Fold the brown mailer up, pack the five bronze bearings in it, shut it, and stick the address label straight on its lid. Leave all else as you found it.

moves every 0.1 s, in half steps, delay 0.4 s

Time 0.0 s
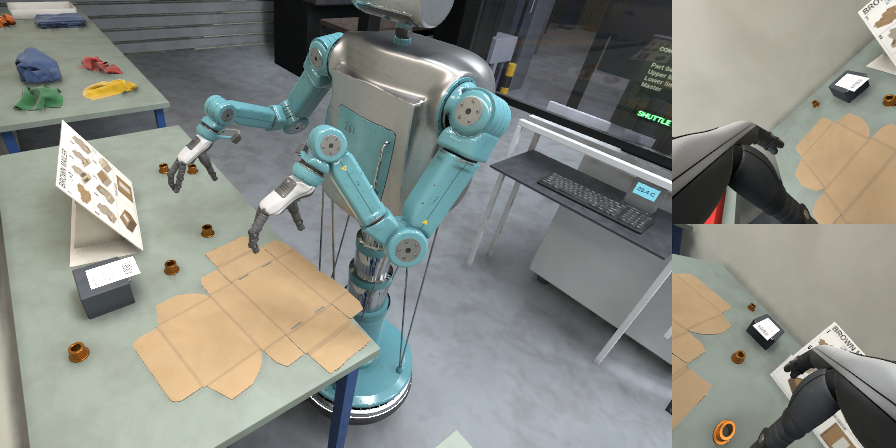C537 R410663505500600500422500437096t515488623i521606624m504606625e474635573 L480638419500600500578500563096t515512623i521394624m504394625e548641425

hold
R500470500 L497508477494502507500
R500424500 L490520442485504519500e560504442
R500392500 L490528418482506527500e587500421
R500384498 L489532411481508529500e594500439
R500414500 L487532413479508530500e590502463
R500460502 L487532413479506530500e586498472
L487532411479506530500
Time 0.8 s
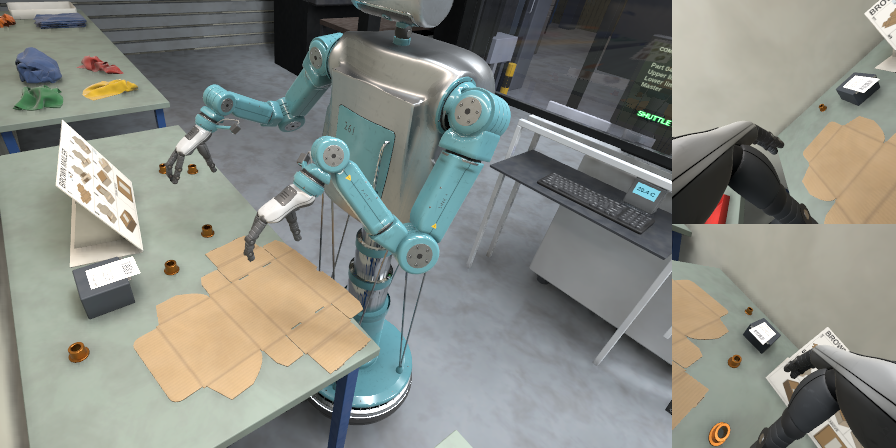C537 R409653505500600500422500437096t515488623i521606624m504606625e471633573 L478641411492599493579511561096t515512623i521394624m504394625e554642420

L487532411478506532500
L492526435484506525500
L497512469
hold
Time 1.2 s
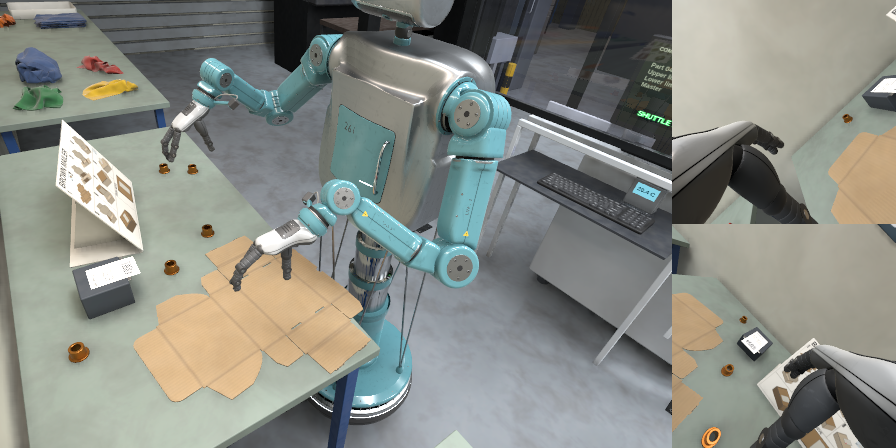C537 R410638505500600500422500437096t515488623i521606624m504606625e462628572 L475647392471594480577535554096t515512623i521394624m504394625e572642410

hold
L500500500498500500500
R500504500 L500504500
R500512500e497508505 L500514500e497520512
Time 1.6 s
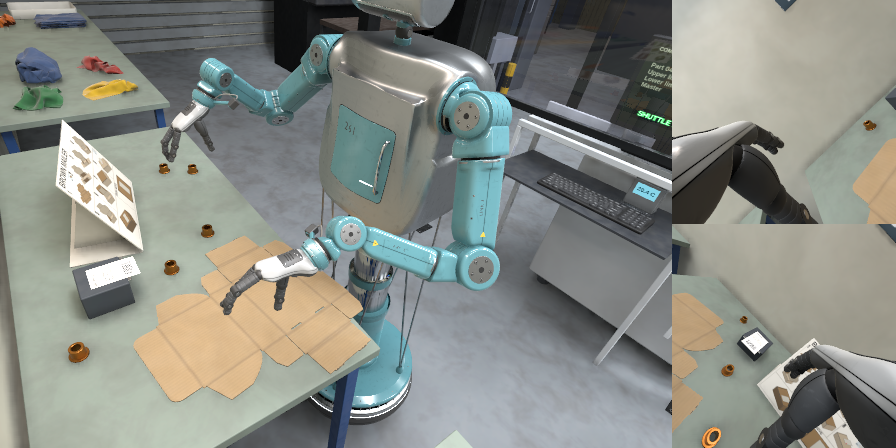C537 R410638505500600500422500437096t515488623i521606624m504606625e462628572 L473651381458587474573549547096t515512623i521394624m504394625e581641408

R500526500e494518509 L500526500e494538519
R498538500e492530508 L498538500e494552519
R498546498e496536507 L498548500e494554519
R500554498e500540508 L500556500e497556522
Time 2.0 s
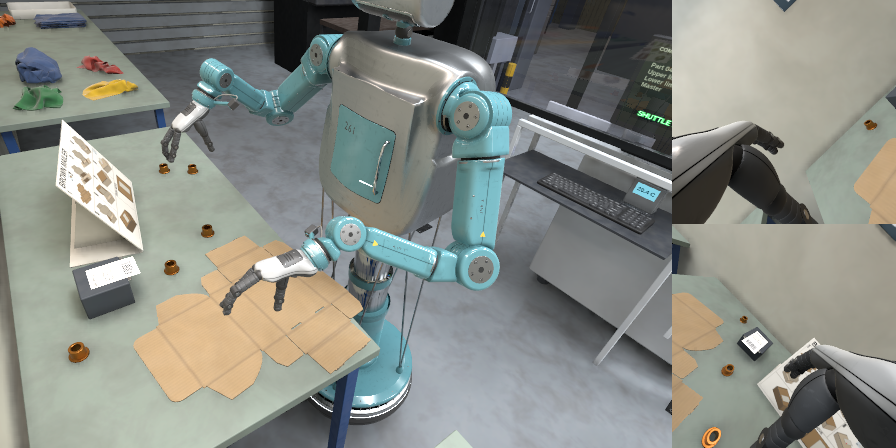C537 R410639505500600500422500437096t515488623i521606624m504606625e462628572 L473651381458587473573550547096t515512623i521394624m504394625e581641408

R500554500e500540508 L500554500e498552518
R500548502e499540506 L500548500e497550512
R500542500e495538503 L500542500e496548507
R500542500e495538503 L500542500e496548507
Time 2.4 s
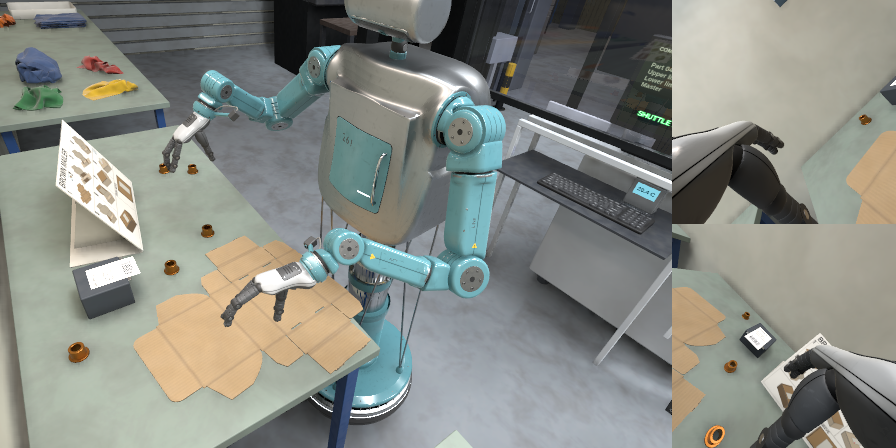C537 R409648505500600500422500437096t515488623i521606624m504606625e461634574 L472660381458587473573550547096t515512623i521394624m504394625e580650412

R500544500e495538503 L500544500e496548509
R500544500500500498500e495538503 L500544500e496548509
R500544500e495538503 L500544500e496548507
R500542500e497538503 L500542500e496548507
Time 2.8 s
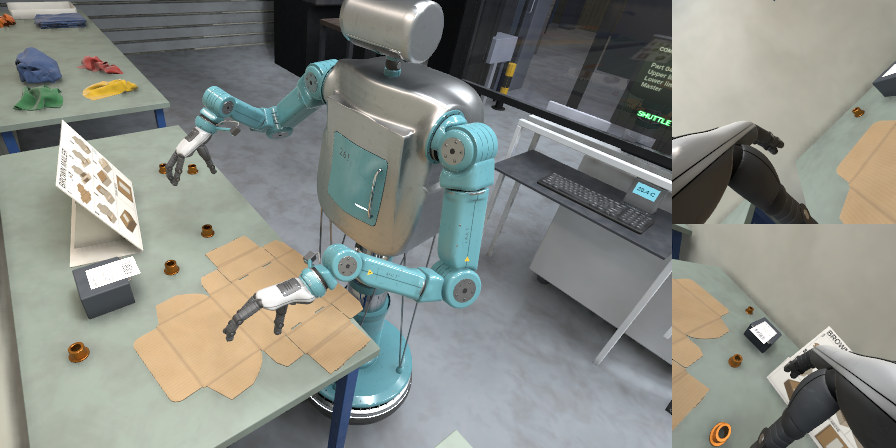C537 R409658505500600500422500437096t515488623i521606624m504606625e461642575 L473671381458587473573550547096t515512623i521394624m504394625e580661415

R500540500e497538503 L500540500e494548507
R500540500e497538503 L500540500e494548507
R500542500e499538504 L500542500e496548507
R500542500e499538504 L500540500e496546509
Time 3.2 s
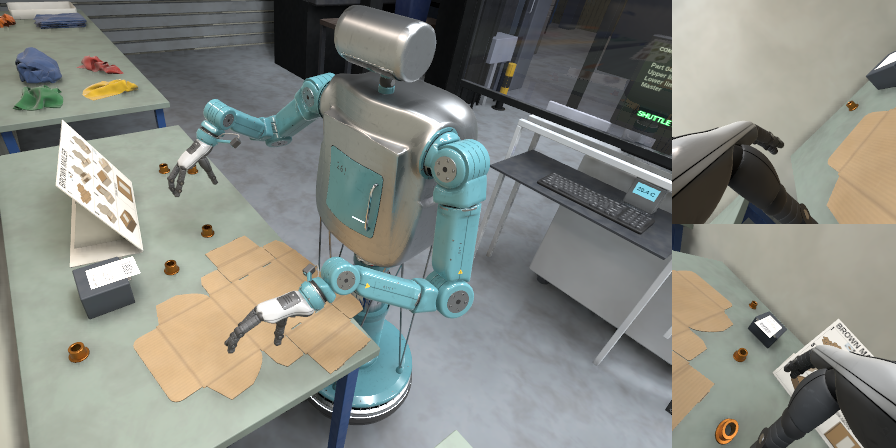C537 R409668505501600500422501437096t515488623i521606624m504606625e461651576 L472680381458587473573550547096t515512623i521394624m504394625e579671416

R500538500e499536506 L500538500e493546511
R500532500500500502500e495532505 L500534500e492546508
R500522500e490526506 L500522502e490542506
Re493512505 Le492526508
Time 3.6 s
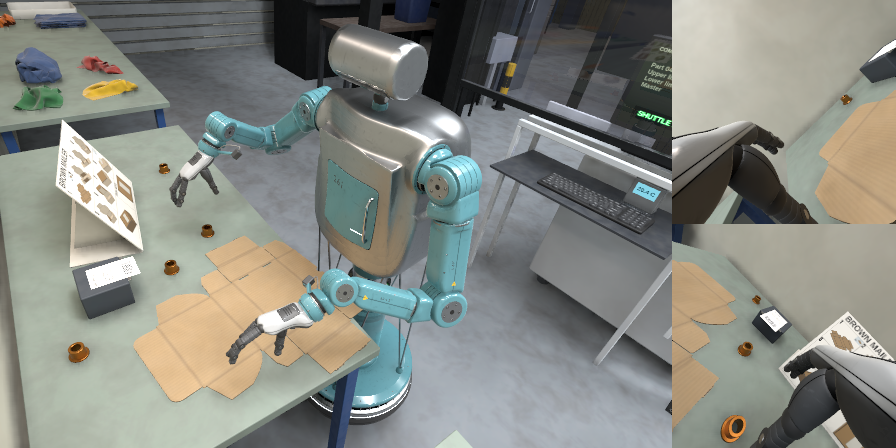C537 R409676505501600500422501437096t515488623i521606624m504606625e460659577 L473689381458587473573550547096t515512623i521394624m504394625e578681418

hold
hold
hold
R500504500
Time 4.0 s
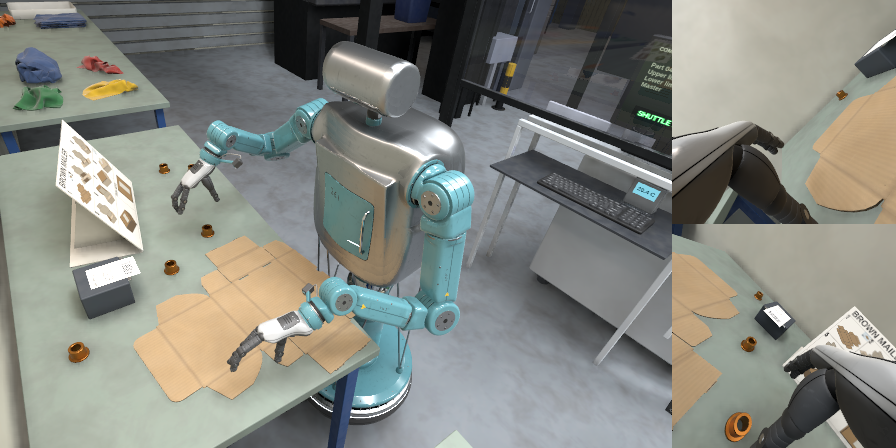C537 R409682505500600500422500437096t515488623i521606624m504606625e459666578 L472695381458587473573550547096t515512623i521394624m504394625e577691420

L500502500
B495500499
B484500498
B471500497
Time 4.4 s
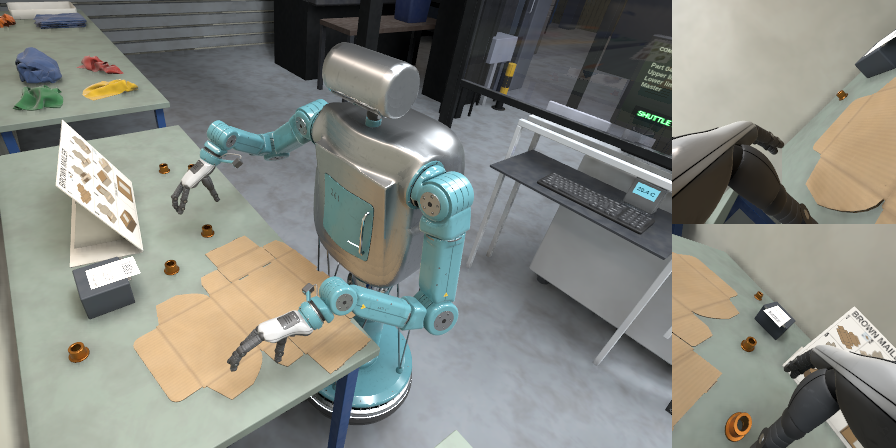C537 R409682505500600500422500437096t515488623i521606624m504606625e459666578 L473694381458587473573550547096t515512623i521394624m504394625e576692420

B458501496
B449501495
B442501494
B438501493
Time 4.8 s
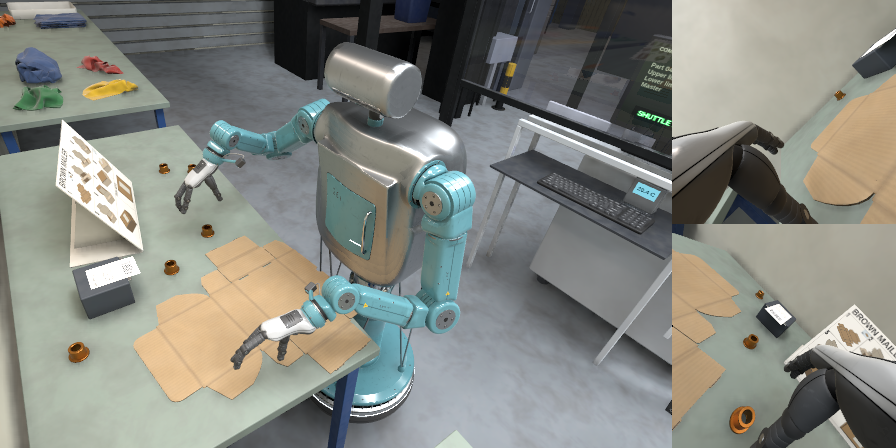C537 R413682508500600500422500438096t515488623i521606624m504606625e461666580 L475695384458587473573550547096t515512623i521394624m504394625e578692422

B437501493
B440500493
B445500494
B453501495
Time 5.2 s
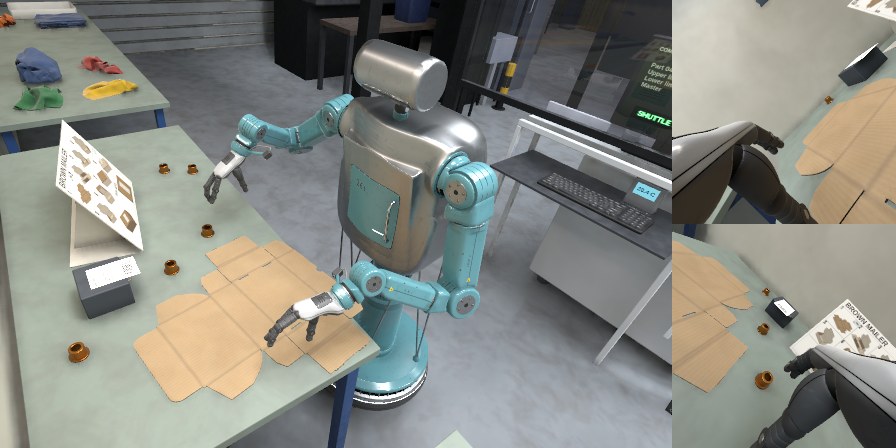C537 R431682525500600500421500439096t515488623i521606624m504606625e479666594 L492694399458587474574550545096t515512623i521394624m504394625e594692434

B463501496
B475500497
B488500499
hold
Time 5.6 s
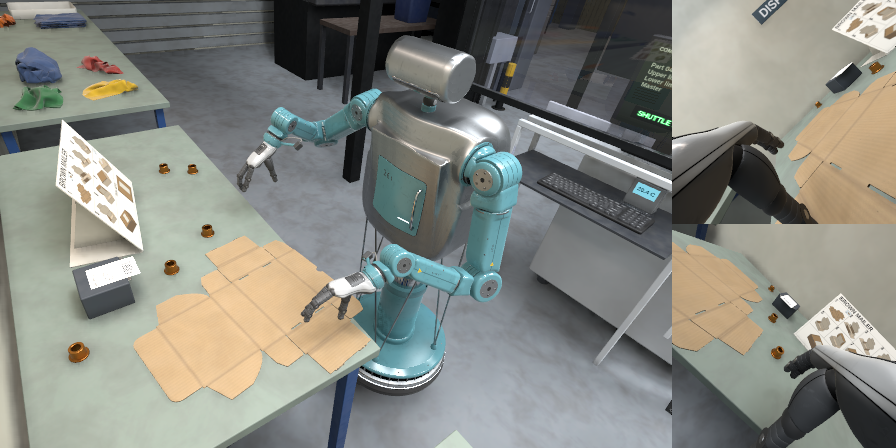C537 R452682543500600500420500440096t515488623i521606624m504606625e502666612 L510694416457587474575550544096t515512623i521394624m504394625e613692450

hold
hold
hold
hold
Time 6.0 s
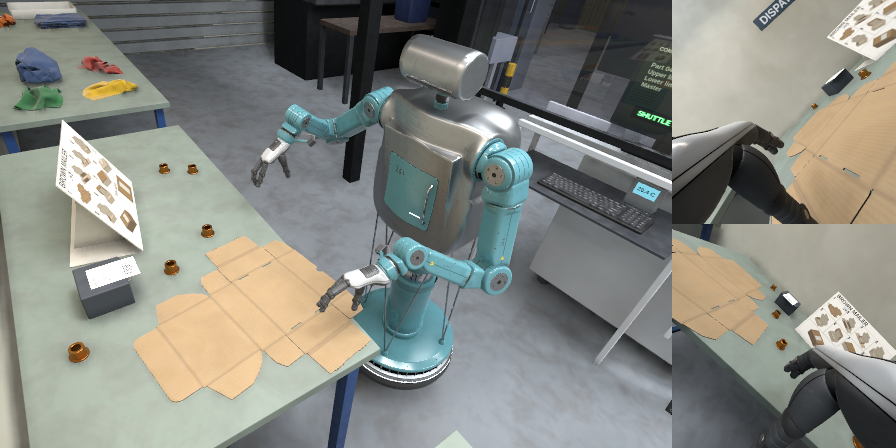C537 R460682550500600500419500441096t515488623i521606624m504606625e512666620 L517694422457587475575550543096t515512623i521394624m504394625e622692457

hold
R485508460495494505500t500503501i500497501m500496500 L473504463t500497501i500503501m500504500
R467516421490488510500t500507501i500493501m500492500 L447510427t500491501i500509501m500509500
R457520400487486511500t500505501i500494501m500499500 L432512409t500488501i500511501m500512500
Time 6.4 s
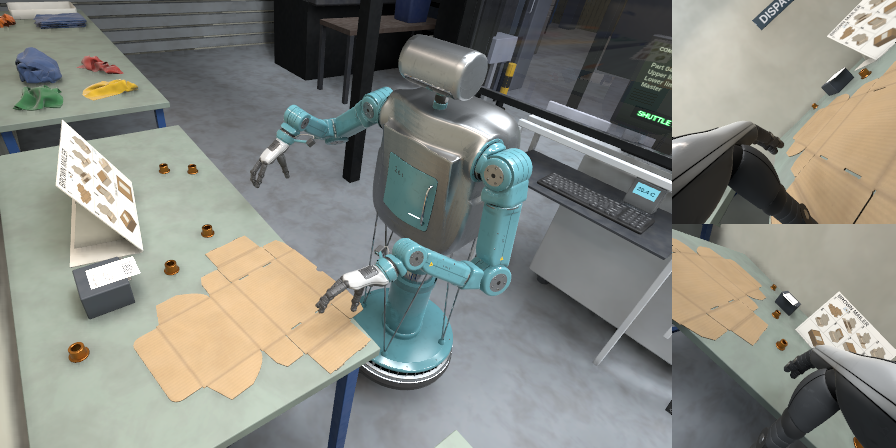C537 R459682549500600500419500441096t515488623i521606624m504606625e512666619 L517694422457587475575550543096t515512623i521394624m504394625e622692456

R459518401485486513500t500509502i500495501m500496500 L434512409t500488500i500512500m500512500
R461518401485486513500t500502500i500499500 L436510412t500489500i500511500m500512500
R461518401485486513500t500506500i500494500m500491500 L439510417t500488500i500511500m500512500
R459520401485486513500t500508499i500490499m500488500 L461506446t500487500i500511500m500512500
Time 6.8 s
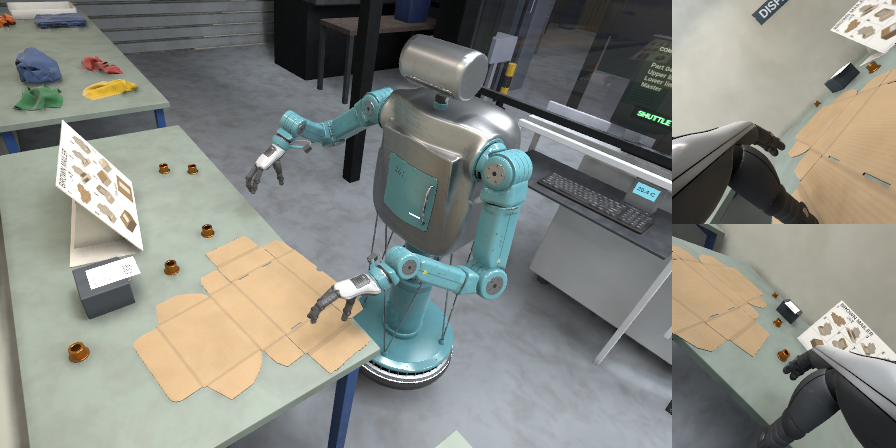C537 R455684538496600496423494437092t515493624i521600626m504601625e508667616 L510696412457587475575550544090t515506625i521402626m504400625e617691451

R459520401485486513500t500510499i500490499m500488500 L486502478t500488500i500511500m500512500
R461518401485486513500t500510500i500490500m500488500 Lt500490500i500512500m500512500
R461518401484486515500t500511500i500488500m500488500 Lt500491500i500512500m500512500
R459520401484486515500t500511500i500488500m500488500 Lt500491500i500513500m500512500
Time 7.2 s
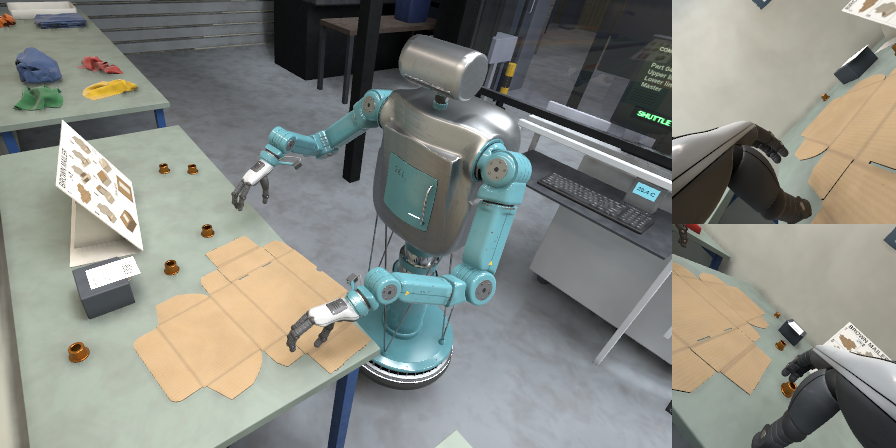C537 R446688517489598485430481431080t515500625i521594626m504595625e502672602 L497698394457587475575549544060t515491625i521416626m504416625e604685440

R458520402485486513500t500510500i500489500m500494500 Lt500490500i500506500m500505500
R458520402487486513500t500510500i500495500m500495500 Lt500496500i500505500m500504500
R459520401487486513500t500509500i500494500m500493500 Lt500496500m500502500
R459520401485486513500t500510500i500495500m500488500 Lt500498499i500504499
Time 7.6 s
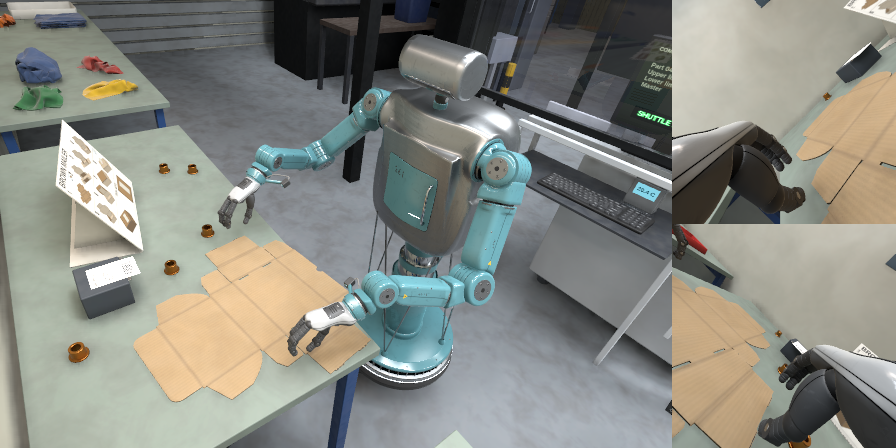C537 R438692496482595473440468427051t515513625i521579625m504579625e498676586 L496698393457587475575550544032t515478625i521431626m504431625e602684438

R463518408485488513500t500504500i500495500m500495500 Lt500492498i500506498m500503499
R476512441490492508500t500504500i500495500m500495500 Lt500499500i500501500m500501500
R491504477t500503500i500495500m500497500 Lt500496499i500501499m500502499
R498500498500500502500t500506498i500496499m500497499 L500498502t500502501i500497501m500499500
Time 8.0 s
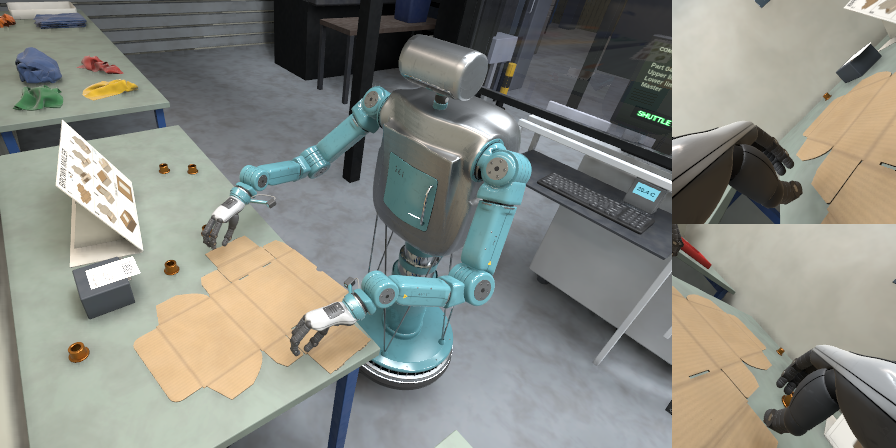C537 R429696475478590463451457424030t515525625i521570625m504570625e494674570 L496698393457587475575550544019t515471625i521438626m504437625e602684438

Rt501514496i500492498m500494498
R500500500t500502500i500499500m500499500 L500500500
Rt500503500i500497500m500499500 Li500499500
Rt499493502i500503501m500503501
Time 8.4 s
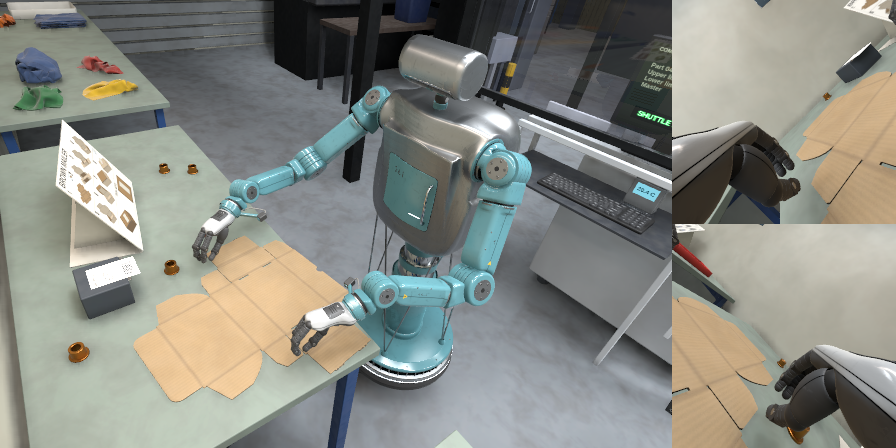C537 R425698465476587457457450425018t515530625i521563625m504563626e491670560 L496698394457587475575550544012t515467624i521441624m504439625e602684438

hold
R498500500
hold
hold
hold
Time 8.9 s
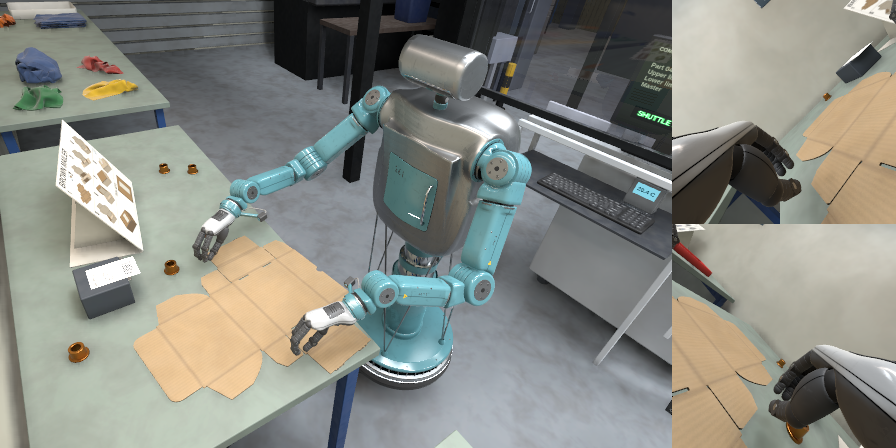C537 R425698465475587457457450425012t515534624i521560625m504561625e491670560 L496698394457587475575550543016t515469624i521438625m504438625e602684438

R502526500 L500526502
R504550501 L502550502
R504552501 L501552504
R506534501 L501534506
R512516503 L501516513
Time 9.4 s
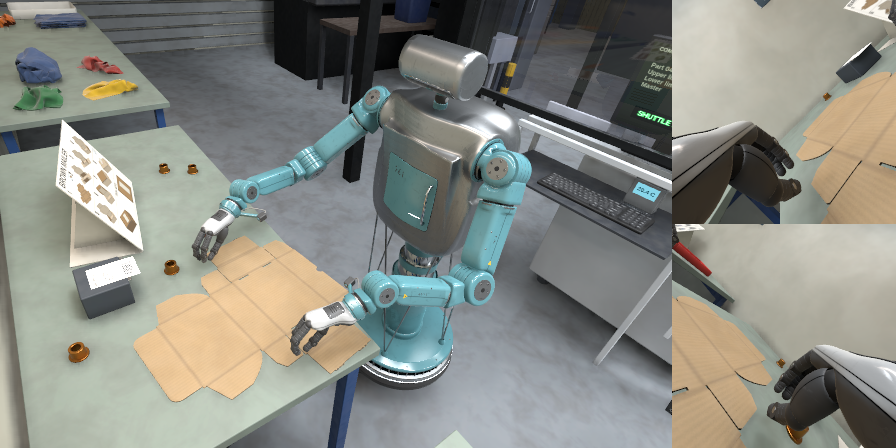C537 R424698465475587457457450425016t515531624i521562625m504562625e491670560 L496698394457587475575550544016t515469625i521438625m504438625e602684438

R521506507 L506506518500502500500
R540504530503496497500 L515504526503516497500
R558504552507494495500 L526502532504532493500
R561504555507494495500t502497501 L532502538504542491500
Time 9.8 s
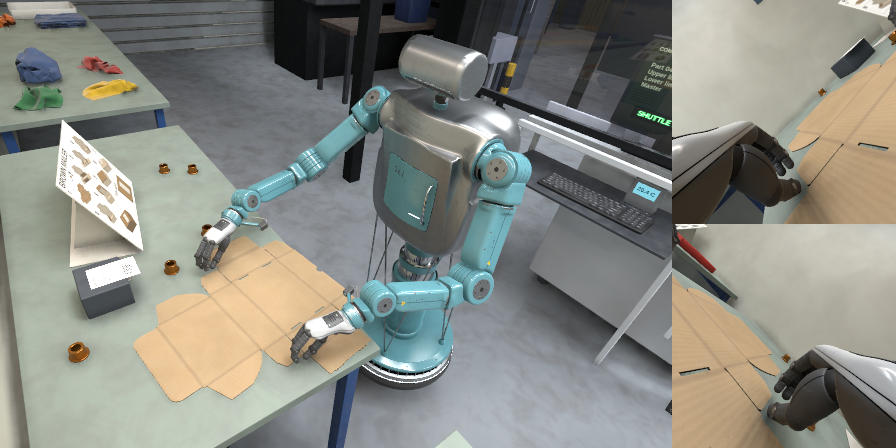C537 R425707465475587457457450425016t515531624i521562625m504562625e492672559 L496707394457587475575550544016t515469624i521438625m504438625e603686441

R553502545507494495500t502496501 L534502540505544489500t501504501
R547504539507494495500 L529504535504538491500t502504501
R545504539505494497500t503496501 L524502528504530493500t502504501
R548504544505494497500t503496501e524510548 L513488515503518495500t503505501
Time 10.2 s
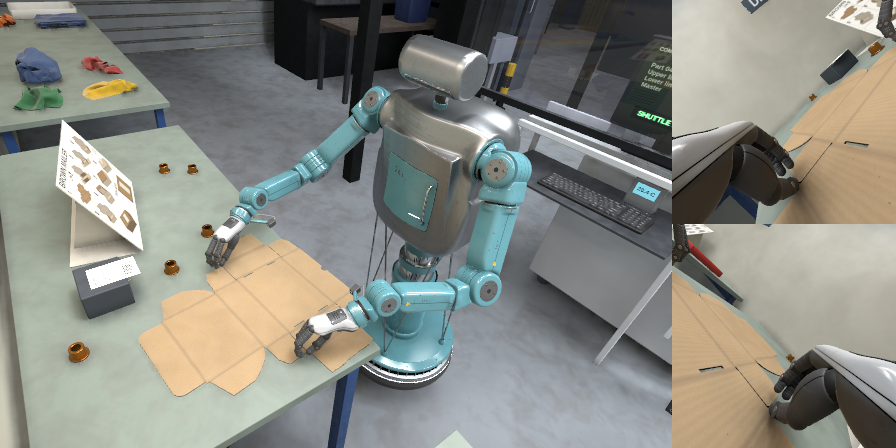C537 R433707471477588458458452423014t514534624i521562625m504562625e496676567 L499708400457588480581548535013t514466624i521438625m504438625e609684437

R546502541507494495500 L502470500
R527488527t502496501 L497438493t501502500
R504470511t501496501 L499422496t500499500
R493440503t500498500 L498444498t499498500
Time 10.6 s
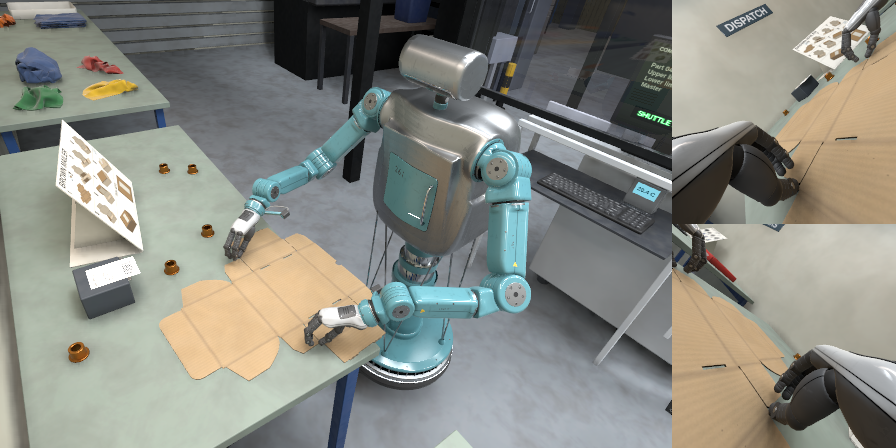C537 R443707480480590461460456419014t514533624i521562625m504562625e500679578 L505708407459591493590542513014t514467624i521438625m504438625e618675424

R496424501t498501500 Lt499498500
R500446500t498502499 L500498500
R500478498
L500500500
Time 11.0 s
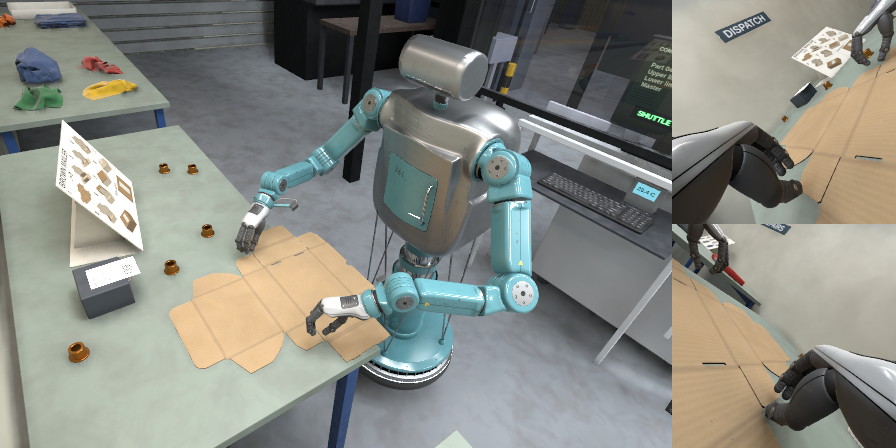C537 R449705486483591463461459417018t517530625i521562625m504562625e502679585 L506697407460591495591540510018t516471625i521438625m504438625e618671419

R500500500
hold
hold
L498500500
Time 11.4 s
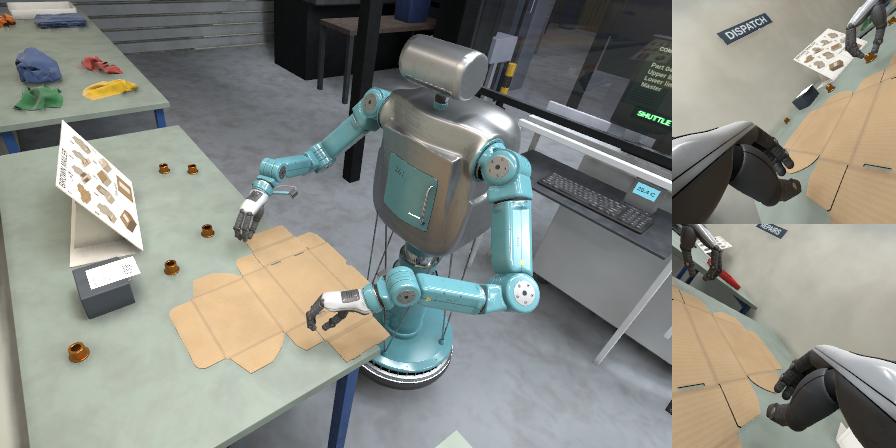C537 R449694486483591463461460417017t515531624i521562625m504563625e499677585 L506694407460591495591540511016t515469625i521438625m504438625e618670418

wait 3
R543504510496496501500t500497500i500504500m500503500 L493504531498518491500t500505500i500494500m500494500
R584510517491490502500m500504500 L486506562494536482500t500502500i500497500m500497500
R605512524491488504500t500494500i500506500m500506500 L483506576493544478500t500507500i500493500m500493500
R605512524491490502500t500497500i500503500m500503500 L483508576493546478500t500502500i500498500m500498500
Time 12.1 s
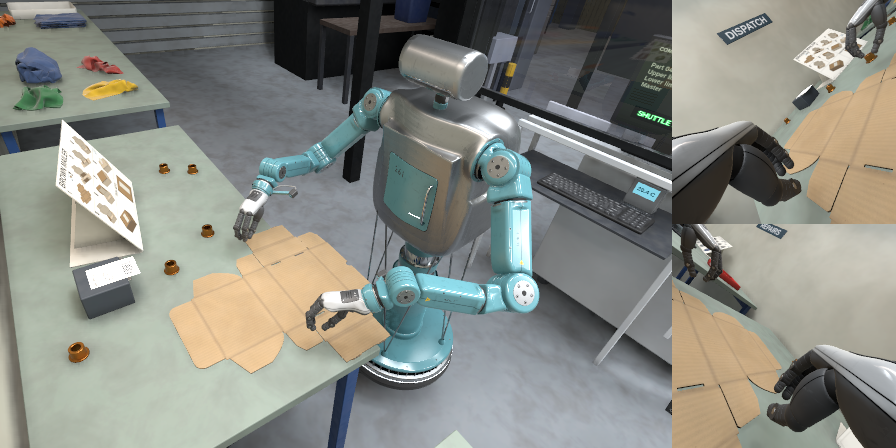C537 R449694486483591463461459417016t515531624i521562625m504563625e499677585 L506694407460591495591540511016t515469625i521438625m504438625e618670418

R604512521491490502500t500493500i500506500m500506500 L483510576493546478500t500507500i500494500m500494500
R604512521491488502500t500497500i500503500m500502500 L483508576493546476500t500502500i500499500m500499500
R604512521491488502500t500493500i500507500m500507500 L482508578493544476500t500507500i500494500m500494500
R604512521491488502500t500497500i500502500m500502500 L482508578495544478500t500502500i500498500m500499500
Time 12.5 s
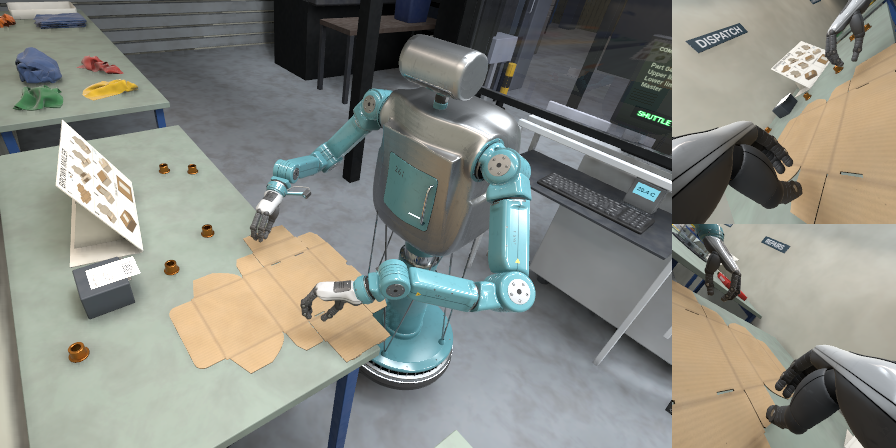C537 R463695489483589458467455417024t515528624i521566625m504567625e507680593 L504695418469595499595531490024t515472625i521434625m504433625e612667416

R604512521491488502500t500493500i500507500m500507500 L482508578495544478500t500506500i500493500m500494500
R604512521491488502500t500497500i500502500m500502500 L482508572495542478500t500510500i500490500m500490500
R604512521489488502500t500493500i500507500m500507500 L490504545495526487500t500515500i500485500m500485500
R596512520491490502500t500493500i500506500m500506500 L496500516497510495500t500517500i500483500m500483500
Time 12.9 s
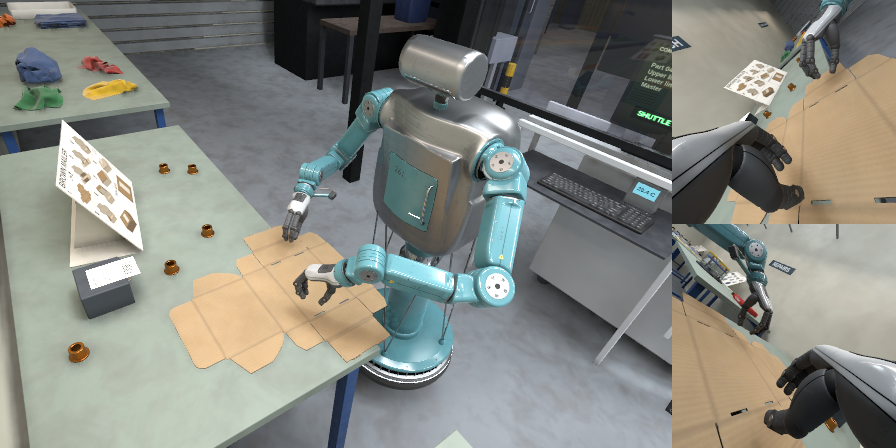C537 R485698493485586452474449418035t515522624i521572625m504572625e521682603 L500698434486599502590514458034t515478625i521429625m504428625e598664415

R563508512496494501500 L502500502t500518500i500485500m500483500
Lt500514499i500487500m500486500
hold
R498500500
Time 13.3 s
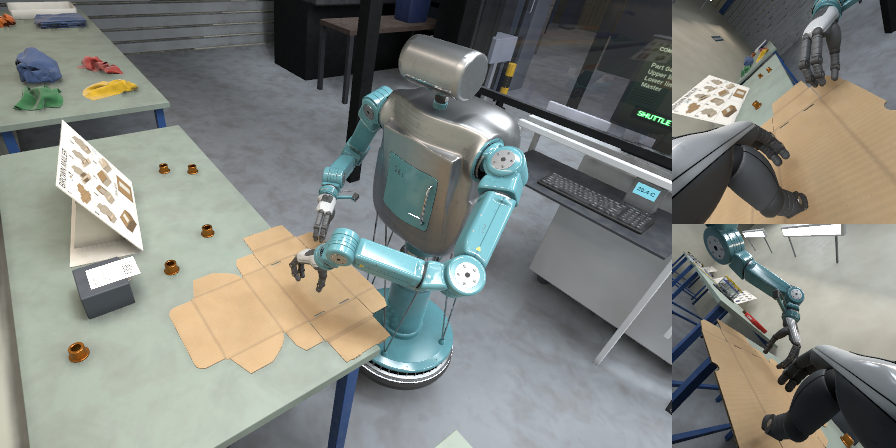C537 R507700498488582444482443420047t515516624i521578625m504578625e535680613 L498699448500600500576500434056t515489625i521417626m504417625e584661419

R500506500 L500504498
R495536497498500502500 L500528500
R486564491496500501500 L500550502
R471552481 L500552502
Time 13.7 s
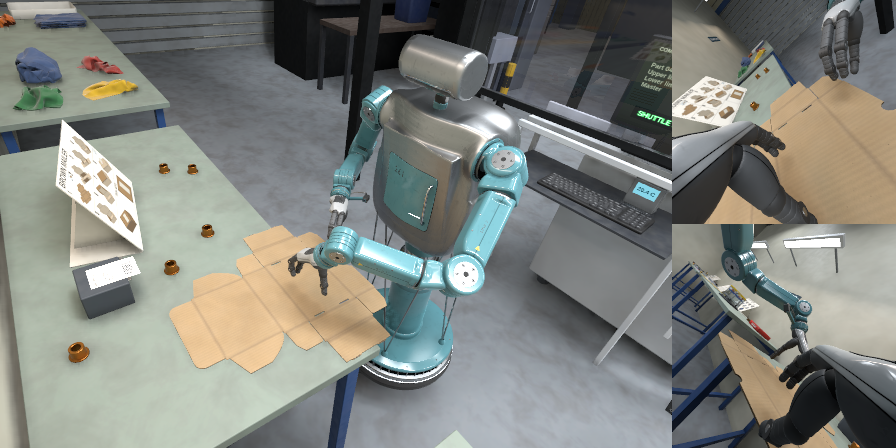C537 R515701499488581442484441421057t515511624i521583625m504582625e540679616 L498699448500600499575500434094t515507624i521398625m504399625e584661420

R465520474 L500540498
R474484480502500500500 L500526498
R488460489504500499500 L502520498
R488448489513506497500t500502500e524524468 L502520498
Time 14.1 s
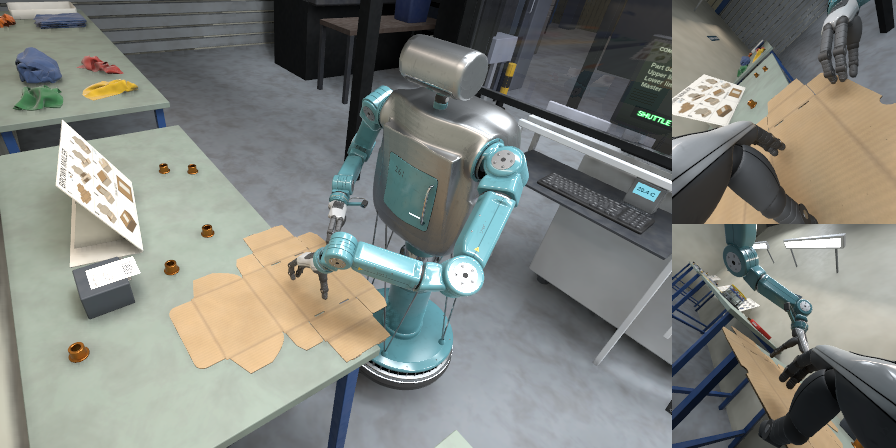C537 R514708498488580441484440421057t515510624i521583625m504583625e538679615 L498705448500600500575500434095t515508624i521399626m504398625e584663421

R480444481520514494500e538540439 L502520498499500496500t501500500
R467442472524522493500t500505501e523548409 L504520499
R453444463526524494500e493546386 Li500498499
R440456456526526492500t499508501 Lm500499501
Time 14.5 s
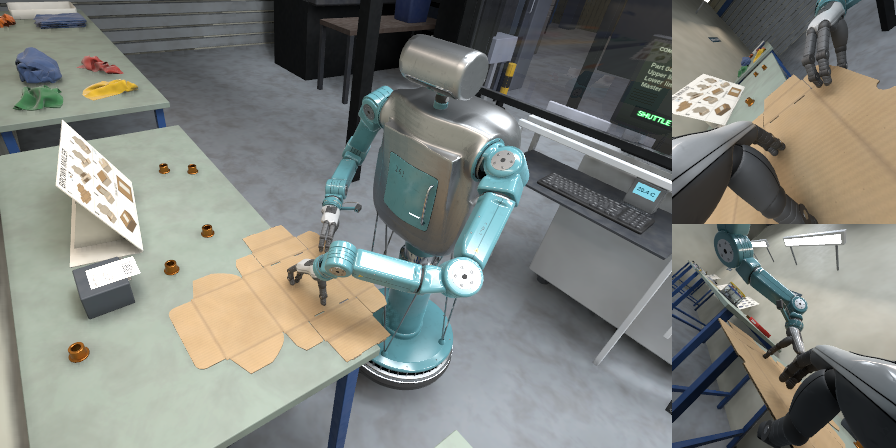C537 R509707494488581442484441421060t515508624i521583625m504583625e533681611 L497709448498600500575502434095t515508624i521399626m504398624e585664422

R433474450527528490500t499510500 Lm500499502
R431496450527530488500t499510500e437506381
R431514452526530485500t499512500e420488408 Li500496498
R439528460522528486500t500512500e423480440
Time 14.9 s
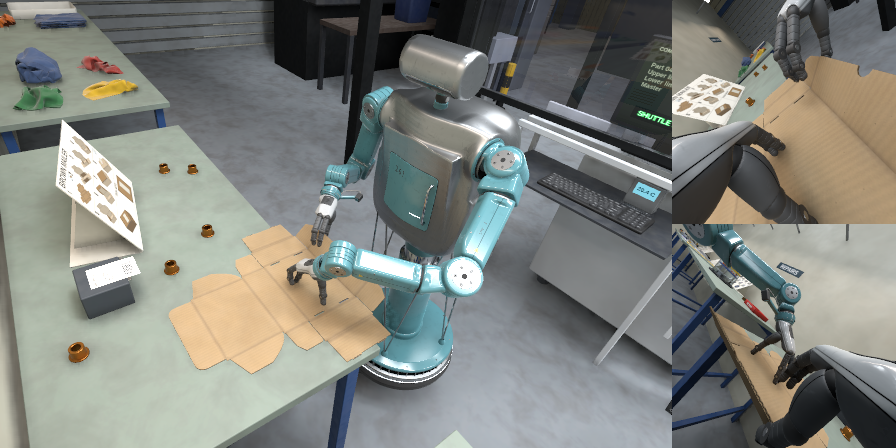C537 R502696490486589458471455415063t515505624i521583625m504583625e537690595 L497709448498600500575502434095t515509624i521399626m504398624e585665422

R452536469517524489500e439478462
R466530480512518494500t501511499e460484479 Lt501499500i500497499m501499501
R478522489507512497500e478490489
R487518495502508498500e492498498 Lt501498500
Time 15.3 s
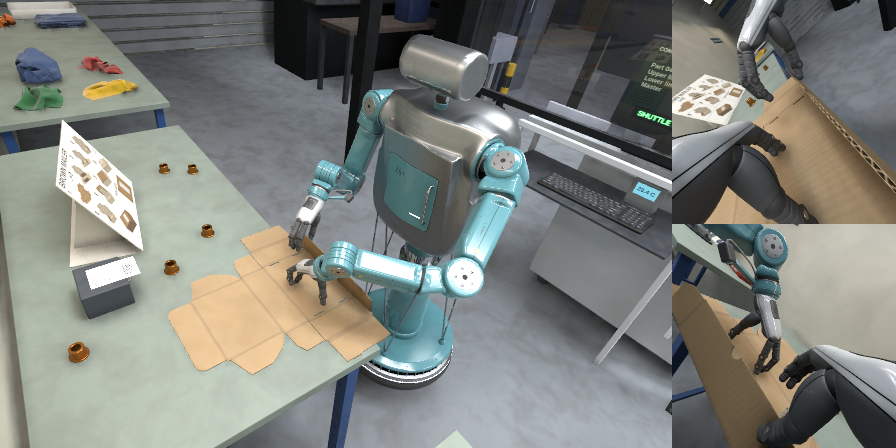C537 R489695481488597478451475417060t514508625i521583625m504583625e525692571 L497709448497600500575502434094t515508624i521401626m503398625e585665422

R494512499t501514499e501502506 Lt501497500
R514492511495500505500t501515500 Lt501496501m502500501
R535470528490500510500t501515500
R550466540488500510500t501512500 Lt501496501m502500501
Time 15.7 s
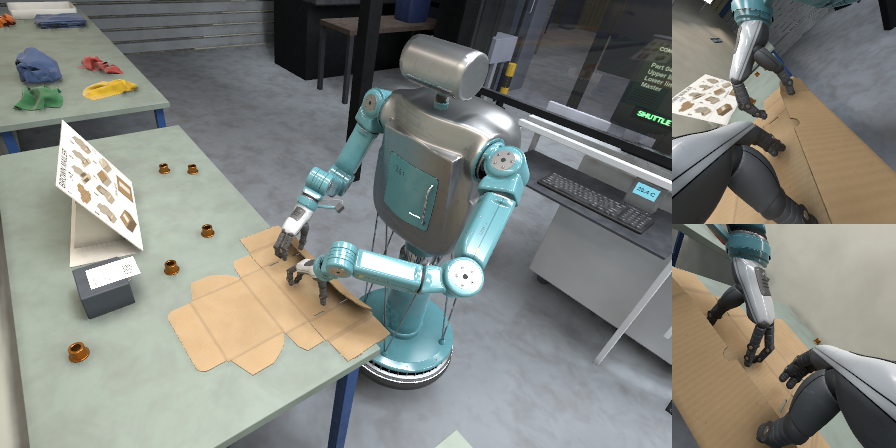C537 R483700477491599489439486422061t515507624i521583625m504583625e516688565 L497709448497600500575502434094t515508624i521401626m503397625e585665422

R557478546490500508500 L506514501m502500501
R561494547493504505500t500502500 L511478496499500494500
R555500549493504503500i500499500 L518438492503496497500t500495502i500498499m501503500
R520492556489490493500t499495500 L532410485509480504500t499499500i500500499
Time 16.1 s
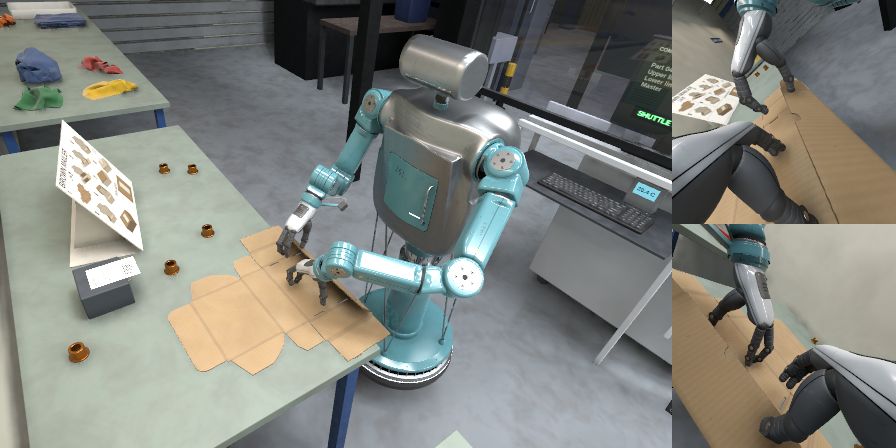C537 R486697480489599487438483424052t515516624i521583625m504583625e517689568 L497709448497600501575502434094t516508624i521401626m504397625e585665422

R482480564483474484500t499494500i500497500m500497500 L551416481517468508500t499497500i500502499m499505499
R461480571480464479500t500494500i500498500 L572434479523460509500i501504499m499504500
R461486573478462479500t500499500i500498500 L586450481524460510500t500496500i501503498m500507500
R465494572478464481500t500503500 L593462480524460512500t500496500i500503498m500505500
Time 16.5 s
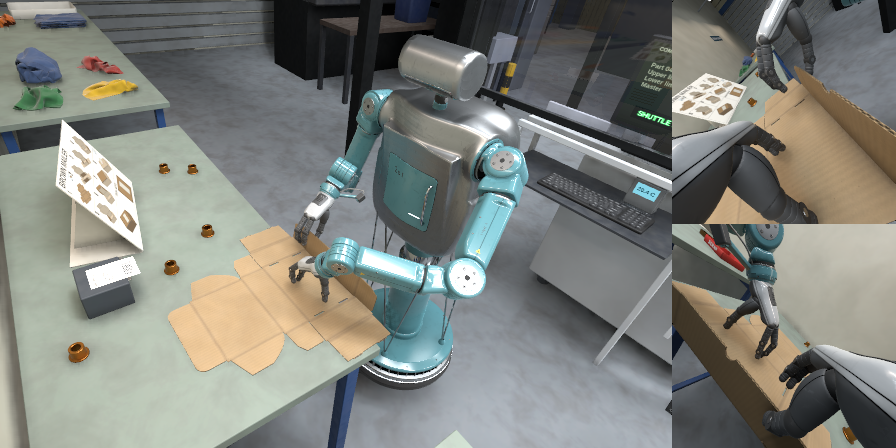C537 R498694490485597481437476426047t516521624i521583625m504583625e526691579 L499703447499600501576502435090t516504625i521401626m505398626e586663420

R468500569478466481500t500501500m500499500 L593472480522462511500t500495500i500506499m500506500
R475500546485480486500t500502500i500498500 L597490479522462511500t500491500i500504500m500509500e647470494
R487500520492494492500t500499500m500498500 L599508477524460512500t500490500i500505500m500511500e655450504
L599524477524460512500t500490500i500509500m500512500e650426509
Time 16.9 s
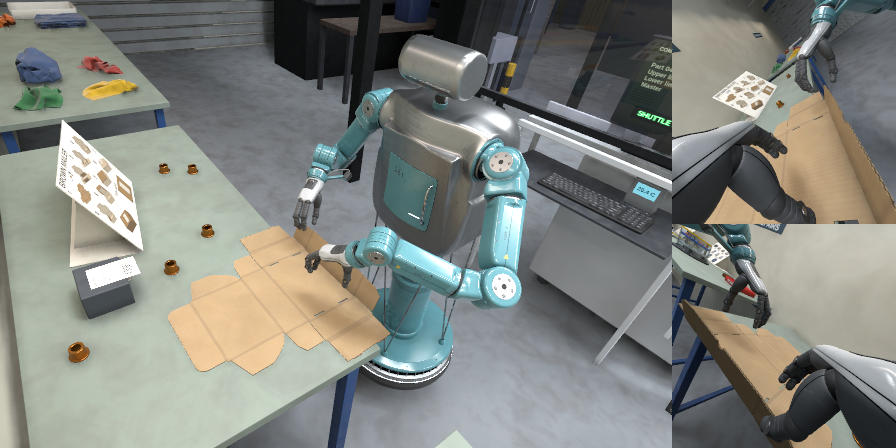C537 R493690503503594467452472417050t515515624i521580625m504580625e518680605 L513688444490599514590515459080t515501625i521408627m504404625e606663413

L593536478522460511500t500499500i500502500m500501500e625400508
L564530488515474507500i500500499m500501500e575418503
L529514498508490502500t500497500i500503500m500503500e527460500
Lt500497500i500505500
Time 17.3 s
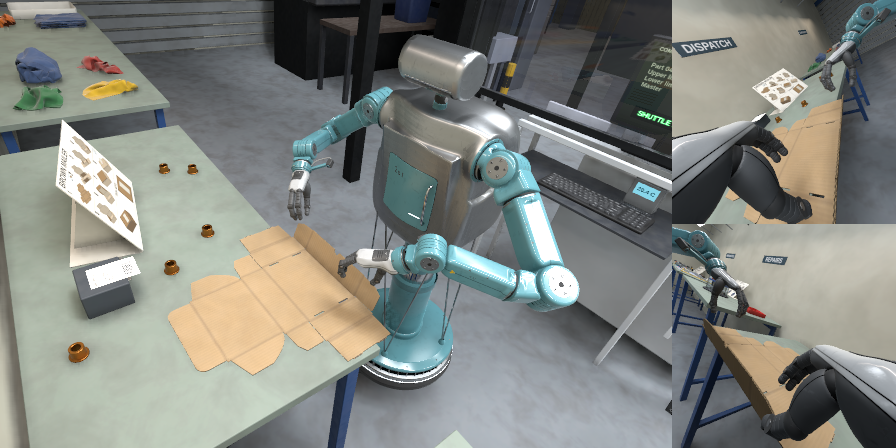C537 R488690513518589458463467414047t515517624i521578625m504579625e513664621 L532685439475594524595528489063t515491625i521413626m504415625e637657412

L500500500500500500500t500496500i500505500
L500500500t500494499i500504499m500503499
Rt500501500i500499500m500499500 Lt500500499i500501500m500501500
R496520489502502502500t500502500 L490522510498496500500t500501500
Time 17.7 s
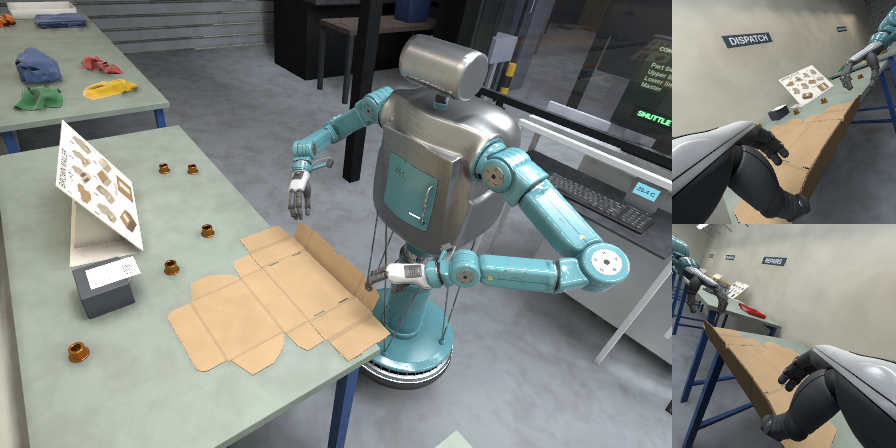C537 R489690513518589458462467414047t515516624i521578625m504578625e513664621 L545690437465589529594533511055t515489625i521417625m504419625e655642413

R496546474501502506500t500507499i500495499m500497499 L478548524496488501500t500495500i500504500m500502500
R498552471501504506500t500503500i500497500m500497500 L476552525494484501500t500497500i500503500m500503500
R503538478501506506500t500504500i500496500m500495500 L484538515492486500500t500495500i500505500m500505500
R505520489501506506500t500503500i500497500m500496500 L492520506t500496500i500504500m500505500
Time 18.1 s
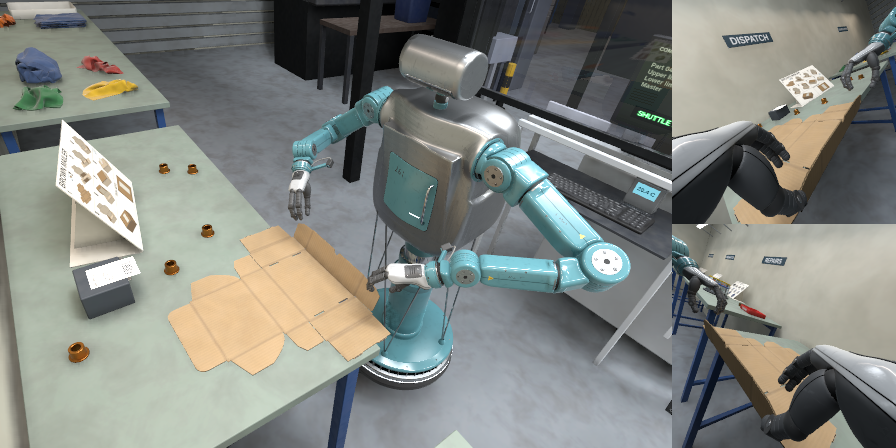C537 R489690513518589458462467414047t515516624i521578625m504578625e513664621 L545690437465589529594533511045t515483624i521423625m504424625e655642413

R503508497i500496500m500495500 Li500504500m500505500
R500502500t500503500i500496500m500495500 Lt500496500i500504500m500505500
Rt500503500i500496500m500495500 Lt500496500i500504500m500505500
Ri500496500m500495500 Lt500496500i500504500m500505500
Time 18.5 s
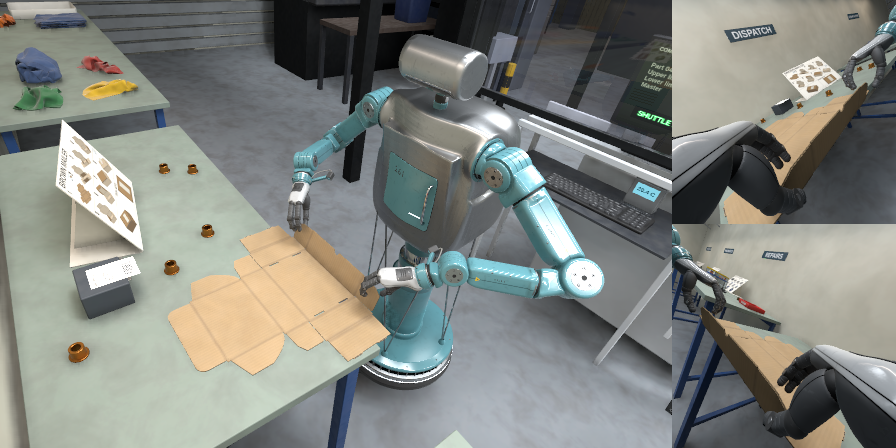C537 R488699508513590458461466414038t515521624i521574625m504574625e516671616 L541699441462590522592534518040t515481624i521426625m504426625e653660423

Rt500503500i500496500m500495500 Lt500496500i500504500m500505500
Rt500503500i500496500m500495500 Lt499496500i500504500m500505500
Rt500503500i500496500m500495500 Lt499496500i500504500m500505500
Rt500504500i500496500m500495500 Lt500496500i500504500m500505500
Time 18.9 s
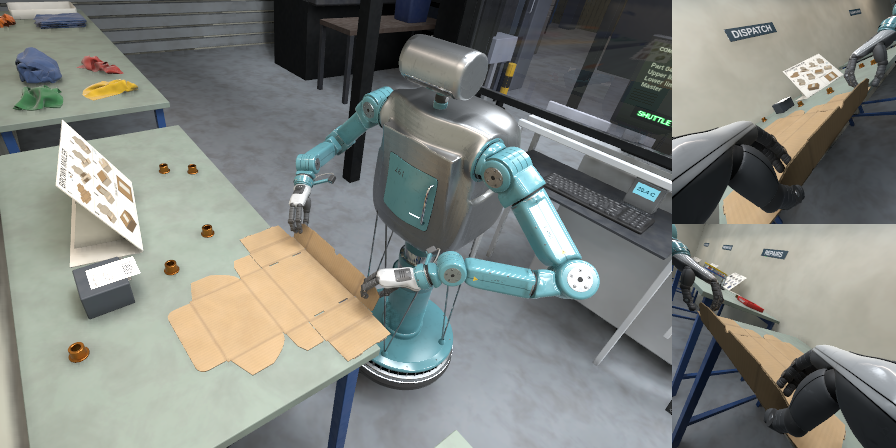C537 R488700507511590458461465415029t515524624i521569625m504568625e517673615 L541700441462590521592534519029t516476624i521431625m504433625e653662424

Ri500496500m500495500 Lt500496500i500504500m500505500
Rt500504500i500496500m500495500 Lt500495500i500504500m500505500
Rt500504500i500496500m500495500 Lt500495500i500504500m500505500
Rt499504500i500496500m500495500 Lt500495500i500505500m500505500
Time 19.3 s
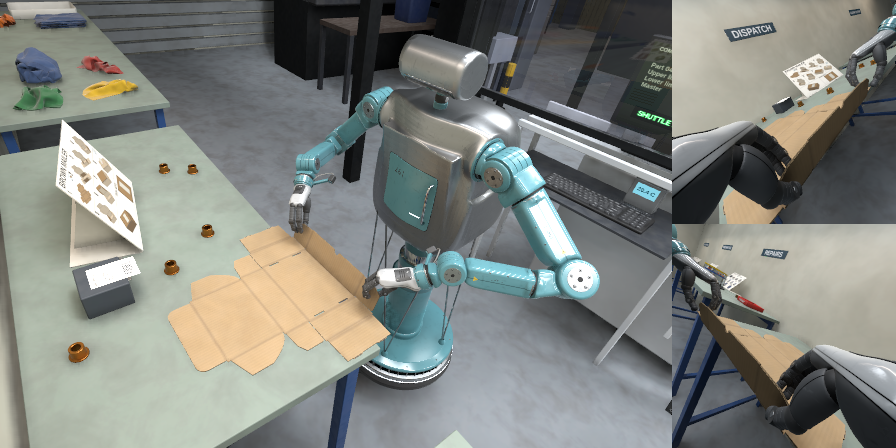C537 R488700508511590458461465415020t516528624i521564625m504561625e517673615 L541700441462590521592534519018t515471624i521436625m504439625e653662424

Rt499504500i500496500m500495500 Lt500495500i500505500m500504500
Rt500504500i500495500m500497500 Lt500495500i500505500
Rt500504500i500495500 Lt501492497i500505498m500502498
Rt501505499i500497499m500498499 Lt502481491i499512494m500506496
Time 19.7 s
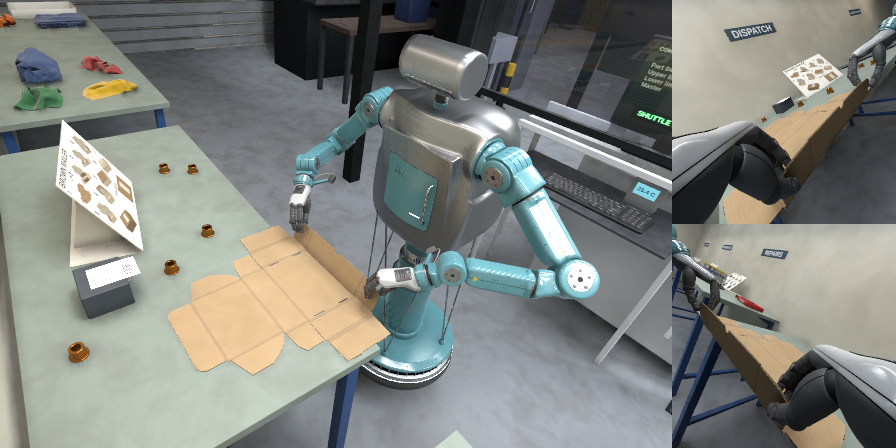C537 R488700508511590458461465415010t516532624i521559625m504555625e517673615 L541700441462590521592534519007t515466624i521441625m504445625e653662424

Rt502516494i499490495m500495497 Lt503471485i499519490m500509495
Rt503527488i499483491m501491495 Lt503472486
Rt503529486i499481490m501491495 Li501518491
R494496490509488504500i496481490m501490495 L488496497493514494500
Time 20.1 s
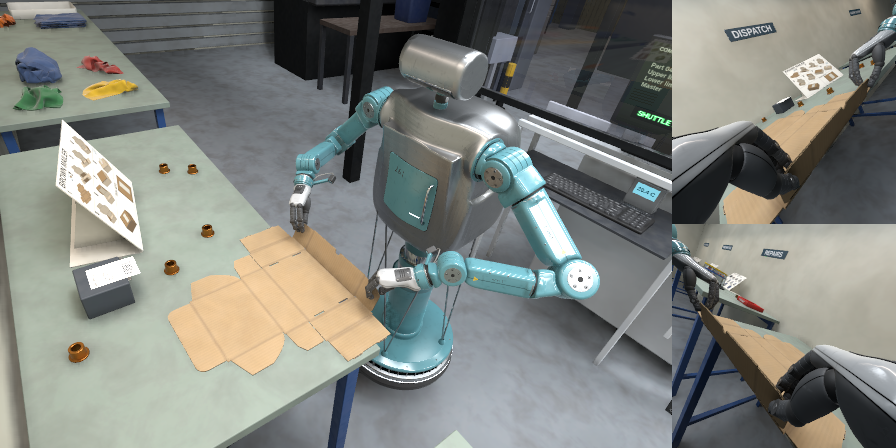C537 R488700508511590458461465415002t515535625i521555626m504551625e517673615 L541700441462590521592534519001t515463625i521445626m504449625e653662424

R486492478518470512500i495482491 L474490490483532486500
R482488469523458517500i499483492 L464488486476542480500i500517492
R487488468524454520500t501529486m497489494 L463488490474546480500
R492490470523454524500 L466488498473548484500
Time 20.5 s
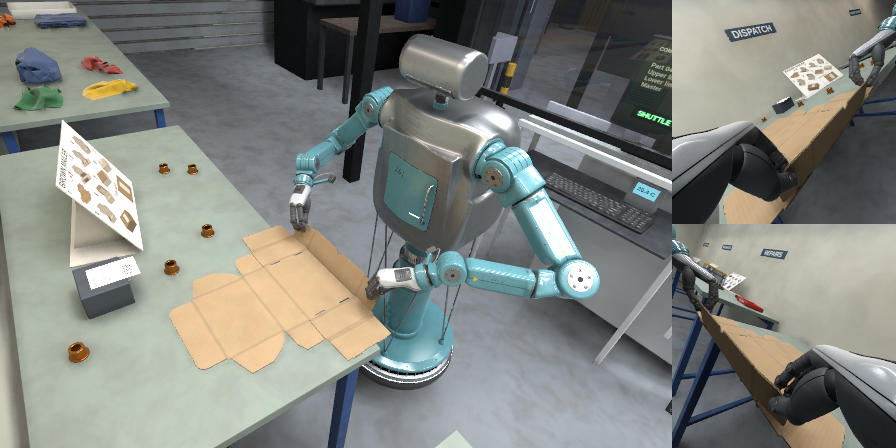C537 R488700507511590458461465415000t517538624i524553625m505549624e517673615 L541700441462590521592534519000t515460623i517447624m503450624e653662424

R499490469519454525500 L468492505472550490500t499472486i495515492m502508495
R505492470514456528500 L471494510471548493500
R510494472510456529500 L475496513470548497500
R516496473506456530500 L476496517469548501500t498472486i493514493m502510494
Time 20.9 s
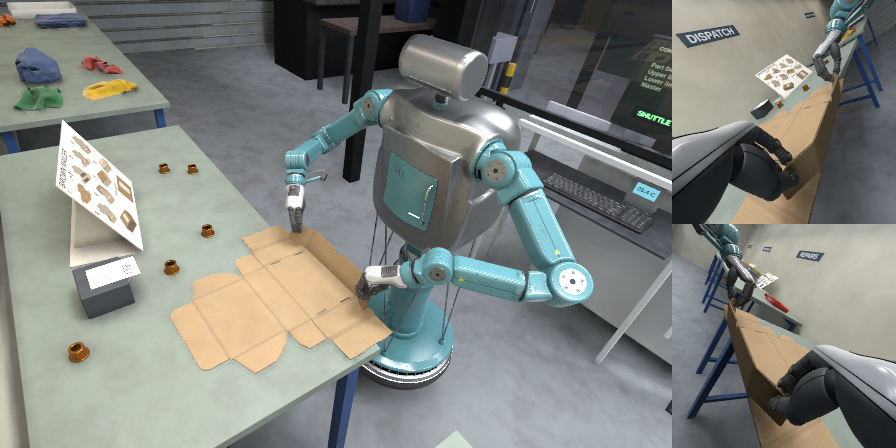C537 R485698503509596475488476404000t516539624i520552624m506549625e502669606 L535698439478597514597524489000t518460623i525447624m503451624e639656412

R520496474504456530500 L479498520470548506500
R524498477502454527500 L482500525474548506500
R525498479503452525500 L484500527477550503500
R525500481506452520500 L486500528482552500500
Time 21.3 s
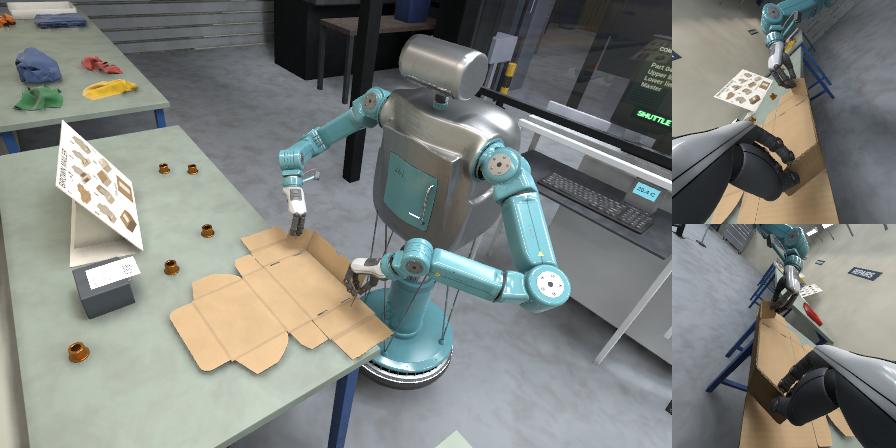C537 R485697497496599487524488404000t515538624i519551624m502548625e492667594 L529697440486599499587512452000t519461623i527449623m503450625e625657409

R527502481509450514500 L488502528484554496500
R528504484510448510500t502529486i500486493m503489493 L490502528487554495500
R526504485510448508500 L491502529487554493500
R525504489513450507500 L493502529488552491500
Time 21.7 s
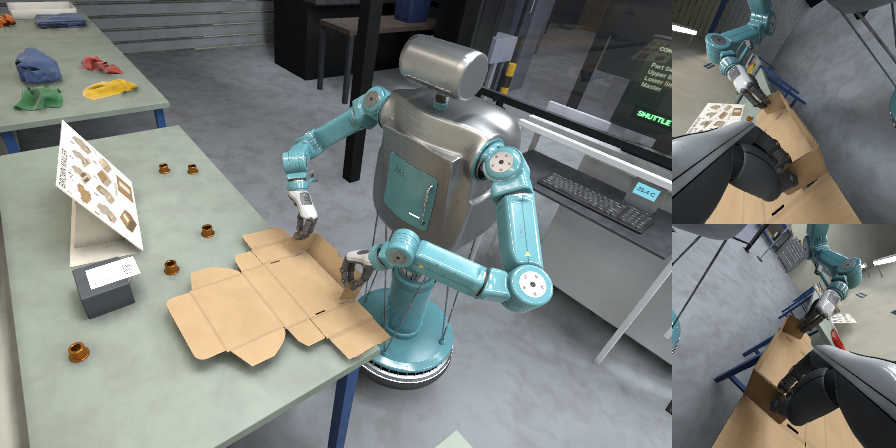C537 R489696492480597485556498417000t515538624i519551624m502549625e489666587 L525696444480597486564501423000t516460623i522449623m507448625e615657408

R523504491513450507500t501525489i496487494 L496504526488552491500t502476489i498512494m498513493
R513504495507468504500t500512496i497494498m499493497 L498502516493532494500t501489496i499506498m499506498
R502500498500496500500t500499500i501500500m499500500 L500500502500504500500t500501500i501500500m501500500
R491500504495524497500t500499500i503501500m499500500 L500498490505478503500t501501500i501499500m503499500
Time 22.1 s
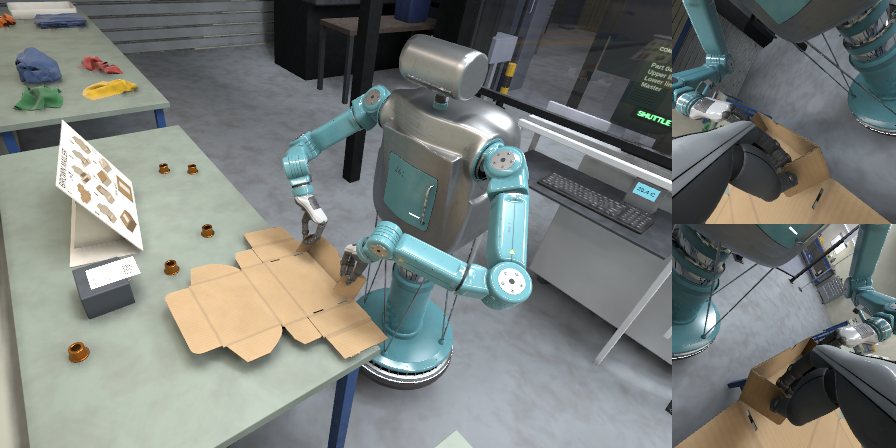C537 R495696489477596483582510444000t515538624i523550624m506550626e485664576 L523697450477596484528490405000t515460623i522448624m507447625e603656409

R482498508491540494500t500499499i502502499m500501499 L502498480509460506500t500501500i501499500m501499499
R477498511490548492500t500499499i501502499m500502499 L506500475510452508500t500501500i500498500m501498500
R477498513488550491500t500497500i501504500m500504500 L506498475512452509500t500503500i500496500m501496500
R480496516488548491500t500490501i500511502m500513500 L510496476512452509500t500511500i500489500m500488499
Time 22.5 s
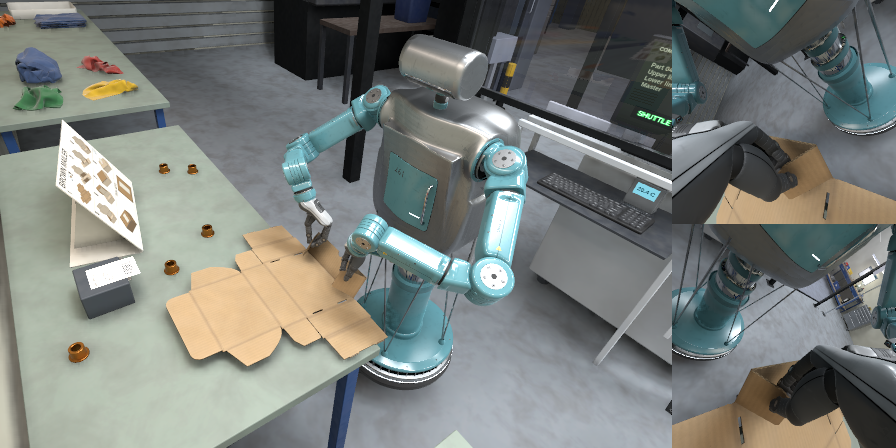C537 R498697488478596484592515464000t516537624i522551624m506551626e484663569 L523697453478596484506485401000t515461623i521447624m505447626e596655410

R483494521490548492500t500484501i499515502m499512500 L513494478512452509500t500516500i500486501m499487499
R485494523489548493500t500488500i499512501m499513500 L517494479510452508500m498490500
R485492523489548493500t500501500i498501500m499502500 L517492479510452508500t500502501i499498501m498498501
R488466518489544493500t500501500i498503500m499504500 L514466483510456508500t500502500i500496500m499496500
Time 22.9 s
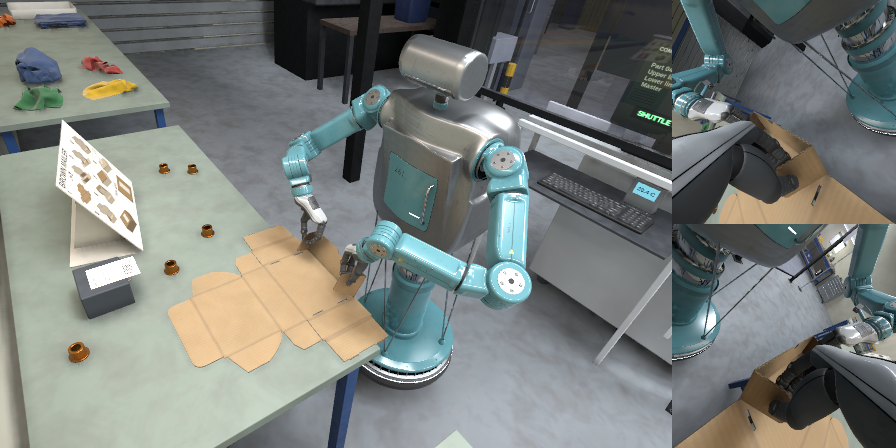C537 R493696490478596484577507436004t515534623i524554623m506554626e486665579 L524697448478596484537493407004t515464624i522445624m507444626e606656409

R493430515489538493500t500496500i499507500m499506500e502496519 L509430488509462506500t500498500i500499500m499499500
R478432534489524495500t500495500 L480430500516476504500t500499500i500498500
R453464563488506497500t500501500i500501500m500501500 L439460515526494504500m500501500
R430490574482492498500t500497500i500503500m500504500 L417492533530508503500t500496500i500504500m500504500
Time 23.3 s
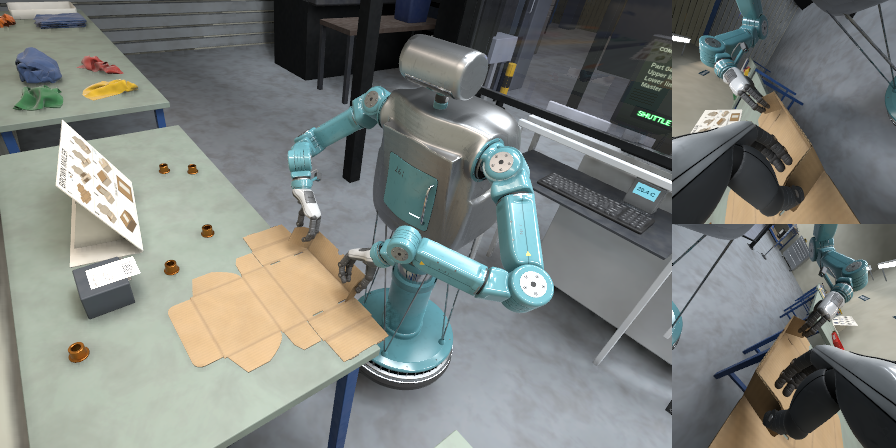C537 R490695494478596484550497413031t515522624i522567625m505568626e490666590 L527695444478596484567503426031t515478624i521432625m505432625e618657408

R415498567474484498500t500499500i500501500m500501500 L420516546532512503500t500496500m500505500
R404500536467482499500t500494500i500506500m500506500e517480541 L434532555532510503500t500496500i500505500m500505500
R395504503466482498500t500499500i500501500m500501500e506526483 L448544560532510503500t500496500i500505500m500505500
R397512477466482498500t500495500i500505500m500505500 L451552563532510505500t500491500i500504500m500505500
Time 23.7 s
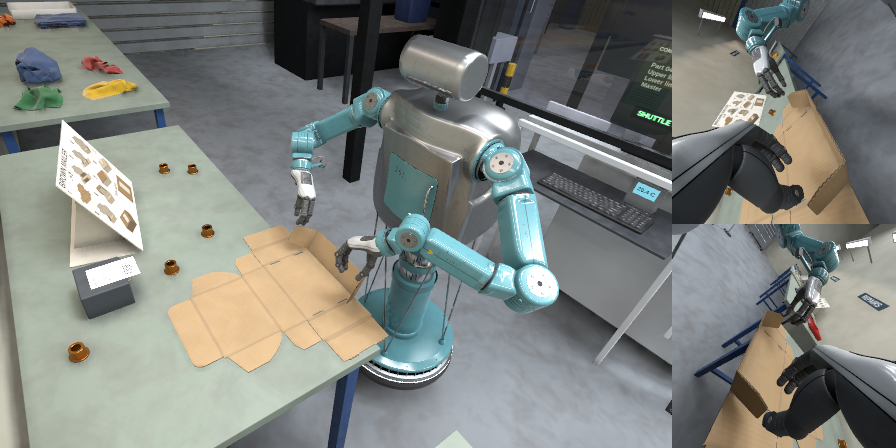C537 R485683502478595480534488407038t515520624i521573625m504573626e490661601 L522683444477597492579514440031t515476624i521430625m504431625e616656407

R401514459467482499500t500499500i499500500m500500499 L453554563532508505500t500491500i500505500m500505500
R414516444467482499500t500494500i500506500m500505500 L467538546522506503500t500497500i500505500m500505500
R426518430467482501500t500499500i500501500m500501500 L485516519510502502500t500497500i500505500
R444522420467482501500t500495500i500506500m500506500 Lt500497499i500502499m500502499
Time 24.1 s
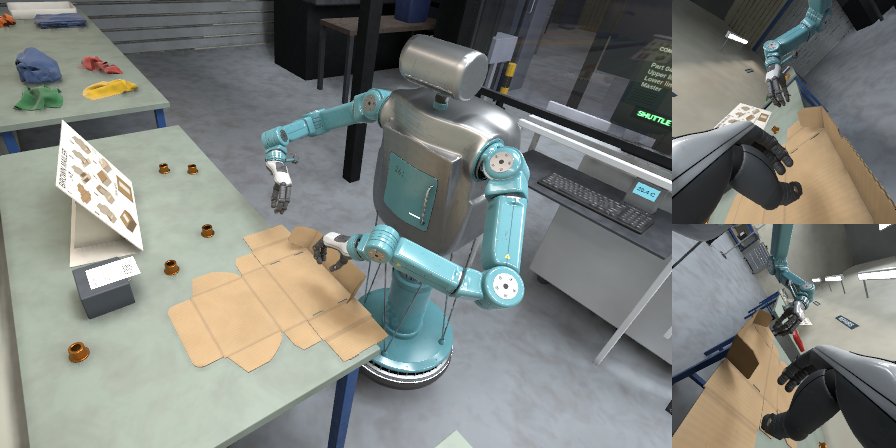C537 R465683509483589458544468416045t515517624i521577625m504577626e493657611 L508689456476596516573529439020t515471624i521436625m504437625e603664414

R462522414469484499500t500492500i500508500m500508500 L502500498500500500500t500501500i500501500m500501500
R479518428477488501500i500507500 L502500500t500499500i500501500m500501500
R492510463489494502500 Lt500494498i499505499m500503499
R498504491 Lt501487496i499509497m500504498
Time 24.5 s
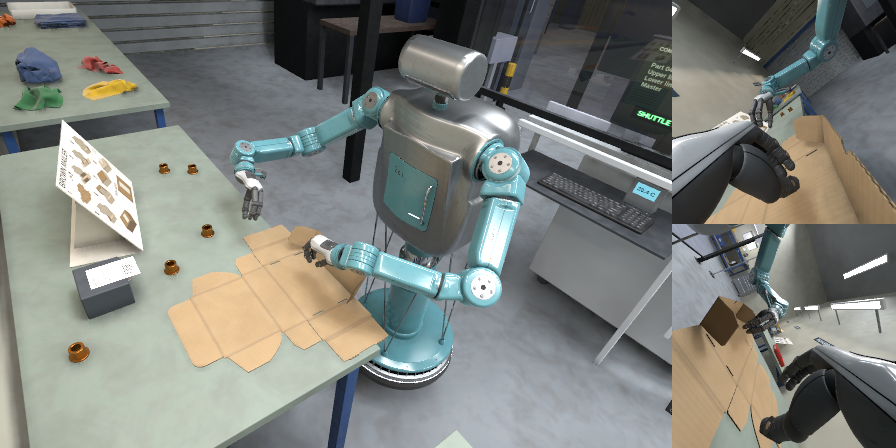C537 R447686498492576435554448433052t515513624i521580625m504580626e489666588 L501697466475591533570540441007t515465624i521442625m504443626e597670421

Lt500501500i500499500m500499500
Lt500505502
hold
L502504500i500499501
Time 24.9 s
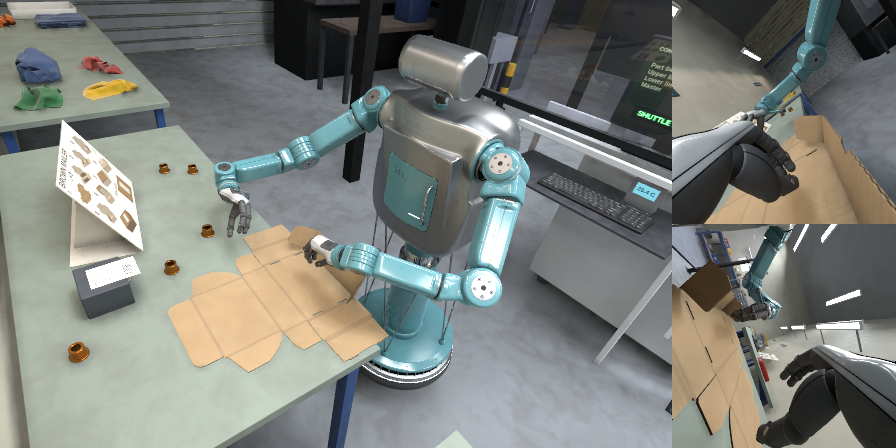C537 R442688483499563422559438449067t515506624i521588625m504588626e485664567 L501697466475591533570540441002t515462624i521445625m504444625e598670421

L514528509
L530556521
L534556524
L528540521
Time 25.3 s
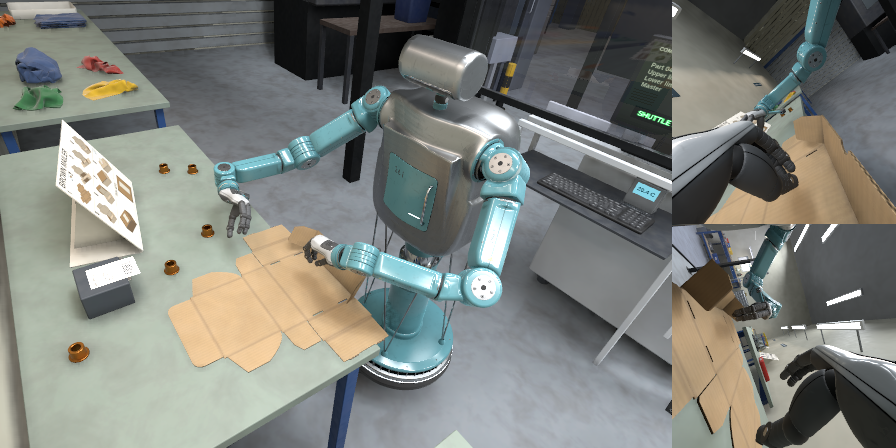C537 R442689483499563423559438448068t515505624i521588625m504588625e485664567 L501696466475591533570540441003t515462624i521444625m504444625e598670421

L516522512
L507512504
L502510500
L502512502
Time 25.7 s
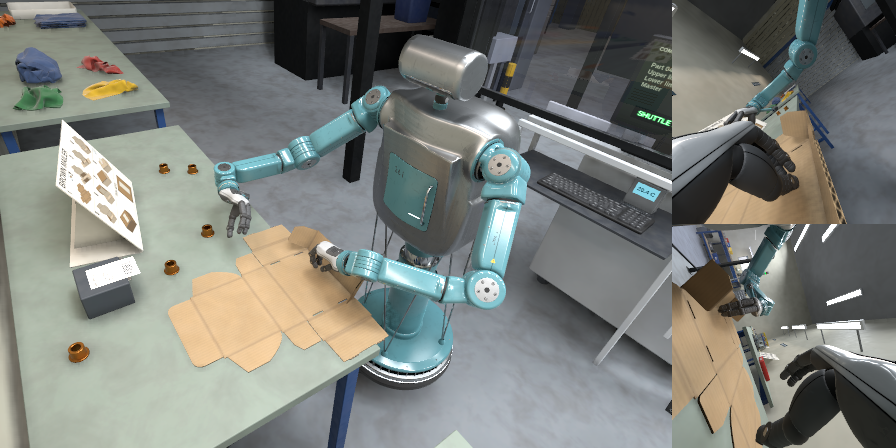C537 R442689483499564423559438448068t515505624i521588625m504588625e485665567 L506705469475591533570540441004t515463624i521444626m504444625e603674423

L502512502
L502512502t500502501
Lt501503501
hold
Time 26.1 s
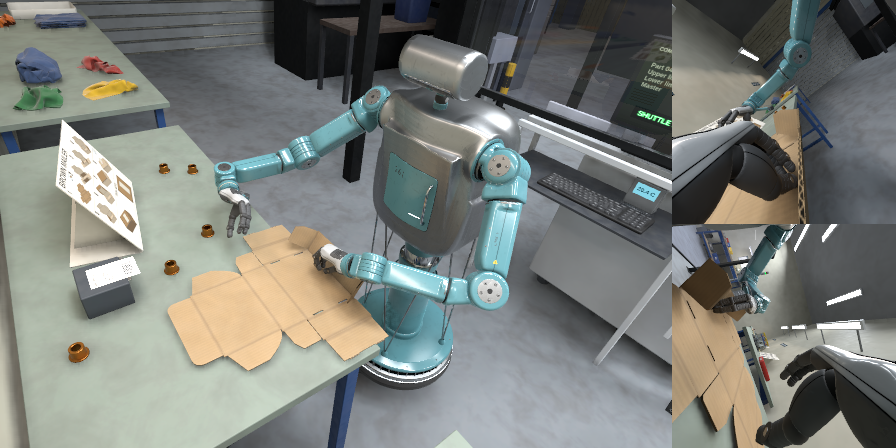C537 R442689483499564423559438448068t515505624i521588625m504588625e485664567 L508708471474591532570541441003t515461624i521444626m504444625e605675424

Lt501504501
hold
Lt501505501
hold
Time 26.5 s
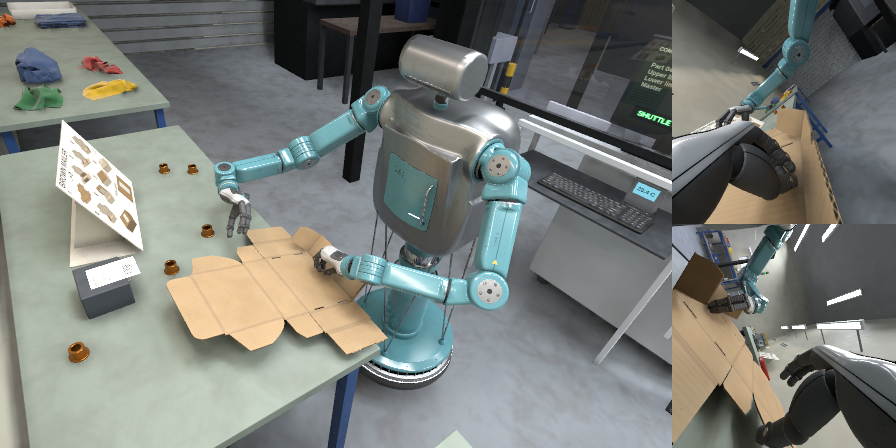C537 R442689483499564423559438448068t515505624i521588625m504588625e485664567 L508710471475591532570541441002t515461624i521444626m504444625e605676425

R500504498
R509536479503500497500 Lt501505502
R517570459503500495500t500503500i500498500m500498500 Lt501506502
R523562454503500497500t500505500i500495500m500495500
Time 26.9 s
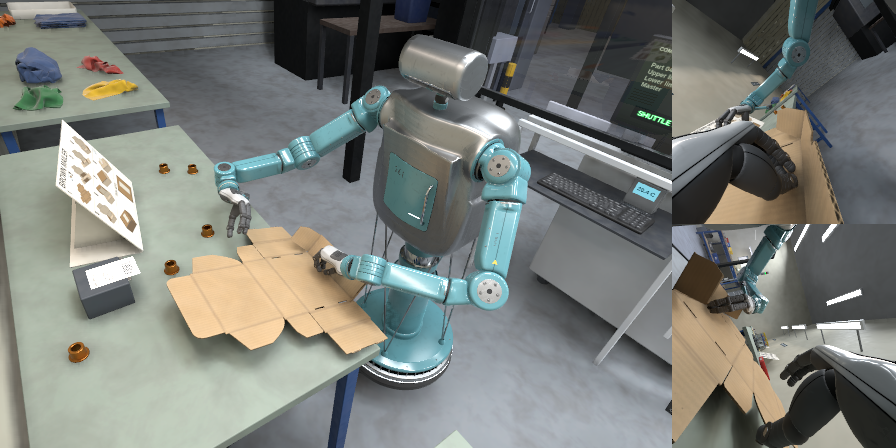C537 R442689483499564423559438448068t515505624i521588625m504588625e485664567 L508710471474591532570541441002t515461624i521444626m504444625e605676425

R522532464502500498500t500505500
R514508483t500505500i500495500m500495500
R505502495t500501500i500499500m500499500 Lt499505501
Rt500506500i500496500m500498500
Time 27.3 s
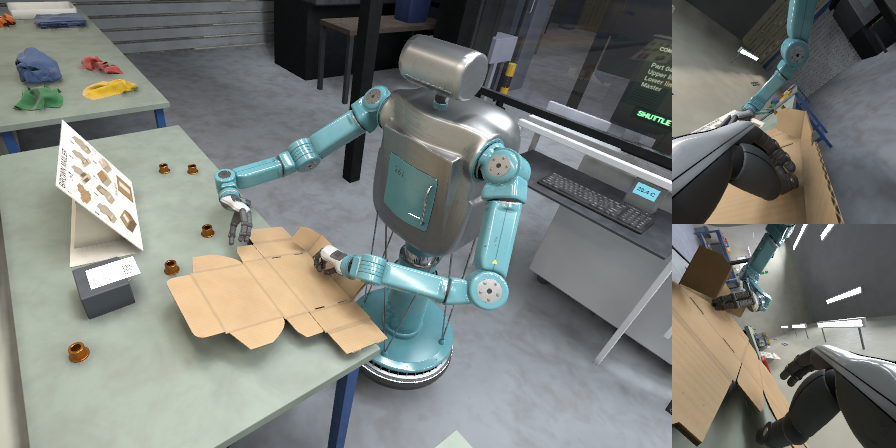C537 R444696479500564423558437448067t515506624i521587625m504588626e486665561 L508710471474591532570541441003t515462624i521444626m504444625e605676425

Rt500503500i500496500m500496500
Rt500504500i500495500m500495500
Rt500504500i500495500m500494500
Rt500504500i500495500m500494500
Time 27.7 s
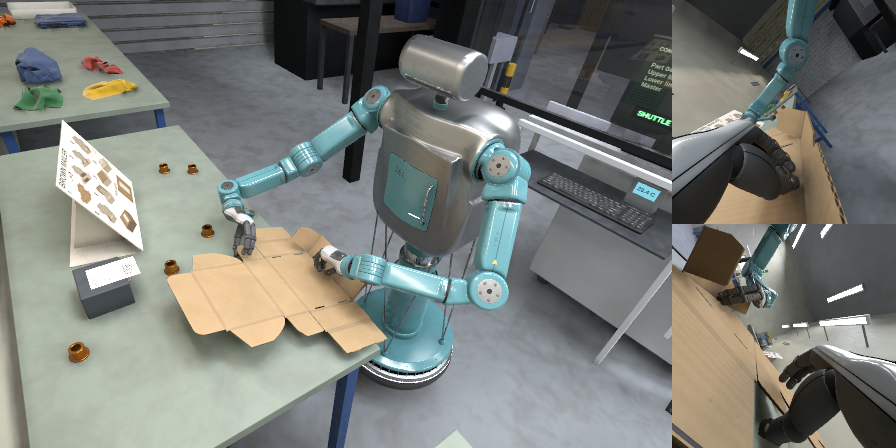C537 R447700474501565424557437447056t515511624i521582625m504582626e487666558 L508710471474591533570541441004t516463625i521444626m504444625e605676425

Rt500504500i500495500m500494500 Lt499504501
Rt500504500i500495500m500494500
Rt500504500i500495500m500494500 Lt498504501
Rt500504500i500495500m500494500
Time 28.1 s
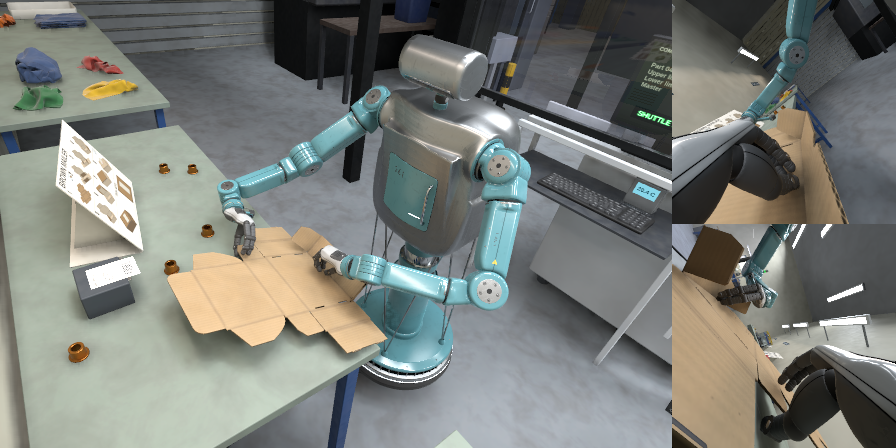C537 R447700474501565424557438447046t515516624i521577626m504577626e487666558 L508710471475591533570541441004t516463625i521444626m504444625e605676425

Rt500505500i500494500m500494500
Rt500505500i500494500m500494500 L500504498
Rt500502500i500497500m500494500
Rt500499500i500500499m500494500 Lt498504500
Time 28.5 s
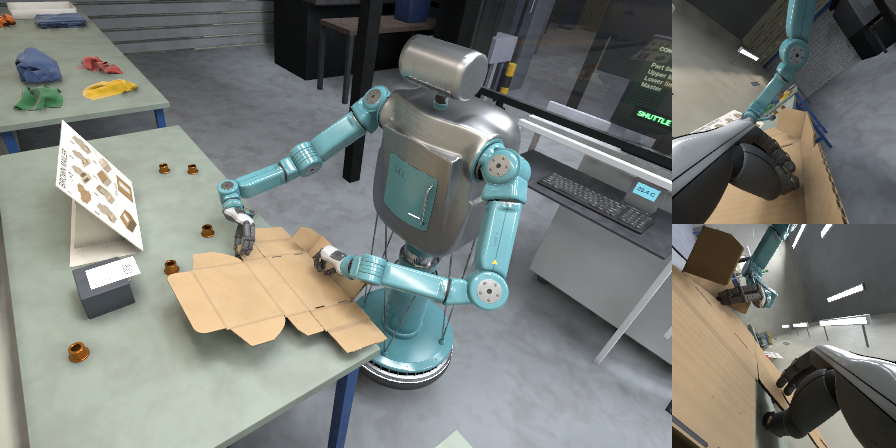C537 R447700475501565424557438447034t515521624i521570626m504569626e487666558 L508710471475591533570541441004t516463625i521444626m504444625e605676425

Rt500501499i500498499m500499499 L498504498
R502496500507498497500t500509499i500495499m500498499 L497498495
R504490501516496493500t501514497i500491498m500497498 L491488494t498508501i500497500m500497501
R506488493526498494500t501516496i499490497m500495498 L482472498t498514501i500492500m500492501
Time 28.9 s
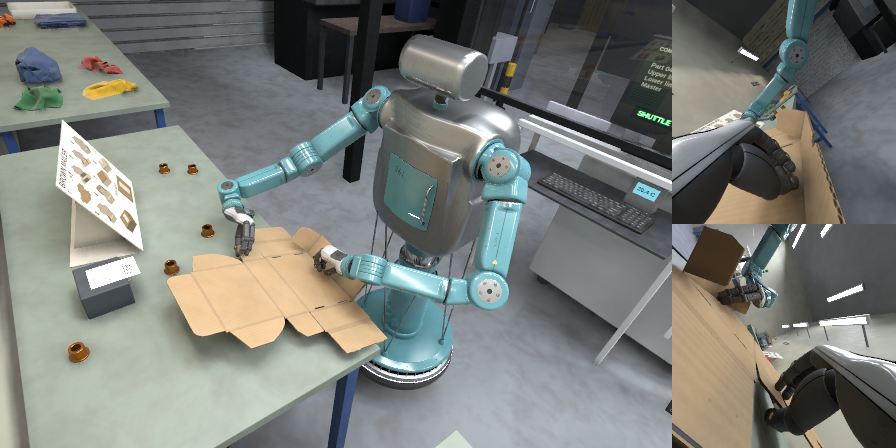C537 R447700475501565424557437447024t515524625i521565626m504562626e487666558 L508710471475591533570541441004t515463625i521444626m504444625e605676425

R508490481534498495500 L474460504t499507500i500497500m500497500
R507496479533500499500i500494498m500497499 L477470491490500492500t500506500i500494500m500494500
R504498480531500501500t500505499i500495499m500498500 L484492470477500483500t501499500i500498500m500498500
R504502482531500501500i500494499m500498500 L489506459470500477500t501503500i500493500m500493500
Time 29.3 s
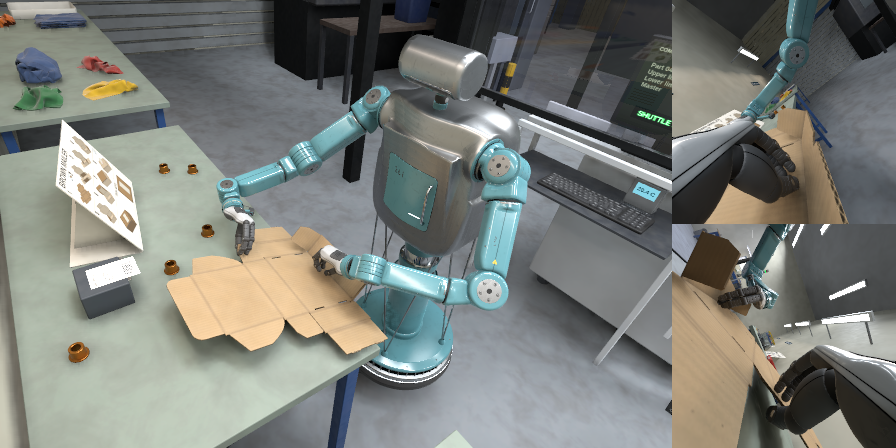C537 R447699475503569428557439444014t515530624i521560624m504559625e486665558 L507709471475591532570540441008t515466624i521443626m504443625e604675424

R504500482531498501500t500506499m500498500 L489508457468502476500t501498500i500498500m500498500
R506502483529498500500t500507498i500493498m500497499 L489506457468502476500t501504500i500493500m500494500
R505502485528500504500t500508498i500493498 L491506459470502477500t501509500i500490500m500490500
R508502483529498507500i500493498m500497500 L496506474481500485500t500515500i500485500m500485500
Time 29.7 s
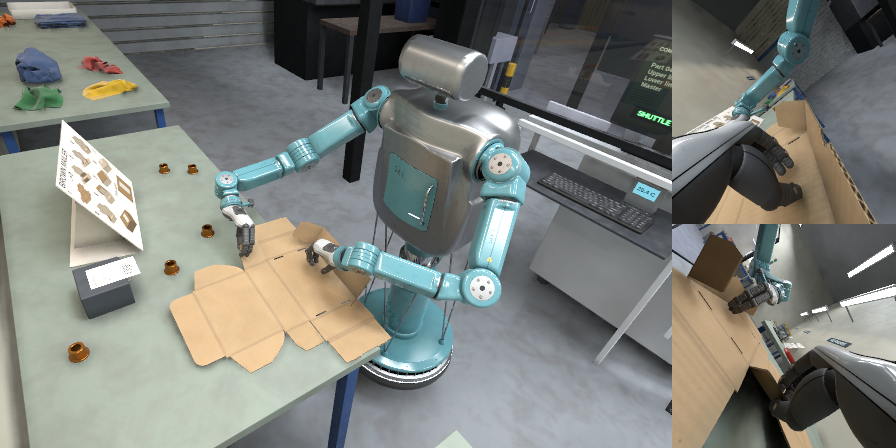C537 R449699472505584446556453432003t516537622i521555623m504555623e484661556 L503704468480595525572531438023t514474625i521436626m504436626e597671422

R508502483527498506500t500509498 L498502491491500494500t500517500i500483500m500483500
R505502489518500504500t500509497i499492497m501496499 L500500498t500518500i500483500m500483500
R503500497508500502500t500510497 Lt500518500i500484500m500483500
Rm500495498 Lt500515499i500489500m500486499
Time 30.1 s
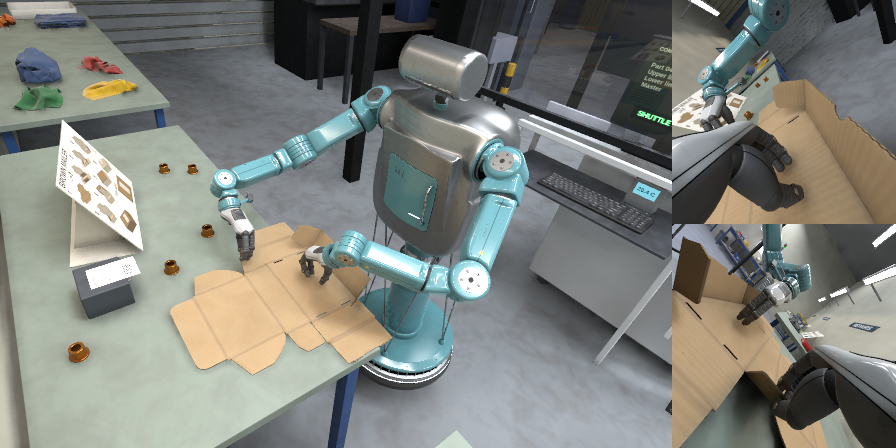C537 R450700469504593465557469424001t516538622i521554624m504553623e482656550 L502705458498600504574504433034t515478625i521428626m504429626e588664420

Li500493500
Li500496499
L509514496
Rt501511496 L516528491500498500500
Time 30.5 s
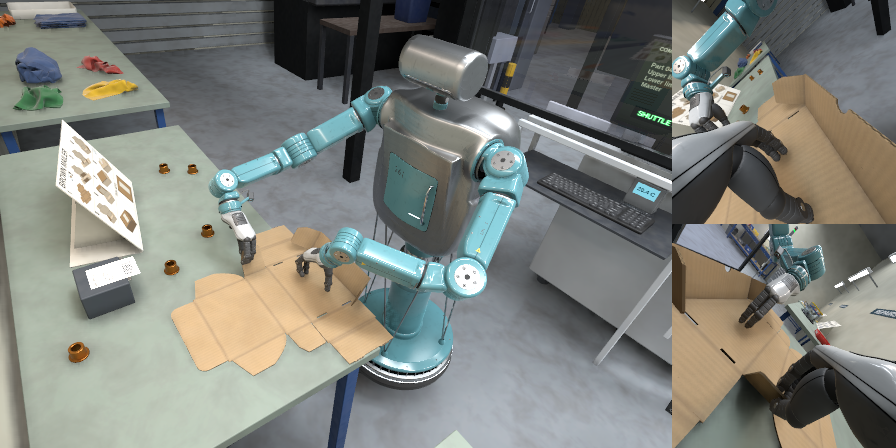C537 R451700467501597477558481421000t515538623i521553624m505552624e482652546 L502706457500600500574500433079t515500625i521406626m504407626e586663420

L514530491
L507528495i500496499m500501501
R509490496505500507500e494500517 L505526497i500496498
R522482493507498516500 Li500495499
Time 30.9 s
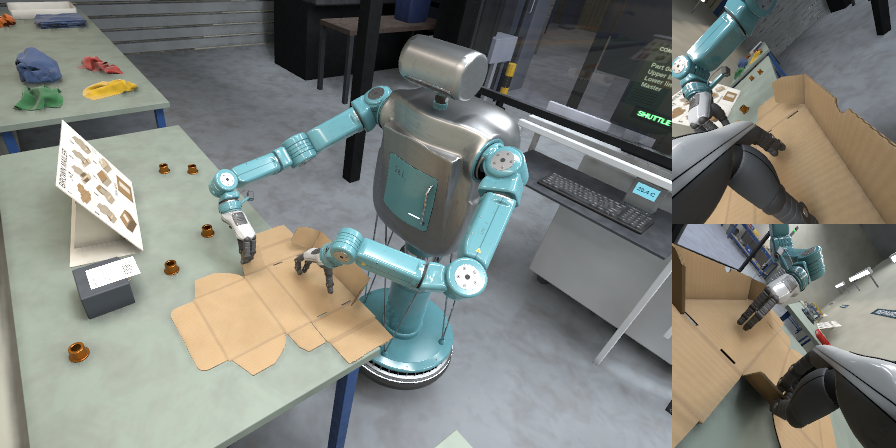C537 R451700467501597477558481421000t515537623i521552624m504552624e482652546 L502707456500600500574500433094t515508624i521401626m504398625e587663420

R530478492508498520500 L507524497m500503502
R534480495509500523500 Lt500499500i500496498
R535480500509504523500 Li500498499
R538482504509508523500t501511496i500494498m501495497 Lt501498501i500501500
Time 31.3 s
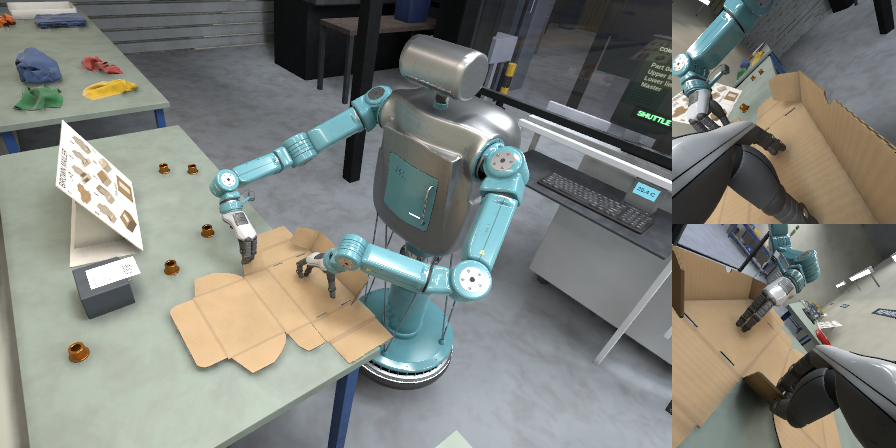C537 R452700467499598479559483421000t516537623i521552624m504552624e481652547 L503709456498600501575502434096t515509624i521400626m504396624e590665420

R539486507507512522500 Lm499503503
R541492507506514520500 Lt501497501m499504503
R541496509504518519500
R541500509500522518500 Lt501497501m498504502
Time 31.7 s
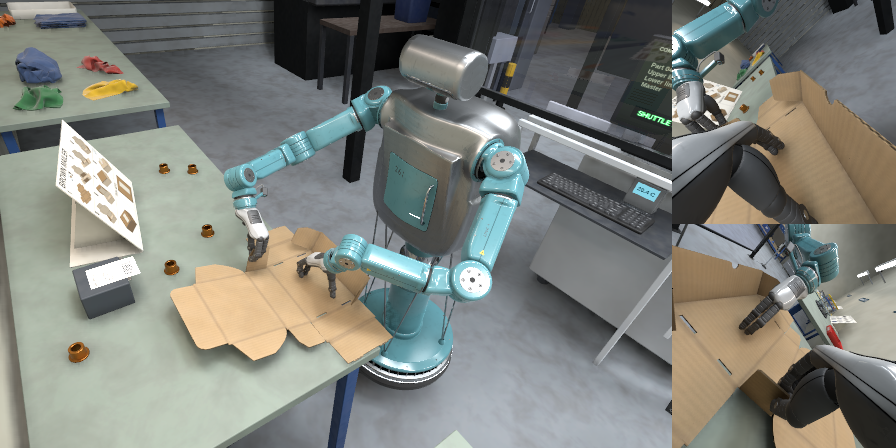C537 R458696467483597485560498420000t515538623i521551623m504552624e480654554 L504709456497600501575503434096t515510624i521396624m505396624e590665420

R543506510496526516500
R543510508495526513500
R539516507491528512500t504512496 Lt501497501
R537520508485530511500
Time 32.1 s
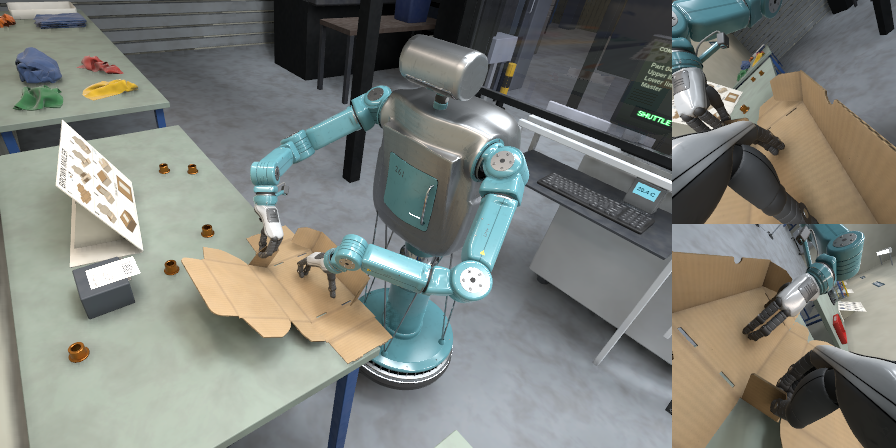C537 R465694469466594492550510414000t514537623i521551624m504551624e480656560 L504709456497600501575503434096t515510624i521398625m505397625e590665420

R537524508480532508500 Lt501496501m497505501
R533528507476530505500
R522522503483520502500
R510512500492508500500t506512496 Lt502496501
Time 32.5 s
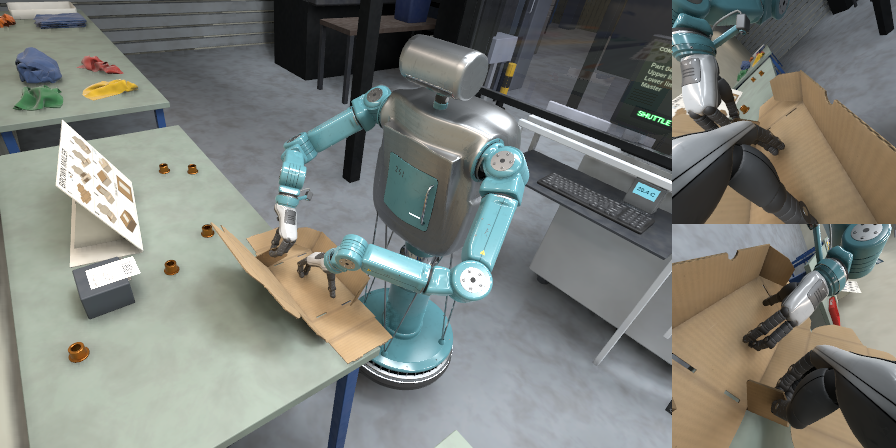C537 R472694470454589495532511406000t513537623i521550624m504551623e482661565 L504709456497600501575503433096t515509624i521398625m505397625e590665420

Lm498506502
R500506500
Rt506515495i499494498m500494498 Lt502495502
R506512501502502498500t507524489i499488494m500491496
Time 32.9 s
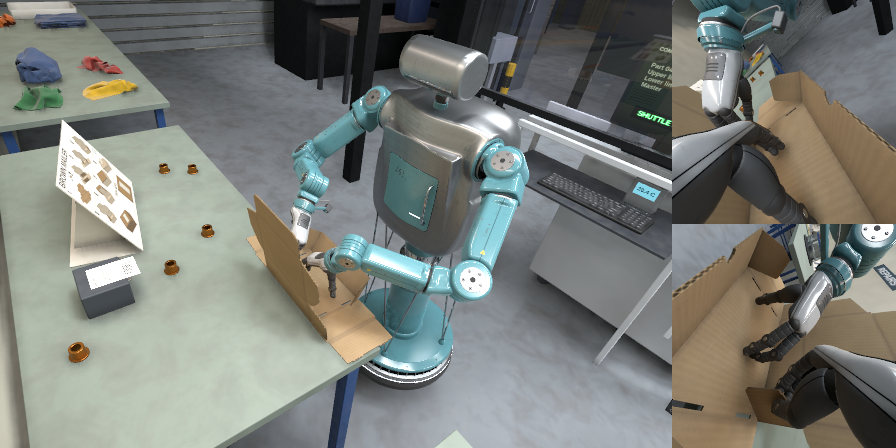C537 R478698472449585491512497401000t513537623i521551624m504551623e489670569 L504709456497600501574503433096t514509624i521398625m504397625e590665420

R510518502505504497500t507527487i498485492m501490495
R508522502505504495500t507528487m501489495 Lm498506502
R504520501504502493500t507528487m501490495 L503522495t503495502m498507502
R500518500503500495500i495486493 L504498493
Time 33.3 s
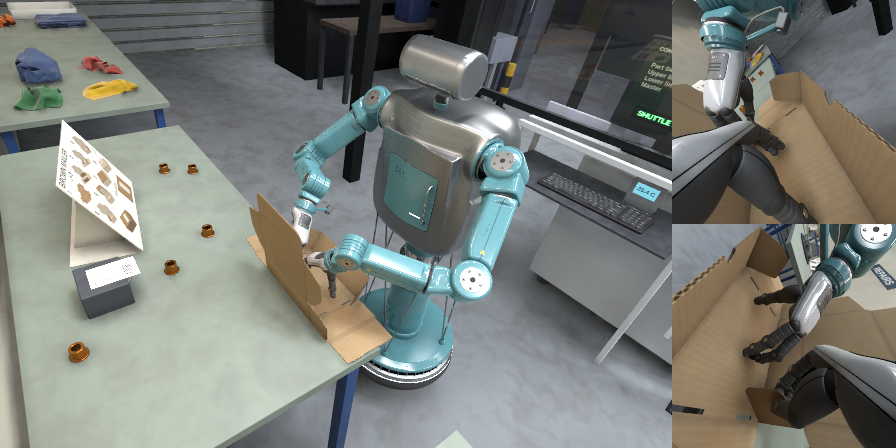C537 R478698472448585490512496401000t514538623i521551624m504551624e489670570 L504709456497600501574503433096t514509624i521398625m504397625e590665420

Rm502492496 L507468489497500495500t502496501i500502501m499506501
R500516500 L510440484495510505500t500498501i500504501m501501500
L515430481495524515500t499494501i500508501m501498499
L522438468493534523500t499503499i500501500m501499499
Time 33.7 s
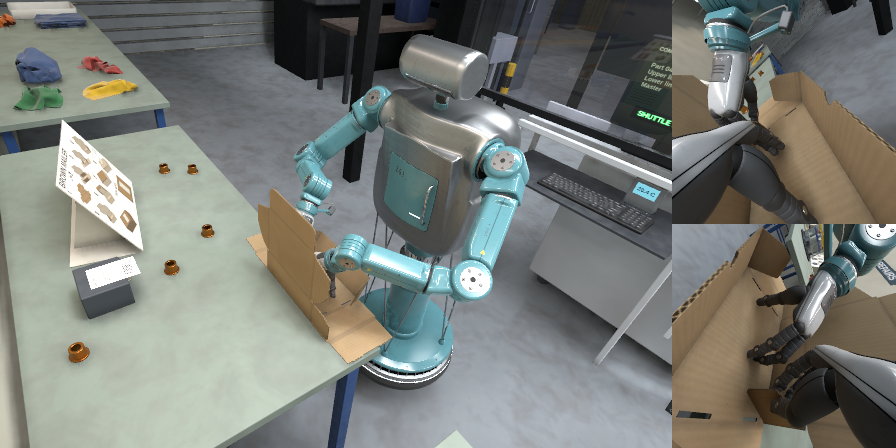C537 R480699472450586493510497401000t514537623i524549623m504549623e490671569 L504709456498600501574502433096t515508624i521398625m504396625e590665420

Rt508529486i497485492m500491495 L529450455492540527500t499501498i500503499m501503499
L535462444491542529500t499501499m500504500
L538472441491542529500t499496500i500503500m500505500
L539478437491542529500t500495500i500505500m500505500
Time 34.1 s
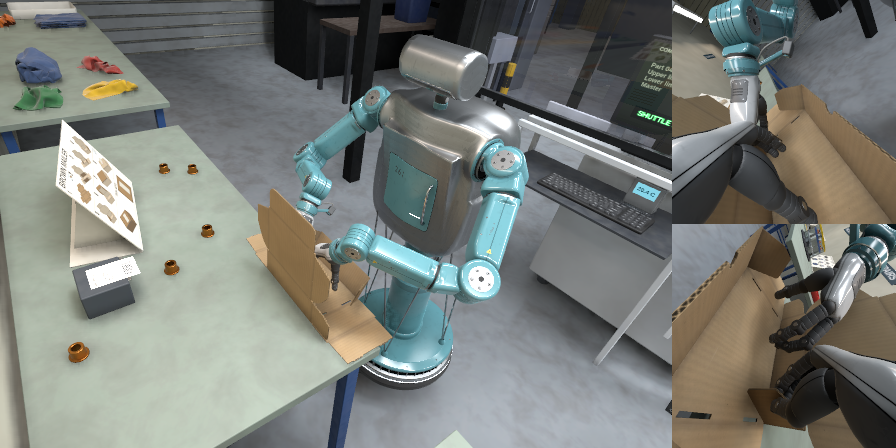C537 R480699472450586493510497401000t514538623i522550624m505550623e490671569 L506697452491600498566504425084t516501626i521404626m504400626e592661415

L535482434491542529500t500494500i500505500m500506500
L528490428490542528500t500491500i500504500m500505500
L521498427490542528500t500495500i500505500m500506500
Rt509529486 L509508424490542528500t500492500i500505500m500505500
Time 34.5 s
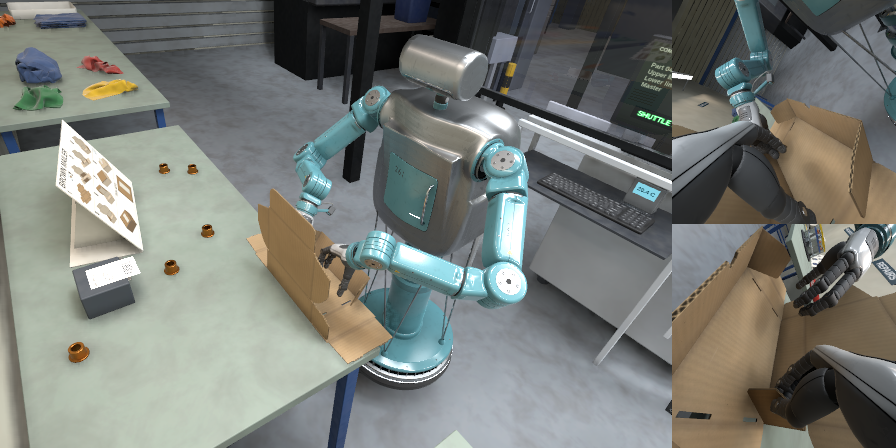C537 R480699472450586493510497401000t514538623i522550624m506550623e490671569 L513689441469595497539510409081t515502625i521406625m504405625e602657409

L499518424490542528500t500496500i500506500m500506500
L488524426490542528500t500492500i500505500m500505500
L483528431492540527500t500497500i500505500m500505500
L487520456494528519500t500497500i500505500m500505500
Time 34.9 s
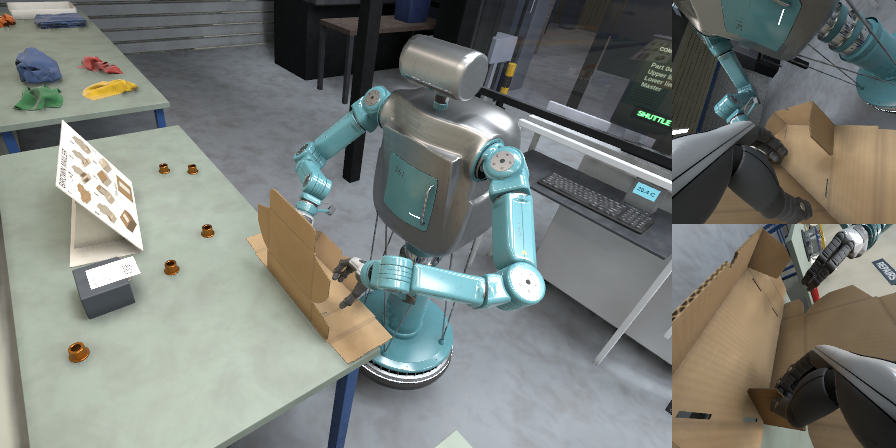C537 R480699472450586493510497401000t514538623i522550624m506550623e490671569 L518686426449586504508509401066t515493625i521413625m504412625e610655407

L494508482t500497500m500504500
Lt500493499i500505499m500503499
Lt500500499i500501500m500501500
Lt500501500
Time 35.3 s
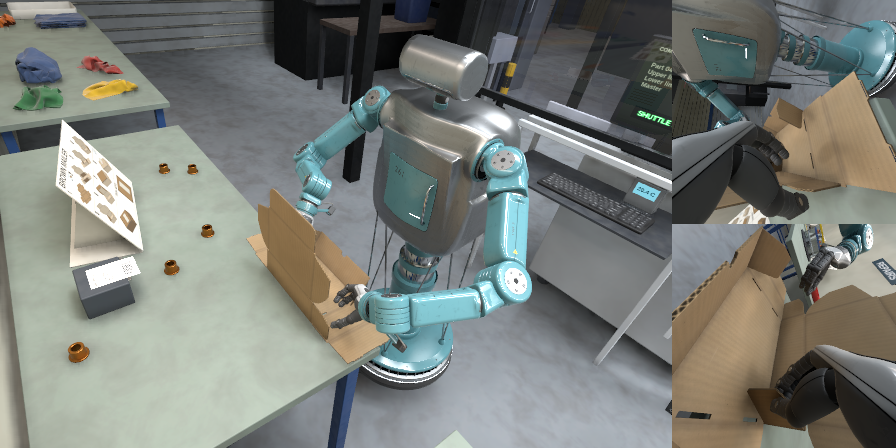C537 R480699472450586493510497401000t515538623i522550624m506549623e490671569 L516691412436575516477502403053t515487625i521420625m504419625e603655408

Rt510529486 Lt500502500
hold
L498504498
hold
hold
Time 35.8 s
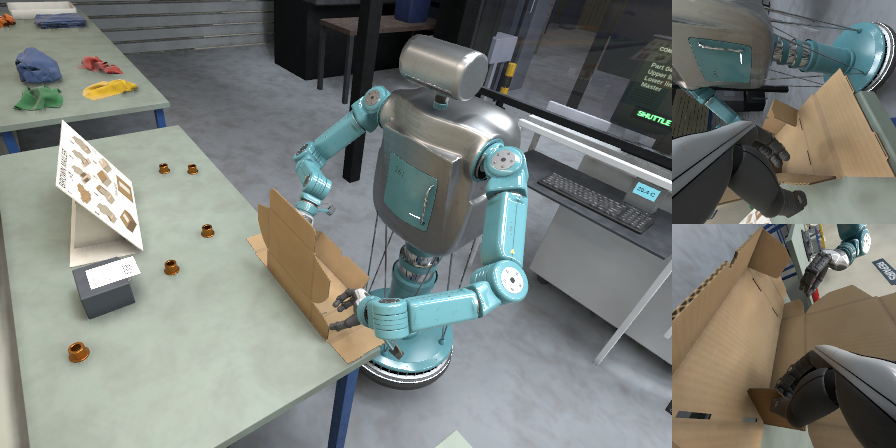C537 R480699472450586493510497401000t515538623i522550624m506549623e490671569 L516691411435574516475500403047t515485624i521423625m504422625e601654408

hold
L480526508497500505500t500499500i500501500m500501500
L462552516494500509500t500493500i500504500m500503500e480516514
L462552514494500507500t500498500i500502500e474514515
L474532506t500496500i500505500m500505500
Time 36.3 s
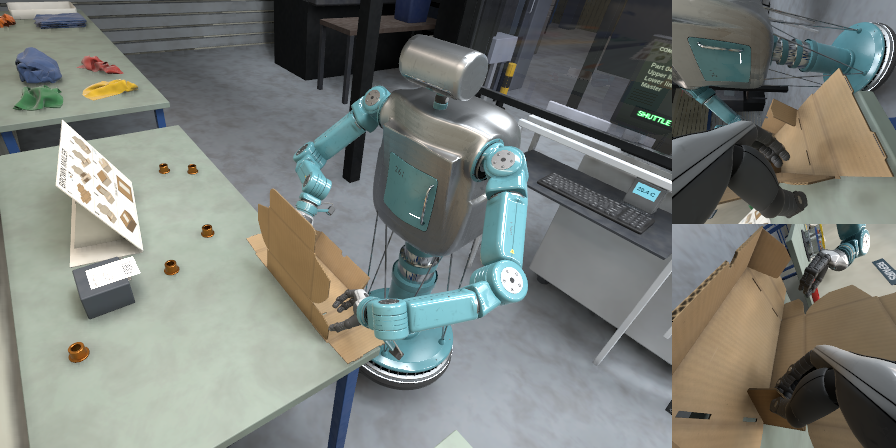C537 R480699472450586493510497401000t515538623i522550624m506549623e490671569 L516691411435574516475500403047t515484624i521423625m504422625e601654408

L485514503t500496500i500505500m500505500
Rt511529486m499490495 L494506501i500505500m500505500
Lt500496500i500505500m500505500
Lt500496500i500505500m500505500
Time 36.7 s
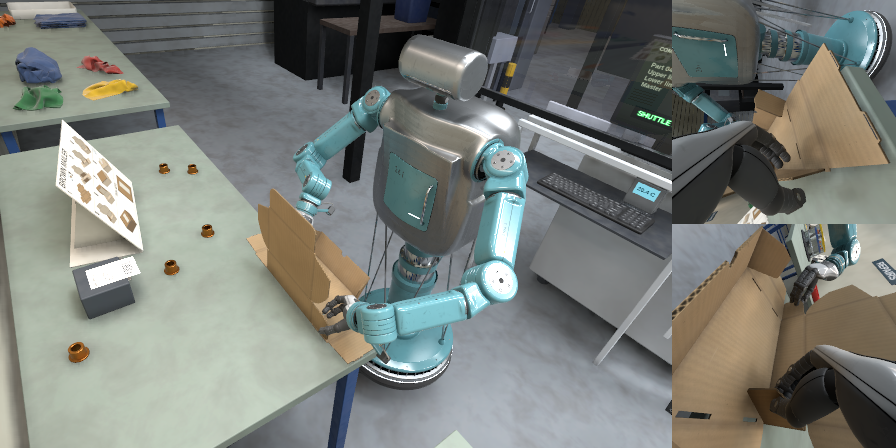C537 R480699472450586493510497401000t515538623i522550624m506549623e490671569 L509699413432572514475496403041t515481624i521425625m504425625e597657411

Rm501492496 Lt500496500i500505500m500505500
Lt500496500i500505500m500505500
Lt500496500i500505500m500506500
Lt500496500i500505500m500500499
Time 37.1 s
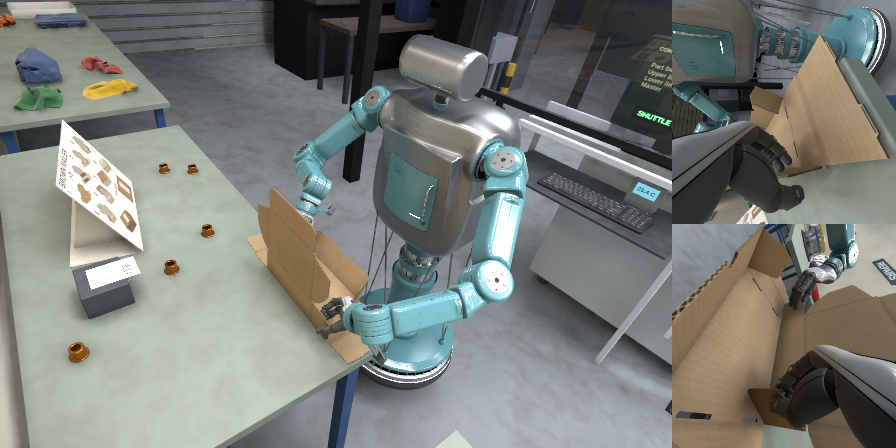C537 R480700472450586493510497401000t515538623i522550624m503549623e490671569 L508701414432572514475495403030t515476624i521432625m504431625e596657412

Lt500498500i500505500m500499499
R498514502503500497500 L500500500500496498500t500501500i500505500
R494504499508500492500 L504498509505482487500i500506500
R488496497511500486500 L510498519507466477500i500506500
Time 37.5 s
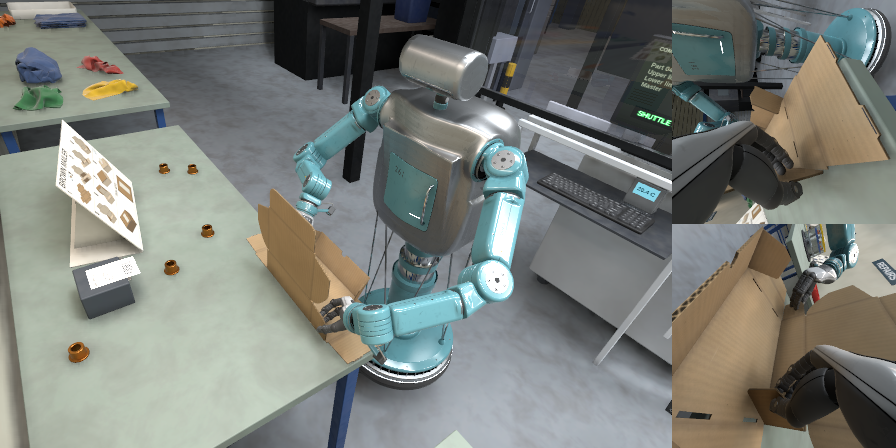C537 R480700472450586493510497401000t515538623i522550624m503549623e490671569 L508700414432572514475495403020t515472624i521438626m504436626e596657412

R486492497509500488500 L512498527508456473500i500506500
R487494501507500489500 L509496535506454475500t501487497i500507497m500503499
R489498504 L503496542505452479500t502475492i499513493m500507498
R491502504 L498498545504450480500t503473490i499514492m500508497
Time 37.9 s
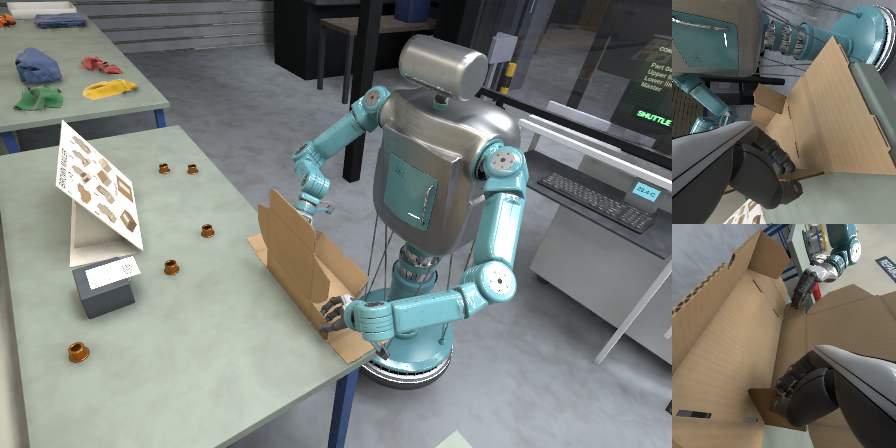C537 R479699472453588495511500401000t516538623i522550624m503549623e489670568 L509700415435576510484499401017t515472624i521445626m504435625e597658411

R493502503 L494498544504448482500t502487496i499509495m500503499
L488498542504448484500t502490497i499510496m500502500
R495504503 L483500541505448487500t502488496i499512495
R495504503t508528486 L479500536505448489500t502484494i500513494m500502499
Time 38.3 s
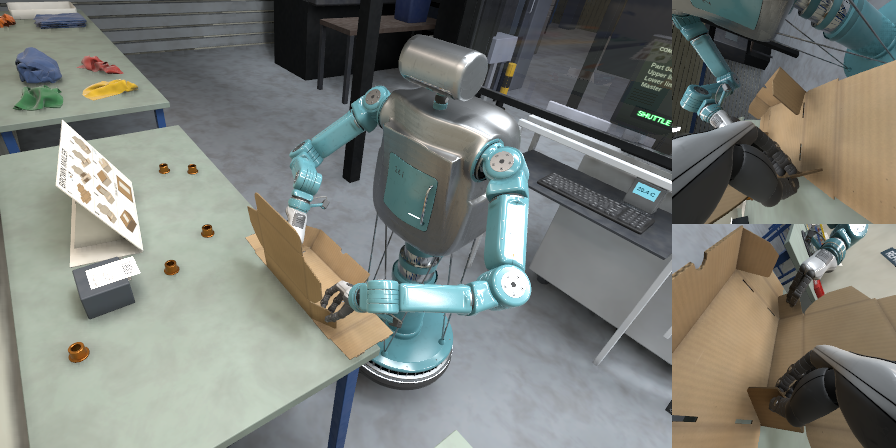C537 R477698472458591498511503401000t517538623i522551624m503550624e487667566 L511700422449586492518502402003t515463622i520450624m504440624e605659410

R495504503500500502500 L476502532505448489500t503480492i500514492m500503498
R498504502 L475502529505448489500t503478490i498516491m500503498
R500504502500500502500 L473502527506446491500t503477490m500503499
R502506500500500502500t506527486i498483491 L475504521505448495500t503476490i497519491m500503500
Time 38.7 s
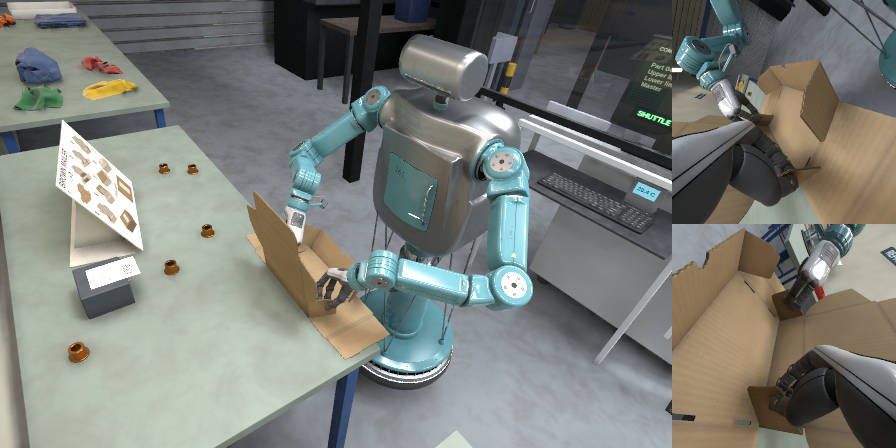C537 R476698473458591498511503401000t517539623i522551624m503549624e487667567 L509699429464591478553500415002t515463623i520451624m504442623e607660410

R503514503494500507500 L487506513500468502500
R507522506492500510500e511512523 L498508508494488509500t504476490i498522489m500504499
R507526506493500511500e512512521 L503508503494498509500
R503528505t506526488m502491495e509510514 L502504500t503481493i498517492m500503499
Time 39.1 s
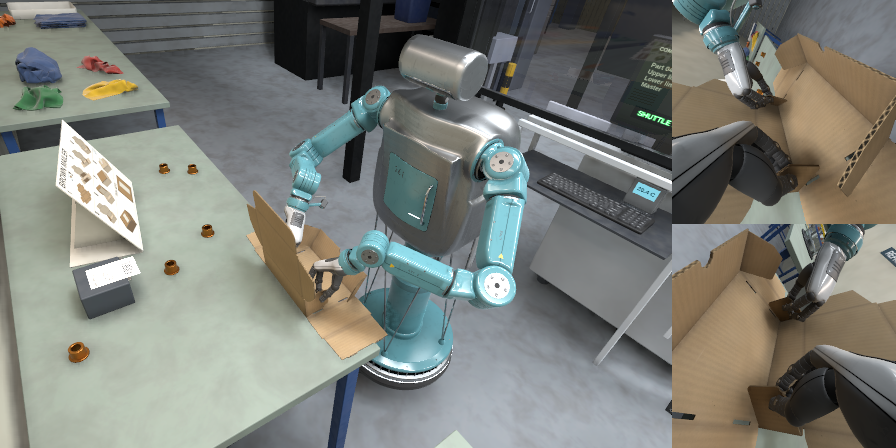C537 R476698473457590498511503401000t517539623i522551624m503549624e487667567 L504700435481594471581498442000t515462622i521450624m504446621e601663414

R499524504500500502500 Lt501493498i500506498m500501500
Rt502526488i501481491m501493497 Lt500500499i501499500m500499500
Lt500501499i501499500m500498500
R497522503 Lt500501499i500498499m500497500
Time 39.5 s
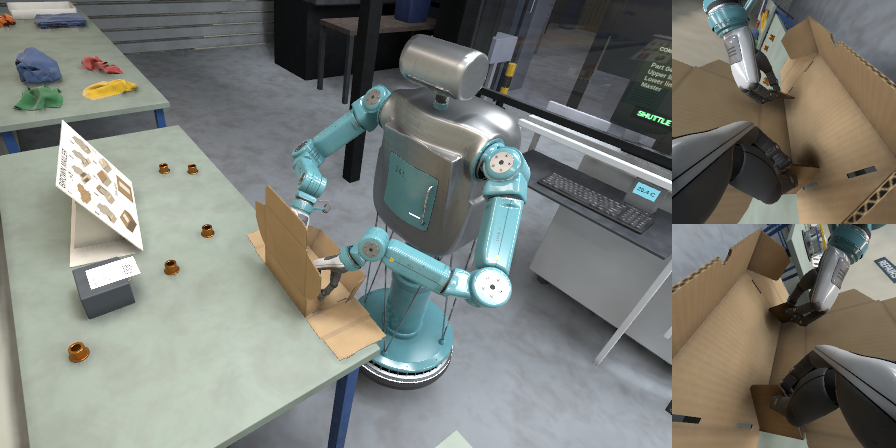C537 R477700473451587493511498401000t517540622i518552624m503549623e489669570 L504701437479592466587501450000t515462623i521451625m504447622e601667417

Lt500501500i500498500m500497500
R497522503 Lt500505500i500491500m500493501
Lt500512501i500484500m500488502
Lt500510501i500486500m500490502
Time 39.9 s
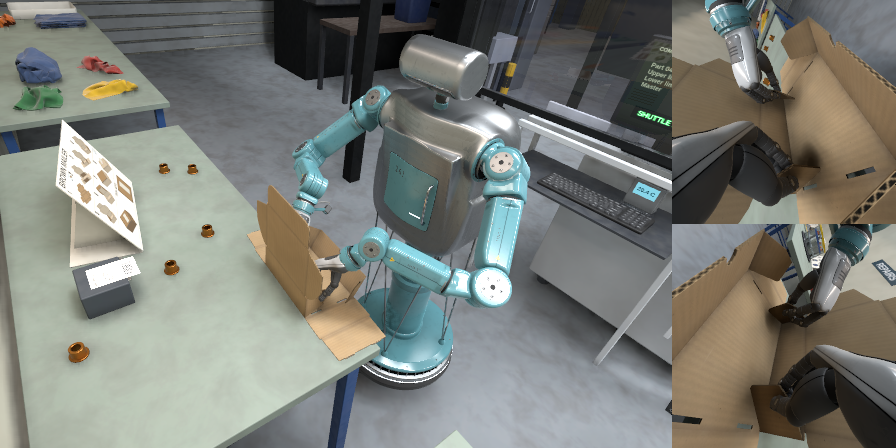C537 R477700473450586492511497401000t516540623i520552625m503549623e489669571 L504701437479592466587501450002t515464623i522449625m504445622e601667417

Lt500505501
Lm500498501
hold
L498498500t500501500i500498500m500498500
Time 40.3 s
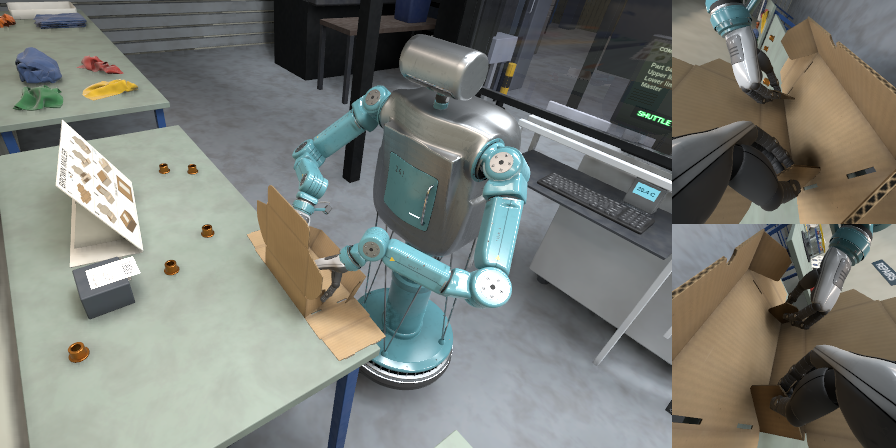C537 R477700473450586492511497401000t516540623i520552625m503549623e489669571 L504700437479592466587501450021t515472623i522437625m504435624e601667417

L505480507500502500500m500499500
L509460514t500502500i500498500m500498500
L513452515498502500500e495480485
L516452510502502498500t500504500i499497500m500497500
L531460482519492498500t500507500i499493500m500493500
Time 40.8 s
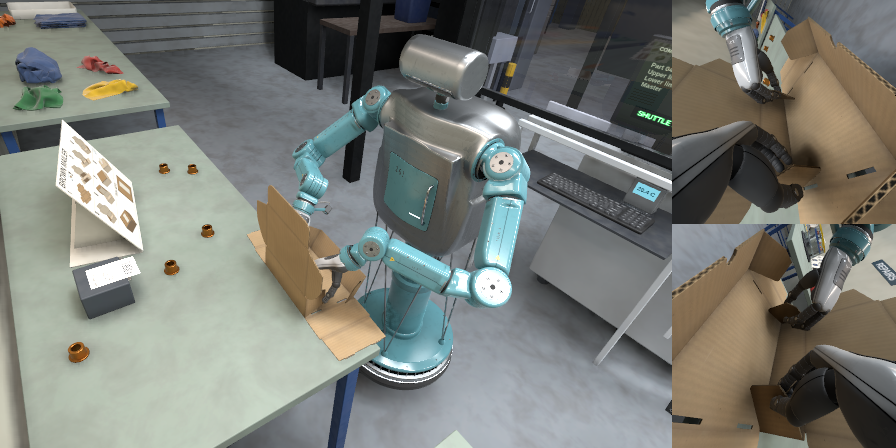C537 R477700473450586492511497401000t516540623i520552625m503549623e489669571 L504700437479592466586501450029t515475624i522431625m504431625e601667417

L545468453534480495500t500503500i500497500m500497500
L559480439542474495500t500507500i500494500m500494500
L563488440544472496500t500503500i500498500m500498500
L568500444544472496500t500508500i500493500m500493500
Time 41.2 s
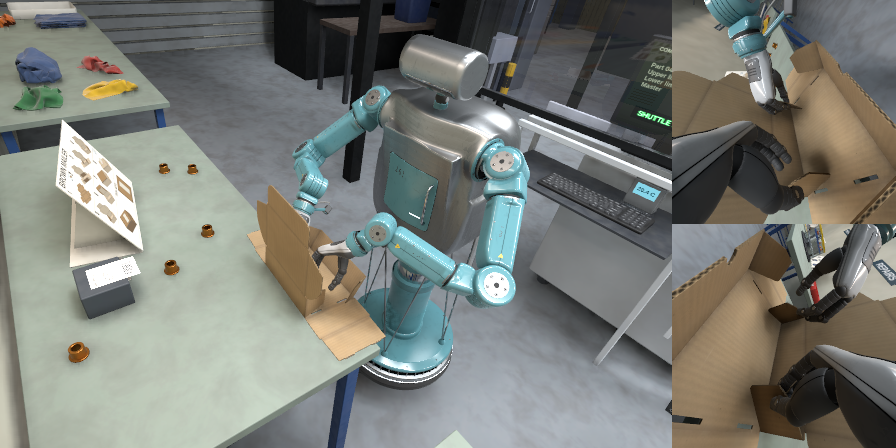C537 R477700473450586492511497401000t516540623i520552625m503549623e489669571 L508690440479592468586502449035t515478624i521428625m504428625e600664415

L571512448544472496500t500502500i500498500m500498500
L571524457544474496500t500507500i500493500m500493500
L572532463544474496500t501502500i500498500m500498500
L571538467544472496500t501507500i500493500m500493500
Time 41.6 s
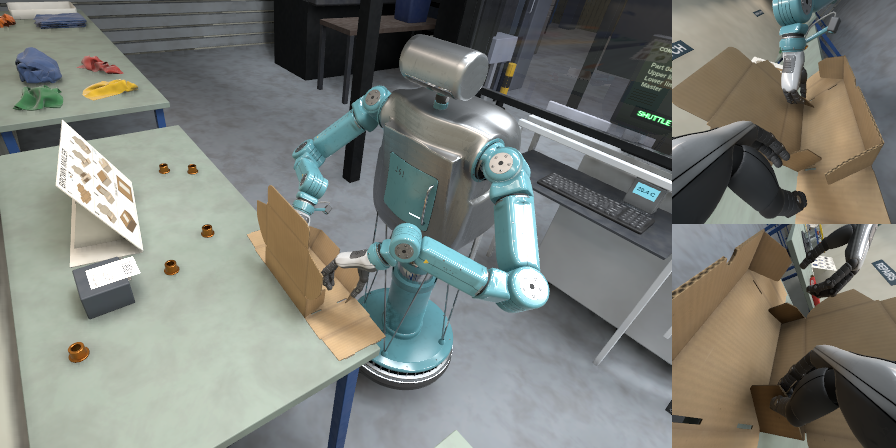C537 R477700473450586492511497401000t516540623i520552625m503549623e489669571 L521686429485599494594512468047t515484624i521422625m504422625e615659410

L573542467544472496500t500502500i500498500m500498500
L573544469544474496500t500507500i500494500m500494500
L573544469544474494500t500510500i500490500m500490500
L572544471544474494500t500514500i500485500m500485500
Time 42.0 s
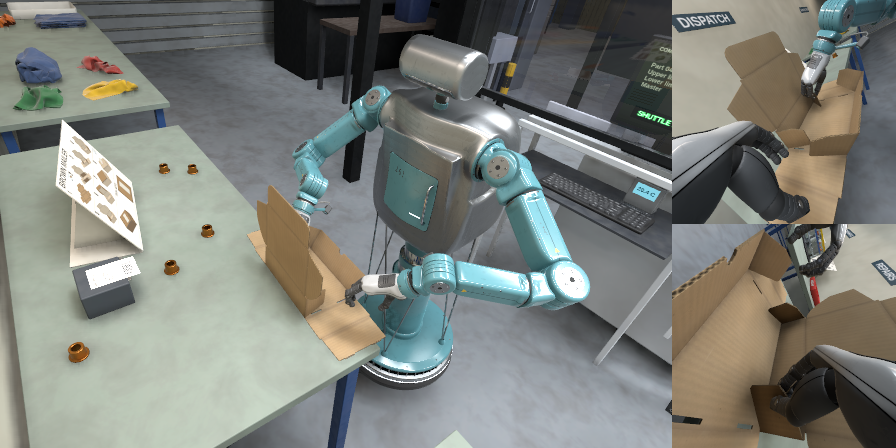C537 R477700473450586492511497401000t516540623i520552625m503549623e489669571 L537691421486596523598516492058t515490624i521416625m504416625e635654409

L572546471544472496500t500515499i500486499m500484500
L574546472544472496500i500492498
L569542475542474495500
L544526485527484498500
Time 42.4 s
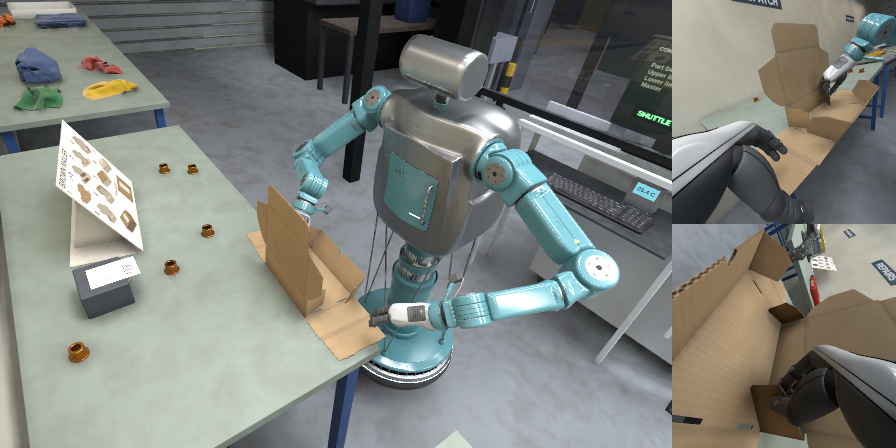C537 R477700473450586492511497401000t516540623i520552625m503549623e489669571 L552699416482585549598511516078t515499624i521406626m504407625e650647412

L515510495
hold
hold
hold
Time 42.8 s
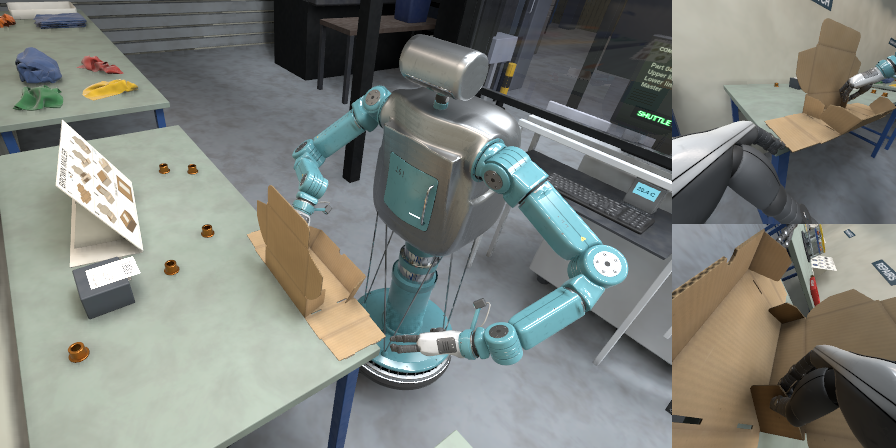C537 R477700473450586492511497401000t516540623i520552625m503549623e489669571 L567707411472568568593501537096t515512623i521398625m504394625e658647418

hold
L496502499
hold
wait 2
L491538502500506498500
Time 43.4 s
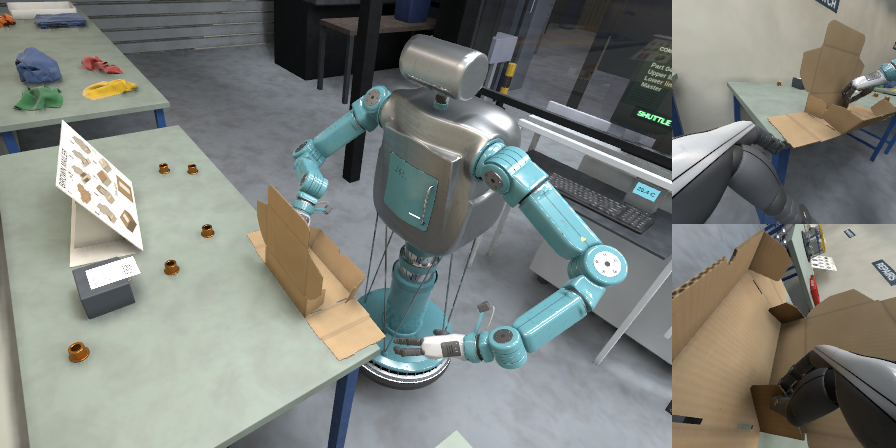C537 R477700473450586492511497401000t516540623i520552625m503549623e489669571 L568707411472567569593501537096t515512623i521399626m504393625e659648419

L481570510500510498500
L466554533
L461514553
L472466543
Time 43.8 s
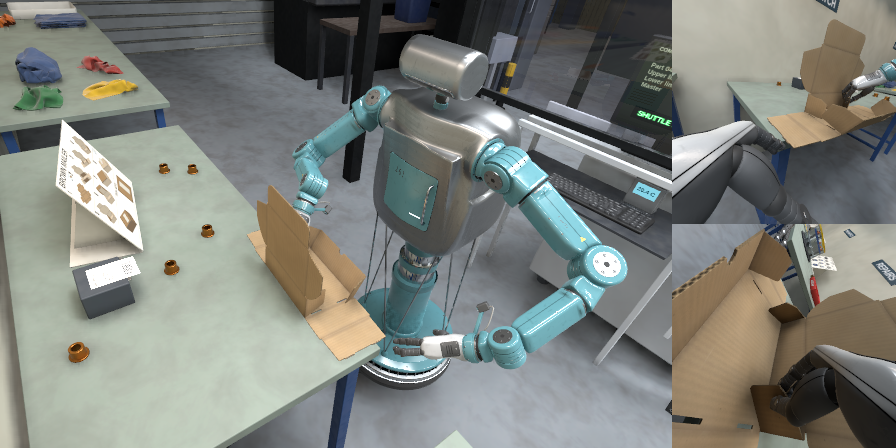C537 R477700473450586492511497401000t516540623i520552625m503549623e489669571 L567708411472567569593500537096t515512623i521399626m504393625e659648419

L483434521
L475412513496496499500i500495498
L461410518492494498500i501493498e503420462
L453426518487492495500i501492497e488428460
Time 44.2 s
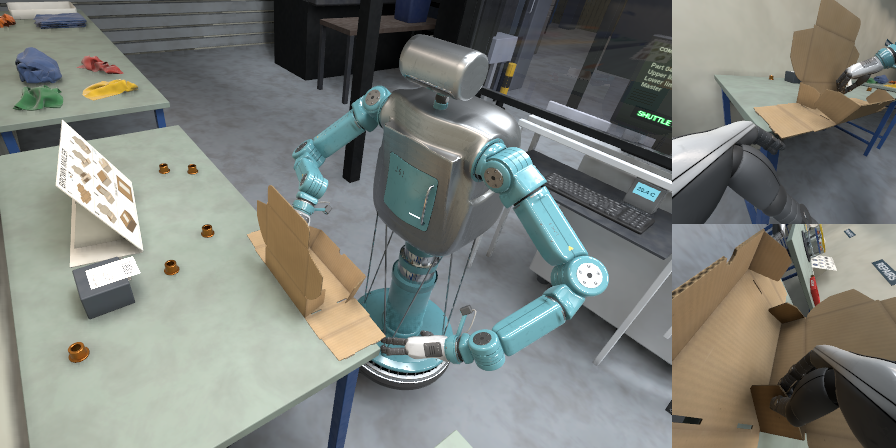C537 R477700473450586492511497401000t516540623i520552625m503549623e489669571 L561716419476567570594500533096t515512623i521399626m504393625e654657421

R497520505503502497500 L452448514483492492500i501492497
R498516510505506497500 L450458511481494492500
R498510516505510495500 L449458515481494492500
R497506514505508495500 L447460525476490488500
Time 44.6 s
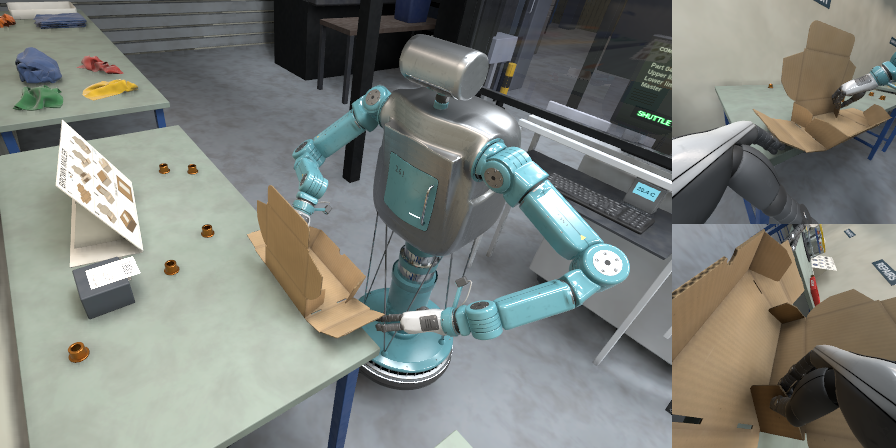C537 R477700473450586492511497401000t516540623i520552625m503549623e489669571 L555698422475570566593500536096t515512623i521397625m504393625e656644415

R495502505506504493500 L442462532470488487500
R494500501t503527487i499483492m502491495 L436464537464484486500
R496500499503500497500 L435472551457482482500
R500504500500500498500 L442482559454480484500
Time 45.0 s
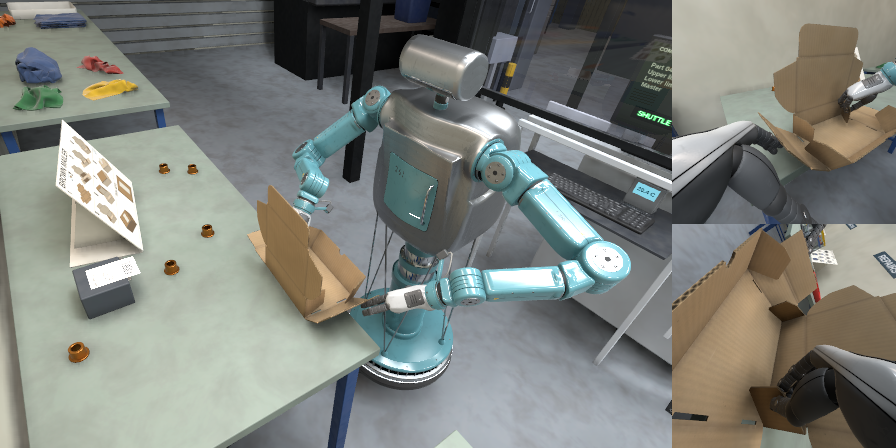C537 R478700475452587496506499400000t516539623i520551624m503550624e489670571 L545690425477580555591499540096t515512623i521394624m504393625e651639410

R502512500498500502500 L459492554461482493500i502497499
R503518503497500503500 L479504547467484499500
R502518502 L488512542471486500500
R500520500502500498500 L491514539473486500500
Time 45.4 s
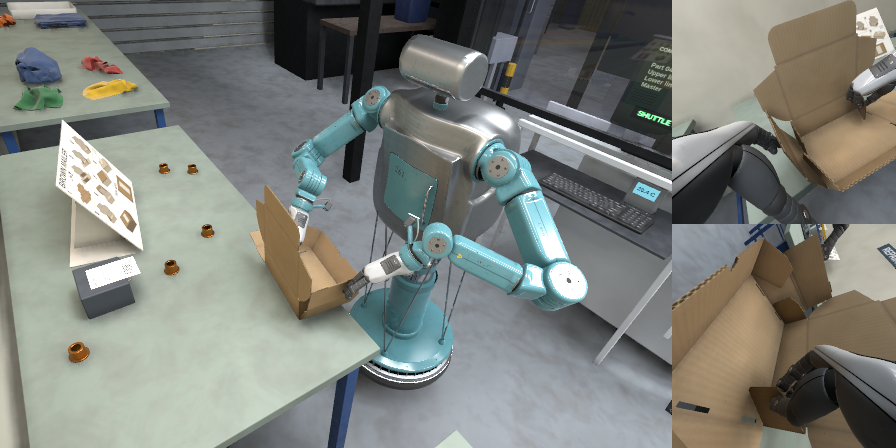C537 R477699475454589498506501400000t516539623i521551625m502550624e488669570 L533683434482594528586501551096t515512623i521394624m504393625e634654409

R500520500503500497500 L496516536475486501500i501501500
L503518531477484503500i501503501
L508520530477482503500
L508520526479484503500i501504502
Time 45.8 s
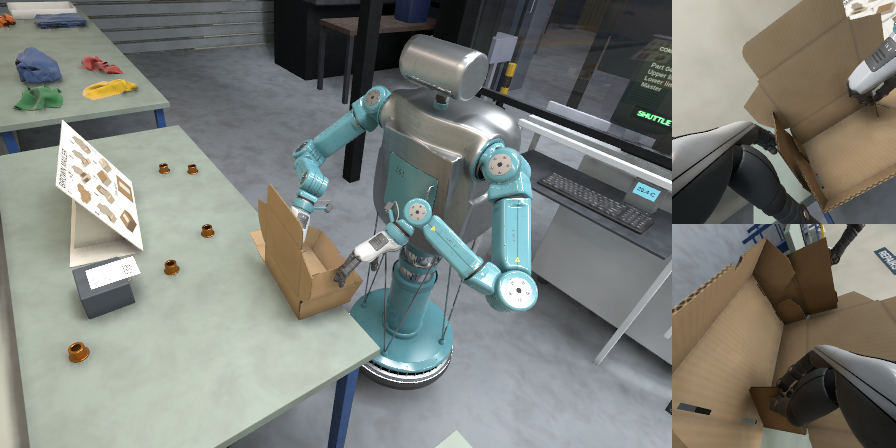C537 R477700475452588496506499400000t516539623i521551625m502549624e489670571 L528683442481598503579514560096t515512623i521390623m504393625e614666414

L504514517i501505502
Li501506502
hold
Li501505502
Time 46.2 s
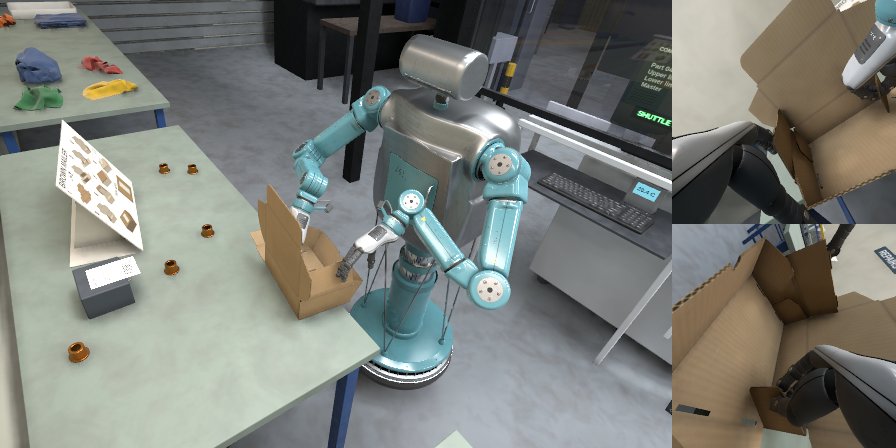C537 R477700475452588497505499400000t516539623i521551625m502549623e489670571 L529686447478596483570528566096t515512623i521390622m504393625e605673422

L498510500498502500500
L495518495490502506500i501505502
L492524490483504513500i501505502
L490528490480504516500
L488526489482506516500
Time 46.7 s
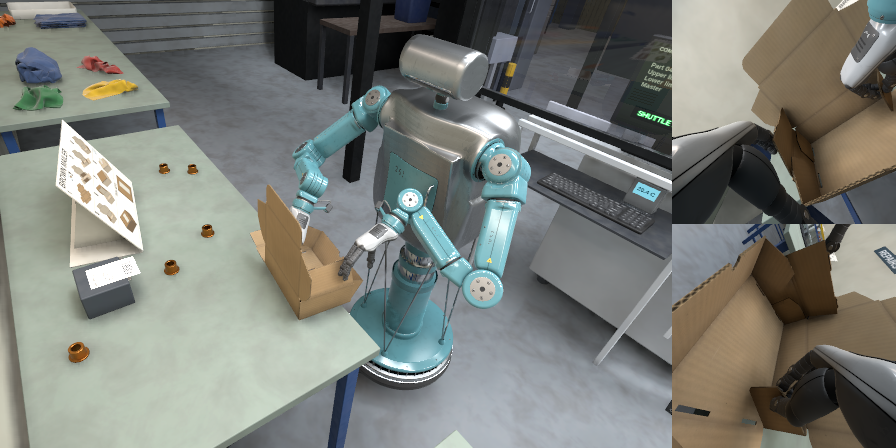C537 R477700475452588497505499400000t516539623i521551625m502549623e489670571 L529686448477595479568531567096t515512623i521392623m504393625e603675424

L482518490490508508500i501501500e513492489
L476510490498510502500i501500500e499486485
L471504491501512496500i501498500
L471502491503512495500i502496499
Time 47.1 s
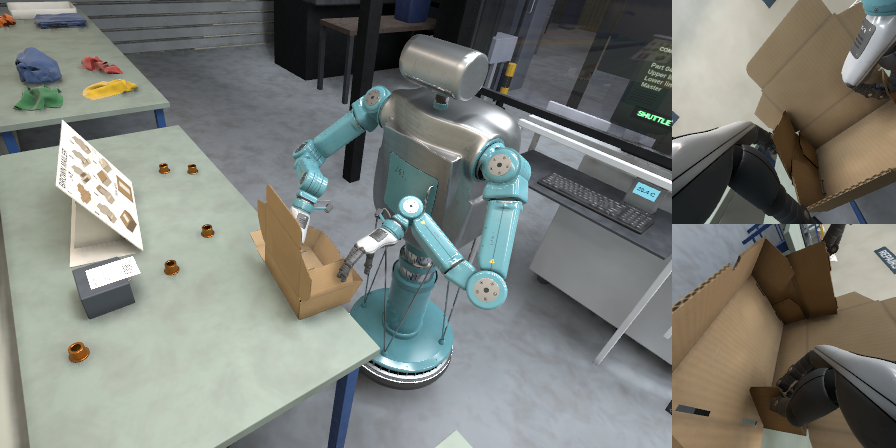C537 R477700475452588497505499400000t516539623i521551625m502549623e489670571 L527689446468590470565544562096t515512623i521397625m504393625e607675424

L471502491503514495500i503496499
L471500491503516495500i503497499
L471500491501518494500
L473500492501516496500
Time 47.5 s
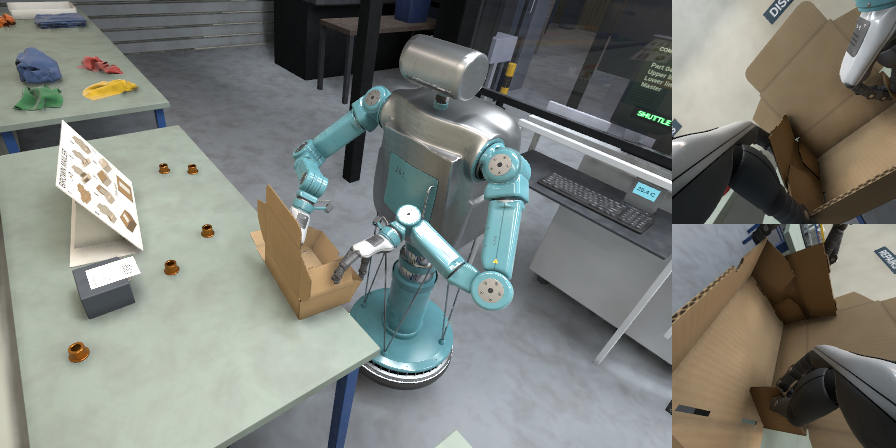C537 R477700475452588497505499400000t516539623i521551625m502549623e489670571 L523690444462587468566550557096t515512623i520398625m504393625e608673421

L482502496i504498499
L492504500500506498500i504497499
Lt501498501
Li504495498
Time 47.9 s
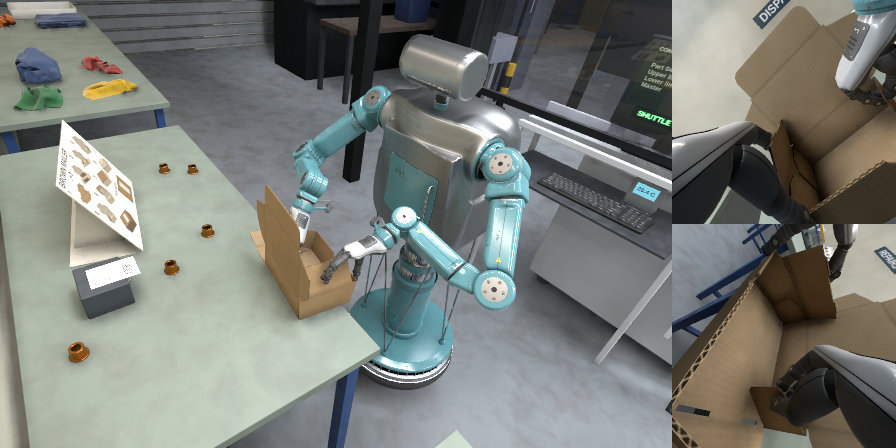C537 R477700475452588497505499400000t516539623i521551625m502549623e489670571 L517689443462588473573547551096t515513623i520395625m504393625e607670418

L494506501501508496500t502497501
L487508501504528493500
L481512502507544485500t502497501i504495498
L481518504510548476500t501497501e503444460
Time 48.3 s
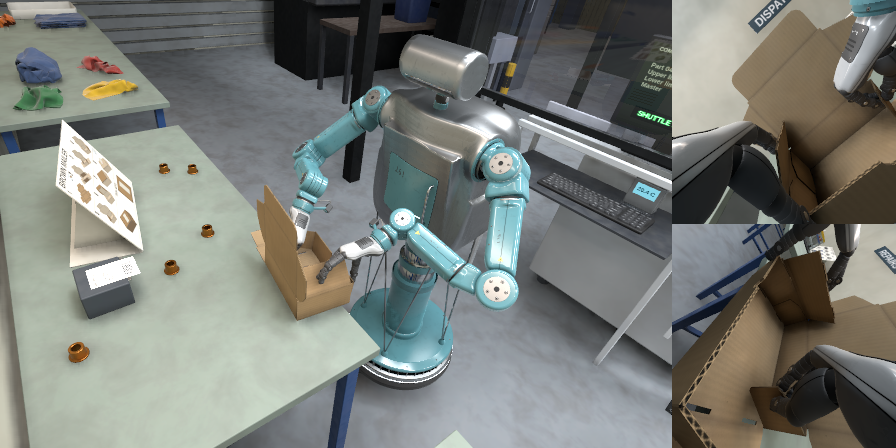C537 R477700475452588497505499400000t516539623i521551625m502549623e489670571 L515689442461589475575546548096t514514622i521396625m504393625e607668417

L480524506511540468500e481446465
L483528504512528458500t499496501
L485532501513514450500i502496499
L489536495512504445500i499497499
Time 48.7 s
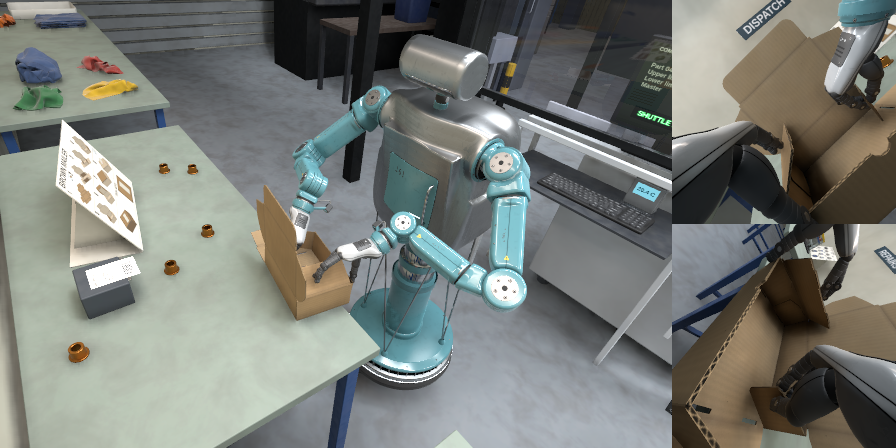C537 R477700475452588497505499400000t516539623i521551625m502549623e489670571 L514690443462591483584542536096t516513623i521395625m504393625e610664413

L496536491511504449500t499498501i497500500m501502501
L510524490505518470500m501504501
L520516486502534492500
L521512480501546504500t498497500m499505501
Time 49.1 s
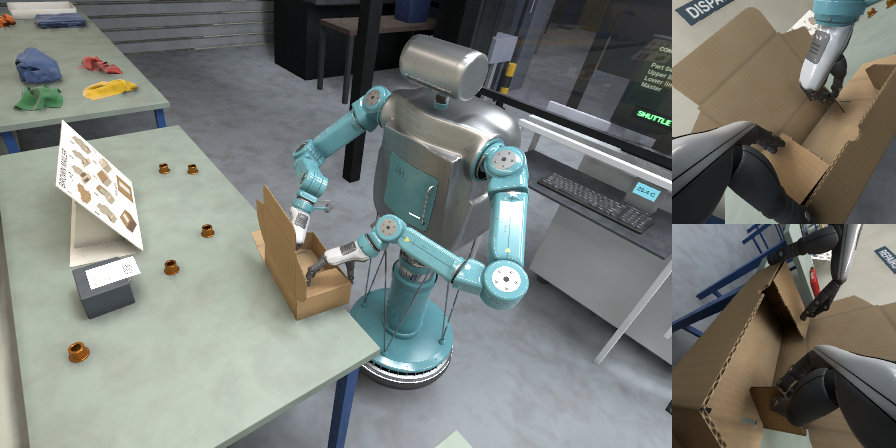C537 R477700475452588497505499400000t516539623i521551625m502549623e489670571 L511694444486599497597515520096t516512623i524394624m503392624e602654408

L508508475501546506500t497498500i500501500
L483504476501530504500m498505501
L468502478501514504500t497499500
L476502486t500501500m498502501
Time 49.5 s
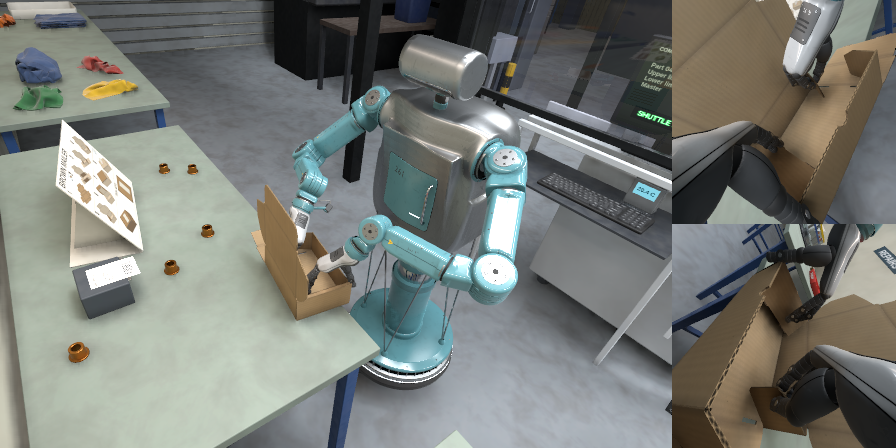C537 R477700475452588497505499400000t516539623i521551625m502549623e489670571 L513698443507600500600493507096t517512623i522393624m506391625e597651407

L491502494t501502500
Lm499500500
hold
Lm499499500
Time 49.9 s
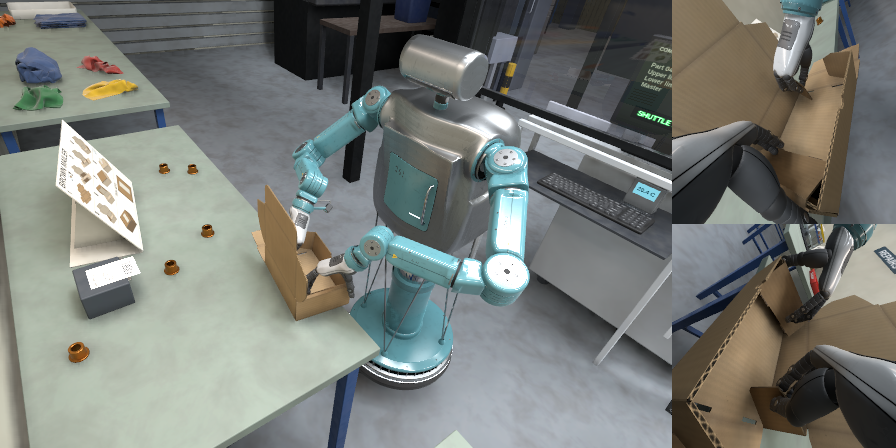C537 R477700475452588497505499400000t516539623i521551625m502549623e489670571 L511699439502600500599498484096t514510623i521395624m505396625e600649406

L491504494497510503500i500510501m500505499
L479504491491528512500i500515501m500510499
L472504488487542520500i500515501m500512500
L469506485487546522500i500513500m500513500e495488497
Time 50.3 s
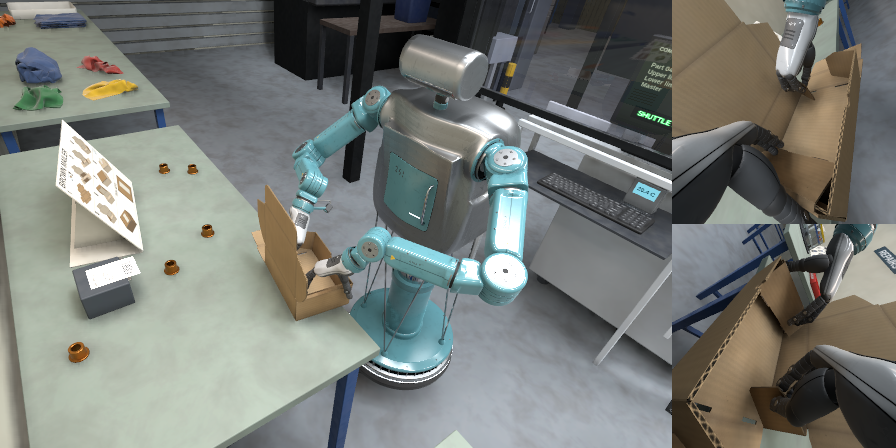C537 R477700475452588497505499400000t516539623i521551625m502549623e489670571 L510699439501600500599499484096t515513623i521394624m504396626e599649406

L474508486487544520500i500513500m499500500
L484510488486540515500i500512500
L494514488486536515500t500497501i500501500m500502500
L497516487486536515500t500493502i499500500m500506500
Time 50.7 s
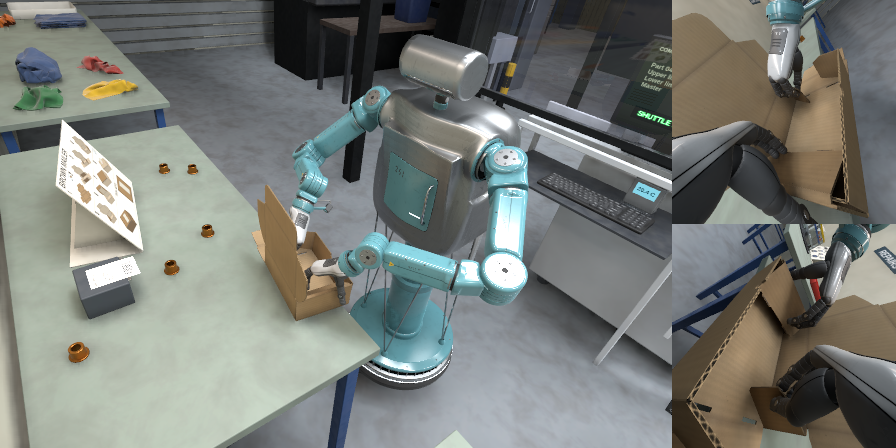C537 R477700475452588497505499400000t516539623i521551625m502549623e489670571 L505699437491599494592506462089t515512623i521411625m505406625e599648406

L497518487486536515500t500493502i499500500m500506500
L495518487485536513500t500493502i500504500m500505500
L496522489484530515500t500495501i500505500m500504500
L500532490484520517500m500503500
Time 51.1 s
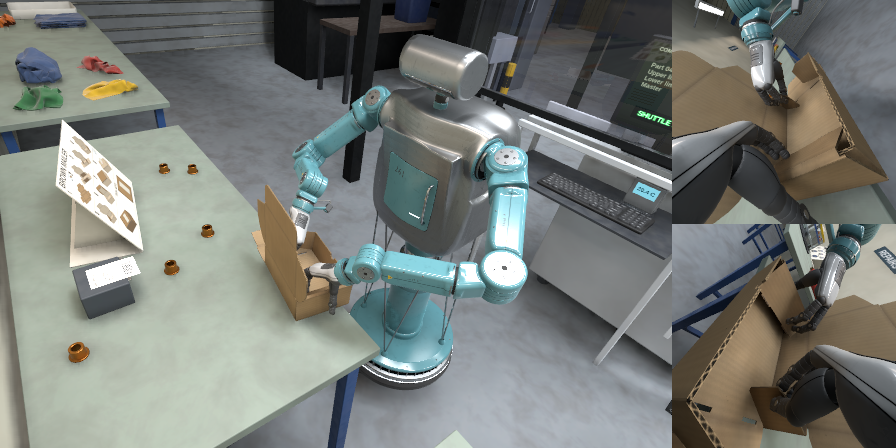C537 R477700475452588497505499400000t516539623i521551625m502549623e489670571 L502701434476596489577512437082t515511624i521419625m504408625e599647405

L502532492489508514500t500498500i500504500m500502500
L499520496494502507500t500498500i500504500m500502500
L498506498t500497500i500504499m500503500
Lt500496500i500505499m500503500
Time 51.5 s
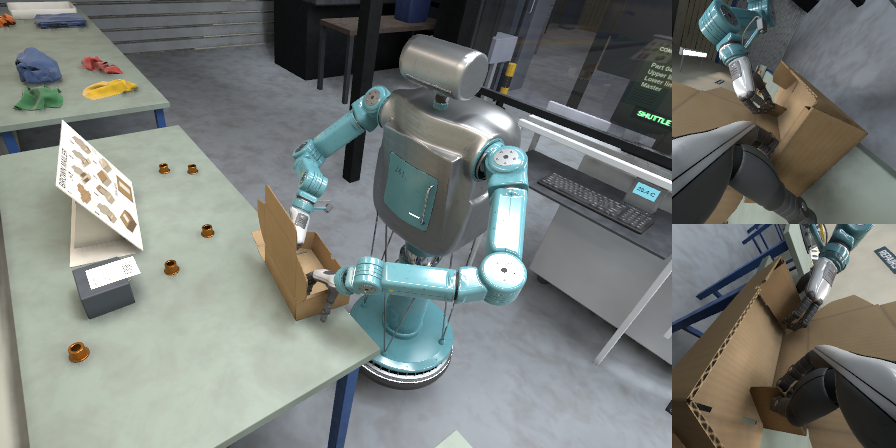C537 R477700475452588497505499400000t516539623i521551625m502549623e489670571 L501704432462592486558512420069t515502626i521421625m504415625e599648406

Lt500495501i500505500m500503500
Lt500495501i500506500m500503500
Lt500495500i500507499m500503500
Lt500495500i500507499
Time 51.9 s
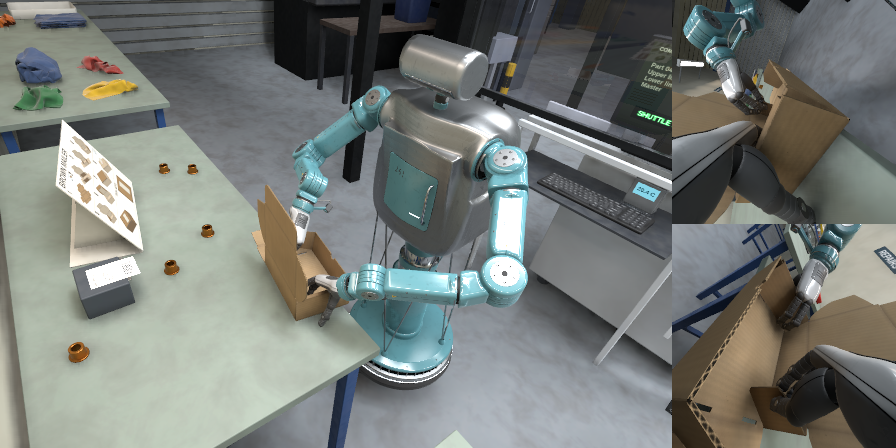C537 R477700475452588497505499400000t516539623i521551625m502549623e489670571 L501708431458589484556512418063t515499626i521424625m504417625e601651407

Lt501494500i500507499m500503500
Lt501494499i500507499m500503499
Lt501493499i500507498m500504499
Lt500493499i500508498m500504499
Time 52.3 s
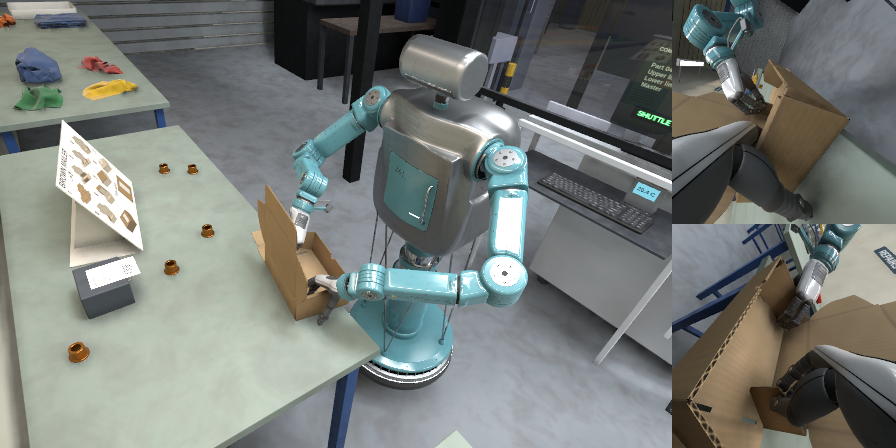C537 R477700475452588497505499400000t516539623i521551625m502549623e489670571 L501708431458589483556511418054t515493626i521427625m504421625e601651406

Lt500488497i499515497m500510499
Lt500486496i499517497m500512499
Lt501486497i499516497m500512499
Lt501489497i500514497m500509499
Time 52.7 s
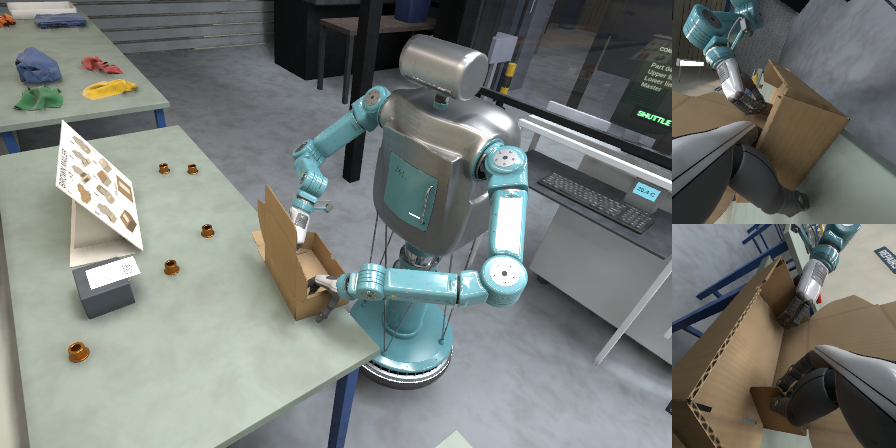C537 R477700475452588497505499400000t516539623i521551625m502549623e489670571 L501708431458589483556511418042t516485626i521432624m504425624e601651406

Lt501490498i500514496m500508499
Lt501488497i499516495m500507499
L501502496498500502500t501486496i499517494m500507499
L503500495497500505500t501483495i499518494m500508499
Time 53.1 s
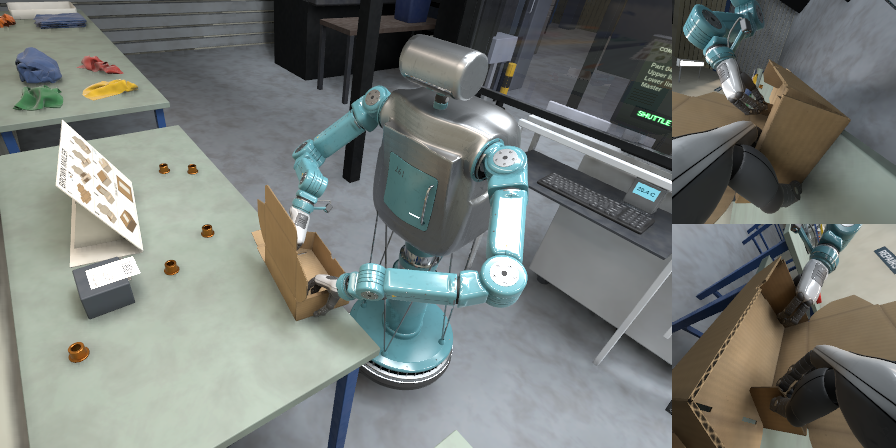C537 R477700475452588497506499400000t516539623i521551625m502549623e489670571 L501708431458589484556512418015t516471622i520444624m504439623e601651407

L504498493496500509500t501481494i498519493m500508498
L503498495493500511500t501479493i495520493m501509498
L501496496494500509500t501478492i494520491m501510497
R499520504
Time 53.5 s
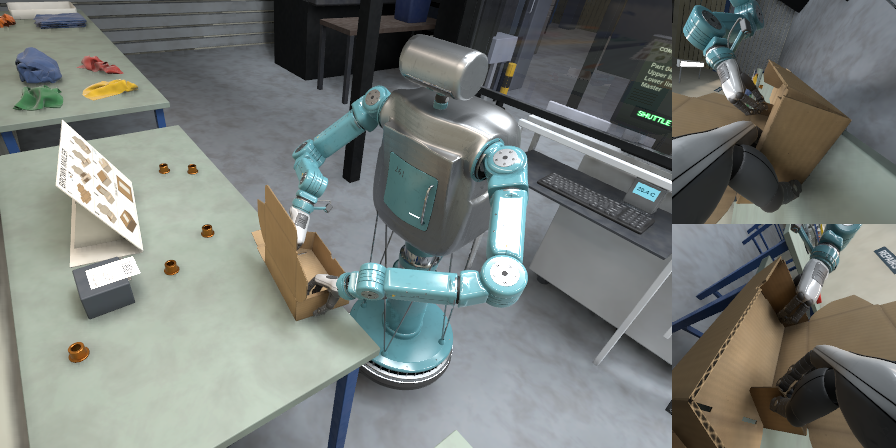C537 R477700475452588497506499400000t516539623i521551625m502549623e489670571 L501707431457588483556512418009t516470623i523448625m504444623e601651406

Lt503483495i498515493m500506498
L499498496t503488497i499511495m500504498
Lt502492498i498509496m500503498
Lt501496499i497508497m500502499
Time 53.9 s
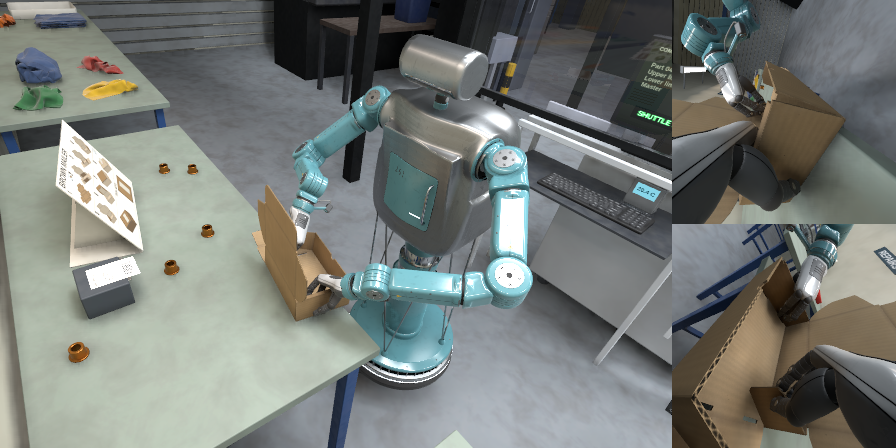C537 R477700475452588496506499400000t516539623i521551625m502549624e489670571 L501707431451585480555512417004t515469623i521452625m504448625e604651406

Lt501498499i497507497
L499500496499498504500t502492498i498509496m500503499
L499506496500498508500t502484495i497513494m500505497
L501510496497498514500t503481494i497515493m500506497
L503512497492498519500t503480494m501507497
L502514498489498520500
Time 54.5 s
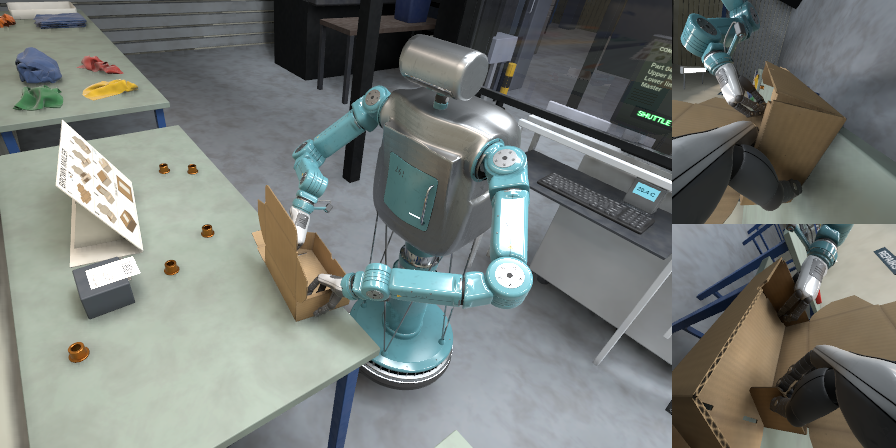C537 R477700475452588496506499400000t516539623i521551625m502549624e489670571 L501707431451585480555512417006t516471624i522451625m504448625e604651406

L502518498492500517500m501508496
L500520498493500511500t504482494
L500522498494500507500
L502524498496500507500t501482494
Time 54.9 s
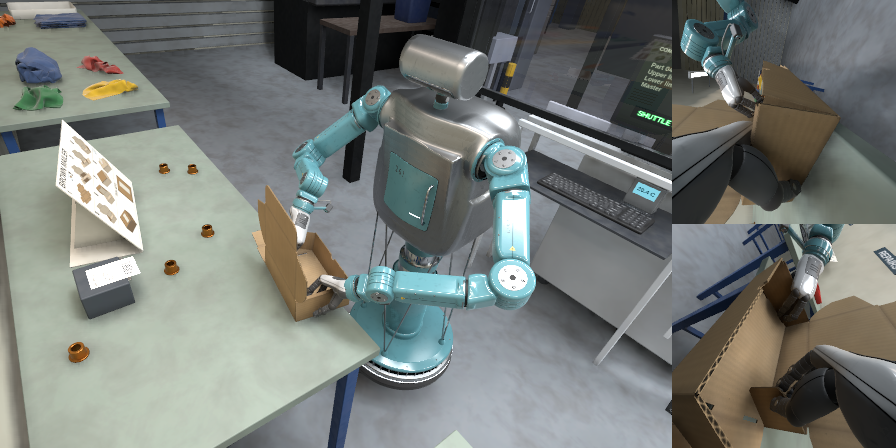C537 R477700475452588496506499400000t516539623i521551625m502549624e489670571 L501707431444579477555515418005t515469623i522452625m504448625e607653407

hold
hold
R497508505502500500500 L499518496499502494500t502478493i497516492m500509496
R495500511t502520492i498487494m502493497 L497514495506502481500t503472489i496520489m500511494
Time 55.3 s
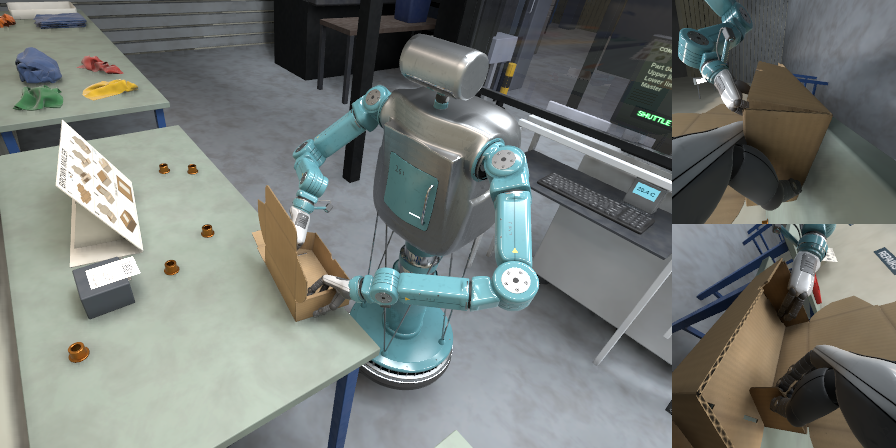C537 R477700475452588496506499400000t515539623i521551625m502549624e489670571 L501707431438574474554516418004t516470623i522452625m505448625e609655407

R496498509500498500500t501507498i499495498m501498499 L495508493510502476500t504472489i496521489e469474491
R494500507500494500500t500499500i501501500m500500499 L497502493510502476500
R497500505500492500500i501502500m500500499 L499502496506502483500t505472489
R503492505500492500500t500499499i501503500m500500499
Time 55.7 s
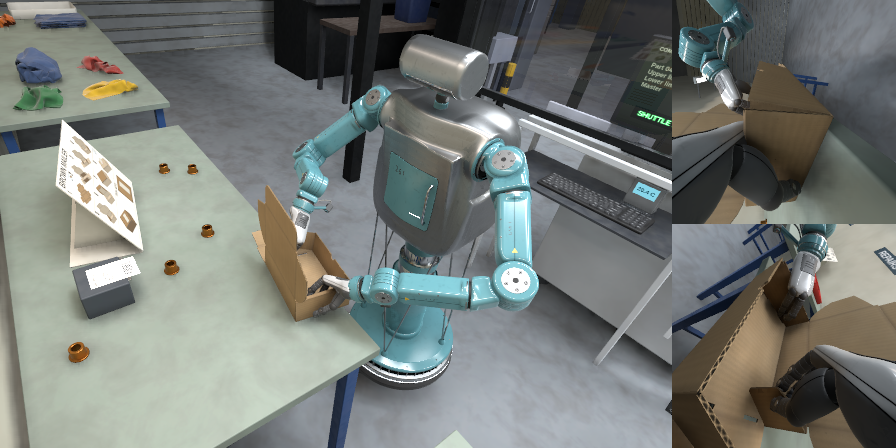C537 R477700476452588497506499400000t516539623i521551625m502550624e489670571 L501707431440576475554516418004t514470623i522453625m505449625e608654407

R521460505500494500500t500499499i501503500m500501499
R542428505498500500500t501499499i501503500m499502499
R547438509490514492500t501492500i500510500m499513500
R541466511482528482500t500495501i499507501m501509501 Lt506470488m500509496
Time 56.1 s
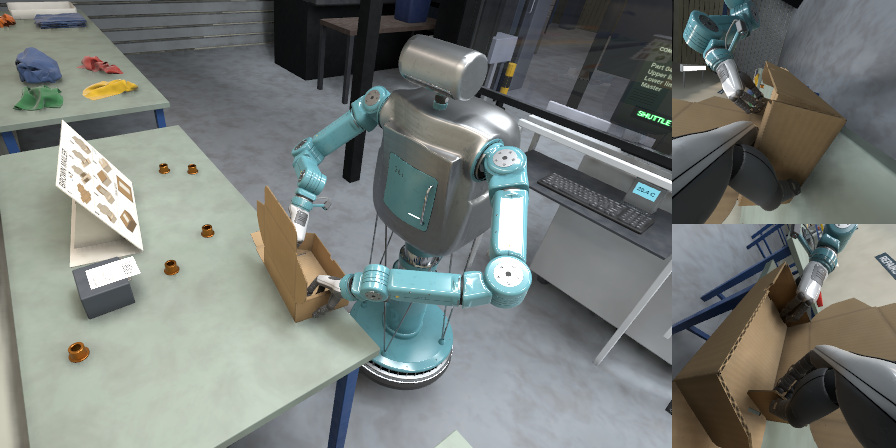C537 R477699477452588495510500400001t515536624i521552624m502552624e488669574 L501707431453586481556512418004t514470623i522453625m504450625e603650406

R536484512477534476500t500491501i499510501m501510501
R537486510475536476500t500495501i500505501m502505501
R539486511475536476500t500491501i500509500m502509501
R538488513477536476500t500497501i500503500m501503501
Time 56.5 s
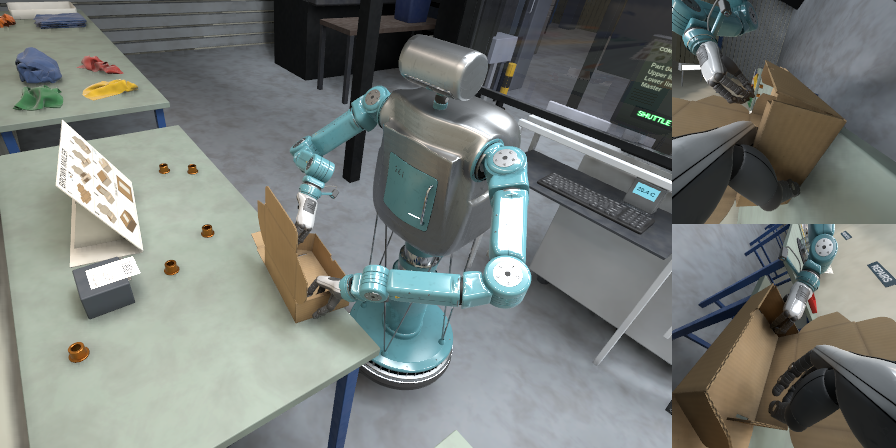C537 R484688479454588493508496400009t516533623i522557624m501556623e487667573 L501708430454587481556512418003t513470624i522454624m504450624e603650406

R538494513477536476500t500493500i500507500m501506500
R536502512476536478500t500490500i500510500m500510500
R530518511478532481500i500510500m500510500e551534520
R522532511481528483500t500496500
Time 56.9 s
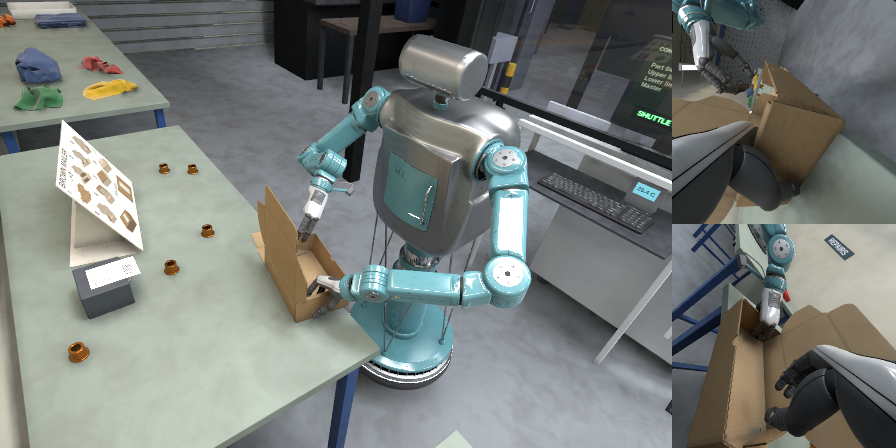C537 R492685481468594486481479404028t515524624i521567625m503568625e494675575 L501708431454587481555512418003t513470624i522454624m502450625e603650406

R514540509488516489500t500499500
R509540504
R497530497
R485518493
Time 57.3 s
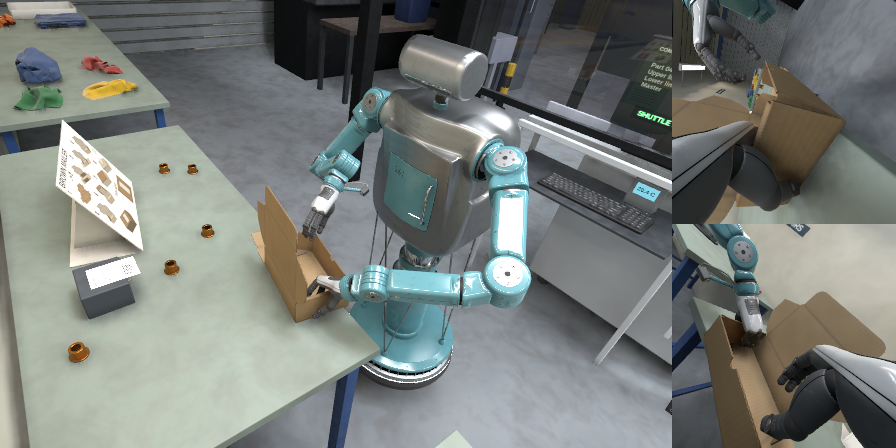C537 R500686483479595477453469417049t515514625i521578625m504578625e505682577 L501708431453587481555512418003t513470624i522454624m502450625e603650406

R481506492
R483502492
R487500493
R491502494
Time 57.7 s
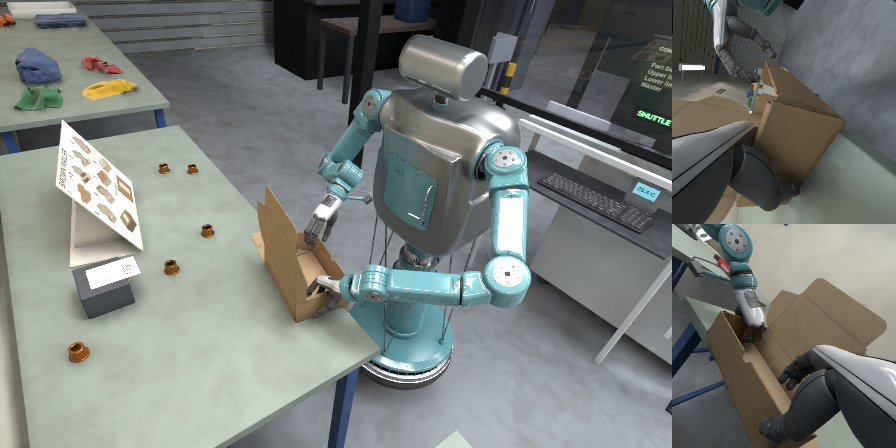C537 R502693484481595473446467422052t515513625i521580625m504580625e511685582 L501708431454587481555512418003t513470624i522454624m502450625e603650406

R495500497
Lt507470488
R507500504
R515500507
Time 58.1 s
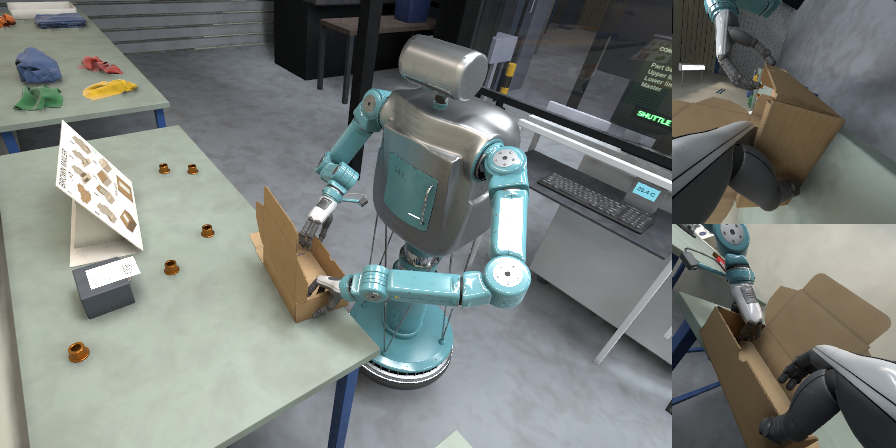C537 R498694482481595473446467422052t515513625i521580625m504580625e509684581 L501708431454586481556512418003t513470624i522454624m502450625e603650406

R513500507
hold
hold
hold
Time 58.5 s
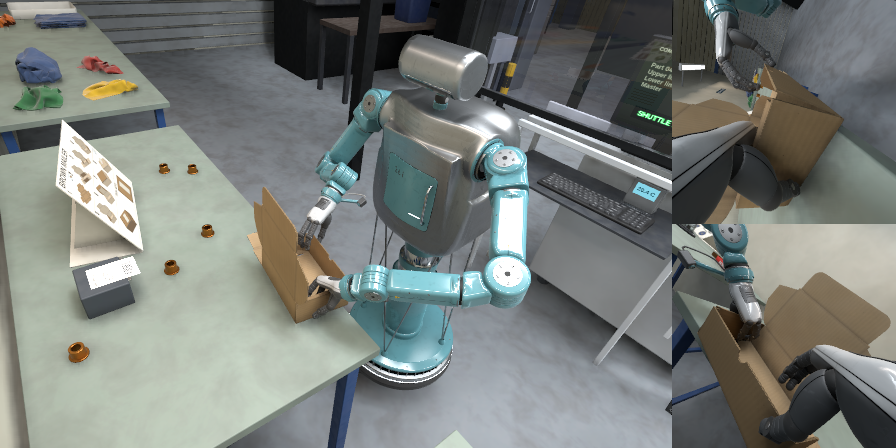C537 R498694482481595473446467422052t515513625i521580625m504580625e509684581 L501708431454587481556512418003t513470624i522454624m502450625e603650406

hold
hold
L502500500
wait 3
L502500500508500512500t507471488
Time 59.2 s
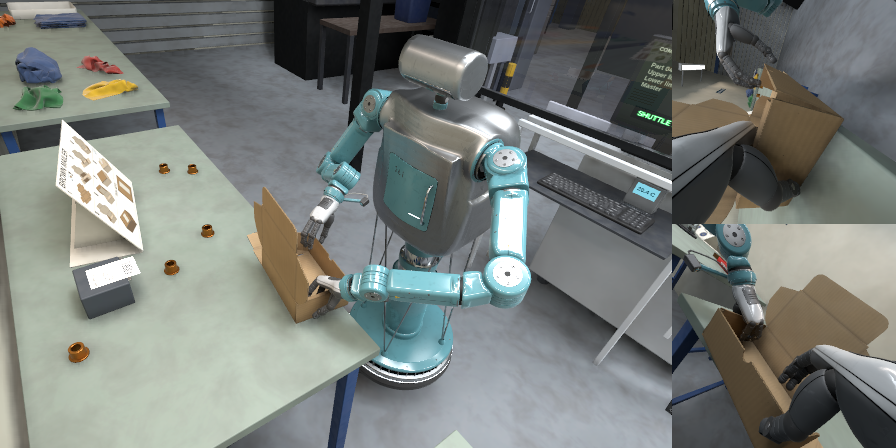C537 R500694483481595473446467422052t515513625i521580625m504580625e510685582 L501708431454587481556512418003t513470624i522454624m502450625e603650406

L504502499513498523500t507474490i497518490m502507495
L505506497504496528500t506476491i497517491m502507496
L504510501494496527500t507477492i497516492
L503512503491498521500t507479493
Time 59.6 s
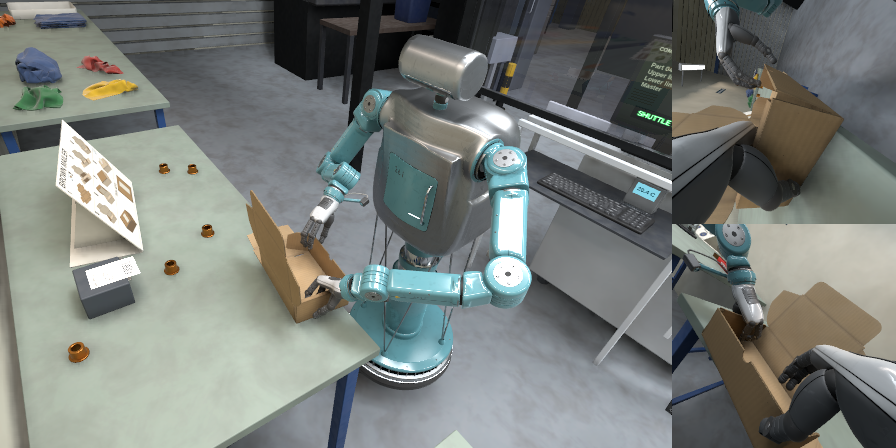C537 R500694483481595473446467422052t515513625i521580625m504580625e510685582 L501708431453586482555513418003t513470624i522454624m502450625e603650406

L504518501491498514500t506479493i497516492
L502522500491498512500t506480493
L502526500493500511500t503481494i497514493m501508496
hold
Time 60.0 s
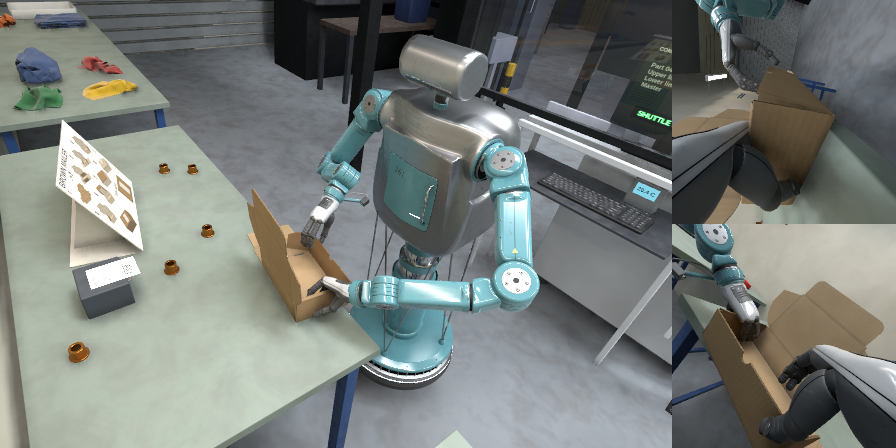C537 R500694483481594473446467422052t515513625i521580625m504580625e510685582 L501707431438576482554525419004t513470623i522453625m503449626e609654407

hold
hold
hold
L503524505491502512500t503482495m501507496
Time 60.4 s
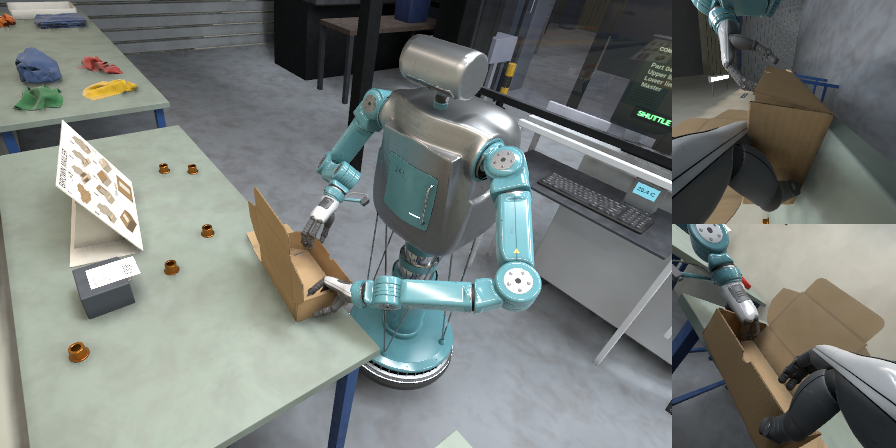C537 R500694483481594473446467422052t515513625i521580625m504580625e510685582 L501707430436575481554525420004t514470623i522453625m503449626e611655407

L503526507491502514500i497513494
Lt503483495
L502528509491502514500m501506496
hold
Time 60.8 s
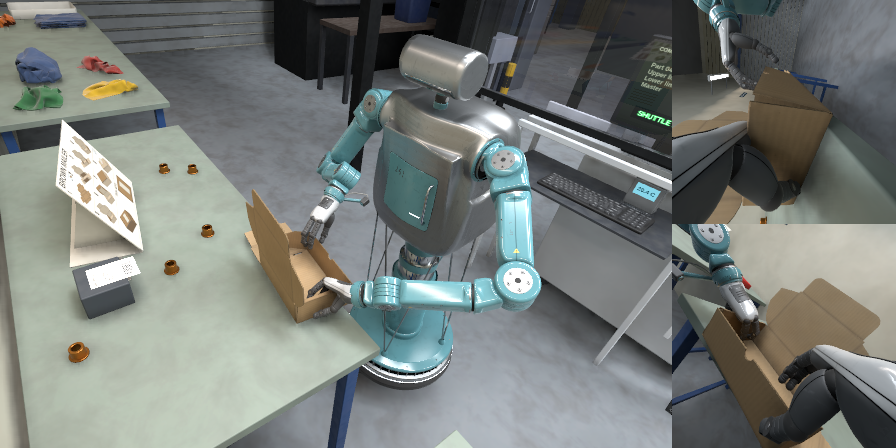C537 R500694483481594473446467422052t515513625i521580625m504580625e510685582 L502707430437575481555525420004t514470623i522453625m503449626e610655407

hold
R506490501 L502522511485504503500t502480493i496514493m501507496
R509476504500502498500t500499500i500502500m500502500 L501518513479504495500t503471489i495519490m502510495
R497454505506514493500t500497500i500504500m500504500 L499514512477504491500t504471488i496520489m502510494
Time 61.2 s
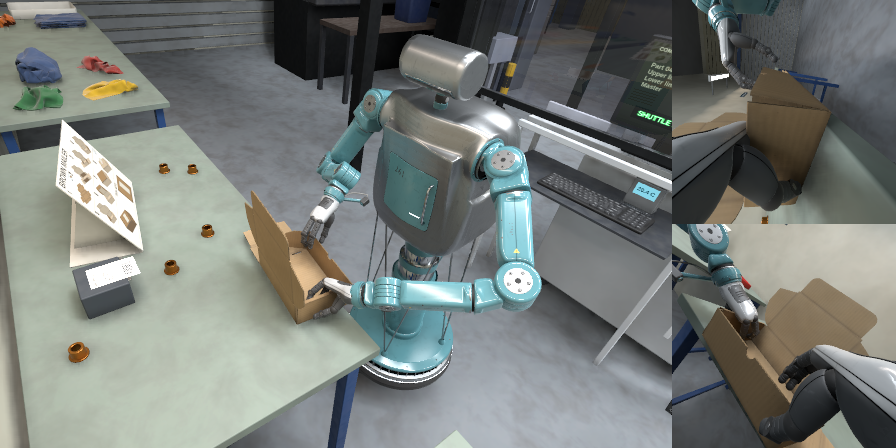C537 R500694483481594473446467422052t515513625i521580625m504580625e510685582 L501707430436574480555525420004t515471624i523453625m503449625e611655407

R479436512511528488500t500499500i500501500m500501500 L499508506478502489500t505469488i497521489m501512494
R457444519514536485500t500495500i500505500m500505500e477490427 L498506500483500492500
R440468528515538481500t500498500i500501500m500501500
R429496533515540481500t500494500i500506500m500506500
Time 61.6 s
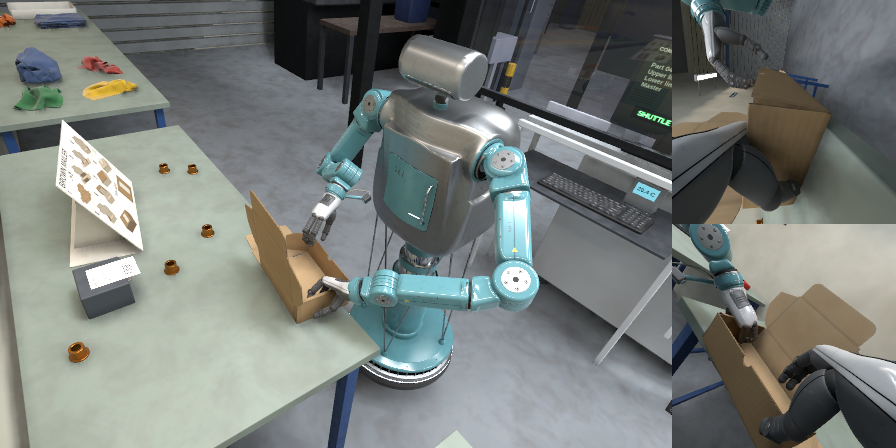C537 R501691484482595474445468423054t515512625i521581625m504581625e510685581 L502708431441577476555516418004t513470623i521453625m505450625e609653406

R425518532516540483500i500505500 Lt505467487
R425528532516538483500
R427532533514538483500
R453552516510526490500
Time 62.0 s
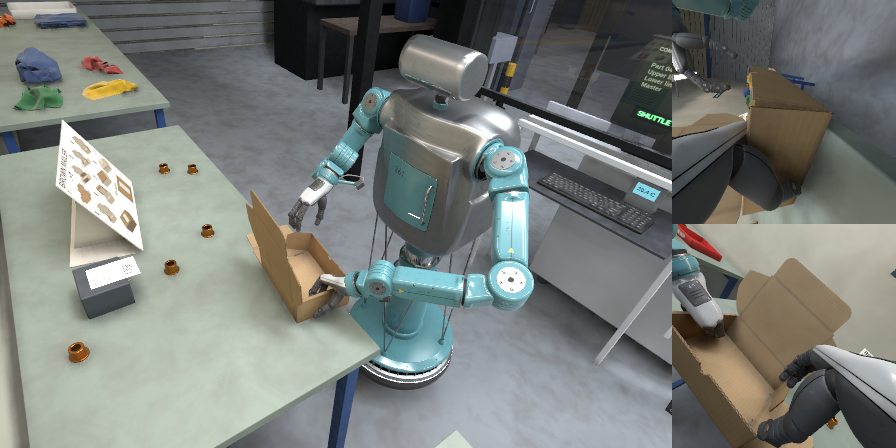C537 R491681489489598487424483438061t515509625i521585625m504585625e507684568 L501708431445578469555506417003t514471624i521454624m508452624e607655407

R485574495505510497500
R513566470
R526538450t500498500i500502500m500502500
R530514441t500492500i500507500m500508500 Lt506468487i497519490m497511494
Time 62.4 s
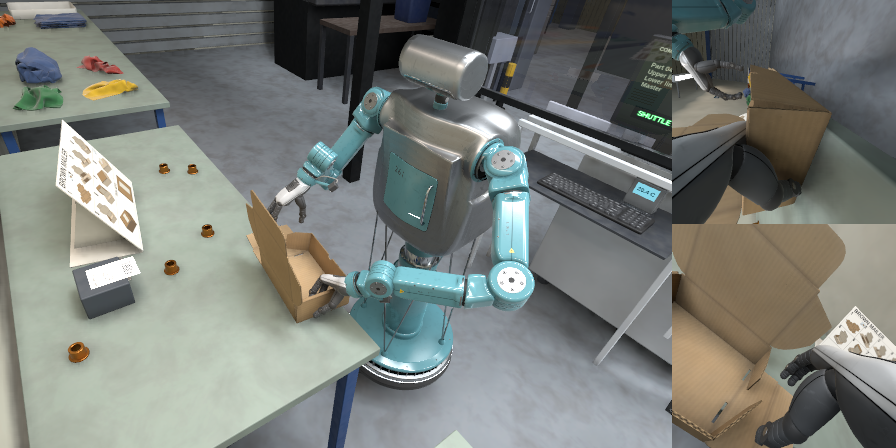C537 R477687497500600499408499460070t515505625i521589625m504589625e505682566 L501708431445578469555506417003t515471624i521454624m508452625e607655408

R529504443500498500500t500497500i500502500m500502500e506496454
R526500450t501493500i500506500m500505500e503494460
R522500456500498500500t502491499i500508499m500506500 Lm499510495
R517500469t503490499i500509499
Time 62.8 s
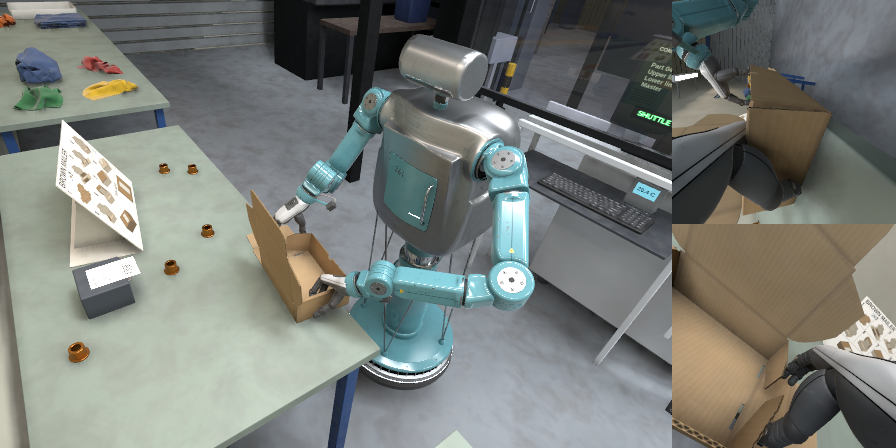C537 R479698489500600500408500462072t515504625i521591625m504590625e509685564 L501708431445577469555506417003t515471624i521454624m508452625e607655408

Rt503492498i500506499
Lt507467487m501508496
R498500502
R490498516i501501500
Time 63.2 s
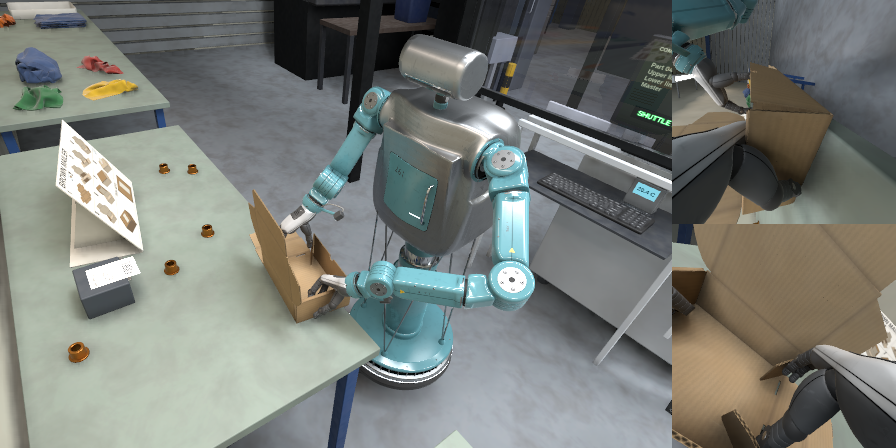C537 R484699480500600501408501461089t514495625i521599625m504598625e510684555 L502708431445577469555506416003t514471624i521454624m505452625e607655408

R481494537t501498500i501500500 Lm499510494
R474482550t500499501
R474470552t500500501i500499501
R469456555500500500500t499501501i500498501
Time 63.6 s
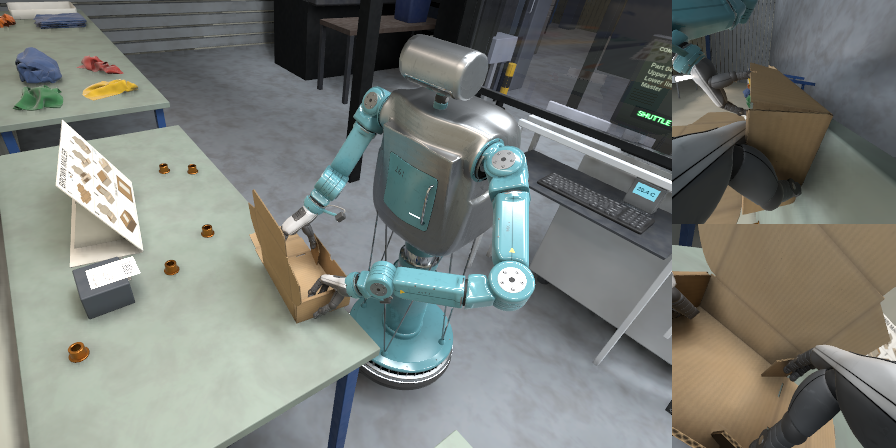C537 R485698479500600500408500460096t516490623i521603625m504600625e511684554 L502708431445577469555506416003t514471624i521454624m506451625e607654407

R464448561t499502501i500499501m501502500
R466458576490494492500 L507506504498494498500
R473476590477486483500i500501500m500502500 L515506505498486498500
R482496598468480476500 L521506507500482498500
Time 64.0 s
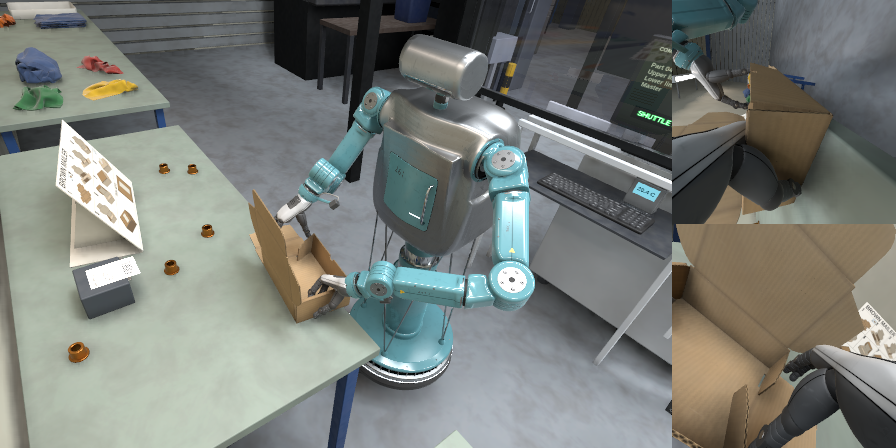C537 R480694489500600500408500460096t516490624i521603625m504600625e508684560 L502708431445577469555506416003t514471624i521454624m505452625e607655407

R487510602465476474500t500498499i500503499m500502500 L523506507500482498500
R492524599463474471500 L523506507498482498500
R491534596461476471500i500501500 L521506507498480500500
R490546592461476471500t500498500i500501500m500502500 L516506504500486500500
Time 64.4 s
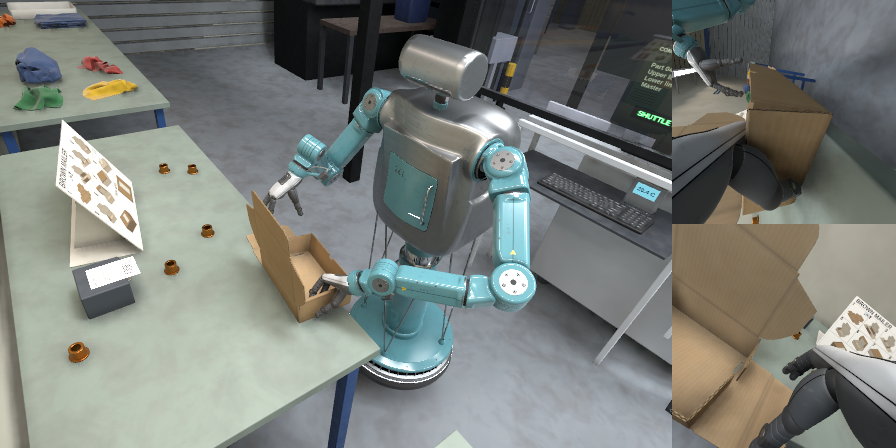C537 R474686506509599489411503454095t516492624i521602626m504602625e506683574 L503708432447578466559506420003t514471624i521454624m505452625e609656408

R488554588461476471500t499500500i500499500m499500500e555496549
R489560584461476471500t500498500i500502500m500503500e534500522 Lt508467486i497518491m500509495
R491564578461478471500m500502500
R494544552473484482500 Lm499511494
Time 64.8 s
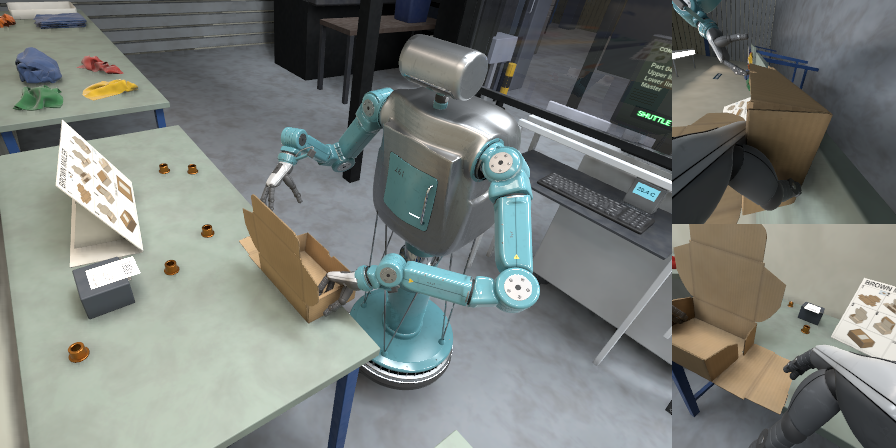C537 R473691526532589467422505437096t516490623i521604625m504603625e518683600 L508708433451577460568506427003t514471624i521454624m505452625e614662411

R498518520 L500506500m498513492
hold
Li497517491m500509494
Lm500507496
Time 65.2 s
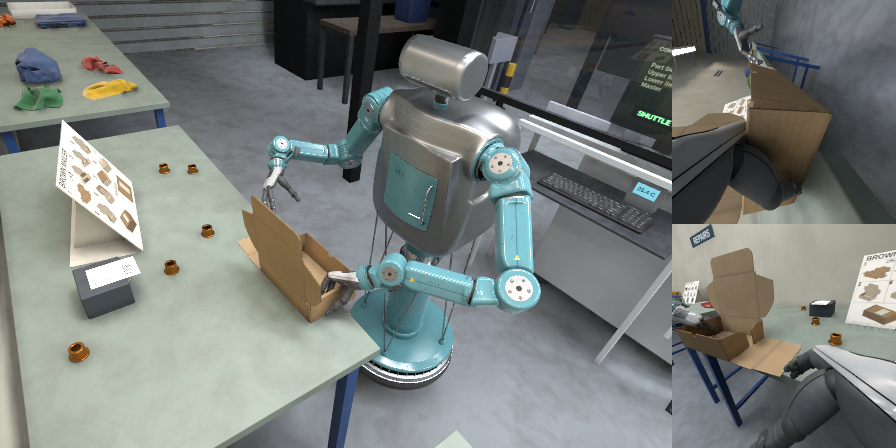C537 R471703542555568452434501425096t515488623i521605624m504606626e526682607 L508708433451577459569506428003t515471624i521454624m507452625e615663412

Lm499510494
Lm499512493
hold
hold
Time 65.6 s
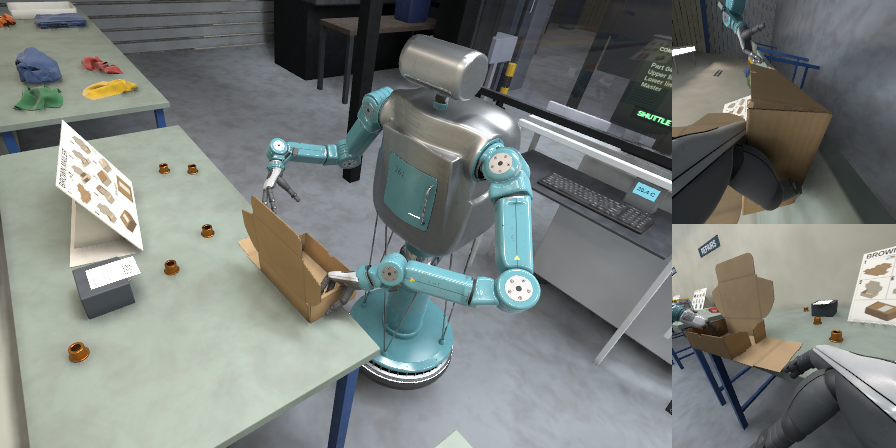C537 R471704543557567452436500423096t516488623i521604625m504606626e526682606 L508708433451577459569506428003t515471624i521454624m507452625e615663412

Lm501506497
Lm501504498
R500500500
Lt507467486m501507496
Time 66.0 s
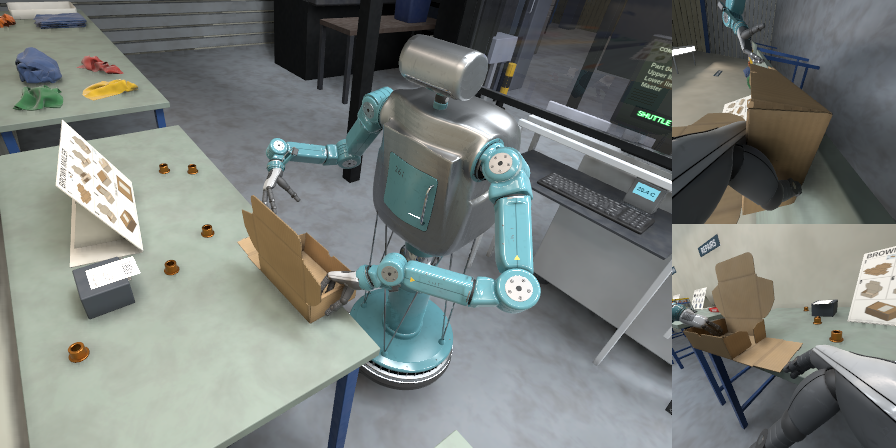C537 R471704543557567452436500423096t516488623i521604625m504606626e526682606 L508708433451578460569506428003t515471624i521454624m503452625e615663412

L500506500
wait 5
Lm500508496
hold
hold
Lm502505498
hold
hold
Lt506467486m501509495
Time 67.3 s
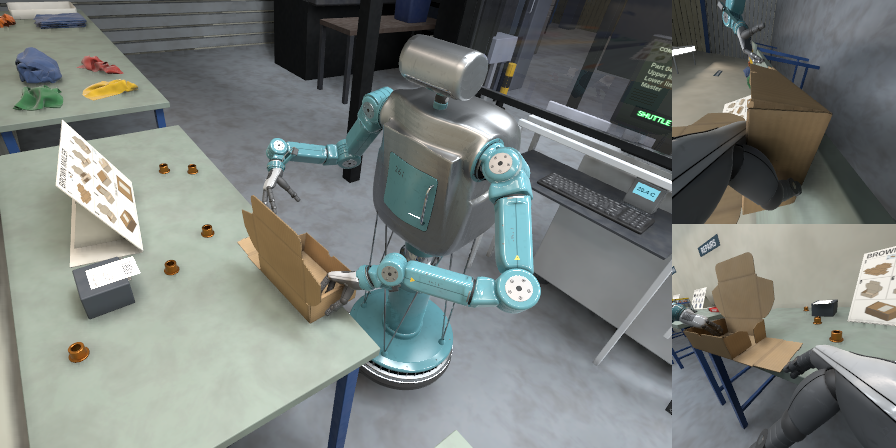C537 R471704543557567452436500423096t516488623i521604625m504606626e526682607 L508708433451577459569506428004t515471624i521453624m503451625e615663412

hold
hold
hold
hold
hold
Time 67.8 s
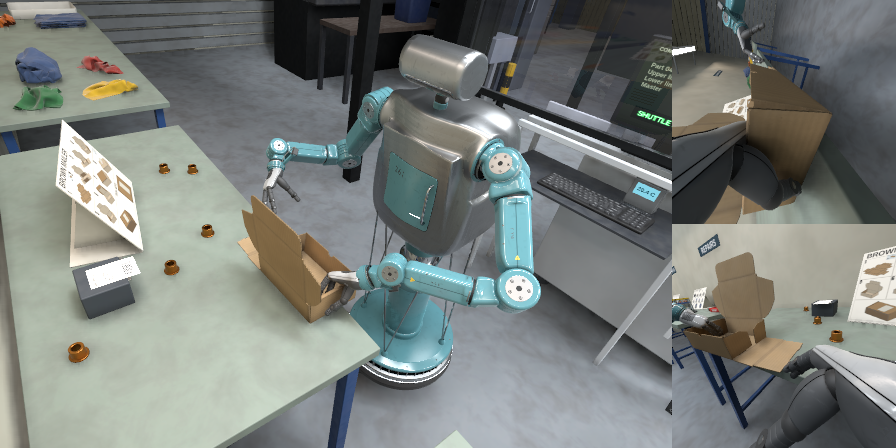C537 R471704543557567452436500423096t516488623i521604625m504606626e526682607 L508708433451577459569506428003t515470624i521453625m505451625e615663412

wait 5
Li497517492m500509495
hold
hold
Li497515492m502506497
L500506500500502498500
L500506502500506498500
L499506504500508498500i497516492m501509495
L499508504498508500500
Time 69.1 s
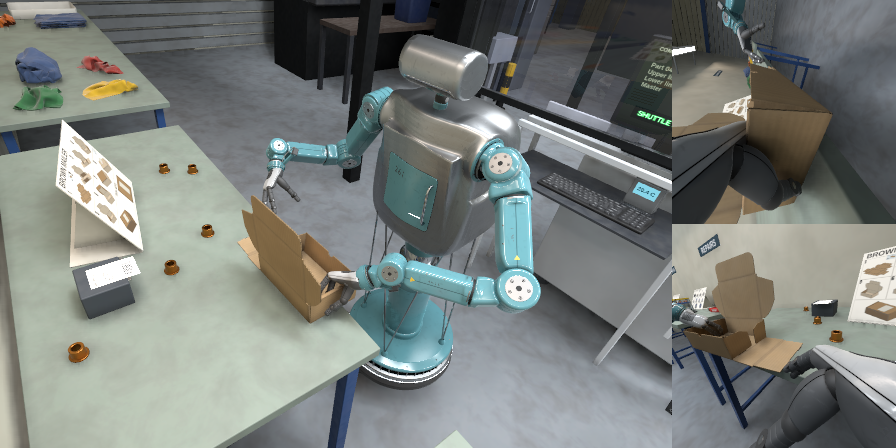C537 R471704543557567452436500423096t516488623i521604625m504606626e526682607 L508708433451577459569506428003t515471624i522453624m503451625e615663412

Lm500511494
L500506502500502498500
Li497517491m499512493
hold
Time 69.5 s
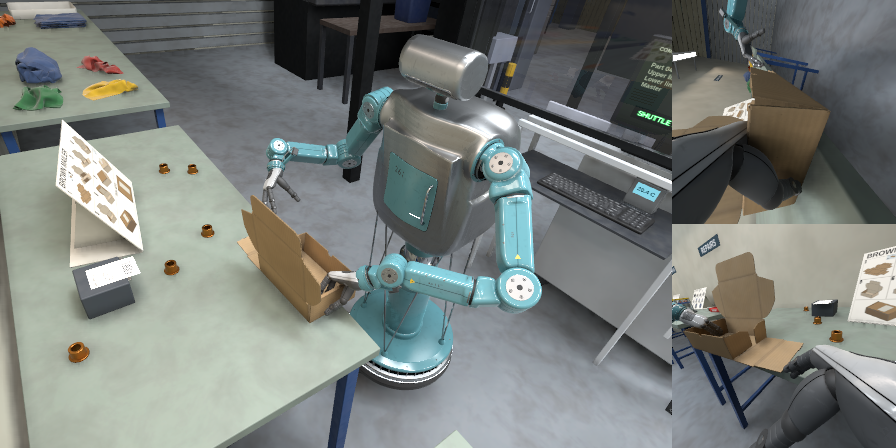C537 R471704543557567452436500423096t516488623i521604625m504606626e526682607 L508708433450578462566506425003t516470624i522452625m505451626e614661411

hold
hold
Li497517492m500511494
hold
Lm501507496
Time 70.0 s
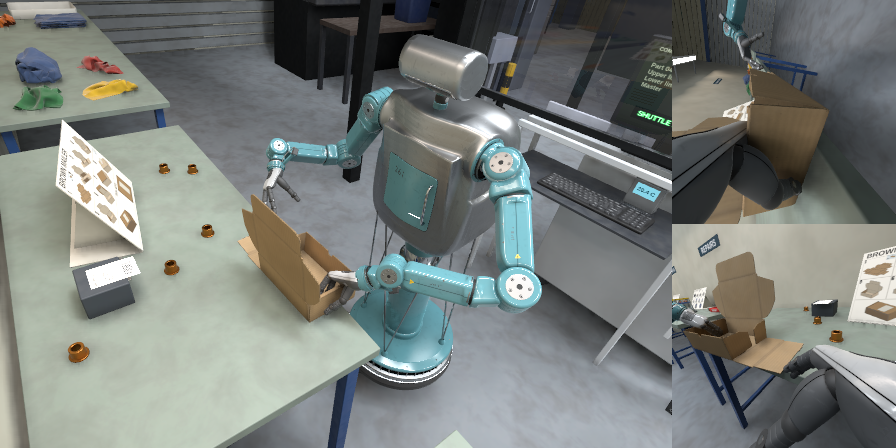C537 R471704543557567452436500423096t516488623i521604625m504606626e526682607 L508708434449578462565505424003t516470624i522452625m505451625e614660410

Lm502503498
hold
Lt505468486m501507496
hold
hold
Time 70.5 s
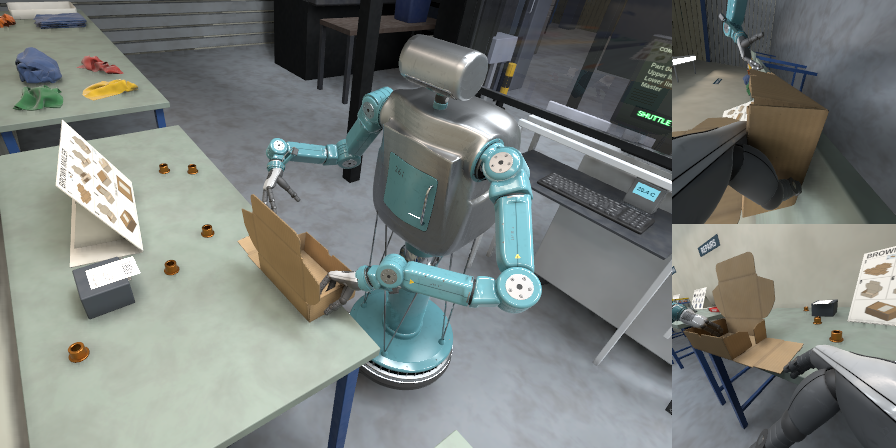C537 R471704543557567452436500423096t516488623i521604625m504606626e526682607 L508708434449578463565505424003t515470624i521453625m502451625e614660410

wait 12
Lt504468486i497517491
L504506501500508500500
L506506501500514500500
L508508502498516498500
L508508502498516498500
hold
L502508498500504500500
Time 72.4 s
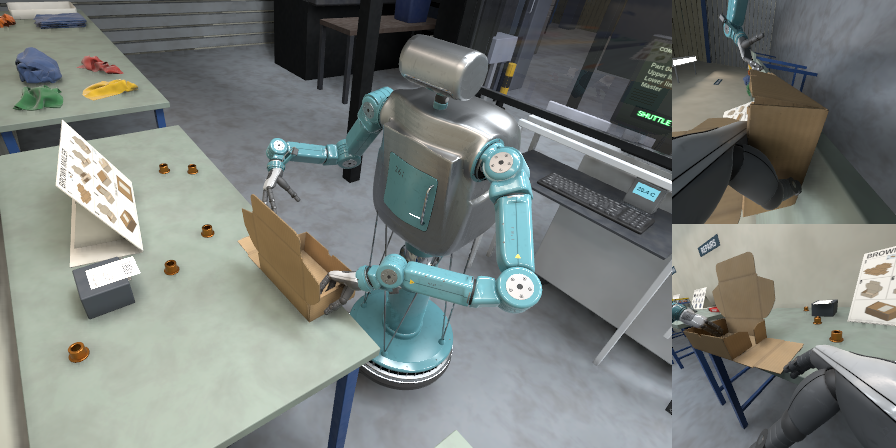C537 R471704543557567452436500423096t516488623i521604625m504606626e526682607 L508708434448578464563506423003t516470624i522452625m503451625e614660410

L502508498
hold
hold
Lt502468486
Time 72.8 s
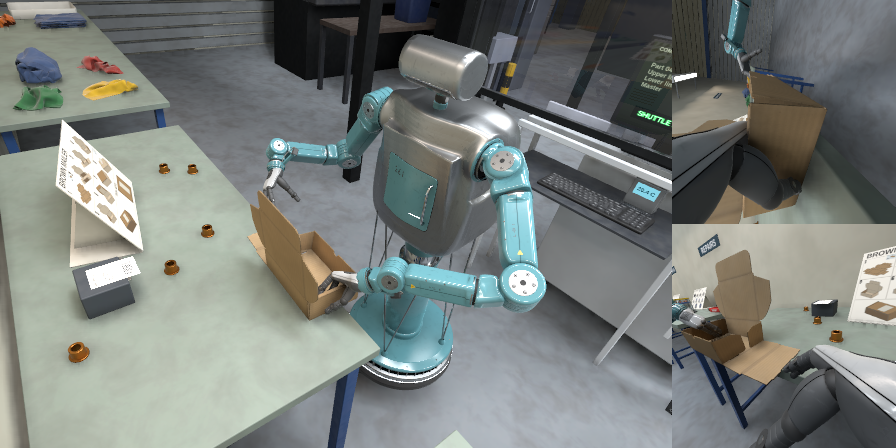C537 R471704543557567452436500423096t516488623i521604625m504606626e526682607 L509708434445578468556505417003t516470624i522452625m503451625e614655407

hold
hold
hold
hold
hold
hold
hold
hold
hold
hold
hold
hold
hold
hold
hold
Lt501469487m501508496
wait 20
Lt500469487m502507496
hold
hold
Lm501510495
R504512499
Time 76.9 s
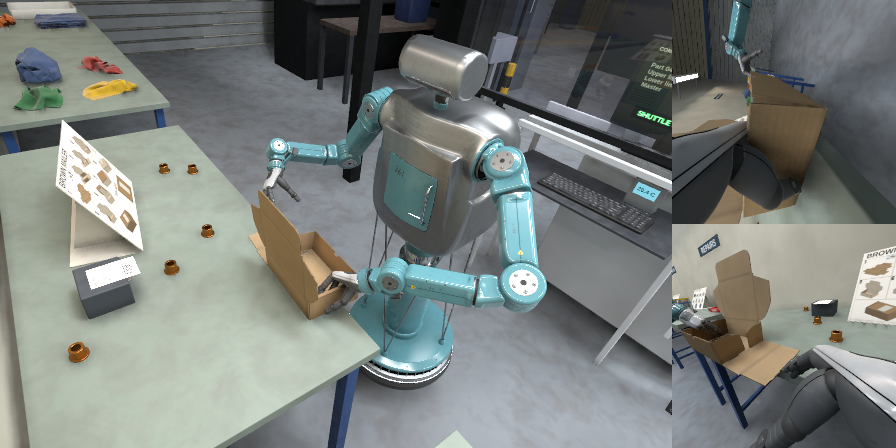C537 R471704543557567452436500423096t516488623i521604625m504606626e526682607 L509708434445577469555506417003t515470624i522452625m503451626e614655407

R515536497500502500500 Lm500511493
R525556497500504500500 Lm499513492
R528562496500506500500 Lm500511494
R530550484 Li497517492m502505498
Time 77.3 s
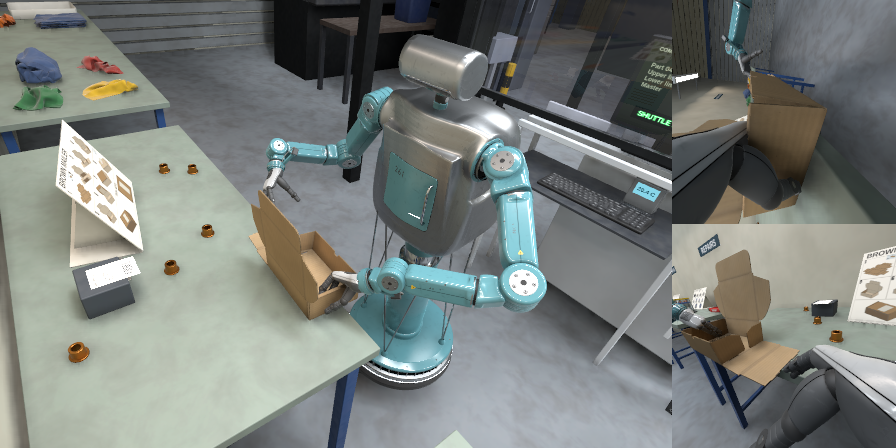C537 R471704543556567452436500423096t516488623i521604625m504606626e526682607 L509708434445577469555506417003t515470624i522452625m506451626e614655407

R538524459
R538488449
R524450464 Li497518491m501508495
R509422477500502500500
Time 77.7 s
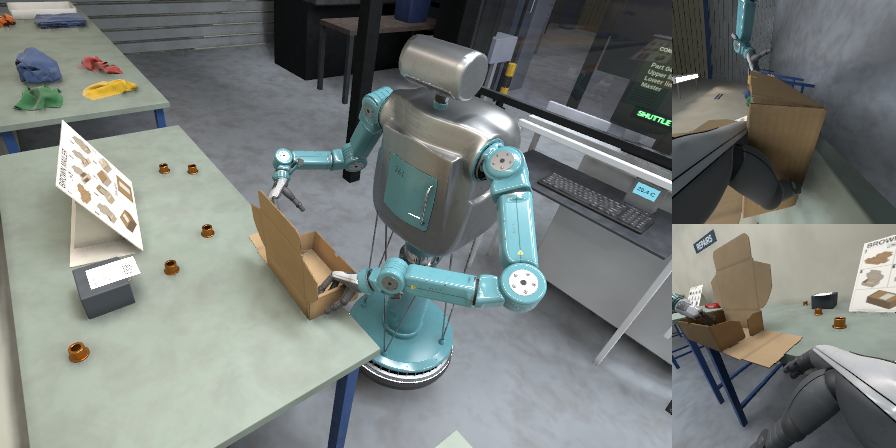C537 R476715542555567450433500425096t516488623i521604625m504606626e532684605 L509708435445578469555506417003t515470624i522452625m502451625e614655407

R503408468503506503500
R502408447510508510500i500502499e476502490 Lm502506497
R504412429520510519500i500503499e458504478
R507422415529514527500e438504466
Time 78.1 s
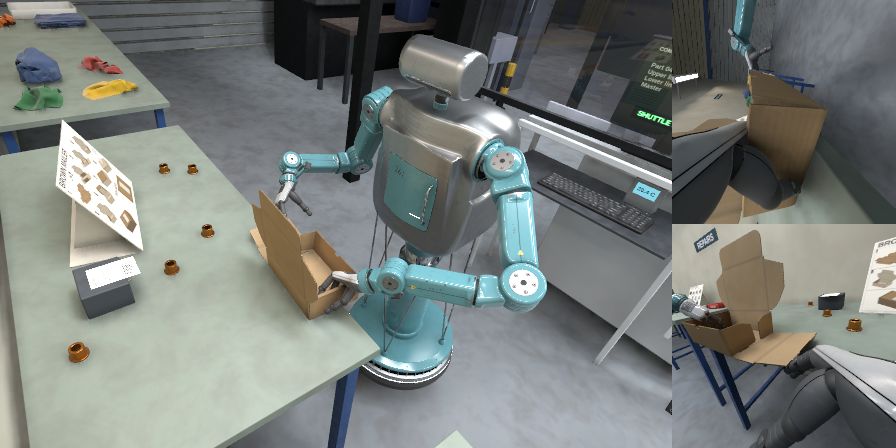C537 R482710534555567450433500426096t516488623i521604625m504606626e537686604 L509708435445578469555506417003t514470624i521452625m503451626e614655407

R510434408534516532500i501505498e421502443 Lm501509495
R517448405535518535500e416502418
R527464408537520537500e427502397
R534480424530520538500
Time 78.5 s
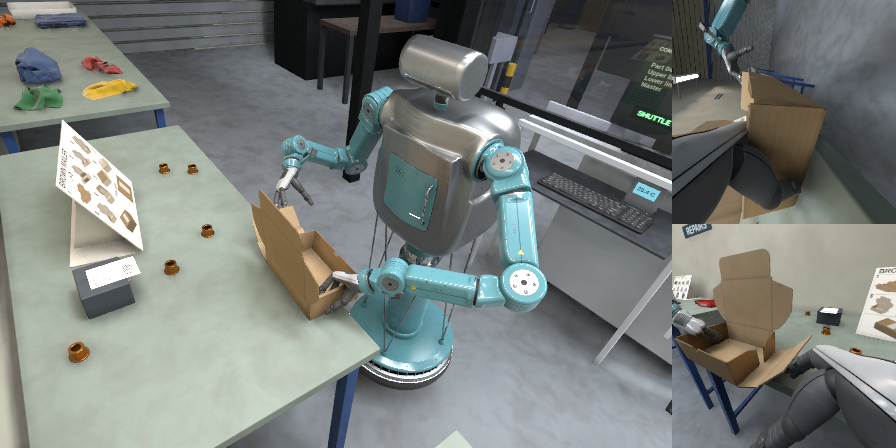C537 R483692523544578455428501430096t516488623i521604625m504606626e531686602 L509708434445578469555506417003t514470624i521452625m504451626e614655407

R534494448519518533500
R534504467510514527500i501505498
R533510473509512525500
R526512475509514525500i501505498
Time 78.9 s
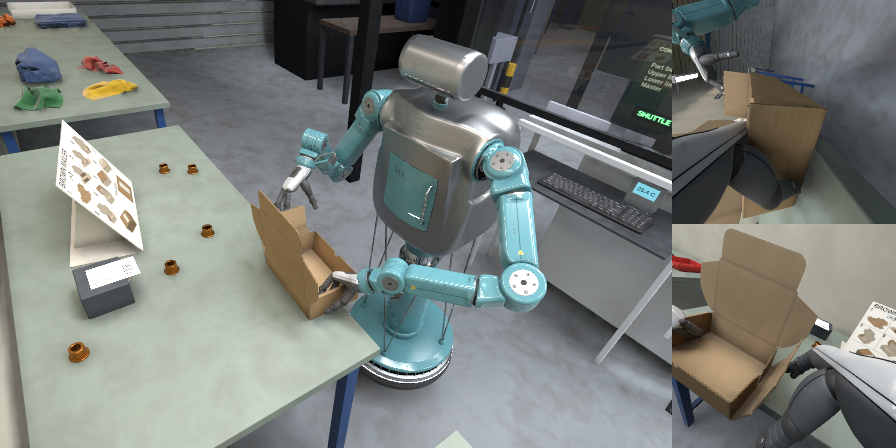C537 R487683504517595474419498441096t516488623i521604625m504606626e515686586 L509708434445578469555506417003t514470624i521452625m505451625e614655407

R515514477507516524500
R507514479505518524500
R505514479505518524500
R504516482501516525500e530512486
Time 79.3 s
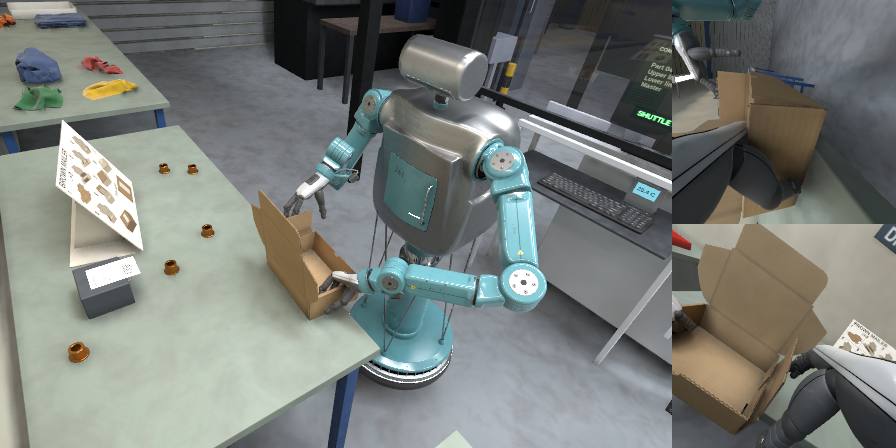C537 R493684497495598482415486450096t516488623i521606624m504606626e514688574 L509708434445578469555506417003t514470624i521452625m505451625e614655407

R504518491494512525500i501502499e539514509
R507520497492508527500
R506520499490508526500 Lm500510494
R503516495491498521500
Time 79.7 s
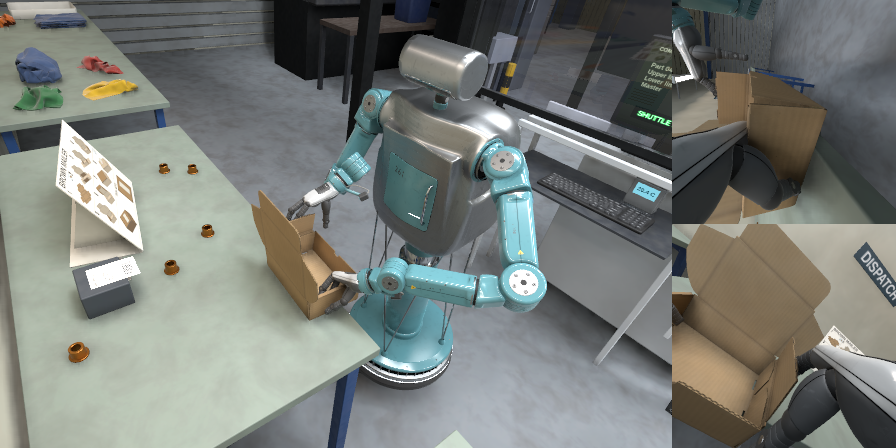C537 R494686493475596487412472461096t516488623i521607624m504606625e517689569 L509708434445578469555506417003t514470624i521452625m505451625e614655407

R496504483496480507500 Lm501507496
R489498477503472497500 Lm502504498
R484494478503476495500
R486498480503476495500 Lm502506497
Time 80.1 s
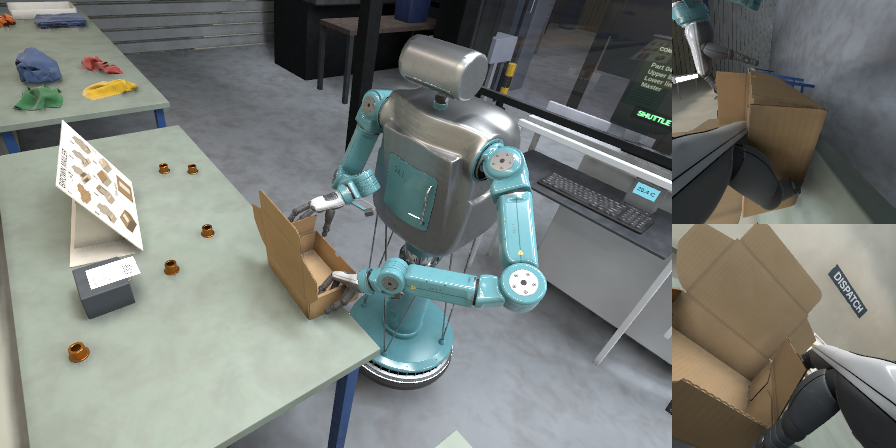C537 R494690492457589484417454469096t516488623i521605624m504606625e524691572 L509708435445578469555506417003t514470624i521452625m502451625e614655407

R492504480506464491500i503505498
R497510479511454486500e441470526 Li497519491m501507496
R500516480517454479500i504505498 Lm501508496
R500520482525464473500
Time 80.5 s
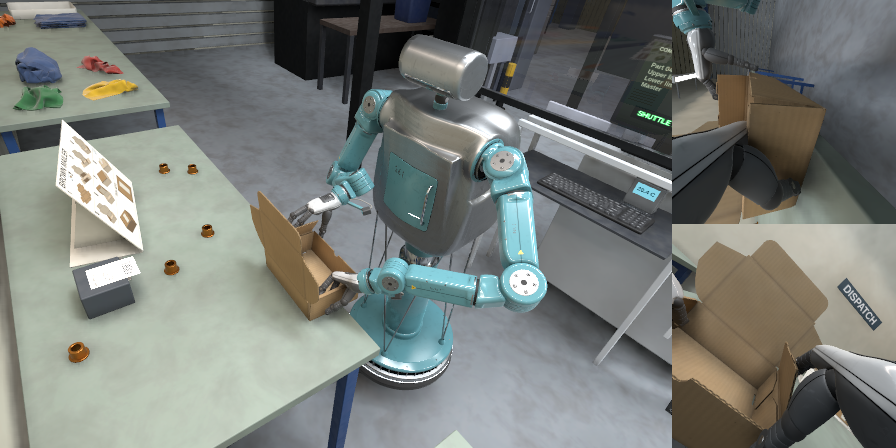C537 R492689488460589477423454456096t516488623i520604625m504606625e519689576 L509708434445578469555506417003t514470624i521452625m503451625e614655407

R497524485532478468500i503504498
R494528488538490468500t499502501i502504498
R491532494540500466500i499502499 Li497518491m501509495
R491532504535496471500i498501500
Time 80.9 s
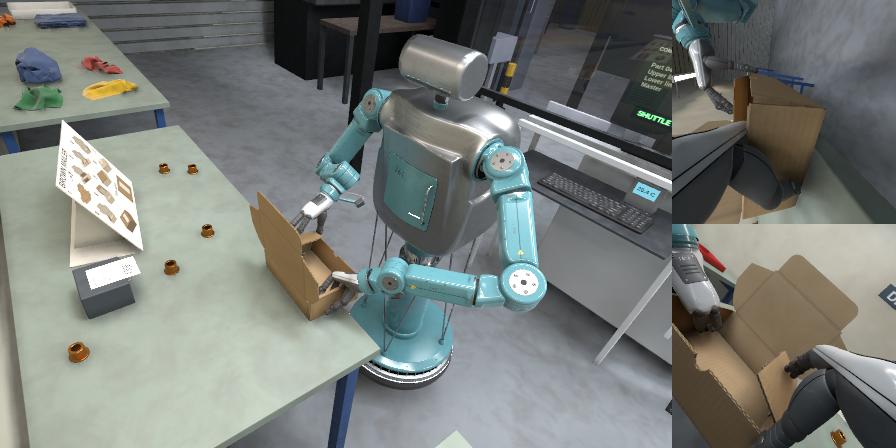C537 R492692484478595477435468431096t516486623i521606624m504606625e509684579 L509708434445578468556505417003t514470624i521453625m504451625e614655407

R495522515518480486500t499506502i498501500
R495512523502464498500t499507502m500497501 Lm499512493
R490510526497452503500t497506502m499496501
R480508514495456503500t497505502m499495501
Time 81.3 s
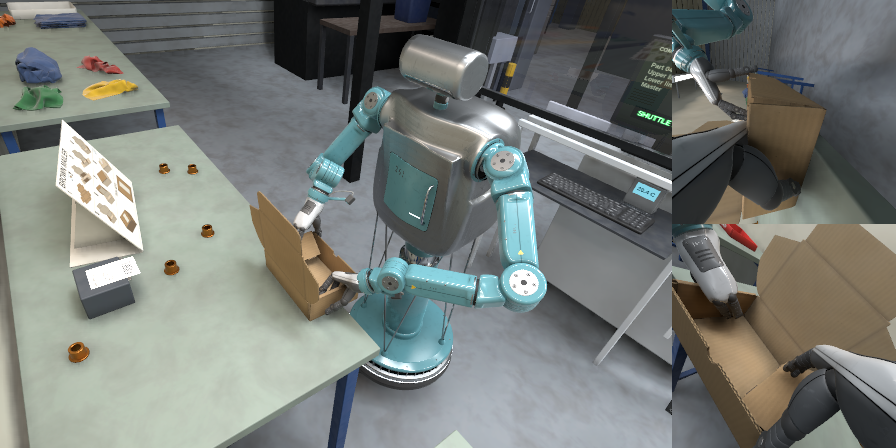C537 R492697483501600501437501422096t515484622i522605625m505609625e502681569 L509708434445578469556506417003t514470624i521452625m505451625e614655407

R469504491494474501500t497504501
R469500481496490501500t499502500
R480500487
Rt501500500
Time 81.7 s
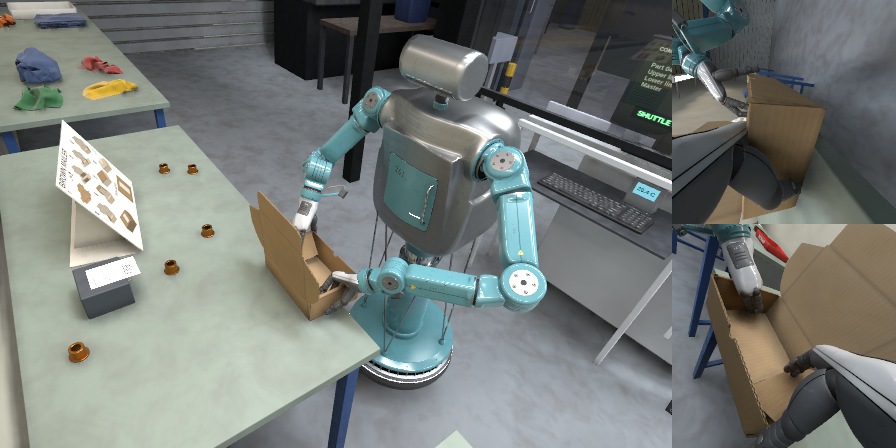C537 R491699487501600504461504408096t515489623i521605625m505608625e498678573 L509708434445578469556506417003t514470624i521453625m506452625e614655407

R498502500m498499500 Lt502468486m500510493
Rt501500501
R495504495497492503500t501502501i500495501m499495500 Lm501507496
R485504486493474513500i500489501m499490500 Lm502502499
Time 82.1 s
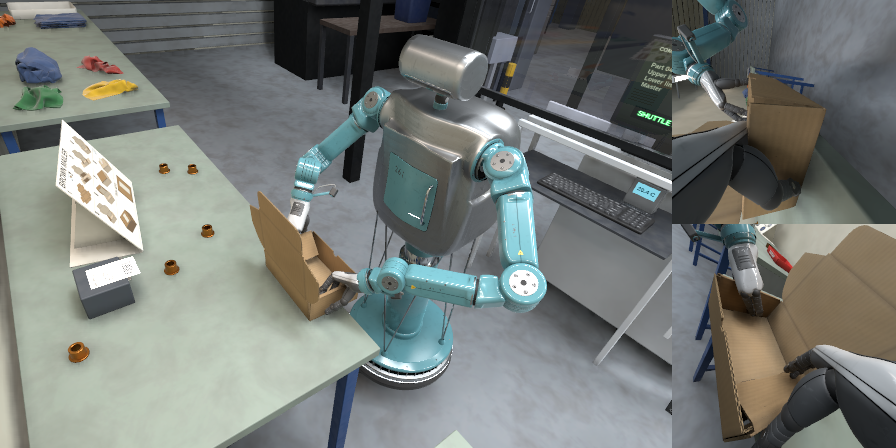C537 R487698485501600502469502405096t513489623i521605625m505605626e495675575 L509708434445578469556506417003t514470624i521453625m506452625e614655407

R476504480489460520500t501500500i500490500m500488500
R472504477489454522500i500493499m500488500 Lm501507496
R476506480489454522500i500493499m500498500
R484510490491460521500i500489500m500504500
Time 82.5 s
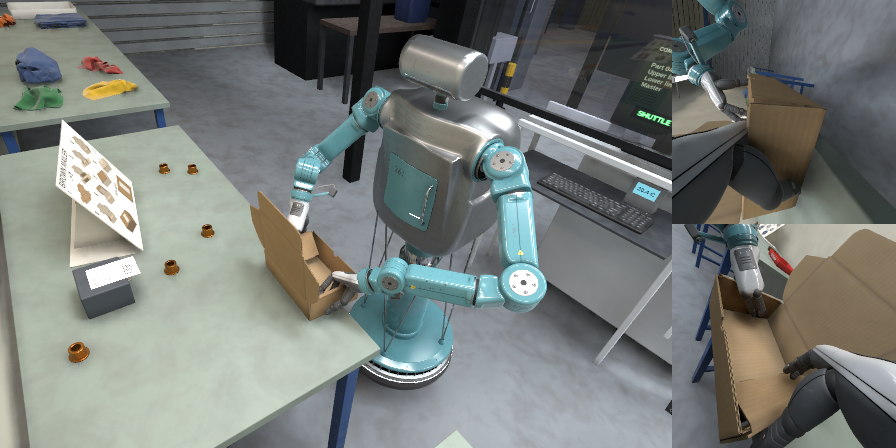C537 R486699484498600500473499404096t515491624i521600626m504602625e495675575 L509708434445578469555506417003t514470624i521453625m503452625e614655407

R488514499492464519500i500489500
R489516504494464519500t500504501i501500500m500498500
R487514503494464519500t500509502i500499500m500495500
R487514503494464519500
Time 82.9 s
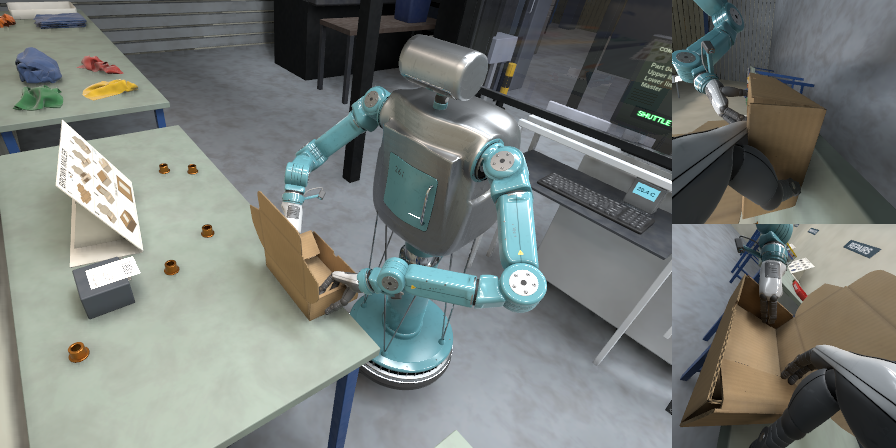C537 R480700479484598489506490401085t515491624i521588625m504593625e492672577 L509708434445578469556506417003t514470624i521452625m504451625e614655407

R489520504494470519500t500506501i500497500m500497500
R493532505493480521500t500504500m500498500
R497534503494490517500i500497500m500498500
R498520502496496509500t500502500i500497500m500498500
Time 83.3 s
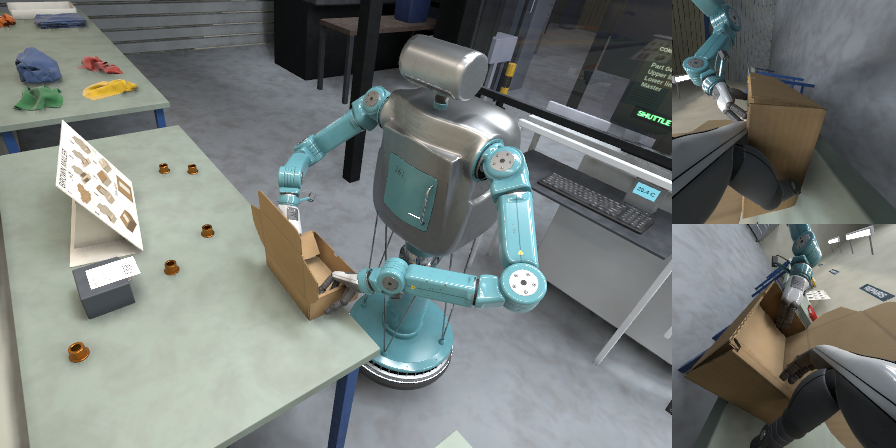C537 R478702479475594479534488407077t515496625i521585625m504592625e489669581 L509708434445578469555506417003t514470624i521452625m504451625e614655407

R498506502t500502500i500496500m500498500
Ri500496500m500498500
Rt500502500i500496500m500498500
Ri500496500m500498500
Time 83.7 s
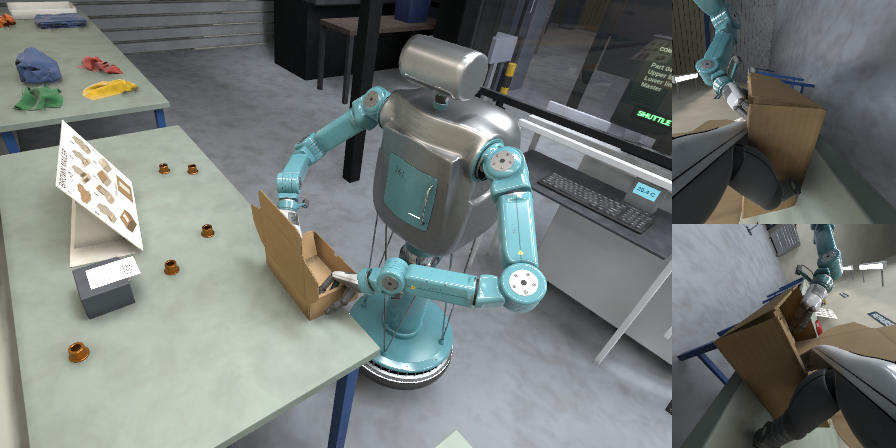C537 R476707480466589470547489412070t515502626i521584625m504589625e490669584 L509708434445578469555506417003t514470624i521452625m504451625e614655407

Rt500501500i500496500
Rt500501500i500496500m500498500
Rt500503500i500495500
Rt500504500i500494500m500498500
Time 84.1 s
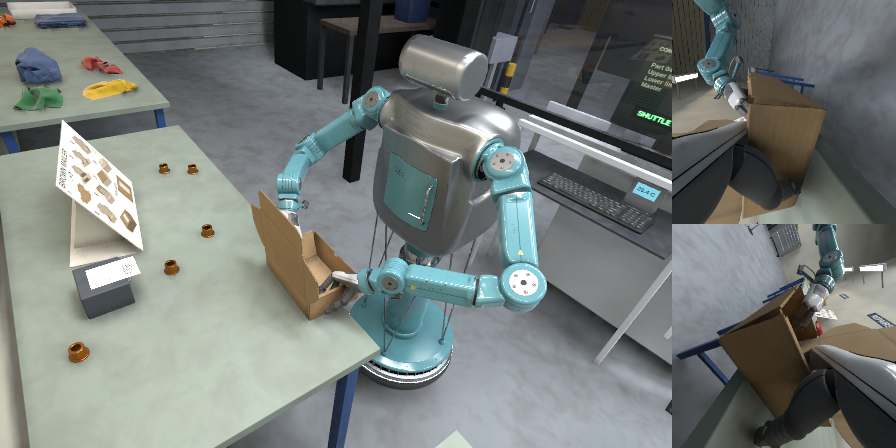C537 R476707480466589470547488413066t515504626i521583625m504587625e490669585 L509708434445578469555506417003t514470624i521452625m504451625e614655407

Rt500505499i500493499m500497499
Rt500506499i500493499m500497499
Rt500507500i500491499m500495500
Rt500509499i499488499m500493500
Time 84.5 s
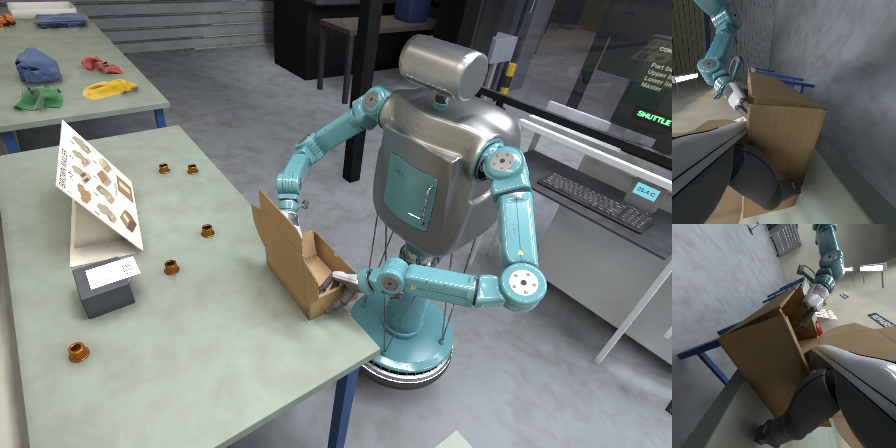C537 R476707480466589470547489413062t515506626i521581626m504585625e490669584 L509708434445578469555506417003t514470624i521452625m504451625e614655407

Rt500510499i499487499m500492500
Rt500512498i499486498m500491499
Rt501512498i500487498m500491499
Rt501512497i500487497m500491499
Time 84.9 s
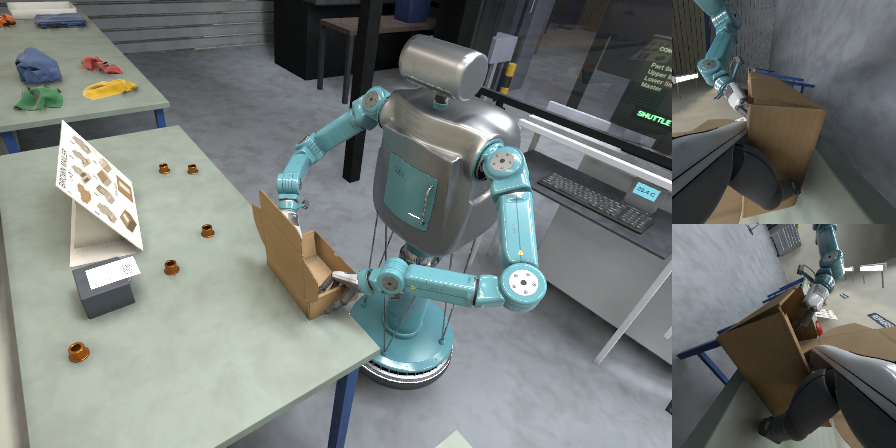C537 R476707480466589470547489413049t516514625i521575625m505580625e490669584 L509708435445578469555506417003t514470624i521452625m504451625e614655407

Rt501510498i500486497m500492499
Rt500510497i499485496m500493499
R498500502500500502500t500512497i499483496m500494499 Lt503468487
R497498503497502505500t501515496i499483495m500494499
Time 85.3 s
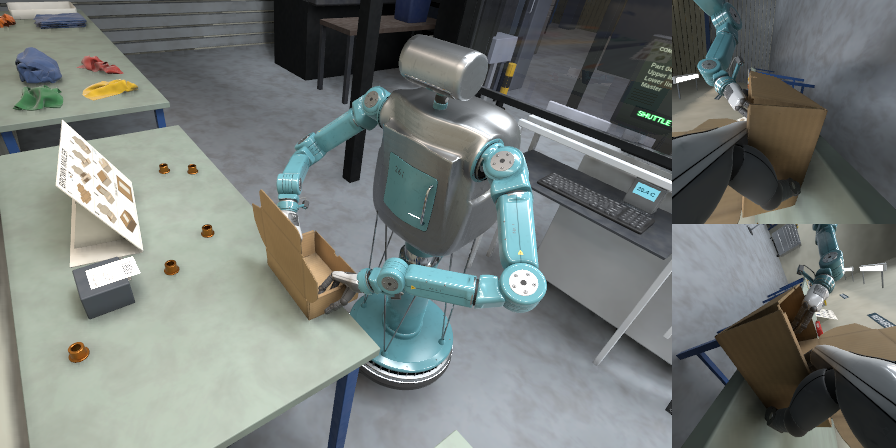C537 R476707480466589470547488413025t516527623i521565625m505569624e490669584 L509708435445578469555506417003t514470624i521452625m504451625e614655407

R497496505494502509500t501516496i499483495m500494499
R497494505493500511500t501518495i499482494m500493499
R499496504494500509500t501519494i499482494m500493498
Rt501520493i499482493m500492497
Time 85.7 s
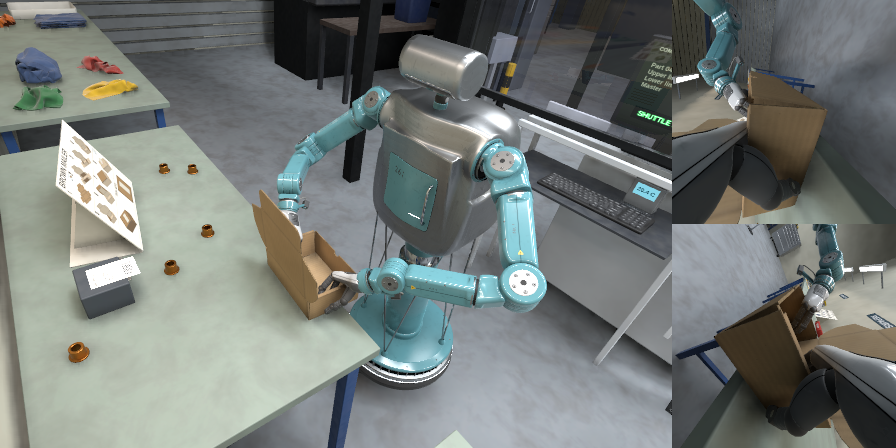C537 R476707480465589469547488413019t516528623i521562625m505563624e490669584 L509708435445578469555506417003t514470624i521452625m504451625e614655407

R500498500t502520493i499484494m500492498
Rt502520492i500485494
Rt503522491i501484493m500494498
Rt503524490i500482493m500492497
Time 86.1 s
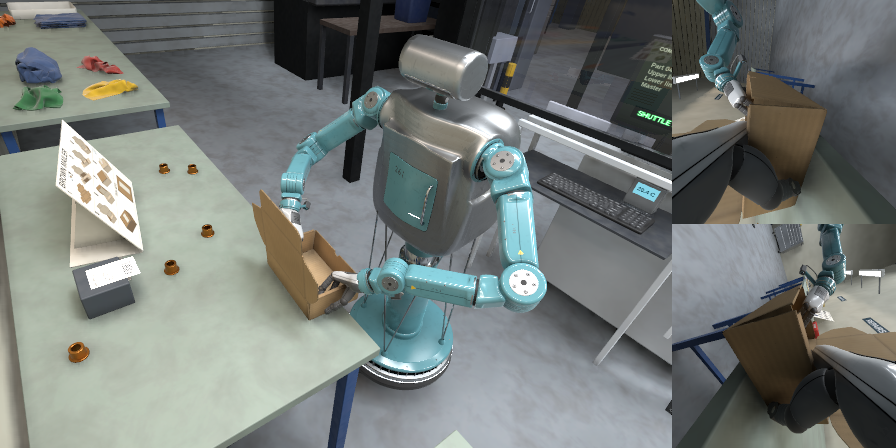C537 R475706480460585466547488413006t516534622i520553624m504557623e492670587 L509708434445578469555506417003t514470624i521452625m504451625e614655407

hold
R500502498498500502500t502520493i498485494m501493498
R500508500495500503500t502520493i497487494m501494498
R502512502492502508500t502519493
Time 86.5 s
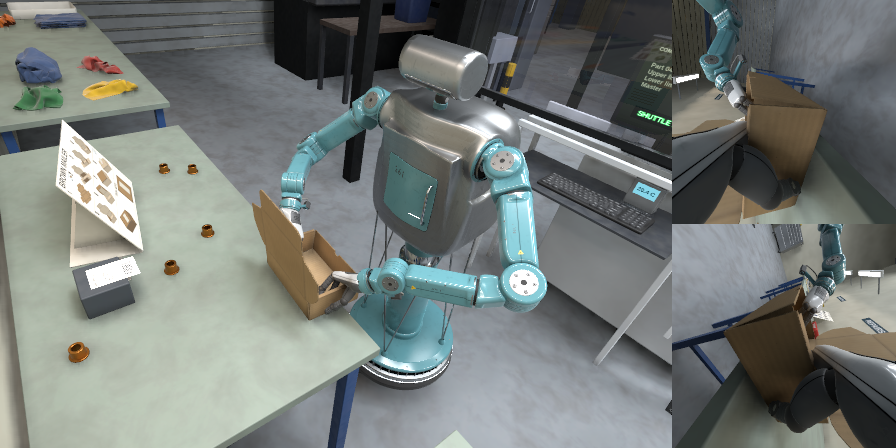C537 R475706480460585466547487413005t515534623i520552624m504555624e492670587 L509708434445578469555506417003t514470624i521452625m504451625e614655407

R502512502488502516500m500495498
R502512500485502519500i500488495
R502514500488502516500t503518494m500495497
R502516502493502513500t502517494
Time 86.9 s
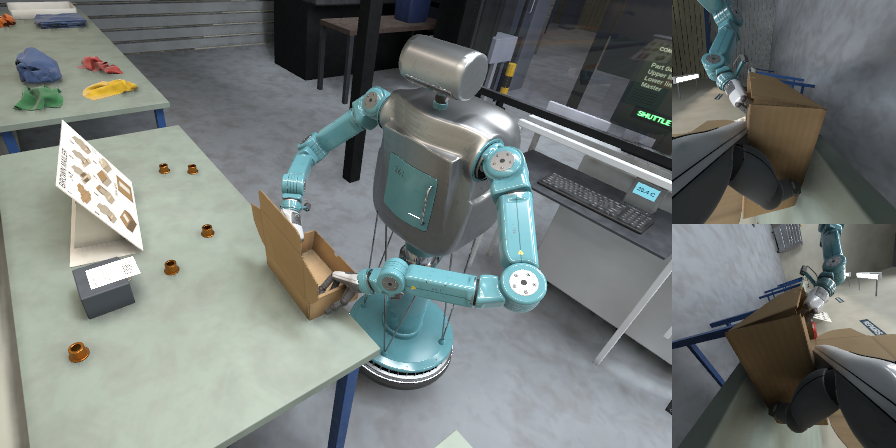C537 R476707480458583464548486413005t515533623i518551625m505554625e492670588 L509708434445578469555506417003t514470624i521452625m504451625e614655407

R502520500496500509500
R500522500496500507500
Ri500487494
hold
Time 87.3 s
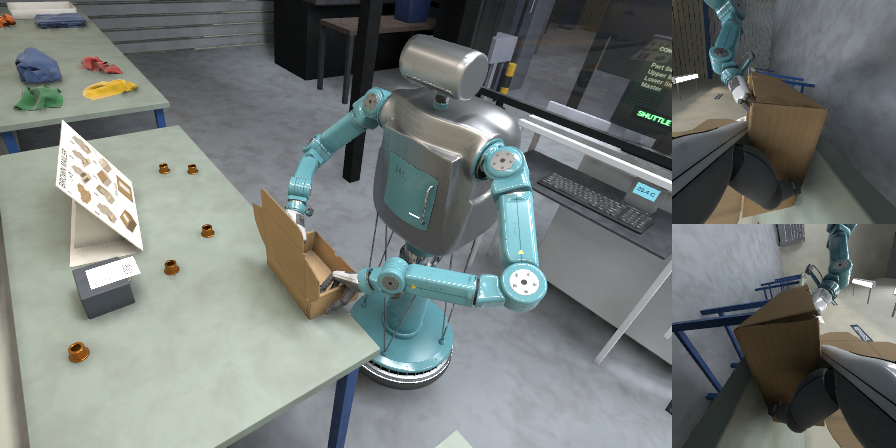C537 R476707480449575457548483414005t515533623i519551625m504555625e497673591 L509707434445577469555506417003t514470624i521452625m504451625e614655407

hold
R496512499515498495500t503521492i501485493m500494497 L500508492509484488500
R494506492530498484500t504527489i501481491m500492496 L498506483517472481500
R489500475523498487500t504527489i499480490 L493502466513478487500
R489504459t503529488i496478489m501490496 L493502447505490495500
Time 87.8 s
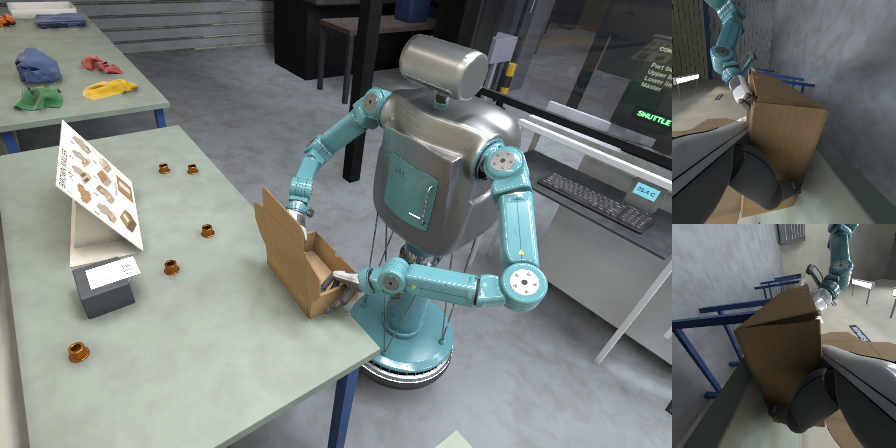C537 R476707480448574457548483414005t514532623i518550625m504554624e497674591 L509707435444577469555506417003t514470624i521452625m504451625e614655407

R485504441 L491504432500496498500t505470487m501511495
R483504431 L489504424
R480504424 L486504415m502510496
R481504422 L485504411498496498500m503507497
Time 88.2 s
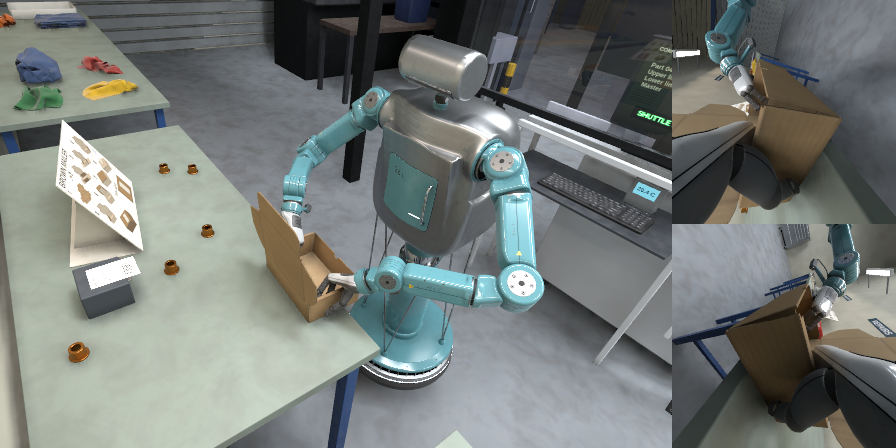C537 R475707477456584468548492413004t515534623i521551625m504554624e492671584 L508708431455584469566508425003t513469624i522452625m503449626e613656408

R481504422502500500500 L487504413
R482504426 L487504419t506470487m502511495
R485504439 L489504430
R488504454t502521493i498482492m500493497 L492504445t504477492i497514493m501509495
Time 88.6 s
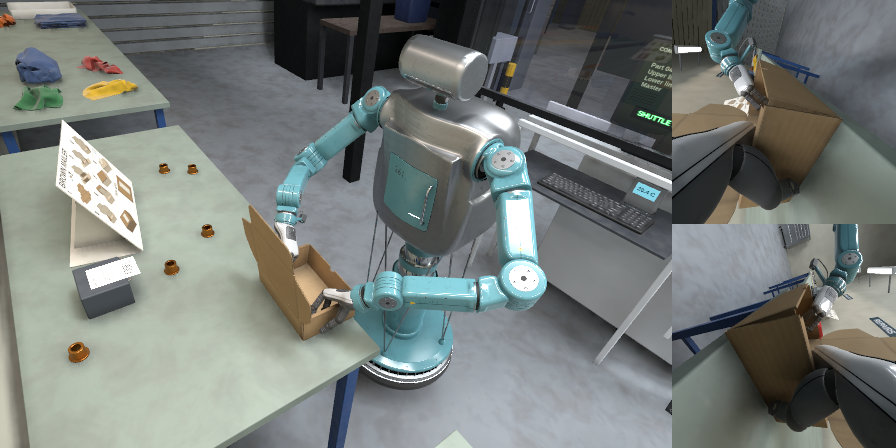C537 R472707462456584468548492413004t515534623i521551626m505554625e491672570 L506708416455584469566508425003t513469624i522452625m502449626e611652405

R491504475t501508498i499494498m500497499 L497504467t501492498i499505498m500503499
Rt500499500i500501500m500501500 Lt499500500i500499500m500499500
Ri500501500m500501500 Lt499501499m500498500
Rt500498499i500501499m500502499 Lt500501500i500498501m500498500
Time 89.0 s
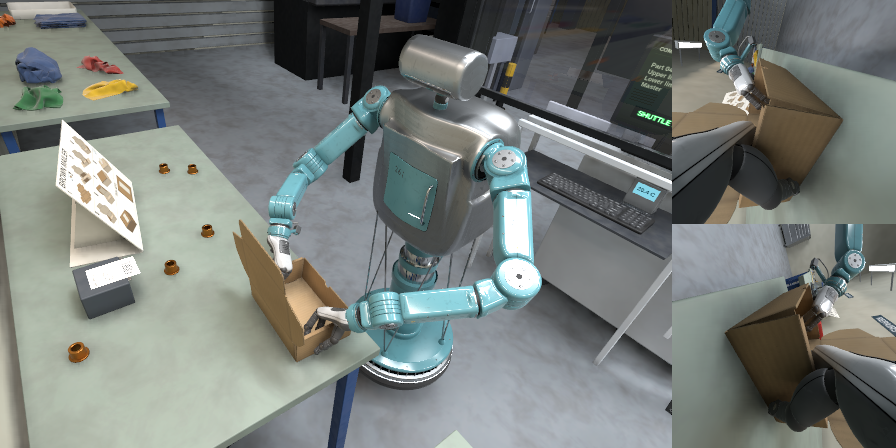C537 R469707447456584468549492413004t515534623i521551626m505554625e491669553 L503708401455584469567508426003t513469624i522452625m504449626e607651405

Ri500501499m500502499 Lt500502500i499498501m500498500
R498504500t500495500i500506499m500506500 Lt500505500i499494500m500494499
R498502500500498500500t500490501i500517499m500512500 Lt501509500i499482499m500485498
Rt500489501i500519498m500514500 Lt501512500i500476498m501486498
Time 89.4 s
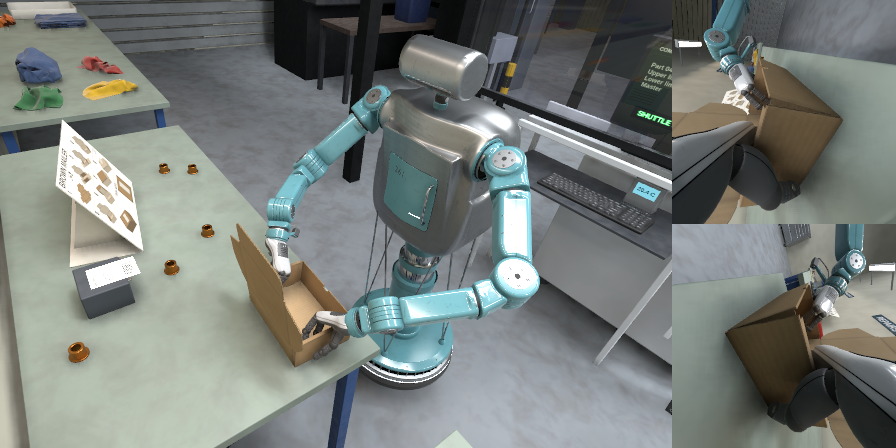C537 R469707445456584468548492413008t515532624i521554626m505556625e492668550 L503707399455584468567508426008t513471624i523450625m503446627e606651406

Rt500493501i499520499 Lt502507501i499478497m501488500
Rt500499501i500506501m500504501 Lt501502501i498482497m501495501
Rt500501500i500498501 Lt501498500i499496500
R504494501i500495501 L502492500t500496500i501504503
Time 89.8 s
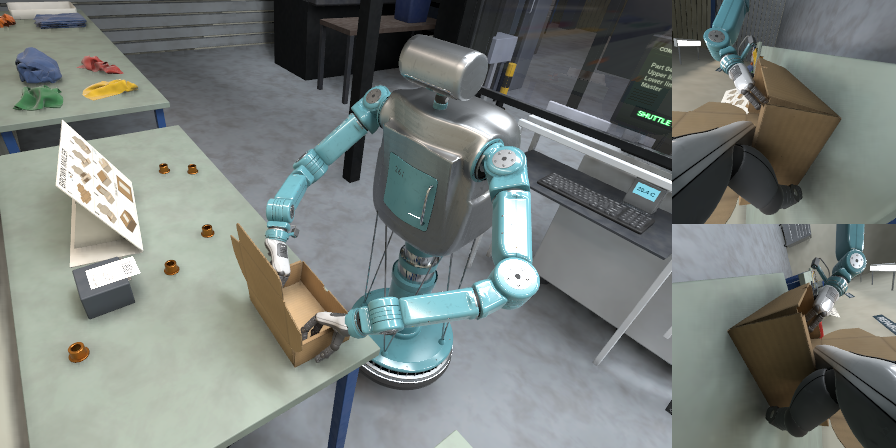C537 R468708445456584468549492413026t515525624i521565625m505565625e491668550 L503708398456584468567507426025t514477624i521440625m503435625e606651405

R516458510 L514456509i501508503
R530420521 L530418521t500498500
R535398526 L537398527
R533404526 L534404524
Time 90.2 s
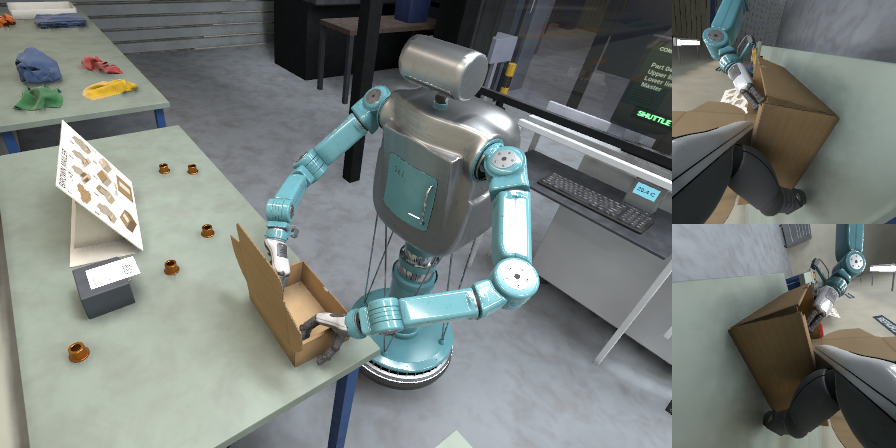C537 R468708445456584468549492413037t515522624i521574625m505572625e491668550 L503708398456584468567507426042t515481624i520421623m504428626e606651406

R519440515 L519440515e525466489
R507478506 L507478506
R500498500
hold
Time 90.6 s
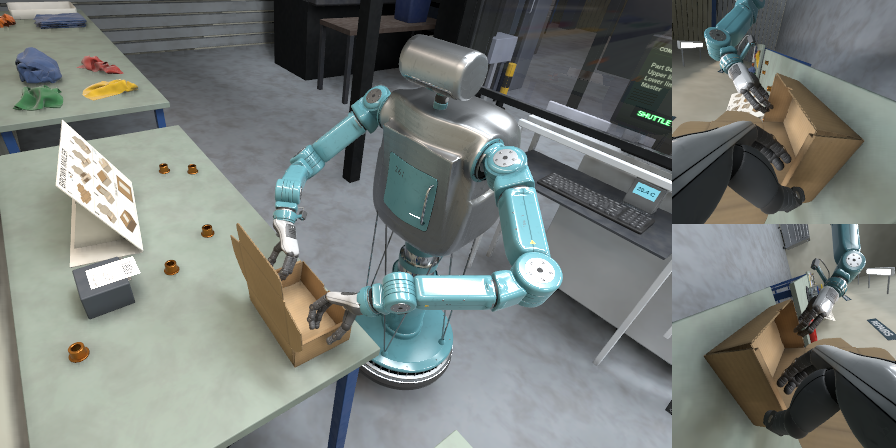C537 R474691450456584467549492413036t515522624i521572625m505572626e489666554 L509691403456584468567507426036t515479624i521428626m504428626e614644402

R495500503500504498500 L506496501502498500500
R473504521500518490500 L535472510507494495500
R448508540500536482500 L566446517510490490500
R436508549501544478500 L583432523513488487500
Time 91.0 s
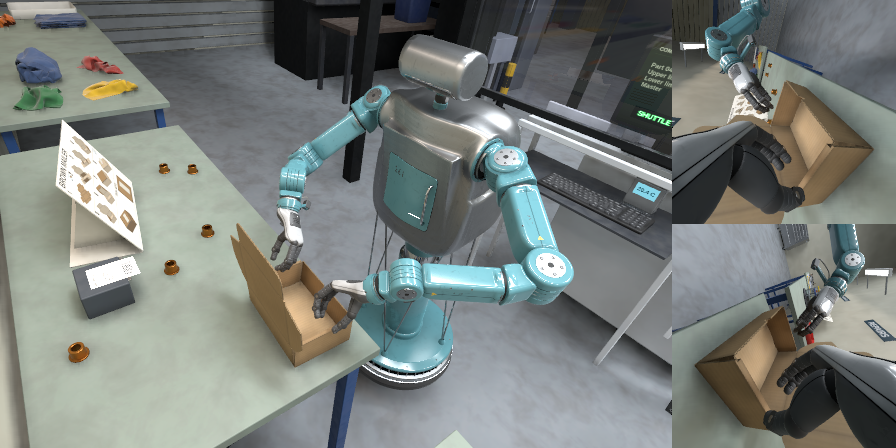C537 R476686451456584468549492413036t515522624i521572625m505572626e487665555 L510686404456584468567507426036t515479624i521428626m504428626e617639401

R431508550501546478500 L585430523516488485500
R432510548501546476500 L585430521516488485500
R431510550501546476500 L585430521516488485500
R433508551501544478500 L585430521516486485500
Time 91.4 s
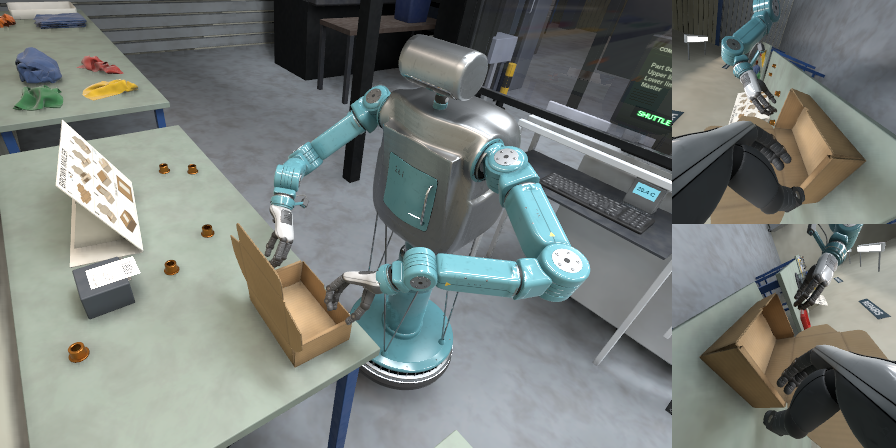C537 R469687456459588475532489406036t515522624i521572625m505572626e487665558 L520679406461587470571508430036t515479624i521428626m504428626e623636400

R431508550501544478500 L585432523516486485500
R431510550501546478500 L585432521516488485500
R431510550501546478500 L585430521516488485500
R431508550501546478500 L585430521516488485500
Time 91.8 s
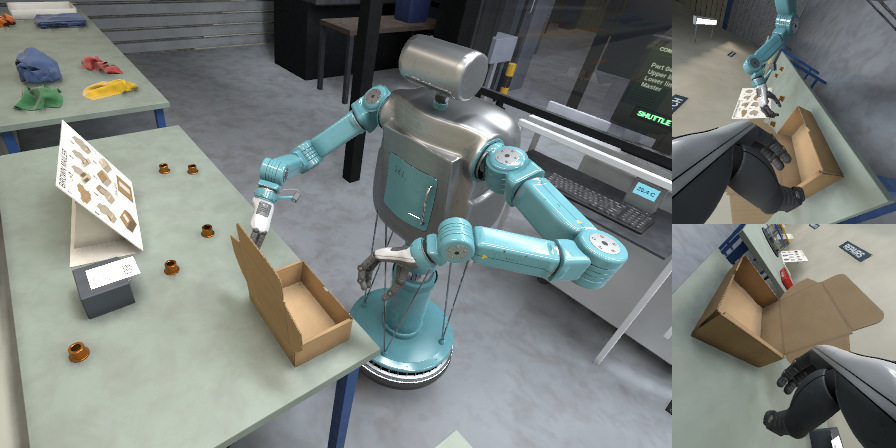C537 R455689468469594488498487401036t515522624i521572625m505572626e487666563 L538664411473593477578507438036t515479624i521428626m504428626e638626401

R431508552501546476500 L585430521516488485500
R431510552501544476500 L585430521515488487500
R436510549500542480500 L587432522516486485500
R460504530501526488500 L587432522516486485500e542492534
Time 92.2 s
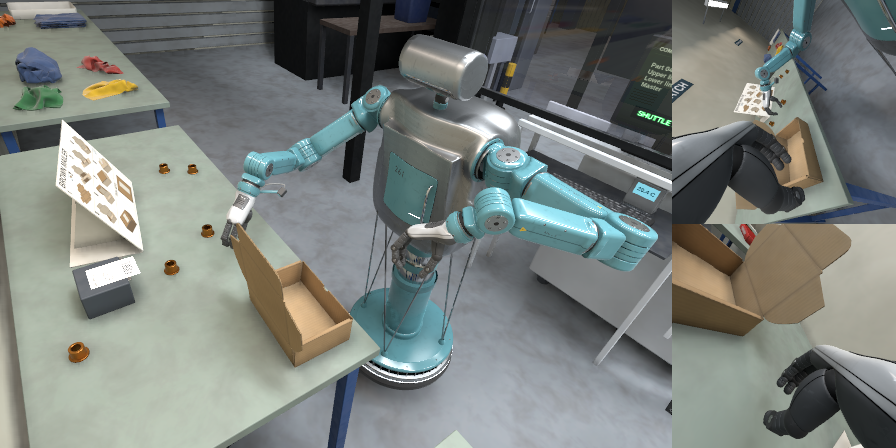C537 R441691479483599497463491407036t515522624i521572625m505572626e486665565 L557650416484598485585505447036t515479624i521428626m504428626e651618406

R485502511501510496500 L580436520515488487500
L550458513510494492500
L520484504505498495500
hold
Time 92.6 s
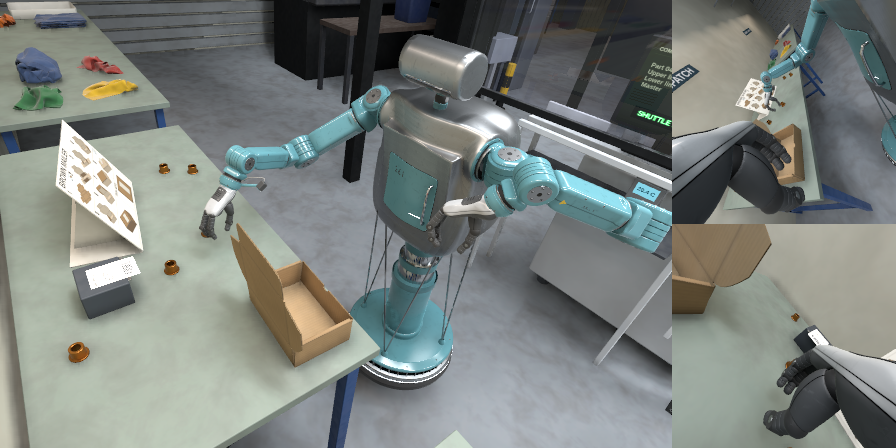C537 R428693489499600500436499423036t515522624i521572625m505572626e484663565 L575636421495600494590502456036t515479624i521428626m504428626e663613414

hold
B501499501
B507494505
R500500500 B517485514
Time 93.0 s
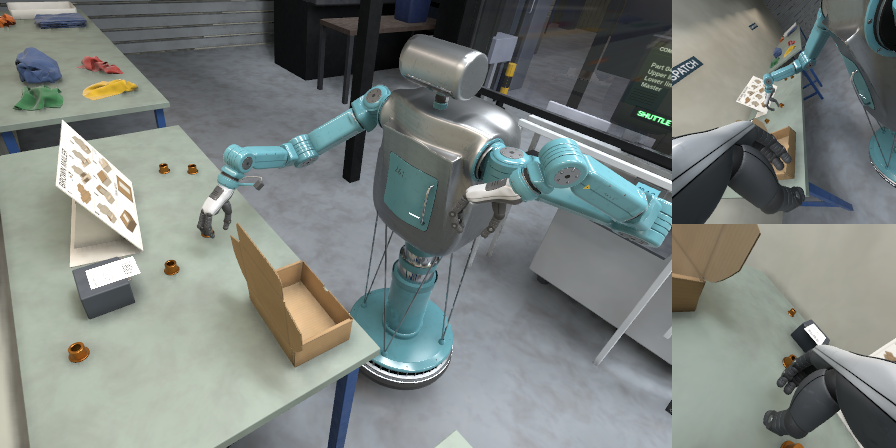C537 R427693490500600500435500424036t515522624i521572625m505572626e483662565 L584628423500600500592500460036t515479624i521428626m504428626e668612419

B528475524
B537468531
B541464534
B541464534
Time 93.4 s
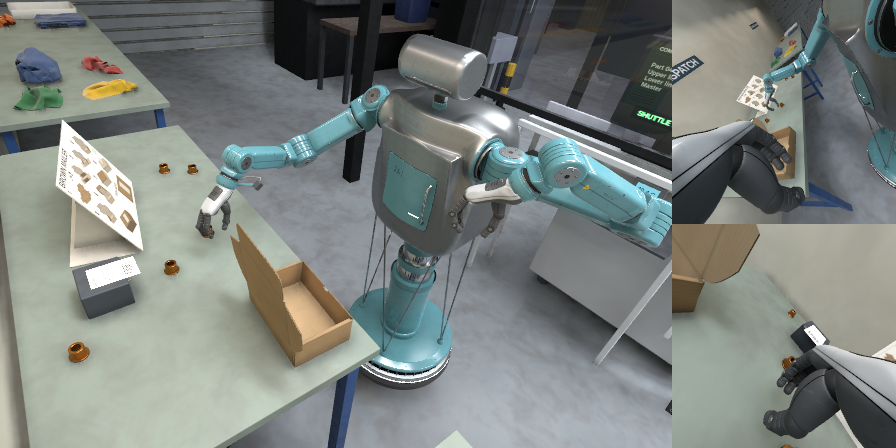C537 R425693488500600500436500424036t515522624i521572625m505572626e482662564 L583628424500600500592500461036t515479624i521428626m504428626e667612419

B537468531
B529475525
B518484516
B507494506
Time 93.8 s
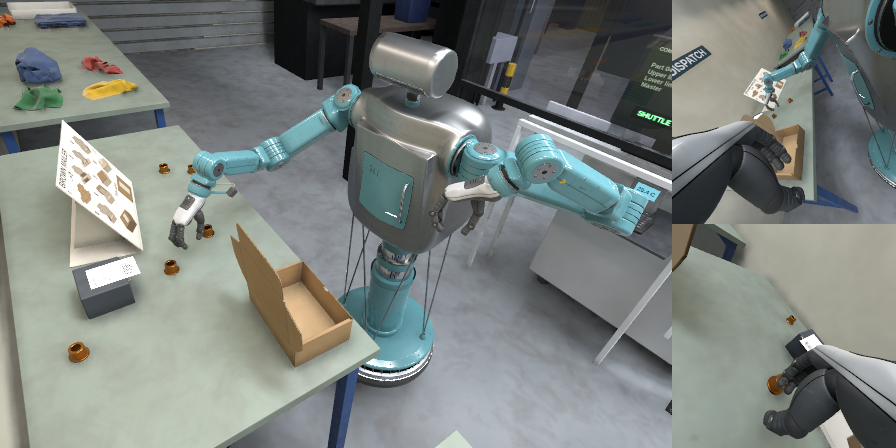C537 R409693474500600500443500418036t515522624i521572625m505572626e460662556 L572628424500600500595500469036t515479624i521428626m504428626e657612427

hold
L504500501
hold
hold
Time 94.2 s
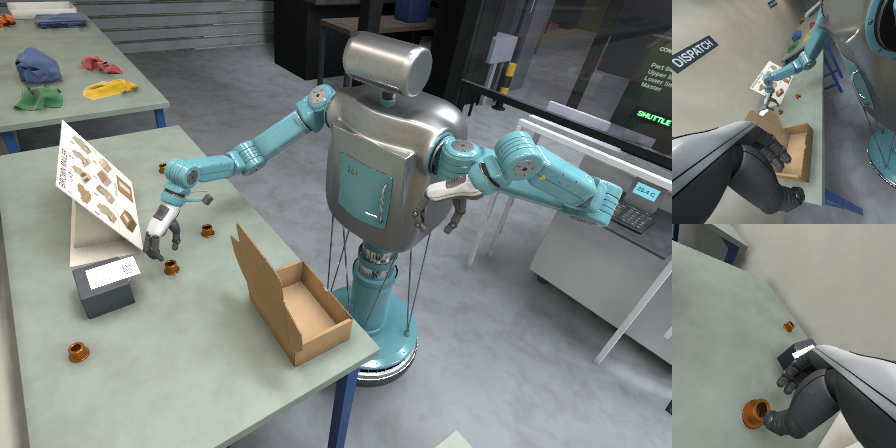C537 R398693462500600500449500414036t515522624i521572625m505572626e442662546 L564628424500600500597500476036t515479624i521428626m504428626e648612433

hold
hold
R500500498t500496500i500503500m500504500
R499502496t500490500i500509500m500510500
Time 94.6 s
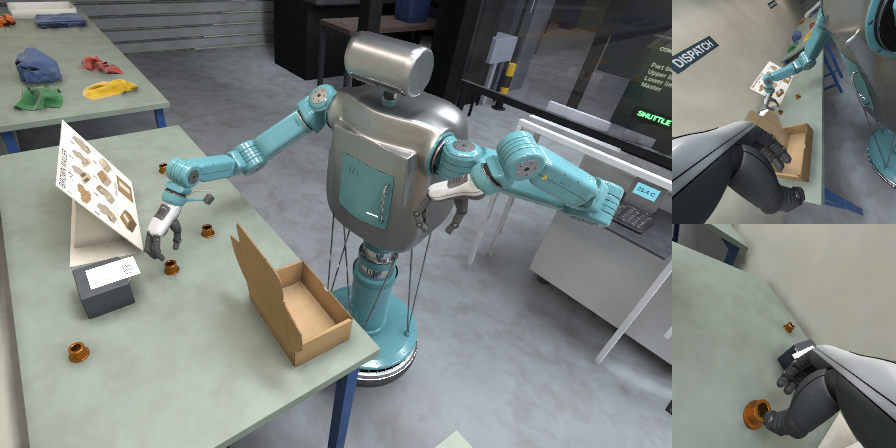C537 R399693463500600500448500414036t515522624i521572625m505572626e442662546 L565628424500600500597500476036t515479624i521428626m504428626e648612433

Rt500486500i500514500m500514500
Rt500488500i500512500m500512500
hold
hold
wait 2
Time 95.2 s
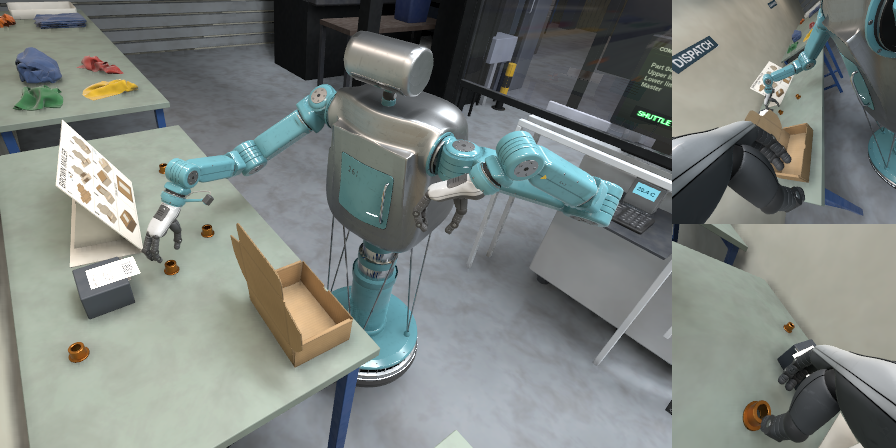C537 R398693462500600500448500414053t515513624i521581626m504581626e442662546 L565628424500600500597500476036t515479624i521428626m504428626e648612433

R502500500
hold
hold
hold
R502538502t500504500i500499500m500499500
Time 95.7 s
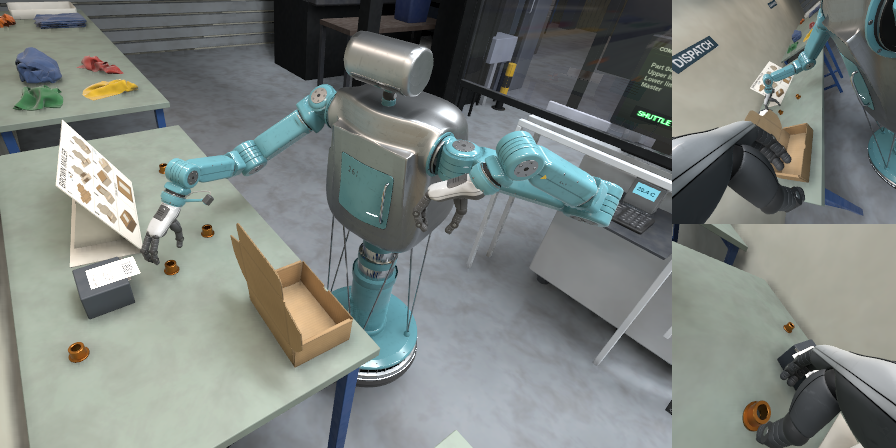C537 R398693462500600500448500414067t515506624i521588625m504588626e442662546 L565628424500600500597500476036t515479624i521428626m504428626e648612433

R502574502t501508500i500497500m500498499
R502572502t500504500i500496500m500495500
R502544500t500504500m500498500
R502520500t500510500i500494500m500496500
R500508500t500501500i500499500m500499500
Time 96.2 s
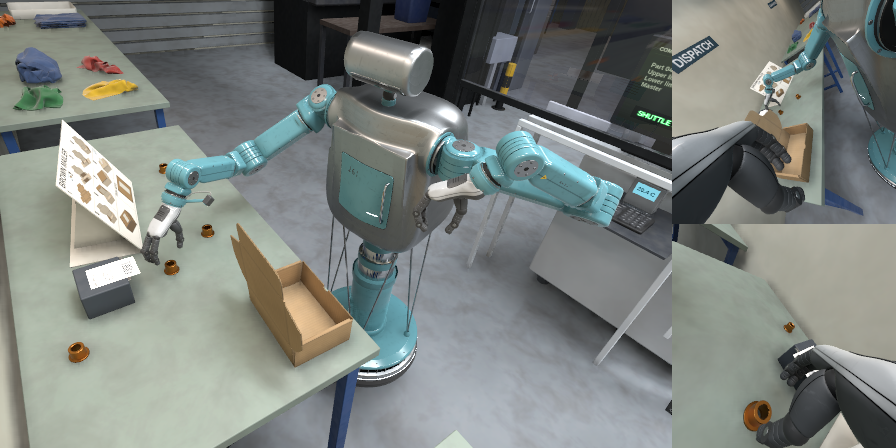C537 R399696462500600500448500414066t515507624i521588625m504588626e442663546 L565628424500600500597500476036t515479624i521428626m504428626e648612433

Rt500496500m500499500
Rt500501500i500497500m500497500
Rt500509500i500491500m500492500
Rt500512500i500488500m500488500
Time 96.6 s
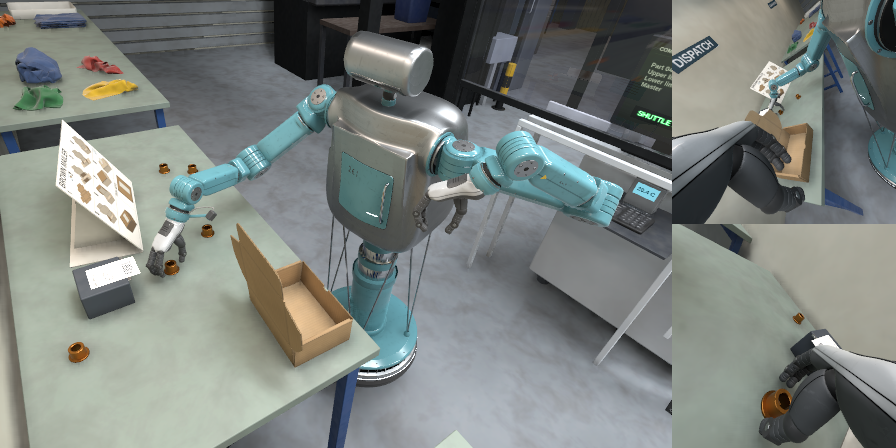C537 R399707463500600500448500414054t515515624i521583625m504584625e445666547 L565628424500600500597500476036t515479624i521428626m504428626e648612433

Rt500511500i500488500m500488500
Rt500510500i500487500m500488500
Rt500497500i500489500m500488500
Rt500501499i500499499m500500499
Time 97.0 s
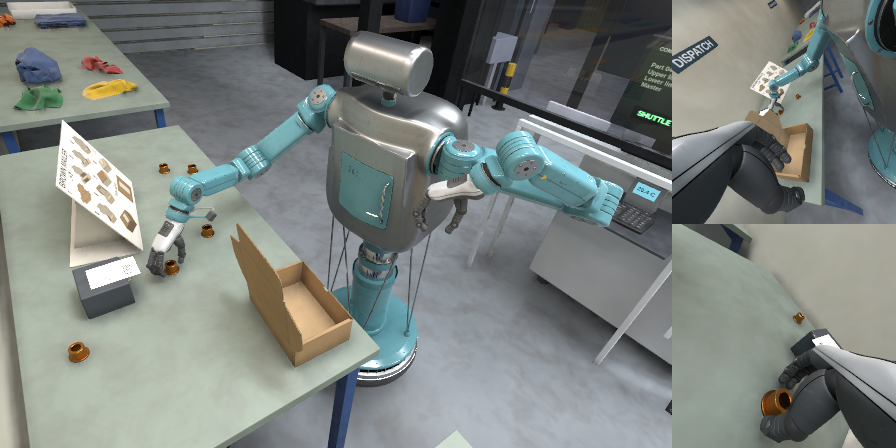C537 R399707463500600500448500414047t515517624i521578626m504580625e445666547 L565628424500600500597500476036t515479624i521428626m504428626e648612433

Rt501511497i500498498m500501498
Rt502521494i500497497m500501498
Rt501514496
Rt500509498i500493499m500493499
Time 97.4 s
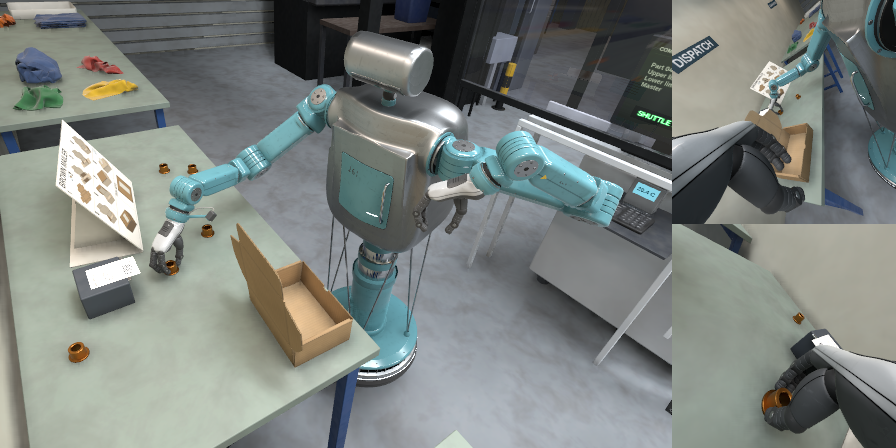C537 R399707462500600500448500414026t515524625i521564626m504567626e445666547 L565628424500600500597500476036t515479624i521428626m504428626e648612433

Rm500492498
R500496500
R500478500t500510498i499495499m500494498
R500454500
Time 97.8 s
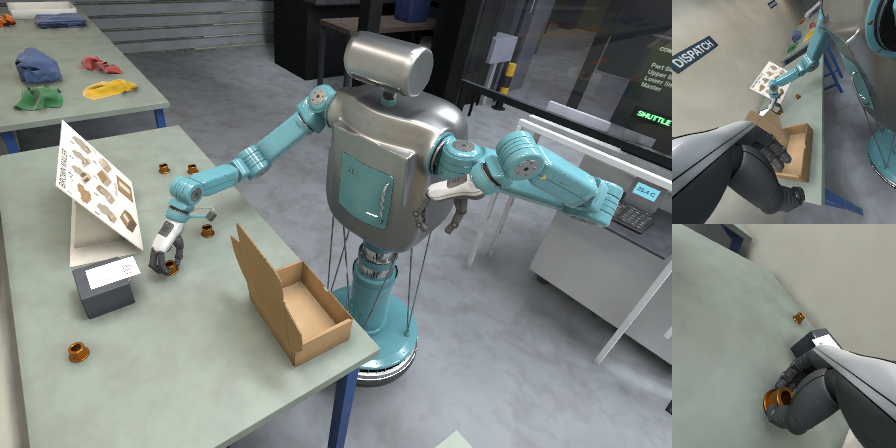C537 R399707463500600500448500414023t516530623i521565624m504570625e445666547 L565628424500600500597500476036t515479624i521428626m504428626e648612433

R500422500
R500404500t500511497i499495498
R500430500t500513496i500494498m501494498
Rt500514496i500494498m501493498
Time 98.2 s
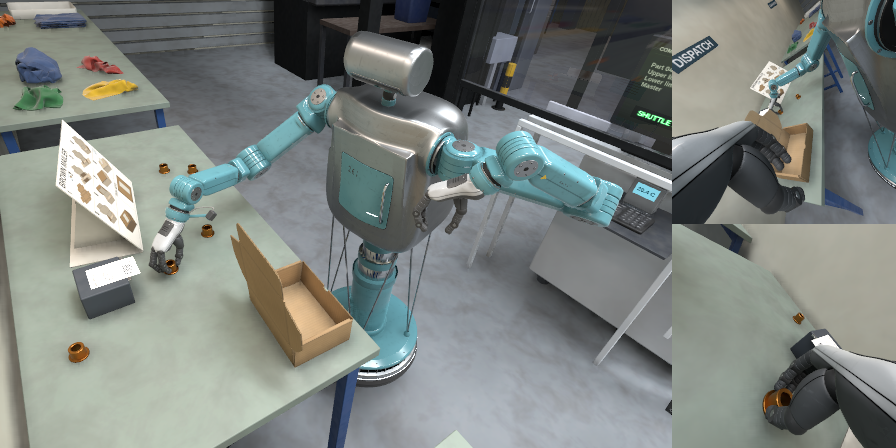C537 R399705463500600500448500414023t516528624i522563625m504568625e444666547 L564628424500600500597500476036t515479624i521428626m504428626e648612433

Rt500514496m501492497
Rt500516496i499492498m500490497
R508496500
R543488499
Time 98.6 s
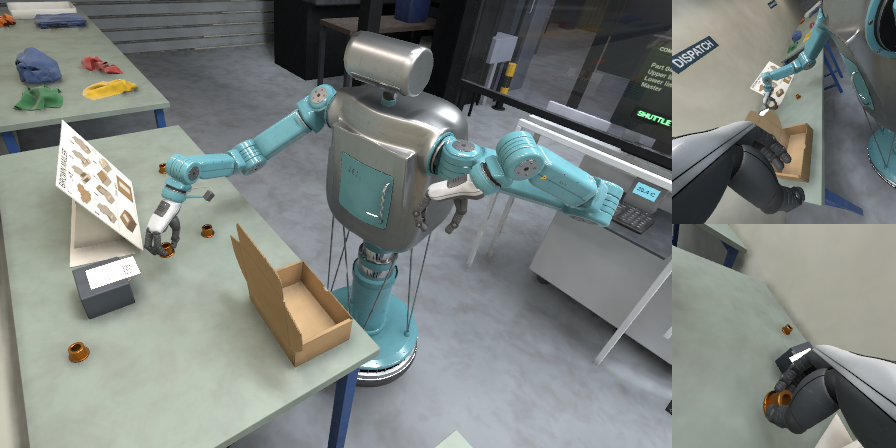C537 R399689463500600500448500414021t516529624i521562625m504568625e441661546 L565628424500600500597500476036t515479624i521428626m504428626e648612433

R584482502
R604478503500498500500
R608476502
R608476502
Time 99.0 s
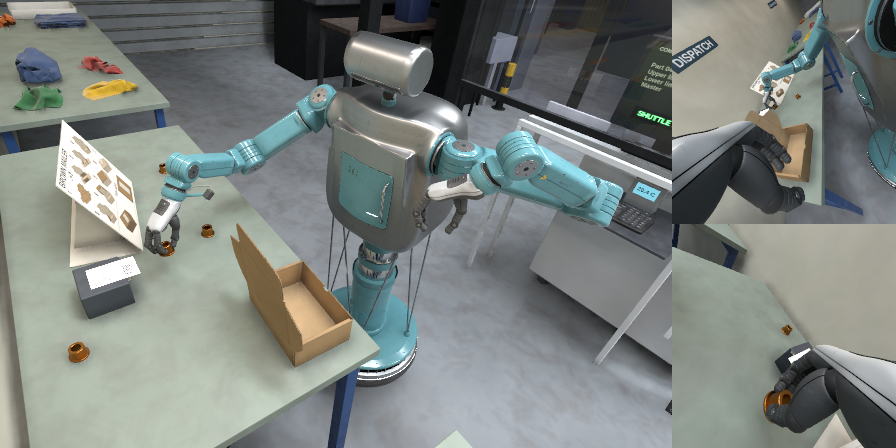C537 R400689463500600500448500414020t516530624i521561625m503568626e441661546 L564628424500600500597500476036t515479624i521428626m504428626e648612433

R608478502
R608478502t501511496i500494498m501494498
R608478502502498498500m500497500
R496502499500500500500t499490504i501505503m500503503
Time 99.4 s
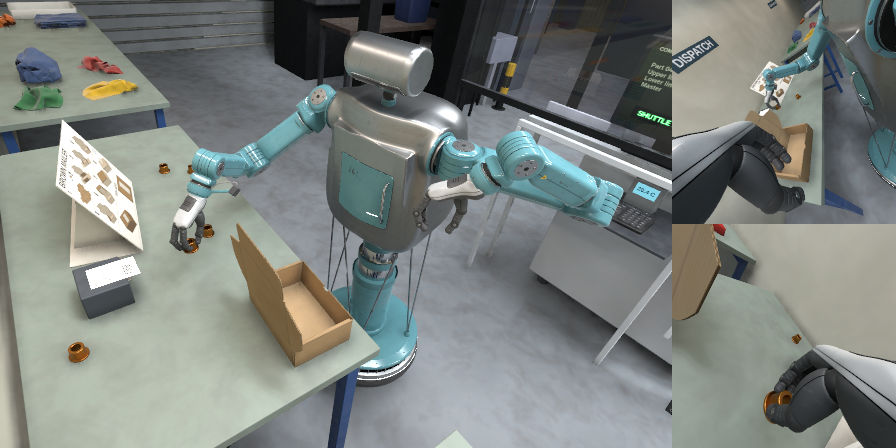C537 R419685463500600499449499414019t516530624i521561625m503568626e444666549 L565628424500600500597500476036t515479624i521428626m504428626e648612433

Rt499491503i500505502m500504502
R465508502t500501501i500498500m500500501
Rt501513496i500491497m500495498
Rt502515495i500490496m500494498
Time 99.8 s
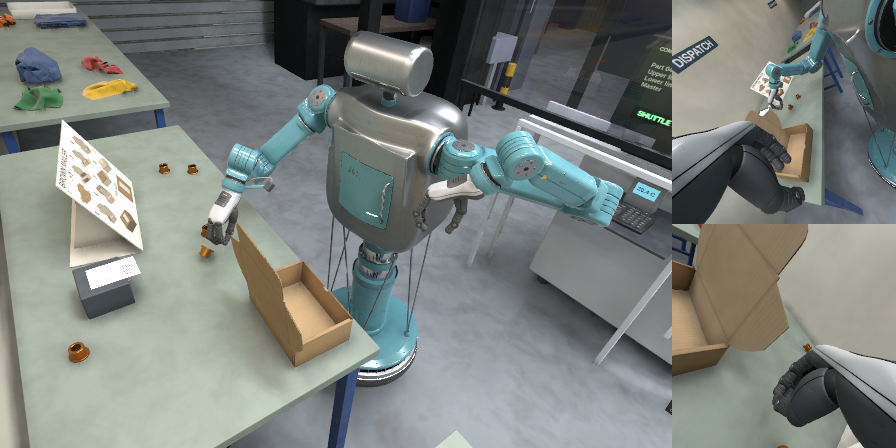C537 R442680464499600500449499414000t516544620i520554623m504558623e449670546 L565628424500600500597500476036t515479624i521428626m504428626e648612433

Rt499492502i500505501m500501501
Ri500506502
hold
hold
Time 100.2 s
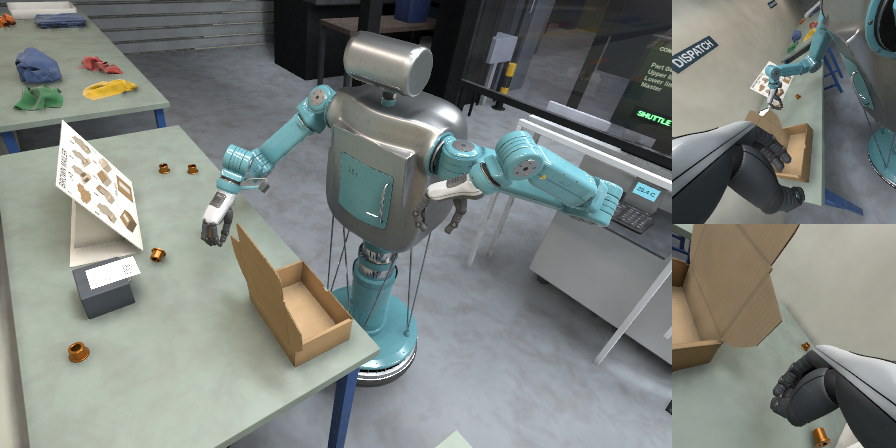C537 R436681464499600499449499414000t516542622i521554624m504559624e447670548 L565628424500600500597500476036t515479624i521428626m504428626e648612433

hold
hold
L509500486500480500500
L519500469500462500500
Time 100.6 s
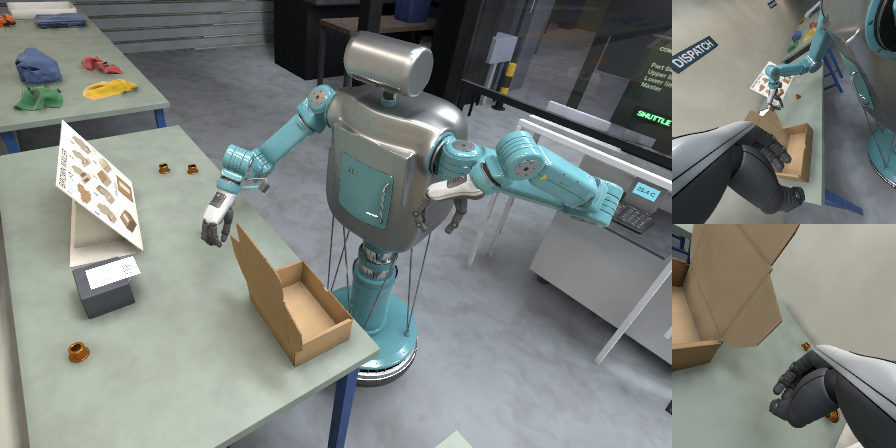C537 R436681464499600499449499414008t515536624i521559625m504559625e447670548 L565628424500600500597500476036t515479624i521428626m504428626e648612433

L522500464500454500500
L523500462500452500500
L521500462500452500500
L522498464500452500500
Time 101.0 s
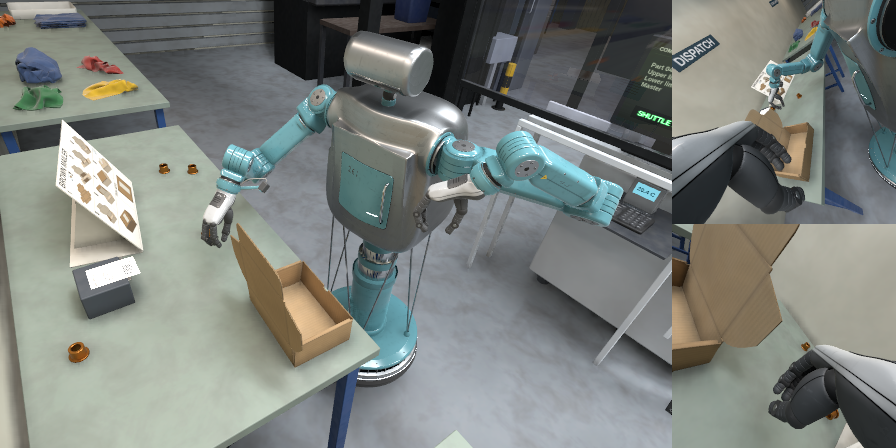C537 R435681464499600499449499414010t515535624i521559625m504559625e447670548 L565629423500600500598500481036t515479624i521428626m504428626e649612434

L522498464498452500500
L522500464498452500500
L521500464498454500500e510494519
L521500464500454500500e507494514
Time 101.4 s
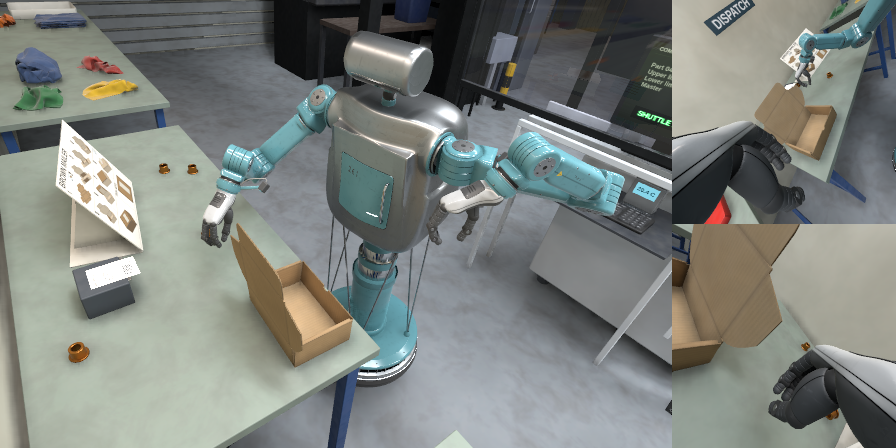C537 R436681464499600499449499414010t515535624i521559625m504559625e447670548 L570629415500600501599500515036t515479624i521428626m504428626e653611442

L523500462500452500500e504490511
L520500466498454500500
L513500478498472500500
hold
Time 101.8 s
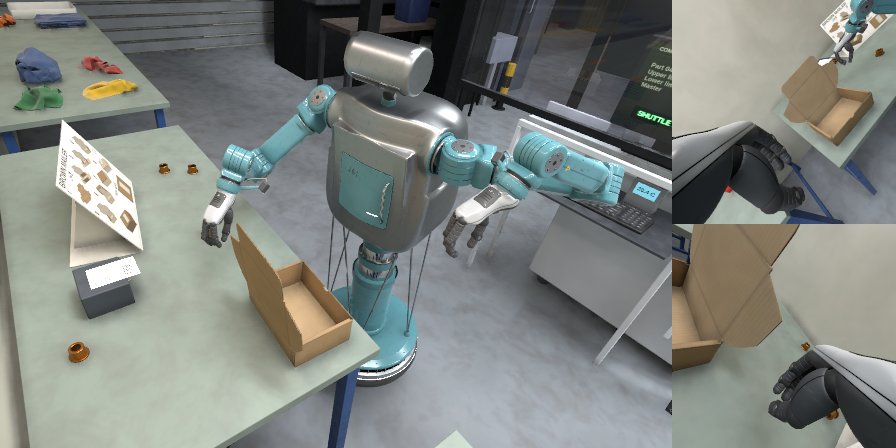C537 R436681464499600499449499414010t515535624i521559625m504559625e447669548 L575628407500600500588500548036t515479624i521428626m504428626e655608447

hold
hold
hold
hold
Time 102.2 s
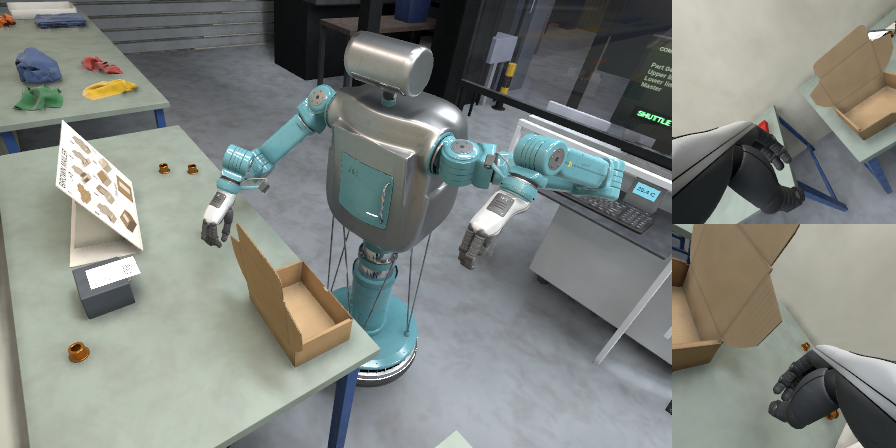C537 R436681464499600499449499414010t515535624i521559625m504559625e447670548 L579628401500600500570500572036t515479624i521428626m504428626e656606448

B504500500
B517501500
B531503500
B538503500
B533503500
B518501500
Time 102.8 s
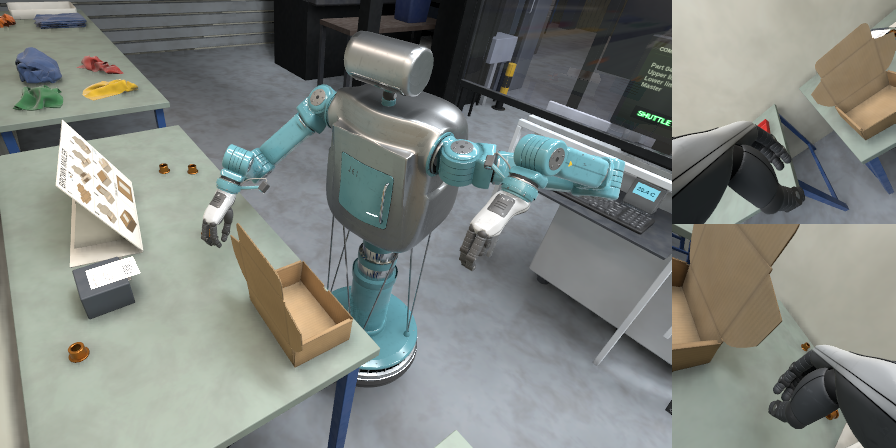C537 R435681463499600499449499414010t515535624i521559625m504559625e447670547 L579628400500600500570500572036t515479624i521428626m504428626e656606448

hold
hold
L502498502
R498502498
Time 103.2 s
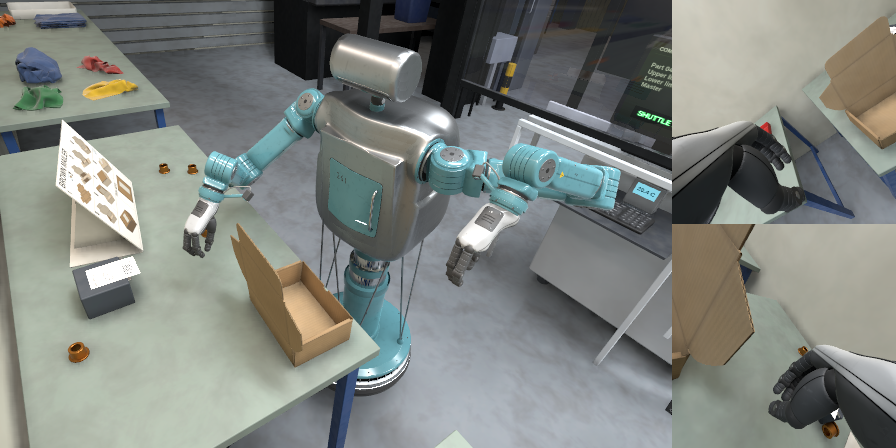C537 R426682452500600500449499414010t515535624i521559625m504559625e438670537 L569629389500600500570500572036t515479624i521428626m504428626e647606437

hold
hold
hold
hold
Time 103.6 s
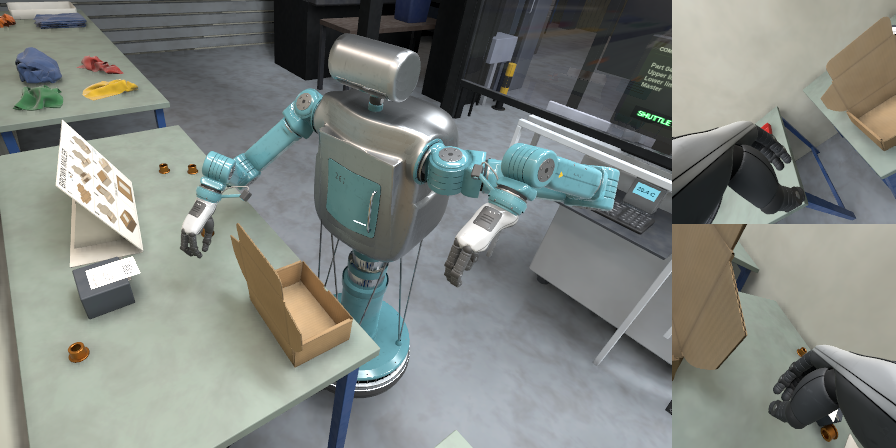C537 R426681452499600499449499414010t515535624i521559625m504559625e437669536 L569628389500600500570500572036t515479624i521428626m504428626e646606436

R460502512498512502500t500495500i500504500m500504500
R422502526495524503500t500496500i500503500m500503500
R405504532493530505500t500492500i500508500m500508500
R405504530493530505500t501497500i500503500m500503500
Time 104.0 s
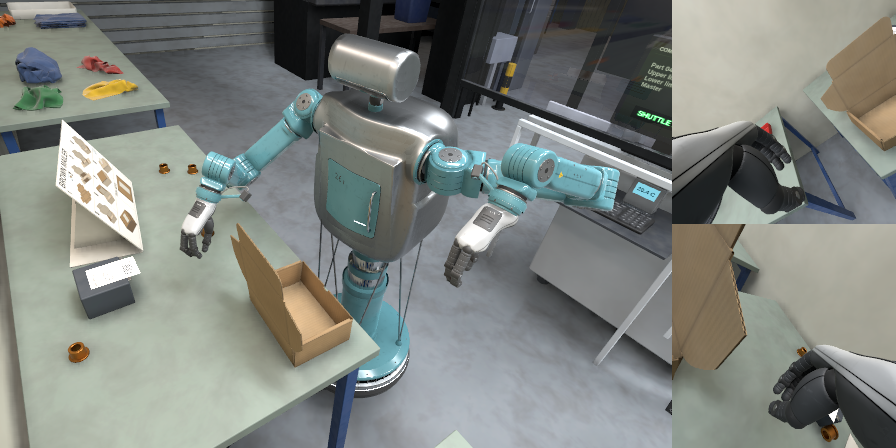C537 R426681452499600499449499414010t515535624i521559625m504559625e437669536 L569628389500600500570500572036t515479624i521428626m504428626e646606436

R405502530493530505500t501493500i500507500m500506500
R406502528493530505500t500498500i500502500m500502500
R404504527492530506500t500493500i500507500m500507500
R404506526492530506500t500497500i500502500m500503500
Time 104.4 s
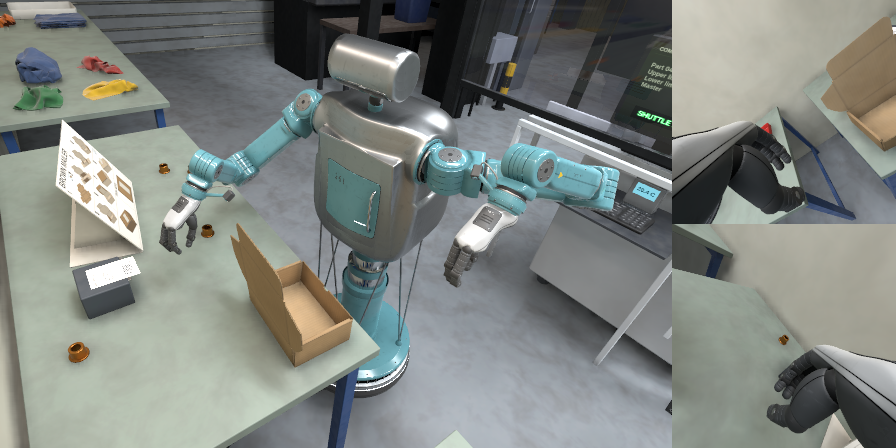C537 R410682456497600496436495424022t515529624i521565625m504565625e436669540 L569628389500600500570500572036t515479624i521428626m504428626e646606436

R406510518493530505500t500493500i500507500m500507500
R406516508493530505500t500489500i500510500m500510500
R410528488495530505500t500488500i500512500m500512500
R422534474494528507500
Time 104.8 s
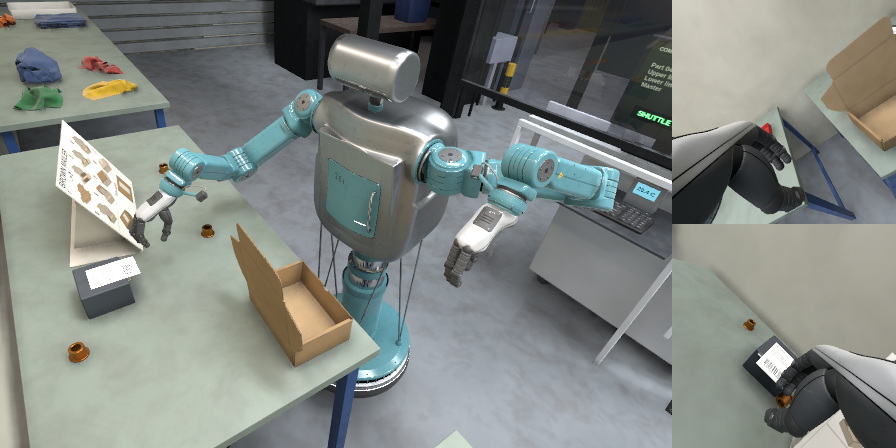C537 R390682462493599492421489440033t515523624i521571626m504571625e434667544 L569628389500600500570500572036t515479624i521428626m504428626e646606436

R453524479495518505500
R486510491
hold
hold
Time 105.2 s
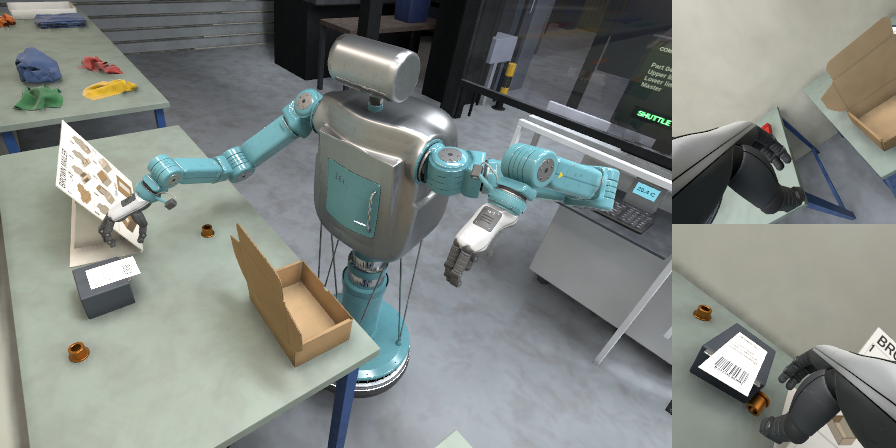C537 R370687462488599490410485459056t515512624i521582626m504582625e433665539 L569628389500600500570500572036t515479624i521428626m504428626e646606436

R498528498
R497556497t500501500i500499500m500499500
R495568495
R494564492i499500500m501500500
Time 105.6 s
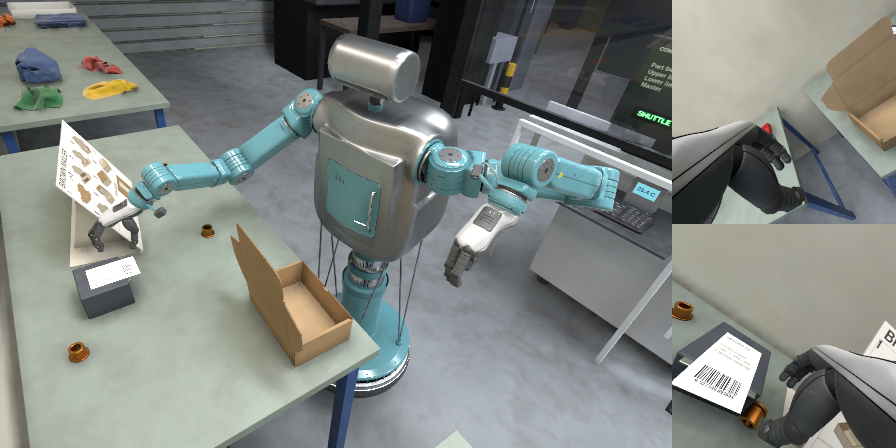C537 R366689460486598488408483464060t515510624i521584626m504585625e433664535 L569628389500600500570500572036t515479624i521428626m504428626e646606436

R495552495i500499500m500499500
R497536497
hold
R500504500
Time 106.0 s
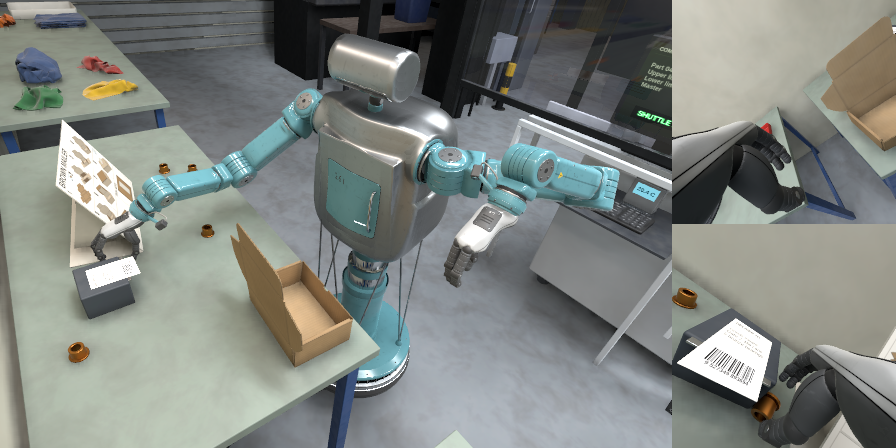C537 R365700459486598488408483464059t515510624i521584626m504584625e435666534 L569628389500600500570500572036t515479624i521428626m504428626e646606436

R500500500
Rt500506500i500495500m500494500
Rt500512500i500489500m500489500
Rt500512500i500488500m500488500
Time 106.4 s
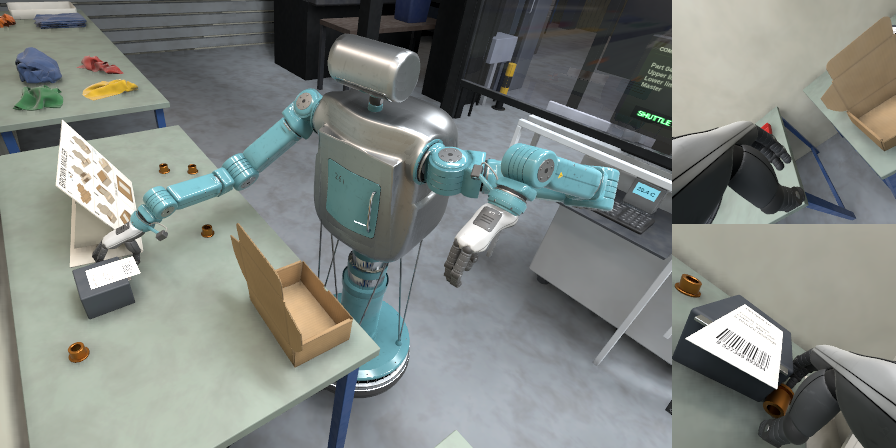C537 R365706459486598488408483464058t515511624i521583626m504583625e437667532 L569628389500600500570500572036t515479624i521428626m504428626e646606436

Rt500510500i500487500m500488500
Rt500509500i500487500m500488500
Rt500509500i500487500m500488500
Rt500509500i500498499m500494499
Rt500501499i500496498m500499499
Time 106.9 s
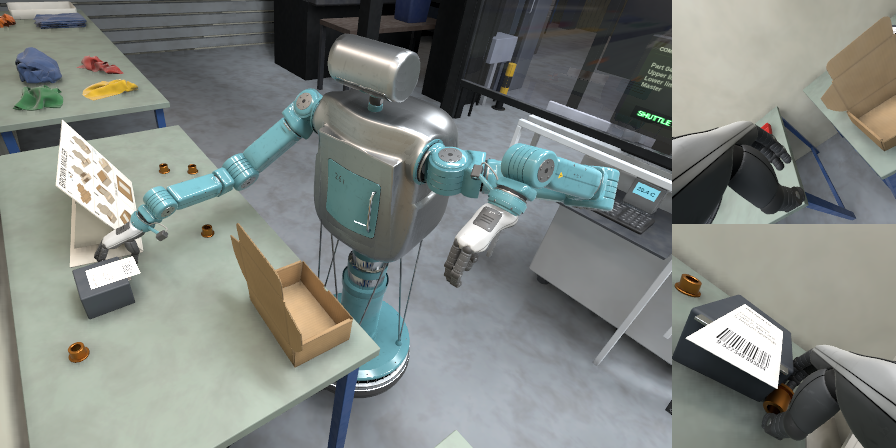C537 R364706459486598488408483464038t515520624i521573626m504573625e437668532 L569628389500600500570500572036t515479624i521428626m504428626e646606436

Rt501508497i499492497m500499498
Rt501514495i499486496m500495498
Rt502515495i499488496
Rt502517495i500488496m500493498
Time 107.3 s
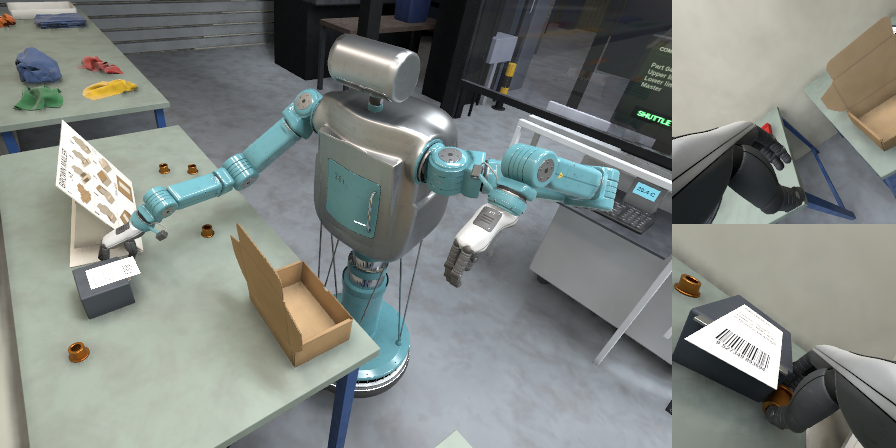C537 R364706459486598488408482464018t515529625i521562626m504561626e437668532 L569628389500600500570500572036t515479624i521428626m504428626e646606436

R504488501t502518494
R507470504t502519494i500489497m501491497
R511452507e490494518
R512442509
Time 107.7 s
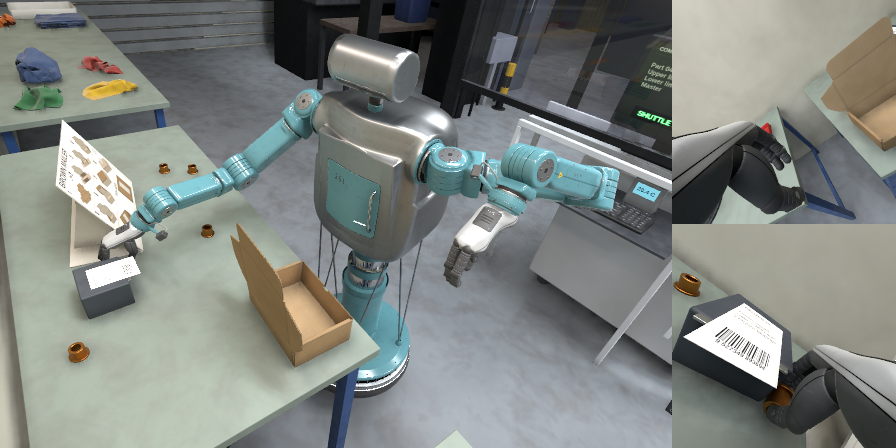C537 R364706459486598488408483464016t515529624i520559625m504562625e437668532 L569628389500600500570500572036t515479624i521428626m504428626e646606436

R514438509
R514438511
R510450508
R505474505
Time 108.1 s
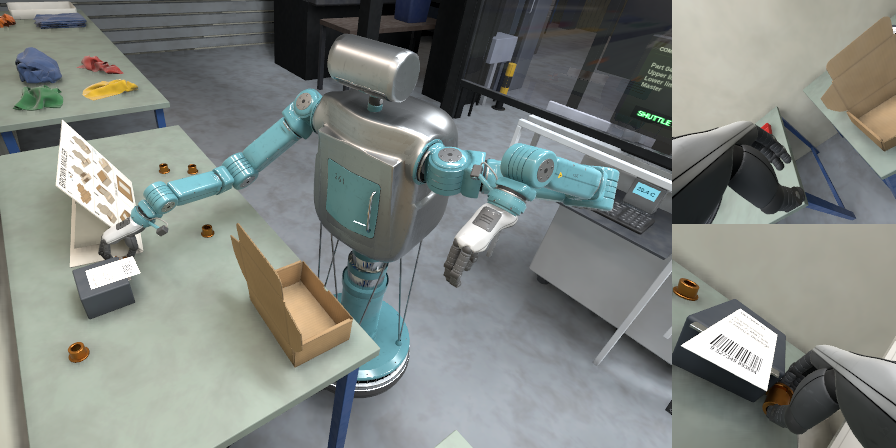C537 R365702460486598489408483464015t515529624i521557625m505562626e436667535 L569628389500600500570500572036t515479624i521428626m504428626e646606436

hold
hold
hold
R500498500
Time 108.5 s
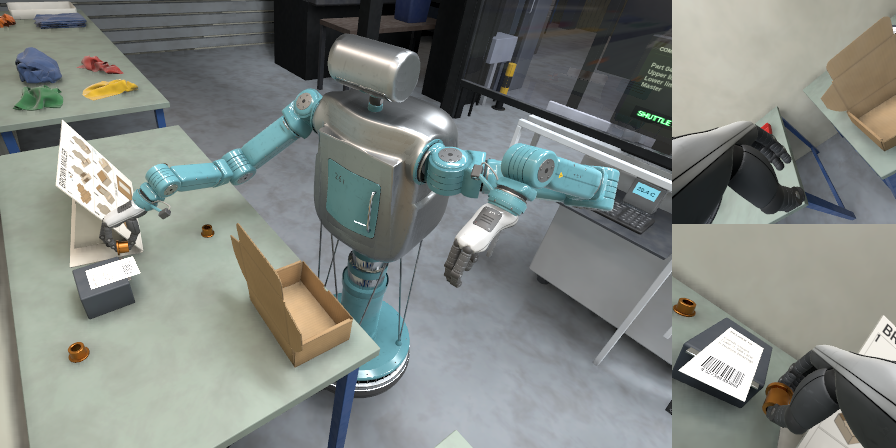C537 R368690462486598488408482464014t515530624i521556625m505562626e434666537 L569628389500600500570500572036t515479624i521428626m504428626e646606436

R505496503t502520494i500492497m500490496
R536486521
R571474539500498500500
R594474538502490500500
R603482525502480500500
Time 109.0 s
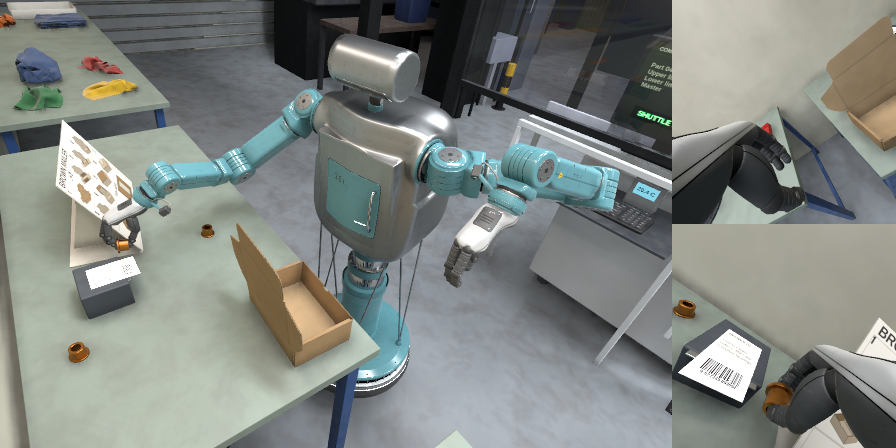C537 R368689462486598488408483464014t515530624i521556625m505562626e434666538 L569628389500600500570500572036t515479624i521428626m504428626e646606436

R607494508502474500500e516518547
R610500496502472500500
R611504488500472498500
R610504486500472498500
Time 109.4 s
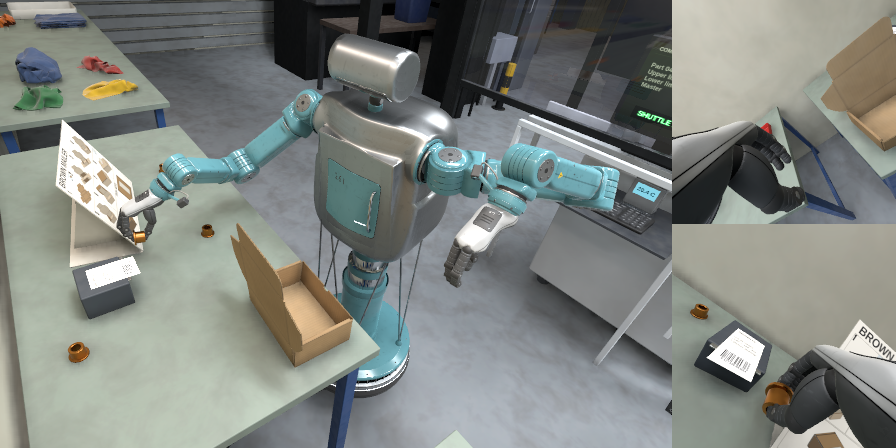C537 R380685468485598488410482461014t515530624i522555625m505562626e436670546 L569628389500600500570500572036t515479624i521428626m504428626e646606436

R610504486502474500500
R608502485502478502500
R610504486500482500500
R608504485500484500500t503519494i499493498
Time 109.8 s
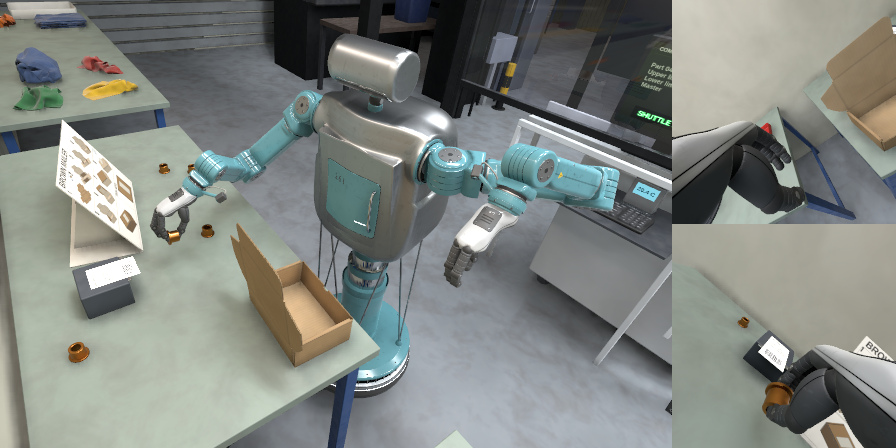C537 R403684468487598486419481445014t515530624i522555625m505562626e440674554 L569628389500600500570500572036t515479624i521428626m504428626e646606436

R608504485500488500500
R608502485502490500500e530520466
R609498481502492500500
R604492476
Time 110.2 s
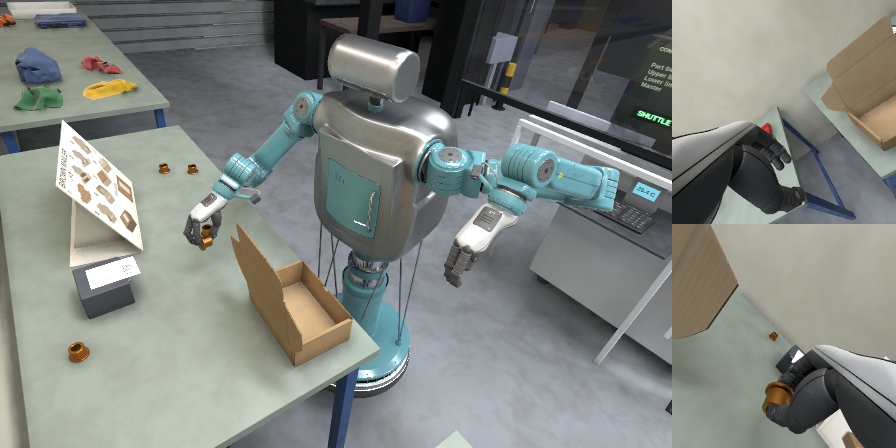C537 R426685465488598484429481432014t515530624i522555625m505562626e445678553 L569628389500600500570500572036t515479624i521428626m504428626e646606436

R597480462500498500500
R588472448500500502500
R579476432502504502500
R573482422502506500500e548484396
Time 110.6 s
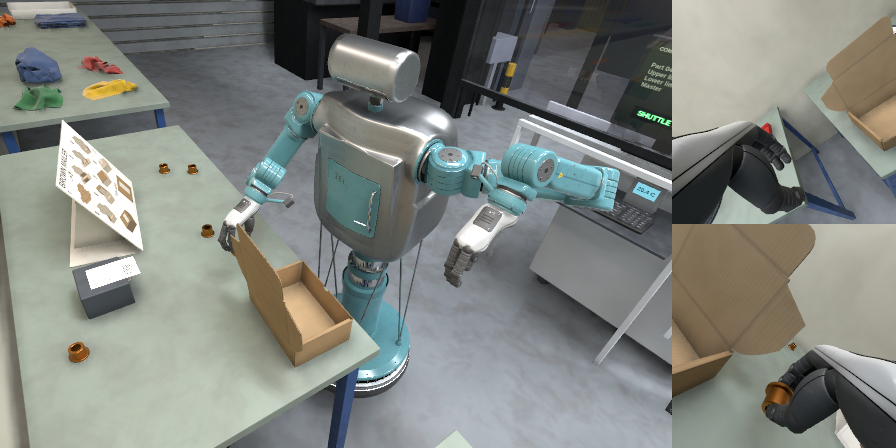C537 R449686462488598484435480427014t516530624i521556625m505561626e452683546 L569628389500600500570500572036t515479624i521428626m504428626e646606436

R568488415500508500500t501520493e537470400
R565494412500512500500e522456404
R564504414500512500500e512446410
R559520419500510500500e509446424
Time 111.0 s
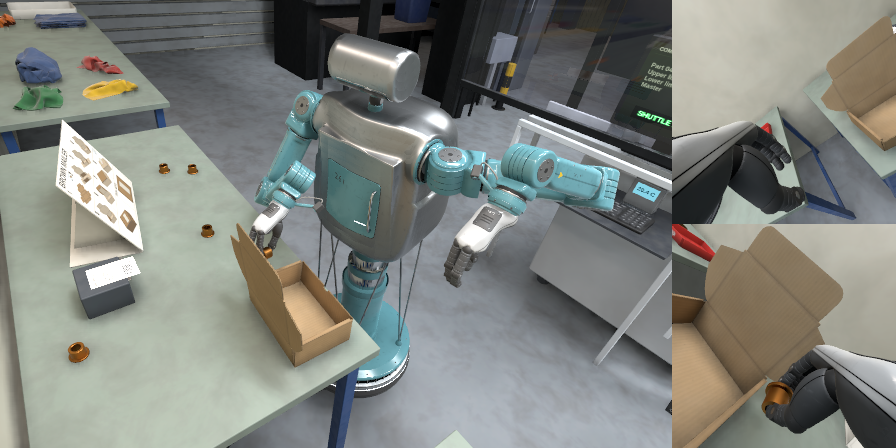C537 R468681452487598484434479427014t516530624i521556625m505561626e463684527 L569628389500600500570500572036t515479624i521428626m504428626e646606436

R545552436e498460454
R530578460e486476480
R513584480e478488497
R503576495e475492503
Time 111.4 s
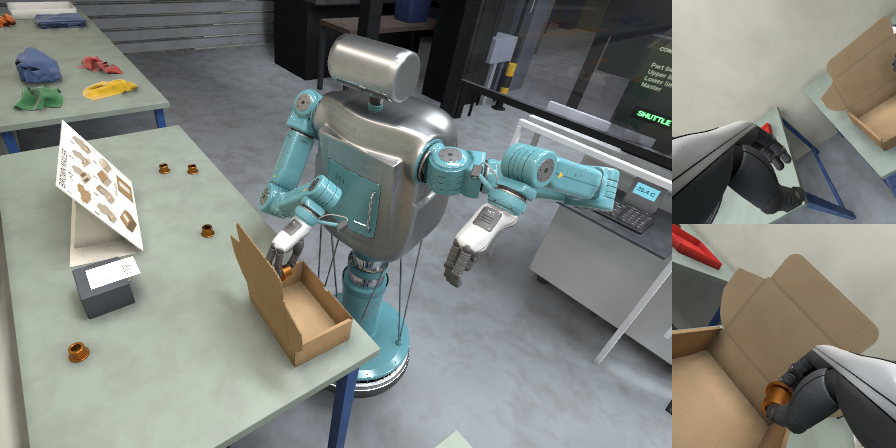C537 R482680434485598486429480433014t516530624i521556625m505562626e469676507 L569628389500600500570500572036t515479624i521428626m504428626e646606436

R498560502e477492503
R498546502e484492500
R500530500e492496500
R500518502500500500500t500515496i500495498m500492497e498500502
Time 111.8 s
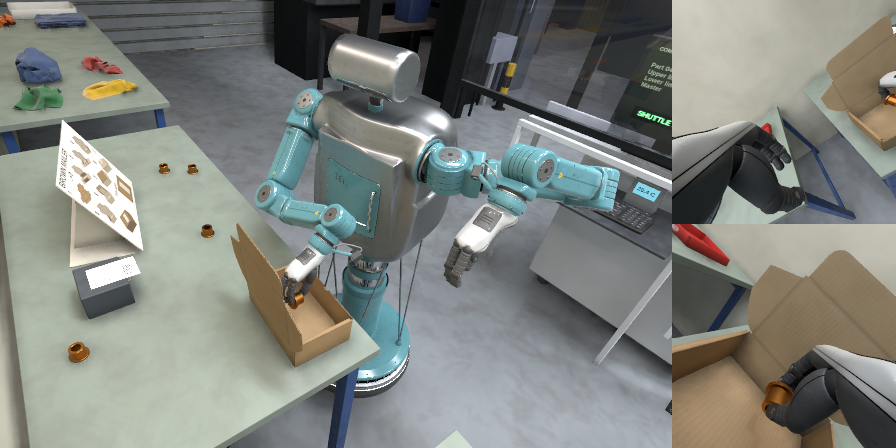C537 R489694424484598486428479434014t516530624i521556625m505562626e467669500 L569628389500600500570500572036t515479624i521428626m504428626e646606436

R500508502t500505499i500498499m500497499
Rt500499500i500501500m500501500
Rt500499500i500501500
Rt500498500i500502500m500502500
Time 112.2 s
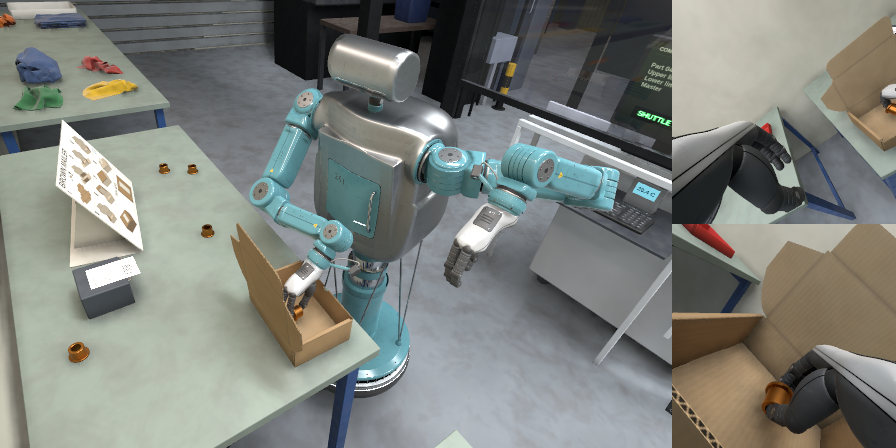C537 R489704424485598486428479434014t516530624i521556625m505562626e464668500 L569628389500600500570500572036t515479624i521428626m504428626e646606436

Rt500498500i500502500m500503500
Rt500495500i500507500m500506500
Rt500488500i500516500m500510500
Rt500482500i500519500m500513500
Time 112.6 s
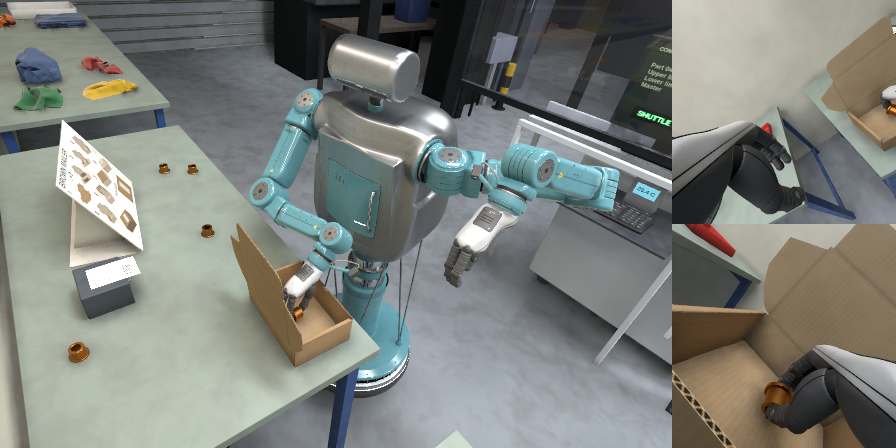C537 R489705424485598486428479434017t516528624i521557625m505563626e464668500 L569628389500600500570500572036t515479624i521428626m504428626e646606436

Rt499483499
Rt499493500m499505500
Rt500503500
Rt500507500
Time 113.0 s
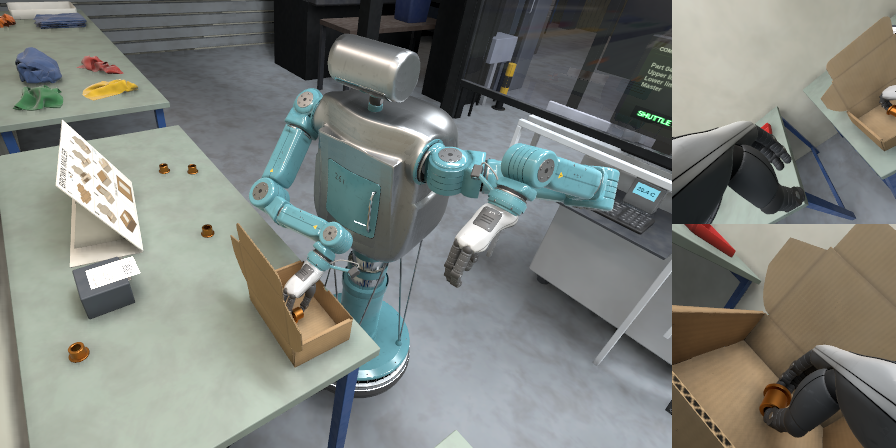C537 R489705424485598486428479434031t516522624i521566625m505569626e464668500 L569628389500600500570500572036t515479624i521428626m504428626e646606436

Rt500505500
hold
hold
R505454503e486470480
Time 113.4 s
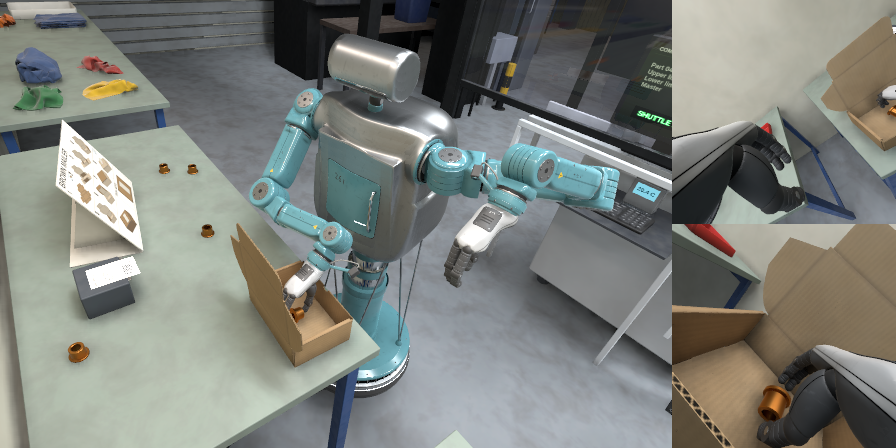C537 R489705424485598486428479434055t515509624i521579625m504579626e464668500 L569628389500600500570500572036t515479624i521428626m504428626e646606436

R508412510e471444467
R500404529500494500500e448432474
R486426552502486498500e425430497
R459460573505478497500e402444535
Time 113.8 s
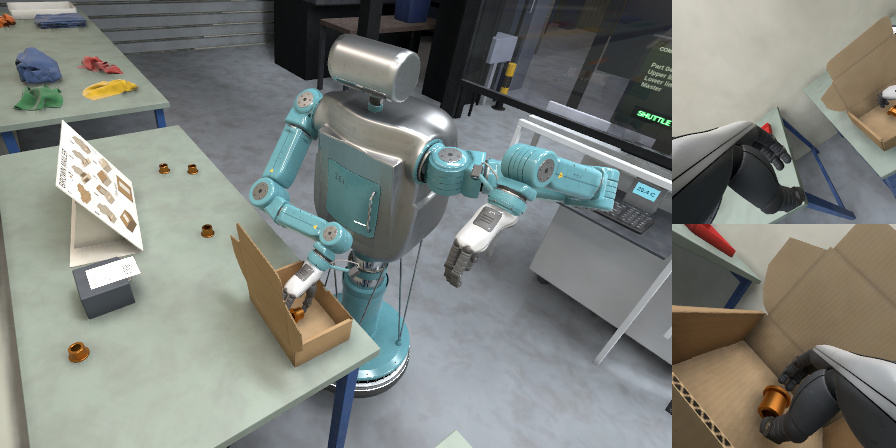C537 R489704424485598486428480434050t515514624i521579625m504579626e464668500 L569628389500600500570500572036t515479624i521428626m504428626e646606436

R438490584505474497500e393468574
R429510589507476495500e400486598
R427514588507480495500e412490609
R425516586507488495500e425488614
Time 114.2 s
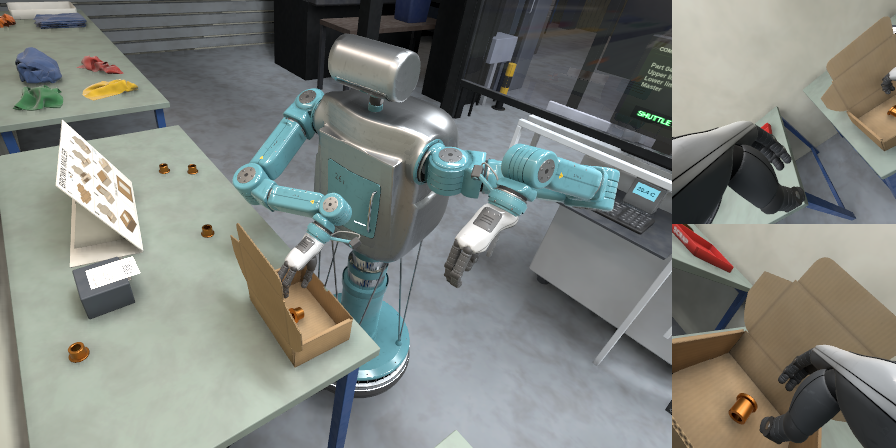C537 R488687431486598485432480429050t515514624i521579625m504579626e454656496 L569628389500600500570500572036t515479624i521428626m504428626e646606436

R424516583507494497500i500501500m500501499e439484617
R424516581507500497500e451478618
R423516579505504497500t500498500i500502500m500503500e463476619
R421516579505508495500e473472619
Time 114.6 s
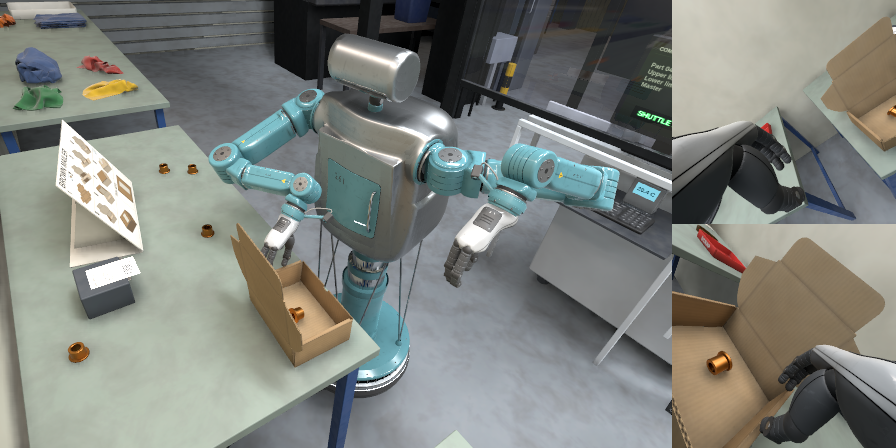C537 R473688450491599487444484419050t515514624i521579625m504579626e433651515 L569628389500600500570500572036t515479624i521428626m504428626e646606436

R419514578505510495500t500497500i500502500m500503500e483468619
R419510576505512497500i500502500e492462615
R419508576507514497500t500498500i500502500m500502500e502458609
R417504576507514495500t500497500i500503500m500502500e511454605
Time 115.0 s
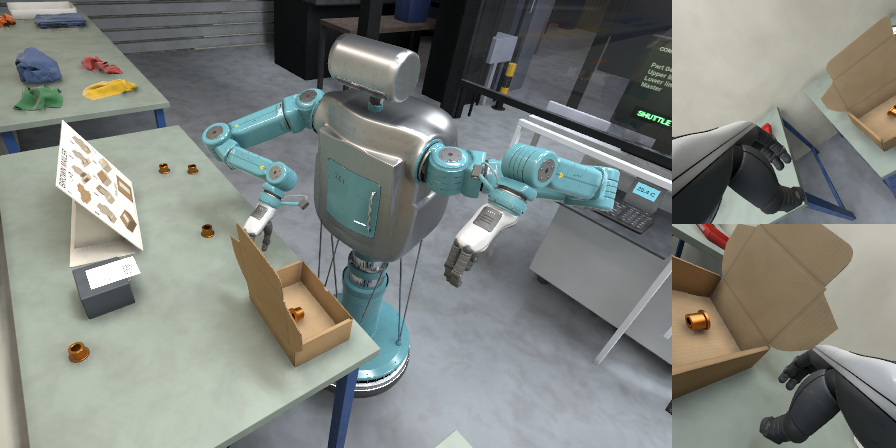C537 R457692467493599490443488418053t515513624i521581625m504581625e422647540 L569628389500600500570500572036t515479624i521428626m504428626e646606436

R416502573505514495500e518452602
R414500573503514497500t500497500i500503500m500503500e526452594
R416498573505512497500
R415496575505508495500t500497500i500503500m500503500
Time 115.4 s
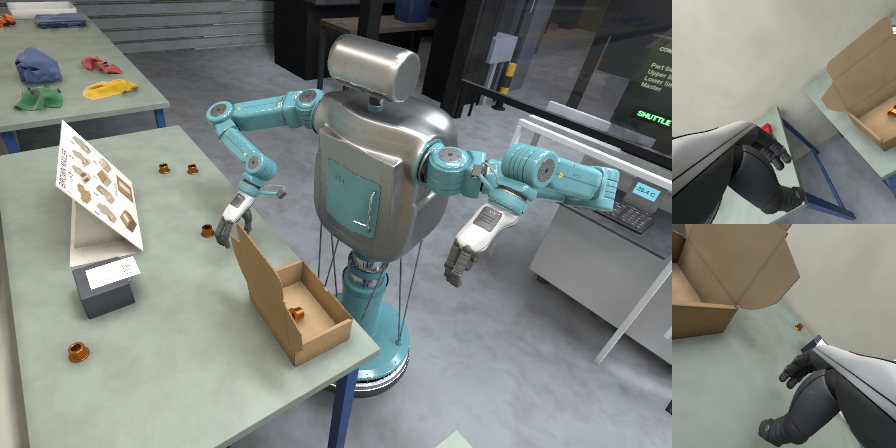C537 R440694483496600495436493424058t515511624i521583625m504583625e420639565 L569628389500600500570500572036t515479624i521428626m504428626e646606436

R421498568503506495500
R449498544
hold
R498500502
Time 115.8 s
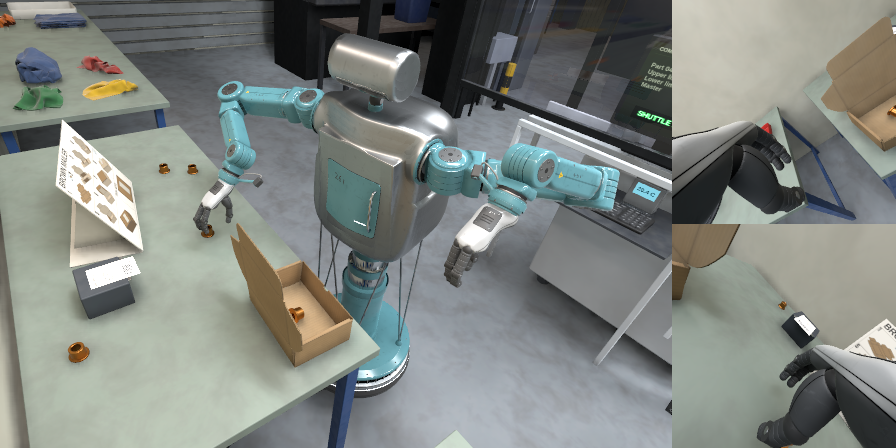C537 R422694499499600499429498429064t515508624i521586625m504586625e425629585 L569628389500600500570500572036t515479624i521428626m504428626e646606436

hold
R500506500t500502500i500497500m500498500
R498540498t500506500m500499500
R498572498502500500500t500503500m500498500
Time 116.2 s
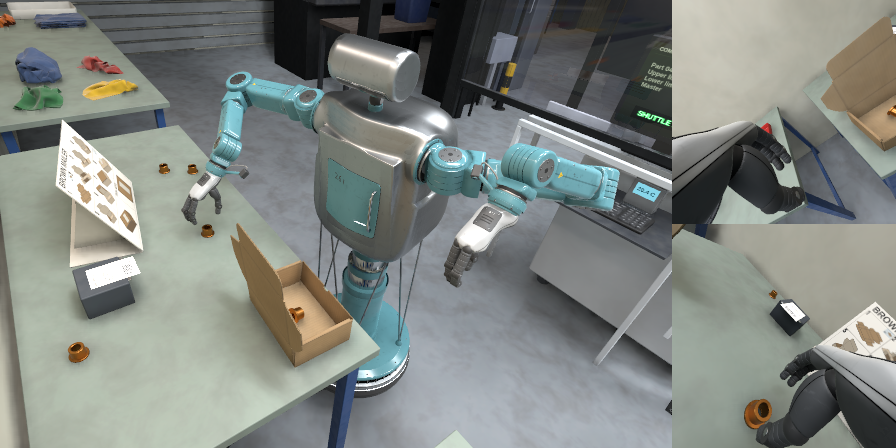C537 R413693507500600499428500431067t515506624i521588625m504588625e430623595 L569628389500600500570500572036t515479624i521428626m504428626e646606436

R498568498t500503500i500498500
R500544500t501508500i500494500m500496500
R500520500t500501500i500499500m500499500
Ri500499500m500498500
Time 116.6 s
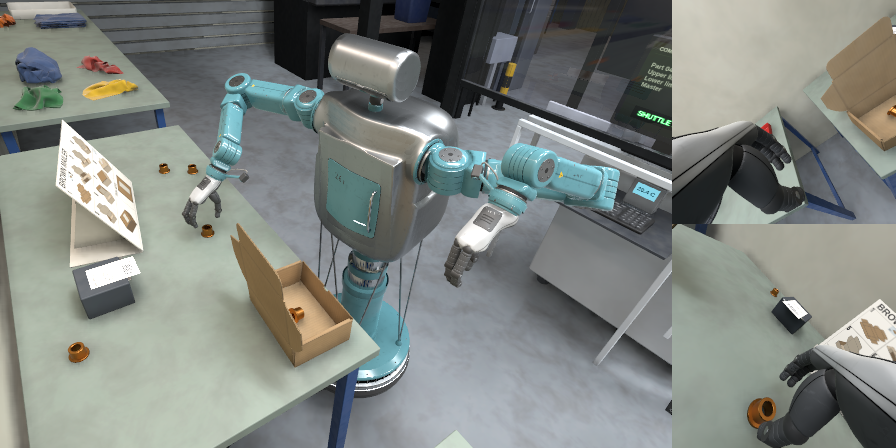C537 R413699506500600500428500431062t515509624i521586625m504587625e429624593 L569628389500600500570500572036t515479624i521428626m504428626e646606436

Ri500501500
Rt500502500i500497500m500497500
Rt500509500i500491500m500492500
Rt500512500i500488500m500488500
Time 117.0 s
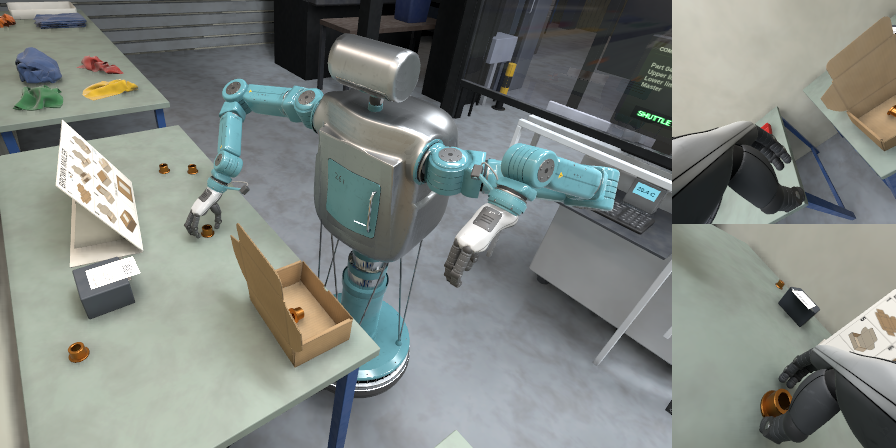C537 R413707506500600500428500431055t515513624i521582625m504584625e428628590 L569628389500600500570500572036t515479624i521428626m504428626e646606436

Rt500511500i500488500m500488500
Rt500510500i500488500m500488500
Rt500502500i500489500m500488500
Ri500500499m500501499
Rt501508498i499499498m500501498
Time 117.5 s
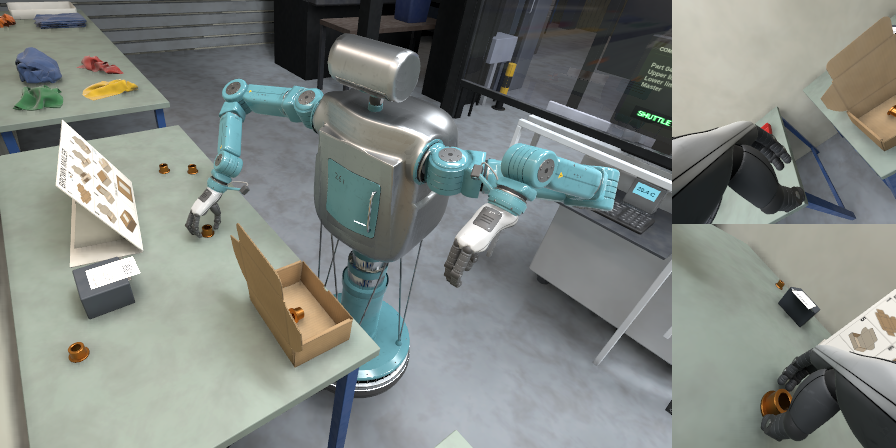C537 R413707506500600500428500431042t515519624i521574625m504576625e428629590 L569628389500600500570500572036t515479624i521428626m504428626e646606436

Rt501517496i499496498m500500498
Rt501515496i500493498m500497499
Rt500509498i500492498m501494499
Ri500491498m501493499
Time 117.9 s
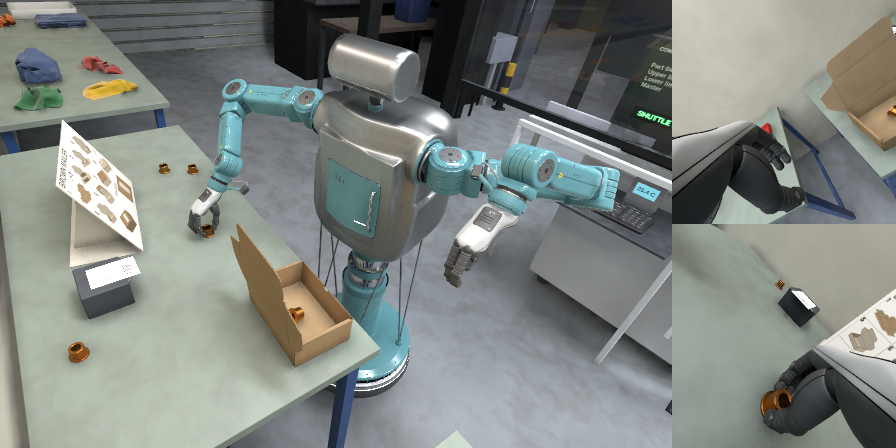C537 R413707506500600500428500431027t515523625i521563625m504565626e428628590 L569628389500600500570500572036t515479624i521428626m504428626e646606436

R500496500
R500478500i499493499
R500454500
R500422500
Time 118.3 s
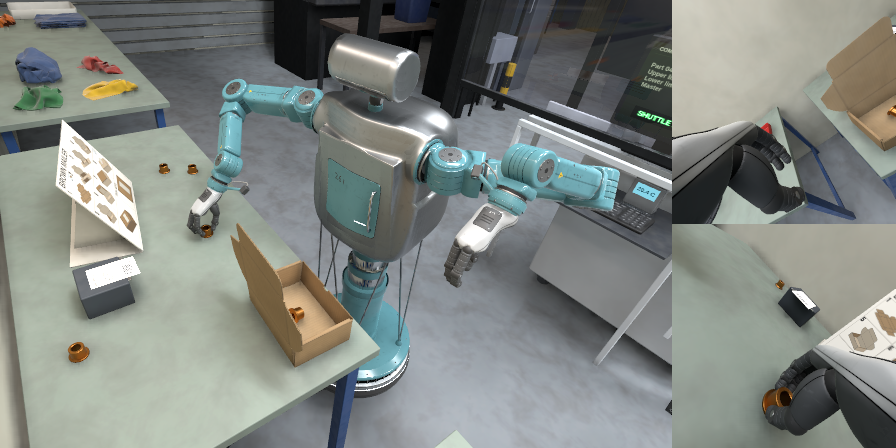C537 R413707506500600500428500431024t516528624i521565625m504568625e428628590 L569628389500600500570500572036t515479624i521428626m504428626e646606436

R500406500
R502432500t501513497i500493497
Rt501515496i500492497
Rt501516496i500491497m500494498
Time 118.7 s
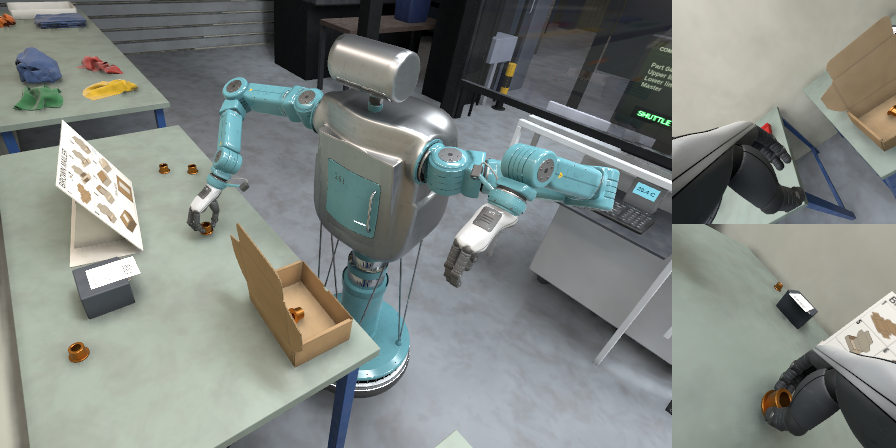C537 R413702506500600500428500431024t515526624i521563625m504566625e428627592 L569628389500600500570500572036t515479624i521428626m504428626e646606436

Rm500494497
Rt501518495i499490497m500492497
hold
R516496483
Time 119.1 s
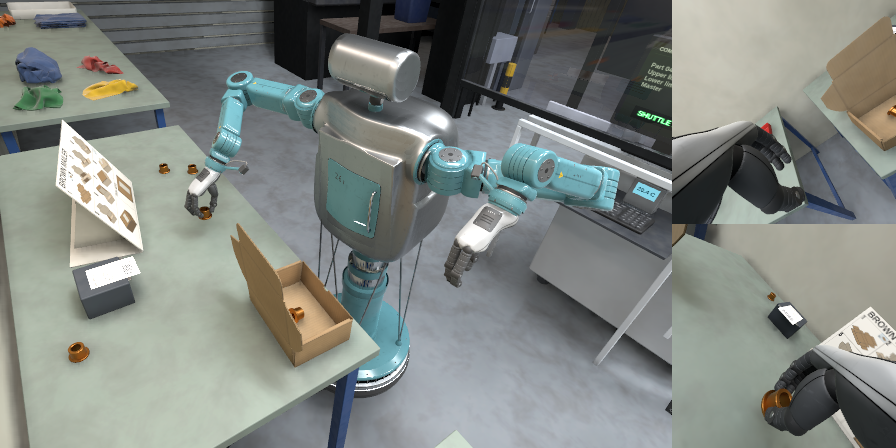C537 R413689506500600500428500431024t515526624i521563625m504566625e430623595 L569628389500600500570500572036t515479624i521428626m504428626e646606436

R548494451
R572492428e457530425
R579490421
R577488421
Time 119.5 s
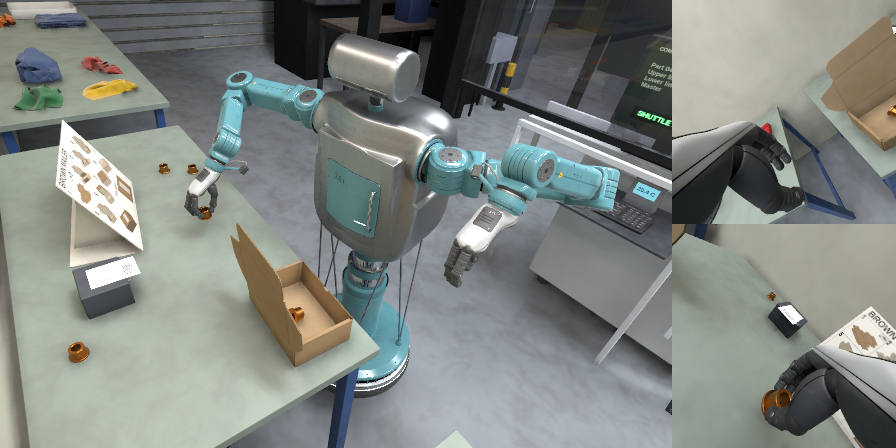C537 R413689506500600500428500431023t515526624i521563625m504566625e430623595 L569628389500600500570500572036t515479624i521428626m504428626e646606436

R579490421
R579490421500498500500
R579490421e488530370
R579492423e499524369
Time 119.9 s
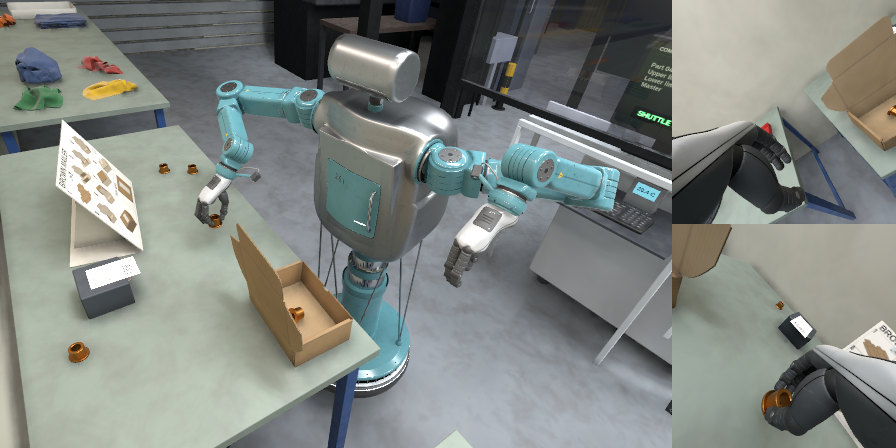C537 R426688494500600500428500431023t515526624i521563625m504566625e423628581 L569628389500600500570500572036t515479624i521428626m504428626e646606436

R581492424e511522369
R583490424498498500500e525522372
R582490426e536518377
R581492424500498500500e545514383
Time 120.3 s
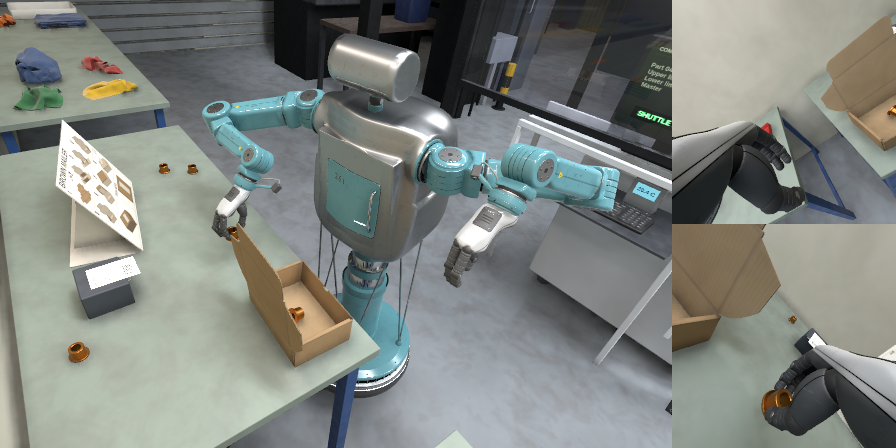C537 R442686477500600500428500430023t515526624i521563625m504566625e418637555 L569628389500600500570500572036t515479624i521428626m504428626e646606436

R577492421e554508389
R574492418e558502398
R570492415e562498407
R567492413e566496415
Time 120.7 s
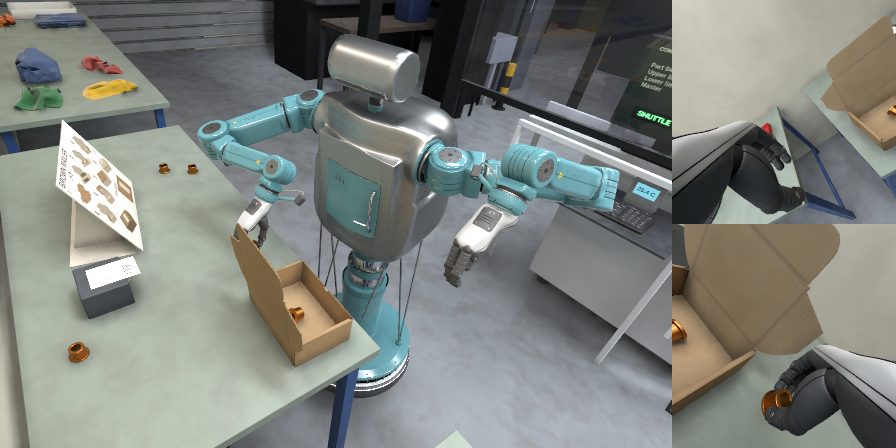C537 R459684461500600500429500430023t515526624i521563625m504566625e422641528 L569628389500600500570500572036t515479624i521428626m504428626e646606436

R565492410e571492422
R565492410e572476426
R565490410e575462431
R563496412e582470438
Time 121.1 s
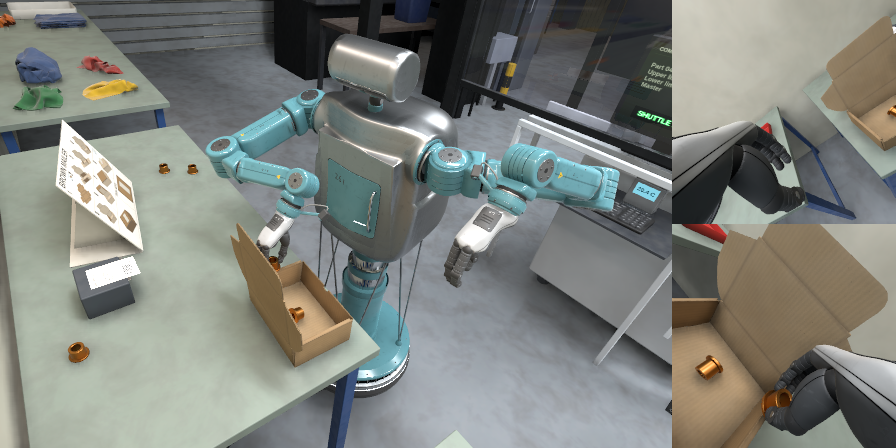C537 R475683444500600501429500429023t515526624i521563625m504566625e435642506 L569628389500600500570500572036t515479624i521428626m504428626e646606436

R561508411498502500500e590486446
R552534424e585510462
R537566445e570534481
R521584470
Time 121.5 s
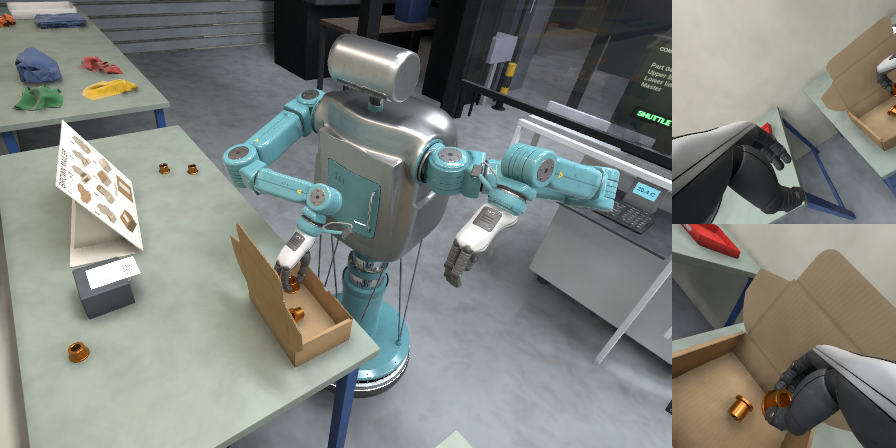C537 R489681425500600501429501430023t515526624i521563625m504566625e451637489 L569628389500600500570500572036t515479624i521428626m504428626e646606436

R507582487
R499568496
R498552500e510538512
R500536502e510534512
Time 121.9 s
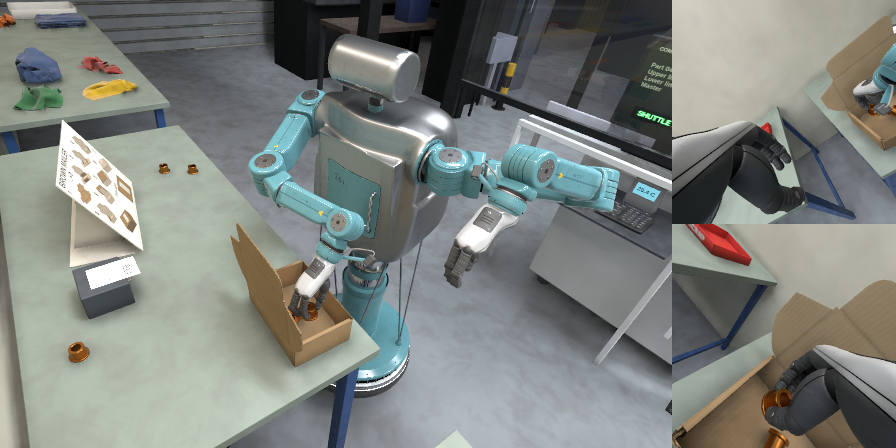C537 R501688410500600501428501430023t515526624i521562625m504566625e469638481 L569628389500600500570500572036t515479624i521428626m504428626e646606436

R500524502e508526510
R500514500t500509498i500495499m500496499e505514507
Rt501500500i500499500m500499500
Rt500499500i500501500m500501500
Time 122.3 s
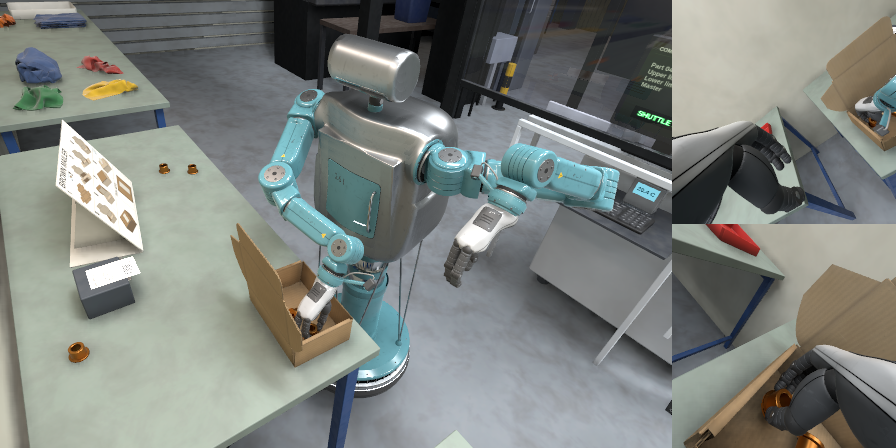C537 R502703408500600500428500430023t515526624i521562625m504566625e473646482 L569628389500600500570500572036t515479624i521428626m504428626e646606436

Rt500499500i500502500m500502500
Rt500499500i500502500m500503500
Rt500498500i500503500m500503500
Rt500491500i500510500m500508500
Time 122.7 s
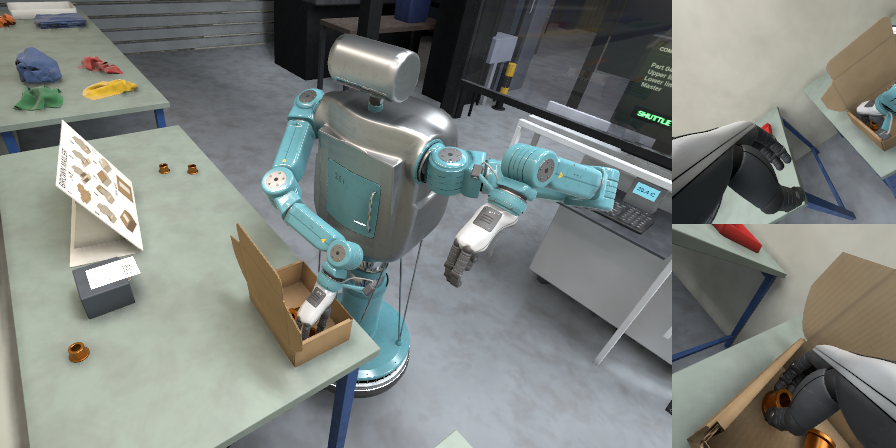C537 R502706408500600500428500430024t515525624i521563625m503566625e475650484 L569628389500600500570500572036t515479624i521428626m504428626e646606436

Rt500492500i500511500m500508500
Rt500495500
Rm501502500
hold
Ri500501500
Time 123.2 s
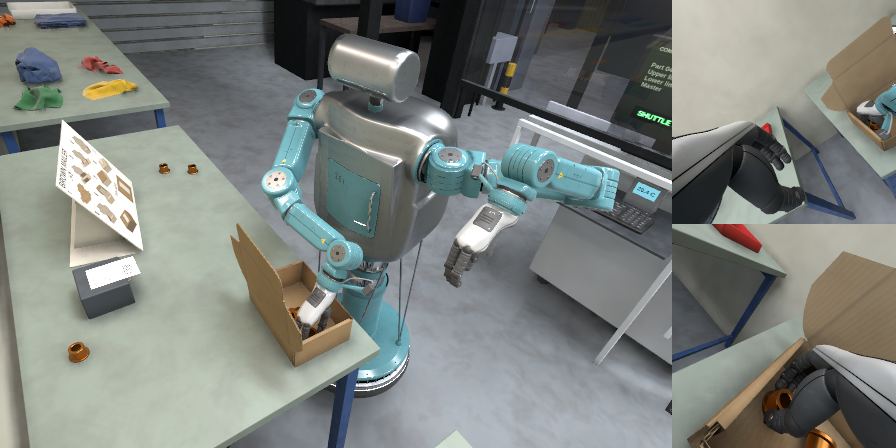C537 R502706408500600500428500430034t515521624i521568625m503572625e475650484 L569628389500600500570500572036t515479624i521428626m504428626e646606436

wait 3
R502454502
R505410507
R499398524e462460494
R486414544e442450501
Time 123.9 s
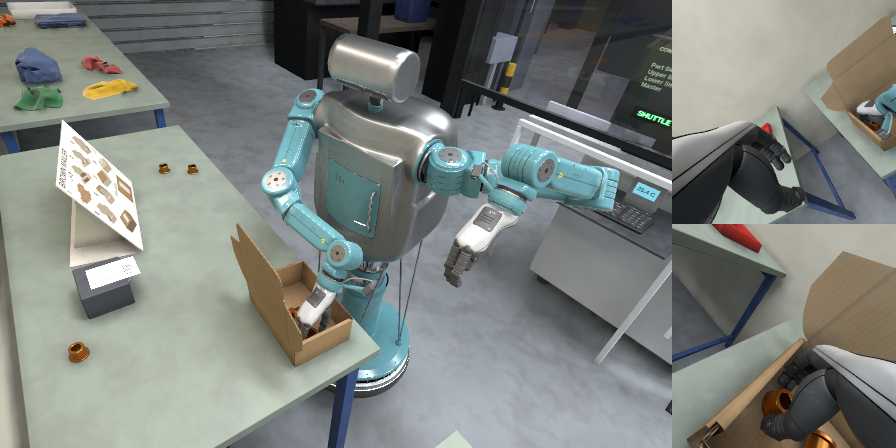C537 R502706408500600500428500430046t515516624i521577625m504577625e475650484 L569628389500600500570500572036t515479624i521428626m504428626e646606436

R461444565e416450516
R443472581e404470534
R430492591502504500500e407494549
R428498590502510500500e417506557
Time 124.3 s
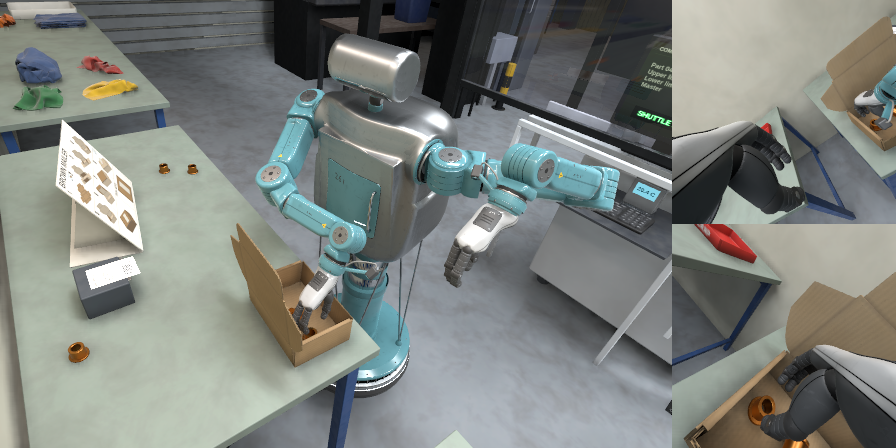C537 R502692410500600500429500430046t515516624i521577625m504577625e470645483 L569628389500600500570500572036t515479624i521428626m504428626e646606436

R428500590502512500500e421494558
R430502591502512498500e423478561
R428502590502512498500e424456563
R428500590504512501500e430444566
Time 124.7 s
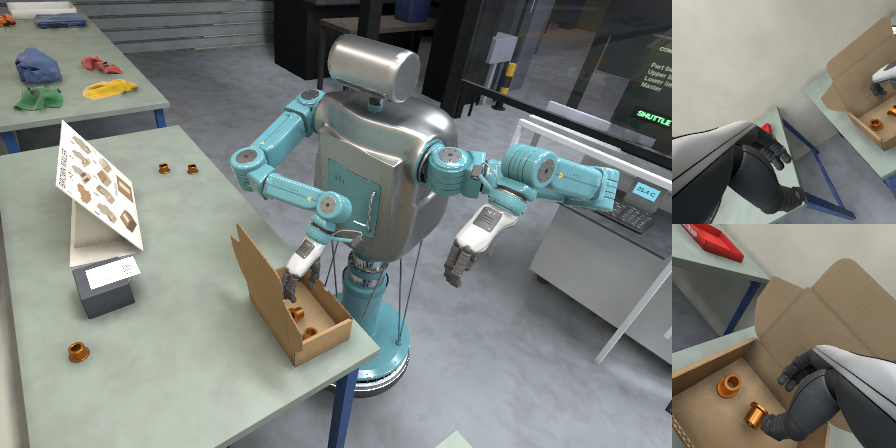C537 R491684426500600499428499431046t515516624i521577625m504577625e452639489 L569628389500600500570500572036t515479624i521428626m504428626e646606436

R428502590504512501500e436458576
R425508588502510498500e443478588
R422514583502510498500
R419518578502510500500
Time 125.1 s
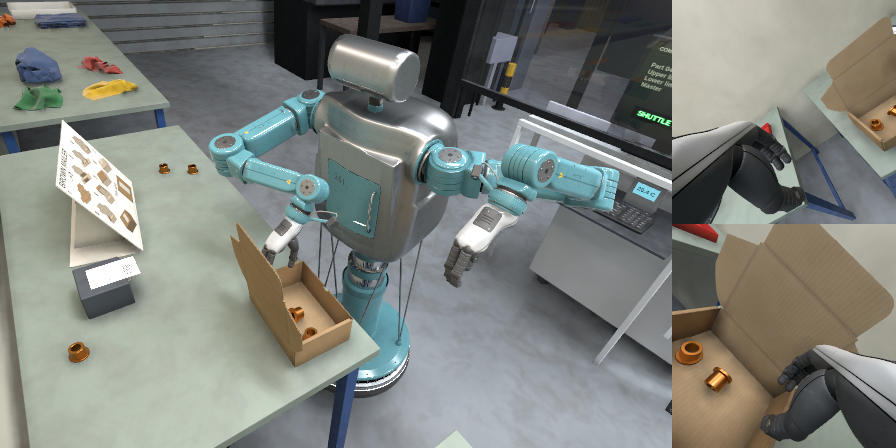C537 R477683445500600499423499437046t515516624i521577625m504577625e435634502 L569628389500600500570500572036t515479624i521428626m504428626e646606436

R418524574502510500500
R417530569502510500500e473498613
R417532569500510500500e484502615
R417530569500510500500
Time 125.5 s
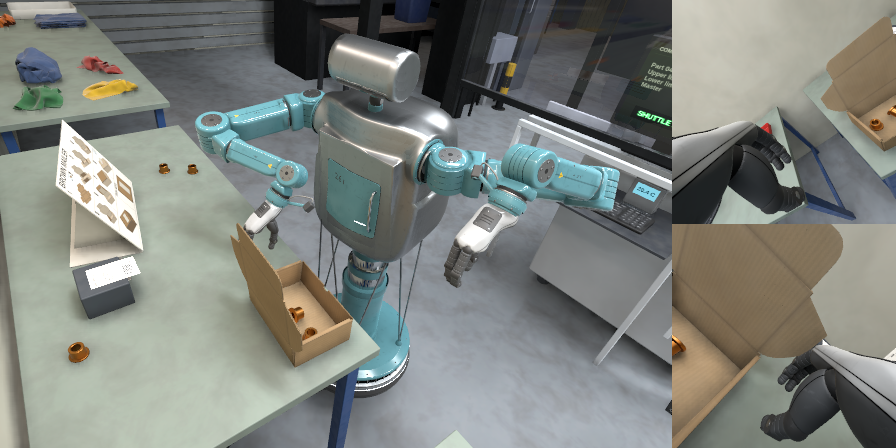C537 R461685463500600499418500443046t515516624i521577625m504577625e422629520 L569628389500600500570500572036t515479624i521428626m504428626e646606436

R421526577500510500500
R428520584500510500500t500499500i500502500m500502500
R436512592500512500500
R442506595502512500500t500498500i500502500m500502500
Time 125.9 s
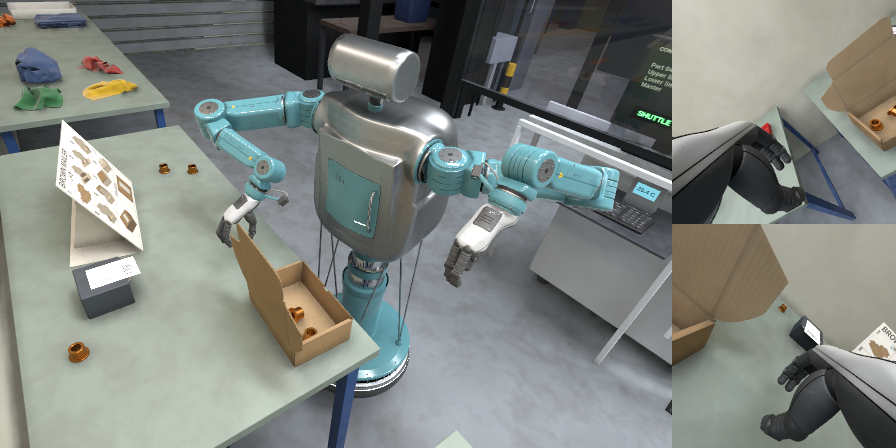C537 R443690478500600500414500449046t515516624i521577625m504577625e416629545 L569628389500600500570500572036t515479624i521428626m504428626e646606436

R445500598502510502500t500498500
R448500601500510500500t500497500i500502500m500502500
R450498602500512500500t500498500
R448498601500514500500t500498500i500502500m500502500
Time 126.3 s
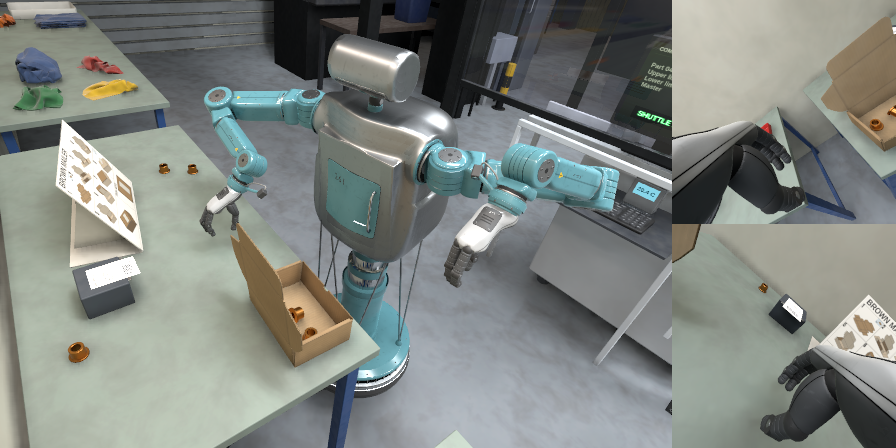C537 R428695495501600500410500456048t515516624i521578625m504579625e419628571 L569628389500600500570500572036t515479624i521428626m504428626e646606436

R447498599500514500500
R448498601500514500500t500498500i500502500m500502500e572480570
R448498601500514500500e573486559
R448498601500514500500t500498500i500502500m500502500
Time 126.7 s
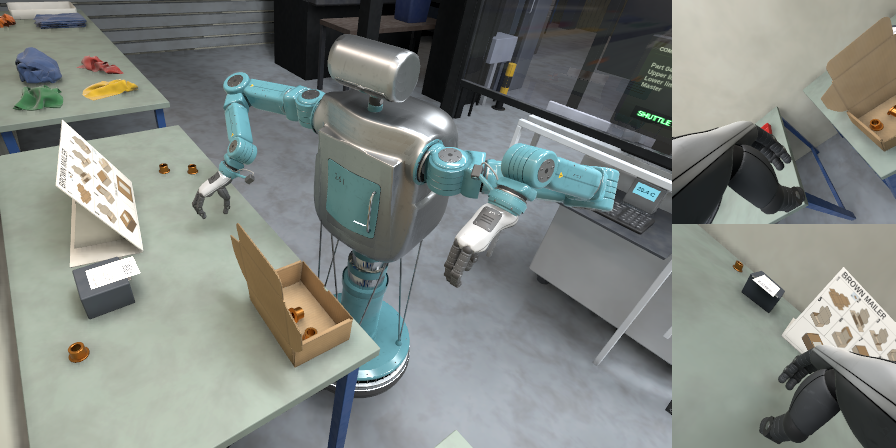C537 R417695516500600500407500463053t515513624i522580625m504581625e430623595 L569628389500600500570500572036t515479624i521428626m504428626e646606436

R448498601500516500500
R448498601500516502500t500498500i500502500m500502500
R449498599500518502500t500498500
R449498599502518500500t500498500i500502500m500502500e531488515
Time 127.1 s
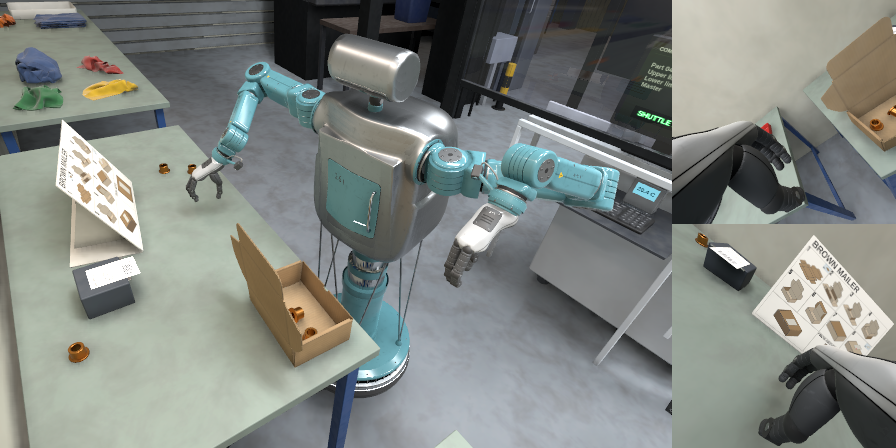C537 R406694538500600500404500472056t515511624i522582625m504583625e446618611 L569628389500600500570500572036t515479624i521428626m504428626e646606436

R448498601502520500500t500498500e526492512
R448498601500520500500t500498500i499502500m500502500e519492508
R450498602500522500500t500498500
R449498599500522500500t500498500i500502500m500502500
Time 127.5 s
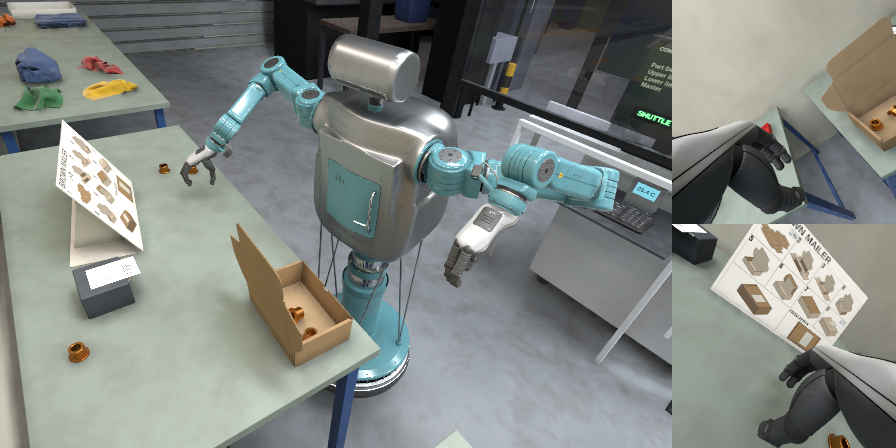C537 R395694559500600499401500484060t515509624i522584625m504585625e457614618 L569628389500600500570500572036t515479624i521428626m504428626e646606436

R448498601502524500500t500498500i500502500
R452498594502524500500
R470500559
R489500520500504502500
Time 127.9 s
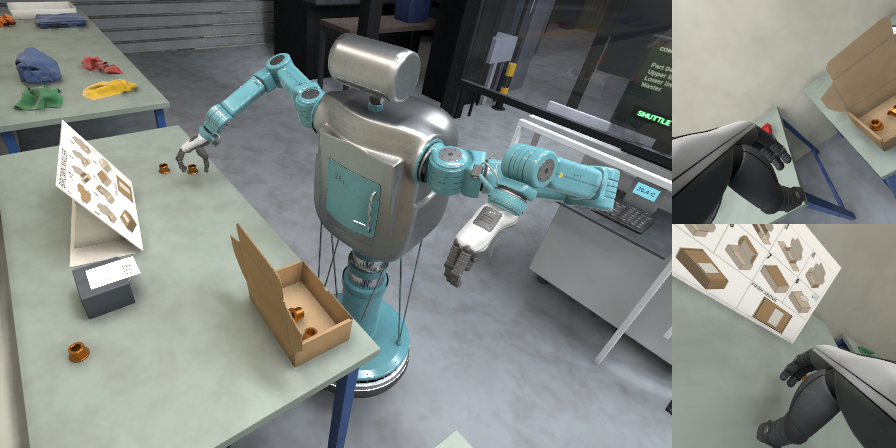C537 R384694580501600500400501498064t515507624i521586625m504586625e461612619 L569628389500600500570500572036t515479624i521428626m504428626e646606436

hold
hold
R491538512t500502500i500497500m500498500
R485574523t500504500i500496500e465528484
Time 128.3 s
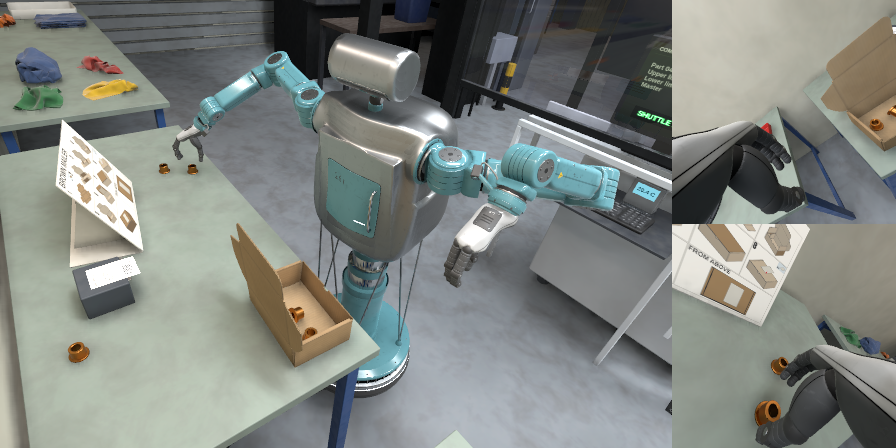C537 R375693598501600500401501513067t515506624i521588625m504588625e459611618 L569628389500600500570500572036t515479624i521428626m504428626e646606436

R488572518t500502500i500497500e467528484
R495544505t500502500i500498500m500499500e483522492
R500518500t500509500i500493500m500496500e493510496
Rt500502500i500498500m500499500
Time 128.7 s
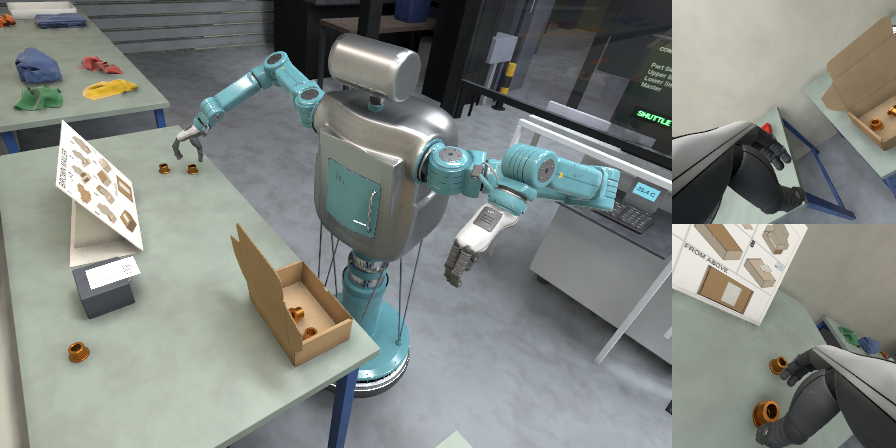C537 R374696599500600499401500513067t515506624i521587625m504587625e458611618 L569628389500600500570500572036t515479624i521428626m504428626e646606436

Rt500508500i500495500m500496500
Rt500501500
Rt500507500i500492500m500492500
Rt500510500i500488500m500488500
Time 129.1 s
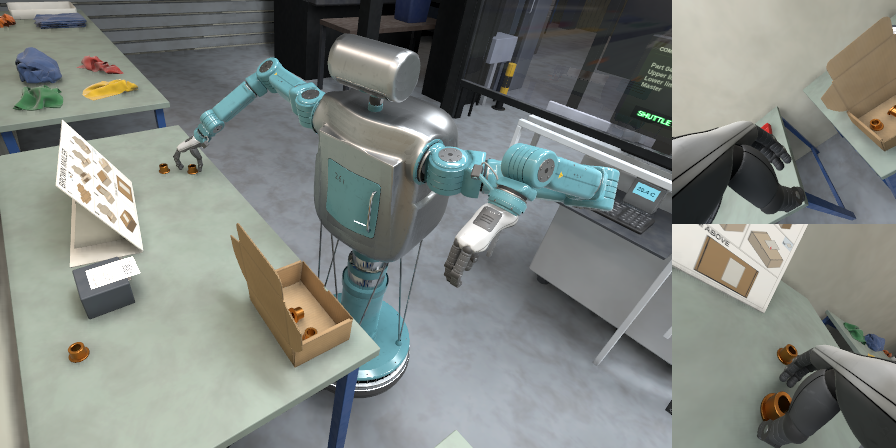C537 R372707601500600499401500513058t515511624i521582625m504585625e453616616 L569628389500600500570500572036t515479624i521428626m504428626e646606436

Rt500511500i500488500m500488500
Rt500511500i500488500m500488500
Rt500497500i500495500m500488500
Ri500495500m500499500
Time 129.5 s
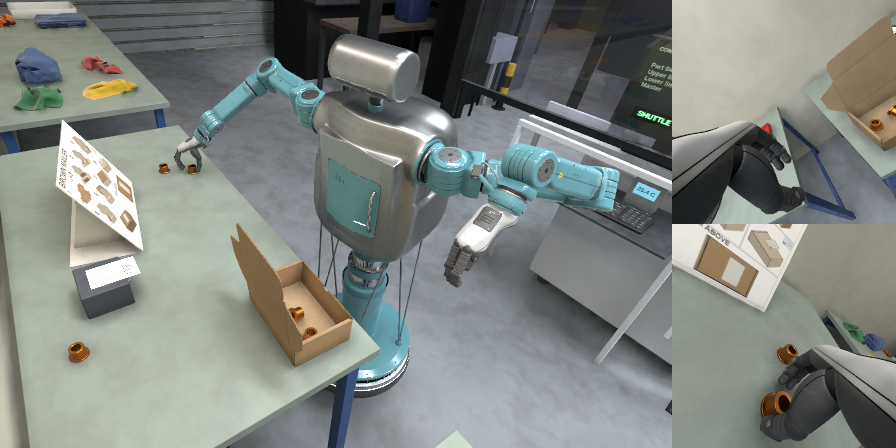C537 R372707602500600500401500513047t515516625i521577625m504580625e453616616 L569628389500600500570500572036t515479624i521428626m504428626e646606436

Rt500509498i500497499m500499499
Rt501520495i500494497m500500498
Rt501514497i500496498m500497498
Rt500510498i500495498m500493497
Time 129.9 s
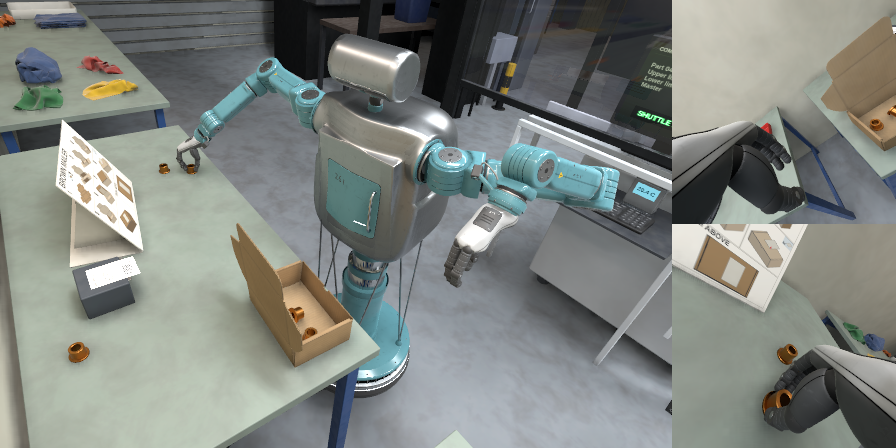C537 R372707602500600500401500513025t515524625i521563626m504566626e453616616 L569628389500600500570500572036t515479624i521428626m504428626e646606436

Rt500508498m500491497
R500496500
R500478500t500509498i499496499
R500454500
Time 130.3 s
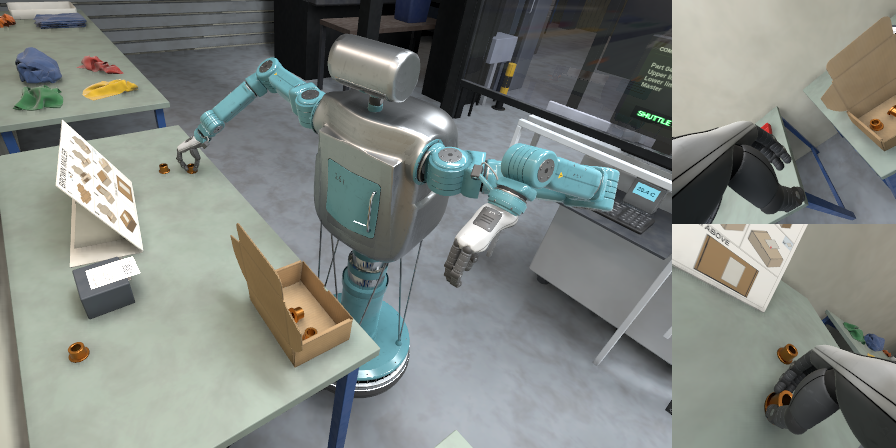C537 R372707602500600500401500513020t516530623i521560624m504568626e453616616 L569628389500600500570500572036t515479624i521428626m504428626e646606436

R500424500t499511497m501491497
R502406500t500511497i500497499m501496499
R502434498t501509497i500496499m500499500
R500476498t501508498i500495499m500499500
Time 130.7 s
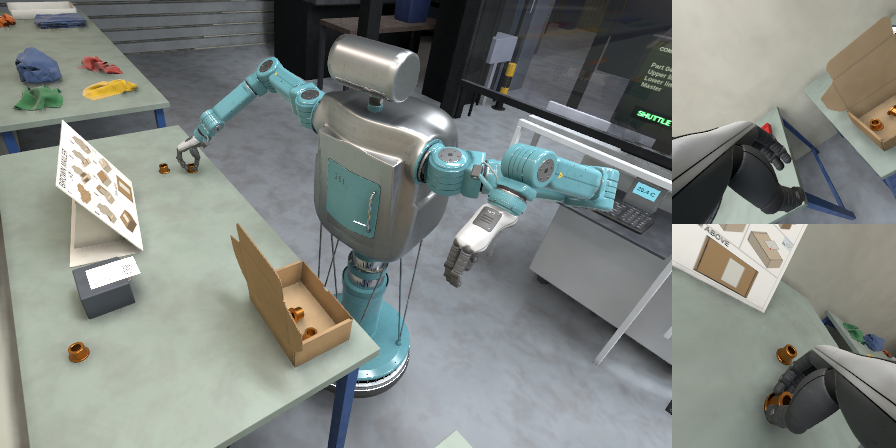C537 R372705602500600500401500513018t516529624i521558623m504567625e453615616 L569628389500600500570500572036t515479624i521428626m504428626e646606436

R498508500t499492504i501506503m500500502
Rt500495502i500504501m500502501
Rt501505499i500497499m500498500
Rt502514495i500491497m500495499
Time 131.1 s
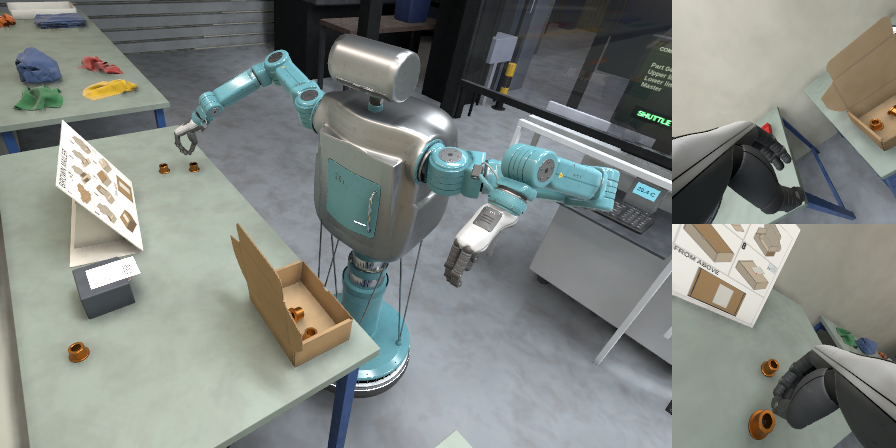C537 R373689602500600500401500513000t516542621i520554622m504559623e459609618 L569628389500600500570500572036t515479624i521428626m504428626e646606436

Rm500495499
R500502502t499486503i500511502m500507502
R502506509t499481503i500515502m500513502
R505510515t499488503i500507502m500506502
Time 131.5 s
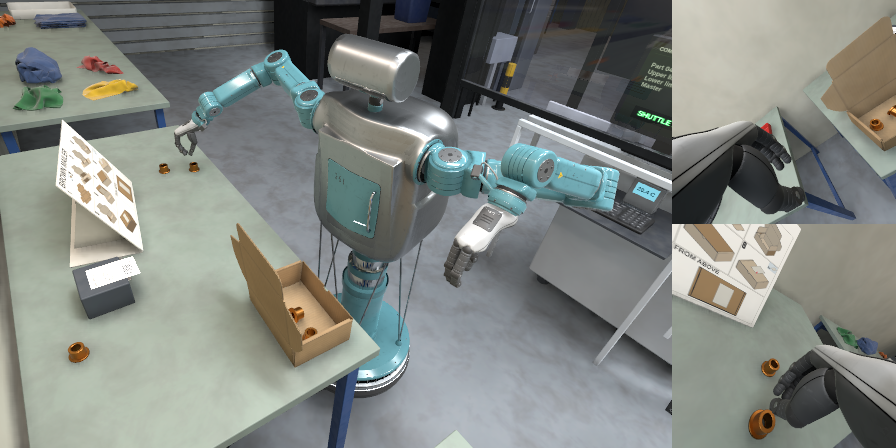C537 R372690602500600500401500513003t516539622i521556624m504559624e459609618 L569628389500600500570500572036t515479624i521428626m504428626e646606436

R504512519t500491501i500506500m500506500
R504512519t500496500i500502500m500502500
R504512519t500492500i500508500m500508500
R504520517t500498500i500502500m500502500
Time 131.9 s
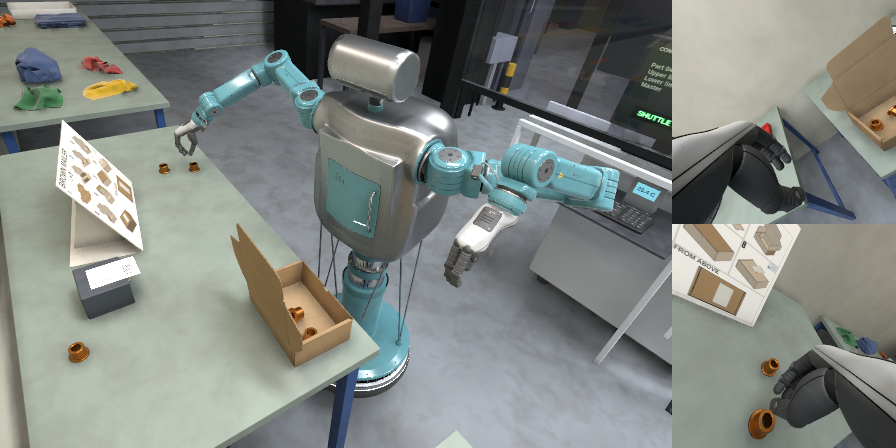C537 R373691602500600500401500513014t516534623i521562625m504563625e459609618 L569628389500600500570500572036t515479624i521428626m504428626e646606436

R502548511t500494500i500506500m500506500
R500570502t500497500i500503500m500502500
R498562500t500492500i500508500m500507500
R500538500t500490500i500510500m500510500
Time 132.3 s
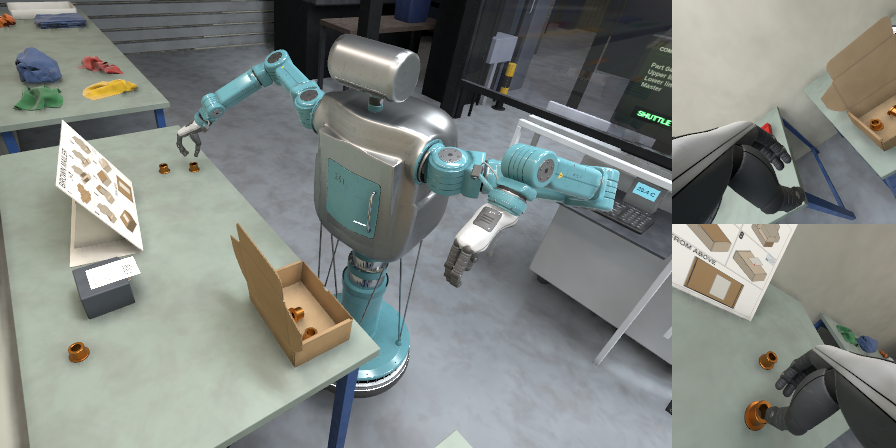C537 R373693606500600500401500513029t515525624i521569625m504569626e459609618 L569628389500600500570500572036t515479624i521428626m504428626e646606436

R502516500t500491500
R500504500
hold
Rt500507500i500496500m500495500
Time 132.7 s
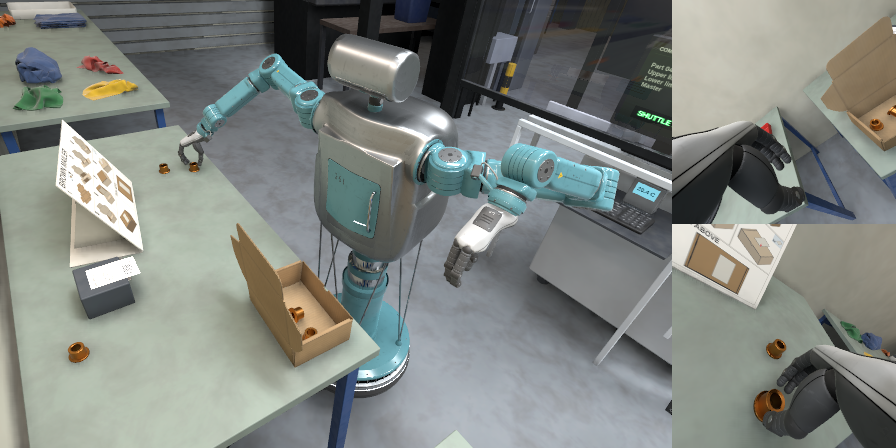C537 R374705608500600499401500513040t515520624i521575625m504574626e455613617 L569628389500600500570500572036t515479624i521428626m504428626e646606436

Rt500513500i500490500m500489500
Rt500513500i500488500m500488500
Rt500511500i500488500m500487500
Rt500510500i500487500m500487500
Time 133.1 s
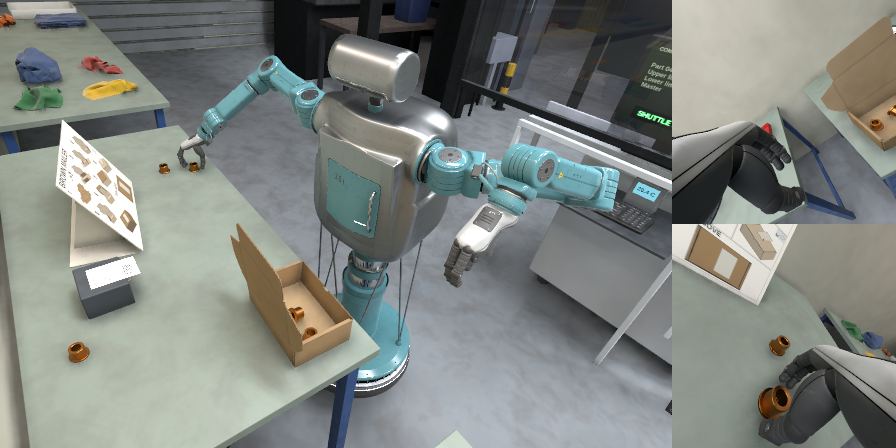C537 R374707608500600500401500513057t515511624i521583625m504583626e454614616 L569628389500600500570500572036t515479624i521428626m504428626e646606436

Rt500500499i500498500m500499500
Rt501506498i499496498m500500498
Rt502514496i499493497m500499498
Rt502518495i499490497m500495498
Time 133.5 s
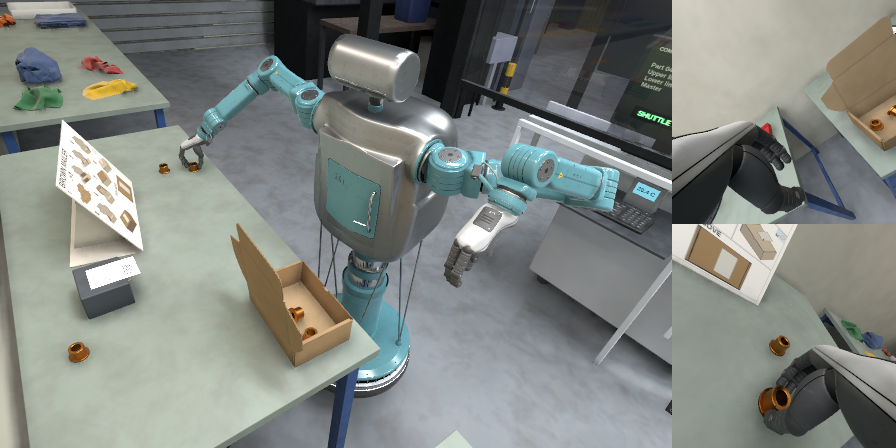C537 R374707608500600500401500513031t515524625i521570626m504570626e454614616 L569628389500600500570500572036t515479624i521428626m504428626e646606436

hold
R500492500i500488497m500494498
R500474500
R500448500t501516496
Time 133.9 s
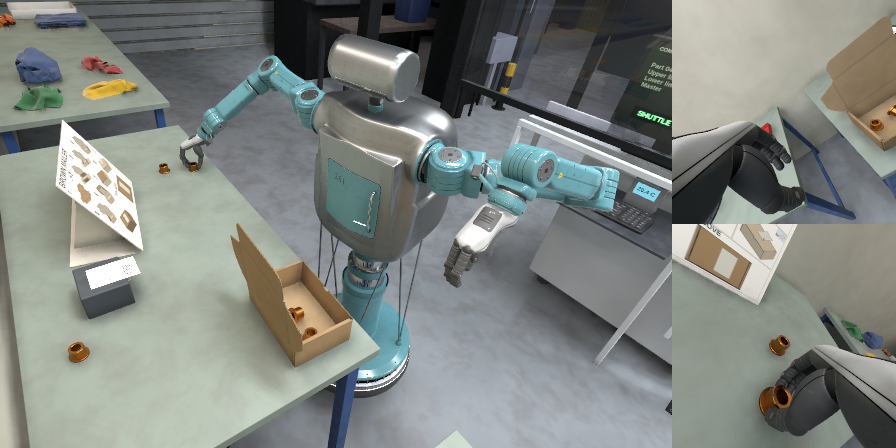C537 R374707608500600500401500513026t515526624i521568625m504567625e454614616 L569628389500600500570500572036t515479624i521428626m504428626e646606436

R500416500i499488497e534470514
R500408500e538472515
R502442500
hold
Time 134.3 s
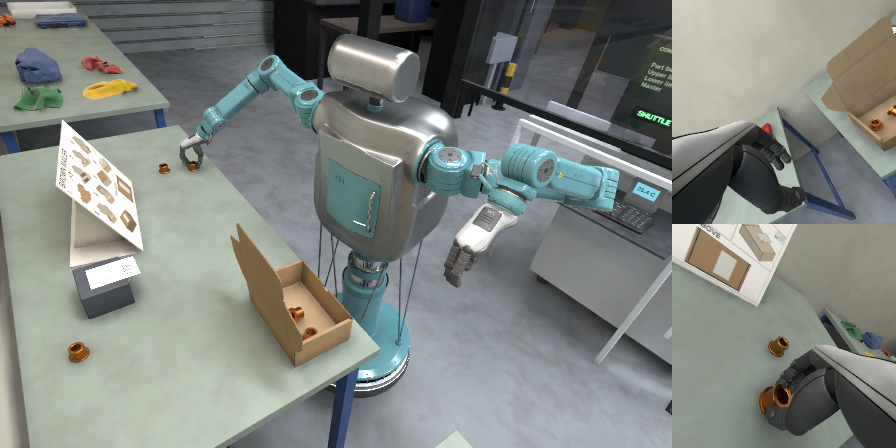C537 R374705608500600500401500513025t515527624i522567625m504566625e455613617 L569628389500600500570500572036t515479624i521428626m504428626e646606436

R500500500500500500500
hold
hold
R518502455500496500500
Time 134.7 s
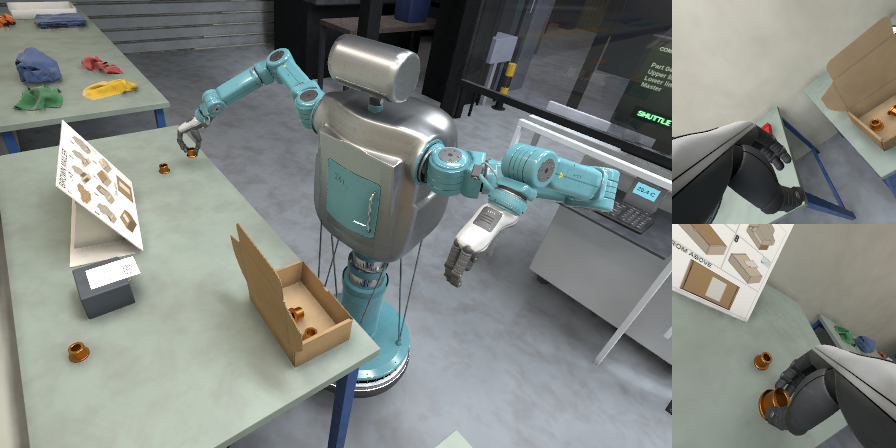C537 R374689608500600500401500513024t515527624i521565625m504567625e461608619 L569628389500600500570500572036t515479624i521428626m504428626e646606436

R534504411500492500500
R543504391500490500500
R545504393500490500500e502516502
R545506393500490500500
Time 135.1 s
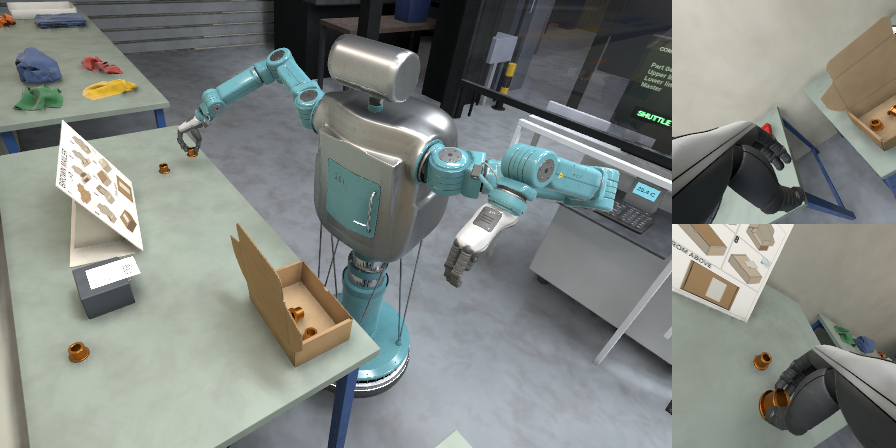C537 R374689607500600500401500513024t515527624i521565625m503567625e461608619 L569628389500600500570500572036t515479624i521428626m504428626e646606436

R545506393500490500500
R545506393500490500500
R547506394500490500500
R548506394498490498500
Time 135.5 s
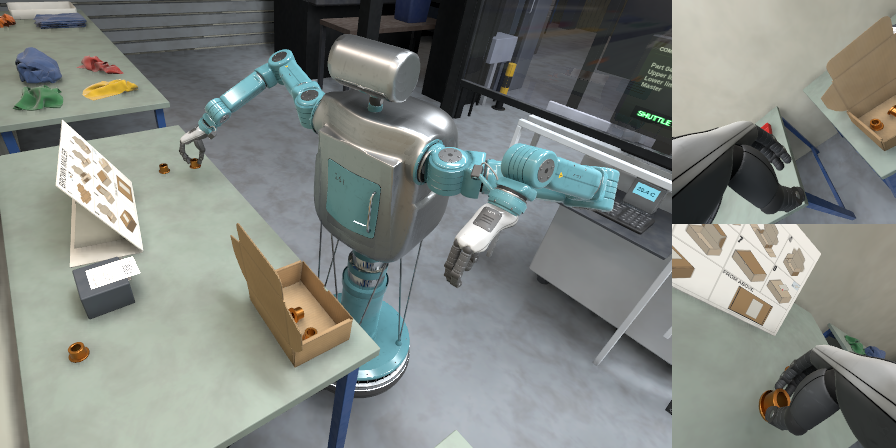C537 R383691585499600500400499506024t515527624i521565625m503567625e462609620 L569628389500600500570500572036t515479624i521428626m504428626e646606436

R550506396498490498500
R550506396500490500500
R550506396500488500500
R550506395500488498500
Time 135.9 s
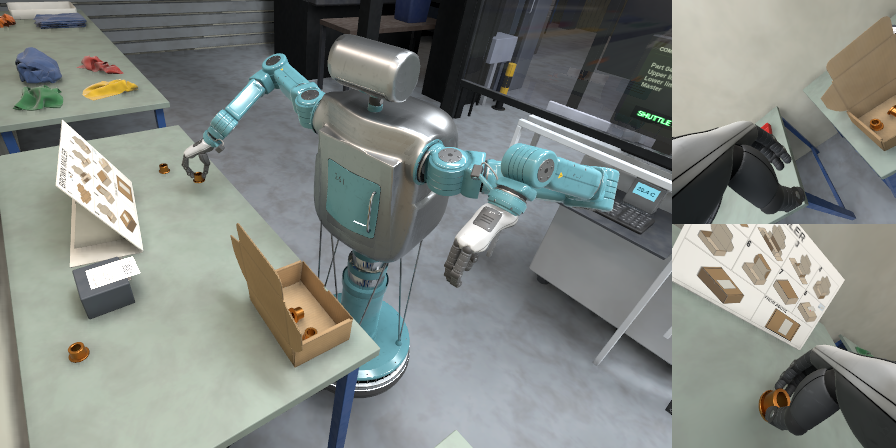C537 R393692562499600500400499499024t515527624i521565625m503567625e457612618 L569628389500600500570500572036t515479624i521428626m504428626e646606436

R552504397500488498500
R552504397500490500500
R550504396498490500500
R552504395498488500500e433530397
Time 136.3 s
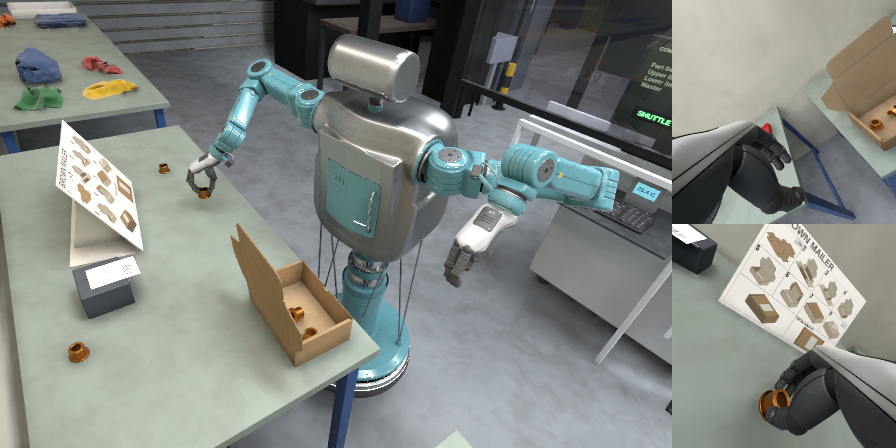C537 R403693540499600500400499491024t515527624i521565625m503567625e445616611 L569628389500600500570500572036t515479624i521428626m504428626e646606436

R554504397500488498500t500517495i499492497m501492497e439526388
R557498400500488500500e449522382
R563494403500490500500
R568486409500490500500
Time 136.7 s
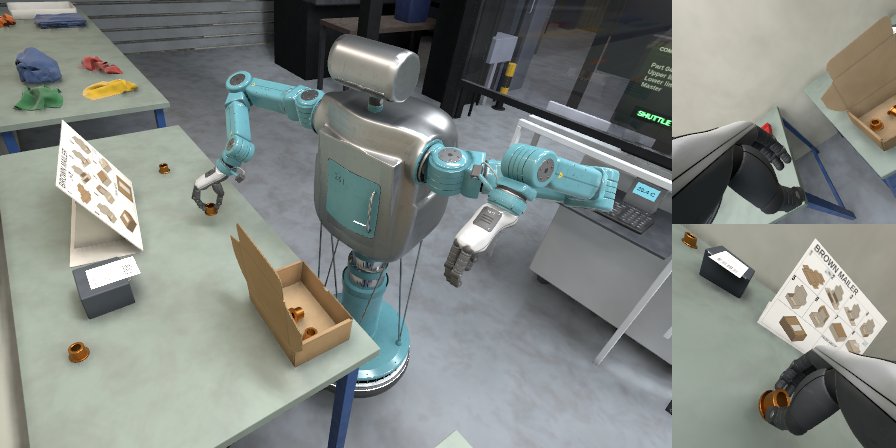C537 R414694518500600499401500484024t515527624i521565625m503567625e430623595 L569628389500600500570500572036t515479624i521428626m504428626e646606436

R573482412500488500500
R577480415500488500500e494516374
R578480417500488500500e504510372
R576478417500490500500e514508376
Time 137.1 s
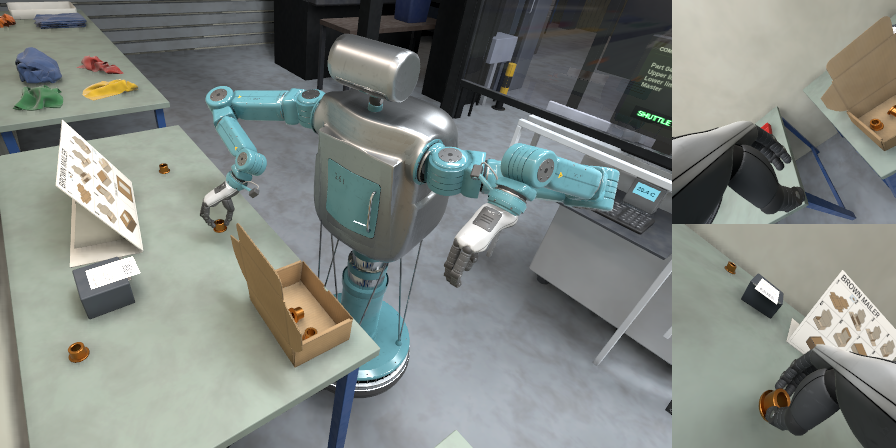C537 R427694497500600500403499476024t515527624i521565625m504567625e419628570 L569628389500600500570500572036t515479624i521428626m504428626e646606436

R578478417500490498500e524494376
R579478415500488498500e532466374
R579478415500488500500e542442376
R576478417498492500500e553432383
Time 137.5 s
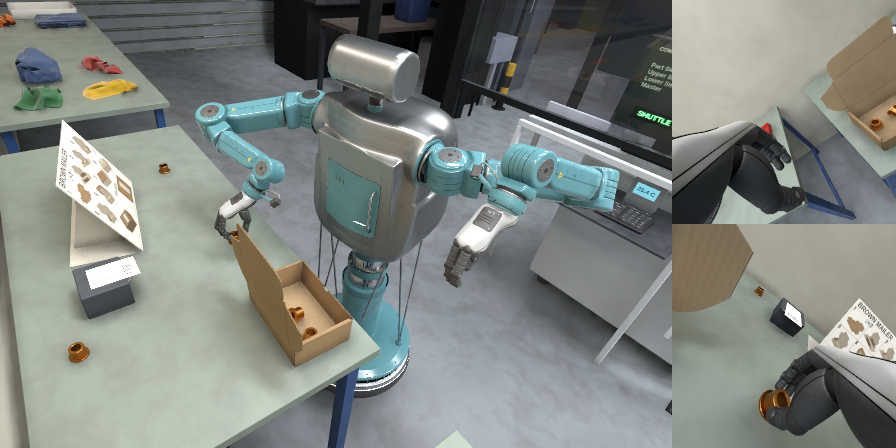C537 R443690479499600500405499468024t515527624i521565624m504567625e417632543 L569628389500600500570500572036t515479624i521428626m504428626e646606436

R576480419498496500500e563444393
R576486417e571476405
R576498419500498500500e571502420
R559536437e563528440
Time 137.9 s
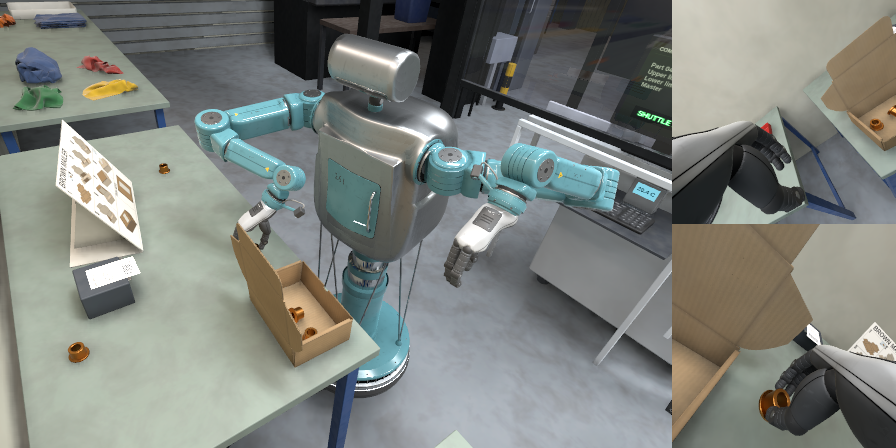C537 R460685462499600500408500461024t515527624i521565624m504567625e424626517 L569628389500600500570500572036t515479624i521428626m504428626e646606436

R540574458e548548462
R519586480e529552482
R506576493
R498558500
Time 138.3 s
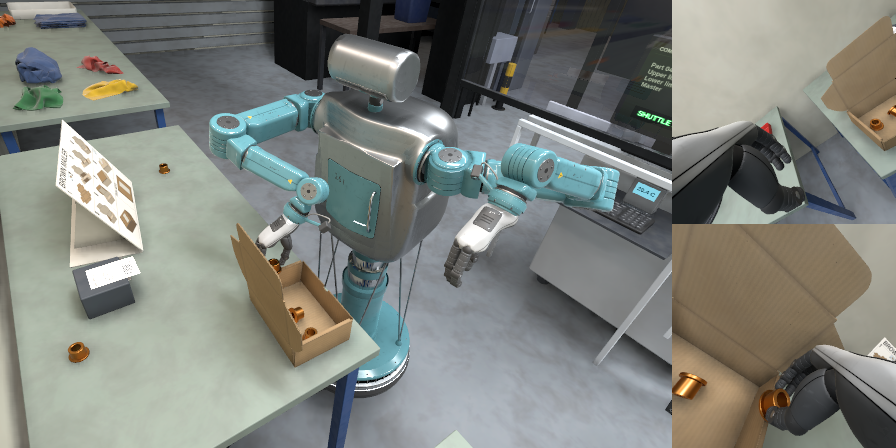C537 R476684445499600500409499459024t515527624i521565624m504567625e438620496 L569628389500600500570500572036t515479624i521428626m504428626e646606436

R500544502e503536507
R500528502
R500518502t500513497i500494499m501494498
R498512502t500504499i500498500m500498500
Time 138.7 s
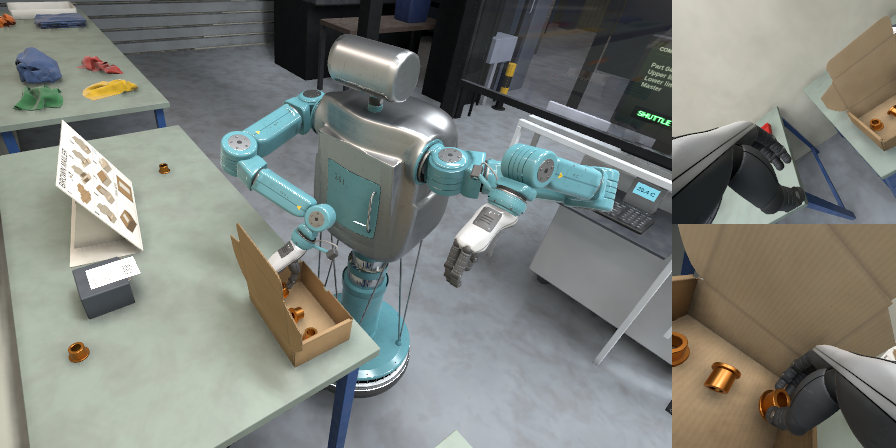C537 R479701440499600500409500459024t515527624i521565624m504567625e446630491 L569628389500600500570500572036t515479624i521428626m504428626e646606436

Rt500499500i500501500m500501500
Ri500502500m500501500
R500504502t500499500i500502500m500502500
Rt500499500i500503500m500503500
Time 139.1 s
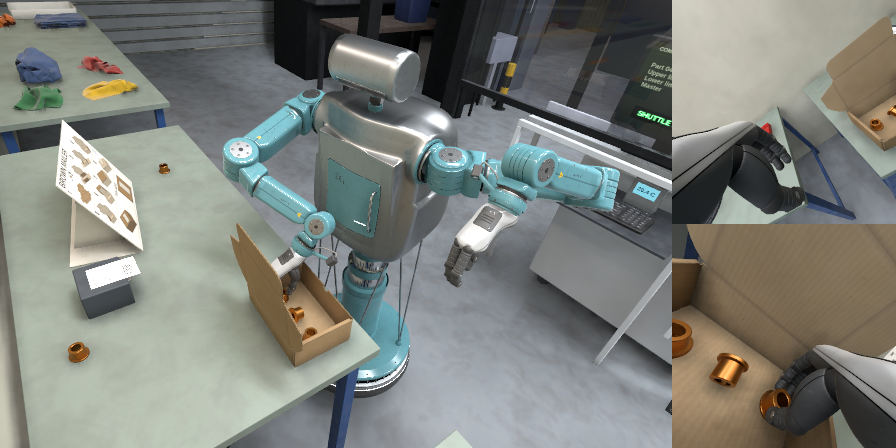C537 R479705440499600499409499459024t514527624i521565625m504567625e447635491 L569628389500600500570500572036t515479624i521428626m504428626e646606436

Rt500495500i500506500m500506500
Rt500492500i500509500m500508500
hold
hold
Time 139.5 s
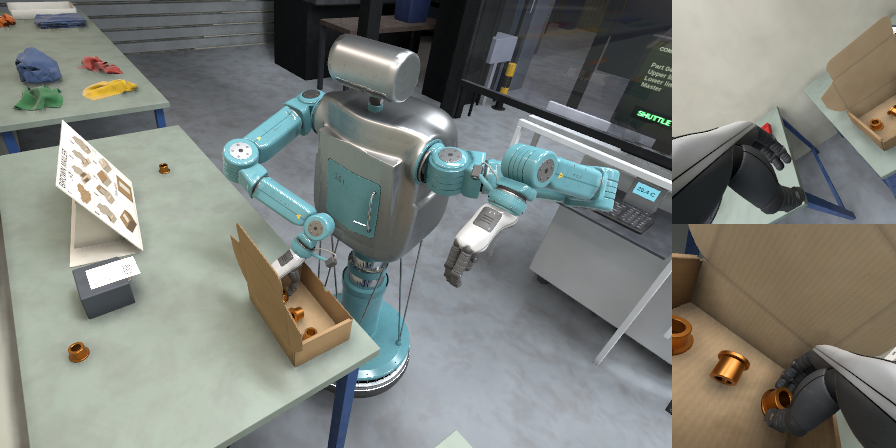C537 R479706441499600500409499459029t515524624i522567625m504569625e447635492 L569628389500600500570500572036t515479624i521428626m504428626e646606436

hold
hold
Rt501500500
hold
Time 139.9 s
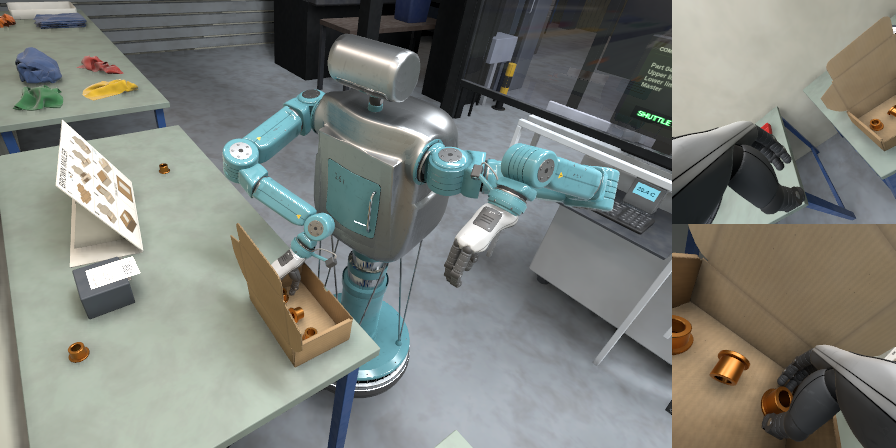C537 R479706441499600500409499459044t514517624i522576625m504577625e447635492 L569628389500600500570500572036t515479624i521428626m504428626e646606436

hold
R502454502
R503408507
R496392520e474438508
R480406534e465436521
R454428551e450428540
R430450564502502500500e437432562
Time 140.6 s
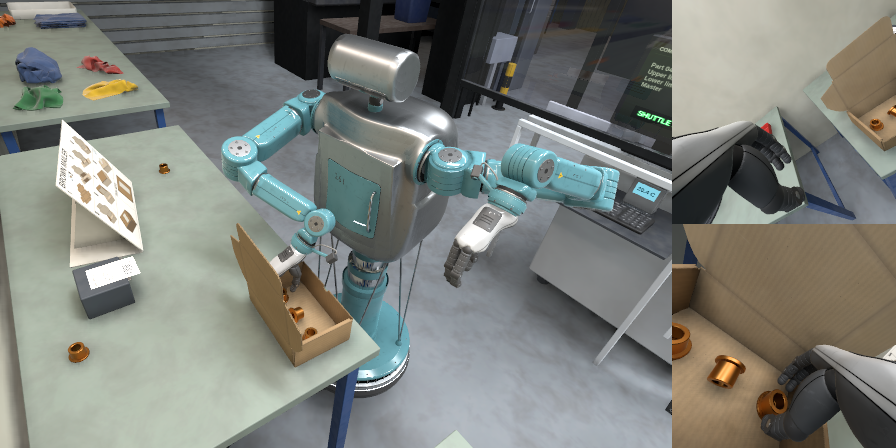C537 R480700441500600500409499459046t515517624i522576625m504577625e446634492 L569628389500600500570500572036t515479624i521428626m504428626e646606436

R414466571502506500500e435434578
R412472572502510498500e439446589
R412476572502512500500e444462596
R414480573502512500500e448478603
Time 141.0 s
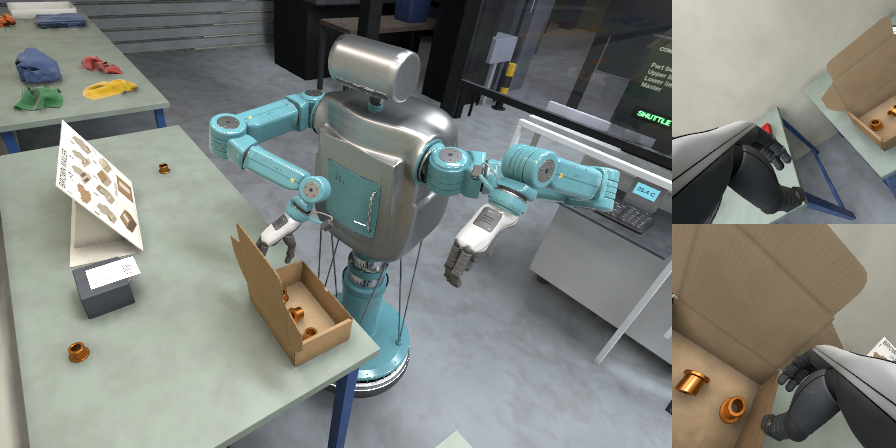C537 R473682449499600499409499459046t515517624i522576625m504577625e438620496 L569628389500600500570500572036t515479624i521428626m504428626e646606436

R416484573500510500500e457486609
R417490578500510500500e463492619
R418500582502510500500e473498621
R422506583502510500500
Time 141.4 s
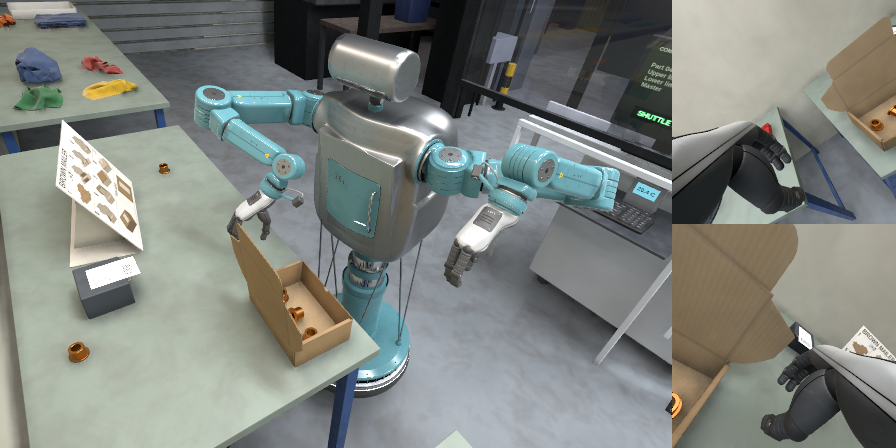C537 R455676464499600500406499465046t515517624i522576625m504577625e425609514 L569628389500600500570500572036t515479624i521428626m504428626e646606436

R424512583500508500500
R425516586500508500500
R427518588502510500500
R427518588502510502500t500499500i500501500
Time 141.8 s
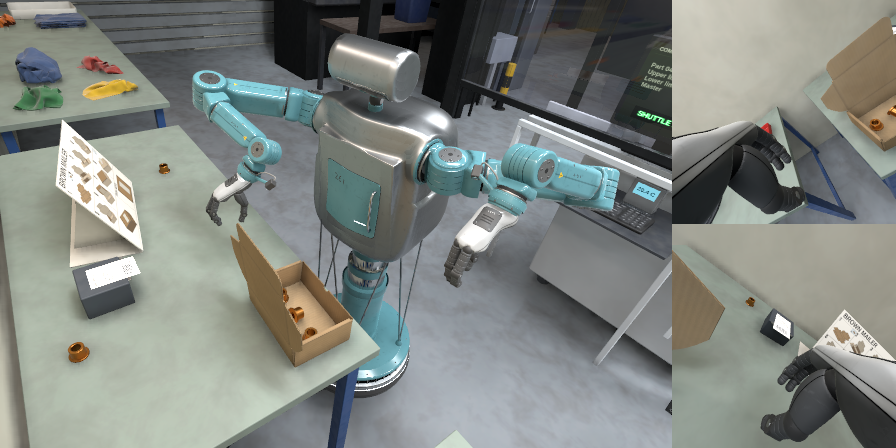C537 R437675481500600500404500472046t515517624i522576625m504577625e417607539 L569628389500600500570500572036t515479624i521428626m504428626e646606436

R427518586500508502500
R427518586500508500500t500498500i500502500m501501500
R427518588500508500500
R425518588500508500500t500498500i499502500m500502500
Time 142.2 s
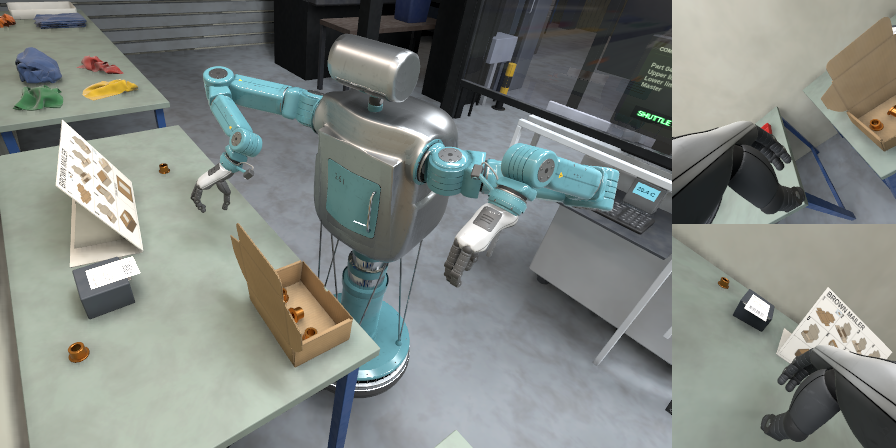C537 R421678499500600500402500478046t515516624i522577625m504577625e418612567 L569628389500600500570500572036t515479624i521428626m504428626e646606436

R425518586500508502500m500502500
R427516586500508502500t500498500i500503500m500503500
R427516586500508500500m500502500
R427518588502508500500t500497500m500502500e545514539
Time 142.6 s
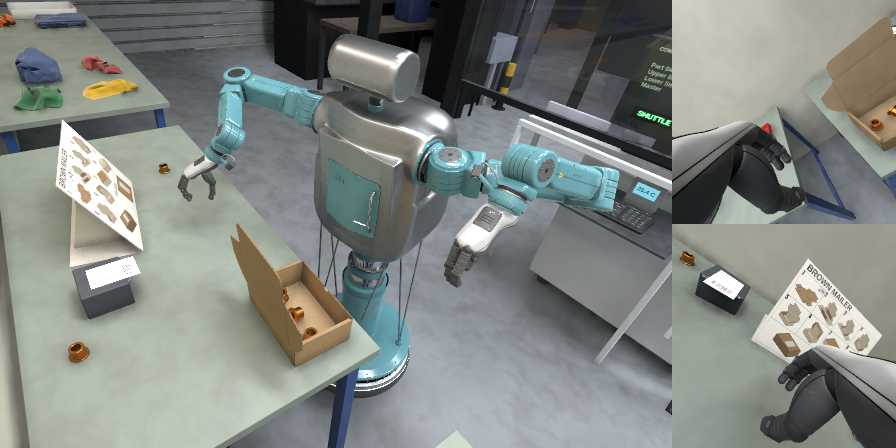C537 R406682518500600500401500484049t515515624i522578625m504578625e428618592 L569628389500600500570500572036t515479624i521428626m504428626e646606436

R427516588502508502500t500498500e536514531
R429516589500508502500t500498500i500502500m500502500e532514524
R433516589500508500500t500498500
R434514592500508500500t500498500i500502500m500502500
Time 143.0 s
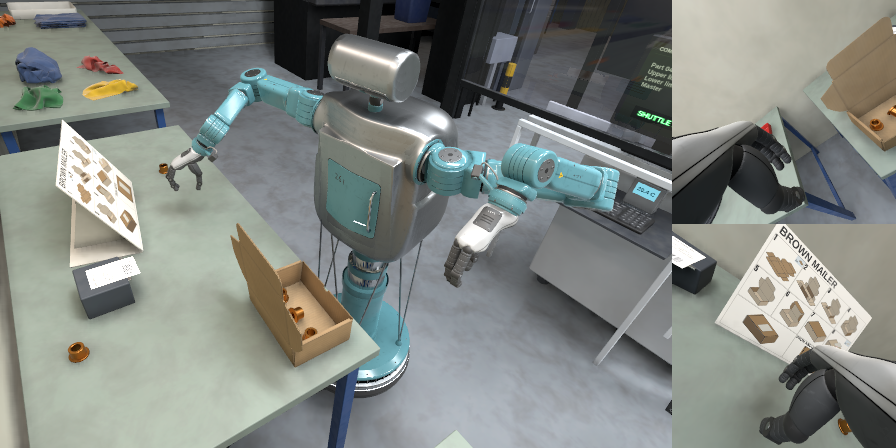C537 R390686536500600500401500489053t515513624i521581625m504581625e439622605 L569628389500600500570500572036t515479624i521428626m504428626e646606436

R436510594500508502500t500498500i500502500m500502500
R439510597500508502500t500498500m500502500e511504507
R441508597500508500500i500502500m500502500e505502503
R441508597500508500500t500498500m500502500e497500497
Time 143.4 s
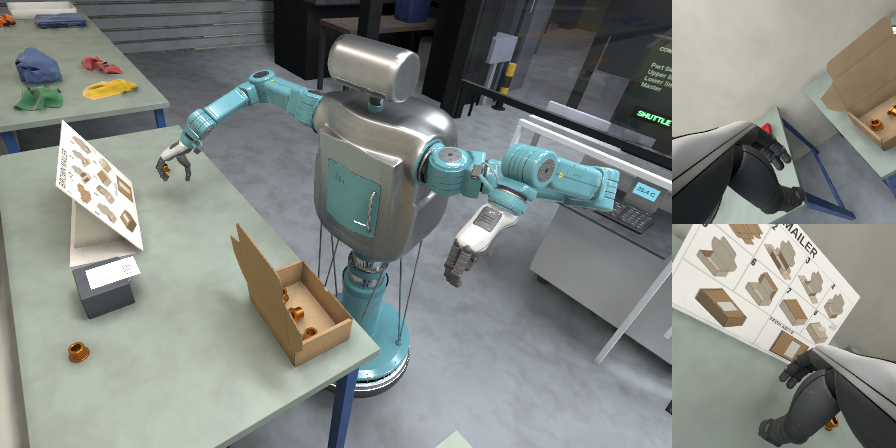C537 R375689555500600500400500495058t515511624i521583625m504583625e446624611 L569628389500600500570500572036t515479624i521428626m504428626e646606436

R439508597502508502500t500498500i500502500m500502500e488496491
R441510597502508502500e481496485
R441510597500508500500t500498500i500502500m500502500e469498475
R445508590500506500500
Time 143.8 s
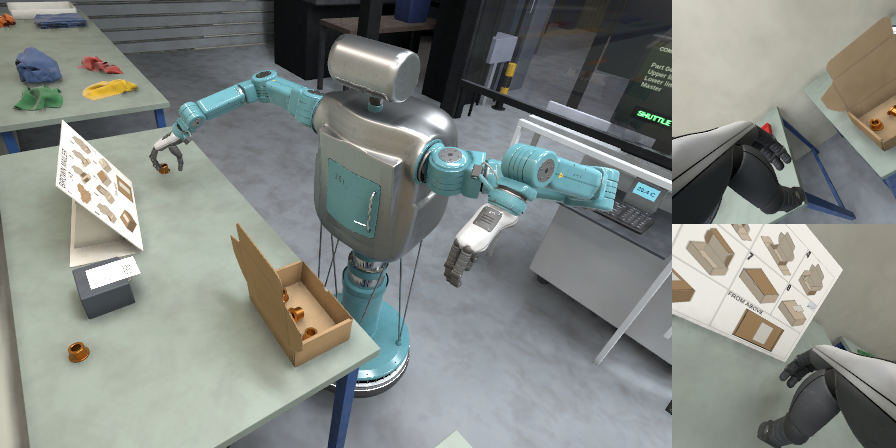C537 R362691575500600499400500500062t515509624i521585625m504585625e448625612 L569628389500600500570500572036t515479624i521428626m504428626e646606436

R464502558502504502500
R486502524
hold
hold
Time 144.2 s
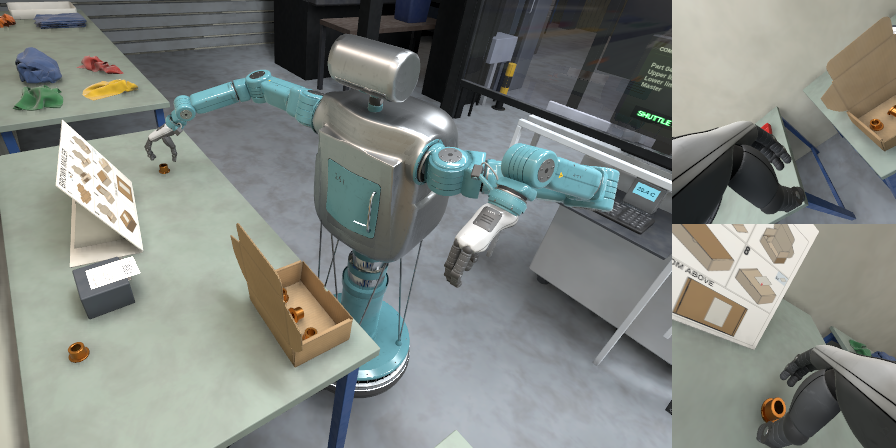C537 R350693596501600499400501506066t515507624i521587625m504588625e443624609 L569628389500600500570500572036t515479624i521428626m504428626e646606436

R497538495t500502500i500498500m500497500
R495572495t501505500i500496500m500499500
R497570497t500503500m500498500
R498544502t500503500i500497500
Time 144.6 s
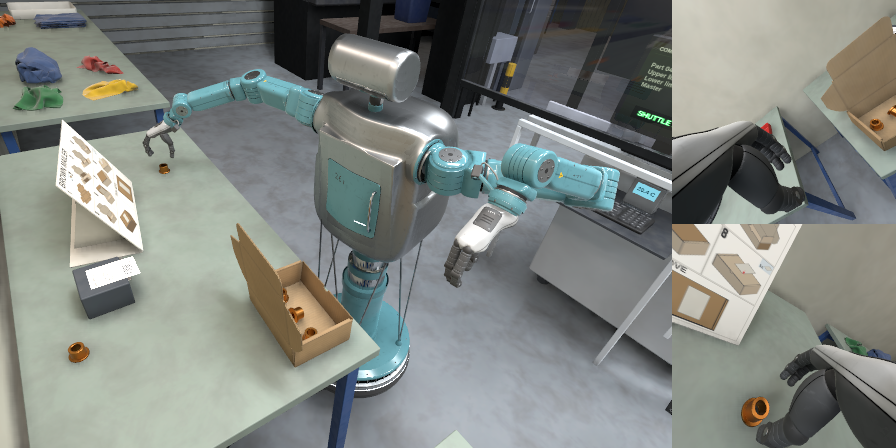C537 R347693601500600500400500507067t515506624i521587625m504588625e440623606 L569628389500600500570500572036t515479624i521428626m504428626e646606436

R500520502t500509500i500493500m500496500
Rt500501500i500499500m500499500
Rm500498500
Rt500501500i500497500m500497500
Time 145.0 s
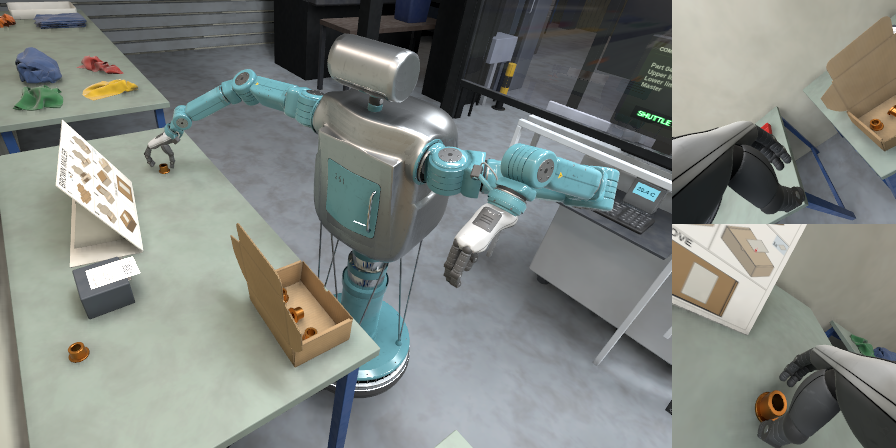C537 R346705600500600500400500507061t515509624i521584625m504586625e434623600 L568628389500600500570500572036t515479624i521428626m504428626e646606436

Rt500509500i500490500m500492500
Rt500512500i500488500m500488500
Rt500511500i500489500m500488500
Rt500510500i500490500m500488500
Rt500496500i500490500m500488500
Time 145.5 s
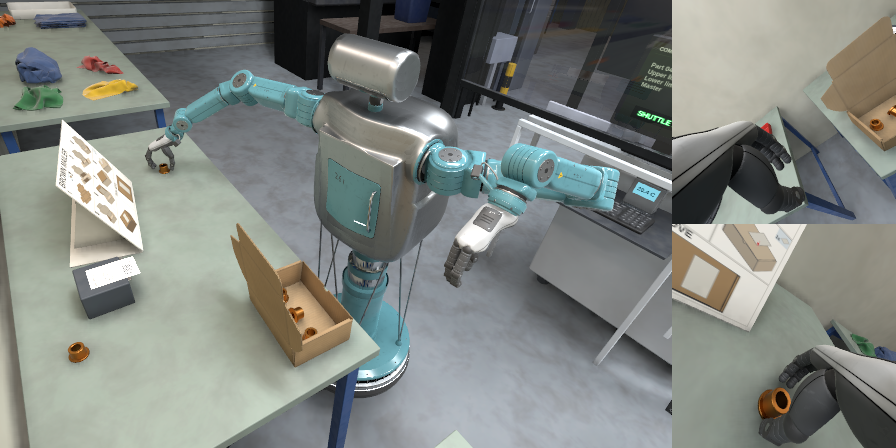C537 R346707600500600500400500507055t515512624i521581625m504583625e433623598 L569628389500600500570500572036t515479624i521428626m504428626e646606436

Rt500501500i499500500m500501500
Rt501510497i499498498m500503499
Rt502516496i499498498m500502498
Rt501512497i500495498m500499499
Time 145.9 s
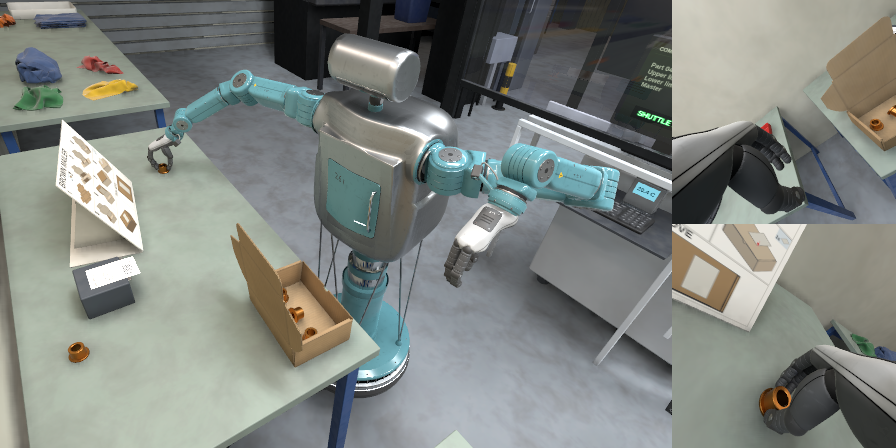C537 R346707600500600500400500507029t515524625i521567625m504569625e433623598 L569628389500600500570500572036t515479624i521428626m504428626e646606436

Rt501511498i500490498m500495499
hold
R500496500
R500480498m500497499
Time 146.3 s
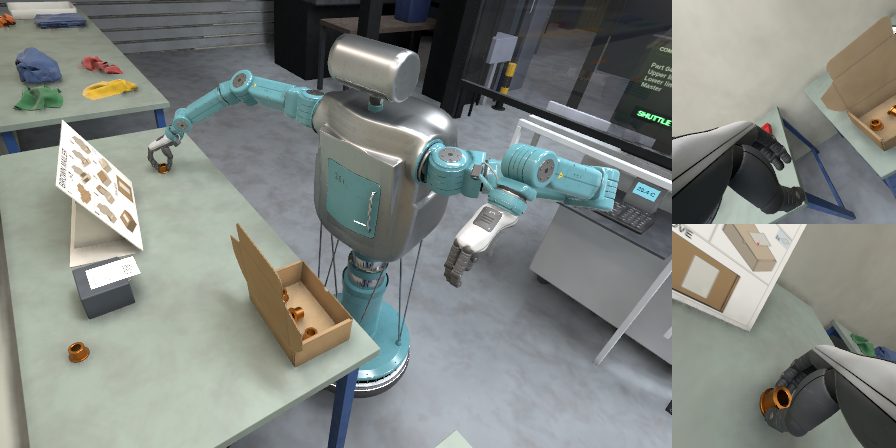C537 R346707600500600500400500507027t515526624i521567625m504568625e433623598 L569628389500600500570500572036t515479624i521428626m504428626e646606436

R500456498e521494527
R500422500e529486533 Le502496502
R502404500t501513497
R502432502t501515496i499490497m500497499
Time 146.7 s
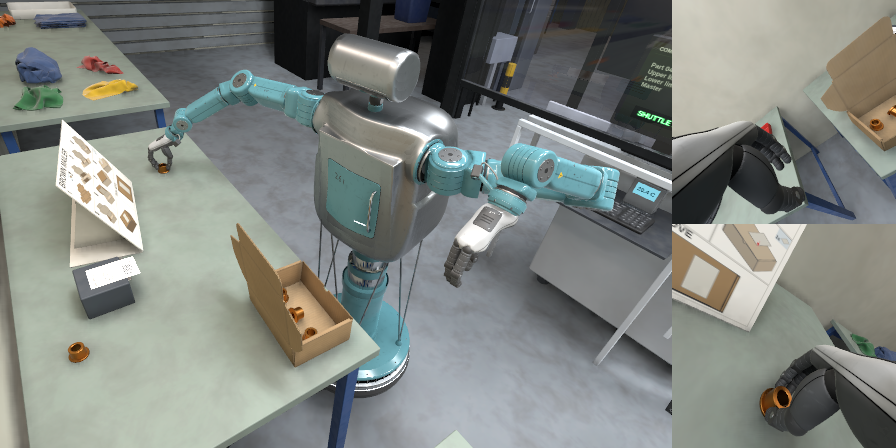C537 R346707600500600500400500507026t515526624i521566625m504566625e433623598 L569628389500600500570500572036t515479624i521428626m504428626e646606436

R498472500t502517496i499489497m500496499
Ri499488497
Rt502517495i500487496m501495498
R506498493
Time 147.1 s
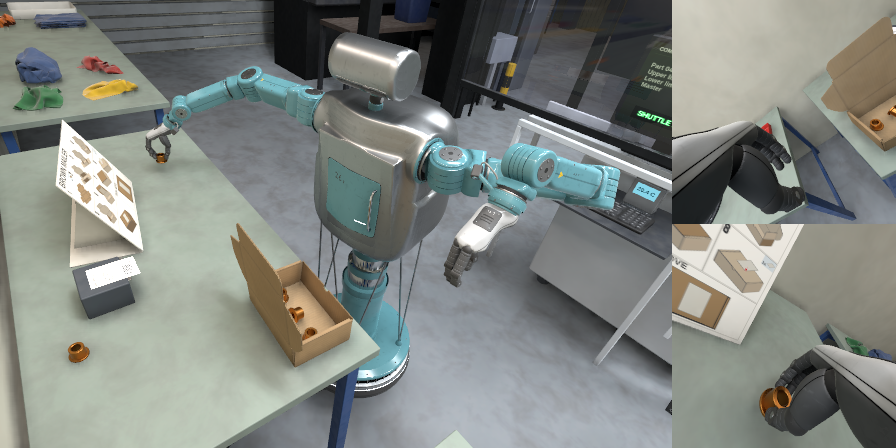C537 R346693600500600500400500507025t515526624i521566625m504566625e439621605 L569628389500600500570500572036t515479624i521428626m504428626e646606437

R529494463500494500500
R555488430500488500500
R569484413500486500500
R569484411500484500500
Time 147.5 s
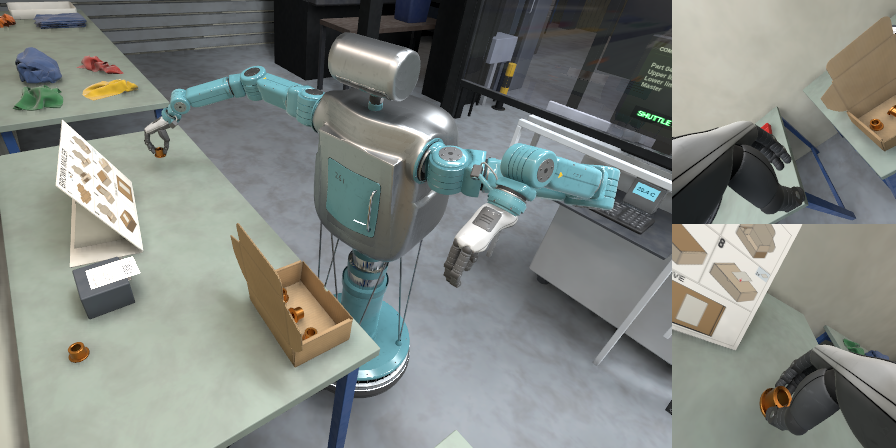C537 R346689600500600500400500507025t515527624i521566625m504567625e440621606 L569628389500600500570500572036t515479624i521428626m504428626e646606437

R569484411500484498500
R570484409498486498500
R570486409498486498500
R570486409498484500500
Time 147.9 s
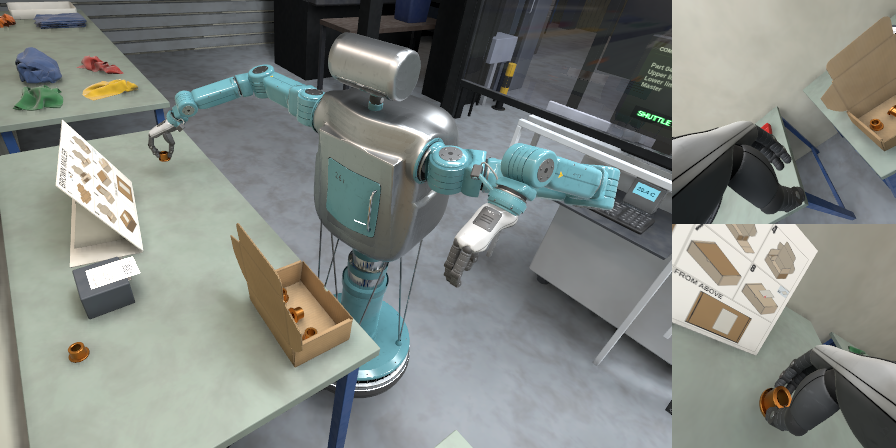C537 R356687588499600500400499501025t515526624i522566625m505566624e446620612 L569628389500600500570500572036t515479624i521428626m504428626e646606437

R571488411498484500500e507504504
R569488411500484498500e497506497
R568492409500486498500e487506493
R568498409500486498500t503517496m500495499
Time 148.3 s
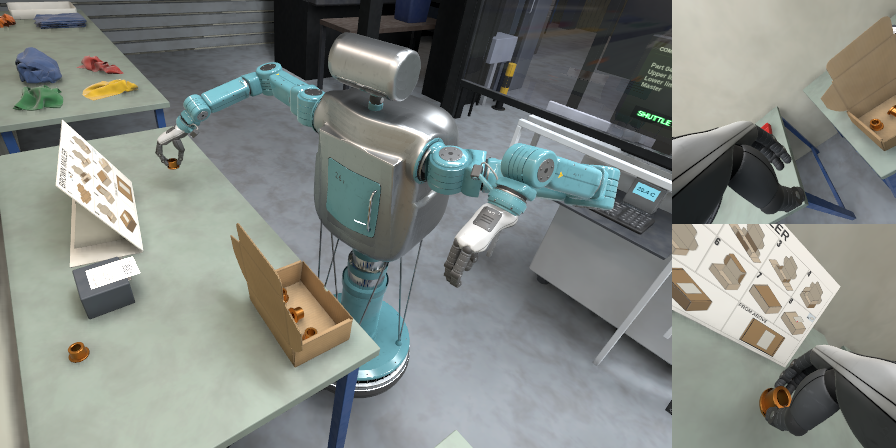C537 R370684570499600500401499490025t515526624i522566625m505566624e451619615 L569628389500600500570500572036t515479624i521428626m504428626e646606437

R568504409498484498500
R568508409498484500500
R567510411500486500500
R565510410500486498500
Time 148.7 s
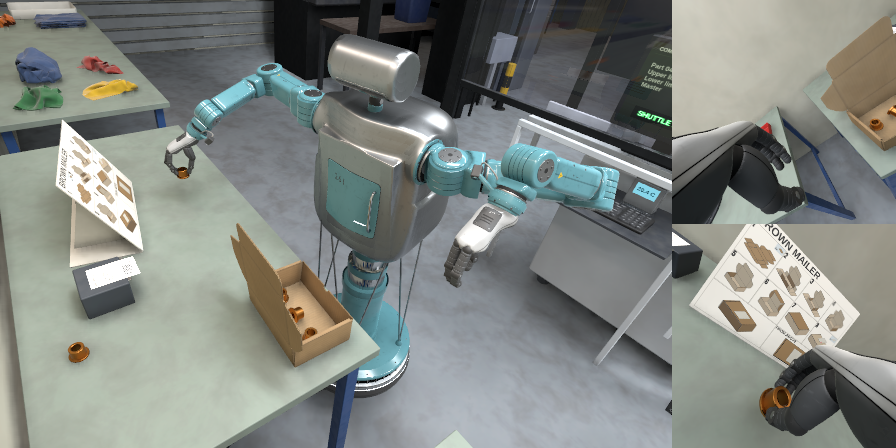C537 R385682551499600500402499479025t515526624i522566625m505566624e451619615 L569628389500600500570500572036t515479624i521428626m504428626e646606436

R566510408500486498500
R568510409498484500500
R568510409498484500500
R567510411500486498500e437508408
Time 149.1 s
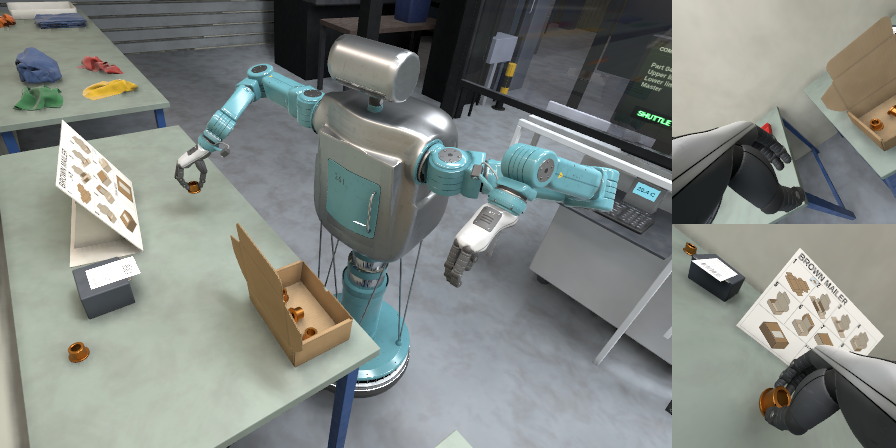C537 R399683532499600500405499469025t515526624i522566625m504566625e443619609 L569628389500600500570500572036t515479624i521428626m504428626e646607436

R567508411500486500500e440504394
R569504411500486500500e447506388
R575502414500486500500e457512384
R576498417500486500500e468512380
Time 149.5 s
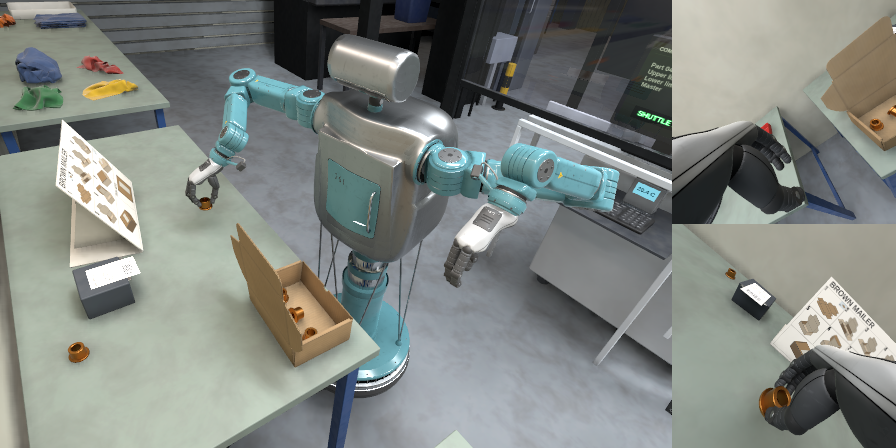C537 R413686512500600500409499458025t515526624i522566625m504566625e430621595 L569628389500600500570500572036t515479624i521428626m504428626e646607436

R579494421500484500500e478508380
R583490424500486500500e489508377
R585490425500486498500e499508377
R585490425500486498500e512508376
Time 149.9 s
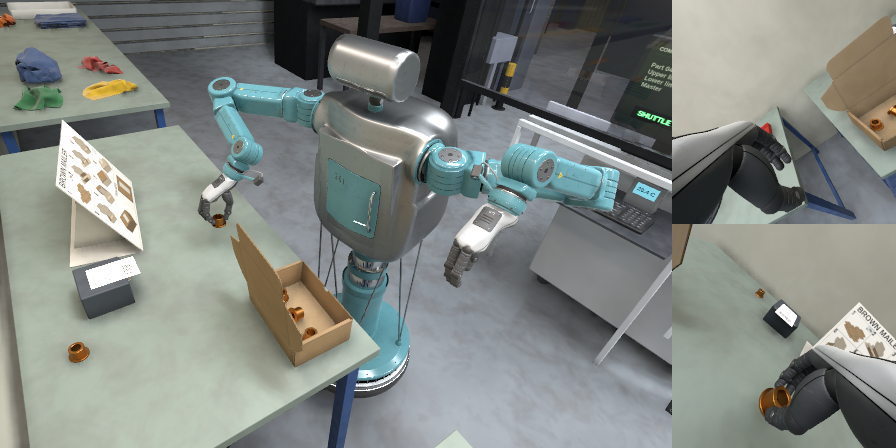C537 R428687494500600500414499450025t515526624i522566625m504566625e419623571 L569628389500600500570500572036t515479624i521428626m504428626e646606436

R585490425498486500500e521508380
R585488425498486500500t503518495i498487496e532506384
R583488424500486500500e541504390
R582490426500488500500e548504396
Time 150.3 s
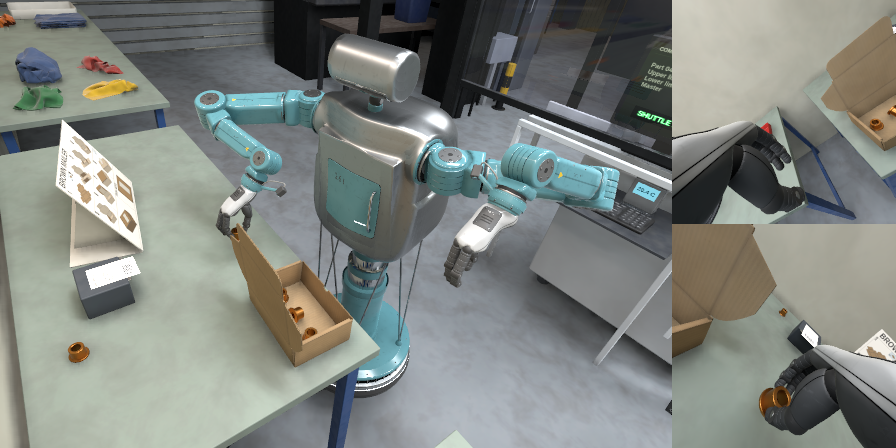C537 R446685477500600500419500441025t515526624i522566625m504566625e416625545 L569628389500600500570500572036t515479624i521428626m504428626e646606436

R585490425500492500500e558504398
R585490425e565504402
R584498427e571508411
R579514430e572516424
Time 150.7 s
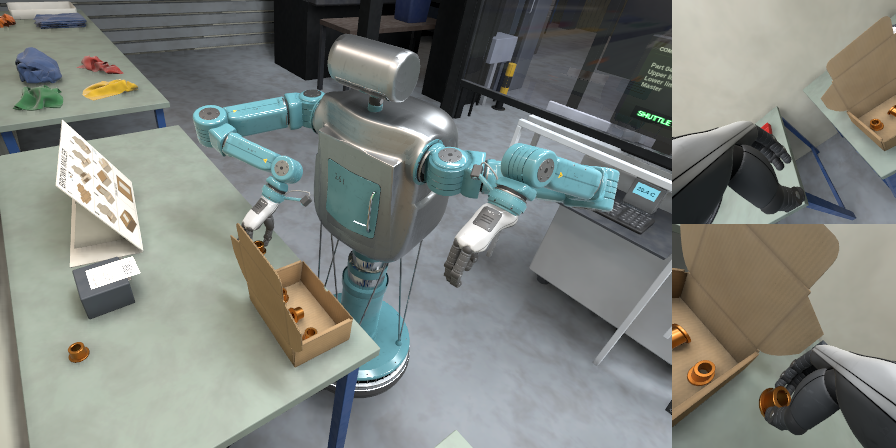C537 R463683461500600500426500433025t515526624i521566625m504566625e422626520 L569628389500600500570500572036t515479624i521428626m504428626e646606436

R562546444e563530447
R541576464e545544471
R518584484e527546490
R505576495e513552507
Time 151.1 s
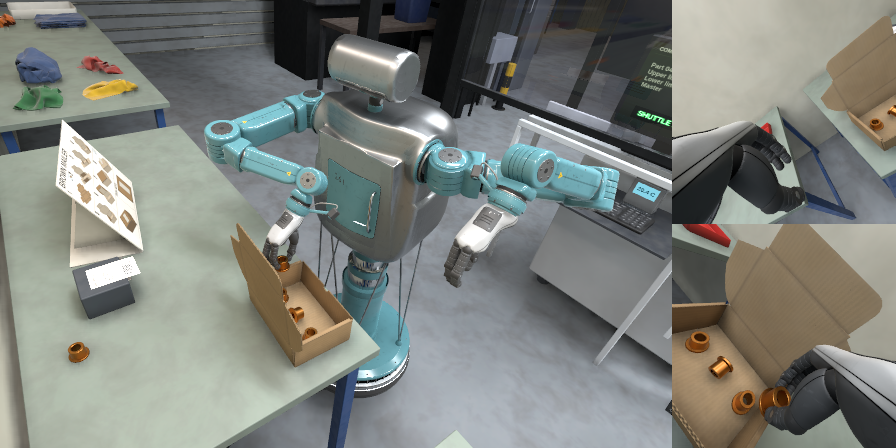C537 R481682446500600500428500431025t516526624i521566625m504566625e436627499 L569628389500600500570500572036t515479624i521428626m504428626e646606436

R498560500e507554516
R498544502e503542513
R500528502e503522507
R498518500t501513497i500490498m500497499
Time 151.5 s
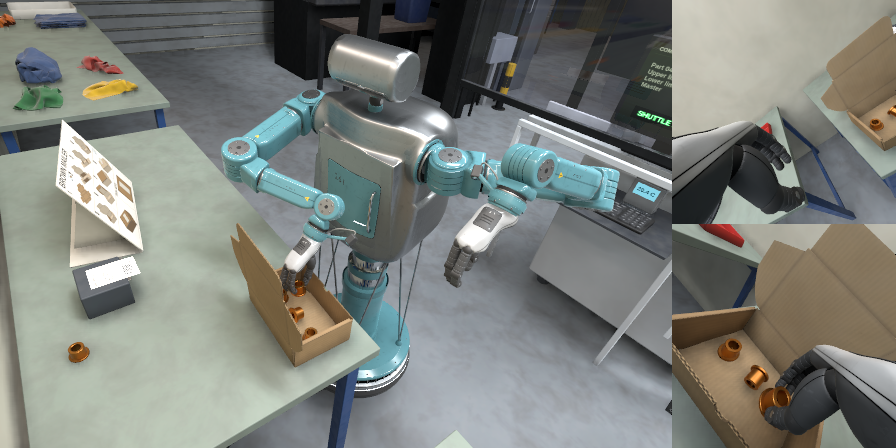C537 R491695437499600501428500431025t516526624i521566625m504566625e447635491 L569628389500600500570500572036t515479624i521428626m504428626e646607436

R500510500t500505499i500497499m500499499
R500504502t500499500i500501500m500501500
Rt500499500m500501500
Rt500498500i500502500m500502500
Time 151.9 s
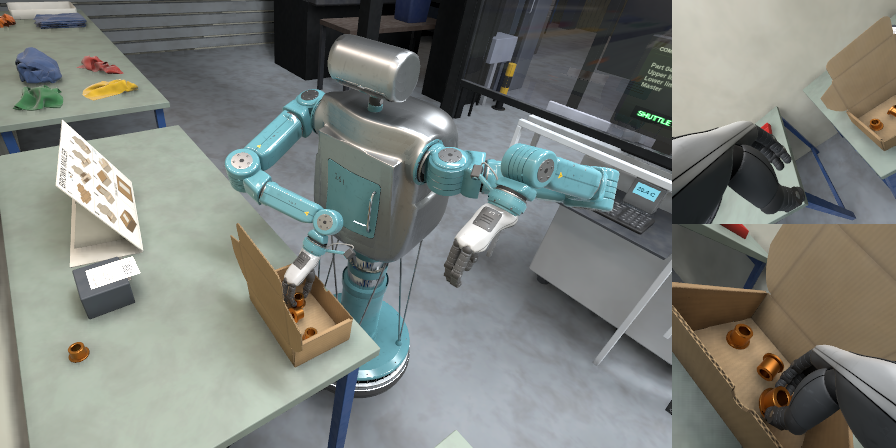C537 R491705437500600500428500430025t516526624i521566625m504566625e448644493 L569628389500600500570500572036t515479624i521428626m504428626e646606436

Rt500498500i500502500m500503500
Rt500495500i500506500m500506500
Rt500492500i500508500m500509500
Rt500494500
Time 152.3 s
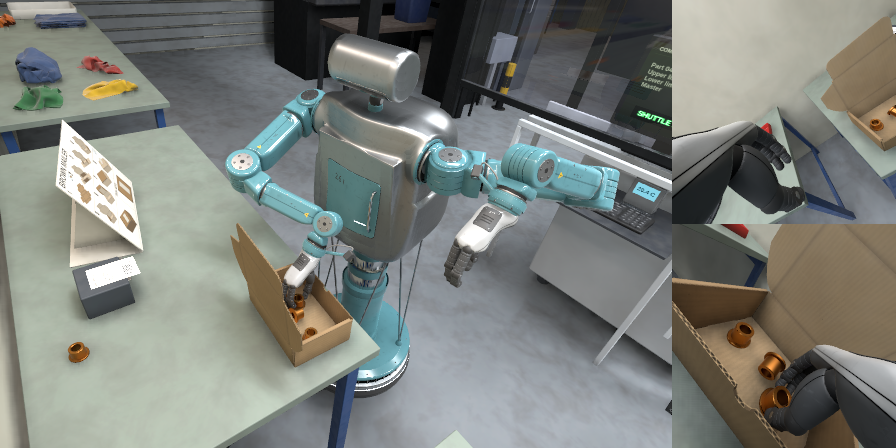C537 R491706437500600500428500430028t516524625i521567625m504567625e448644494 L569628389500600500570500572036t515479624i521428626m504428626e646606436

hold
hold
hold
hold
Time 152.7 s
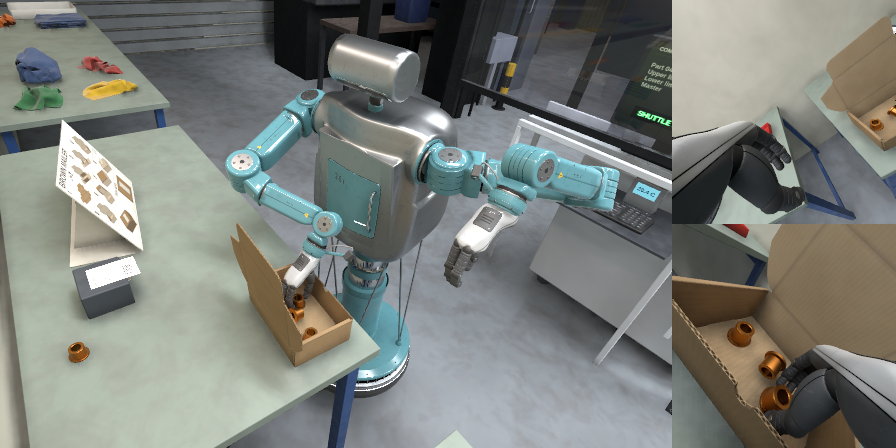C537 R491706437500600500428500430039t515520625i521574625m504573625e448644494 L569628389500600500570500572036t515479624i521428626m504428626e646606436

hold
hold
hold
hold
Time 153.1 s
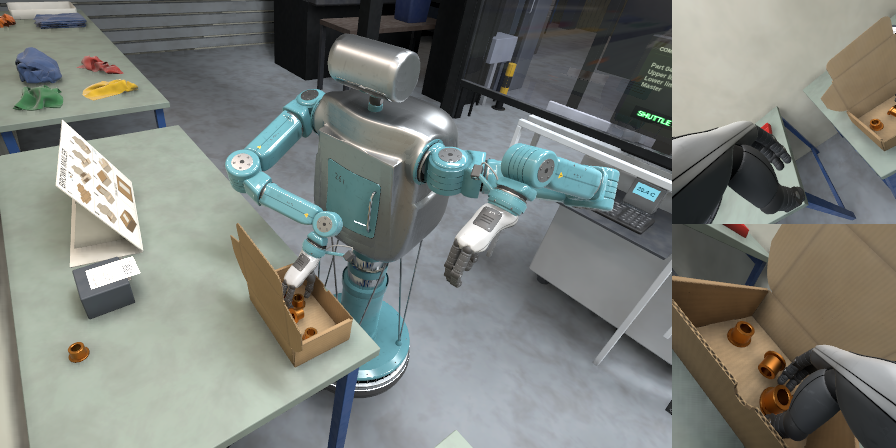C537 R491706437500600500428500430046t515517625i521577625m504577625e448644494 L569628389500600500570500572036t515479624i521428626m504428626e646606436

hold
hold
hold
hold
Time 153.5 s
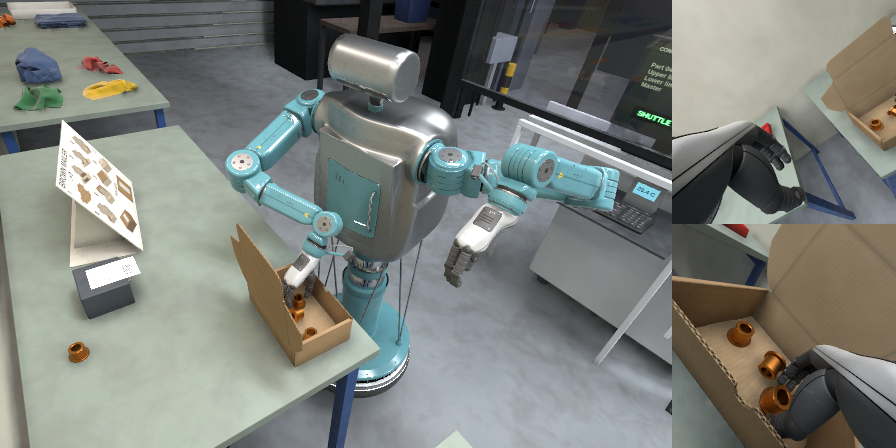C537 R491706437500600500428500430046t515517625i521577625m504577625e448644494 L569628389500600500570500572036t515479624i521428626m504428626e646606436

hold
hold
hold
hold
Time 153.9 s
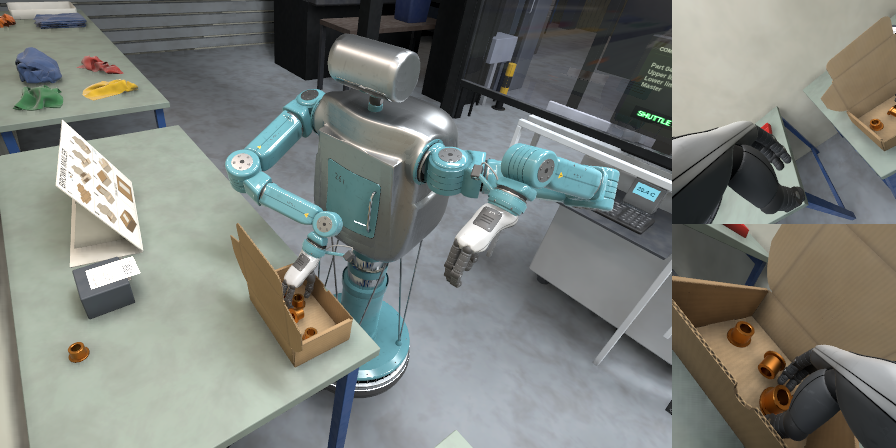C537 R491706437500600500428500430046t515517625i521577625m504577625e448644494 L569628389500600500570500572036t515479624i521428626m504428626e646606436

hold
hold
R500454500
R498410502
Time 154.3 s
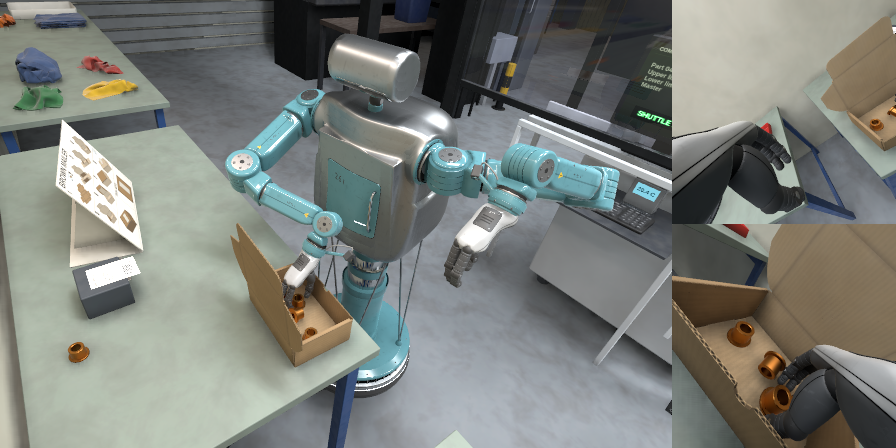C537 R491706437500600500428500430046t515517625i521577625m504577625e448644494 L569628389500600500570500572036t515479624i521428626m504428626e646606436

R484400515500498500500e470446504
R468418534e454450520
R448448556500494500500e438466548
R432478573500492500500e426482574
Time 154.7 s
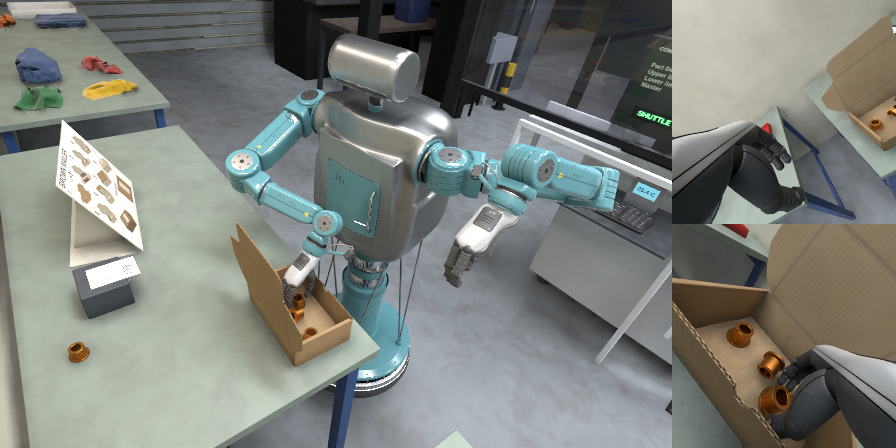C537 R491703437500600500428500430046t515517625i521577625m504577625e448643493 L569628389500600500570500572036t515479624i521428626m504428626e646606436

R423498579502492500500e422488593
R419504578502492500500e425486604
R415502575502492500500e433482616
R414500573502492500500e441480626
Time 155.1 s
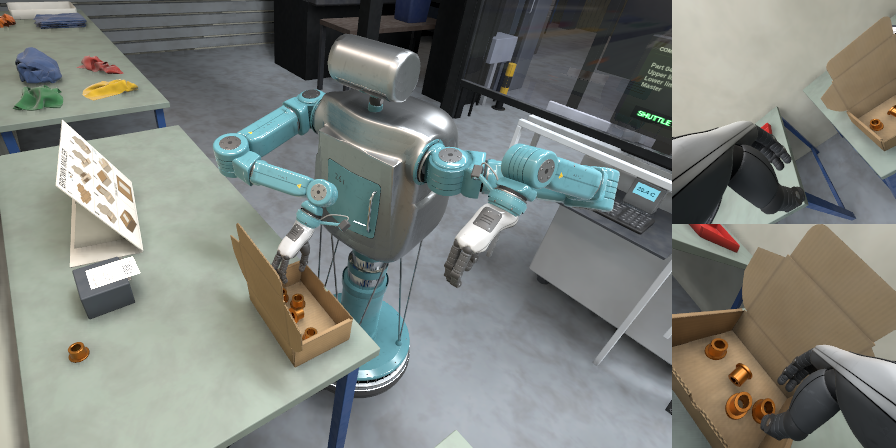C537 R485686444500600499430499429046t515517625i521577625m504577625e439633498 L569628389500600500570500572036t515479624i521428626m504428626e646606436

R413496569500492500500e453476635
R411494566500492500500e466472642
R409490566500492500500
R411490568502492500500
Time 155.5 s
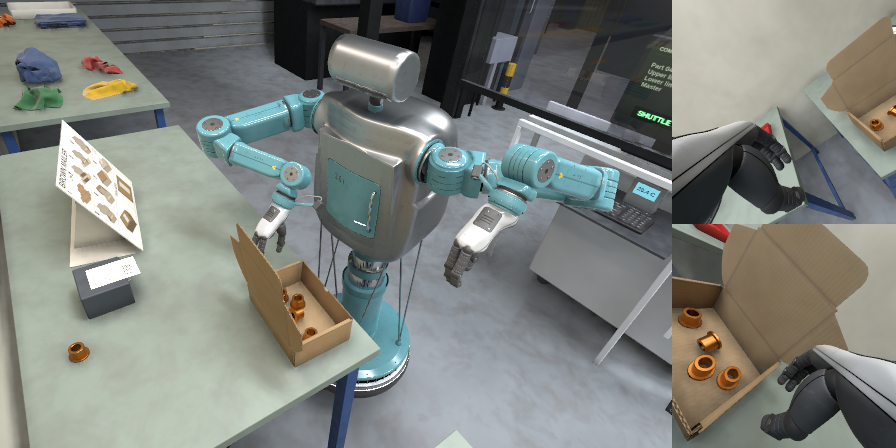C537 R467686460500600499434499424046t515517625i521577625m504577625e423630520 L569628389500600500570500572036t515479624i521428626m504428626e646606436

R414490573502492500500
R419488578500492500500
R424488581500492500500
R428488584500492500500
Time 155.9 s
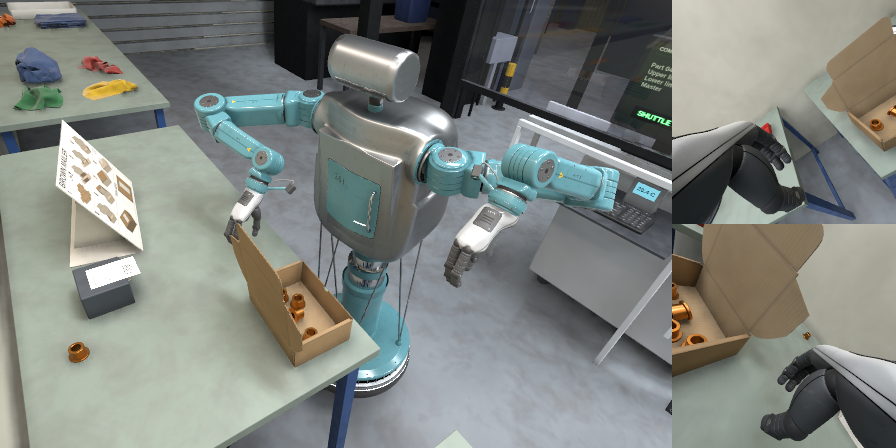C537 R449684474500600499439499420046t515517625i521577625m504577625e416625549 L569628389500600500570500572036t515479624i521428626m504428626e646606436

R429488587500492500500
R431488589500492500500
R431488589500492500500
R436490584502494500500
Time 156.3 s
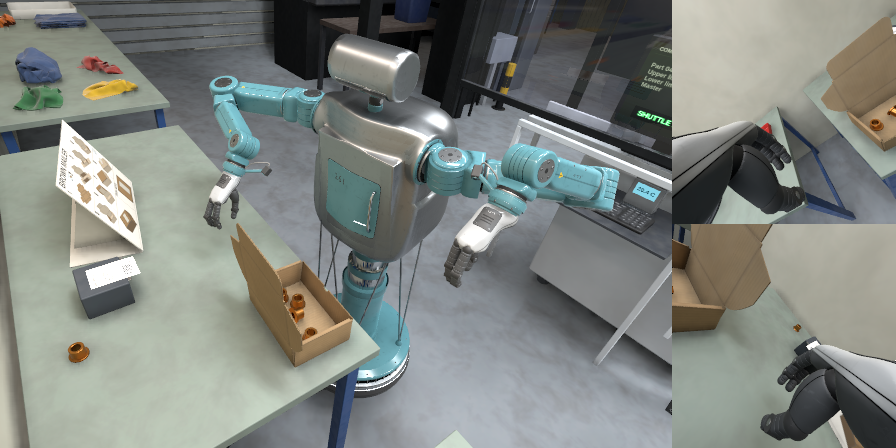C537 R432682490500600499444499417046t515517625i521577625m504577625e422621580 L569628389500600500570500572036t515479624i521428626m504428626e646606436

R459494552502496500500
R485498519
hold
hold
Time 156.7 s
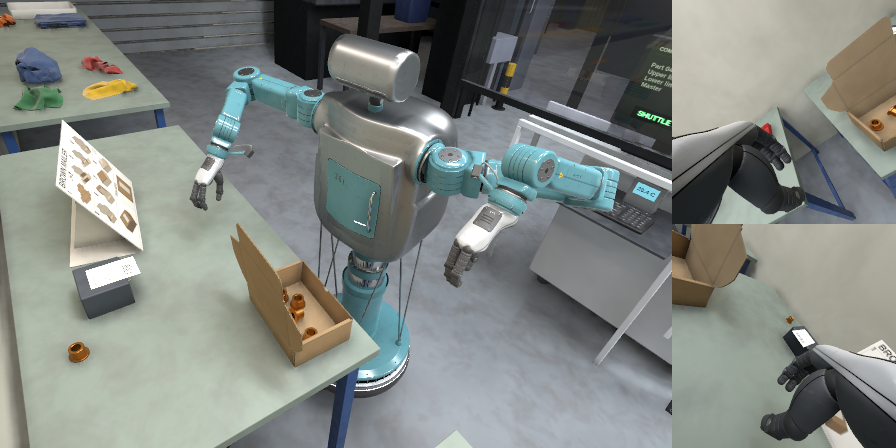C537 R417679509500600499449499414046t515517625i521577625m504577625e436619602 L569628389500600500570500572036t515479624i521428626m504428626e646606436

R500500500
B501500506
B502500517
B503500530
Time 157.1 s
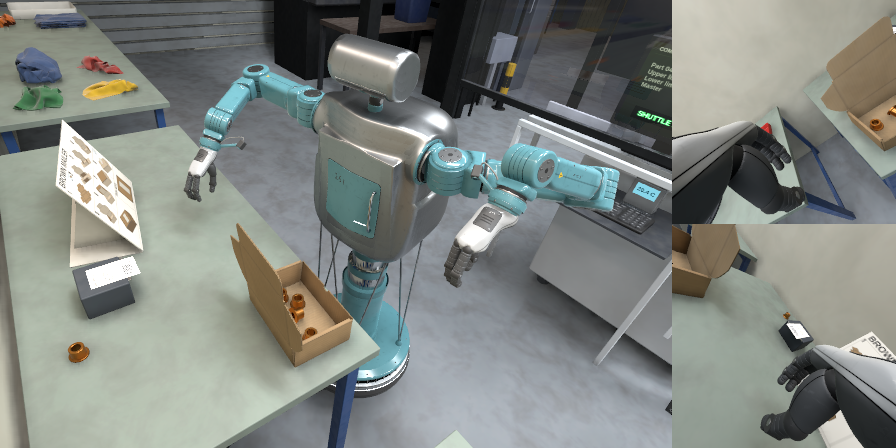C537 R412678516500600500451500413046t515517625i521577625m504577625e441619607 L569628389500600500570500572036t515479624i521428626m504428626e646606436

B504500542
B506501552
B507501560
B507501567
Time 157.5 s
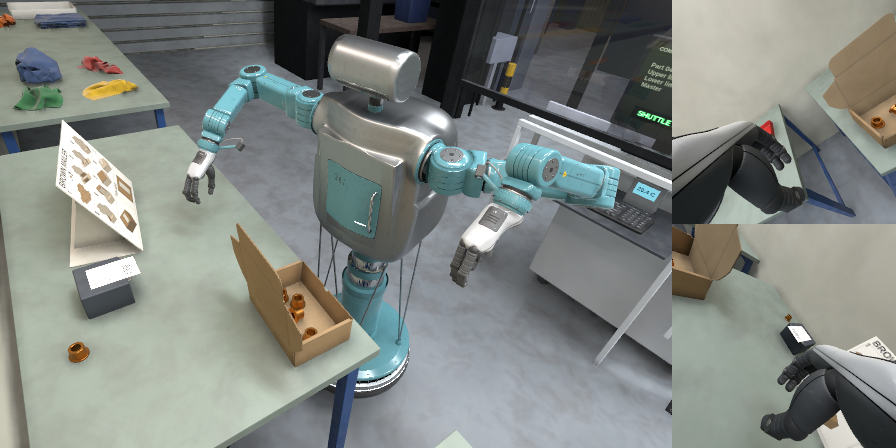C537 R412678511500600500454500411046t515517625i521577625m504577625e439619604 L573628389500600500567500574036t515479624i521428626m504428626e647606438

B508501572
B508501576
B508501577
B508501576
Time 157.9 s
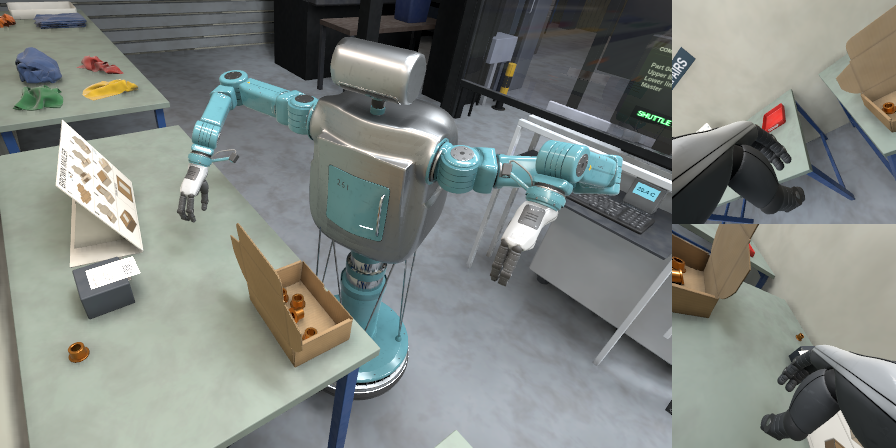C537 R414678486500600500469500405046t515517625i521577625m504577625e426619585 L593628393500600500554500584036t515479624i521428626m504428626e658606452

B508501572
B508500567
B507500561
B506501553
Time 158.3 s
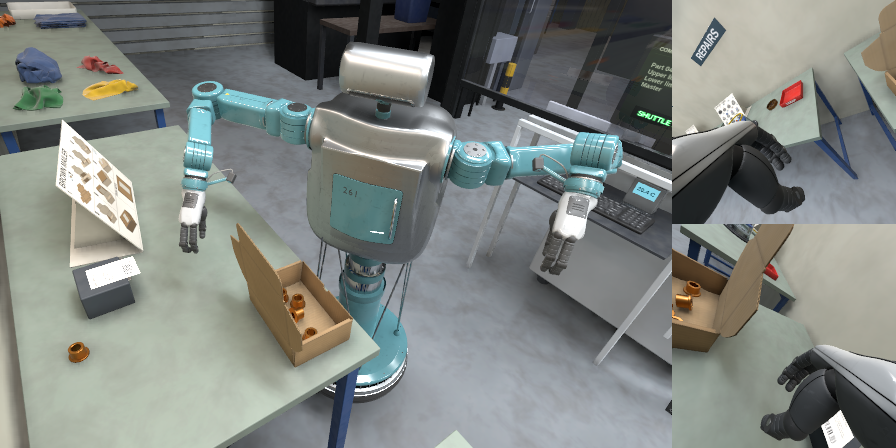C537 R424678454500600500492500400046t515517625i521577625m504577625e413619553 L619628403500600500533500594036t515479624i521428626m504428626e669606476

B504501542
B503500531
B502500519
hold
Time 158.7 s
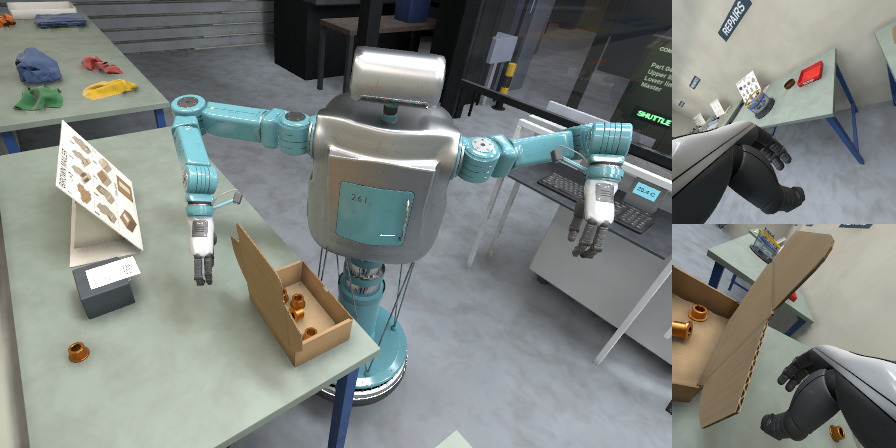C537 R438679428500600500512500401046t515517625i521577625m504577625e408619521 L640628417500600500514500599036t515479624i521428626m504428626e674606499

hold
hold
hold
hold
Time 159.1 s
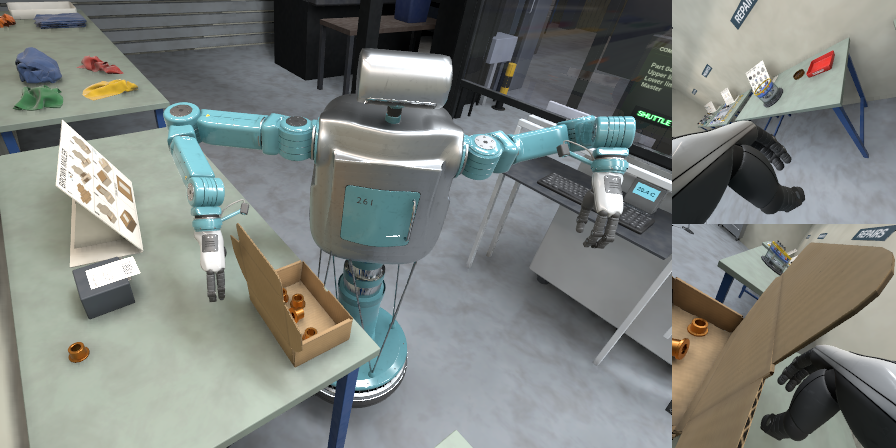C537 R445678418500600500520500402046t515517625i521577625m504577625e408619506 L647628424500600500506500600036t515479624i521428626m504428626e675606511

R493502496500502500500
R458508484500512500500
R420516472500522500500
R399520465500528500500
R398520463500530500500
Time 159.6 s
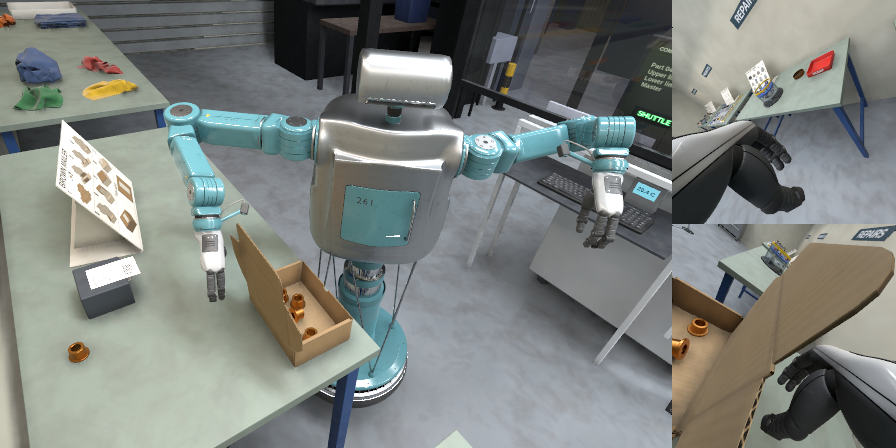C537 R445678418500600500520500402046t515517625i521577625m504577625e408619506 L647628424500600500506500600036t515479624i521428626m504428626e675606511

R398520463500530500500
R398518463500530502500t500498500i500502500m500502501
R398518463500530502500
R398520463500530502500i500502500m500502500
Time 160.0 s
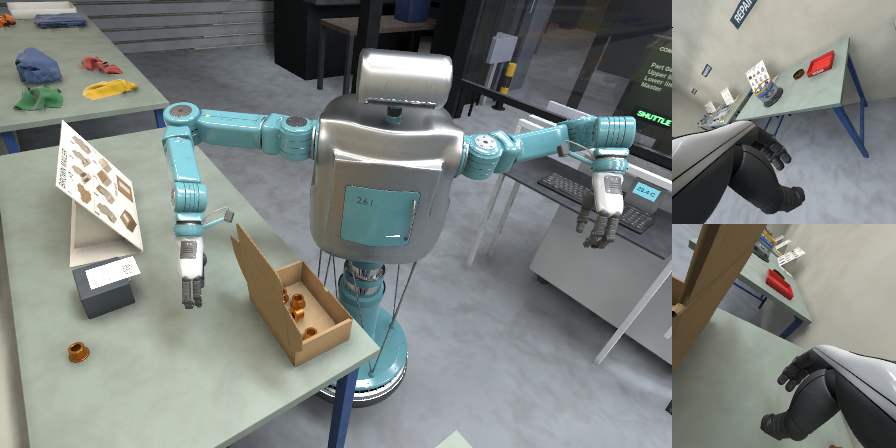C537 R431681413500600500506500400046t515517625i521577625m504577625e408619505 L647628424500600500506500600036t515479624i521428626m504428626e675606511

R396520462500530502500t500496500i500504500m500503500
R398520463500530502500t500498500i500502500m500502500
R398520463500530502500t500494500i500505500m500505500
R398520463500530502500t500498500i500502500m500502500
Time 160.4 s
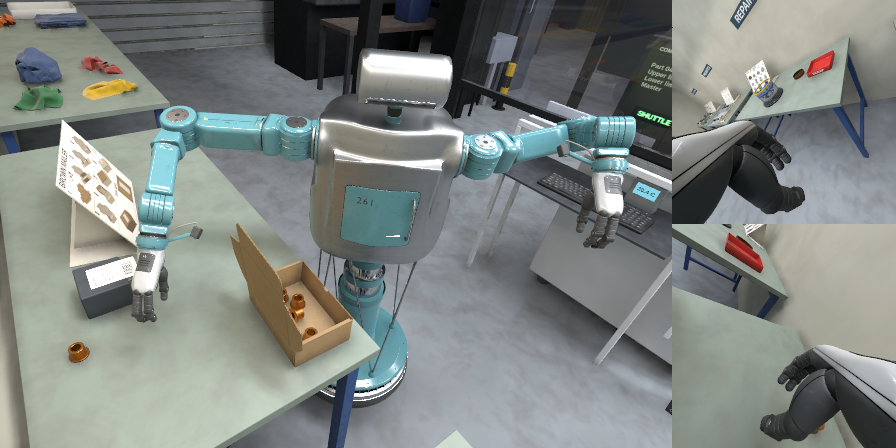C537 R410685405501600500484500401048t515515625i521578625m504579626e407619499 L647628424500600500506500600036t515479624i521428626m504428626e675606511

R398520463500528502500t500494500i500506500m500506500e512510427
R404518464500526502500t500495500
R438508476498518502500
hold
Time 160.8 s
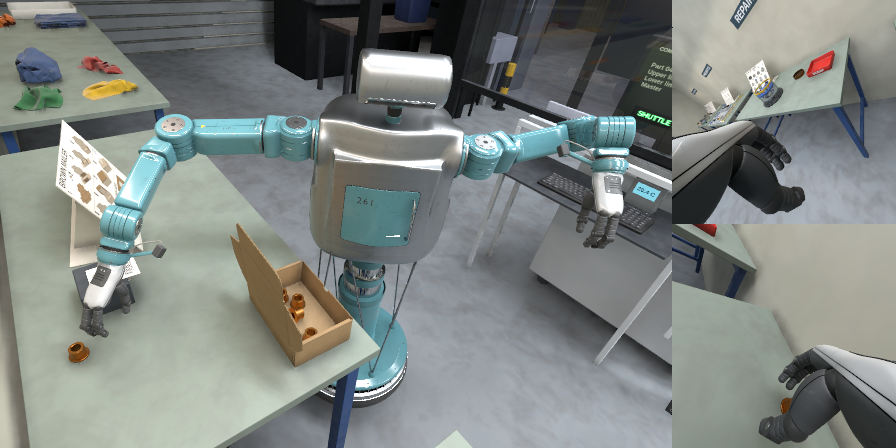C537 R388690397500600501463501407055t515512625i522582625m504582625e408621489 L647628424500600500506500600036t515479624i521428626m504428626e675606511

R496500499
hold
hold
hold
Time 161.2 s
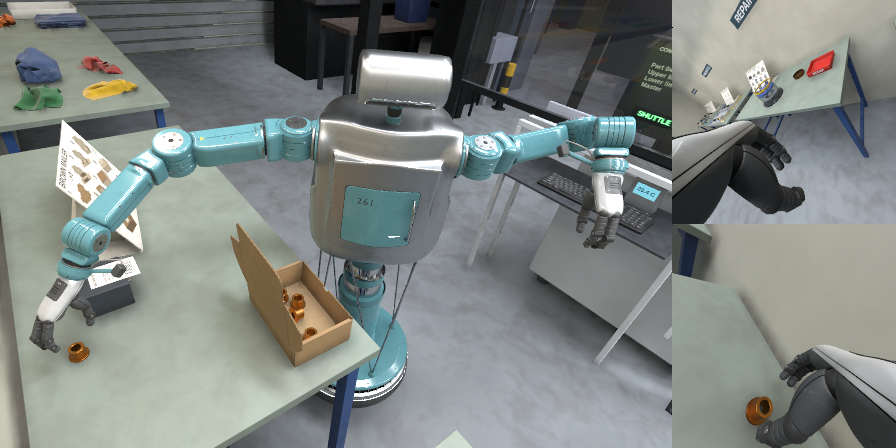C537 R370693391501600500448501415066t515506625i522587625m504587625e411624474 L647628424500600500506500600036t515479624i521428626m504428626e675607511

hold
R498538498t500502500i499499500m500499500
R499574496t500506500i499496500m500498500
R499572496t500505500m500495500
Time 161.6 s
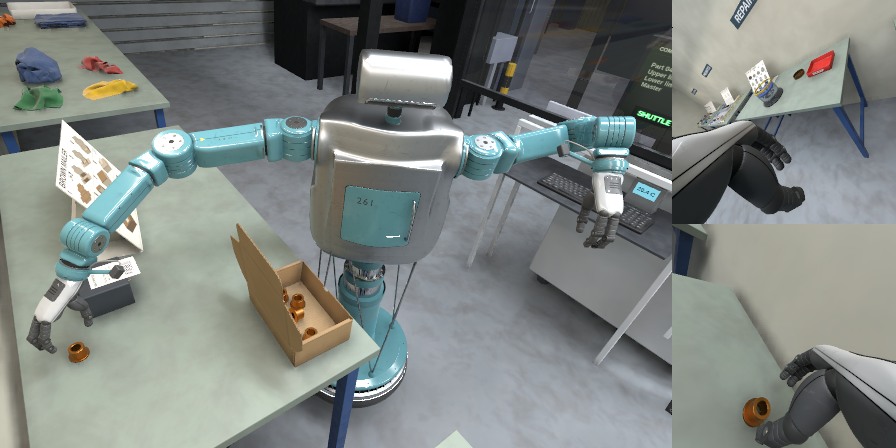C537 R369693391500600500447500415067t515506625i522587625m504588625e411624474 L647628424500600500506500600036t515479624i521428626m504428626e675607511

R498544498t500505500i500496500m500498500
R500518500t500501500i500499500m500498500
R500506500t500504500i500497500m500498500
Rt500499500i501500500m500499500
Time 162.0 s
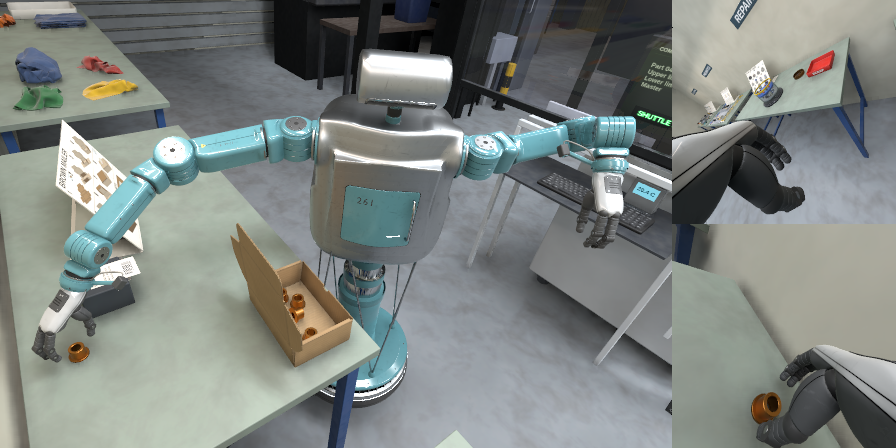C537 R369703390500600500447500415062t515509625i521585625m504586625e412627471 L647628424500600500506500600036t515479624i521428626m504428626e675607511

Rt500501500i500498500m500497500
Rt500506500i500493500m500492500
Rt500511500i500488500m500488500
Rt500511500i500488500m500487500
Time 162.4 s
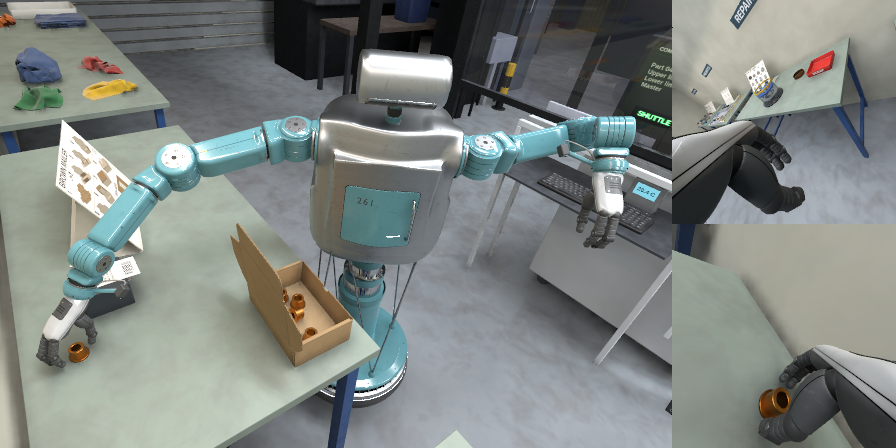C537 R369707390500600500447500415055t515513625i521582625m504583626e413630469 L647628424500600500506500600036t515479624i521428626m504428626e675607511

Rt500511500i500488500m500487500
Rt500511500i500488500m500488500
Rt500503499i500497499m500499499
Rt501510497i500495498m500499498
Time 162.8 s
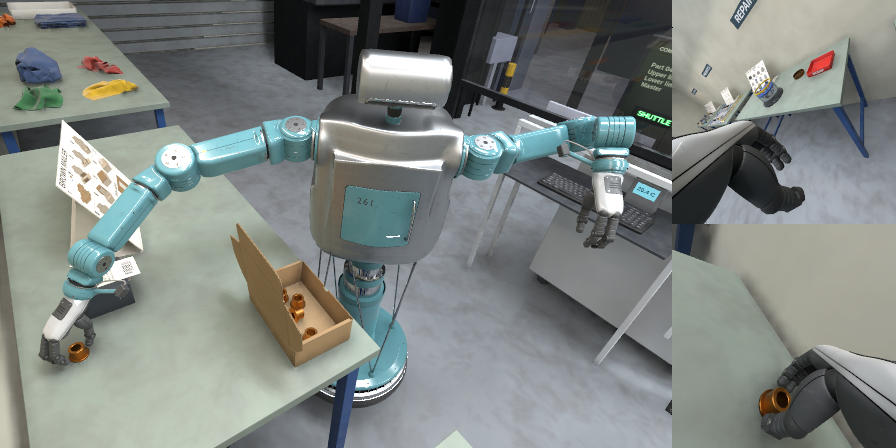C537 R369707390500600500447500415039t515520625i521573625m504573626e413630469 L647628424500600500506500600036t515479624i521428626m504428626e675607511

Rt501517494i499491496m501497497
Rt501517495m501495498
Rt501518495i499487496m500492498
hold
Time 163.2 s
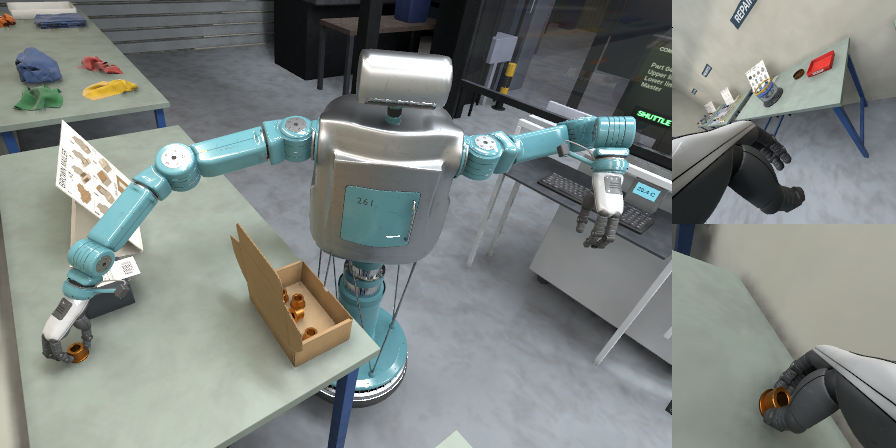C537 R369707390500600500447500415027t515524625i521566626m504566626e413630469 L647628424500600500506500600036t515479624i521428626m504428626e675607511

R500494500
R500478500t502518495
R500454500
R500422500
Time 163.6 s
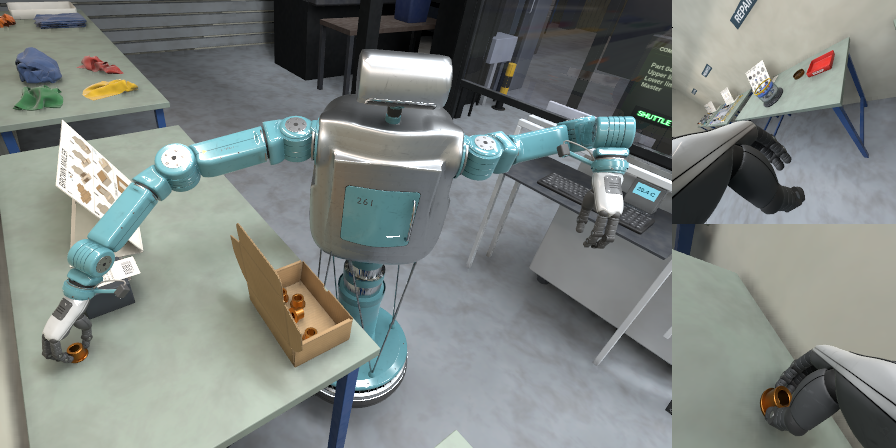C537 R369707390500600500447500415025t515526624i521566625m504566625e413630469 L647628424500600500506500600036t515479624i521428626m504428626e675607511

R500404500
R500432500
R500474500
hold
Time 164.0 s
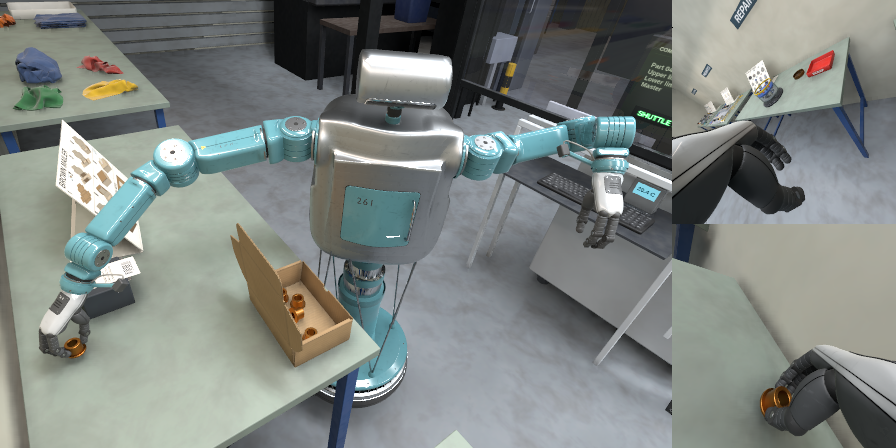C537 R369701390500600500447500415024t515526624i521565625m503565626e412628471 L647628424500600500506500600036t515479624i521428626m504428626e675607511

R500500500
R508498500
R545488490500490500500
R582476482500482500500
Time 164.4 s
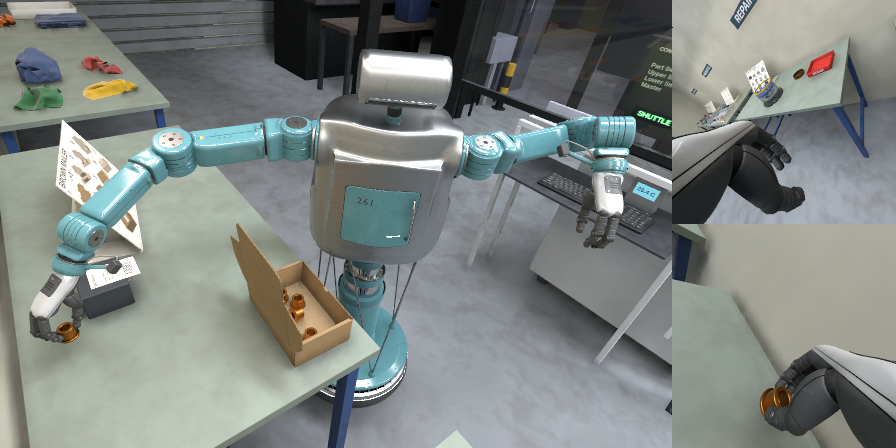C537 R369689390500600500447500415024t515526624i521565625m503565626e411624475 L647628424500600500506500600036t515479624i521428626m504428626e675607511

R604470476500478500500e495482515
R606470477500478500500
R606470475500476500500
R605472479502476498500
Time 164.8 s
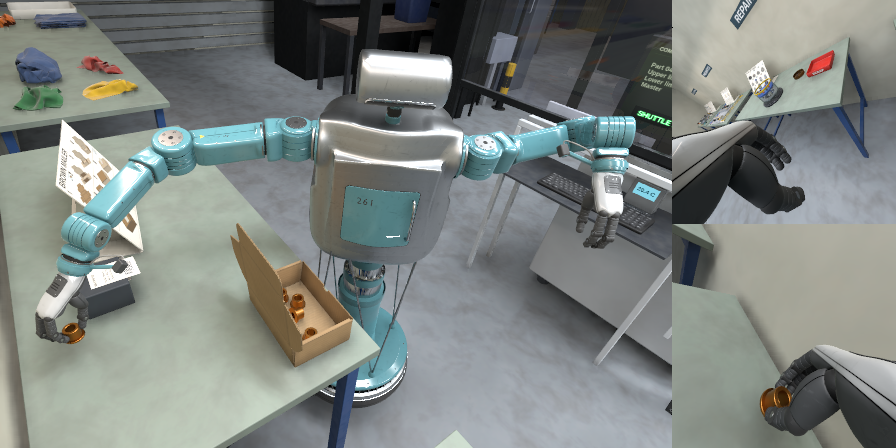C537 R375688389500600500451500413024t515526624i521565625m503565626e410623476 L647628424500600500506500600036t515479624i521428626m504428626e675607510

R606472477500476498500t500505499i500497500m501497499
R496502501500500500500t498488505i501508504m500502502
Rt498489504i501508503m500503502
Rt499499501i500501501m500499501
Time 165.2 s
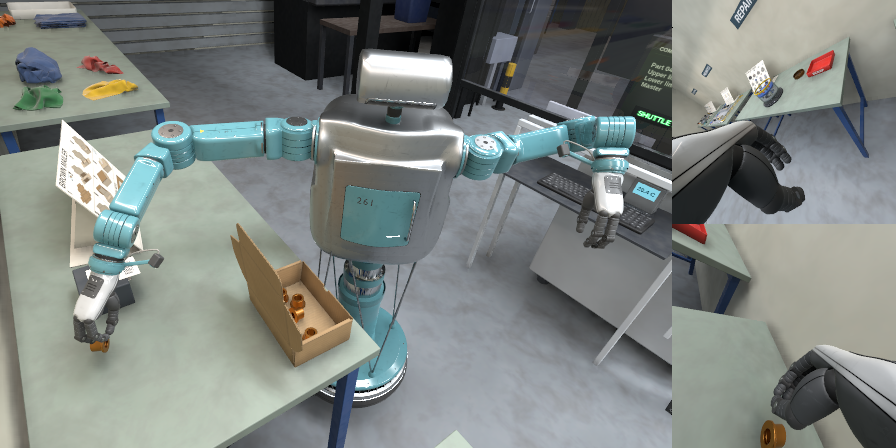C537 R397681384499600500466500406000t517542620i520554622m504559623e409620478 L647628424500600500506500600036t515479624i521428626m504428626e675607511

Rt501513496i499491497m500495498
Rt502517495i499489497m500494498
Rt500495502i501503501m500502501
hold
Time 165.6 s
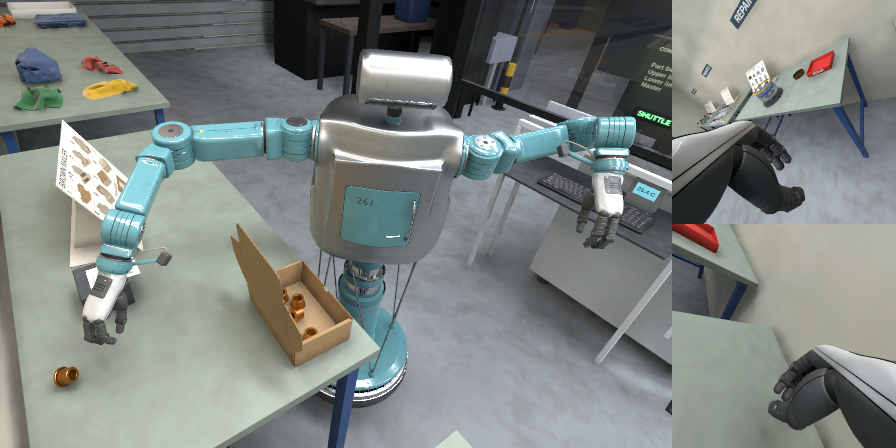C537 R400681383500600500468500405012t515534624i521561625m504560625e410620478 L647628424500600500506500600036t515479624i521428626m504428626e675607510

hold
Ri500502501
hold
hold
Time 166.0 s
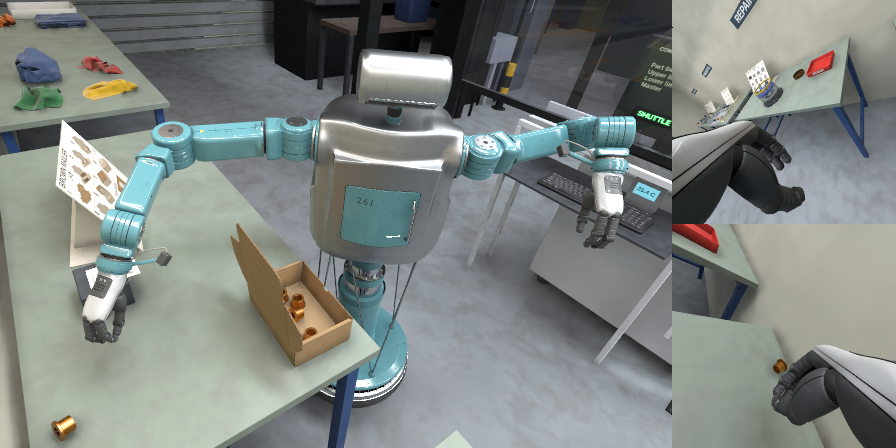C537 R400681383500600500468500405002t516540623i521556624m504557624e410620478 L647628424500600500506500600036t515479624i521428626m504428626e675607511

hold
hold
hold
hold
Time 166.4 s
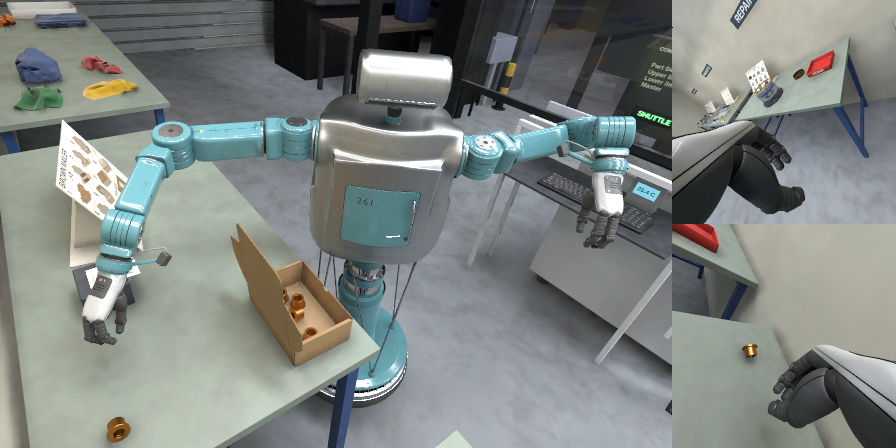C537 R400681383500600500468500405010t515535624i521560626m504559625e410620478 L647628424500600500506500600036t515479624i521428626m504428626e675607511

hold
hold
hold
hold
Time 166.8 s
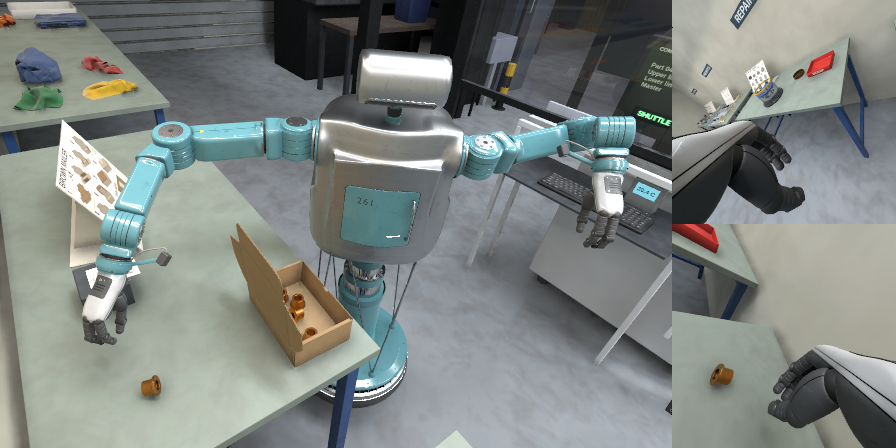C537 R400681383500600500468500405010t515534624i521560626m504559625e410620478 L647628424500600500506500600036t515479624i521428626m504428626e675607511

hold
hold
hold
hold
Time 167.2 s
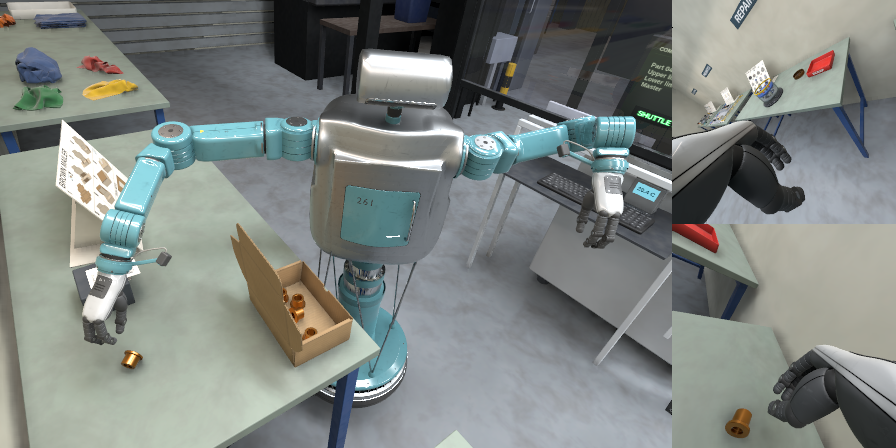C537 R400681383500600500468500405010t515534624i521560626m504559625e410620478 L647628424500600500506500600036t515479624i521428626m504428626e675607511

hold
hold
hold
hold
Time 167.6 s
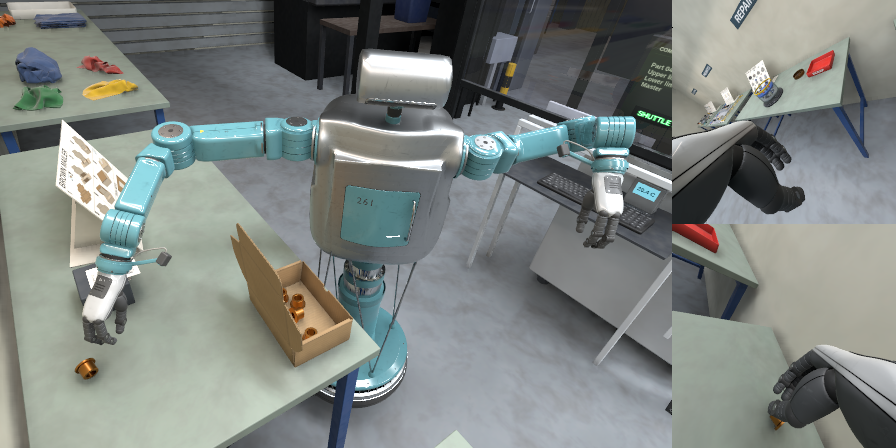C537 R400681383500600500468500405010t515534624i521560626m504559625e410620478 L647628424500600500506500600036t515479624i521428626m504428626e675607511

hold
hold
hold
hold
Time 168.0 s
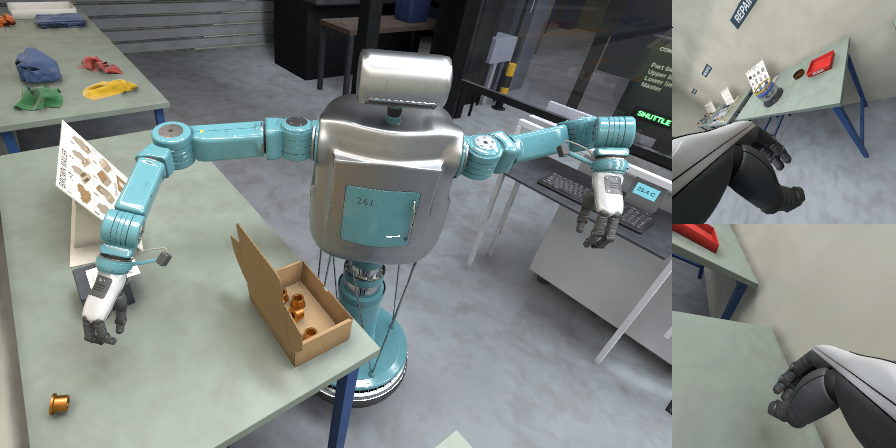C537 R400681383500600500468500405010t515534624i521560626m504559625e410620478 L647628424500600500506500600036t515479624i521428626m504428626e675607511

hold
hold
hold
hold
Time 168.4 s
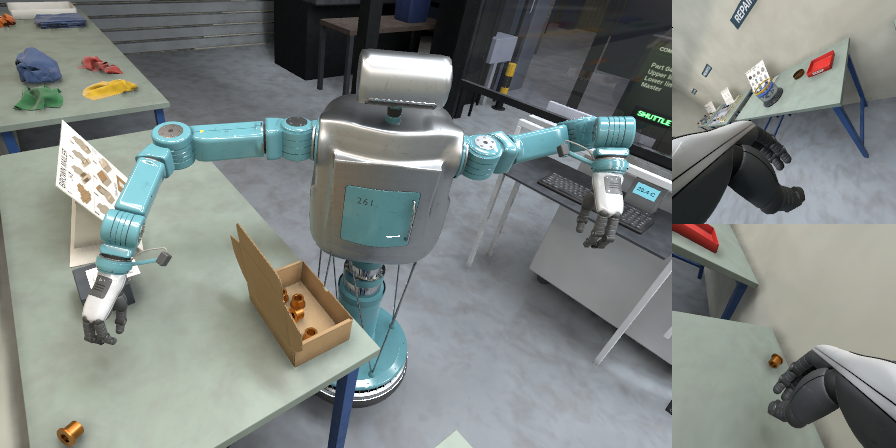C537 R400681383500600500468500405010t515534624i521560626m504559625e410620478 L647628424500600500506500600036t515479624i521428626m504428626e675607511

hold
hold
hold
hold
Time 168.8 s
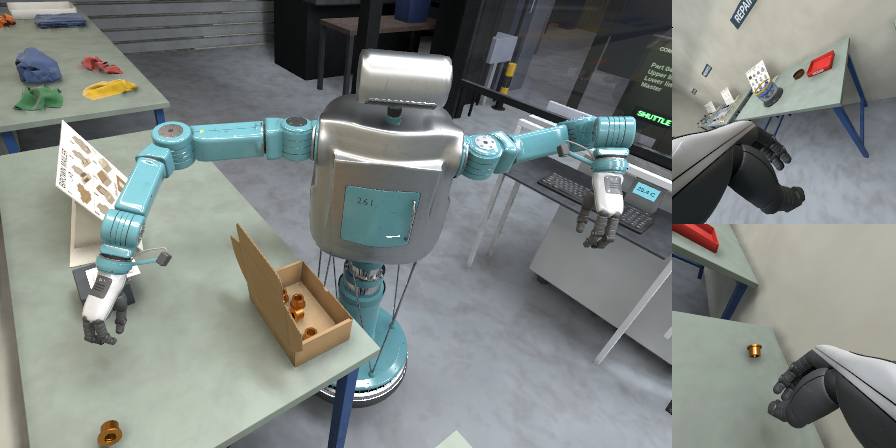C537 R400681383500600500468500405010t515534624i521560626m504559625e410620478 L647628424500600500506500600036t515479624i521428626m504428626e675607511

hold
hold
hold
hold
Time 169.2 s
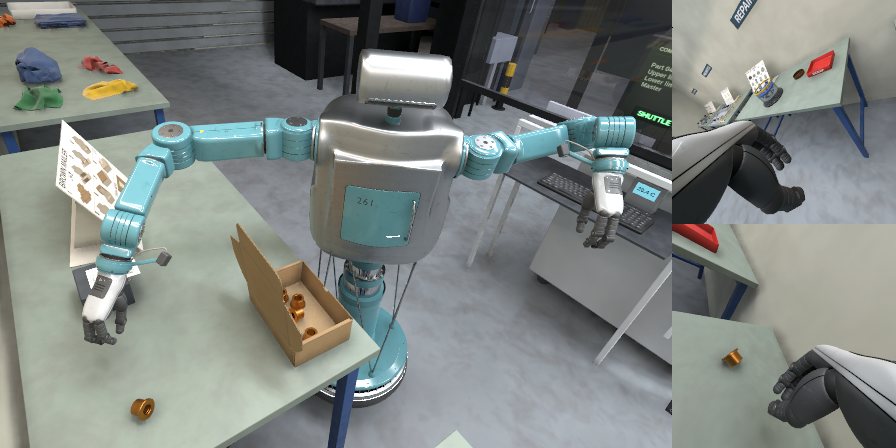C537 R400681383500600500468500405010t515534624i521560626m504559625e410620478 L647628424500600500506500600036t515479624i521428626m504428626e675607511

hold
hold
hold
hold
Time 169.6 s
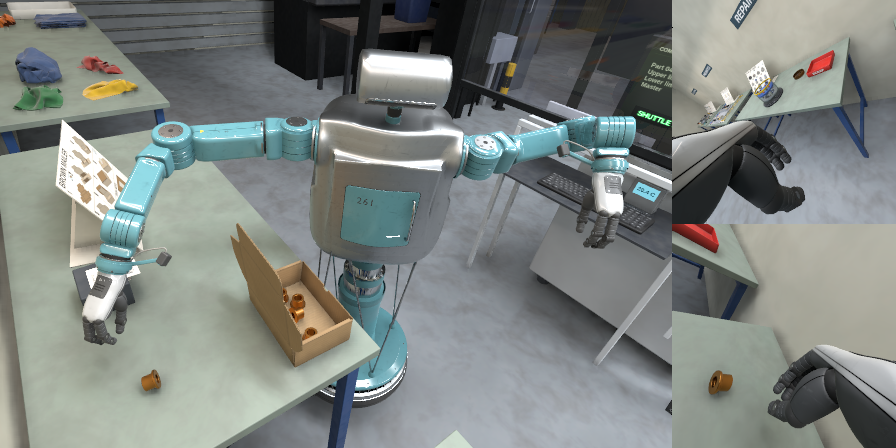C537 R400681383500600500468500405010t515534624i521560626m504559625e410620478 L647628424500600500506500600036t515479624i521428626m504428626e675607511

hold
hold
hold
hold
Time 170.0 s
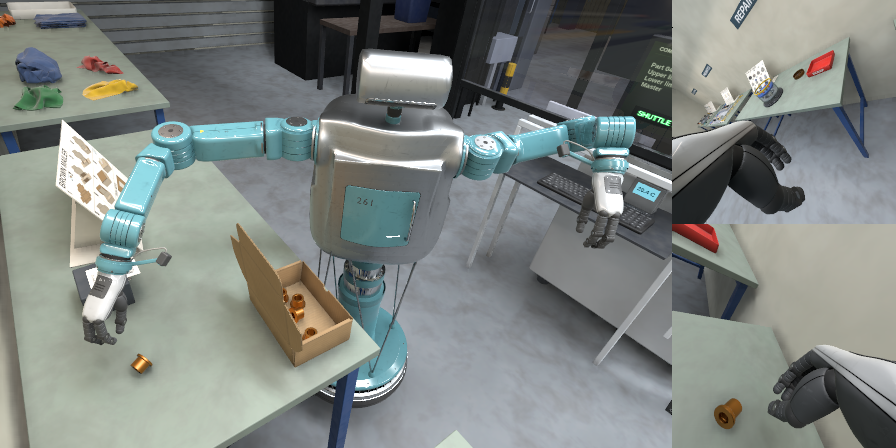C537 R400681383500600500468500405010t515534624i521560626m504559625e410620478 L647628424500600500506500600036t515479624i521428626m504428626e675607511

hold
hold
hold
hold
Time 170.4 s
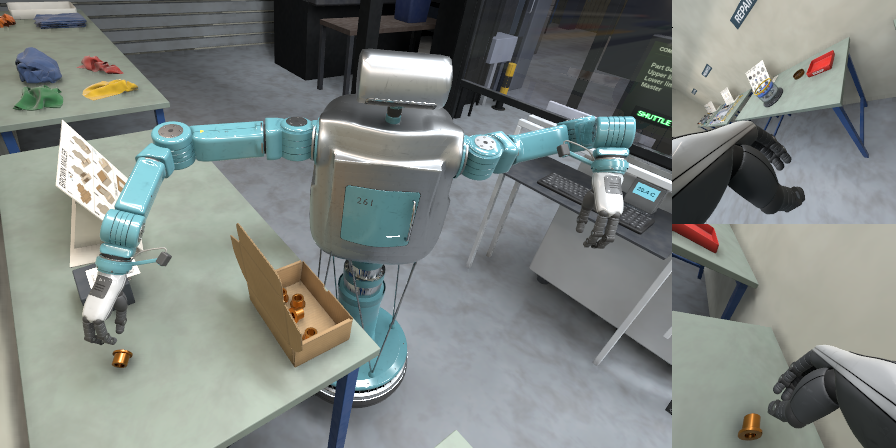C537 R400681383500600500468500405010t515534624i521560626m504559625e410620478 L647628424500600500506500600036t515479624i521428626m504428626e675607511

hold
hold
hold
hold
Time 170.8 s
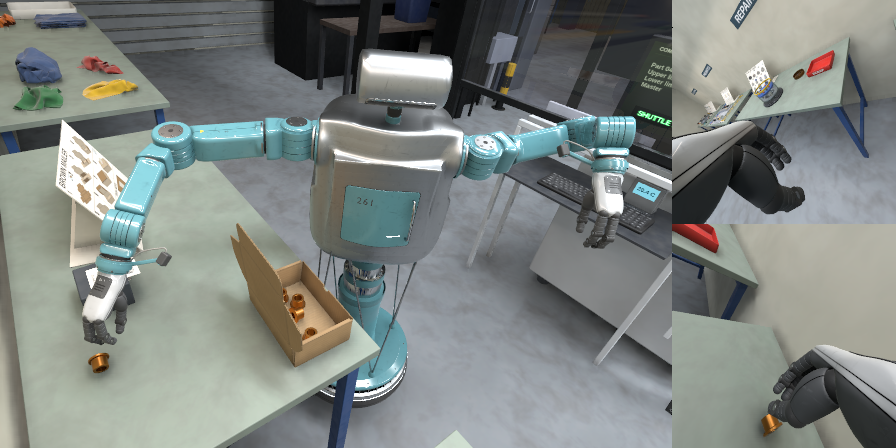C537 R400681383500600500468500405010t515534624i521560626m504559625e410620478 L647628424500600500506500600036t515479624i521428626m504428626e675607511

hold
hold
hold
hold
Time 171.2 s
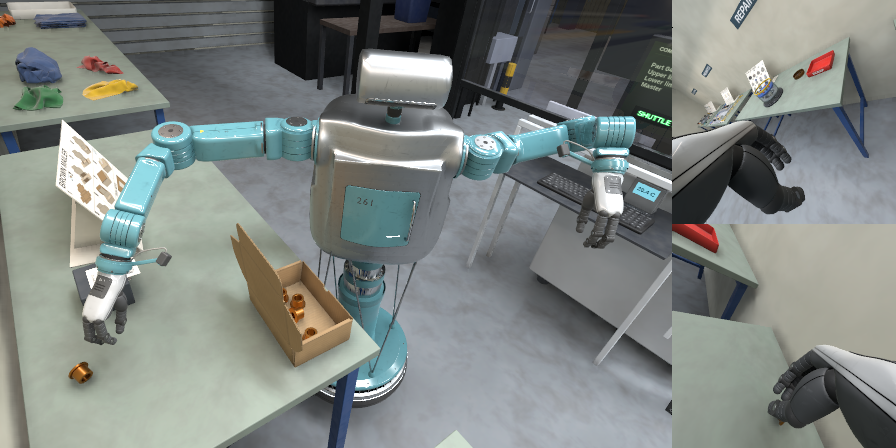C537 R400681383500600500468500405010t515534624i521560626m504559625e410620478 L647628424500600500506500600036t515479624i521428626m504428626e675607511

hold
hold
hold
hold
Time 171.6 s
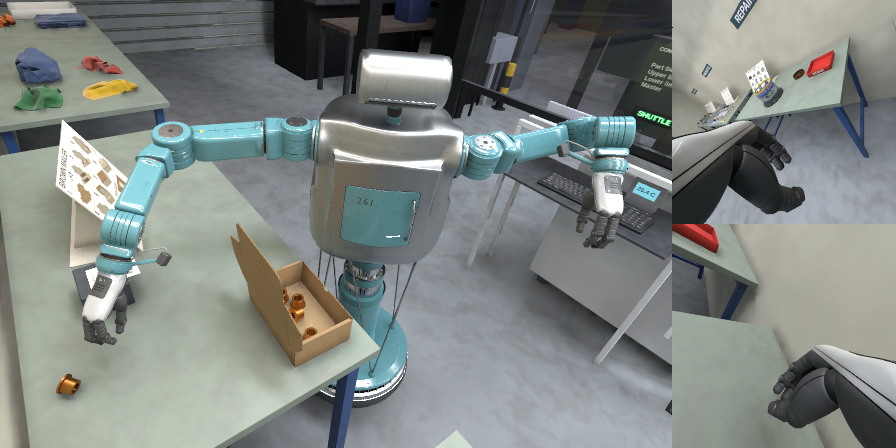C537 R400681383500600500468500405010t515534624i521560626m504559625e410620478 L647628424500600500506500600036t515479624i521428626m504428626e675607511

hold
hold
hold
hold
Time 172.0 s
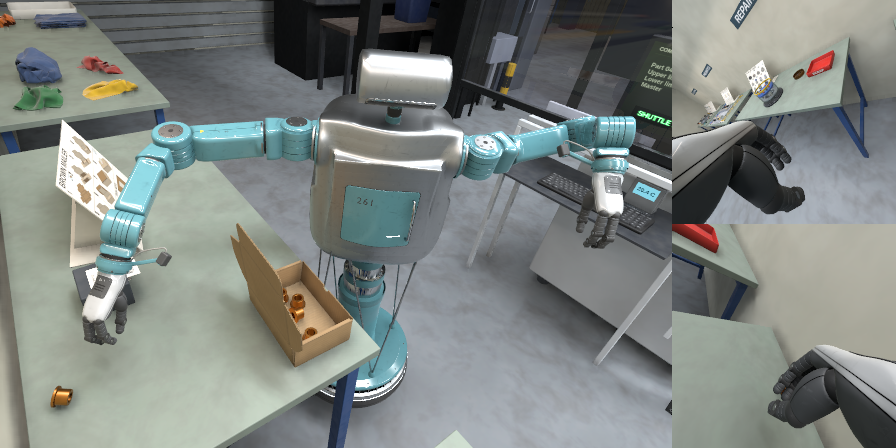C537 R400681383500600500468500405010t515534624i521560626m504559625e410620478 L647628424500600500506500600036t515479624i521428626m504428626e675607511

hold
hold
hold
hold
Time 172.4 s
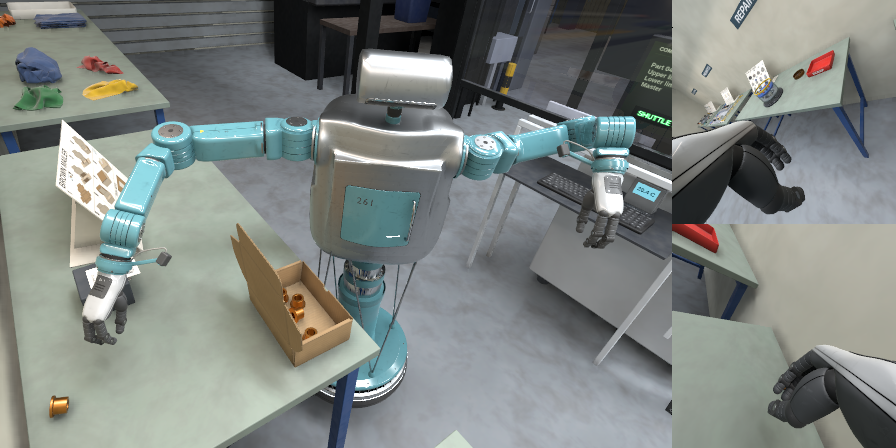C537 R400681383500600500468500405010t515534624i521560626m504559625e410620478 L647628424500600500506500600036t515479624i521428626m504428626e675607511

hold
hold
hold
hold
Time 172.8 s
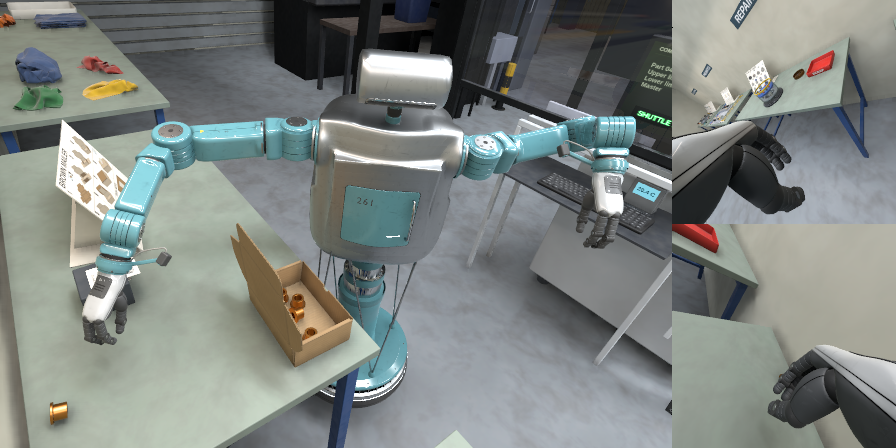C537 R400681383500600500468500405010t515534624i521560626m504559625e410620478 L647628424500600500506500600036t515479624i521428626m504428626e675607511

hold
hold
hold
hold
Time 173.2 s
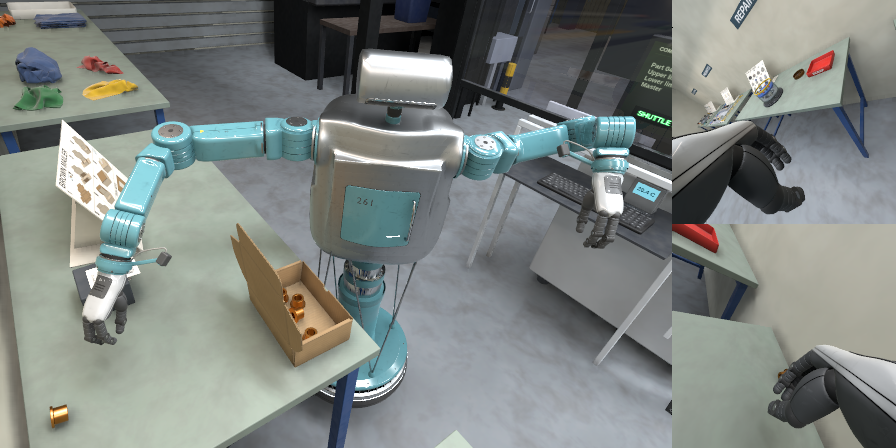C537 R400681383500600500468500405010t515534624i521560626m504559625e410620478 L647628424500600500506500600036t515479624i521428626m504428626e675607511

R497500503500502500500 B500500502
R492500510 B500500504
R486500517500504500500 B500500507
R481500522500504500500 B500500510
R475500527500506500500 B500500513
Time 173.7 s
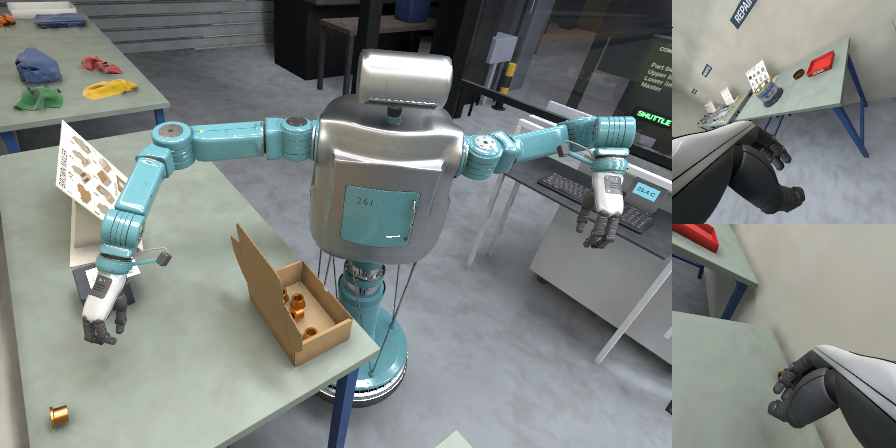C537 R400681383500600500468500405010t515534624i521560626m504559625e410620478 L647628424500600500506500600036t515479624i521428626m504428626e675607511

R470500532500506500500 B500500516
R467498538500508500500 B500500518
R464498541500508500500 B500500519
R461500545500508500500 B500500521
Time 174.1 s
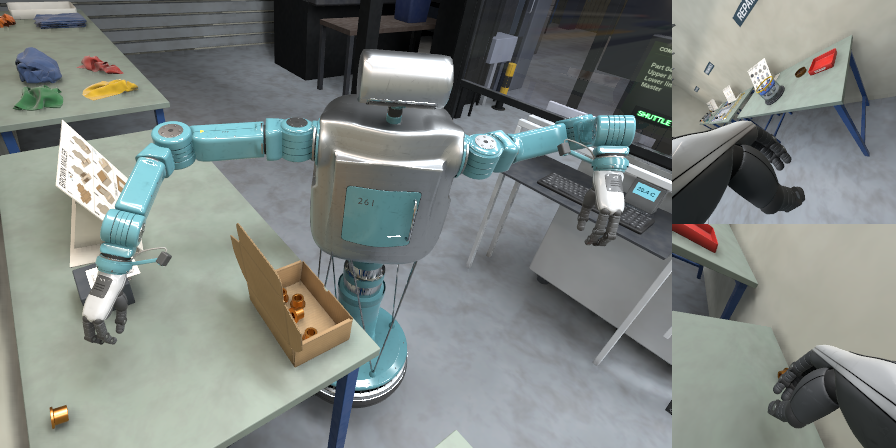C537 R400681383500600500468500405010t515534624i521560626m504559625e410620478 L649628427500600500504500600036t515479624i521428626m504428626e675607513

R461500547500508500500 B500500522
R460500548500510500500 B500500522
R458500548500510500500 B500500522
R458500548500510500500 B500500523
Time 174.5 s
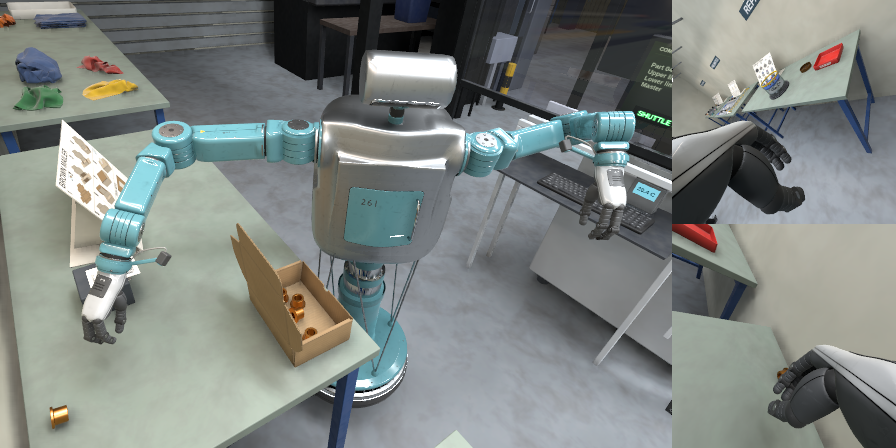C537 R399681384500600500468500405010t515534624i521560626m504559625e410620478 L654628433500600500498500600036t515479624i521428626m504428626e674607520

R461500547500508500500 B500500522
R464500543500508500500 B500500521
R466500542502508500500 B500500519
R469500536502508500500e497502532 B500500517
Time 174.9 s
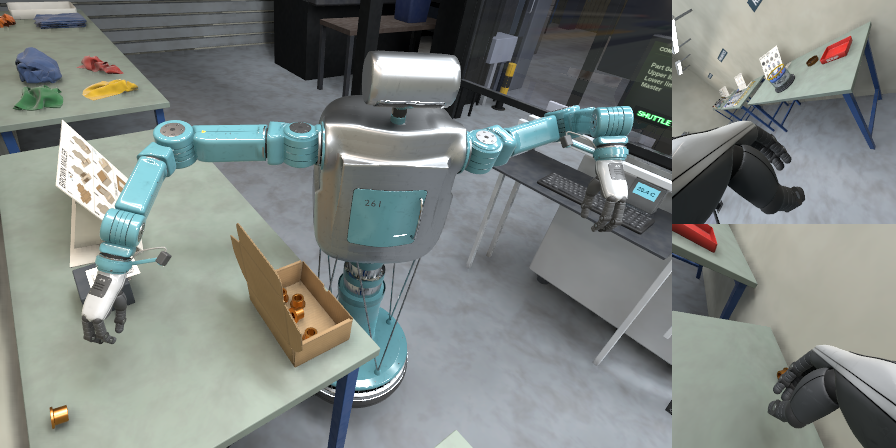C537 R399681384500600500468499405010t515534624i521560626m504559625e411620478 L659628440500600500491500600036t515479624i521428626m504428626e674607529

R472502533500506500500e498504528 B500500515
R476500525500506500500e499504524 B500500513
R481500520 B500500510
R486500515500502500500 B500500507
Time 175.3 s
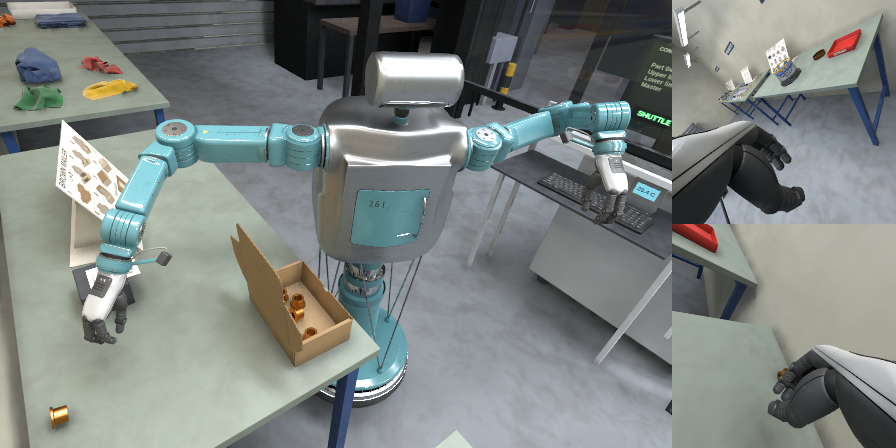C537 R399681384499600500468500405010t515534624i521560626m504559625e412619478 L663628448500600500485500599036t515479624i521428626m504428626e672607537

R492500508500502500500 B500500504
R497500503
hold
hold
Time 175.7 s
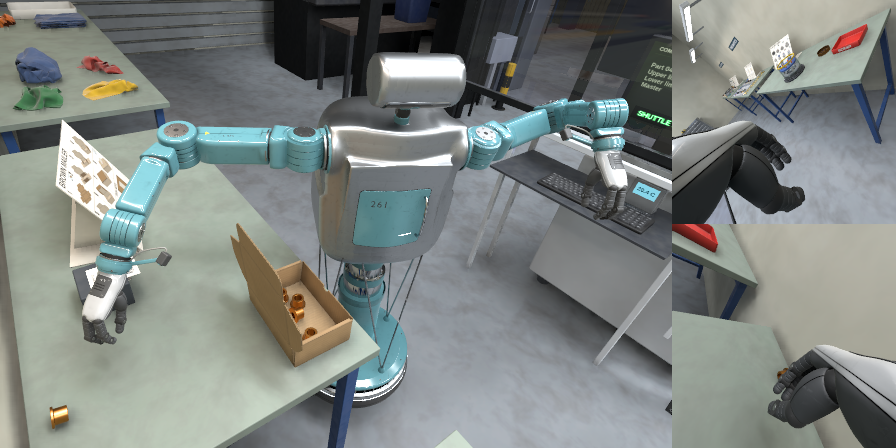C537 R399681383499600500468500405010t515534624i521560626m504559625e413619478 L666628452500600500482500598036t515479624i521428626m504428626e671607542

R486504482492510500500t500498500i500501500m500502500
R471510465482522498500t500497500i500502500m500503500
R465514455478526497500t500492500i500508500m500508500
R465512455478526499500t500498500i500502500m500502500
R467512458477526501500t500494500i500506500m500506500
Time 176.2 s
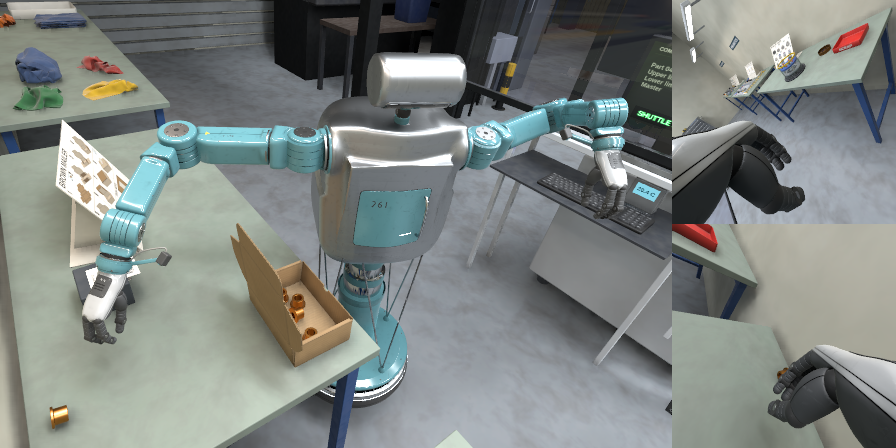C537 R399681384499600500468500405010t515534624i521560626m504559625e413619478 L666628452500600500481500598036t515479624i521428626m504428626e671607543

R467514458476528499500t500498500i500502500m500502500
R467516456476528499500t500492500i500507500m500507500
R469516456478526499500t500498500i500502500m500502500
R469518456478526499500t500494500i500506500m500506500
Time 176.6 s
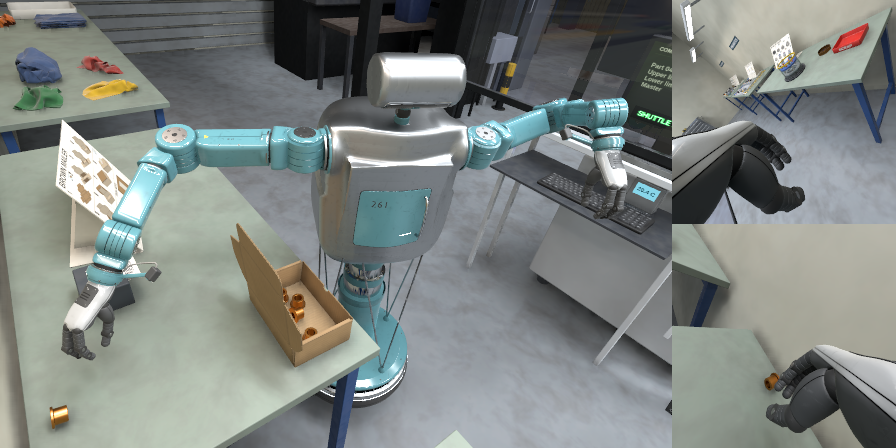C537 R393683375500599486452488413021t515529624i521565626m504565625e414620472 L666628452500600500481500598036t515479624i521428626m504428626e671607543

R471522457478528499500t500491500i500509500m500509500
R473526455478528499500t500491500
R476528460478526499500
R485518474485516501500
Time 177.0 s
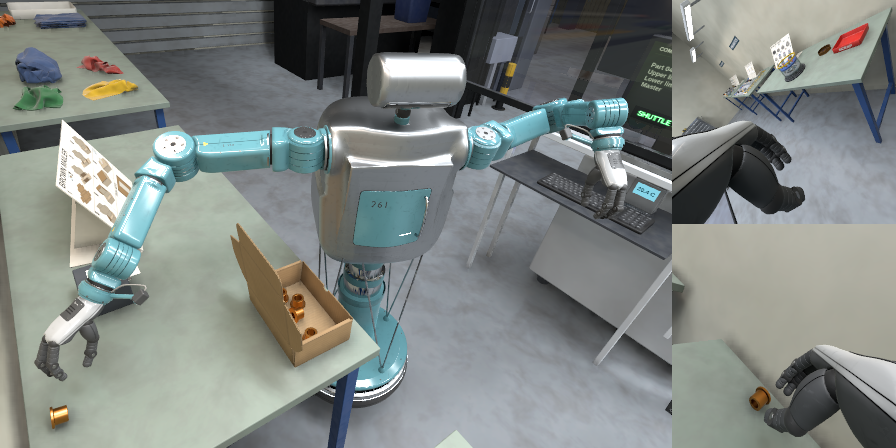C537 R386686365496595471436475427031t515524624i521570626m504570625e415621464 L666628452500600500481500598036t515479624i521428626m504428626e671607543

hold
hold
R502500500
R502504500
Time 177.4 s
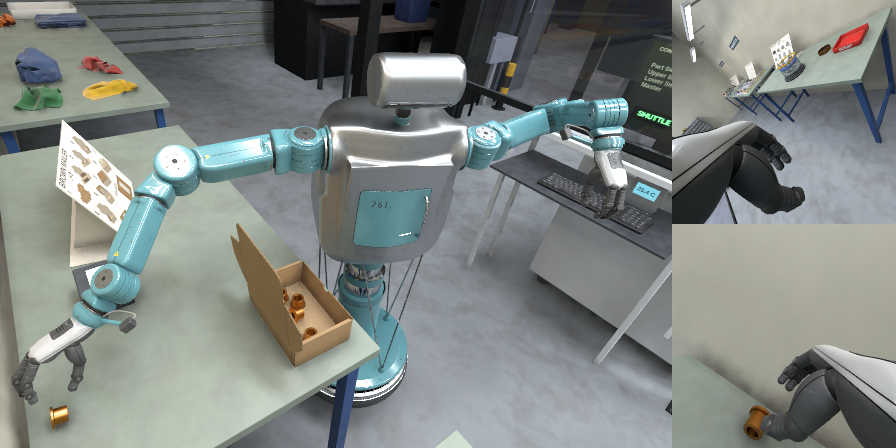C537 R380691355491590457423466445048t515515624i521579626m504579625e419624452 L666628452500600500481500598036t515479624i521428626m504428626e671607543

R500522500
R500540500
R500548498
R500546500t500501500i500499500m500499500
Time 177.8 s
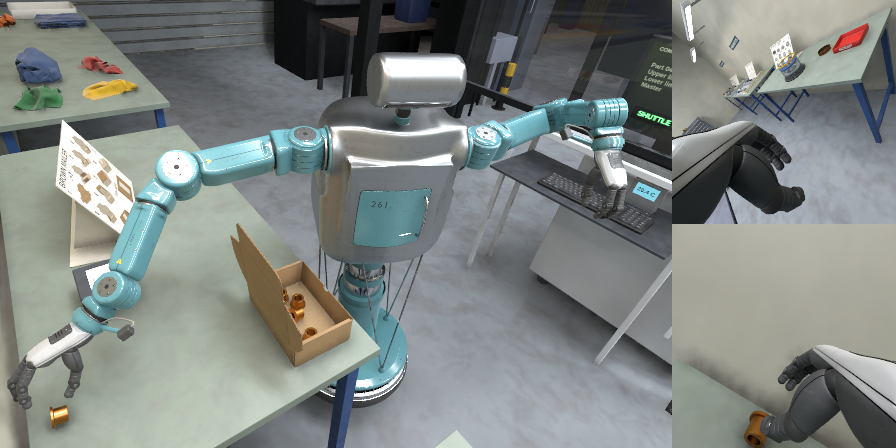C537 R379692354489589455422464448050t515515624i521579626m504579625e420625451 L666628453500600500481500598036t515479624i521428626m504428626e671607543

R500540500
R500532500t500503500i500497500m500497500
R500520500t500505500i500494500m500495500
R500510502t500507500i500492500m500493500
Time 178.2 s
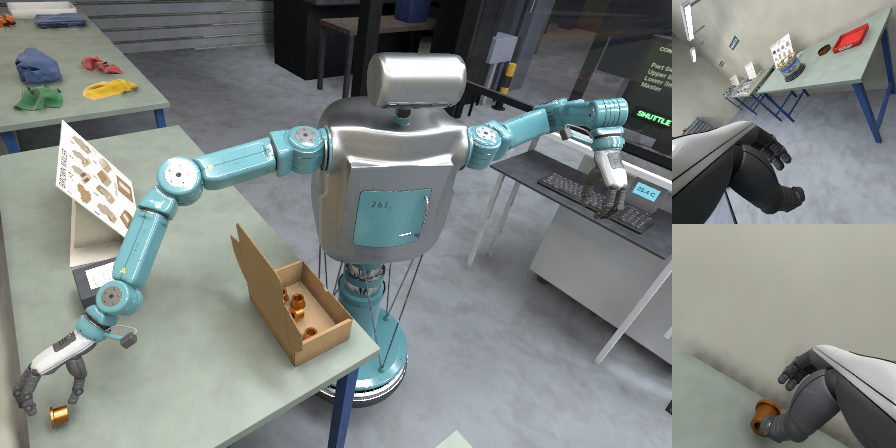C537 R379699354489589455422464448050t515515624i521579626m504579625e422628448 L666628452500600500481500598036t515479624i521428626m504428626e671607543

R500506500t500511500i500488500m500489500
Rt500511500i500487500m500488500
Rt500510500i500487500m500488500
R500500500t500510500i500493499m500498500
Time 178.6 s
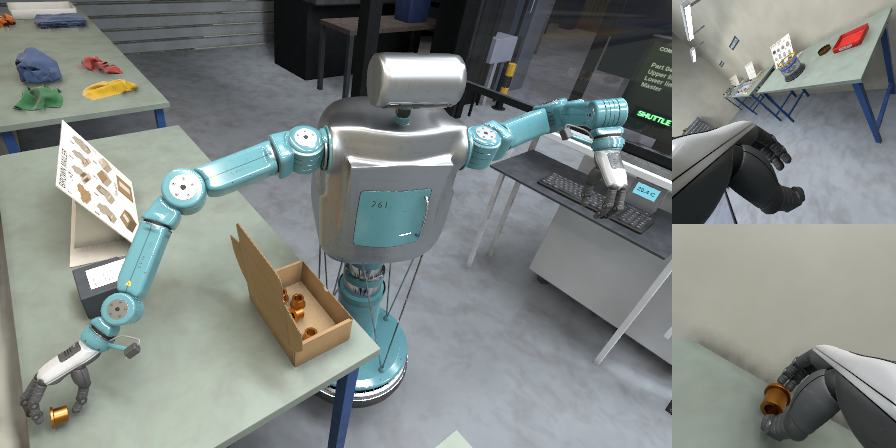C537 R379706354489589455422464448044t515517624i521576626m504576625e424632445 L666628452500600500481500598036t515479624i521428626m504428626e671607543

Rt500502499m500499499
R500498502t501510497i499493497m500497498
R503484507t502516494i499488495m500493497
R508466512i499490496
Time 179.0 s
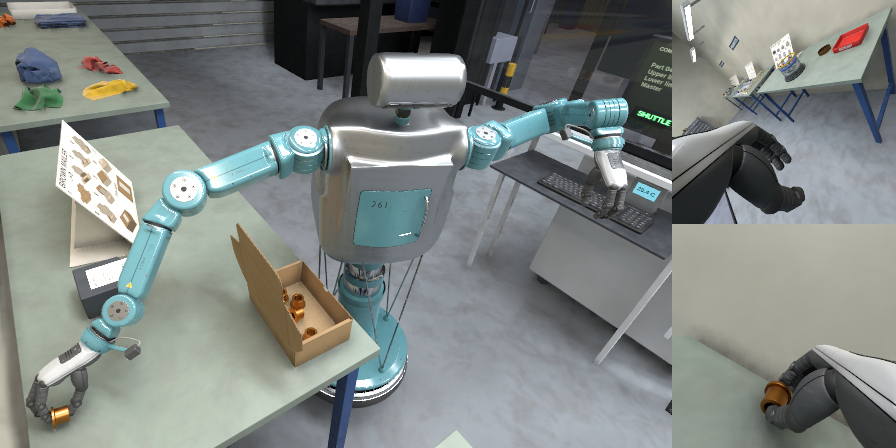C537 R379706354489589455422464448018t515529624i521561626m504563626e424633445 L666628452500600500481500598036t515479624i521428626m504428626e671607543

R514444522t501512496i500495498m500495498
R519432527t501513496m500494498
R512452519t501515495i500494498
R505482507t501517494i499493497m501493497
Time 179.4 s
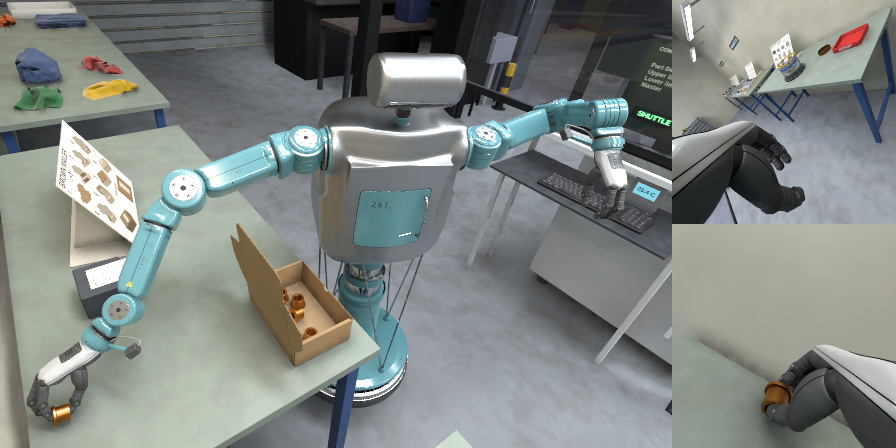C537 R379705355489589455422464448015t515530624i521558625m504563625e424632446 L666628452500600500481500598036t515479624i521428626m504428626e671607543

Ri499492497m501492497
hold
R503498507500498500500t501517494i500493498
R519494541503484503500
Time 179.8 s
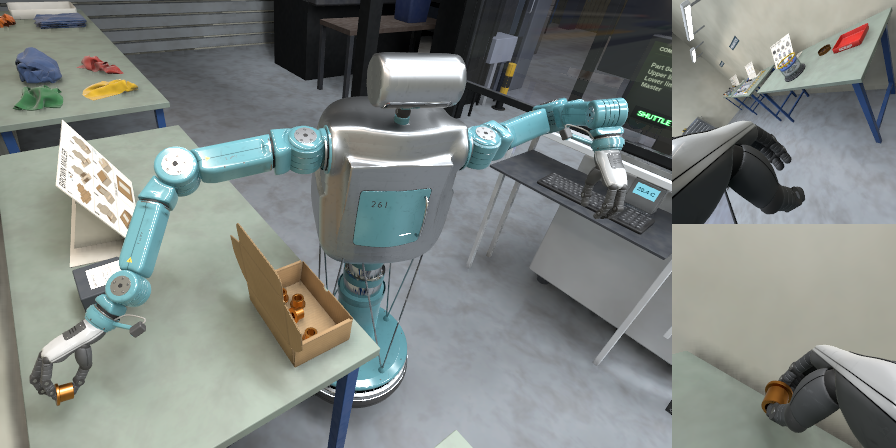C537 R382694359489589455422464449015t516531624i521557624m504563625e418625455 L666628453500600500481500598036t515479624i521428626m504428626e671607543

R539492581505468503500
R548490603505462503500e474470615
R550490606507466506500e484480615
R550494604507472506500e495478612
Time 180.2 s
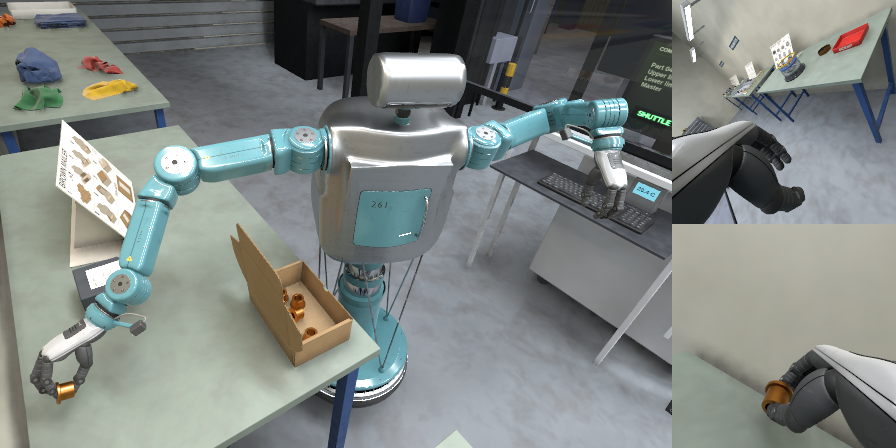C537 R383694359489589455422464448014t516531624i520556624m505563625e418625456 L666628452500600500481500598036t515479624i521428626m504428626e671607543

R548496605507476506500e503476603
R541500610507480506500
R537504611505486505500t500516495i500496499m500490496
R530510611505494505500
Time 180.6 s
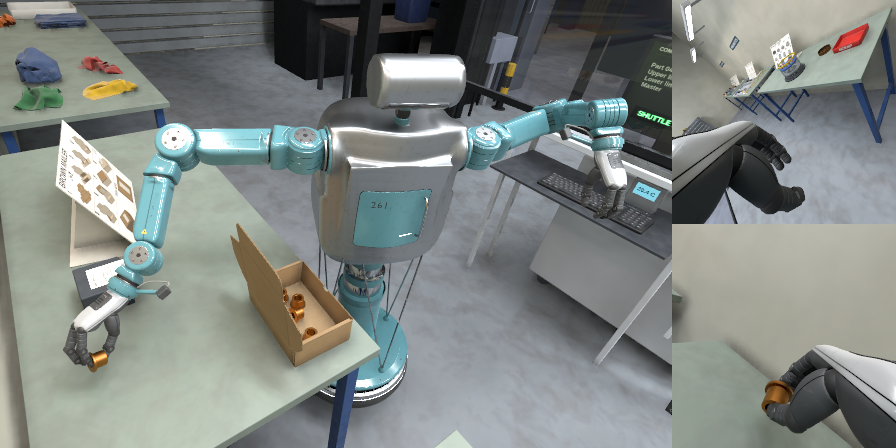C537 R392692378495590457438464430014t516531624i521556624m505563625e413619477 L666628453500600500481500598036t515479624i521428626m504428626e671607543

R526514612507500506500
R520516613507506506500
R515514614506510508500
R507512612505518507500e547492582
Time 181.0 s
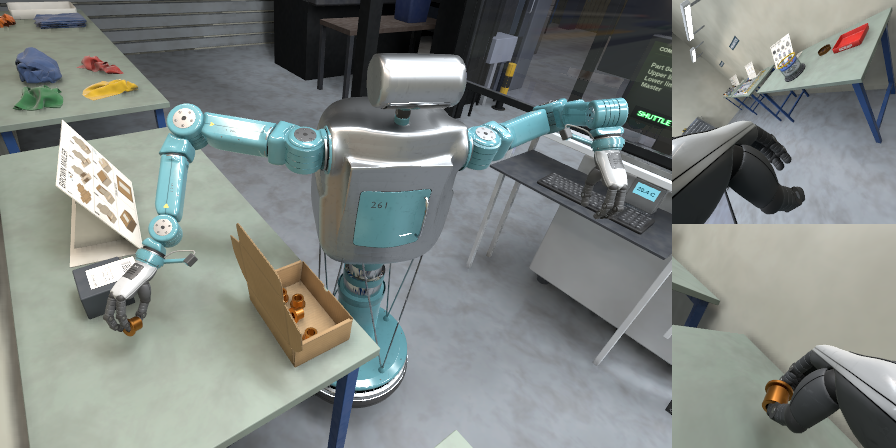C537 R400692401496592461450464421013t516532623i521555624m505564626e415616499 L666628452500600500481500598036t515479624i521428626m504428626e671607543

R499510613507524506500e542474561
R487508612507532506500e531456536
R476504605507538506500e518446512
R475500583507546504500e496448483
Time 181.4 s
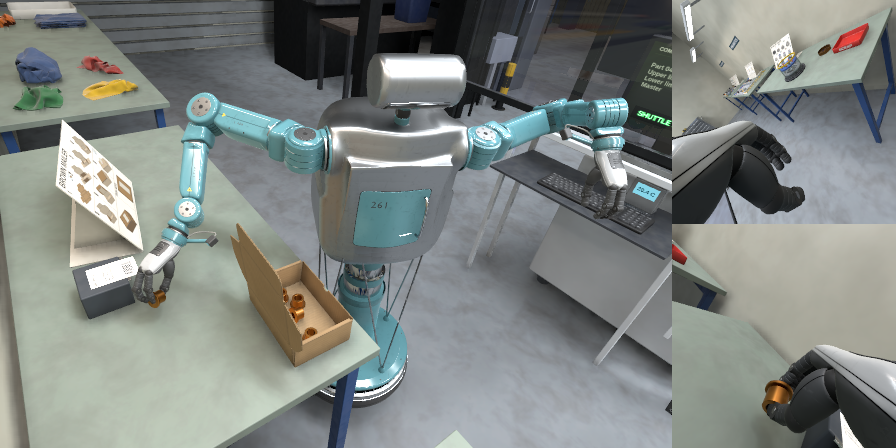C537 R404695425490593465449465421013t516531623i521555624m505564626e423615519 L666628452500600500481500598036t515479624i521428626m504428626e671607543

R479498559507548504500e480460461
R489500532505532503500e481478465
R495500511
hold
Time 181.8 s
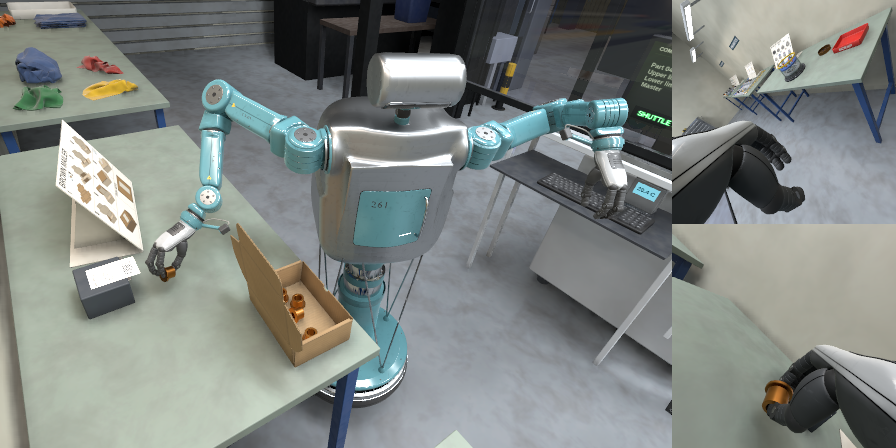C537 R402697449479594472434465433013t516531623i521555624m505564626e430607528 L666628453500600500481500598036t515479624i521428626m504428626e671607543

hold
hold
hold
R500500498
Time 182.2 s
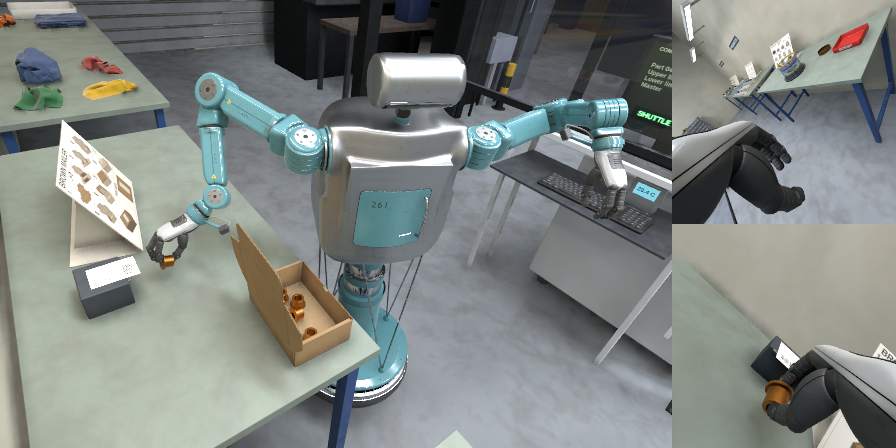C537 R398696457471594481421466449013t515531623i521555624m505564626e428602523 L666628452500600500481500598036t515479624i521428626m504428626e671607543

hold
hold
Rt500517494i500497499m500489495
hold
hold
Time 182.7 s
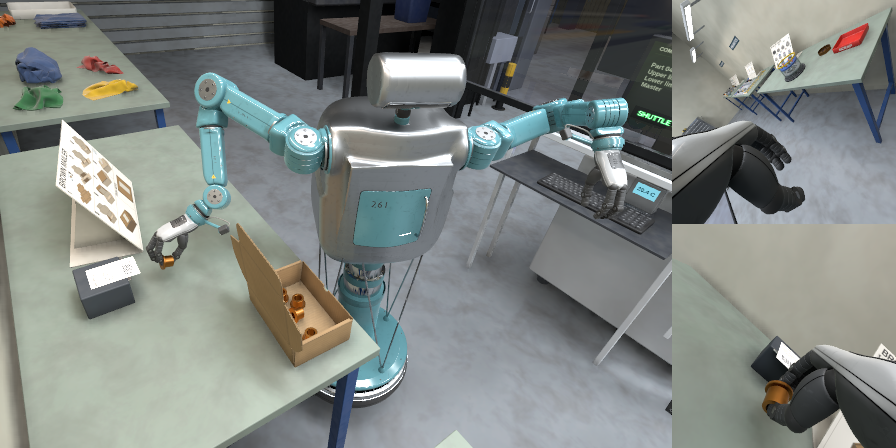C537 R398697457471594481421466448013t515531623i521555624m505564626e427602522 L666628453500600500481500598036t515479624i521428626m504428626e671607543

R500498498
R501498496
B500501498
R499500494 B500501497
R500500492500498500500 B500501497
R500500490 B500501496
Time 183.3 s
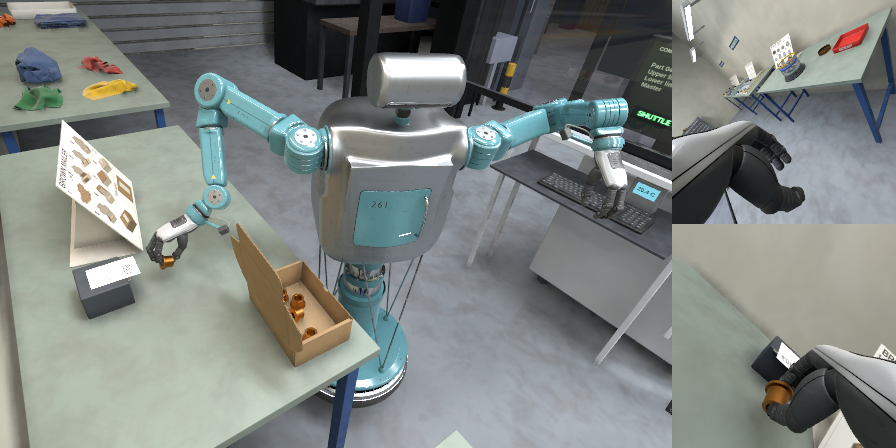C537 R398697457471594481421466449013t515532623i521555624m504564625e427602522 L666628452500600500481500598036t515479624i521428626m504428626e671607543

R500498490500498500500 B500502495
R501498488500498500500 B500502494
R501498486500496500500 B500502494
R502500484 B500502493
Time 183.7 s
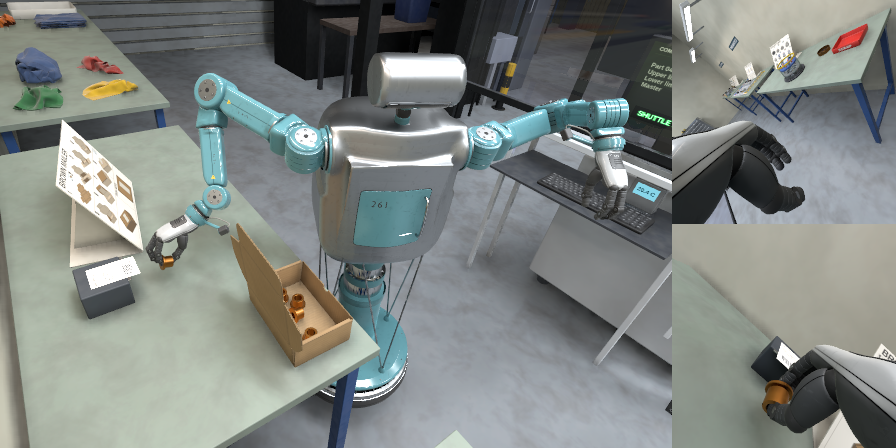C537 R398697456472594481421466449013t515532623i521555624m504564625e427602522 L666628452500600500482500598036t515479624i521428626m504428626e672607542

R502500482500496500500 B499503492
R502498480 B499503491
R501498478500496500500 B500503490
R501500476500496500500 B500504489
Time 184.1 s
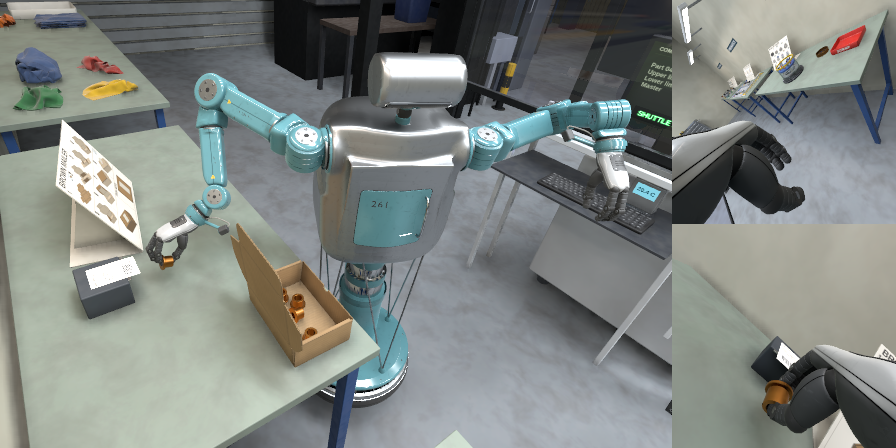C537 R398696456472594481421466448013t515532623i521555624m504564625e427603523 L666628450500600500483500599036t515479624i521428626m504428626e673607540

R502500474500496500500 B500504489
R502498474500494500500 B500504488
R502498472500494500500 B500504487
R503500470500494500500 B499505487
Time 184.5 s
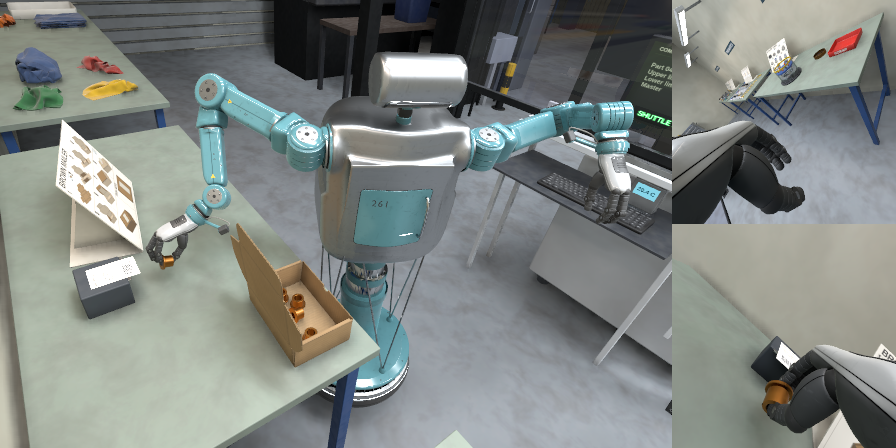C537 R398696457472594481421466449013t515532623i521555624m504564625e427603524 L665628447500600500486500599036t515479624i521428626m504428626e675607537

R503500468500494500500 B499505486
R503498468500494502500 B500505485
R502498466500494500500 B500505485
R502500464500494500500 B500505484
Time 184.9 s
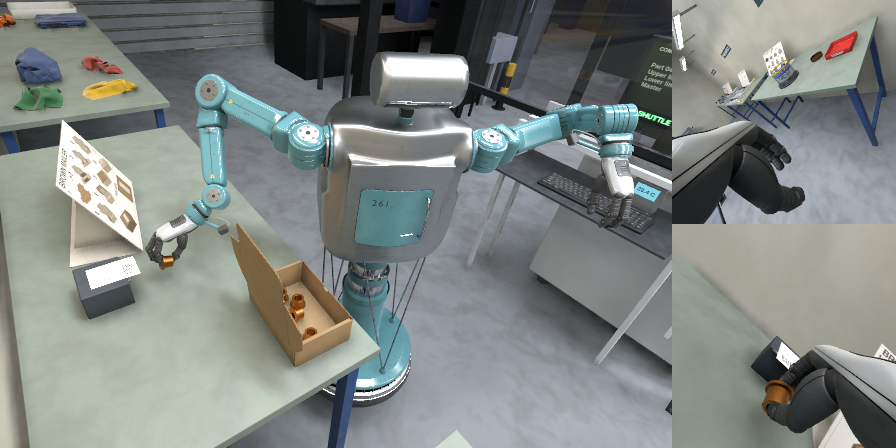C537 R398696457472594481421466448013t515532623i521555624m504564625e427604525 L664628443500600500490500599036t515479624i521428626m504428626e677607533

R502500464500494500500 B499506483
R503498460500492500500 B499506482
R503498460500492500500i500498499m500488494 B500506482
R503500458500492500500 B500506482
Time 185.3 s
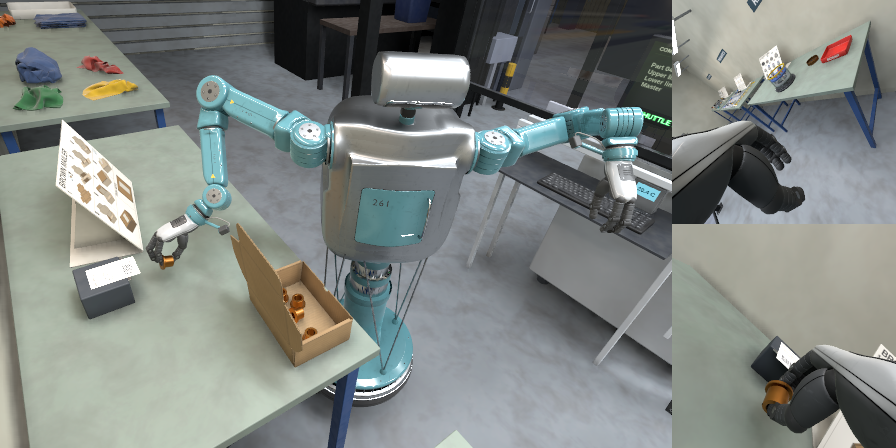C537 R398697457471594481421466448013t515532623i521555624m504564625e427606527 L663628438500600500494500600036t515479624i521428626m504428626e680607527

R504500456500492500500 B500507481
R504498456498492500500 B499507480
R504498456498492500500 B499507480
R502498453500492500500 B500507480
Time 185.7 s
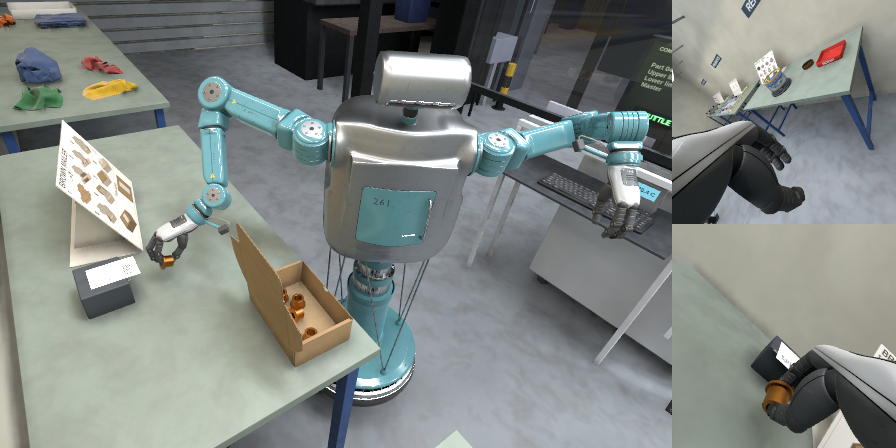C537 R398696457471594482421466448013t516532623i521555624m504564625e427607529 L662628433500600500500500600036t515479624i521428626m504428626e683607521

R502500453500492500500 B500507479
R505500452500490500500 B500507478
R505498452500490502500 B499507478
R503498449500490502500 B499508478
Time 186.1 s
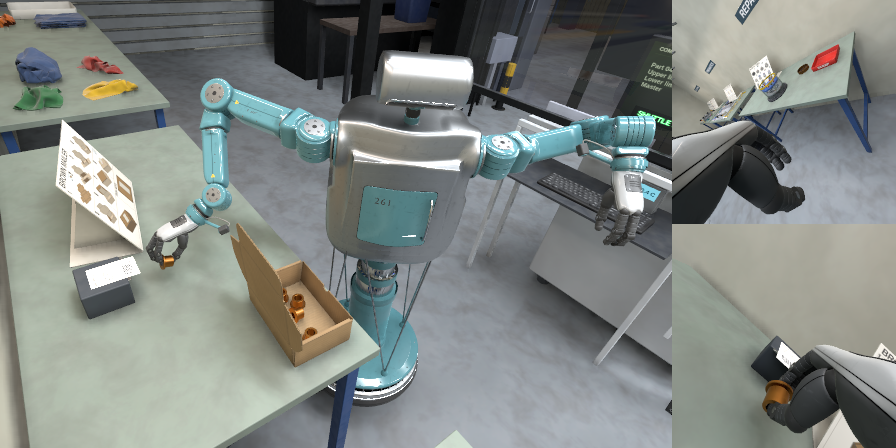C537 R399697457472594481421466449013t516532623i521556624m504564625e428610531 L660628427500600500505500600036t515479624i521428626m504428626e687607513

R504498448500492500500 B499508477
R504498448500490500500 B500508477
R504500448500490500500 B500508477
R504500446500490500500 B500508476
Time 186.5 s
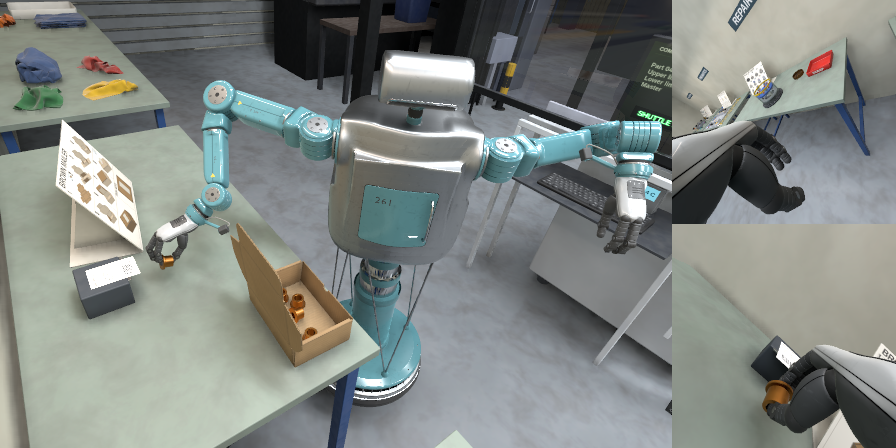C537 R398697457471594481421466449013t516532623i521556624m504564625e429612534 L657628420500600500512500599036t515479624i521428626m504428626e689607505

R504498446500490500500 B499508476
R504498446498490500500t499516494 B499508476
R504498446498490500500 B499508476
R505498444500490500500 B500508475
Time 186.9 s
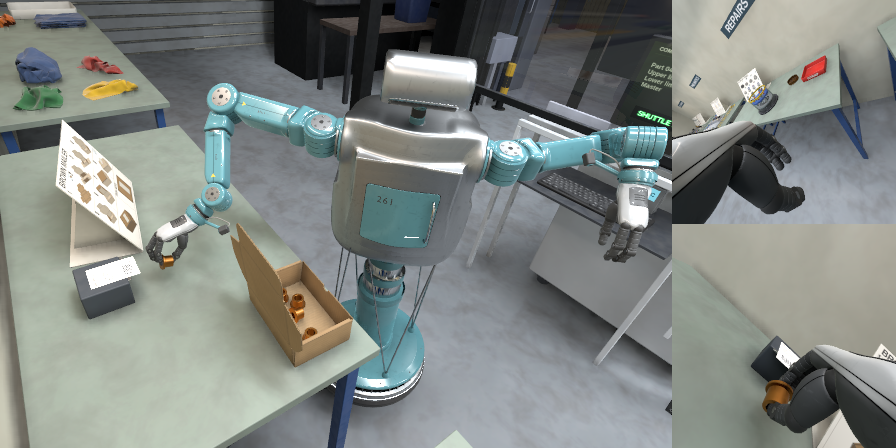C537 R398697457471594481421466448013t516532623i521556624m504564625e431614536 L653628413500600500519500598036t515479624i521428626m504428626e692607495

R505500444500490500500 B500509475
R505500444500490500500 B500509475
R504498446500490500500 B499508475
R504498446500490500500 B499508475
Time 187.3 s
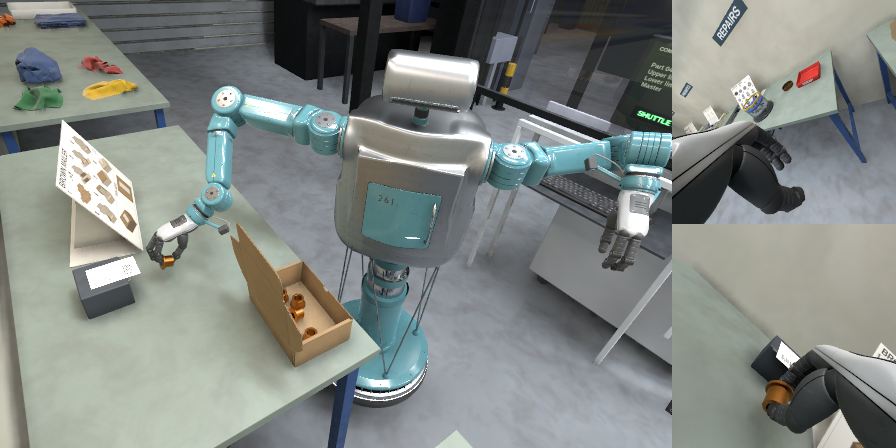C537 R398697457471594481421466449013t515532623i521556624m504564625e433617538 L649628406500600500526500597036t515479624i521428626m504428626e694607485

R505500444500490500500 B499509474
R505500442500490502500 B500509474
R505498442500490500500 B500509475
R505498444500488500500 B500508475
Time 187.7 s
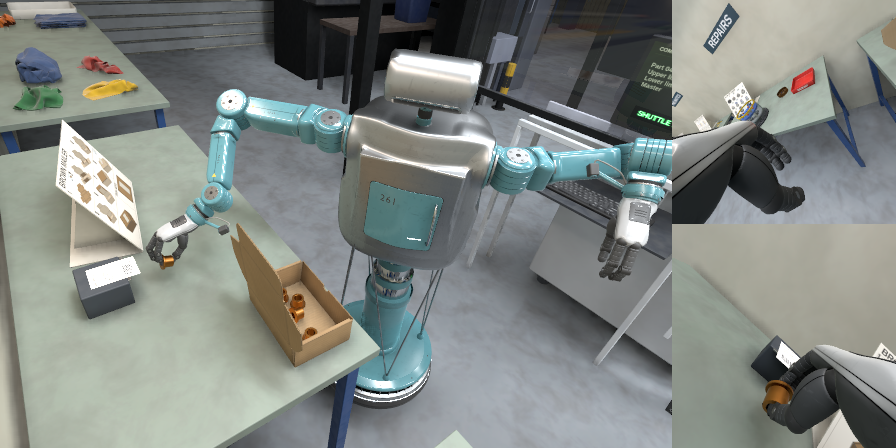C537 R398697457471594482421466449013t515532623i521556624m504564625e435620540 L644628399500600500533500594036t515479624i521428626m504428626e695607475

R504498446500488500500 B499508475
R505498444498490500500 B499509475
R505498444498490500500 B499509475
R505498444500490500500 B500508475
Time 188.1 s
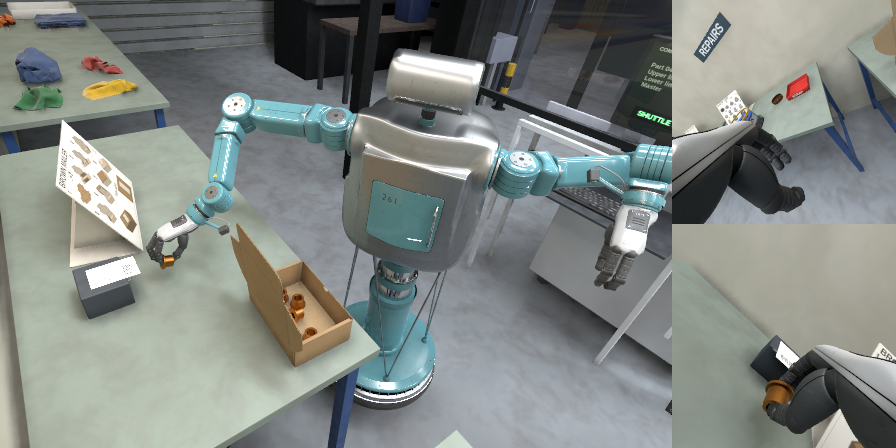C537 R398697457471594482421466449013t515532623i521556624m504564625e439623542 L639628393500600500541500591036t515479624i521428626m504428626e695607464

R502500445500490500500 B500508475
R502500445500490502500 B500508475
R504498446500490502500e490502461 B499509476
R504498446500490500500 B499509476
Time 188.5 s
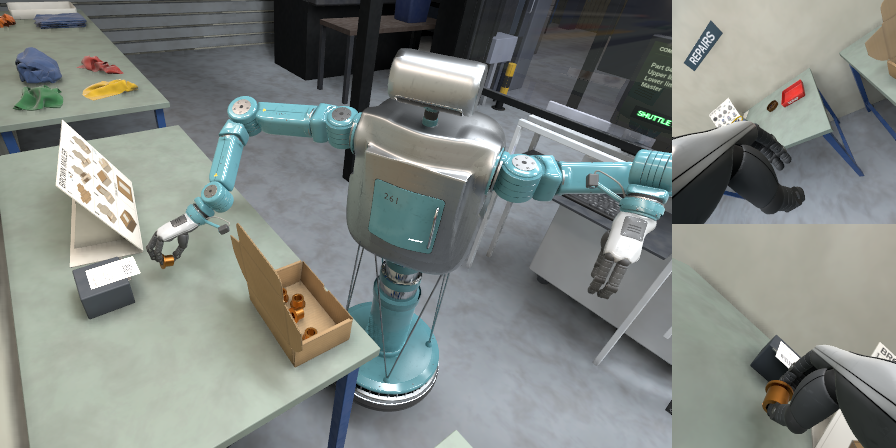C537 R399697458472594481421466449013t515532623i521556624m504564625e442626543 L633628387500600500548500588036t515479624i521428626m504428626e694607454

R504498446500490500500t498517494 B499508476
R504500448500490500500 B500508476
R504498448500490500500 B500508477
R504498448500490500500 B500508477
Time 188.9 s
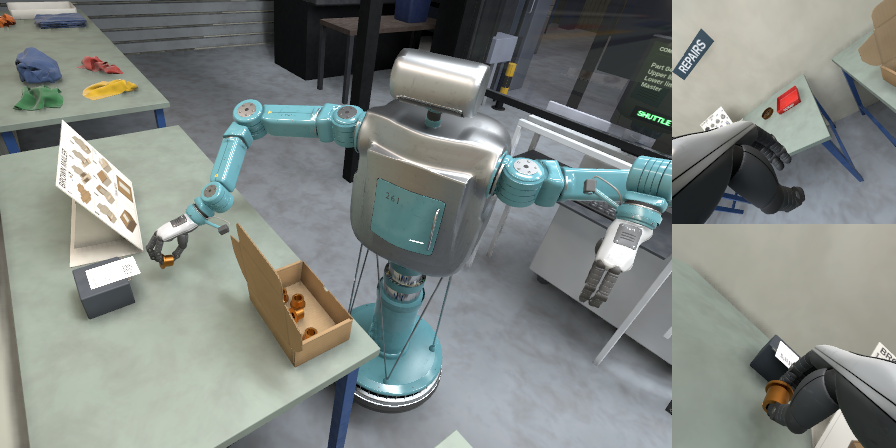C537 R398697458471594482421466449013t515532623i521556624m504564625e446628543 L627628381500600500554500584036t515479624i521428626m504428626e693607443

R506498448500492500500 B499507478
R503500451498492500500 B499507478
R502498453498490500500 B499507478
R504498454500490500500 B500508478
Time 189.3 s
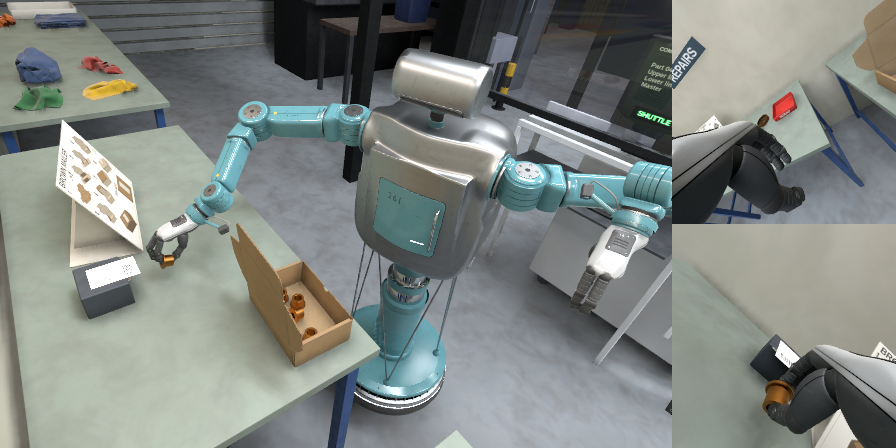C537 R398697458471594482421466449013t515532623i521555624m504564625e450629543 L621628376500600500560500580036t515479624i521428626m504428626e691607433

R505498452500492500500 B500507479
R502500453500492500500 B500507480
R502500455500492502500 B499507480
R503498458500492502500 B499507481
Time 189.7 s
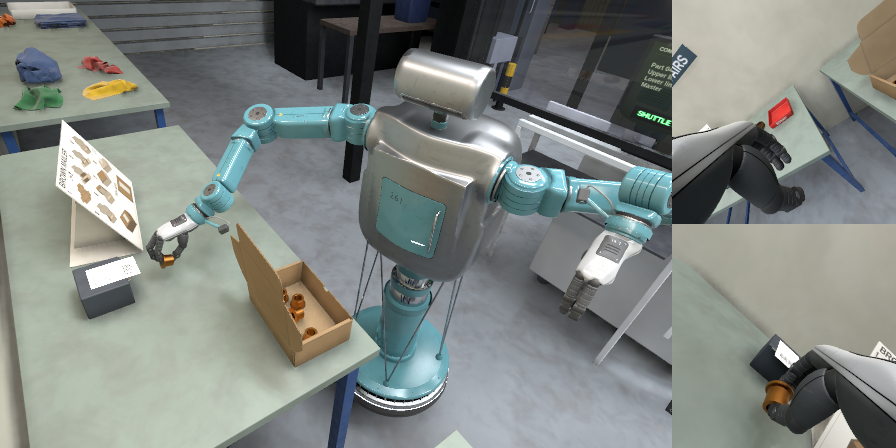C537 R398697458472594481421466449013t515532623i521555624m504564625e454630543 L614628373500600500565500576036t515479624i521428626m504428626e689607425

R505498458500492500500 B500506481
R503498460500492500500 B500506482
R501500459500494500500 B500506482
R503498462500494500500e495496466 B499506483
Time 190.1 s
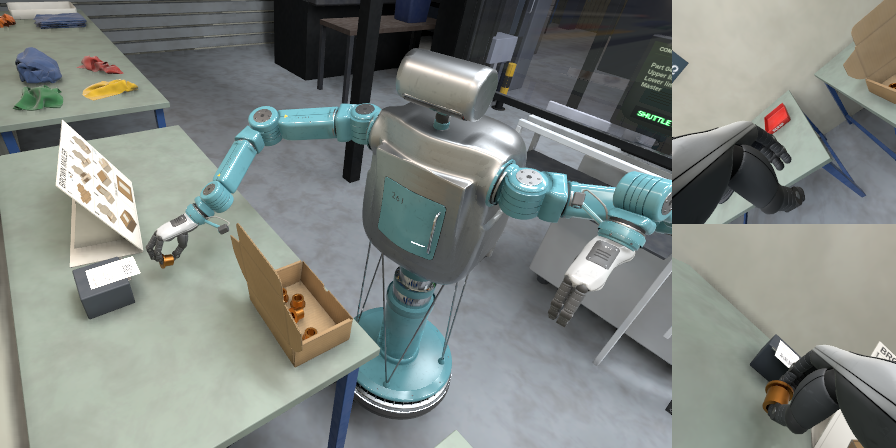C537 R398697458471594481421466449013t515532623i521555624m504564625e458631542 L608628369500600500570500571036t515479624i521428626m504428626e686607416

R502498464500494500500e497494469 B499505484
R502498466500494500500 B500505484
R501500467500494500500 B500505485
R501500467500494500500 B500505486
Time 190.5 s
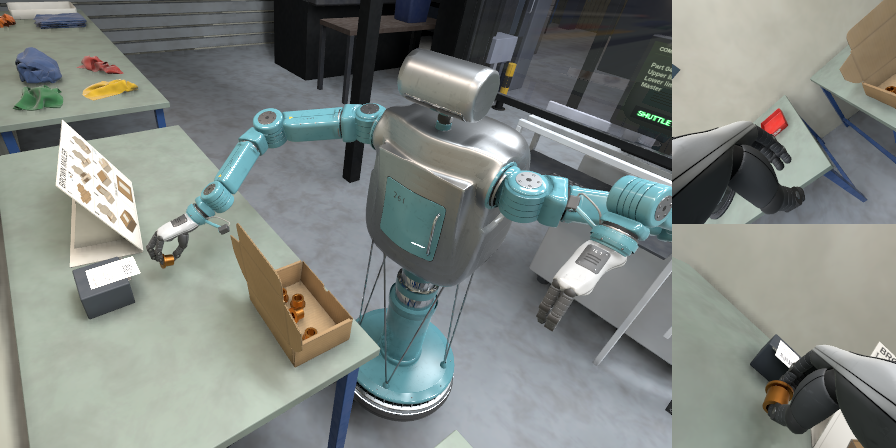C537 R398697458471594482421466449013t515532623i521555624m504564625e461632540 L603628366500600500574500567036t515479624i521428626m504428626e683607409

R503498468500494500500 B500505486
R502498472500494500500 B499505487
R502500472500494500500 B499504488
R502498474 B500504488
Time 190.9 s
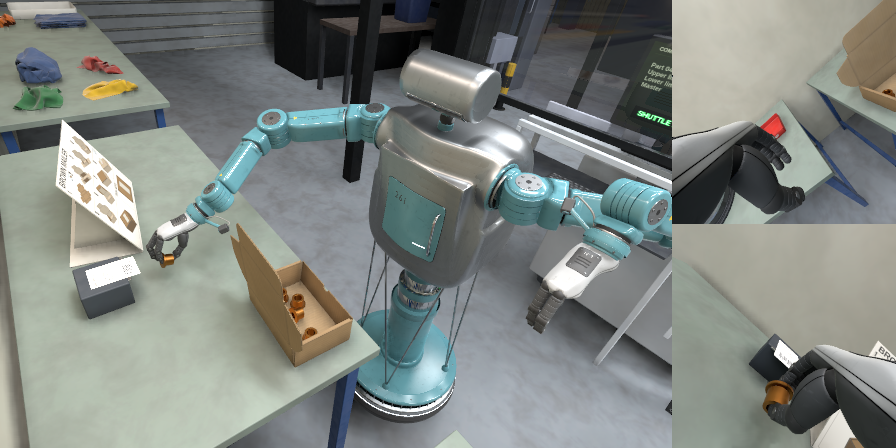C537 R398697458471594482421466450013t515532623i521555624m504564625e464632539 L598628364500600500577500564036t515479624i521428626m504428626e680607403

R501498476500496500500 B500504489
R501500478500496500500 B500503490
R503498478500496500500 B500503491
R500498482500496500500 B500503491
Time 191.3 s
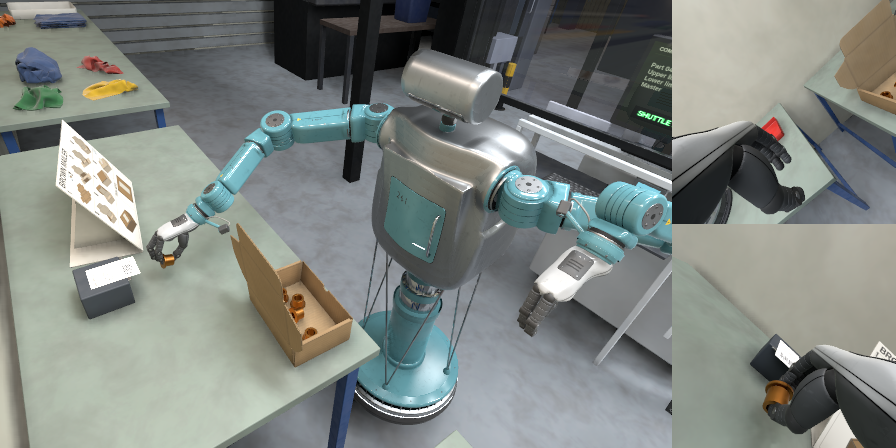C537 R398697458471594482421466449013t514532623i521555624m504564625e467632537 L594628363500600500579500561036t515479624i521428626m504428626e677607398

R500500484 B500503492
R501500486500498502500 B500502493
R501500488500498500500 B499502494
R501500488500496500500 B499502495
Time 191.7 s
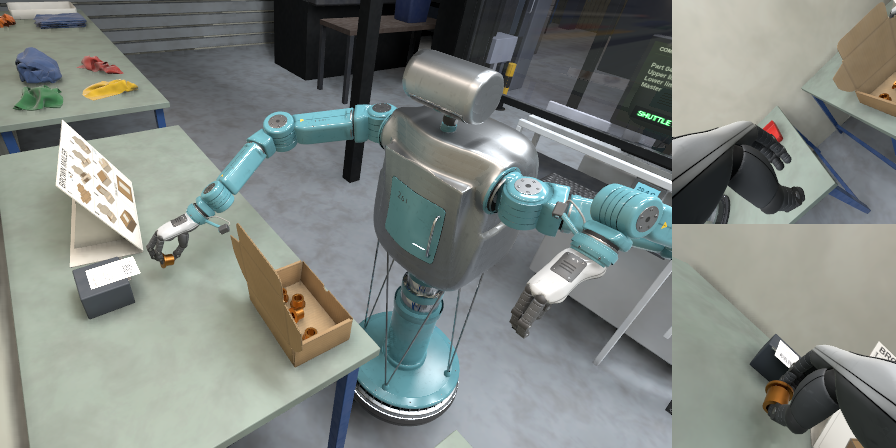C537 R398696458471594482421466450013t514532623i521555624m504564625e469632536 L591628362500600500581500558036t515479624i521428626m504428626e675607395

R503498488 B500502496
R502498492 B500501496
R499500494
B500500498
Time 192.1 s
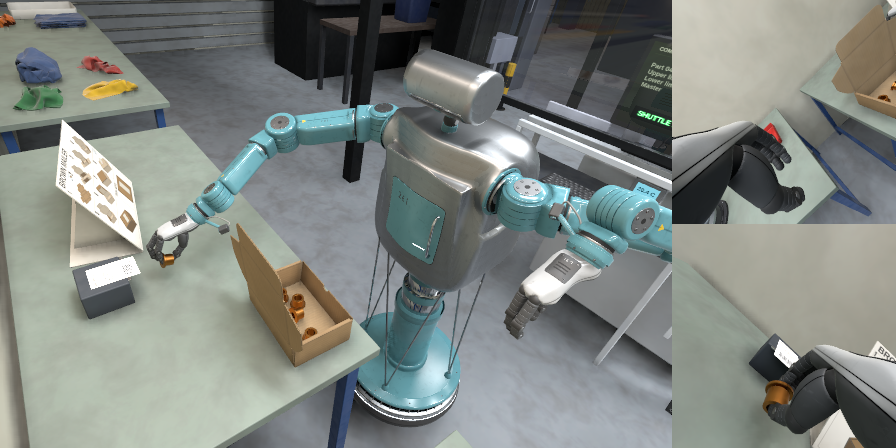C537 R398697459471594482420466450013t514532623i521555624m504564625e470633535 L588628361500600500583500556036t515479624i521428626m504428626e674607392

hold
R500498498
hold
hold
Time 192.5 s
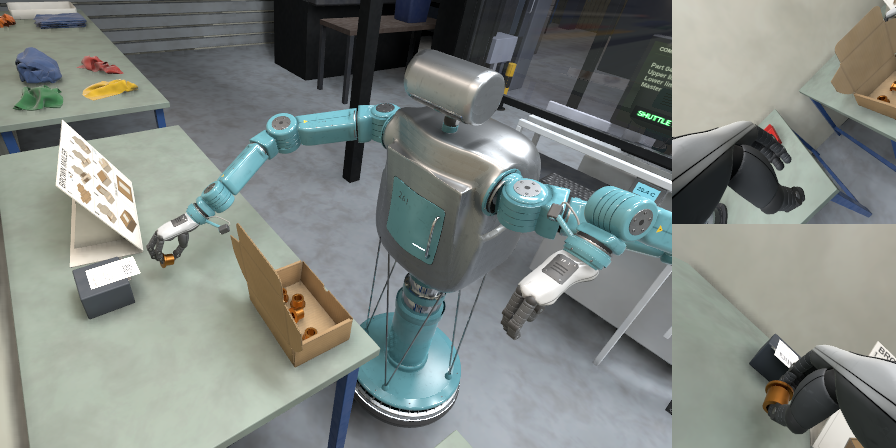C537 R398697459471594482421466450013t514532623i521555624m504564625e471633534 L587628361500600500583500555036t515479624i521428626m504428626e673607391

Rt500517495
hold
R500500500
hold
hold
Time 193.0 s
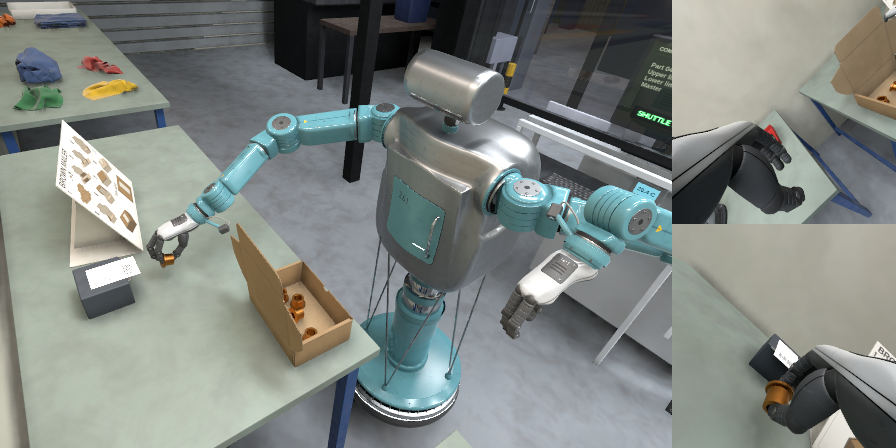C537 R398696459471594482421466450013t514532623i521555624m504564625e471633534 L587628361500600500583500555036t515479624i521428626m504428626e673607391

R543486499502498498500
R586474499503496495500
R607466499503496495500
R607468499506496493500e502474546
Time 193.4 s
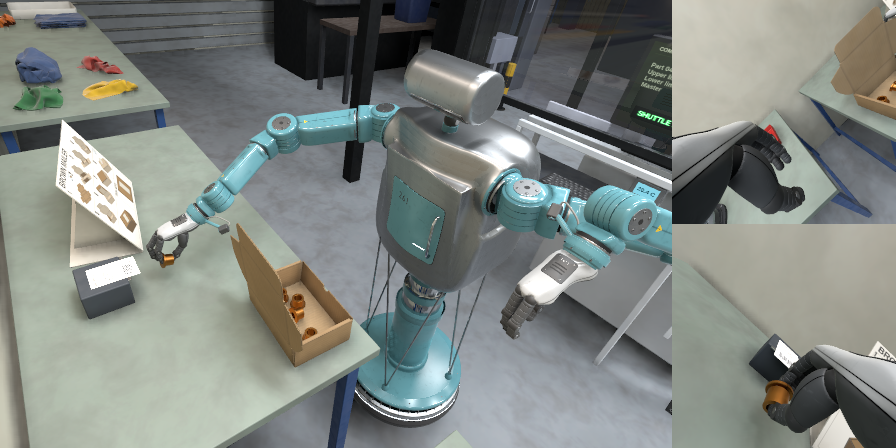C537 R398697459471594482421466450013t515532623i521556624m504564625e471633534 L587628361500600500583500555036t515479624i521428626m504428626e673607391

R605468497506496493500e501472533
R605468499504496493500
R606470501504496493500
R608472502506496493500
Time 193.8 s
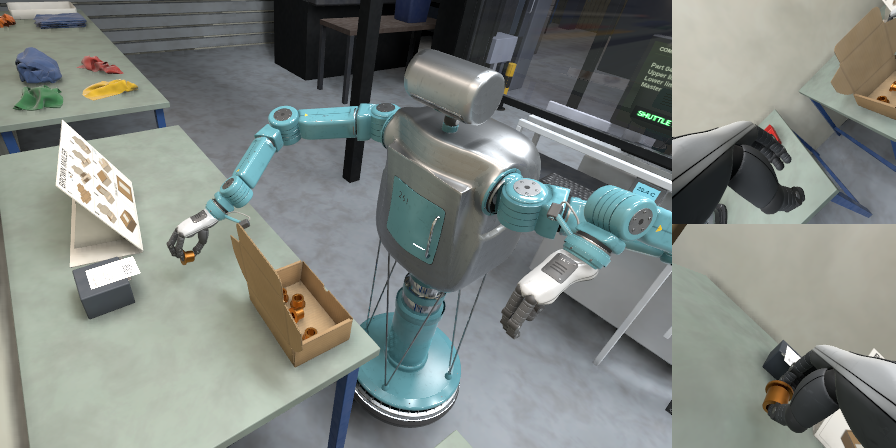C537 R416692458474595484421469447013t515532623i521556624m504564625e471630543 L587628361500600500583500555036t515479624i521428626m504428626e673607391

R607478506506496493500e501488513
R607484508506496493500e499486504
R604490495506496491500
R601492471506496491500
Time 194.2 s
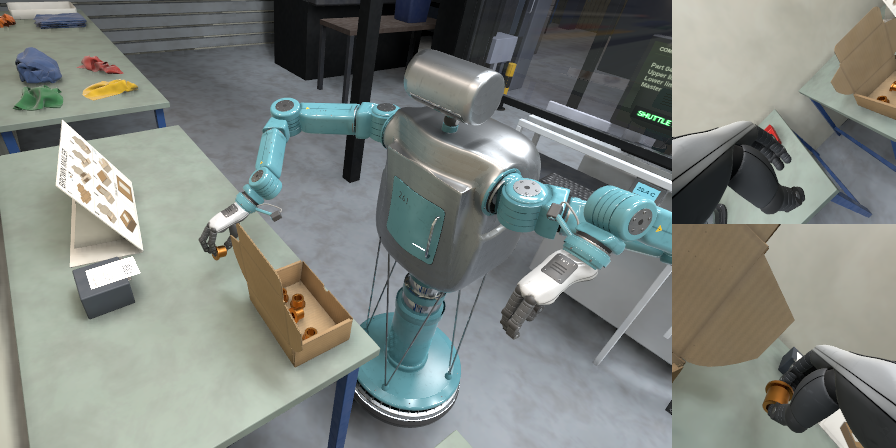C537 R438685459478597486421474444013t515532623i521556624m504564625e472626550 L587628361500600500583500555036t515479624i521428626m504428626e673607391

R592494445506494493500
R584494429506494493500e492500406
R579492423504494493500e499496397
R575490421504492493500e504494400
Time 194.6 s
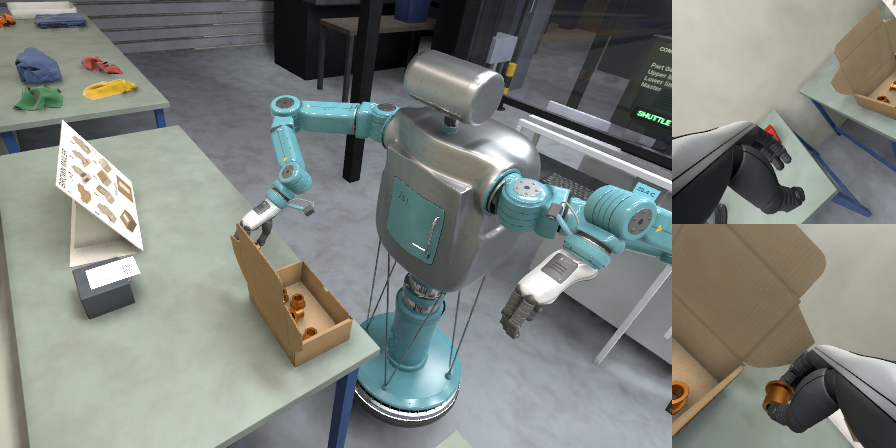C537 R460682458484598489422480441013t515532623i521556624m504564625e472624550 L587628361500600500583500555036t515479624i521428626m504428626e673607391

R575490421506490493500e513500398
R575492421505490495500e520500400
R575502421503490495500e527506406
R570516426501490494500e531514415
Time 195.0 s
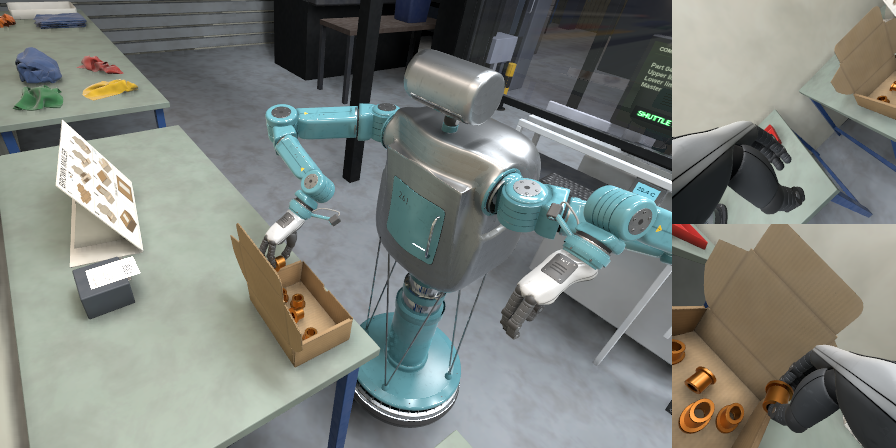C537 R478681444489599491424486437013t515532623i521556624m504564625e470625532 L587628361500600500583500555036t515479624i521428626m504428626e673607391

R556548443501492496500e532532431
R537578463500496498500e527546455
R518584482
R505574495
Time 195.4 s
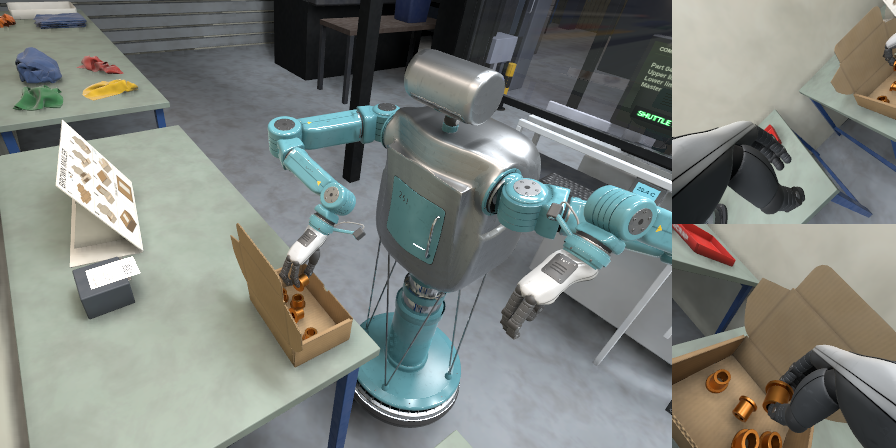C537 R494681427494600495428492431013t515532623i521556624m504564625e474625511 L587628361500600500583500555036t515479624i521428626m504428626e673607391

R500558500
R500542502
R500528502
R500518502t500513496m500490496
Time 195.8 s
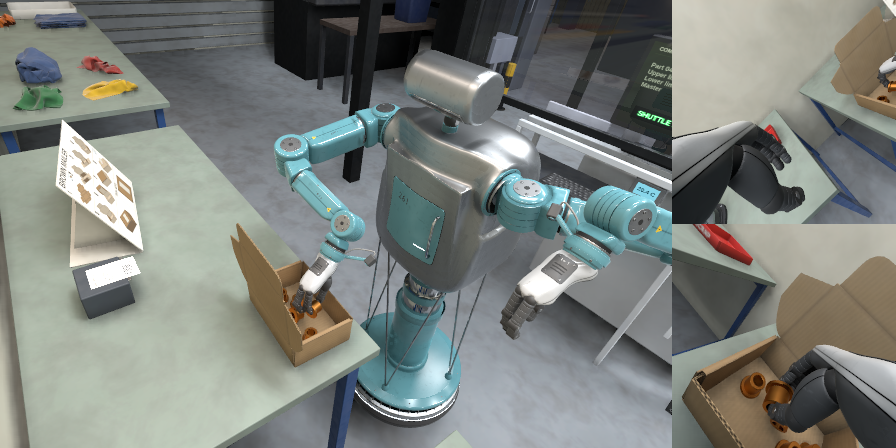C537 R501696420495600495430493429013t515532623i521556624m504564625e480633500 L587628360500600500583500555036t515479624i521428626m504428626e673607391

R500508500t500504499i500499500m500497499
R500502500t500499500i500501500m500501500
Rt500499500i500502500m500501500
Rt500498500i500502500m500502500
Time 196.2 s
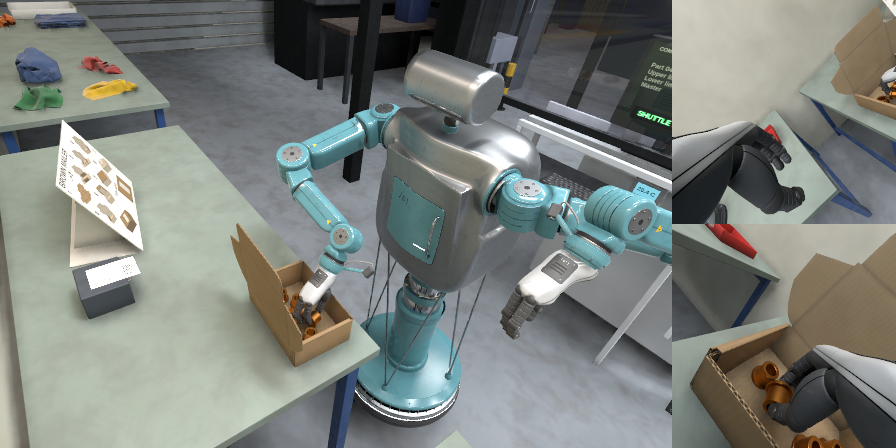C537 R501705420495600495430493429013t515532623i521556624m504564625e482640500 L587628361500600500583500555036t515479624i521428626m504428626e673607391

Rt500498500i500502500m500502500
Rt500494500i500507500m500505500
Rt500487500i500517500m500510500
Rt500484500i500516501m500510500
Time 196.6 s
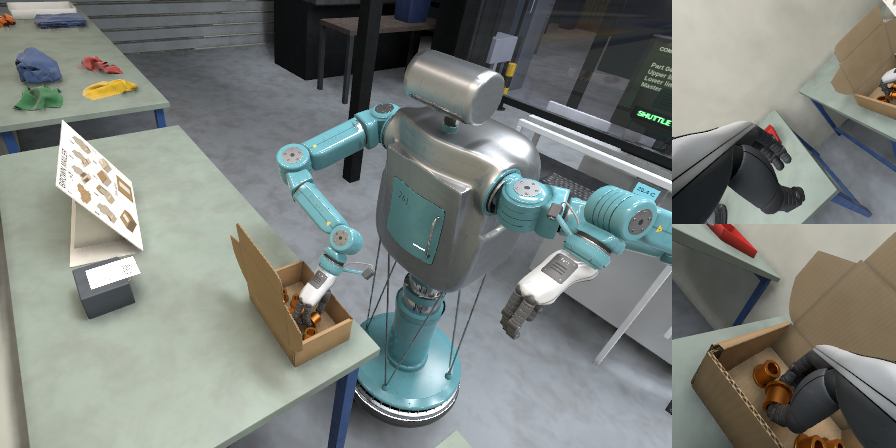C537 R501705420495600495430493429017t515530624i521558624m504566625e482640500 L587628361500600500583500555036t515479624i521428626m504428626e673607391

Rm501506500
Ri500504501
Rt500501501
Rt501503501
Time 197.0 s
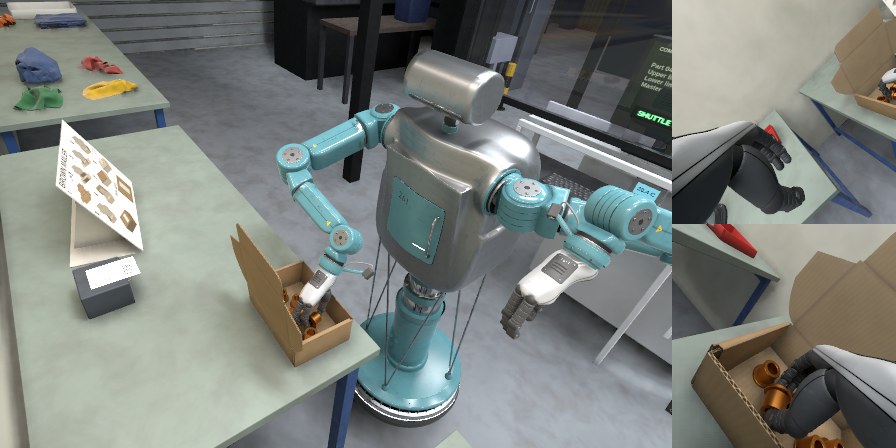C537 R501705420495600495430493429037t515520624i521570625m503574625e482640500 L587628361500600500583500555036t515479624i521428626m504428626e673607391

hold
Rt500502500
hold
hold
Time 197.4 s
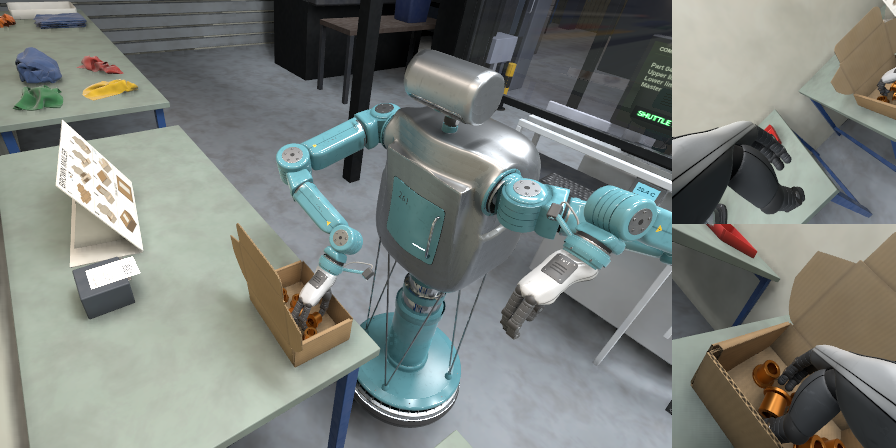C537 R501705420495600495430493429050t515513624i521577626m504578625e482640500 L587628361500600500583500555036t515479624i521428626m504428626e673607391

R500454500i500501500e492466498 L456506502487516505500t500501500i500499500m500499500
R498408502500500502500m500501500e484440500 L413510505474532508500t500502500i500498500m500498500
R486394517500498508500 L392514508467538509500
R475408539502494517500t500499500 L392516508467538511500t500502500i500498500m500498500
R461428563504488528500 L394520515466538513500
R451450581505482534500e470450569 L397526520466538513500t500502500i500498500m500499500
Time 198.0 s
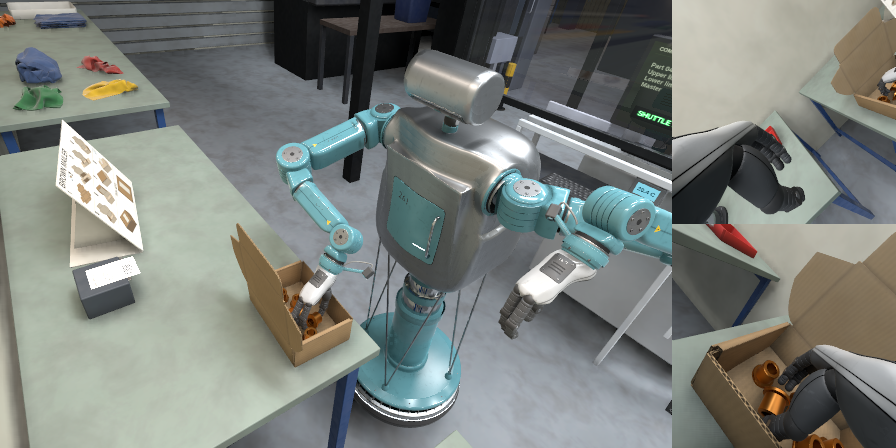C537 R501702420495600495430493429047t515516624i521577626m504578625e481638500 L584629361499600496585503552036t515479624i521428626m504428626e671607389

R443466590506478538500e470452586 L402534527464538512500i500499500
R443466590505474540500i500501500e477458595 L405542532464538512500t500502500i500499500m500498500
R447454580506470538500e483454603 L411548539466538513500i500499500
R453434565506466538500t500499500m500501500e493446603 L414552544467538511500t500502500i500498500
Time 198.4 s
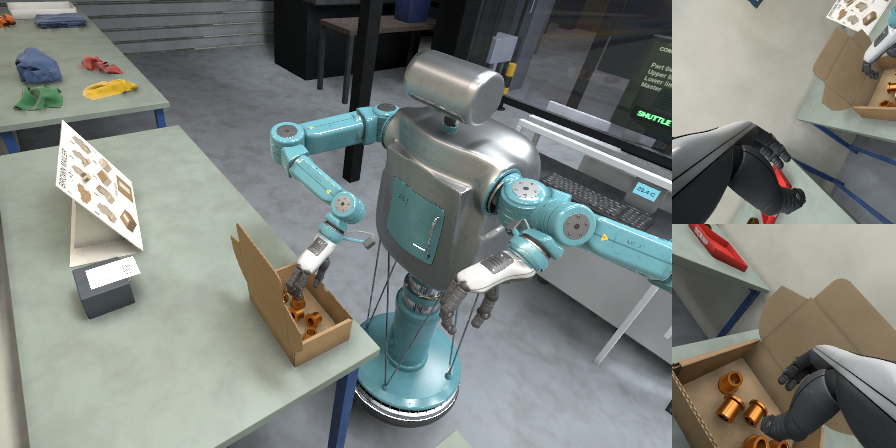C537 R495682428484599495434485426048t515515624i521578626m504578625e476626507 L561632362488596475595519524041t515481624i521425626m504425626e659611376

R467414536506464538500e501438584 L418556547467536511500
R484400509506464538500e510438556 L420556547467536511500i500498500m500498500
R493394484505464540500e512436536 L420556547466536513500
R496396470503462540500i500501500e515440526 L420554547466536513500t500502500i500498500
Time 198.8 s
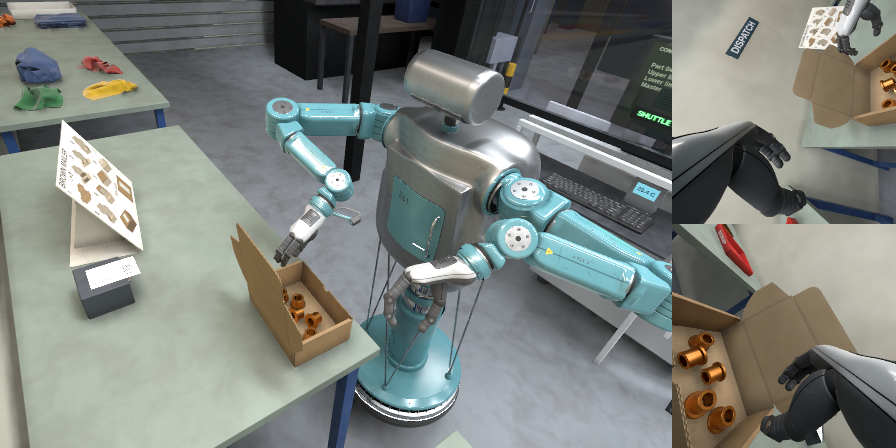C537 R483674446458590492456472415049t515515624i521579626m504578625e470616527 L540640367470586458595529491044t515483624i521424626m504423626e647618367

R490406455503462540500e513450515 L421554552467536511500
R476418441501462539500t500499500m500501500e513458505 L422552554467536511500t500502500i500498500m500498499
R461442426501464539500 L422552556467534511500i500499500
R447466416501464539500 L429548552469532509500m500499500
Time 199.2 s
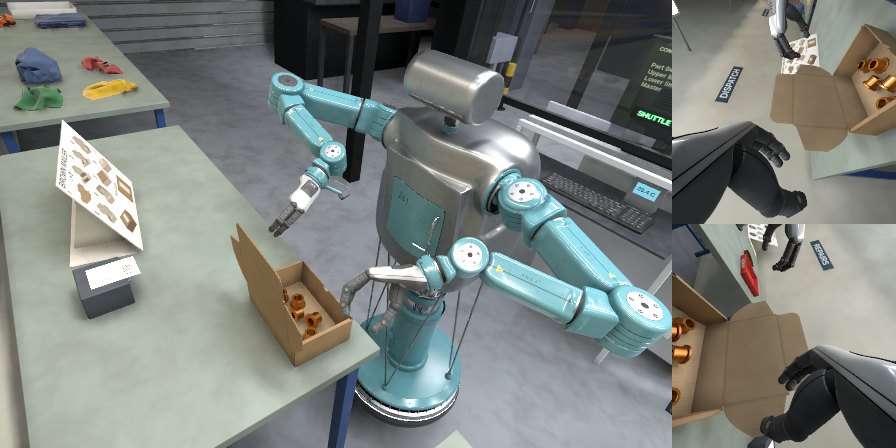C537 R477653449437575481489467406050t515514624i521579626m504579625e472603540 L522651377452571449586530460047t515484624i521422626m504422626e632629362

R438486410502466537500 L456528533480522506500
R439498417500472535500 L483510513
R463504447501482523500
hold
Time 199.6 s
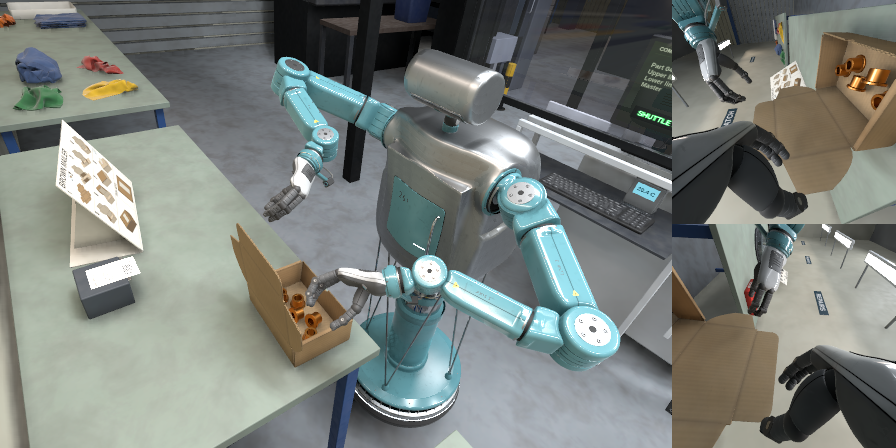C537 R472635436425556463524471407051t515514624i521580626m504580625e474594541 L504661389433554448570523433051t515486624i521420626m504420625e617642363

hold
R500502500498500500500
hold
hold
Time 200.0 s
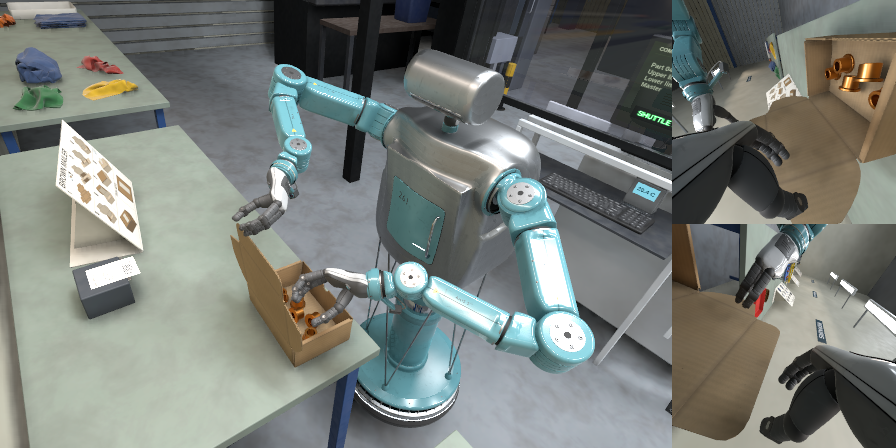C537 R461632420423538449548481414052t515514624i521580626m504580625e473597534 L498665393427547451563518424051t515486624i521420626m504420625e611645364

hold
Re496518501
Re490540508
Re488558508
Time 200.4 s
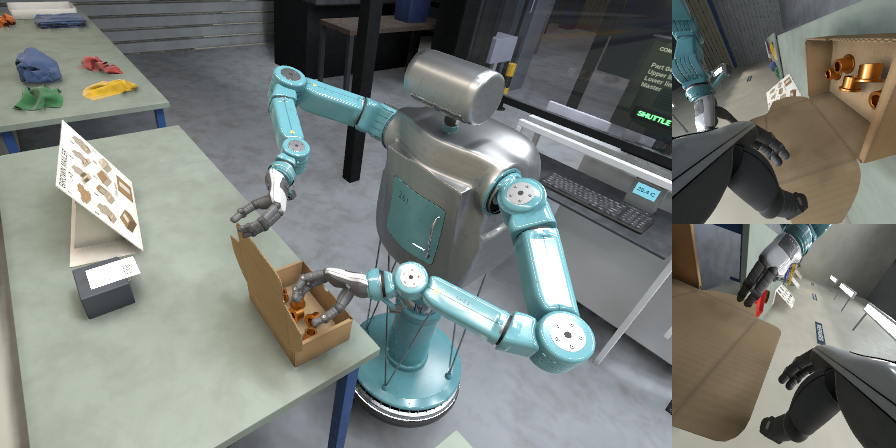C537 R461633419423537448549481415052t515514624i521580626m504580625e473598534 L498665393427547451563518424051t515486624i521420626m504420625e612645364

Re490560508
Re492562506
Re495564503
Re496566499
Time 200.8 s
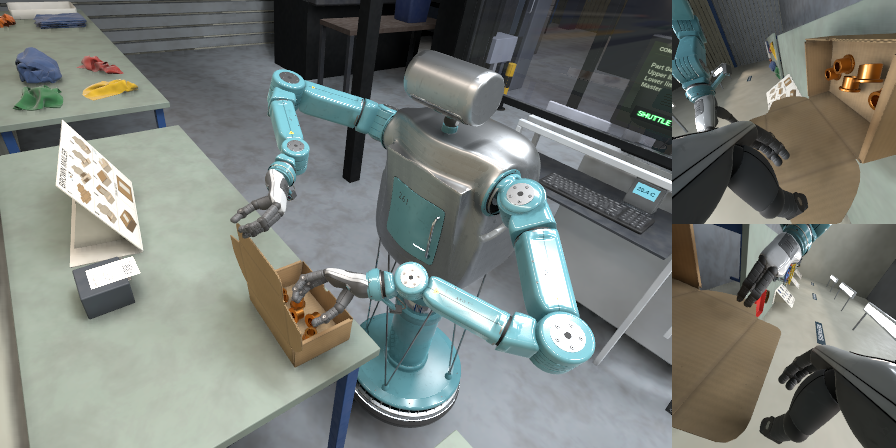C537 R461633419423538448549481415052t515514624i521580626m504580625e472602534 L498665393427547451563518424051t515486624i521420626m504420625e612646364

Re499566496
Re503562495
hold
L502500500
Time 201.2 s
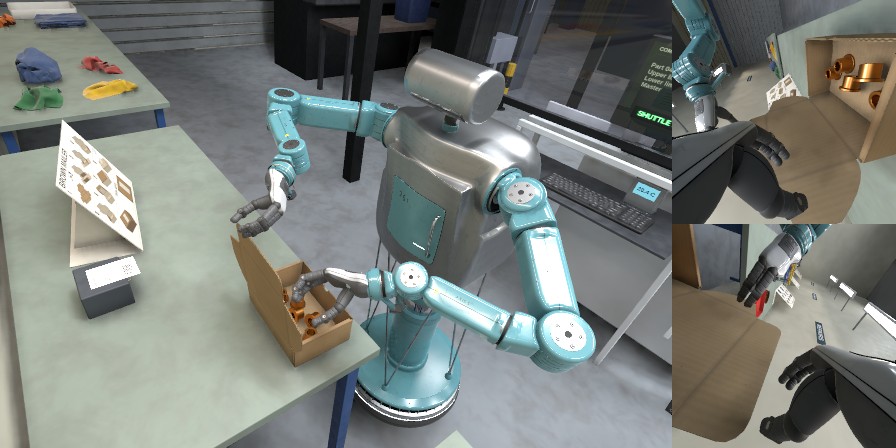C537 R461633419423538448549481415052t515514624i521580626m504580625e470615535 L498665393427547451563518424051t515486624i521420626m504420625e612645364

hold
hold
hold
R500520500 L467502501
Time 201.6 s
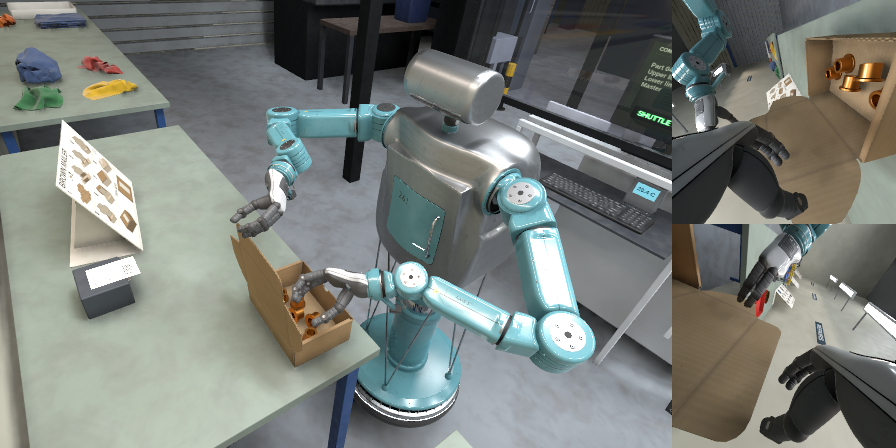C537 R461633419423538448549481415052t515514624i521580626m504580625e470626535 L498665393427547451563518424051t515486624i521420626m504420625e612645364

R498540500 L438504500
R496540499 L447504498
R500524500 L476502497
R511516505t504499500 L493500494
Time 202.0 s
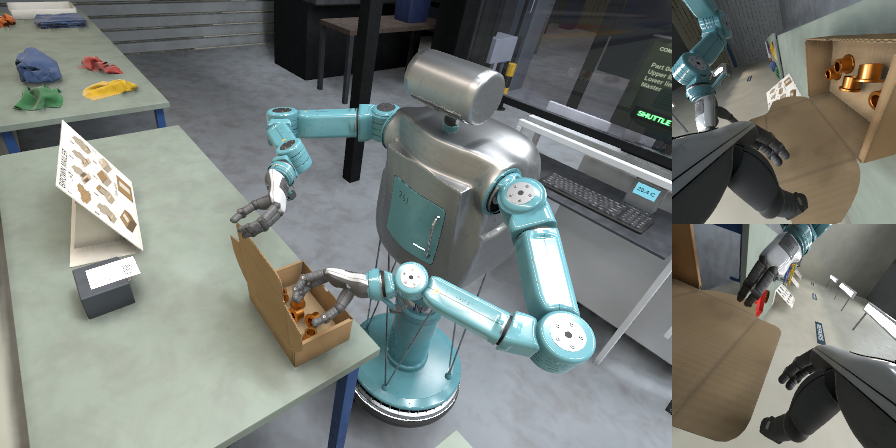C537 R461633419423538448549481415052t515514624i521580626m504580625e470626535 L498665393427547451563518424051t515486624i521420626m504420625e612645364

R516514510t508498501 L495502495m499498500
R518514512t510498501 L493502494
R520516513t512498501 L493502494
R522520513t514498501i501501500 L494502492500498500500m500498501
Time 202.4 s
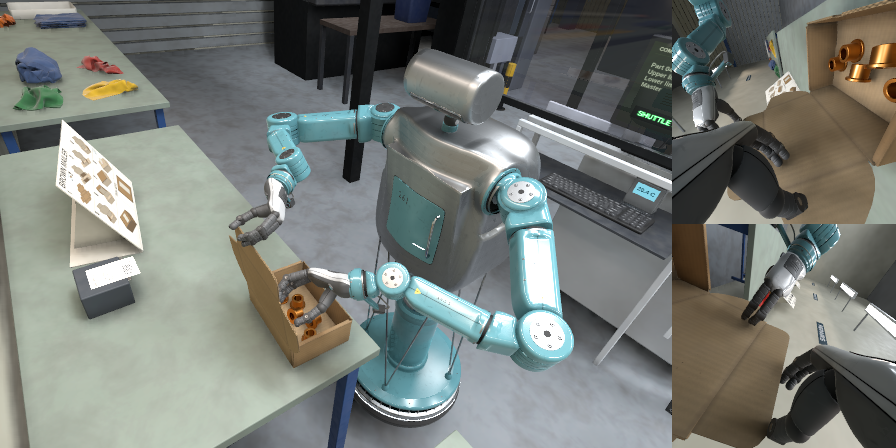C537 R461638419423537448549481415050t509515624i521580626m504580625e471630535 L489666393427547451563518424051t515486624i521420626m504421625e603647365

R522526513t515498501 L494502492
R524532514t517498501
R523538515t517498500 L501506494
R521542515t516499500 L528528486
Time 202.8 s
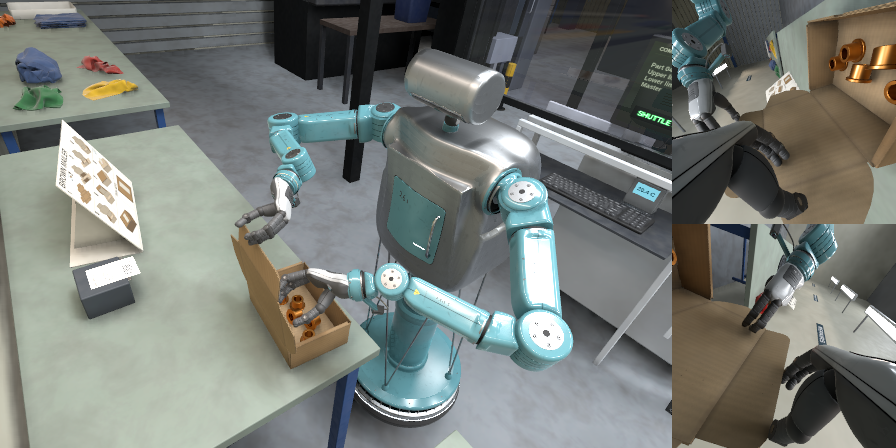C537 R464639422423536448549481415051t507514624i520580626m504580625e471631536 L489666393427547451562519424051t515486624i521420626m504420625e603647365

R523542515t512499500 L556550478m500501500
R526540512504500493500t507500500 L564546500508498492500
R525540508507500485500t504500500 L556530533514498483500e528490494
R518542504510500482500t503501500 L548518552519498480500
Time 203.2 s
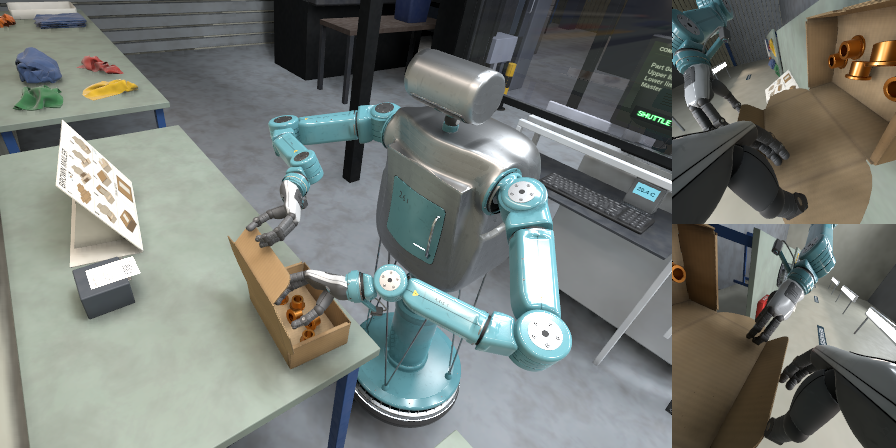C537 R469643425423537448549482415053t515513624i521581626m504580625e472635538 L488666391427547451563518425052t515486624i521420626m504418626e603647365

R510542502510500482500t502501500 L547514547519496478500
R506538501510500482500t502501500 L539502519524494477500
R502538500510500482500t502502500 L529490490526490475500
R497536497510500482500 L522482474528488476500
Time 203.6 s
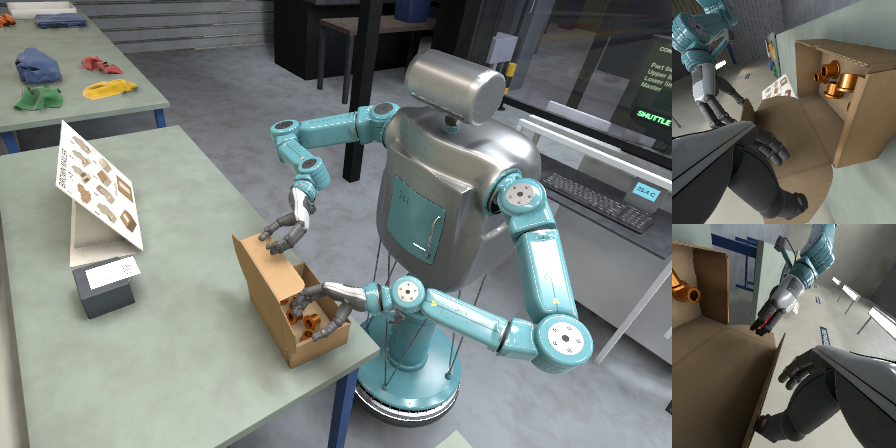C537 R474650427425542449548482414054t521512625i522581626m504580625e473639540 L500675392430554453565519426052t515486624i521420626m504419626e613648365

R495532497510500484500t502501500 L521480472528488478500
R497522497507500489500 L521480470528488478500
R503508503t501500500 L521480472525492479500
R530484521t500499500 L521478472512514490500
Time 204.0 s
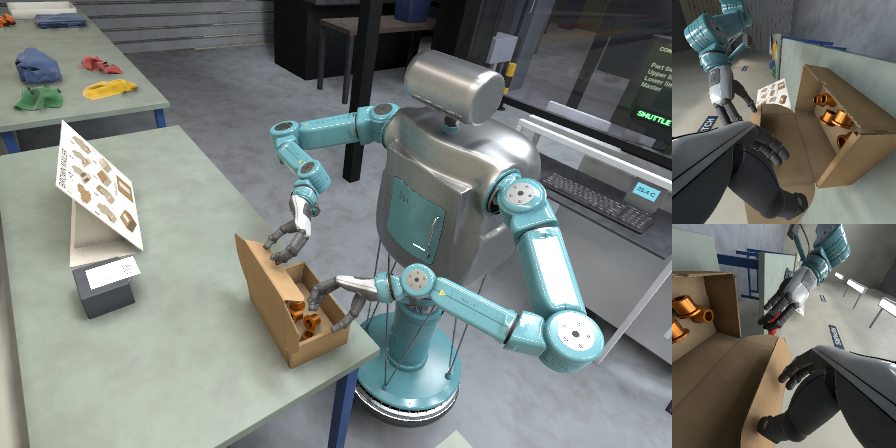C537 R476658428430554453546483413053t518513624i522581626m504580625e473640539 L509676397443571460571519432052t515486624i521420626m504419626e615643363

R552466542500496498500 L519476471497538505500
R531476560502478500500t498499500 L515474471491550514500
R492498570505462503500t497500500 L509474469489548514500
R473508564504462501500 L501478476491540512500
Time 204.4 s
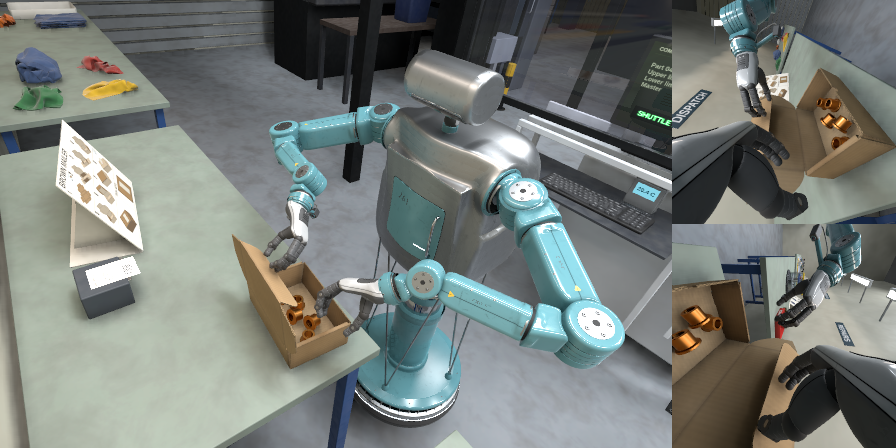C537 R476662428434561456544484412052t518514624i522581626m504580625e473639538 L514672392458586472579519442052t515486624i521420626m504419626e618635361

R477504546502470500500e511442568 L497486485494530509500
R482502533502476500500e509440543 L496492489494522507500
R483502531502478500500 L496492489495520505500
R483504531502480500500 L495490487497520505500
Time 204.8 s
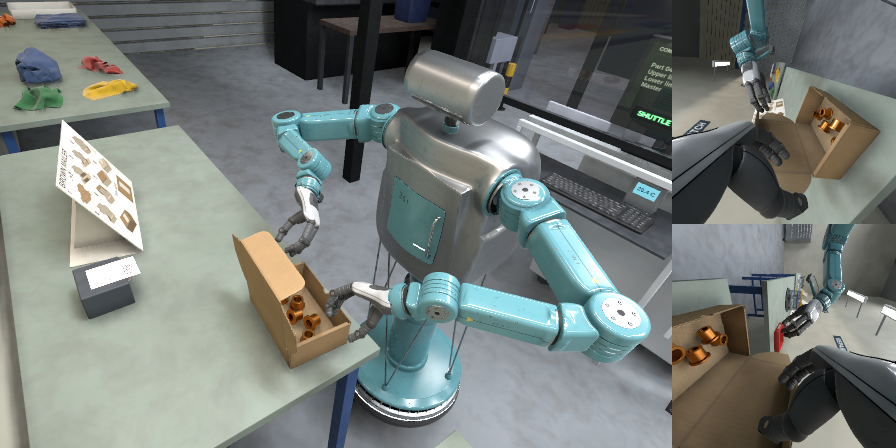C537 R482659439441562448556486419053t517513624i522581626m504580625e473633551 L517667386446582482557520420052t515486624i521420626m504419626e625629361

R477504530504482501500 L492494488497520505500
R474504523504482501500 L492496490495520505500
R473502519502482500500e506510512 L490496492495518505500
R477502519500480500500 L488498491497518505500
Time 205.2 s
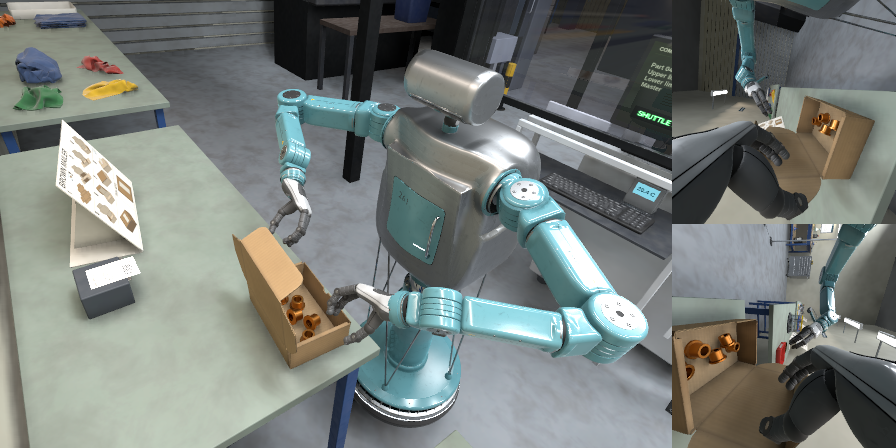C537 R478660447452562439571488431052t516513624i522581626m504580625e475621563 L516664383439578490540520410052t515486624i521420626m504419626e624630361

R477500519500480502500 L488498491497518505500
R475504519502480500500 L488496491495518505500
R454504512504470501500 L480496487492528508500e461502499
R429504507505456503500 L469498483491542512500
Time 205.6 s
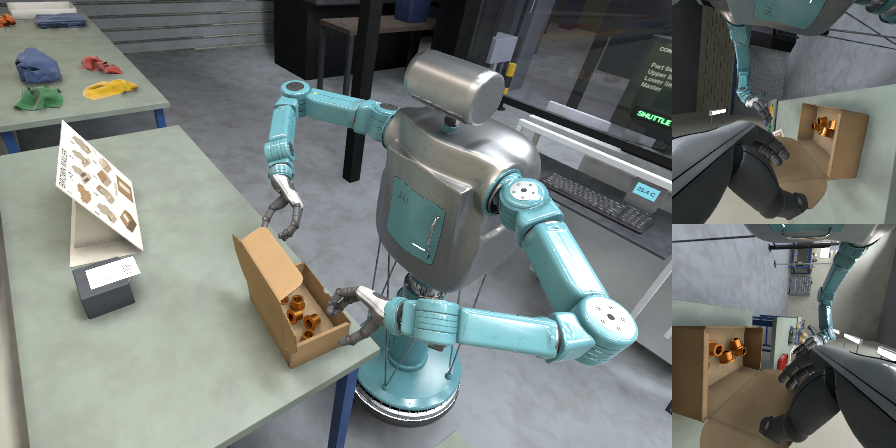C537 R473661452459563434580489441052t515513624i522581626m504580625e477618567 L514663381435576497526518405052t515486624i521420626m504419626e620632361

R416502498503450503500 L463500481489548514500
R418502490503452503500 L465502484489546514500
R435500489503462503500 L472500488491538512500
R465500492503478503500 L483500494494520507500
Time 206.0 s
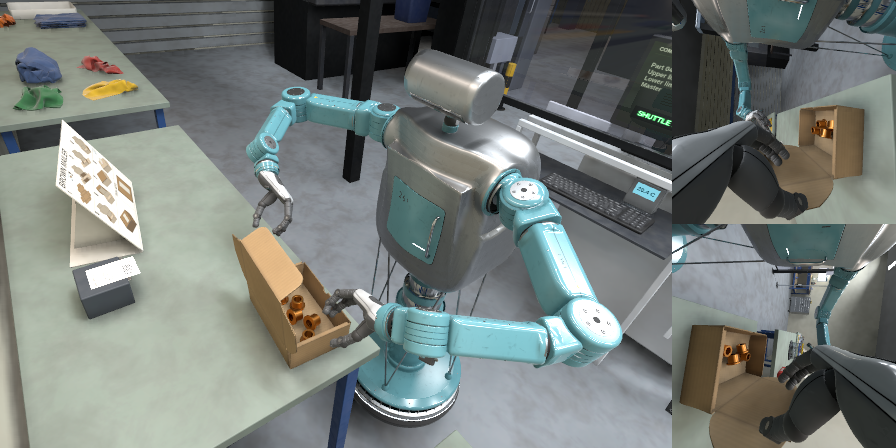C537 R467661456471564429589491455052t515513624i522581626m504580625e477623567 L511662379431572505509515402052t515486624i521420626m504419626e613634361

L494500499498506502500
hold
hold
R502524480500506502500t500502500i500497500m500497500e503526495 L467522503498504502500t501499500i500501500m500501500
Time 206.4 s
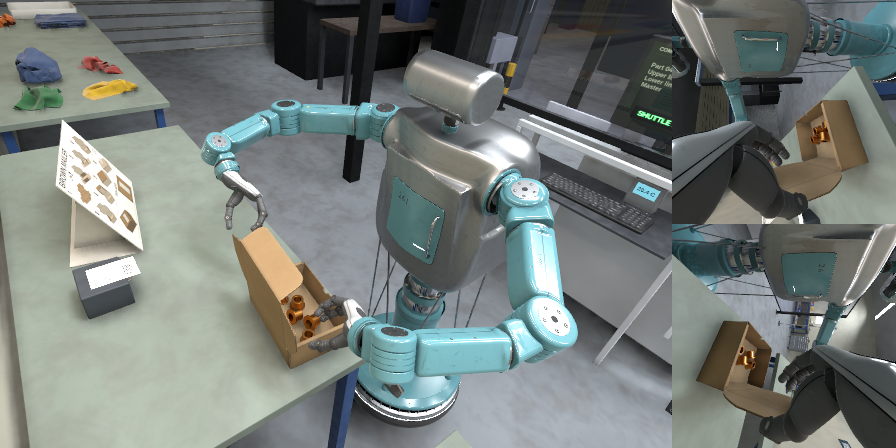C537 R452661455495565424599492487052t515513624i522581626m504580625e471627548 L504661377429566523475508403052t515486624i521420626m504419626e596636363

R505542460500512502500t500506500m500498500e504540484 L439542507498508502500t501494500i500504500m500503500
R501544457500510502500t500502500m500498500 L442542512t500498500i500502500
R499526469t500504500i500494500m500495500 L465528509t500496500i500505500m500506500
R499510485t499504500 L487512503t500496500i500505500m500506500
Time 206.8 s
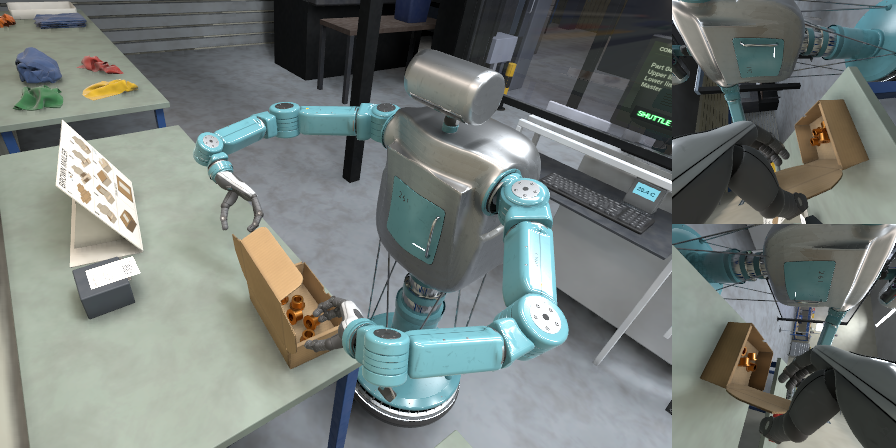C537 R451661454497566425599493490052t515513624i522581626m504580625e471626545 L503661377429566525473507404052t515486624i521420626m504419626e594635363

R501504496i500494500m500495500 Li500506500m500506500
Rt500504500i500494500m500495500 Lt500496500i500506500m500506500
Rt500504500i500494500m500495500 L500500500t500496500i500506500m500506500
Rt500504500i500494500m500495500 L500500500t500496500i500506500m500506500
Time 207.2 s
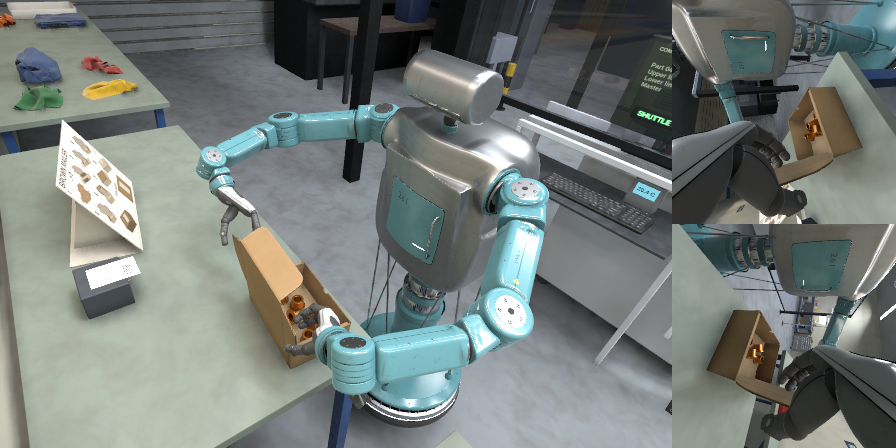C537 R451669447492565425599495485045t516517624i522577626m504577625e471632541 L493669378429565527469506405045t515483624i521423626m504423626e582637368

Rt500504500i500494500m500495500 Lt500496500i500506500m500506500
Rt500504500i500494500m500495500 Lt500496500i500506500m500506500
Rt500505500i500494500m500495500 Lt500495500i500506500m500506500
Rt500505500i500493500m500495500 Lt500495500i500506500m500506500
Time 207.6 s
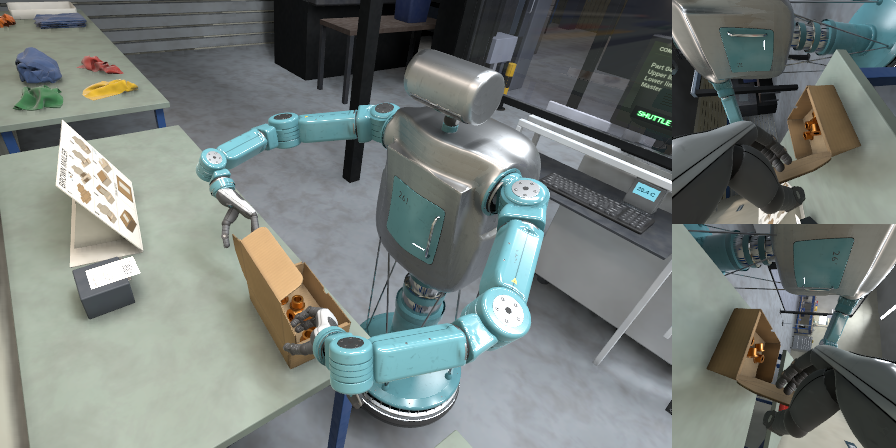C537 R451669446492565425599495484032t515522624i522569626m504570625e471633540 L493669378429565527469505405032t515478624i521431626m504431626e581637368

Rt500505500i500493500m500495500 Lt500495500i500506500m500506500
Rt500505500i500493500m500495500 Lt499500500i500506500m500501499
Rt500501500i500493499m500495500 Li500507500
Rt500508498i499494498m500497499 Lt500492498i500505498m500505498
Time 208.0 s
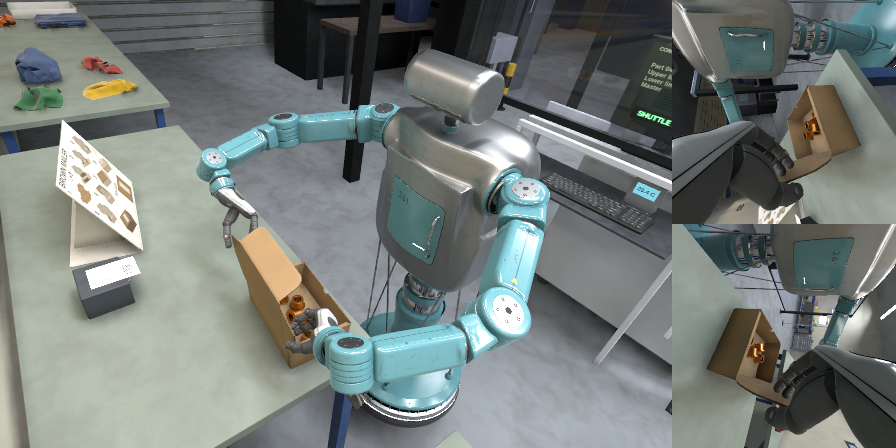C537 R451669446492565425599495484021t515527625i522561626m505564625e471633540 L493669378429565527469505405019t516473624i521439626m504438626e581637368

Rt502520493i498489494m500494496 Lt502480494i499511494m500509497
Rt503530487i498484491m500490494 Lt503471489i499515491m500512495
R502500500500504500500t503527488i499482490m500490495 L502500502500496500500m501512495
R514500503502522500500i499480490 L510500510498478500500t503475489i500516492m501512494
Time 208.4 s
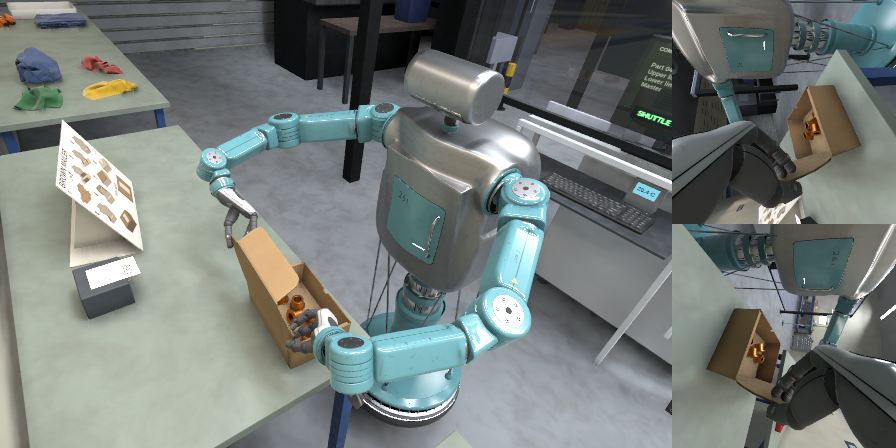C537 R451669447492565425599495484011t515530625i522553626m505560626e471633540 L493669378429565527469505405013t515472625i521446626m504441626e581637368

R527498506504540501500 L520498521497460497500
R538498506506550501500 L524498530497450497500t505474489i501517492m501511495e601500470
R538498503504552501500i499481490 L521498533498448498500i499515492
R536498496503550503500e506458544 L515498534498450498500
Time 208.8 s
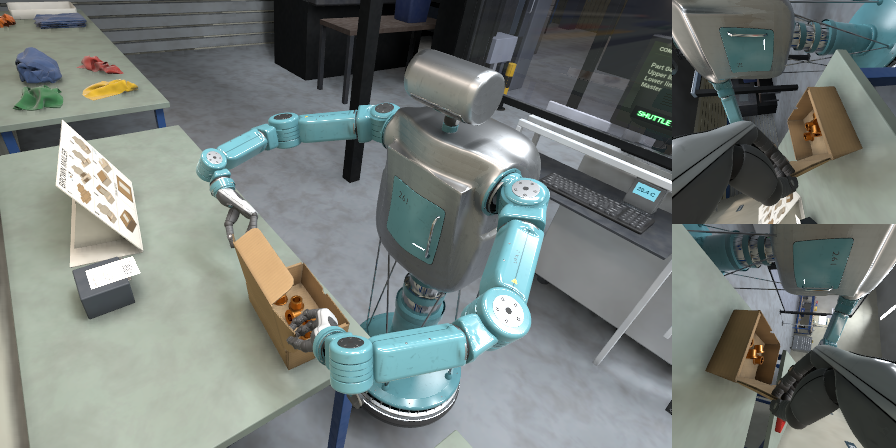C537 R451669446491565425599494484001t515537623i521550624m504556624e471633540 L493669379429565526470506405001t514463623i517451623m504445625e582638368

R535498491503546503500e500438520 L511498535498452498500
R529498488502540500500e496430499 L505498532498460498500
R525498487502532500500e495446487 L500498527500468500500
R523498487502526500500 L499498524498472500500
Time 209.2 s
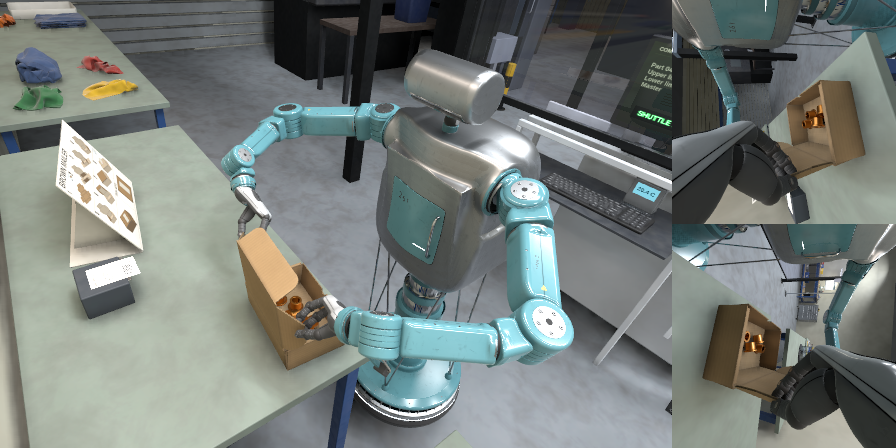C537 R457669448468567434588496454000t514537623i520549624m504556624e473630555 L496669383426567501501503400000t514463623i521452623m505445625e600638363

R522500486502526500500t504525488m500496498 L497498524498474500500
R521500480502532500500 L491498529498468498500
R523498472504542501500 L486498534498460498500
R520500468503548503500 L479498536496454499500
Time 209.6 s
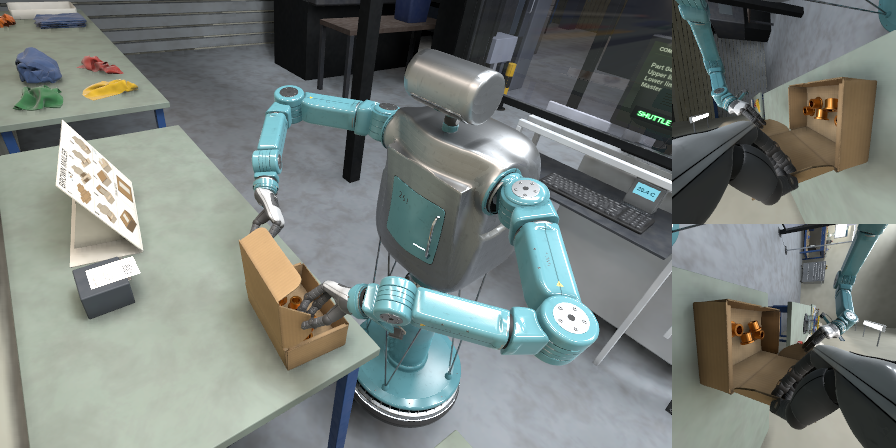C537 R462669446449568447571499430000t515537623i521549624m504554623e473618556 L497669389430568479530502405000t514463623i520452623m505448624e606633361

R515500462503552503500t503524489i498481489m500498500 L474500533496450499500
R511500459503552503500 L469500528496448499500
R506502456503552503500t502523490m500499500 L464500525496448499500t504475489m499506497
R503502468502538502500t501511496i499490496 L474500517498462500500t502488496i500508497m500502499
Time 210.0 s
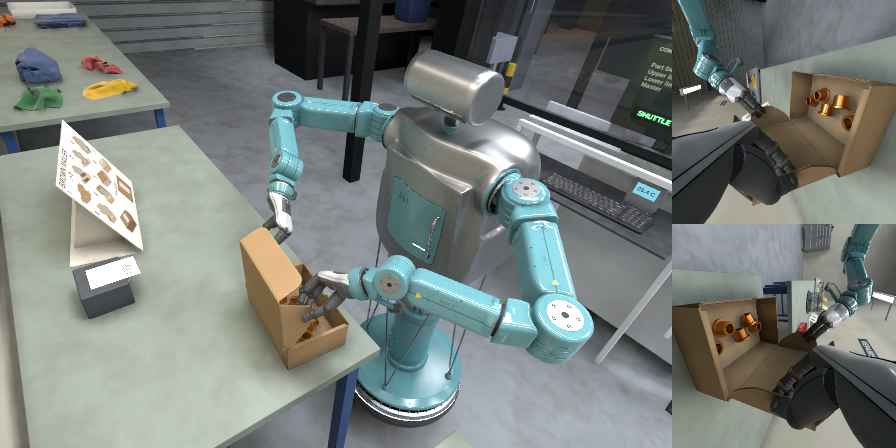C537 R466669443438569461554501416000t515538622i521549624m504552623e472623551 L496669394438569462552499414000t515463623i520451623m505449624e602633361

R503502488t500501500i500499500m500500499 Lt499500500i500501500m501500500
R502500509500490498500t500499500i500501500m500501500 L507500497500510500500t500501500i500500499m500499500
R501500523500468498500t500501500i500499500 L521500490502532500500t499499500i499501499m500501500
R499498531498458498500t500501499i500500499m500501500 L528498486502544500500t500499500m500499500
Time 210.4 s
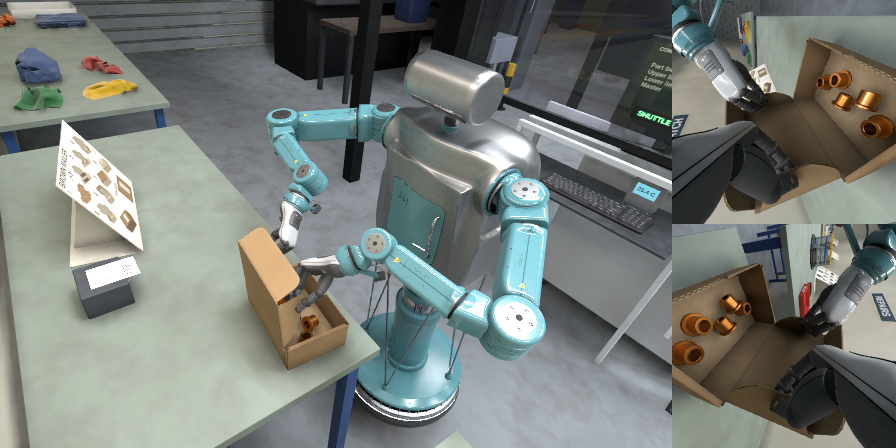C537 R468668436427568487520503402000t516538622i521550624m504552623e471629532 L491668399456568441579497439000t515462623i520451624m505450624e586641367

R496496534497456497500m500501500 L531496482504546501500t500499499i500499500
R494494538497454497500t500495499i500509500m500507500 L530494478504546501500t500505499i500491500m500491500e570456473
R491492541498454498500t500491500i500516500m500511501 L530492474504544501500t500509500i500484501m500489501e564450478
R492484543497458497500t500491501i500512501m500509502 L535484473504542501500t500506500i500491501
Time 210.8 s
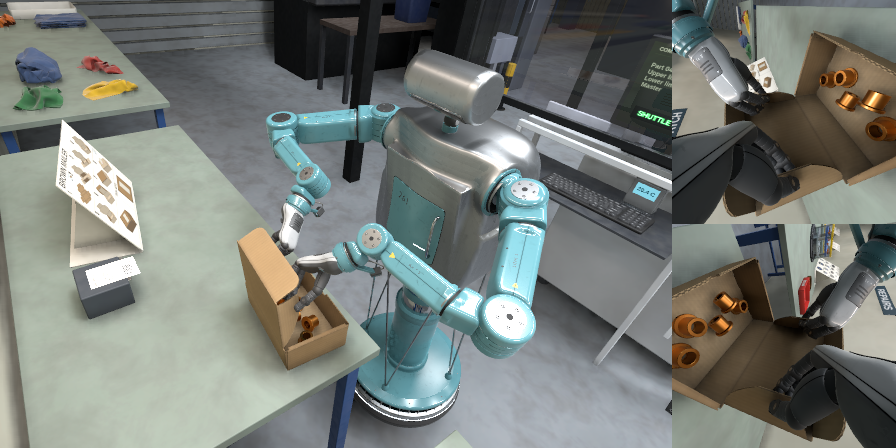C537 R469668436428568485523503403002t515535623i521552625m504552623e471629534 L491668399454568442577497436001t515465624i521450624m505449624e587641367

R498472547497464497500t500489501i500511500m500511502 L542472477503536503500t500509500i501491501m499490501
R501466549497470495500t500496501i500503500m500505501 L544466479506530501500t500502501i501497501m499495501e552488495
R495472542500488480500t500493501i500507501m500509501 L536472477517512489500t500506501i500492501m499491501
R484482533507510461500t500498501i500503501m500504501 L525484471532492476500t500502500i500496500m500496500
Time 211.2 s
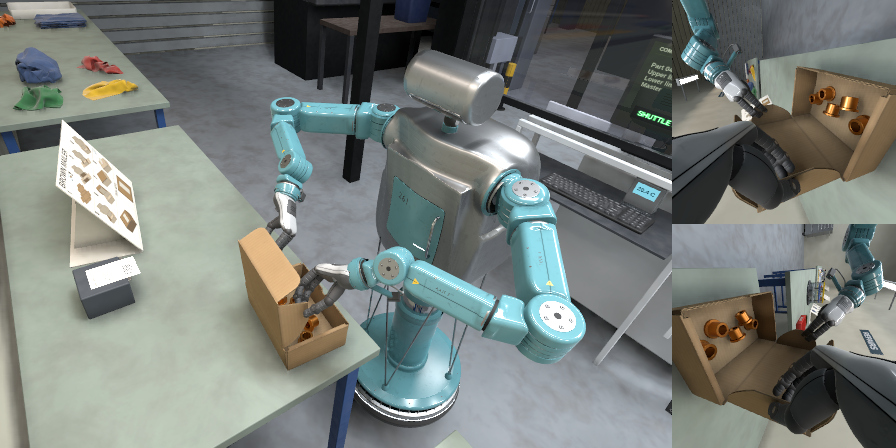C537 R468667443438568461554501416014t515531623i521559625m504559623e472624551 L497667396438568462552499414014t515470623i520441624m505442624e602632361

R479490530511520451500t500493500i500508500m500508500 L518490467540480468500t500507500i500492500m500492500
R477490530511524449500t500499500i500502500m500502500 L518492467540478468500t500501500i500498500m500499500
R477490530509524449500t500494500i500506500m500506500 L516490467540476468500t500506500i500494500m500494500
R473490527509524449500t500498500i500502500m500502500 L512490464540476468500t501502500i500498500m500498500
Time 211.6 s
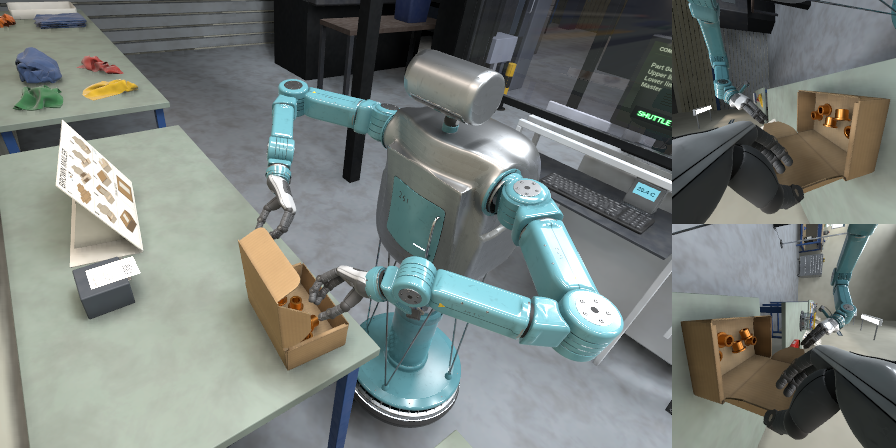C537 R468661452451570449569495428033t515521624i521569625m504569625e476615563 L505661391432571479534505406029t515477624i521433625m504432625e613628360

R468492515511524449500t500493500i500507500m500507500 L498492465540476468500t501508500i500493500m500493500
R463492500511524449500t500499500i500502500m500502500 L483492467540476468500t500502500i500498500m500498500
R467494482509524449500t500496500i500505500m500505500 L470492477540476468500t500506500i500494500m500494500
R472494471509524451500t500499500i500502500m500502500 L462494487540476468500t500501500i500498500m500498500e441492505
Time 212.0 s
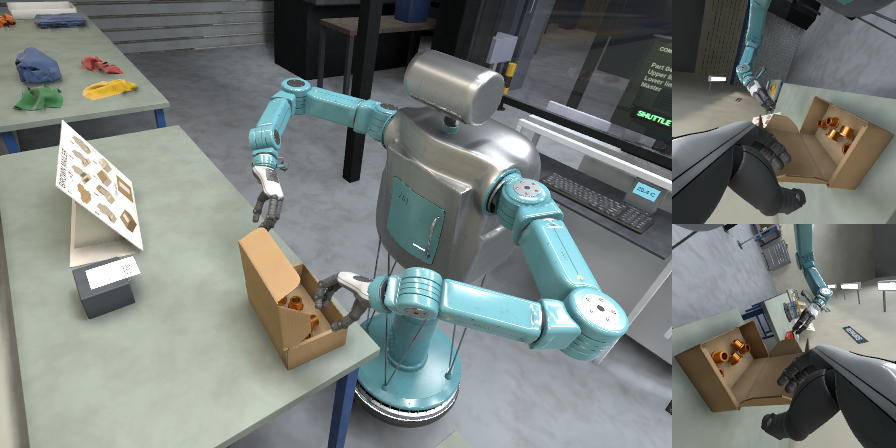C537 R464659459473588461551479417044t515517624i521575626m504575625e477616566 L510659385453588493551522417040t515482624i521426625m504426626e613627359

R477496466511524451500t500496500i500504500m500504500 L458498495540476468500t500504500i500494500m500494500
R477498464511524451500t500499500i500502500m500502500 L458498497540476468500t500501500i500498500m500498500
R477500464509524451500t500497500i500503500m500503500e487502448 L458500497540476470500t500504500i500496500m500496500
R479500465509524451500 L458500497538476470500t500502500i500499500m500499500
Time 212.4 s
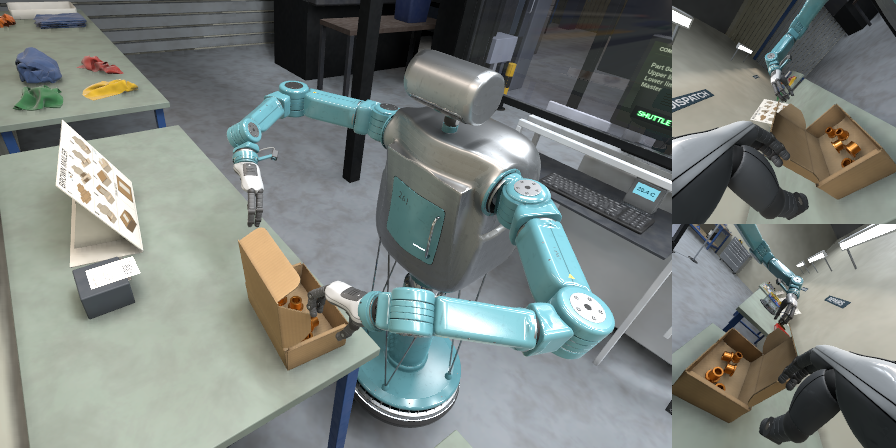C537 R458658460502595470526470408053t515512624i521580626m504580625e475616562 L508658379474595515570529435051t515487624i521421625m504421626e606627360

R479500465511524451500t500497500i500503500m500503500 L460500497538476470500t500503500i500497500m500497500
R479500465511524451500e494528445 L459500499540476468500
R479500465509524451500t500497500i500502500m500503500e497538448 L460502497540476468500t500503500i500497500m500497500
R480504469509524453500e499538451 L462502497537476471500
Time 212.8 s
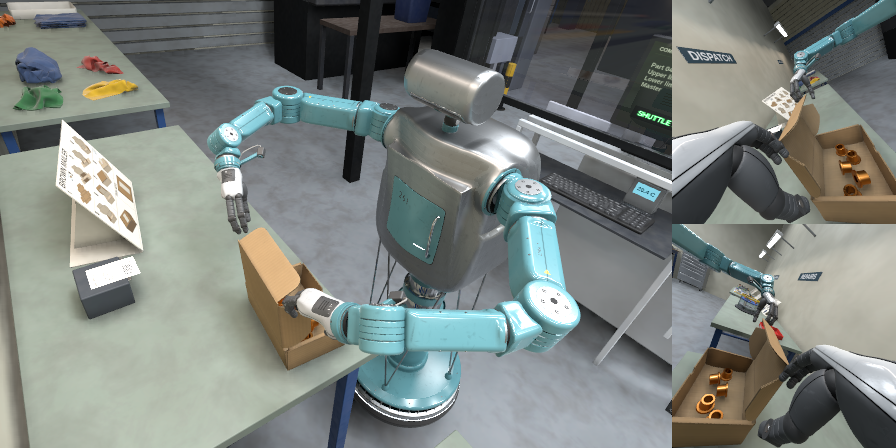C537 R455657453532591474499473404059t515510624i521584626m504584625e471617550 L500657379491591540587527458059t515490624i521416625m504416626e593626362

R486504478505516470500i500501500e501524469 L476502499523484481500
R496502491503506488500
hold
L500498500500500502500
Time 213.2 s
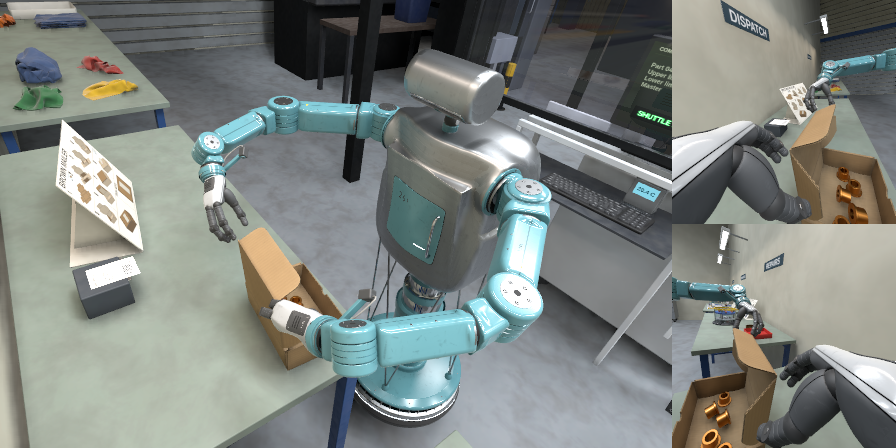C537 R451656445558577473474486404065t515507624i521587626m504587625e470622539 L492657380502576565597514480065t515493624i521413625m504413626e580627367

R502502500 L498502502
R517520489500502502500 L494522517
R536542477500504500500t500502500i500499500m500498500 L492542537t500497500i500502500m500502500
R544536479494518499500t500504500i500496500m500495500 L499536543505488503500t500495500i500505500m500505500
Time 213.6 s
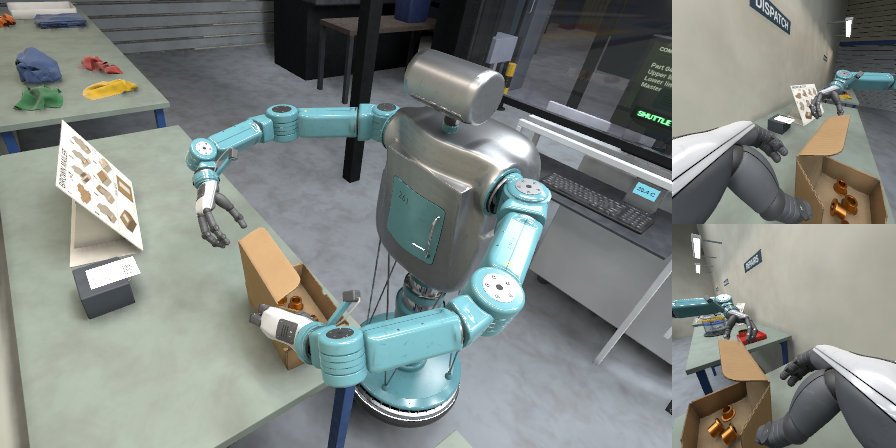C537 R450656442567568471466493406068t515505625i521588626m504588625e470625534 L489656380504569572599507488067t515494624i521412625m504412626e576627369

R541516489487534495500t500504500 L507516541510470508500t500495500e582520465
R542502497482538496500t501504500i500496500m500495500 L518502539511464513500t500495500i500505500m500505500
R542502503484530500500t501504500i500496500m500495500 L525502536507470514500t500496500i500504500m500504500
R546510513480518508500t501504500i500495500 L533510534501480521500t501500500i500501500m500501500
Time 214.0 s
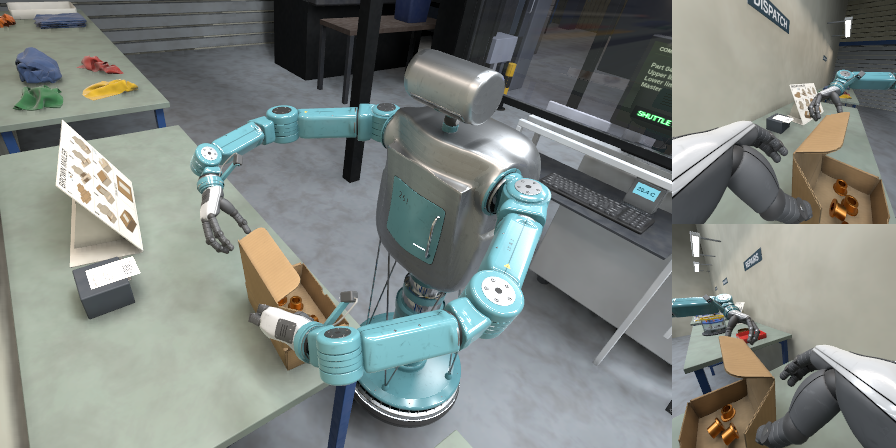C537 R454661440566569470465492407067t515506625i521588626m504588625e470627535 L488661383503569573599508488066t515494624i521413625m504413626e576630369

R556516525473506521500t501504500 L549516538496492534500t501494500i500504500m500502500
R558522532471500528500t501510499i500494499m500497499 L557522537491500541500t502484499i500510499m500506499
R553528530473496529500t502519497i499488498m500494498 L553528530487504538500t502478497i500515498m500508498
R544532524475494527500t502520497i499487498m500494499 L543534526488506534500t502486498i500511499m500505499
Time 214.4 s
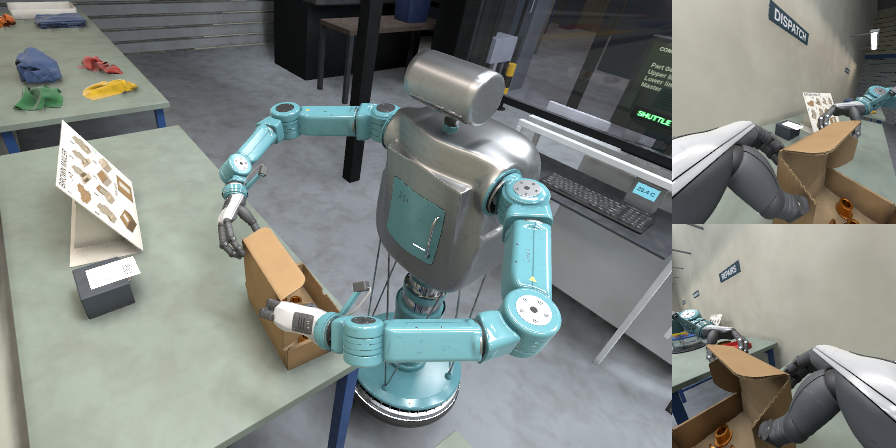C537 R462663438557564449444484418057t514510624i521582626m504581625e472628549 L490663392482564575598516510054t514488624i521419625m504419626e593633363

R538536521476492525500t501508499i500494499m500498500 L536536522488508534500t501493499i499510499m500506500
R532538522478490524500i500494500m500495501 L533536518489510530500t500501500i499506499
R526540520485486523500t500496501i500497500m500497500 L531538515486516526500t500502501i500504500
R517532516492486519500t500498501i500496500m500496500 L523532509488514518500i500504500
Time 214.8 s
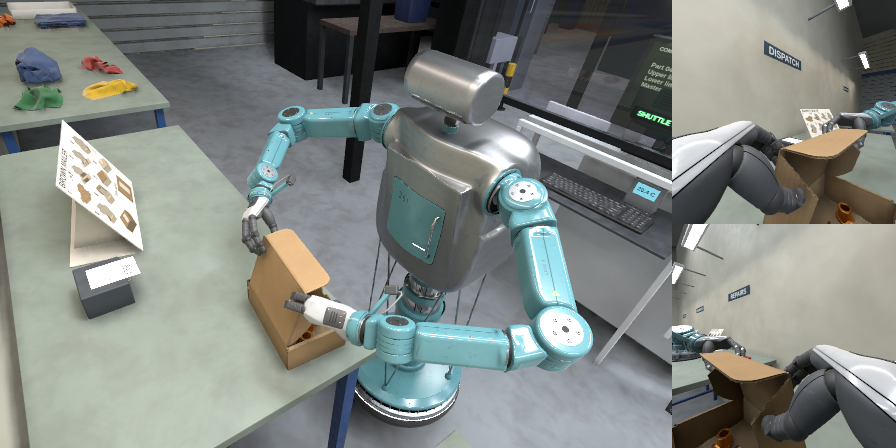C537 R473667443545561435448459425043t515519624i521577625m504577624e478638562 L499667398464561570591541511037t515476624i521424625m504425625e609643363

R508516508496492509500 L509516504494508507500i500503500
Ri500498500
Lt501500500i500501500
Rt500500501i500499500 L500502500
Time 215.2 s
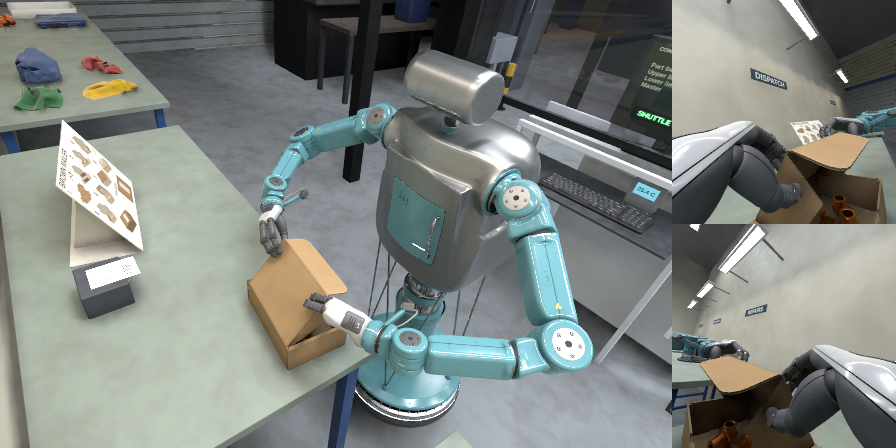C537 R479674448539559429462440429032t515525623i521572625m504571625e488656567 L507674402456559568580560500030t515474623i521429625m504430625e617655369

Rt500499500 Lm500500501
Rm500500501
R500500498502500498500 L500500502500500498500t500501500i500501500
R502496498514502491500i500499500m500500499e471450502 L503496505502498482500t500501500m500500499
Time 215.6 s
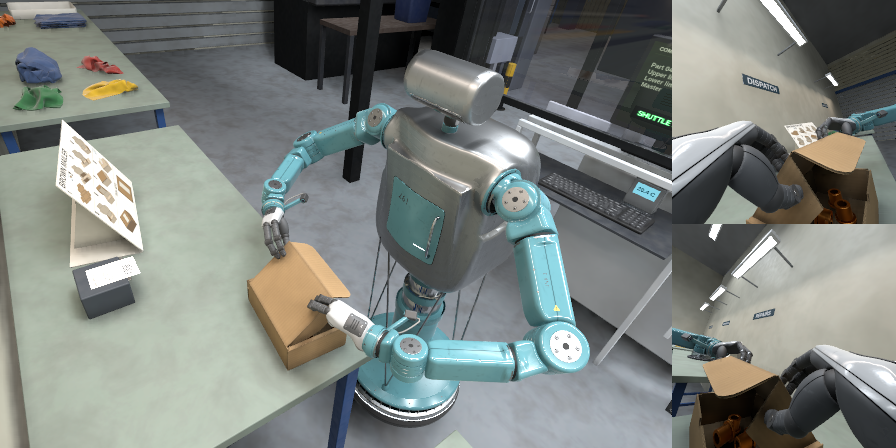C537 R480676449539559429467437429033t515523624i521571625m504570624e490659567 L508676403456559568578562496031t515476624i521430625m504431625e617657370

R506490501529504482500i500501500m500501499 L505490505504496466500t501500500i500499500
R505486505536506475500t501499500i500503500m500502499e449396499 L505486503503494458500t501500500m500499499
R503488505539506474500i500502500m500501500e457402490 L505488503504492456500
R501488504539506474500i500502500m500501500 L504488501504492454500t501501500i500499500m500499500
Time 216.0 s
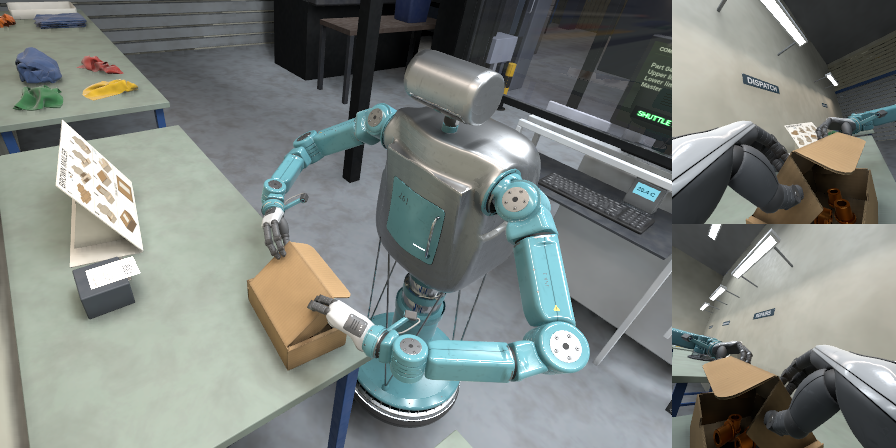C537 R480676449539559430467438429034t514522624i521571625m504570625e490659567 L508676403457559568578562496031t514476624i521430625m504430625e617657370

R502486502537508473500t501497500i500503500m500503500 L504486501504492454500t501502500i500497500m500498500
R503486503536510475500t502490500i500509500m500509500 L503484503506490456500t501509500i500492500m500491500
R505484503534512475500t502494500i500503500m500505500 L505484505507486459500t502505500i500497500m500496500
R505484503534516475500t502492500i500506500m500508500 L505484505507486459500t502508500i500494500m500492501
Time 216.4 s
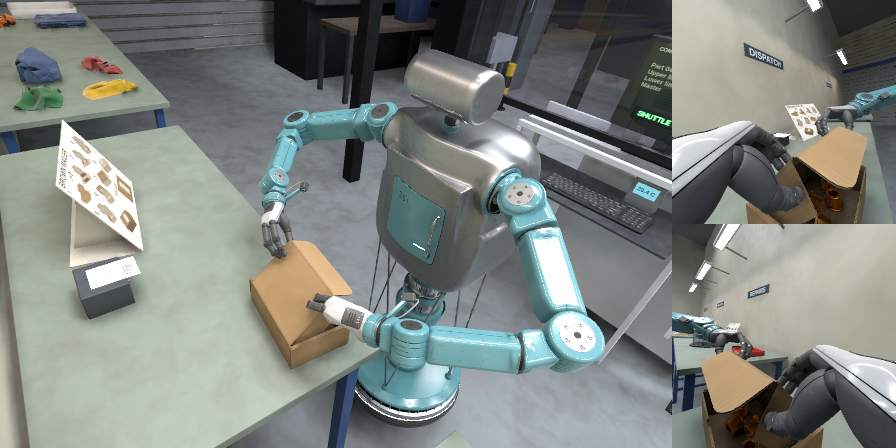C537 R482674450547568443456462418038t513520624i521573625m504572624e480639566 L509674404472568568593538501034t514478624i521428626m504429624e615643363

R506484499532518474500t500491500i500510500m501512500 L503484505507484461500t501509500i500491500m500490500
R509488496524524483500t500487500i500515500m501518499e493454484 L500488508505474470500t500513500i500486500m500484500
R512494492516534491500t500500501i500501500m500502500e496464489 L499492514500466482500t499500500i500499500m500496500
R514494491511540496500t500499500i500501500m500499500 L498494518498460489500t500502500i500498500m499496500
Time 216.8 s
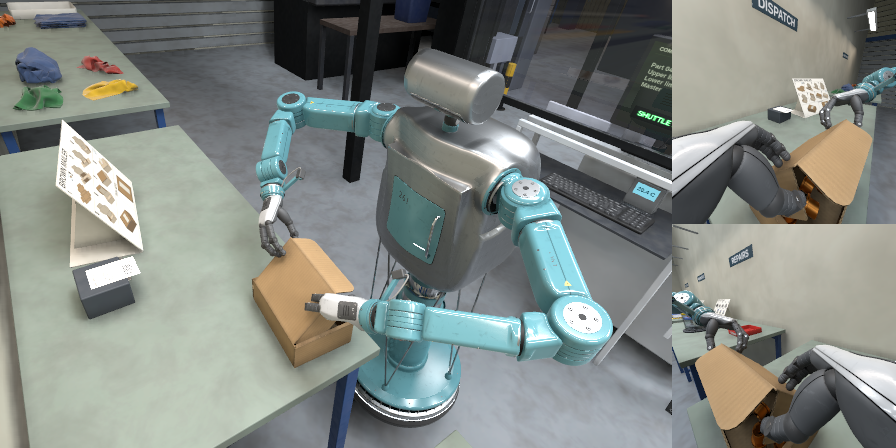C537 R483671451556571458447493416052t515513624i521580625m504580625e475624562 L511671404489571570599507509047t515484624i521423626m504421625e611631360

R513496489509542498500t500497500i500503500m500498501 L496496518498458491500t500503500i500497500m499497500
R507508485501532506500t506495501i500507500m499502501 L491508512493468503500t505509500i500490499m499491499
R502522484491520514500t512499502i500503500m499501501 L488522510491482514500t511504502i500496500m501500500
R496530483489510514500t516502502i500501500 L482530506492492517500t515503502i500497500m501502500
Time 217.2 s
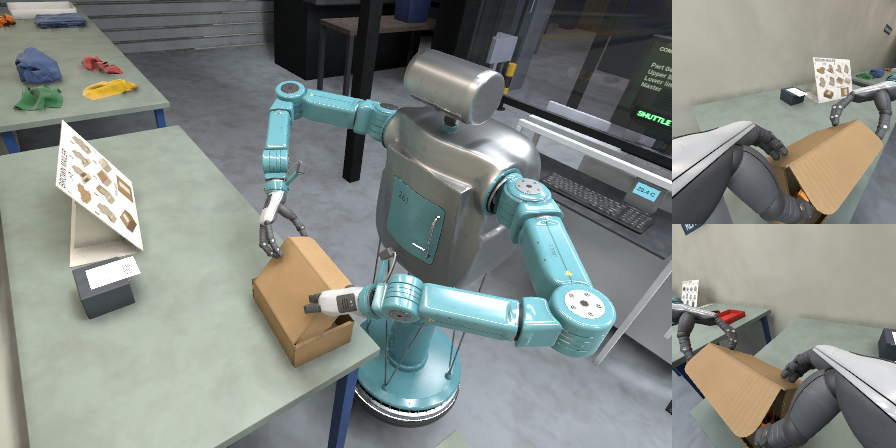C537 R485669450558571461433515427075t515503624i521591625m504595625e474615558 L511669406492571570595485526069t515494624i521412626m504407625e609624359

R492530480492504510500t519506503m500499500 L479532503495496513500t518499502
R490528479494502507500t522508503 L479530501498498510500t521496503m500501500
R492526480495504503500t521506503i500499500 L480526500t520495503m500501500
R492524482t516506503i500498500 L479524501t514495503i500501500
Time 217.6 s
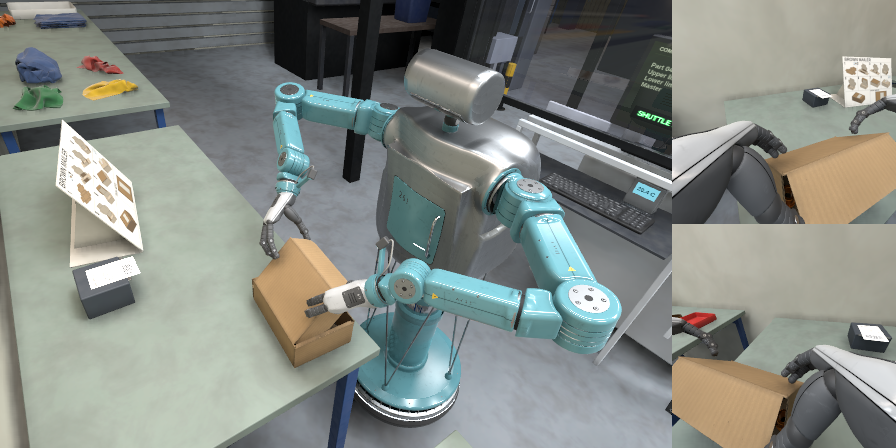C537 R484671449545574450418511443086t501494622i521594625m504595626e473618558 L510671406477574563588488546084t502504622i521407625m504402625e610623359

R491526486t506508502i500496501m500497500 L482526496t505491502i500504500m500503500
R498530498494504507500 L497528497496496509500t498493501
R511532507487502520500t498505500i500497500m500496500 L510532502487498522500t498494500
R514536509482502525500t498506500i500497500 L515536505486498528500t498492500i500502500
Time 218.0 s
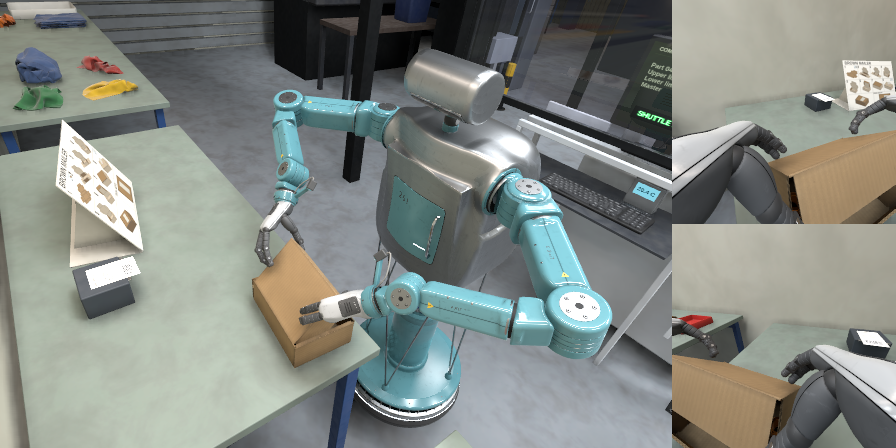C537 R481676446540575447418504443083t510496623i521594625m504595626e473623556 L506676405472574561589496546084t511505624i521406626m504406625e608627360

R512538509483500523500t498506500i500497500m499495500 L513536505488498526500t498492501i500502501m499504501
R510534508490500516500t498506501i500497500m499494500e515542516 L511534505490500516500t498492501i500503501
R509530506498500508500t499505501m499495500e505518503 L510530502493500505500t498494501m499504500
R510524508512500492500t500501500i500499500m499497500e495494495 L511524505501500488500t499498500i500501500m499502500
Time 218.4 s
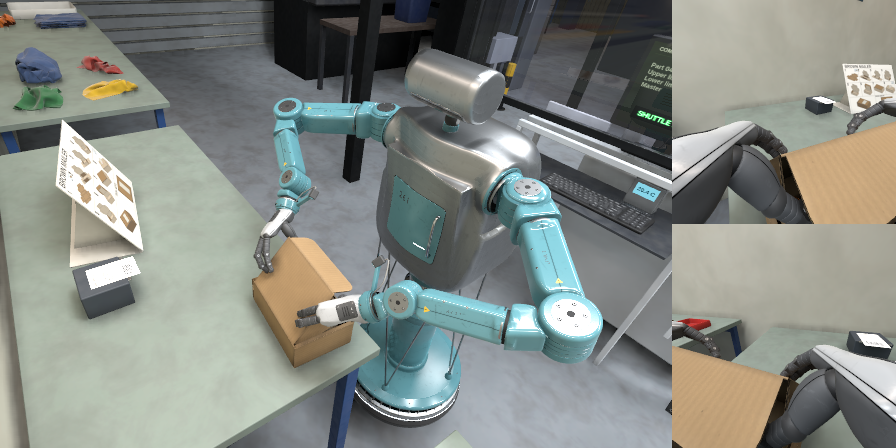C537 R481681445534574443417495444076t517501625i521590626m505595625e474630556 L505681406465574557588505547078t517501625i521410626m505406625e608633361

R514520511521498480500t500498499i500501500m499500500e490476490 L515520507508500473500t500503500i500498500m499499500
R512518509523498481500t500496499i500503500m499500500e487470485 L513518505507500471500t501505499i500496499m499499500
R511520507520500486500t501496500i500504500m498500501e488476481 L509520504503500476500t501505500i500495500m498500501
R509526504517500489500t502496500i500503500m498498501e492488482 L507526504502500482500i500497500m498502501
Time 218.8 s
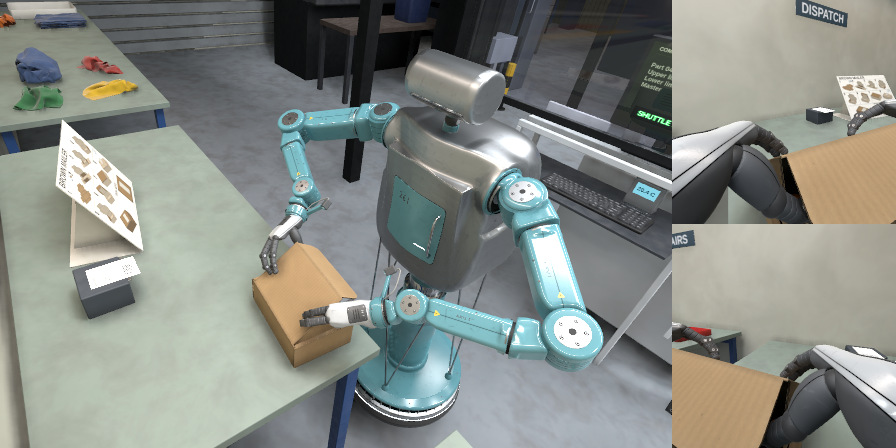C537 R483685446523573435419478446075t517504625i522589626m506597624e477639559 L507685407454573551586522547076t517498625i522411626m506403625e615643363

R506526501m497496502 L503526503
R501504506t503498500i499501500m496493503 L505504497t500501499i499497499m493506502
R497474514t504498500m495492503 L508472490505500489500t500498500i499499499m493505502
R489440522m494490503 L515438479t500494501i499502500m494507502e515440487
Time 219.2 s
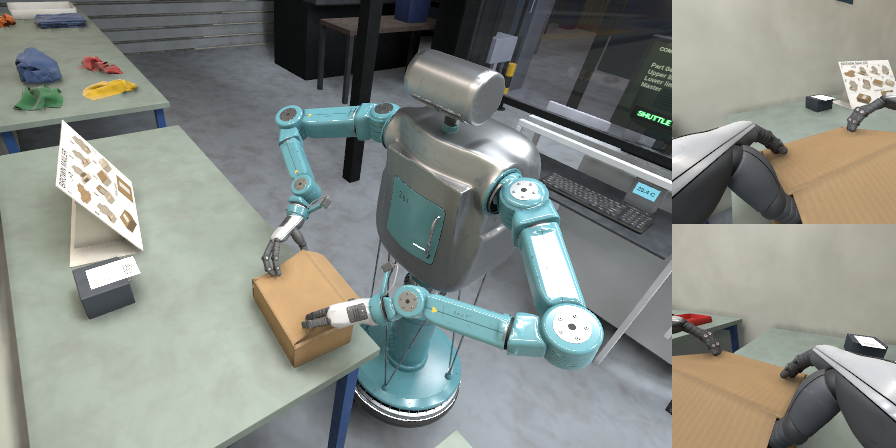C537 R486687448529577444417490444082t515501624i522592626m509603623e475635557 L510687408464577552588509547084t516502625i522407626m510397623e612639362

R487416530t503498500m495491501 L520418474t500489501i500506501m497508501
R488440524t500500501m496494500 L515440481t500502500i500498500m499503501
R500500500500500500500t499500500m499500499 L500500500500500500500m500501500
Rt498500500i500502500
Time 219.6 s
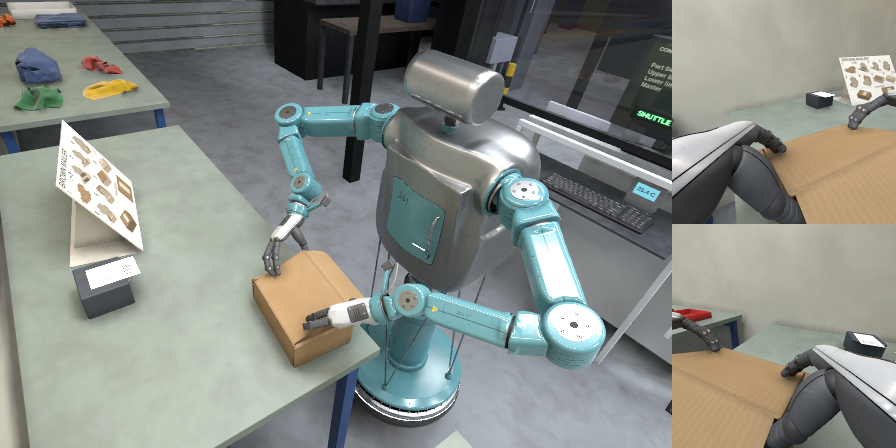C537 R485686449530579446417494444085t516499625i521594626m509604625e475632558 L511686407466578552588506547088t515503624i521404625m507397624e613636361

Rm501502500
Rt498499500i500502500 Li500499500
hold
Rm501500500
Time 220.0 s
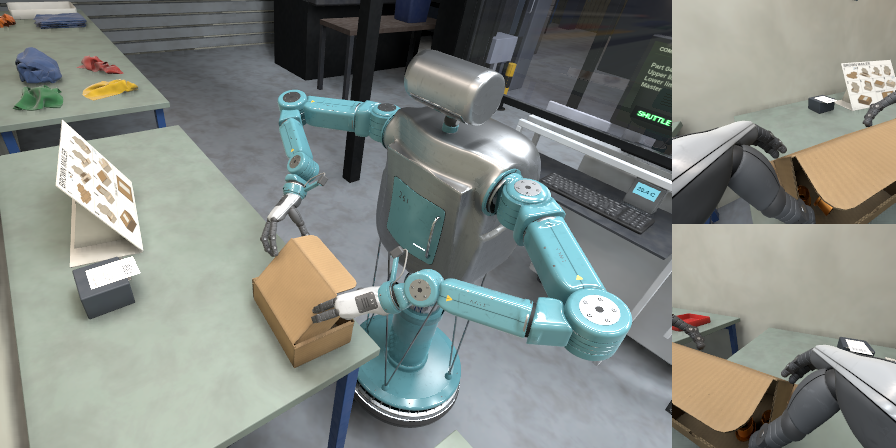C537 R484676453531579447417495444082t518497625i521594626m503595625e476625563 L514675404468579553588505548082t515501625i521405626m504403626e616628360

R498494502m501499500 L501496496
R494484507500500498500 L504484493500500498500
R494482507 L504482493
R495490503500500498500
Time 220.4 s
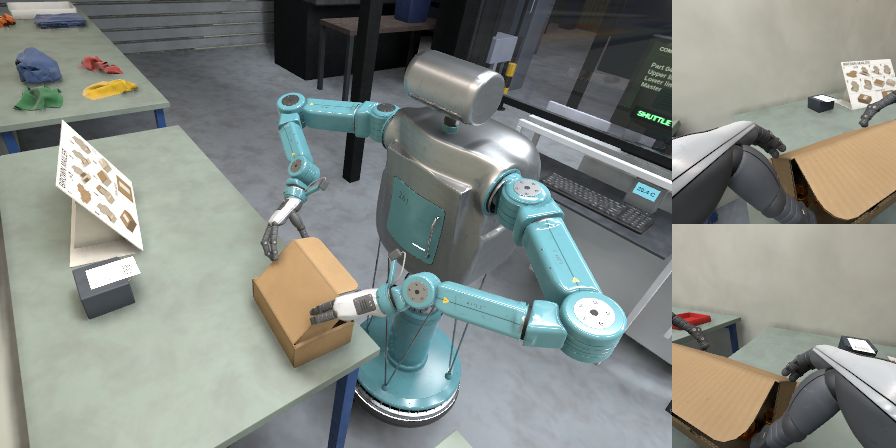C537 R484677453531579447417495444086t516497625i521596626m504598625e475626562 L513677405467579553588505548086t515503625i521403625m504403625e616629360

Rm499500500
R500502500i500501500
hold
hold
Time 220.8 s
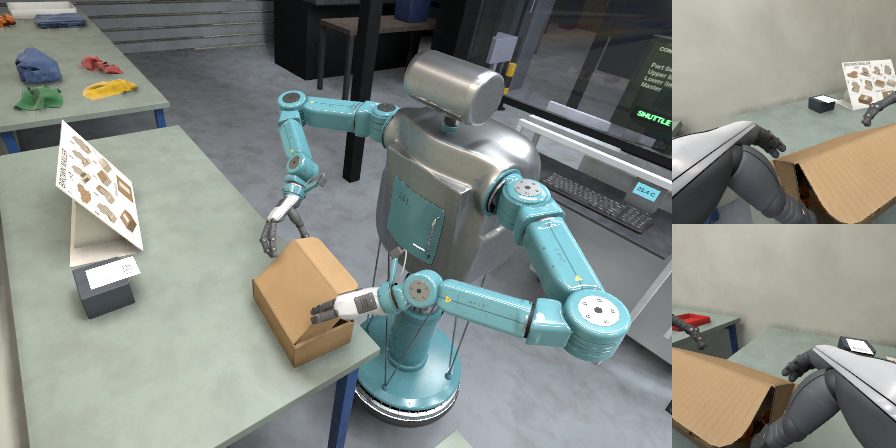C537 R483674454532579447417496444086t516496625i521596626m505597625e476625564 L514674403468579553588504548086t515503625i521403625m504403625e616627360

Re503516503
Re505528503
Re507532506 L500500500
Re507530506
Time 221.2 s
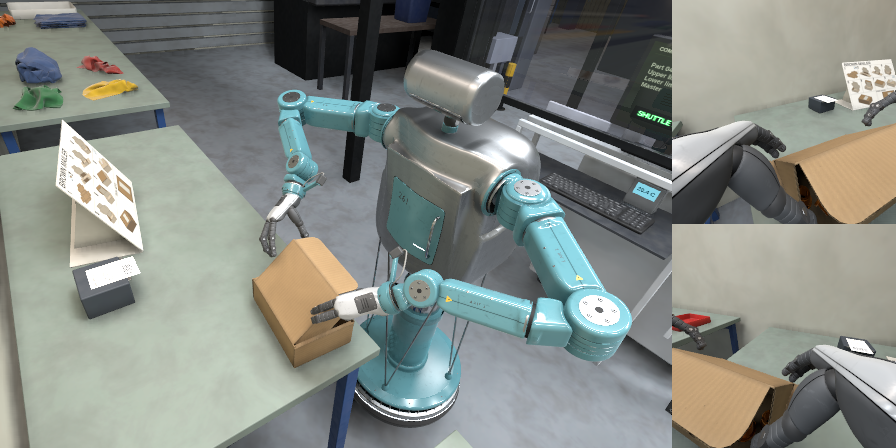C537 R483674454532579447417497444086t516496625i521597626m504597625e476624564 L514674403468579553588504548086t515503625i521403625m504403625e617627360

hold
hold
hold
R502494498497484495500t500502500i500498500m500498500 L502496502504516499500t500498500i500503500m500503500
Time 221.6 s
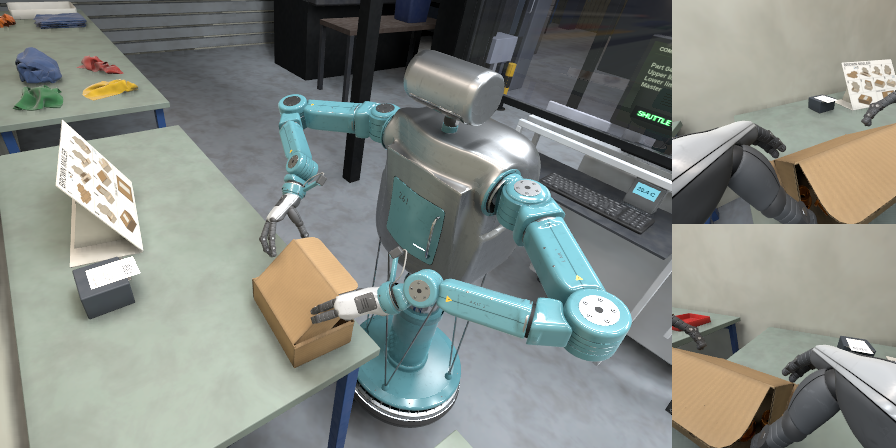C537 R483674454532579448417497444086t516496625i521598626m504597625e477629565 L514674403468579553588504548086t515503625i521403625m504403625e617627360

R504490499494468492500i500499500m500499500 L503490505510530500500i500502500m500501500
R504486501492464490500t500499499i500501499m500499500 L502486502512534503500t500501500m500501500
R504486499492464490500t499503499i500497499m500496500 L502486502512534503500t500497500i500503500m500504500
R501486496492466490500i500496500 L499486504512534503500e490512500
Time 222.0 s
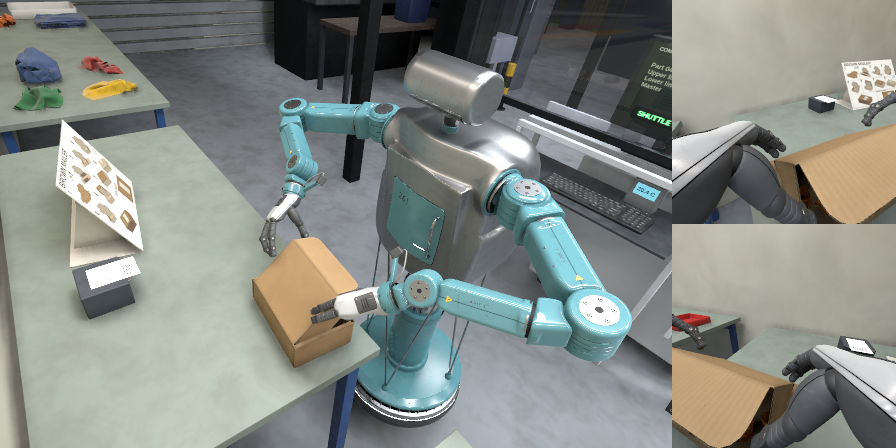C537 R483674454532579447417497444086t516496625i521598626m504597625e477631565 L514674403468579553588504548086t515503625i521403625m504403625e617627360

R499486496497474487500t499500500i500499500m500501500 L499486506513526497500t500499500i500501500m500501500e485520501
R501484496511488480500t500498500m500502500 L499484506517514481500i500498500m500497500e473504500
R503480497523498472500t500497500i500503500m500503500 L499480506516502467500t500505500i500494500m500494500
R503482495530502468500t500496500i500504500m500504500 L497480505515496460500
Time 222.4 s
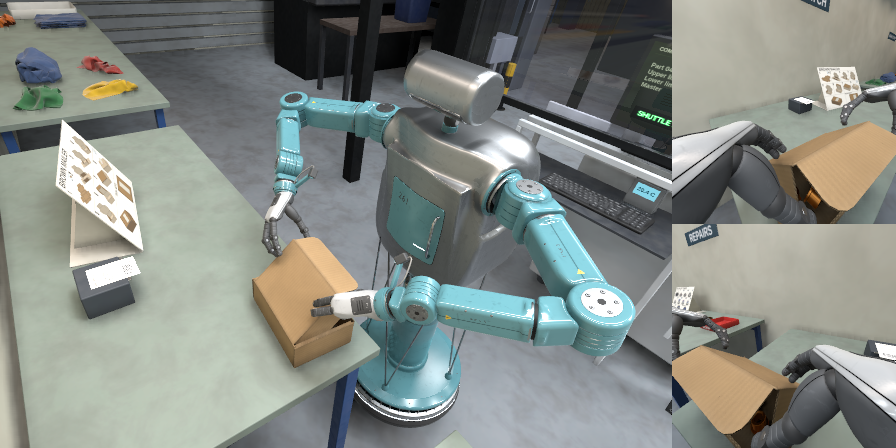C537 R485672454550574454433499426082t515498624i521596625m504595625e477626566 L515672405481574564596502527082t515502625i521406626m504405625e615623359

R504484493527510473500t500499500i500502500m500502500 L495486505510490463500t500501500i500499500m500499500
R508492492519522488500 L494492509501478476500
R512498492515532499500t500503500i500499500 L497498514495468487500t500497500i500503500m500503500
R514498491511536505500t500507501i500496501m500498500 L498498518491464494500t500497500m500502500
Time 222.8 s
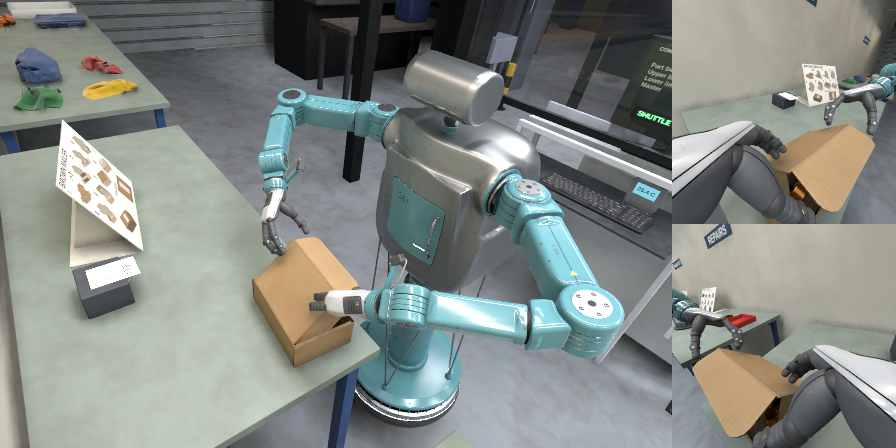C537 R486668453564568464442512419082t515498624i521595625m504595625e475623562 L515668406497568573598488515083t515502625i521404626m504404625e611624359

R512502490506534510500t500502500i500497500m500497500 L496502516490466500500t500501500i500500499
R512512494496522520500t500505500i500497500m500498500 L501510513485476513500t500501500i500501500m500501500
R509520498486512528500t500504500 L504520509480488524500t500500499i500499500m499500500
R502526498484506527500t500501500 L500528502482494527500i500500501
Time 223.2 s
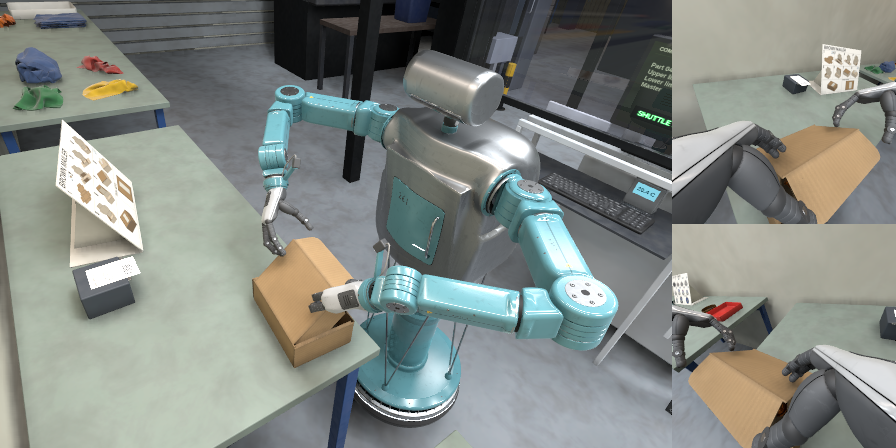C537 R487666452567565465434531432085t515498624i521597625m504597625e473618558 L514666408499565576591469528084t515503625i521404626m504404625e607619359

R493530494487504522500t500497500i500501500m500499500 L493532496487498522500t500498500i500501500m500501500
R486532491490502516500t500496500 L485532493490500516500t500497501i500504500m500502500e496522501
R484532488493500511500t500497500 L482530490493500511500t500493501i500506500m500504500
R484528490 L484526490t499500500i500499500m501500500
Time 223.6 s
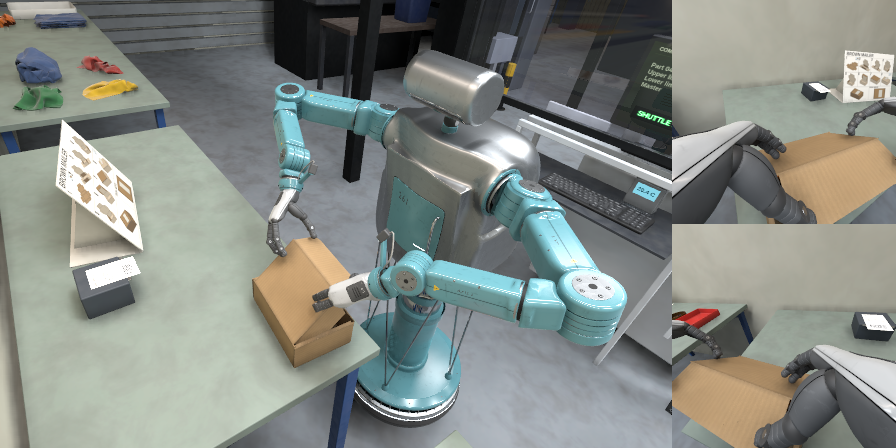C537 R489669450551572453420520444076t515503624i521593626m504595625e473618558 L513668410481572566586480547082t515502625i521405625m504405625e609617359

R484526490500500502500m500499500 L486526491t499500500i500499500m500501500
R484524490i500501500 L484524488t500496500i500502500m500502500
R489524493499500504500t500506501i500498500 L488524491497500503500t500494500i500504500
R502528502491500514500t500509501i500496500m500498500 L502530500491500514500
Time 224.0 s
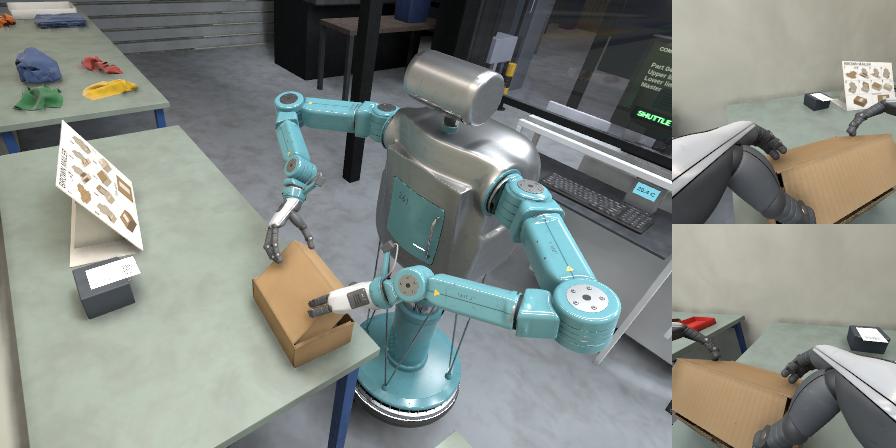C537 R486675448541574447417506444080t515499624i521594626m504594625e474625558 L511675409471574561587495548077t515500625i521408626m504407625e609622359

R512532509484500525500e514552520 L513532507486498526500t500493500i500503500m499503500
R516532510482500527500e519558523 L516532510485498529500i500503500m499504500
R515530507485500521500e518550518 L515530507488500524500i500502500m499504500
R513524507491500512500 L513526507491500512500t500498500i500499500m499503500
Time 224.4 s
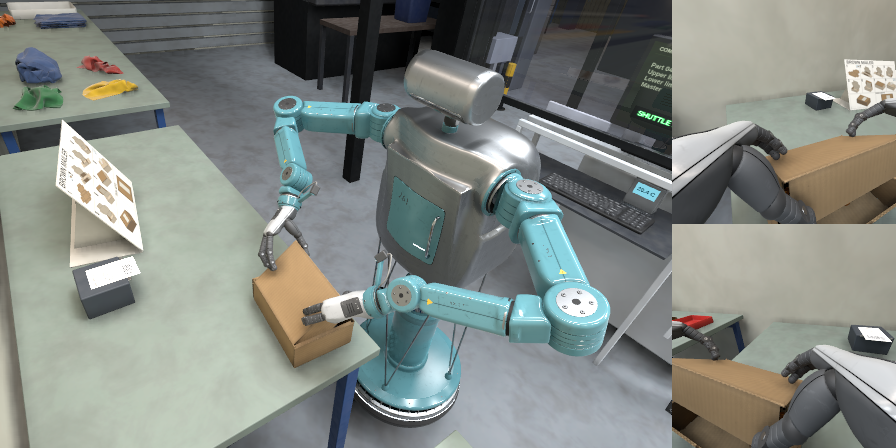C537 R483680446540574446417504444080t516499624i521594626m504594625e474628556 L508680407470574560588496548076t516500625i521410626m505407625e607625359

R513520507502502502500t500502500 L512520509496500499500t499503500i500494500m499500500
R515514507513502489500t500498500i500503500m499498500 L514514509504500482500t500508500i500489500m499497501
R516510510521500480500t500495500i500505500m499498501 L516512510508500473500t500505500i500494500m498502501
R513512507522500484500t500495500i500506500m498497501 L512512509506500475500t500504500i500496500m498502501
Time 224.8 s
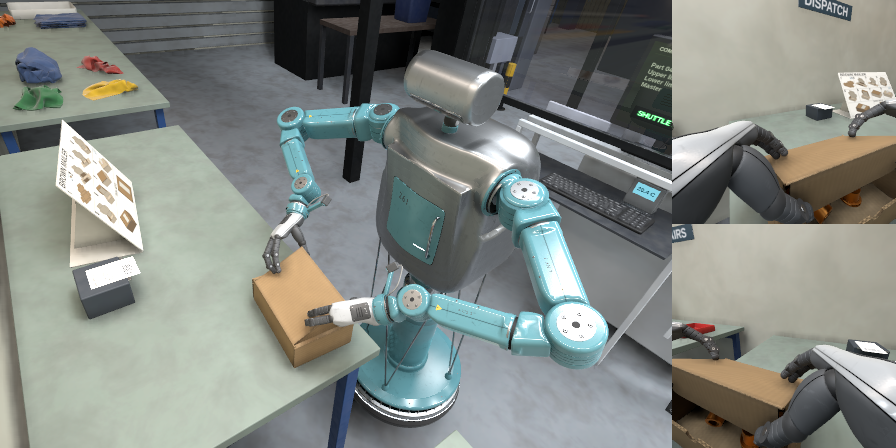C537 R486685448527573438419482444074t516504625i521590626m505596625e477638561 L510685408456573552586518548071t516496624i521413626m505406625e614638361

R507514504516500491500t500497500m498496501 L509514506500500480500m498504501
R504514501509500496500m499497500 L503514503m498503500
R500502502 L502502500
R496476509503500497500m498496501 L506478493m498504500
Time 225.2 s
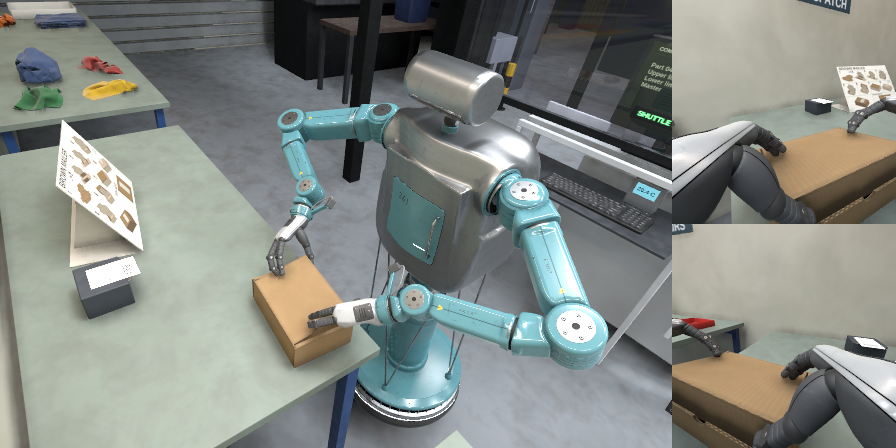C537 R488688449529576442418489444083t515499625i521593626m506601625e477638560 L513688410461576552587512548085t515502624i521404626m505400625e614637361

R490444516 L510446484e518454492
R484418525m499499500 L516416475m500501500
R484422527m501501500e506442536 L516420475m501498500
R490454516 L510456484
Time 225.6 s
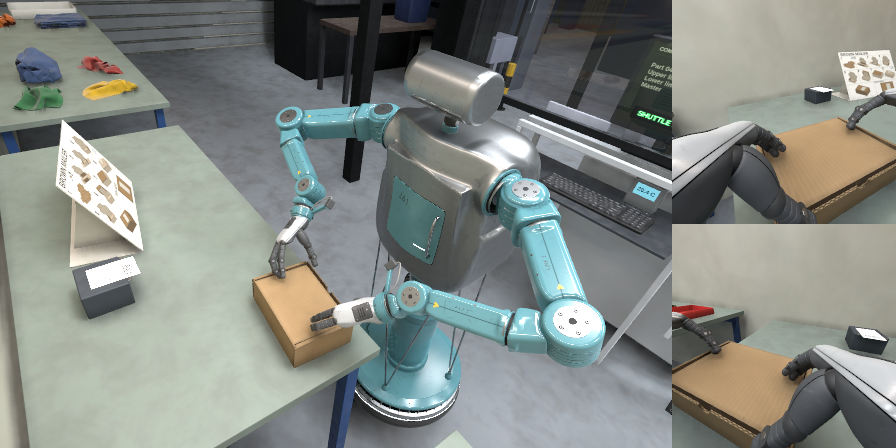C537 R489690450532579447418495444087t515496625i521597626m505600625e476636558 L514690411467579552588505548087t515504624i521402626m505401625e612635361

L503488495
hold
hold
B503501500
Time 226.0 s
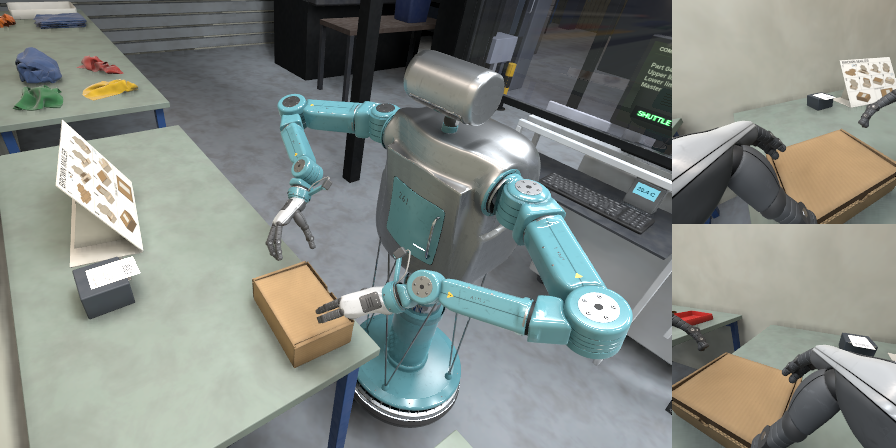C537 R487676455532579448417497444085t515496625i521597626m504596626e476626564 L517676406468579552588504548085t515504624i521402626m503404625e617625359

B512503502
B527506505
B541510507
B550512508
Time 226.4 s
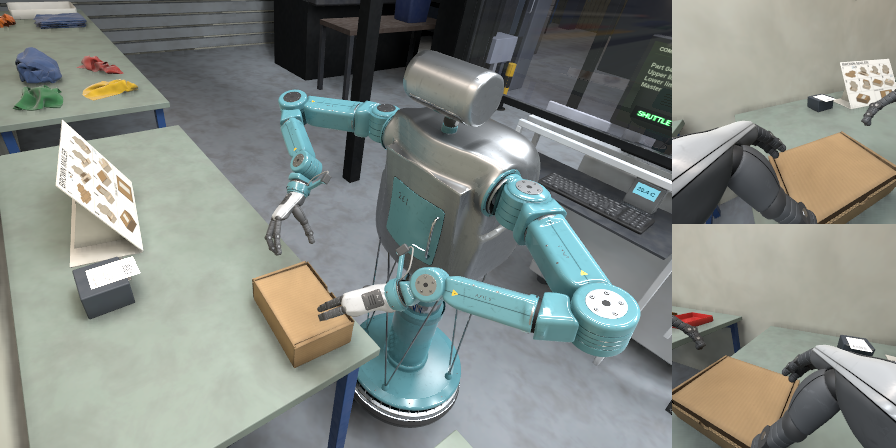C537 R486674456533579448417497444086t515496625i521597626m504597626e476625565 L517674405468579552588504548086t515504624i521402626m504403625e618624359

B552513508
B547512507
B536509506
B522505504
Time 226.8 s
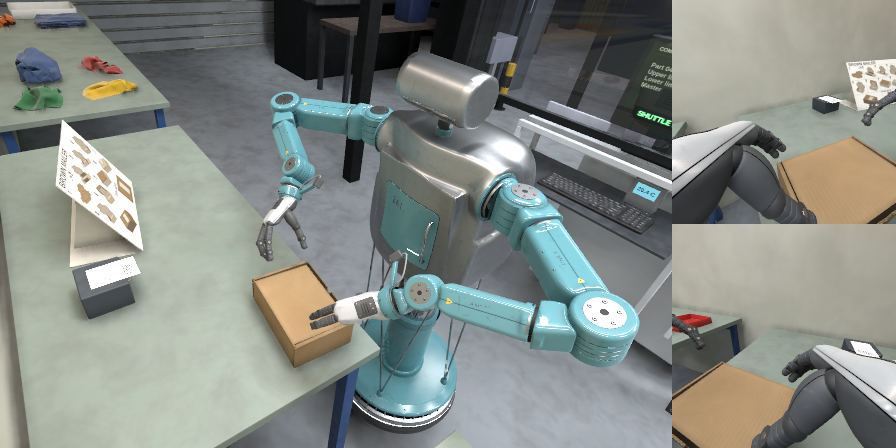C537 R480674447533579448418497443086t515496625i521597626m504597626e468625556 L511674397467579552587504549086t515504624i521402626m504403625e613624352

hold
hold
hold
hold
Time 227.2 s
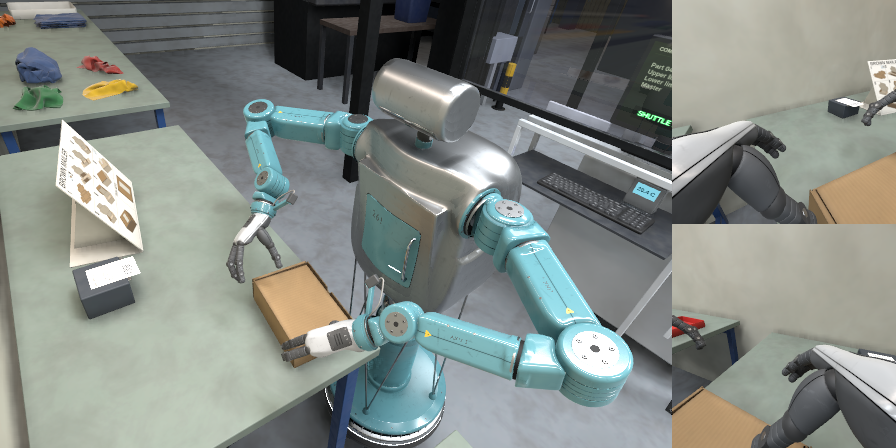C537 R466675428535579449420497441086t515496625i521597626m504597626e453625538 L499675379466579551586503551086t515504624i521402626m504403625e602624337

hold
hold
hold
R464508516498506520500t500503500i500497500m500497500
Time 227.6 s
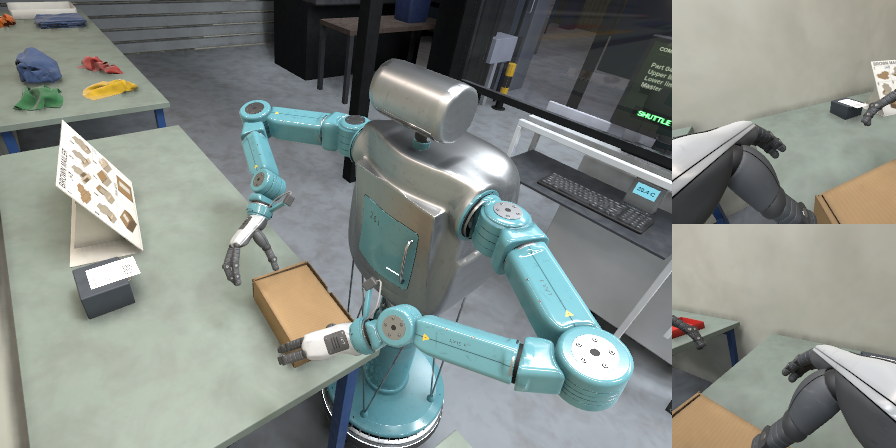C537 R466674427535579449420497441086t515496625i521597626m504597626e452625536 L499674378466579551586504551086t515504624i521402626m504403625e601624336

R425516532496512538500i500498501m500499500
R409518541494516546500t501514501i500491501m500496499
R409520541493516548500t500502500i500497500
R409522539493516548500t500501499i500494499m500495500
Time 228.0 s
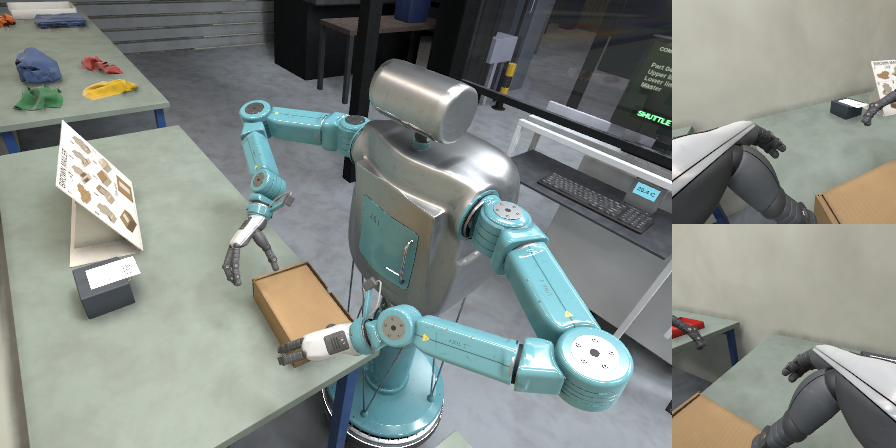C537 R466674427535579449420497441086t515496625i521597626m504597626e452625536 L498674378466579551586504551086t515504624i521402626m504403625e601624336

R409522539494516546500t500502499i500499499m500495500e516518522
R409520539494516546500t500502499i500498499m500495500e511518513
R409520539493516548500t500504500i500496500m500495500e509522506
R407524539493516548500t500505500i500495500m500495500
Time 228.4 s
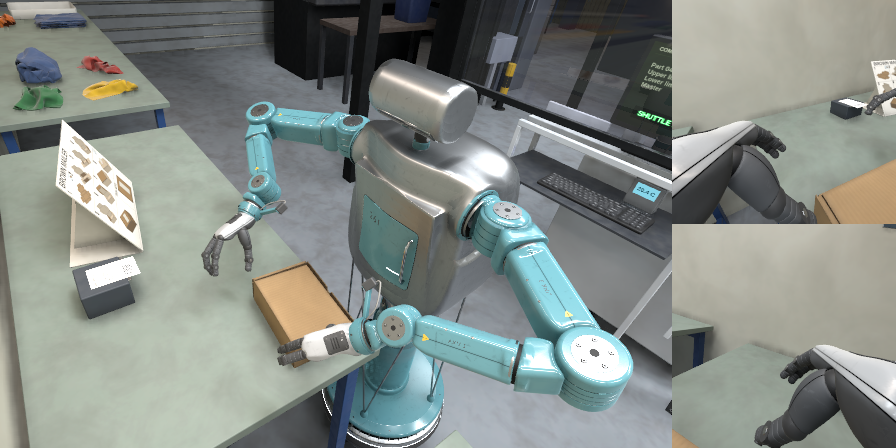C537 R447678434504583444419470449071t515505625i521590626m504593625e456629544 L498674378466579551586504551086t515504624i521402626m504403625e601624335

R410524537495516548500t500505500i500495500m500495500
R410524537495516548500t500504500i500495500m500495500
R408524537493516548500t500506500i500495500m500495500
R408524537493516548500t500504500i500495500m500495500e492540461
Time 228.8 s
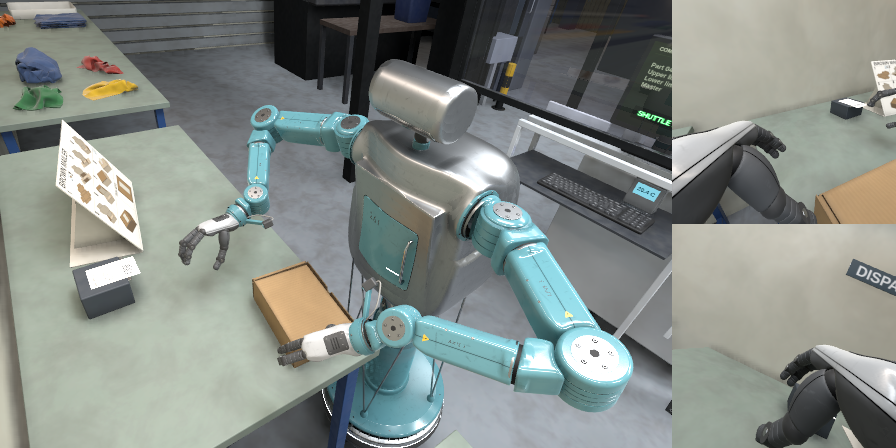C537 R426682442471576442429442460066t515506624i521587625m504587625e459633548 L498674378466579551586504551086t515504624i521402626m504403625e601624335

R414522534494514544500t500504500i500495500m500495500e490538455
R446512521498508528500t500504500i500495500m500495500
R482506508499504512500t500504500
Rt500501500m500499500
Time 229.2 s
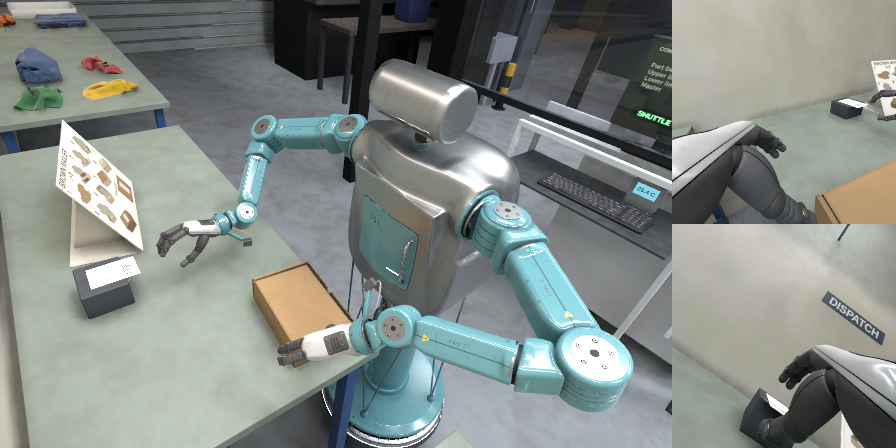C537 R406687450441558444449419470054t515512624i521580625m505581625e459641545 L498674378466579551586504551086t515504624i521402626m504403625e601624335

Rt500507499i500494499m500498499
Rt500501500i501500500m499500500
Rt500503500i500499500m500499500
Rt500499500i500503500m500501500
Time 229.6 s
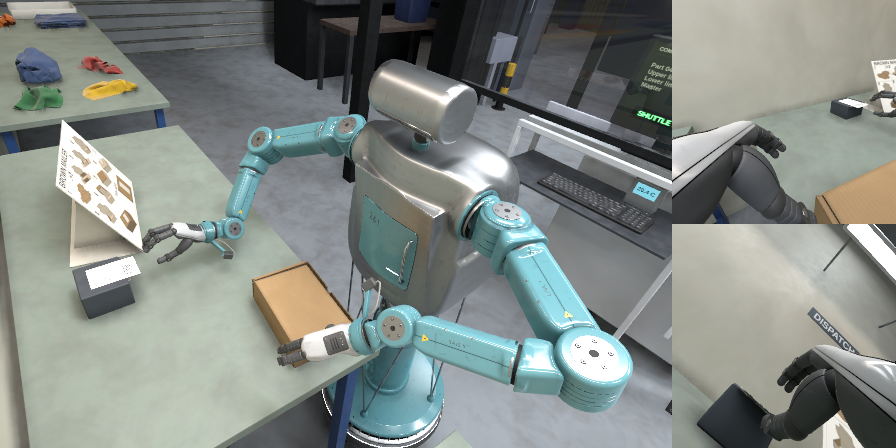C537 R393689455426542447466409475043t515517624i521574625m505575625e458646538 L498674378466579551586504551086t515504624i521402626m504403625e601624335

Rt500499500
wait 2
R473510482t500501500i500499500m500499500
R447522463t500504500i500498500m500500501
R444522459t500502500i500499500m500499500
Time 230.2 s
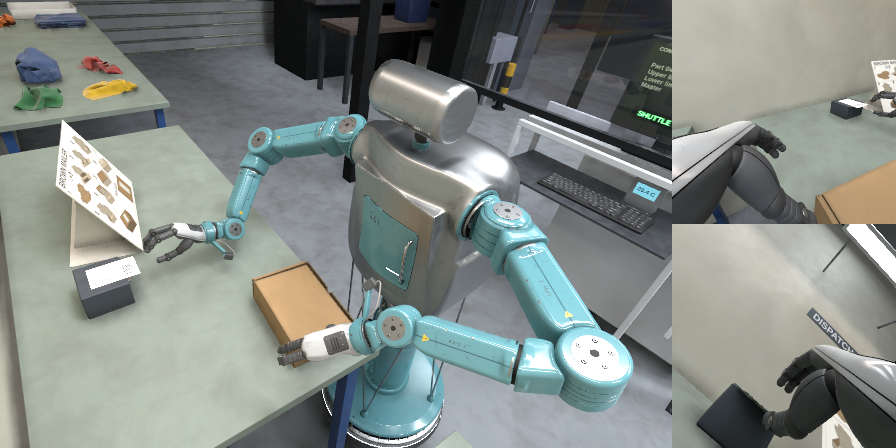C537 R393689455426542447466409476039t515520624i521574625m504574625e458646538 L498674378466579551586504551086t515504624i521402626m504403625e601624335

R458514468500502498500t500501500
R479504483t500506499i500496499m500497499
R493500494t500499500i500501500m500501500
Rt500504499i500498500m500499500
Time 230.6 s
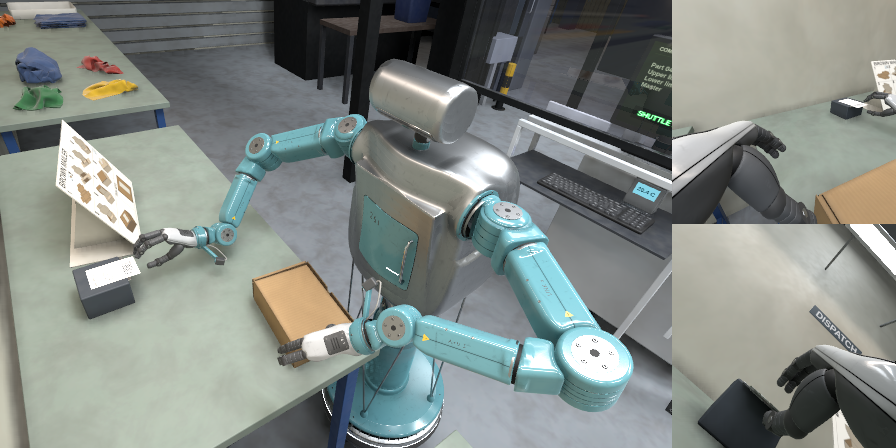C537 R386692450426542447466409476037t515522624i521573625m504574625e457649533 L498674378466579551586504551086t515504624i521402626m504403625e601624335

Rt500499501i500500501m500499501
Rt500502501i500497501m500496501
Rt500502500i500496500m500496500
Rt500504500i500495500m500495500
Rt500504500i500494500m500495500
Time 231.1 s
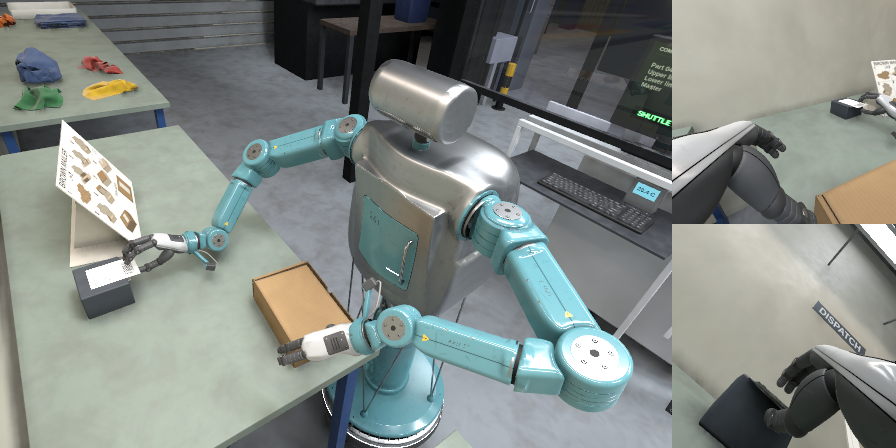C537 R382693447426542448465409476034t515524624i521572625m504573625e456651526 L498674378466579551586504551086t515504624i521402626m504403625e601624335

Ri500495500m500495500
Rt500504500i500494500m500495500
Rt500504500i500494500m500495500
Rt500504500i500495500m500495500
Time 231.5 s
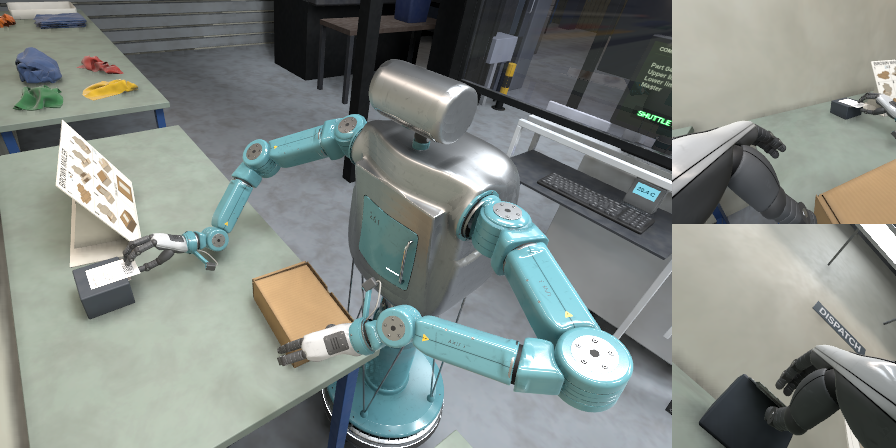C537 R382693447426542448465409476026t515527624i521567625m504568625e456651526 L498674378466579551586504551086t515504624i521402626m504403625e601624335

Rt499504500i500494500m500495500
Rt499504500i500494500m500495500
Rt500504500i500494500m500495500
Rt500505500i500495500m500495500
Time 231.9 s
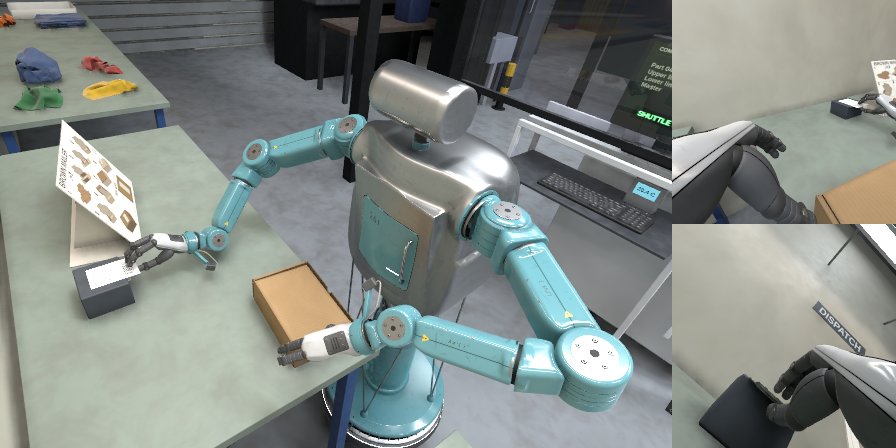C537 R382693447426542448465409476015t516531624i521560626m504562625e456651527 L498674378466579551586504551086t515504624i521402626m504403625e601624335

Rt500505500i500499499m500495500
Rt500505500i500499499
Rt500504499i500494498m500499499
Rt501509496i499492497m500498497
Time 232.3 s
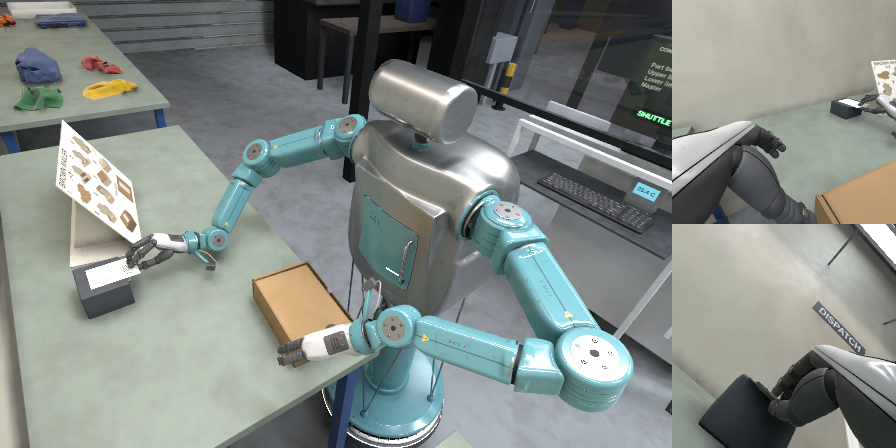C537 R382693447426542448465409476004t515536624i521554626m504556626e456651527 L498674378466579551586504551086t515504624i521402626m504403625e601624335

Rt502514494i499490496m500496497
hold
Rm500498500
Rt501514495
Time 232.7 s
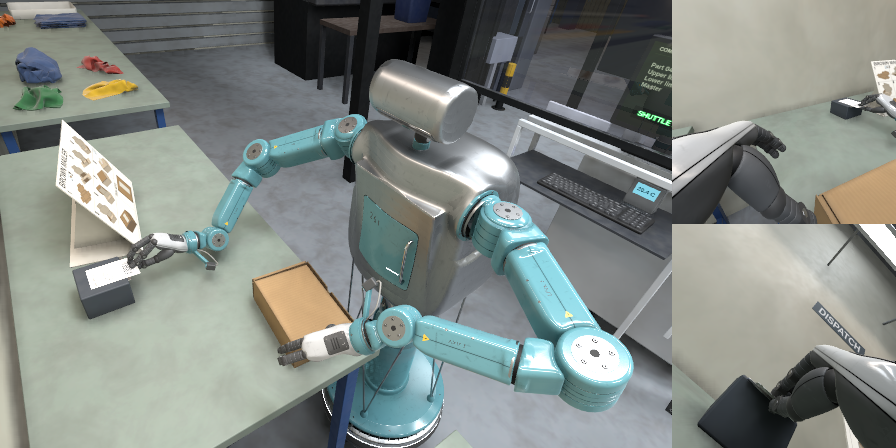C537 R382693447426542448465409476000t515538625i522551626m504553626e456651527 L498674378466579551586504551086t515504624i521402626m504403625e601624335

hold
L502500502
hold
L500500500
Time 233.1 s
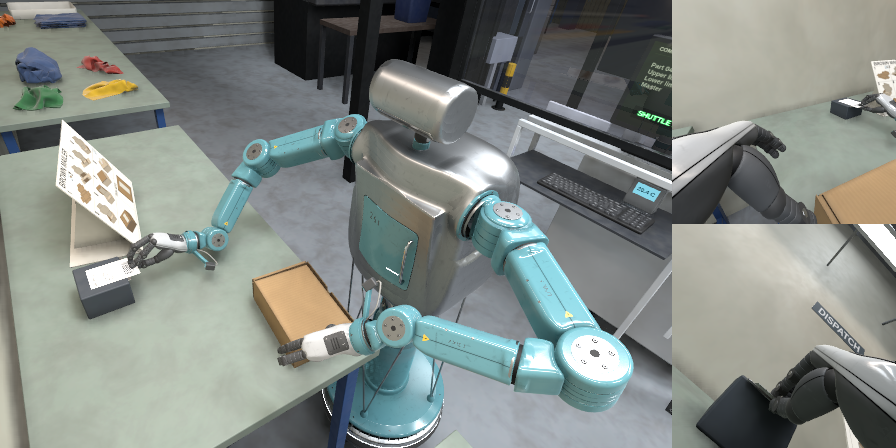C537 R382693447426542448466409476000t515538624i522550625m504551625e456651526 L498674378466579551586504551086t515504624i521402626m504403625e601624335

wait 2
R502496500
R505486503
R509472506
R514460509
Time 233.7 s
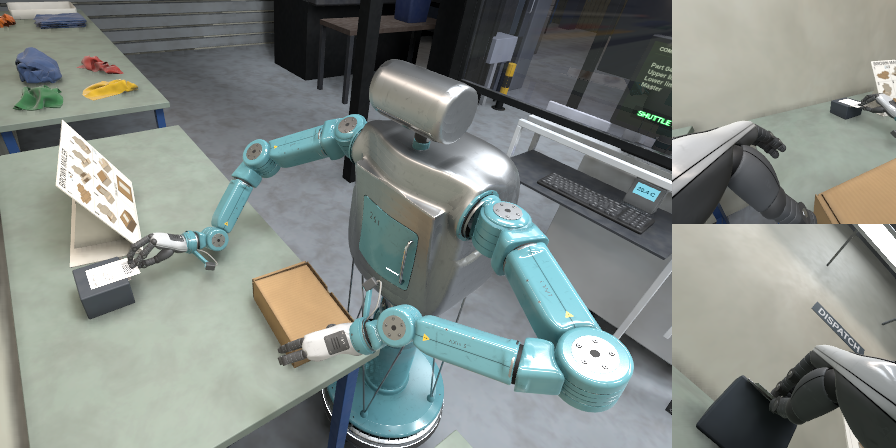C537 R382692447426542448466409476000t515538624i522550625m504551625e456651526 L499674378466579551586504551086t515504624i521402626m504403625e601624335

R516450512i499495498m500498498
R518446512e500464537
R523440515e503460542
R528436521e509462549
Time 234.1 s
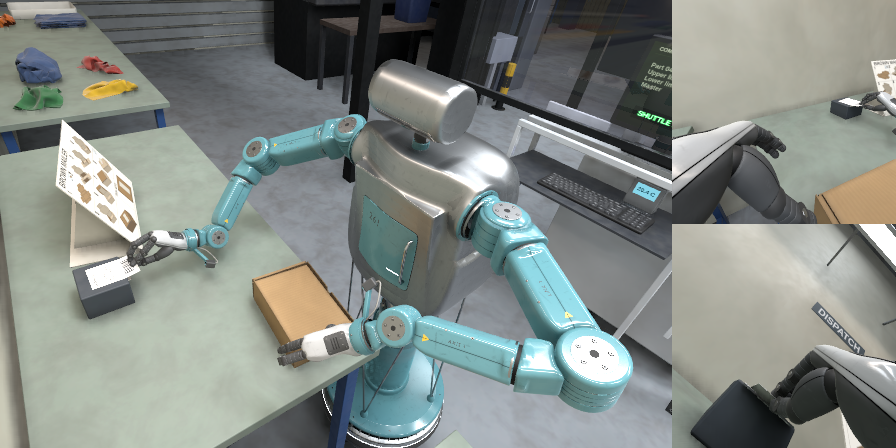C537 R383690448426542448465409476000t515538624i521548625m504552625e455649529 L498674378466579551586504551086t515504624i521402626m504403625e601624335

R539442527e515464553
R542452530
R528472521
hold
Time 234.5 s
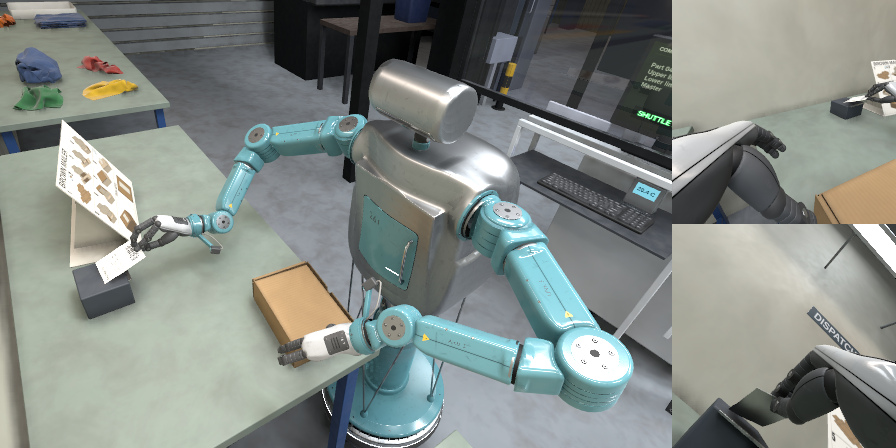C537 R387678451426542448465409476000t514539624i521547625m504552625e456642537 L498674378466579551586504551086t515504624i521402626m504403625e601624335

hold
hold
R534500504
R569500505
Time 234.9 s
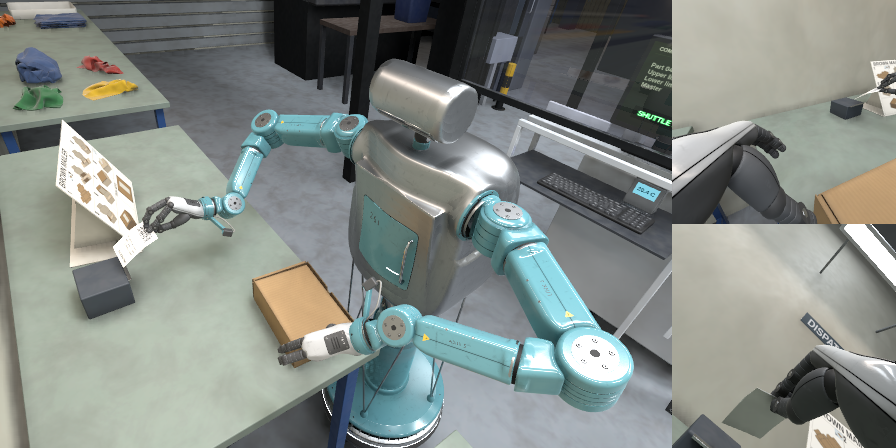C537 R395668456426543448465409476000t514539624i521547625m504552624e459636547 L499674378466579551586504551086t515504624i521402626m504403625e601624335

R582500508t504514495i499496498m500496499
R576500507
R548500505
hold
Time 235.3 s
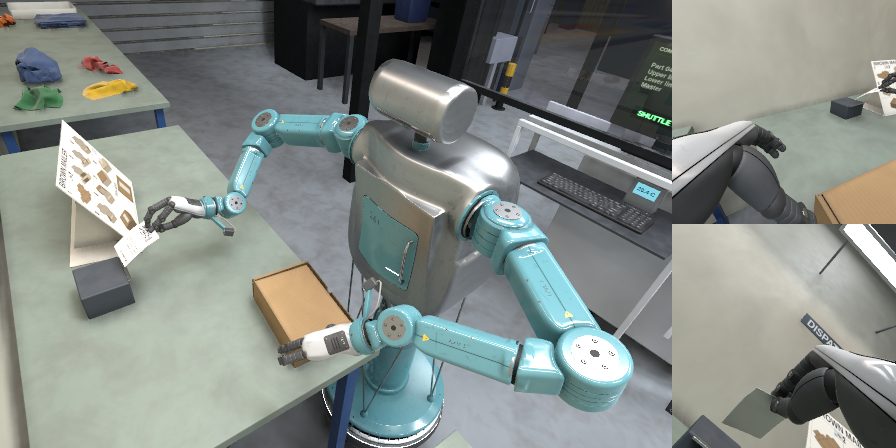C537 R397668456426542448465409476000t514539624i521548625m504552624e460636548 L498674378466579551586504551086t515504624i521402626m504403625e601624335

hold
hold
R500500498
B499501499
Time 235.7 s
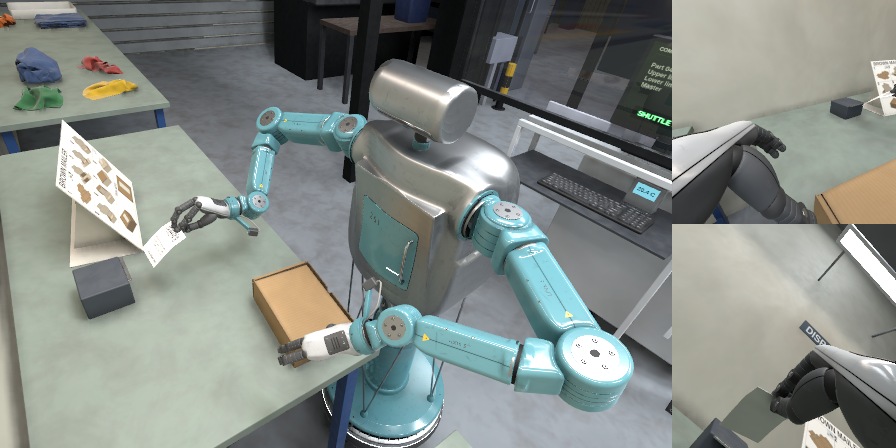C537 R412668458426542448465409476000t514539624i520548625m504552625e462635552 L499674378466579551586504551086t515504624i521402626m504403625e601624335

B495506494
B488515484
B481526472
B474537461
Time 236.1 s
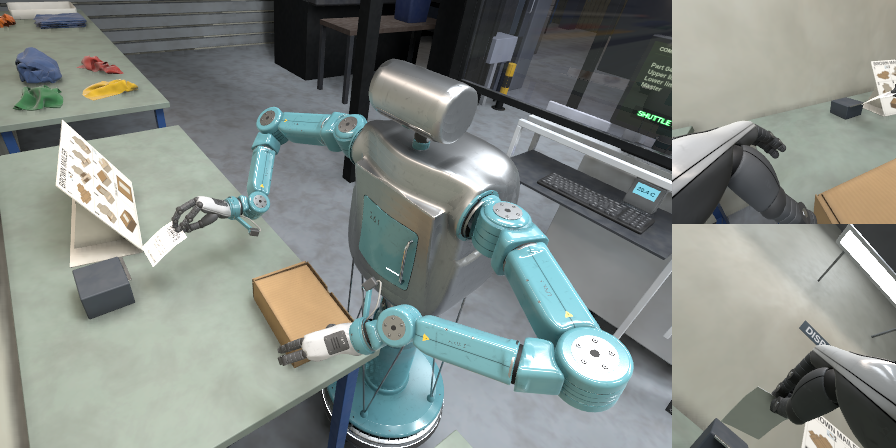C537 R412668458426542448465409476000t514539624i520548625m504552625e462635552 L499674378466579551586504551086t515504624i521402626m504403625e601624335

B470545454
B467549449
B465550447
B466549448
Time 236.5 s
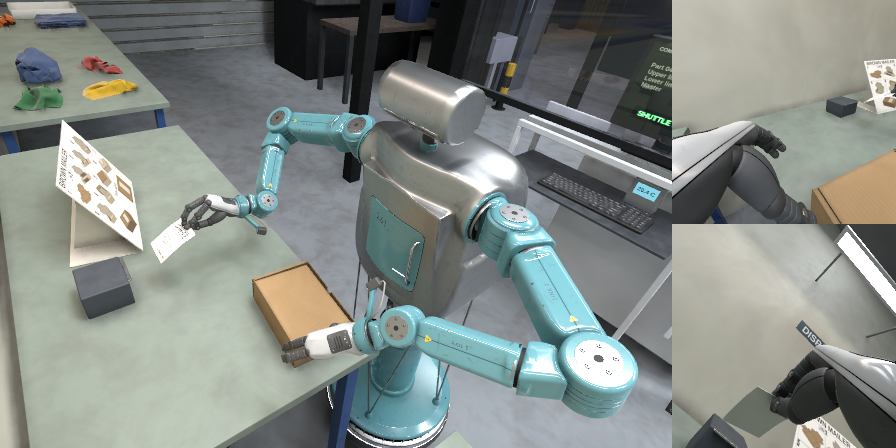C537 R418668463424542451464409477000t514539624i520548625m504552625e473636555 L501674379469579553588504547086t515504624i521402626m504403625e602624332

B469546452
B473540458
R498502500 B479531467
B486520478
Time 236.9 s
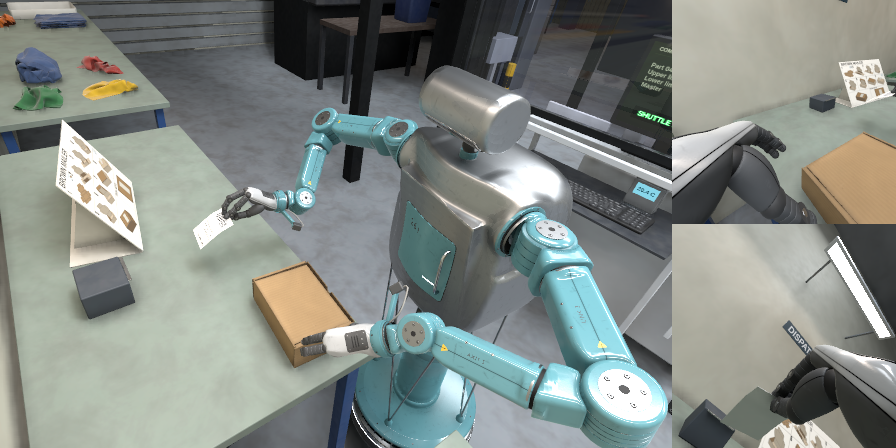C537 R443668477417542463461409483000t514539624i520548625m504552625e510636560 L512674382477579557594504533086t515504624i521402626m504403625e604624320

B493509490
Ri500497499
hold
hold
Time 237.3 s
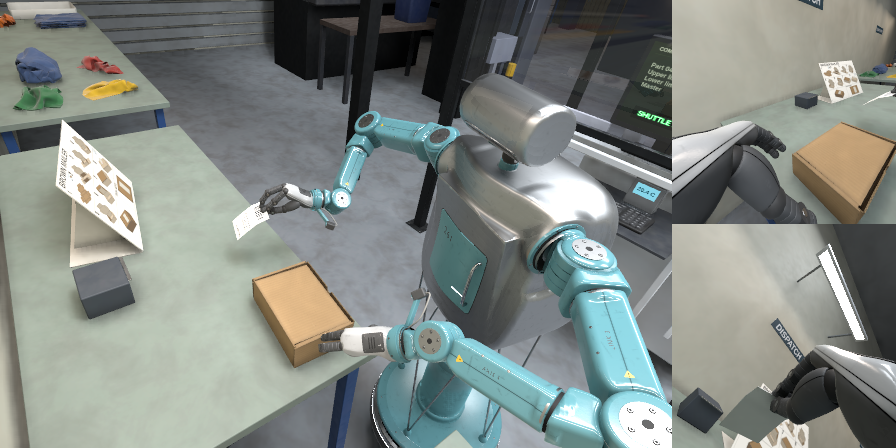C537 R465668486413542474460409488000t514539624i520548625m504552625e542636559 L521674382484579559598504521086t515504624i521402626m504403625e604624310

hold
hold
hold
R519502463500494500500 L477502513487516503500t500499500m500502500
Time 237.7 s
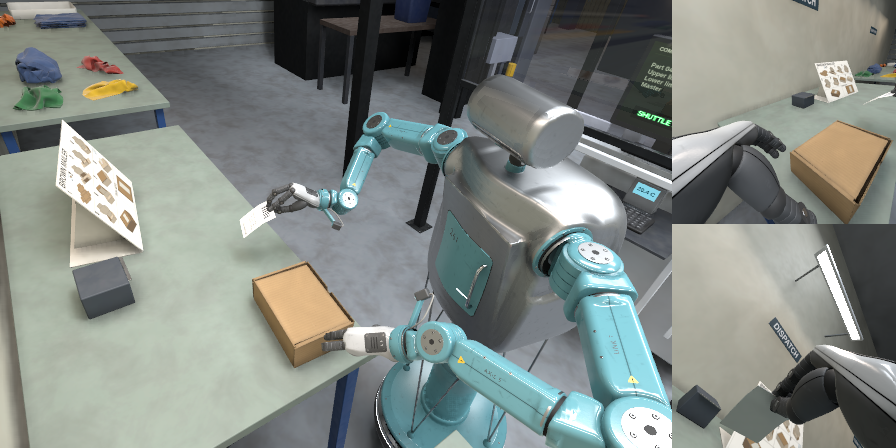C537 R467668487413542476459409489000t514539624i521549625m504552625e547636559 L522674383485579560598504519086t515504624i521402626m504403625e604624308

R538502424500490500500 L454504524474530504500t500493500i500506500m500507500
R546504406500488500500 L442506530470536506500t500488500i500510500m500512500
R546504406500488500500 L444506530470538506500t500489500i500510500m500512500
R547502408500488500500e466530460 L444506530470538506500t500489500i500510500m500512500
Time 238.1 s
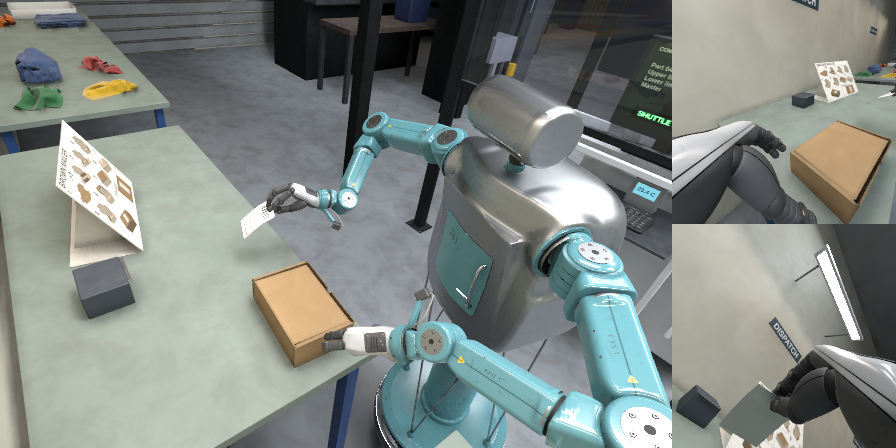C537 R467668487413542476459409489000t515539624i521549625m504552625e546636559 L522674383485579560598504519086t515504624i521402626m504403625e604624308

R547502408500486500500e465530453 L444506530470536506500t500490500i500510500m500512500
R547502408500486500500e468534450 L444508530470536508500t500490500i500510500m500512500
R547504408500486500500e470538444 L446506531470538508500t500491500i500511500m500512500
R547502408500486500500e471538438 L446506531468538507500t500491500i500513500m500512500
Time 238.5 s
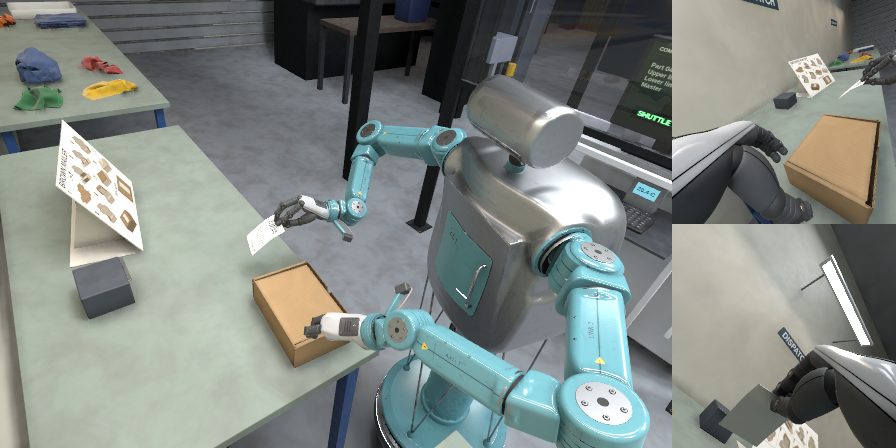C537 R476669469415542469460409486000t515539624i521549625m504552625e541642553 L512676388495589545599509493065t515493625i521412626m504414625e588618314

R546502406500486500500e474538435 L446508529468536507500t500497500i500507500m500506500
R545504408500488500500e477538429 L446508529470536508500t500496500i500508500m500506500
R544506414500488500500e482534432 L451506528472536506500t500495500i500507500m500506500
R532524448e496528456 L469504520483524504500i500508500
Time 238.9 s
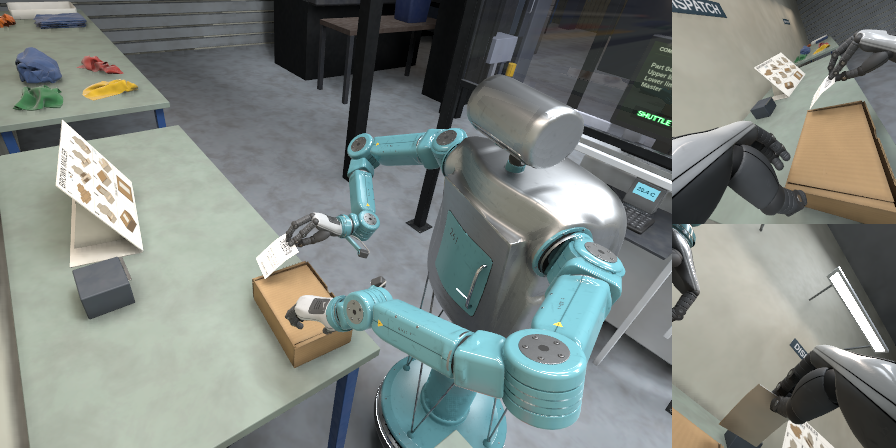C537 R486669449418542461462409482000t515539624i521549625m504552625e534649542 L500678394501597525593508465039t515482625i521425626m504429626e572611325

R518542486500496500500e508522483 Lt500494499i500508499m500506499
R513552505e515520499 Lt500494499i500508499m500506499
R514550509e514520501 L500500500t500495500i500507500m500505500
R514542509e512516501 Lt500496500i500505500m500504500
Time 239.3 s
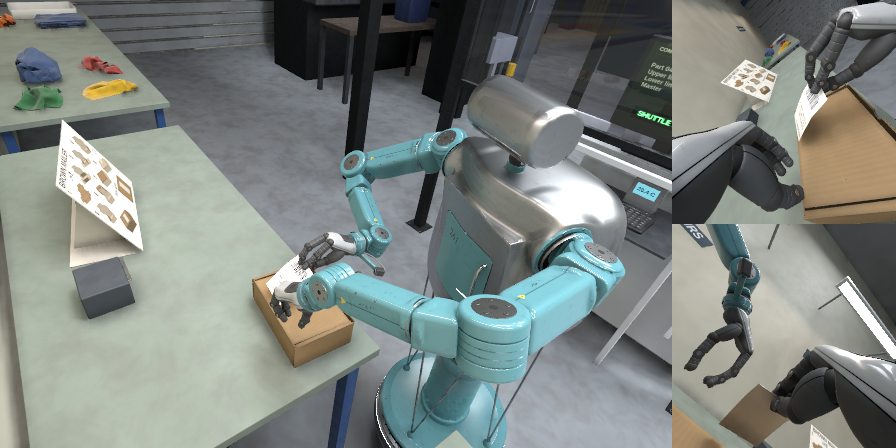C537 R496670430422542454464409479000t515539624i521549625m504552625e530657528 L489679399501600503580501441023t515475625i521436626m504439626e560610338

R511530507 Lt500496500i500504499m500504500
R507516504t503514495i500495498m501496498 Lt500495500
Lt500495500i500501500
Lt500495500
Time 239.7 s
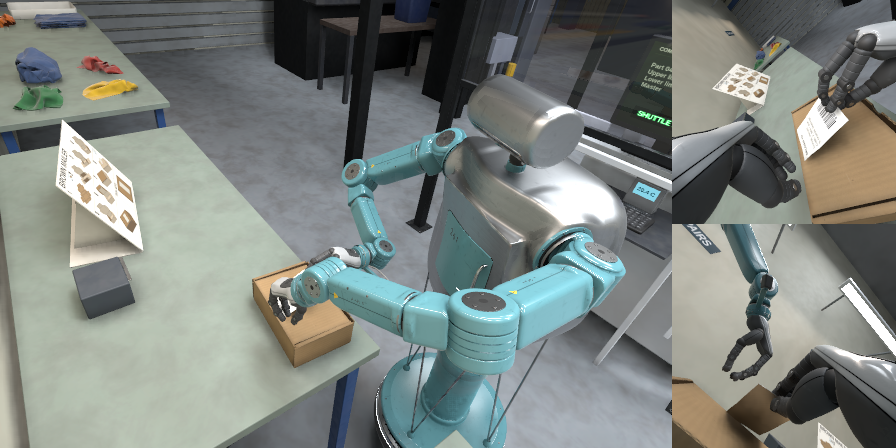C537 R500680429423542453464409478000t515539624i521549625m504552625e532662526 L488680400500600500578500437008t515469624i521445626m504446625e559611340

Lt500495500
Lt500495500
Lt500498499i500502499
R498500502 Lt500494498i500505498m500502499
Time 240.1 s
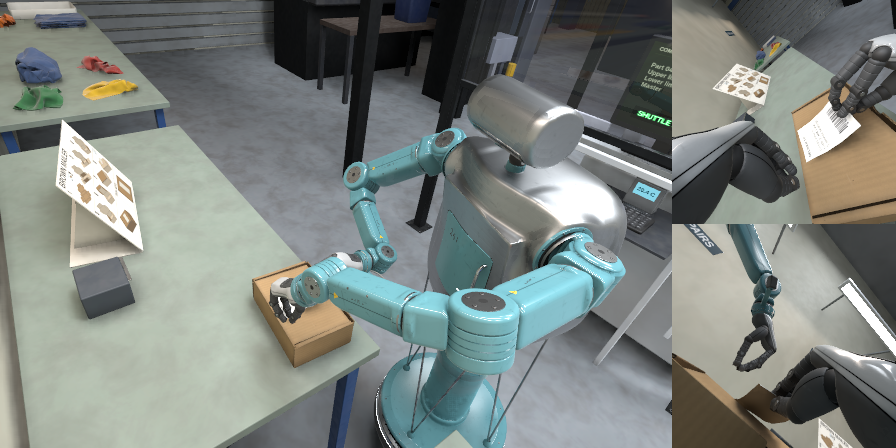C537 R502684430423542453464409478000t515539624i521549625m504552625e533663526 L488680400500600500578501437000t515463624i521449625m504450625e559611340

Lt501489496i499508497m500503499
Lt501487495i499509496m501504498
hold
hold
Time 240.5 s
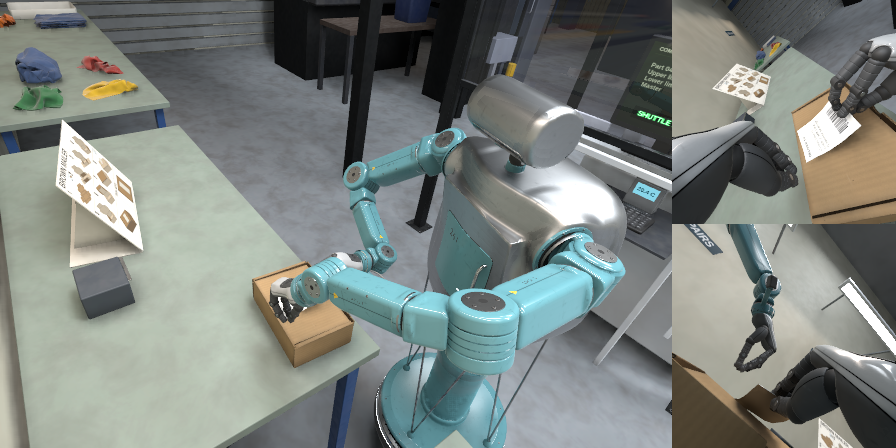C537 R501684430423542453464409478000t515539624i522549625m505552625e533663526 L488680400500600500578501437000t515460625i521449626m504450625e559611340

R502500502493504494500 Lt502489496i499509497
R503502507484508490500
R506502508480508487500
R505502507482508488500
R503502505487504493500
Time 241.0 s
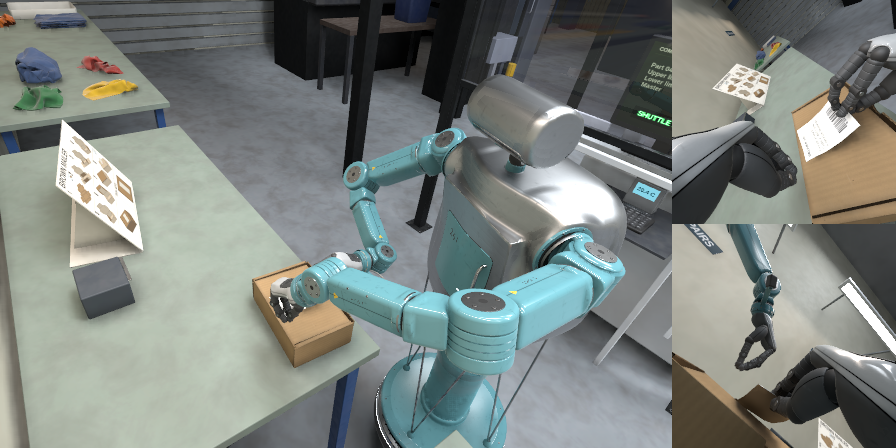C537 R501684430423542453464409478000t515539624i522549625m505552625e533663526 L488680400500600500578501437000t515457623i521450625m505451624e559611340

hold
hold
L490512537
L481524574
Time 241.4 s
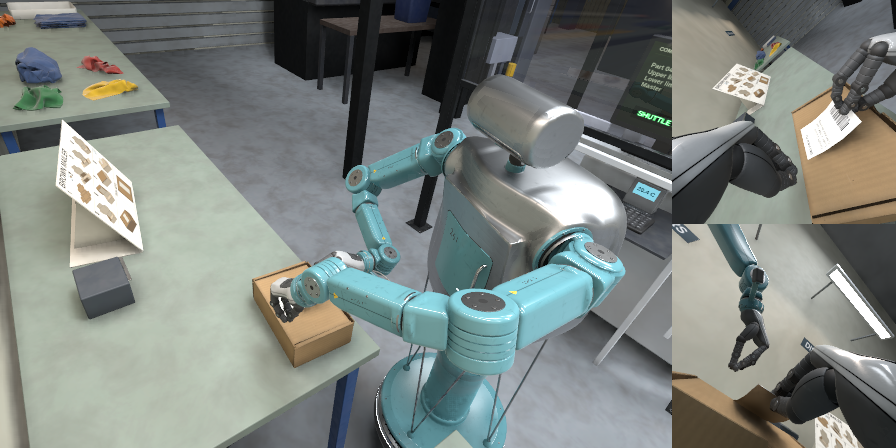C537 R502684431424543452456411491000t515539624i522549625m505552625e535666526 L488680400500600500578501437000t515458624i521450626m505451624e559611340

R500500502 L483536593498500500500e459512575
L491538586e465510572
L503532558
L508524530
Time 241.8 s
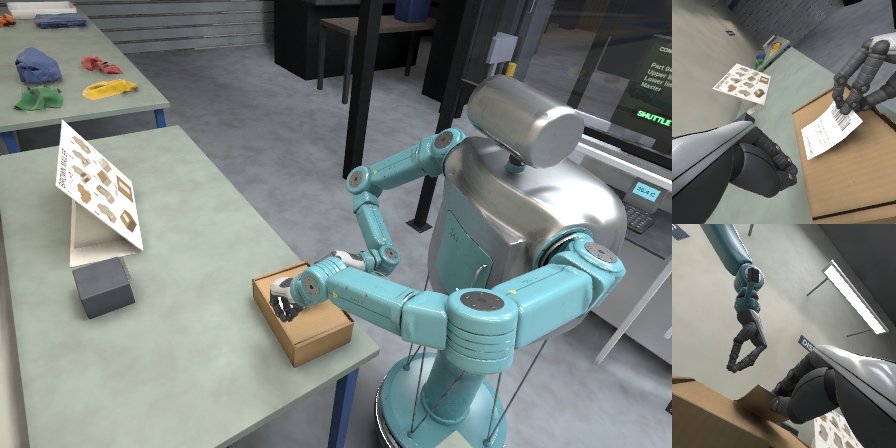C537 R502684431424542451455411494000t515539624i522549625m505552625e536667526 L487680402500600501578501438000t515458624i521450626m505451624e557611342

L506522510
L505520505
L505512503
L509510504
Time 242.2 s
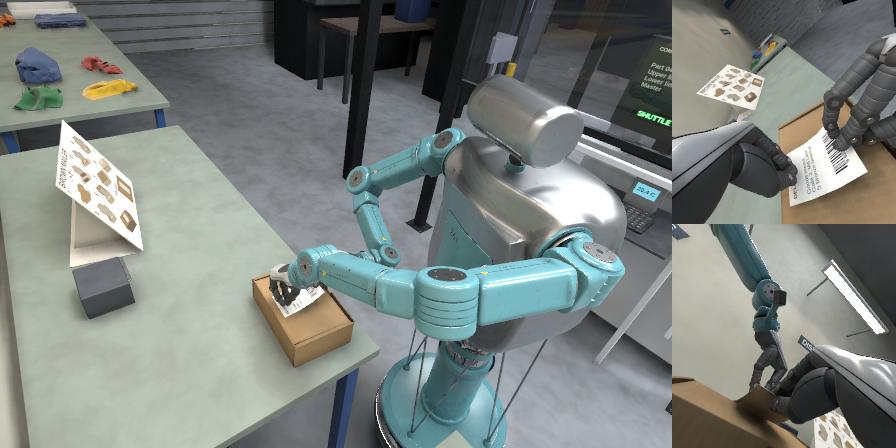C537 R502684432424542451455411494000t515539624i522549625m505552625e536667526 L485688419500600500578500437000t515458624i521450626m505451624e550614355

L513510507
Rt502511496i499497499m500496498 L515510507500500498500
Rt501504499i500499500m500499500 L511510505
Rt500499500i500501500m500501500
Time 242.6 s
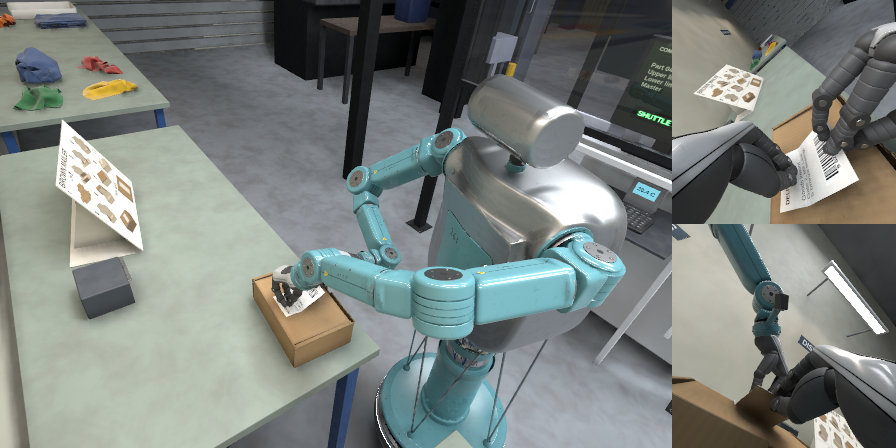C537 R502684431424542451455411493000t515539624i522549625m505552625e536666526 L486690421499600500578500438000t514458624i521450625m505451624e550615356

Rt500498500i500501500m500501500
Rt500498500i500502501m500502500
Rt500498500m500503500
Rt500494500i500506501m500506500
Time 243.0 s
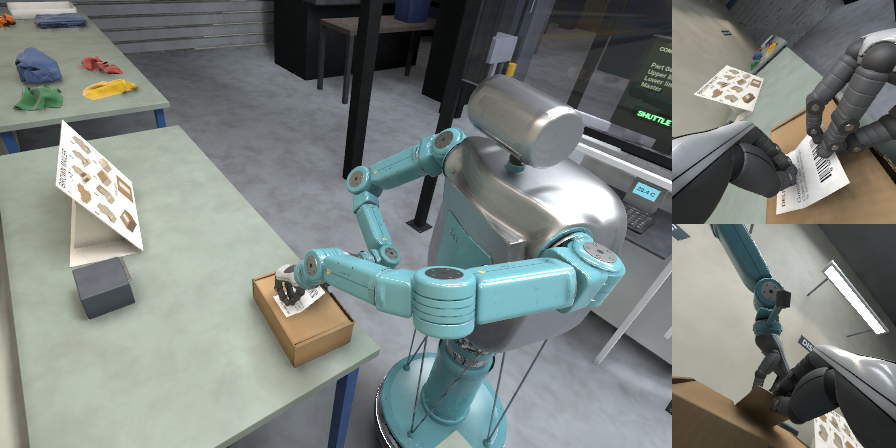C537 R502684431424542451455411493000t515539624i521549625m504552625e536667526 L487690422499600500578501438000t514458624i521450625m505451624e550614356

Rt500487500i500514501m500511500
Rt501485500i500515501
Rt501488500i500510499
Rt501492500i499503499
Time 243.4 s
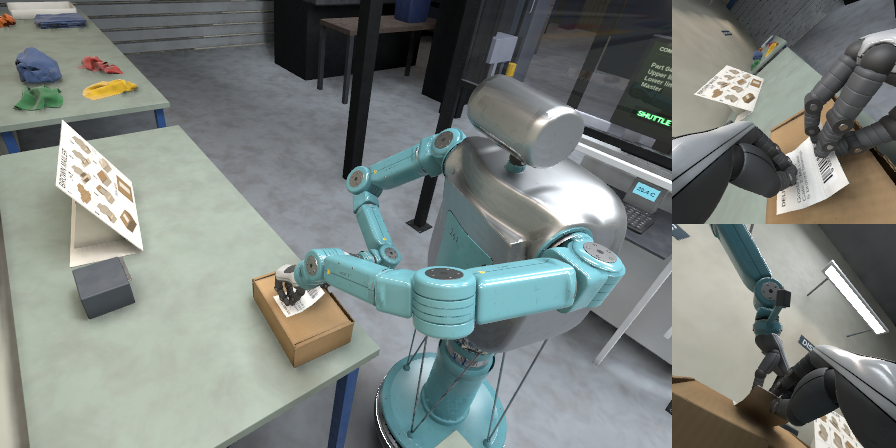C537 R502684431424542451455411493002t515537624i522552626m504555625e536667526 L487690422499600500578501438000t514458624i521450625m505451624e550614356

Rt501496500
R502500500t501497500i500502500m500502500
R509498506
R520496513t502498500i500503500m500504500
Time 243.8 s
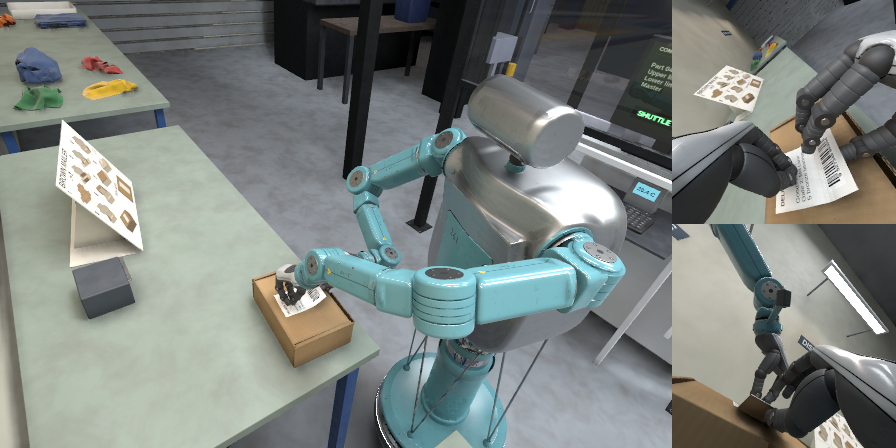C537 R502684431424542451455411493029t515522624i522566627m504565625e536667526 L488690422499600500578501438000t514458624i521450625m505451624e550614356

R534496520500500498500
R545494529t501500500e512498521
R542488540t500501500
R533482555t500502499
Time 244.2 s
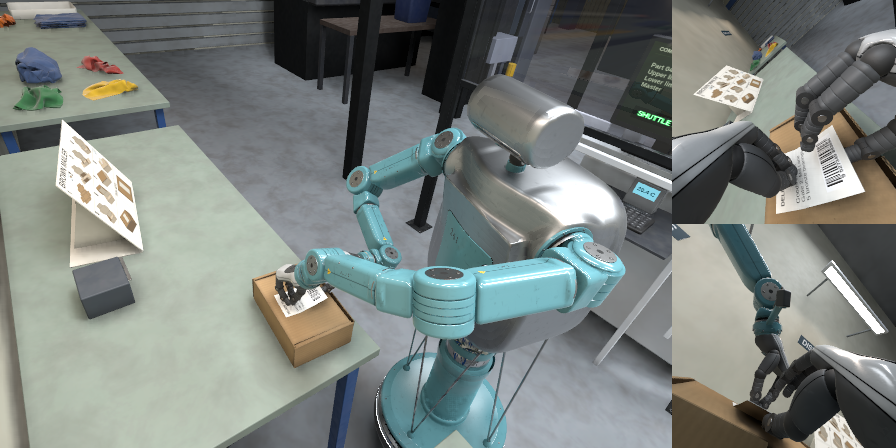C537 R503684432424542451455411493035t515518624i521567626m504567625e536667526 L488690422500600501578501438000t514458624i521451625m505451624e550614356

R512472572t499504500
R493466585t499505500 L502512498
R481468576t499505501e516436573 L519512508
R478474561e512444554 L539512519
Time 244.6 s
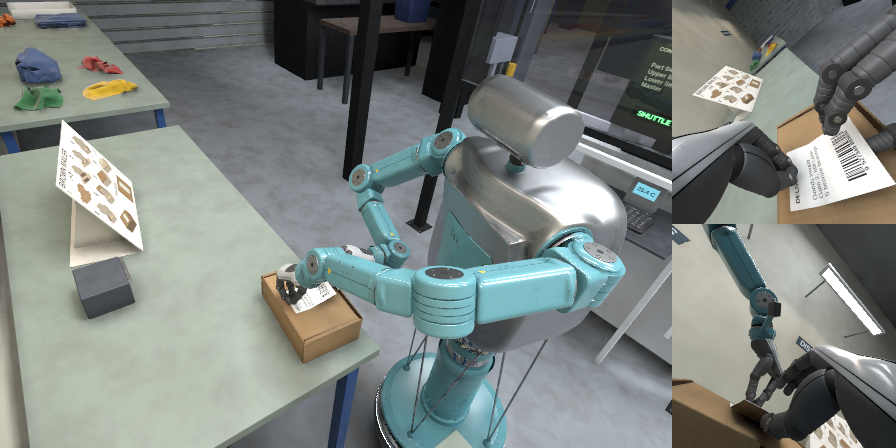C537 R510683437424542451455411493038t516517624i521569626m504570625e538666531 L488690423500600501578501438000t515458624i521450625m505452624e550614356

R478478552t500502500e516450547 L549512527
R481480547 L551510528
R487486530 L553510530
R495496511 L549510527498502498500
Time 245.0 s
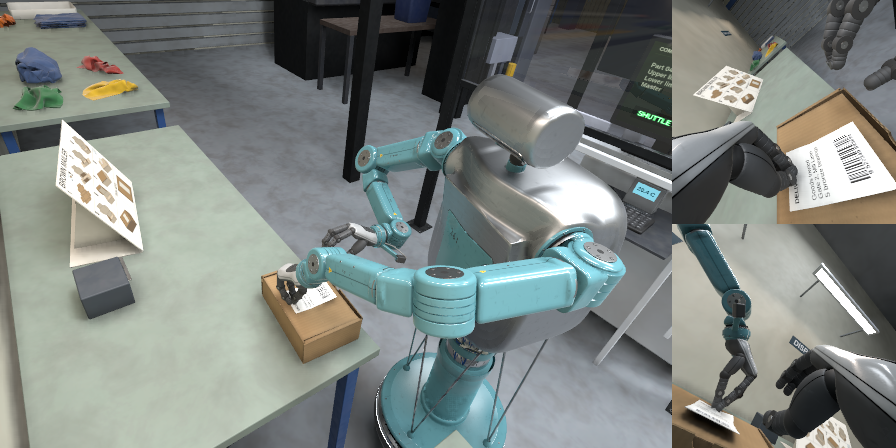C537 R510676453424543451454411493033t515522624i521569626m504570625e543655546 L489690423499600500578501438000t514458624i521451625m505451624e550614356

L529502515498514498500t502493498i499504498m500500499e501510494
L511494505500528498500t501499499i500499499m499497500e505510487
L498486498500536500500t501508501i500490501m499489501e505502489
L490482492500534500500t501504501i500496500m500495501
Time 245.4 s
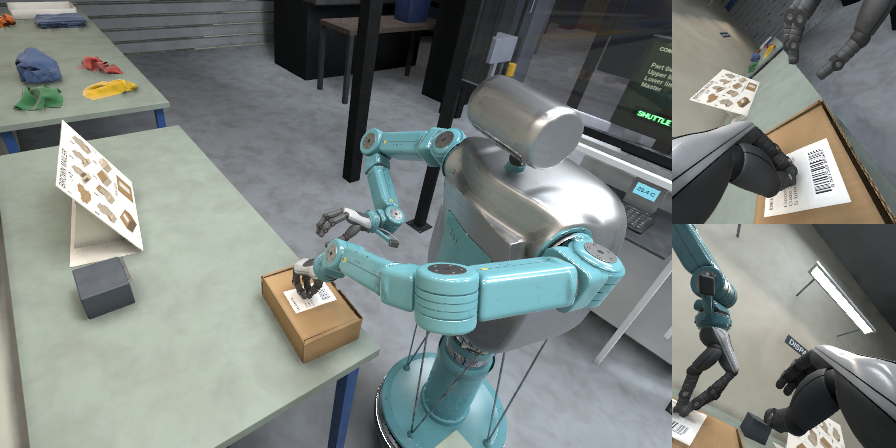C537 R507672463424543451454411493031t515524624i521569626m504570625e546646555 L499691429499600500578501438000t514458623i521450625m505451624e550612356

L466482480500522500500t501508501i500493500m500492501
L442486466t500511500i500490499m500490500
L434496458t500513500i500487500m500487500
L439504460
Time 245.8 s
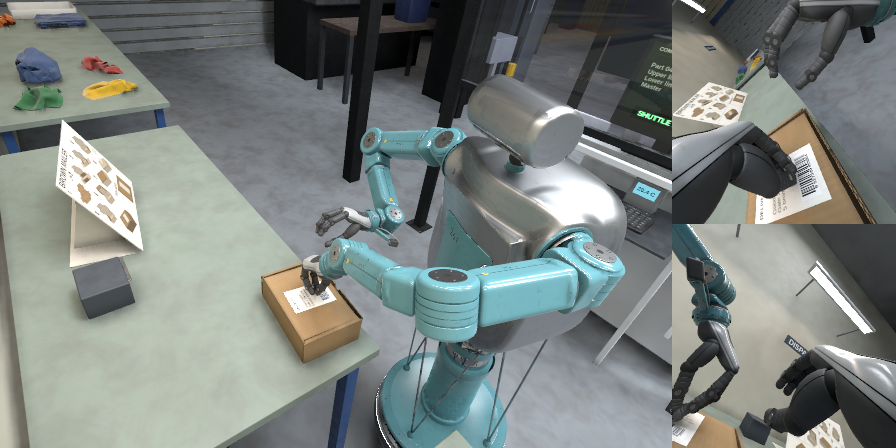C537 R507672463424543451454411493031t515524624i521569626m504570625e546646555 L502690431500600500567500426000t515459623i521447625m504447624e551613354

L463506475
hold
L498500500
hold
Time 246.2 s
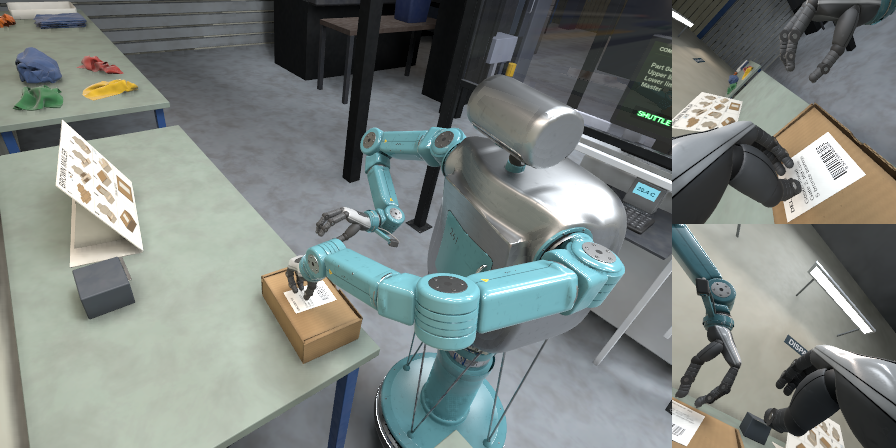C537 R507672463424543451454411493031t515524624i521569626m504570625e546646555 L492687425500600500560500420021t515471624i521435625m504435625e551617353

L502500502
L520500513e500484498
L539498525e500472498
L551496530e503470495
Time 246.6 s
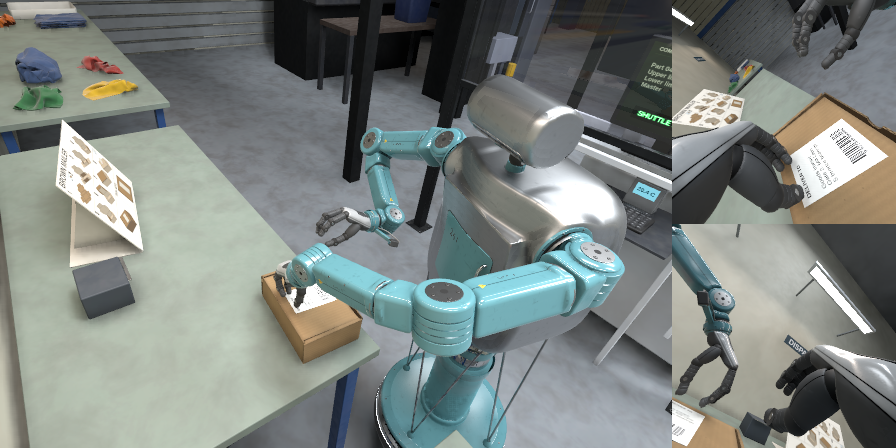C537 R507672463424543451454411493031t515524624i521569626m504570625e546646555 L488687422500600500559500420031t515476624i521430625m504430625e551621354

L554498533e502472498
L565504537e502470502
L572508543e497474512
L556514533e498488510
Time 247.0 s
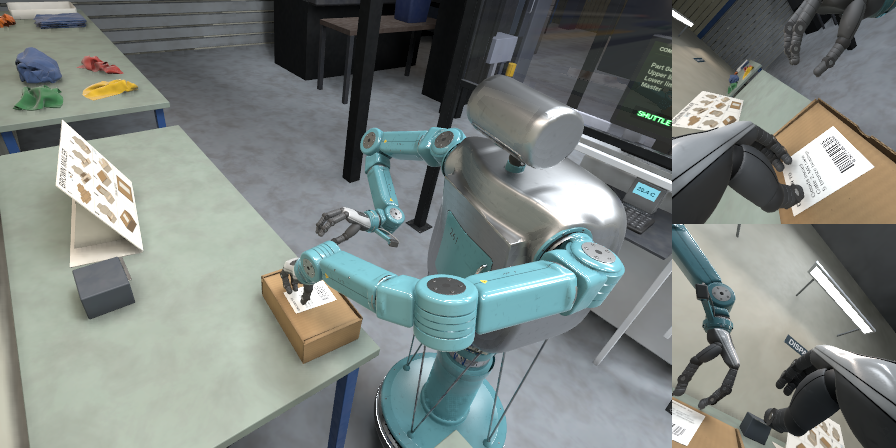C537 R507672463424543451454411493031t515524624i521569626m504570625e546646555 L493687425500600500559500420031t515476624i521430625m504430625e551617353

L531518519e496504509
L511522507e497510503
L500518500e497510503
L484510490e500506500
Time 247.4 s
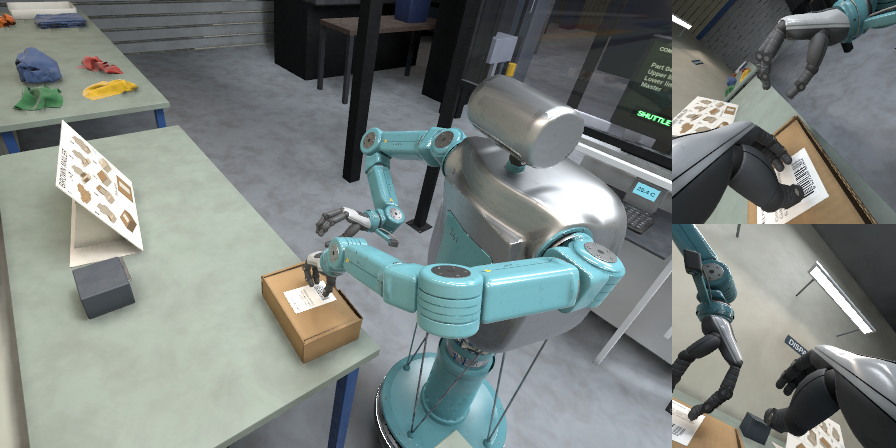C537 R507672463424543451454411493031t515524624i521569626m504570625e546646555 L506688433500600500559500419031t515476624i521430625m504430625e551611354

L469508481500502500500e500508498
L459508472i500499500e501510494
L458508470t497500500
L456508469m500499501
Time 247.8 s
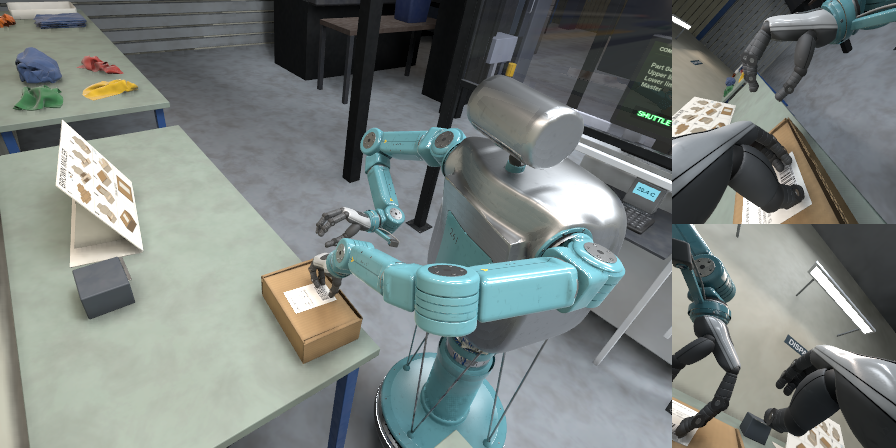C537 R507672463424543451454411493031t515524624i521569626m504570625e546646555 L508691434500600500559500420031t516477624i521431625m504430625e550612355

L457510472
L457510472t496501500
L459508472t496504500i500496500m500495501
L472492477t496508500i500492500m499490501
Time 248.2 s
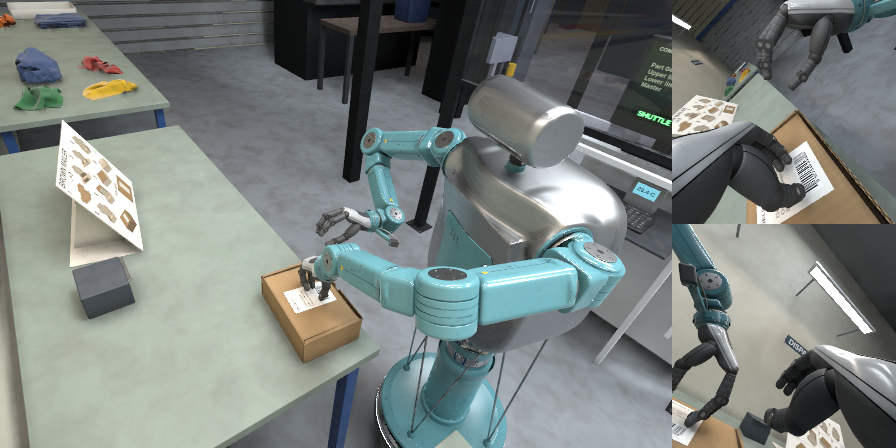C537 R507672463424543451454411493031t515524624i521569626m504570625e546646555 L501691430500600500559500419030t517476624i521430625m504431625e551614355

L489474485500496500500t497505500i499495500m499493501
L512456482500484500500t500507500i500495500m499491500e510446484
R500498502t500498500i500502500m500502500 L533452471500472500500t502502500i500499500m500499500
R497488514t500492500i500508500m500508500 L541454462500466500500t502507500i500494500m501495500
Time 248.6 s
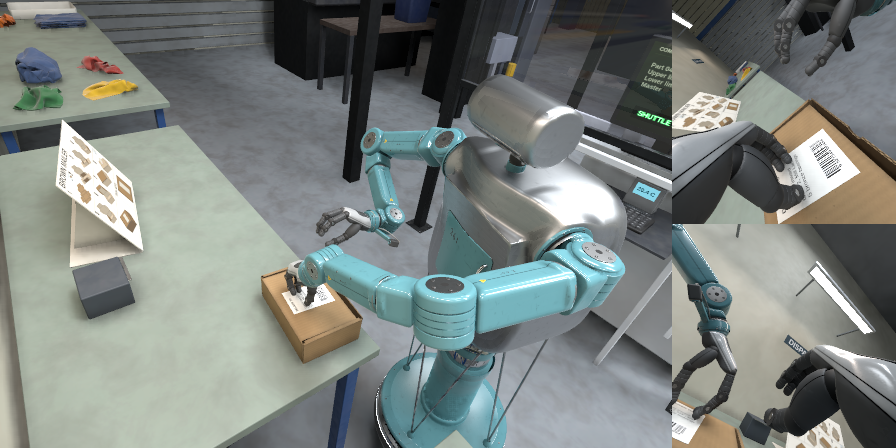C537 R507672463424543451454411493031t515524624i521569626m504570625e546646555 L493690425500600500559500419034t515478624i521428625m504430625e551618354

R490478526t500498500i500502500m500502500 L543456463500464500500t501502500i500498500m501500500
R488472534t500495500i500505500m500505500 L553454463500464498500t500507500i500493500m500494500
R488472536t500498500i500501500m500501500 L566452462500464498500t500502500i500498500m500498500
R488472534t500493500i500507500m500507500 L572450461500464498500t500507500i500494500m500494500
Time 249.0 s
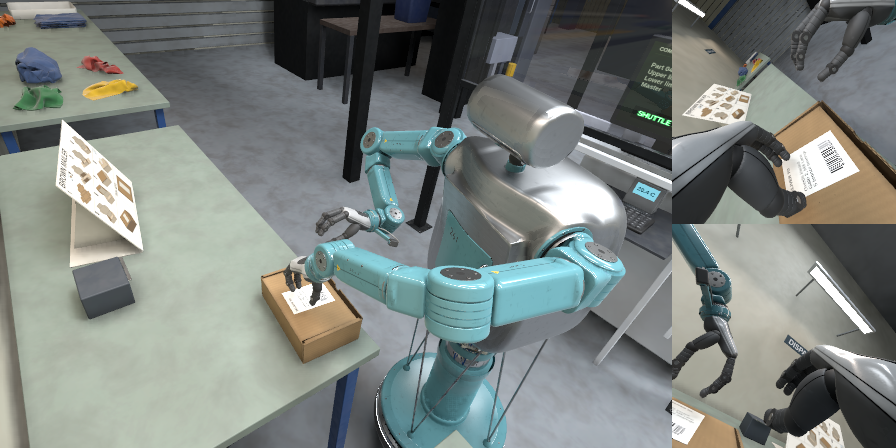C537 R506672463424543451454411493033t515523624i521571626m504571625e546646555 L497682420500600500569500428047t514484624i521422625m504421626e553609350

R489474532t500489500i500511500m500511500 L568454464500466500500t501510500i500490500m500490500
R493484521t500484500i500516500m500515500 L542472479500478500500t500512500i500488500m500488500
Rt500485500i500515499m500514500 L516490491t500508500
L500500498
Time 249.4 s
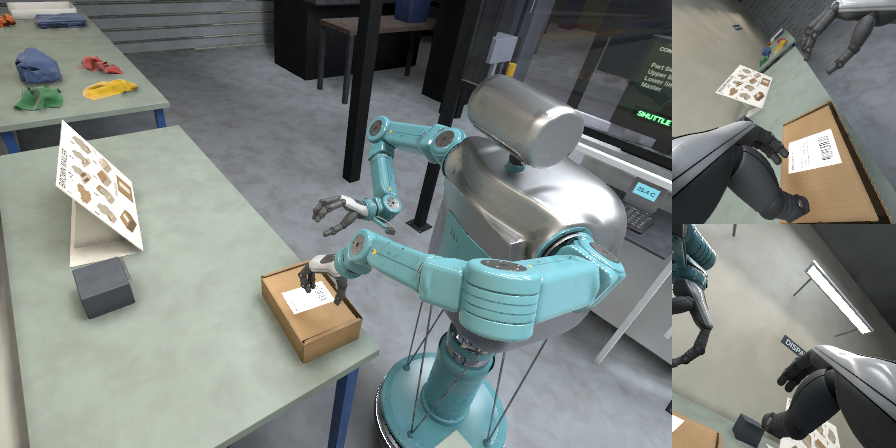C537 R504666470424543451454411493044t515518624i521576626m504576626e551639561 L509672412499600500585501448058t515490624i521417625m504417626e561596342

L498500500498500498500
hold
hold
hold
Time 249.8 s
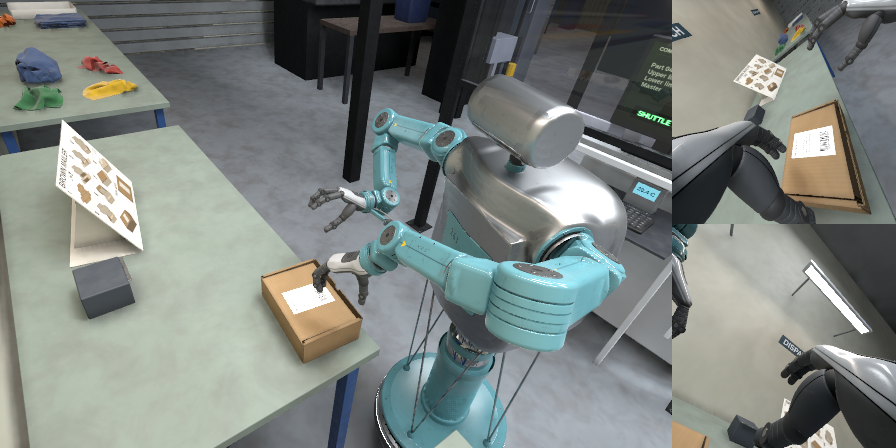C537 R503664474424543451454411493078t515501625i521594626m504593626e555633564 L516667408499600500591501460082t515502624i521405626m504405626e567592336

hold
hold
hold
hold
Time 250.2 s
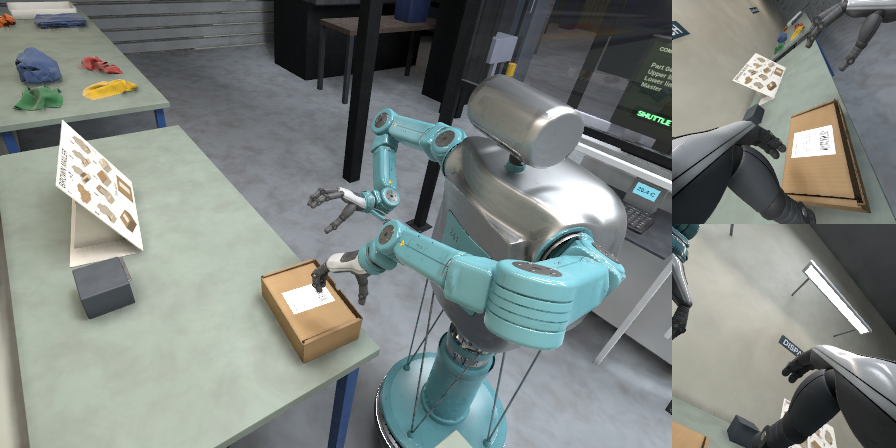C537 R503664474424543451454411493083t515498625i521596625m504595626e554634564 L516667408500600500591500460083t515502624i521404625m504404626e567592336

hold
hold
hold
hold
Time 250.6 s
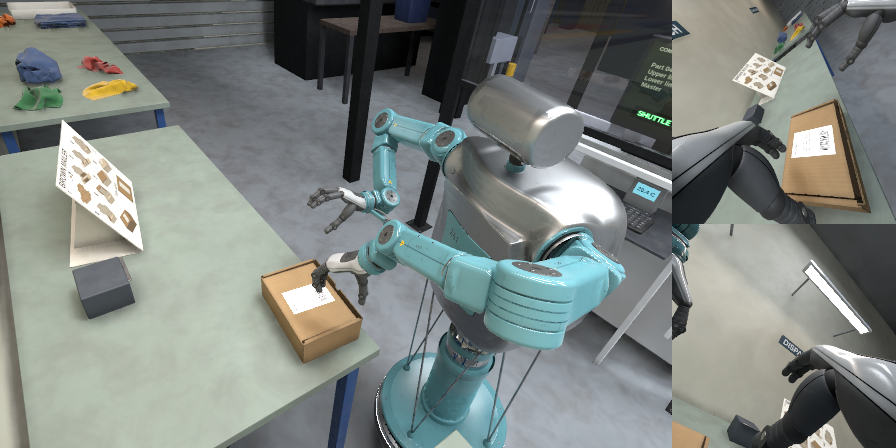C537 R503664474424543451454411493083t515498625i521596625m504595626e554634564 L516667408500600500591500460083t515502624i521404625m504404626e567592336

hold
hold
hold
hold
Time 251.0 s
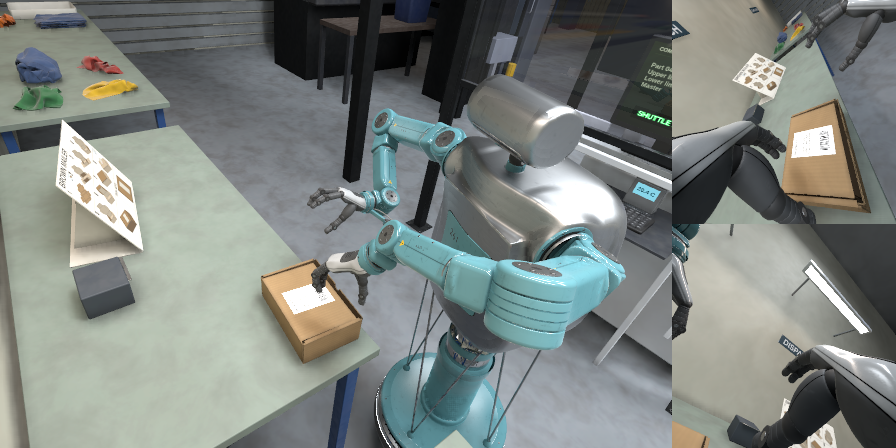C537 R503664474424543451454411493083t515498625i521596625m504595626e554634564 L516667408500600500591500460083t515502624i521404625m504404626e567592336

done
